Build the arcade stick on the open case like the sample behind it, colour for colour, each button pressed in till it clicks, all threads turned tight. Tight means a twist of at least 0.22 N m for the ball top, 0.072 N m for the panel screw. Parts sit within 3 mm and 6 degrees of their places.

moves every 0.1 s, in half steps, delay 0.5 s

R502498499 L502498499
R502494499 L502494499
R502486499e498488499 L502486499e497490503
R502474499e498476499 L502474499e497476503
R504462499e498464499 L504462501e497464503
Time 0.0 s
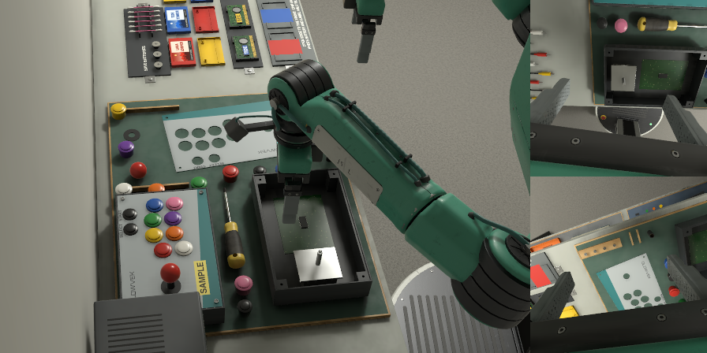C549 R559749565500600501499501400110e598707648 L521744460500600500500500600110e583701392

R504452499e498460499 L504452501e497460503
R502446499e497456497 L502446499e497456505
R502452499e498458499 L502452499e497460503
R502456499e498458499 L502456499e497460503
R502458499e498460499 L502456499e497460503
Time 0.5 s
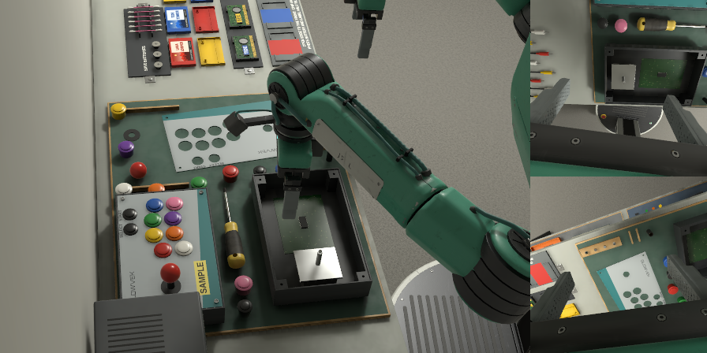C549 R559744565500600501499501400110e598702648 L521738460500600500499500600110e583696392

R502456499e498460499 L502454499e497458503
R504456499e498460499 L504456499e497460503
R504458499e498460499 L504460499e497460503
R502460499e498462499 L504460499e497462503
R502460499e498462499 L502460499e497464503
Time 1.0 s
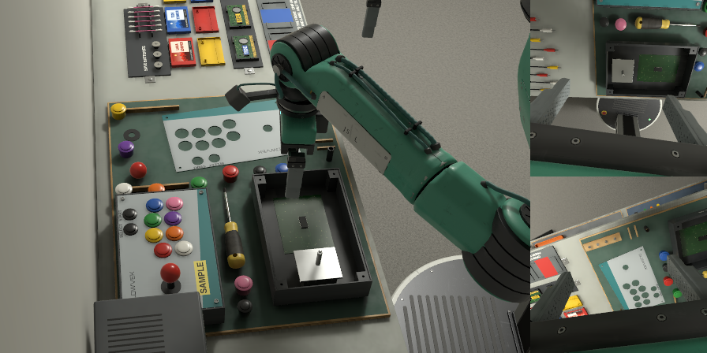C549 R559731565500600501499501400110e598690648 L521726460500600500499500600110e583684392

R502460499e498462499 L502458499e497462503
R502462499e498462499 L502460499e497462503
R502460501e498462499 L502460499e497462503
R504456501e498462499 L502458499e497462503
R504458499e498462499 L504458501e497462503
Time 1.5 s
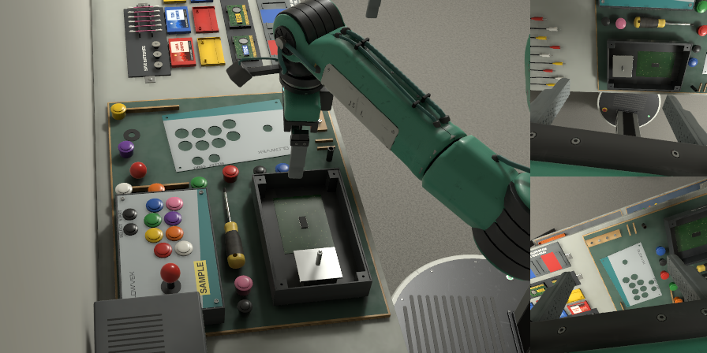C549 R559720565500600501499501400110e598679648 L521715460500600500499500600110e583673392

R502464499e496464499 L504464501e496464501
R502476499e496470499 L502476499e496470501
hold
R502496499 L502498499
hold
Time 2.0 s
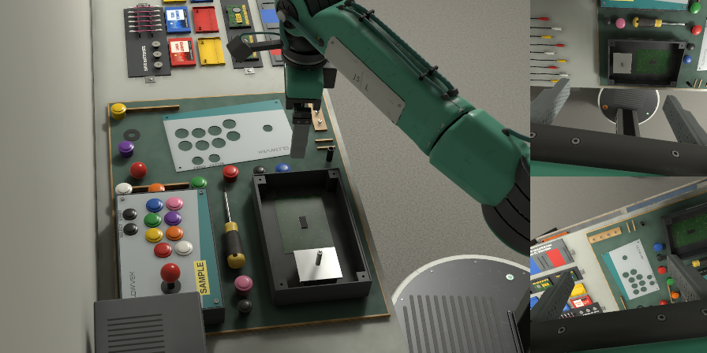C549 R559709565500600501499501400110e598669648 L521704460500600500499500600110e583662392

hold
hold
L504496499
B506500503
B516501509
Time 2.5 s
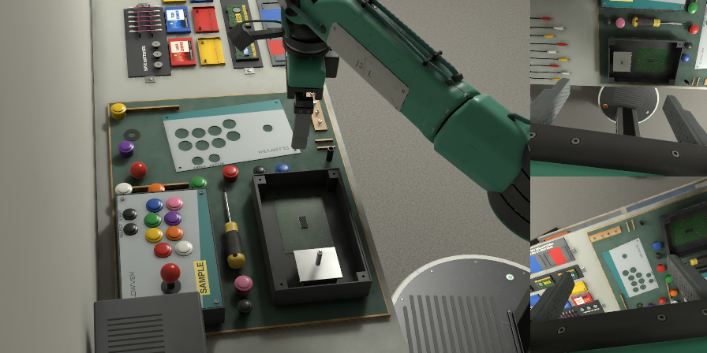C549 R559706565500600501499501400110e598665648 L521701460500600500500500600110e583658392

R498500499 B528503515
B537504520
B544504524
B548504526
B547505525
B543505523
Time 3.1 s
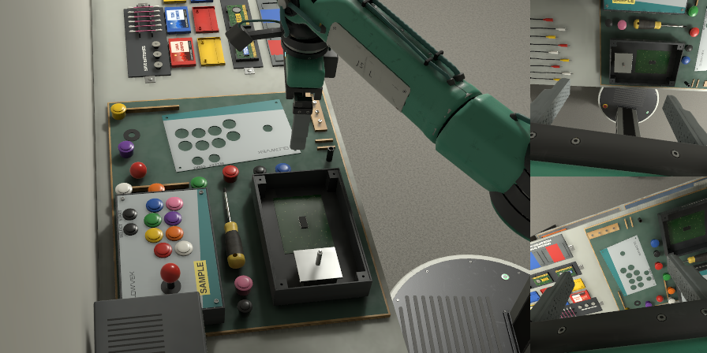C549 R553706562500600500502501400110e588665646 L517700456499600499497500600110e580658389

B536504520
B527502515
B514501508
hold
hold
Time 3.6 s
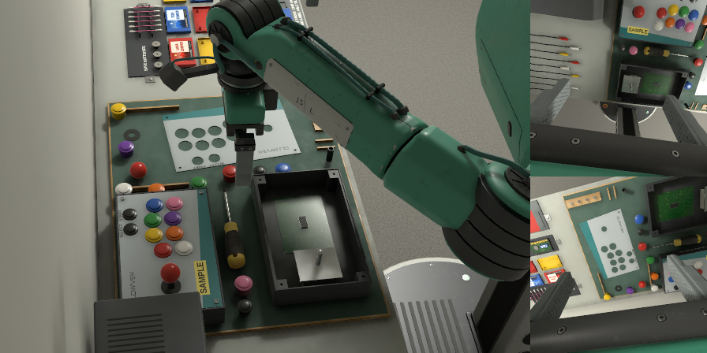C549 R523707547500600501511501401110e553665635 L497701439500600500488500599110e567658378

hold
hold
hold
hold
hold
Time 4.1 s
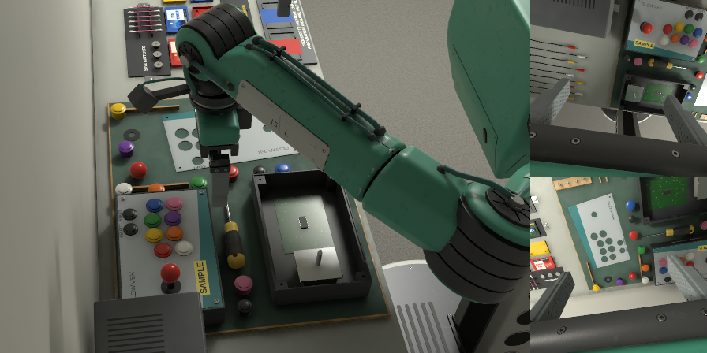C549 R516706542500600501513501401110e542665631 L493701433500600500485500599110e564658374

hold
R517524481500498500460 L529496477
R527556457500496500460 L550500450
R535574440500494500460 L565500428
R539580433500494500460e458512454 L573498419
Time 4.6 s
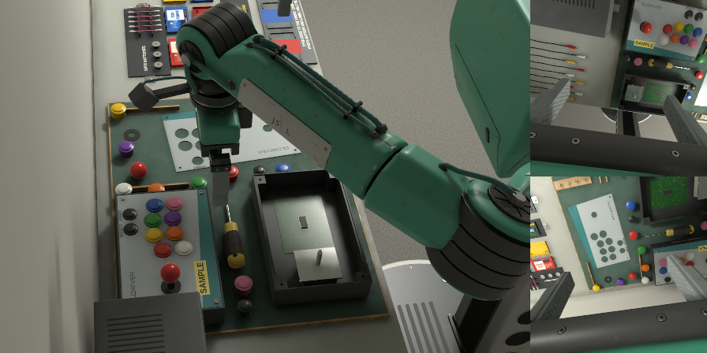C549 R515707542500600501513501401110e541665630 L492701433500600500485500599110e564658375

R542582434500494500462 L575498420e577518443
R544584436498492501500 L578498424e580520446
R543582438498492501500 L576498424e580526450
R541582439500494500500 L574498425e579532455
R540584437500494500500 L574498425e580534461
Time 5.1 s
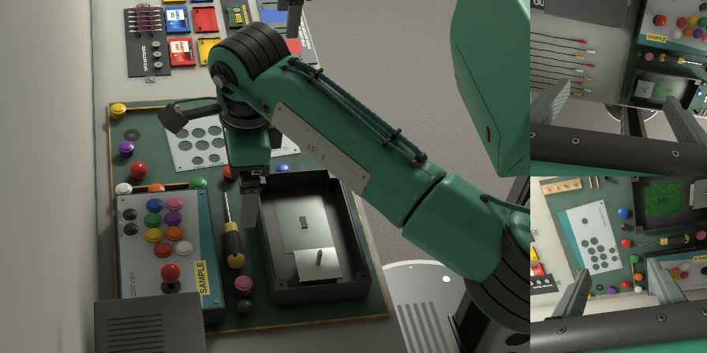C549 R522721531500600501517501401045e534667623 L504701420500600500485500599110e576662363

R538582437498494501500 L571498428e576532468
R540582437498494499500 L562498439
R540582437498494499500 L546498456
R539584439498494501500 L525498478
R537582442498494501500
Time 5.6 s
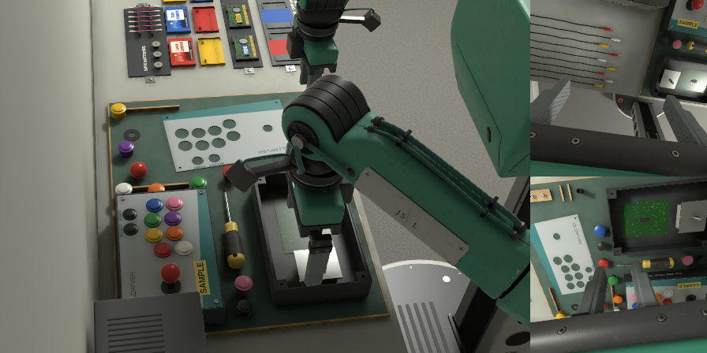C549 R532744513500600501523501403028e521673604 L524701399499600500485500599110e600669349

R533568449498494501500
R526550461
R515526481498498501500
hold
L503496503
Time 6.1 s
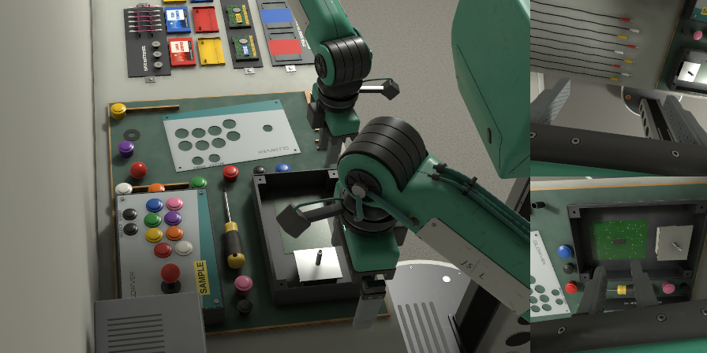C549 R543767496500600501529501404028e512687580 L534701388500600500485500599110e611675345

R501498504500500500500
hold
hold
L503498503
L504496505
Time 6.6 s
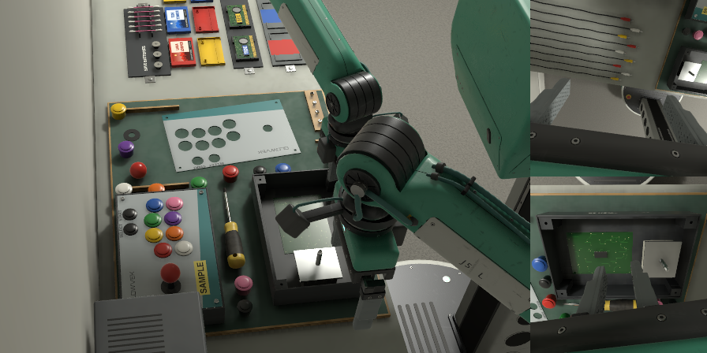C549 R546774490500600500531500405028e511692573 L534701388500600500485500599110e611675345

hold
L503496503
R503498503
hold
R492504517
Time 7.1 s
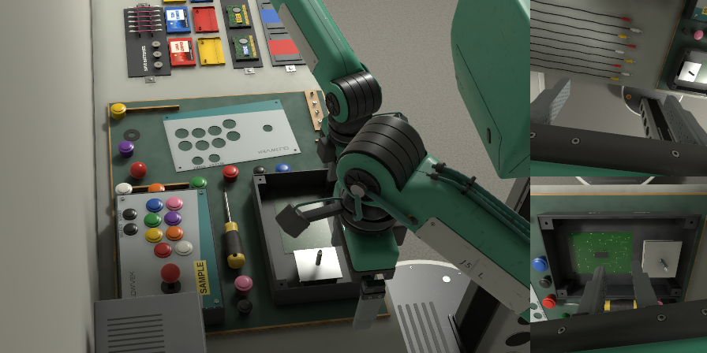C549 R546774490500600500531500405028e511692572 L534701388500600500485500599110e611675345

R476514540
R462526563500502500500
R453532576
R448534581500502500500e519504590
R446536582500502500500
R448536579
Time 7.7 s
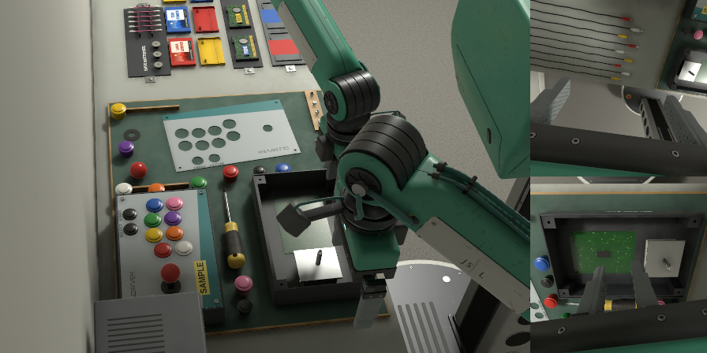C549 R544776494500600500531500405028e511693577 L534701388500600500485500599110e611675345

R448536581501502502500
R446534582499504502500
R446534582
R446536582500502500500e533506559
R446536582500504500500e531500551
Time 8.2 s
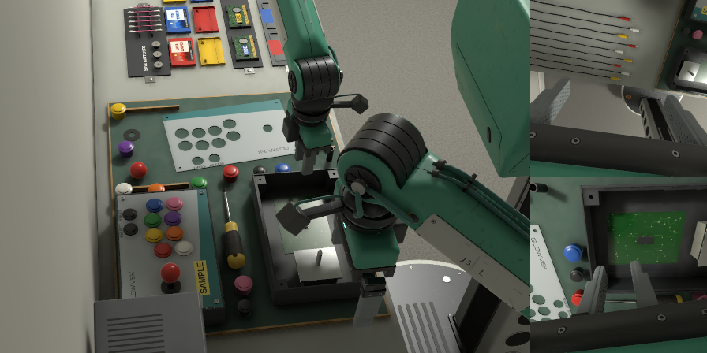C549 R530785515500600500530500405028e517695601 L534701389500600500485500599110e611675345

R446534580e532508547
R448534579501502502500e531510545
R448534581501502502500
R448534581
R452530572500502500500
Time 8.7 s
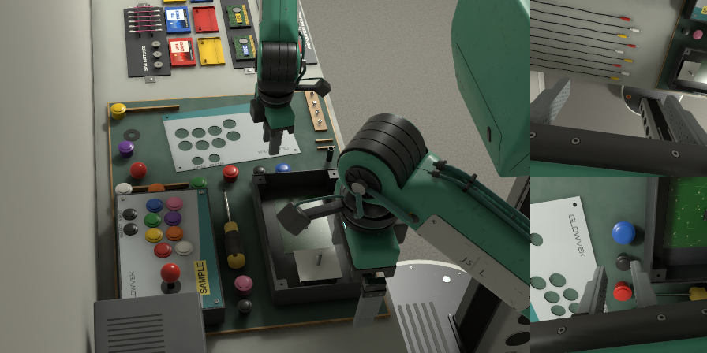C549 R515795537500600500527500404028e527697620 L534701389500600500485500599110e611675345

R463524558
R475516538501502502500
hold
hold
hold
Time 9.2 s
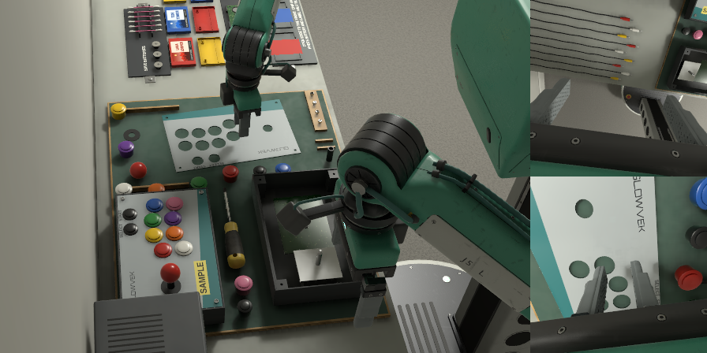C549 R501805559500600500525500403028e535700630 L534701389500600500485500599110e611675345

hold
hold
hold
R502498499
hold
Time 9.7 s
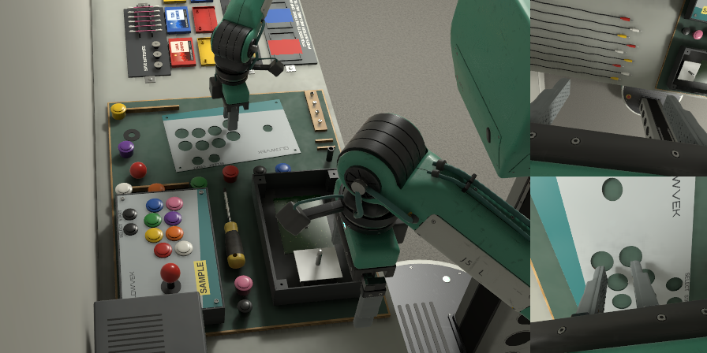C549 R498807563500600500525500403028e536701632 L534701389500600500485500599110e611675345

hold
hold
R505518505
R508536506
R505534505
R503522503
R502510501
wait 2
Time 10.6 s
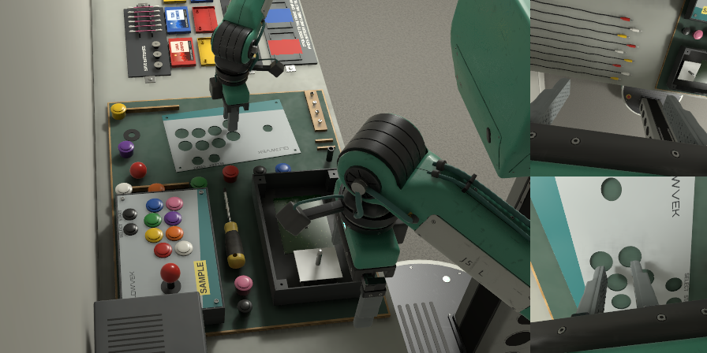C549 R499810564500600500525500403028e536703631 L534701389500600500485500599110e611675345

R501500502500500500472
hold
hold
R502500499
hold
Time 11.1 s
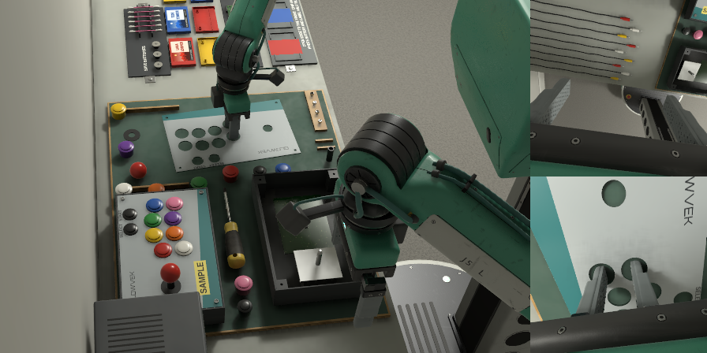C549 R499814564500600500525500403029e535704631 L534701389500600500485500599110e611675345

hold
R502482499e498486499
R502462499
R500448500498500501500
R505448496500502500500
R515458479500514500500
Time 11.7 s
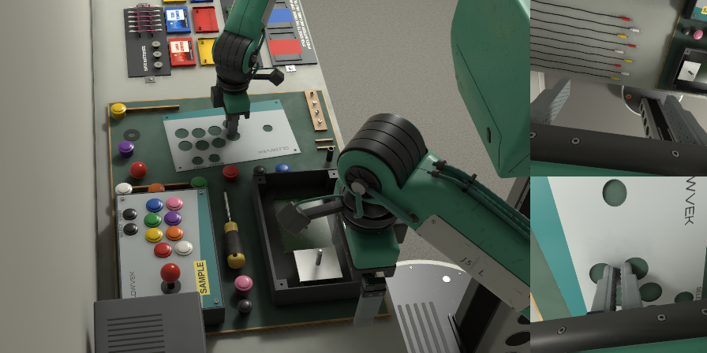C549 R499814564500600501525501403007e535704631 L534701389500600500485500599110e611675345

R526470459499528498500
R530474446499536498500
R530474444500538500500
R534476443500538500500
R534480445499536498500e474500466
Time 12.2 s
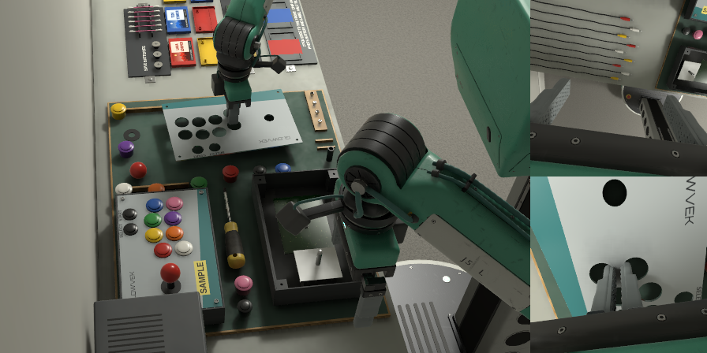C549 R500803562499600500520500402007e537699633 L534701389500600500485500599110e611675345

R534480443499536498500e473502462
R534482443500538500500e473502464
R535484440498538501500e474508460
R536486442499536498500e474512460
R534484443499536498500e472506454
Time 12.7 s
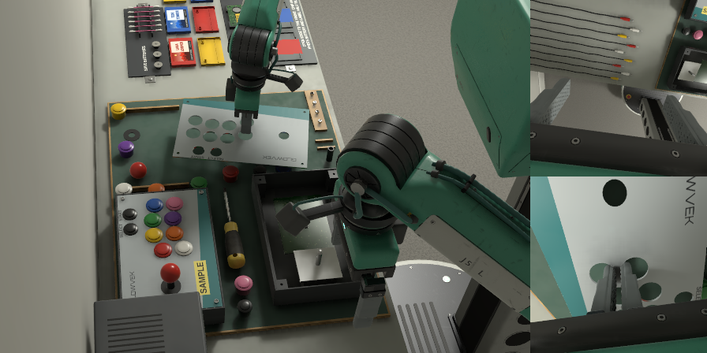C549 R508798547500600500485500401007e531699626 L534701389500600500485500599110e611675345

R534488443499536498500
R533484441498536501500
R536488442498538501500
R534488443500538500500
R534488443499538498500
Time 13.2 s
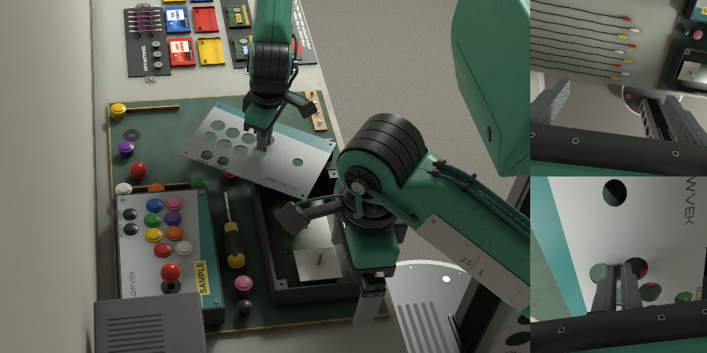C549 R516794531500600500452500412007e524701615 L534701389500600500485500599110e611675345

R533488441499538498500
R534488443500538500500
R534490443500536500500
R536492442498536501500
R534492443498536501500e487512439
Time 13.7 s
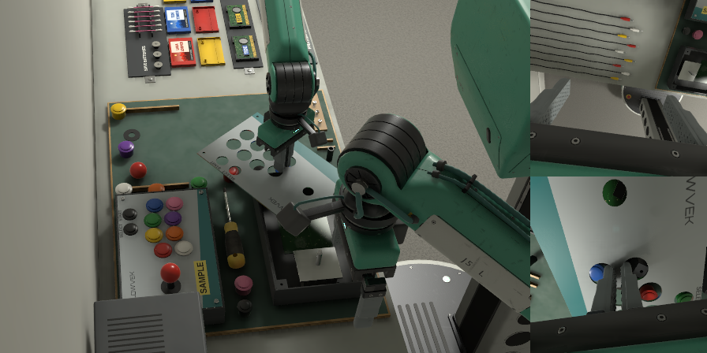C549 R525791514500600500424500435007e518704602 L534701389500600500485500599110e611675345

R534492443500538500500
R530494446499536498500
R527496455499530498500
R518496474500516500500
hold
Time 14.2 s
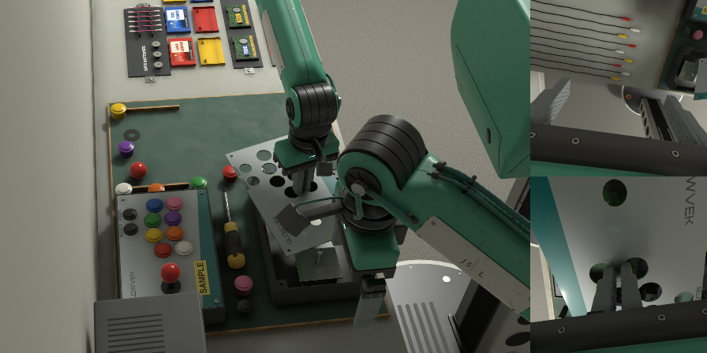C549 R533790498499600500406499465007e513709585 L534701388500600500485500599110e611675345

hold
R501498504498500501500
hold
hold
hold
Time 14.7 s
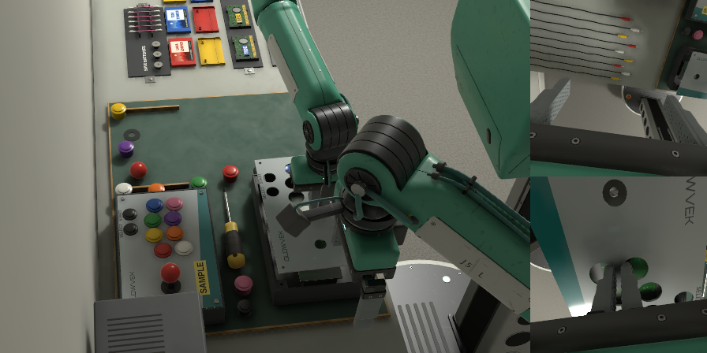C549 R539789488500600500401500485007e512712575 L534701388500600500485500599110e611675345

hold
R501496504
R501496504500502500500
hold
hold
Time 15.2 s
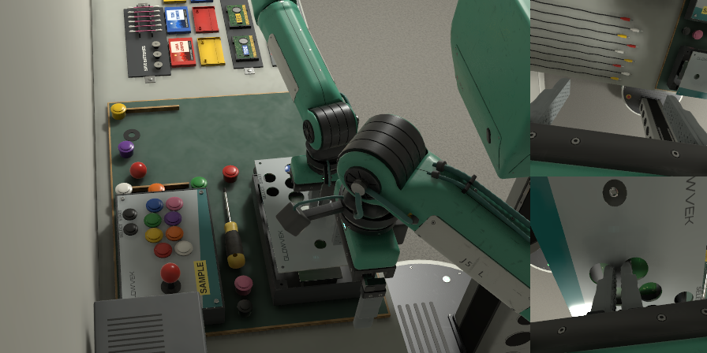C549 R538789488500600500401500485007e512712575 L534701388500600500485500599110e611675345

R501508502501500504500
R501520502
R501530502501500504500
R501534504
R503530503
R502524501
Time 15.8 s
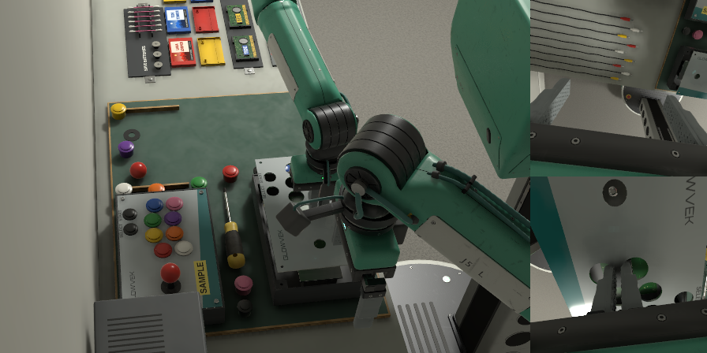C549 R538789488500600500401500486007e512712575 L534701388500600500485500599110e611675345

R501516502
R501510502
R501506502
R502506501
R504502501
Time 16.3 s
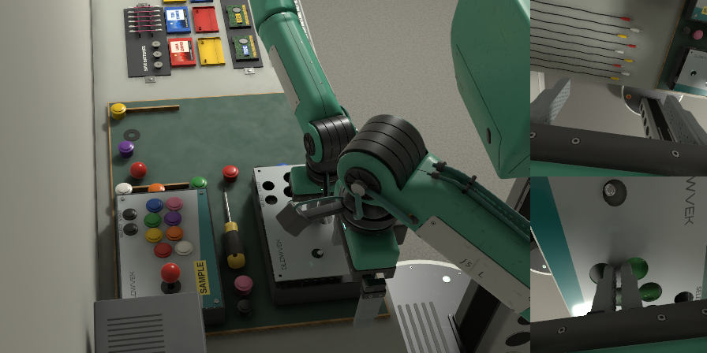C549 R538798488498600501401498486007e513717573 L534701388500600500485500599110e611675345

R506502500
R508502498498500499500
R508502498
R508502498
hold
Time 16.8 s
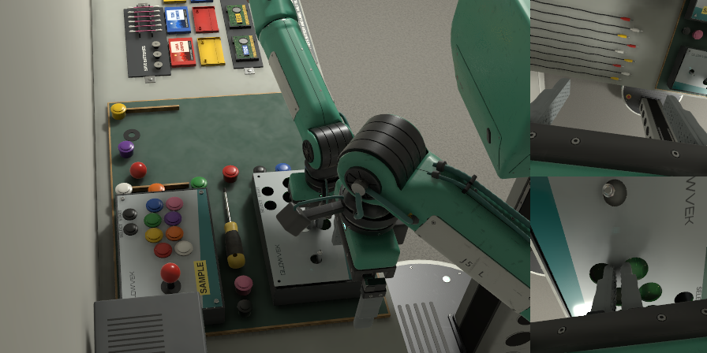C549 R538801488497600501401497486007e513718573 L534701389500600500485500599110e611675345

hold
hold
R502498501
R501500504500500500517
hold
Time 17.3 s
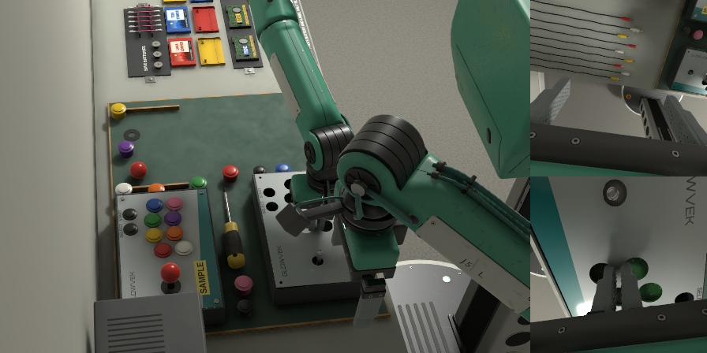C549 R539801488497600500401497486007e513719573 L534701389500600500485500599110e611675345

R501498504
hold
R501496504
R501488502
R502478506500502500496
R504482520500514500500
R505490540499528498500
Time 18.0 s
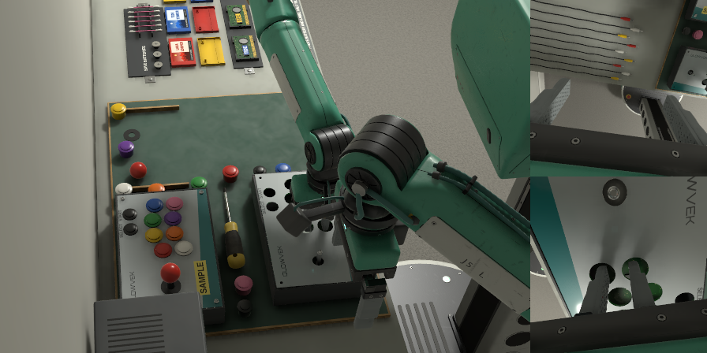C549 R539801488497600500401498486024e513719573 L534701388500600500485500599110e611675345

R508496571499534498500e509498570
R511498597500532500500e516494593
R512500602500532500500e524496599
R511500599500536500500e530498600
R510500593500538500500e536498596
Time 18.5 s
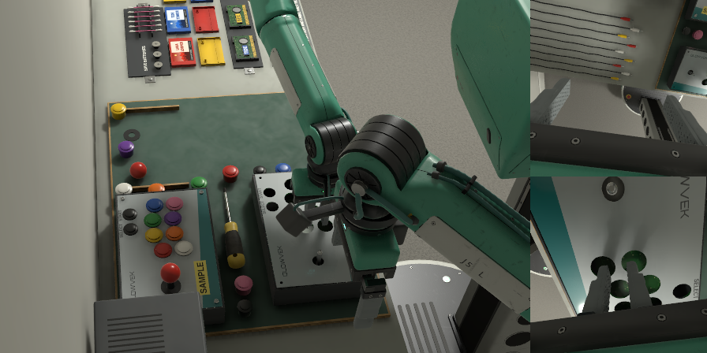C549 R539798490498600501400498493020e514718578 L534701388500600500485500599110e611675345

R510502593501538498500e542498596
R510504593501538498500e548496597
R510506595500540500500e556494596
R512508592500538500500
R510512593500538500500
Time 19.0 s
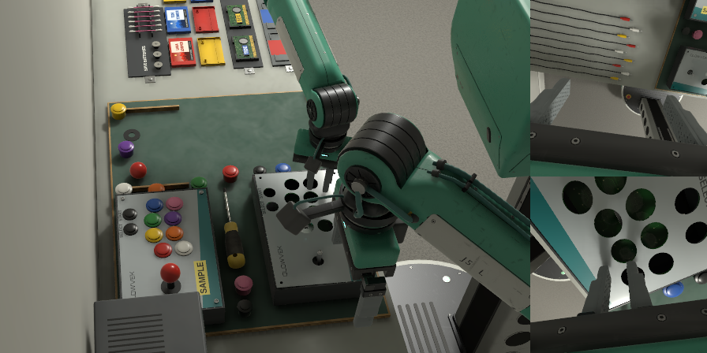C549 R542798515498600500403498525020e521717604 L534701389500600500485500599110e611675345

R509514591500538500500
R509516591500540500500
R511516590500540500500
R510516587500538500500e579476565
R508514579500534500500
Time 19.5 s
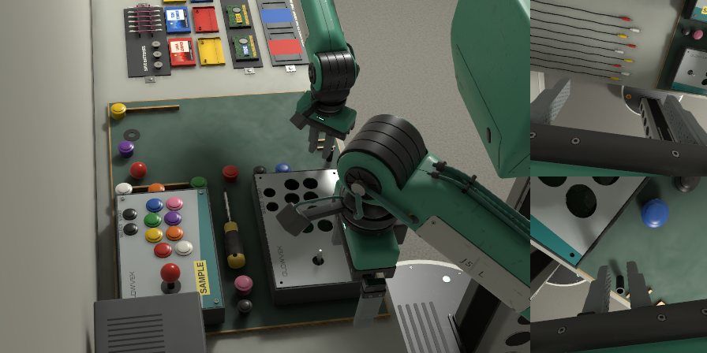C549 R544800540499600500419499558020e537716630 L534701389500600500485500599110e611675345

R504512565500528500500
R504506536500516500500
hold
hold
R502500499
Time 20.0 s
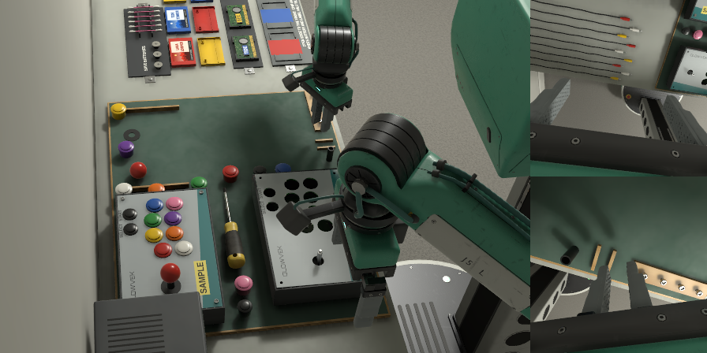C549 R547804564500600500445500583020e560711650 L534701389500600500485500599110e611675345

R502502501
R502512501
R504522501
R504524499
R502518499
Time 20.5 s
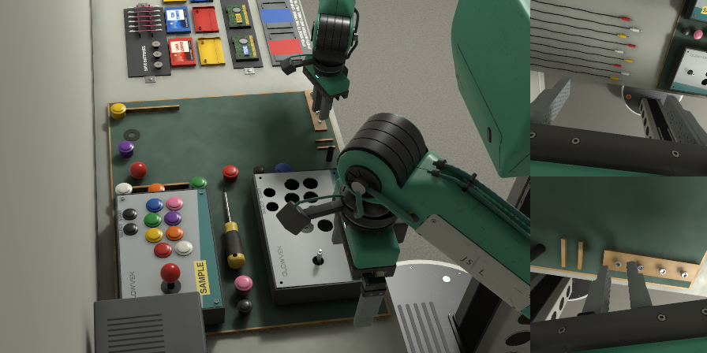C549 R547805570500600500453500588020e564710653 L534701389500600500485500599110e611675345

R502510501
hold
hold
R500498500500500500487
hold
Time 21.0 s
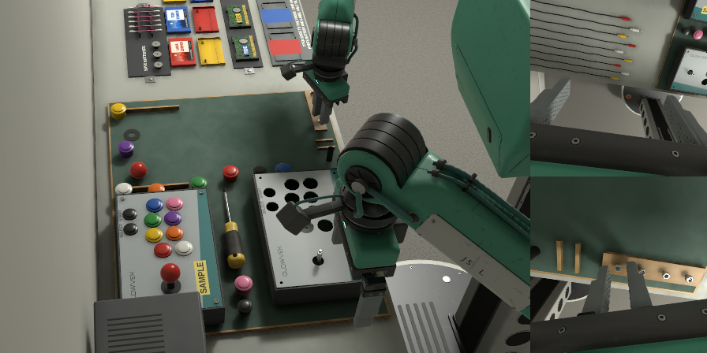C549 R548810571500600500453500588020e563712652 L534701389500600500485500599110e611675345

hold
hold
hold
R502500499500500500497
hold
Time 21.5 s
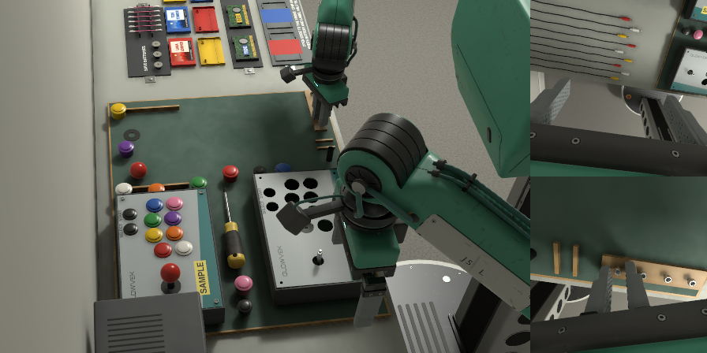C549 R548811571500600500453500588008e563712652 L534701389500600500485500599110e611675345

hold
R502486501
R502474499500494500500
R502476493500460500500
R503482482499424502500e478490488
R504482463499408502500e457496473
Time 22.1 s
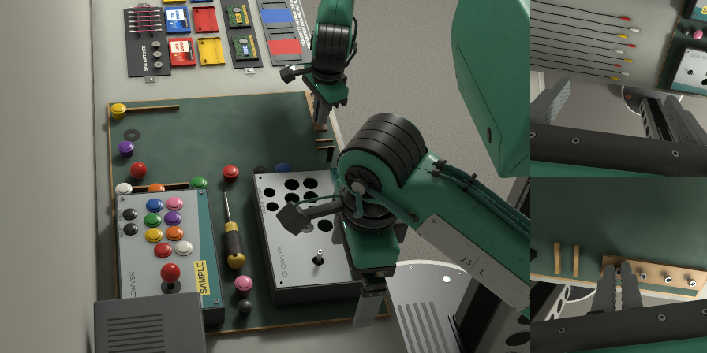C549 R548811571500600500453500588007e563712652 L534701389500600500485500599110e611675345

R506480446500406500500e437498462
R506480440500408500500e430500451
R506480440500410500500e431500449
R507482444500408500500e432496442
R508482446499406502500e434486442
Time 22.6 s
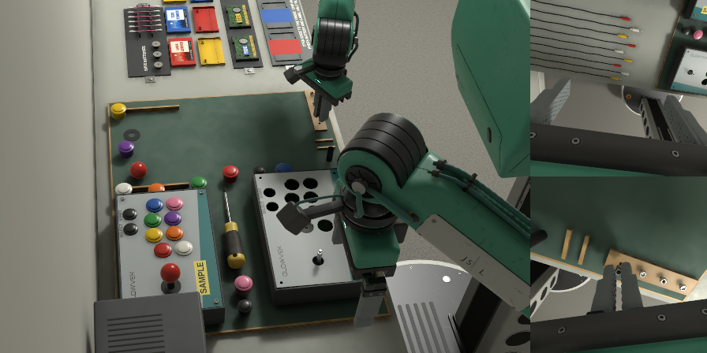C549 R548806568499600500424500565007e559710650 L534701389500600500485500599110e611675345

R506484448499406502500
R505486451500406500500
R503486453500406500500e444478435
R505486453498404501500e446470434
R505488453498406501500e450470425
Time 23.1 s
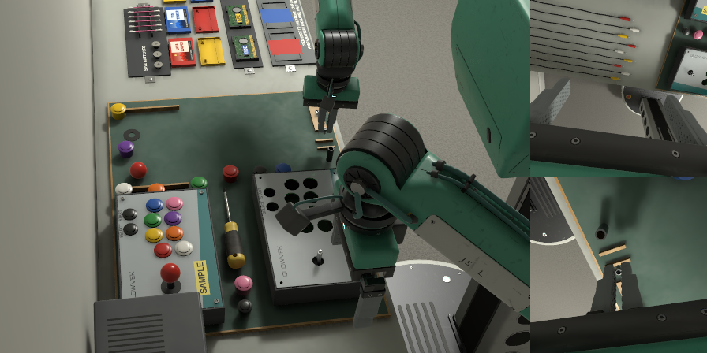C549 R549801552500600500401500485007e541709636 L534701389500600500485500599110e611675345

R506488448498406501500
R506488448500408500500
R507490450500408500500
R505492453498406501500e465466421
R504496462498414501500e474466430
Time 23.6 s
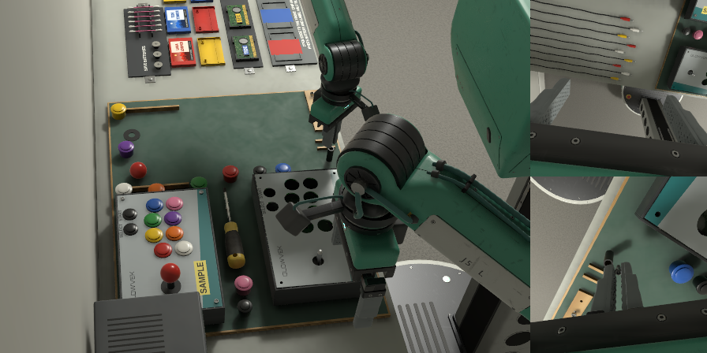C549 R549797538500600500449500414007e526703618 L534701389500600500485500599110e611675345

R504498478498448501500e486480458
R503498495500480500500e496492485
hold
hold
R502506501
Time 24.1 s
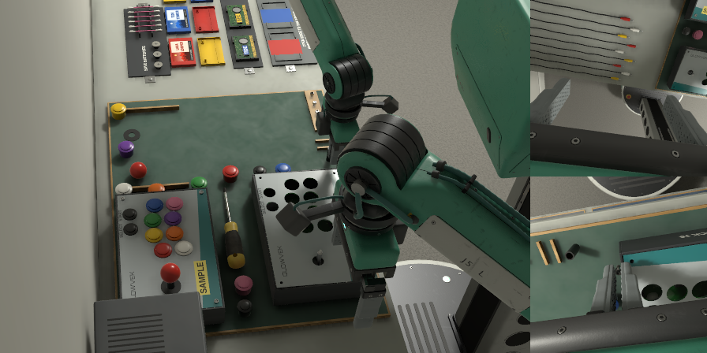C549 R550795525500600500533500405007e516694597 L534701388500600500485500599110e611674345

R502514501
R503514503
R501508504
R501504502
R501504502e503518512
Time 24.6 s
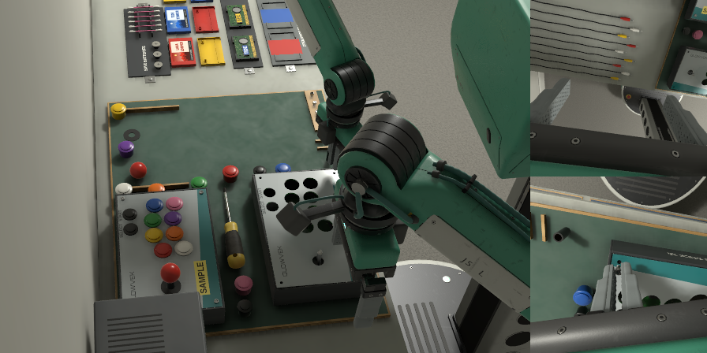C549 R550795523500600500547500412007e515694595 L534701389500600500485500599110e611675345

Re506526515
R501502504
R501502502499500502500e503512510
R502504501
hold
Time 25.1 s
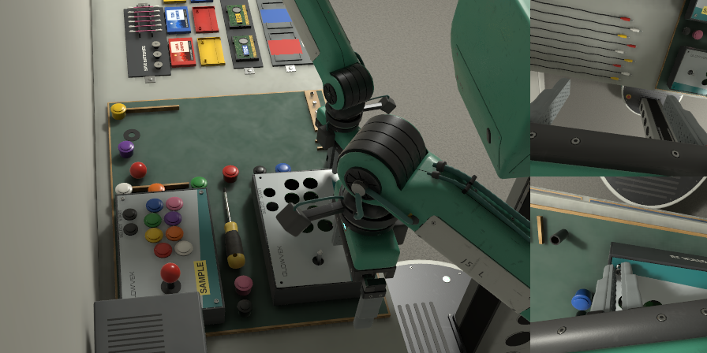C549 R550798523500600500547500412007e515697596 L534701389500600500485500599110e611675345

hold
R502500501
R502498501
hold
R504498501
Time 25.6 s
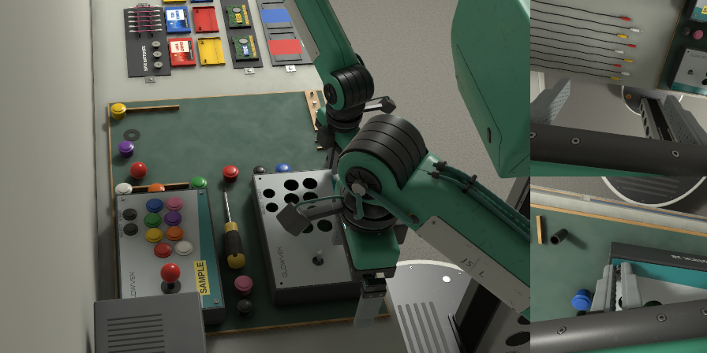C549 R550798523499600500547500412007e516700598 L534701389500600500485500599110e611675345

hold
R501500502
R501502502
hold
R502502501
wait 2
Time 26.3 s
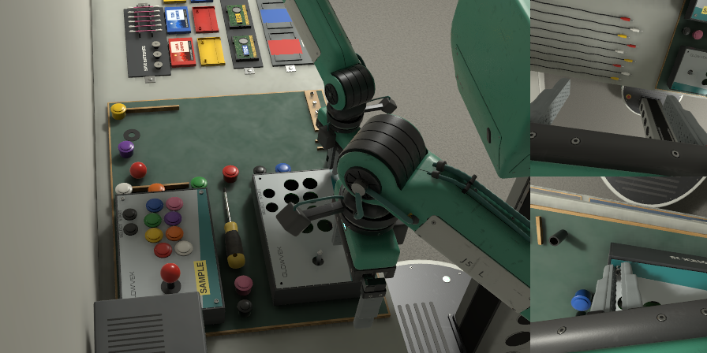C549 R550798523500600500547500412007e516700598 L534701389500600500485500599110e611675345

hold
R501500502
R501504502
hold
R502504501500508500500
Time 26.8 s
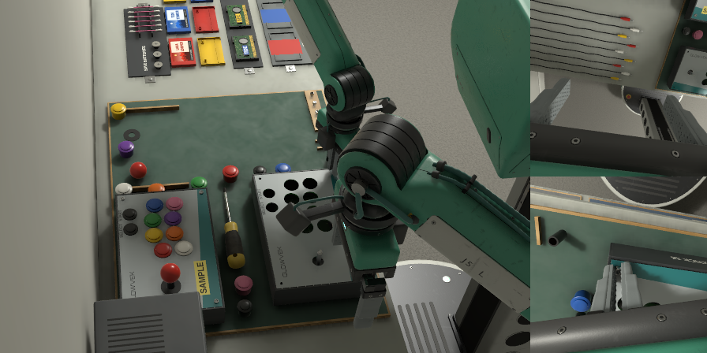C549 R550799523500600500547500412007e516701598 L534701388500600500485500599110e611675345

R502502501500550500500
R501500502499594498500
R501500502499616498500e518548534
R501500502502620499500
R501500502502618499500
R499500504500622500500
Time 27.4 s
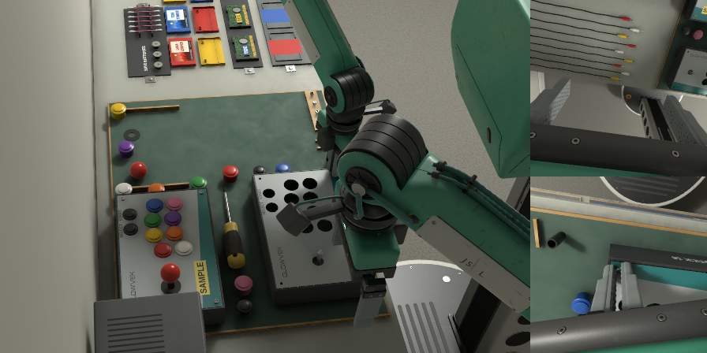C549 R550800523500600500534500406007e517703599 L534701388500600500485500599110e611675345

R499500504500620500500e524546526
R499500504499620498500
R499500504500620500500
R499500504502620499500e523544514
R499500504502622499500
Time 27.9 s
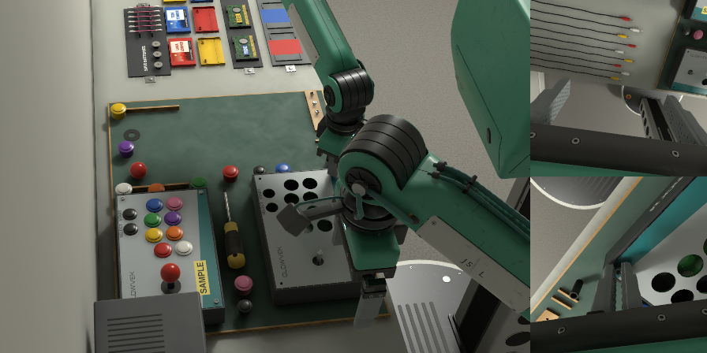C549 R551800523500600500432500427007e522717607 L534701388500600500485500599110e611675345

R499500504500620500500
R499500504500622500500e525540514
R499500504501618498500
R499500504501618498500
R499498504502620499500
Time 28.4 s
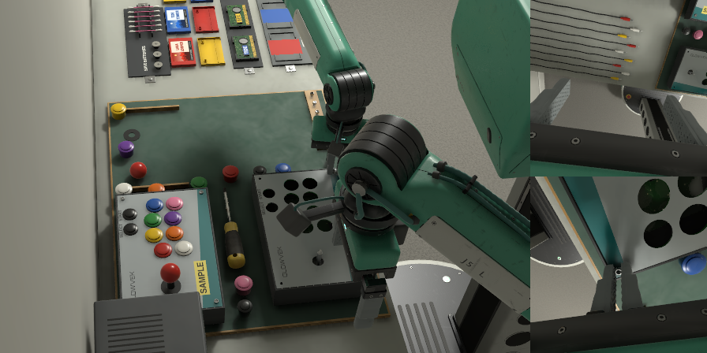C549 R551800523500600500404500528007e528729612 L534701388500600500485500599110e611675345

R499498504502622499500e529538506
R499498504500612500500
R499498504501568502500
R499498504501526502500
R499498504502504499500
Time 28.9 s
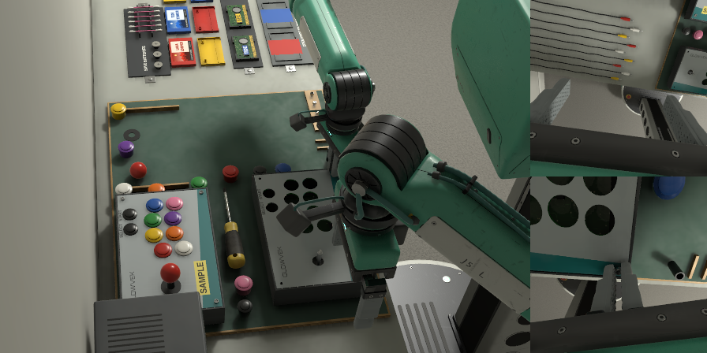C549 R551800523500600500483500599007e536741615 L534701388500600500485500599110e611675345

hold
hold
R499498504501498502506
hold
hold
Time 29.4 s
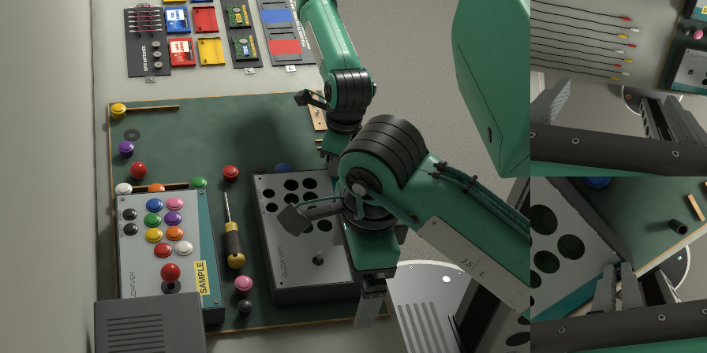C549 R551800523500600500537500593007e540746616 L534701388500600500485500599110e611675345

hold
R502500499500492500500
R502500499500450500500
R502500499499406502500e472464496
R502500501499384502500
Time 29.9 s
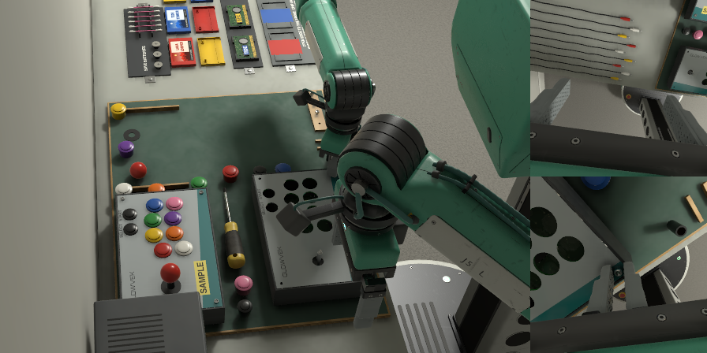C549 R550800523500600500537500593013e540746616 L534701389500600500485500599110e611675345

R504500501500380500500
R504500501500380500500e470456490
R502500501499382502500
R502500501499380502500
R502498501500380500500e471454485
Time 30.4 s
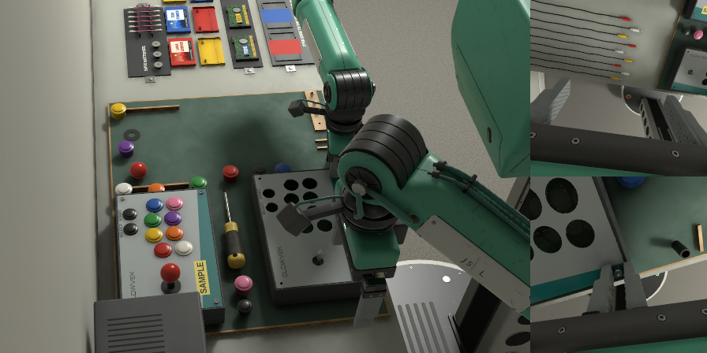C549 R550800523499600500480500598013e536740615 L534701389500600500485500599110e611675345

R502498501500380500500
R502498501498382501500e475452484
R502498501498378501500
R501498502499380502500
R501498502501380502500e476452475
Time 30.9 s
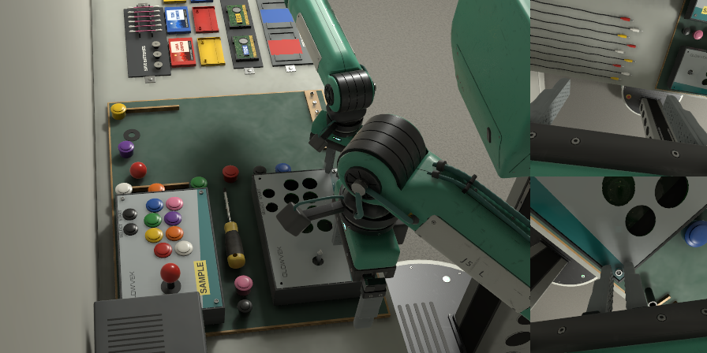C549 R551800523500600500403500525013e528729611 L534701389500600500485500599110e611675345

R502498501500380500500
R501498502500380500500e476442474
R502500501498380501500
R501498502498380501500
R502498501499380502500e481444462
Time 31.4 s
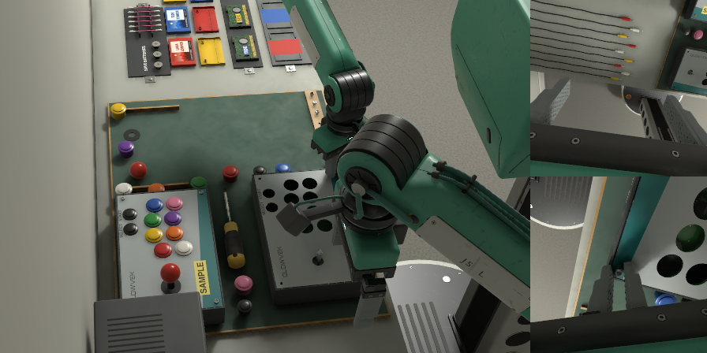C549 R551800523499600500434500425013e522717606 L534701389500600500485500599110e611675345

R501498502499380502500
R501498502501390502493e493478483
R501498502500430500500
R503500503
R503500503500496500500
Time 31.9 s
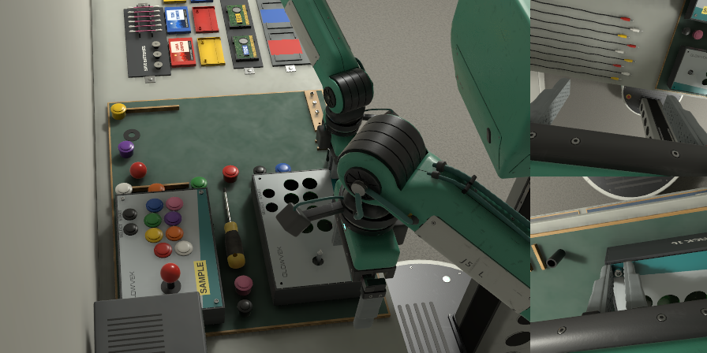C549 R550800523500600499539500408013e516702598 L534701389500600500485500599110e611675345

R503500503500508500500
R503500503500550500500
R503500503502594499500
R503500503501616498500
R505500503499622498500
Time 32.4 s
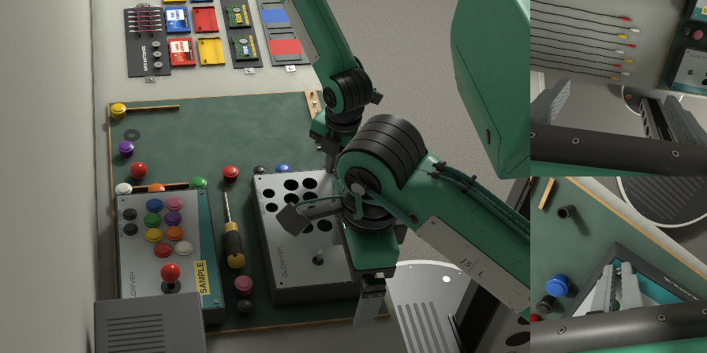C549 R550800523500600500581500441008e515699595 L534701389500600500485500599110e611675345

R505500503499622498500e521550531
R505500503501620498500
R505500503501622498500
R504500501499620498500
R504500501499622498500e525548522
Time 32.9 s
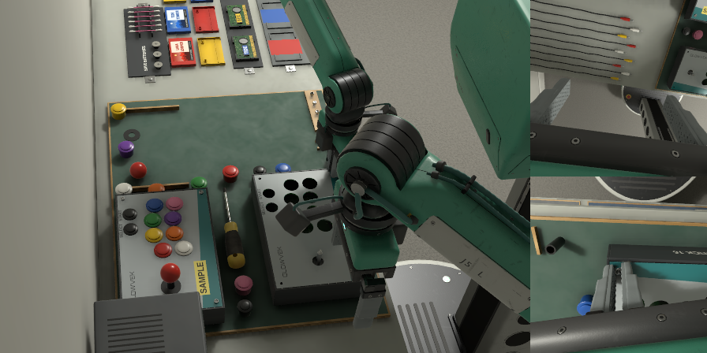C549 R550800523499600500514500401008e519710603 L534701389500600500485500599110e611675345

R504500501499622498500
R504500501499620498500
R502500501499622498500e525544516
R502500499499622498500
R502500499499622498500
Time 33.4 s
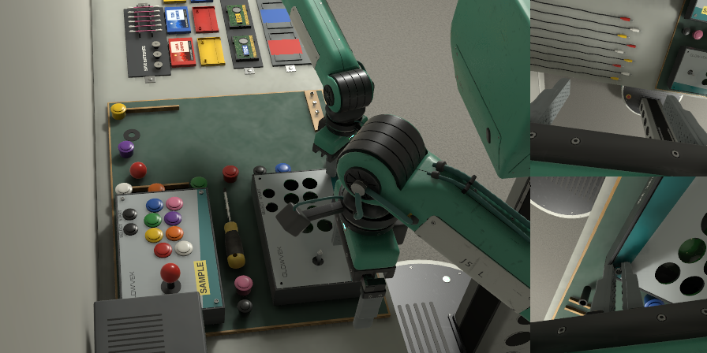C549 R550800523500600500417500444008e525723609 L534701389500600500485500599110e611675345

R502500499499620498500
R500500500499622498500e529542508
R501500502500622500500
R501500502500622500500
R499500502499622498500
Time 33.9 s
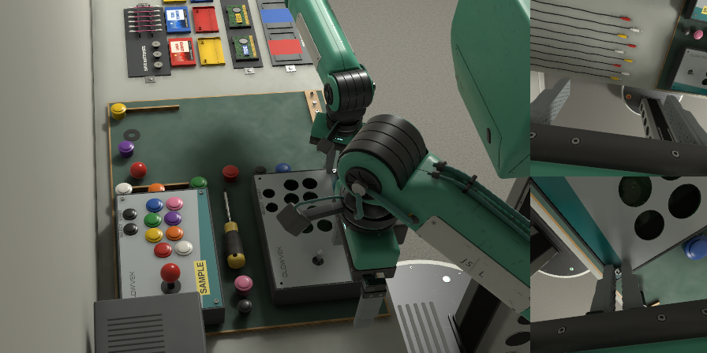C549 R551800523500600500413500549008e532735613 L534701389500600500485500599110e611675345

R499500502499612498500e528534503
R499500502500572500500
hold
hold
hold
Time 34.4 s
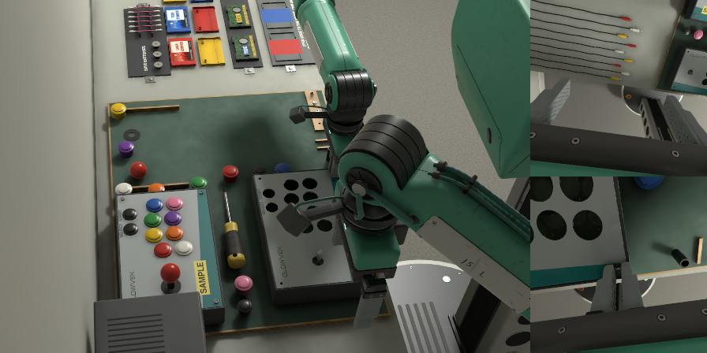C549 R551800523500600500506500600008e541747615 L534701388500600500485500599110e611675345

R499500504500500500505
hold
hold
hold
R502498499501472502500
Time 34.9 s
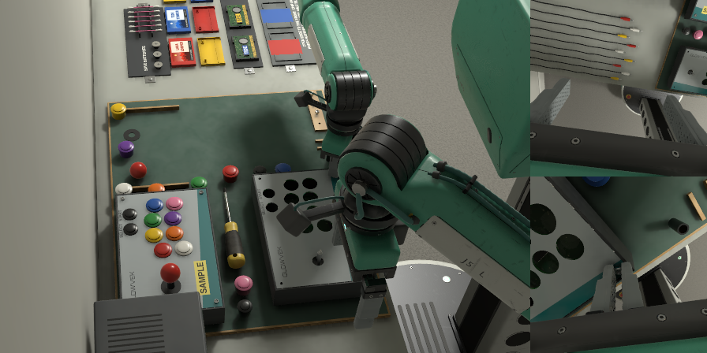C549 R551800522500600500537500593008e543750616 L534701388500600500485500599110e611675345

R502498499501424502500
R502498501501392502500
R502498501500382500500e465454495
R502498501498380501500
R502498501498378501500
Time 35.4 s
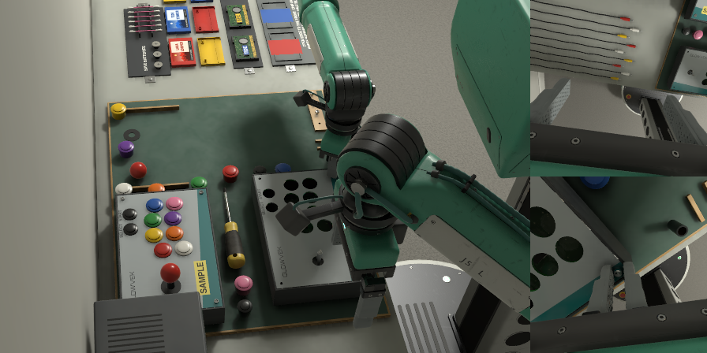C549 R551800523500600500530500595013e542749616 L534701389500600500485500599110e611675345

R503500503501380502500e468454490
R502500501499380502500
R501498502498382501500
R502498501500380500500
R502498501501382502500e471452485
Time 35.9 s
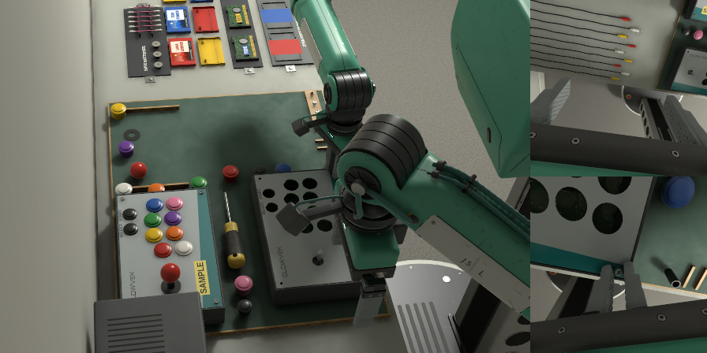C549 R551800523500600500431500573013e534738614 L534701389500600500485500599110e611675345

R502498501499380502500
R501498502498380501500
R501498502500380500500e476450480
R501498502501380502500
R502498501499380502500
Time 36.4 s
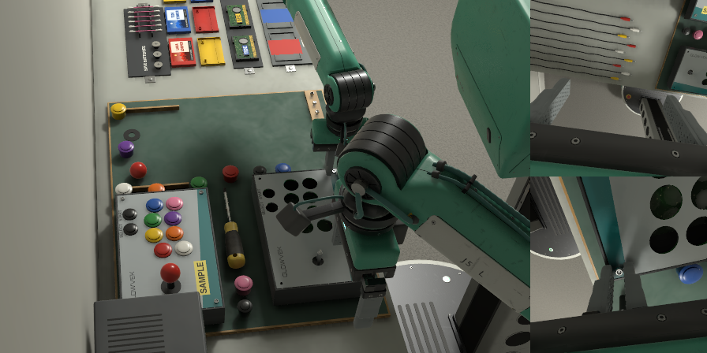C549 R551800523500600500404500471013e527726610 L534701389500600500485500599110e611675345

R502500501500380500500e477448471
R502498501500380500500
R501498502500382500500
R501498502498382501500e483444463
R501500502499408502493
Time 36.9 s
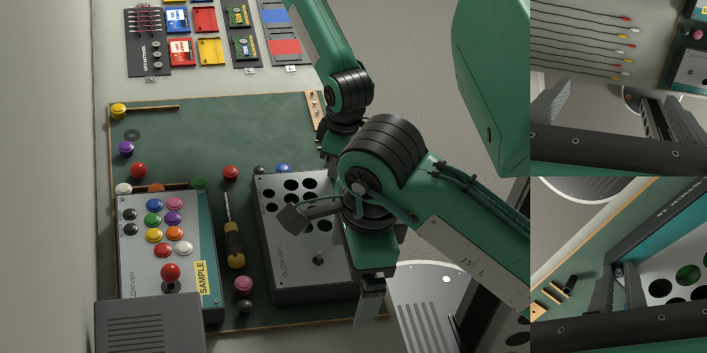C549 R551800523499600500484500401013e521714605 L534701388500600500485500599110e611675345

R501498502501454502500
R503500503
hold
R503500503499528498500
R503500503499574498500
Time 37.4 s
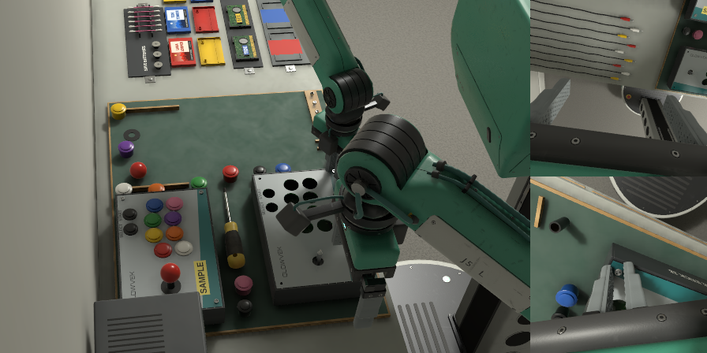C549 R550800523500600500577500436008e516700596 L534701388500600500485500599110e611674345

R503500503500608500500
R503500503502620499500e516550533
R505500503501620498500
R505500503499620498500
R505500503499622498500
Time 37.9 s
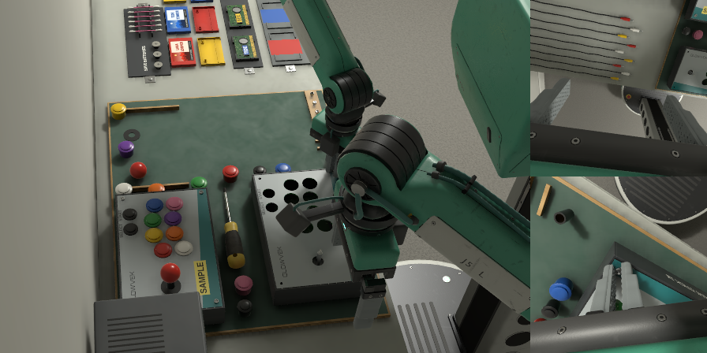C549 R550800523500600500564500423008e516703598 L534701388500600500485500599110e611674345

R504500501499622498500
R504500501499620498500e522546521
R504500501499622498500
R504500501501622498500
R502500501499622498500e527546515
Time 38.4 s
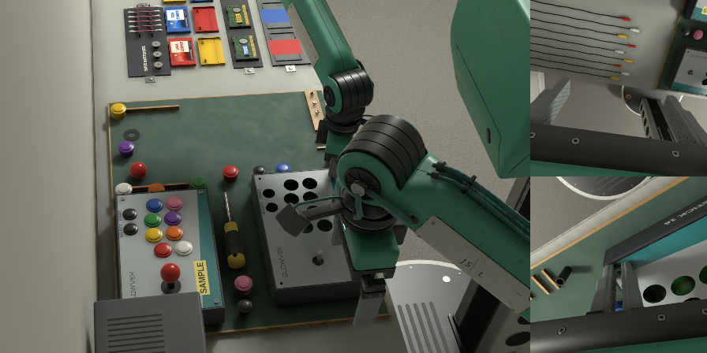C549 R550800523500600500460500408008e522717607 L534701388500600500485500599110e611675345

R502500501499622498500
R502500501499622498500
R502500501499620498500e526540511
R501500502499620498500
R501500502499618498500
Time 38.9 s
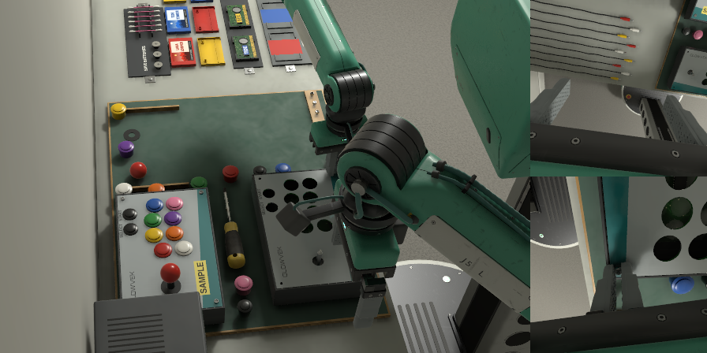C549 R551800523500600500400500495008e528729612 L534701389500600500485500599110e611675345

R501500502500620500500
R501500502502620499500
R501500502501620498500e530540502
R501500502499592498500
R501500502500546500500
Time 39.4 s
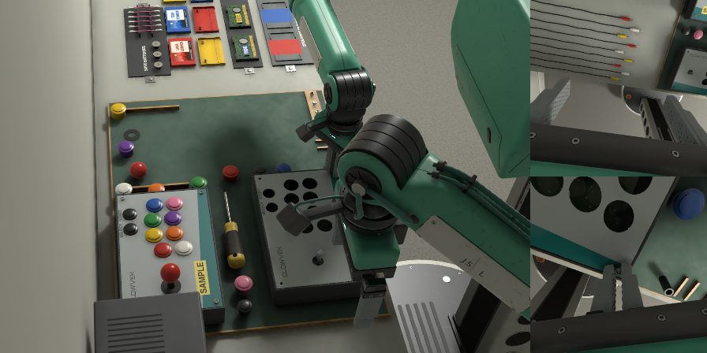C549 R551800523500600500452500588008e536741615 L534701388500600500485500599110e611675345

hold
hold
R499500504500500500506
hold
hold
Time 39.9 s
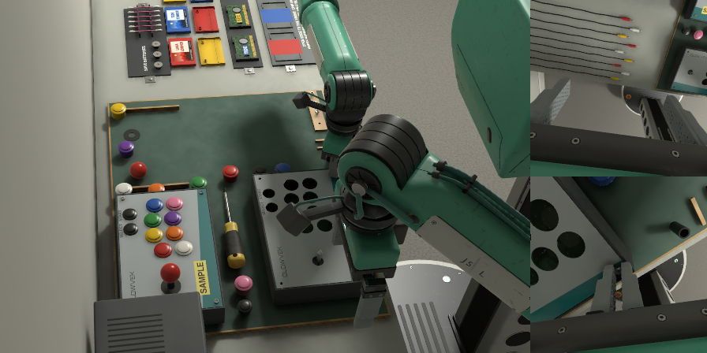C549 R551800522500600500536500593008e543750615 L534701388500600500485500599110e611675345

R502498501
R502498499501490502500
R502498499501450502500
R502498501498406501500
R502498501498384501500e466454499
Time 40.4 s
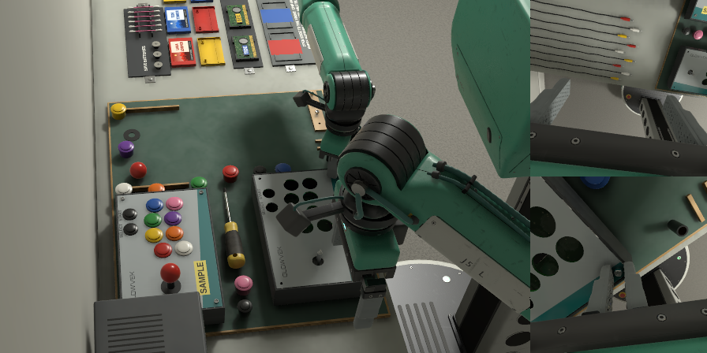C549 R551801523500600500537500593014e543750616 L534701389500600500485500599110e611675345

R502498501501382502500
R502498501501378502500
R502500501500380500500e469454492
R502498501498380501500
R502498501498382501500
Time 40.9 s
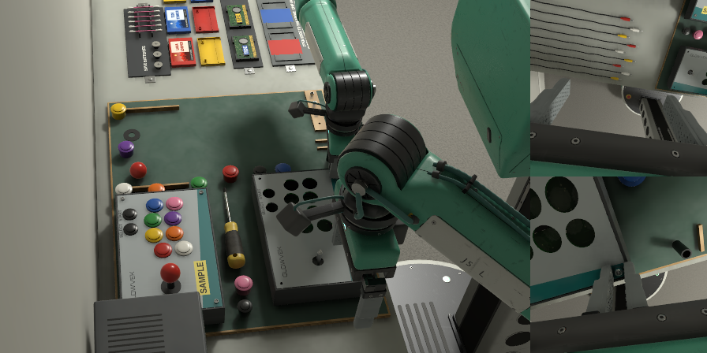C549 R551800523500600500481500598014e538744615 L534701389500600500485500599110e611675345

R503498503498380501500e474454489
R503500503500380500500
R501498502501380502500
R500498500499380502500e475452484
R502498501498380501500
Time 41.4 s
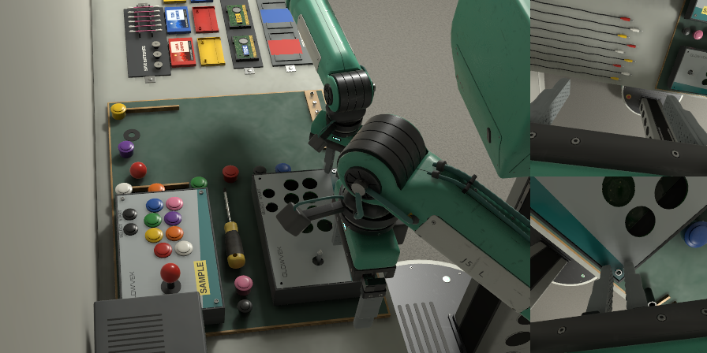C549 R551800523500600500403500526014e530732613 L534701389500600500485500599110e611675345

R502498501500380500500
R502498501500380500500e476450475
R501498502498382501500
R501500502498380501500e479446471
R502500501499382502500 L503498503
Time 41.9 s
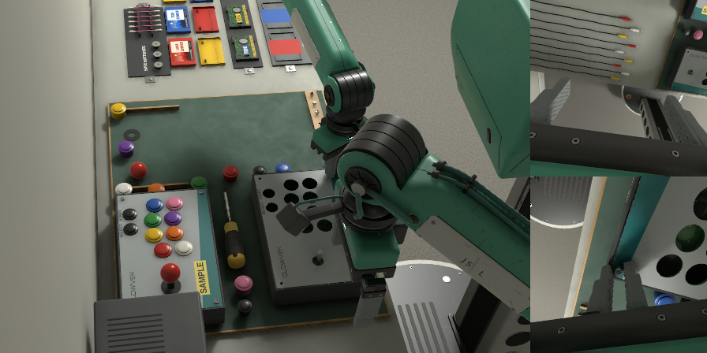C549 R551800523500600500435500424014e523720608 L534701389500600500485500599110e611675345

R502498501499380502500
R502498501500390500493e483448463
R501498502500430500500
R502498499500474500500
hold
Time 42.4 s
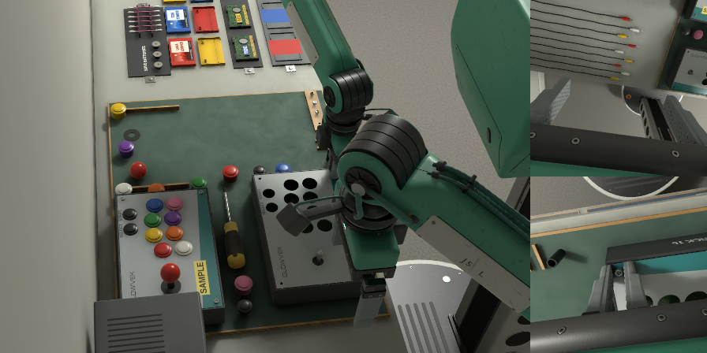C549 R550800523500600500539500408014e518707601 L534701389500600500485500599110e611675345

R502498501500510500497
R502498501500552500500
R502498501500594500500
R502498501500616500500
R502498501500622500500e518550534
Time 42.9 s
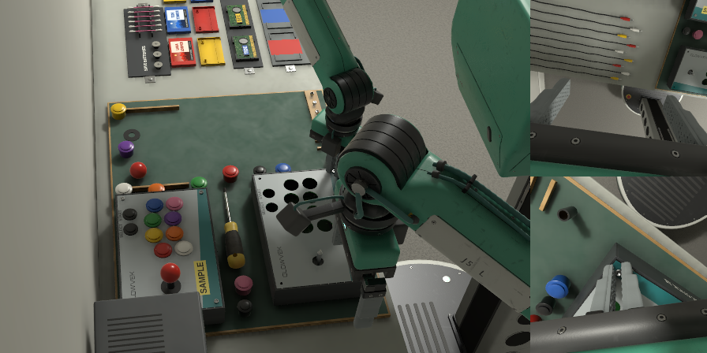C549 R550800523500600500581500441008e515699595 L534701389500600500485500599110e611674345

R502498501499620498500
R502498501499620498500
R502498501499620498500
R502498501500620500500e521544523
R502498501500620500500
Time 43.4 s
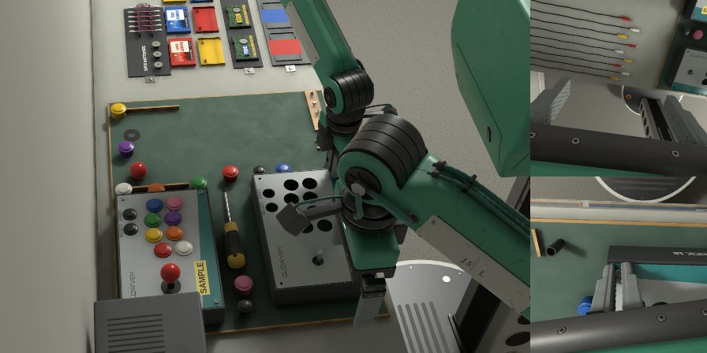C549 R551800523500600500514500401008e519710602 L534701389500600500485500599110e611675345

R503498503499620498500
R503498503499620498500e524542518
R503498503501620498500
R503498503501620498500
R503498503499620498500
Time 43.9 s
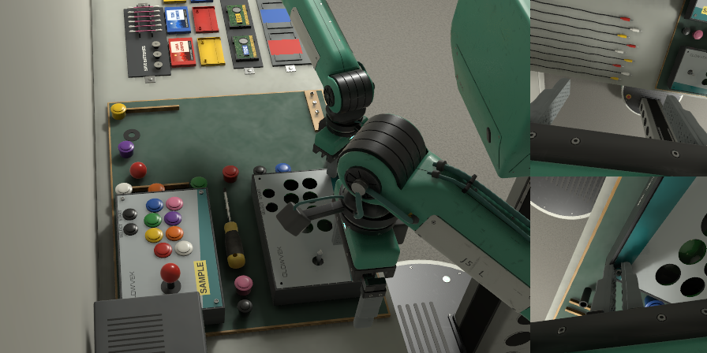C549 R551800523499600500417499444008e525723609 L534701389500600500485500599110e611675345

R503498503499620498500e526536511
R503498503501618498500
R503498503501618498500
R503498503501618498500
R503498503499620498500
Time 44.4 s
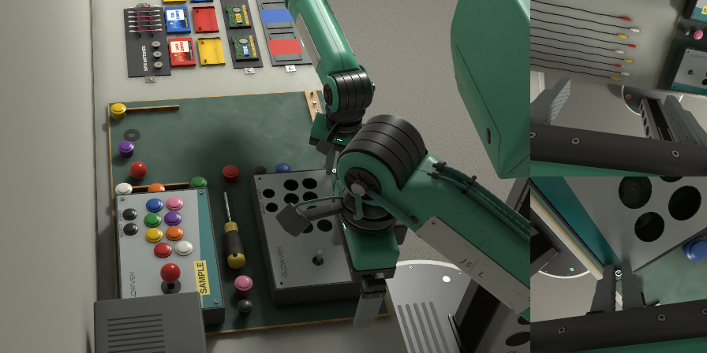C549 R551801522500600500413500550008e532736614 L534701388500600500485500599110e611675345

R503498503500614500500
R503498503502572499500e516522499
hold
hold
hold
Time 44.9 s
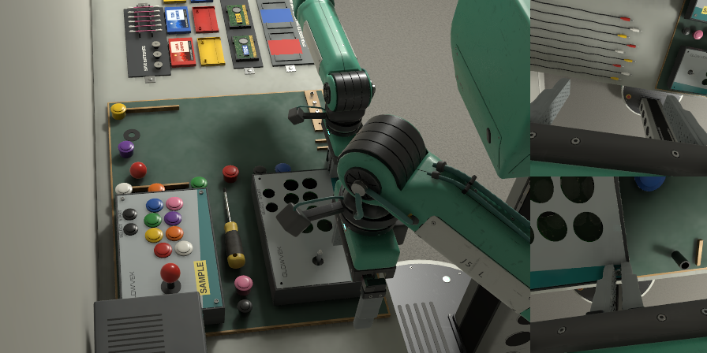C549 R551801523500600500506500600008e541747616 L534701388500600500485500599110e611675345

R502498501500498500506
hold
hold
hold
R501500502500492500500
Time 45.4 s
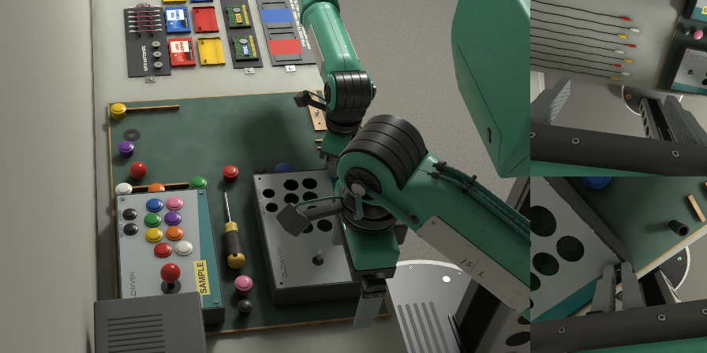C549 R551801523500600500537500593008e543750615 L534701388500600500485500599110e611675345

R502498501500450500500
R502498501500406500500
R502498501498386501500e466456497
R502500501498382501500
R502498501499380502500
R502498501499380502500e468452490
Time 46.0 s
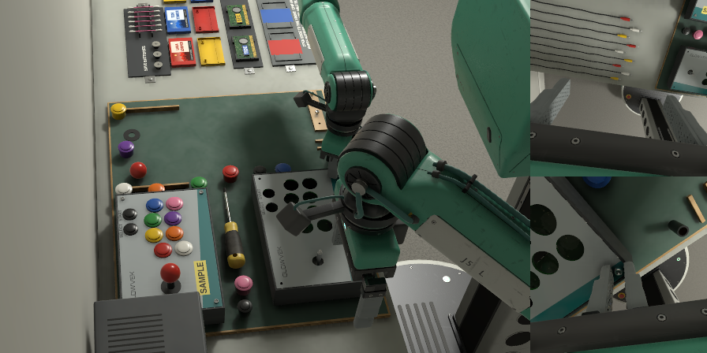C549 R551801523500600500530500595014e542748615 L534701389500600500485500599110e611675345

R502498501501380502500
R501498502500380500500
R502498501500382500500
R502498501498382501500e473452487
R502498501498378501500
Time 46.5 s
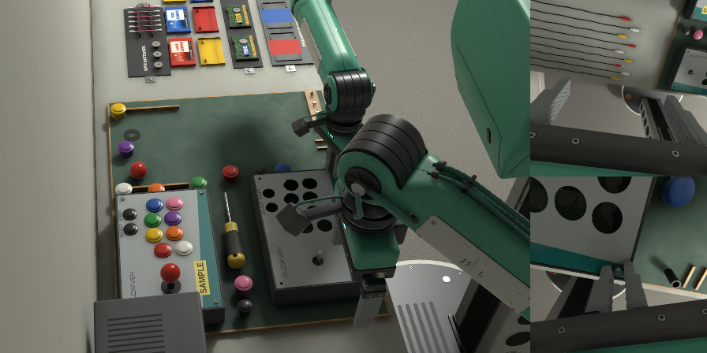C549 R551800523500600500431500573014e533737614 L534701389500600500485500599110e611675345

R501498502499378502500
R501498504501380502500e476452480
R502498501500382500500
R502498501500382500500e477450477
R501500502498380501500
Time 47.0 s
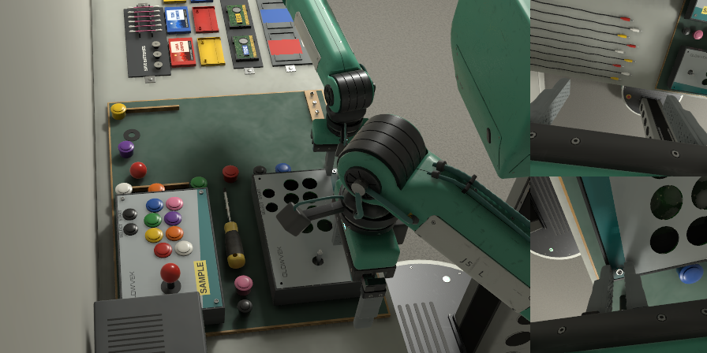C549 R551800523500600500404500471014e526725610 L534701389500600500485500599110e611675345

R501500502498378501500e479446471
R502498501498380501500
R502498501499380502500
R502498501501390502493e483452463
R501498502500432500500
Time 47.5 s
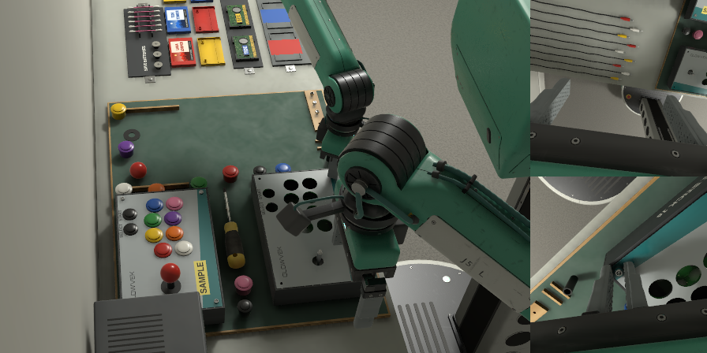C549 R551800523500600500484500401014e520712604 L534701389500600500485500599110e611675345

R502498499500474500500
hold
R502498499500508500497
R502498499500550500500
R502498499500596500500e511538532
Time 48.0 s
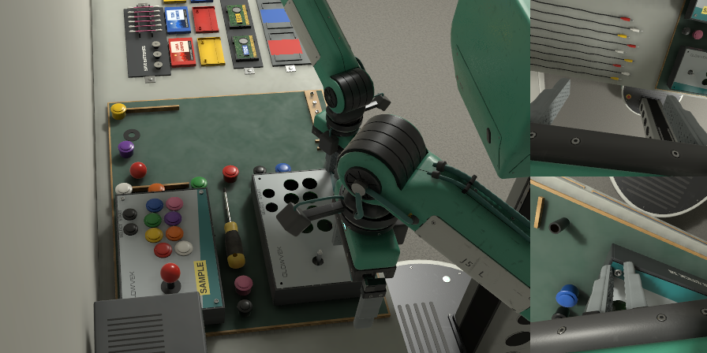C549 R550800523500600500578500437008e516700596 L534701389500600500485500599110e611675345

R502498499498618499500
R502498501498622499500
R502498501500620500500
R502498501502618499500e519548524
R502498501499618498500
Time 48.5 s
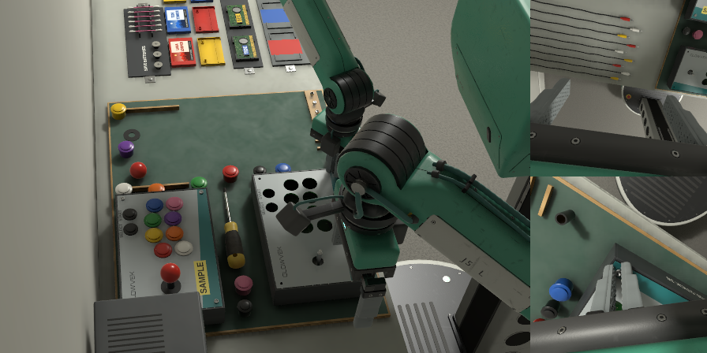C549 R550800523500600501564501423008e517704599 L534701389500600500485500599110e611675345

R502498501499622498500
R502498501499620498500e523544523
R503498503500618500500
R503498503500620500500
R503498503499620498500
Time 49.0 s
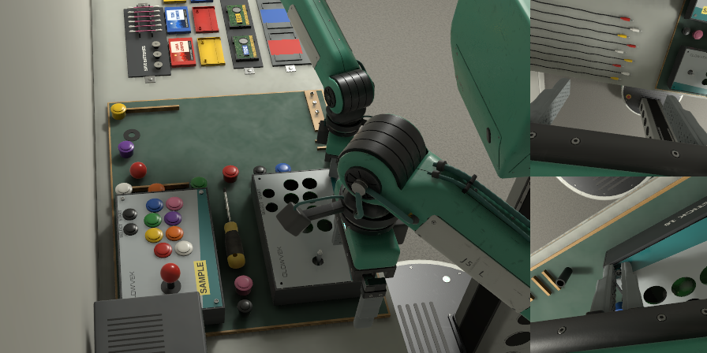C549 R551800523500600500460500409008e522718607 L534701388500600500485500599110e611675345

R503498503499618498500e525538514
R503498503501618498500
R503498503501620498500
R503498503499622498500
R503498503499622498500e529540508
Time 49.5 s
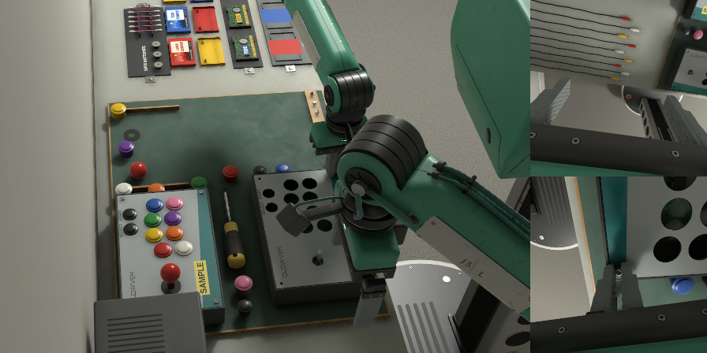C549 R551801522499600500400499496008e529731612 L534701388500600500485500599110e611675345

R503498503499620498500
R503498503501620498500
R505498503501610498500
R505498503499570498500
R504498501500524500500
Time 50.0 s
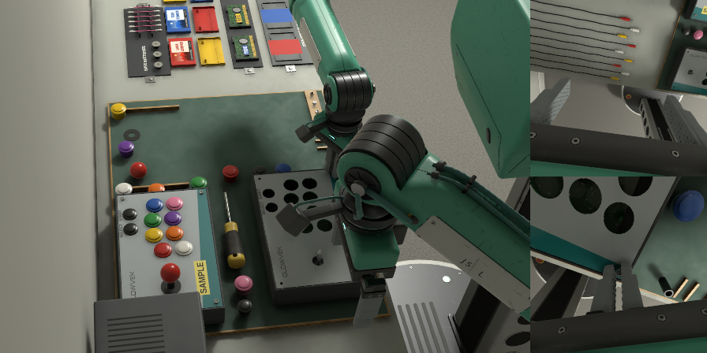C549 R551801523499600500452500588008e537742615 L534701389500600500485500599110e611675345

R504498501500504500500
hold
R504498501499498498506
hold
R502498501
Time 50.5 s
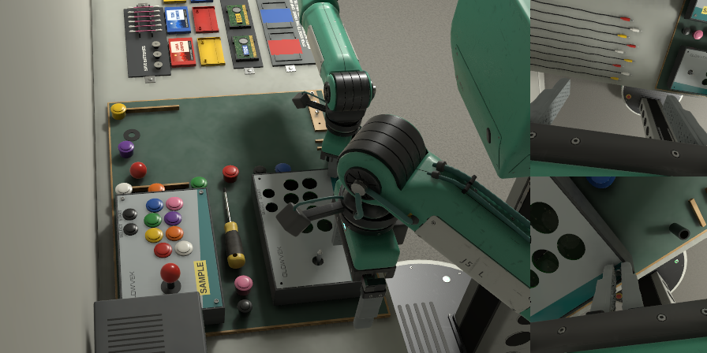C549 R551801523500600500536500593008e543751615 L534701389500600500485500599110e611675345

hold
R501498502500492500500e492490500
R501498502501450502500e479474498
R501498502499406502500
R502500501498384501500
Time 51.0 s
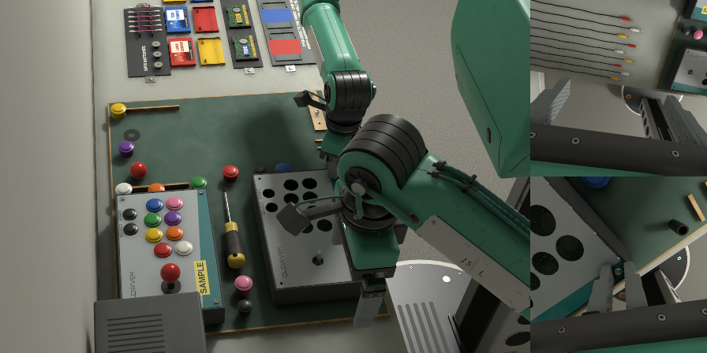C549 R551800523500600500537500593014e543751615 L534701389500600500485500599110e611675345

R504500501500382500500
R502498501501380502500e466454491
R502498501499380502500
R502498501498380501500
R502498501500380500500e470454488
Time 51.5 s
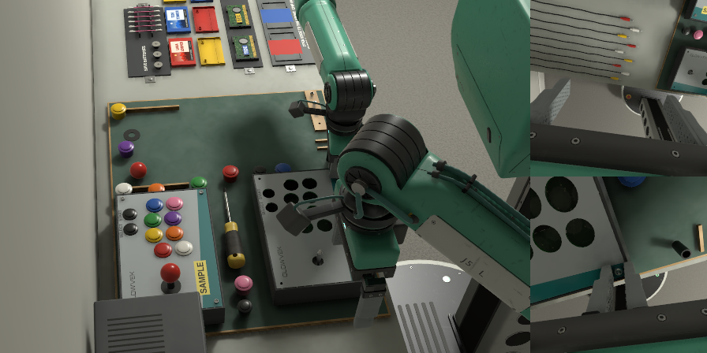C549 R551801523500600500480500598014e538744615 L534701389500600500485500599110e611675345

R501498502501382502500
R501498502498380501500
R502498501498380501500e475452484
R502498501499380502500
R502498501501382502500
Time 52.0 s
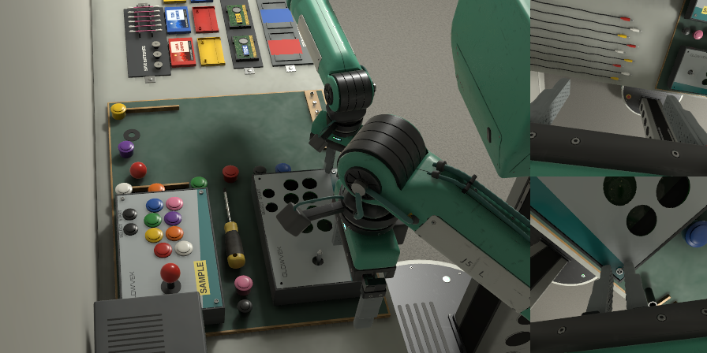C549 R551800523500600500403500526014e530732612 L534701389500600500485500599110e611675345

R502498501500380500500e475450478
R501498502500380500500
R501498502498382501500
R502498501498382501500e480448474
R502498501499380502500
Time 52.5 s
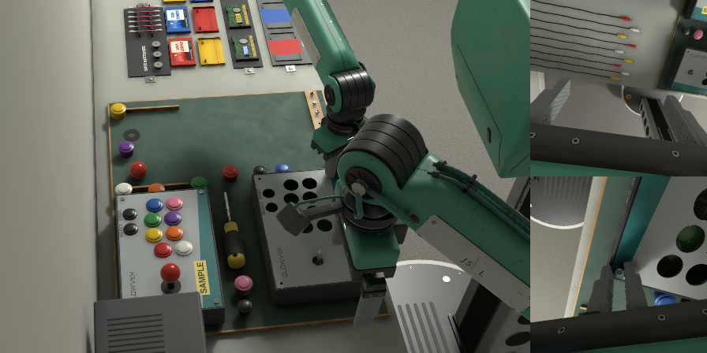C549 R551800523499600500434499425014e523720608 L534701389500600500485500599110e611675345

R501500502501380502500
R501500502500388500493e483446461
R501498502500428500500
hold
hold
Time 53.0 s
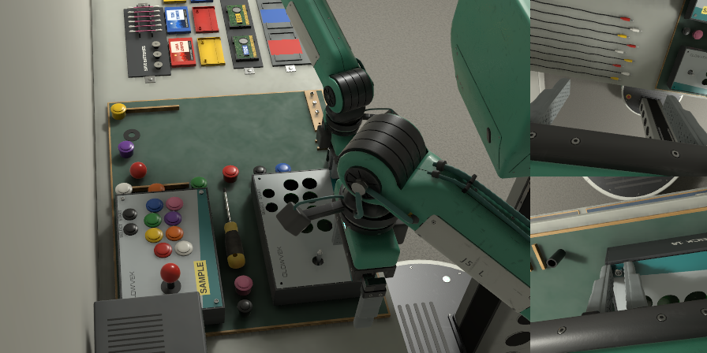C549 R550800523500600499538500408014e518707601 L534701389500600500485500599110e611675345

R502498501498508501497
R502498501500550500500
R502498501500594500500
R502498501499616498500
R502498501499620498500e519550532
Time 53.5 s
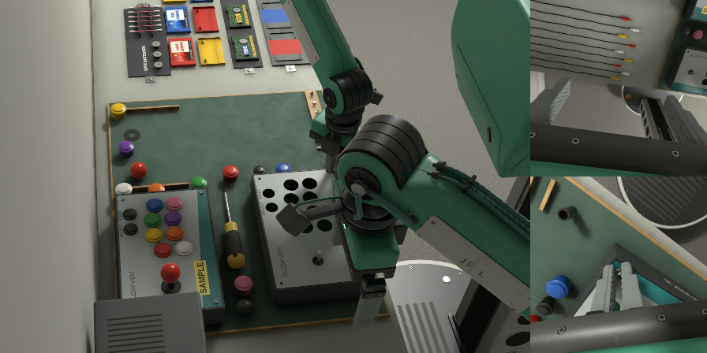C549 R550800523500600500580500441008e515699596 L534701389500600500485500599110e611674345

R502498501499622498500
R502498501502620499500
R502498501501620498500
R502498501499620498500e523544523
R502498501500622500500
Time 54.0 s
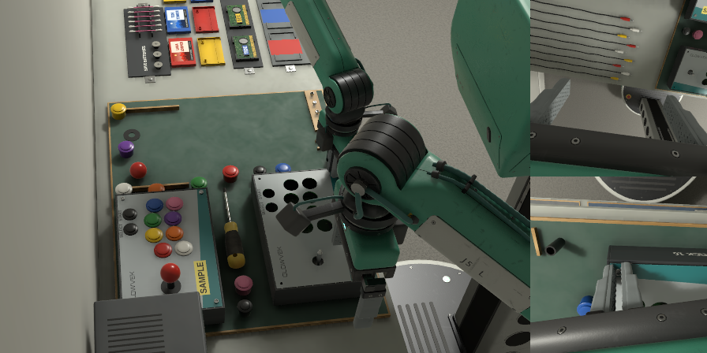C549 R550801523500600500514500401008e519710603 L534701389500600500485500599110e611675345

R502498501500620500500
R502498501499618498500
R503498503499620498500e525540516
R503498503499618498500
R503498503499618498500
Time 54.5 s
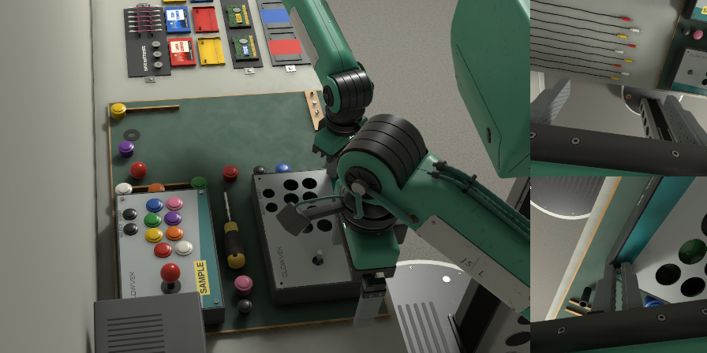C549 R550800523500600500417500445008e525723609 L534701389500600500485500599110e611675345

R503498503501618498500
R503498503501620498500e526540505
R503498503502622499500
R503498503500622500500
R503498503499620498500e530540504
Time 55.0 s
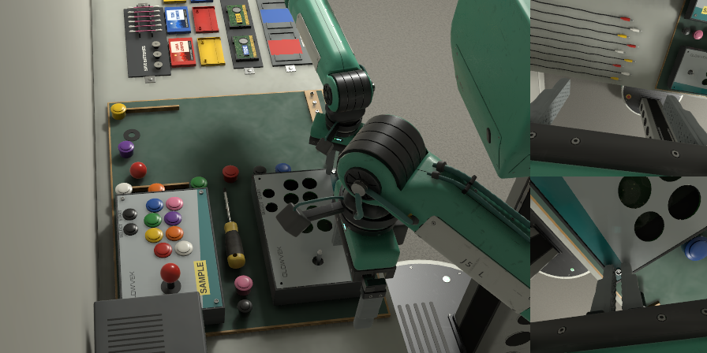C549 R551801523500600499413500549008e532735614 L534701388500600500485500599110e611675345

R503498503499610498500
R502498501499570498500
R502498501500526500500
hold
hold
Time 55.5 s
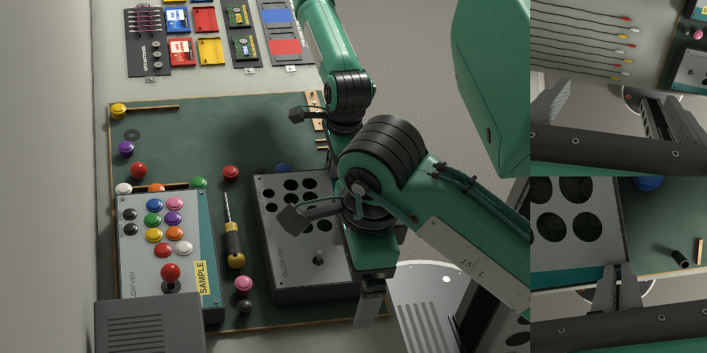C549 R551801523500600500506500600008e540747615 L534701388500600500485500599110e611675345

R502498501500500500507
hold
hold
hold
R501498502
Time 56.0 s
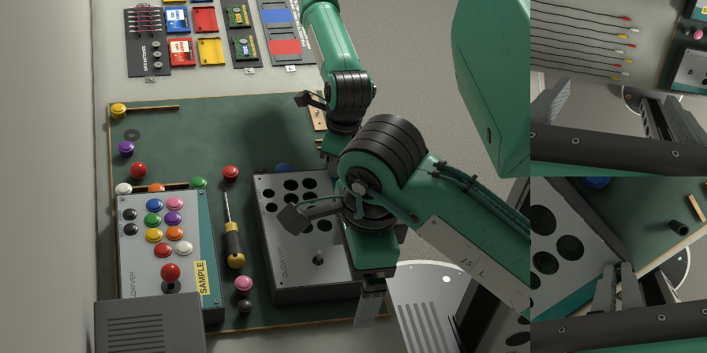C549 R551800523500600500537501593007e543750616 L534701389500600500485500599110e611675345

R501490502
R500482508500498500506
R499486534500488500500
R498496561500478500500
R497506584500472500500
R496510595500470500500e549438592
R494512597500472500500e555432591
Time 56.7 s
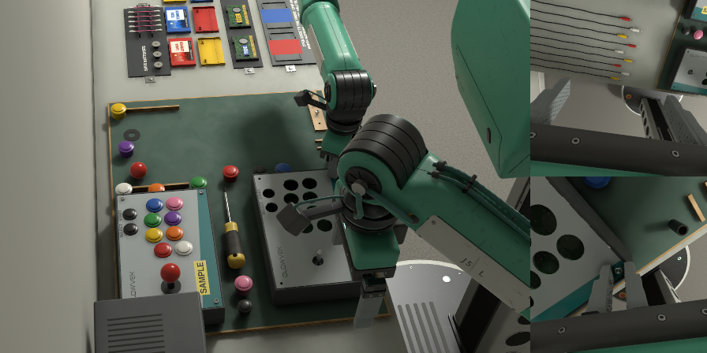C549 R551799523500600500537500593014e543749616 L534701389500600500485500599110e611675345

R492512598501472502500
R493514600501470502500
R494516597500470500500
R494516595500470500500
R493514591500470500500
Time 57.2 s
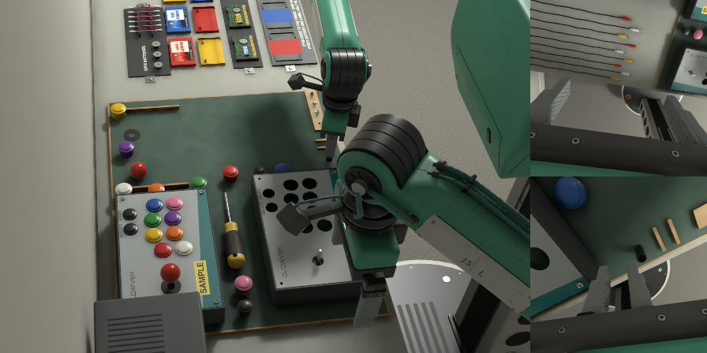C549 R549800542500600500515500599020e553735637 L534701389500600500485500599110e611675345

R495512576501476502500
R495508557501482502500
R499504532
hold
R502500499500500500500
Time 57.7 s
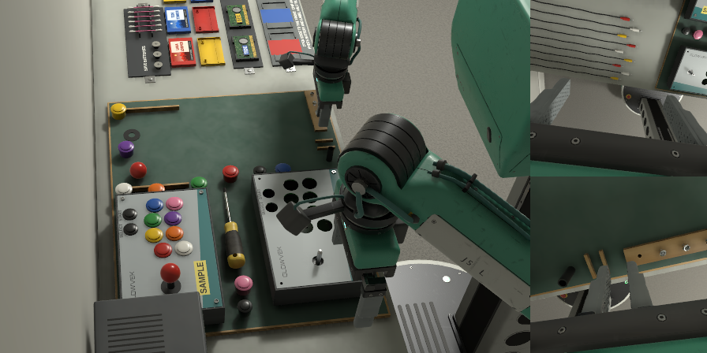C549 R547804568500600500488500599020e572718655 L534701389500600500485500599110e611675345

hold
R502500499
R504510499
R504522499
R502526499
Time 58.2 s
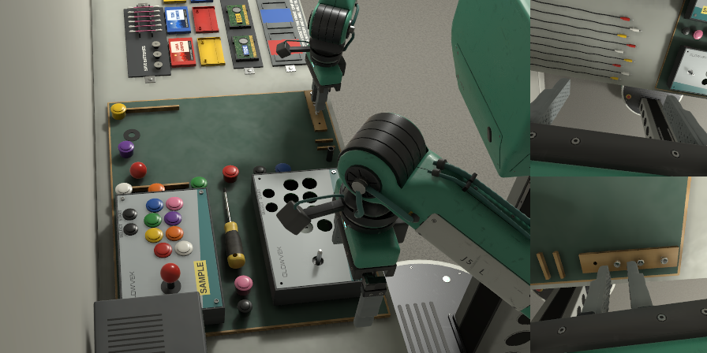C549 R547806578500600500477500597020e578713658 L534701389500600500485500599110e611675345

R502520499
R502510501
hold
hold
R500498500500500500486
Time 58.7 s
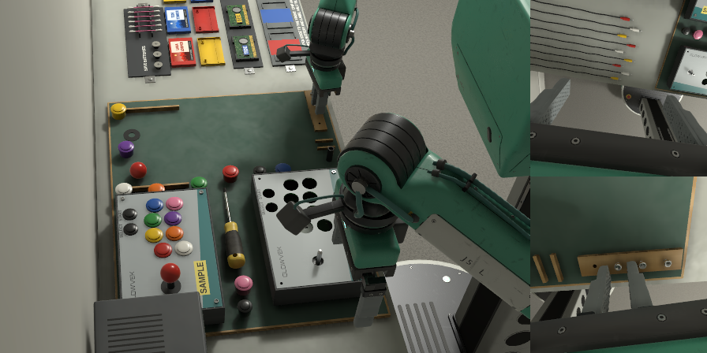C549 R547810578500600500477500597020e577716657 L534701389500600500485500599110e611675345

hold
hold
hold
hold
hold
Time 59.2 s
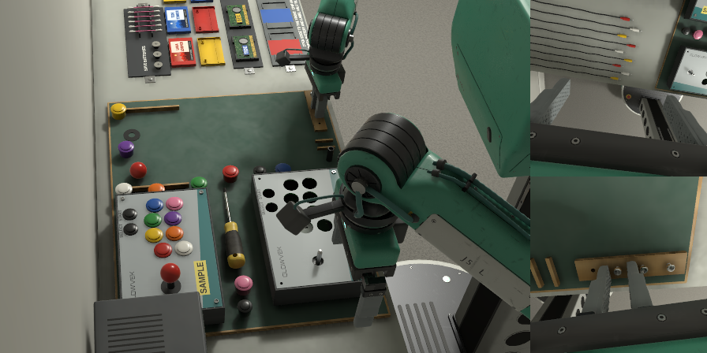C549 R547811578500600500477500597015e577716657 L534701389500600500485500599110e611675345

R502486501
R501474498500492500500
R494474485501456502500
R485480469501420502500e465508485
R472482444500406500500e437522468
R457480423500406500500e418534453
R456480417500406500500e414532445
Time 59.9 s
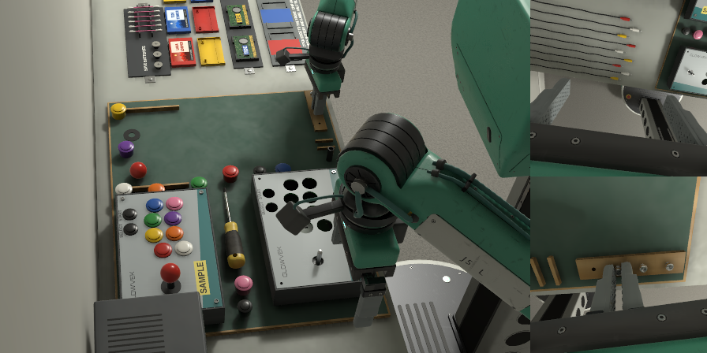C549 R547809578500600500475500597008e577715657 L534701389500600500485500599110e611675345

R459480420501404502500
R462482425499402502500
R461482428499398502500
R461482428501396502500e426502438
R460484426501396502500e424494430
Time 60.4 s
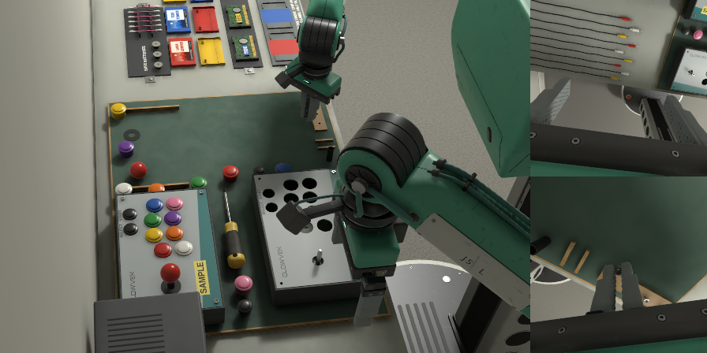C549 R538803562500600500412500548008e561721648 L534701389500600500485500599110e611675345

R457484421498398501500e427490425
R456482419498402501500
R456482419501398502500
R460484424501398502500
R467490436498402501500
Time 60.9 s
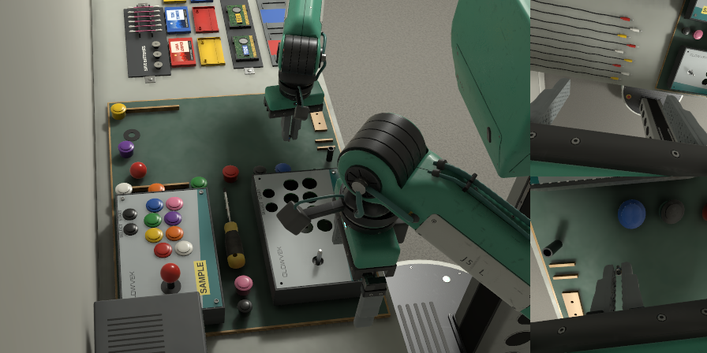C549 R526799542500600500410500456008e541723631 L534701389500600500485500599110e611675345

R474494451498410501500
R486496473499442502500
hold
hold
R501498504500500500500
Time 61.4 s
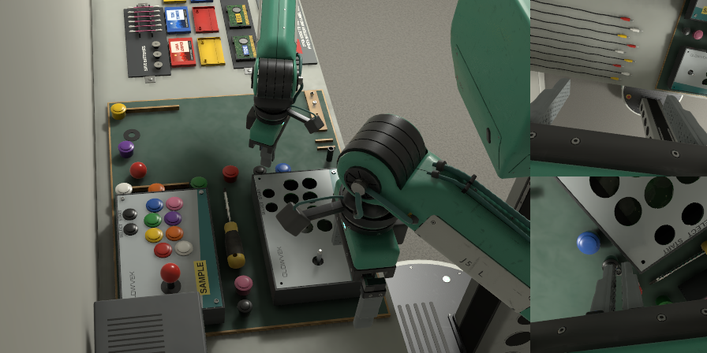C549 R515795521500600500481500402008e525720612 L534701388500600500485500599110e611675345

hold
hold
R501508502
R501516502
R503514503
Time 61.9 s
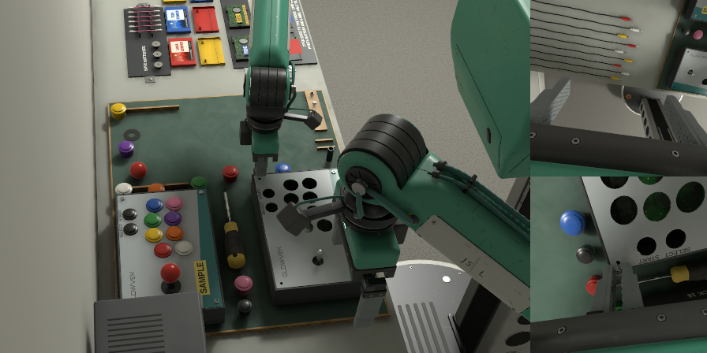C549 R513795517500600500506500400008e523719608 L534701389500600500485500599110e611675345

R503508503
R501504504
R501504502
R501502502
R501502502
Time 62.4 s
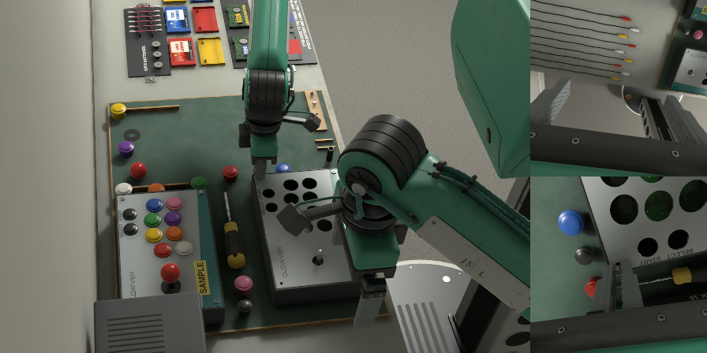C549 R513797517500600500506500400008e523720607 L534701389500600500485500599110e611675345

R501502502
R501504502
hold
hold
R501500502
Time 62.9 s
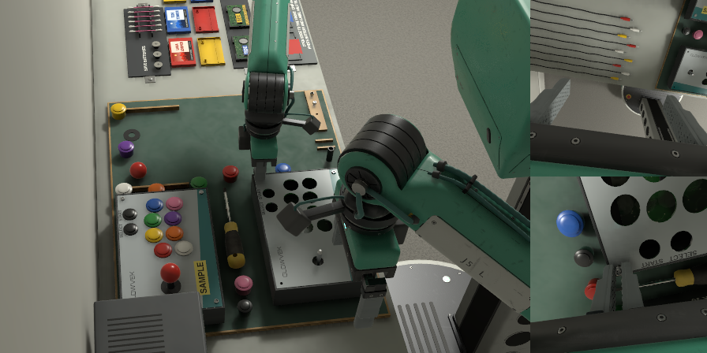C549 R513798518500600500506500400008e523720607 L534701389500600500485500599110e611675345

R501498502
hold
hold
R499500504
hold
R499502502
R501504502
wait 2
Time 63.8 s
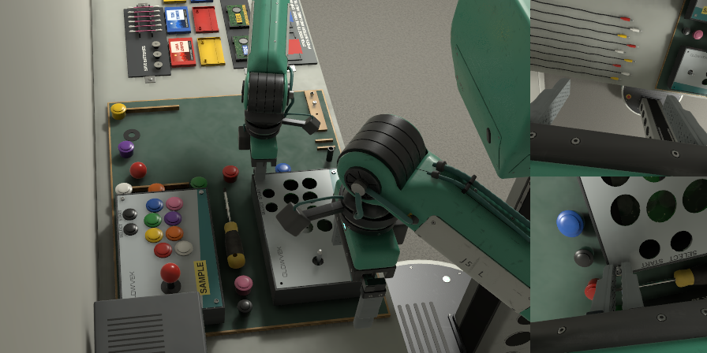C549 R513798518500600500506500400008e523720608 L534701389500600500485500599110e611675345

R501500502
R501498502
hold
R502498501
hold
R503498503
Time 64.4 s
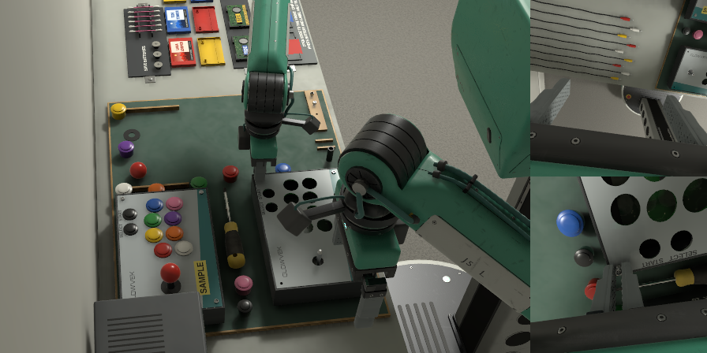C549 R512798518500600500506500400008e523720608 L534701389500600500485500599110e611675345

R501498504
R499500504
R499500502
hold
R500500500
R502500499
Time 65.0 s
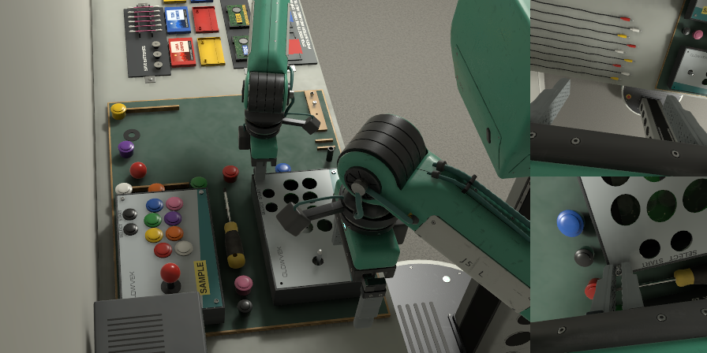C549 R512798518500600500506500400008e523720608 L534701389500600500485500599110e611675345

R502500501
R503500503
R502500506
R499500504
hold
R499502502
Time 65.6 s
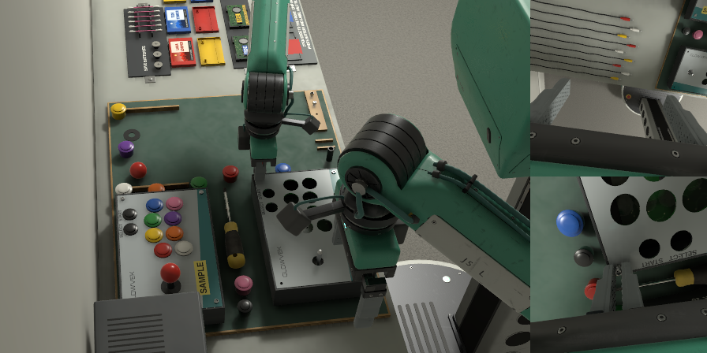C549 R512798517500600500506500400008e523720607 L534701389500600500485500599110e611675345

R501502502
R501504502
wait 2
R501500502
R501498502
R504498501e498494499
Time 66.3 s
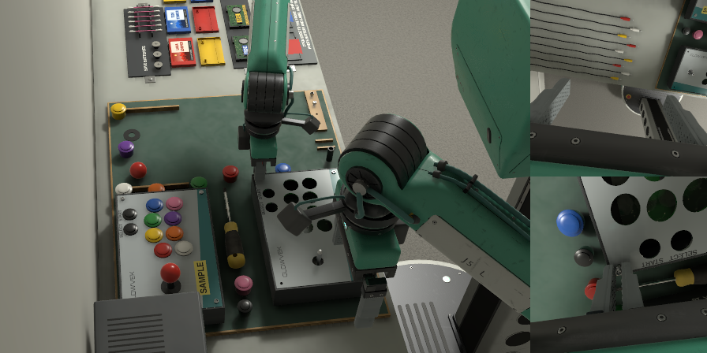C549 R512798518500600500506500400008e523720608 L534701389500600500485500599110e611675345

hold
R505498503
R502498506
R499498502
hold
R500500500
R502500499
R504500501
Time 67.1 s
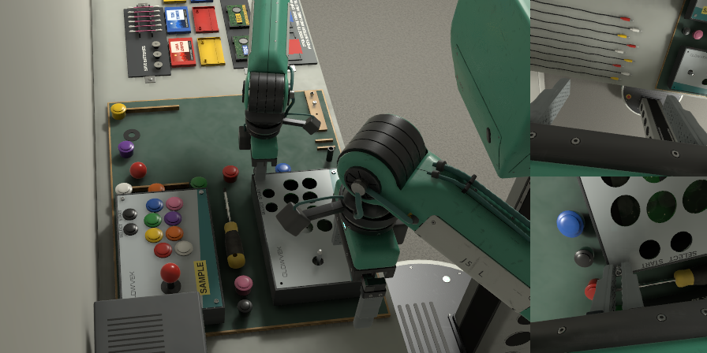C549 R513798518500600500506500400008e523720608 L534701389500600500485500599110e611675345

R505500503
R504500505
hold
R499498504
R497500503
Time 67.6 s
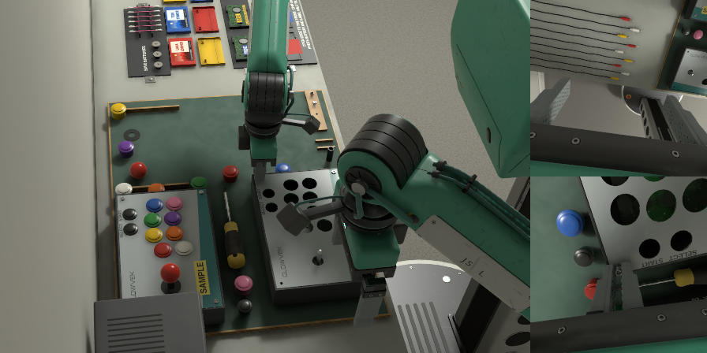C549 R512798517500600500506500400008e523720607 L534701389500600500485500599110e611675345

R498500501
R502500499
R502502501
hold
R501500504
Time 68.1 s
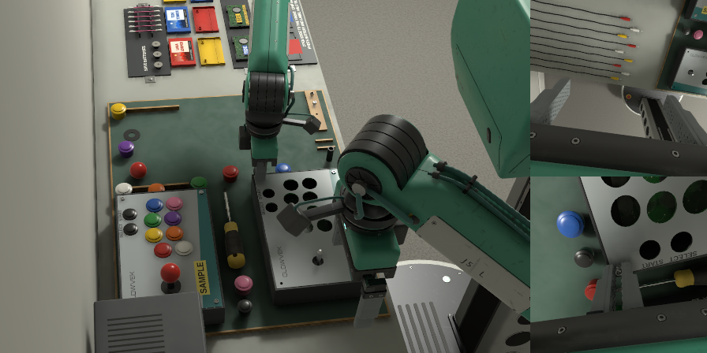C549 R512799518500600500506500400008e523720608 L534701388500600500485500599110e611675345

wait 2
R501502502
R501504502
R501504502
R501504504500508500500
R501502504500550500500
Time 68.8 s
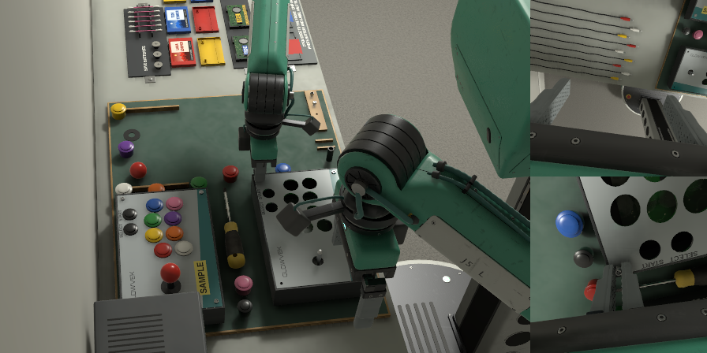C549 R513799518500600500506500400008e523720607 L534701388500600500485500599110e611675345

R501500504500594500500
R501498504499616498500
R501498504499620498500
R501498502502620499500
R501498502502620499500
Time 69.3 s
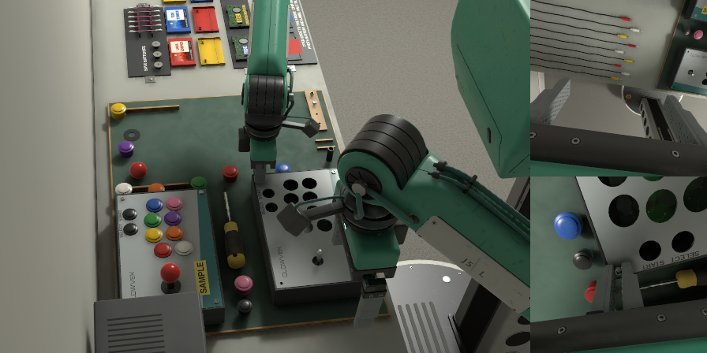C549 R513800518500600500492500400008e524722607 L534701388500600500485500599110e611675345

R501498502499620498500e511524501
R501498502499618498500
R499498502500620500500
R499498502500622500500
R499498502500620500500
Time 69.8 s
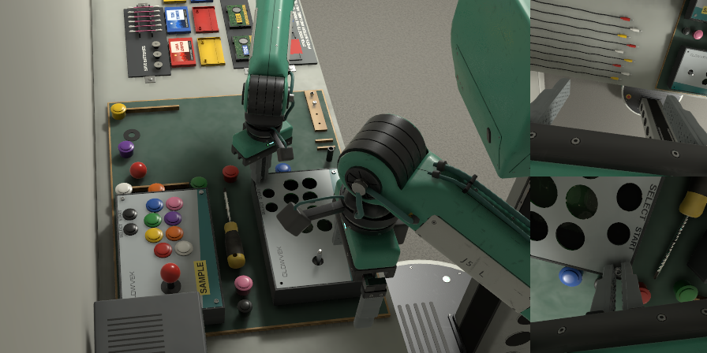C549 R513800518500600500407500462008e527730609 L534701389500600500485500599110e611675345

R498498501500620500500
R496498501500620500500
R496498501500618500500
R497498503500618500500
R497498503500622500500e515530494
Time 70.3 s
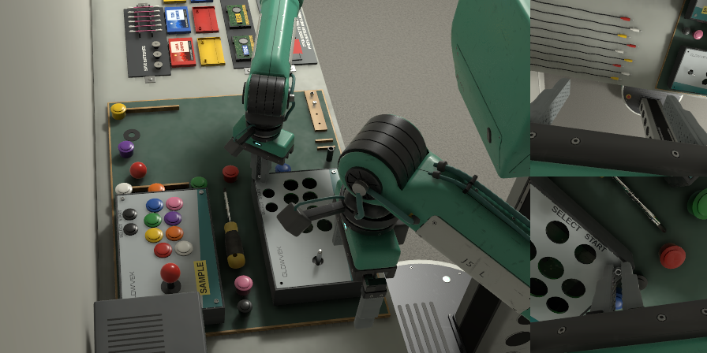C549 R513800518500600500425500566008e531737609 L534701388500600500485500599110e611675345

R497498503500622500500
R495498504500622500500
R495498504500620500500
R495498505500610500500
R495498505500570500500
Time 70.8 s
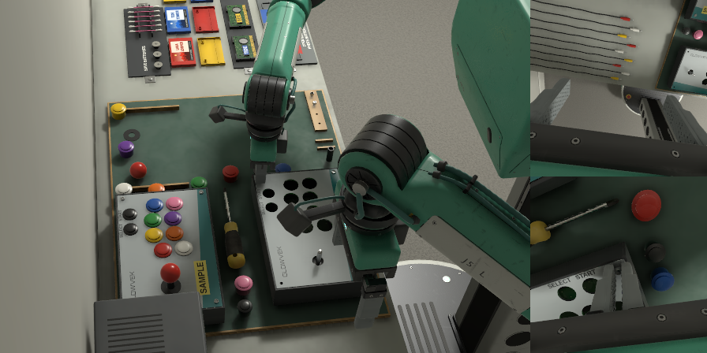C549 R514800517500600500526500597008e536747608 L534701388500600500485500599110e611675345

R495498505502526499500
hold
R497498505501500502500
hold
R497498505501500502506
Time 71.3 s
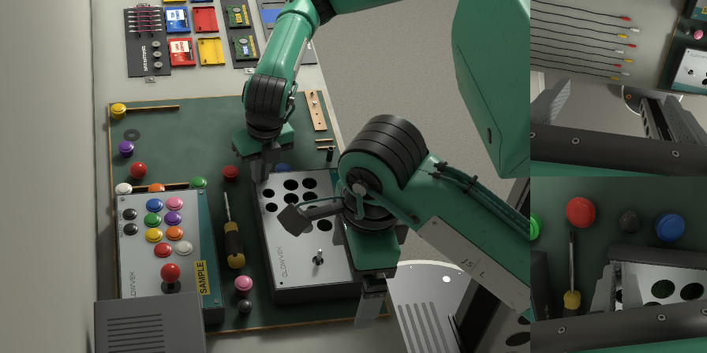C549 R514800517500600499594500534008e541756606 L534701388500600500485500599110e611675345

hold
hold
hold
R502498501501490502500
R502498501501450502500
R502498501500406500500
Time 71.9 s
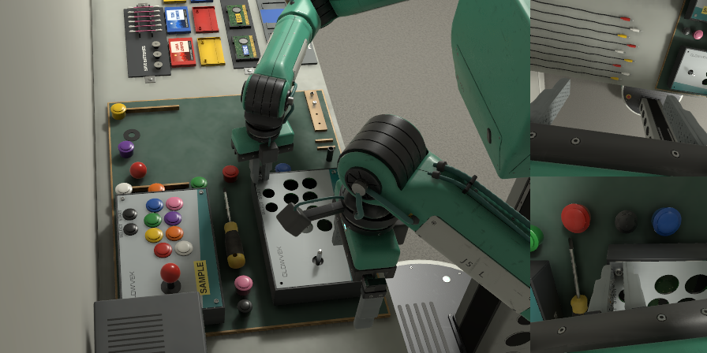C549 R513800517500600500595500531014e541756606 L534701389500600500485500599110e611675345

R502498501500384500500
R502498501499380502500
R504498501499382502500
R505498503499380502500
R503498503500380500500e476458505
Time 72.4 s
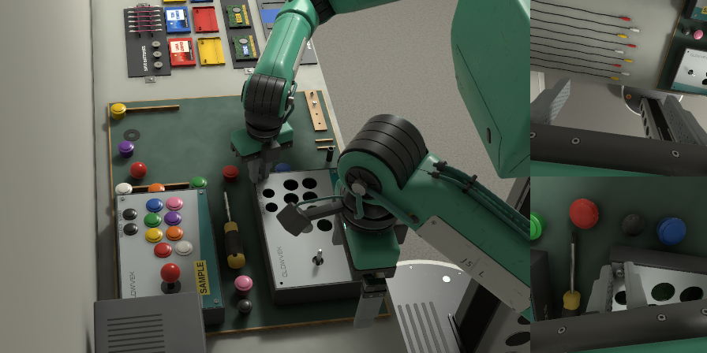C549 R513800517500600500578500563014e539752607 L534701389500600500485500599110e611675345

R501498502500378500500
R500498500499380502500
R502500501499382502500
R502498501501382502500
R502498501500380500500
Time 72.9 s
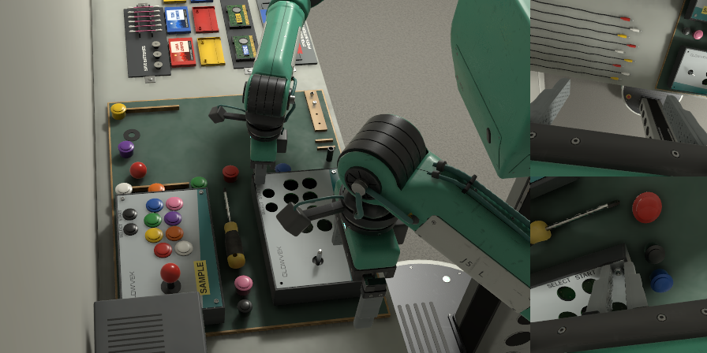C549 R513800518500600500478500598014e533742609 L534701389500600500485500599110e611675345

R501498502498378501500
R501498502498382501500
R501498502499382502500e484466496
R502498501499380502500
R502498501501380502500
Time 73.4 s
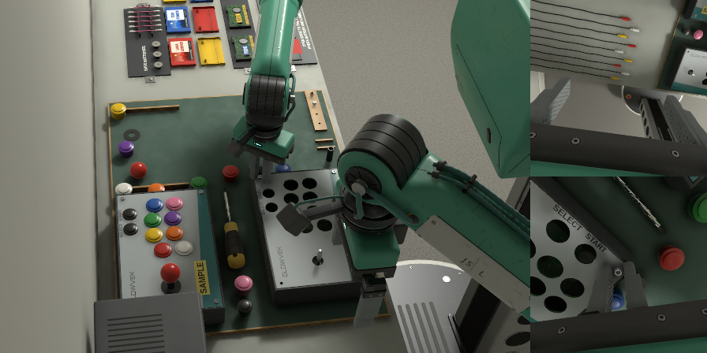C549 R513800517500600500403500523014e529734609 L534701389500600500485500599110e611675345

R502498501501380502500
R502498501500382500500
R502498501498388501492
R501498502498430501500
R501498502500472500500
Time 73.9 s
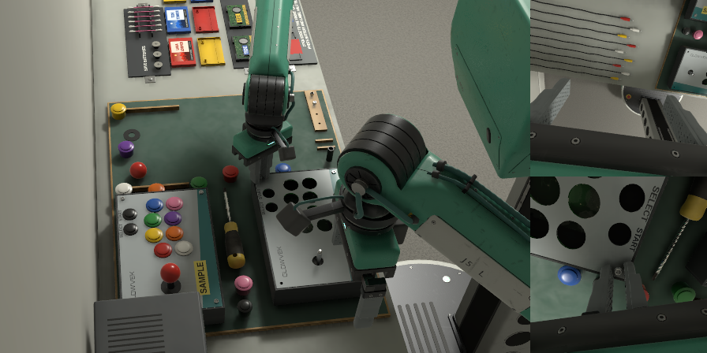C549 R513800517500600500436500423014e525725608 L534701389500600500485500599110e611675345

hold
R501498502500508500500
R501498502500550500500
R501500502500596500500e507518502
R501500502500616500500
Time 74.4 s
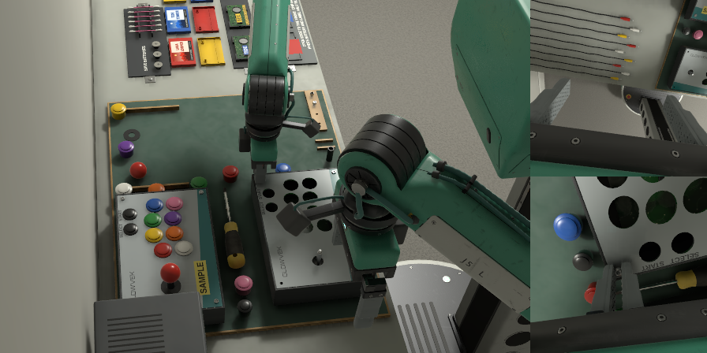C549 R513800517500600500507500400008e523721607 L534701389500600500485500599110e611675345

R501498504499620498500
R501498504499620498500
R501498504501620498500
R501498502502620499500
R501498502502620499500
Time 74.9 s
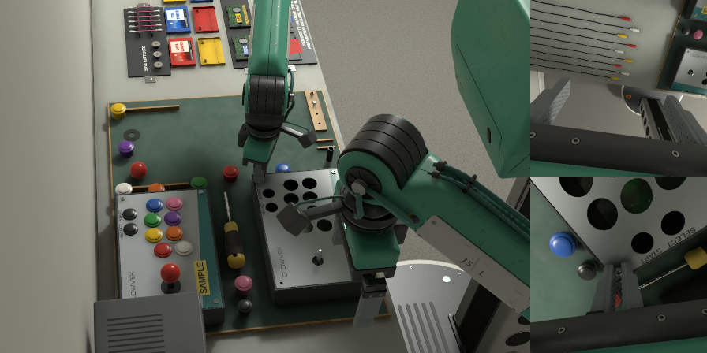C549 R513800517500600500451500413008e525724608 L534701389500600500485500599110e611675345

R501498502500620500500
R501498502500618500500e513526501
R501498504499620498500
R501498504499620498500
R501498504500620500500
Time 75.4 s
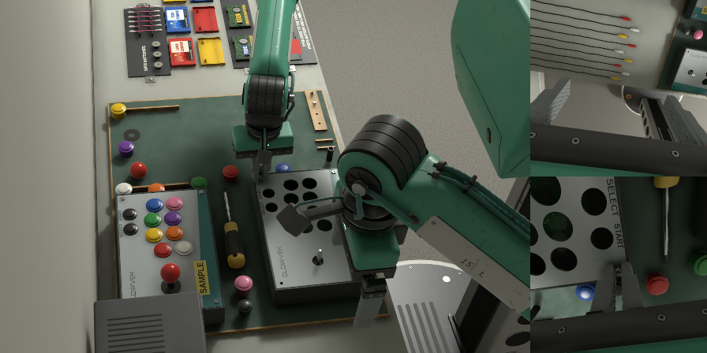C549 R513800517500600500400500506008e528732609 L534701389500600500485500599110e611675345

R501498502502620499500
R501498502501620498500
R501498502499620498500
R501498502500620500500
R501498502500620500500e517532493
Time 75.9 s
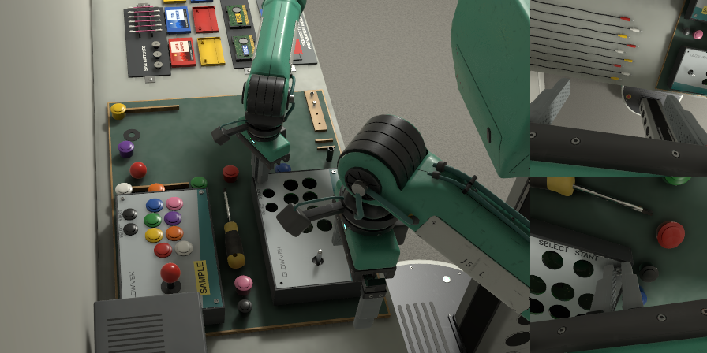C549 R513800517500600500461500592008e533741609 L534701388500600500485500599110e611675345

R501498502499618498500
R501498502499612498500
R501498504500570500500
R501498504500526500500
hold
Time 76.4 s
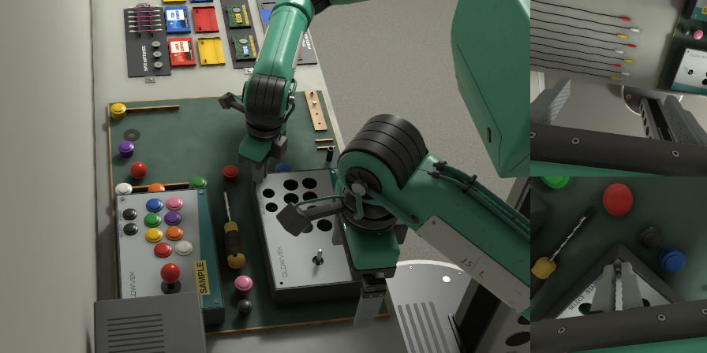C549 R513800517500600500565500576008e538750607 L534701389500600500485500599110e611675345

hold
R501498502500498500506
hold
R501498502
hold
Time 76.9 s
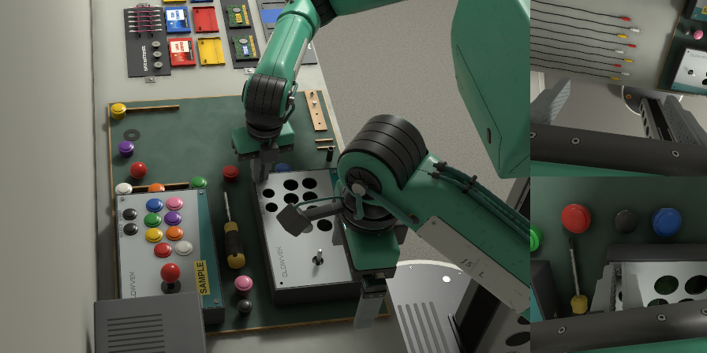C549 R513800517500600500595500531008e541755606 L534701388500600500485500599110e611675345

R502500501500492500500
R502498501501450502500
R502498501501406502500
R503498503501384502500
R501500504499380502500
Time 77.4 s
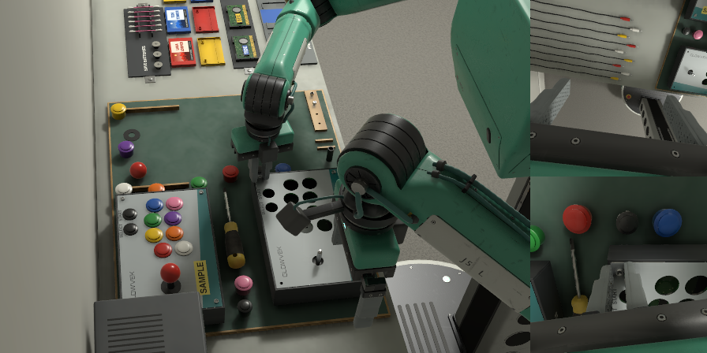C549 R513800517500600500595500532014e541755606 L534701389500600500485500599110e611675345

R502498501498380501500
R502498501500378500500
R502498501501380502500e478460502
R501498502499380502500
R501498502499382502500
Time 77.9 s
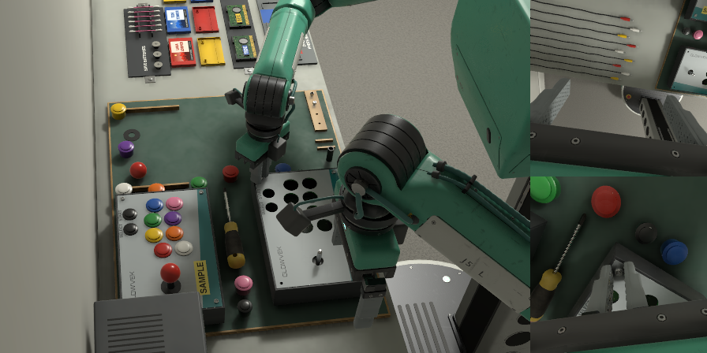C549 R513800517500600500544500590014e537748608 L534701389500600500485500599110e611675345

R501498504499380502500
R502498501500378500500
R502498501500382500500
R502498501499380502500
R502498501499380502500e483464499
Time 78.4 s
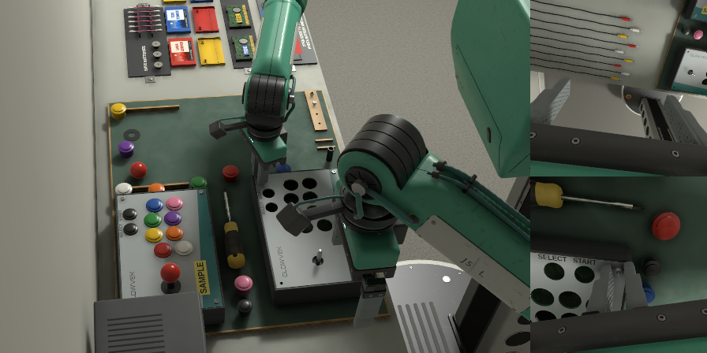C549 R513800517500600500439500579014e531738609 L534701389500600500485500599110e611675345

R501498502499380502500
R501498502500382500500
R502498501500382500500
R502498499499382502500
R502498501499380502500
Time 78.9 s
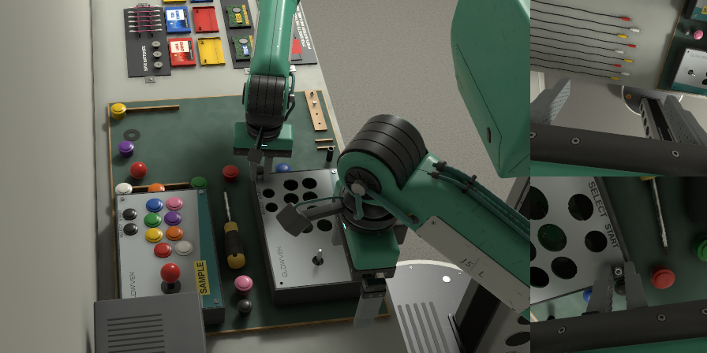C549 R513800518500600500402500479014e527730609 L534701389500600500485500599110e611675345

R502498501501386502492
R501498502500428500500
R501498502500474500500
hold
R501498502500510500500
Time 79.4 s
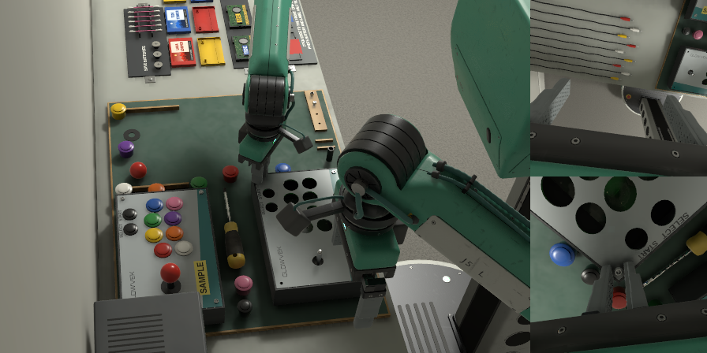C549 R513800517500600500474500403014e524722608 L534701389500600500485500599110e611675345

R501498502500550500500
R501498502500594500500e507518502
R501498502499616498500
R501498502499620498500
R501498504500622500500
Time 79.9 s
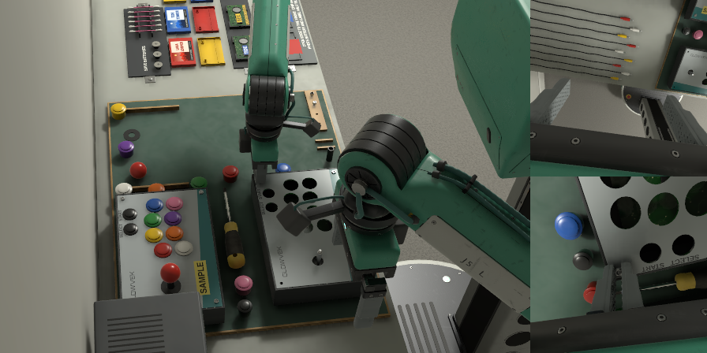C549 R513800518500600500504500400008e523721607 L534701389500600500485500599110e611675345

R501498504500622500500
R501498504499620498500
R501498504501620498500e510526499
R501498504501618498500
R501498504502622499500
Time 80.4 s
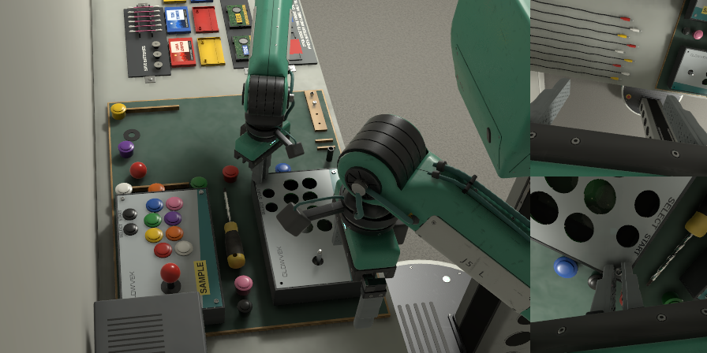C549 R513800517500600500418500442008e526727608 L534701389500600500485500599110e611675345

R501498504500618500500
R501498504499620498500
R501498504501620498500
R501498504501620498500
R501498504502620499500
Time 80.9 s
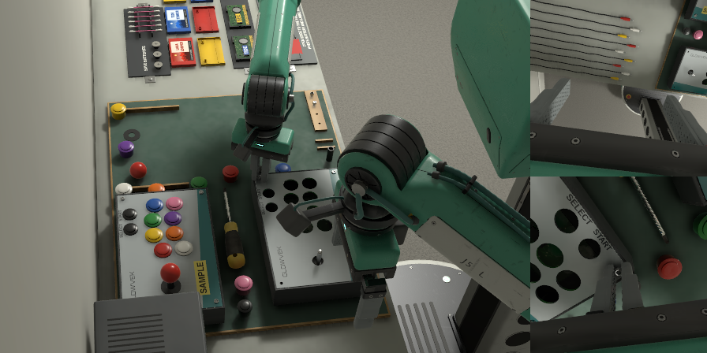C549 R513800517500600500412500548008e530735609 L534701388500600500485500599110e611675345

R501498504502618499500e515530494
R501498502499620498500
R501498502499620498500
R501498502500620500500
R501498502502612499500
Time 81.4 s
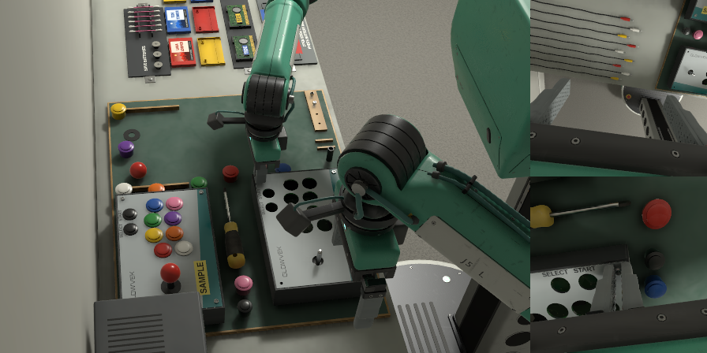C549 R513800517500600500504500600008e535745609 L534701388500600500485500599110e611675345

R501498502500572500500
hold
R501498502500504500500
hold
R501498502500498500506
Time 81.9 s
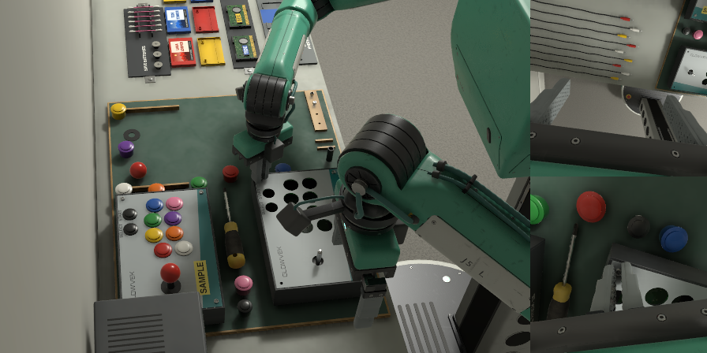C549 R513800517500600500590500543008e540754606 L534701389500600500485500599110e611675345

hold
hold
hold
R502498501500492500500
R502498501500450500500
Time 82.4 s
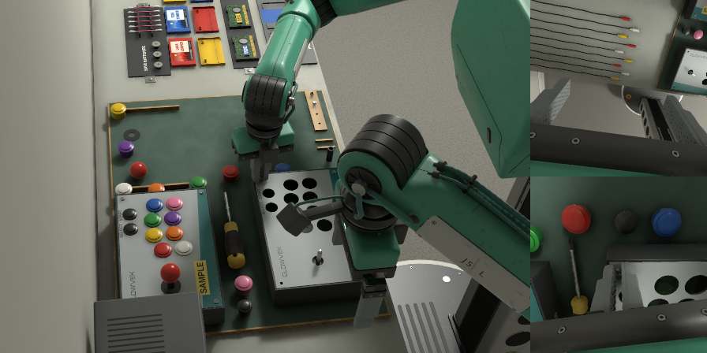C549 R513800517500600500595500531009e541755606 L534701389500600500485500599110e611675345

R502500501499406502500
R501498502499384502500
R503498503501380502500e473456508
R502498501501380502500
R502498501500380500500
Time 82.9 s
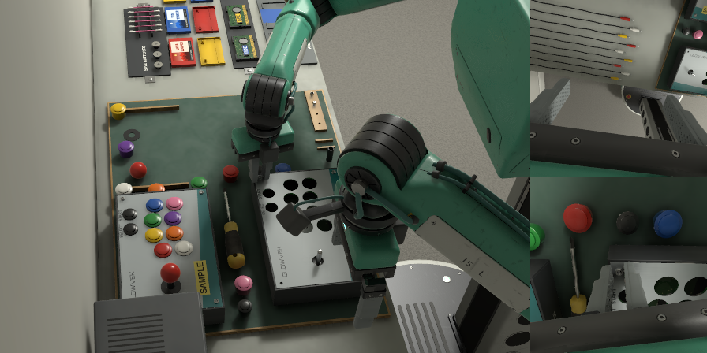C549 R513800517500600500589500546014e540754606 L534701389500600500485500599110e611675345

R503498503500382500500
R501498504499382502500
R501498502499378502500
R502498501498380501500
R502498501500382500500
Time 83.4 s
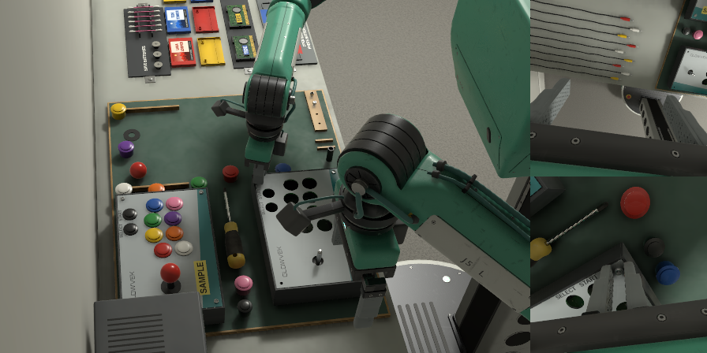C549 R513800517500600500500500600014e534743608 L534701389500600500485500599110e611675345

R501498502501380502500e481464497
R500498500499380502500
R502498501498378501500
R503500503500382500500
R501498502499382502500
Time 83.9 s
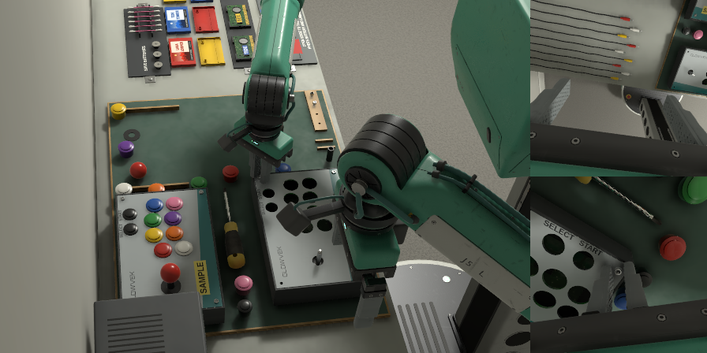C549 R513800518500600500411500545014e530735609 L534701389500600500485500599110e611675345

R502498501499380502500
R502498501499378502500e485466492
R502498501501380502500
R501498502500390500493
R501500502500432500500
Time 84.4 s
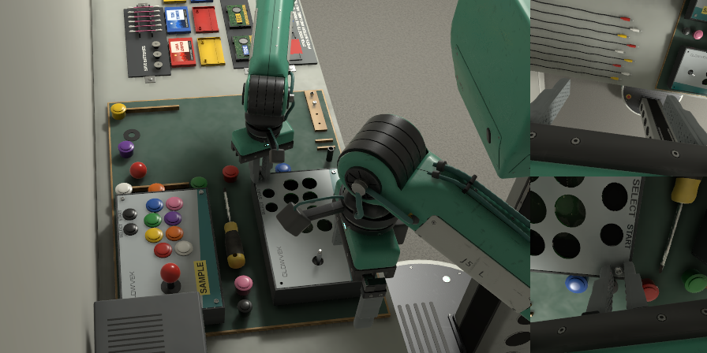C549 R513800518500600500420500440014e526727608 L534701389500600500485500599110e611675345

R501498502500474500500
hold
R502498501500508500500
R502498501500550500497
R503498503500596500500
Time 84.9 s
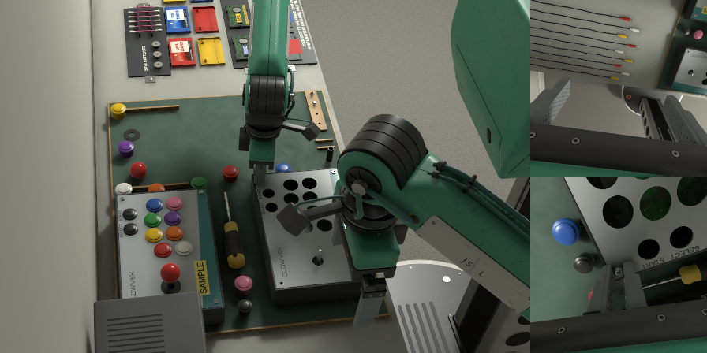C549 R513800518500600500504500400008e523720607 L534701389500600500485500599110e611675345

R503498503499616498500
R503498503499620498500
R502498501499622498500
R502498501499620498500
R502498501499618498500
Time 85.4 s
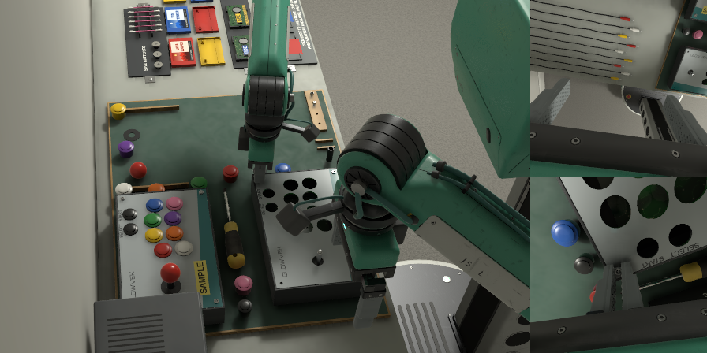C549 R513800518500600500471500404008e524722607 L534701389500600500485500599110e611675345

R501498502501620498500e510524499
R501498502501620498500
R501498502500620500500
R501498502500620500500
R501498502499620498500
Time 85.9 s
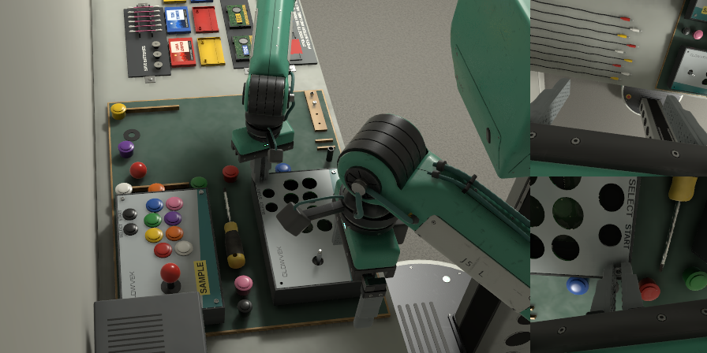C549 R513800517500600500401500483008e527731609 L534701389500600500485500599110e611675345

R501498502499618498500
R501498502500620500500
R501498502502620499500
R501498502499620498500e515530494
R501498502499620498500
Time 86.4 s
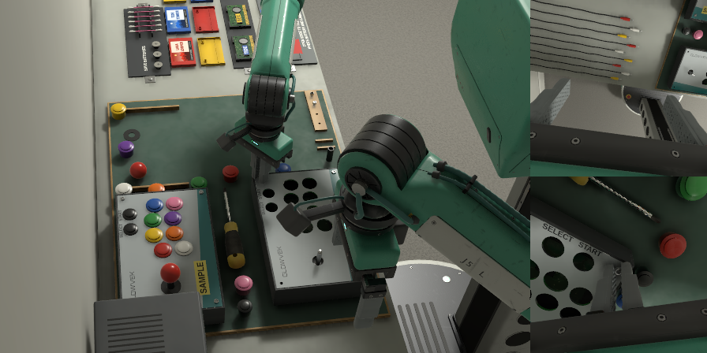C549 R513800517500600500441500581008e531738609 L534701389500600500485500599110e611675345

R499498502500622500500
R499498504500620500500
R499498504500612500500
R499498504500570500500
R501498504500528500500
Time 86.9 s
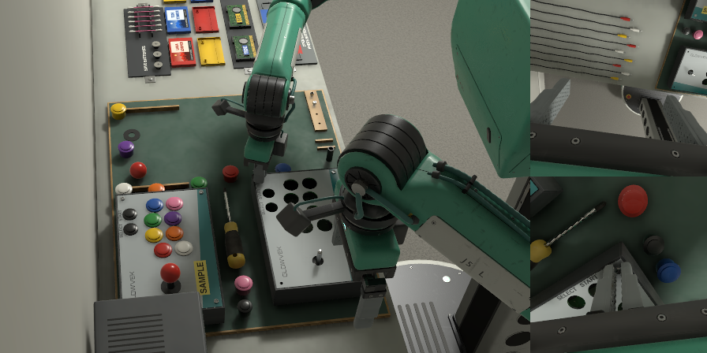C549 R513800517500600500546500589008e536747608 L534701389500600500485500599110e611675345

hold
hold
R501498504500498500506
hold
hold
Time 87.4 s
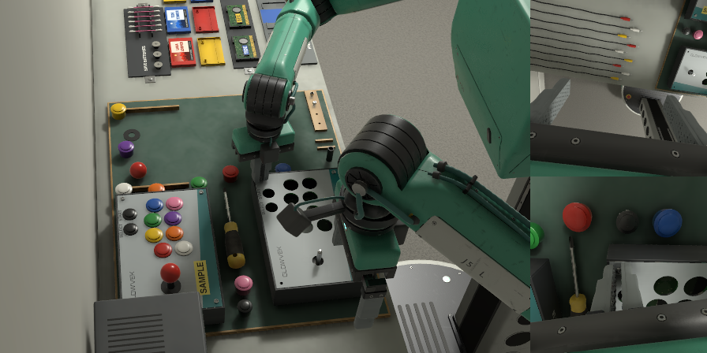C549 R513800517500600500595500531008e541755606 L534701388500600500485500599110e611675345

hold
R502500501500490500500
R502500499500450500500
R501498502501406502500
R501498502501384502500
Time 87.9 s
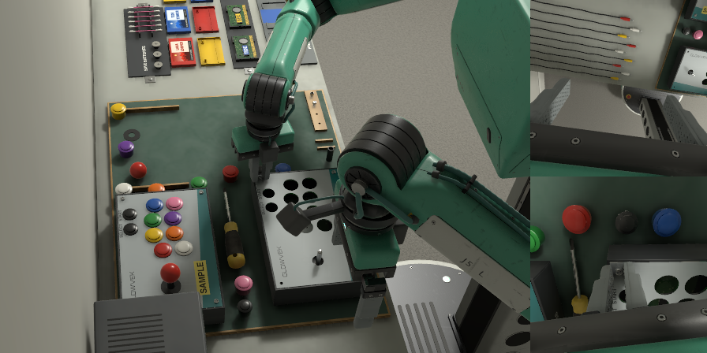C549 R513800517500600500595500531014e541755606 L534701389500600500485500599110e611675345

R502498501501380502500
R502498501499380502500e475458507
R502498501498382501500
R503498503500382500500
R501498502501380502500
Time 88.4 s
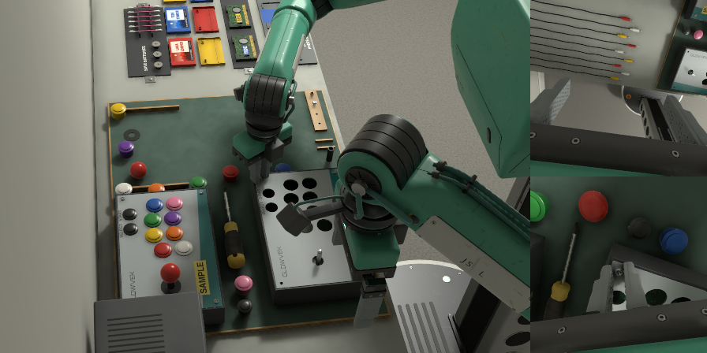C549 R513800517500600500562500578014e537750608 L534701389500600500485500599110e611675345

R501498502499380502500
R502498501498378501500
R502498501498380501500
R501498502499380502500e482464497
R501498502501380502500
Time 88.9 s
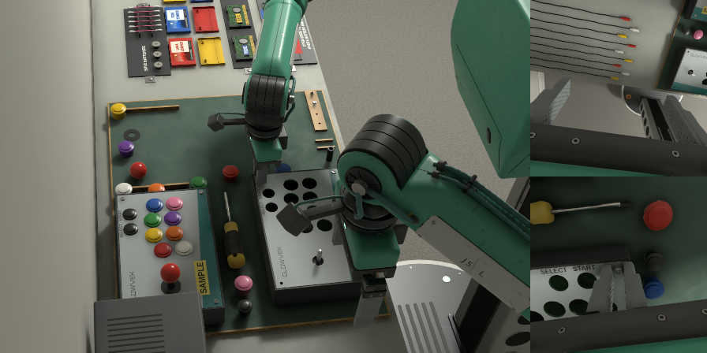C549 R513800517500600500458500591014e532740609 L534701389500600500485500599110e611675345

R502498501501380502500
R502500501498382501500
R502498501498380501500
R501498504499380502500
R502498501499382502500
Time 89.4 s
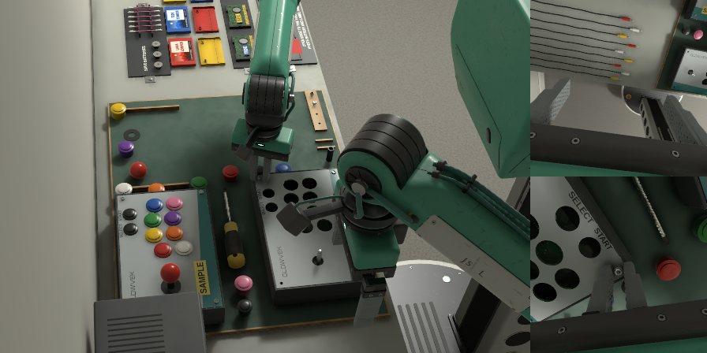C549 R513800517500600500400500501014e527731609 L534701389500600500485500599110e611675345

R502498501501380502500e485468492
R502498501501388502493
R501498502500430500500
R501498502500474500500
hold
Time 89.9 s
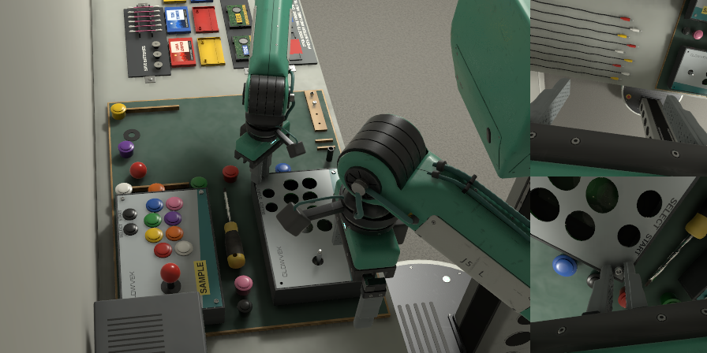C549 R513800518500600500455499411014e525724608 L534701389500600500485500599110e611675345

R501498502500508500500
R501498502500550500500
R501498502500594500500
R501498502499616498500
R501498502499620498500
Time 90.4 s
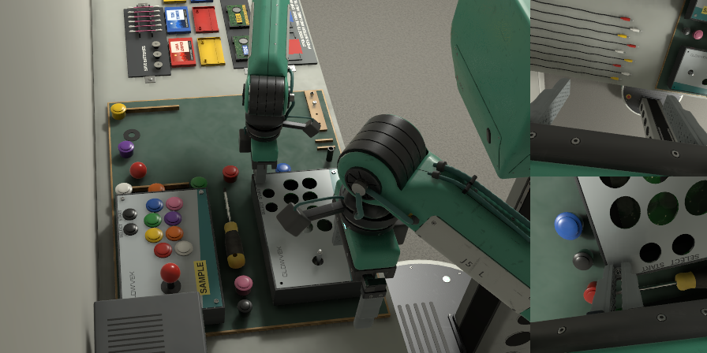C549 R513800518500600500506500400008e523720607 L534701389500600500485500599110e611675345

R501498502500620500500
R501498502500620500500
R501498502499618498500e511524501
R501498504499620498500
R501498504500622500500
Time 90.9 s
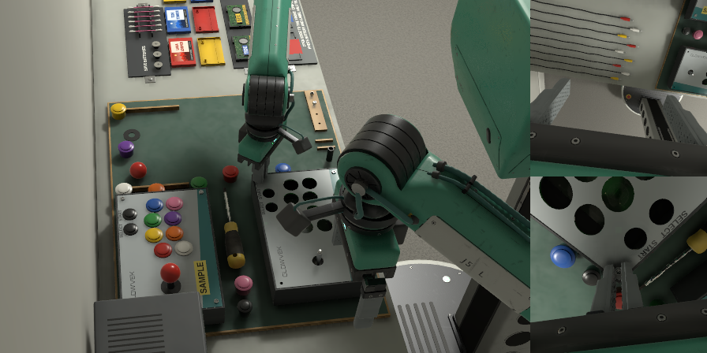C549 R513800517500600500433500426008e525725608 L534701389500600500485500599110e611675345

R501498504502622499500
R501498502501622498500
R501498502499620498500
R501498502500620500500
R501498502500618500500
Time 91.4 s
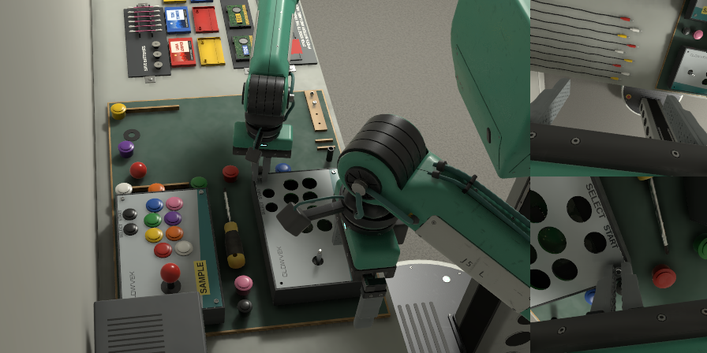C549 R513800517500600500404500527008e529733609 L534701388500600500485500599110e611675345

R501498502499620498500e515528496
R501498502499620498500
R501498502501620498500
R501498502502620499500
R501498502500620500500
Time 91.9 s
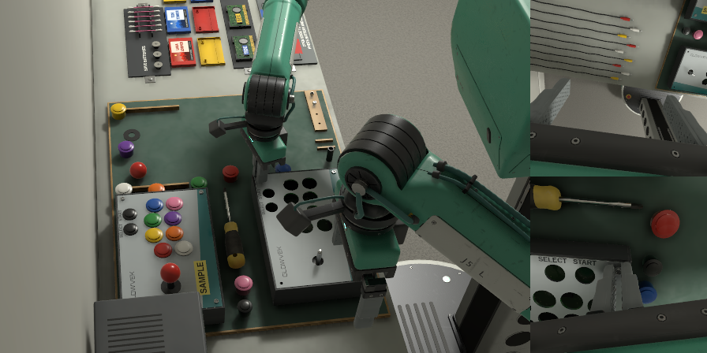C549 R513800517500600500481500598008e533742609 L534701389500600500485500599110e611675345

R501498502500612500500
R501498502500572500500
hold
R501498502500504500500
hold
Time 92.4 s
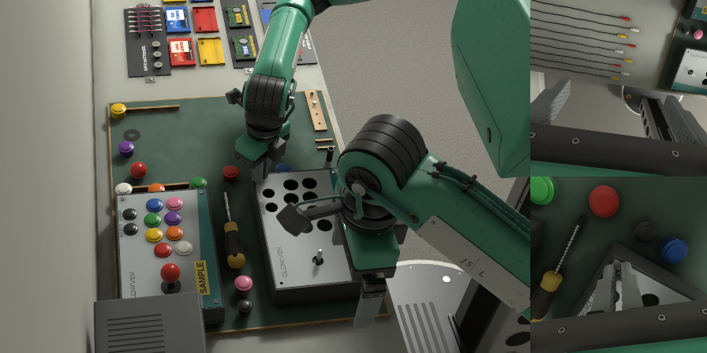C549 R513800517500600500580500560008e539751607 L534701388500600500485500599110e611675345

hold
R501498502498498501506
hold
R503498503500490500500
R503500503501450502500
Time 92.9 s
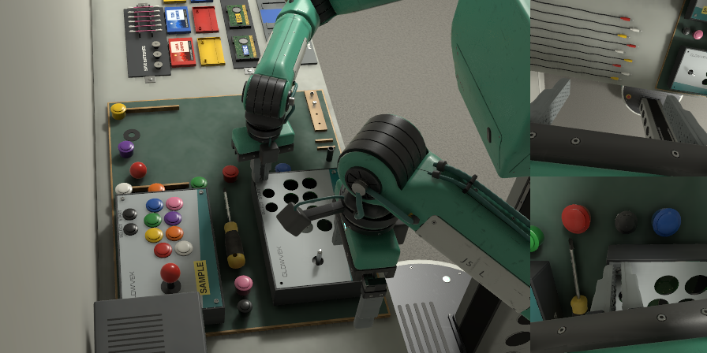C549 R513800517500600500595500531008e541755606 L534701389500600500485500599110e611675345

R502500501501406502500
R502498501501384502500
R501498502501380502500
R502498501498380501500e475458507
R502498501498382501500
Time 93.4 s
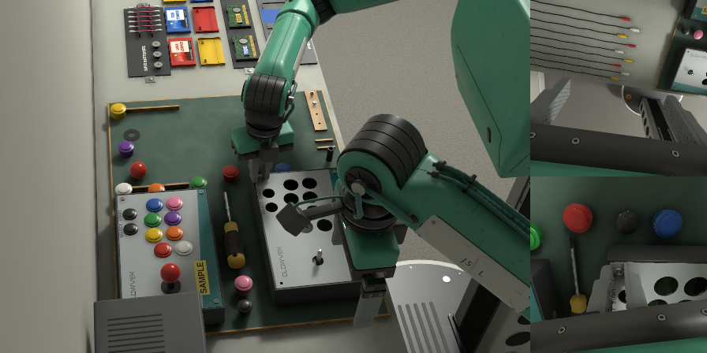C549 R513800517500600500589500545014e540753607 L534701389500600500485500599110e611675345

R501498504501382502500
R502498501501380502500
R502498501498380501500
R501498502498378501500
R501498502499382502500
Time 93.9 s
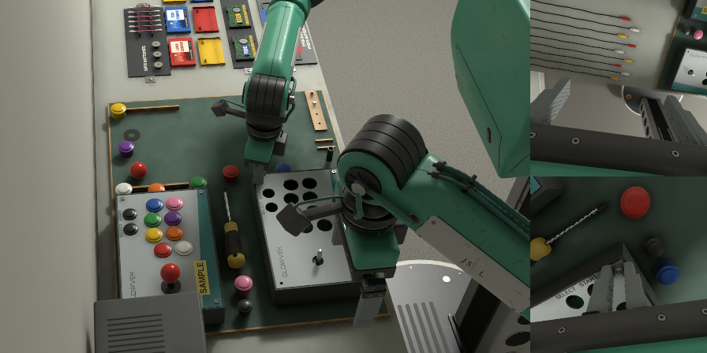C549 R513800517500600500501500600014e534743609 L534701389500600500485500599110e611675345

R502498501499380502500e482464497
R502498501501380502500
R501498502501382502500
R502498501500380500500
R502498501498378501500
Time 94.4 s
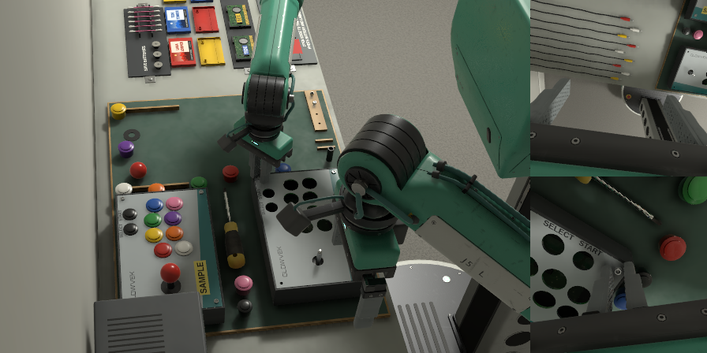C549 R513800517500600500411500545014e529734609 L534701389500600500485500599110e611675345

R501498502499378502500
R502498501499388502493
R502498501500430500500
hold
hold
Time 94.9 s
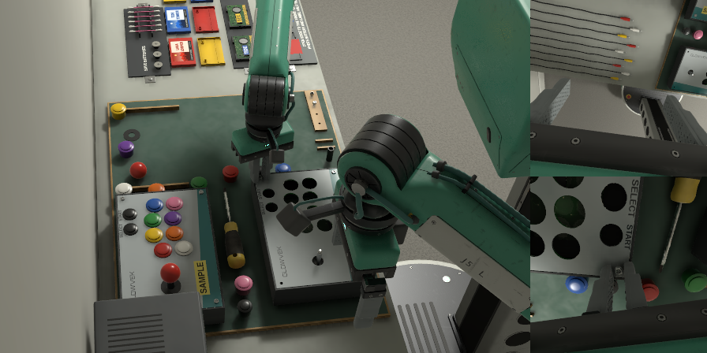C549 R513800517500600500420500439014e525726608 L534701389500600500485500599110e611675345

R502500501500508500500
R502500501500550500500
R502500501499594498500e507518502
R502500501499616498500
R502500501499620498500
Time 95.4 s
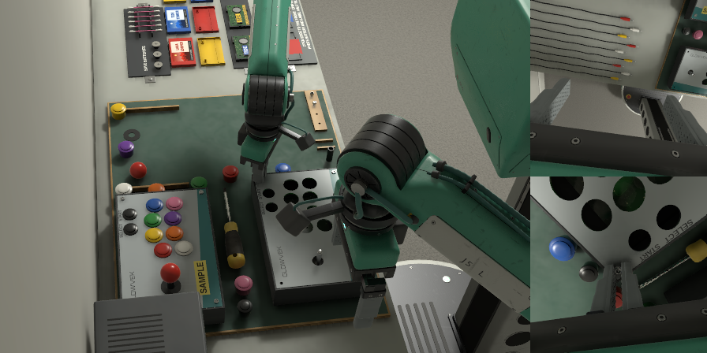C549 R513800518500600500463500407008e524723608 L534701389500600500485500599110e611675345

R502498501499620498500
R502498501499618498500
R502498501499620498500
R501498502502620499500
R501498502501622498500
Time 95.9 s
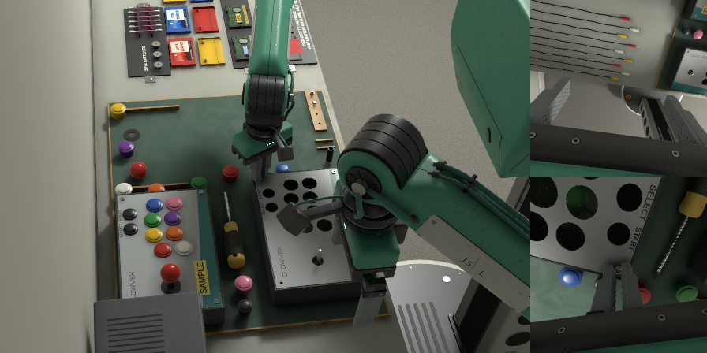C549 R513800518500600500407500462008e526728609 L534701389500600500485500599110e611675345

R501498502499620498500e512528499
R501498502500618500500
R501498502500620500500
R499498502500622500500
R499498502500618500500
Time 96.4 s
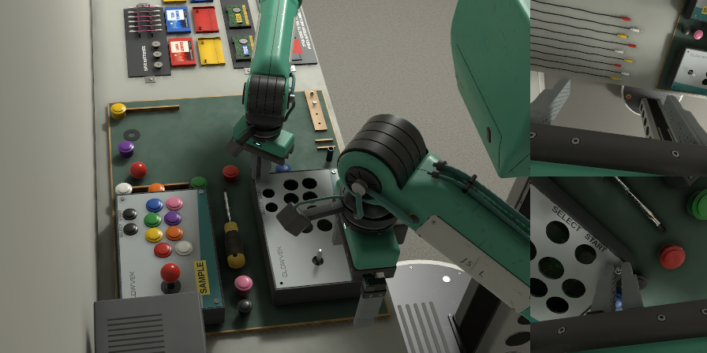C549 R513800517500600500425500566008e530737609 L534701388500600500485500599110e611675345

R499498502499620498500
R499498502499620498500
R499498502502618499500
R499498504502612499500
R499498504500572500500e511516495
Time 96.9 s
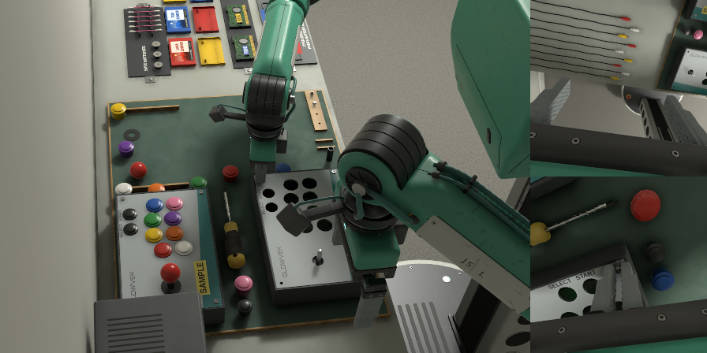C549 R513800517500600500526500597008e535745608 L534701388500600500485500599110e611675345

hold
R501498502500504500497
hold
hold
hold
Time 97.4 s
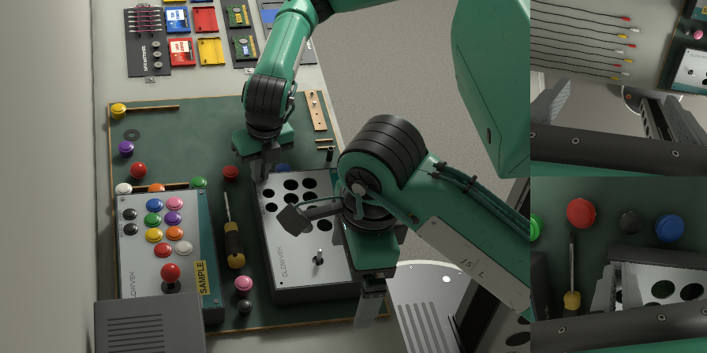C549 R513800517500600500594500533008e540754606 L534701389500600500485500599110e611675345

hold
R501498502500498500506
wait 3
R502494501
R503484503
R508482512501492502506
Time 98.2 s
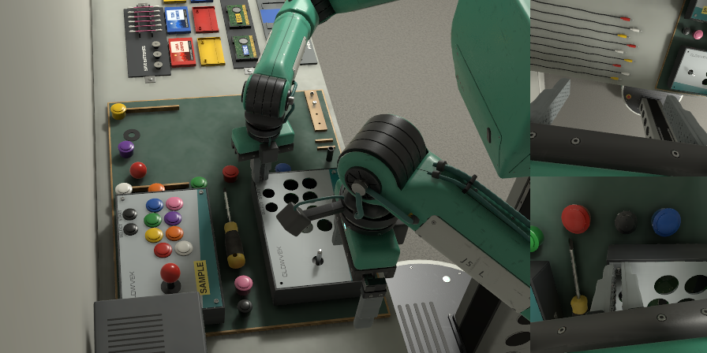C549 R513800517500600500595500531014e540754606 L534701389500600500485500599110e611675345

R514492529501476502500
R521500544498466501500
R525500551498462501500
R527502553500464500500
R528504554500462500500
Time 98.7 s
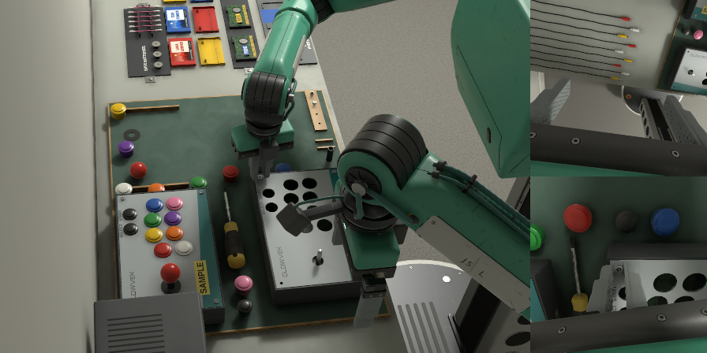C549 R514798518500600500594500534020e540753607 L534701388500600500485500599110e611675345

R528504556500462500500
R529504558500464500500
R530506560500464500500
R529506558501462502500
R529506558501462502500
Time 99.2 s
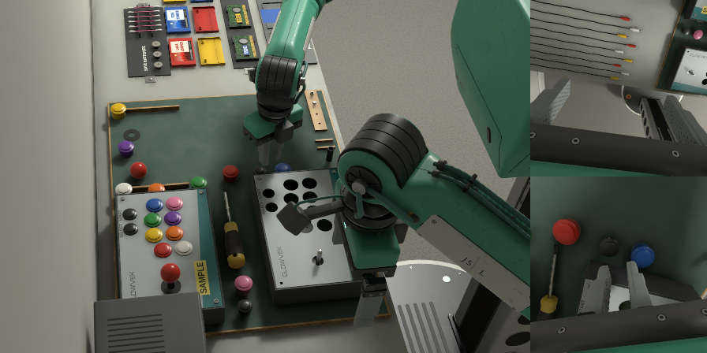C549 R520799531500600500578500563020e545747621 L534701389500600500485500599110e611675345

R528506556500464500500
R526506555500464500500
R525506553500464500500
R525506553500462500500
R527506553500462500500
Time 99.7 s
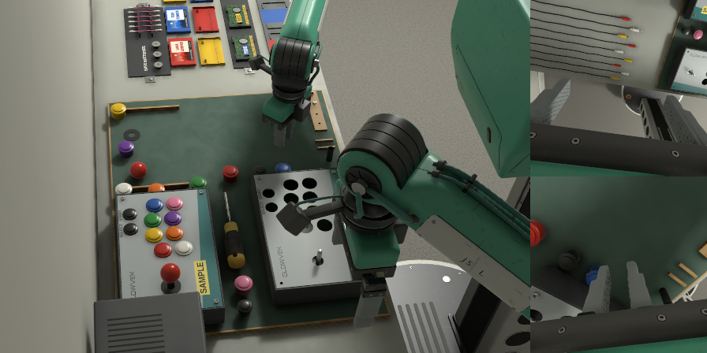C549 R527800546499600500551501586020e555740636 L534701389500600500485500599110e611675345

R527506553500464500500e533458534
R527506553501464502500
R525506553501464502500
R526506555500462500500
R525506553500464500500
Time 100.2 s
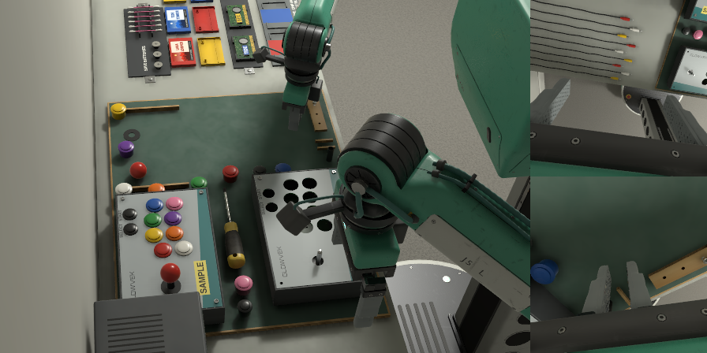C549 R534802561500600499518500598020e565730647 L534701389500600500485500599110e611675345

R525506553500462500500
R527506551500464500500
R526506547500468500500
R518504534501476502500
R509500516501488502500
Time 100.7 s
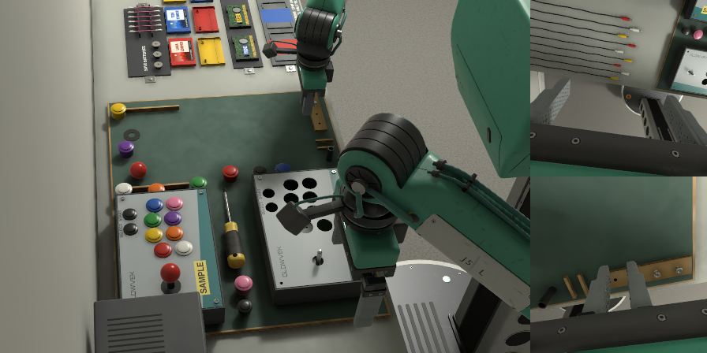C549 R541804575500600500484500599020e576718656 L534701389500600500485500599110e611675345

hold
hold
hold
hold
hold
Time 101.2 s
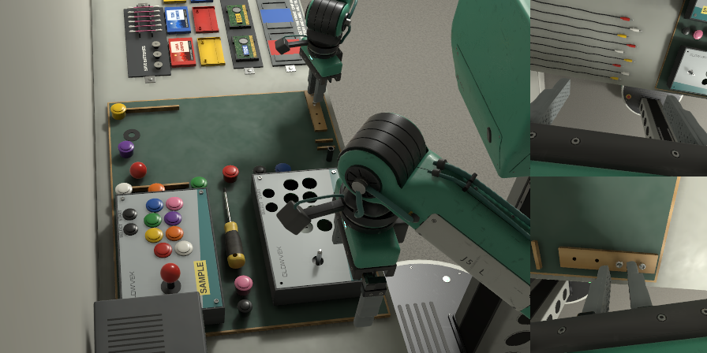C549 R546806585500600500460500592020e584710661 L534701389500600500485500599110e611675345

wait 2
R502512499
R502524499
R502526499
R502520499
R502510499
hold
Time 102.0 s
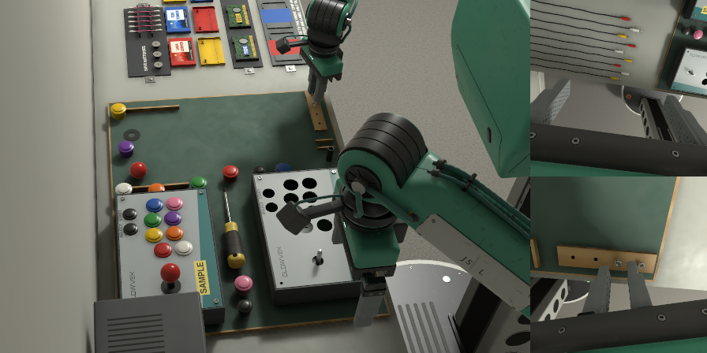C549 R546806585500600500460500592020e584711660 L534701389500600500485500599110e611675345

hold
R502498501500500500487
hold
hold
hold
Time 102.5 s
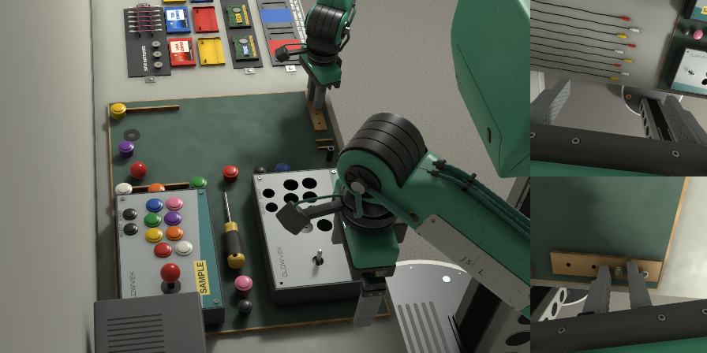C549 R546811585500600500460500592020e583713660 L534701389500600500485500599110e611675345

hold
R502500499500500500497
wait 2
R502486501
R501474498500496500500
R503472482500470500500
R507478459500444500500
R510480433500438500500
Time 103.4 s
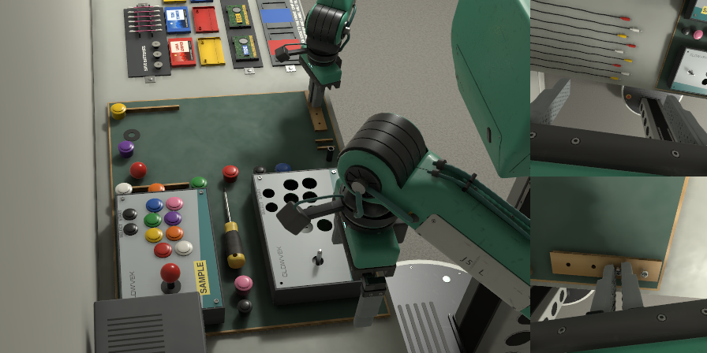C549 R546811585500600500460500592008e583713660 L534701389500600500485500599110e611675345

R512478411500440500500e438554466
R513476401501434502500e424560453
R513478399501426502500e417562442
R515478398500422500500
R515478398500420500500
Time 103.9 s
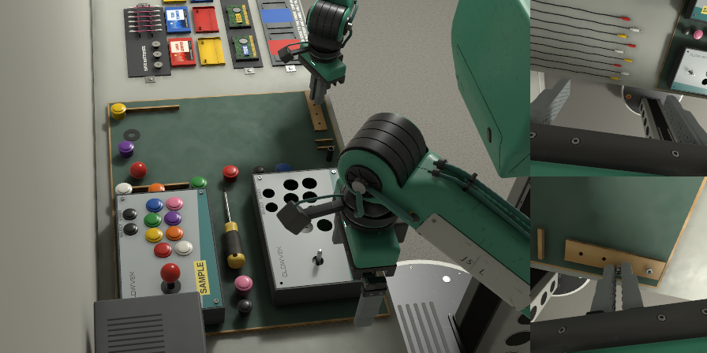C549 R547806579500600500437500578008e579716658 L534701389500600500485500599110e611675345

R516478396498418501500
R514480396498418501500
R513484399500420500500e411528392
R514486396500418500500
R514490396498418501500
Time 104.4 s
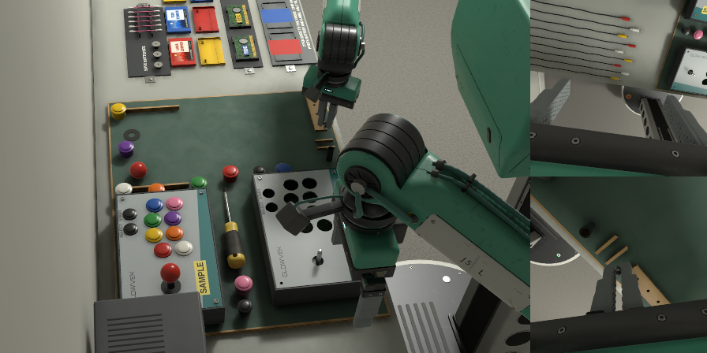C549 R549800552500600500403500522008e557733641 L534701389500600500485500599110e611675345

R514494396498418501500
R515496398500418500500
R514496394498416501500
R514498396498420501500
R514498396498418501500
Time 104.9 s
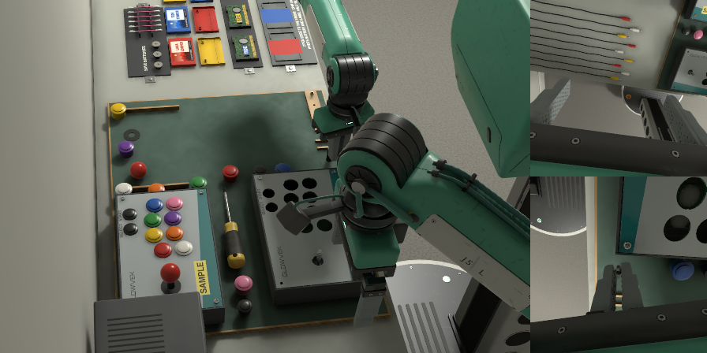C549 R553796524500600500415500448008e534741612 L534701389500600500485500599110e611675345

R514498396498418501500
R514498396498418501500
R513498399498418501500
R513498401498420501500
R512498418498434501500
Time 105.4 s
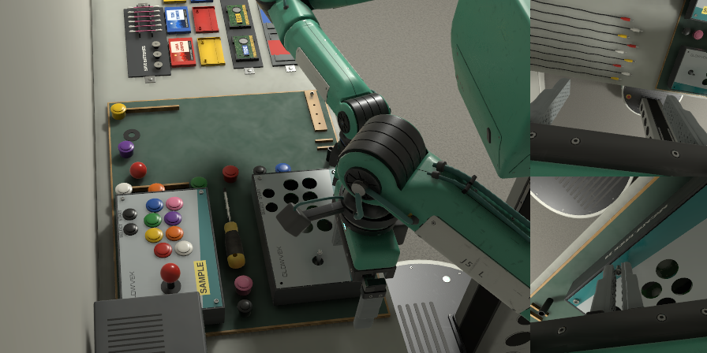C549 R556795495500600500475500403008e521739578 L534701388500600500485500599110e611675345

R509498437498450501500
R505498467498472501500
hold
hold
hold
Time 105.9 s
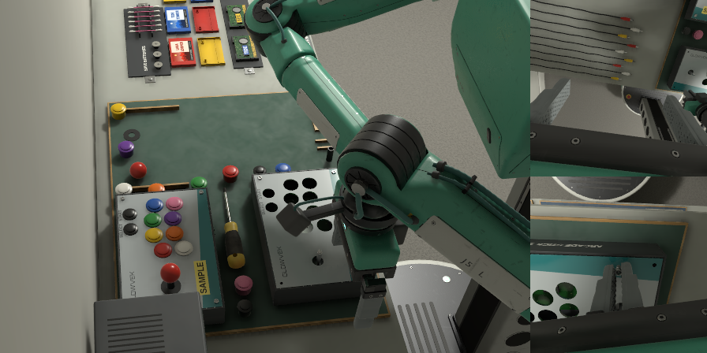C549 R559795467500600501548500412008e519732548 L534701388500600500485500599110e611675345

R502498501
hold
R502504499
R500514500
R500516500
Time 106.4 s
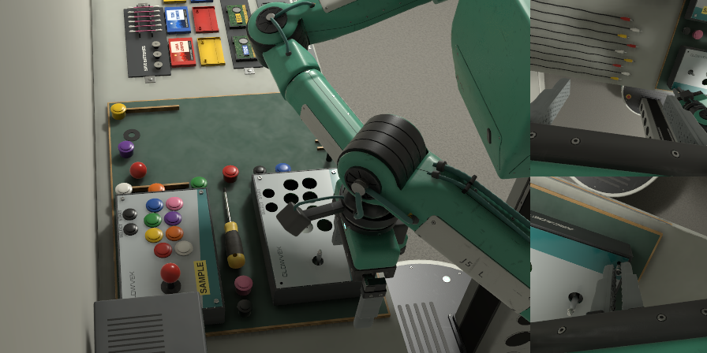C549 R559795461500600500562500422008e519730544 L534701389500600500485500599110e611675345

R501510502
R501504502
R501504502
R501502502
R499502504
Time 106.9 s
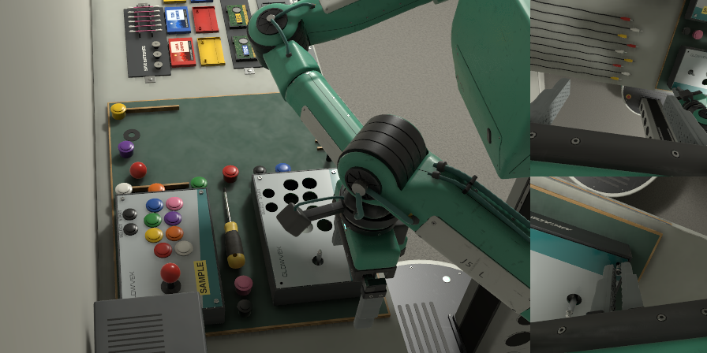C549 R559797460500600500562500422008e519732544 L534701389500600500485500599110e611675345

hold
R501504502
R501506502
hold
hold
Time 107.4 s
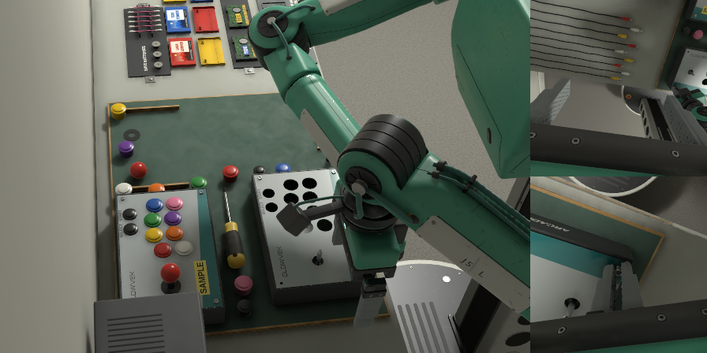C549 R559799460500600500562500422008e520732544 L534701389500600500485500599110e611675345

R501502502
R501498502
R501498504
R501500504
hold
R501502504
R501504504
hold
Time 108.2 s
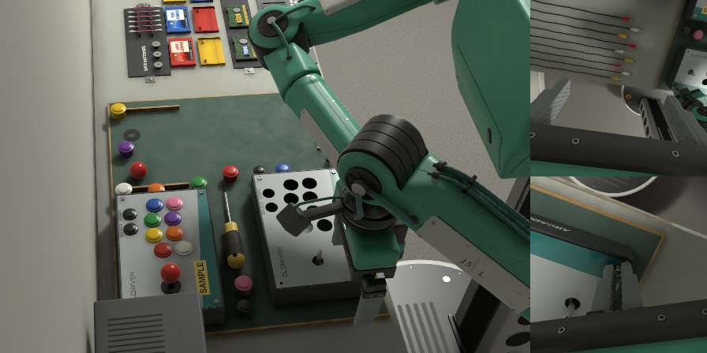C549 R559799460500600500562500422008e520732544 L534701388500600500485500599110e611675345

hold
R501502504
R501498504
R502498501
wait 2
R503498503
R502498506
R499498504
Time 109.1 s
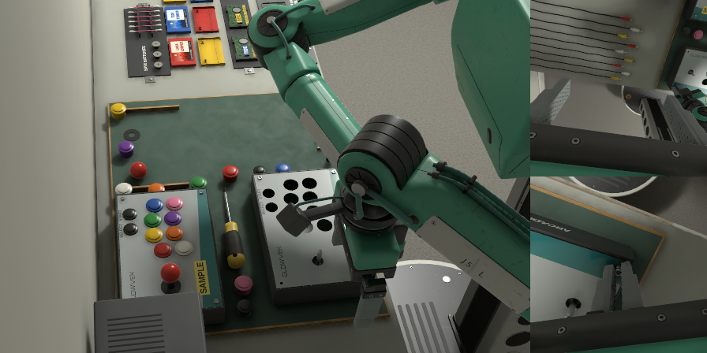C549 R559799460500600500562500422008e519732544 L534701389500600500485500599110e611675345

R499500502
R498500501
R500500500
R502500499
R502500501
R503500503
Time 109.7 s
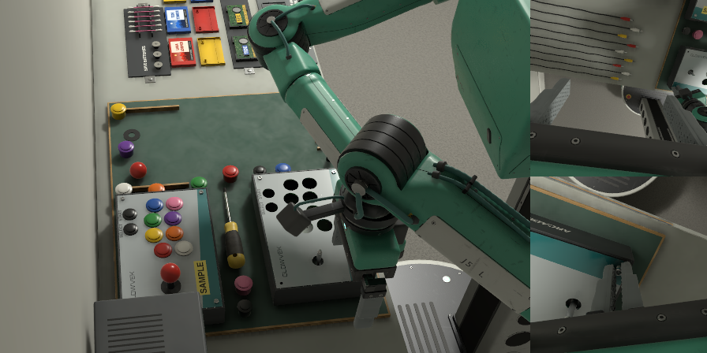C549 R559799461500600500562500422008e519732544 L534701388500600500485500599110e611675345

hold
R501500504
R499500502
hold
R501502502
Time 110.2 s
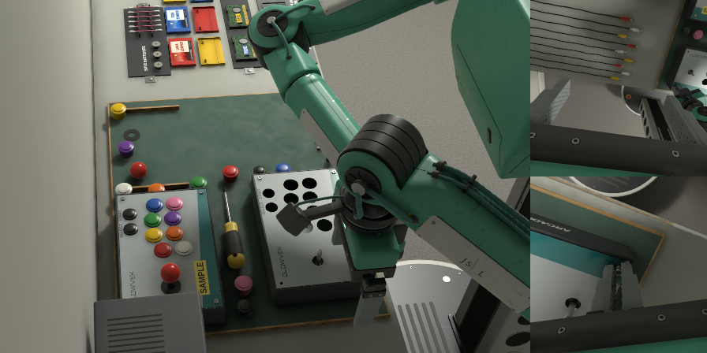C549 R559799460500600500562500422008e520732544 L534701388500600500485500599110e611675345

R501504502
R501506502
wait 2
R501502502
R501498502
R503498503
R505498503
R505498505
R502498506
R499498504
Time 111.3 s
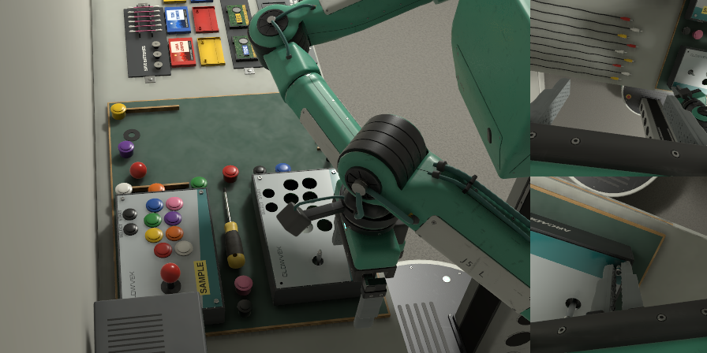C549 R559799460500600500562500422008e519732544 L534701388500600500485500599110e611675345

R497498503
R498500501
R502500499
R504500501
R505500503e502508501
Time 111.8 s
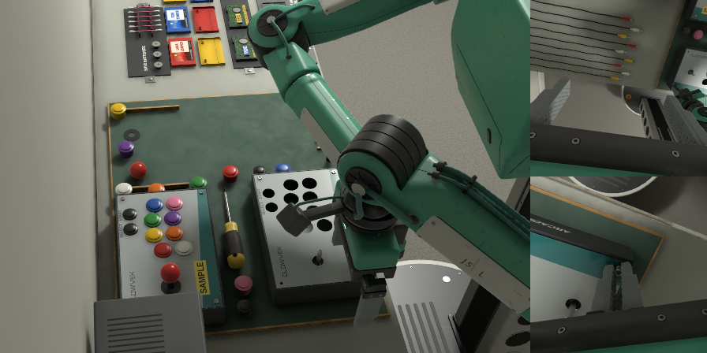C549 R559799461500600500562500422008e519732544 L534701388500600500485500599110e611675345

R504500505
R500498506
hold
R497500505
R499500502
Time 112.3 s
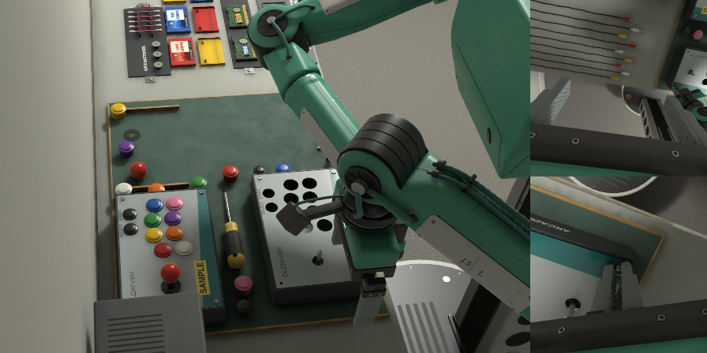C549 R559799460500600500562500422008e520732544 L534701389500600500485500599110e611675345

R500500500
R501502502
R501504504
hold
hold
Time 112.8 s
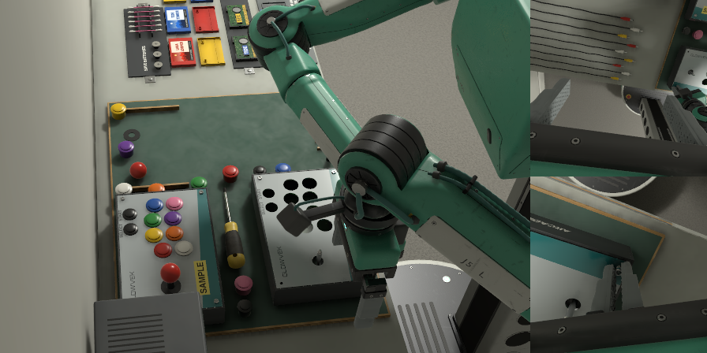C549 R559799460500600500562500422008e520733545 L534701389500600500485500599110e611675345

hold
hold
R501502504
R501504504
R501506504
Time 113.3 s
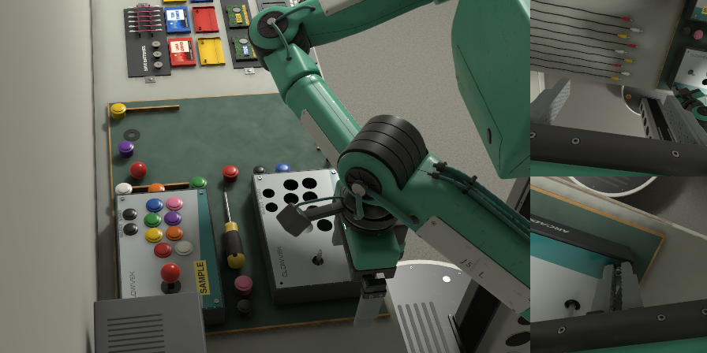C549 R559799460500600500562500422008e520733544 L534701388500600500485500599110e611675345

R499506504500508500500
R499502504502548499500
R499502504502594499500
R500502506502616499500e523554514
R500502506502622499500
R500502506502624499500
R500502506502622499500e530556512
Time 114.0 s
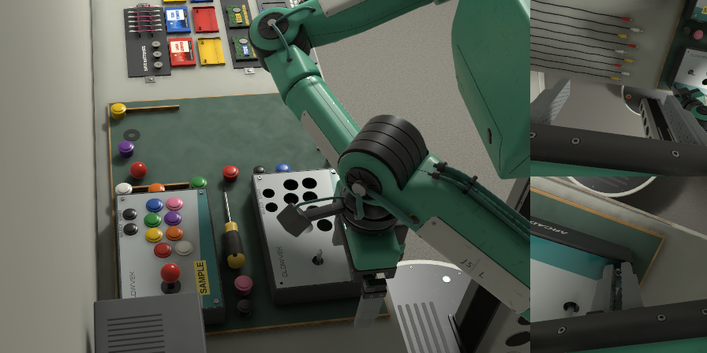C549 R560800460500600499557499418008e521735545 L534701388500600500485500599110e611675345

R500502506502620499500
R500502506501620498500
R500502506501622498500e543560506
R500502506503622497500e530538502
R500502506504622499500e515516500
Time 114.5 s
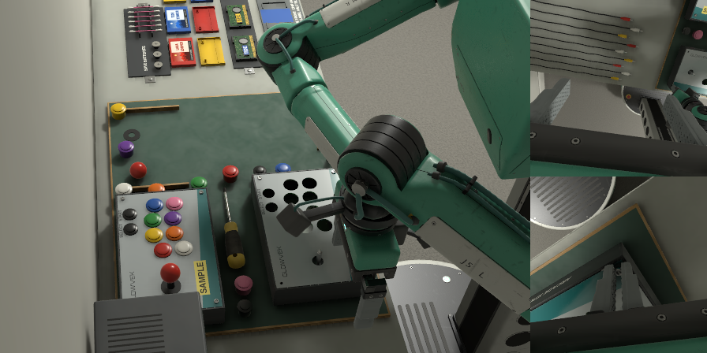C549 R560800460500600499456499410008e527749548 L534701388500600500485500599110e611675345

R500502506504622499500e504504499
R502502506502620499500e502504499
R502502506501622498500e499500498
R502502506503620497500e498496499
R502502506503620497500e501502498
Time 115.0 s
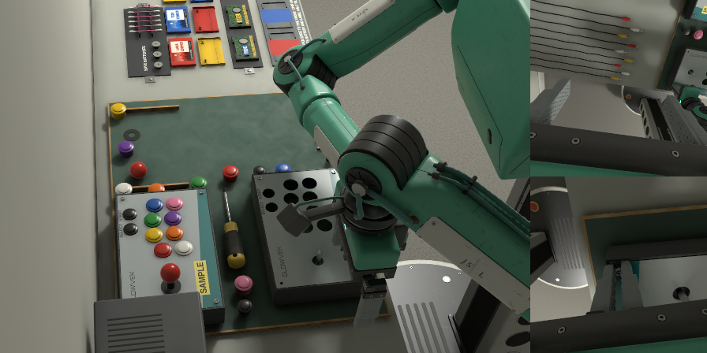C549 R560800460500600499400500500008e535760550 L534701388500600500485500599110e611674345

R504502505504622499500e503502497
R504502505504622499500e501500498
R504502505501622498500e499498498
R504502505501612498500e508510500
R504502505502574499500
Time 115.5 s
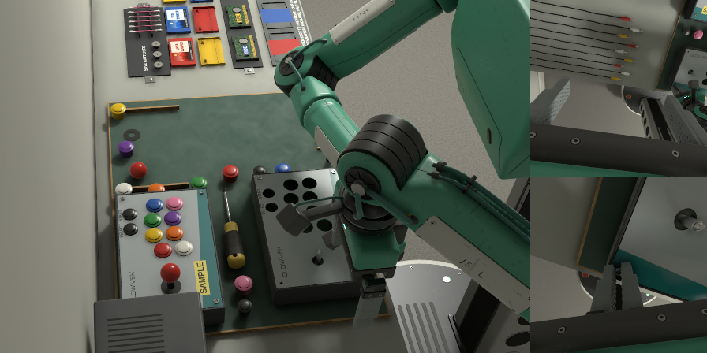C549 R560800460500600499455501589008e535760550 L534701389500600500485500599110e611675345

R504502505502528499500
hold
hold
R504500505502500499506
hold
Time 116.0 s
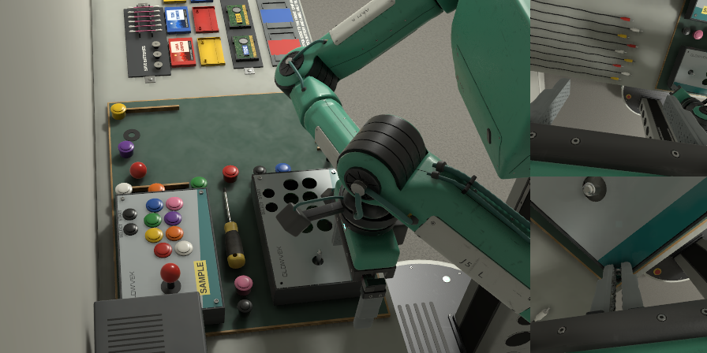C549 R560800460500600499555501583008e537762550 L534701389500600500485500599110e611675345

hold
hold
R502500499500472500500
R502500499498426501500
R500498500498394501500
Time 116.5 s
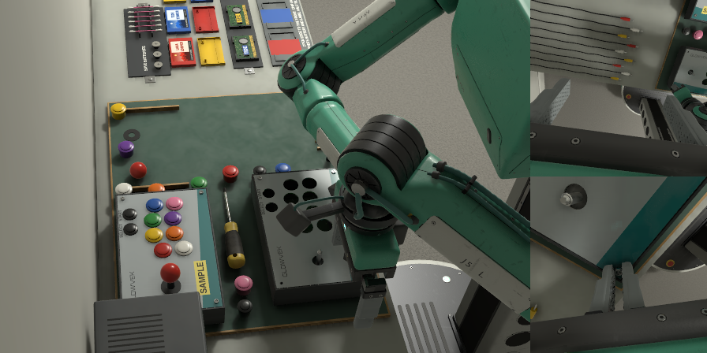C549 R560800461500600500560500580014e537762549 L534701389500600500485500599110e611675345

R498498501498382501500
R500498500498380501500
R500498500498378501500
R501498502498380501500
R501498502498380501500
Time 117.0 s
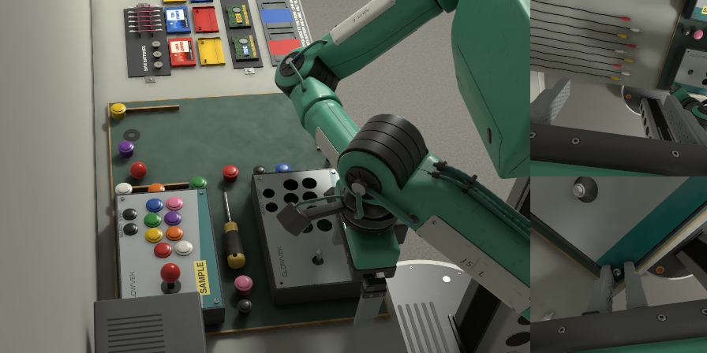C549 R560801460500600500528500596014e532756549 L534701389500600500485500599110e611675345

R502498501498380501500
R502498501498378501500
R502498501498382501500
R502498501498380501500
R501498502498382501500
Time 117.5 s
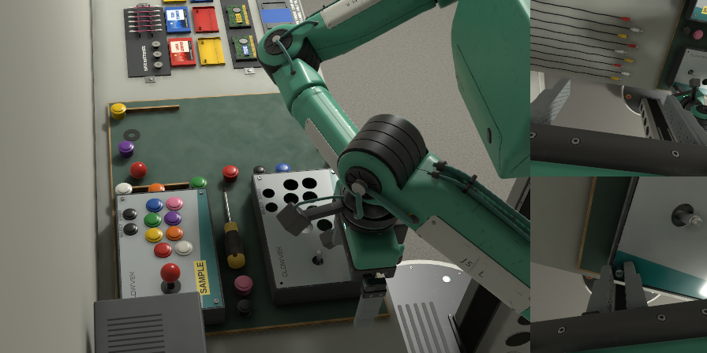C549 R560801460500600500427500568014e523741546 L534701389500600500485500599110e611675345

R501498502498380501500
R501498502498380501500
R503498503498382501500
R502498501498380501500
R502498501498378501500
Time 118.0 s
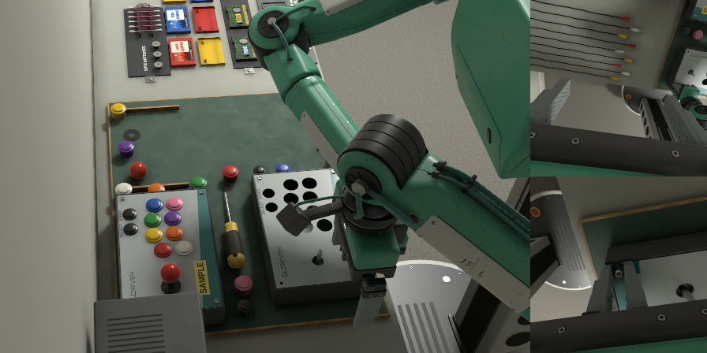C549 R559801460500600500407500464014e519728542 L534701389500600500485500599110e611675345

R501498502498382501500
R501498502498380501500
R501498502498408501493
R502498501500456500500
R502498501500488500500
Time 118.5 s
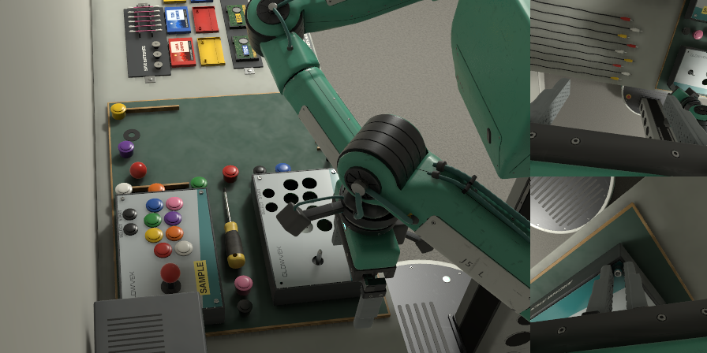C549 R559801460500600500492500400014e517717538 L534701389500600500485500599110e611675345

hold
R502498501500528500497
R502498501500576500500
R502498501500608500500
R502498501501620498500
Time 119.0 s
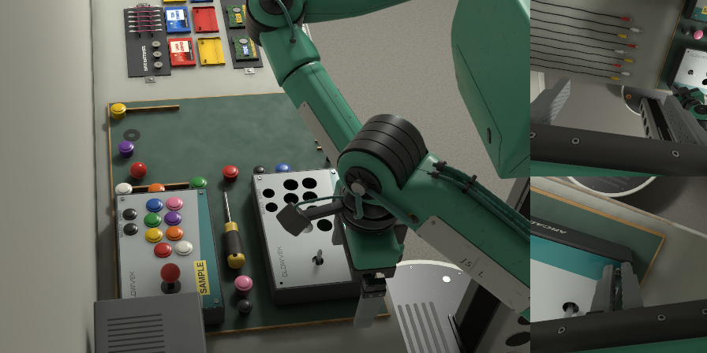C549 R559800460500600500562500422008e516712535 L534701389500600500485500599110e611675345

R504498501501622498500
R504498501500620500500
R504498499500620500500
R504498499499622498500
R504498499499624498500
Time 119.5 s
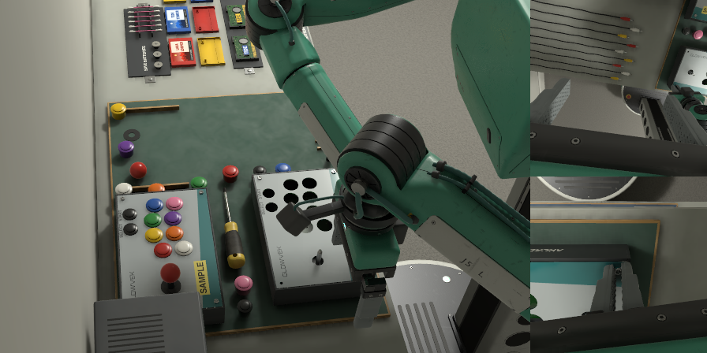C549 R559801460499600500511500401008e517717538 L534701389500600500485500599110e611675345

R503498497499622498500
R501498498499622498500
R501498498499622498500
R501498498500622500500
R499498498500622500500
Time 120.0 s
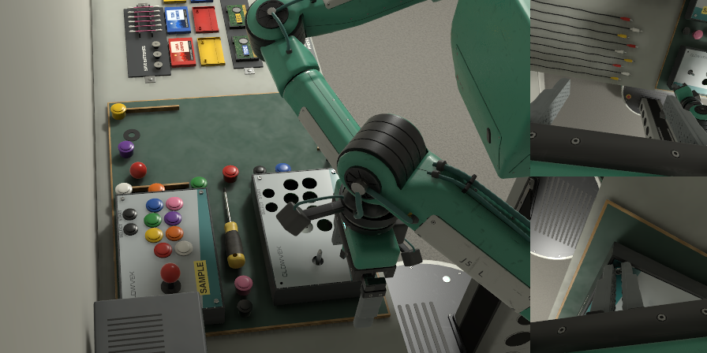C549 R559801461500600500416500446008e518728542 L534701389500600500485500599110e611675345

R499498496499622498500
R499498496499622498500
R498498499500624500500
R498498499500622500500
R498498499500622500500
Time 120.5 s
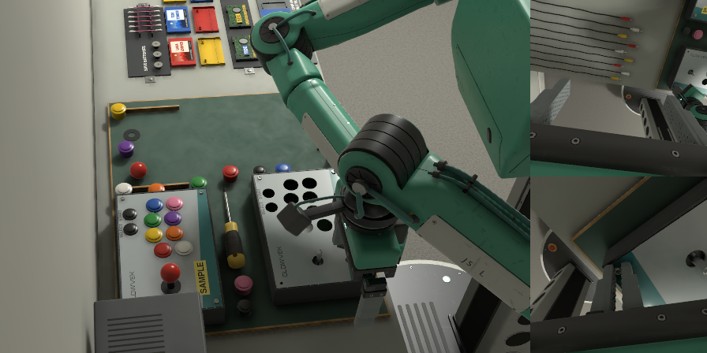C549 R560801461500600500415500552008e523740546 L534701389500600500485500599110e611675345

R496498499500622500500
R496500501500596500500
R496500501500548500500
hold
hold
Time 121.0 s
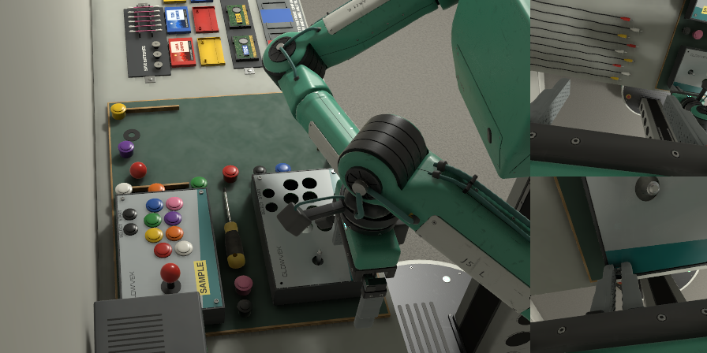C549 R560801460500600500509500600008e531755548 L534701388500600500485500599110e611675345

R496500501501502502506
hold
R499498502
hold
R501498504498492501500
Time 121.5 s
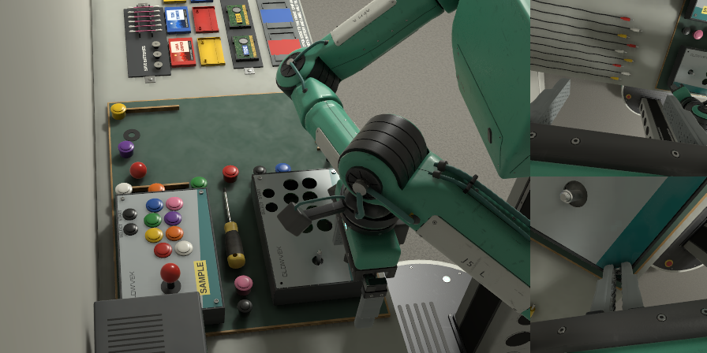C549 R560801460501600500559500581008e536760549 L534701389500600500485500599110e611675345

R502498501498450501500
R502498501500406500500
R502500501500386500500
R502498501498380501500
R501498502498380501500
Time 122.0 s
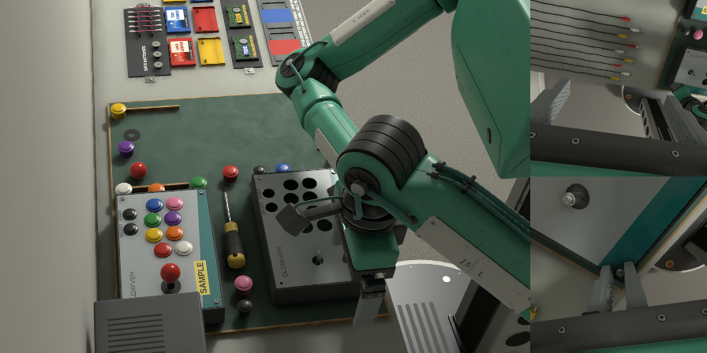C549 R560801460500600500559500581014e535760549 L534701389500600500485500599110e611675345

R501498504498380501500
R503498503498382501500
R502498501498382501500
R501498502498382501500
R501498502498382501500
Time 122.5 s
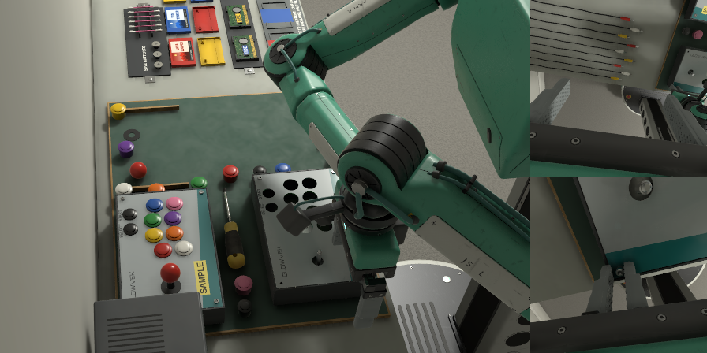C549 R560801460500600500473500596014e526746547 L534701389500600500485500599110e611675345

R502498501498378501500
R502498501498380501500
R501498502498382501500
R501498502498382501500
R502498501498380501500
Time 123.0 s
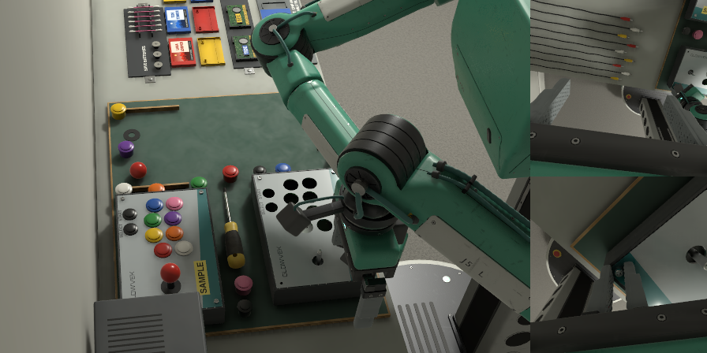C549 R559801460500600501402500519014e520733543 L534701389500600500485500599110e611675345

R503498503498380501500
R502498501498380501500
R501498502498380501500
R501498502498382501500
R502498501498388501493
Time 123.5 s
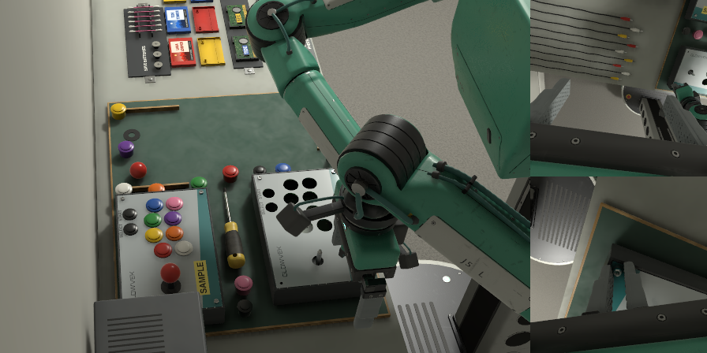C549 R559801460500600500440500420014e517721539 L534701389500600500485500599110e611675345

R502498501500430500500
R502498501500474500500
hold
R502498501500508500497
R502498501500550500500
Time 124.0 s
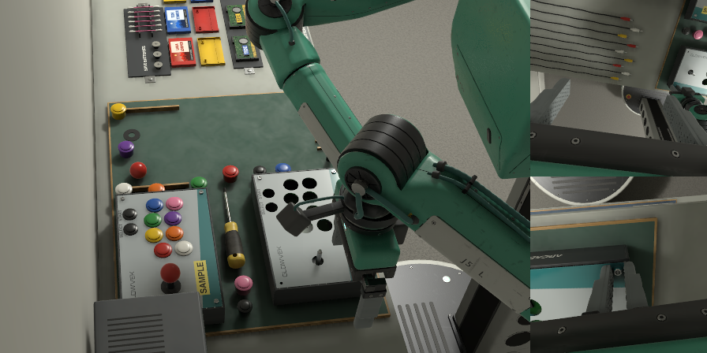C549 R559801460500600500544500410012e516712536 L534701389500600500485500599110e611675345

R502498501500594500500
R502498501500616500500
R502498501501620498500
R502498501501622498500
R502498501502620499500
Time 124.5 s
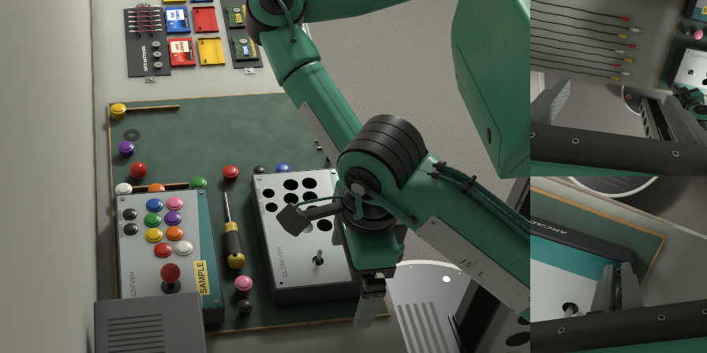C549 R559801460500600500557500418008e516712536 L534701389500600500485500599110e611675345

R502498499500622500500
R502498499500620500500
R502498499500620500500
R502498499499622498500
R502498499499622498500
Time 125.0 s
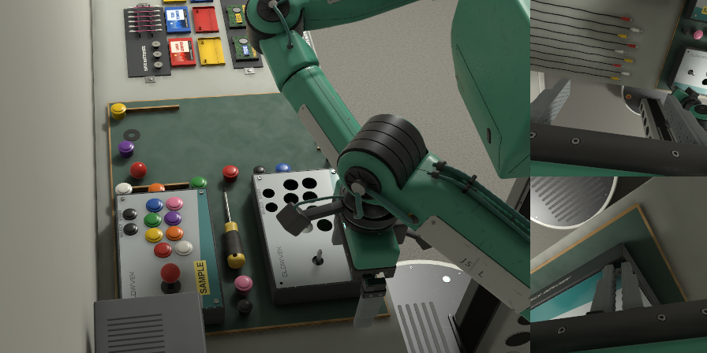C549 R559801460500600500456500410008e517721540 L534701389500600500485500599110e611675345

R502498499501620498500
R502498499502620499500
R500498500500620500500
R500498500500622500500
R500498500500620500500e530560512
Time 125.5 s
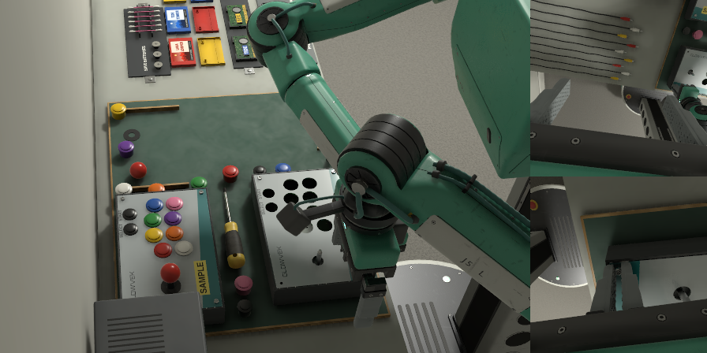C549 R559801460500600500400500500008e520733544 L534701389500600500485500599110e611675345

R500498500500620500500
R500498500499620498500
R498498501499622498500
R498498501500614500500
R498498501500572500500
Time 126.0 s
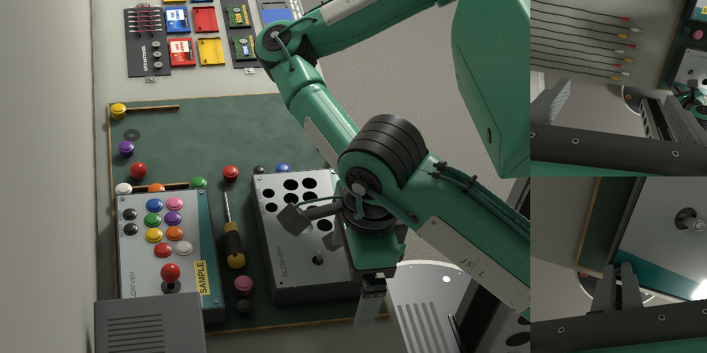C549 R560801460500600500456500590008e526747547 L534701389500600500485500599110e611675345

hold
hold
hold
R498498501500500500506
hold
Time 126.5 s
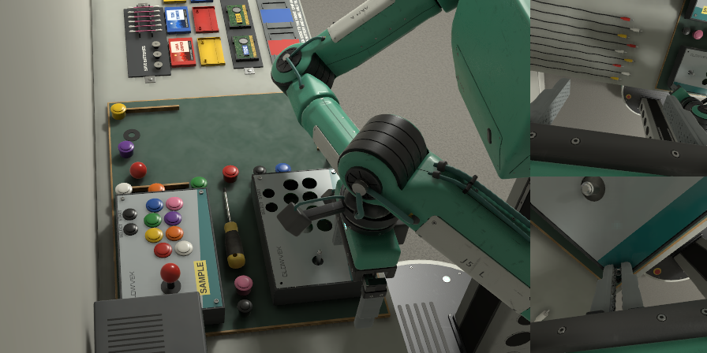C549 R560801460500600500556500583008e535760549 L535701389500600500485500599110e611675345

R501500502501490502500
R503498503499448502500
R505498503498404501500
R502500501498384501500
R502498501498382501500
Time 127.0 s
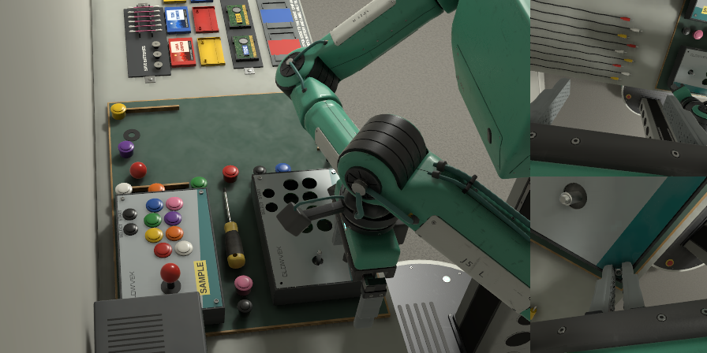C549 R560801460501600500560500580014e535760549 L534701389500600500485500599110e611675345

R501498502499380502500
R501498502499378502500
R503498503498380501500
R503498503498382501500
R501498502498380501500
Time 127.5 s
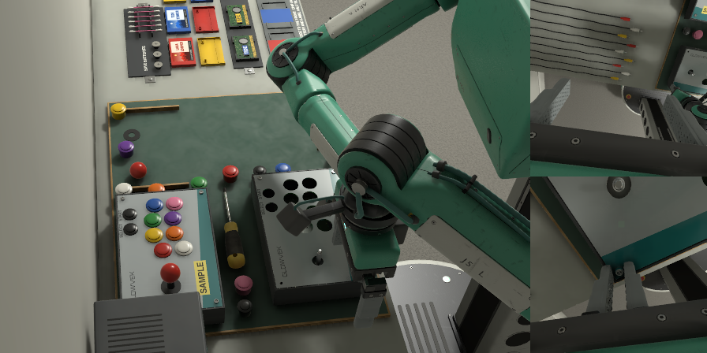C549 R560801460500600500496500600014e528749548 L534701389500600500485500599110e611675345

R501498502498380501500
R502498501498380501500
R502500501498380501500
R501498502498380501500
R501498502498380501500
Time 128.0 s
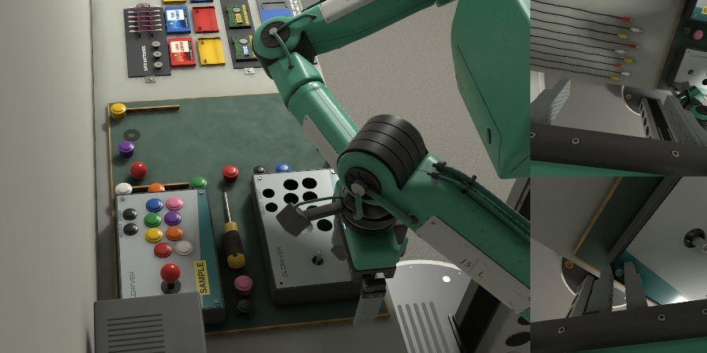C549 R560801460500600500408500540014e521735544 L534701389500600500485500599110e611675345

R502498501498380501500
R502498501498380501500
R502498501498380501500
R501498502499382502500
R501498502499380502500
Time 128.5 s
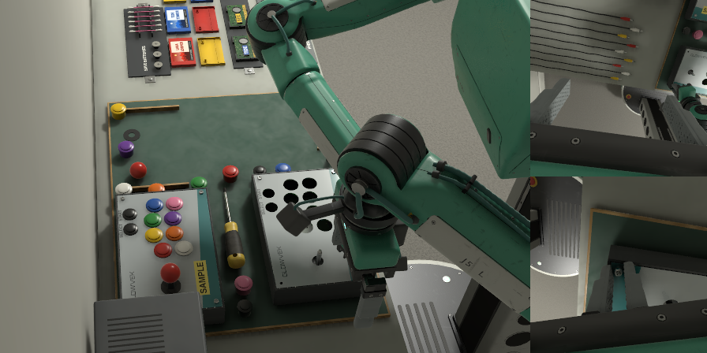C549 R559801460500600500424500435014e517723541 L534701389500600500485500599110e611675345

R502498501498388501493
R501498502500430500500
R501498504500476500500
hold
R502498501500508500500
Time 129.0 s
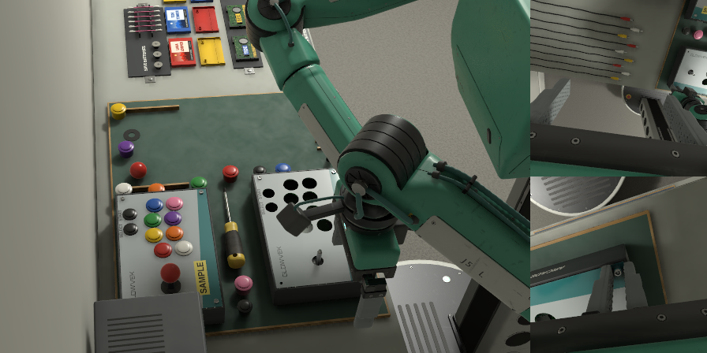C549 R559801460500600500525500403014e516713536 L534701389500600500485500599110e611675345

R502498501500550500497
R502498501500594500500
R502498501502616499500
R502498501501620498500
R502498501499622498500
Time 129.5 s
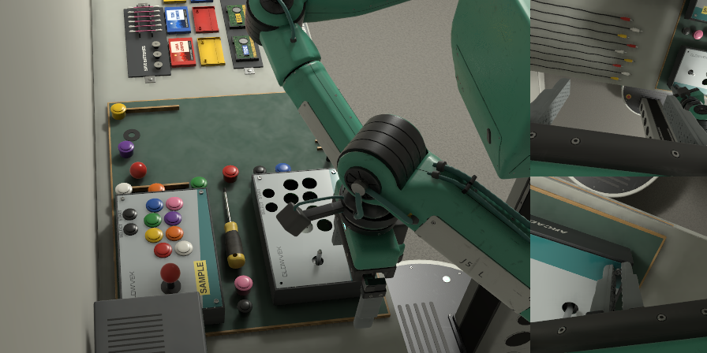C549 R559801460500600500562500421008e516711535 L534701389500600500485500599110e611675345

R502498501500620500500
R502498499502618499500
R502498499502620499500
R502498499500620500500
R502498499499622498500
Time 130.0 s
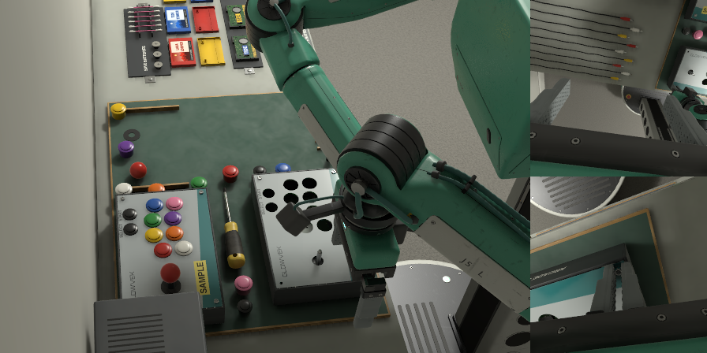C549 R559801460500600500477500403008e517719539 L534701389500600500485500599110e611675345

R502498499499620498500
R502498499500620500500
R502498499500622500500
R500498500500620500500
R500498500499620498500
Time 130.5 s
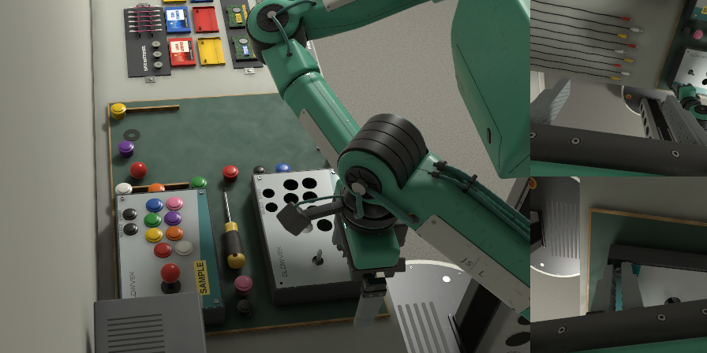C549 R559801460500600501402500478008e519730543 L534701389500600500485500599110e611675345

R500498500499620498500
R500498500502622499500
R500498500502620499500
R498498501500620500500
R498498501500610500500
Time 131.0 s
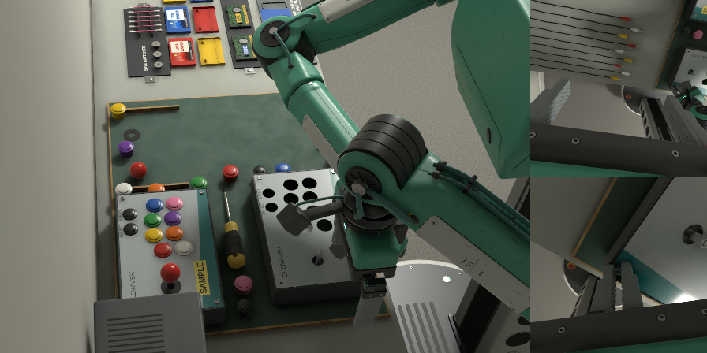C549 R560801460500600500437500577008e524743546 L534701389500600500485500599110e611675345

R498498501500570500500
R498498501500528500500
hold
hold
R498498501498498501506
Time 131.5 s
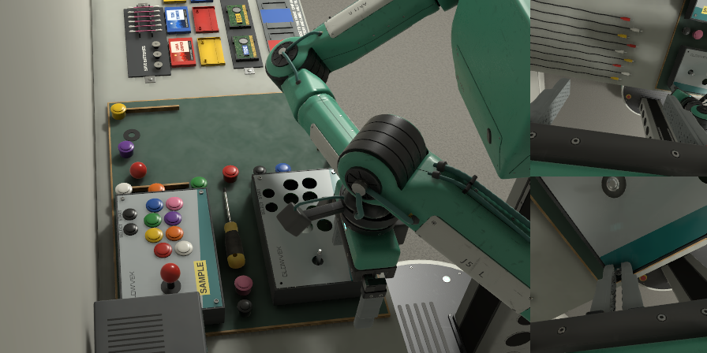C549 R560801460500600500541500591008e533757549 L534701388500600500485500599110e611675345

hold
hold
hold
R505498503500492500500
R503498503500450500500
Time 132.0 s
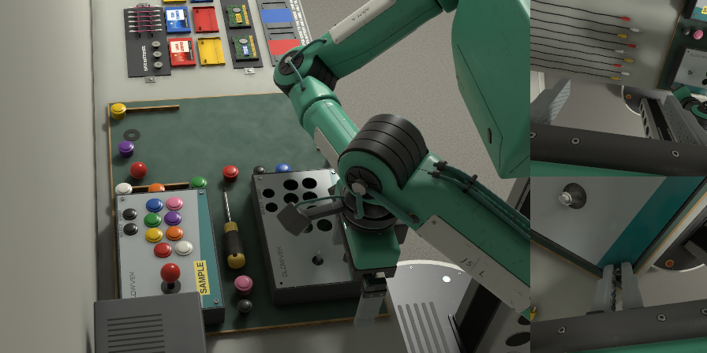C549 R560801460500600500560500580008e534759549 L534701389500600500485500599110e611675345

R502498501499406502500
R501498502499384502500
R502498501498380501500
R502498501498380501500
R503498503498380501500
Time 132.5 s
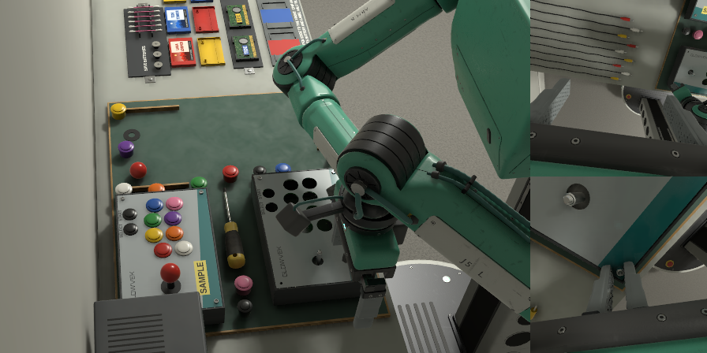C549 R560801460500600500554500584014e533757549 L534701389500600500485500599110e611675345

R501498504498380501500
R501498502499380502500
R501498502499380502500
R501498502498380501500
R501498502498380501500
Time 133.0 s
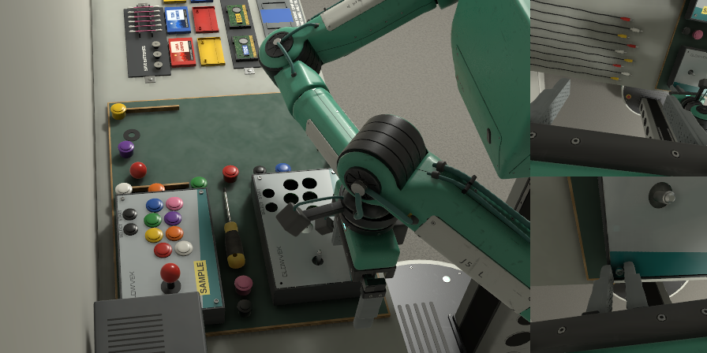C549 R560801460500600500452500588014e524742546 L534701389500600500485500599110e611675345

R502498501498380501500
R502500501498380501500
R501498502498382501500
R502498501498382501500
R502498501498380501500
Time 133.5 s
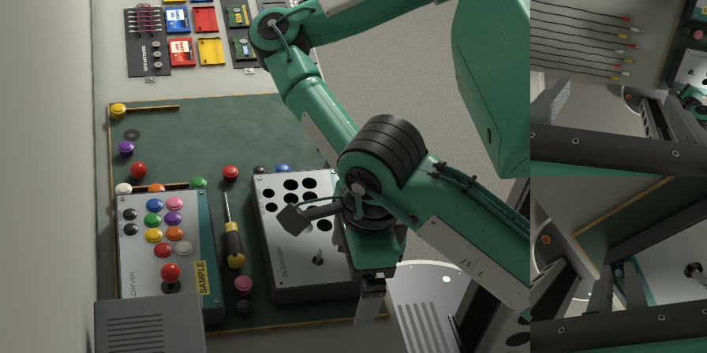C549 R559801460500600500400500496014e519729542 L534701389500600500485500599110e611675345

R501498502498378501500
R501498502499380502500
R502498501499382502500
R502498501498388501493
R501498504500430500500
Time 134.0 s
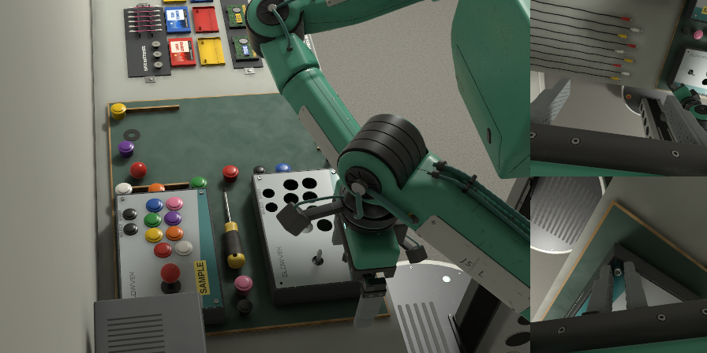C549 R559801460500600500459500409014e517718538 L534701389500600500485500599110e611675345

R502498499500474500500
R502498501500496500500
R502498501498508501497
R502498501500550500500
R502498501500596500500
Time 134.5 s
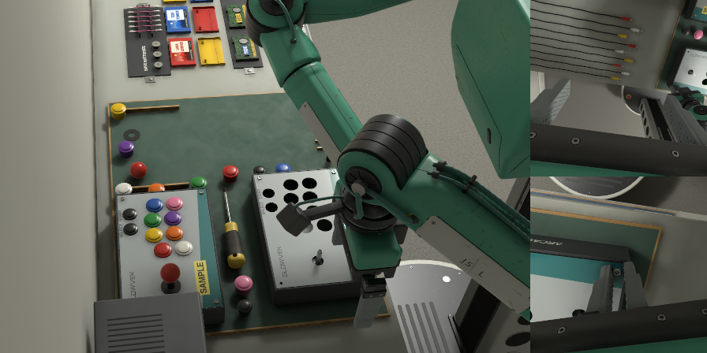C549 R559801460500600500559500419008e516710535 L534701389500600500485500599110e611675345

R502498501499618498500
R502498501501620498500
R502498501501622498500
R502498501500620500500
R502498499500622500500
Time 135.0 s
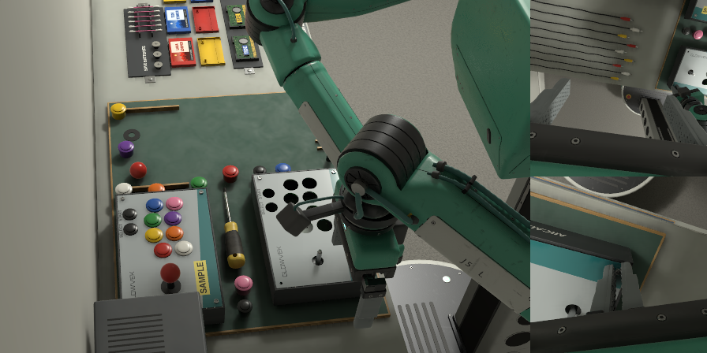C549 R559801460500600500542501409008e516713536 L534701389500600500485500599110e611675345

R502498499501620498500
R502498499499620498500
R502498499500620500500
R502498499500622500500
R502498499499618498500
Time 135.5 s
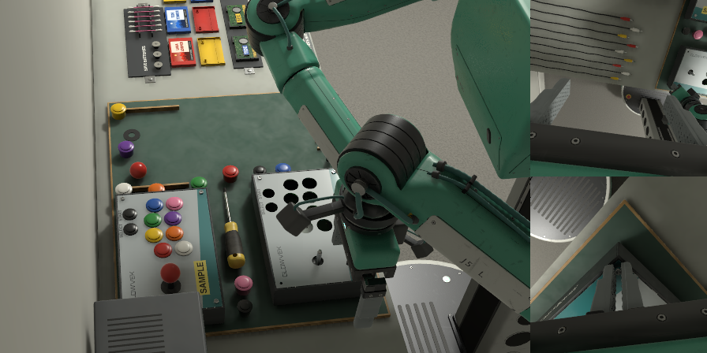C549 R559801460499600500437500422008e517723540 L534701389500600500485500599110e611675345

R502498499499622498500
R500498500499620498500
R500498500499620498500
R500498500501620498500
R500498500501620498500
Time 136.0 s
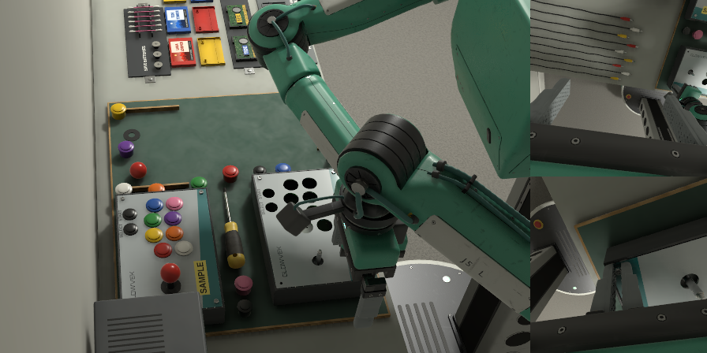C549 R559801460499600500402499522008e520734544 L534701389500600500485500599110e611675345

R500498500500622500500
R500498500500622500500
R500498500500612500500
R500498500500572500500
hold
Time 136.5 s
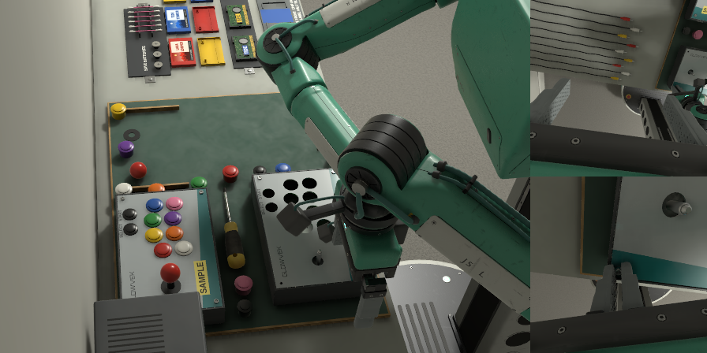C549 R560801460500600500476500597008e527748547 L534701389500600500485500599110e611675345

hold
hold
R498498501500500500506
hold
hold
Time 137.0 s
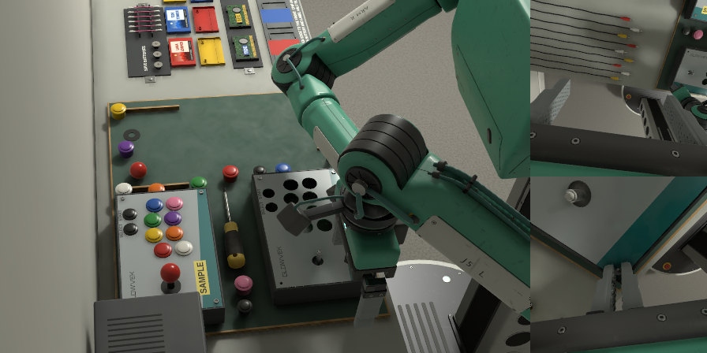C549 R560801460500600500559500581008e534758549 L534701389500600500485500599110e611675345

R503498503498498501500
R503498503498472501500
R503500503498426501500
R502498501498392501500
R502498501498380501500
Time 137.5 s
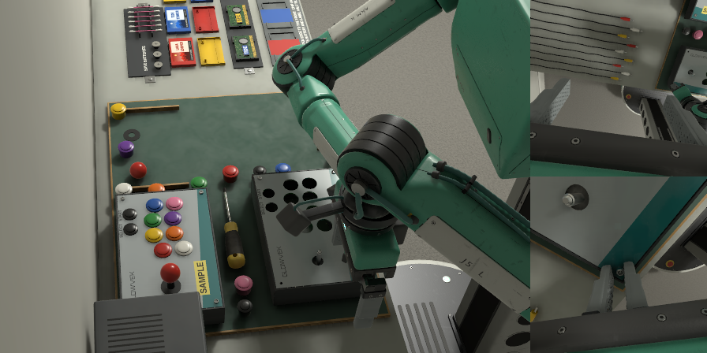C549 R559801460500600501560500580014e534758548 L534701388500600500485500599110e611675345

R502498501499382502500
R501498502499382502500
R501498504498378501500
R503498503500380500500
R502498501498380501500
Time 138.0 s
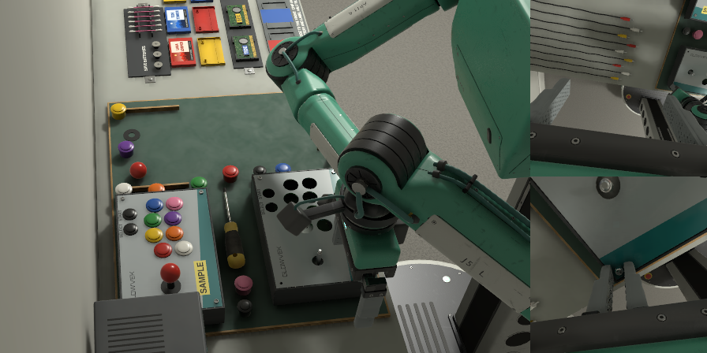C549 R560801460500600500505500600014e527749548 L534701389500600500485500599110e611675345

R501498502498380501500
R501498502498382501500
R502498501498380501500
R502498501498380501500
R502498501498380501500
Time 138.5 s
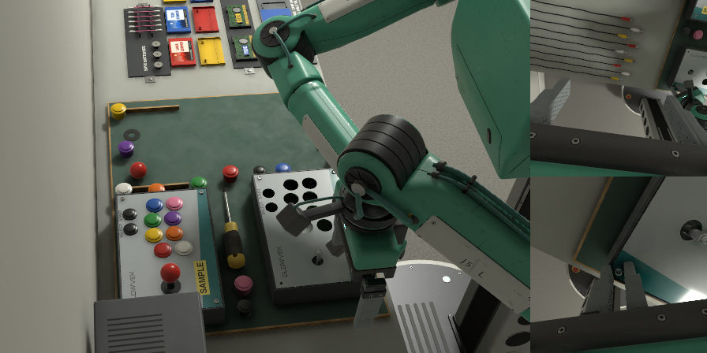C549 R560801460500600500413500549014e521735544 L534701389500600500485500599110e611675345

R501498502498380501500
R501498502498380501500
R502498501498380501500
R502498501498380501500
R501498502498406501493
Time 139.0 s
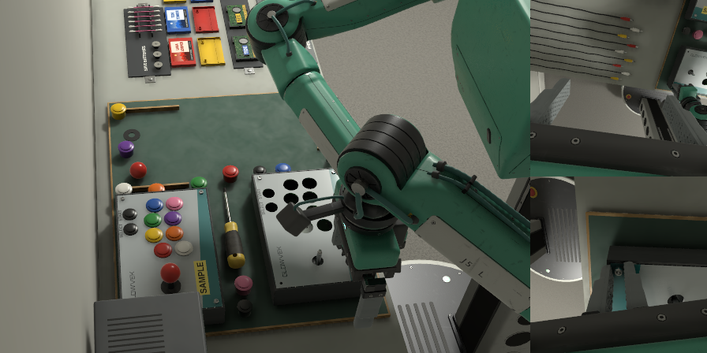C549 R559801460500600500417500444014e517723540 L534701389500600500485500599110e611675345

R501498504500454500500
R501498502500488500500
hold
R502498501500528500500
R502498501500574500497
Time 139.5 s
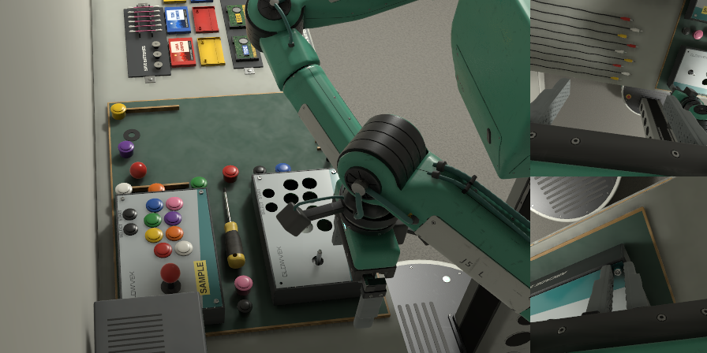C549 R559801460500600500512500401014e516714537 L534701389500600500485500599110e611675345

R502498501500608500500
R502498501500618500500
R502498501502622499500
R502498501501622498500
R502498499499622498500
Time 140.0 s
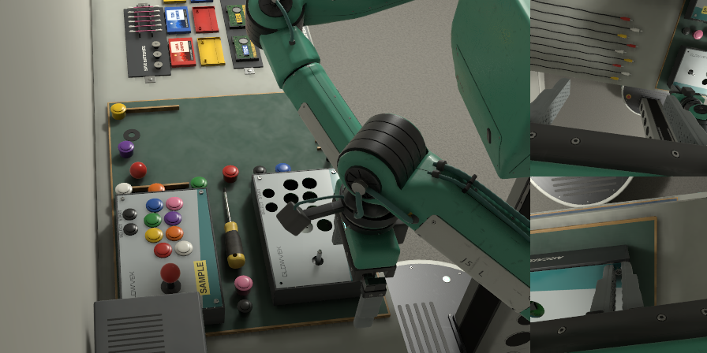C549 R559801460500600500508500400008e516715537 L534701389500600500485500599110e611675345

R502498499500620500500
R502498499502620499500
R502498499501620498500
R502498499499620498500
R502498499500620500500
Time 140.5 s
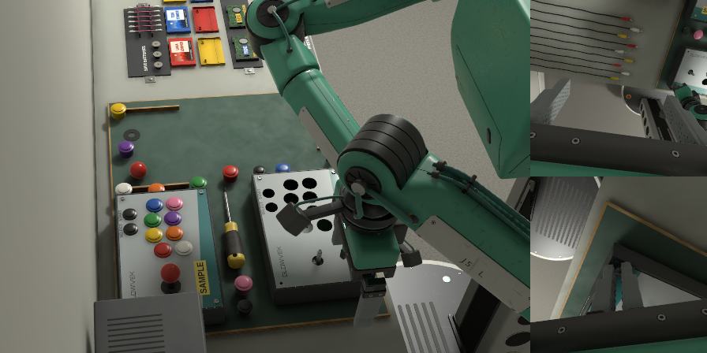C549 R559801460500600500415500447008e518726541 L534701389500600500485500599110e611675345

R500498500500620500500
R500498500499622498500
R500498500499622498500
R500498500500620500500
R500498500500620500500
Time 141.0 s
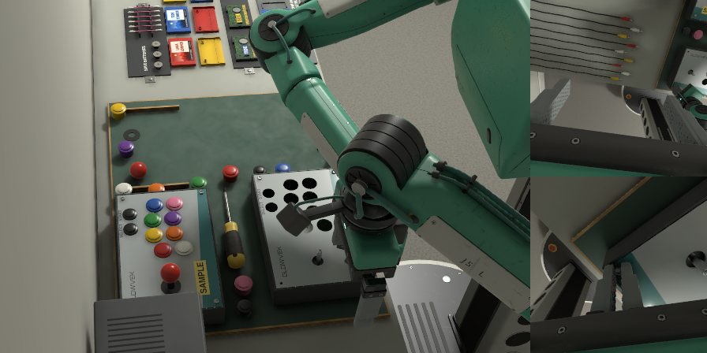C549 R560801460500600500415500552008e522738545 L534701389500600500485500599110e611675345

R500498500499620498500
R500498500499596498500
R500498500500546500500
R502498499500512500504
hold
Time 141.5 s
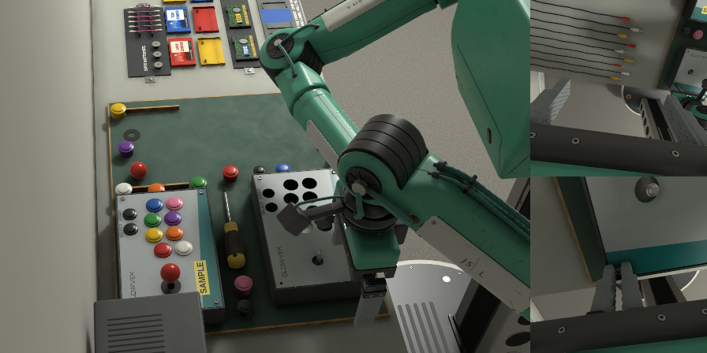C549 R560801460500600500509500600008e529752548 L534701389500600500485500599110e611675345

hold
hold
hold
R502498499498498501510
R502498499498498501506
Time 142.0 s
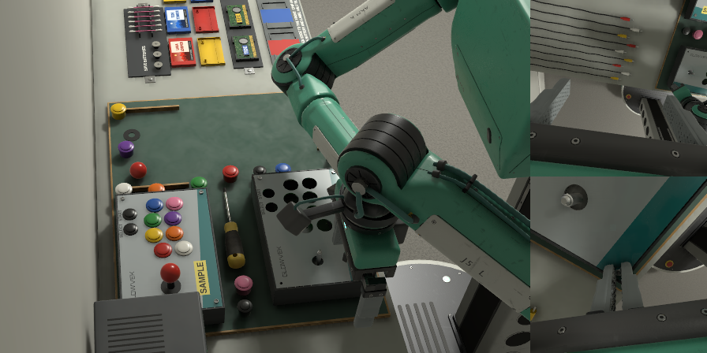C549 R560801460500600500560500580008e533758549 L534701389500600500485500599110e611675345

R501500502
hold
R501494504
R501484504
R501482512500496500506
R500488529500488500500
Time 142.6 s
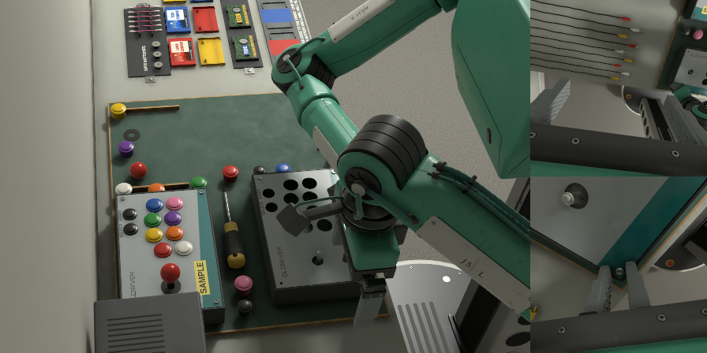C549 R560801460500600500559500580014e533758549 L534701388500600500485500599110e611675345

R495494557500484500500
R490498590500484500500
R489500609500484500500
R488500613501480502500
R488498613501478502500
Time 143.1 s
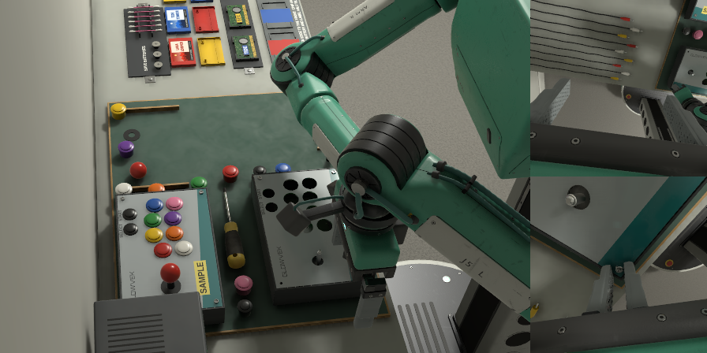C549 R560798461500600500558500582020e532757551 L534701388500600500485500599110e611675345

R488498613500476500500
R491500615500476500500
R490500613500478500500e513458619
R488500613500478500500e520450621
R486500612500476500500e532448620
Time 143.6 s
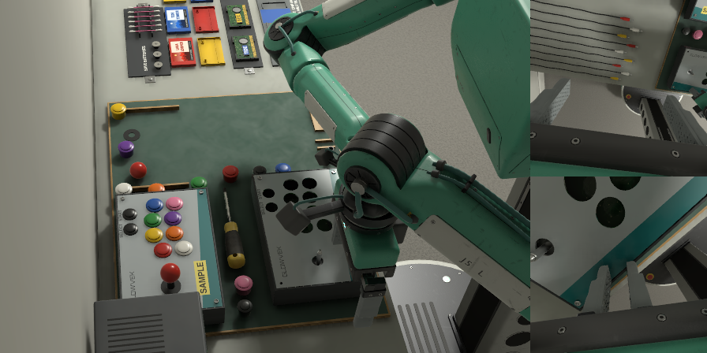C549 R557798487500600500543500590020e529753578 L534701389500600500485500599110e611675345

R490502611502476501500e541448615
R490502611501478502500e554444616
R488506613500478500500e566440614
R488510612500478500500e572438606
R488512613500476500500e579434596
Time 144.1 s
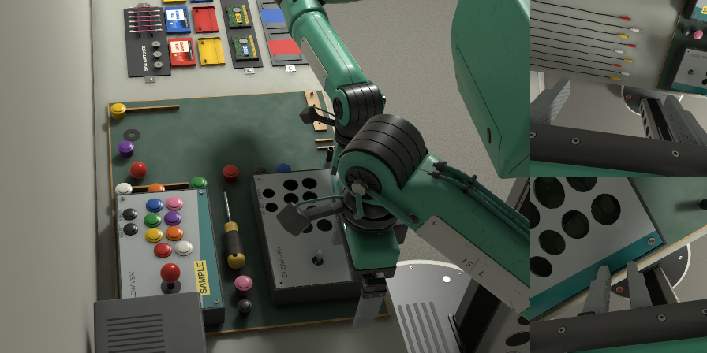C549 R553798517500600499522501597020e535742612 L534701389500600500485500599110e611675345

R488512612501476502500
R487512610501476502500
R488514612500476500500
R487514610500478500500
R487514610501478502500
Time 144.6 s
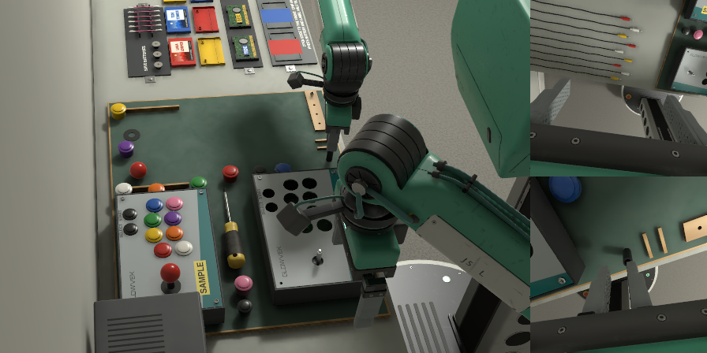C549 R550800547500600499501501600020e553725642 L534701389500600500485500599110e611675345

R489512599501478502500
R492508583502482501500
R494506554500488500500
R496502524
hold
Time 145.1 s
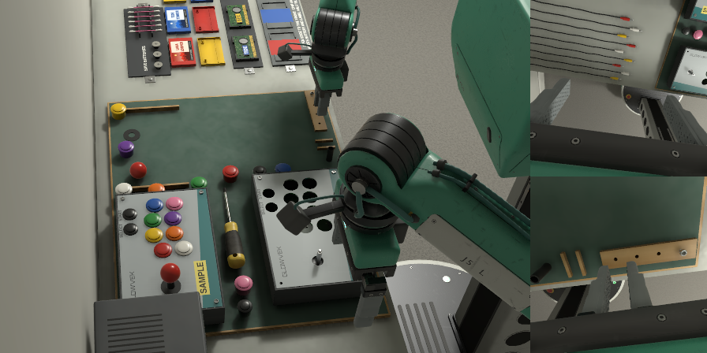C549 R547804577500600499479501598020e578709659 L534701389500600500485500599110e611675345

hold
R502498499
R502500501
R502512501
R502522501
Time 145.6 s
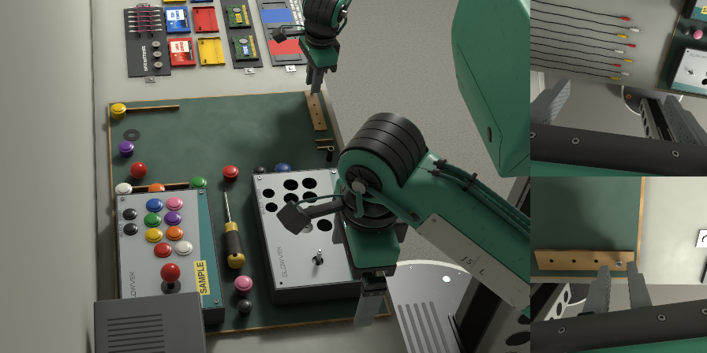C549 R545806593500600499468501595020e587703662 L534701389500600500485500599110e611675345

R502524499
R502520499
R504512499
hold
hold
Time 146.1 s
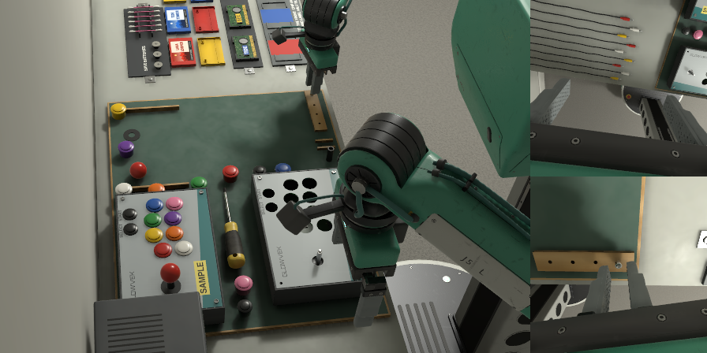C549 R545808593500600499468501595020e586704662 L534701389500600500485500599110e611675345

R500498500500500500487
hold
hold
R502498501
hold
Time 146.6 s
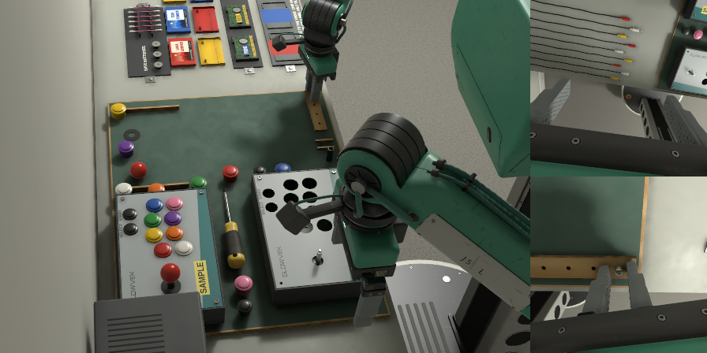C549 R545811593500600499468501595020e584706661 L534701389500600500485500599110e611675345

R502498501501500502497
hold
hold
R502486499
R501474496500496500500
R498472478500474500500
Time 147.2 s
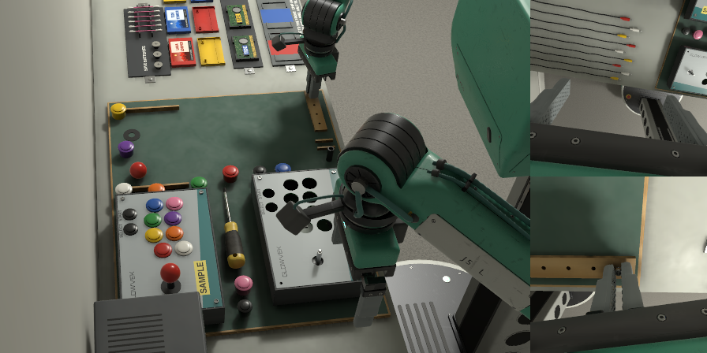C549 R545811593500600500468500595008e584706661 L534701389500600500485500599110e611675345

R496476455500452500500
R490480428502448499500e435528477
R486480408500452500500e415536464
R483480397500446500500e401540451
R486480394500438500500
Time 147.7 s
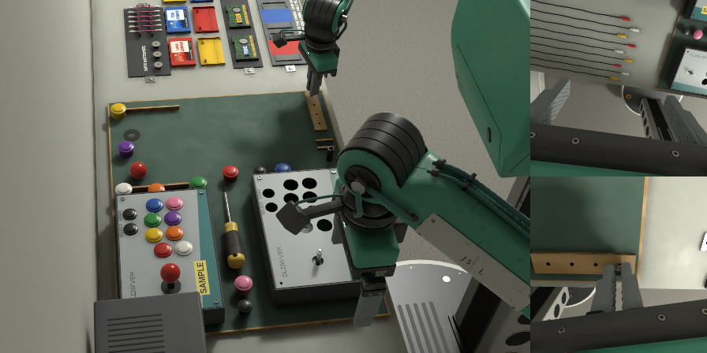C549 R545807591500600500461500592008e585705661 L534701389500600500485500599110e611675345

R487480396500434500500
R487480396498432501500
R485480396499432502500
R487482396499434502500e406518410
R485482394500434500500e406510404
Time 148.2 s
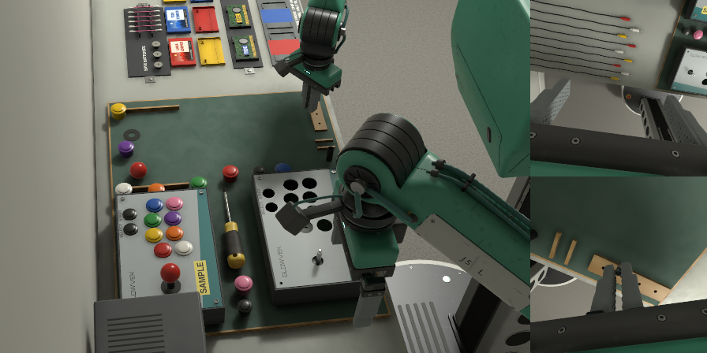C549 R540802567500600500420500561008e563714651 L534701389500600500485500599110e611675345

R485484394500432500500e413504398
R485486396498434501500
R485488396498434501500
R485492394498432501500
R485496394498432501500
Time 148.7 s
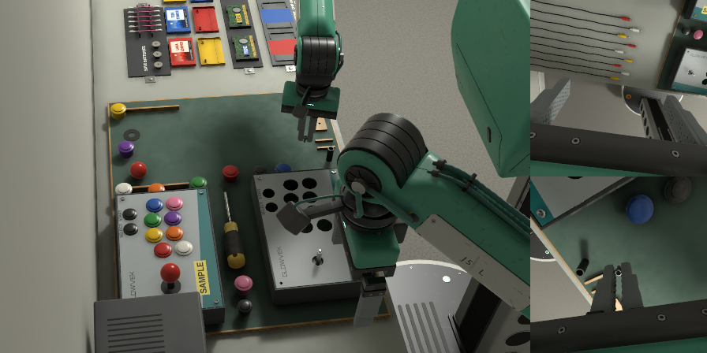C549 R536797538500600500400500502008e537721629 L534701389500600500485500599110e611675345

R485498394498434501500
R486498394499434502500
R485498396499432502500
R485498396498432501500
R485498396498434501500
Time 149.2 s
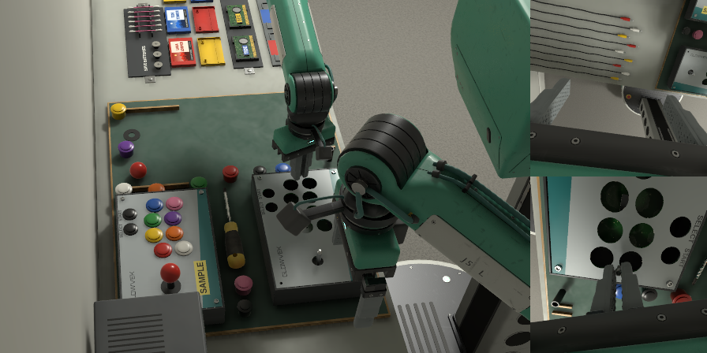C549 R531795509500600500418500443008e520721600 L534701389500600500485500599110e611675345

R485498394498432501500
R483498397498434501500
R484498401498436501500
R488498414499444502500
R493498438499458502500
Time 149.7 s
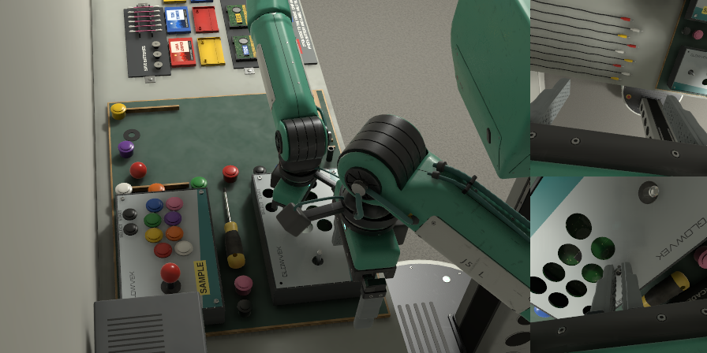C549 R526795480500600500467501405008e513719570 L534701389500600500485500599110e611675345

R495498468498476501500
R498498492
R501498502
hold
hold
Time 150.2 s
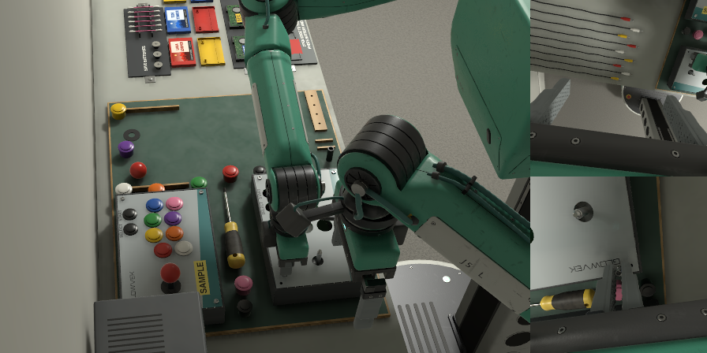C549 R522795456500600501520501402008e515718546 L534701388500600500485500599110e611675345

hold
R503498503
hold
R502498506
hold
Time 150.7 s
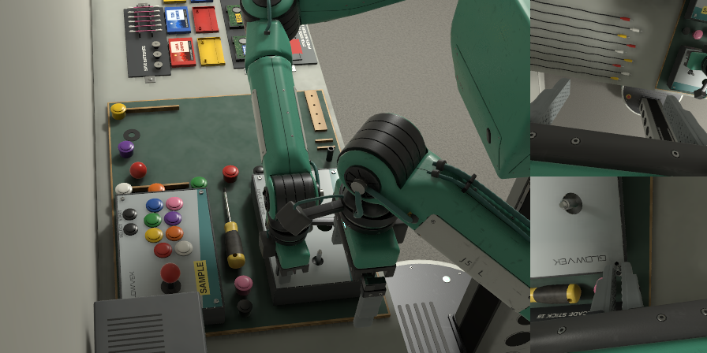C549 R522795454500600500523500403008e515718545 L534701389500600500485500599110e611675345

hold
hold
R501506502
R499514504
R499514504
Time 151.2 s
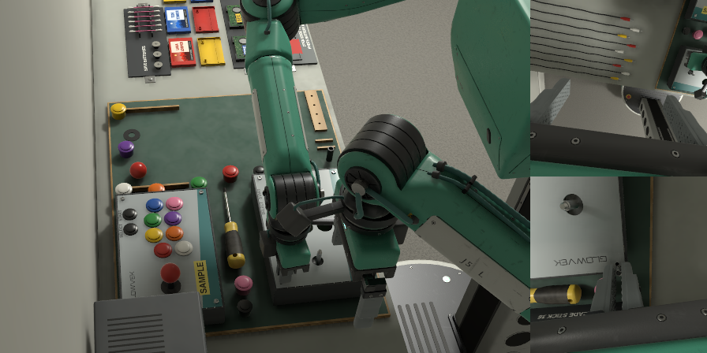C549 R522795455500600500523500403008e515718545 L534701389500600500485500599110e611675345

R501508502
R501504502
R501504504
hold
R501500502
R501500502
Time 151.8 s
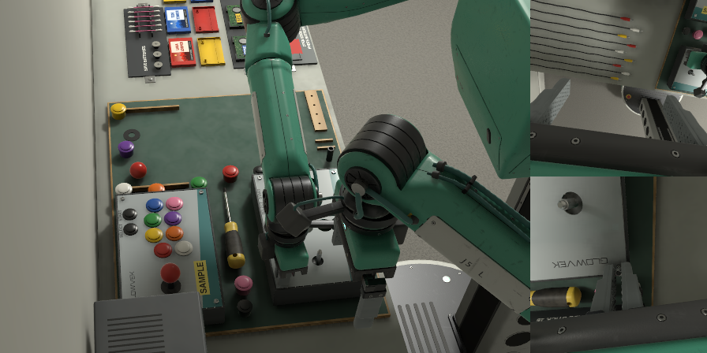C549 R522798455500600500523500403008e515719545 L534701389500600500485500599110e611675345

R502502501
hold
hold
hold
R501500502
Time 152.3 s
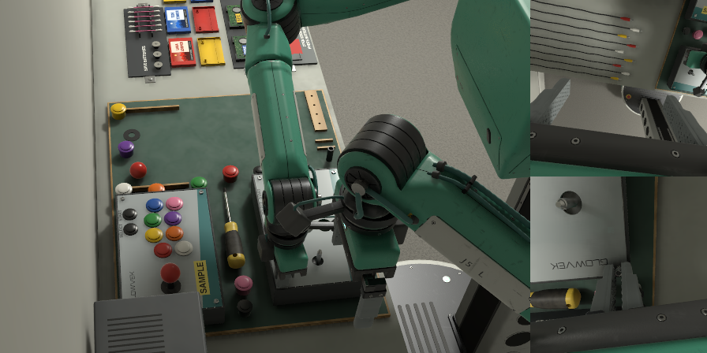C549 R521799455500600500523500403008e515720545 L534701389500600500485500599110e611675345

R501502502
R501504502
R501504504500508500500
R501502504500548500504
R503500503500594500500
R502500501502616499500
R502500501501620498500
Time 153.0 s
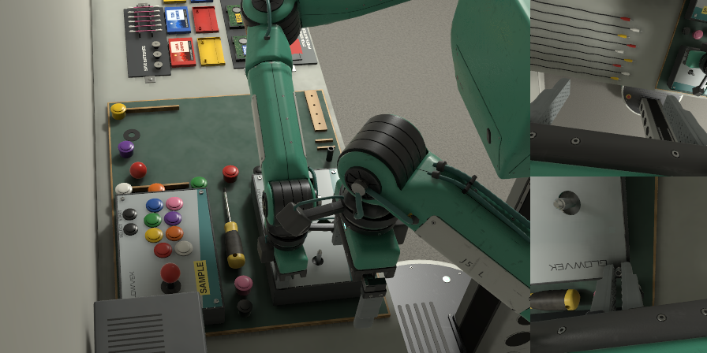C549 R522800455500600500523500403008e516720545 L534701389500600500485500599110e611675345

R501500502501620498500
R501500502502620499500
R501500502502620499500
R501500502500622500500
R500500500500620500500
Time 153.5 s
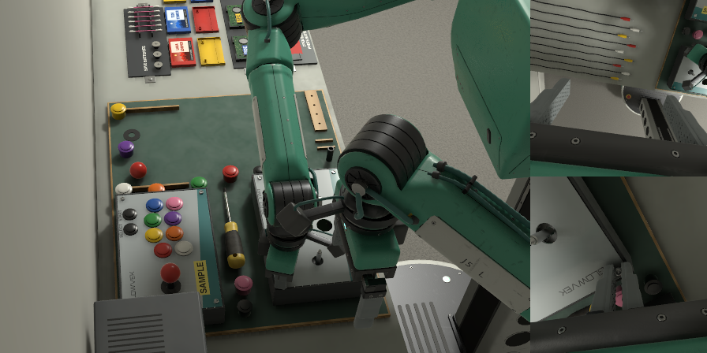C549 R522800455500600500457500410008e516724546 L534701389500600500485500599110e611675345

R500500500500620500500
R498500501500620500500
R498500501499620498500
R498500501501620498500
R499500502502620499500
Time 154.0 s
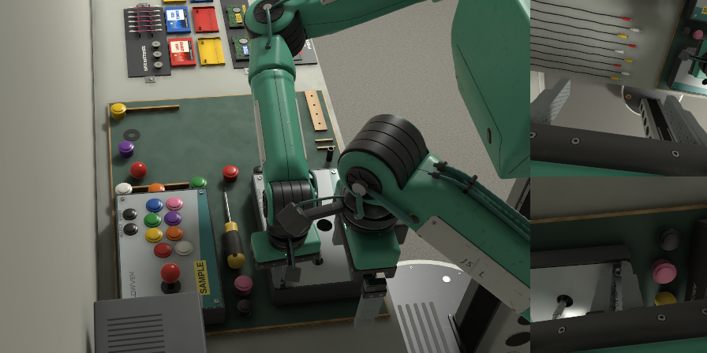C549 R522800455500600500400500499008e518731547 L534701389500600500485500599110e611675345

R497500503500620500500
R497498503500622500500
R497498503502622499500e524542497
R497498503502620499500
R497498503500620500500
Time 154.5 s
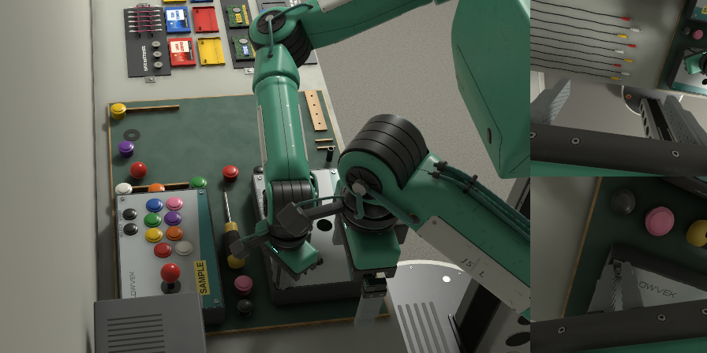C549 R522800455501600500454500589008e522739548 L534701389500600500485500599110e611675345

R497498505500612500500
R497498505502570499500
hold
R497498505501504502500
hold
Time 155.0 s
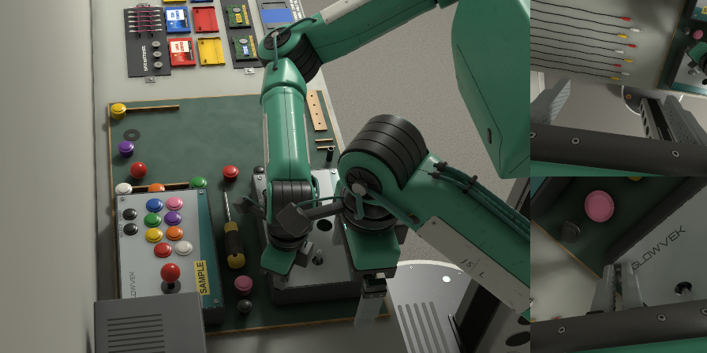C549 R522800455500600500561500580008e528749549 L534701388500600500485500599110e611675345

hold
R497498505500500500510
R497498505500500500506
hold
R502498501501498502500
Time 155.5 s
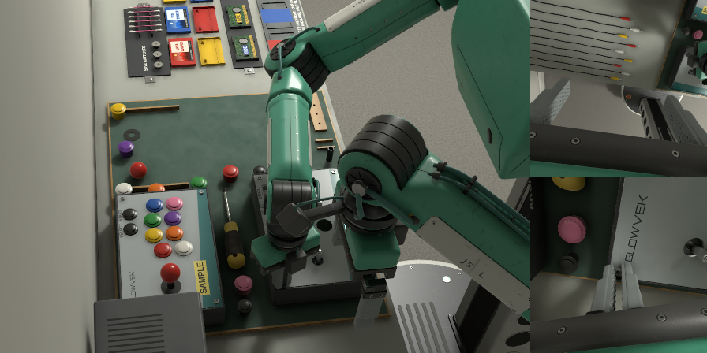C549 R522800455500600500588500548008e530752548 L534701388500600500485500599110e611675345

R504498499501490502500
R504498499501450502500
R502498501500406500500
R503498503498386501500
R502498501498382501500
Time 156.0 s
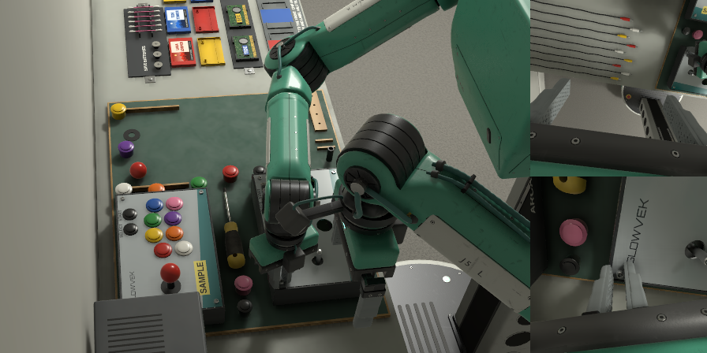C549 R522801455500600500588500547014e530752549 L534701389500600500485500599110e611675345

R502498501499378502500
R502498501499382502500
R503498503498382501500
R503498503498380501500
R501498502499380502500
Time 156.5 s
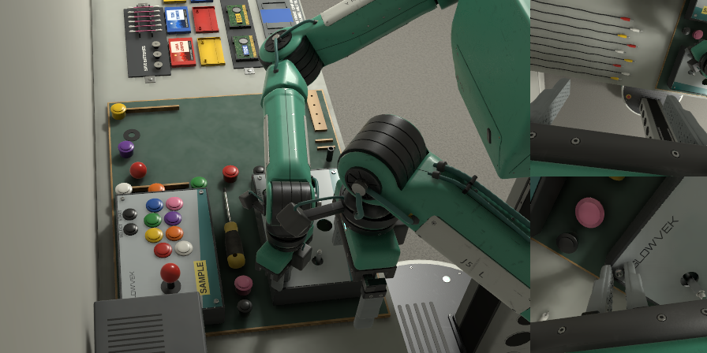C549 R522801455500600500537500593014e525744549 L534701389500600500485500599110e611675345

R501496502499380502500
R502498501498380501500
R502498501498380501500
R501498502498382501500
R501498502498380501500
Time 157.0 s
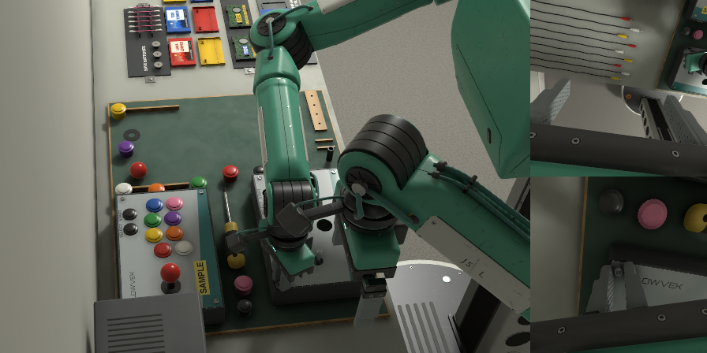C549 R522801455500600500434500575014e520735548 L534701389500600500485500599110e611675345

R502498501498380501500
R502498501499380502500
R501498502499380502500
R502498501498380501500
R501496502498380501500
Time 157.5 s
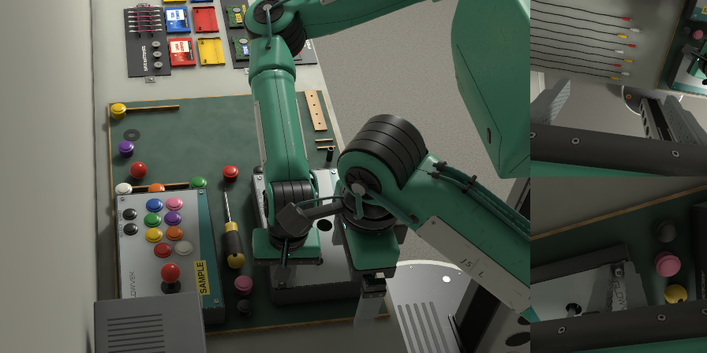C549 R522801455500600500404500474014e517727547 L534701389500600500485500599110e611675345

R501498502498388501493
R503498503500430500500
R502498501500474500500
hold
R502498501500508500497
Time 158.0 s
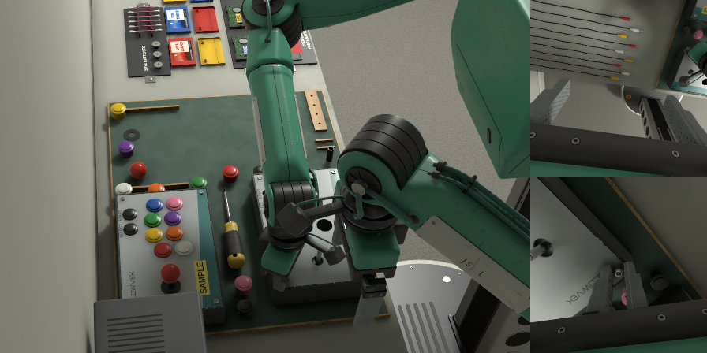C549 R522800455500600500481500402014e516720545 L534701389500600500485500599110e611675345

R502498501500550500500
R502498501500594500500
R502498501500616500500
R502498501501620498500e507530504
R502498501501620498500
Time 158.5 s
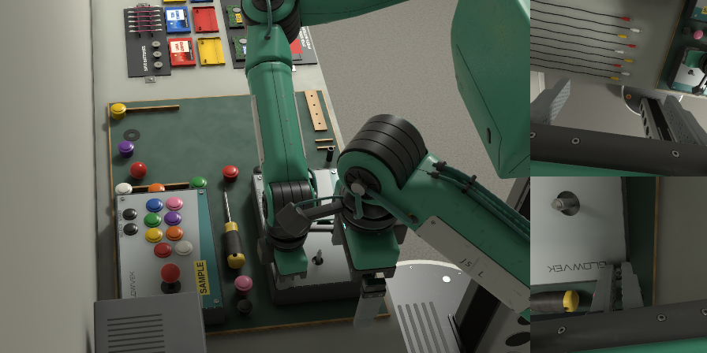C549 R522800455500600500523500403008e515719545 L534701389500600500485500599110e611675345

R502498501502620499500
R502498501500620500500
R502498501499618498500
R502498501499620498500
R502498501501622498500
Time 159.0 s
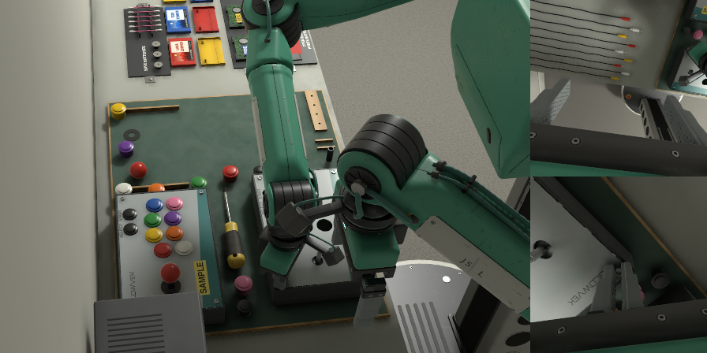C549 R522800455500600500438500422008e517725546 L534701389500600500485500599110e611675345

R502498501501618498500
R502498501501620498500e515538502
R502498501502622499500
R502498501502622499500
R502498501499620498500
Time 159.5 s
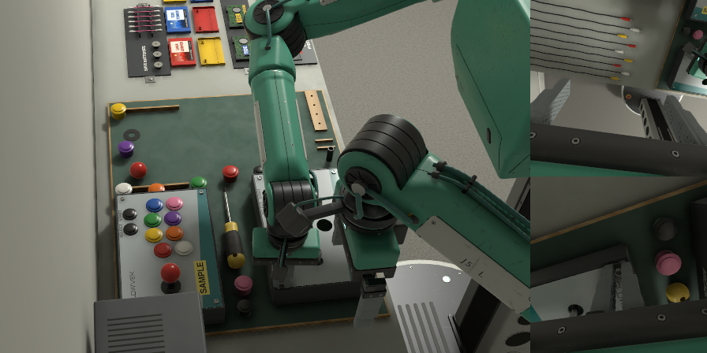C549 R522801455500600500402500521008e519731548 L534701389500600500485500599110e611675345

R502498501499618498500
R501498502499620498500
R501498502501620498500
R501498502501620498500
R501498502502612499500
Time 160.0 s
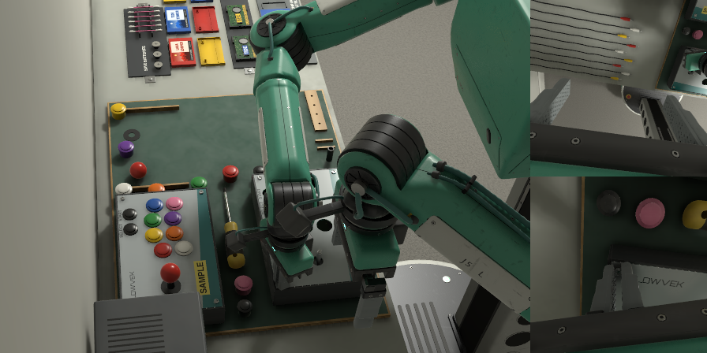C549 R522801455500600500476499597008e522741548 L534701389500600500485500599110e611675345

R501498502500570500500
hold
R501498502500504500500
hold
hold
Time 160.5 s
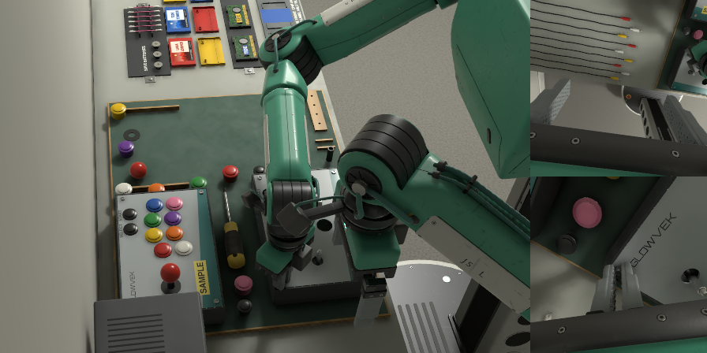C549 R522801455500600500576500565008e528750548 L534701388500600500485500599110e611675345

R501498502500498500506
hold
hold
hold
R503498503500492500500
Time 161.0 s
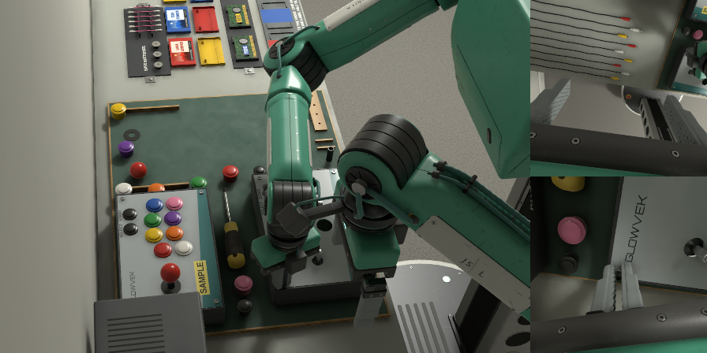C549 R522801455500600500588500547008e529751548 L534701389500600500485500599110e611675345

R503498503498450501500
R502498501499406502500
R502496501499386502500
R502498501498380501500
R501498502498380501500
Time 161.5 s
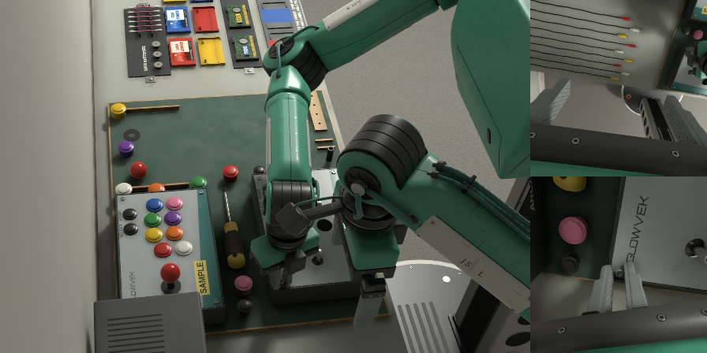C549 R522801455500600500588500548014e529751548 L534701389500600500485500599110e611675345

R501498502499380502500
R503498503499380502500
R503498503498380501500
R501498502498380501500
R501498502499380502500
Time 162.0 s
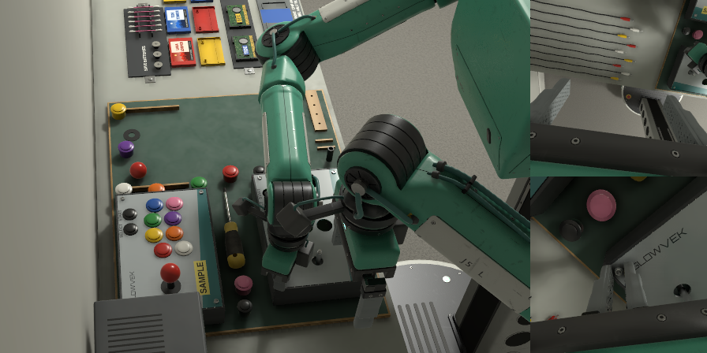C549 R522801455500600500517500599014e523742549 L534701389500600500485500599110e611675345

R501498502499382502500
R502496501498382501500
R502496501498382501500
R502498501498378501500
R501498502499378502500
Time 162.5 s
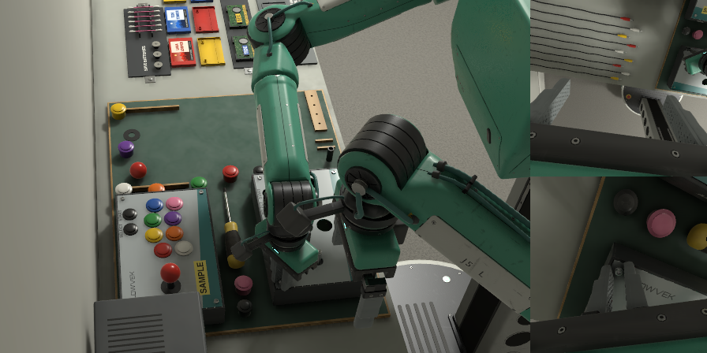C549 R522801455500600500418500558014e519732548 L534701389500600500485500599110e611675345

R501498502499380502500
R502498501498382501500
R503498503498380501500
R501496502498380501500
R501498502499388502493
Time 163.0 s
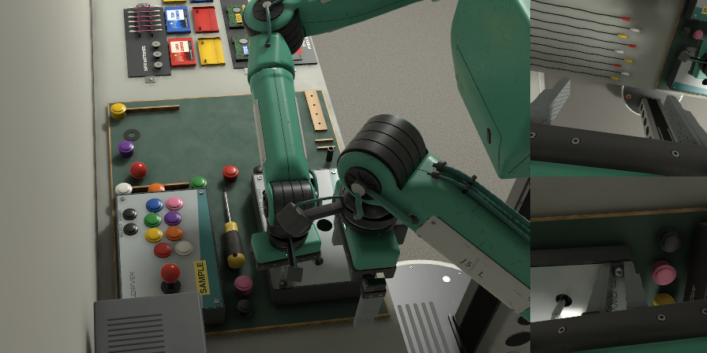C549 R522801455500600500412500453014e517725546 L534701389500600500485500599110e611675345

R501498502499430502500
R502498501500474500500
hold
hold
hold
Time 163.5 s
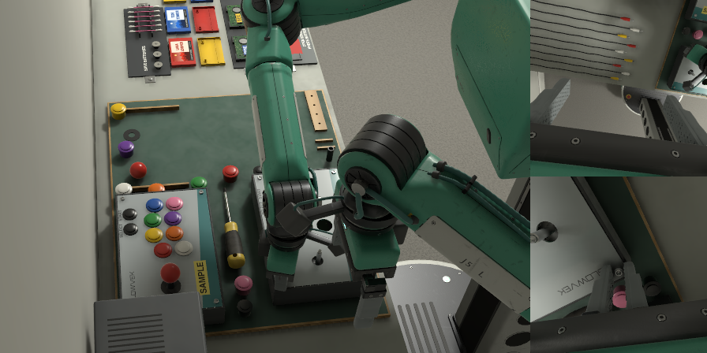C549 R522800455500600500503500400014e515719545 L534701389500600500485500599110e611675345

R502498501500510500500
R502498501500550500497
R502498501500594500500
R502498501500616500500e506528507
R502498501499622498500
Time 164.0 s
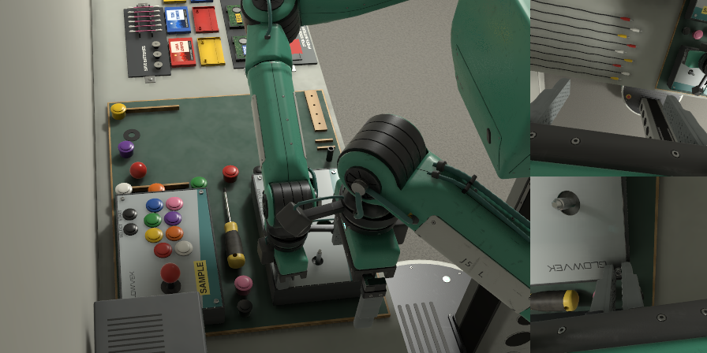C549 R521800455500600500524500403008e515719544 L534701389500600500485500599110e611675345

R502498501499620498500
R502498501501620498500
R502498501501618498500
R502498501501618498500
R502498501502620499500
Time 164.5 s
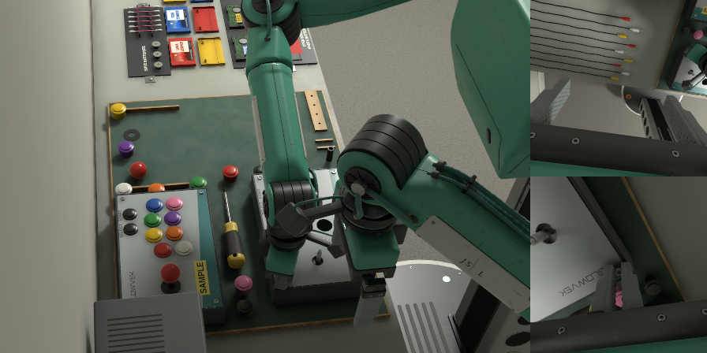C549 R522800455500600500457500410008e516723546 L534701389500600500485500599110e611675345

R502498501500620500500
R502498501500618500500
R502498501499618498500
R502498501501620498500
R502498501501620498500e519540501
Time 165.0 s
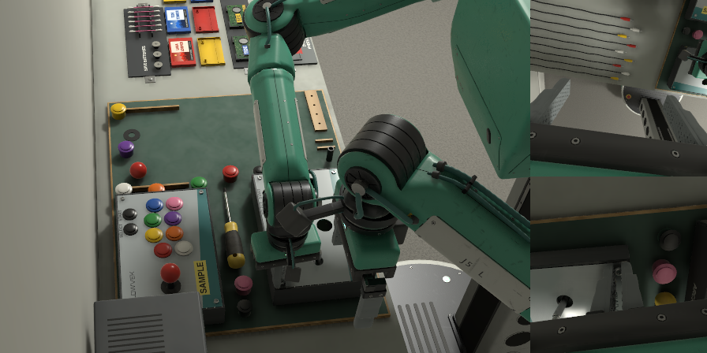C549 R522800455500600500400500499008e518730547 L534701389500600500485500599110e611675345

R501498502499620498500
R501498502500620500500
R501498502502622499500
R501498502501622498500
R501498502499618498500
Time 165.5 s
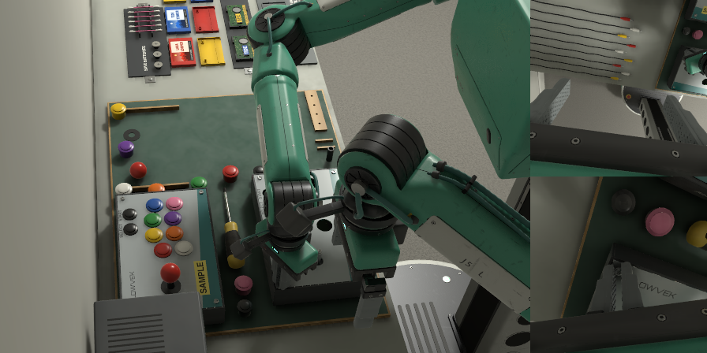C549 R522800455500600500455500589008e521738548 L534701389500600500485500599110e611675345

R501498502499610498500
R501498502500570500500
R501498502500526500500
R501498502500504500500
hold
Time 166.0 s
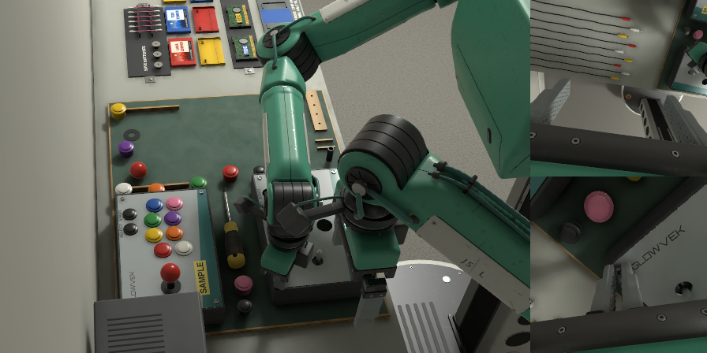C549 R522801455500600500560500580008e527748548 L534701388500600500485500599110e611675345

R501498502500500500506
hold
hold
hold
R503498503500490500500
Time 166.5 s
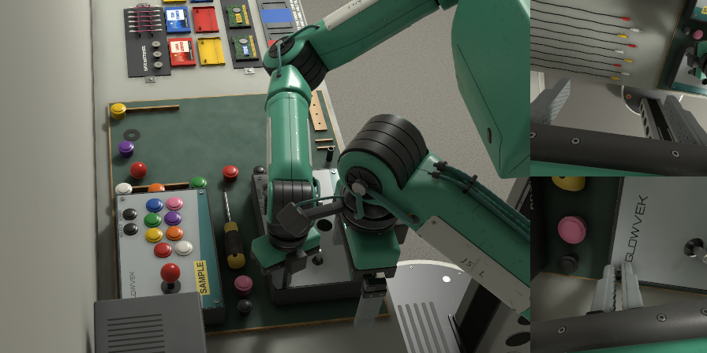C549 R522801455500600500588500547008e529751548 L534701389500600500485500599110e611675345

R503498503501450502500
R502498501499406502500
R502498501498386501500
R502498501498380501500
R501498502499380502500
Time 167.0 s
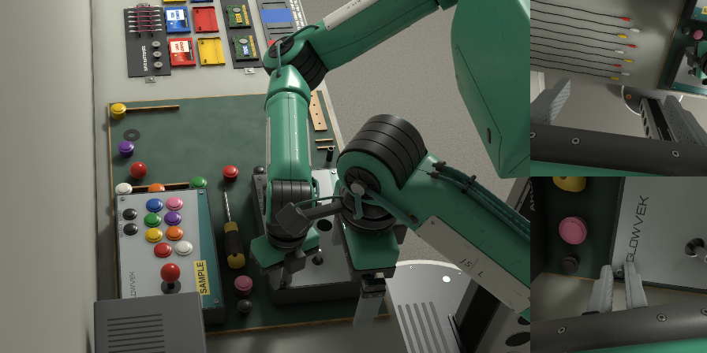C549 R522801455500600500588500548014e529751548 L534701389500600500485500599110e611675345

R501498504499382502500
R503498503498380501500
R502498501498380501500
R501498502499380502500
R501498502499380502500
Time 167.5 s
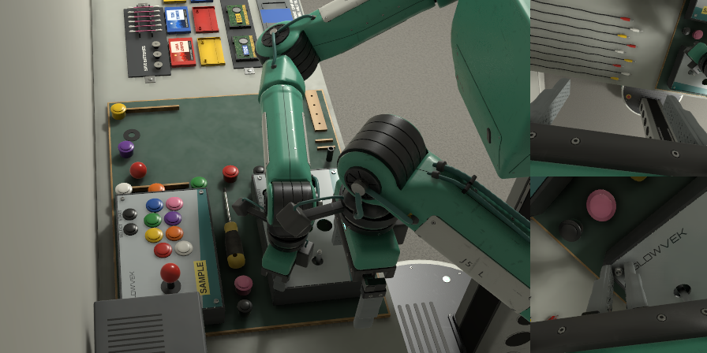C549 R522801455500600500516500599014e523741548 L534701389500600500485500599110e611675345

R501498502498382501500
R502498501498382501500
R502496501498380501500
R502496501499380502500
R501498502499380502500
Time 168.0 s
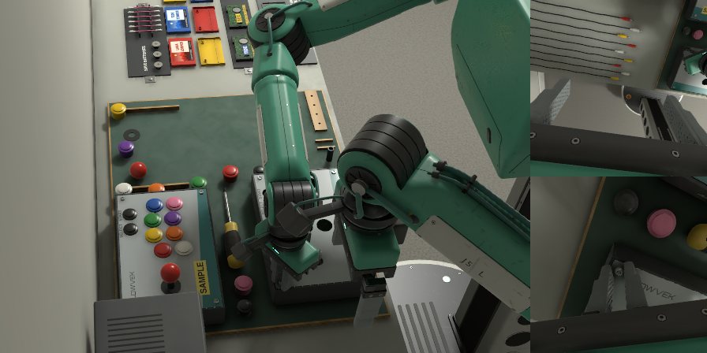C549 R522801455500600500418500558014e519732548 L534701389500600500485500599110e611675345

R501498504498380501500
R501498502498380501500
R502498501499382502500
R502498501499378502500
R501498504500388500493
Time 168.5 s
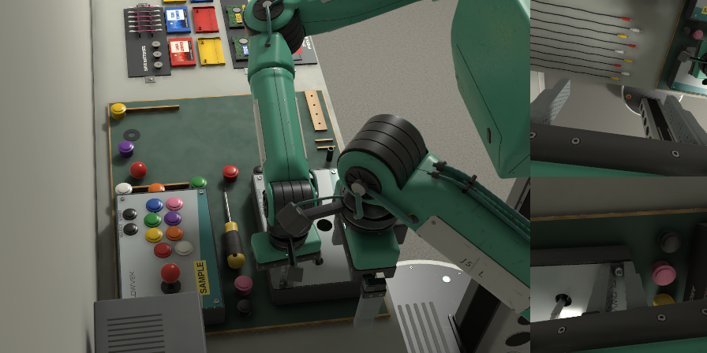C549 R522800455499600500412500453014e517725546 L534701389500600500485500599110e611675345

R501498502500430500500
R501498502498474501500
hold
R501498502500508500497
R501498502502550499504
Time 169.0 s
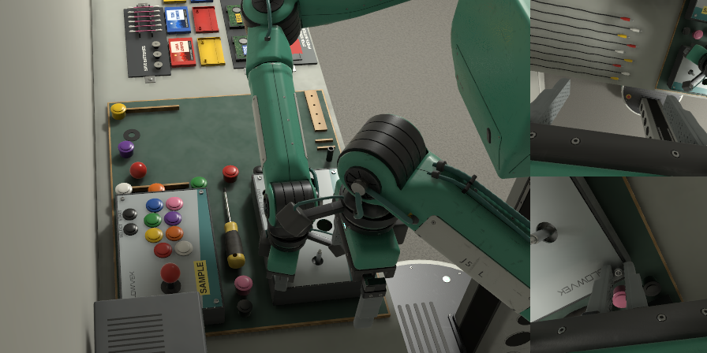C549 R522800455500600500503500400011e515719545 L534701389500600500485500599110e611675345

R501498502502594499500
R501498502502616499500e505526505
R501498502500620500500
R501498502500620500500
R501498504502620499500
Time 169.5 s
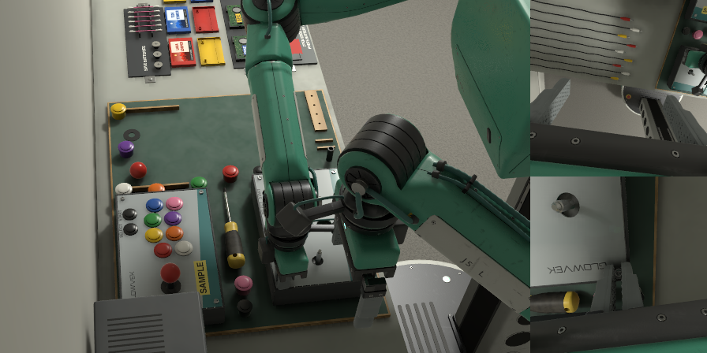C549 R522800455500600500517500402008e515719545 L534701389500600500485500599110e611675345

R501498504501620498500
R501498504501620498500
R501498504502618499500
R501498504502618499500
R503498503502620499500
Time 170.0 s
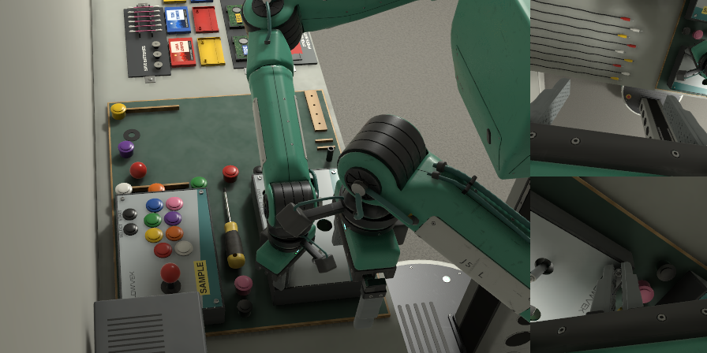C549 R522801455500600500422500437008e517725546 L534701388500600500485500599110e611675345

R503498503501618498500e515536502
R503498503501620498500
R503496503501622498500
R503496503501620498500
R503498503501618498500
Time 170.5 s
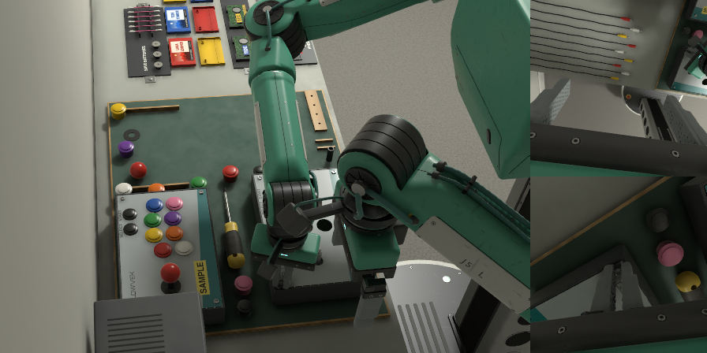C549 R522801455500600500409500542008e519732548 L534701388500600500485500599110e611675345

R503496503501620498500
R502496501502620499500
R502496501502620499500
R502498501499612498500
R502498501499570498500
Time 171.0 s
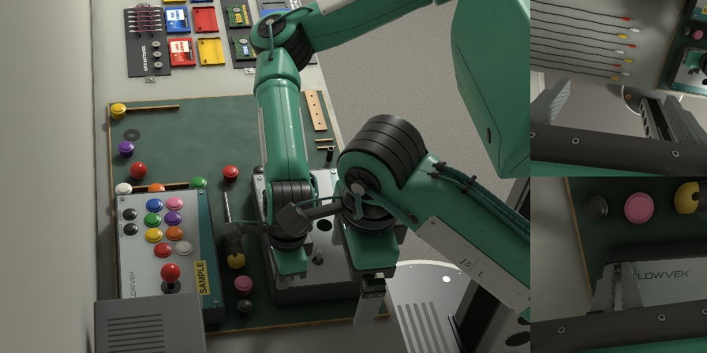C549 R522801455500600500498500600008e523741549 L534701389500600500485500599110e611675345

R502498501500526500500
hold
hold
R502498501500500500510
R502498501500500500506
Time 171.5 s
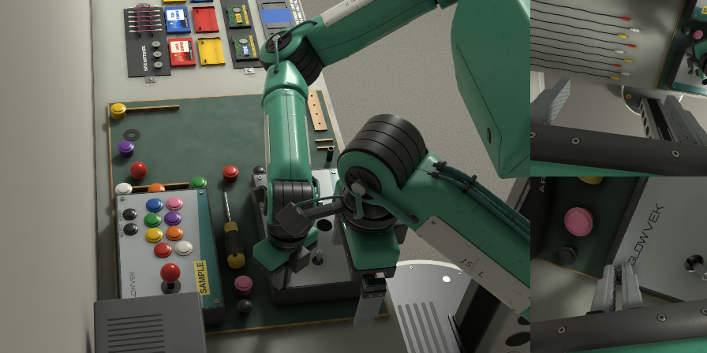C549 R522801455500600500585500552008e528750548 L534701389500600500485500599110e611674345

hold
hold
R501498502498492501500
R501498502498450501500
R502498501498406501500
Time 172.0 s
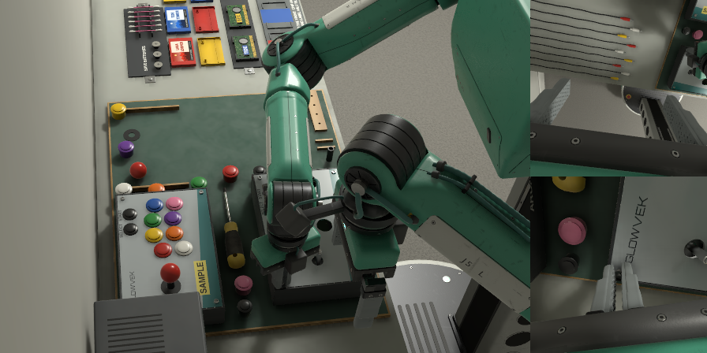C549 R522801455500600500588500547018e528750548 L534701389500600500485500599110e611675345

R502498501501384502500
R501498502499382502500
R501496504498380501500
R503498503498380501500
R502498501499378502500
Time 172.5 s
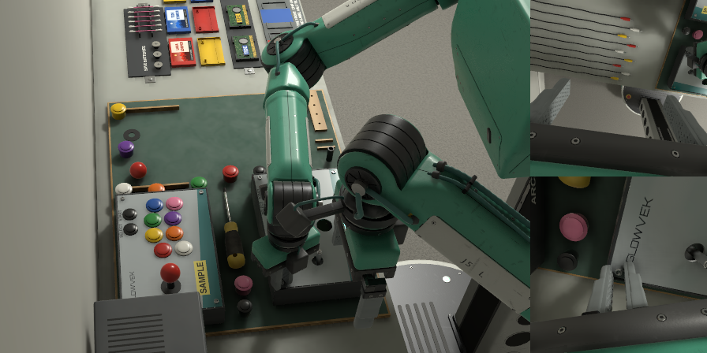C549 R522801455500600500573500568014e526747549 L534701389500600500485500599110e611675345

R501498502499380502500
R501498502498380501500
R502498501498382501500
R502498501499378502500
R501498504499378502500
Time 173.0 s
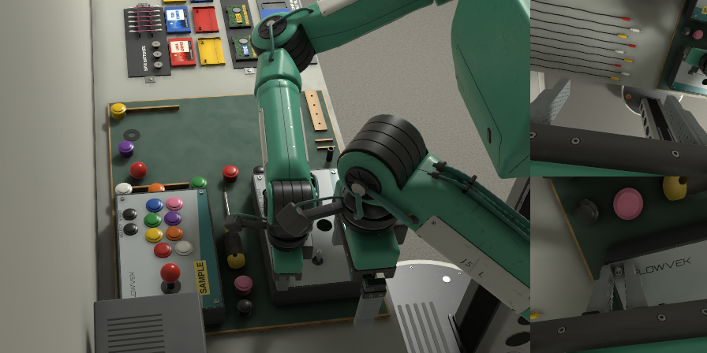C549 R522801455500600500472500596014e521737548 L534701389500600500485500599110e611675345

R501496502498378501500
R502496501498380501500
R502498501498382501500
R502498501499380502500
R501498502499380502500
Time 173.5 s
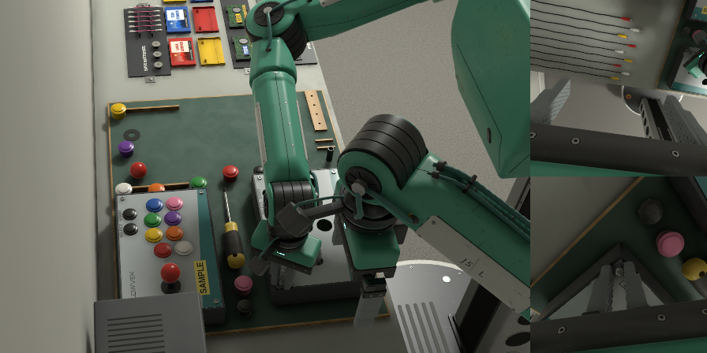C549 R522801455499600500402499517014e518728547 L534701389500600500485500599110e611675345

R501498502498380501500
R501498502498382501500
R503498503499388502493
R502498501501430502500
R501498502500474500500
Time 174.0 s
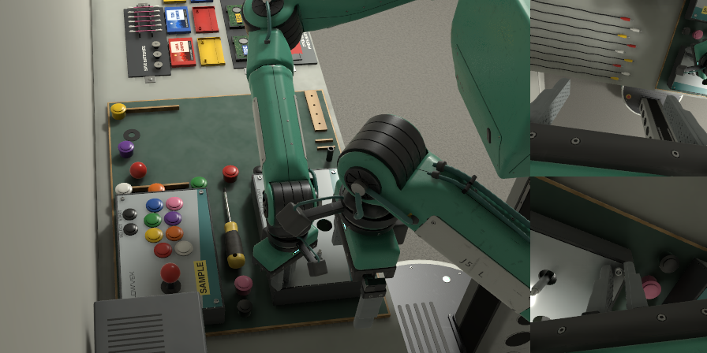C549 R522800455500600500441500419014e516722545 L534701389500600500485500599110e611675345

hold
R501498502500508500500
R501498502500550500497
R501498502500596500500
R501498502501618498500e505528505
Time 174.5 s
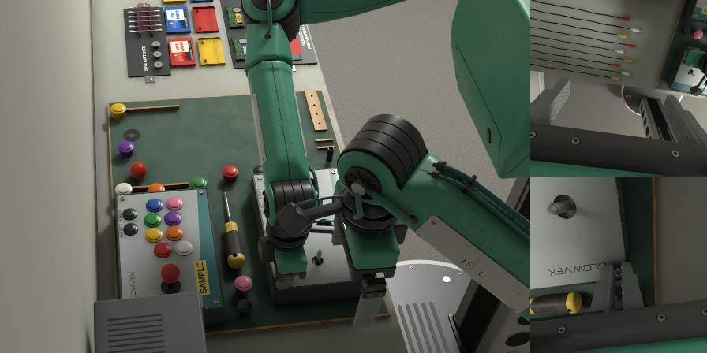C549 R522800455500600500523500403008e515718544 L534701389500600500485500599110e611675345

R501498502501620498500
R501498502502618499500
R501498502502618499500
R501498504500620500500
R503498503500622500500
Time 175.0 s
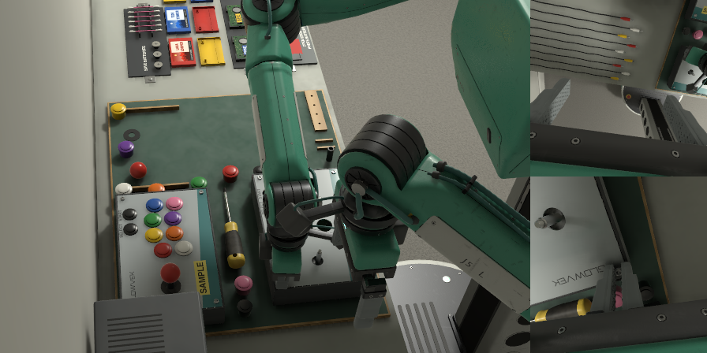C549 R522800455500600500477500403008e516721545 L534701388500600500485500599110e611675345

R503498503502620499500
R503498503501618498500
R503498503501618498500
R503498503501620498500e515538502
R503498503501620498500
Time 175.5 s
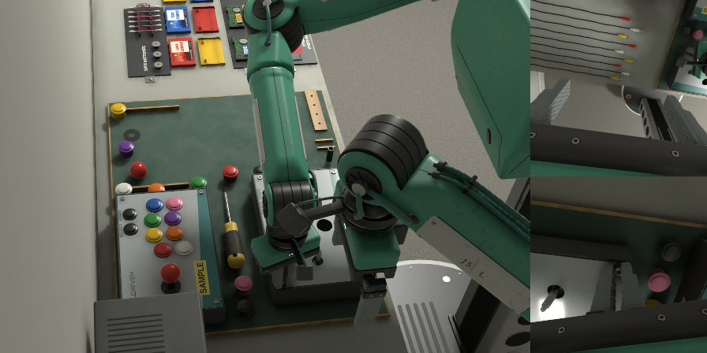C549 R522800455500600500403500477008e517727547 L534701388500600500485500599110e611675345

R503498503502620499500
R502498501502620499500
R502498501501618498500
R502498501499620498500
R502498501499620498500
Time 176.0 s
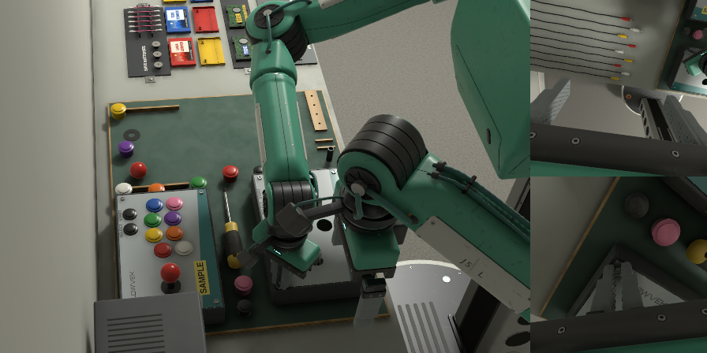C549 R522801455500600500437500577008e520736548 L534701388500600500485500599110e611675345

R502498501501618498500
R502498501501612498500
R502498501500572500500
R501498502500526500500
hold
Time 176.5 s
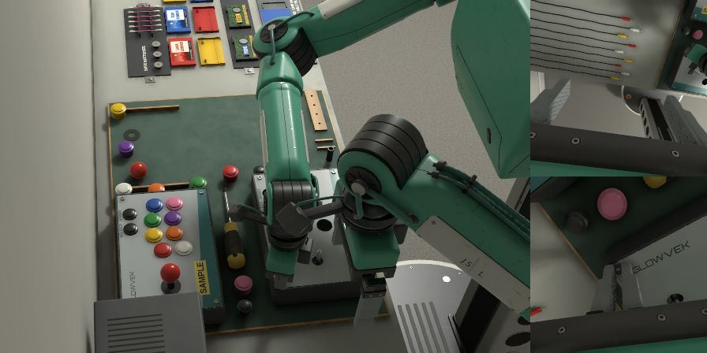C549 R522801455500600500541500591008e525745549 L534701389500600500485500599110e611675345

hold
hold
hold
R502498501500500500506
hold
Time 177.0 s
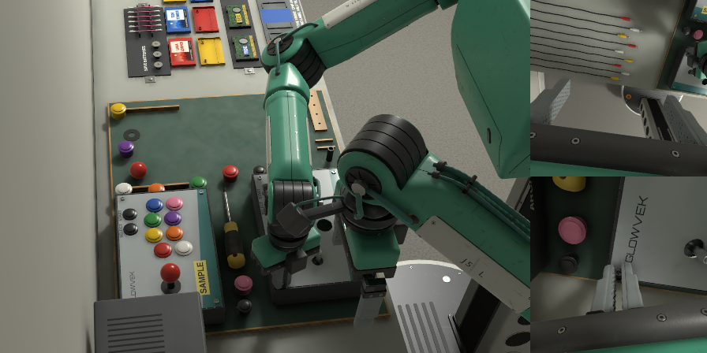C549 R522801455500600500588500547008e528750548 L534701389500600500485500599110e611675345

hold
R501498502
R501498502498472501500
R502498501498426501500
R503498503499392502500
R503498503499382502500
R503498503499380502500
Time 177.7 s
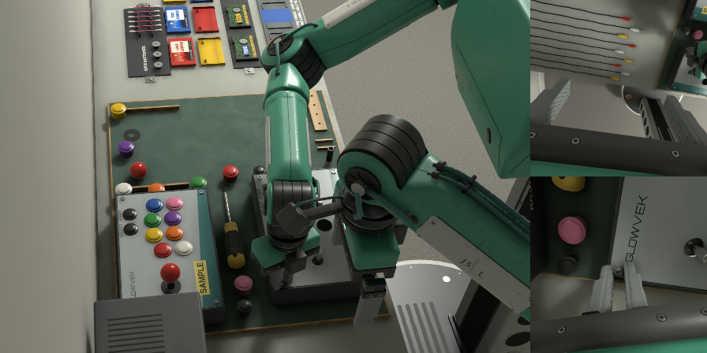C549 R522801455500600500588500547014e528750548 L534701389500600500485500599110e611675345

R501498502500380500500
R501498502500378500500
R501498502498378501500
R502498501496382501500
R501498502499382502500
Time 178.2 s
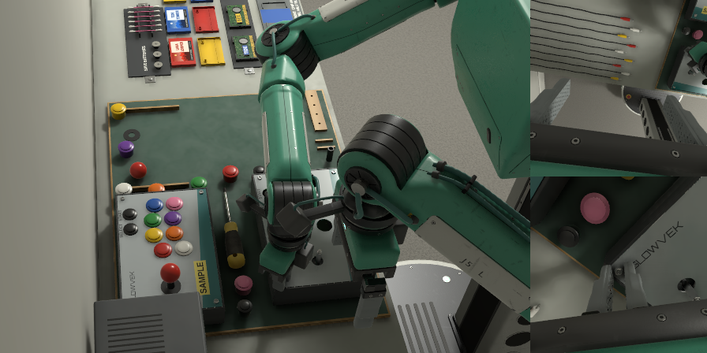C549 R522801455500600500528500596014e523741549 L534701389500600500485500599110e611675345

R501498504499382502500
R502496501498380501500
R502496501498380501500
R501498502498380501500
R501498502498380501500
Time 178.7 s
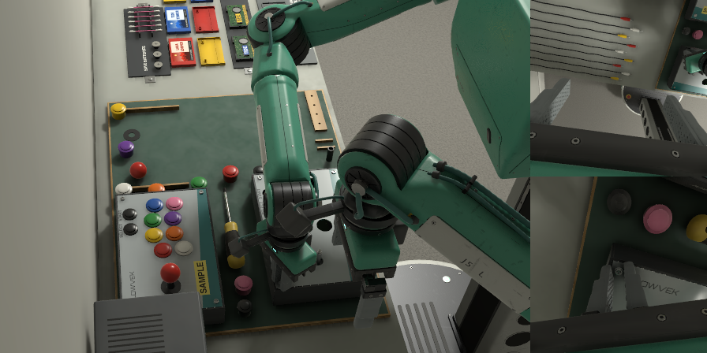C549 R522801455500600500426500567014e519732547 L534701389500600500485500599110e611675345

R502498501499380502500
R502498501499380502500
R503498503498380501500
R501496502498406501493
R501498504500454500500
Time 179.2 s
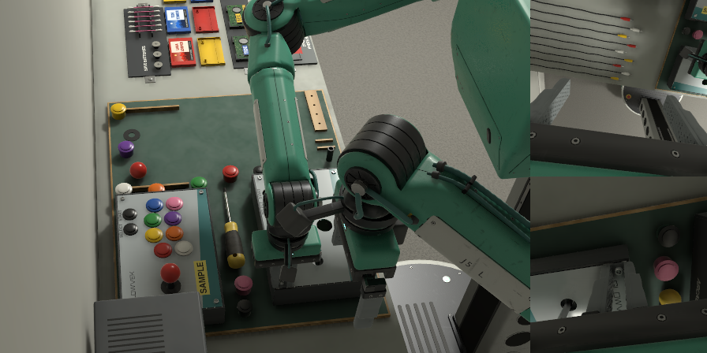C549 R522801455500600500407500463014e517725546 L534701389500600500485500599110e611675345

hold
hold
R501498502500528500500
R501498502500574500497
R501498502502608499500
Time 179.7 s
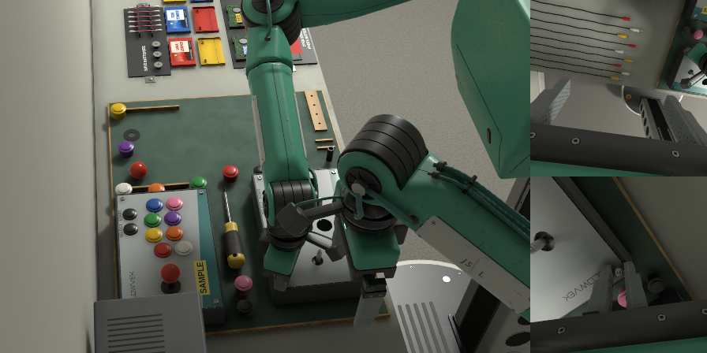C549 R522800455500600500478500403008e515720545 L534701389500600500485500599110e611675345

R501498502502620499500
R501498502500620500500e508530506
R501498504500620500500
R503498503501620498500
R503498503501620498500
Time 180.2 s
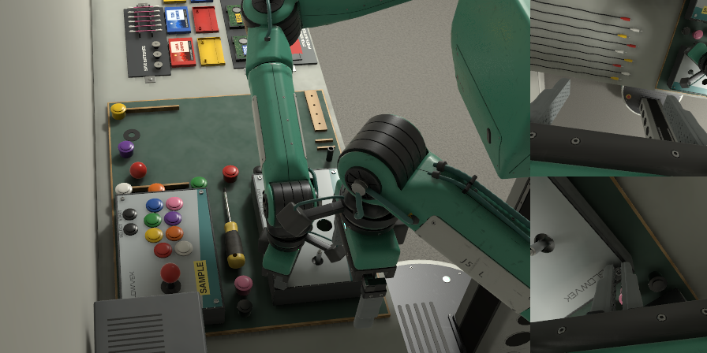C549 R522800455500600500447500415007e516722545 L534701389500600500485500599110e611675345

R503498503501620498500
R503498503502618499500
R503498503502622499500
R503498503501620498500
R503498503499618498500
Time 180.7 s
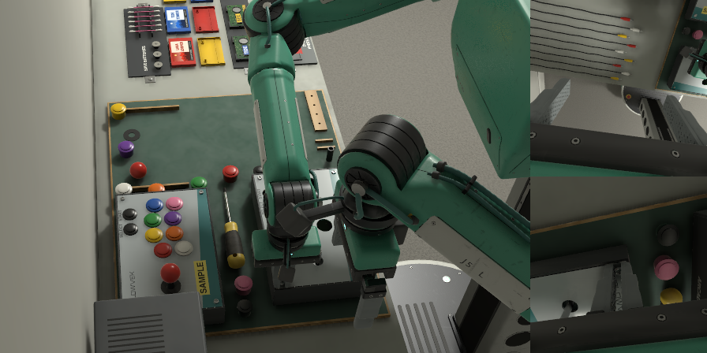C549 R522800455500600500401500511007e518729547 L534701388500600500485500599110e611675345

R502498501501620498500
R502498501501618498500
R502498501501620498500e522542498
R502498501500620500500
R502498501500622500500
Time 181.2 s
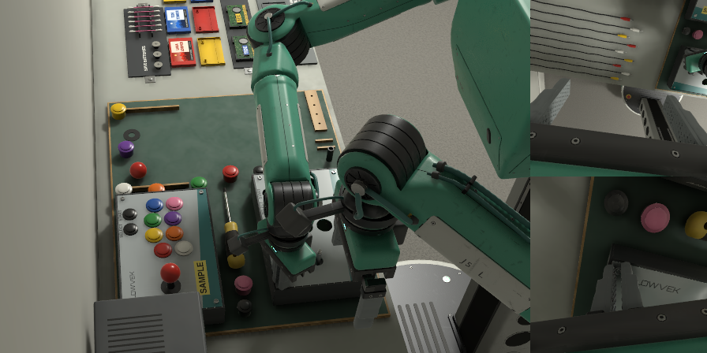C549 R522800455500600500466500594007e521737549 L534701388500600500485500599110e611675345

R502498501499592498500
R502498501499544498500
hold
R502498501500502500500
hold
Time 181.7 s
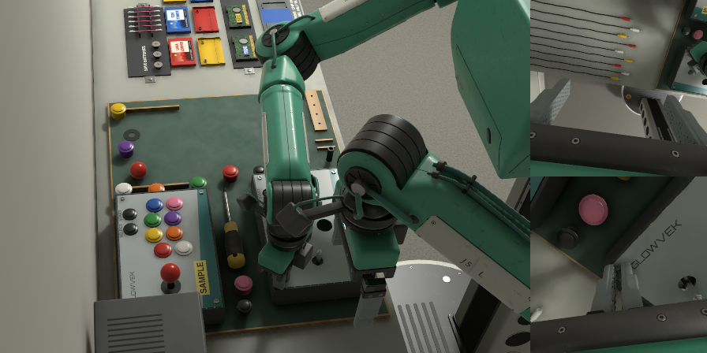C549 R522800455499600500569501572008e526748549 L534701389500600500485500599110e611675345

hold
R501498502500500500507
hold
hold
hold
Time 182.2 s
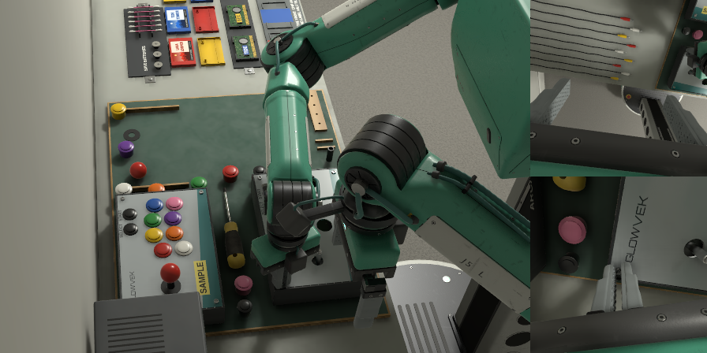C549 R522800455500600500588500548007e528749548 L534701389500600500485500599110e611675345

R498494509502486499500
R491484519506460500500
R484482532510434499521
R478490541514414498500
R474498549517404495500
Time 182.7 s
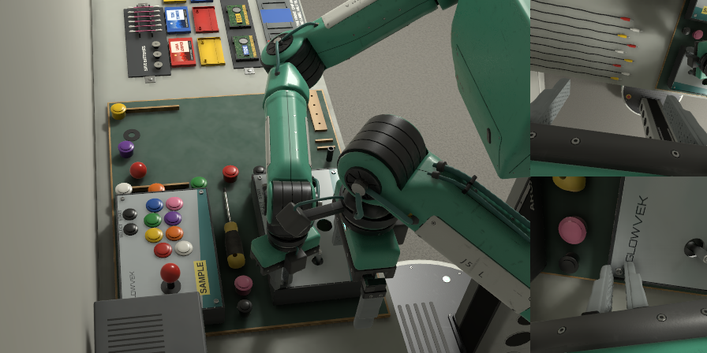C549 R522800455500600500588500548014e528749548 L534701388500600500485500599110e611675345

R472498549519400493500
R474498547518400489500
R476498546519402486500
R474498547520402482500
R474498547519404478500
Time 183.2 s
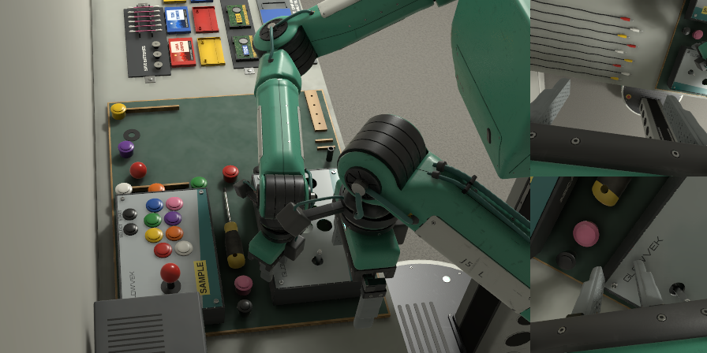C549 R517798463499599511543490590035e522740551 L534701389500600500485500599110e611675345

R474498547518404476500
R474498547520406474500
R475496544520406469500
R477498542522406467500
R477498542521410465500
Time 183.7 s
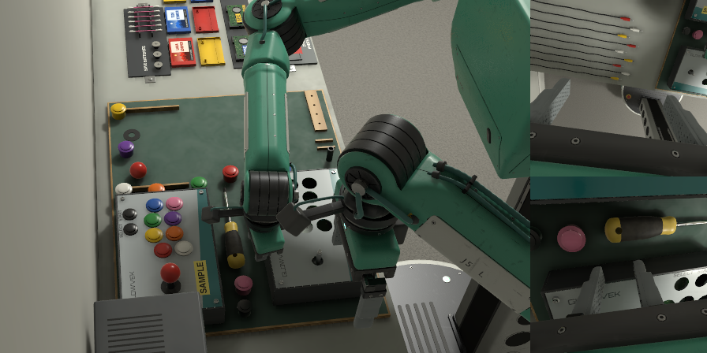C549 R509798476497596528454474585035e517729553 L534701389500600500485500599110e611675345

R475498544521416465500
R479498537515438473500
R491496519506472486500
hold
hold
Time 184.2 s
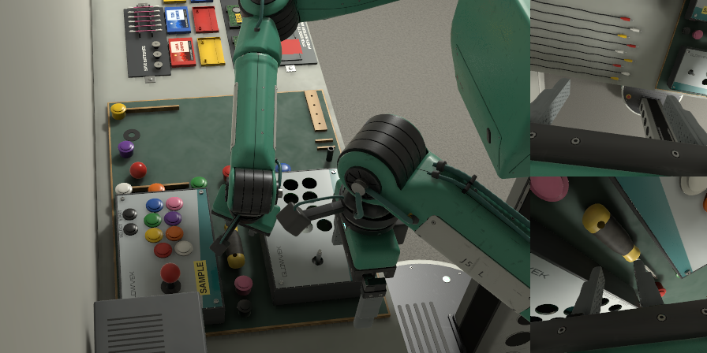C549 R502798487494590543402487515035e514721553 L534701389500600500485500599110e611675345

hold
R501506502
R501516504
R502530506
R501542504
R501544502
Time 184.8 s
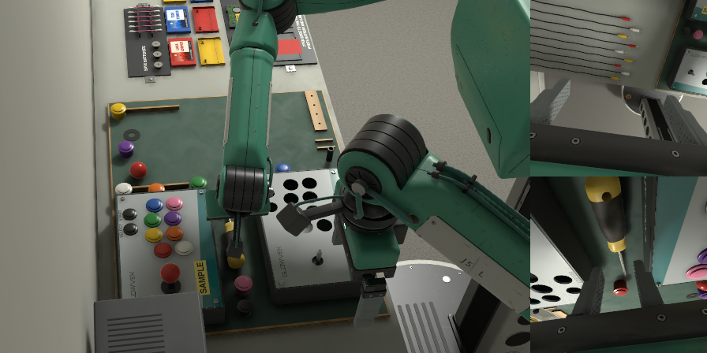C549 R499797492494588548401500486035e514719553 L534701389500600500485500599110e611675345

R502540501
R502528501
R502518501
R501508502
hold
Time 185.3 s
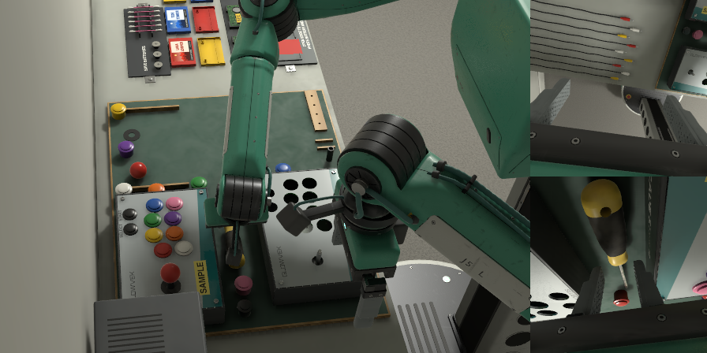C549 R499806492494588548401501486035e515723552 L534701389500600500485500599110e611675345

hold
R503498503500500500465
hold
hold
R501498502
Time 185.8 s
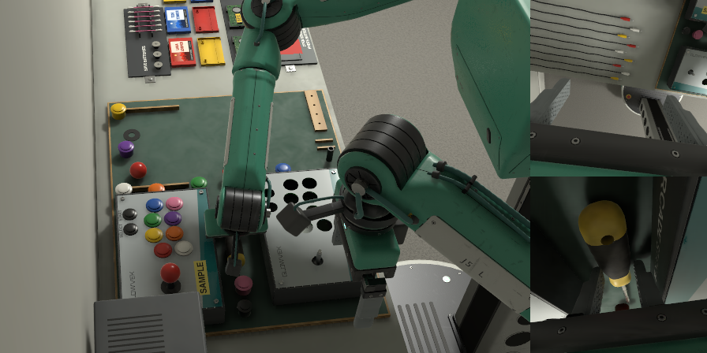C549 R499811492494588548401500486035e516726551 L534701389500600500485500599110e611675345

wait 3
R502464501
R505434503
R511434501498498501500
R521456502498492501500
R533472505498478501500
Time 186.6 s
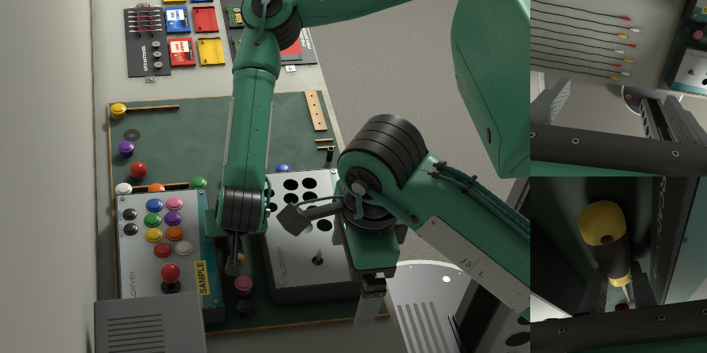C549 R499811492494588548401501486026e516726551 L534701389500600500485500599110e611675345

R542478509496468499500
R547484514493464498500
R548486515493462498500
R547486518495462497500
R545486520495462497500
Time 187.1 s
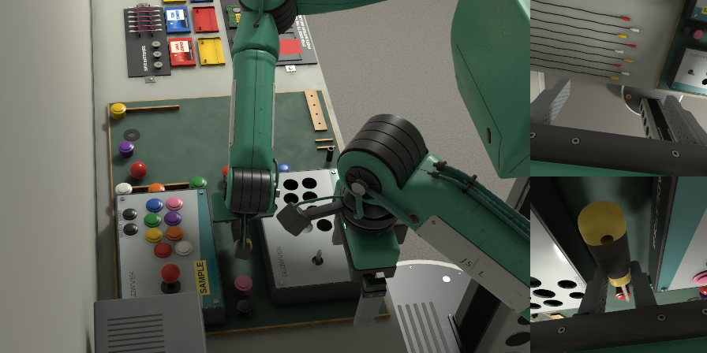C549 R503798492490588546402500479026e513718555 L534701389500600500485500599110e611675345

R544488523495462497500
R543488525495462497500
R539488526496462495500
R537488529496462495500
R535488529496462495500
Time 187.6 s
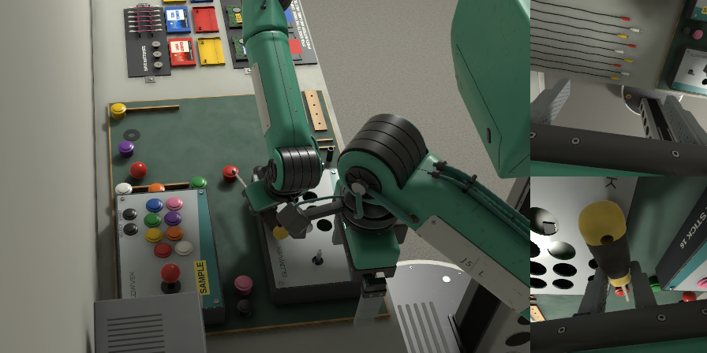C549 R515795496477591535416500446026e512714563 L534701389500600500485500599110e611675345

R532488531495464495500
R524480526492472488500
R519472522488478480500
R509464516486486473500
R504460513485490469500
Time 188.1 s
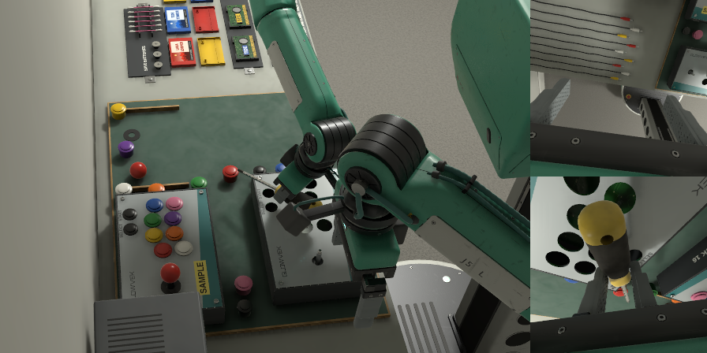C549 R525792503471593522441500419026e512709573 L534701389500600500485500599110e611675345

R497458513484492465500
R496460514484492465500
R494460514484490465500
R492462515486490465500
R490464515486492465500
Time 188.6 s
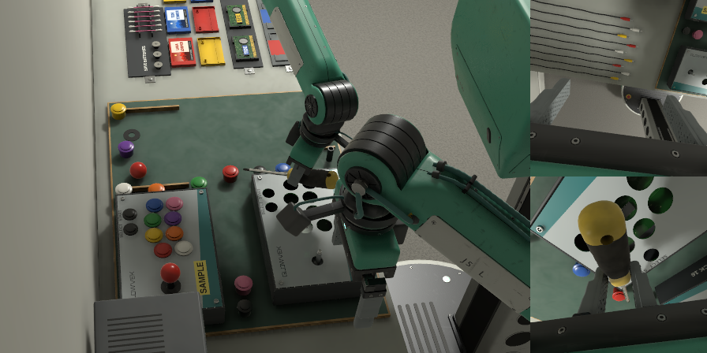C549 R529785508487599507457500410026e514704590 L534701389500600500485500599110e611675345

R488468516486492466500
R485470515488492466500
R483470513490490463500
R481472514490490463500
R481474514490492463500
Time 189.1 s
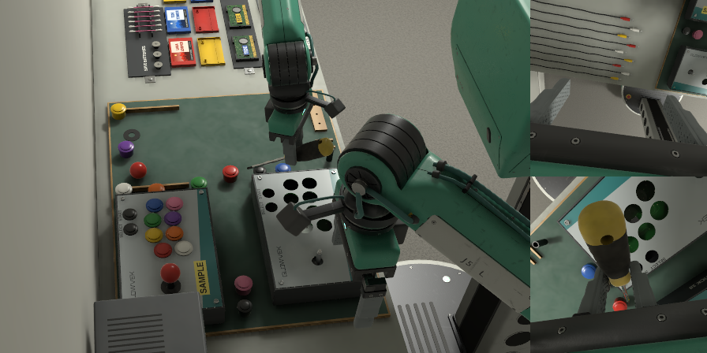C549 R527775511520598493465500406026e520702607 L534701389500600500485500599110e611675345

R479476512490492463500
R479482512490490465500
R476484511490490465500
R476486509492492463500
R475488507493492462500
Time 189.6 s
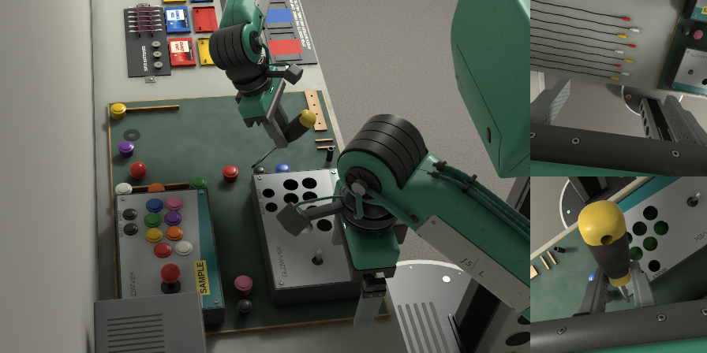C549 R522767514552584486472501404026e522707610 L534701389500600500485500599110e611675345

R477490507495492466500
R487494504496494480500
hold
R503498503
hold
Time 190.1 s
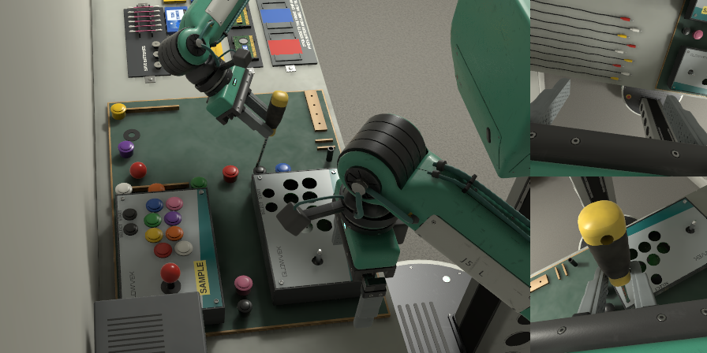C549 R515763517579560485480501402026e520714604 L534701389500600500485500599110e611675345

hold
hold
hold
R501498502
hold
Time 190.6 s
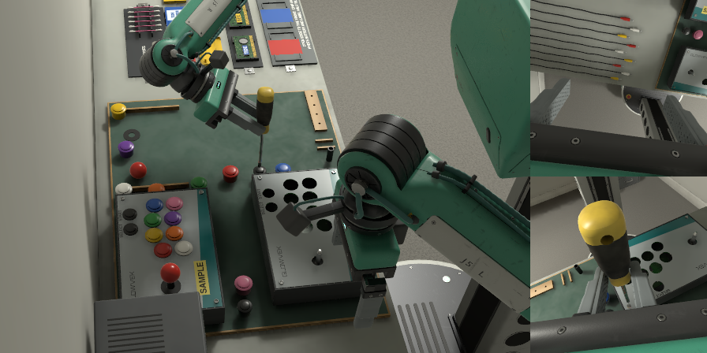C549 R513763517584552486483501401026e519716601 L534701389500600500485500599110e611675345

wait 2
R505516505e499502496
R507530504
R505530505
R503522503
R501514502
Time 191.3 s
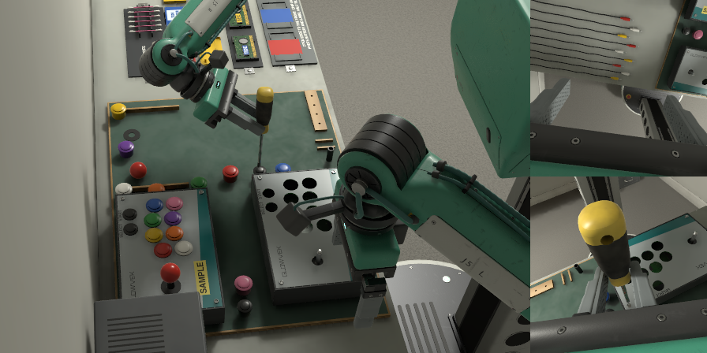C549 R513763517584552486483501401026e519716601 L534701389500600500485500599110e611675345

R502512501
R502510501
R502508501500504500500
R501504502500518500500
R501504502501532502500
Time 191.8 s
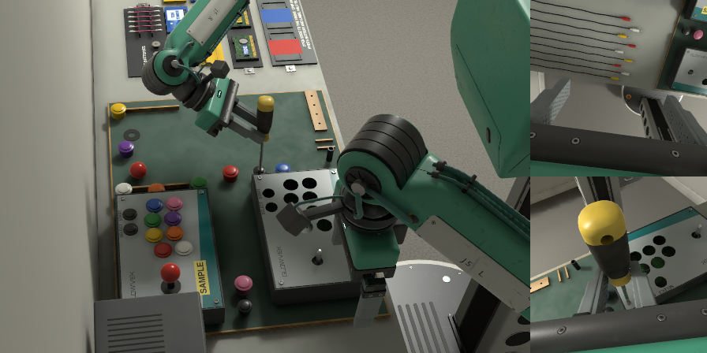C549 R514770518584552486483501401026e520718600 L534701389500600500485500599110e611675345

R501504504499538502500
R501504504501540502500
R501504502502540501500e527498553
R500504500502540499500
R501504502502540499500
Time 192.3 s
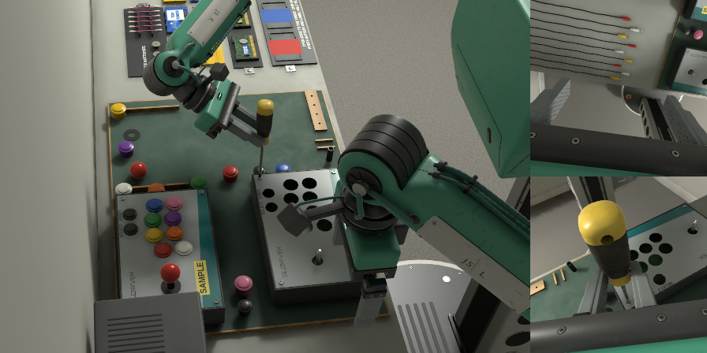C549 R514771517582552476471501404026e522720605 L534701388500600500485500599110e611675345

R501504502502540501500
R502504501502540501500
R501504502502540501500
R501504502502540499500e533490543
R501504502504540499500
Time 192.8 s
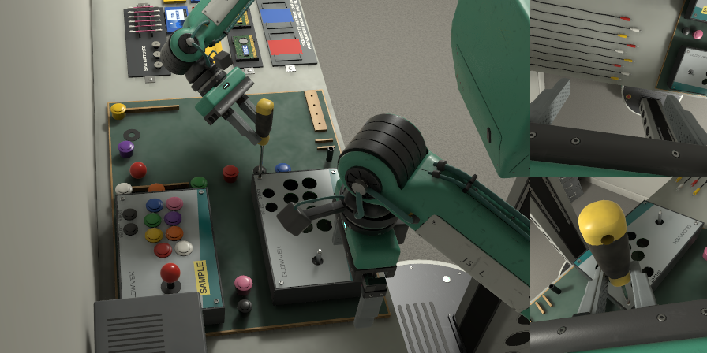C549 R513771517568551448439500421026e530720619 L534701389500600500485500599110e611675345

R501504502504540499500
R501504502504536499500
R503502503502522499500
hold
hold
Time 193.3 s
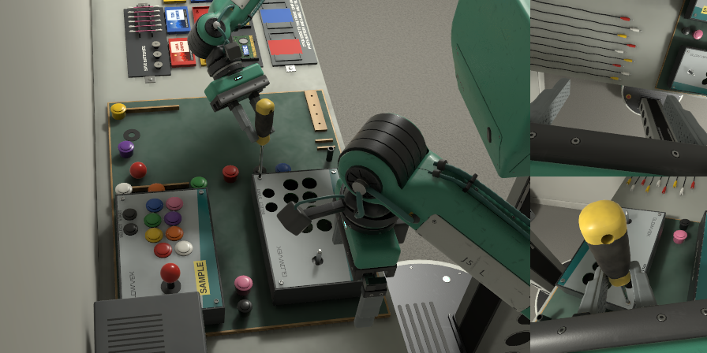C549 R513771517544551427414500448026e540719632 L534701389500600500485500599110e611675345

hold
hold
hold
R503500503502496499500
R503494503502492499500
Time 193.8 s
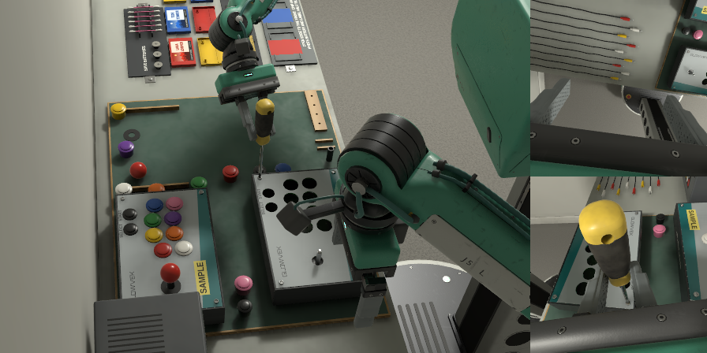C549 R513771517531551420407500464026e545718637 L534701389500600500485500599110e611675345

R503480503504490499500
R502466501502492499500
R502464499501492502500
R502470501498492501500
R502482501498494501500
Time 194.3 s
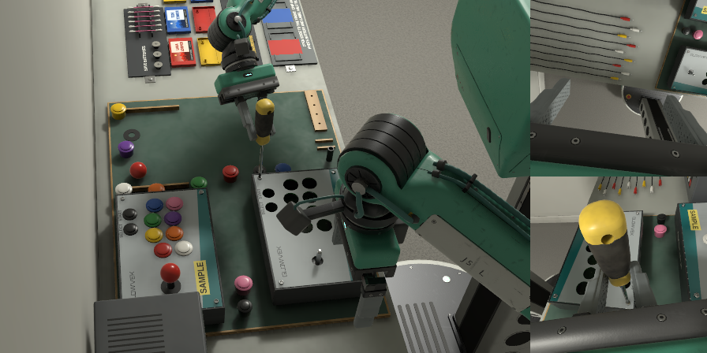C549 R513771517533552421408500461026e544718636 L534701389500600500485500599110e611675345

hold
hold
hold
hold
hold
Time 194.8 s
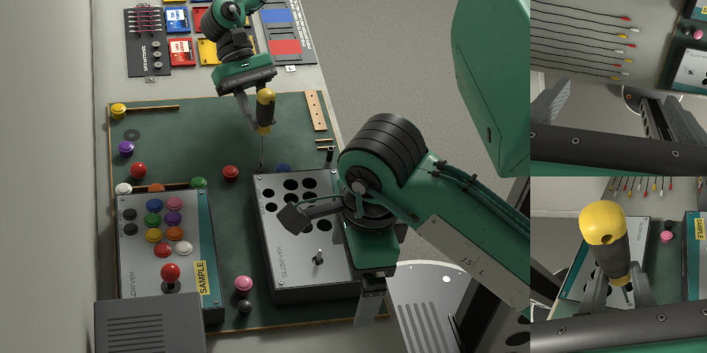C549 R513764517539552424411501455026e542715636 L534701389500600500485500599110e611675345

R502498499
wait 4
Re503522497
Re509542495
R502498501e513548496
R503498503500500500500e513546494
Re512546492
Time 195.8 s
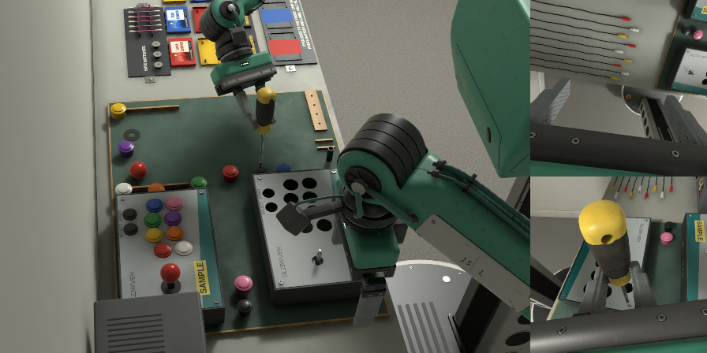C549 R513764517539552424411500455026e542715635 L534701389500600500485500599110e611675345

Re510542491
hold
hold
hold
R502510499
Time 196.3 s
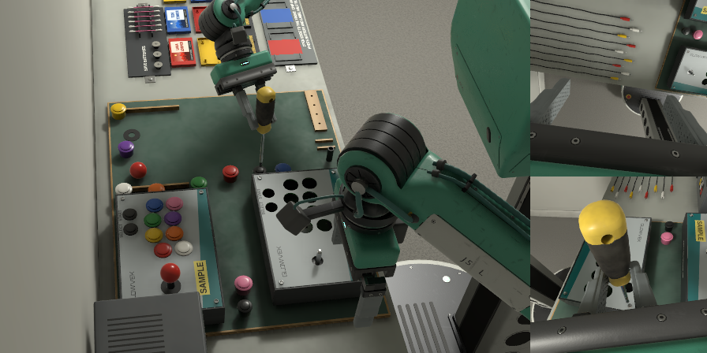C549 R513764517539552424411501455026e546727635 L534701389500600500485500599110e611675345

R502522499498500501500
R502526499
R501520502
R501514502
R502512501
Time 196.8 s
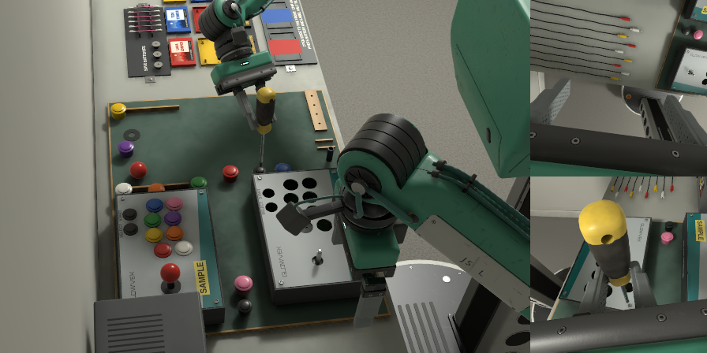C549 R513765517539552424411501455026e547730634 L534701389500600500485500599110e611675345

R502510501
R502508501500502500500
R501504502500512500500
R501500502501526502500
R501500502501532502500
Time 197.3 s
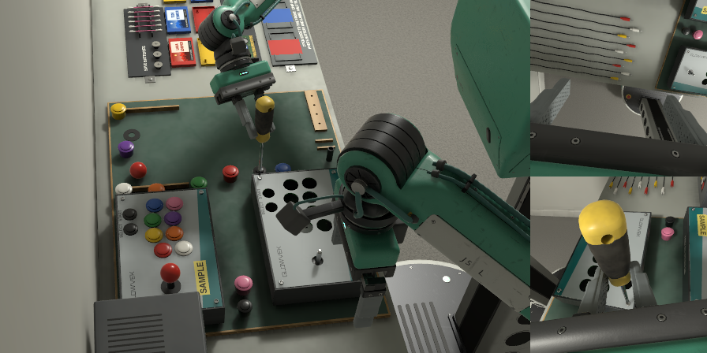C549 R513770517539552424411500455026e547732634 L534701389500600500485500599110e611675345

R501502502502534499500
R498502501502532499500
R499502502502532499500
R501500502502534499500
R501500502500530500500
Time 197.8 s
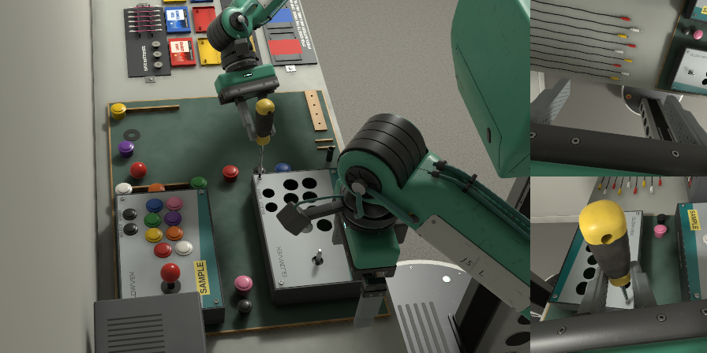C549 R513771517526551418405500469026e552732638 L534701389500600500485500599110e611675345

R501498502500518500500
hold
hold
hold
hold
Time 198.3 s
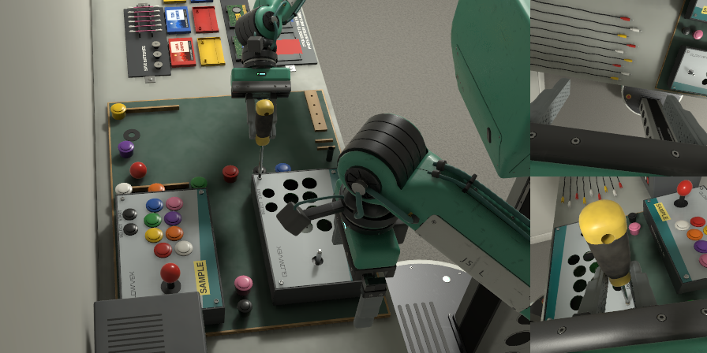C549 R513772517501552414400500499026e558728644 L534701389500600500485500599110e611675345

R501500502501514502500
R501502502502528501500
R501502504502534499500
R501502504502532499500
R501502502501526498500
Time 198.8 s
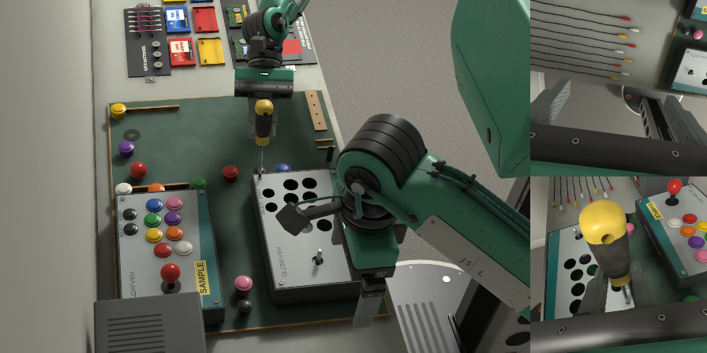C549 R513772517499552414400501501026e558728644 L534701389500600500485500599110e611675345

R501500502499518498500
R501500502500514500500
R501500502500510500500
R501500502500510500500
R501500502500510500500
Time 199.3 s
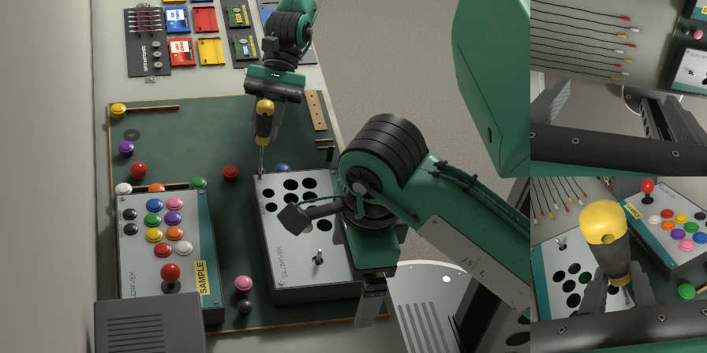C549 R513772517477552418404500527026e561726647 L534701389500600500485500599110e611675345

hold
hold
hold
R502496501502496499500
R502492501502492499500
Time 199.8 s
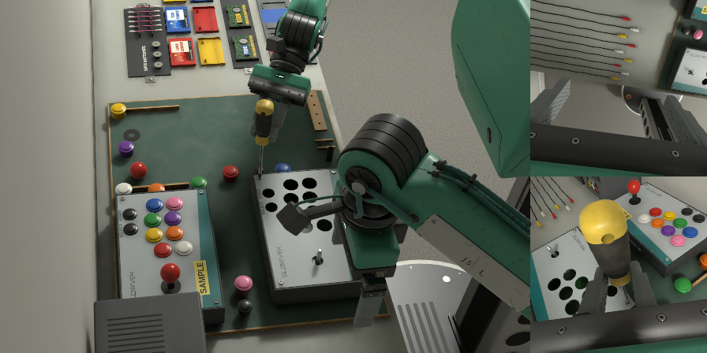C549 R513772517469552420407500536026e563730647 L534701389500600500485500599110e611675345

R502484501500486500500e479464500
R502480501500480500500
R502482499500472500500
R504490499500466500500
R502494499500462500500
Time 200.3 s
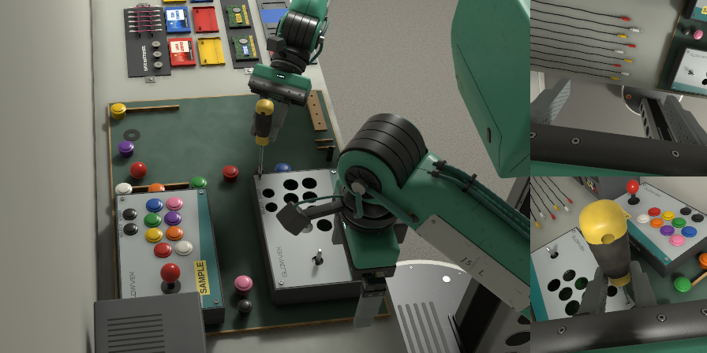C549 R512771517471552420406500534026e563728647 L534701389500600500485500599110e611675345

R504494499498460501500
R504494501498460501500
R504492501499462502500
R504492501501462502500
R504496499500462500500
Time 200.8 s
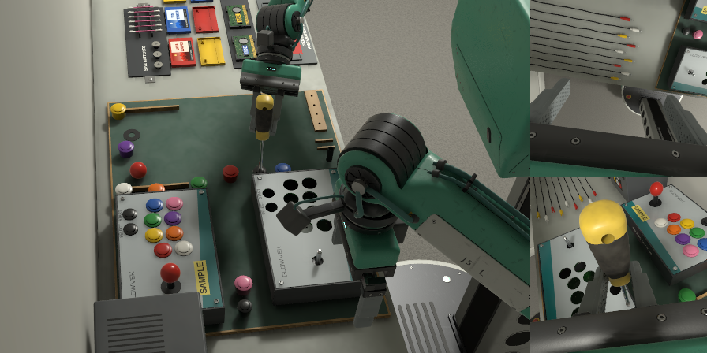C549 R512768517493553415400500509026e557721646 L534701389500600500485500599110e611675345

R502496499500462500500
R502496501500462500500
R502494501501460502500
R502494501501460502500
R504494501500462500500
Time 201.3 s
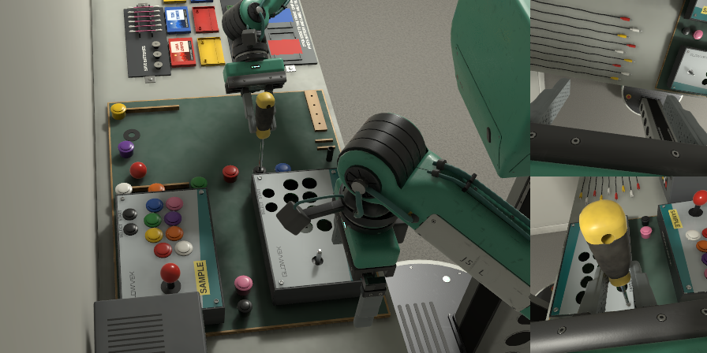C549 R513767517524552418404500472026e551726639 L534701389500600500485500599110e611675345

R504494501500462500500e458500454
R502494501500462500500
R502494501500462500500
R504494501500462500500
R502494501501460502500
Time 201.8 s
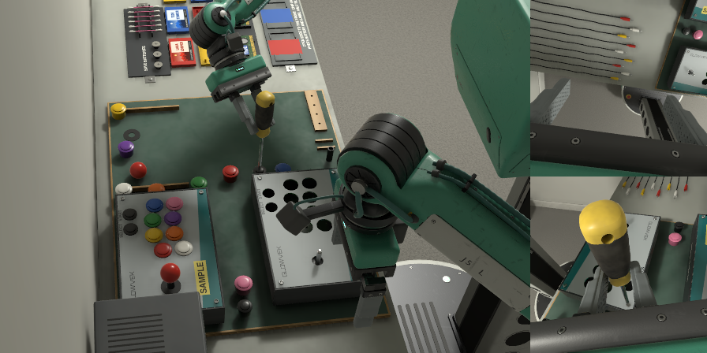C549 R513766517552552432420500440026e541729629 L534701389500600500485500599110e611675345

R502494501501460502500
R502494501500464500500
R503496503500476500500
hold
hold
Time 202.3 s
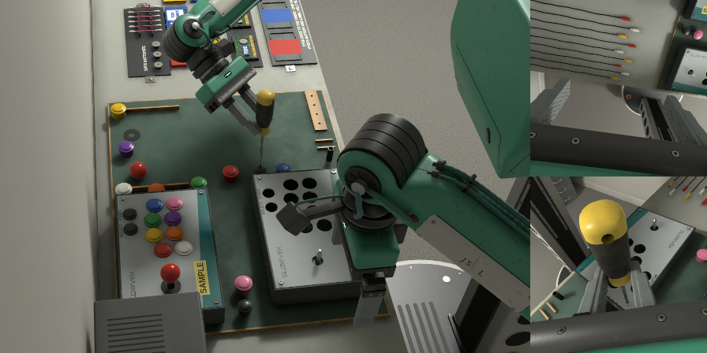C549 R513765517572552455447500415026e531729616 L534701389500600500485500599110e611675345

hold
hold
hold
R502510501
R504522501498500499500
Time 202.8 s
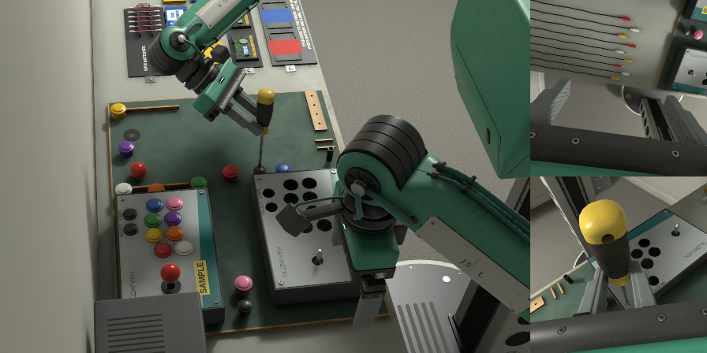C549 R513764517579552469463501407026e527729609 L534701389500600500485500599110e611675345

R504524501
R502518501
R501514502
R501512502
R502510501
R502510501500502500500e499498498
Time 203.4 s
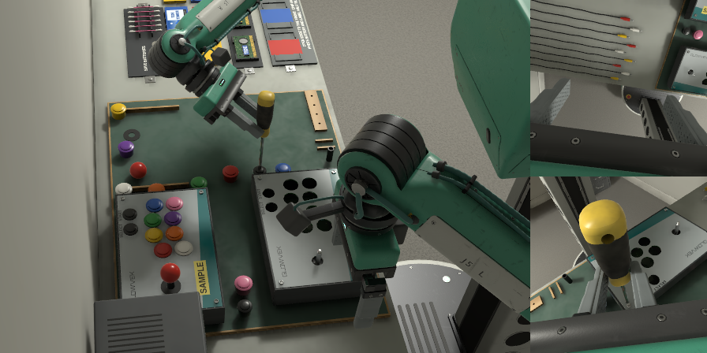C549 R514767517580551468463500407026e527731609 L534701389500600500485500599110e611675345

R502506501500514500500
R501502502500528500500
R501502502500536500500
R501502502500538500500
R501502502500538500500
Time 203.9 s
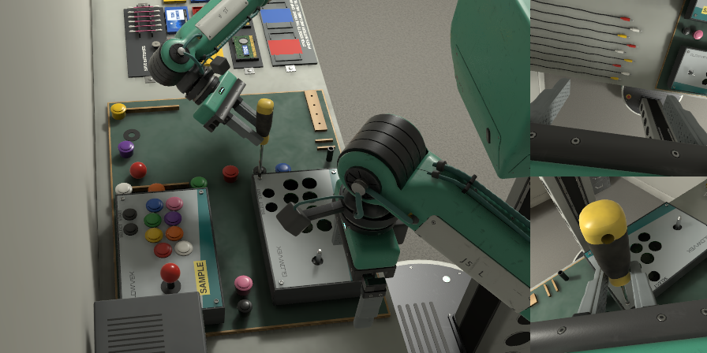C549 R514771517580551468463500407026e527732608 L534701389500600500485500599110e611675345

R500502500502538499500
R500502500502538499500
R500502500502534501500
R501502502501522502500
R501502502500510500500
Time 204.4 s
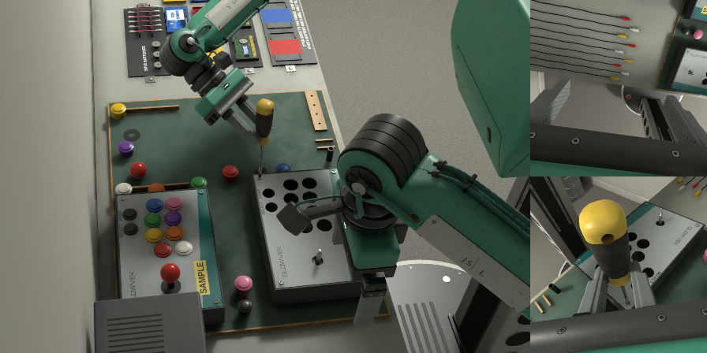C549 R514771517569551448440499420026e535732619 L534701389500600500485500599110e611675345

hold
hold
hold
hold
R502498501502498501500
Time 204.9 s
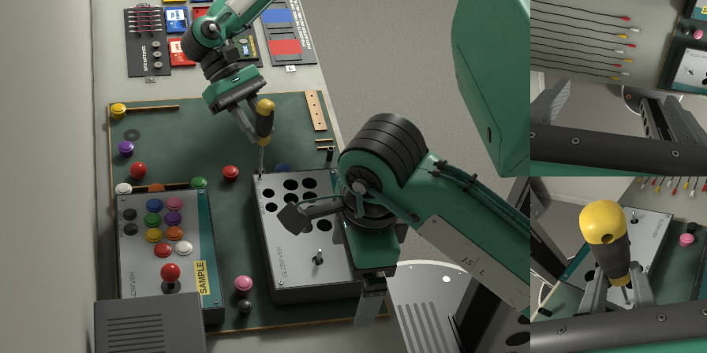C549 R514772517554551433422499437026e541732627 L535701389500600500485500599110e611675345

R504494501502492501500
R518486503501482502500
R533480507500476500500
R546482510500470500500e484490486
R553486510500466500500
R550492509500464500500
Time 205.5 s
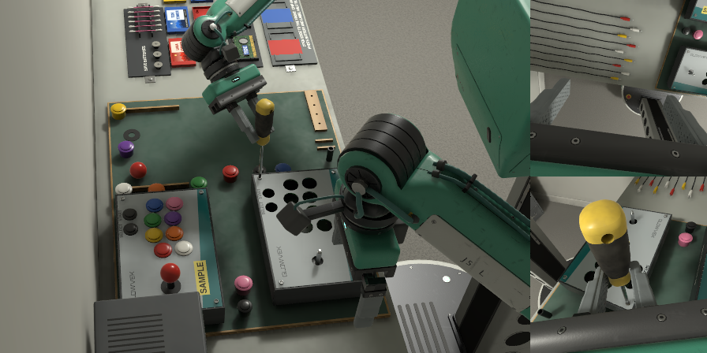C549 R514771517555551434423500436026e540732626 L534701389500600500485500599110e611675345

R546492508500462500500
R546494510500462500500
R548494509500462500500
R553492510500462500500
R557490511500464500500
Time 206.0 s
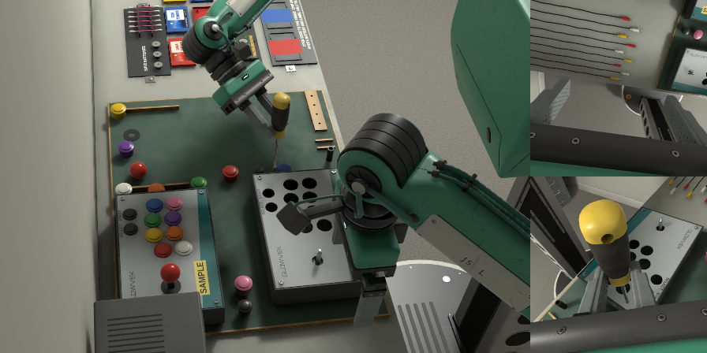C549 R523768518570551450442500419026e537730623 L534701389500600500485500599110e611675345

R562490512500464500500
R562492512500464500500e482498474
R557492511500466500500
R553492510500472500500
R533494507500484500500
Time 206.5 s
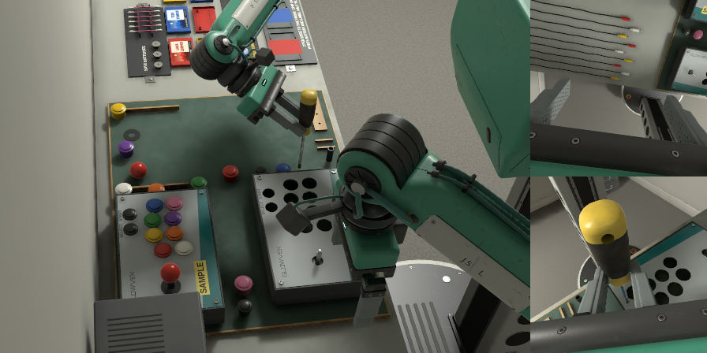C549 R536766521583551477473500404026e532731616 L534701389500600500485500599110e611675345

R512496505500494500500
hold
hold
R502512499
R502524499
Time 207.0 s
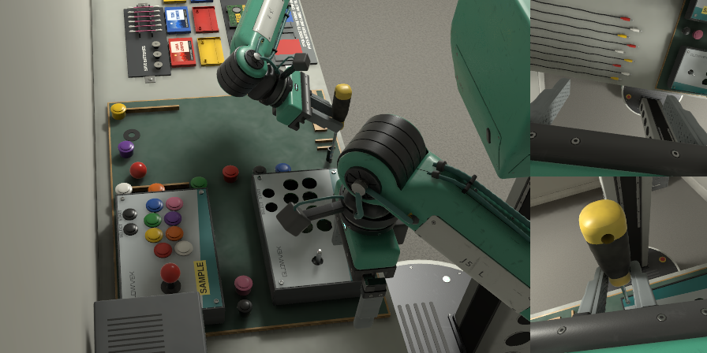C549 R551764523586551502503500400026e529732611 L534701388500600500485500599110e611675345

R502524499
R501520502
R501514502
R501512502
R502510501
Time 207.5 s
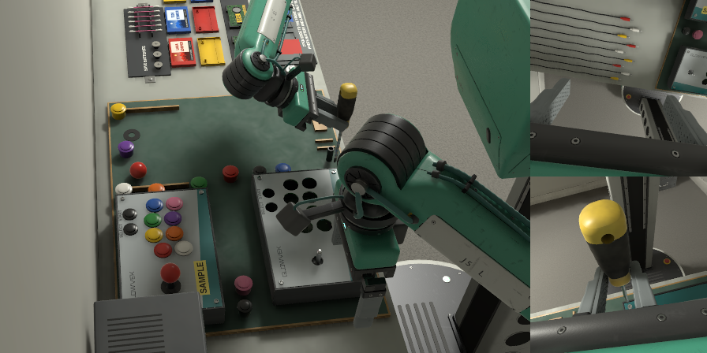C549 R551766523586551503504500400026e529733611 L534701389500600500485500599110e611675345

R502508501498502501500
R501504502498516501500
R501504502498532501500
R501504502499538502500
R502502499501540502500e534492555
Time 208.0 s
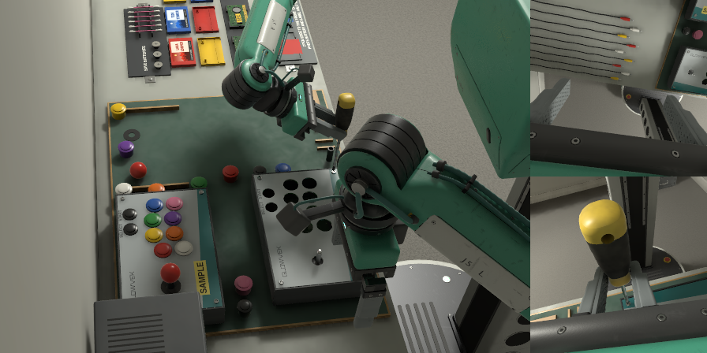C549 R551771523586551503504500400026e530735610 L534701389500600500485500599110e611675345

R502502499501540502500
R500502500501540502500
R500502500500540500500
R500502500500540500500
R500502500501542502500
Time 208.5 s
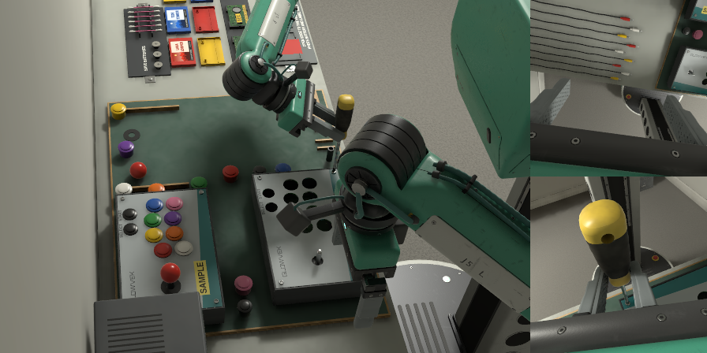C549 R551771523585551484482499402026e537735621 L534701389500600500485500599110e611675345

R500502500502542501500
R500502500502540501500
R500502500502540501500e541478542
R500502500502542499500
R500502500500540500500
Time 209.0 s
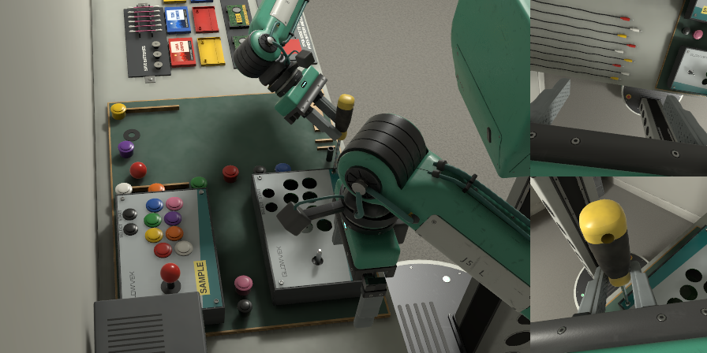C549 R551771522574550455448499415026e548732634 L534701389500600500485500599110e611675345

R500502500500526500500
hold
hold
R500498500502498501500
R501494498501492502500
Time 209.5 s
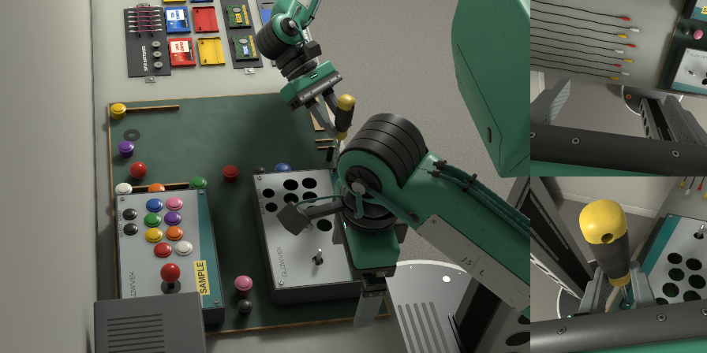C549 R551772522553551432421500439026e560728645 L534701389500600500485500599110e611675345

R505484482501482502500
R509478460499474502500
R513484442500468500500
R513490436500466500500
R513492436500464500500e421526406
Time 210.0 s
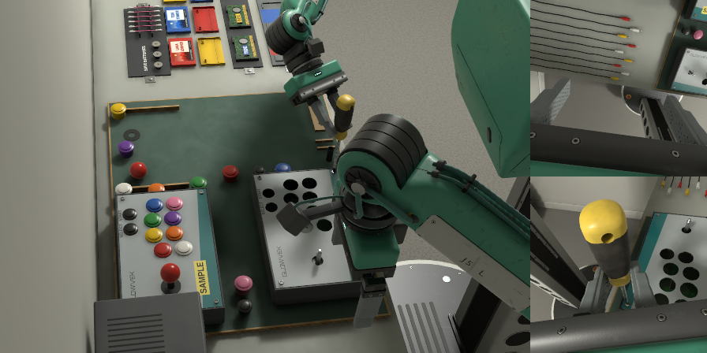C549 R551771522549551429418500443026e559727645 L534701389500600500485500599110e611675345

R512494438498464501500e426520400
R512494438498464501500
R512494440500464500500
R514494438501462502500
R511494437501462502500
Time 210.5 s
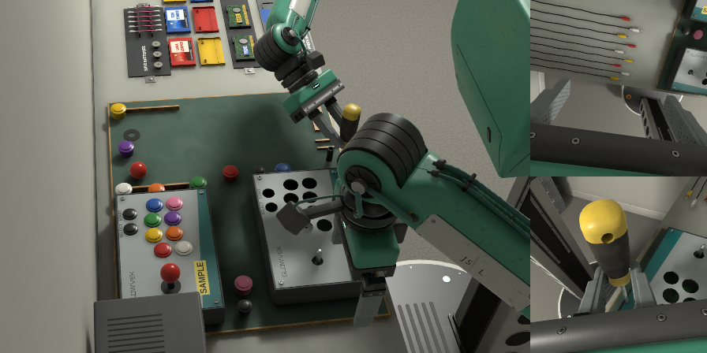C549 R553768509566551445436500423026e541735626 L534701389500600500485500599110e611675345

R513492434498462501500
R513492434498464501500
R514494432500464500500
R512494432500464500500
R513494434498464501500e489484372
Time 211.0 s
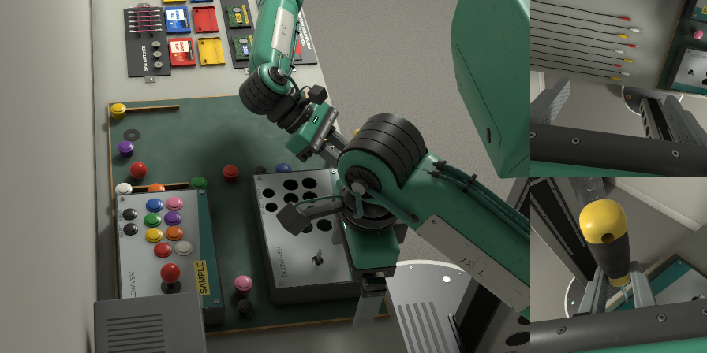C549 R556767492581551471466500406026e526739597 L534701389500600500485500599110e611675345

R513494436499464502500
R512494440499466502500
R511494449500472500500
R507496473500484500500
hold
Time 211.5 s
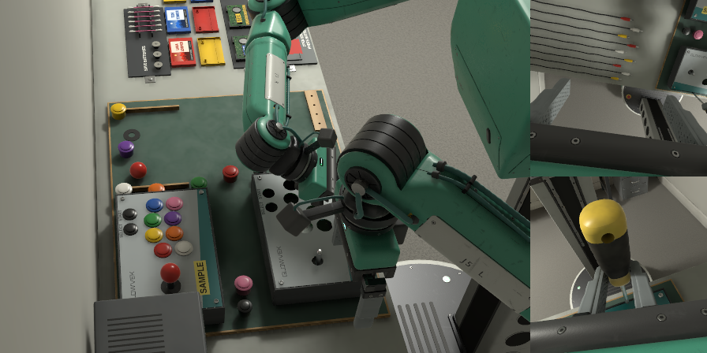C549 R558765473586551501501500400026e519738563 L534701388500600500485500599110e611675345

R501498504
hold
R501500502500500500500
R502510501
R502520501
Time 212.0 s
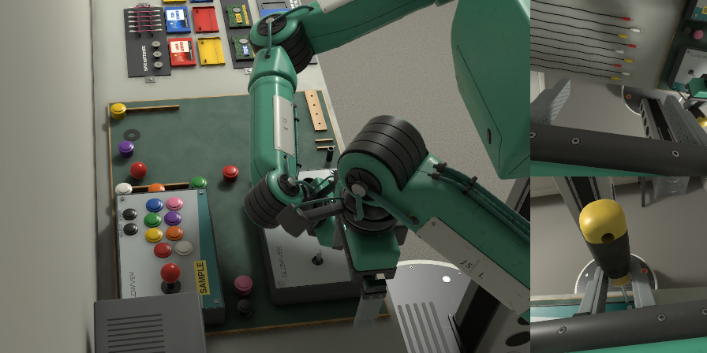C549 R561764460583551521525500403026e521734542 L534701388500600500485500599110e611675345

R501522504499498498500
R501518504
R501514502500500500500
R502512501
R502510501
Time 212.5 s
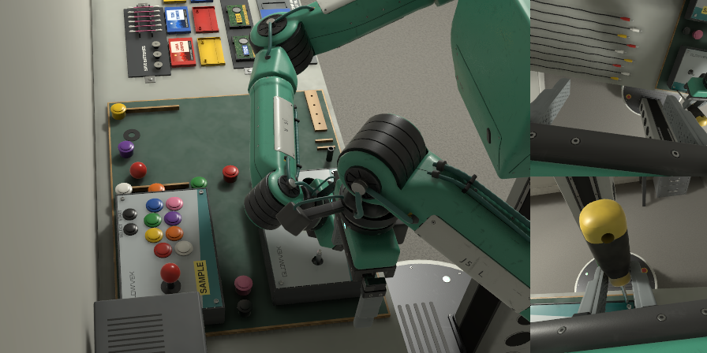C549 R560766460583551521524500403026e521736542 L534701388500600500485500599110e611675345

R502508501500502500500
R501504502501516502500
R502504501499532502500
R501502504498540501500
R501502502500540500500
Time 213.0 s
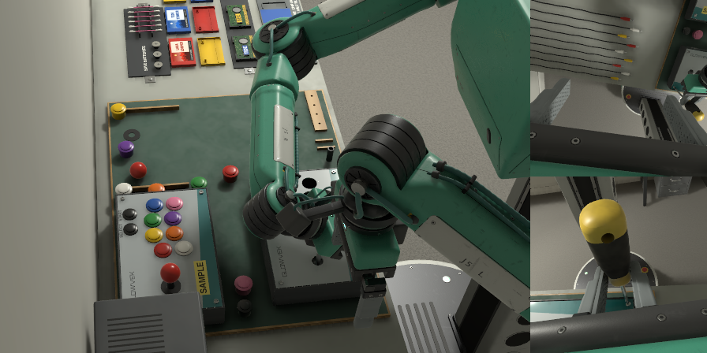C549 R560771460584551521525500403026e523738542 L534701389500600500485500599110e611675345

R500502500502540499500
R502502499502540501500
R502502501501542502500e502508564
R501502502501542502500
R501502502500542500500
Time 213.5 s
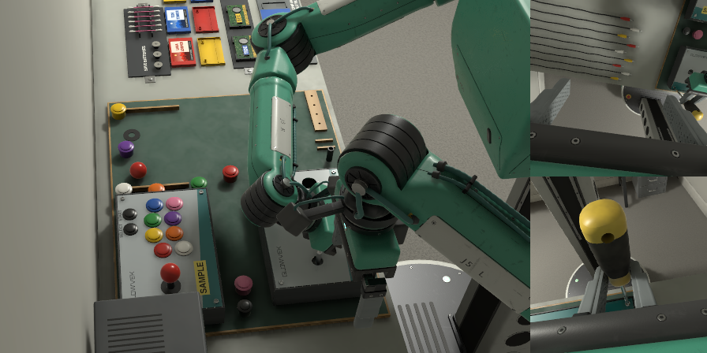C549 R560771460586550502503499400026e522741554 L534701389500600500485500599110e611675345

R500502500502540499500
R500502500502542499500
R500502500502542499500
R501502502500542500500
R501502502500538500500
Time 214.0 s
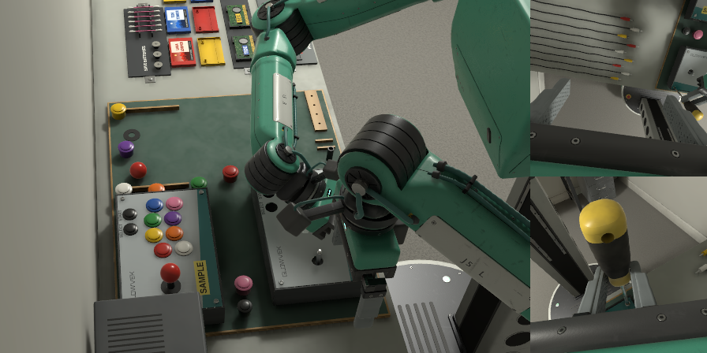C549 R560772460581550471467499406026e523744571 L534701389500600500485500599110e611675345

R500502500502526499500
hold
hold
hold
hold
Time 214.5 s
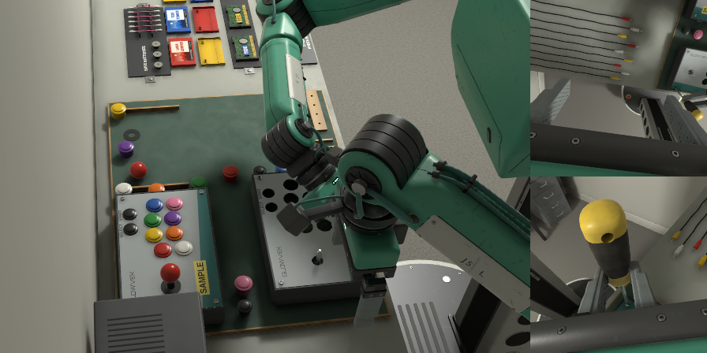C549 R560772460566550444436499423026e526746585 L534701389500600500485500599110e611675345

R501498504501498502500
R497492503501492502500
R477484498501482502500
R453476495501474502500
R440478492499470502500
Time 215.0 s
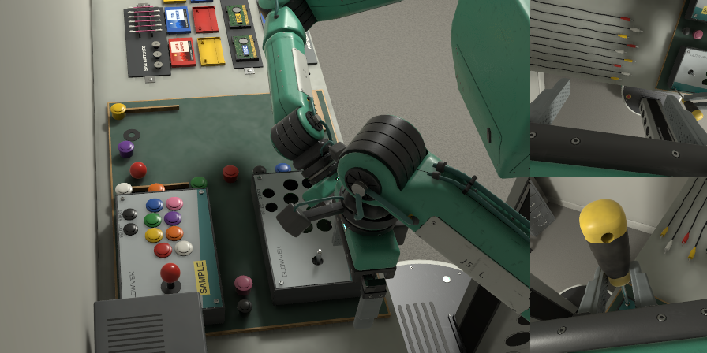C549 R560772459562550440430500428026e526746586 L534701388500600500485500599110e611675345

R438484493498466501500
R436488493500464500500
R431486492500462500500
R424488490499462502500
R418488490499464502500
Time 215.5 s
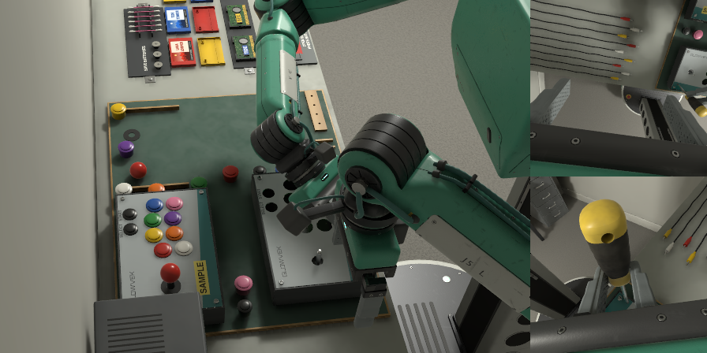C549 R551768458571551452444500417026e523743578 L534701389500600500485500599110e611675345

R424488490500470500500
R440490492501476502500
R468494499501486502500
R490496503
hold
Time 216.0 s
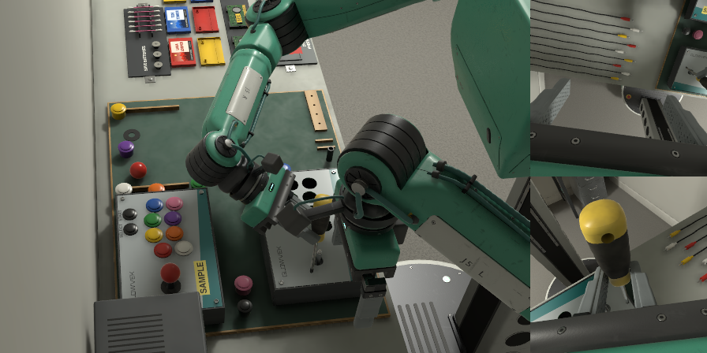C549 R531765456584551479476499403026e519735555 L534701388500600500485500599110e611675345

hold
hold
hold
R503512503
R504524505
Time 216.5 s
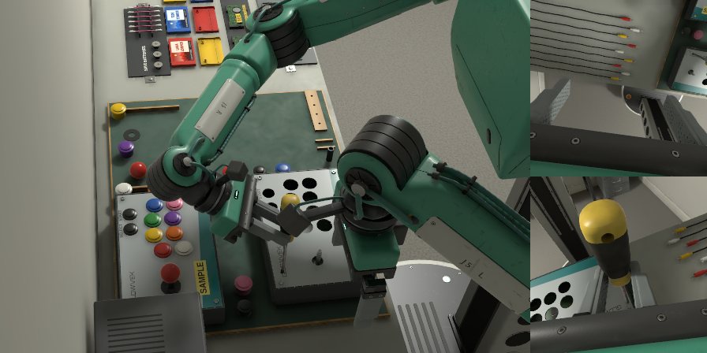C549 R523764455585551489487500401026e519730544 L534701389500600500485500599110e611675345

R504526505
R503520503
R502514501
R502512501
R503510503
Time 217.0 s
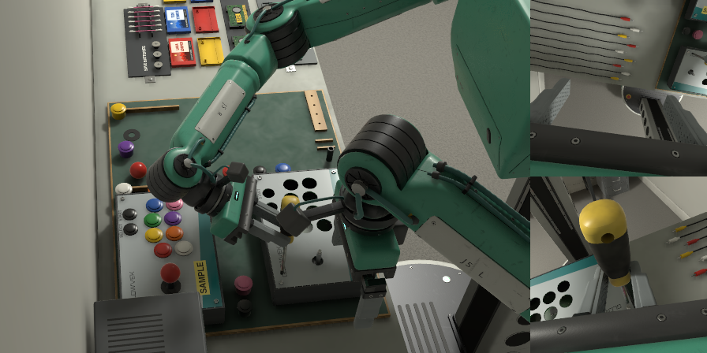C549 R523766455585551489487500401026e519731544 L534701388500600500485500599110e611675345

R501506504500504500500
R501504504500518500500
R501504502501532502500e494514554
R501504502501538502500
R501504502502540499500
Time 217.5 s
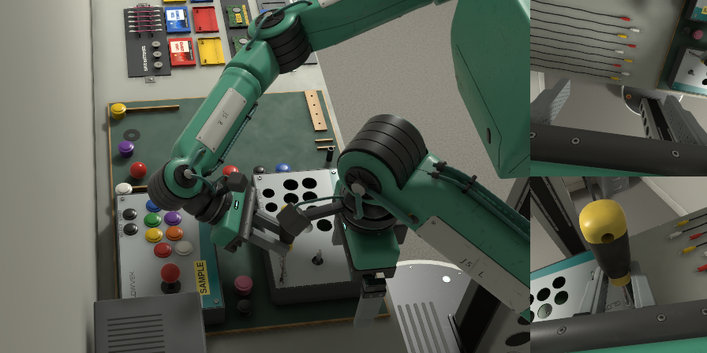C549 R523771455585551489487500401026e520733544 L534701388500600500485500599110e611675345

R501502502502540499500
R501502502502540499500
R501502502502540499500
R501502502502540499500
R501502502502540499500
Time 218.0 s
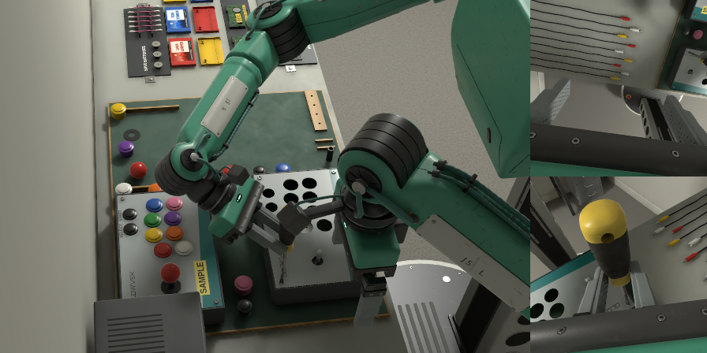C549 R523772455580550466461499408026e519737558 L534701389500600500485500599110e611675345

R501502502502542499500
R501500502502542499500e508500558
R501500502502540499500
R501500502502542499500
R501502502502540499500
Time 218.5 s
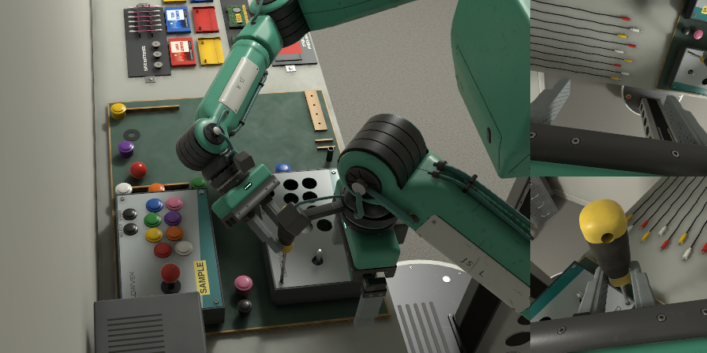C549 R523772454563550441431500427026e522741574 L534701389500600500485500599110e611675345

R501500504502524499500
hold
R501500502501504498500
hold
R501500504500502500500
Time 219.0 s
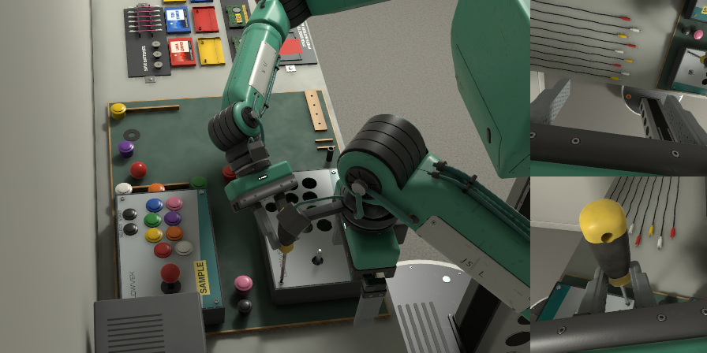C549 R522772454537551422410499457026e524740588 L534701389500600500485500599110e611675345

hold
hold
R501502502502516499500
R501502502502530499500
R499502504502536499500
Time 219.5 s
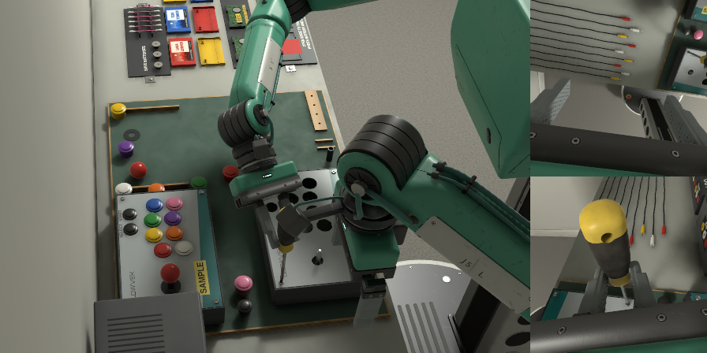C549 R522772454534551421408500460026e524740589 L534701389500600500485500599110e611675345

R499502504502536499500
R499502502501536498500
R501502502501534498500
R501500502501524498500e507512502
hold
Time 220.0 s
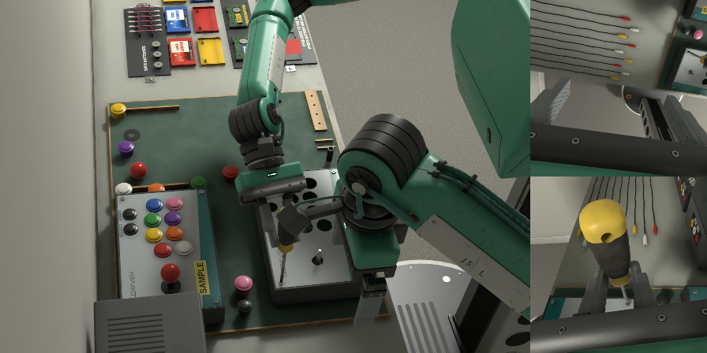C549 R522772454521550416403499475026e523737592 L534701389500600500485500599110e611675345

hold
hold
R502496501500498500500
R501492504502494499500
R496486507513494501500
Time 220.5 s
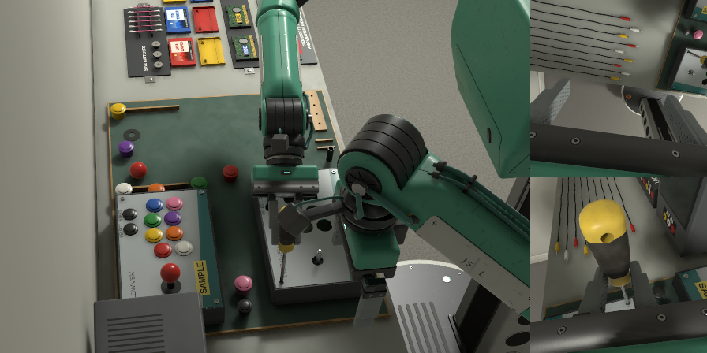C549 R522772454503551414400500496026e524736595 L534701389500600500485500599110e611675345

R491484511525496501500
R488488516532498503500
R485498519534498503500
R481504522536498502500
R482508524536496502500
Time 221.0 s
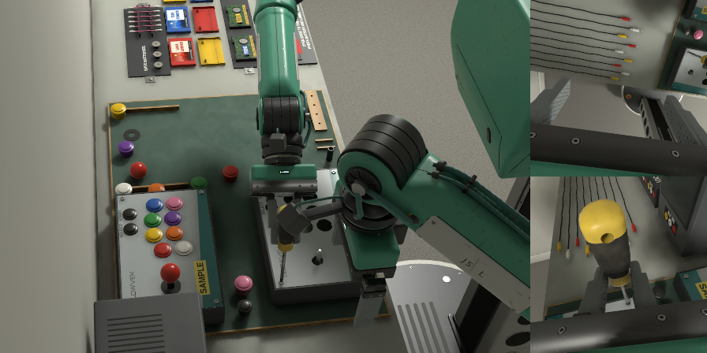C549 R521771455505554416400500494026e522732594 L534701389500600500485500599110e611675345

R484512523538496504500e479448464
R484514523538498504500e482450457
R484516525538498504500e486458456
R485518527537496504500e488462458
R483520530537498504500e491472453
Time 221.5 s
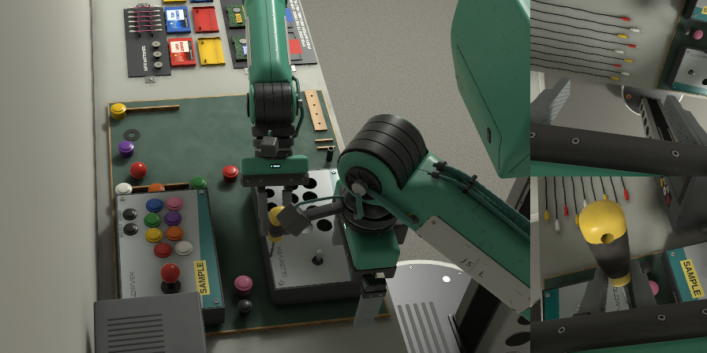C549 R516771460506578437400501492026e515718587 L534701389500600500485500599110e611675345

R482522530537498504500e493474452
R484524532537498504500
R485528533537498504500
R483528536538498504500
R484530538538496504500
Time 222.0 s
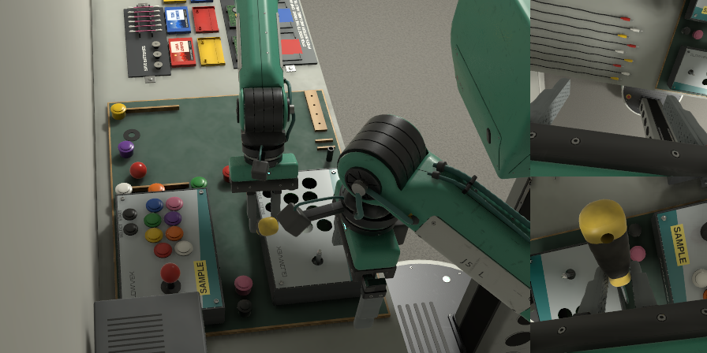C549 R511776466504595468401501490026e512707576 L534701388500600500485500599110e611675345

R483530542537496506500
R483532544537498506500
R482532547537498506500
R482534547537498504500
R484540546537498504500
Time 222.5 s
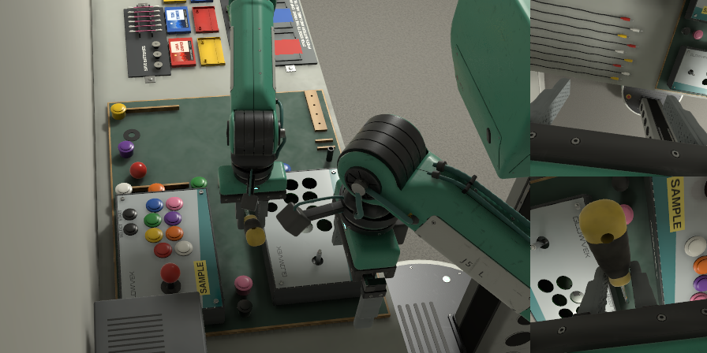C549 R506783475501600503401502488026e511702563 L534701388500600500485500599110e611675345

R487546543535496505500
R491550534524498504500
R494554523511500503500
R497554513
R502552506
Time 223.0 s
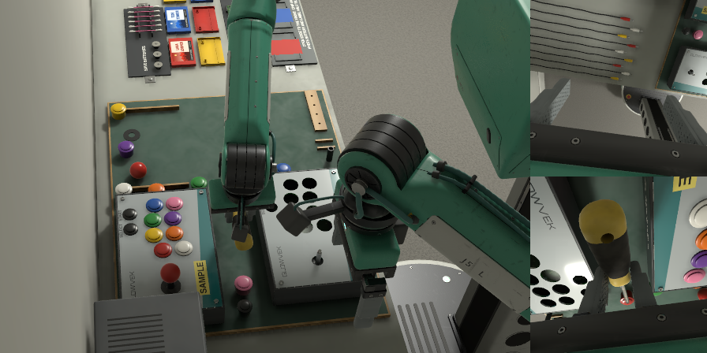C549 R501793487497593536401502487026e512703552 L534701389500600500485500599110e611675345

R502536501
R502522501
R501508502
R502504501
hold
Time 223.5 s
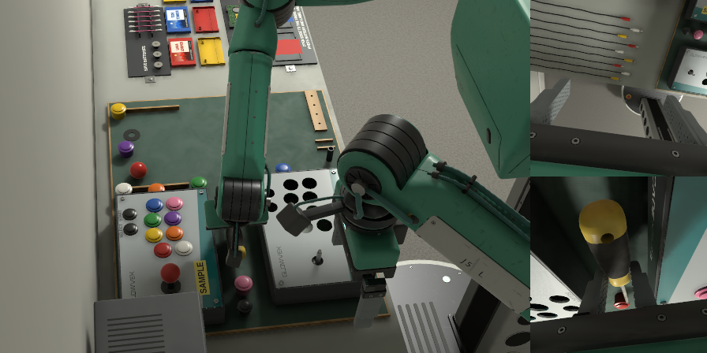C549 R499807492495588547401502486026e513712547 L534701389500600500485500599110e611675345

hold
hold
R501500502500500500510
R501500502500500500509
hold
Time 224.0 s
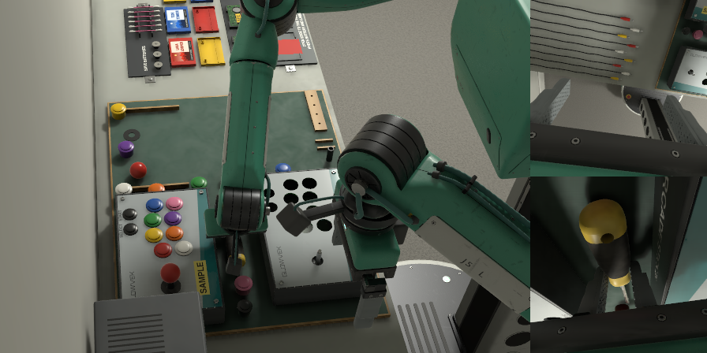C549 R499811492494588547401501486026e514714546 L534701389500600500485500599110e611675345

hold
R503488503
R503470503
R501456502
R501452502
R502452501
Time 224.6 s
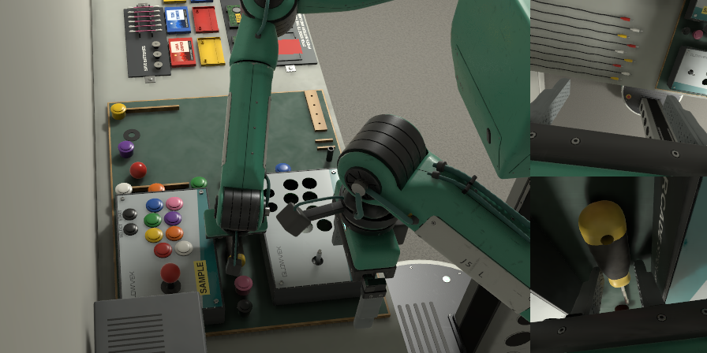C549 R499811492495588547401501486036e514714546 L534701389500600500485500599110e611675345

R502452501
R504466486491500498493
R509490458481500497500
R512506432470500496500
R515510421466500497500
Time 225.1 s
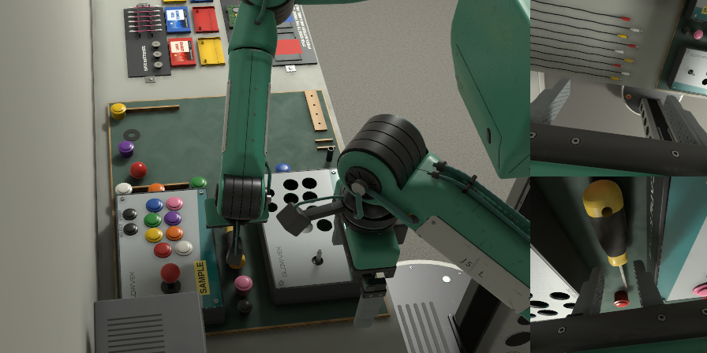C549 R499801492494588547401501486035e513708548 L534701389500600500485500599110e611675345

R515510421463500496500
R514510419463500496500
R512508426466500497500
R513508434470500496500
R510504456479500498500
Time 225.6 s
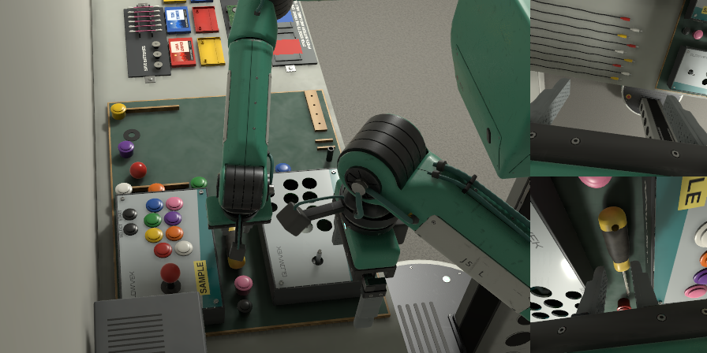C549 R501799479497596529401501485028e513708548 L534701389500600500485500599110e611675345

R507502479489500499500
hold
R501498502498500501500
hold
hold
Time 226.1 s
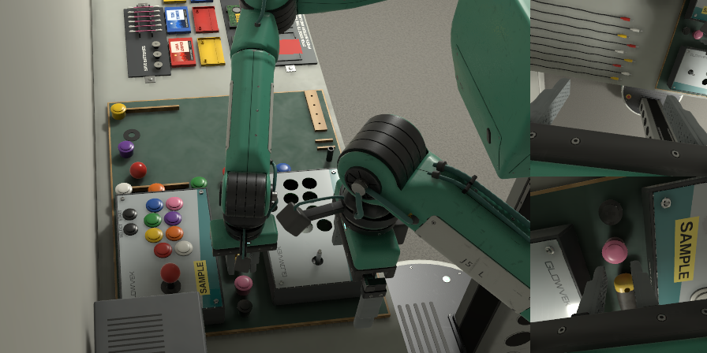C549 R504801460500600502401500485028e514715547 L534701389500600500485500599110e611675345

hold
R503498503
hold
R501498504
hold
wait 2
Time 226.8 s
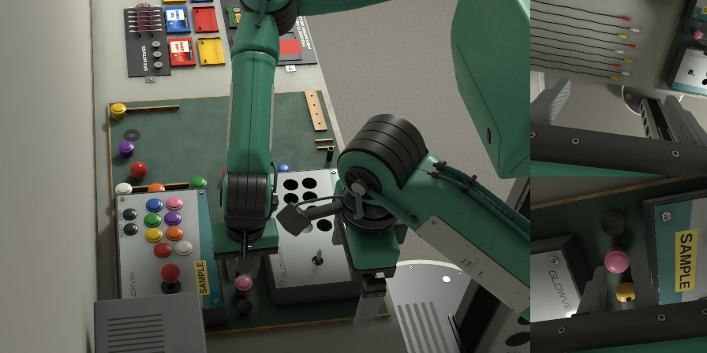C549 R504801460500600500401500485028e514715548 L534701389500600500485500599110e611675345

R503514503
R505530503
R505532503
R502522501
R502510501
hold
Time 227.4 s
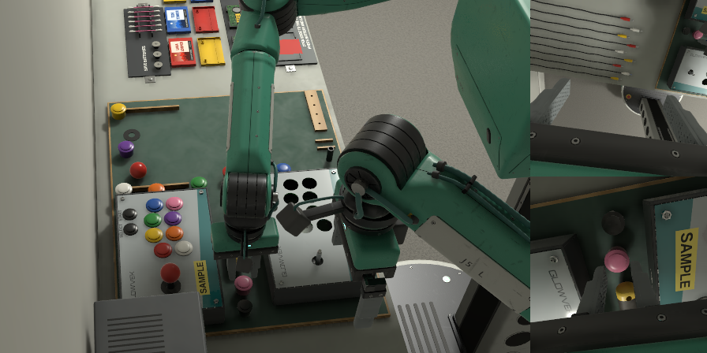C549 R504803460500600500401500485028e514716548 L534701389500600500485500599110e611675345

R502500501500500500488
hold
hold
hold
R503500503500500500492
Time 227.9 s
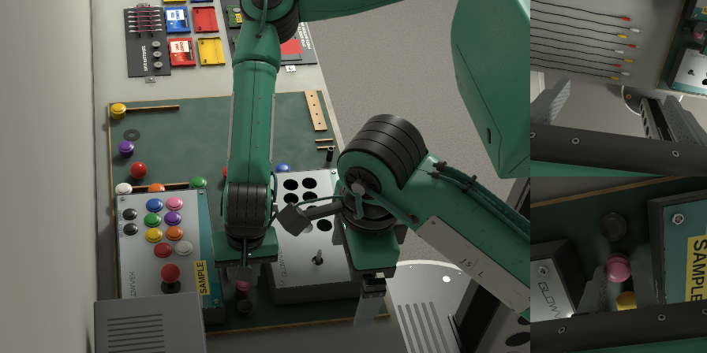C549 R505808460500600500401500485028e515719547 L534701389500600500485500599110e611675345

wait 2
R503488503
R505476505
R512458520
R522444540e485456544
R533436557
R540440568
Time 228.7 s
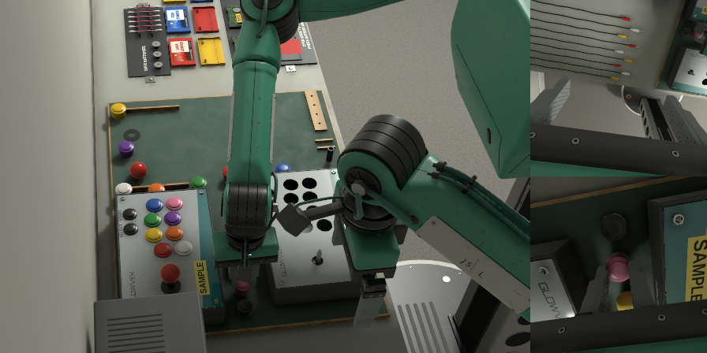C549 R505807460500600500401500485023e515718547 L534701388500600500485500599110e611675345

R548460580
R552484587
R555496592
R553498591
R555498591
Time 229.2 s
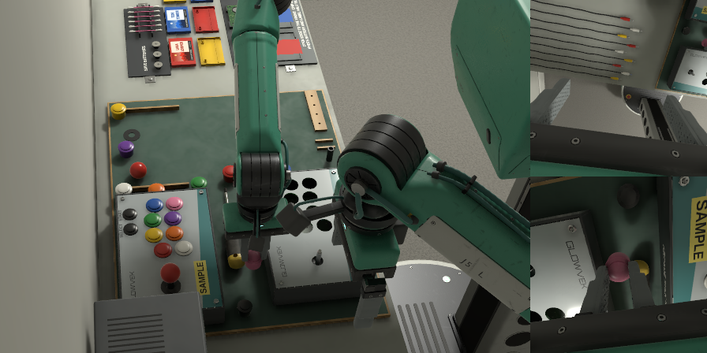C549 R511794471500600500401499485023e511708559 L534701389500600500485500599110e611675345

R555498591
R553498591
R552498587e518492572
R544500575e517490560
R532500553
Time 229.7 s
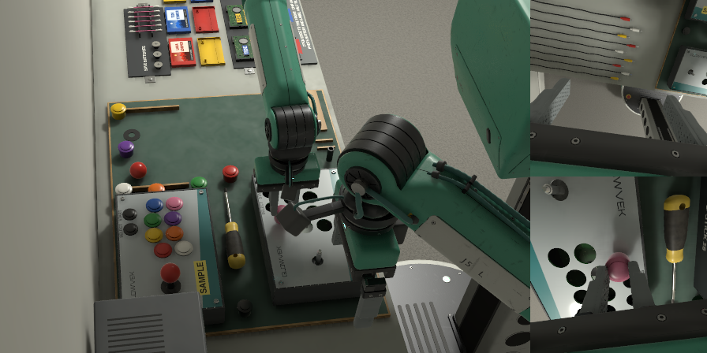C549 R525792494500600500401500485023e512705581 L534701389500600500485500599110e611675345

R519500530
R507498510
hold
hold
R499508502
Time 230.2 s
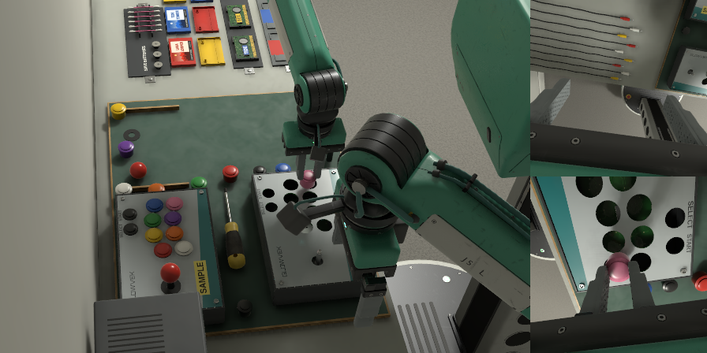C549 R537792515500600500401500485023e517703599 L534701389500600500485500599110e611675345

R497518503
R499522502
R500522500
R500522500
R501526502
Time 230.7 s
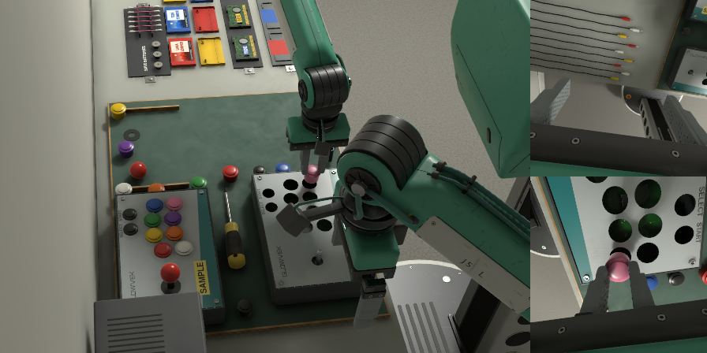C549 R538792516500600500401500485023e517703600 L534701388500600500485500599110e611675345

R501524502
R501522502
R501522502
R501528504
hold
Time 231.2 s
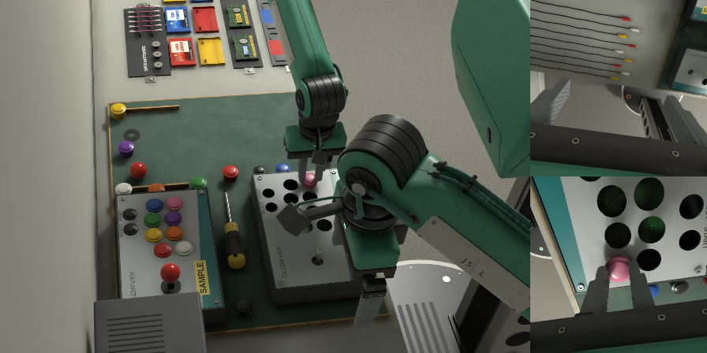C549 R537799516500600500401500485023e517708599 L534701389500600500485500599110e611675345

hold
R499518504500500500500
R501508504
R501500504
R501494504
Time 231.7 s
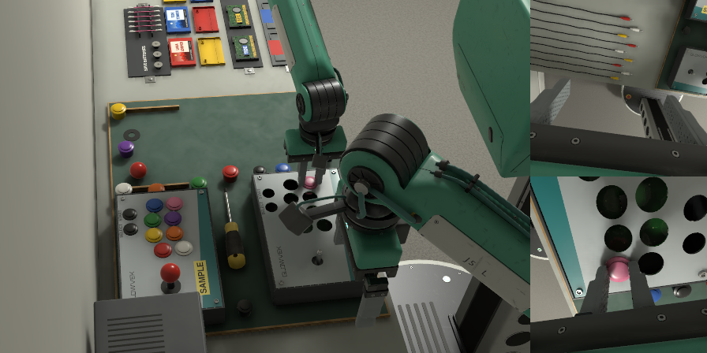C549 R537800515500600500401500485023e517709599 L535701389500600500485500599110e611675345

hold
hold
hold
hold
R501494502500500500510
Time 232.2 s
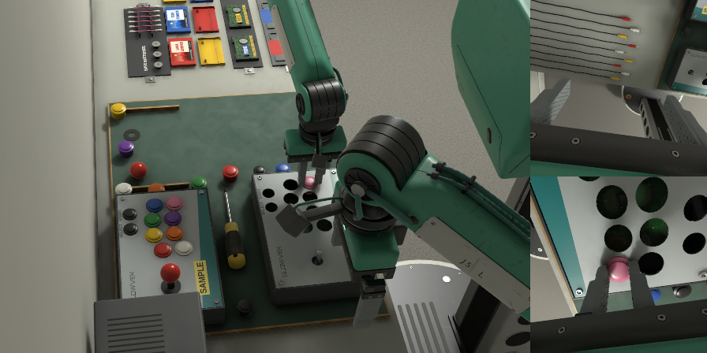C549 R537800515500600500401500485023e517709599 L534701388500600500485500599110e611675345

R501494502500500500505
hold
hold
R501496502
R501486502
R500478506500502500500e500482506
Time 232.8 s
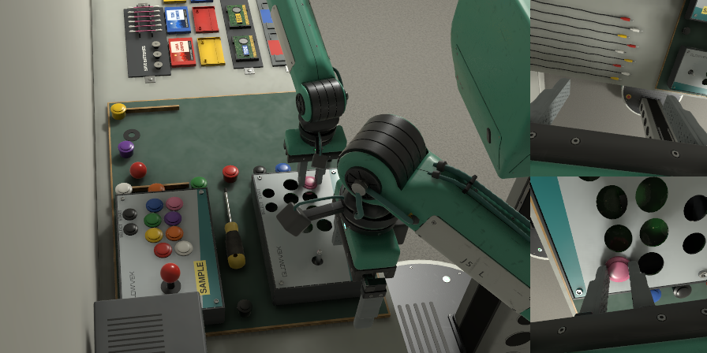C549 R537799515500600500401500485032e517708599 L534701389500600500485500599110e611675345

R488484522500514500500e507482523
R474494541500528500500
R467502547500536500500
R470504542500536500500
R473510537500536500500
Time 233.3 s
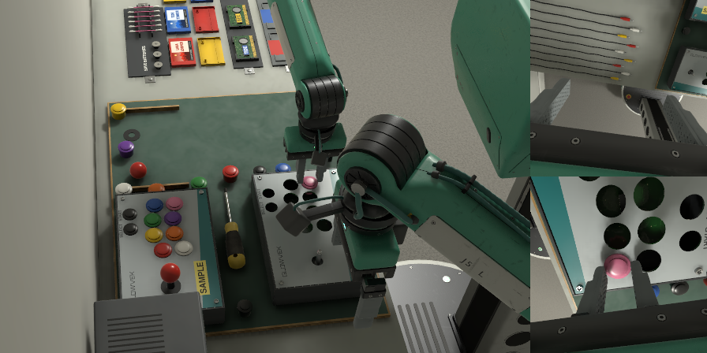C549 R537797516500600500401500485028e517706600 L534701389500600500485500599110e611675345

R478514533500536500500
R480520531500534500500
R481524528500530500500
R489518520500518500500
hold
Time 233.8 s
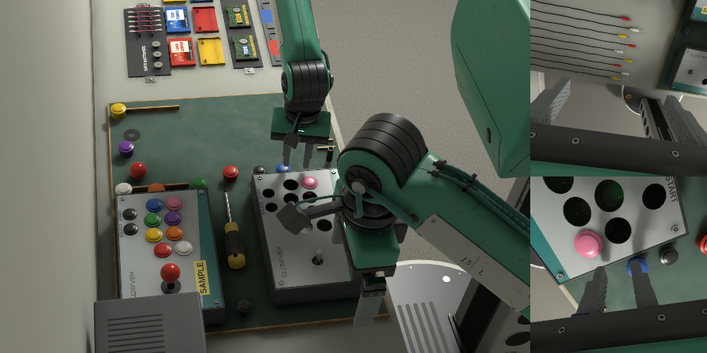C549 R529797526500600500401500516028e523706612 L534701389500600500485500599110e611675345

hold
hold
hold
R500516500
R500530500e495512489
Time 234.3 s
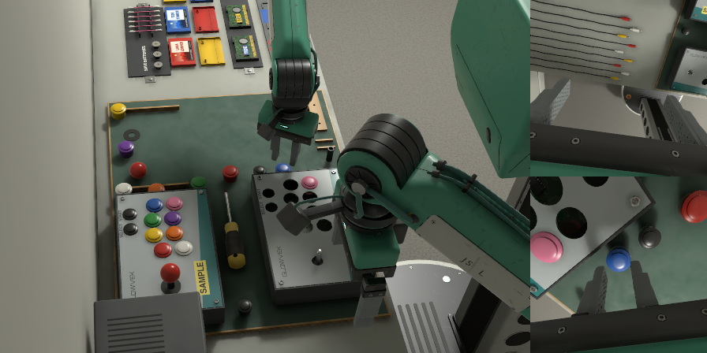C549 R525802532500600500407500536028e526709617 L534701389500600500485500599110e611675345

R501532502
R502522501
R502512501
hold
R502502501500500500488
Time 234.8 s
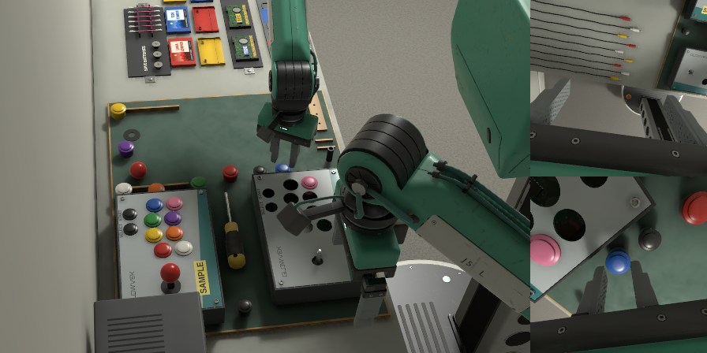C549 R525805532500600500407500536028e526710616 L534701389500600500485500599110e611675345

hold
hold
R502502501
hold
R502502501498500501492
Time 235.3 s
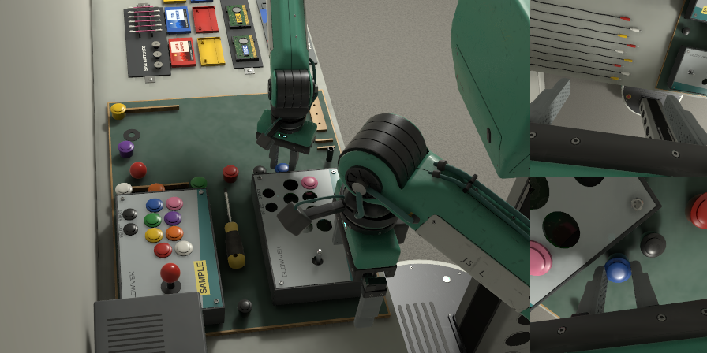C549 R525808532500600500407500536028e525712615 L534701389500600500485500599110e611675345

hold
hold
R502490501
R502476501500502500500
R501456496500506500500
R503444489500512500500
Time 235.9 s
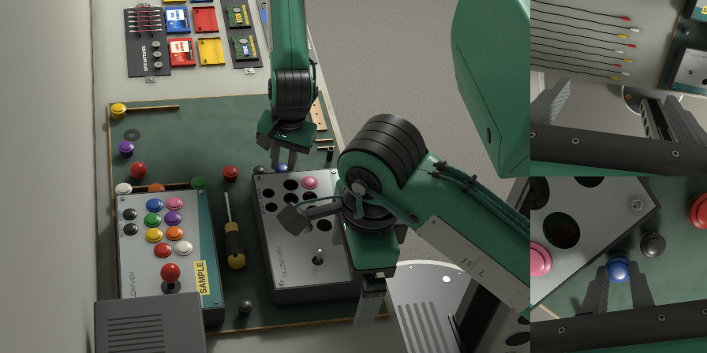C549 R525808532500600500407500536023e525712615 L534701389500600500485500599110e611675345

R508442483500518500500
R507450475500522500500e486476481
R510466456501524498500e475490457
R509478437501522498500e469502440
R512490438500516500500
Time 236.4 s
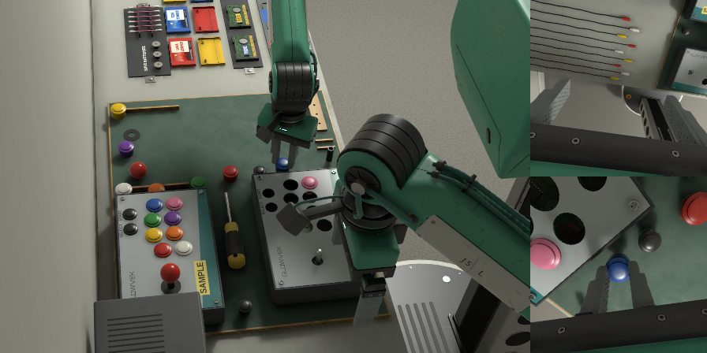C549 R525800530500600500408500540023e525708616 L534701389500600500485500599110e611675345

R509494452499510502500
R506496476
R503498495500502500500
hold
hold
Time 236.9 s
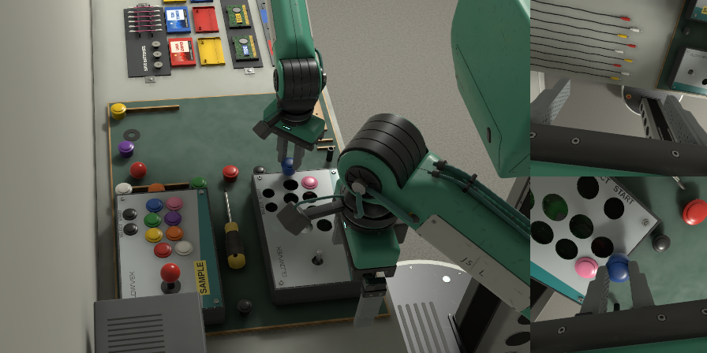C549 R527792517500600500418500557023e520707605 L534701388500600500485500599110e611675345

R502508501
R502518501
R503522503
R503522503
R501522504
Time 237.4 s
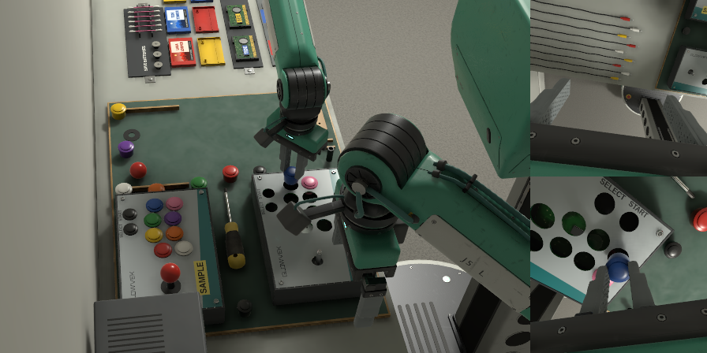C549 R528792514500600500419500559023e518707602 L534701389500600500485500599110e611675345

R501524502
R501524502
R501522504
R501522504
R499526504
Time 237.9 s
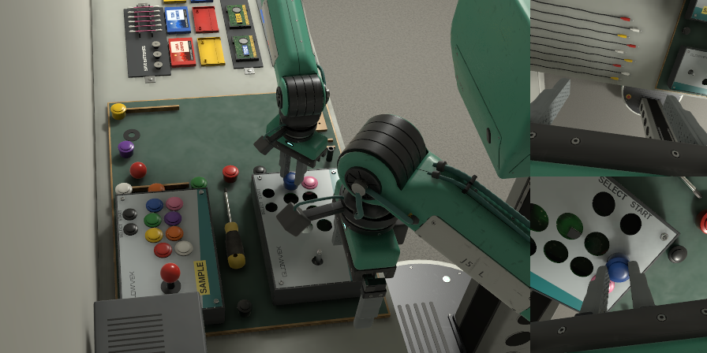C549 R528797514500600500419500559023e518711601 L534701389500600500485500599110e611675345

R499528504
R499526504
R501518504
R501508504
R501502504
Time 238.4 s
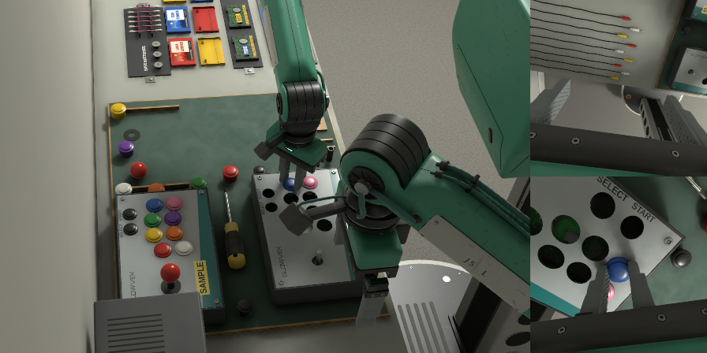C549 R528800514499600500419499559023e519713601 L535701389500600500485500599110e611675345

R501496504e498490501
R501494504
hold
hold
R501494504500500500510
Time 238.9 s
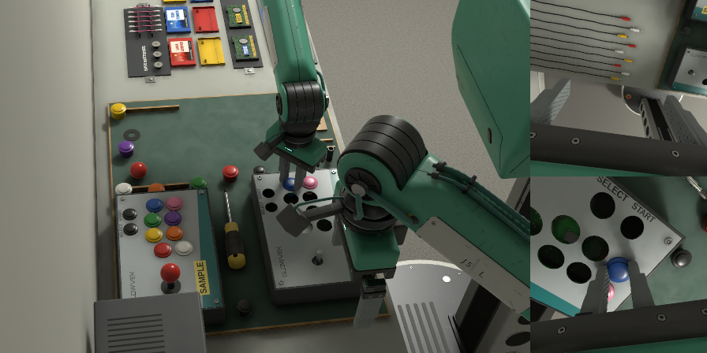C549 R528800514500600500419499559023e519713601 L534701388500600500485500599110e611675345

R501494504499500498505
hold
hold
R501492502
R501482502
R491480513499498502495
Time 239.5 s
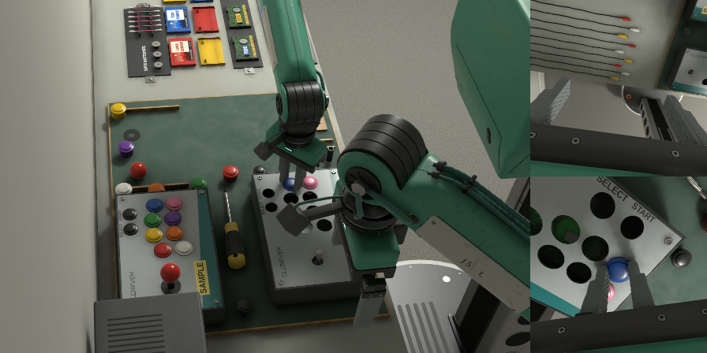C549 R528799514500600500419499559033e518712601 L534701388500600500485500599110e611675345

R472488533499496502500
R453500553500494500500
R443510564500492500500
R448518558500490500500
R462526542500492500500
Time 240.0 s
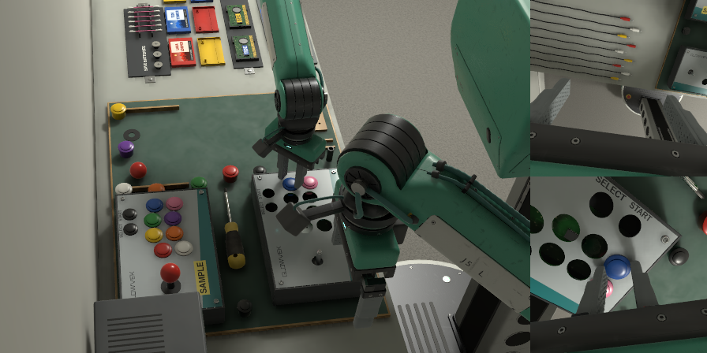C549 R528797514500600500419500559023e519710603 L534701388500600500485500599110e611675345

R478526525
R493514510501498502500
hold
hold
hold
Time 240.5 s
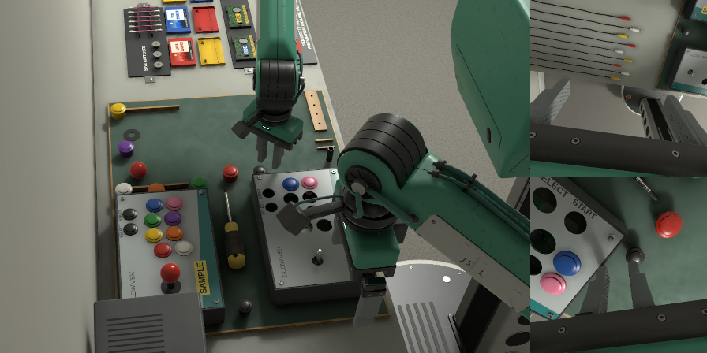C549 R515799528500600500415500553023e524708614 L534701389500600500485500599110e611675345

R502514501e496502493
R501530502
R501532502
R502524501
R502512501
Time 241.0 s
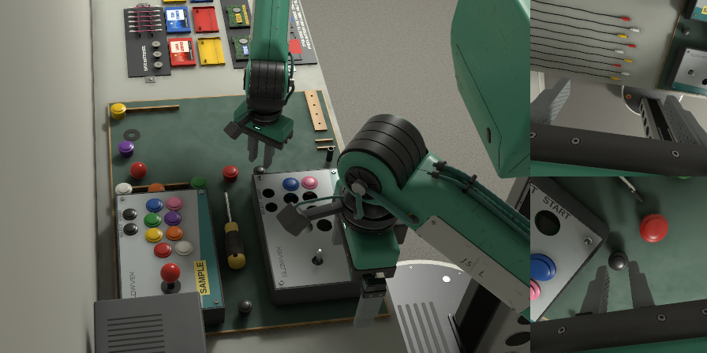C549 R513802530500600500415500552023e525709615 L534701389500600500485500599110e611675345

hold
R502502501499500498487
hold
R501502504500500500500
hold
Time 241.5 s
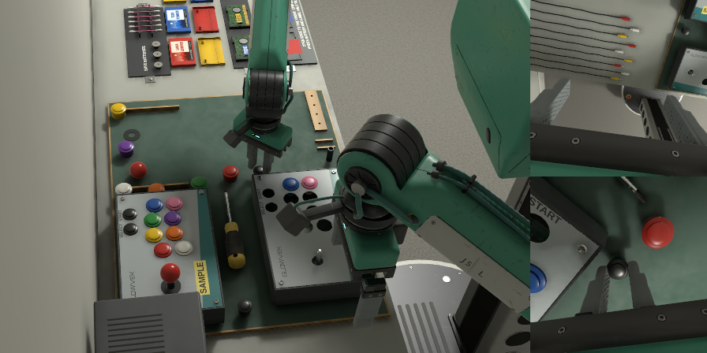C549 R513808530500600500415499552023e524712613 L534701389500600500485500599110e611675345

R501502502500500500493
hold
hold
hold
hold
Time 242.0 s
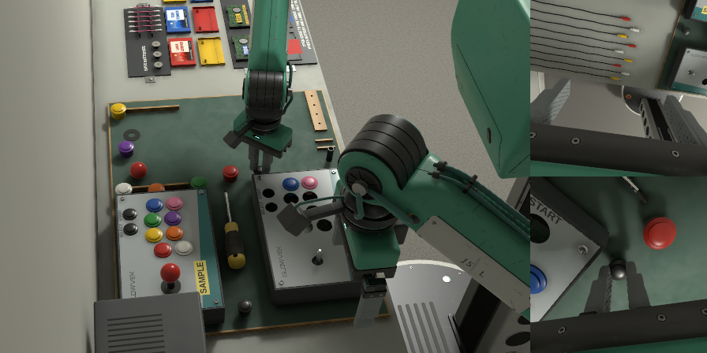C549 R513808530500600500415500552017e524712613 L534701389500600500485500599110e611675345

R501492504
R501476502
R502454493
R506438484
R509428473
R509428458e481466468
R511454437e471476448
R516484423
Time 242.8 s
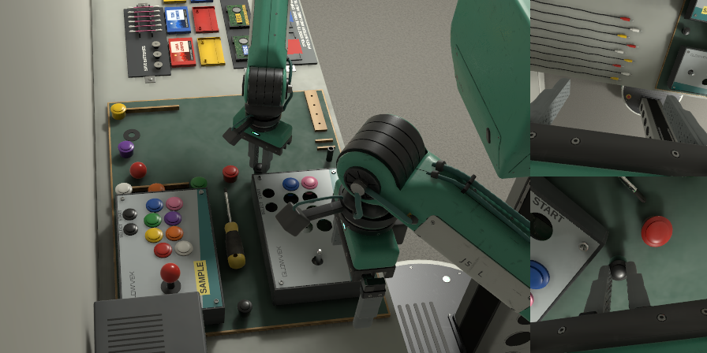C549 R513803529500600500415500552017e524709614 L534701389500600500485500599110e611675345

R514506432
R511512451
R507508475
hold
hold
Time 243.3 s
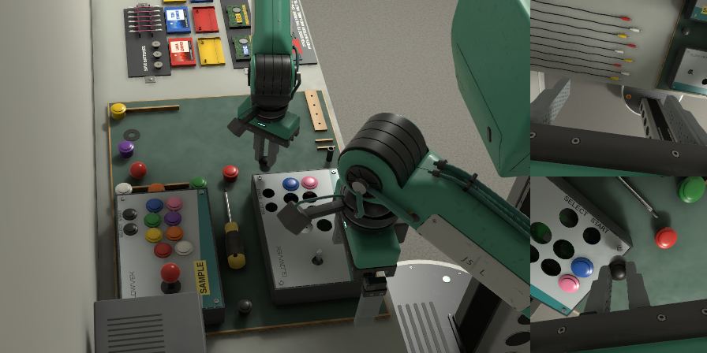C549 R516790515500600500415500552017e518704603 L534701389500600500485500599110e611675345

hold
R501510502
R501520502
R501522504
R501520502
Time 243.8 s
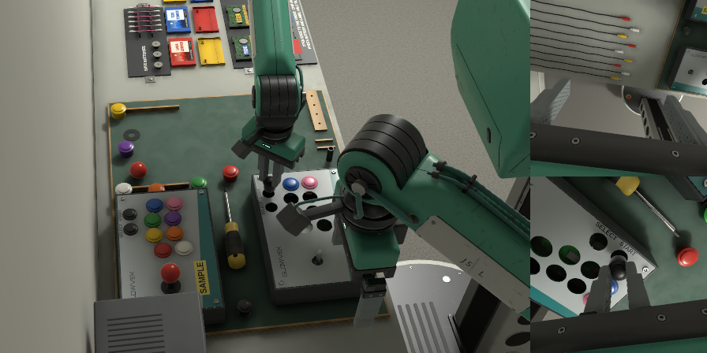C549 R517791508500600500415500552017e516706597 L534701389500600500485500599110e611675345

R501522502
R503524503
R501524504
R501522504
R501522504
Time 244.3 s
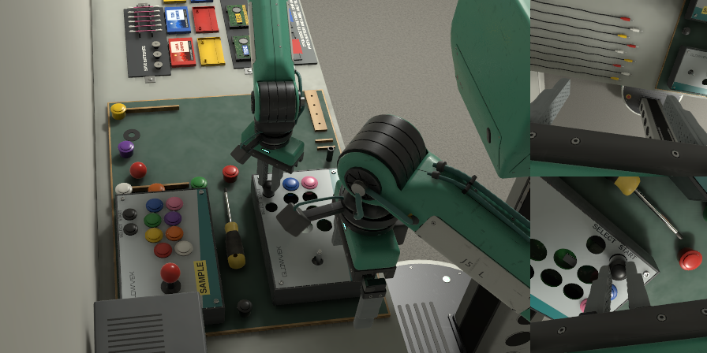C549 R517796508500600500415500552017e516709596 L534701389500600500485500599110e611675345

R501526504
hold
hold
R501518504
R502508506
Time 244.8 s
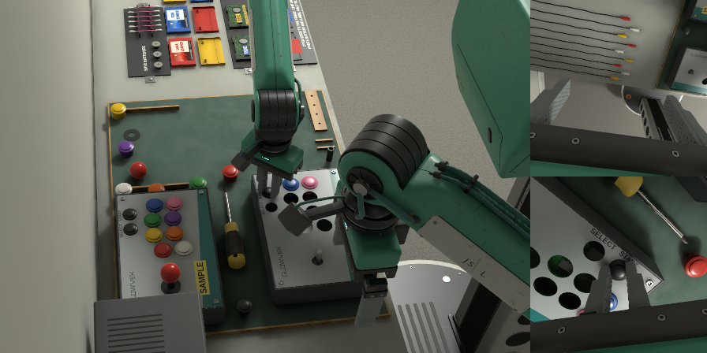C549 R517800508500600500414500552017e516711595 L535701389500600500485500599110e611675345

R502500506
R501494504
hold
hold
hold
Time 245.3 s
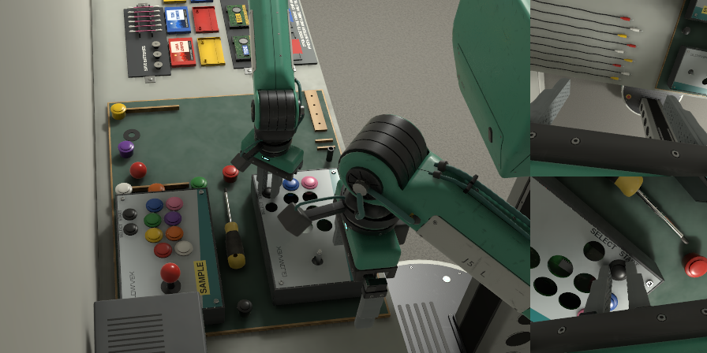C549 R517800508500600500414500552017e516711595 L534701388500600500485500599110e611675345

hold
R501494504500500500510
R501494504500500500505
R501494504
R501486502
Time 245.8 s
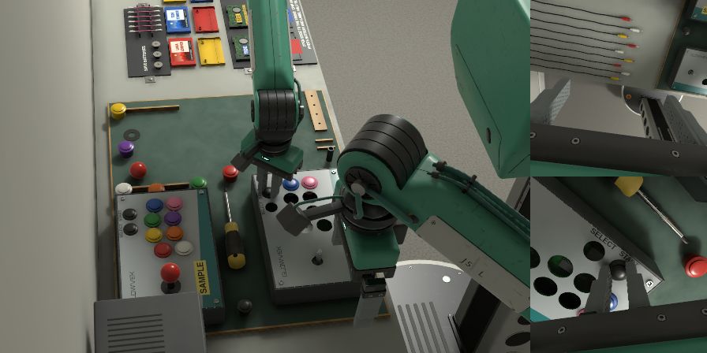C549 R517800508500600500414500552017e516711595 L534701388500600500485500599110e611675345

R498478507500500500506
R477484529e505480526
R453496553e513480544
R435510572498500501500
R433518577
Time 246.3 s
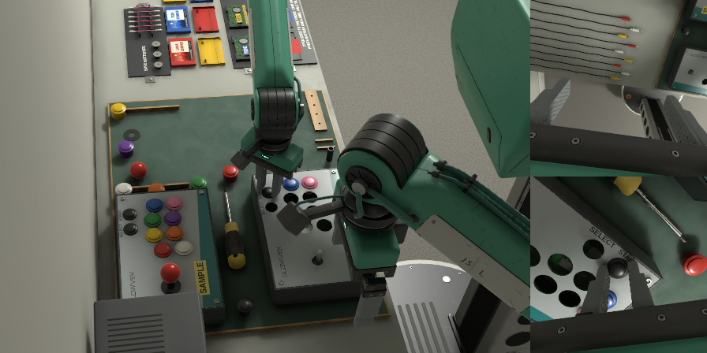C549 R517798508500600500415500552022e516710596 L534701389500600500485500599110e611675345

R442524568
R458522549
R479514527
hold
hold
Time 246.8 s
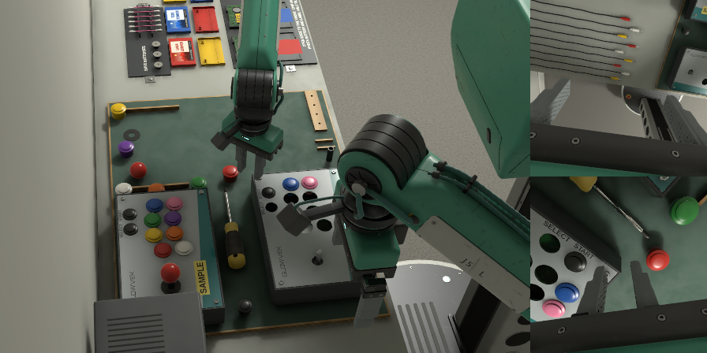C549 R504798522500600500414500552028e520707607 L534701389500600500485500599110e611675345

hold
hold
hold
R502516499
R502532499
R502532501
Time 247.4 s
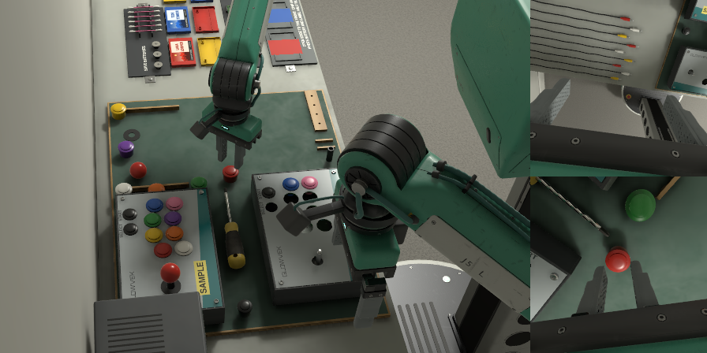C549 R498802529500600500414500552028e523708611 L534701389500600500485500599110e611675345

R502522501
hold
R501502502
R501502502500500500488
hold
hold
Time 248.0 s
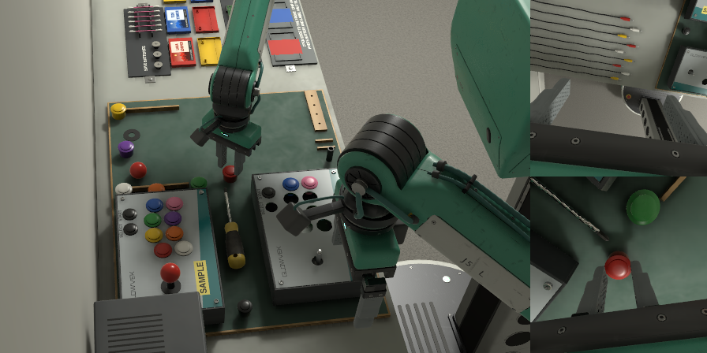C549 R498807529500600500414500552028e522712610 L534701389500600500485500599110e611675345

hold
hold
R502502501500500500492
hold
hold
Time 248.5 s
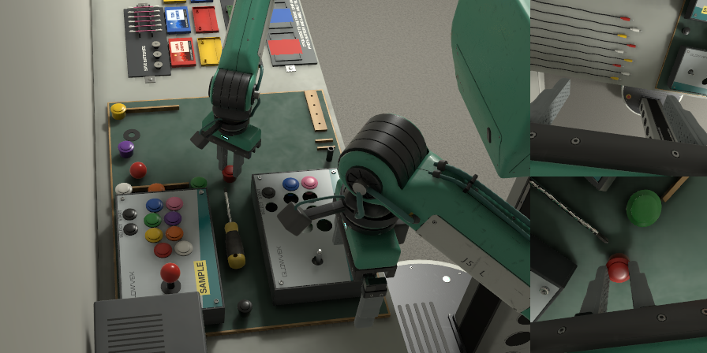C549 R498808529500600500414500552023e522712609 L534701389500600500485500599110e611675345

R503490503
R504476501
R515454487e496476499
R529438471e491470490
R542430457e486468479
R551432446e482474466
R561452435e478488452
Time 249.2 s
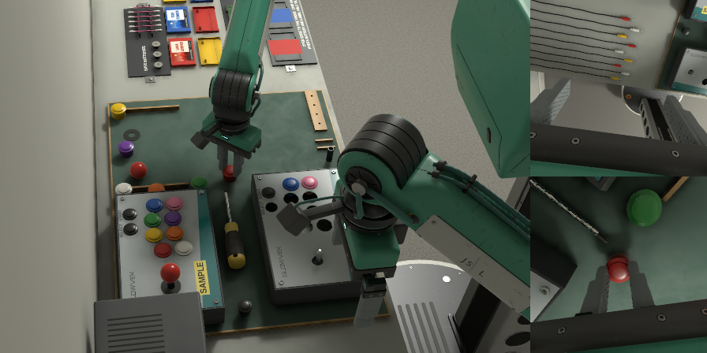C549 R498807529500600500414500552023e522711610 L534701389500600500485500599110e611675345

R569474427e474496439
R571490422
R573498421
R572506424
R570510426
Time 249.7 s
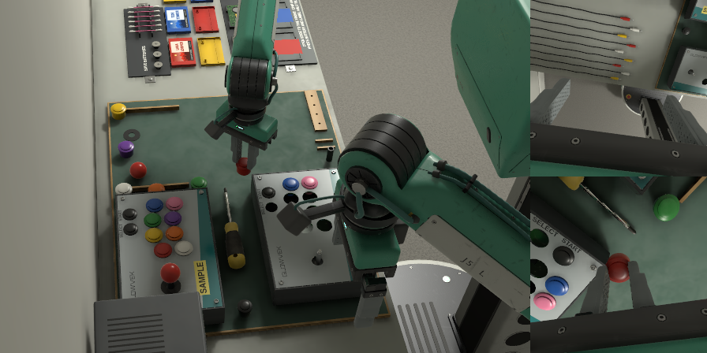C549 R508791518500600500414500552023e518704604 L534701389500600500485500599110e611675345

R559512437
R543512454
R525506476
hold
hold
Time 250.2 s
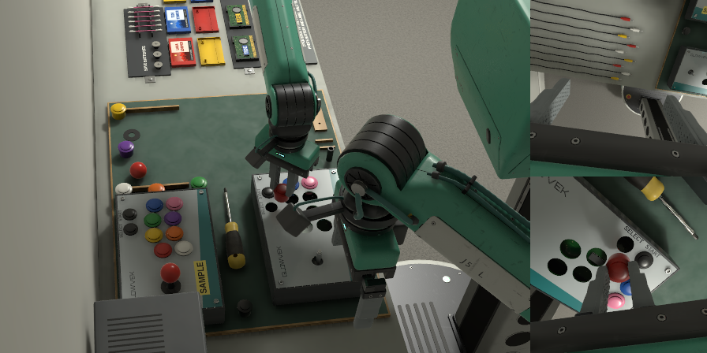C549 R526790496500600500414500552023e513708582 L534701388500600500485500599110e611675345

hold
R502508499
R502516499
R500520500
R499520502
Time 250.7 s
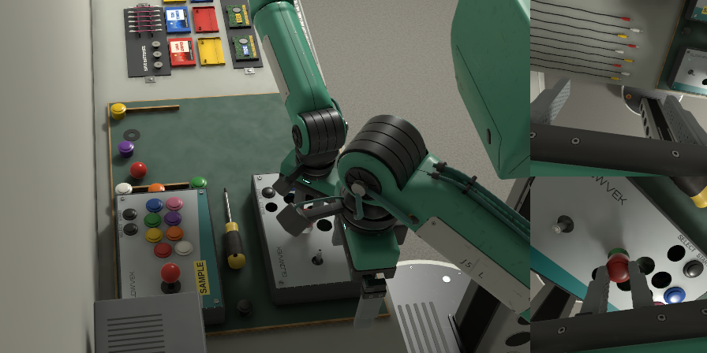C549 R534792488500600500414500552023e512711575 L534701389500600500485500599110e611675345

R501522504
R501526504500500500500
R501524502e502512493
R501522502e500504494
R501524504e502510493
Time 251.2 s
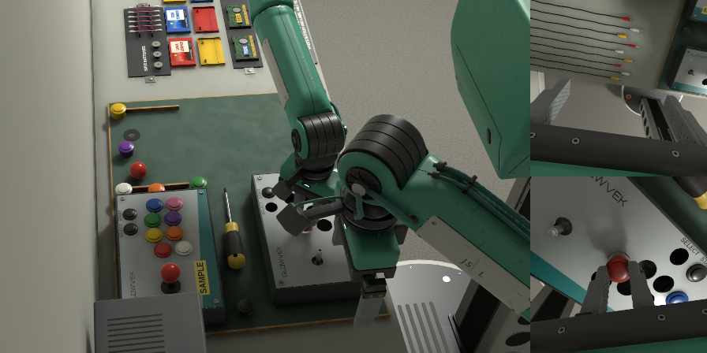C549 R534795487500600500414500552023e512713574 L534701388500600500485500599110e611675345

R501528504
hold
hold
R499518504
R501508504
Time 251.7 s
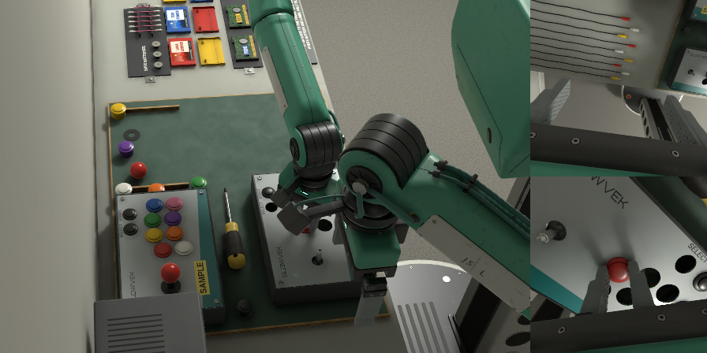C549 R534800487500600500414500552023e513714573 L535701389500600500485500599110e611675345

R501502504
R501494504
hold
hold
R501494504500500500510
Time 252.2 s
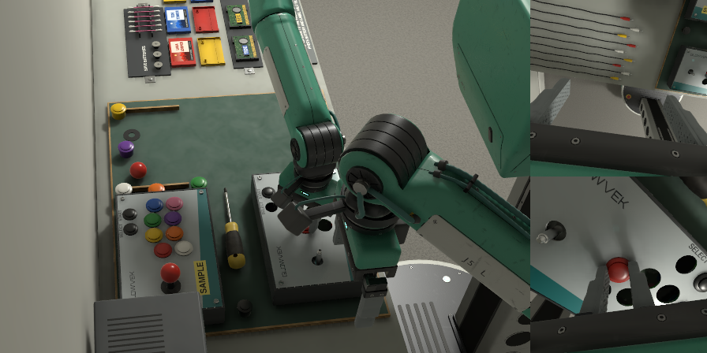C549 R534800487499600500414500552023e513715573 L535701389500600500485500599110e611675345

R501494504500500500505
hold
hold
R501492502
R501480502
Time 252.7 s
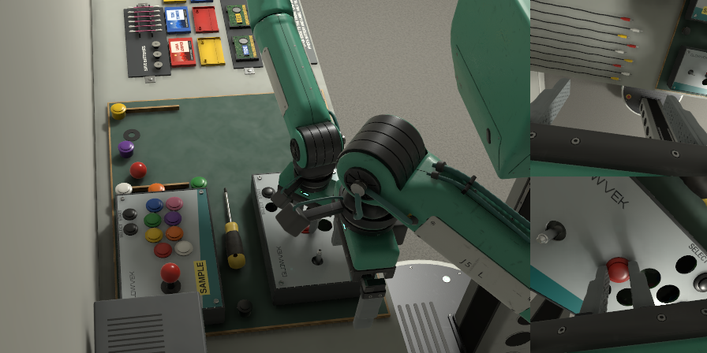C549 R534800487500600500414500552023e512715573 L534701388500600500485500599110e611675345

R490478486500500500495
R474488460
R457498435
R447504422
R443504416
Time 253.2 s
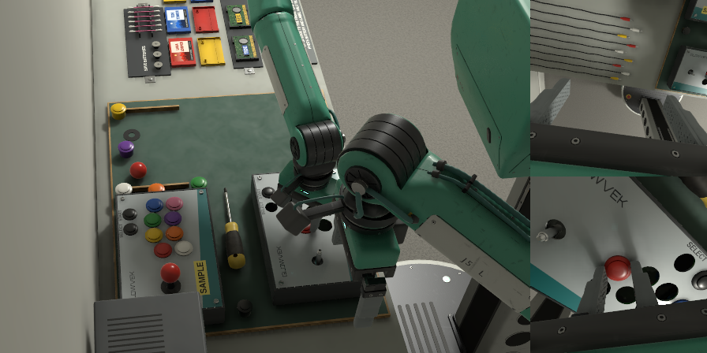C549 R534798488500600500414500552028e512713574 L534701389500600500485500599110e611675345

R441506417
R441508417498500501500
R441512417
R448516425
R458518441
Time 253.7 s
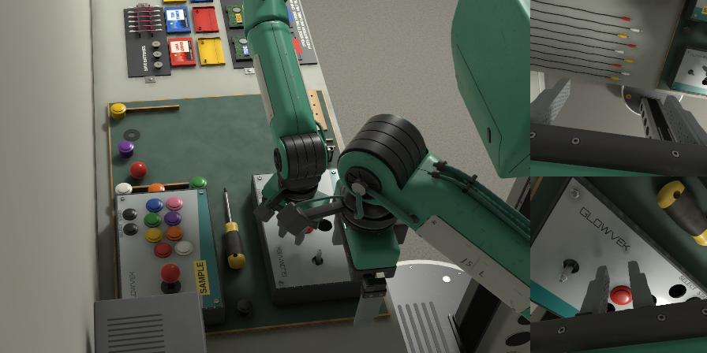C549 R523797473500600501414500552023e512714559 L534701388500600500485500599110e611675345

R473514462
R489506484
hold
hold
hold
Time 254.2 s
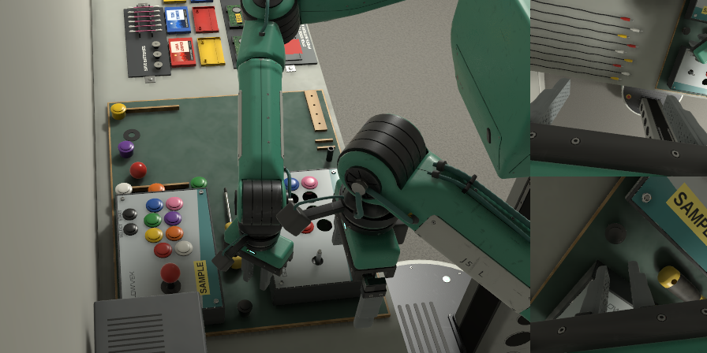C549 R508800451501600500414500552023e517718539 L534701388500600500485500599110e611675345

hold
hold
hold
hold
hold
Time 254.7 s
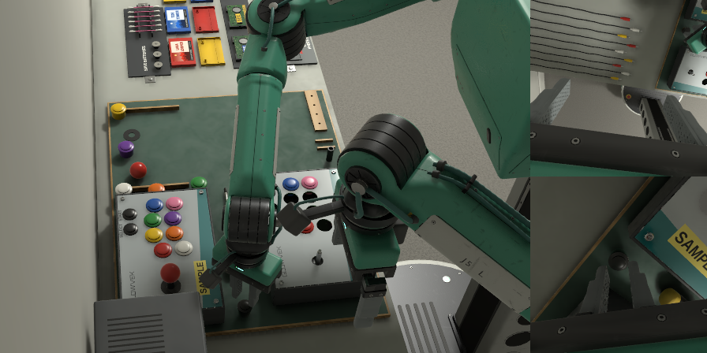C549 R505802448500600500414500552023e517719537 L534701389500600500485500599110e611675345

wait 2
R501514502
R502530501
R503532503
R503522503
R501512504
hold
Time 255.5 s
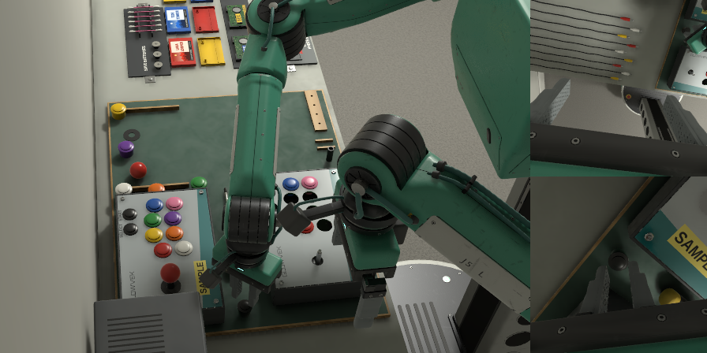C549 R505803448500600500414500552023e518720536 L534701389500600500485500599110e611675345

R501502502500500500487
hold
hold
hold
R503502503500500500493
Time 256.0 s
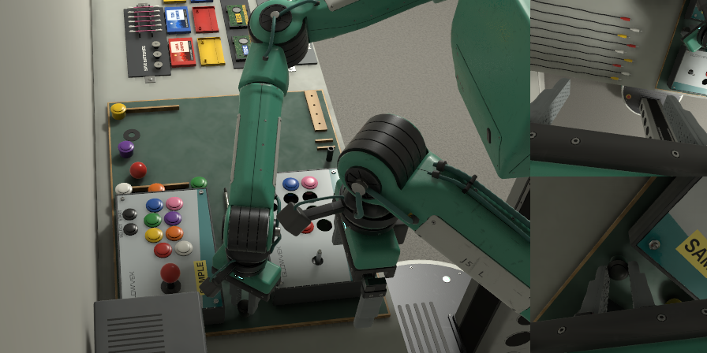C549 R505808448500600500414500552023e519723536 L534701389500600500485500599110e611675345

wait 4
R502490501
R504478507
R508466529
R513462554
R519458574
R522456585
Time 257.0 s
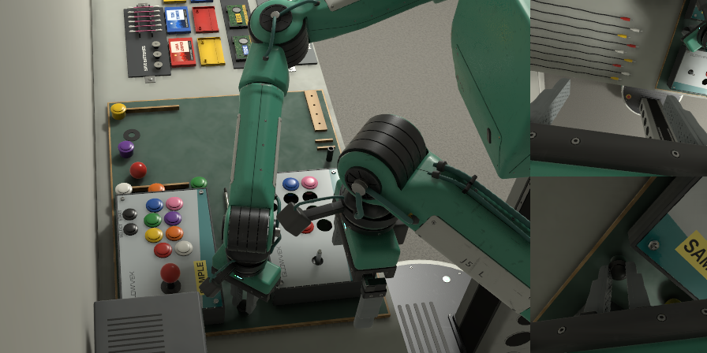C549 R505808448500600500414500552017e519722535 L534701389500600500485500599110e611675345

R523462589
R524466593e487468587
R524474593
R523480595
R523488597
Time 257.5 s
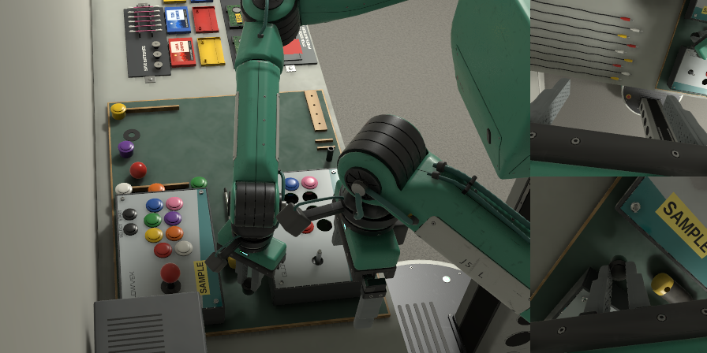C549 R508799460499600500414500552017e513715552 L534701389500600500485500599110e611675345

R522492593500500500500
R520496578
R516498556
R509500531
hold
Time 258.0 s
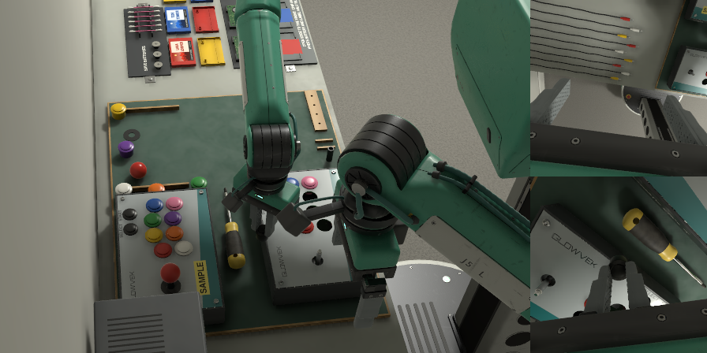C549 R514792484500600500414500552017e512709576 L534701389500600500485500599110e611675345

hold
hold
R503508503
R503520503
R503524503
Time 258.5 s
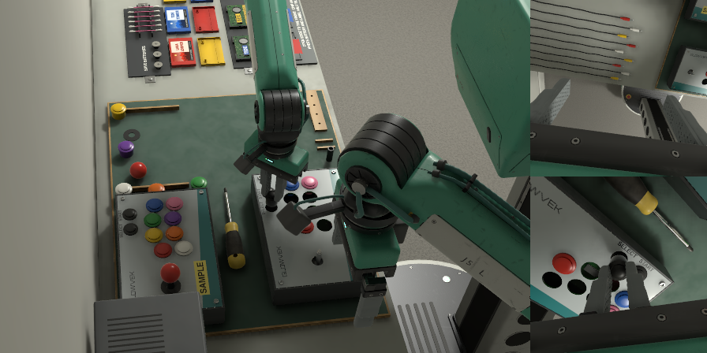C549 R518791499500600500414500552017e514708588 L534701389500600500485500599110e611675345

R501522502
R501522502e500510492
R502524501e500510492
R502522501e500512494
R501522502e501512496
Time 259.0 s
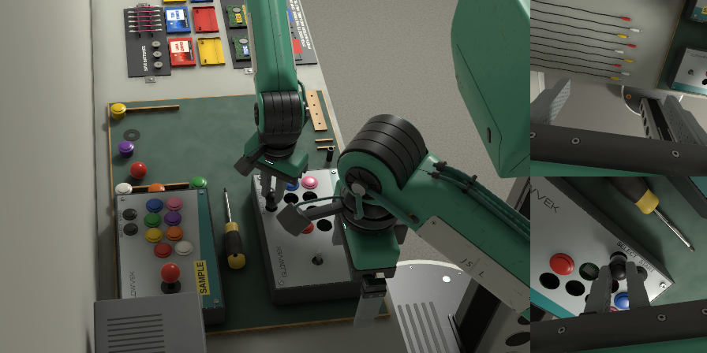C549 R518794499500600500414500552017e514710588 L534701389500600500485500599110e611675345

R501522504
R501526504
R501528504
R501526504
R501518504
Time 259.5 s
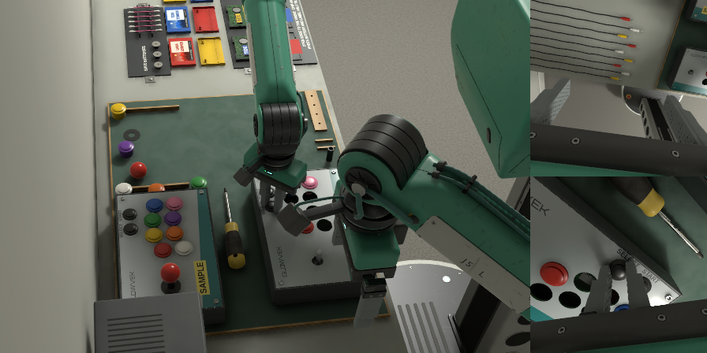C549 R518800499500600500414500552017e514712586 L534701389500600500485500599110e611675345

R501510504
R501502504
R501496504
R501494504
hold
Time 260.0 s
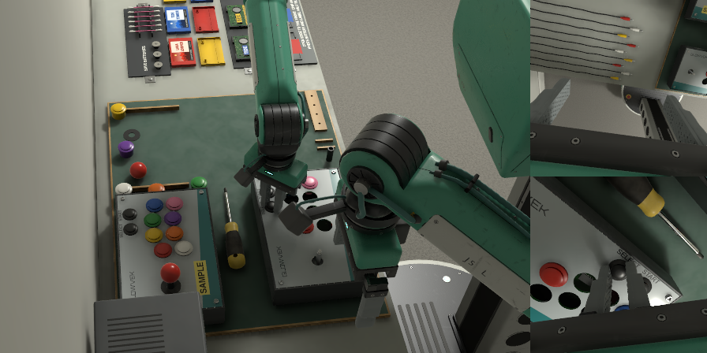C549 R518800499500600500414500552017e514712586 L535701389500600500485500599110e611675345

hold
hold
R501494502500500500510
R501494502500500500505
hold
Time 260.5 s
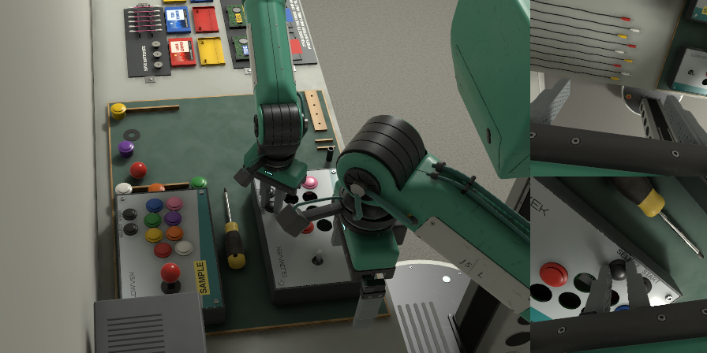C549 R518800499500600500414500552017e514712587 L534701388500600500485500599110e611675345

hold
R501496502
R502488501
R499478504500500500506
R478482517
R454492530
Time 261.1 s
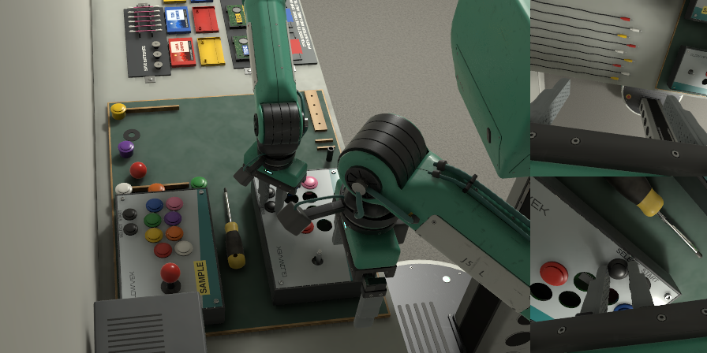C549 R518799499500600500414500552022e514712587 L534701389500600500485500599110e611675345

R435504541
R426510546
R422512547
R424514547
R424514547e505498517
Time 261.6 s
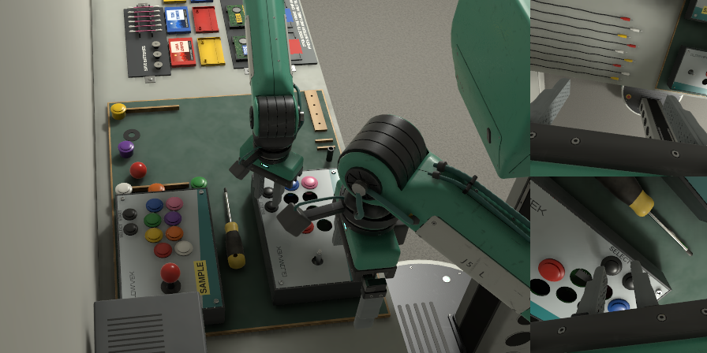C549 R513796502500600500414500552028e515709590 L534701388500600500485500599110e611675345

R427514544499500502500
R440510538
R457508531
R478504517
R493500506
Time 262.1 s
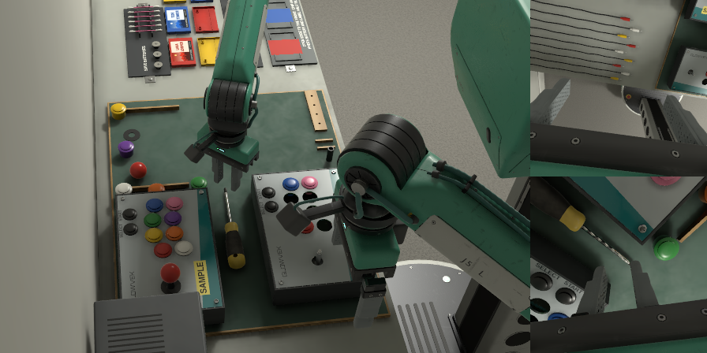C549 R492800514501600500414500552028e517709597 L534701389500600500485500599110e611675345

hold
R502498499500500500500
hold
R502502501
R502516501
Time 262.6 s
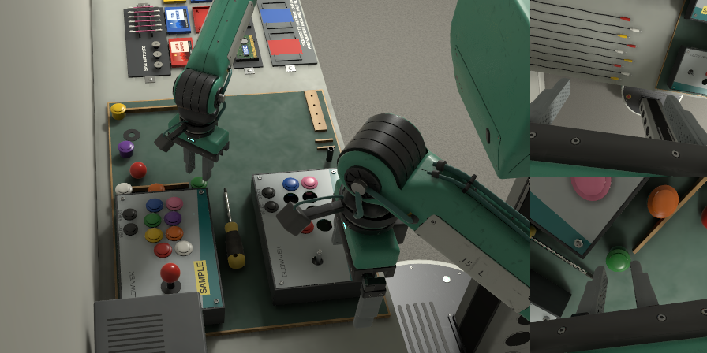C549 R482802521500600500414500552028e518710599 L534701389500600500485500599110e611675345

R501530502
R501530502
R503522503
R502510501
hold
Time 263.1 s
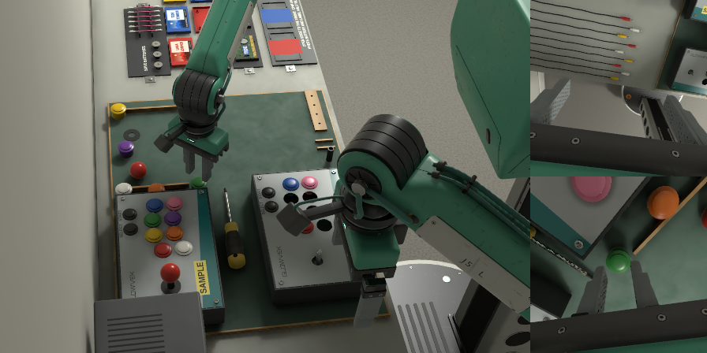C549 R482803520500600500414500552028e517711599 L534701389500600500485500599110e611675345

hold
R501502502500500500487
hold
hold
hold
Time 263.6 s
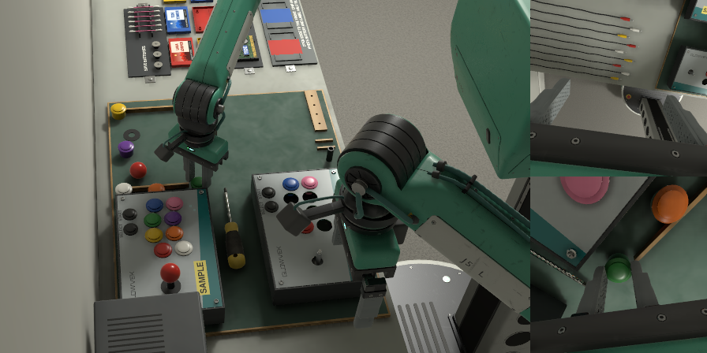C549 R482808520500600500414500552029e517714598 L534701389500600500485500599110e611675345

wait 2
R503490503
R508478500
R529460494498498501500
R556450484500496500500
R579448478500496500500
R592452472500496500500e498476499
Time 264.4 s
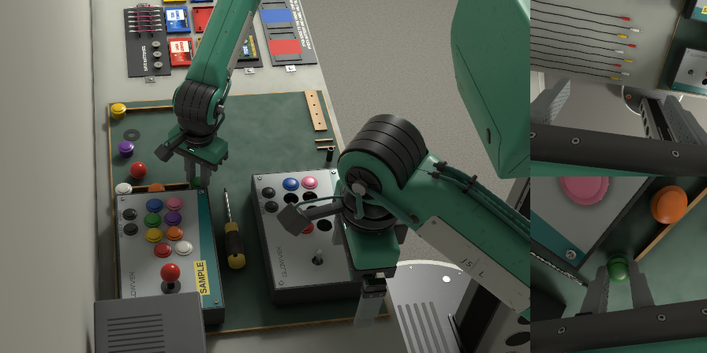C549 R482808520500600501414500552023e517713598 L534701389500600500485500599110e611675345

R598456470499494498500e495478491
R600460470499494498500e494484485
R602476471501494498500e492498477
R603488469e489506470
R588500473500496500500e490510465
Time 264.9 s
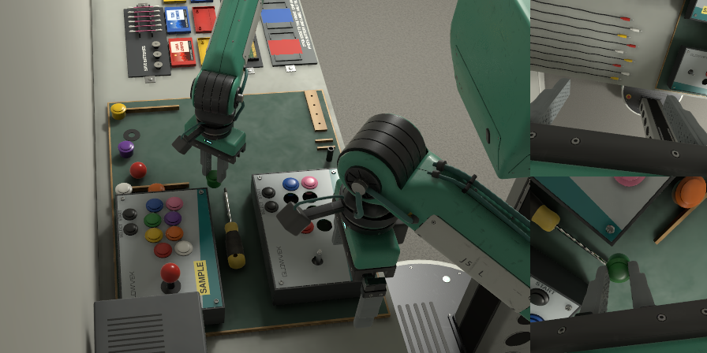C549 R495797516499600500413499550023e518707601 L534701389500600500485500599110e611675345

R567506481500496500500
R537504492
R514502498
hold
hold
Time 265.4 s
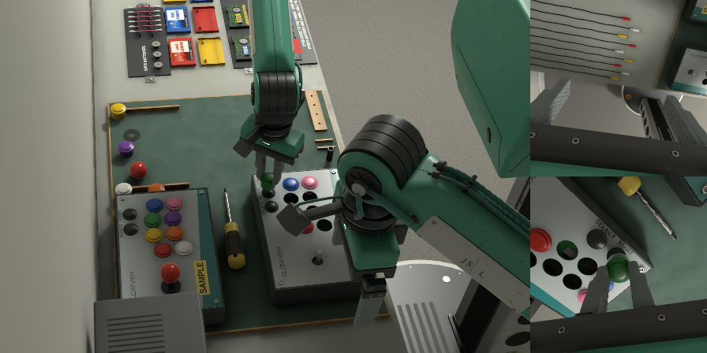C549 R521790507500600500411500546023e515706595 L534701388500600500485500599110e611675345

R501508502
R501520502
R502524501
R502522501
R501522502
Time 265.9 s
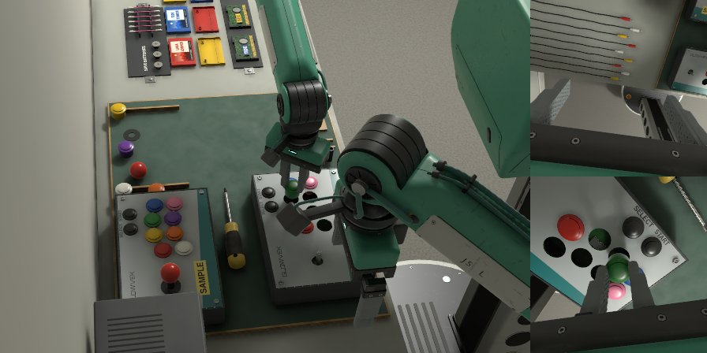C549 R528791505500600500410500544023e515707592 L534701389500600500485500599110e611675345

R501526504
R501526504
R501522502
R501524502
R501528502
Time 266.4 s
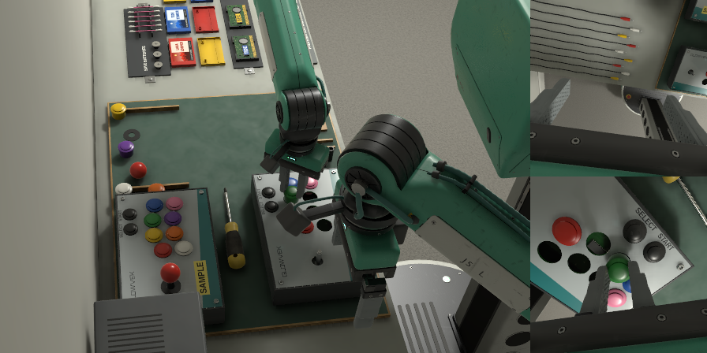C549 R528797505500600500410500544023e515711592 L534701389500600500485500599110e611675345

hold
hold
R501518504
R501508504
R501502504
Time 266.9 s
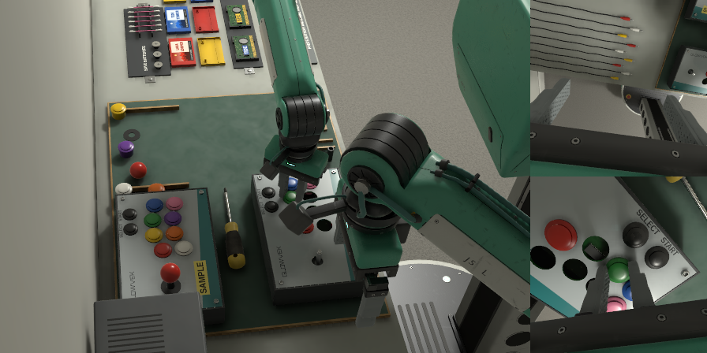C549 R528800505499600500410499544023e515713591 L535701389500600500485500599110e611675345

R501496504
R501494504
hold
hold
hold
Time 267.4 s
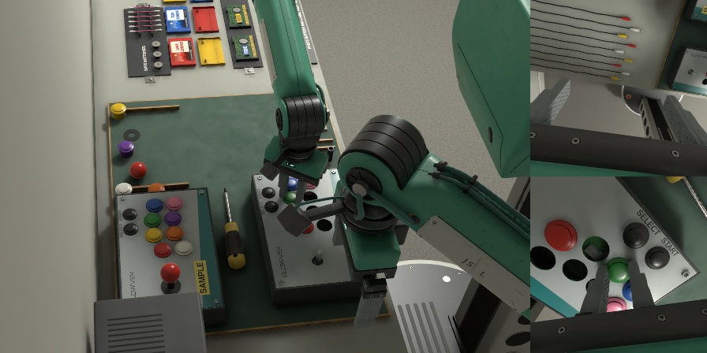C549 R528800505500600501410499544023e515713591 L534701388500600500485500599110e611675345

R501494502498500499510
R501494502498500499505
R501496504500500500500
hold
R502492501
R501482502e497484497
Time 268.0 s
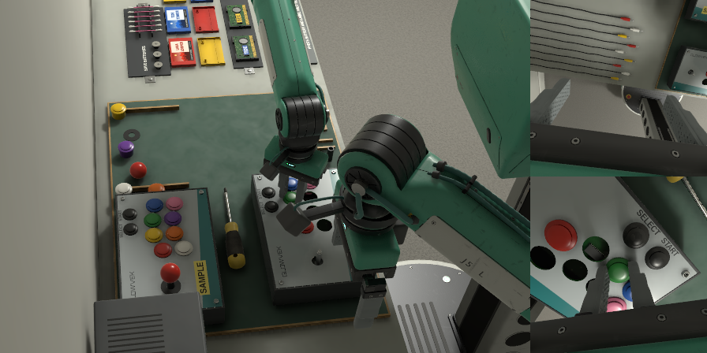C549 R528800505500600500410500544024e516713592 L534701388500600500485500599110e611675345

R490478503500498500500
R473486506500494500500
R444494509498490501500
R418500513498488501500
R402500515500486500500
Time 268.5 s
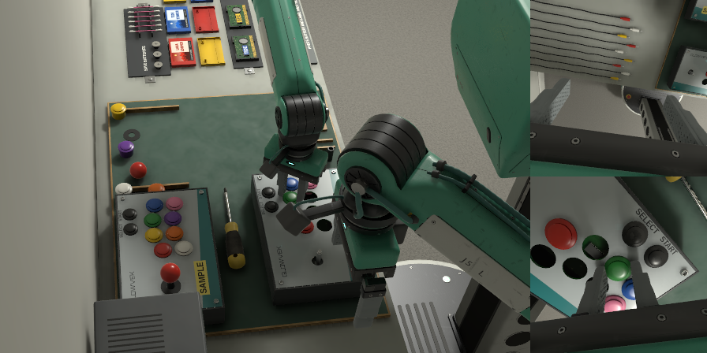C549 R528798505500600500410500544028e515711592 L534701389500600500485500599110e611675345

R399500516500486500500
R396500515500486500500
R396500515499486502500e497496490
R398502514499486502500e496498485
R396502515499486502500e494502479
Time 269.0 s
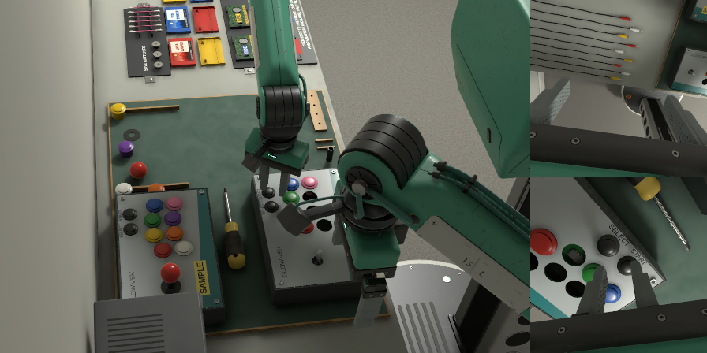C549 R513796507500600500407500537028e516708594 L534701389500600500485500599110e611675345

R398506514501486502500
R396508515501486502500
R411518515500486500500
R432524511498488501500
R459522508499490502500
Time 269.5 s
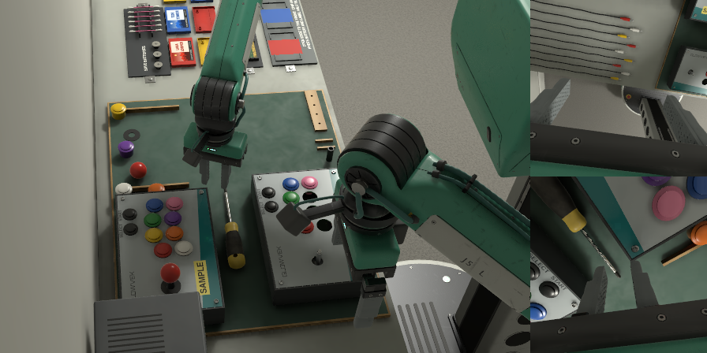C549 R485797511500600500403500524028e515707592 L534701389500600500485500599110e611675345

R483510505
hold
hold
hold
hold
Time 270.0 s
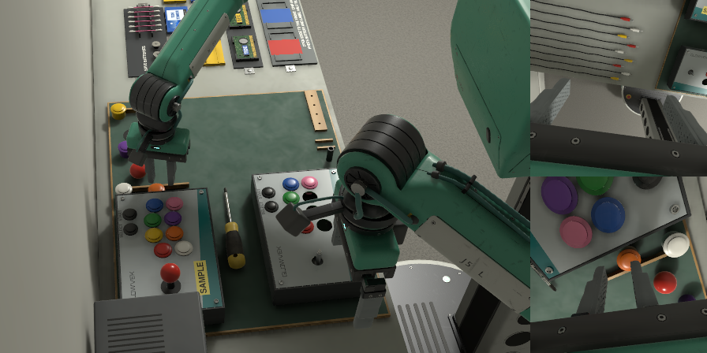C549 R462801514501600500401501512028e514712584 L534701389500600500485500599110e611675345

R506516507
R507530510
R507532509
R503522503
R502512501
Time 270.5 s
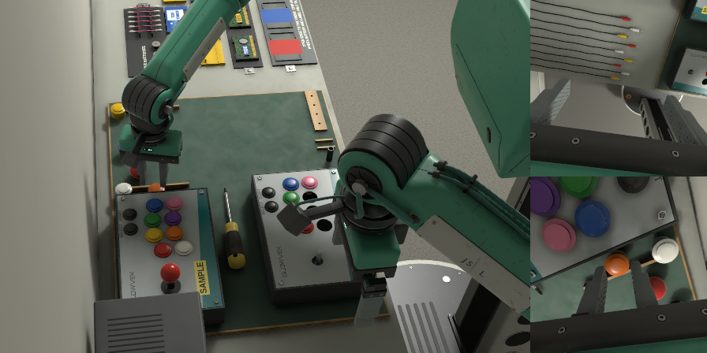C549 R460802514500600500401500511028e514712584 L534701389500600500485500599110e611675345

hold
hold
R501504502500500500488
hold
R503504503
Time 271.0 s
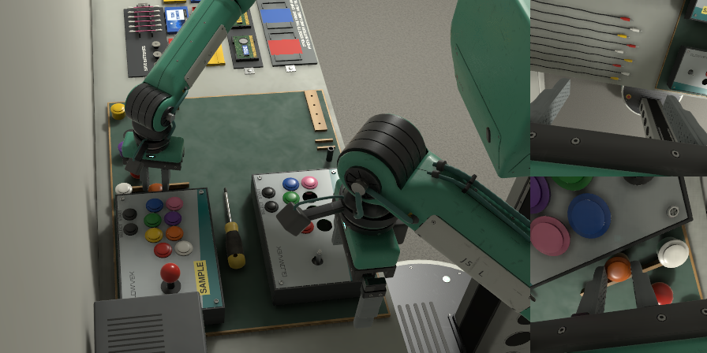C549 R461808515500600500401500511028e514716584 L534701389500600500485500599110e611675345

hold
R503504503500500500492
hold
hold
R503492503
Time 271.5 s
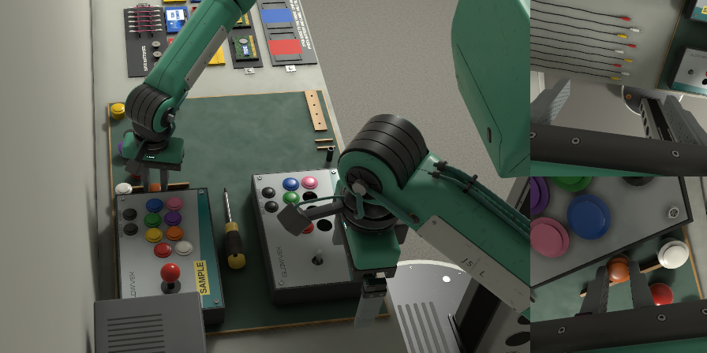C549 R461808515500600500401500511023e514716583 L534701389500600500485500599110e611675345

R505478503
R515450500
R534430495
R559430489
R585444484
R600464480e501470518
R606480478
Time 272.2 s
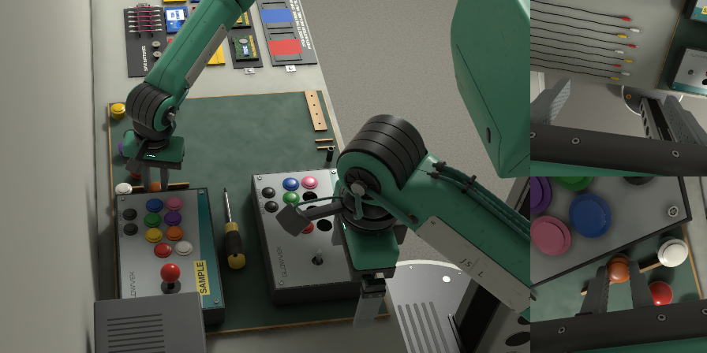C549 R462805515500600500401500511023e514713586 L534701389500600500485500599110e611675345

R609492480
R610496477
R610498477
R610498479
R610498479
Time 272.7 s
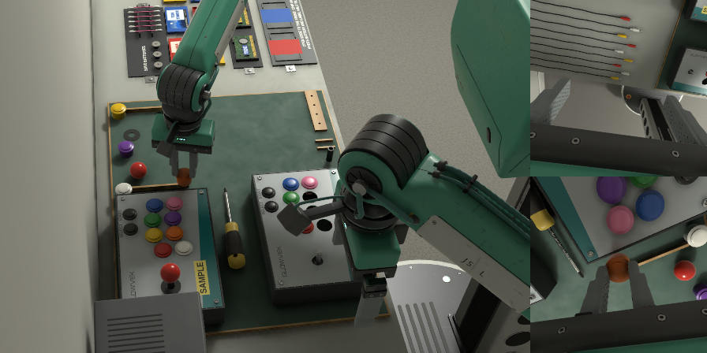C549 R481791511499600500401499511023e515703593 L534701389500600500485500599110e611675345

R610498477501500498500
R608500478e492506463
R602502479
R587506484
R567508487
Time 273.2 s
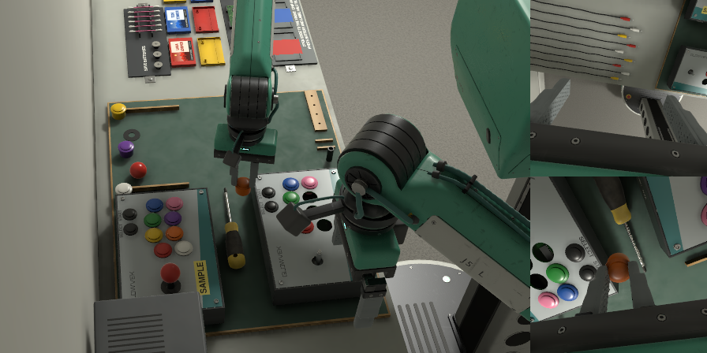C549 R510790504499600500401499511023e514704592 L534701389500600500485500599110e611675345

R538506493
hold
hold
hold
R501506502
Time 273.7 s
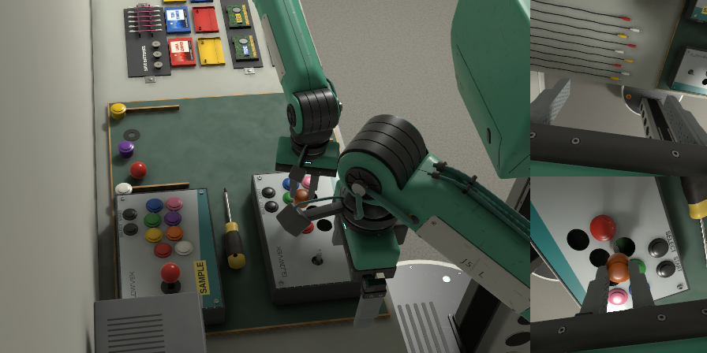C549 R536791498500600500401500511023e513707582 L534701388500600500485500599110e611675345

R501516502
R501520502
R501520502
R503522503
R501526504
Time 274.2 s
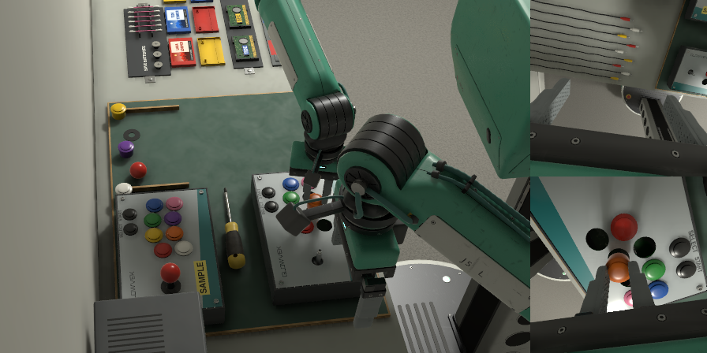C549 R538792497500600500401500511023e513708582 L534701389500600500485500599110e611675345

R501524502
R501522502
R501522502
R501528502
hold
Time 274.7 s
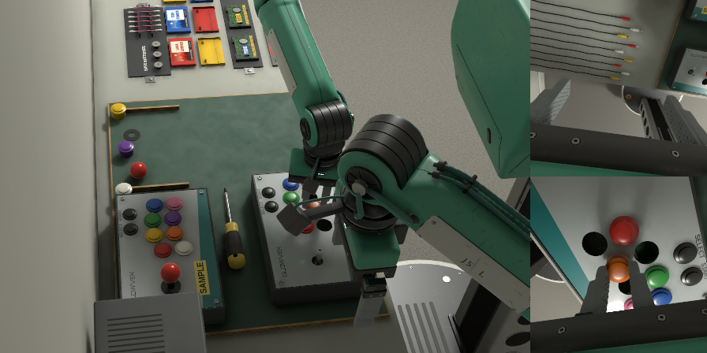C549 R538798497500600500401500511023e513712581 L534701389500600500485500599110e611675345

hold
R499518502
R499508502
R499500502
R501494502
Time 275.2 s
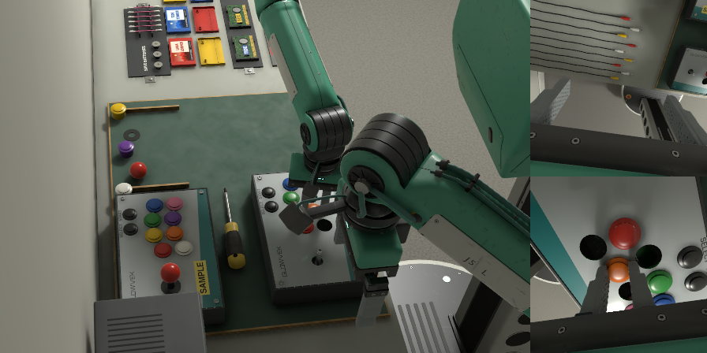C549 R538800497499600500401499511023e513713581 L535701389500600500485500599110e611675345

hold
hold
hold
hold
R499492502500500500510
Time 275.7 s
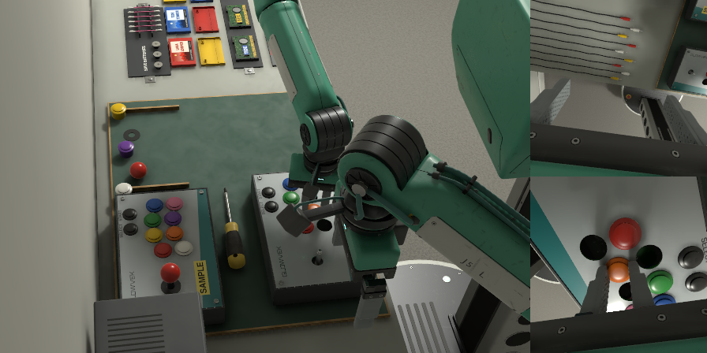C549 R538800497500600500401500511023e513713581 L534701388500600500485500599110e611675345

R499492502500500500505
hold
R503488503e498488501
R501478504498498499500e499480502
R490482503498484501500e497478505
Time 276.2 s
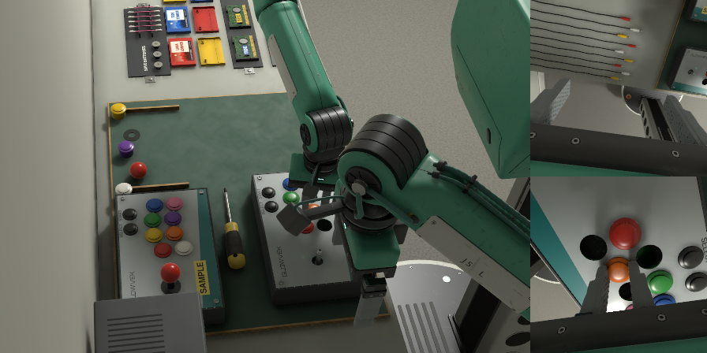C549 R538800497500600500401500511025e513713581 L534701389500600500485500599110e611675345

R474492505500468500500e498484509
R447498511500462500500e500480515
R423498515498462501500
R418498517498464501500
R421500516500466500500
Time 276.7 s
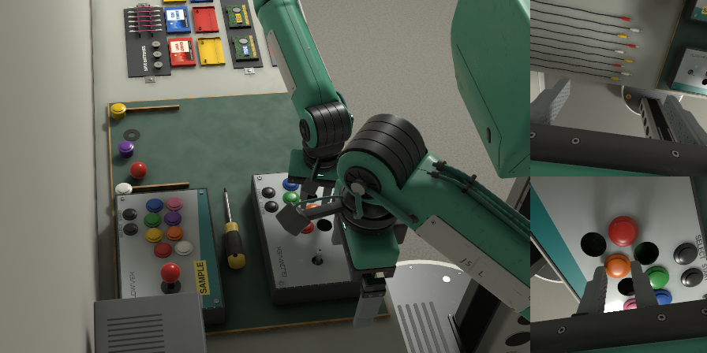C549 R538796497500600500400500509028e513709582 L534701389500600500485500599110e611675345

R425498515501464502500
R429498514499462502500
R432498515499460502500
R432500515499460502500
R428500516498462501500
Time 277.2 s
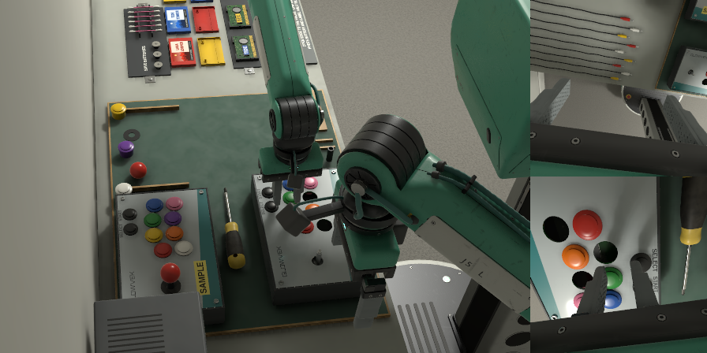C549 R521796500501600500403501475028e513705587 L534701389500600500485500599110e611675345

R423500515500462500500e499496496
R423498515501462502500e497494490
R427498514499462502500
R432498515499462502500
R435498514499460502500
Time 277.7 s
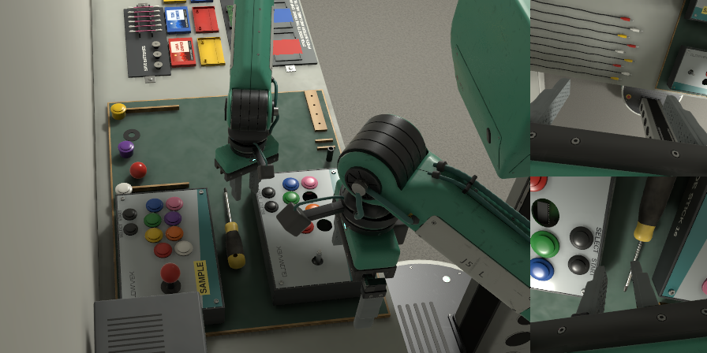C549 R501796504500600500418500443028e514703589 L534701389500600500485500599110e611675345

R439500513500460500500
R443500512500462500500
R439500513501462502500
R432500515499462502500
R432500515499462502500
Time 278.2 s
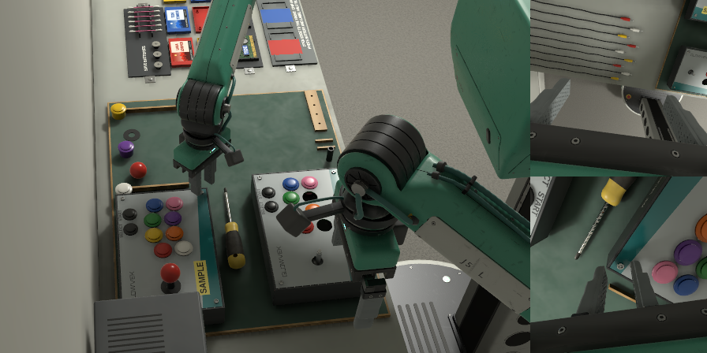C549 R481796508500600500443500418028e513703588 L534701388500600500485500599110e611675345

R435502514499460502500
R439508511501462502500
R437514514501462502500
R443522512499464502500
R453526511499468502500
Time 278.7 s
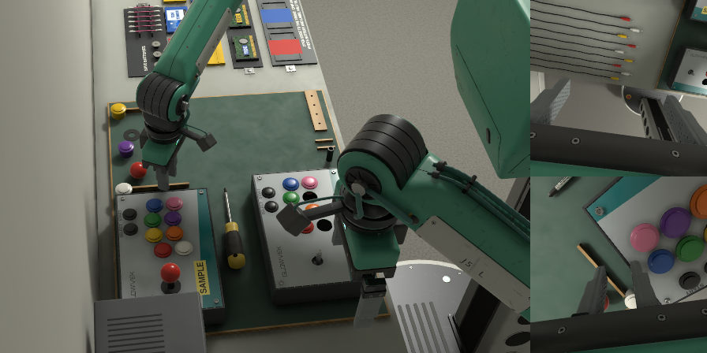C549 R463796511501600500475500403028e513706583 L534701388500600500485500599110e611675345

R473516508501480502500
hold
hold
hold
hold
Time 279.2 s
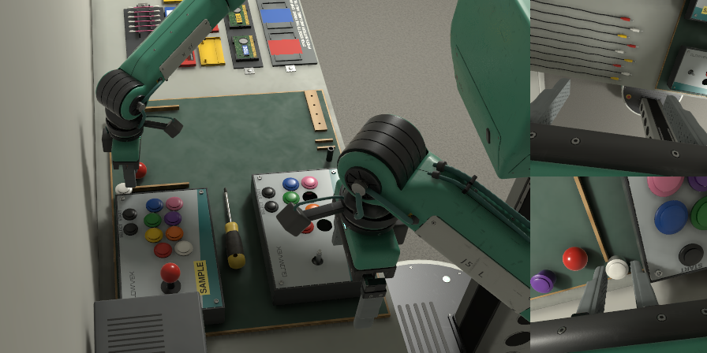C549 R447800514501600500509500400028e512713573 L534701388500600500485500599110e611675345

hold
R503516503
R503532503
R503532503
R503522503
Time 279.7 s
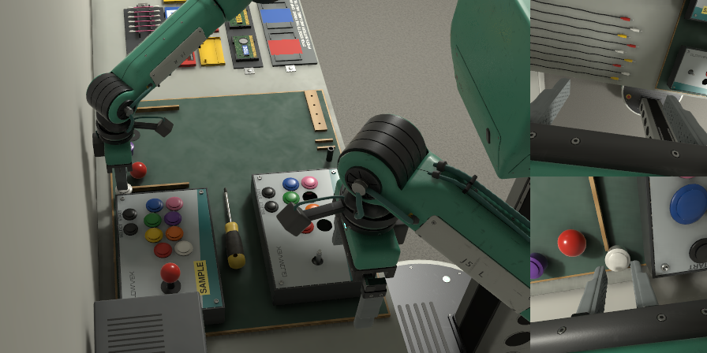C549 R445801515500600500515500401028e512714572 L534701389500600500485500599110e611675345

R503510503
hold
hold
R503504503499500498488
hold
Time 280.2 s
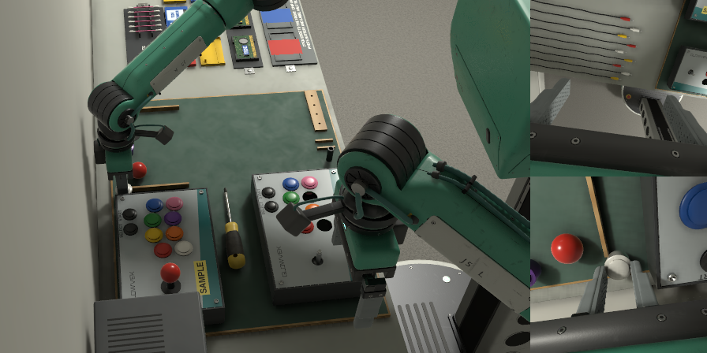C549 R445807515500600500515500401028e513717570 L534701389500600500485500599110e611675345

hold
R504504501498500501500
R504504501498500501492
hold
hold
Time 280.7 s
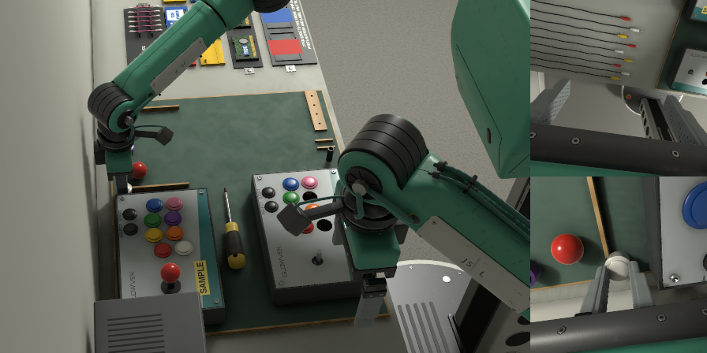C549 R445807515500600500515500401023e513718569 L534701389500600500485500599110e611675345

R504494501
R506478500
R520454498500506500500
R540434493500512500500e492450531
R563432488500516500500
R582436481499516498500
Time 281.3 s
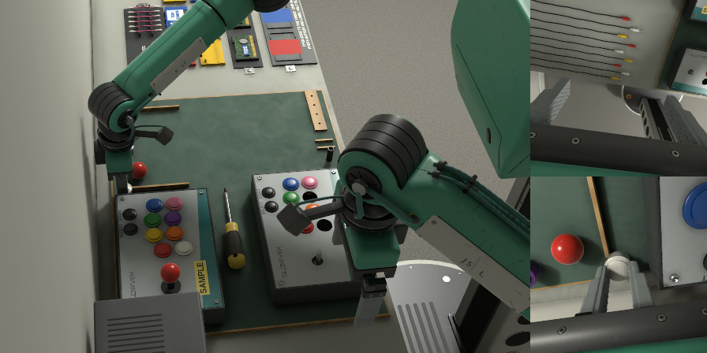C549 R445807515500600500515500401023e513717570 L534701389500600500485500599110e611675345

R596458479499516498500
R601478475499518498500
R604492477501520498500
R606494476501520498500
R607496476499518498500
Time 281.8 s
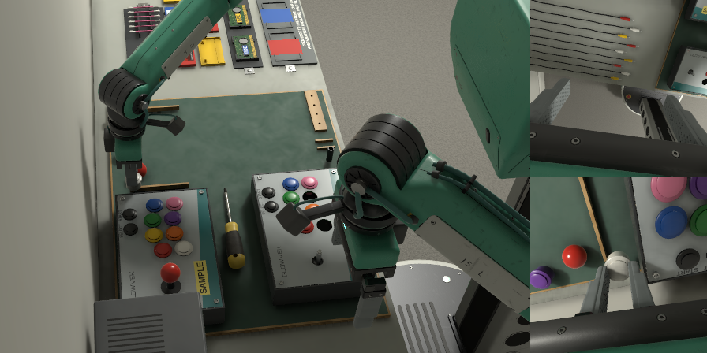C549 R455794513499600500506500400023e512705581 L534701389500600500485500599110e611675345

R605498474499516498500
R607498474499516498500
R607498474500516500500e496492487
R606498476500516500500 Le496498501
R606498476501516498500
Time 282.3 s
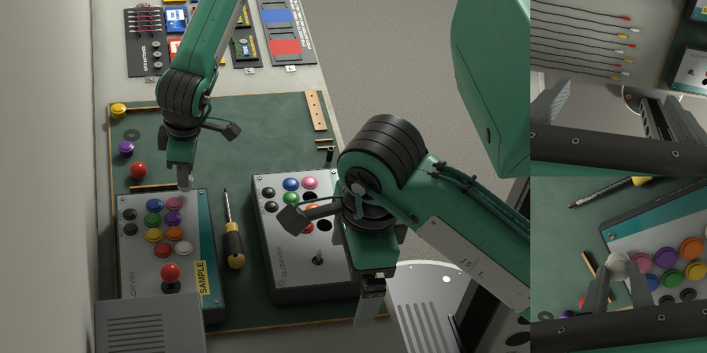C549 R481790506500600500489500401023e513700587 L534701388500600500485500599110e611675345

R605498474499516498500
R606502476499516498500
R604500477500516500500
R600500478500514500500
R584502480500514500500
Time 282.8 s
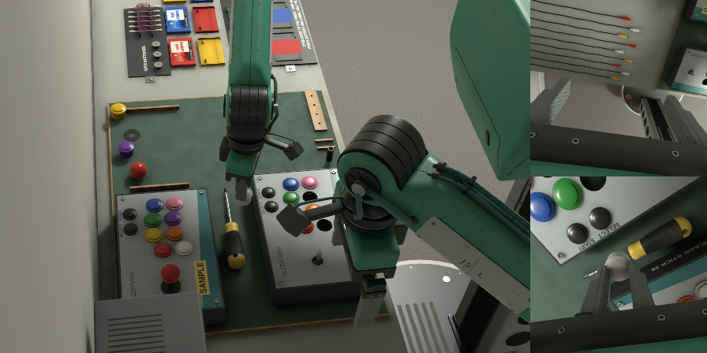C549 R509790498499600500474500403023e512698583 L534701388500600500485500599110e611675345

R565504486499514498500
R536504494
R513500501
R502498501500502500500
hold
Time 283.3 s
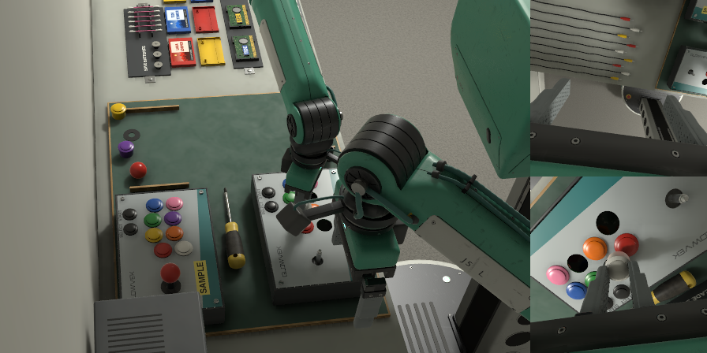C549 R536790491499600500461499408023e511702573 L534701389500600500485500599110e611675345

hold
R501510502
R501522502
R501524504
R501522504
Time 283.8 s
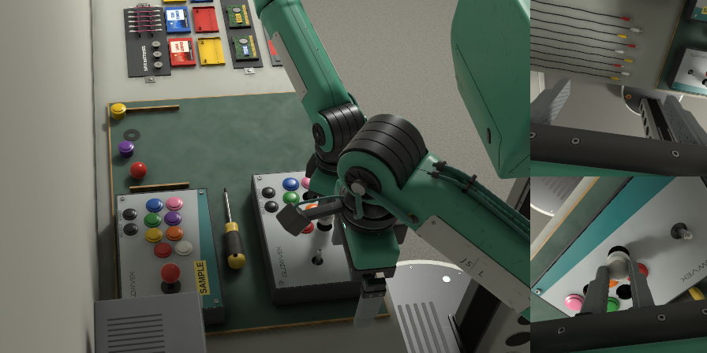C549 R543791489500600500456500410023e511703570 L534701389500600500485500599110e611675345

R501522502
R501526502
R501524502
R501522502
R499522502
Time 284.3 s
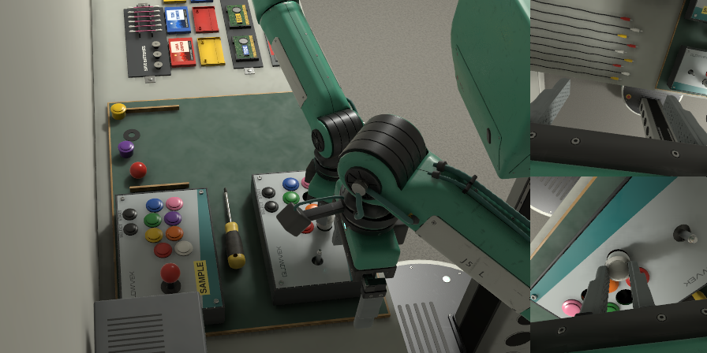C549 R543795489500600500456500410023e511707570 L534701389500600500485500599110e611675345

R499526502
hold
hold
R499518502
R499508502
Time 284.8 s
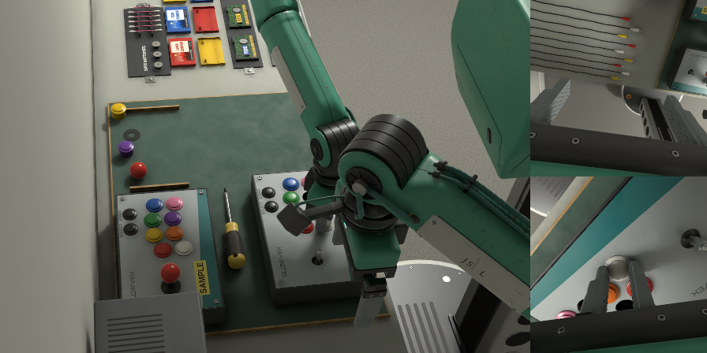C549 R543800489500600500456500410023e511709569 L535701389500600500485500599110e611675345

R499500502
R499494502
hold
R499492502
hold
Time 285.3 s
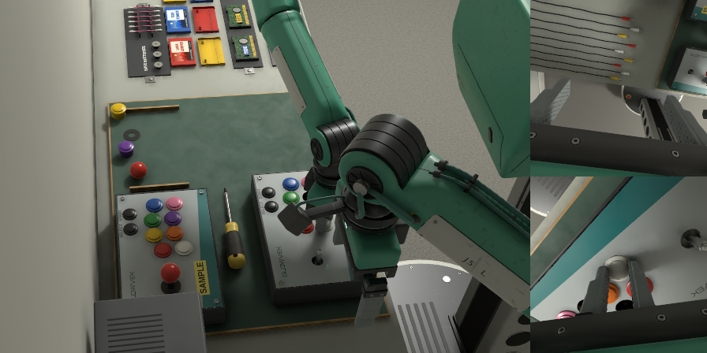C549 R543800489500600500456500410023e511709569 L535701389500600500485500599110e611675345

hold
R499492502500500500510
R499492502500500500505
hold
hold
R502494501
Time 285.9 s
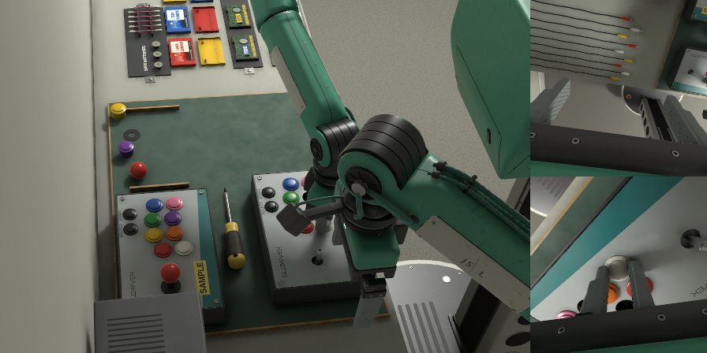C549 R543800489500600500456500410023e511709570 L534701388500600500485500599110e611675345

R502482501
R485478513500498500500
R454488528500496500500
R427498544500492500500
R411500552499490502500e506476565
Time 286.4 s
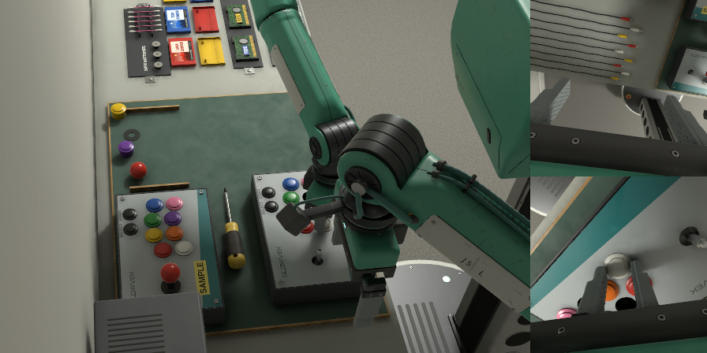C549 R542799489500600500456500410028e511709570 L534701389500600500485500599110e611675345

R406498556499490502500e509476560
R401498555500492500500
R401500555500492500500
R403502554500490500500
R402502557501488502500
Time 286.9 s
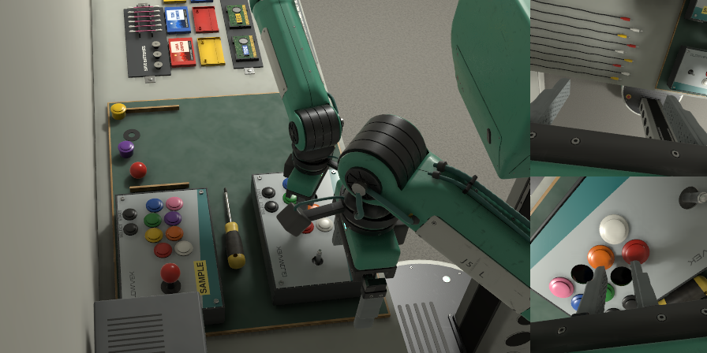C549 R528796497500600500460500408028e512703581 L534701389500600500485500599110e611675345

R404504556501488502500
R406504556499490502500
R405506554498490501500e507502519
R401506555500490500500 Le494500502
R401508555501490502500
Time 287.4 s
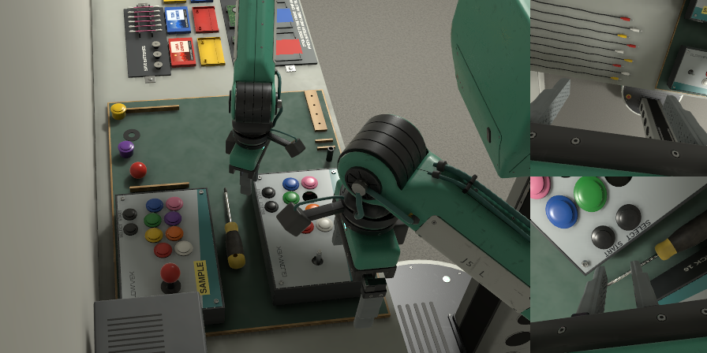C549 R502796512500600500469500405028e515700595 L534701389500600500485500599110e611675345

R405510554501490502500
R403506554499490502500
R404510556501490502500e494520479
R404508556501490502500e492522471
R414508549501492502500e493520467
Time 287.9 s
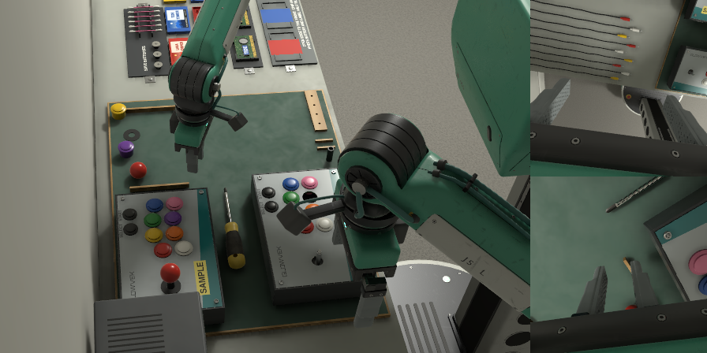C549 R475799527501600500478500402028e517703600 L534701389500600500485500599110e611675345

R430508541501494502500
R455502525501494502500
R483500513
hold
R502498501
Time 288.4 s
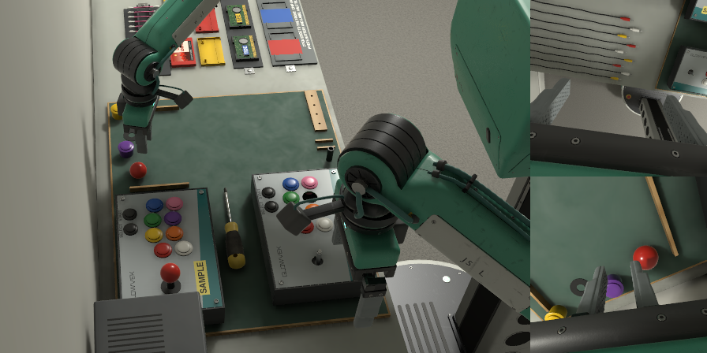C549 R450801541501600500487500401028e516707596 L534701389500600500485500599110e611675345

hold
R502508499
R502524499
R502532501
R501526502
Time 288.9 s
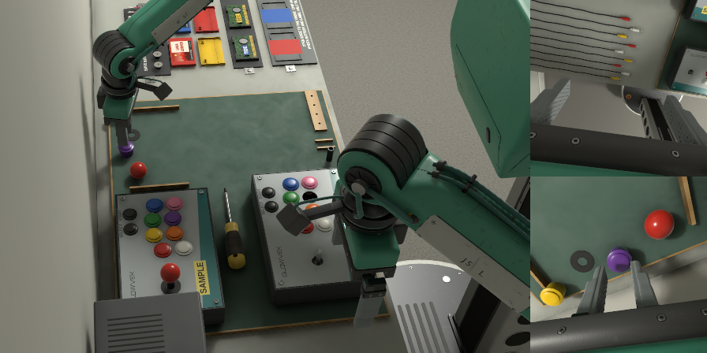C549 R444801545500600500490500401028e515709593 L534701389500600500485500599110e611675345

R501516502
R502506501
hold
R502504501498500501488
hold
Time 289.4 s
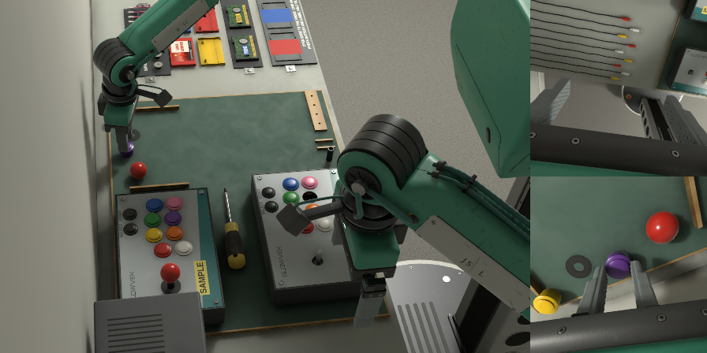C549 R443807545500600500490500401028e515713591 L534701389500600500485500599110e611675345

hold
hold
R504504499499500498492
hold
hold
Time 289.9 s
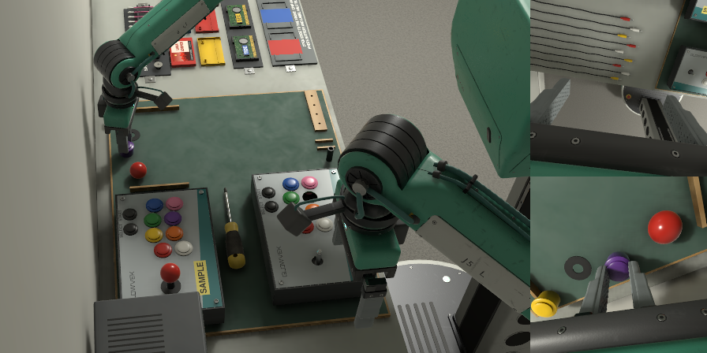C549 R443807545500600500489500401023e515713591 L534701389500600500485500599110e611675345

R504492501
R510482497498498501500
R532474489500488500500
R562476478500478500500
R583478470500472500500
R594476465500470500500
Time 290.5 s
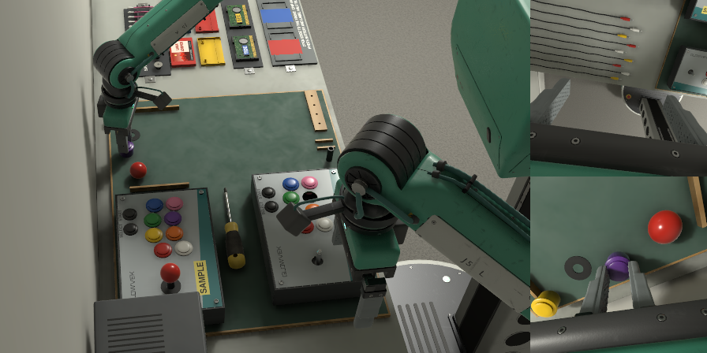C549 R443807545500600500489500401023e515713591 L534701389500600500485500599110e611675345

R598476464500472500500
R597478462500474500500
R597478462499472498500e504476513
R595478463499470498500e502478508
R596478464500470500500e501482504
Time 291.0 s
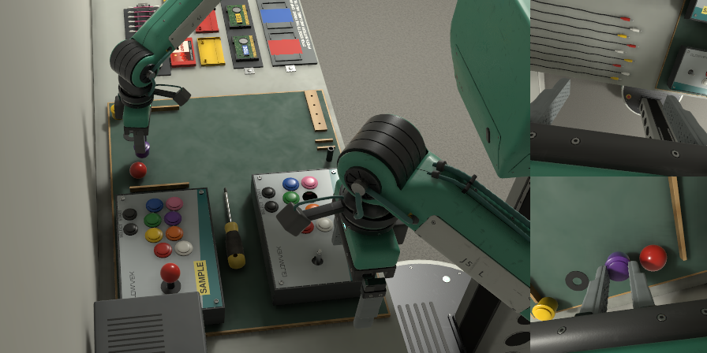C549 R457802539500600500506500400023e517706600 L534701389500600500485500599110e611675345

R598480464500472500500e497484497
R598480464499472498500
R595480463499474498500
R588478465500472500500
R585484470500468500500
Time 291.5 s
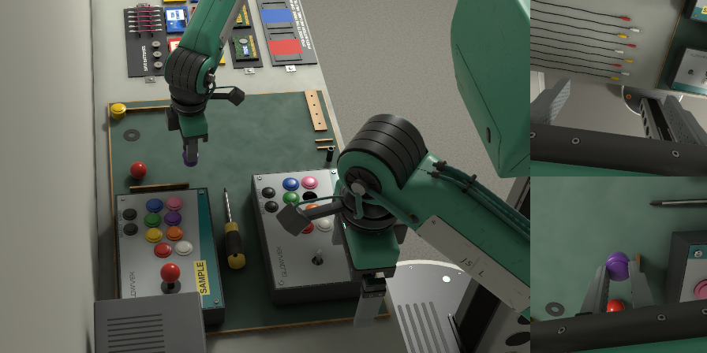C549 R482796528500600500532500405023e519699605 L534701389500600500485500599110e611674345

R585486470500468500500
R588490467500470500500
R594494465499472498500e484498457
R594498465499476498500
R581502469500478500500
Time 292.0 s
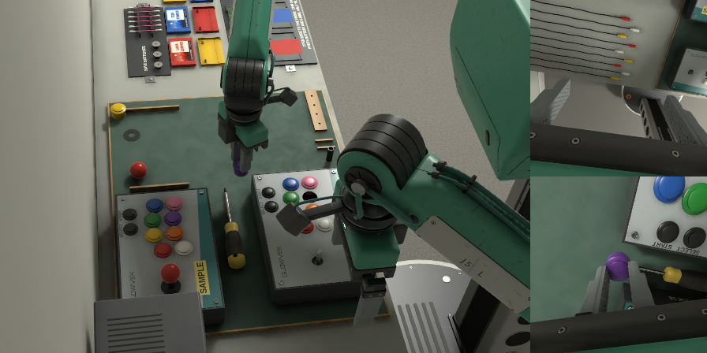C549 R507792518499600500556500417023e517696601 L534701389500600500485500599110e611676345

R562504478500478500500
R533500491
R510500499499496498500
hold
hold
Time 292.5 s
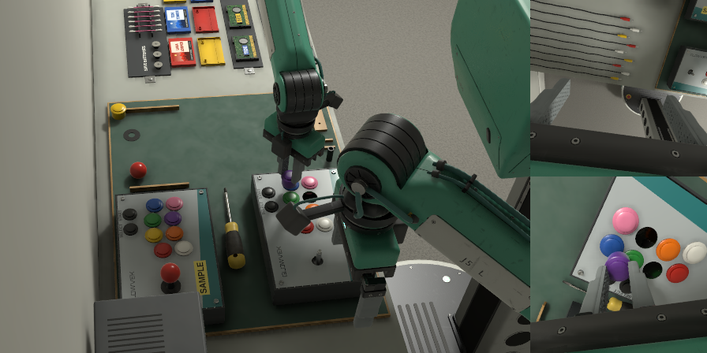C549 R531790508500600500576500434023e514697590 L534701389500600500485500599110e611675345

R503512503
R503524503
R501526504
R499522502
R501522502
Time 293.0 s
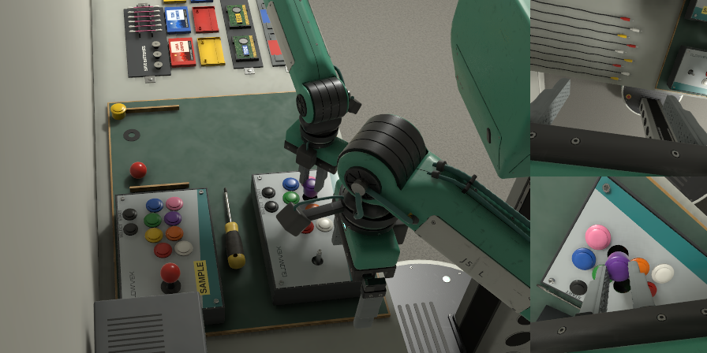C549 R537791506501600500581500441023e513698587 L534701389500600500485500599110e611675345

R501524502
R501524502
R501522502
R499522502
R499528502
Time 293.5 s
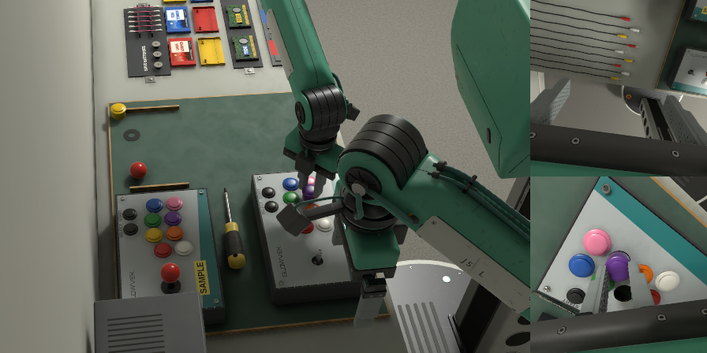C549 R537797506501600500581500441023e513702587 L534701389500600500485500599110e611675345

hold
hold
R499518502498500501500
R499508502
R499502502
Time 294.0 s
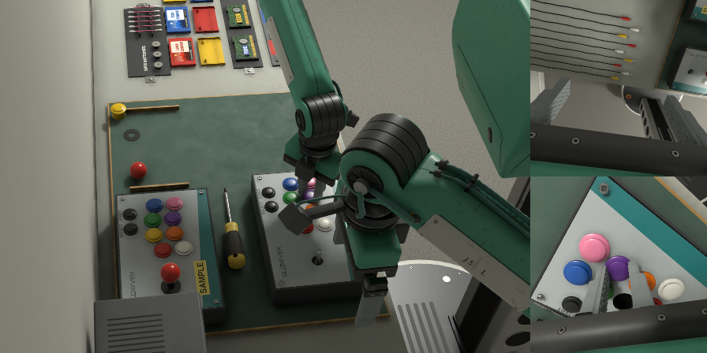C549 R537800506500600500581500441023e513704586 L535701389500600500485500599110e611675345

R499494502
hold
hold
R498494501500500500510
R498494501500500500505
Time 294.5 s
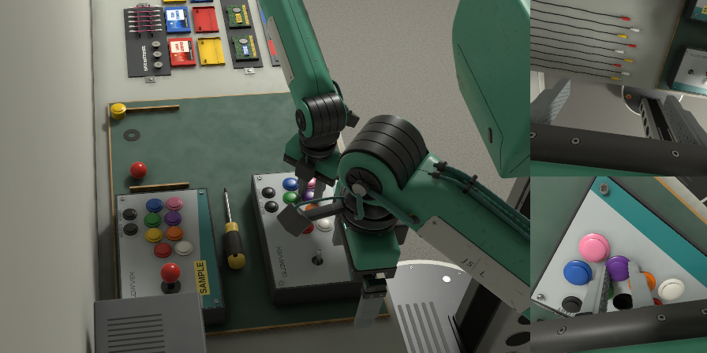C549 R537800506500600500581500441023e513704586 L534701388500600500485500599110e611675345

hold
hold
R503496503
R503486503
R497478505
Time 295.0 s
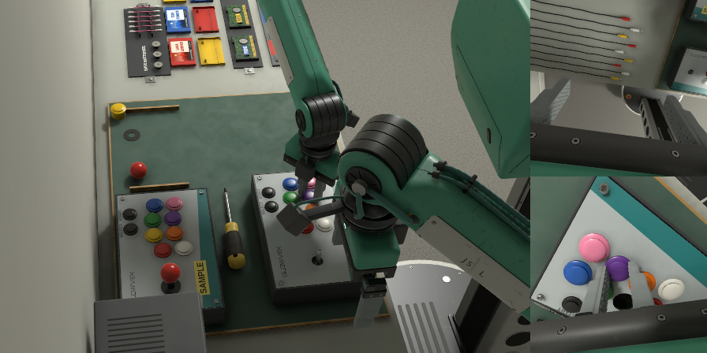C549 R537799506500600500581500441033e513704586 L534701389500600500485500599110e611675345

R472484520498508501500
R446494538498514501500
R425498552500518500500e516482556
R413500560500522500500
R411502561500524500500
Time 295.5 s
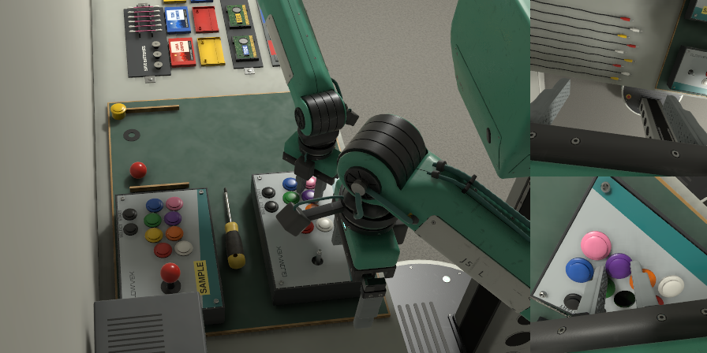C549 R536797506500600500581500441028e513702587 L534701389500600500485500599110e611675345

R411504561500524500500
R409502561500522500500
R411504561500522500500
R411504561501522502500
R411504561501522502500
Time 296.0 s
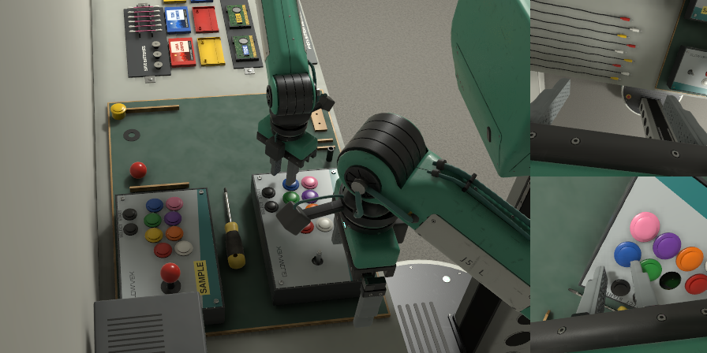C549 R519796518500600500571500429028e518698602 L534701389500600500485500599110e611674345

R411504561500522500500e509504516
R411506561500524500500e504504507
R411506561501524502500e500506500
R411506561501522502500
R411504561501522502500
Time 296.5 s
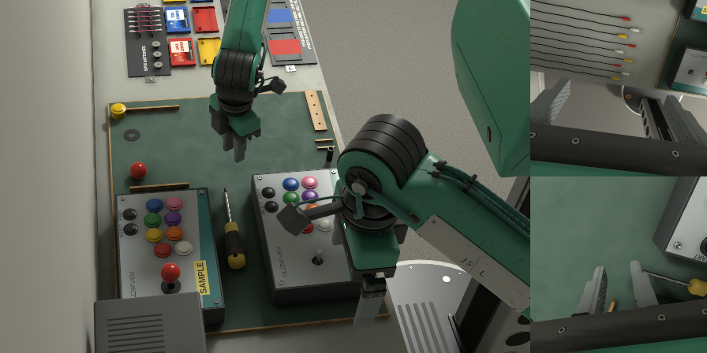C549 R494797534500600500554500416028e523699613 L534701389500600500485500599110e611674345

R411504561500522500500
R413504560500522500500
R411506561501522502500
R411506561501522502500
R414506558501522502500
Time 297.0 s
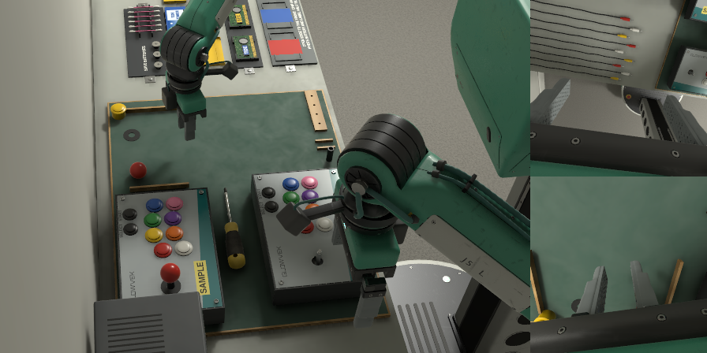C549 R470799550500600500535500406028e523701614 L534701389500600500485500599110e611674345

R429504549501518502500
R448502536501514502500
R474500518
R494498508
R502498501500500500500
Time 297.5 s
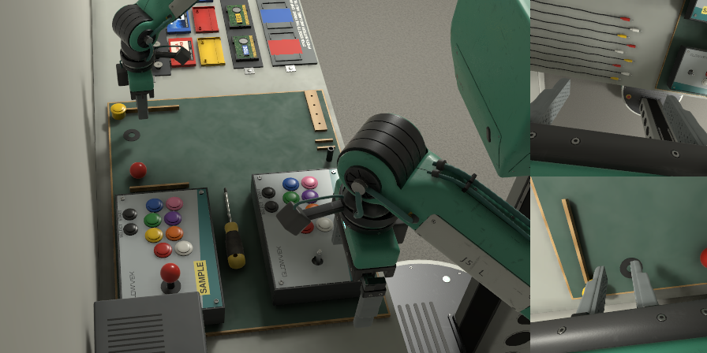C549 R446801567501600500515500401028e520707607 L534701389500600500485500599110e611674345

hold
hold
hold
hold
hold
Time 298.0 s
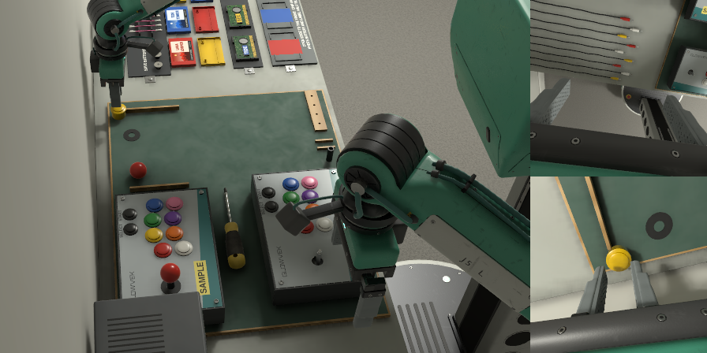C549 R437801573500600500507500400028e519710602 L534701389500600500485500599110e611675345

R502498499
hold
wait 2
R504516501
R504530501
R504532501
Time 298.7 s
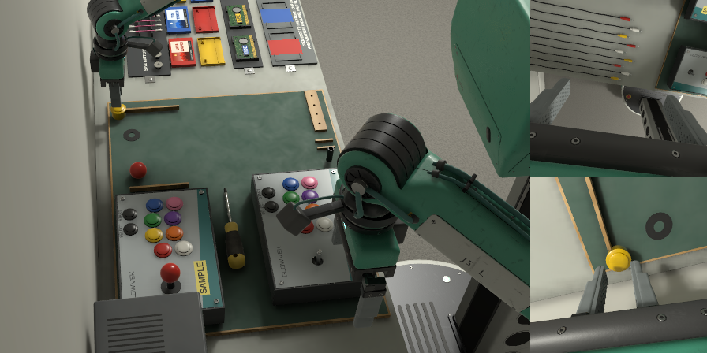C549 R436801573500600500507500400028e518710601 L534701389500600500485500599110e611675345

R502520501
R502510501
R504504499
hold
hold
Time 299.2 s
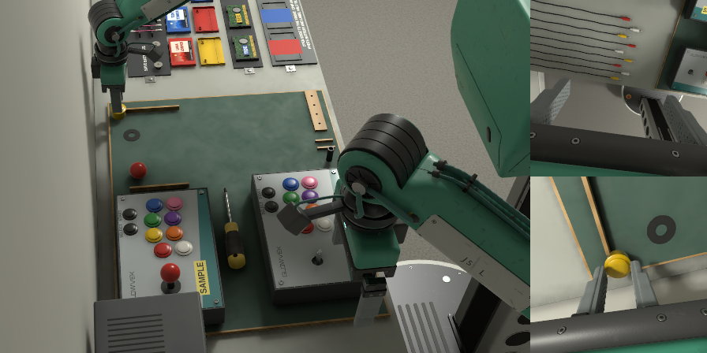C549 R437806573500600500507500400028e518714600 L534701389500600500485500599110e611675345

R502504499500500500488
hold
hold
hold
hold
R504504499498500501492
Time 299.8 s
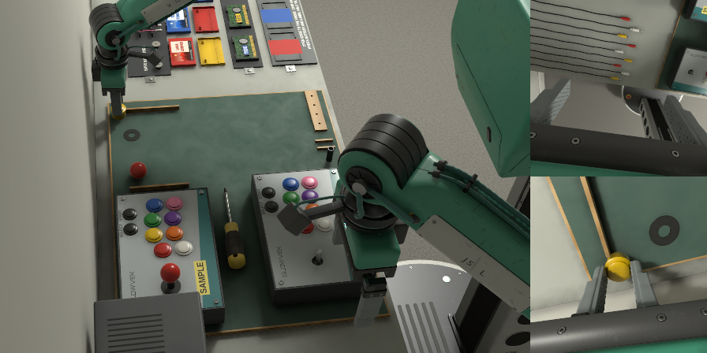C549 R437807573500600500507500400028e518714599 L534701389500600500485500599110e611674345

hold
hold
R504492499
R507480496500502500500
R526468480500512500500
R554466462499520498500e507458531
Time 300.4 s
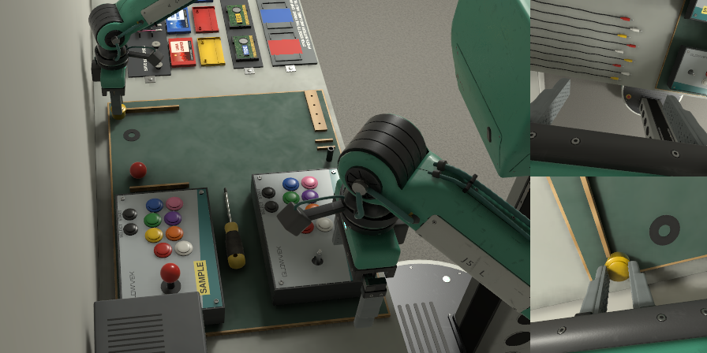C549 R437807573500600500507500400023e518714599 L534701389500600500485500599110e611674345

R574468446499522498500
R585474434499520498500
R588480429500520500500
R588484429499520498500
R589486431499522498500
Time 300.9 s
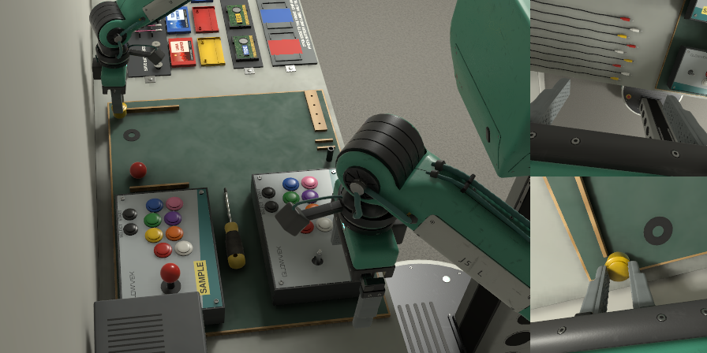C549 R440803570500600500501500400023e519708605 L534701389500600500485500599110e611675345

R588484429499524498500
R590482429499522498500
R590482429499522498500e491480484
R589484431499524498500
R587484432500524500500
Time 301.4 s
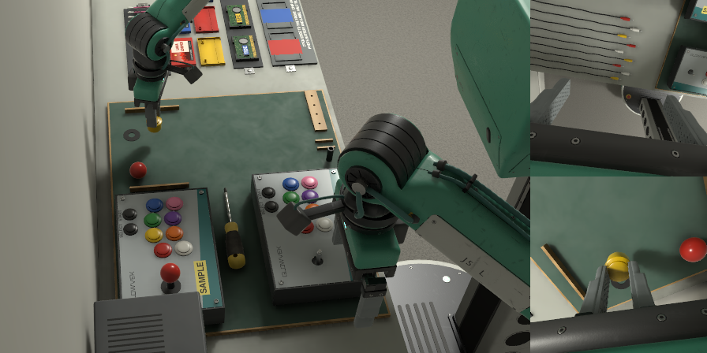C549 R462798552500600500482500402023e521700611 L534701389500600500485500599110e611675345

R589486431500522500500
R589484431499522498500
R587484434499522498500
R589486431499520498500e481496447
R587490432499522498500e480500437
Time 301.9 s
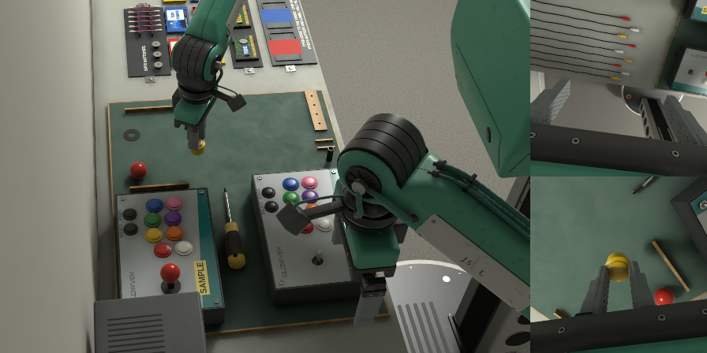C549 R485794532500600500461500408023e520695607 L534701389500600500485500599110e611675345

R589492431500524500500
R582494437500522500500
R575498441499518498500
R560504454499516498500
R543508469500514500500
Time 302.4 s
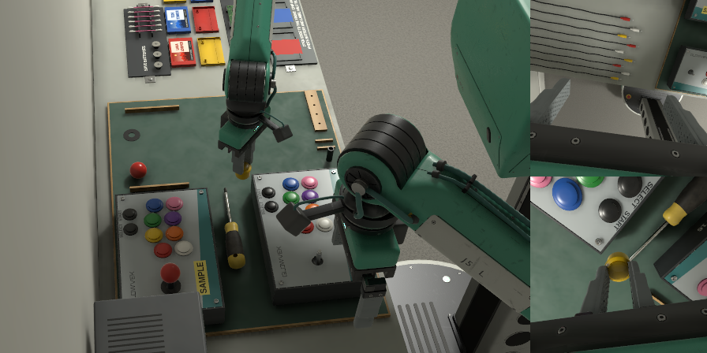C549 R508791513500600500443500417023e515693594 L534701389500600500485500599110e611675345

R523506487
R508502498
hold
hold
hold
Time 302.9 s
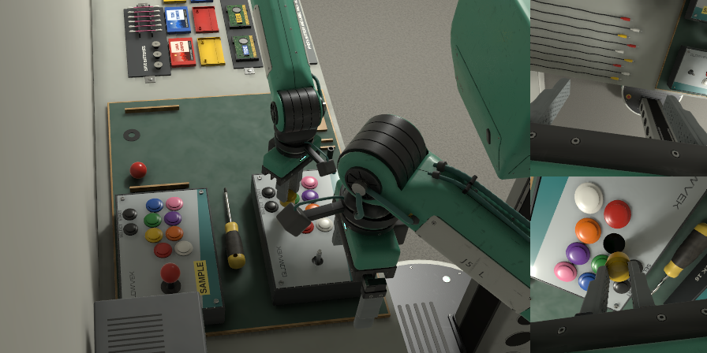C549 R527791497500600500430500429023e511697580 L534701388500600500485500599110e611675345

hold
hold
R501500504
hold
hold
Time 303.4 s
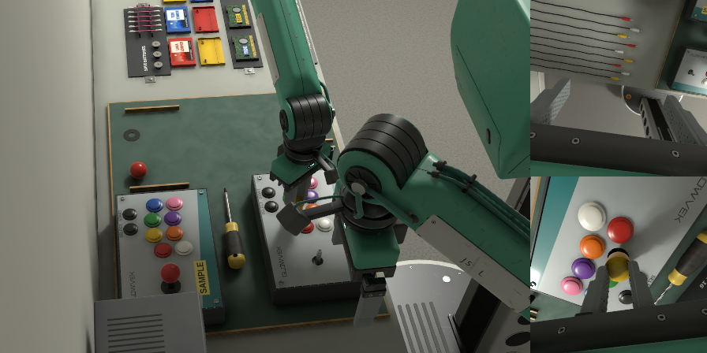C549 R529792496500600500428500430023e511697579 L534701389500600500485500599110e611675345

hold
R501508502
R501516504
R501520504
R501520502
R502522501
R501526502
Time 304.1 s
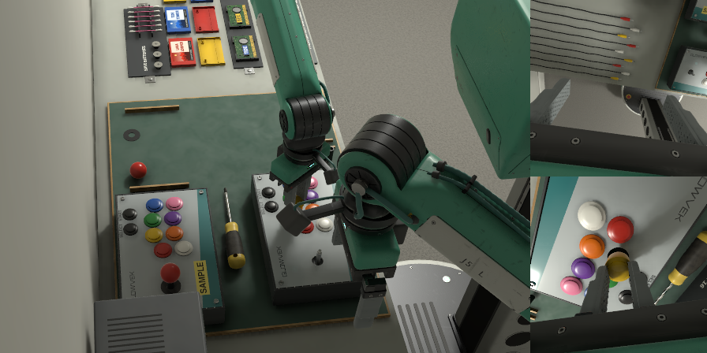C549 R529792496500600500428500430023e511698579 L534701389500600500485500599110e611675345

R501524502
R501522502
R499524502
R499528502e500514494
R499528502e500514494
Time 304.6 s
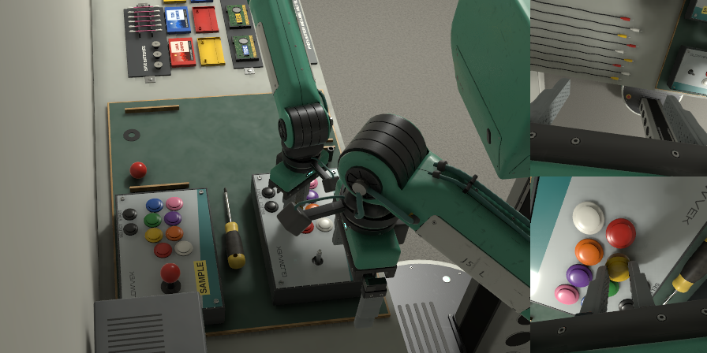C549 R529799496500600500428500430023e511702578 L534701389500600500485500599110e611675345

R499526502e501516496
R499518502e500510500
R499508504e500502500
R499502504
R499494502
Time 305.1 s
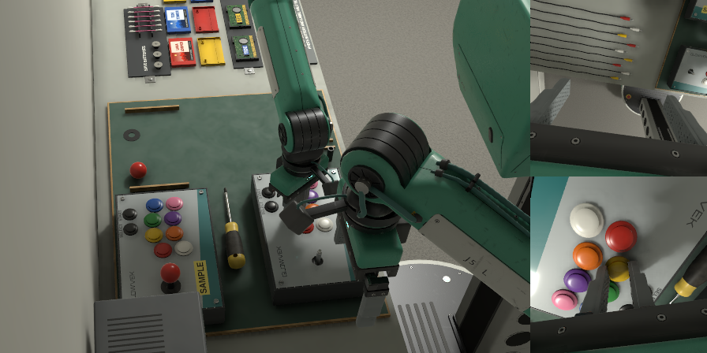C549 R529800496500600500428500430023e511703577 L535701389500600500485500599110e611674345

hold
hold
hold
hold
R499494502500502500510
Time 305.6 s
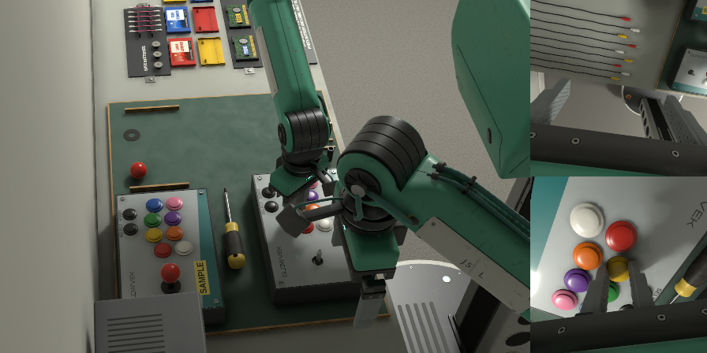C549 R529800496500600500428500430023e511702577 L534701388500600500485500599110e611675345

R499494502500502500505
hold
hold
R502496501
R502486501
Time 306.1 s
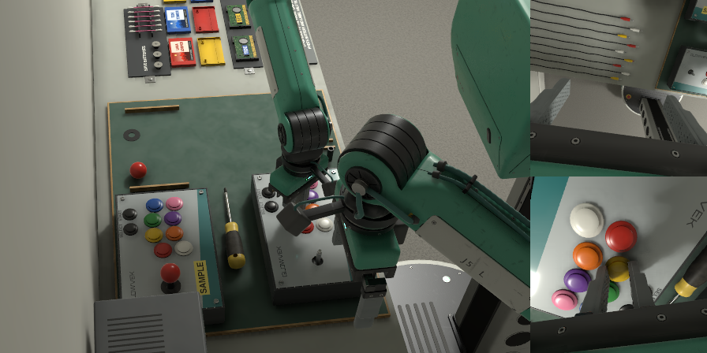C549 R529799496500600500428500431033e511702578 L534701388500600500485500599110e611675345

R504478507500502500496
R514484529500512500500
R525494551500524500500
R531498566500532500500
R533500572500536500500
R532500570500536500500
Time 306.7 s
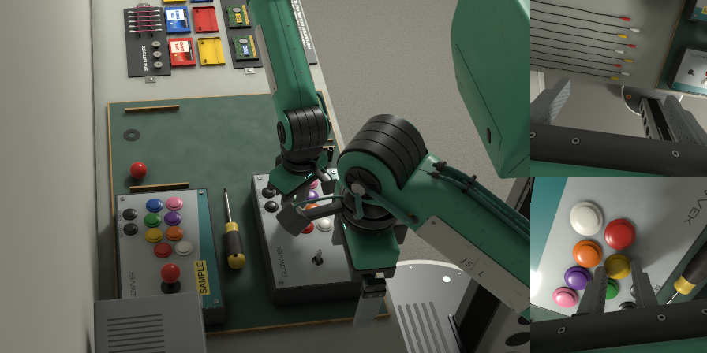C549 R528797496500600500427500431024e511700578 L534701389500600500485500599110e611675345

R534502567500534500500e519506561
R534504567500534500500e522504562
R532504568500536500500
R532506570502536499500
R532510570502534499500
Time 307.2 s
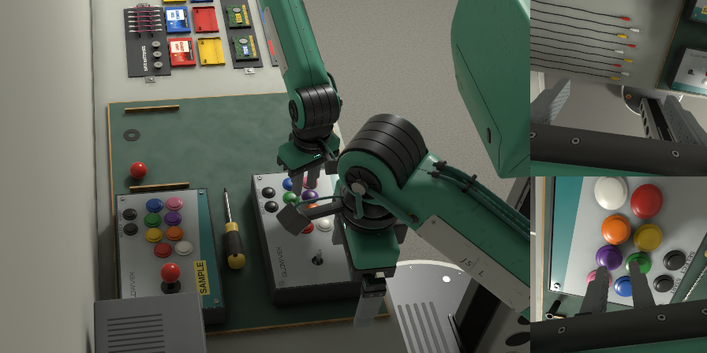C549 R535796511500600500412500452024e515701594 L534701389500600500485500599110e611675345

R532512568500534500500
R531512566500534500500
R530510560500532500500e543512563
R524510549500526500500e535504548
R514506529500514500500e520500528
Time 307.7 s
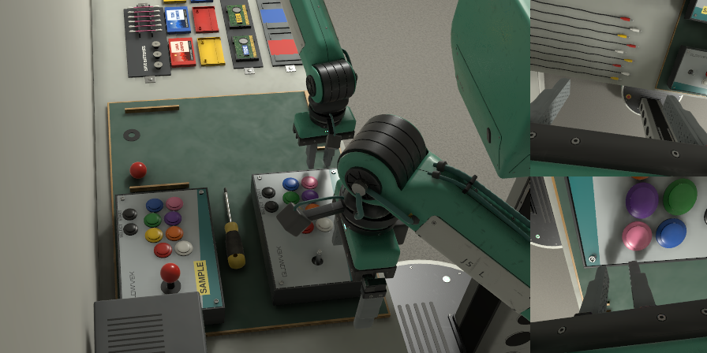C549 R544798529500600500402500483024e523704612 L534701389500600500485500599110e611675345

Re505500505
hold
hold
hold
hold
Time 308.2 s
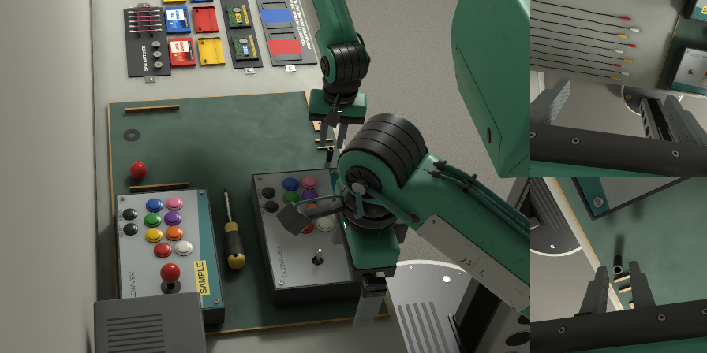C549 R551801544500600500401500510024e533707627 L534701389500600500485500599110e611675345

R501520502
R501540502
R501538502
R501524502500502500500
R500510500
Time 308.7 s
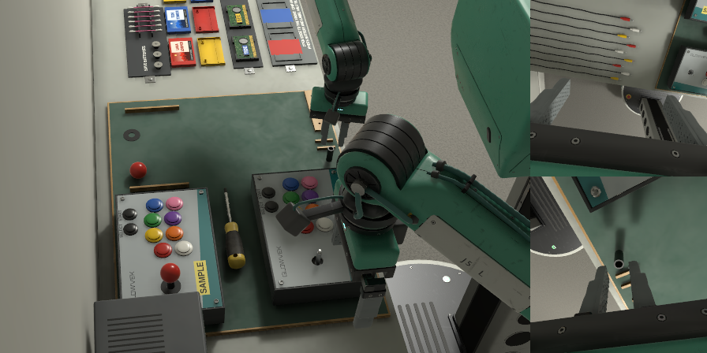C549 R551801544500600500401500510024e533707627 L534701389500600500485500599110e611675345

R502502501500500500500
R502500501
hold
R502500501500500500486
hold
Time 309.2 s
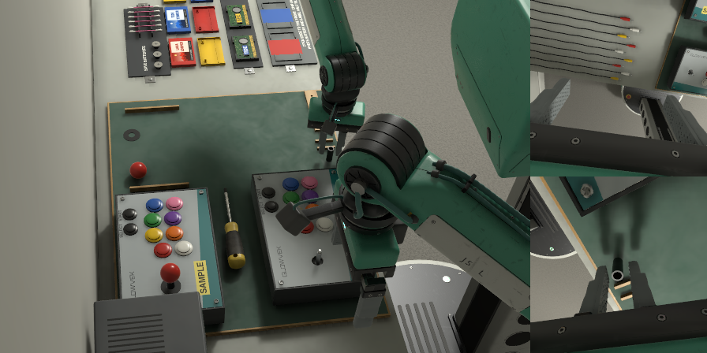C549 R551808544500600500401500511024e532712626 L534701389500600500485500599110e611675345

hold
R500498500
hold
R501498502500500500497
hold
R502500501
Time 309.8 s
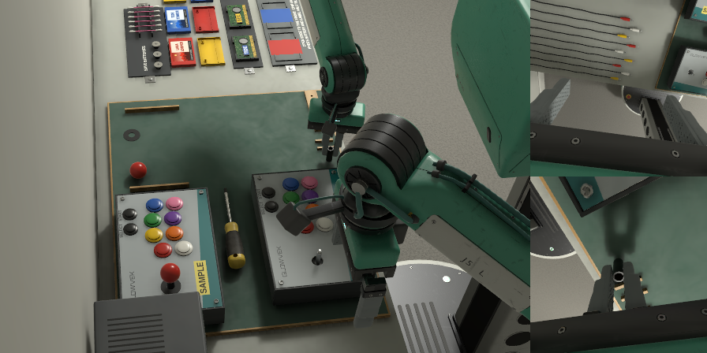C549 R551809544500600500401500511012e532712625 L534701389500600500485500599110e611675345

hold
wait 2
R502482501
R502464501
R502456501
R501456496e496474501
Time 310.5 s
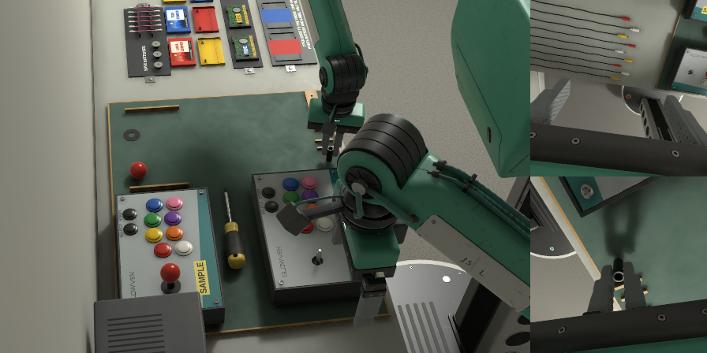C549 R551809544500600500401500511012e532712625 L534701389500600500485500599110e611675345

R497460468e473478470
R490464436e450484435
R485468411
R485468396
R486472392
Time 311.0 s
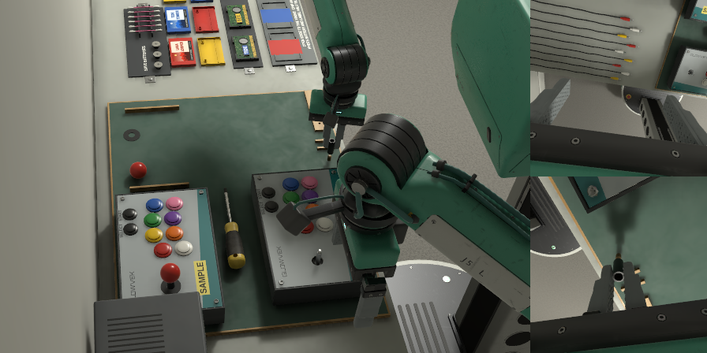C549 R551800544500600500401500511012e533707627 L534701389500600500485500599110e611675345

R486476392e454494390
R486480392
R483480388
R483482390
R483482390
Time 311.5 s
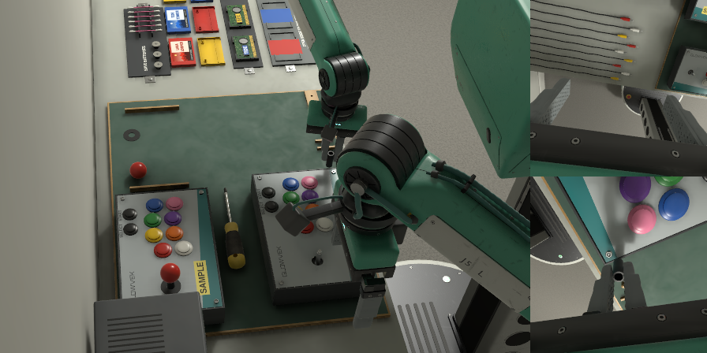C549 R547792520500600500401500511012e518706603 L534701388500600500485500599110e611675345

R483484390
R485484394e497500403
R487488410e501494416
R491490432e503498439
R496494464
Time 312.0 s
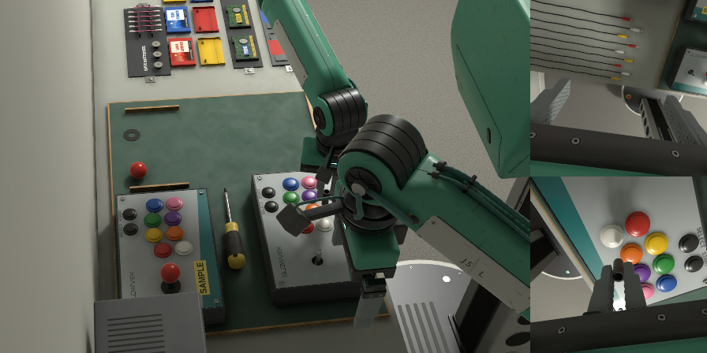C549 R542787490500600500401500511012e511706574 L534701388500600500485500599110e611675345

R499498490
hold
R501498504
hold
hold
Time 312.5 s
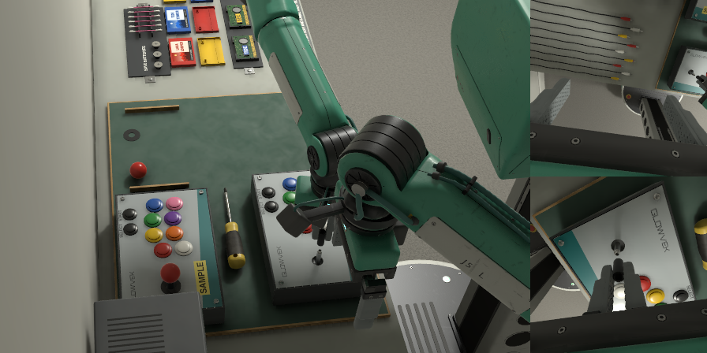C549 R539784468500600500401500511012e511706554 L534701388500600500485500599110e611675345

R502506501
R502512499
R502514499
R501512502
R501510502
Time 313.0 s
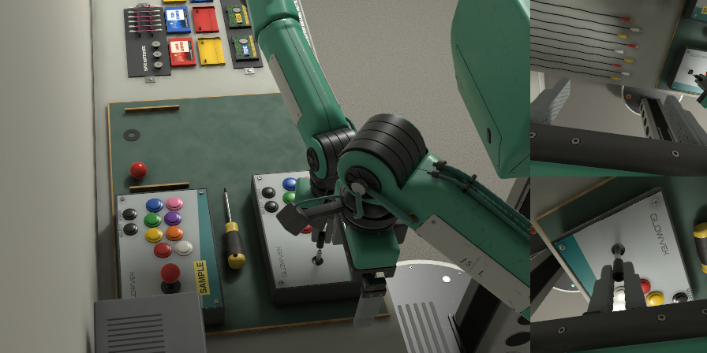C549 R538784468500600500401500511012e511706554 L534701389500600500485500599110e611675345

R501510502
R501510502
R501508504
R501506502500500500500
hold
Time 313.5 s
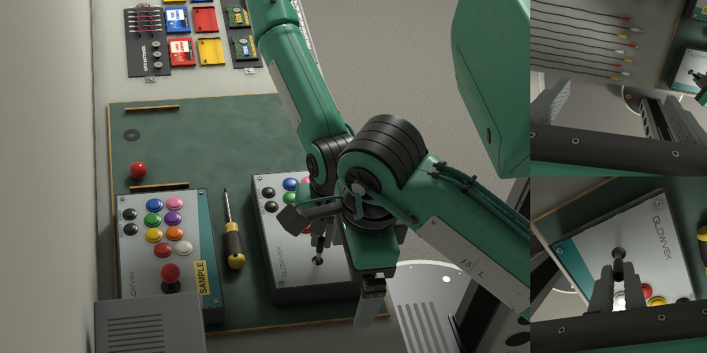C549 R538788468500600500401500511012e512708554 L534701389500600500485500599110e611675345

hold
hold
R499510502
R499522502
R499530502
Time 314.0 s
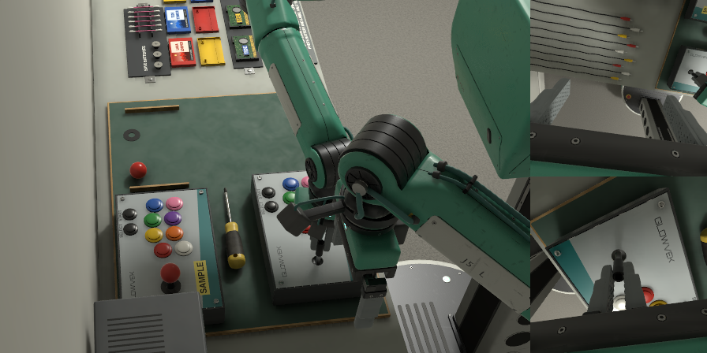C549 R539790468500600500401500511012e512709554 L534701389500600500485500599110e611675345

R499528502
R499522502
R499516502
hold
hold
hold
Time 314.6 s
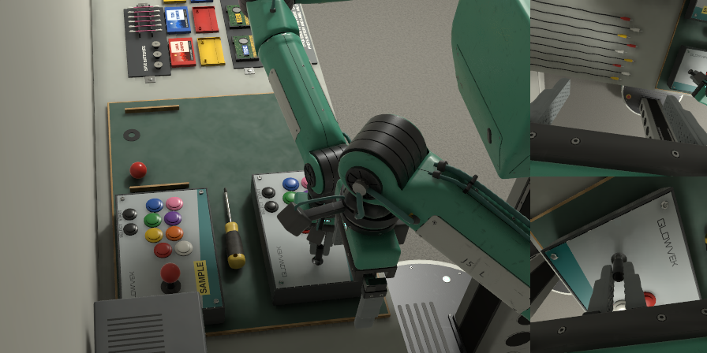C549 R539795468500600500401500511012e513713553 L534701389500600500485500599110e611675345

R497500503500500500510
hold
hold
hold
R504490501
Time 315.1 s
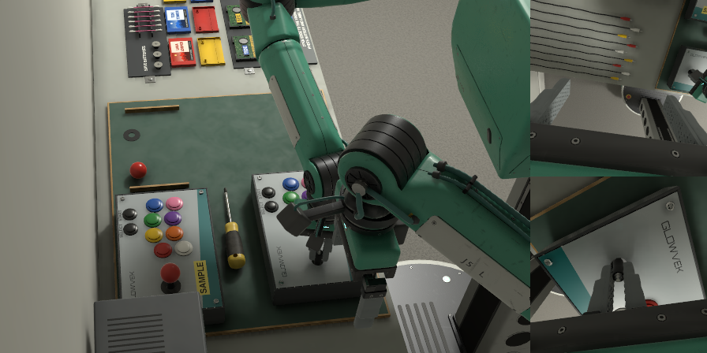C549 R539797468500600500401500511012e513714553 L534701389500600500485500599110e611675345

R502478501
R502470501
R501468504
R490472515500500500522
R467480536
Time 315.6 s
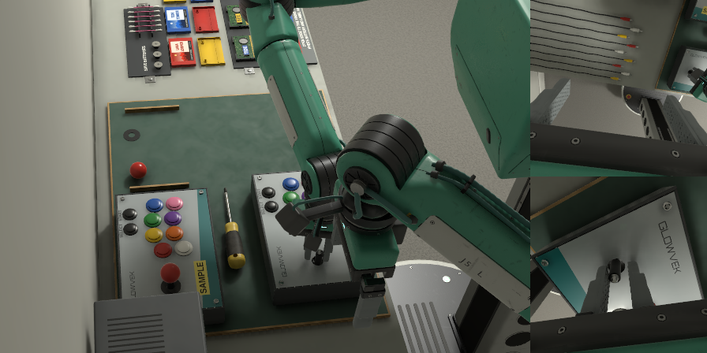C549 R538798468500600500401500511022e513714553 L534701389500600500485500599110e611675345

R445490557
R432502569
R425508573
R425510573e503490576
R425512573499500502500e506490573
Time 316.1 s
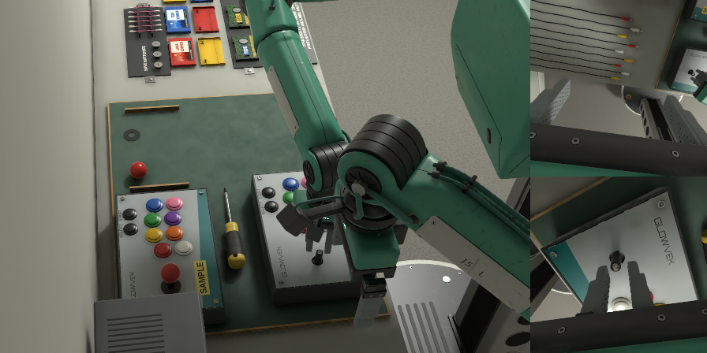C549 R536791470500600500401500511041e512709558 L534701388500600500485500599110e611675345

R425512573e509494568
R426512575e511500561
R424512576e513500559
R426514575e513500553
R424514576e514502548
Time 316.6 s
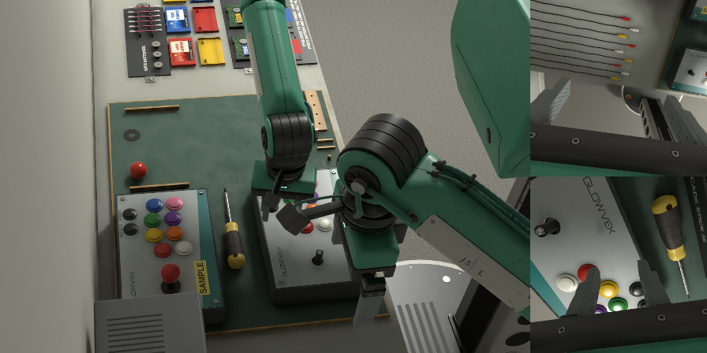C549 R517792488501600500401501511044e512707579 L534701389500600500485500599110e611675345

R424514576e514504544
R426514575e512504534
R427514573
R423514574
R423516574
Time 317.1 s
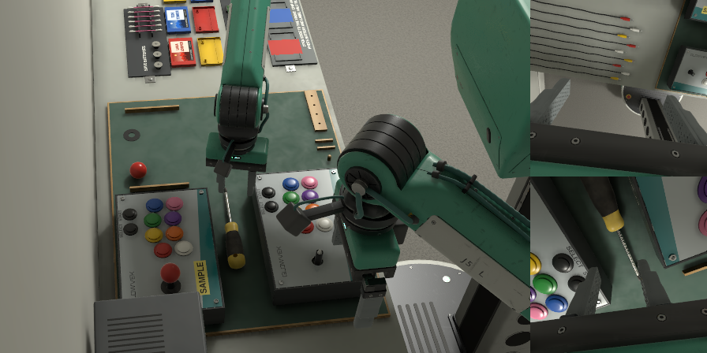C549 R496796508500600500401500511044e516706595 L534701389500600500485500599110e611675345

R425516573
R426516575
R426516575
R424518576
R424518576
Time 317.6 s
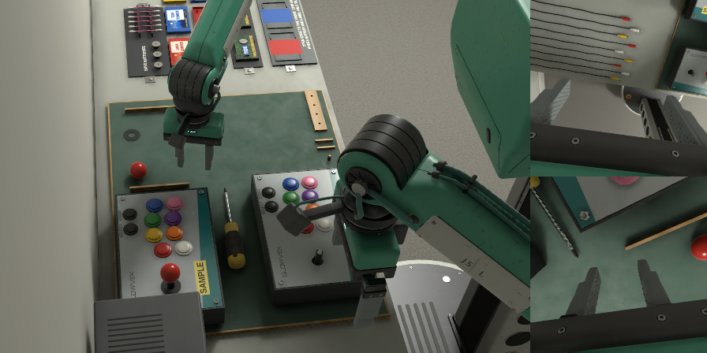C549 R476800528501600500401501511044e519708603 L534701389500600500485500599110e611675345

R432514567
R447510555
R466506535
R485502515
hold
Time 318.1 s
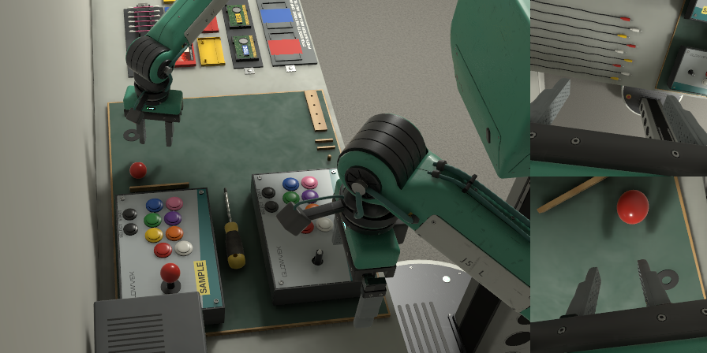C549 R455805548501600500401501511044e520713604 L534701389500600500485500599110e611675345

R502498501
hold
hold
R502514499
R502530499
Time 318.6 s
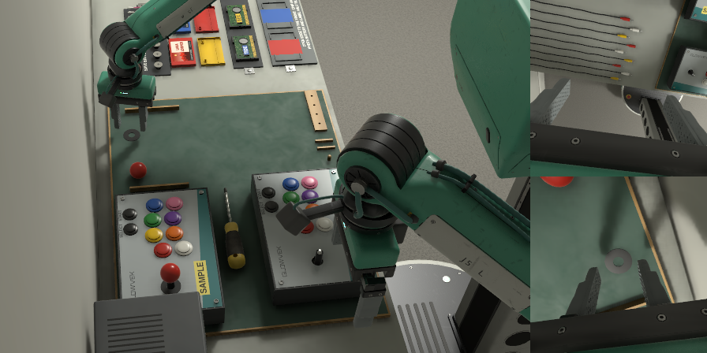C549 R445807558501600500401501511044e519715602 L534701389500600500485500599110e611675345

R502532499
R502522501
R502510501499500502500
hold
hold
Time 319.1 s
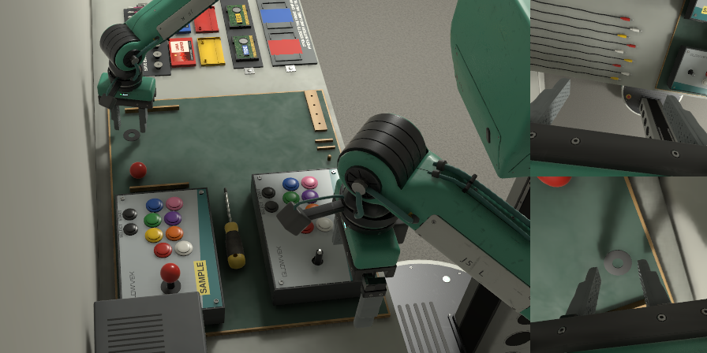C549 R445811558501600500401501511044e519717600 L534701389500600500485500599110e611675345

R502502501499500498495
hold
R504502501500500500495
hold
R502502501500500500495
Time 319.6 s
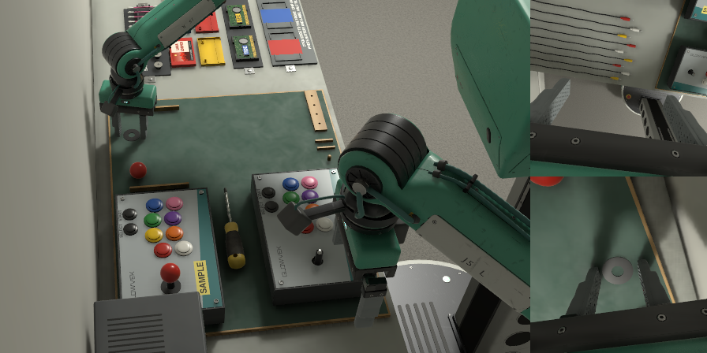C549 R445813558500600500401500511044e519719600 L534701389500600500485500599110e611675345

R502502501
hold
hold
R504490501499500498495
R508480498
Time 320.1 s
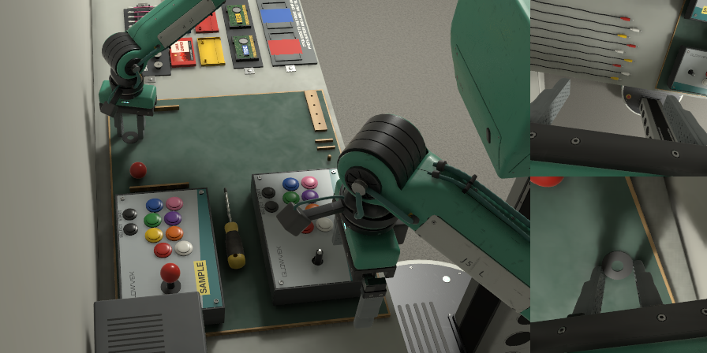C549 R445813558500600500401500511033e519719600 L534701389500600500485500599110e611675345

R526474480500498500500
R549476459500496500500e499474513
R569474441500494500500
R577472433500494500500
R578474432500494500500
R578474432499494498500
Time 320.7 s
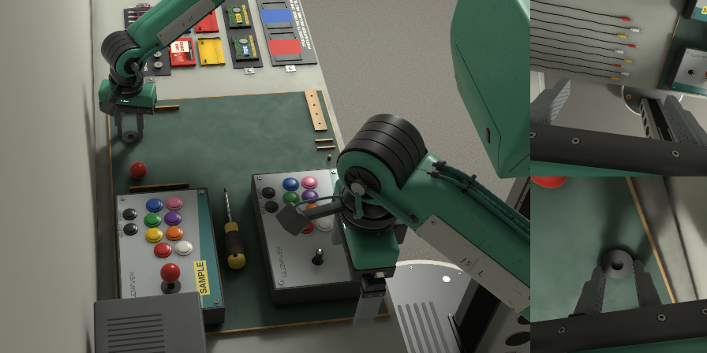C549 R446811557500600500401500511033e520717601 L534701389500600500485500599110e611675345

R578476432499494498500
R578474430499494498500
R578474430500494500500
R578476432500494500500
R580478431499494498500
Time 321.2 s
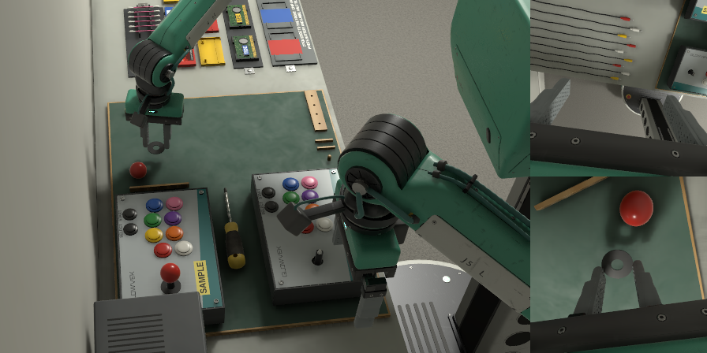C549 R464805541499600500400499505033e520710605 L534701389500600500485500599110e611675345

R578480432499494498500e485490463
R578480430500494500500
R580482430500494500500
R578484432499494498500
R580486431499494498500
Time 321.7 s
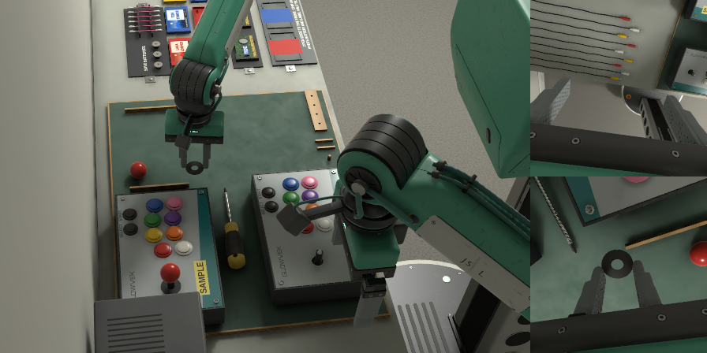C549 R484799521500600500400500500033e517707600 L534701389500600500485500599110e611675345

R578486432500494500500
R578486432500492500500
R578486432498492501500
R580486431498494501500
R578486432500494500500e495500423
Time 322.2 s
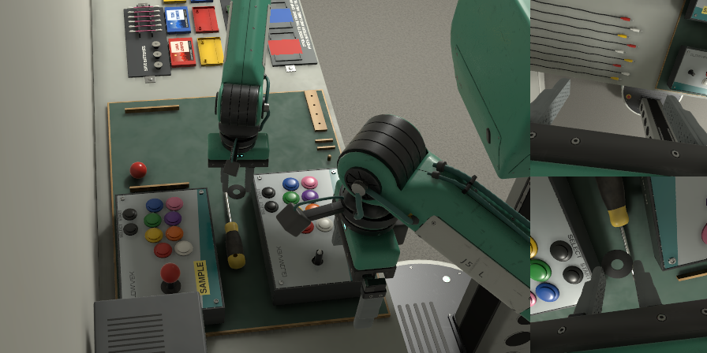C549 R505794502500600500400500494033e513706587 L534701388500600500485500599110e611675345

R577486435499494498500
R561488445499496498500
R549490459500496500500
R526494480
hold
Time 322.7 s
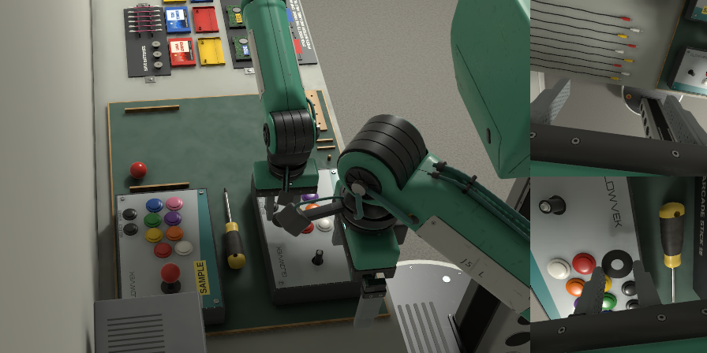C549 R526791482500600500401500488033e511707568 L534701389500600500485500599110e611675345

R501498502
hold
R502500501
R504510499
R503518497
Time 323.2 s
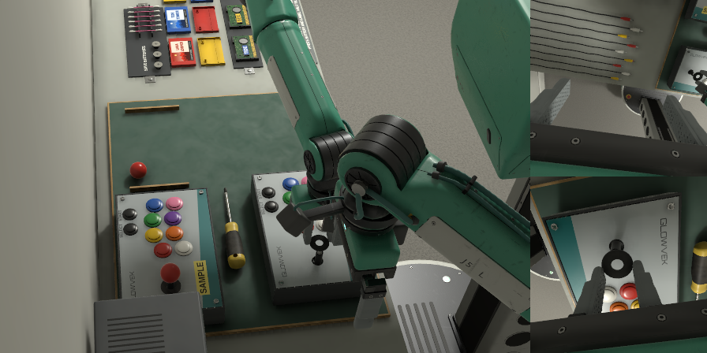C549 R538789471500600500401500485033e511707556 L534701388500600500485500599110e611675345

R501518498
R502514499
R502510501
R502508501
R501504502
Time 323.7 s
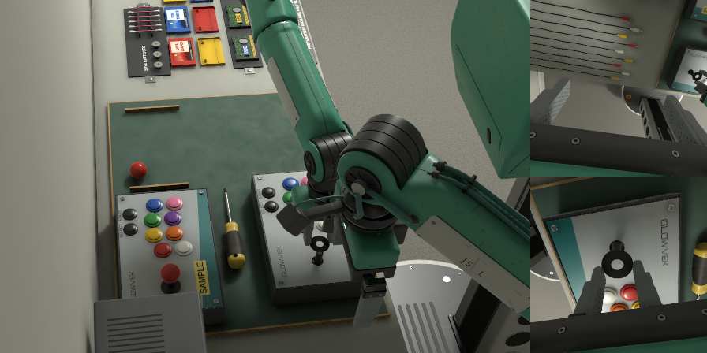C549 R538790470500600500401500485033e512709556 L534701389500600500485500599110e611675345

R499500502
R499498504
R502498506
R505500503
hold
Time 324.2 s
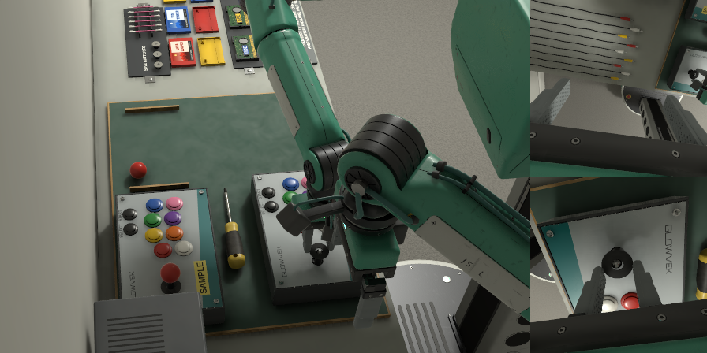C549 R538794470500600500401500485033e512711555 L534701389500600500485500599110e611675345

R504500499
R502500499
R500500500
R499500502
R499502504
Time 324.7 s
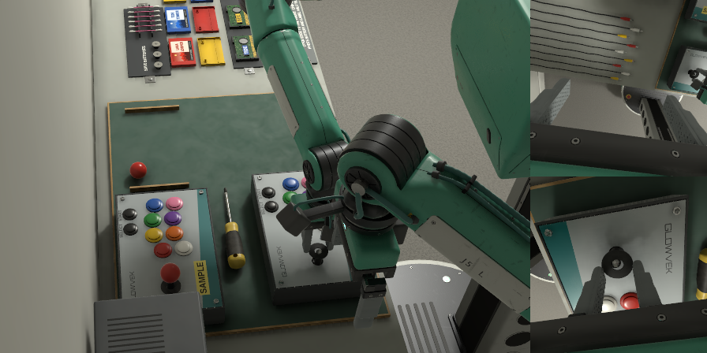C549 R538794470500600500401500485033e512711555 L534701389500600500485500599110e611675345

R502502506
hold
R503502503
R502502501
hold
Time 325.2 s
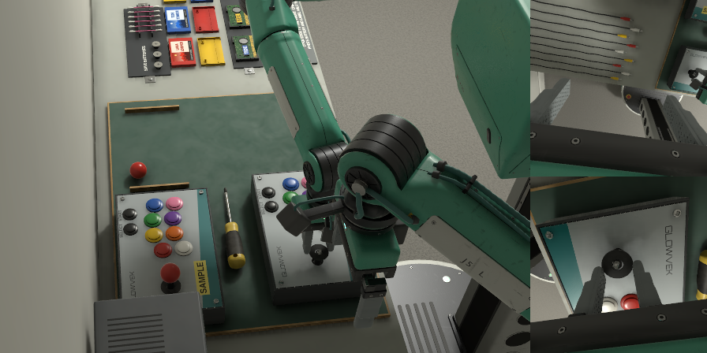C549 R538794470500600500401500485033e512711555 L534701389500600500485500599110e611675345

R501504502
R501508502
hold
R501506504
hold
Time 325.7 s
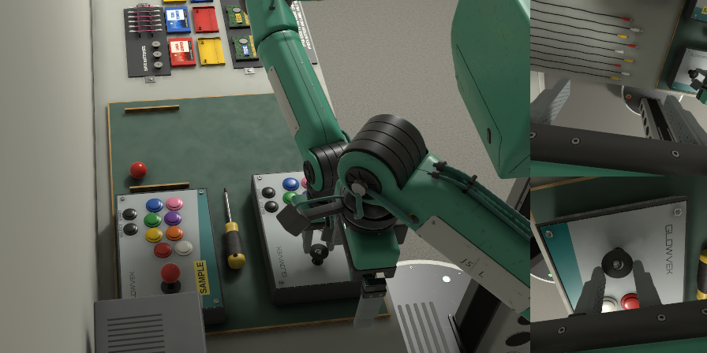C549 R538794470500600500401500485033e512711555 L534701389500600500485500599110e611675345

hold
R501500504
R501494502
hold
hold
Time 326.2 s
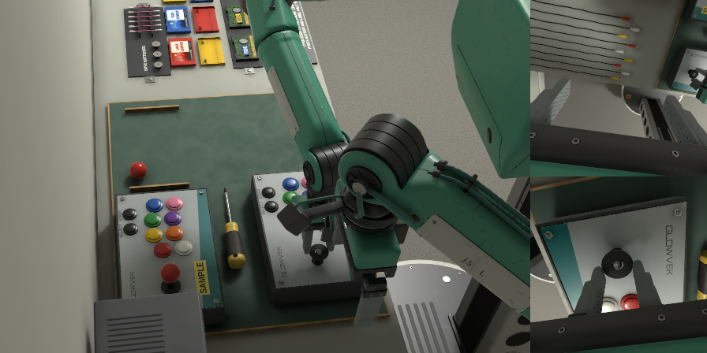C549 R538794470500600500401500485033e512711555 L534701389500600500485500599110e611675345

R501500504
hold
R504500505
hold
R504498501
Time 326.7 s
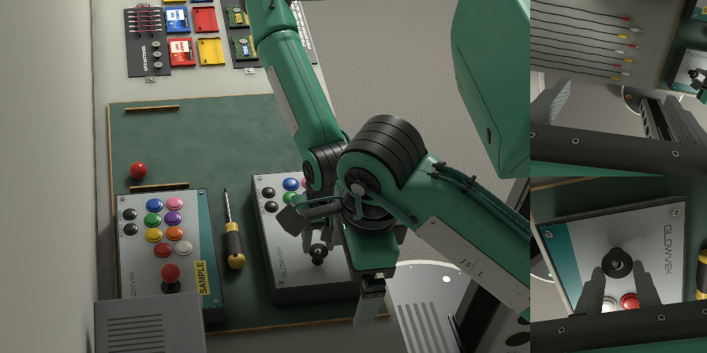C549 R538794470500600500401500485033e512711555 L534701388500600500485500599110e611675345

R503498497
R501500498
R498500501
R497500505
R500500506
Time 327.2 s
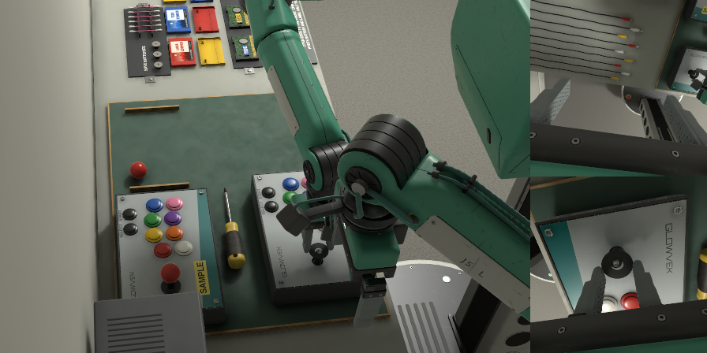C549 R538794470500600500401500485033e512711555 L534701389500600500485500599110e611675345

R504498505
R505498503
R504500501
R504500499
R500500500
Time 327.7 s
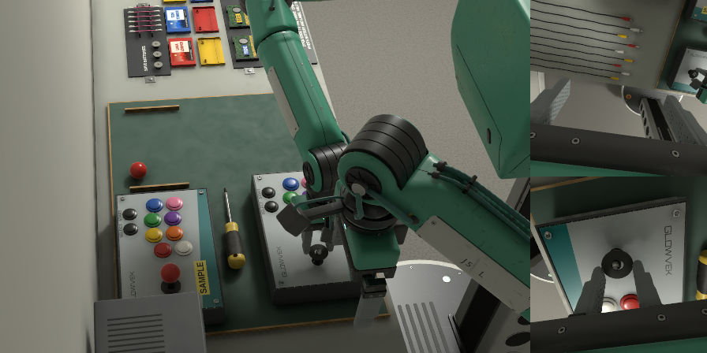C549 R538794470500600500401500485033e512711555 L534701389500600500485500599110e611675345

R498500501
R499500502
R500500506
R502500506
R505502505
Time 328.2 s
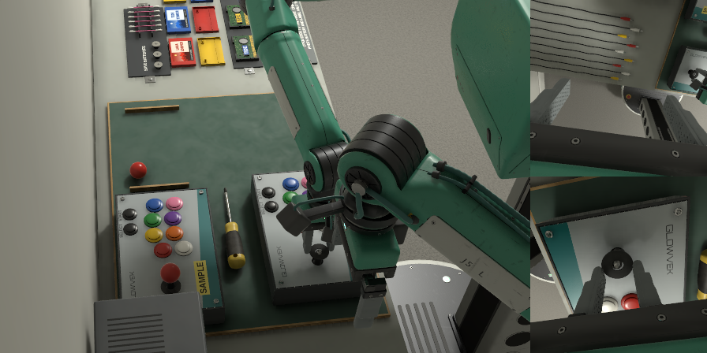C549 R538794470500600500401500485033e512711555 L534701389500600500485500599110e611675345

R504504501
R502506501
hold
hold
R501498502
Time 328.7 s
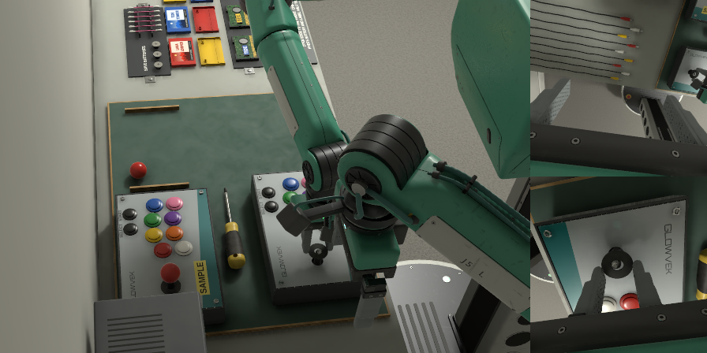C549 R538794470500600500401500485033e512711555 L534701389500600500485500599110e611675345

R501494502
R500494500
hold
R501498504
R504500505
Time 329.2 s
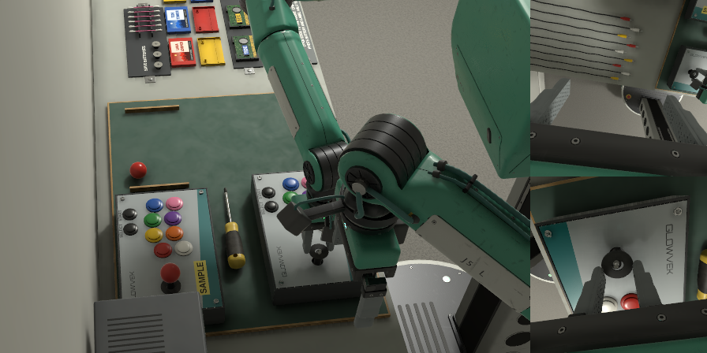C549 R538794470500600500401500485033e512711555 L534701389500600500485500599110e611675345

R505500505
R506500500
R503498497
R499498498
R496500501
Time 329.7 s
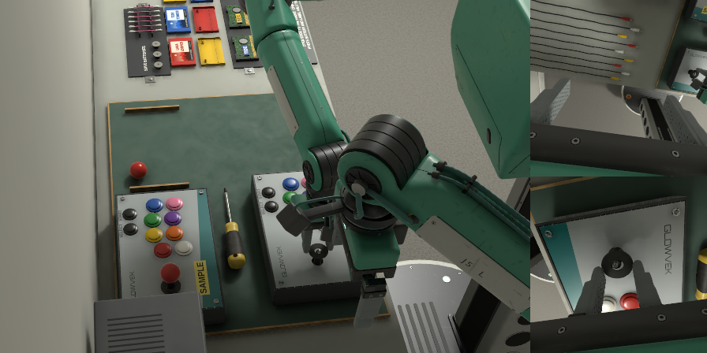C549 R538794470500600500401500485033e512711555 L534701389500600500485500599110e611675345

R497500505
hold
R504498507
R505498505
R506500500
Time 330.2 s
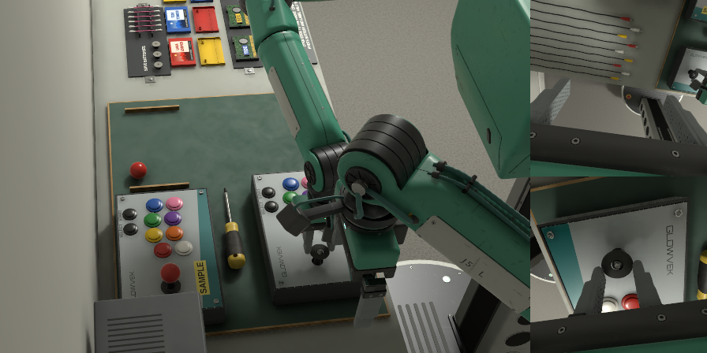C549 R538794470500600500401500485033e512711555 L534701388500600500485500599110e611675345

R503500497
R499500498
R498500501
R497498503
R500498506
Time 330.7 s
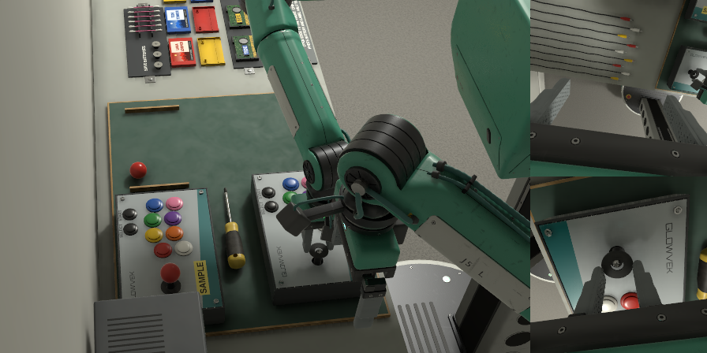C549 R538794470500600500401500485033e512711555 L534701389500600500485500599110e611675345

hold
R503500503
hold
R504502501
R501504502
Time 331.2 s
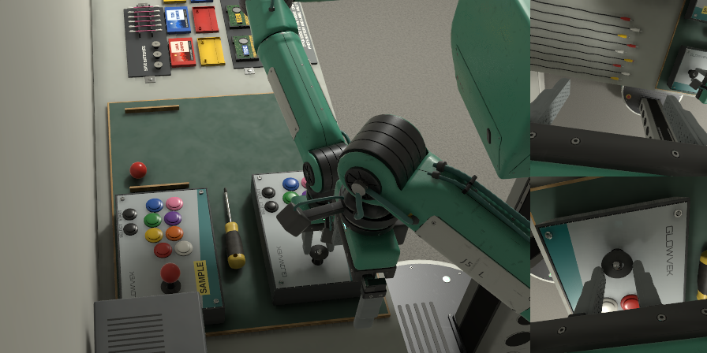C549 R538794470500600500401500484033e512711555 L534701388500600500485500599110e611675345

R501506502
hold
hold
R501498502
R501492502
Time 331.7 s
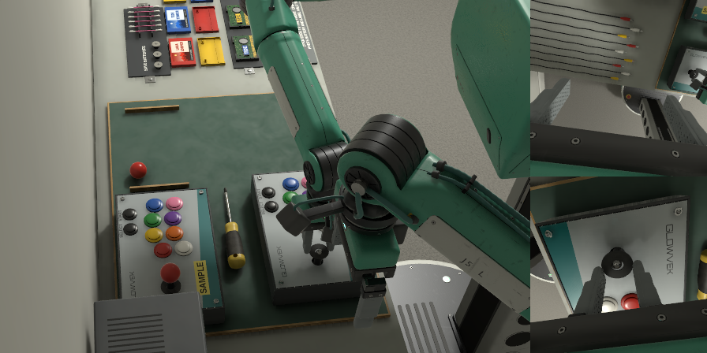C549 R538794470500600500401500485033e512711555 L534701389500600500485500599110e611675345

hold
R501496504
R503500503
hold
R504500501
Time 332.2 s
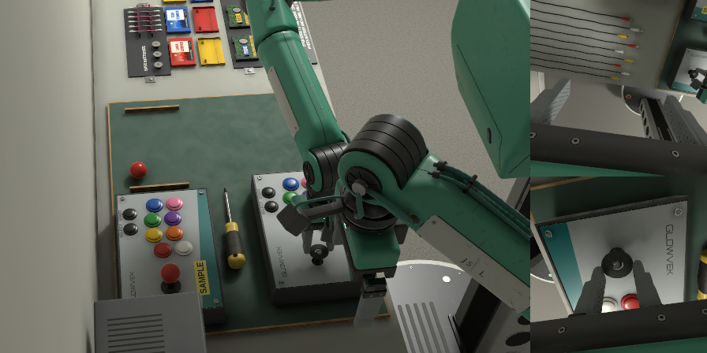C549 R538794470500600500401500485033e512711555 L534701389500600500485500599110e611675345

R502500499
hold
R499498502
hold
R501498504
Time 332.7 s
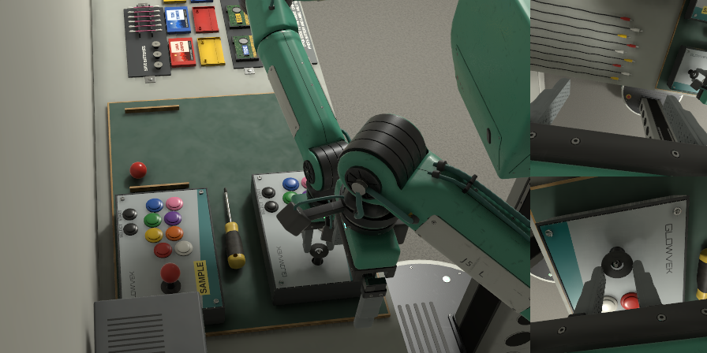C549 R538794470500600500401500485033e512711555 L534701389500600500485500599110e611675345

R503500503
R505500503
hold
R502498499
hold
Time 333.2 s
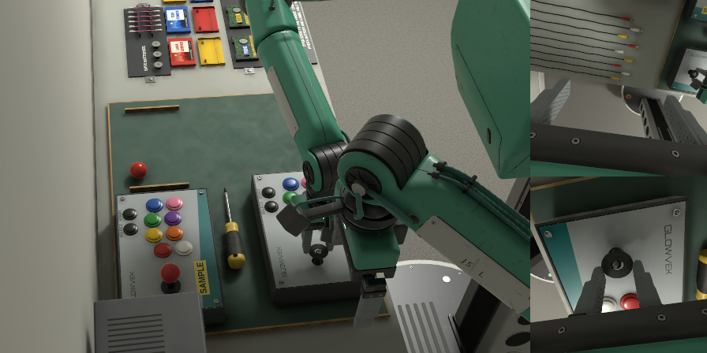C549 R538794470500600500401500485033e512711555 L534701389500600500485500599110e611675345

R498500501
R499500504
hold
R504500505
hold
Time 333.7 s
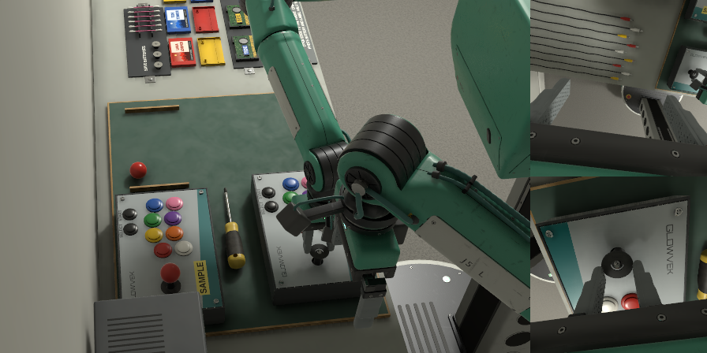C549 R538794470500600500401500485033e512711555 L534701389500600500485500599110e611675345

R504500501
hold
R502502499
R499504502
hold
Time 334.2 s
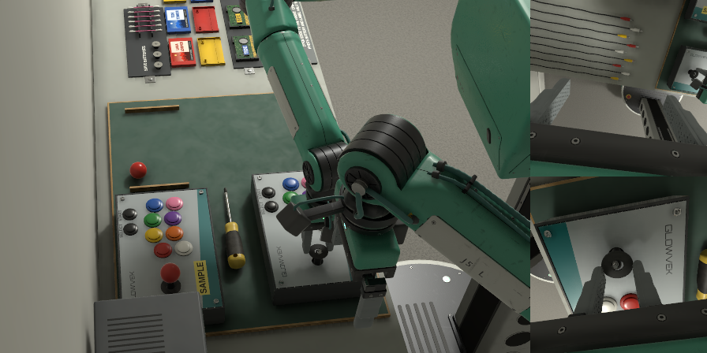C549 R538794470500600500401500485033e512711555 L534701389500600500485500599110e611675345

hold
hold
R501496502
R501490504
hold
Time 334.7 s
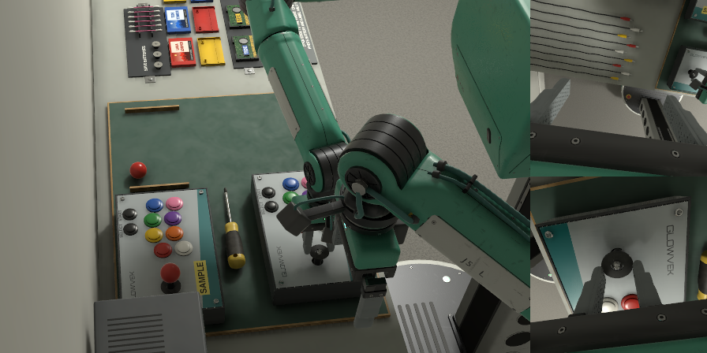C549 R538795470500600500401500484033e512712555 L534701389500600500485500599110e611675345

R501496504
R503500503
R504500501
R504500499
R499498498
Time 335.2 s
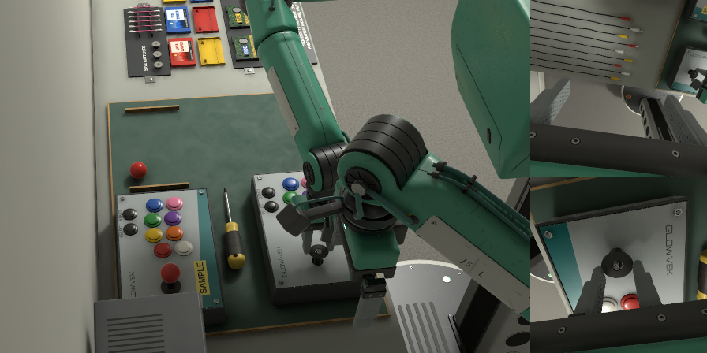C549 R538794470500600500401500485033e512711555 L534701388500600500485500599110e611675345

R498498501
R499500504
hold
R504498505
R505498503
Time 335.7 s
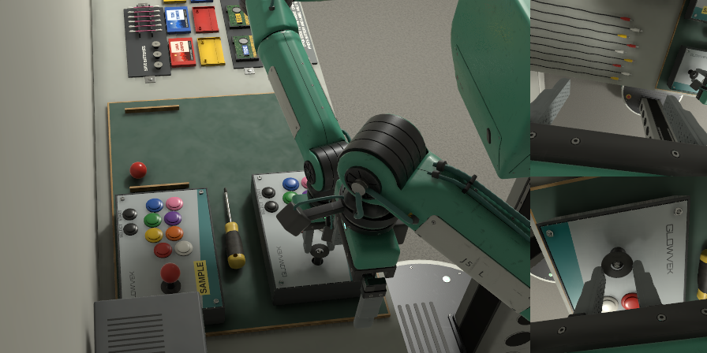C549 R538794470500600500401500485033e512711555 L534701389500600500485500599110e611675345

hold
R502500499
R499500498
hold
R499498504
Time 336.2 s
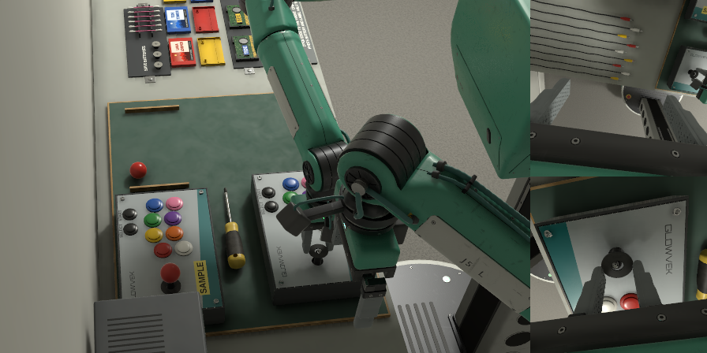C549 R538794470500600500401500485033e512711555 L534701389500600500485500599110e611675345

R500498506
R502500506
R505500503
R506500500
R504500499
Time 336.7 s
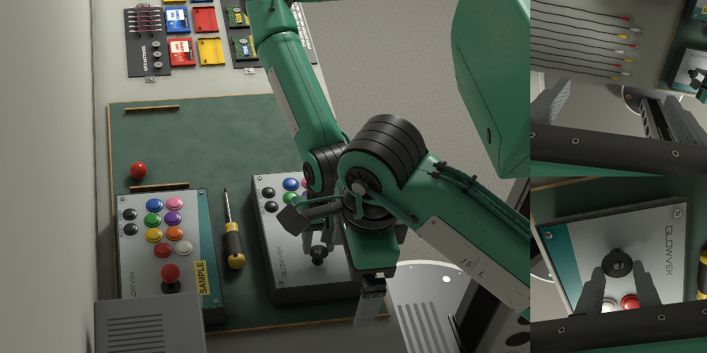C549 R538794470500600500401500485033e512711555 L534701389500600500485500599110e611675345

R499500498
R501500502
R501502504
hold
hold
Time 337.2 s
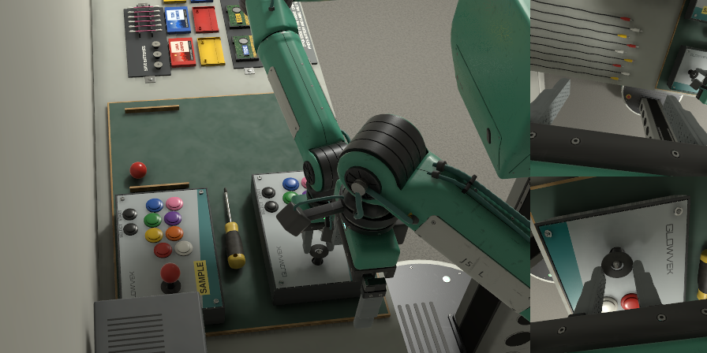C549 R538795470500600500401500485033e512712555 L534701389500600500485500599110e611675345

hold
hold
hold
R501506504e499496498
R501514504
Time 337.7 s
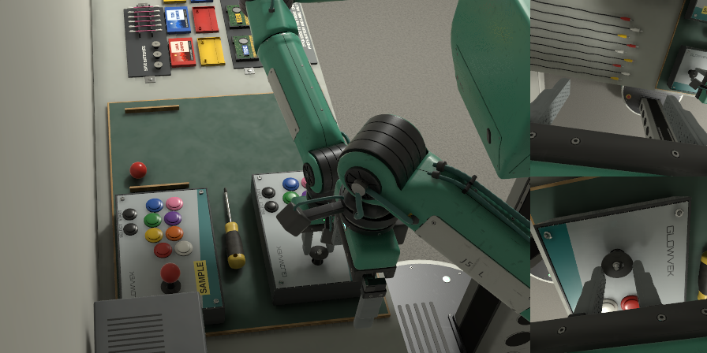C549 R538795470500600500401500485033e512712555 L534701389500600500485500599110e611675345

R501520502
R501522502
R501518502
R501512504
hold
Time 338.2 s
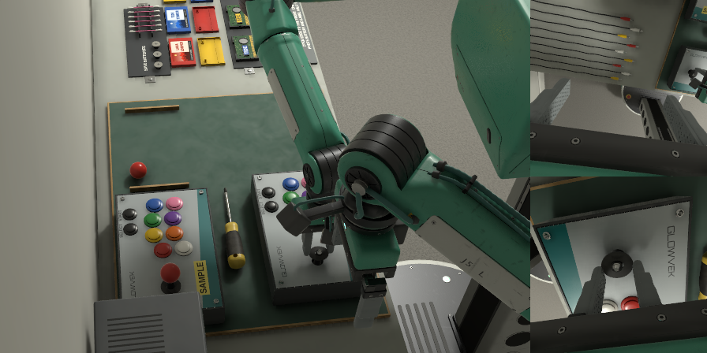C549 R538797470500600500401500485033e512712555 L534701388500600500485500599110e611675345

hold
hold
R501502504500500500512
hold
hold
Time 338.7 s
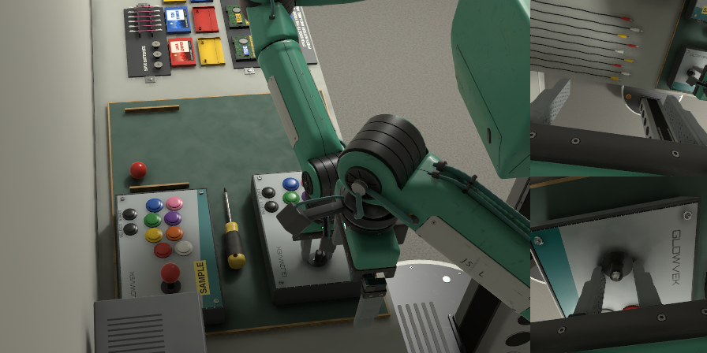C549 R538800470500600500401500484033e513714554 L534701389500600500485500599110e611675345

hold
R499492502
R499474502
R501458502
R502454501
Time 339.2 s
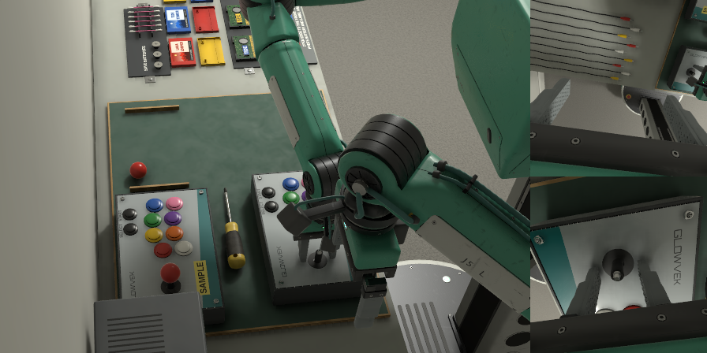C549 R538801470500600500401500484044e513714554 L534701389500600500485500599110e611675345

R497458505500498500500
R485470515500492500500
R468486526500486500500
R450498535500484500500
R436504545500484500500
R424506555498484501500
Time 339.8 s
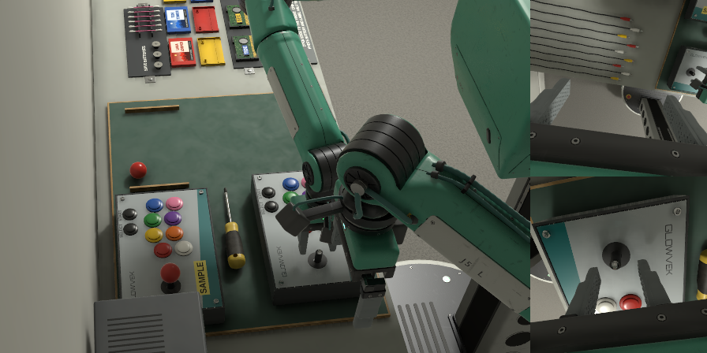C549 R538792470500600500401500484045e512709556 L534701389500600500485500599110e611675345

R417508559498482501500
R414508562500480500500
R413508560500478500500
R415508559499478502500
R417508559499478502500e506492542
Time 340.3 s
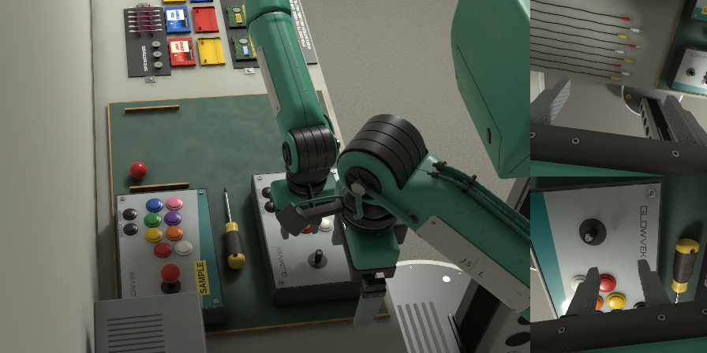C549 R525791479500600500404500472045e511706568 L534701389500600500485500599110e611675345

R415508559501478502500
R413506558501480502500
R417508559500482500500
R415508559500482500500
R418508556499478502500
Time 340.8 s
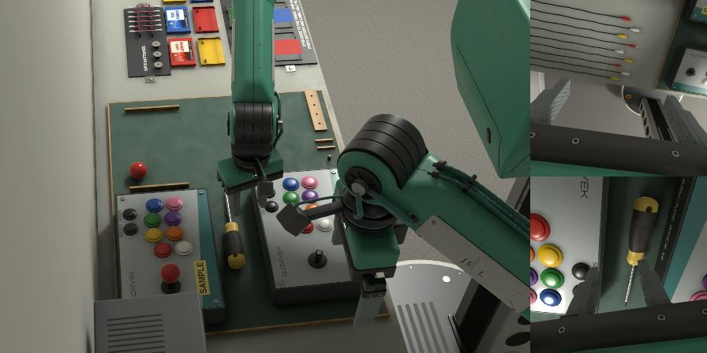C549 R502793495500600500411500454045e512705583 L534701389500600500485500599110e611675345

R422508553499476502500
R429512551501474502500
R425516552501474502500
R422520555500478500500
R427520552500484500500
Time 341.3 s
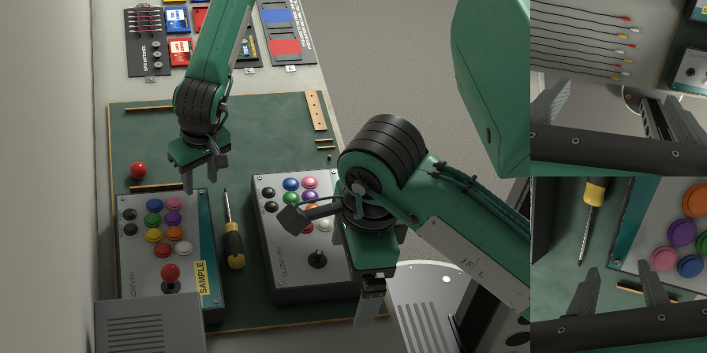C549 R479796511500600500421500438045e514706590 L534701389500600500485500599110e611675345

R441516542499488502500
R462508527499492502500
R485502513501496502500
hold
R502498501
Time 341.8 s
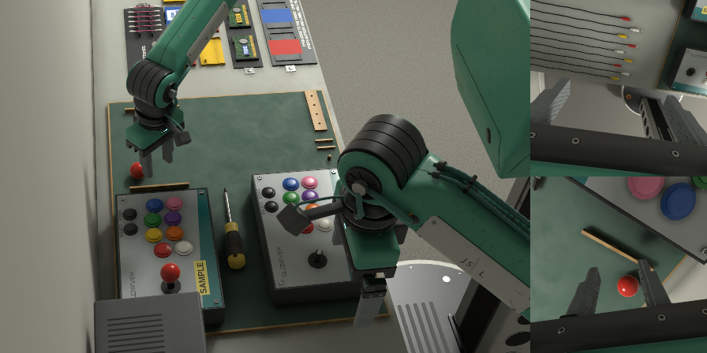C549 R458800525501600500437501423045e515710590 L534701389500600500485500599110e611675345

hold
R501508504
R503526503
R502540501
R502544501
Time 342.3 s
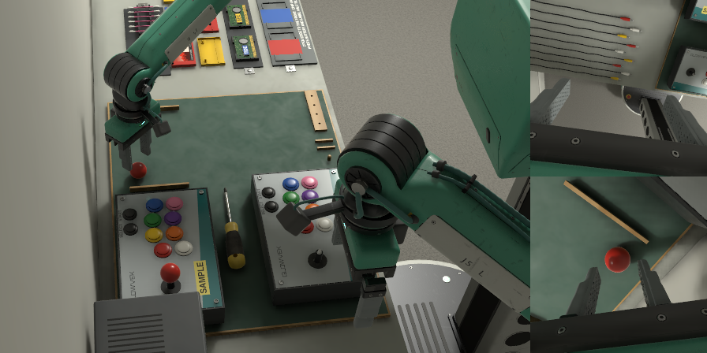C549 R451802529500600500441500419045e515712589 L534701389500600500485500599110e611675345

R502538501
R502528501
R502516501
hold
hold
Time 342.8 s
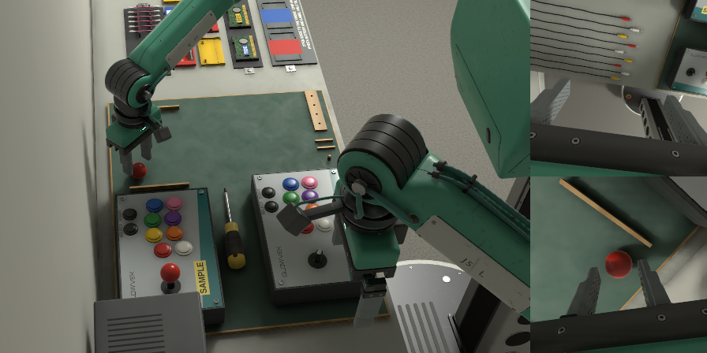C549 R451808529500600500441500419045e515716587 L534701389500600500485500599110e611675345

R502502501500500500482
hold
hold
hold
R502502499498500501493
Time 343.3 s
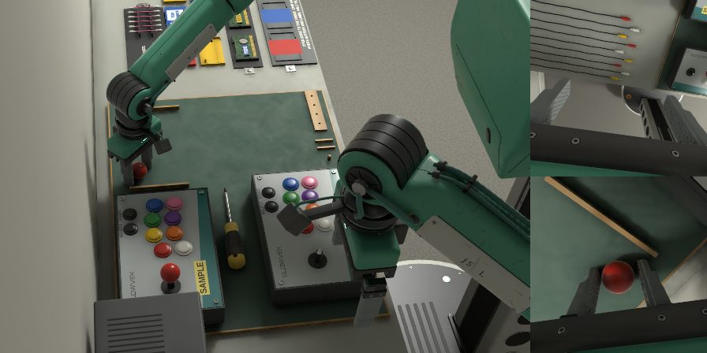C549 R451813529500600500441500419045e515719585 L534701389500600500485500599110e611675345

R502502499496500501504
hold
hold
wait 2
R502490499
R503478497498496501500
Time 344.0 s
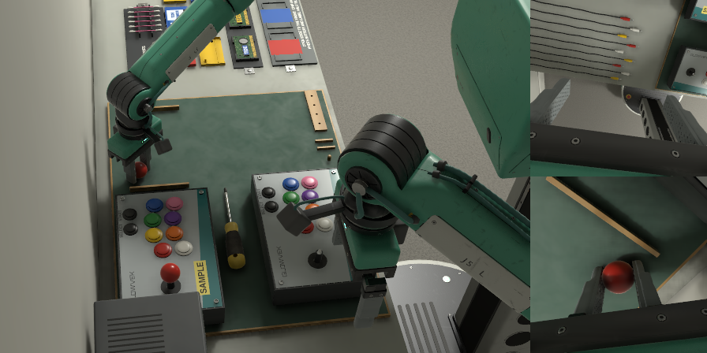C549 R451813530500600501441500420032e515719586 L534701389500600500485500599110e611675345

R520466488500484500500
R543460475500472500500e497468511
R560450462500464500500
R567444456500462500500
R567452458500464500500
R562460462500464500500
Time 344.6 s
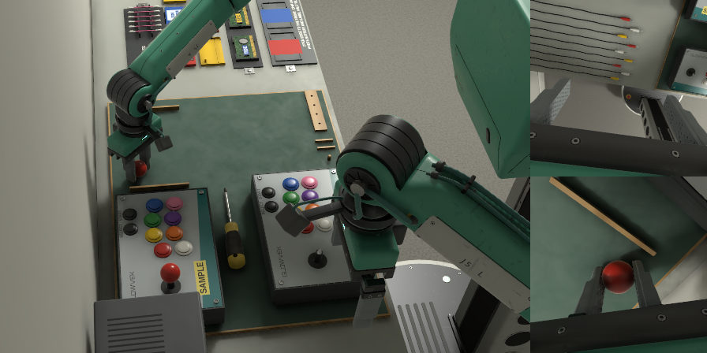C549 R452810528500600500445500417032e515716587 L534701389500600500485500599110e611675345

R553474466499464498500
R546484470500464500500
R551490469500464500500
R560490462500464500500
R572490453500466500500
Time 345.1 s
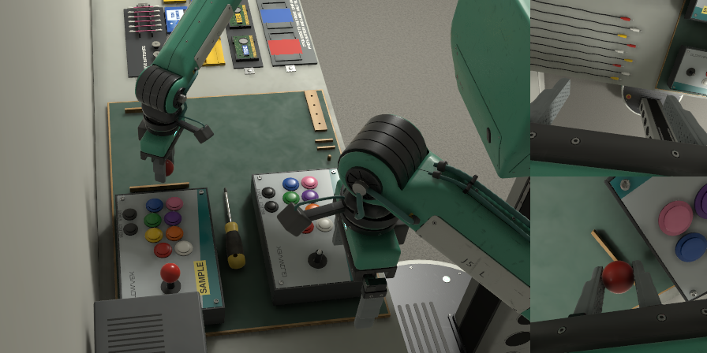C549 R469798517499600500476500403032e514707591 L534701388500600500485500599110e611675345

R581490448500466500500
R578490451499466498500
R570490453498464499500
R569490456498464501500e493490467
R570490455500464500500
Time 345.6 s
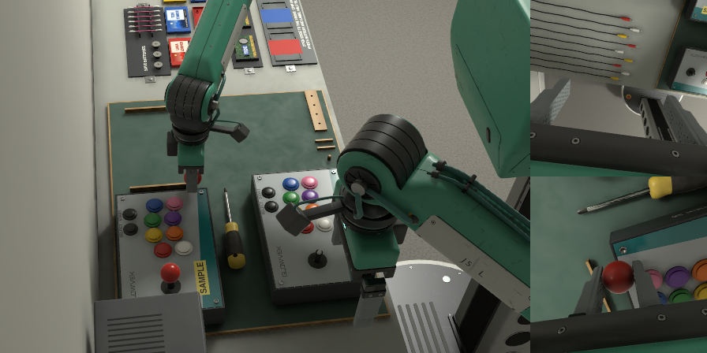C549 R483795506500600500509500400032e514705588 L534701389500600500485500599110e611675345

R569490458500464500500
R569488456500462500500
R569490456500464500500
R570490453500464500500
R574492452498464501500
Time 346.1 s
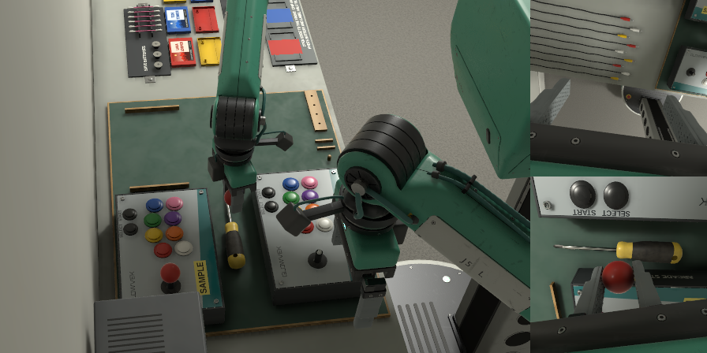C549 R502793493500600500541500409032e512703579 L534701389500600500485500599110e611675345

R576490452498464501500
R574490454499464498500
R567492458500464500500
R559494465500466500500
R548494470498470501500
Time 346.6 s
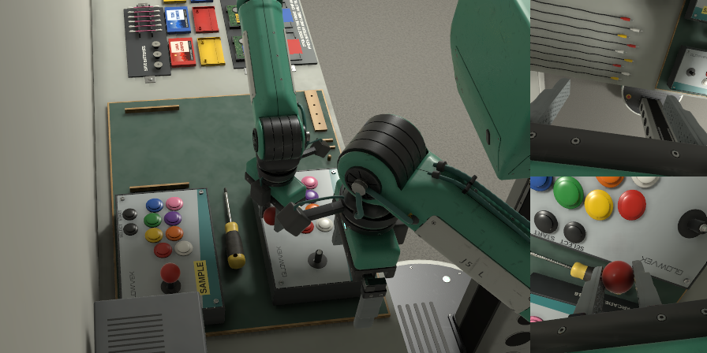C549 R521791480500600500569500428032e511703567 L534701389500600500485500599110e611675345

R527496484498482501500
R512498497
hold
hold
R499508502
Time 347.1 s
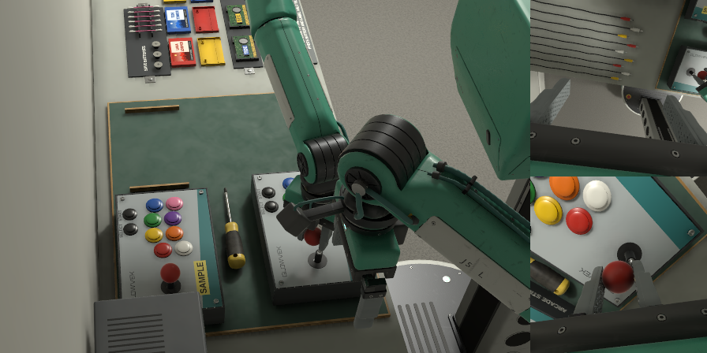C549 R537789468500600500588500453032e511703553 L534701388500600500485500599110e611675345

R498518501
R499516502
R501510502
R501508504
R503506503
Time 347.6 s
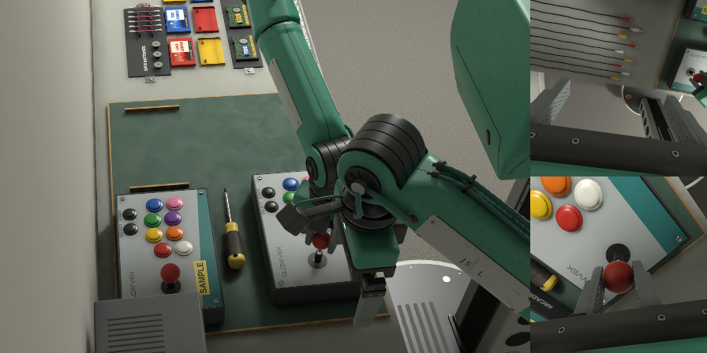C549 R538790468500600500590500456032e512703552 L534701389500600500485500599110e611675345

hold
hold
R503500503
R503494503
R503496503
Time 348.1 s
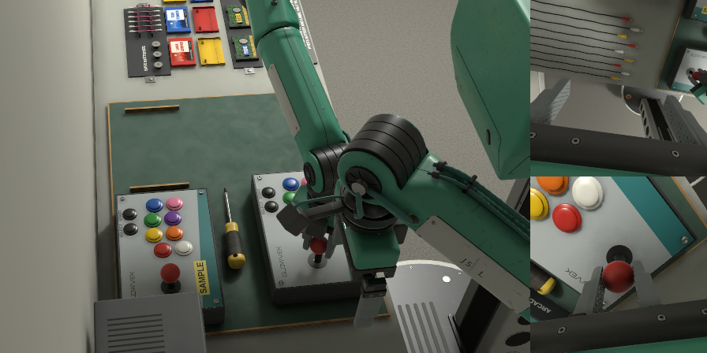C549 R538792468499600499590500456032e512705551 L534701389500600500485500599110e611675345

R503502503
R503506503
R502506501
hold
hold
R503500503
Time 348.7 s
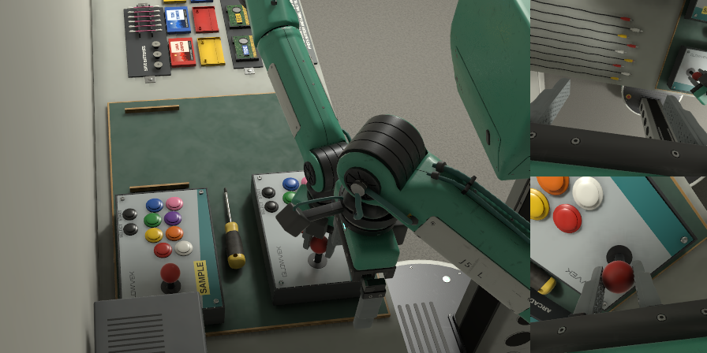C549 R538792468500600500590500456032e512705551 L534701389500600500485500599110e611675345

R503494503
R503496503
R503502503
R503506503
R501506502
hold
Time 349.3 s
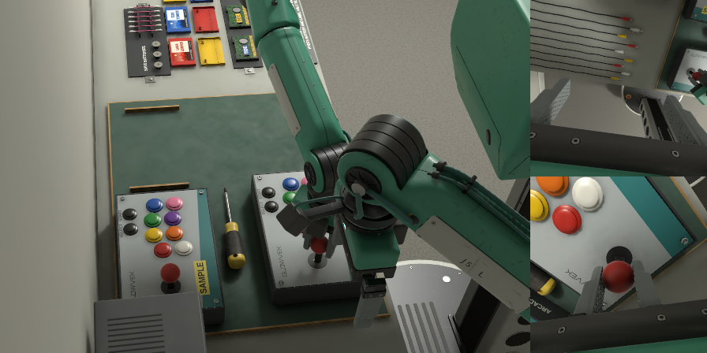C549 R538792468500600500590500456032e512705551 L534701388500600500485500599110e611675345

hold
R500500500
R499494498
R499496498500500500500
R501502502
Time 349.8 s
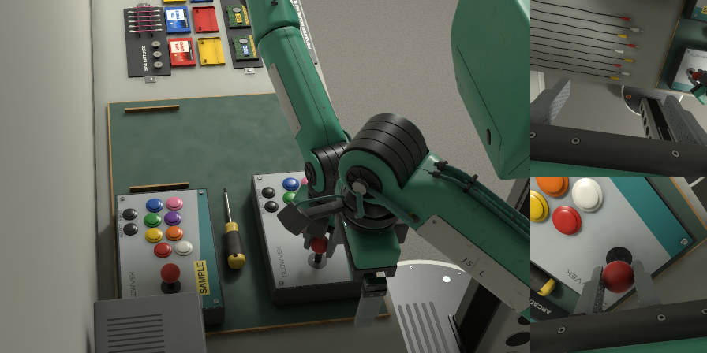C549 R538792468500600500590500456032e512705551 L535701389500600500485500599110e611675345

R503506503
R503506503
hold
hold
R503500503
R505494505
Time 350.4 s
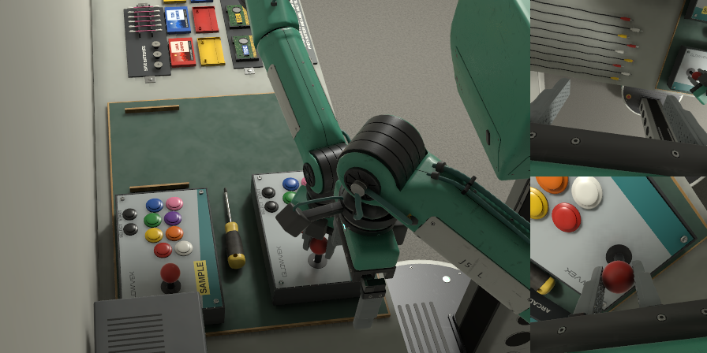C549 R538792467500600500590500456032e512705551 L534701388500600500485500599110e611675345

R505496503
R503502503
R503506503
R501506502
hold
hold
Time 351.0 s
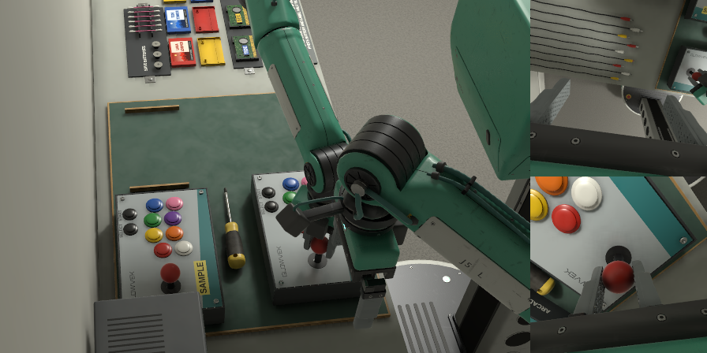C549 R538792467500600500590500456032e512705551 L534701388500600500485500599110e611675345

hold
R499502504502550499500
R499502504502598499500
R499502504502618499500
R499502504502620499500
R499502504501620498500
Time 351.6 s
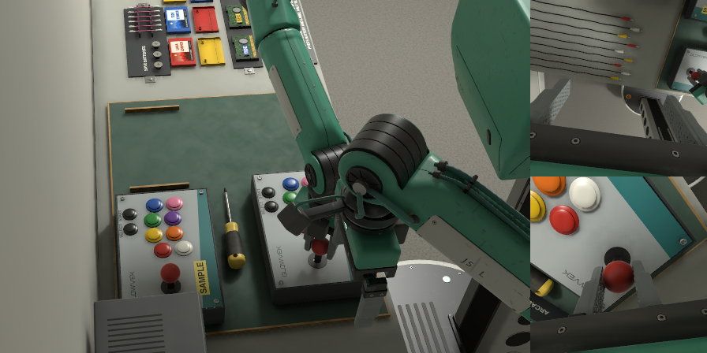C549 R539793467500600500590500456032e512705551 L534701389500600500485500599110e611675345

R499502504501622498500
R502502506501622498500
R502502506504622499500
R502502506503620497500
R502502506503620497500
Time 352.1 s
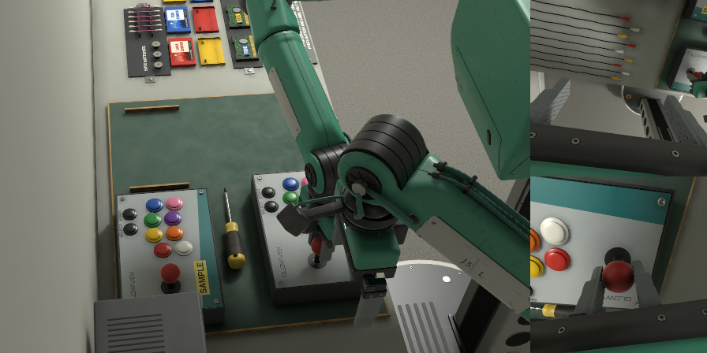C549 R538793468500600499521500402032e512711553 L534701389500600500485500599110e611675345

R501502504503620497500
R501502504501624498500
R503502503501624498500
R503502503501622498500
R503502503501620496500
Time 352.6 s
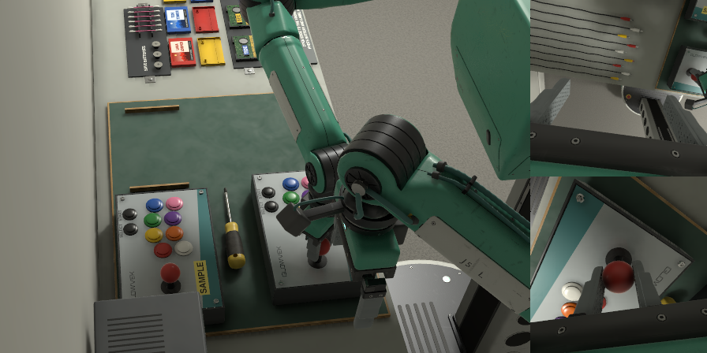C549 R539793468500600499422499438032e513718556 L534701388500600500485500599110e611675345

R503502503501620496500
R502502501501620496500
R501500502499620498500
R501500502499622498500
R501500502499622498500
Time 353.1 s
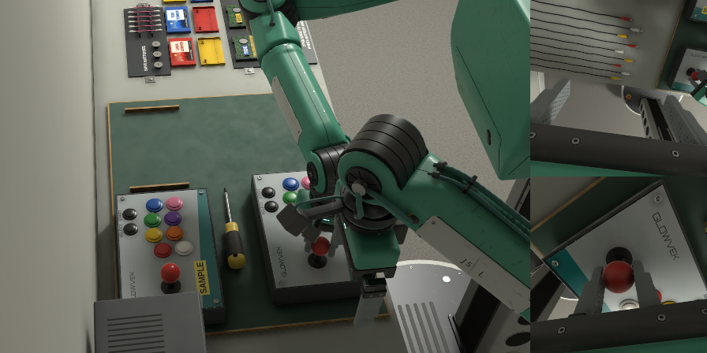C549 R539793468499600500410499543032e515727558 L534701389500600500485500599110e611675345

R501500502501622498500
R501500502501612498500
R501500502499572498500
R501500502499526498500
hold
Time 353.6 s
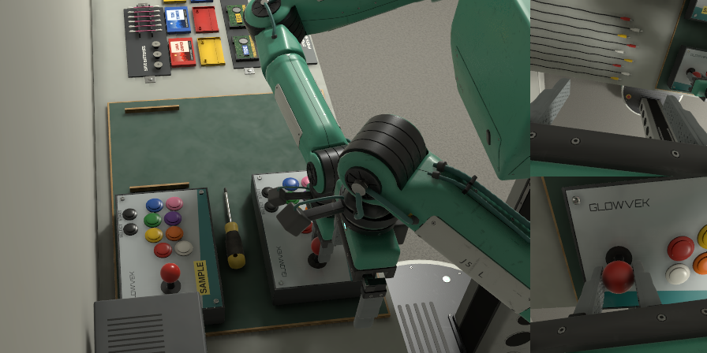C549 R539793468500600500499500600032e520738559 L534701388500600500485500599110e611675345

hold
R501500502500500500510
R501500502500500500509
R501500502
hold
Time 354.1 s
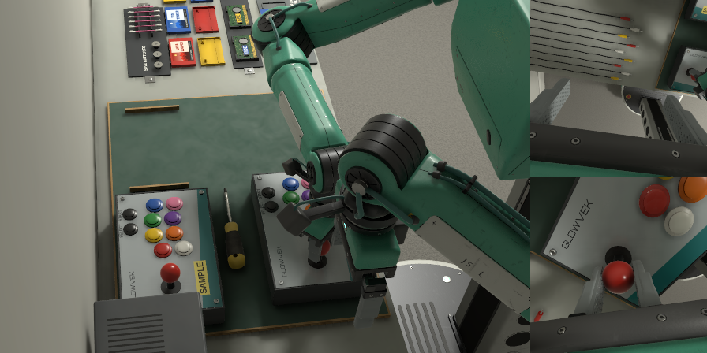C549 R540793467500600500560500580032e522744559 L534701389500600500485500599110e611675345

R503498503500492500500
R503498503500450500500
R501498502500406500500
R499498502499384502500e480450495
R501500502499380502500
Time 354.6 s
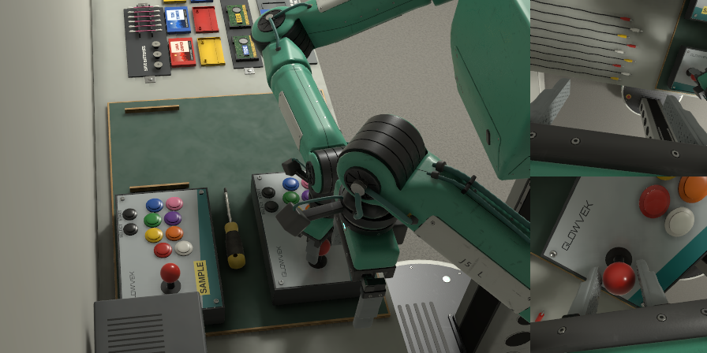C549 R539794467500600500560500580041e523744559 L534701389500600500485500599110e611675345

R501500504498378501500
R501500504498380501500
R499498502498380501500
R501498502498380501500
R502498501498378501500
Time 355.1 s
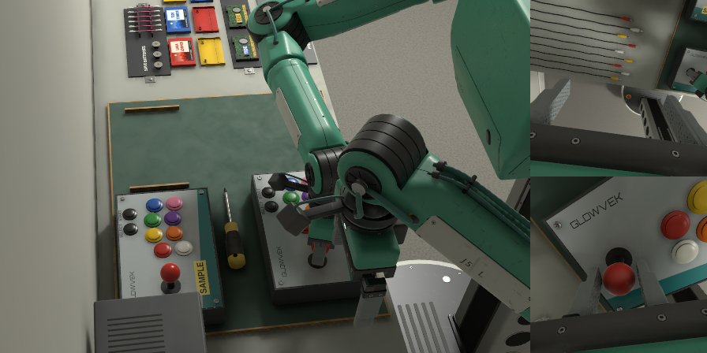C549 R539794468500600500496500600041e519735559 L534701389500600500485500599110e611674345

R502498501499382502500
R501498502499382502500
R502498501498382501500
R502498501498380501500
R501498504498380501500
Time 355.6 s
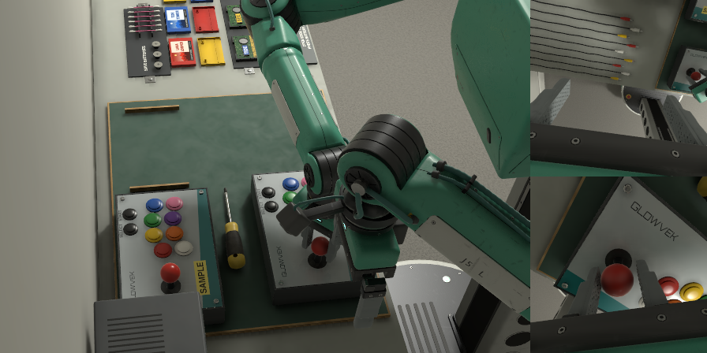C549 R539794468500600500408500539041e515725557 L534701389500600500485500599110e611675345

R501498502498380501500
R501498502498382501500
R502498501498378501500e496468487
R501498504499380502500
R502498501499380502500
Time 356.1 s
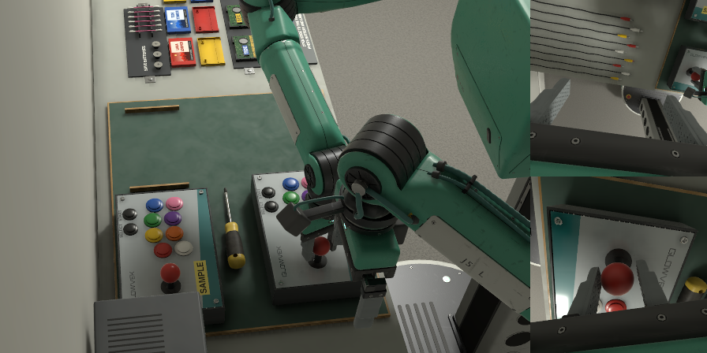C549 R539794468500600500424500435041e513717555 L534701389500600500485500599110e611675345

R502498501498382501500
R502498501498380501500
R501498504498388501485
R501498504500430500500
R501498502501474502500
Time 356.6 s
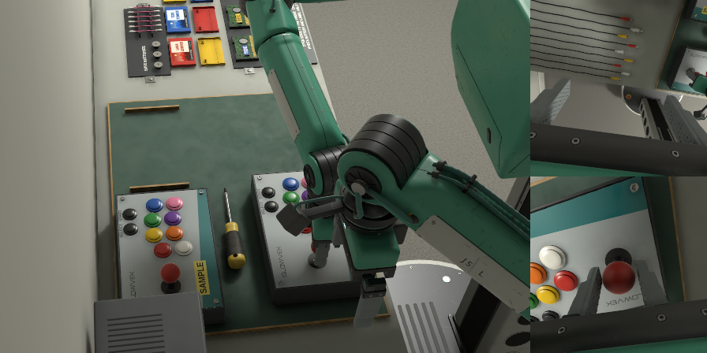C549 R538794468500600500524500403041e512709552 L534701389500600500485500599110e611675345

hold
R499498502501510502500
R499498502500550500492
R499498502502594499500
R499498502502618499500
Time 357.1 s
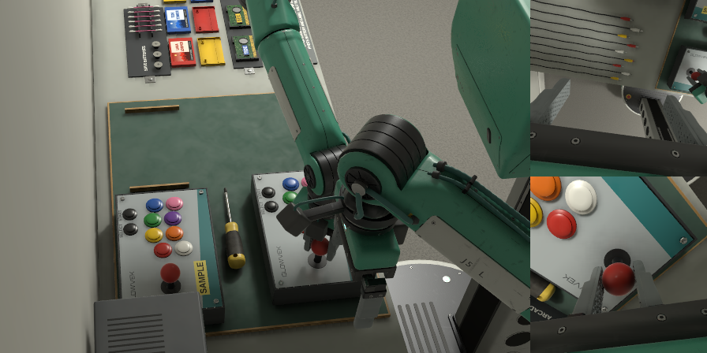C549 R539794468501600500590499456034e512705551 L534701388500600500485500599110e611675345

R499498502502622499500
R499498502502622499500
R499498502504622499500
R499498504504624499500
R499498504504622499500
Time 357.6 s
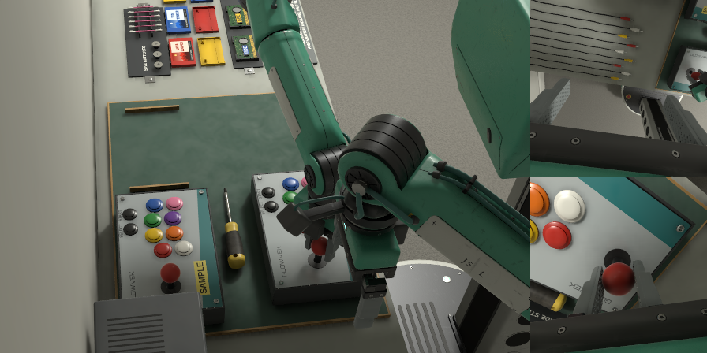C549 R539794468500600500562499421034e512708552 L534701389500600500485500599110e611674345

R499498504503622497500
R499498504503624497500
R499498504503624495500e505526505
R499496504503622495500
R499496504503622495500
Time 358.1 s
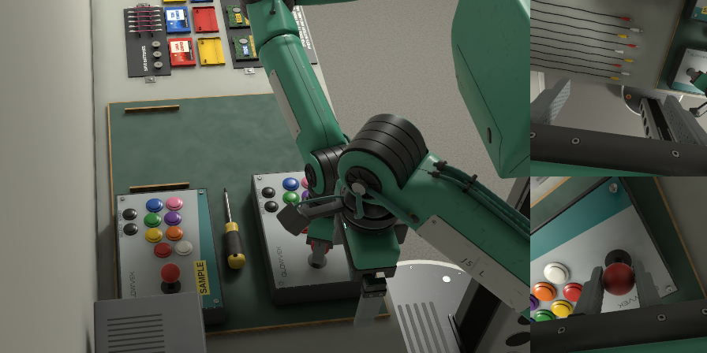C549 R539794468499600499457499410034e513715555 L534701389500600500485500599110e611674345

R499496502503622495500
R499496502501622496500
R499496502499624496500
R499496502499622496500
R499496502499624496500
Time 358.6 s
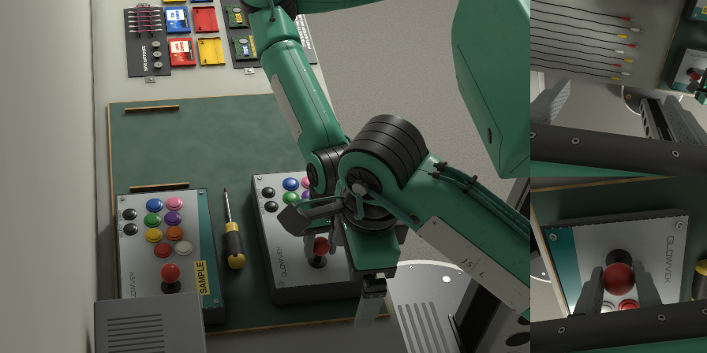C549 R539794468498600499400498499034e514722556 L534701388500600500485500599110e611675345

R499496502499624496500
R499496502498624499500
R499496502498622501500
R499496502500614500500
R499496502500572500500
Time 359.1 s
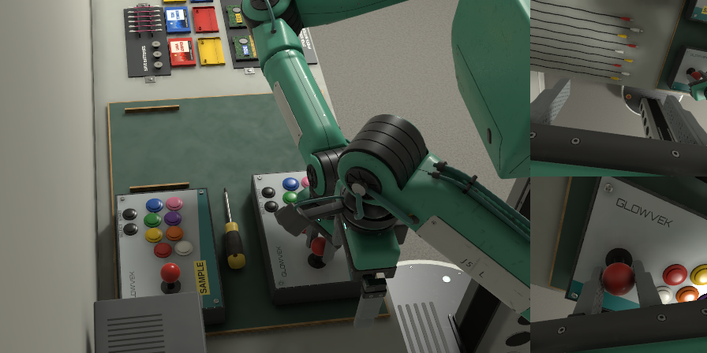C549 R539794468499600501455499589034e518732558 L534701388500600500485500599110e611674345

R499496502500528500500
hold
hold
R499496502500502500510
R499496502500502500508
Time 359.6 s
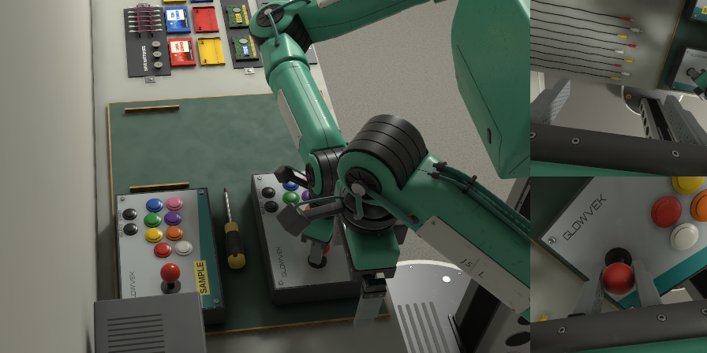C549 R539794468500600500555500584033e522743559 L534701389500600500485500599110e611675345

hold
hold
R502498501498492501500
R503498503498452501500
R501498504498406501500
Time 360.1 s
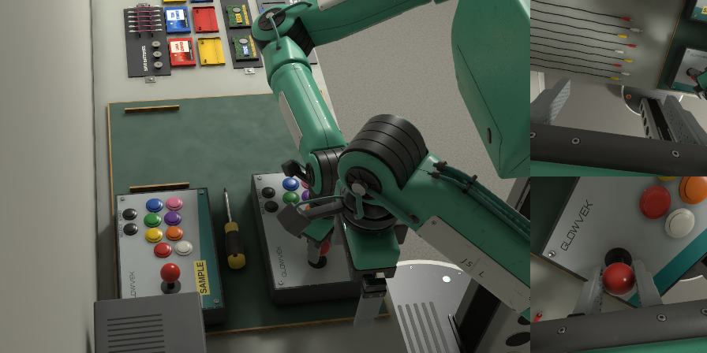C549 R539794468500600500559500580042e522743559 L534701389500600500485500599110e611675345

R501498502501384502500
R502498501499382502500
R502498501498380501500
R501498504498380501500
R501498502498382501500
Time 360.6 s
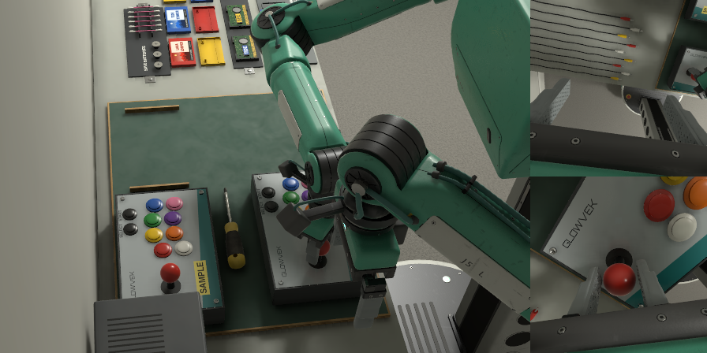C549 R539794468500600500538500592041e520739560 L534701389500600500485500599110e611675345

R502498501499382502500
R502498501499380502500
R502498501498380501500
R501498504498382501500e491462490
R501498504498380501500
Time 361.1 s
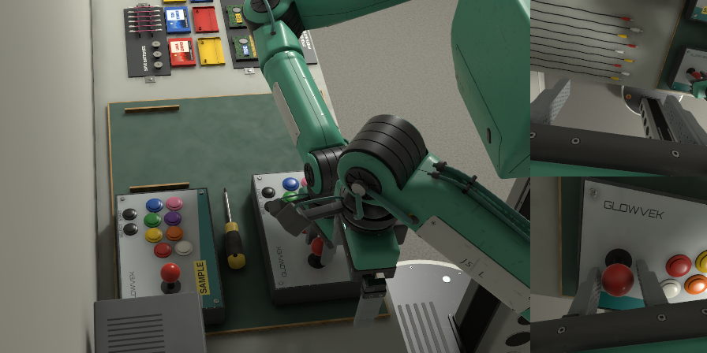C549 R539794468500600500434500575041e516729558 L534701389500600500485500599110e611675345

R502498501498380501500
R502498501498380501500
R501498502499380502500
R501498502499380502500
R501498502498380501500
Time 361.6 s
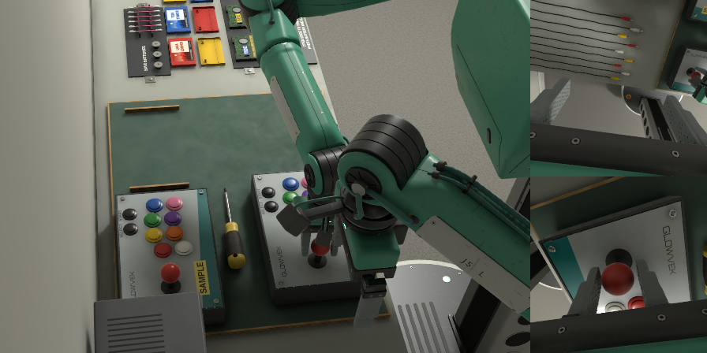C549 R538794468500600500403500475041e513719556 L534701389500600500485500599110e611674345

R502498501498380501500
R503498503498380501500
R502498501499380502500
R501498502499380502500
R501498502498388501485
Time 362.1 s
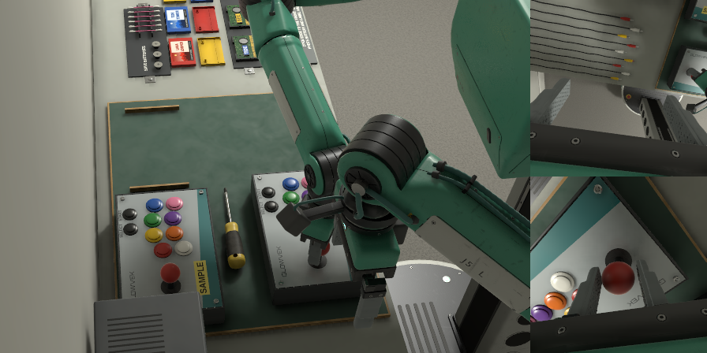C549 R538794468500600500480500402041e512711553 L534701389500600500485500599110e611675345

R501498502500428500500
hold
hold
R499498504501508502493
R499498504500550500504
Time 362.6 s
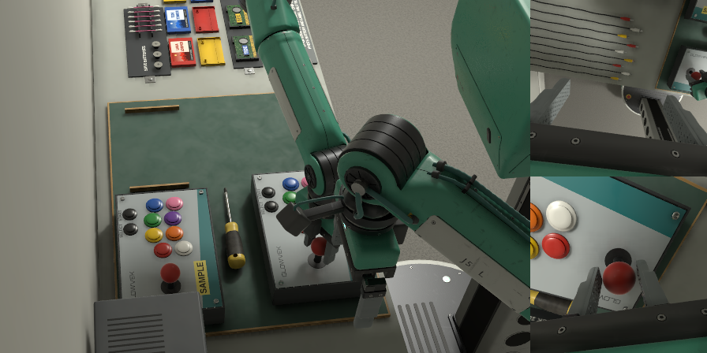C549 R538794468500600500578500438040e512706551 L534701389500600500485500599110e611675345

R499498504502596499500
R499498504502618499500e501514504
R499498502502622499500
R499498502502624499500
R499498502502624499500
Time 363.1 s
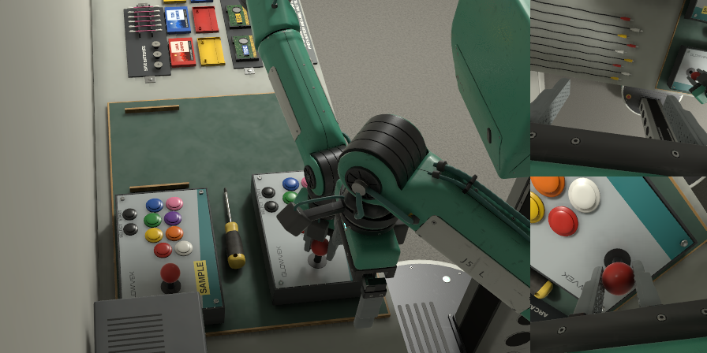C549 R539794468500600500587500451032e512706551 L534701388500600500485500599110e611674345

R499498504502624499500
R499498504502620499500
R499496504504620499500
R499496502503622497500
R499496502503624497500
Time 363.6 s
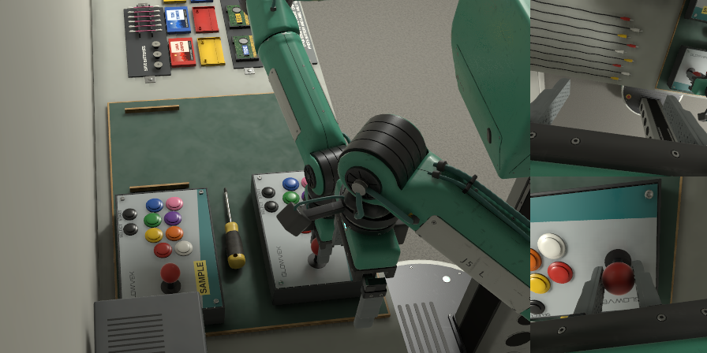C549 R539794468500600500499500400032e512711553 L534701389500600500485500599110e611674345

R499496502501624498500
R499496502501622498500
R499496502503622497500
R499496502501622498500
R499496502501622498500
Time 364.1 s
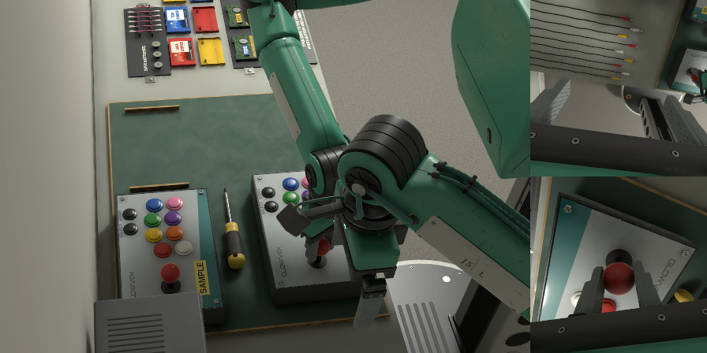C549 R539794468500600499410500457032e514719556 L534701389500600500485500599110e611675345

R499496502501622498500
R499496502499622498500
R499496502499622498500
R499496502499622498500
R499496502499622498500
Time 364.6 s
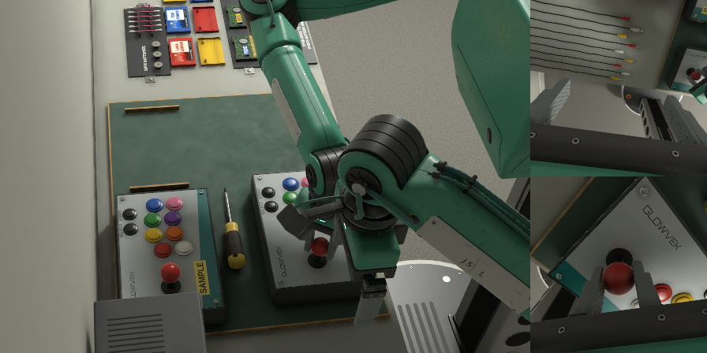C549 R539794468499600500421499562032e516728557 L534701388500600500485500599110e611675345

R499496502499614498500
R499496502500572500500
R497496503500530500500
hold
hold
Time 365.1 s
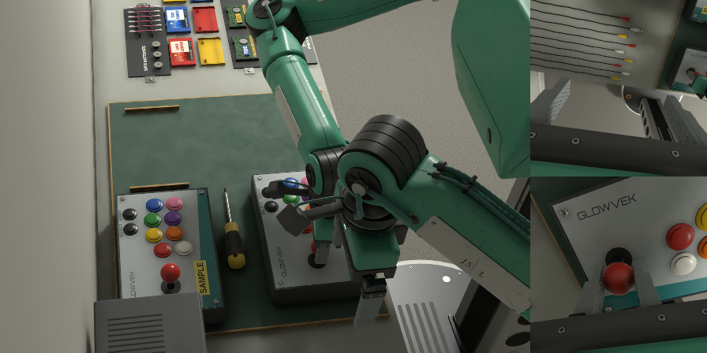C549 R539794468500600500520500598032e520739559 L534701388500600500485500599110e611674345

R497496505500500500510
R499496504500500500509
hold
R502498501
R502498501500492500500
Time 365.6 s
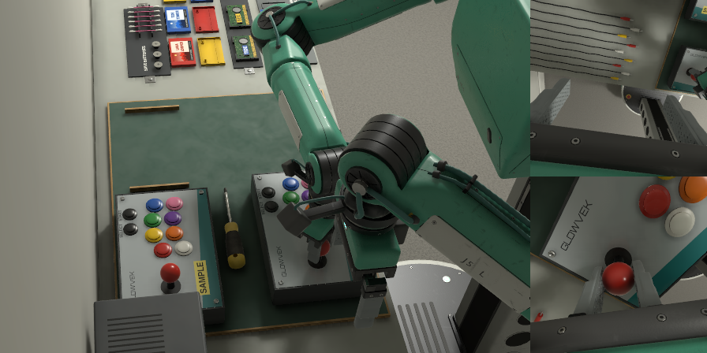C549 R539794468500600500560500580032e522743560 L534701389500600500485500599110e611674345

R502498501501450502500
R502498501499406502500
R501498502498384501500
R501498504498380501500
R501498502499382502500
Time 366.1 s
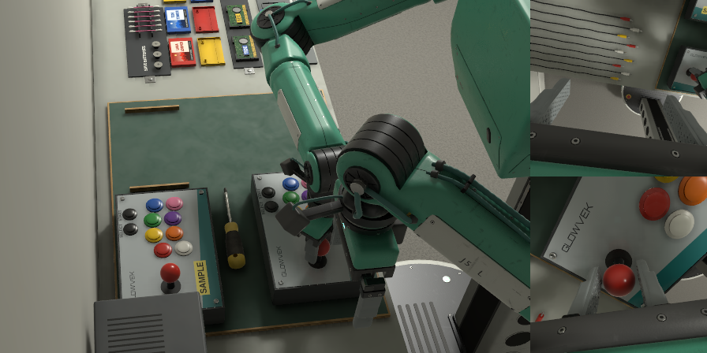C549 R539794468500600500559500580041e522742560 L534701389500600500485500599110e611675345

R502498501499380502500
R502498501498380501500
R502498501498382501500
R501498504498382501500e488458489
R501498504499380502500
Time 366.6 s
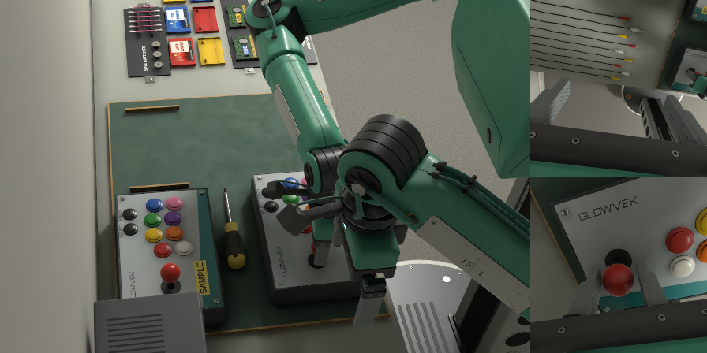C549 R539794468500600500473500596041e517732559 L534701389500600500485500599110e611675345

R501498502499378502500
R502498501498380501500
R502498501498382501500
R502498501498380501500
R501498502499380502500
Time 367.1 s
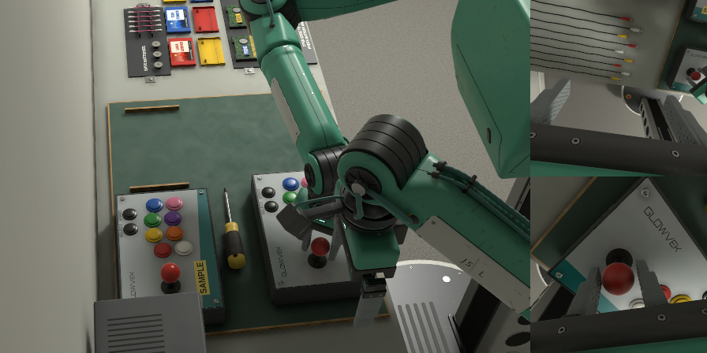C549 R539794468500600500402500519041e514721556 L534701389500600500485500599110e611674345

R501498502498380501500
R501498502498380501500
R502498501498380501500
R503498503499382502500
R502498501499390502485
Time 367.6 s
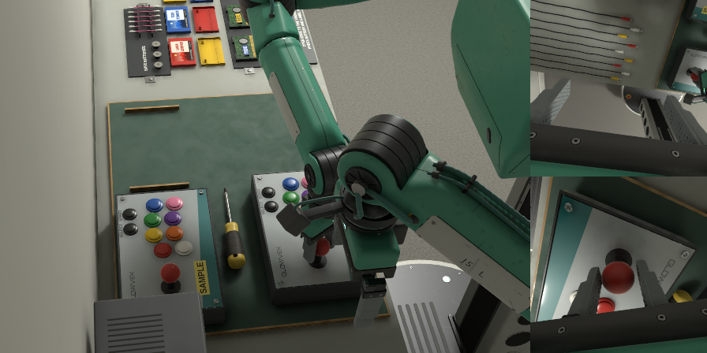C549 R539794468500600500440500420041e513714554 L534701389500600500485500599110e611674345

R502498501500430500500
R501498504500474500500
hold
R501498504500508500493
R501498504502550499500
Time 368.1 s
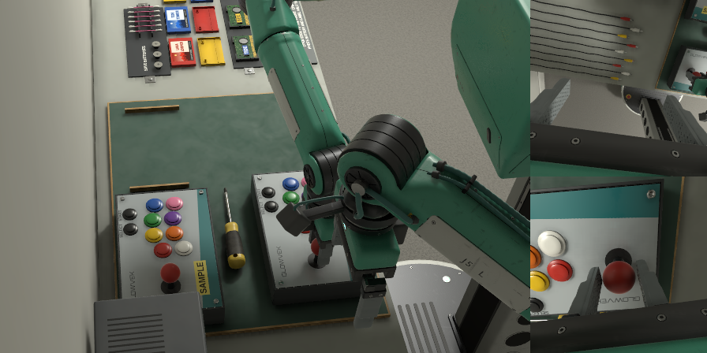C549 R538794468500600500544500410038e512708552 L534701389500600500485500599110e611675345

R501498504502594499500
R501498504502616499500
R501498504502620499500
R501498504503620497500e503522503
R501498504503618497500
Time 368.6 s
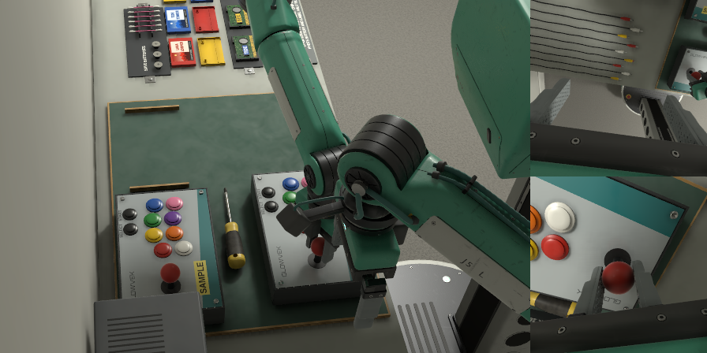C549 R538794468500600500557500418033e512708552 L534701388500600500485500599110e611674345

R501498502503620497500
R501498502503622497500
R501498502503622495500
R501498502501620496500
R501498502501620496500
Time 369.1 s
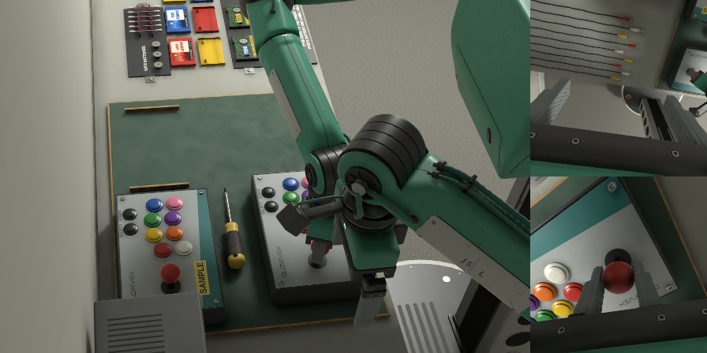C549 R539794468499600499456499410033e513714554 L534701389500600500485500599110e611675345

R501498502501622496500
R499498502501620496500
R498496501499620498504
R498496501499620498500
R498496501499622498500
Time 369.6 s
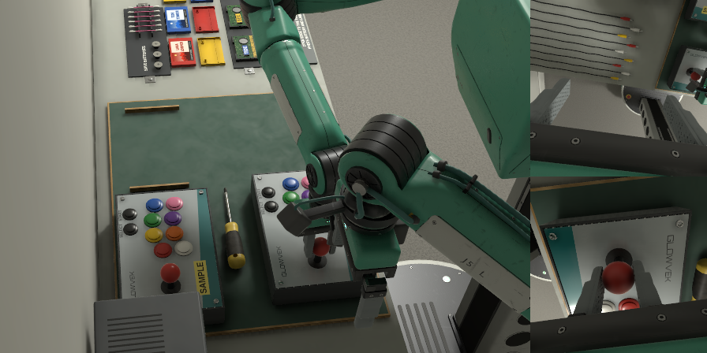C549 R539794468499600500400499500033e514722556 L534701388500600500485500599110e611675345

R499496502499622498500
R497496503500622500500
R497496503500620500500
R497496503502610499500
R497496503502570499500
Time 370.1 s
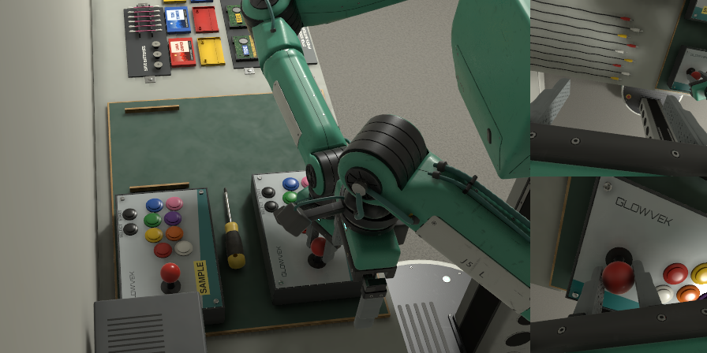C549 R539794468500600501455499589033e517732558 L534701389500600500485500599110e611675345

R497496505500526500500
hold
hold
R497496505502500499510
R497496505502500499508
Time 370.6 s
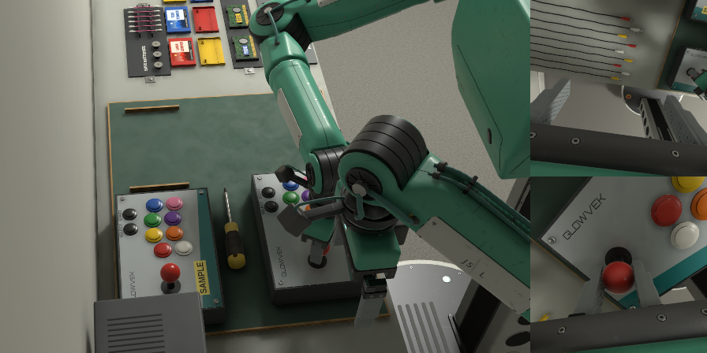C549 R539794467500600500555500583033e522742560 L534701388500600500485500599110e611675345

hold
hold
R504498499500492500500
R502498501498450501500
R502498501499406502500e481458497
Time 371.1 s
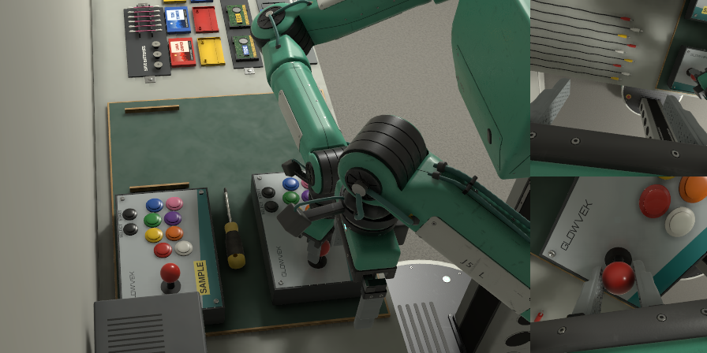C549 R539794468500600500560500580043e522742560 L534701389500600500485500599110e611675345

R501498502499384502500
R502498501498380501500
R502498501498382501500
R501498502499380502500
R503498503499380502500
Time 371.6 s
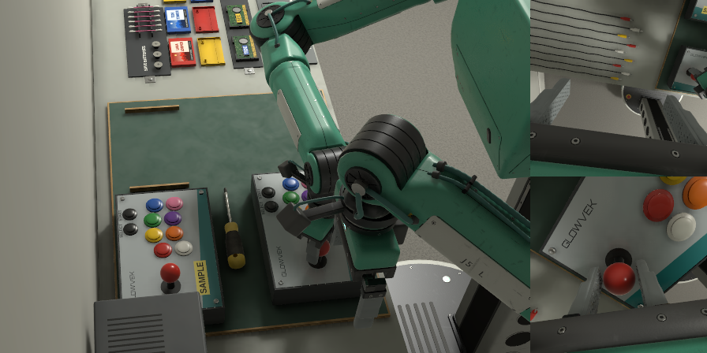C549 R539794468500600500539500592041e520738559 L534701388500600500485500599110e611675345

R503498503498380501500
R501498502498380501500
R501498502498380501500
R502498501498382501500
R501498502499380502500
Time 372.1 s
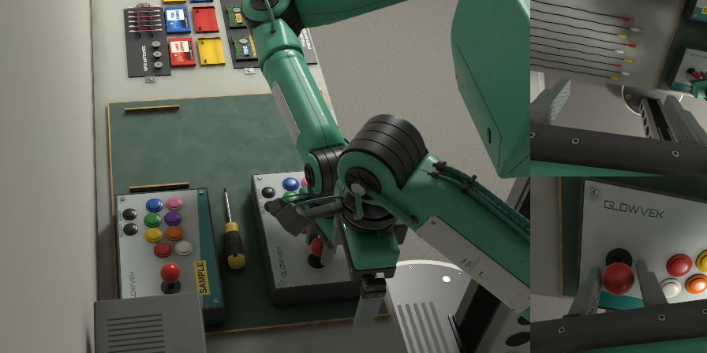C549 R539794468500600500434500576041e516727557 L534701389500600500485500599110e611674345

R501498502499378502500
R502498501498382501500
R503498503498382501500
R503498503498380501500
R501498502499380502500
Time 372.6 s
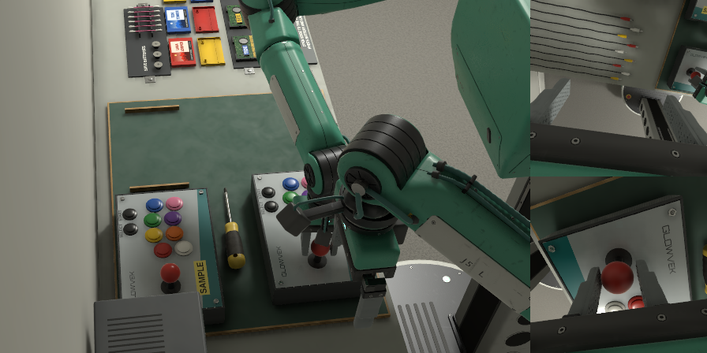C549 R539794468500600500403500474041e513718555 L534701389500600500485500599110e611674345

R501498502499380502500
R501498502500380500500
R502498501500388500485e498472486
R502498501498430501500
hold
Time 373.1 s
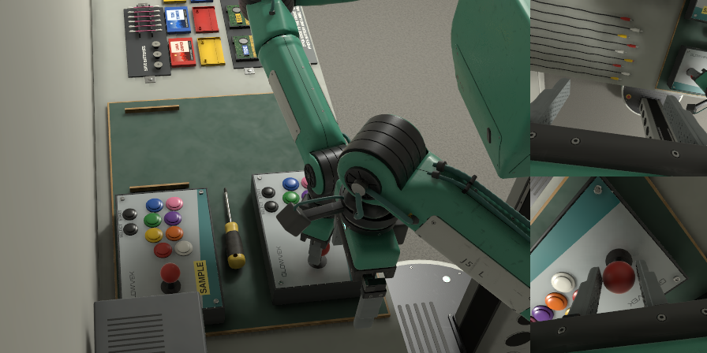C549 R538794468500600500480500402041e512711553 L534701389500600500485500599110e611674345

hold
R501498504500508500500
R501498504500550500500
R501498504502594499500
R501498504502616499500
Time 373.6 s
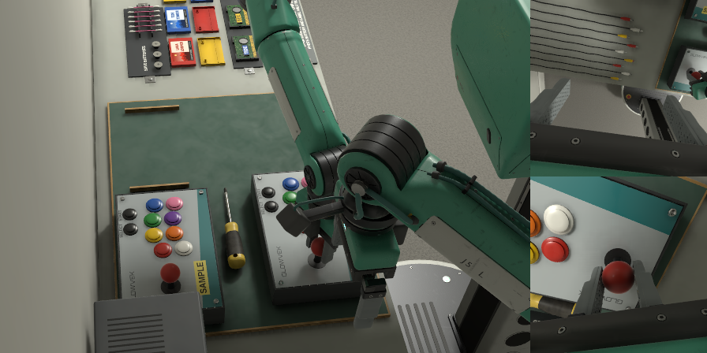C549 R538794468500600500562500421033e512706551 L534701388500600500485500599110e611675345

R501498504502620499500
R501498504501620498500
R501498504503622497500
R501498502503622497500
R501498502503620497500
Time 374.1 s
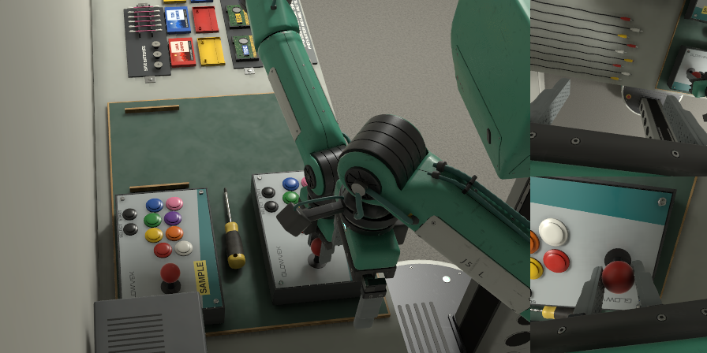C549 R538794468500600500521500402033e512709552 L534701389500600500485500599110e611675345

R501498502503620497500
R501498502503620495500
R501498502501622496500
R501498502501622496500
R500496500499620496500
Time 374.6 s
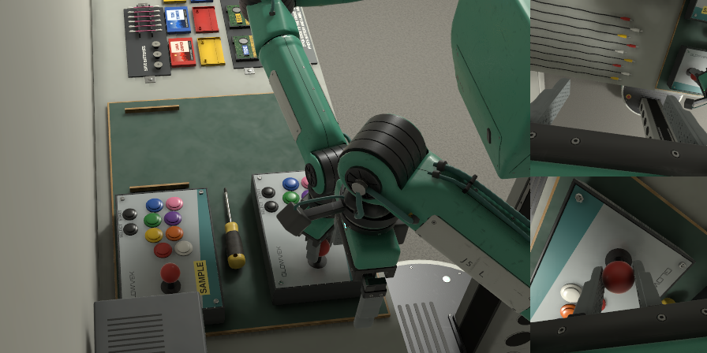C549 R539794468499600499421499438033e513716555 L534701389500600500485500599110e611675345

R498496501499620496500
R498496501499620496500
R498496501499620498500
R498496501499618498500
R497496503499620498500
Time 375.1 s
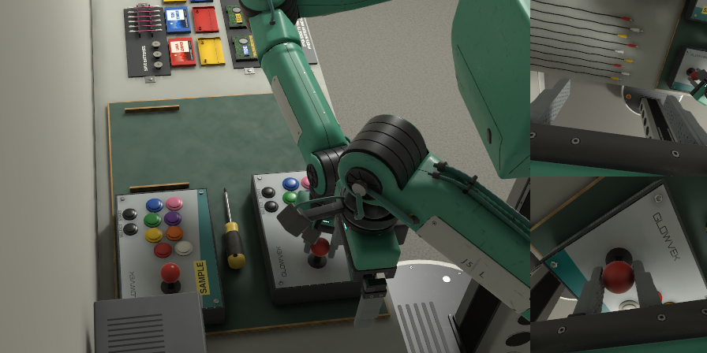C549 R539794468499600501410499544033e515725557 L534701388500600500485500599110e611675345

R497496503500622500500
R497496503500612500500
R497496503500570500500
hold
hold
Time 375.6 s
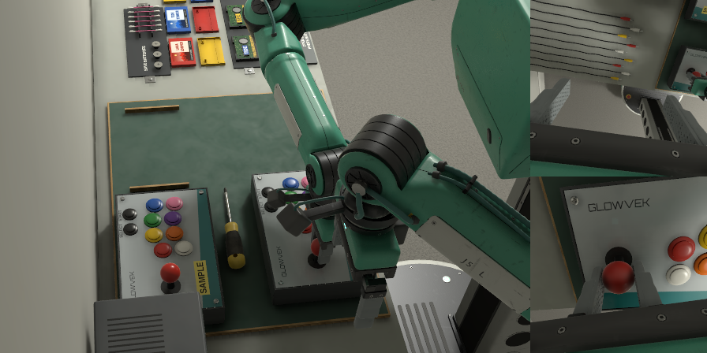C549 R539794468500600501499500600033e519736559 L534701388500600500485500599110e611675345

hold
R497496505500500500510
R497496505500500500508
hold
hold
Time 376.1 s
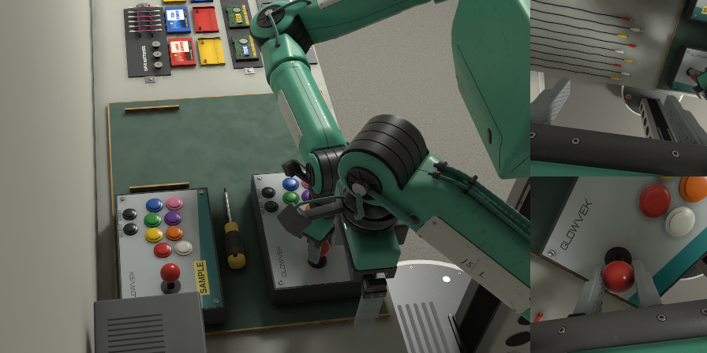C549 R539794467500600500560500580033e522742560 L534701388500600500485500599110e611675345

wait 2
R504498499500472500500
R504498499501426502500
R502498501499392502500
R501498504498382501500
R501498504498380501500
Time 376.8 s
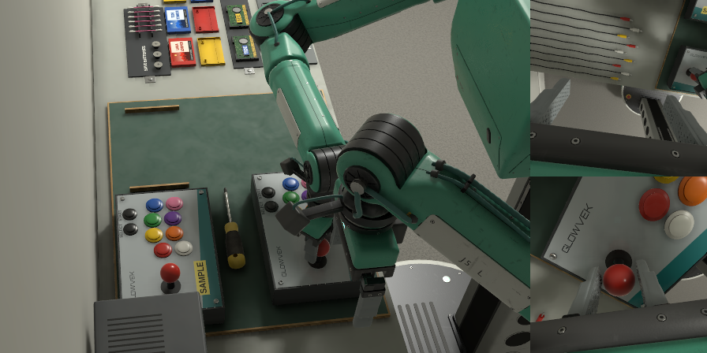C549 R539794468500600500560500580041e521741560 L534701389500600500485500599110e611675345

R502498501499380502500
R502498501499382502500
R501498502498380501500e487458491
R501498502498380501500
R501498502498382501500
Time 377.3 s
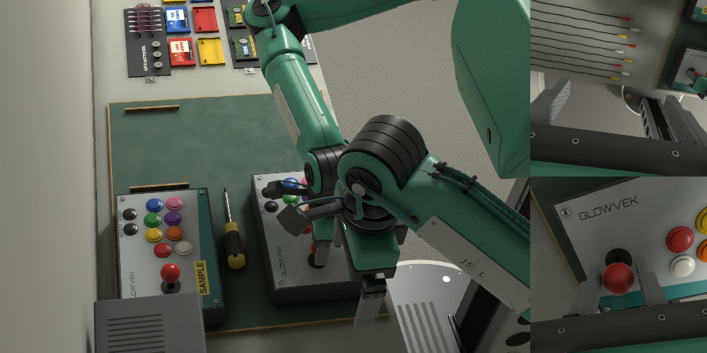C549 R539794468500600500473500596041e517732559 L534701389500600500485500599110e611675345

R503498503498380501500
R503498503499380502500
R502498501499380502500
R502498501498380501500
R501498502498382501500
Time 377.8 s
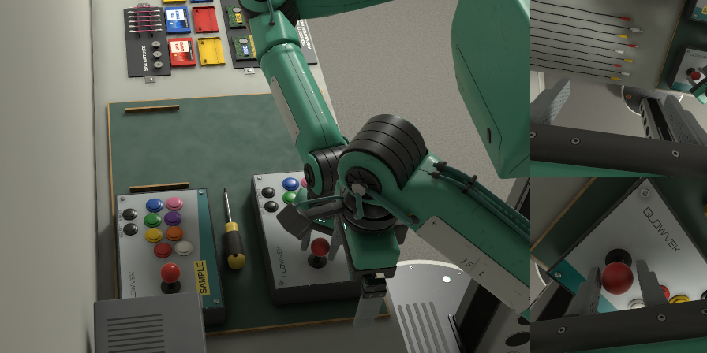C549 R539794468500600500402500519041e514722556 L534701389500600500485500599110e611675345

R501498502498380501500
R501498502499380502500
R502498501498382501500
R502498501498382501500e497472490
R501498502498380501500
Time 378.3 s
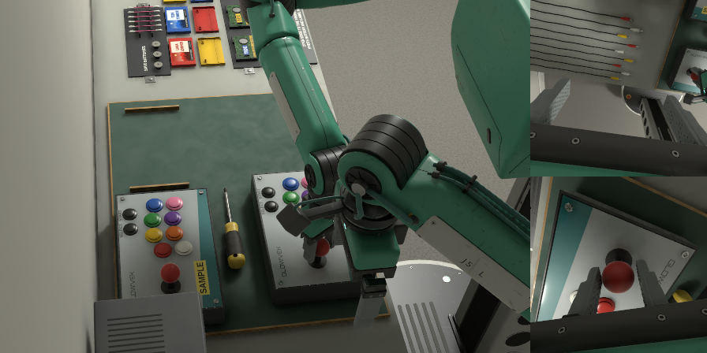C549 R539794468500600500440500420041e513714554 L534701388500600500485500599110e611675345

R501498504499406502483
R501498504501452502500
R501498504
hold
R501498504502528499500
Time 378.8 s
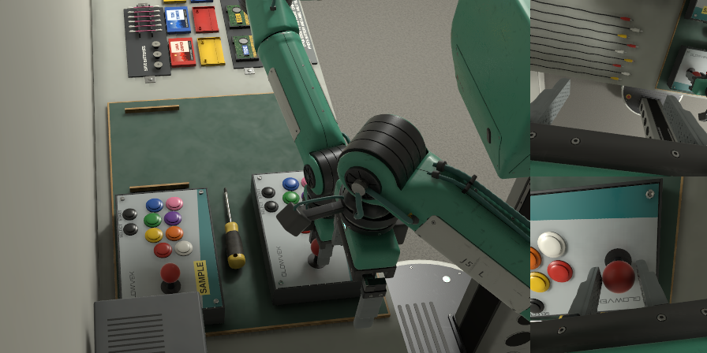C549 R538794468500600500544500410041e512707552 L534701389500600500485500599110e611675345

R501498504502576499500
R501498504502608499500
R501498504502618499500
R501498504503620497500
R503498503503620497500
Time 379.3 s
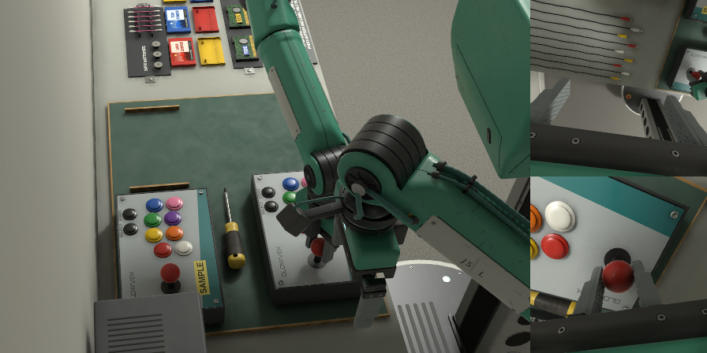C549 R538794468500600500556500417033e512706551 L534701389500600500485500599110e611675345

R503498503503618497500
R501498502503620497500
R501498502503622495500
R501498502503620495500
R501498502502620493500
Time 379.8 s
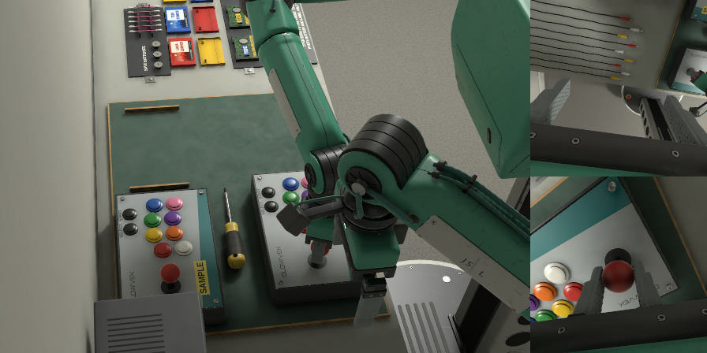C549 R538794468499600499455498410033e512713554 L534701389500600500485500599110e611675345

R501498502500620494500
R500498500501620496500
R500498500501622496500
R498498501499624496500e509532510
R498498501497626497500
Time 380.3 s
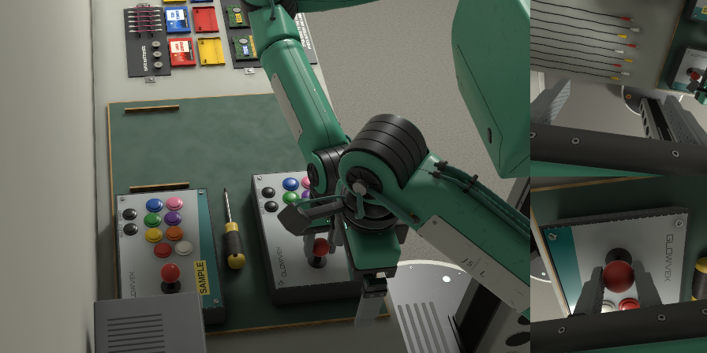C549 R539794468498600500400498500033e514720556 L534701388500600500485500599110e611675345

R499498502499628498500
R499498504501626498500
R499498502502626499500
R499498502502626499500
R503498503499600498500
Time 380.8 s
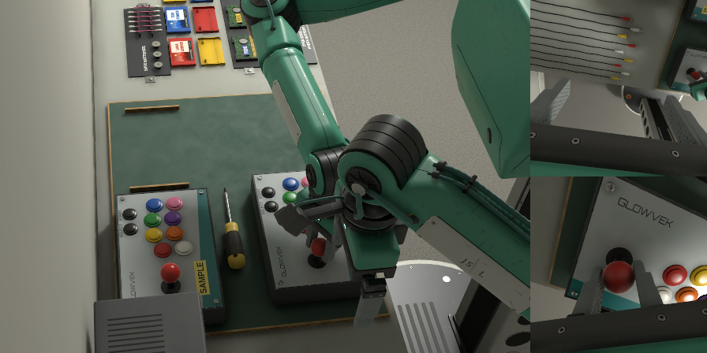C549 R539794468500600500454500589034e516729558 L534701388500600500485500599110e611675345

R504498501500550500500
hold
R502498501500508500500
hold
hold
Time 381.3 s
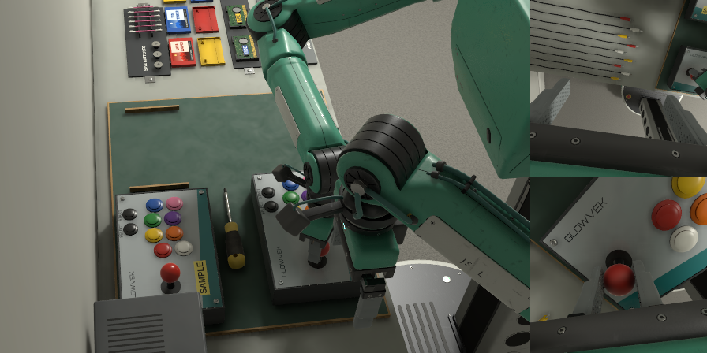C549 R539794468500600500553500585033e521740560 L534701389500600500485500599110e611675345

hold
hold
R504498501
hold
hold
R504498501500504500513
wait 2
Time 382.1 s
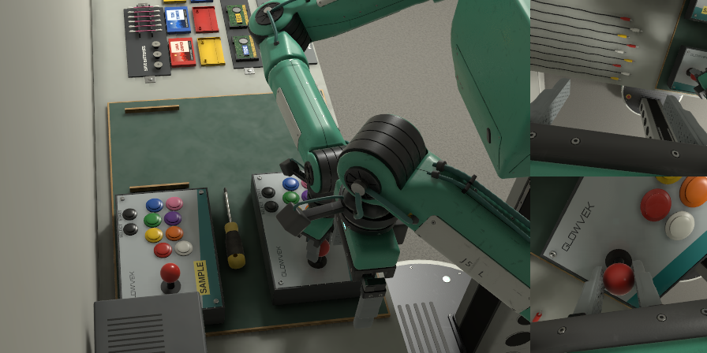C549 R539794468500600500558500581033e521740560 L534701389500600500485500599110e611675345

hold
R501480502
R501448502
R499428504
R498424509500498500500
R494436514500490500500
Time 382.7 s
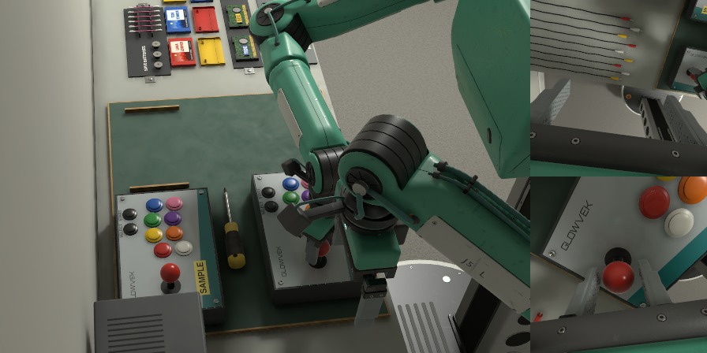C549 R539794468500600500559500580046e521740559 L534701388500600500485500599110e611675345

R486452516500476500500
R483466519500466500500
R480470524500464500500
R477470527500464500500
R479472527498464501500
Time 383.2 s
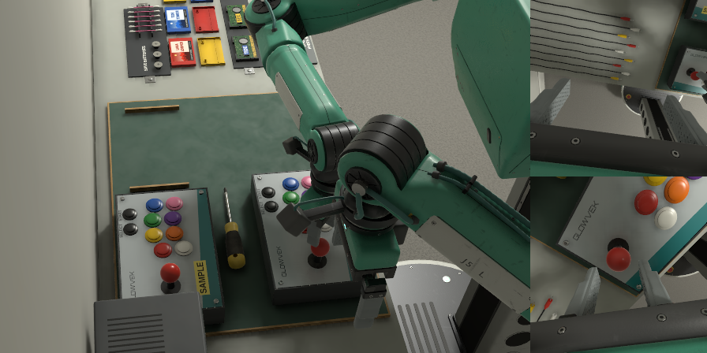C549 R538778469500600500557500582046e518733560 L534701388500600500485500599110e611675345

R477470527498462501500
R477470527501462502500
R479472527501464502500
R478472525500464500500
R476472525500464500500
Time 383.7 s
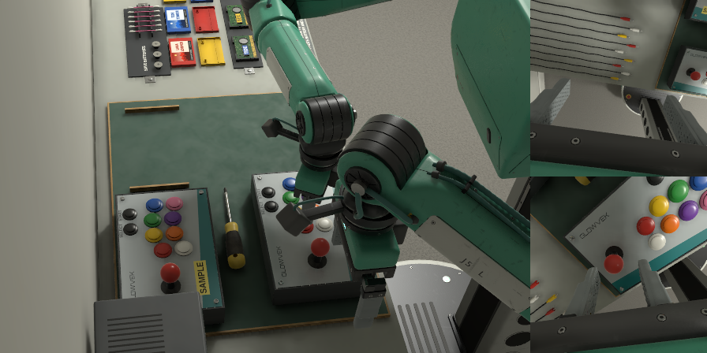C549 R532769475500600500528500596046e515725566 L534701389500600500485500599110e611675345

R476472525500464500500
R479472527500464500500
R479472527499464502500
R485480521499474502500
R493488510500488500500
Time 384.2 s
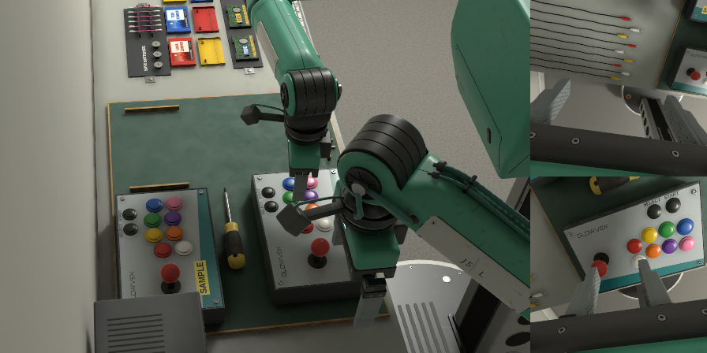C549 R525762481500600500494500600046e513719573 L534701389500600500485500599110e611675345

hold
hold
hold
R503500503
hold
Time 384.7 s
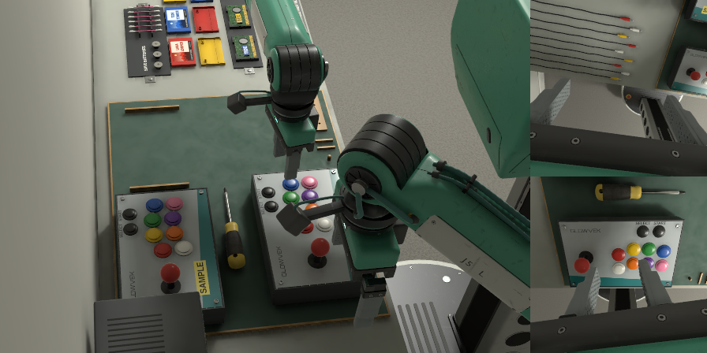C549 R521757486500600500468500595046e513714579 L534701389500600500485500599110e611675345

hold
hold
hold
hold
hold
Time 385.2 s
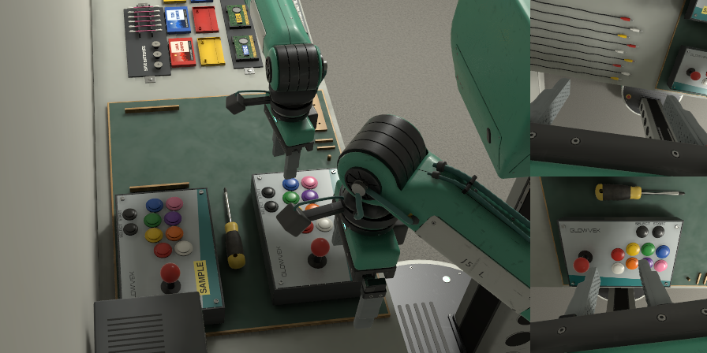C549 R521757486500600500469500595046e513714579 L534701389500600500485500599110e611675345

hold
hold
hold
hold
hold
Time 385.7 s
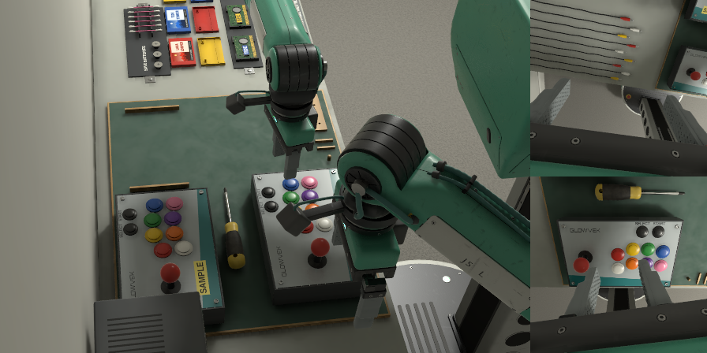C549 R521757486500600500469500595046e513714579 L534701389500600500485500599110e611675345

hold
hold
hold
hold
hold
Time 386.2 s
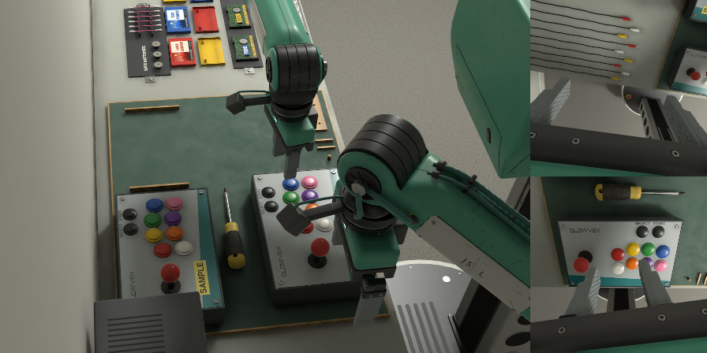C549 R521757486500600500469500595046e513714579 L534701389500600500485500599110e611675345

done
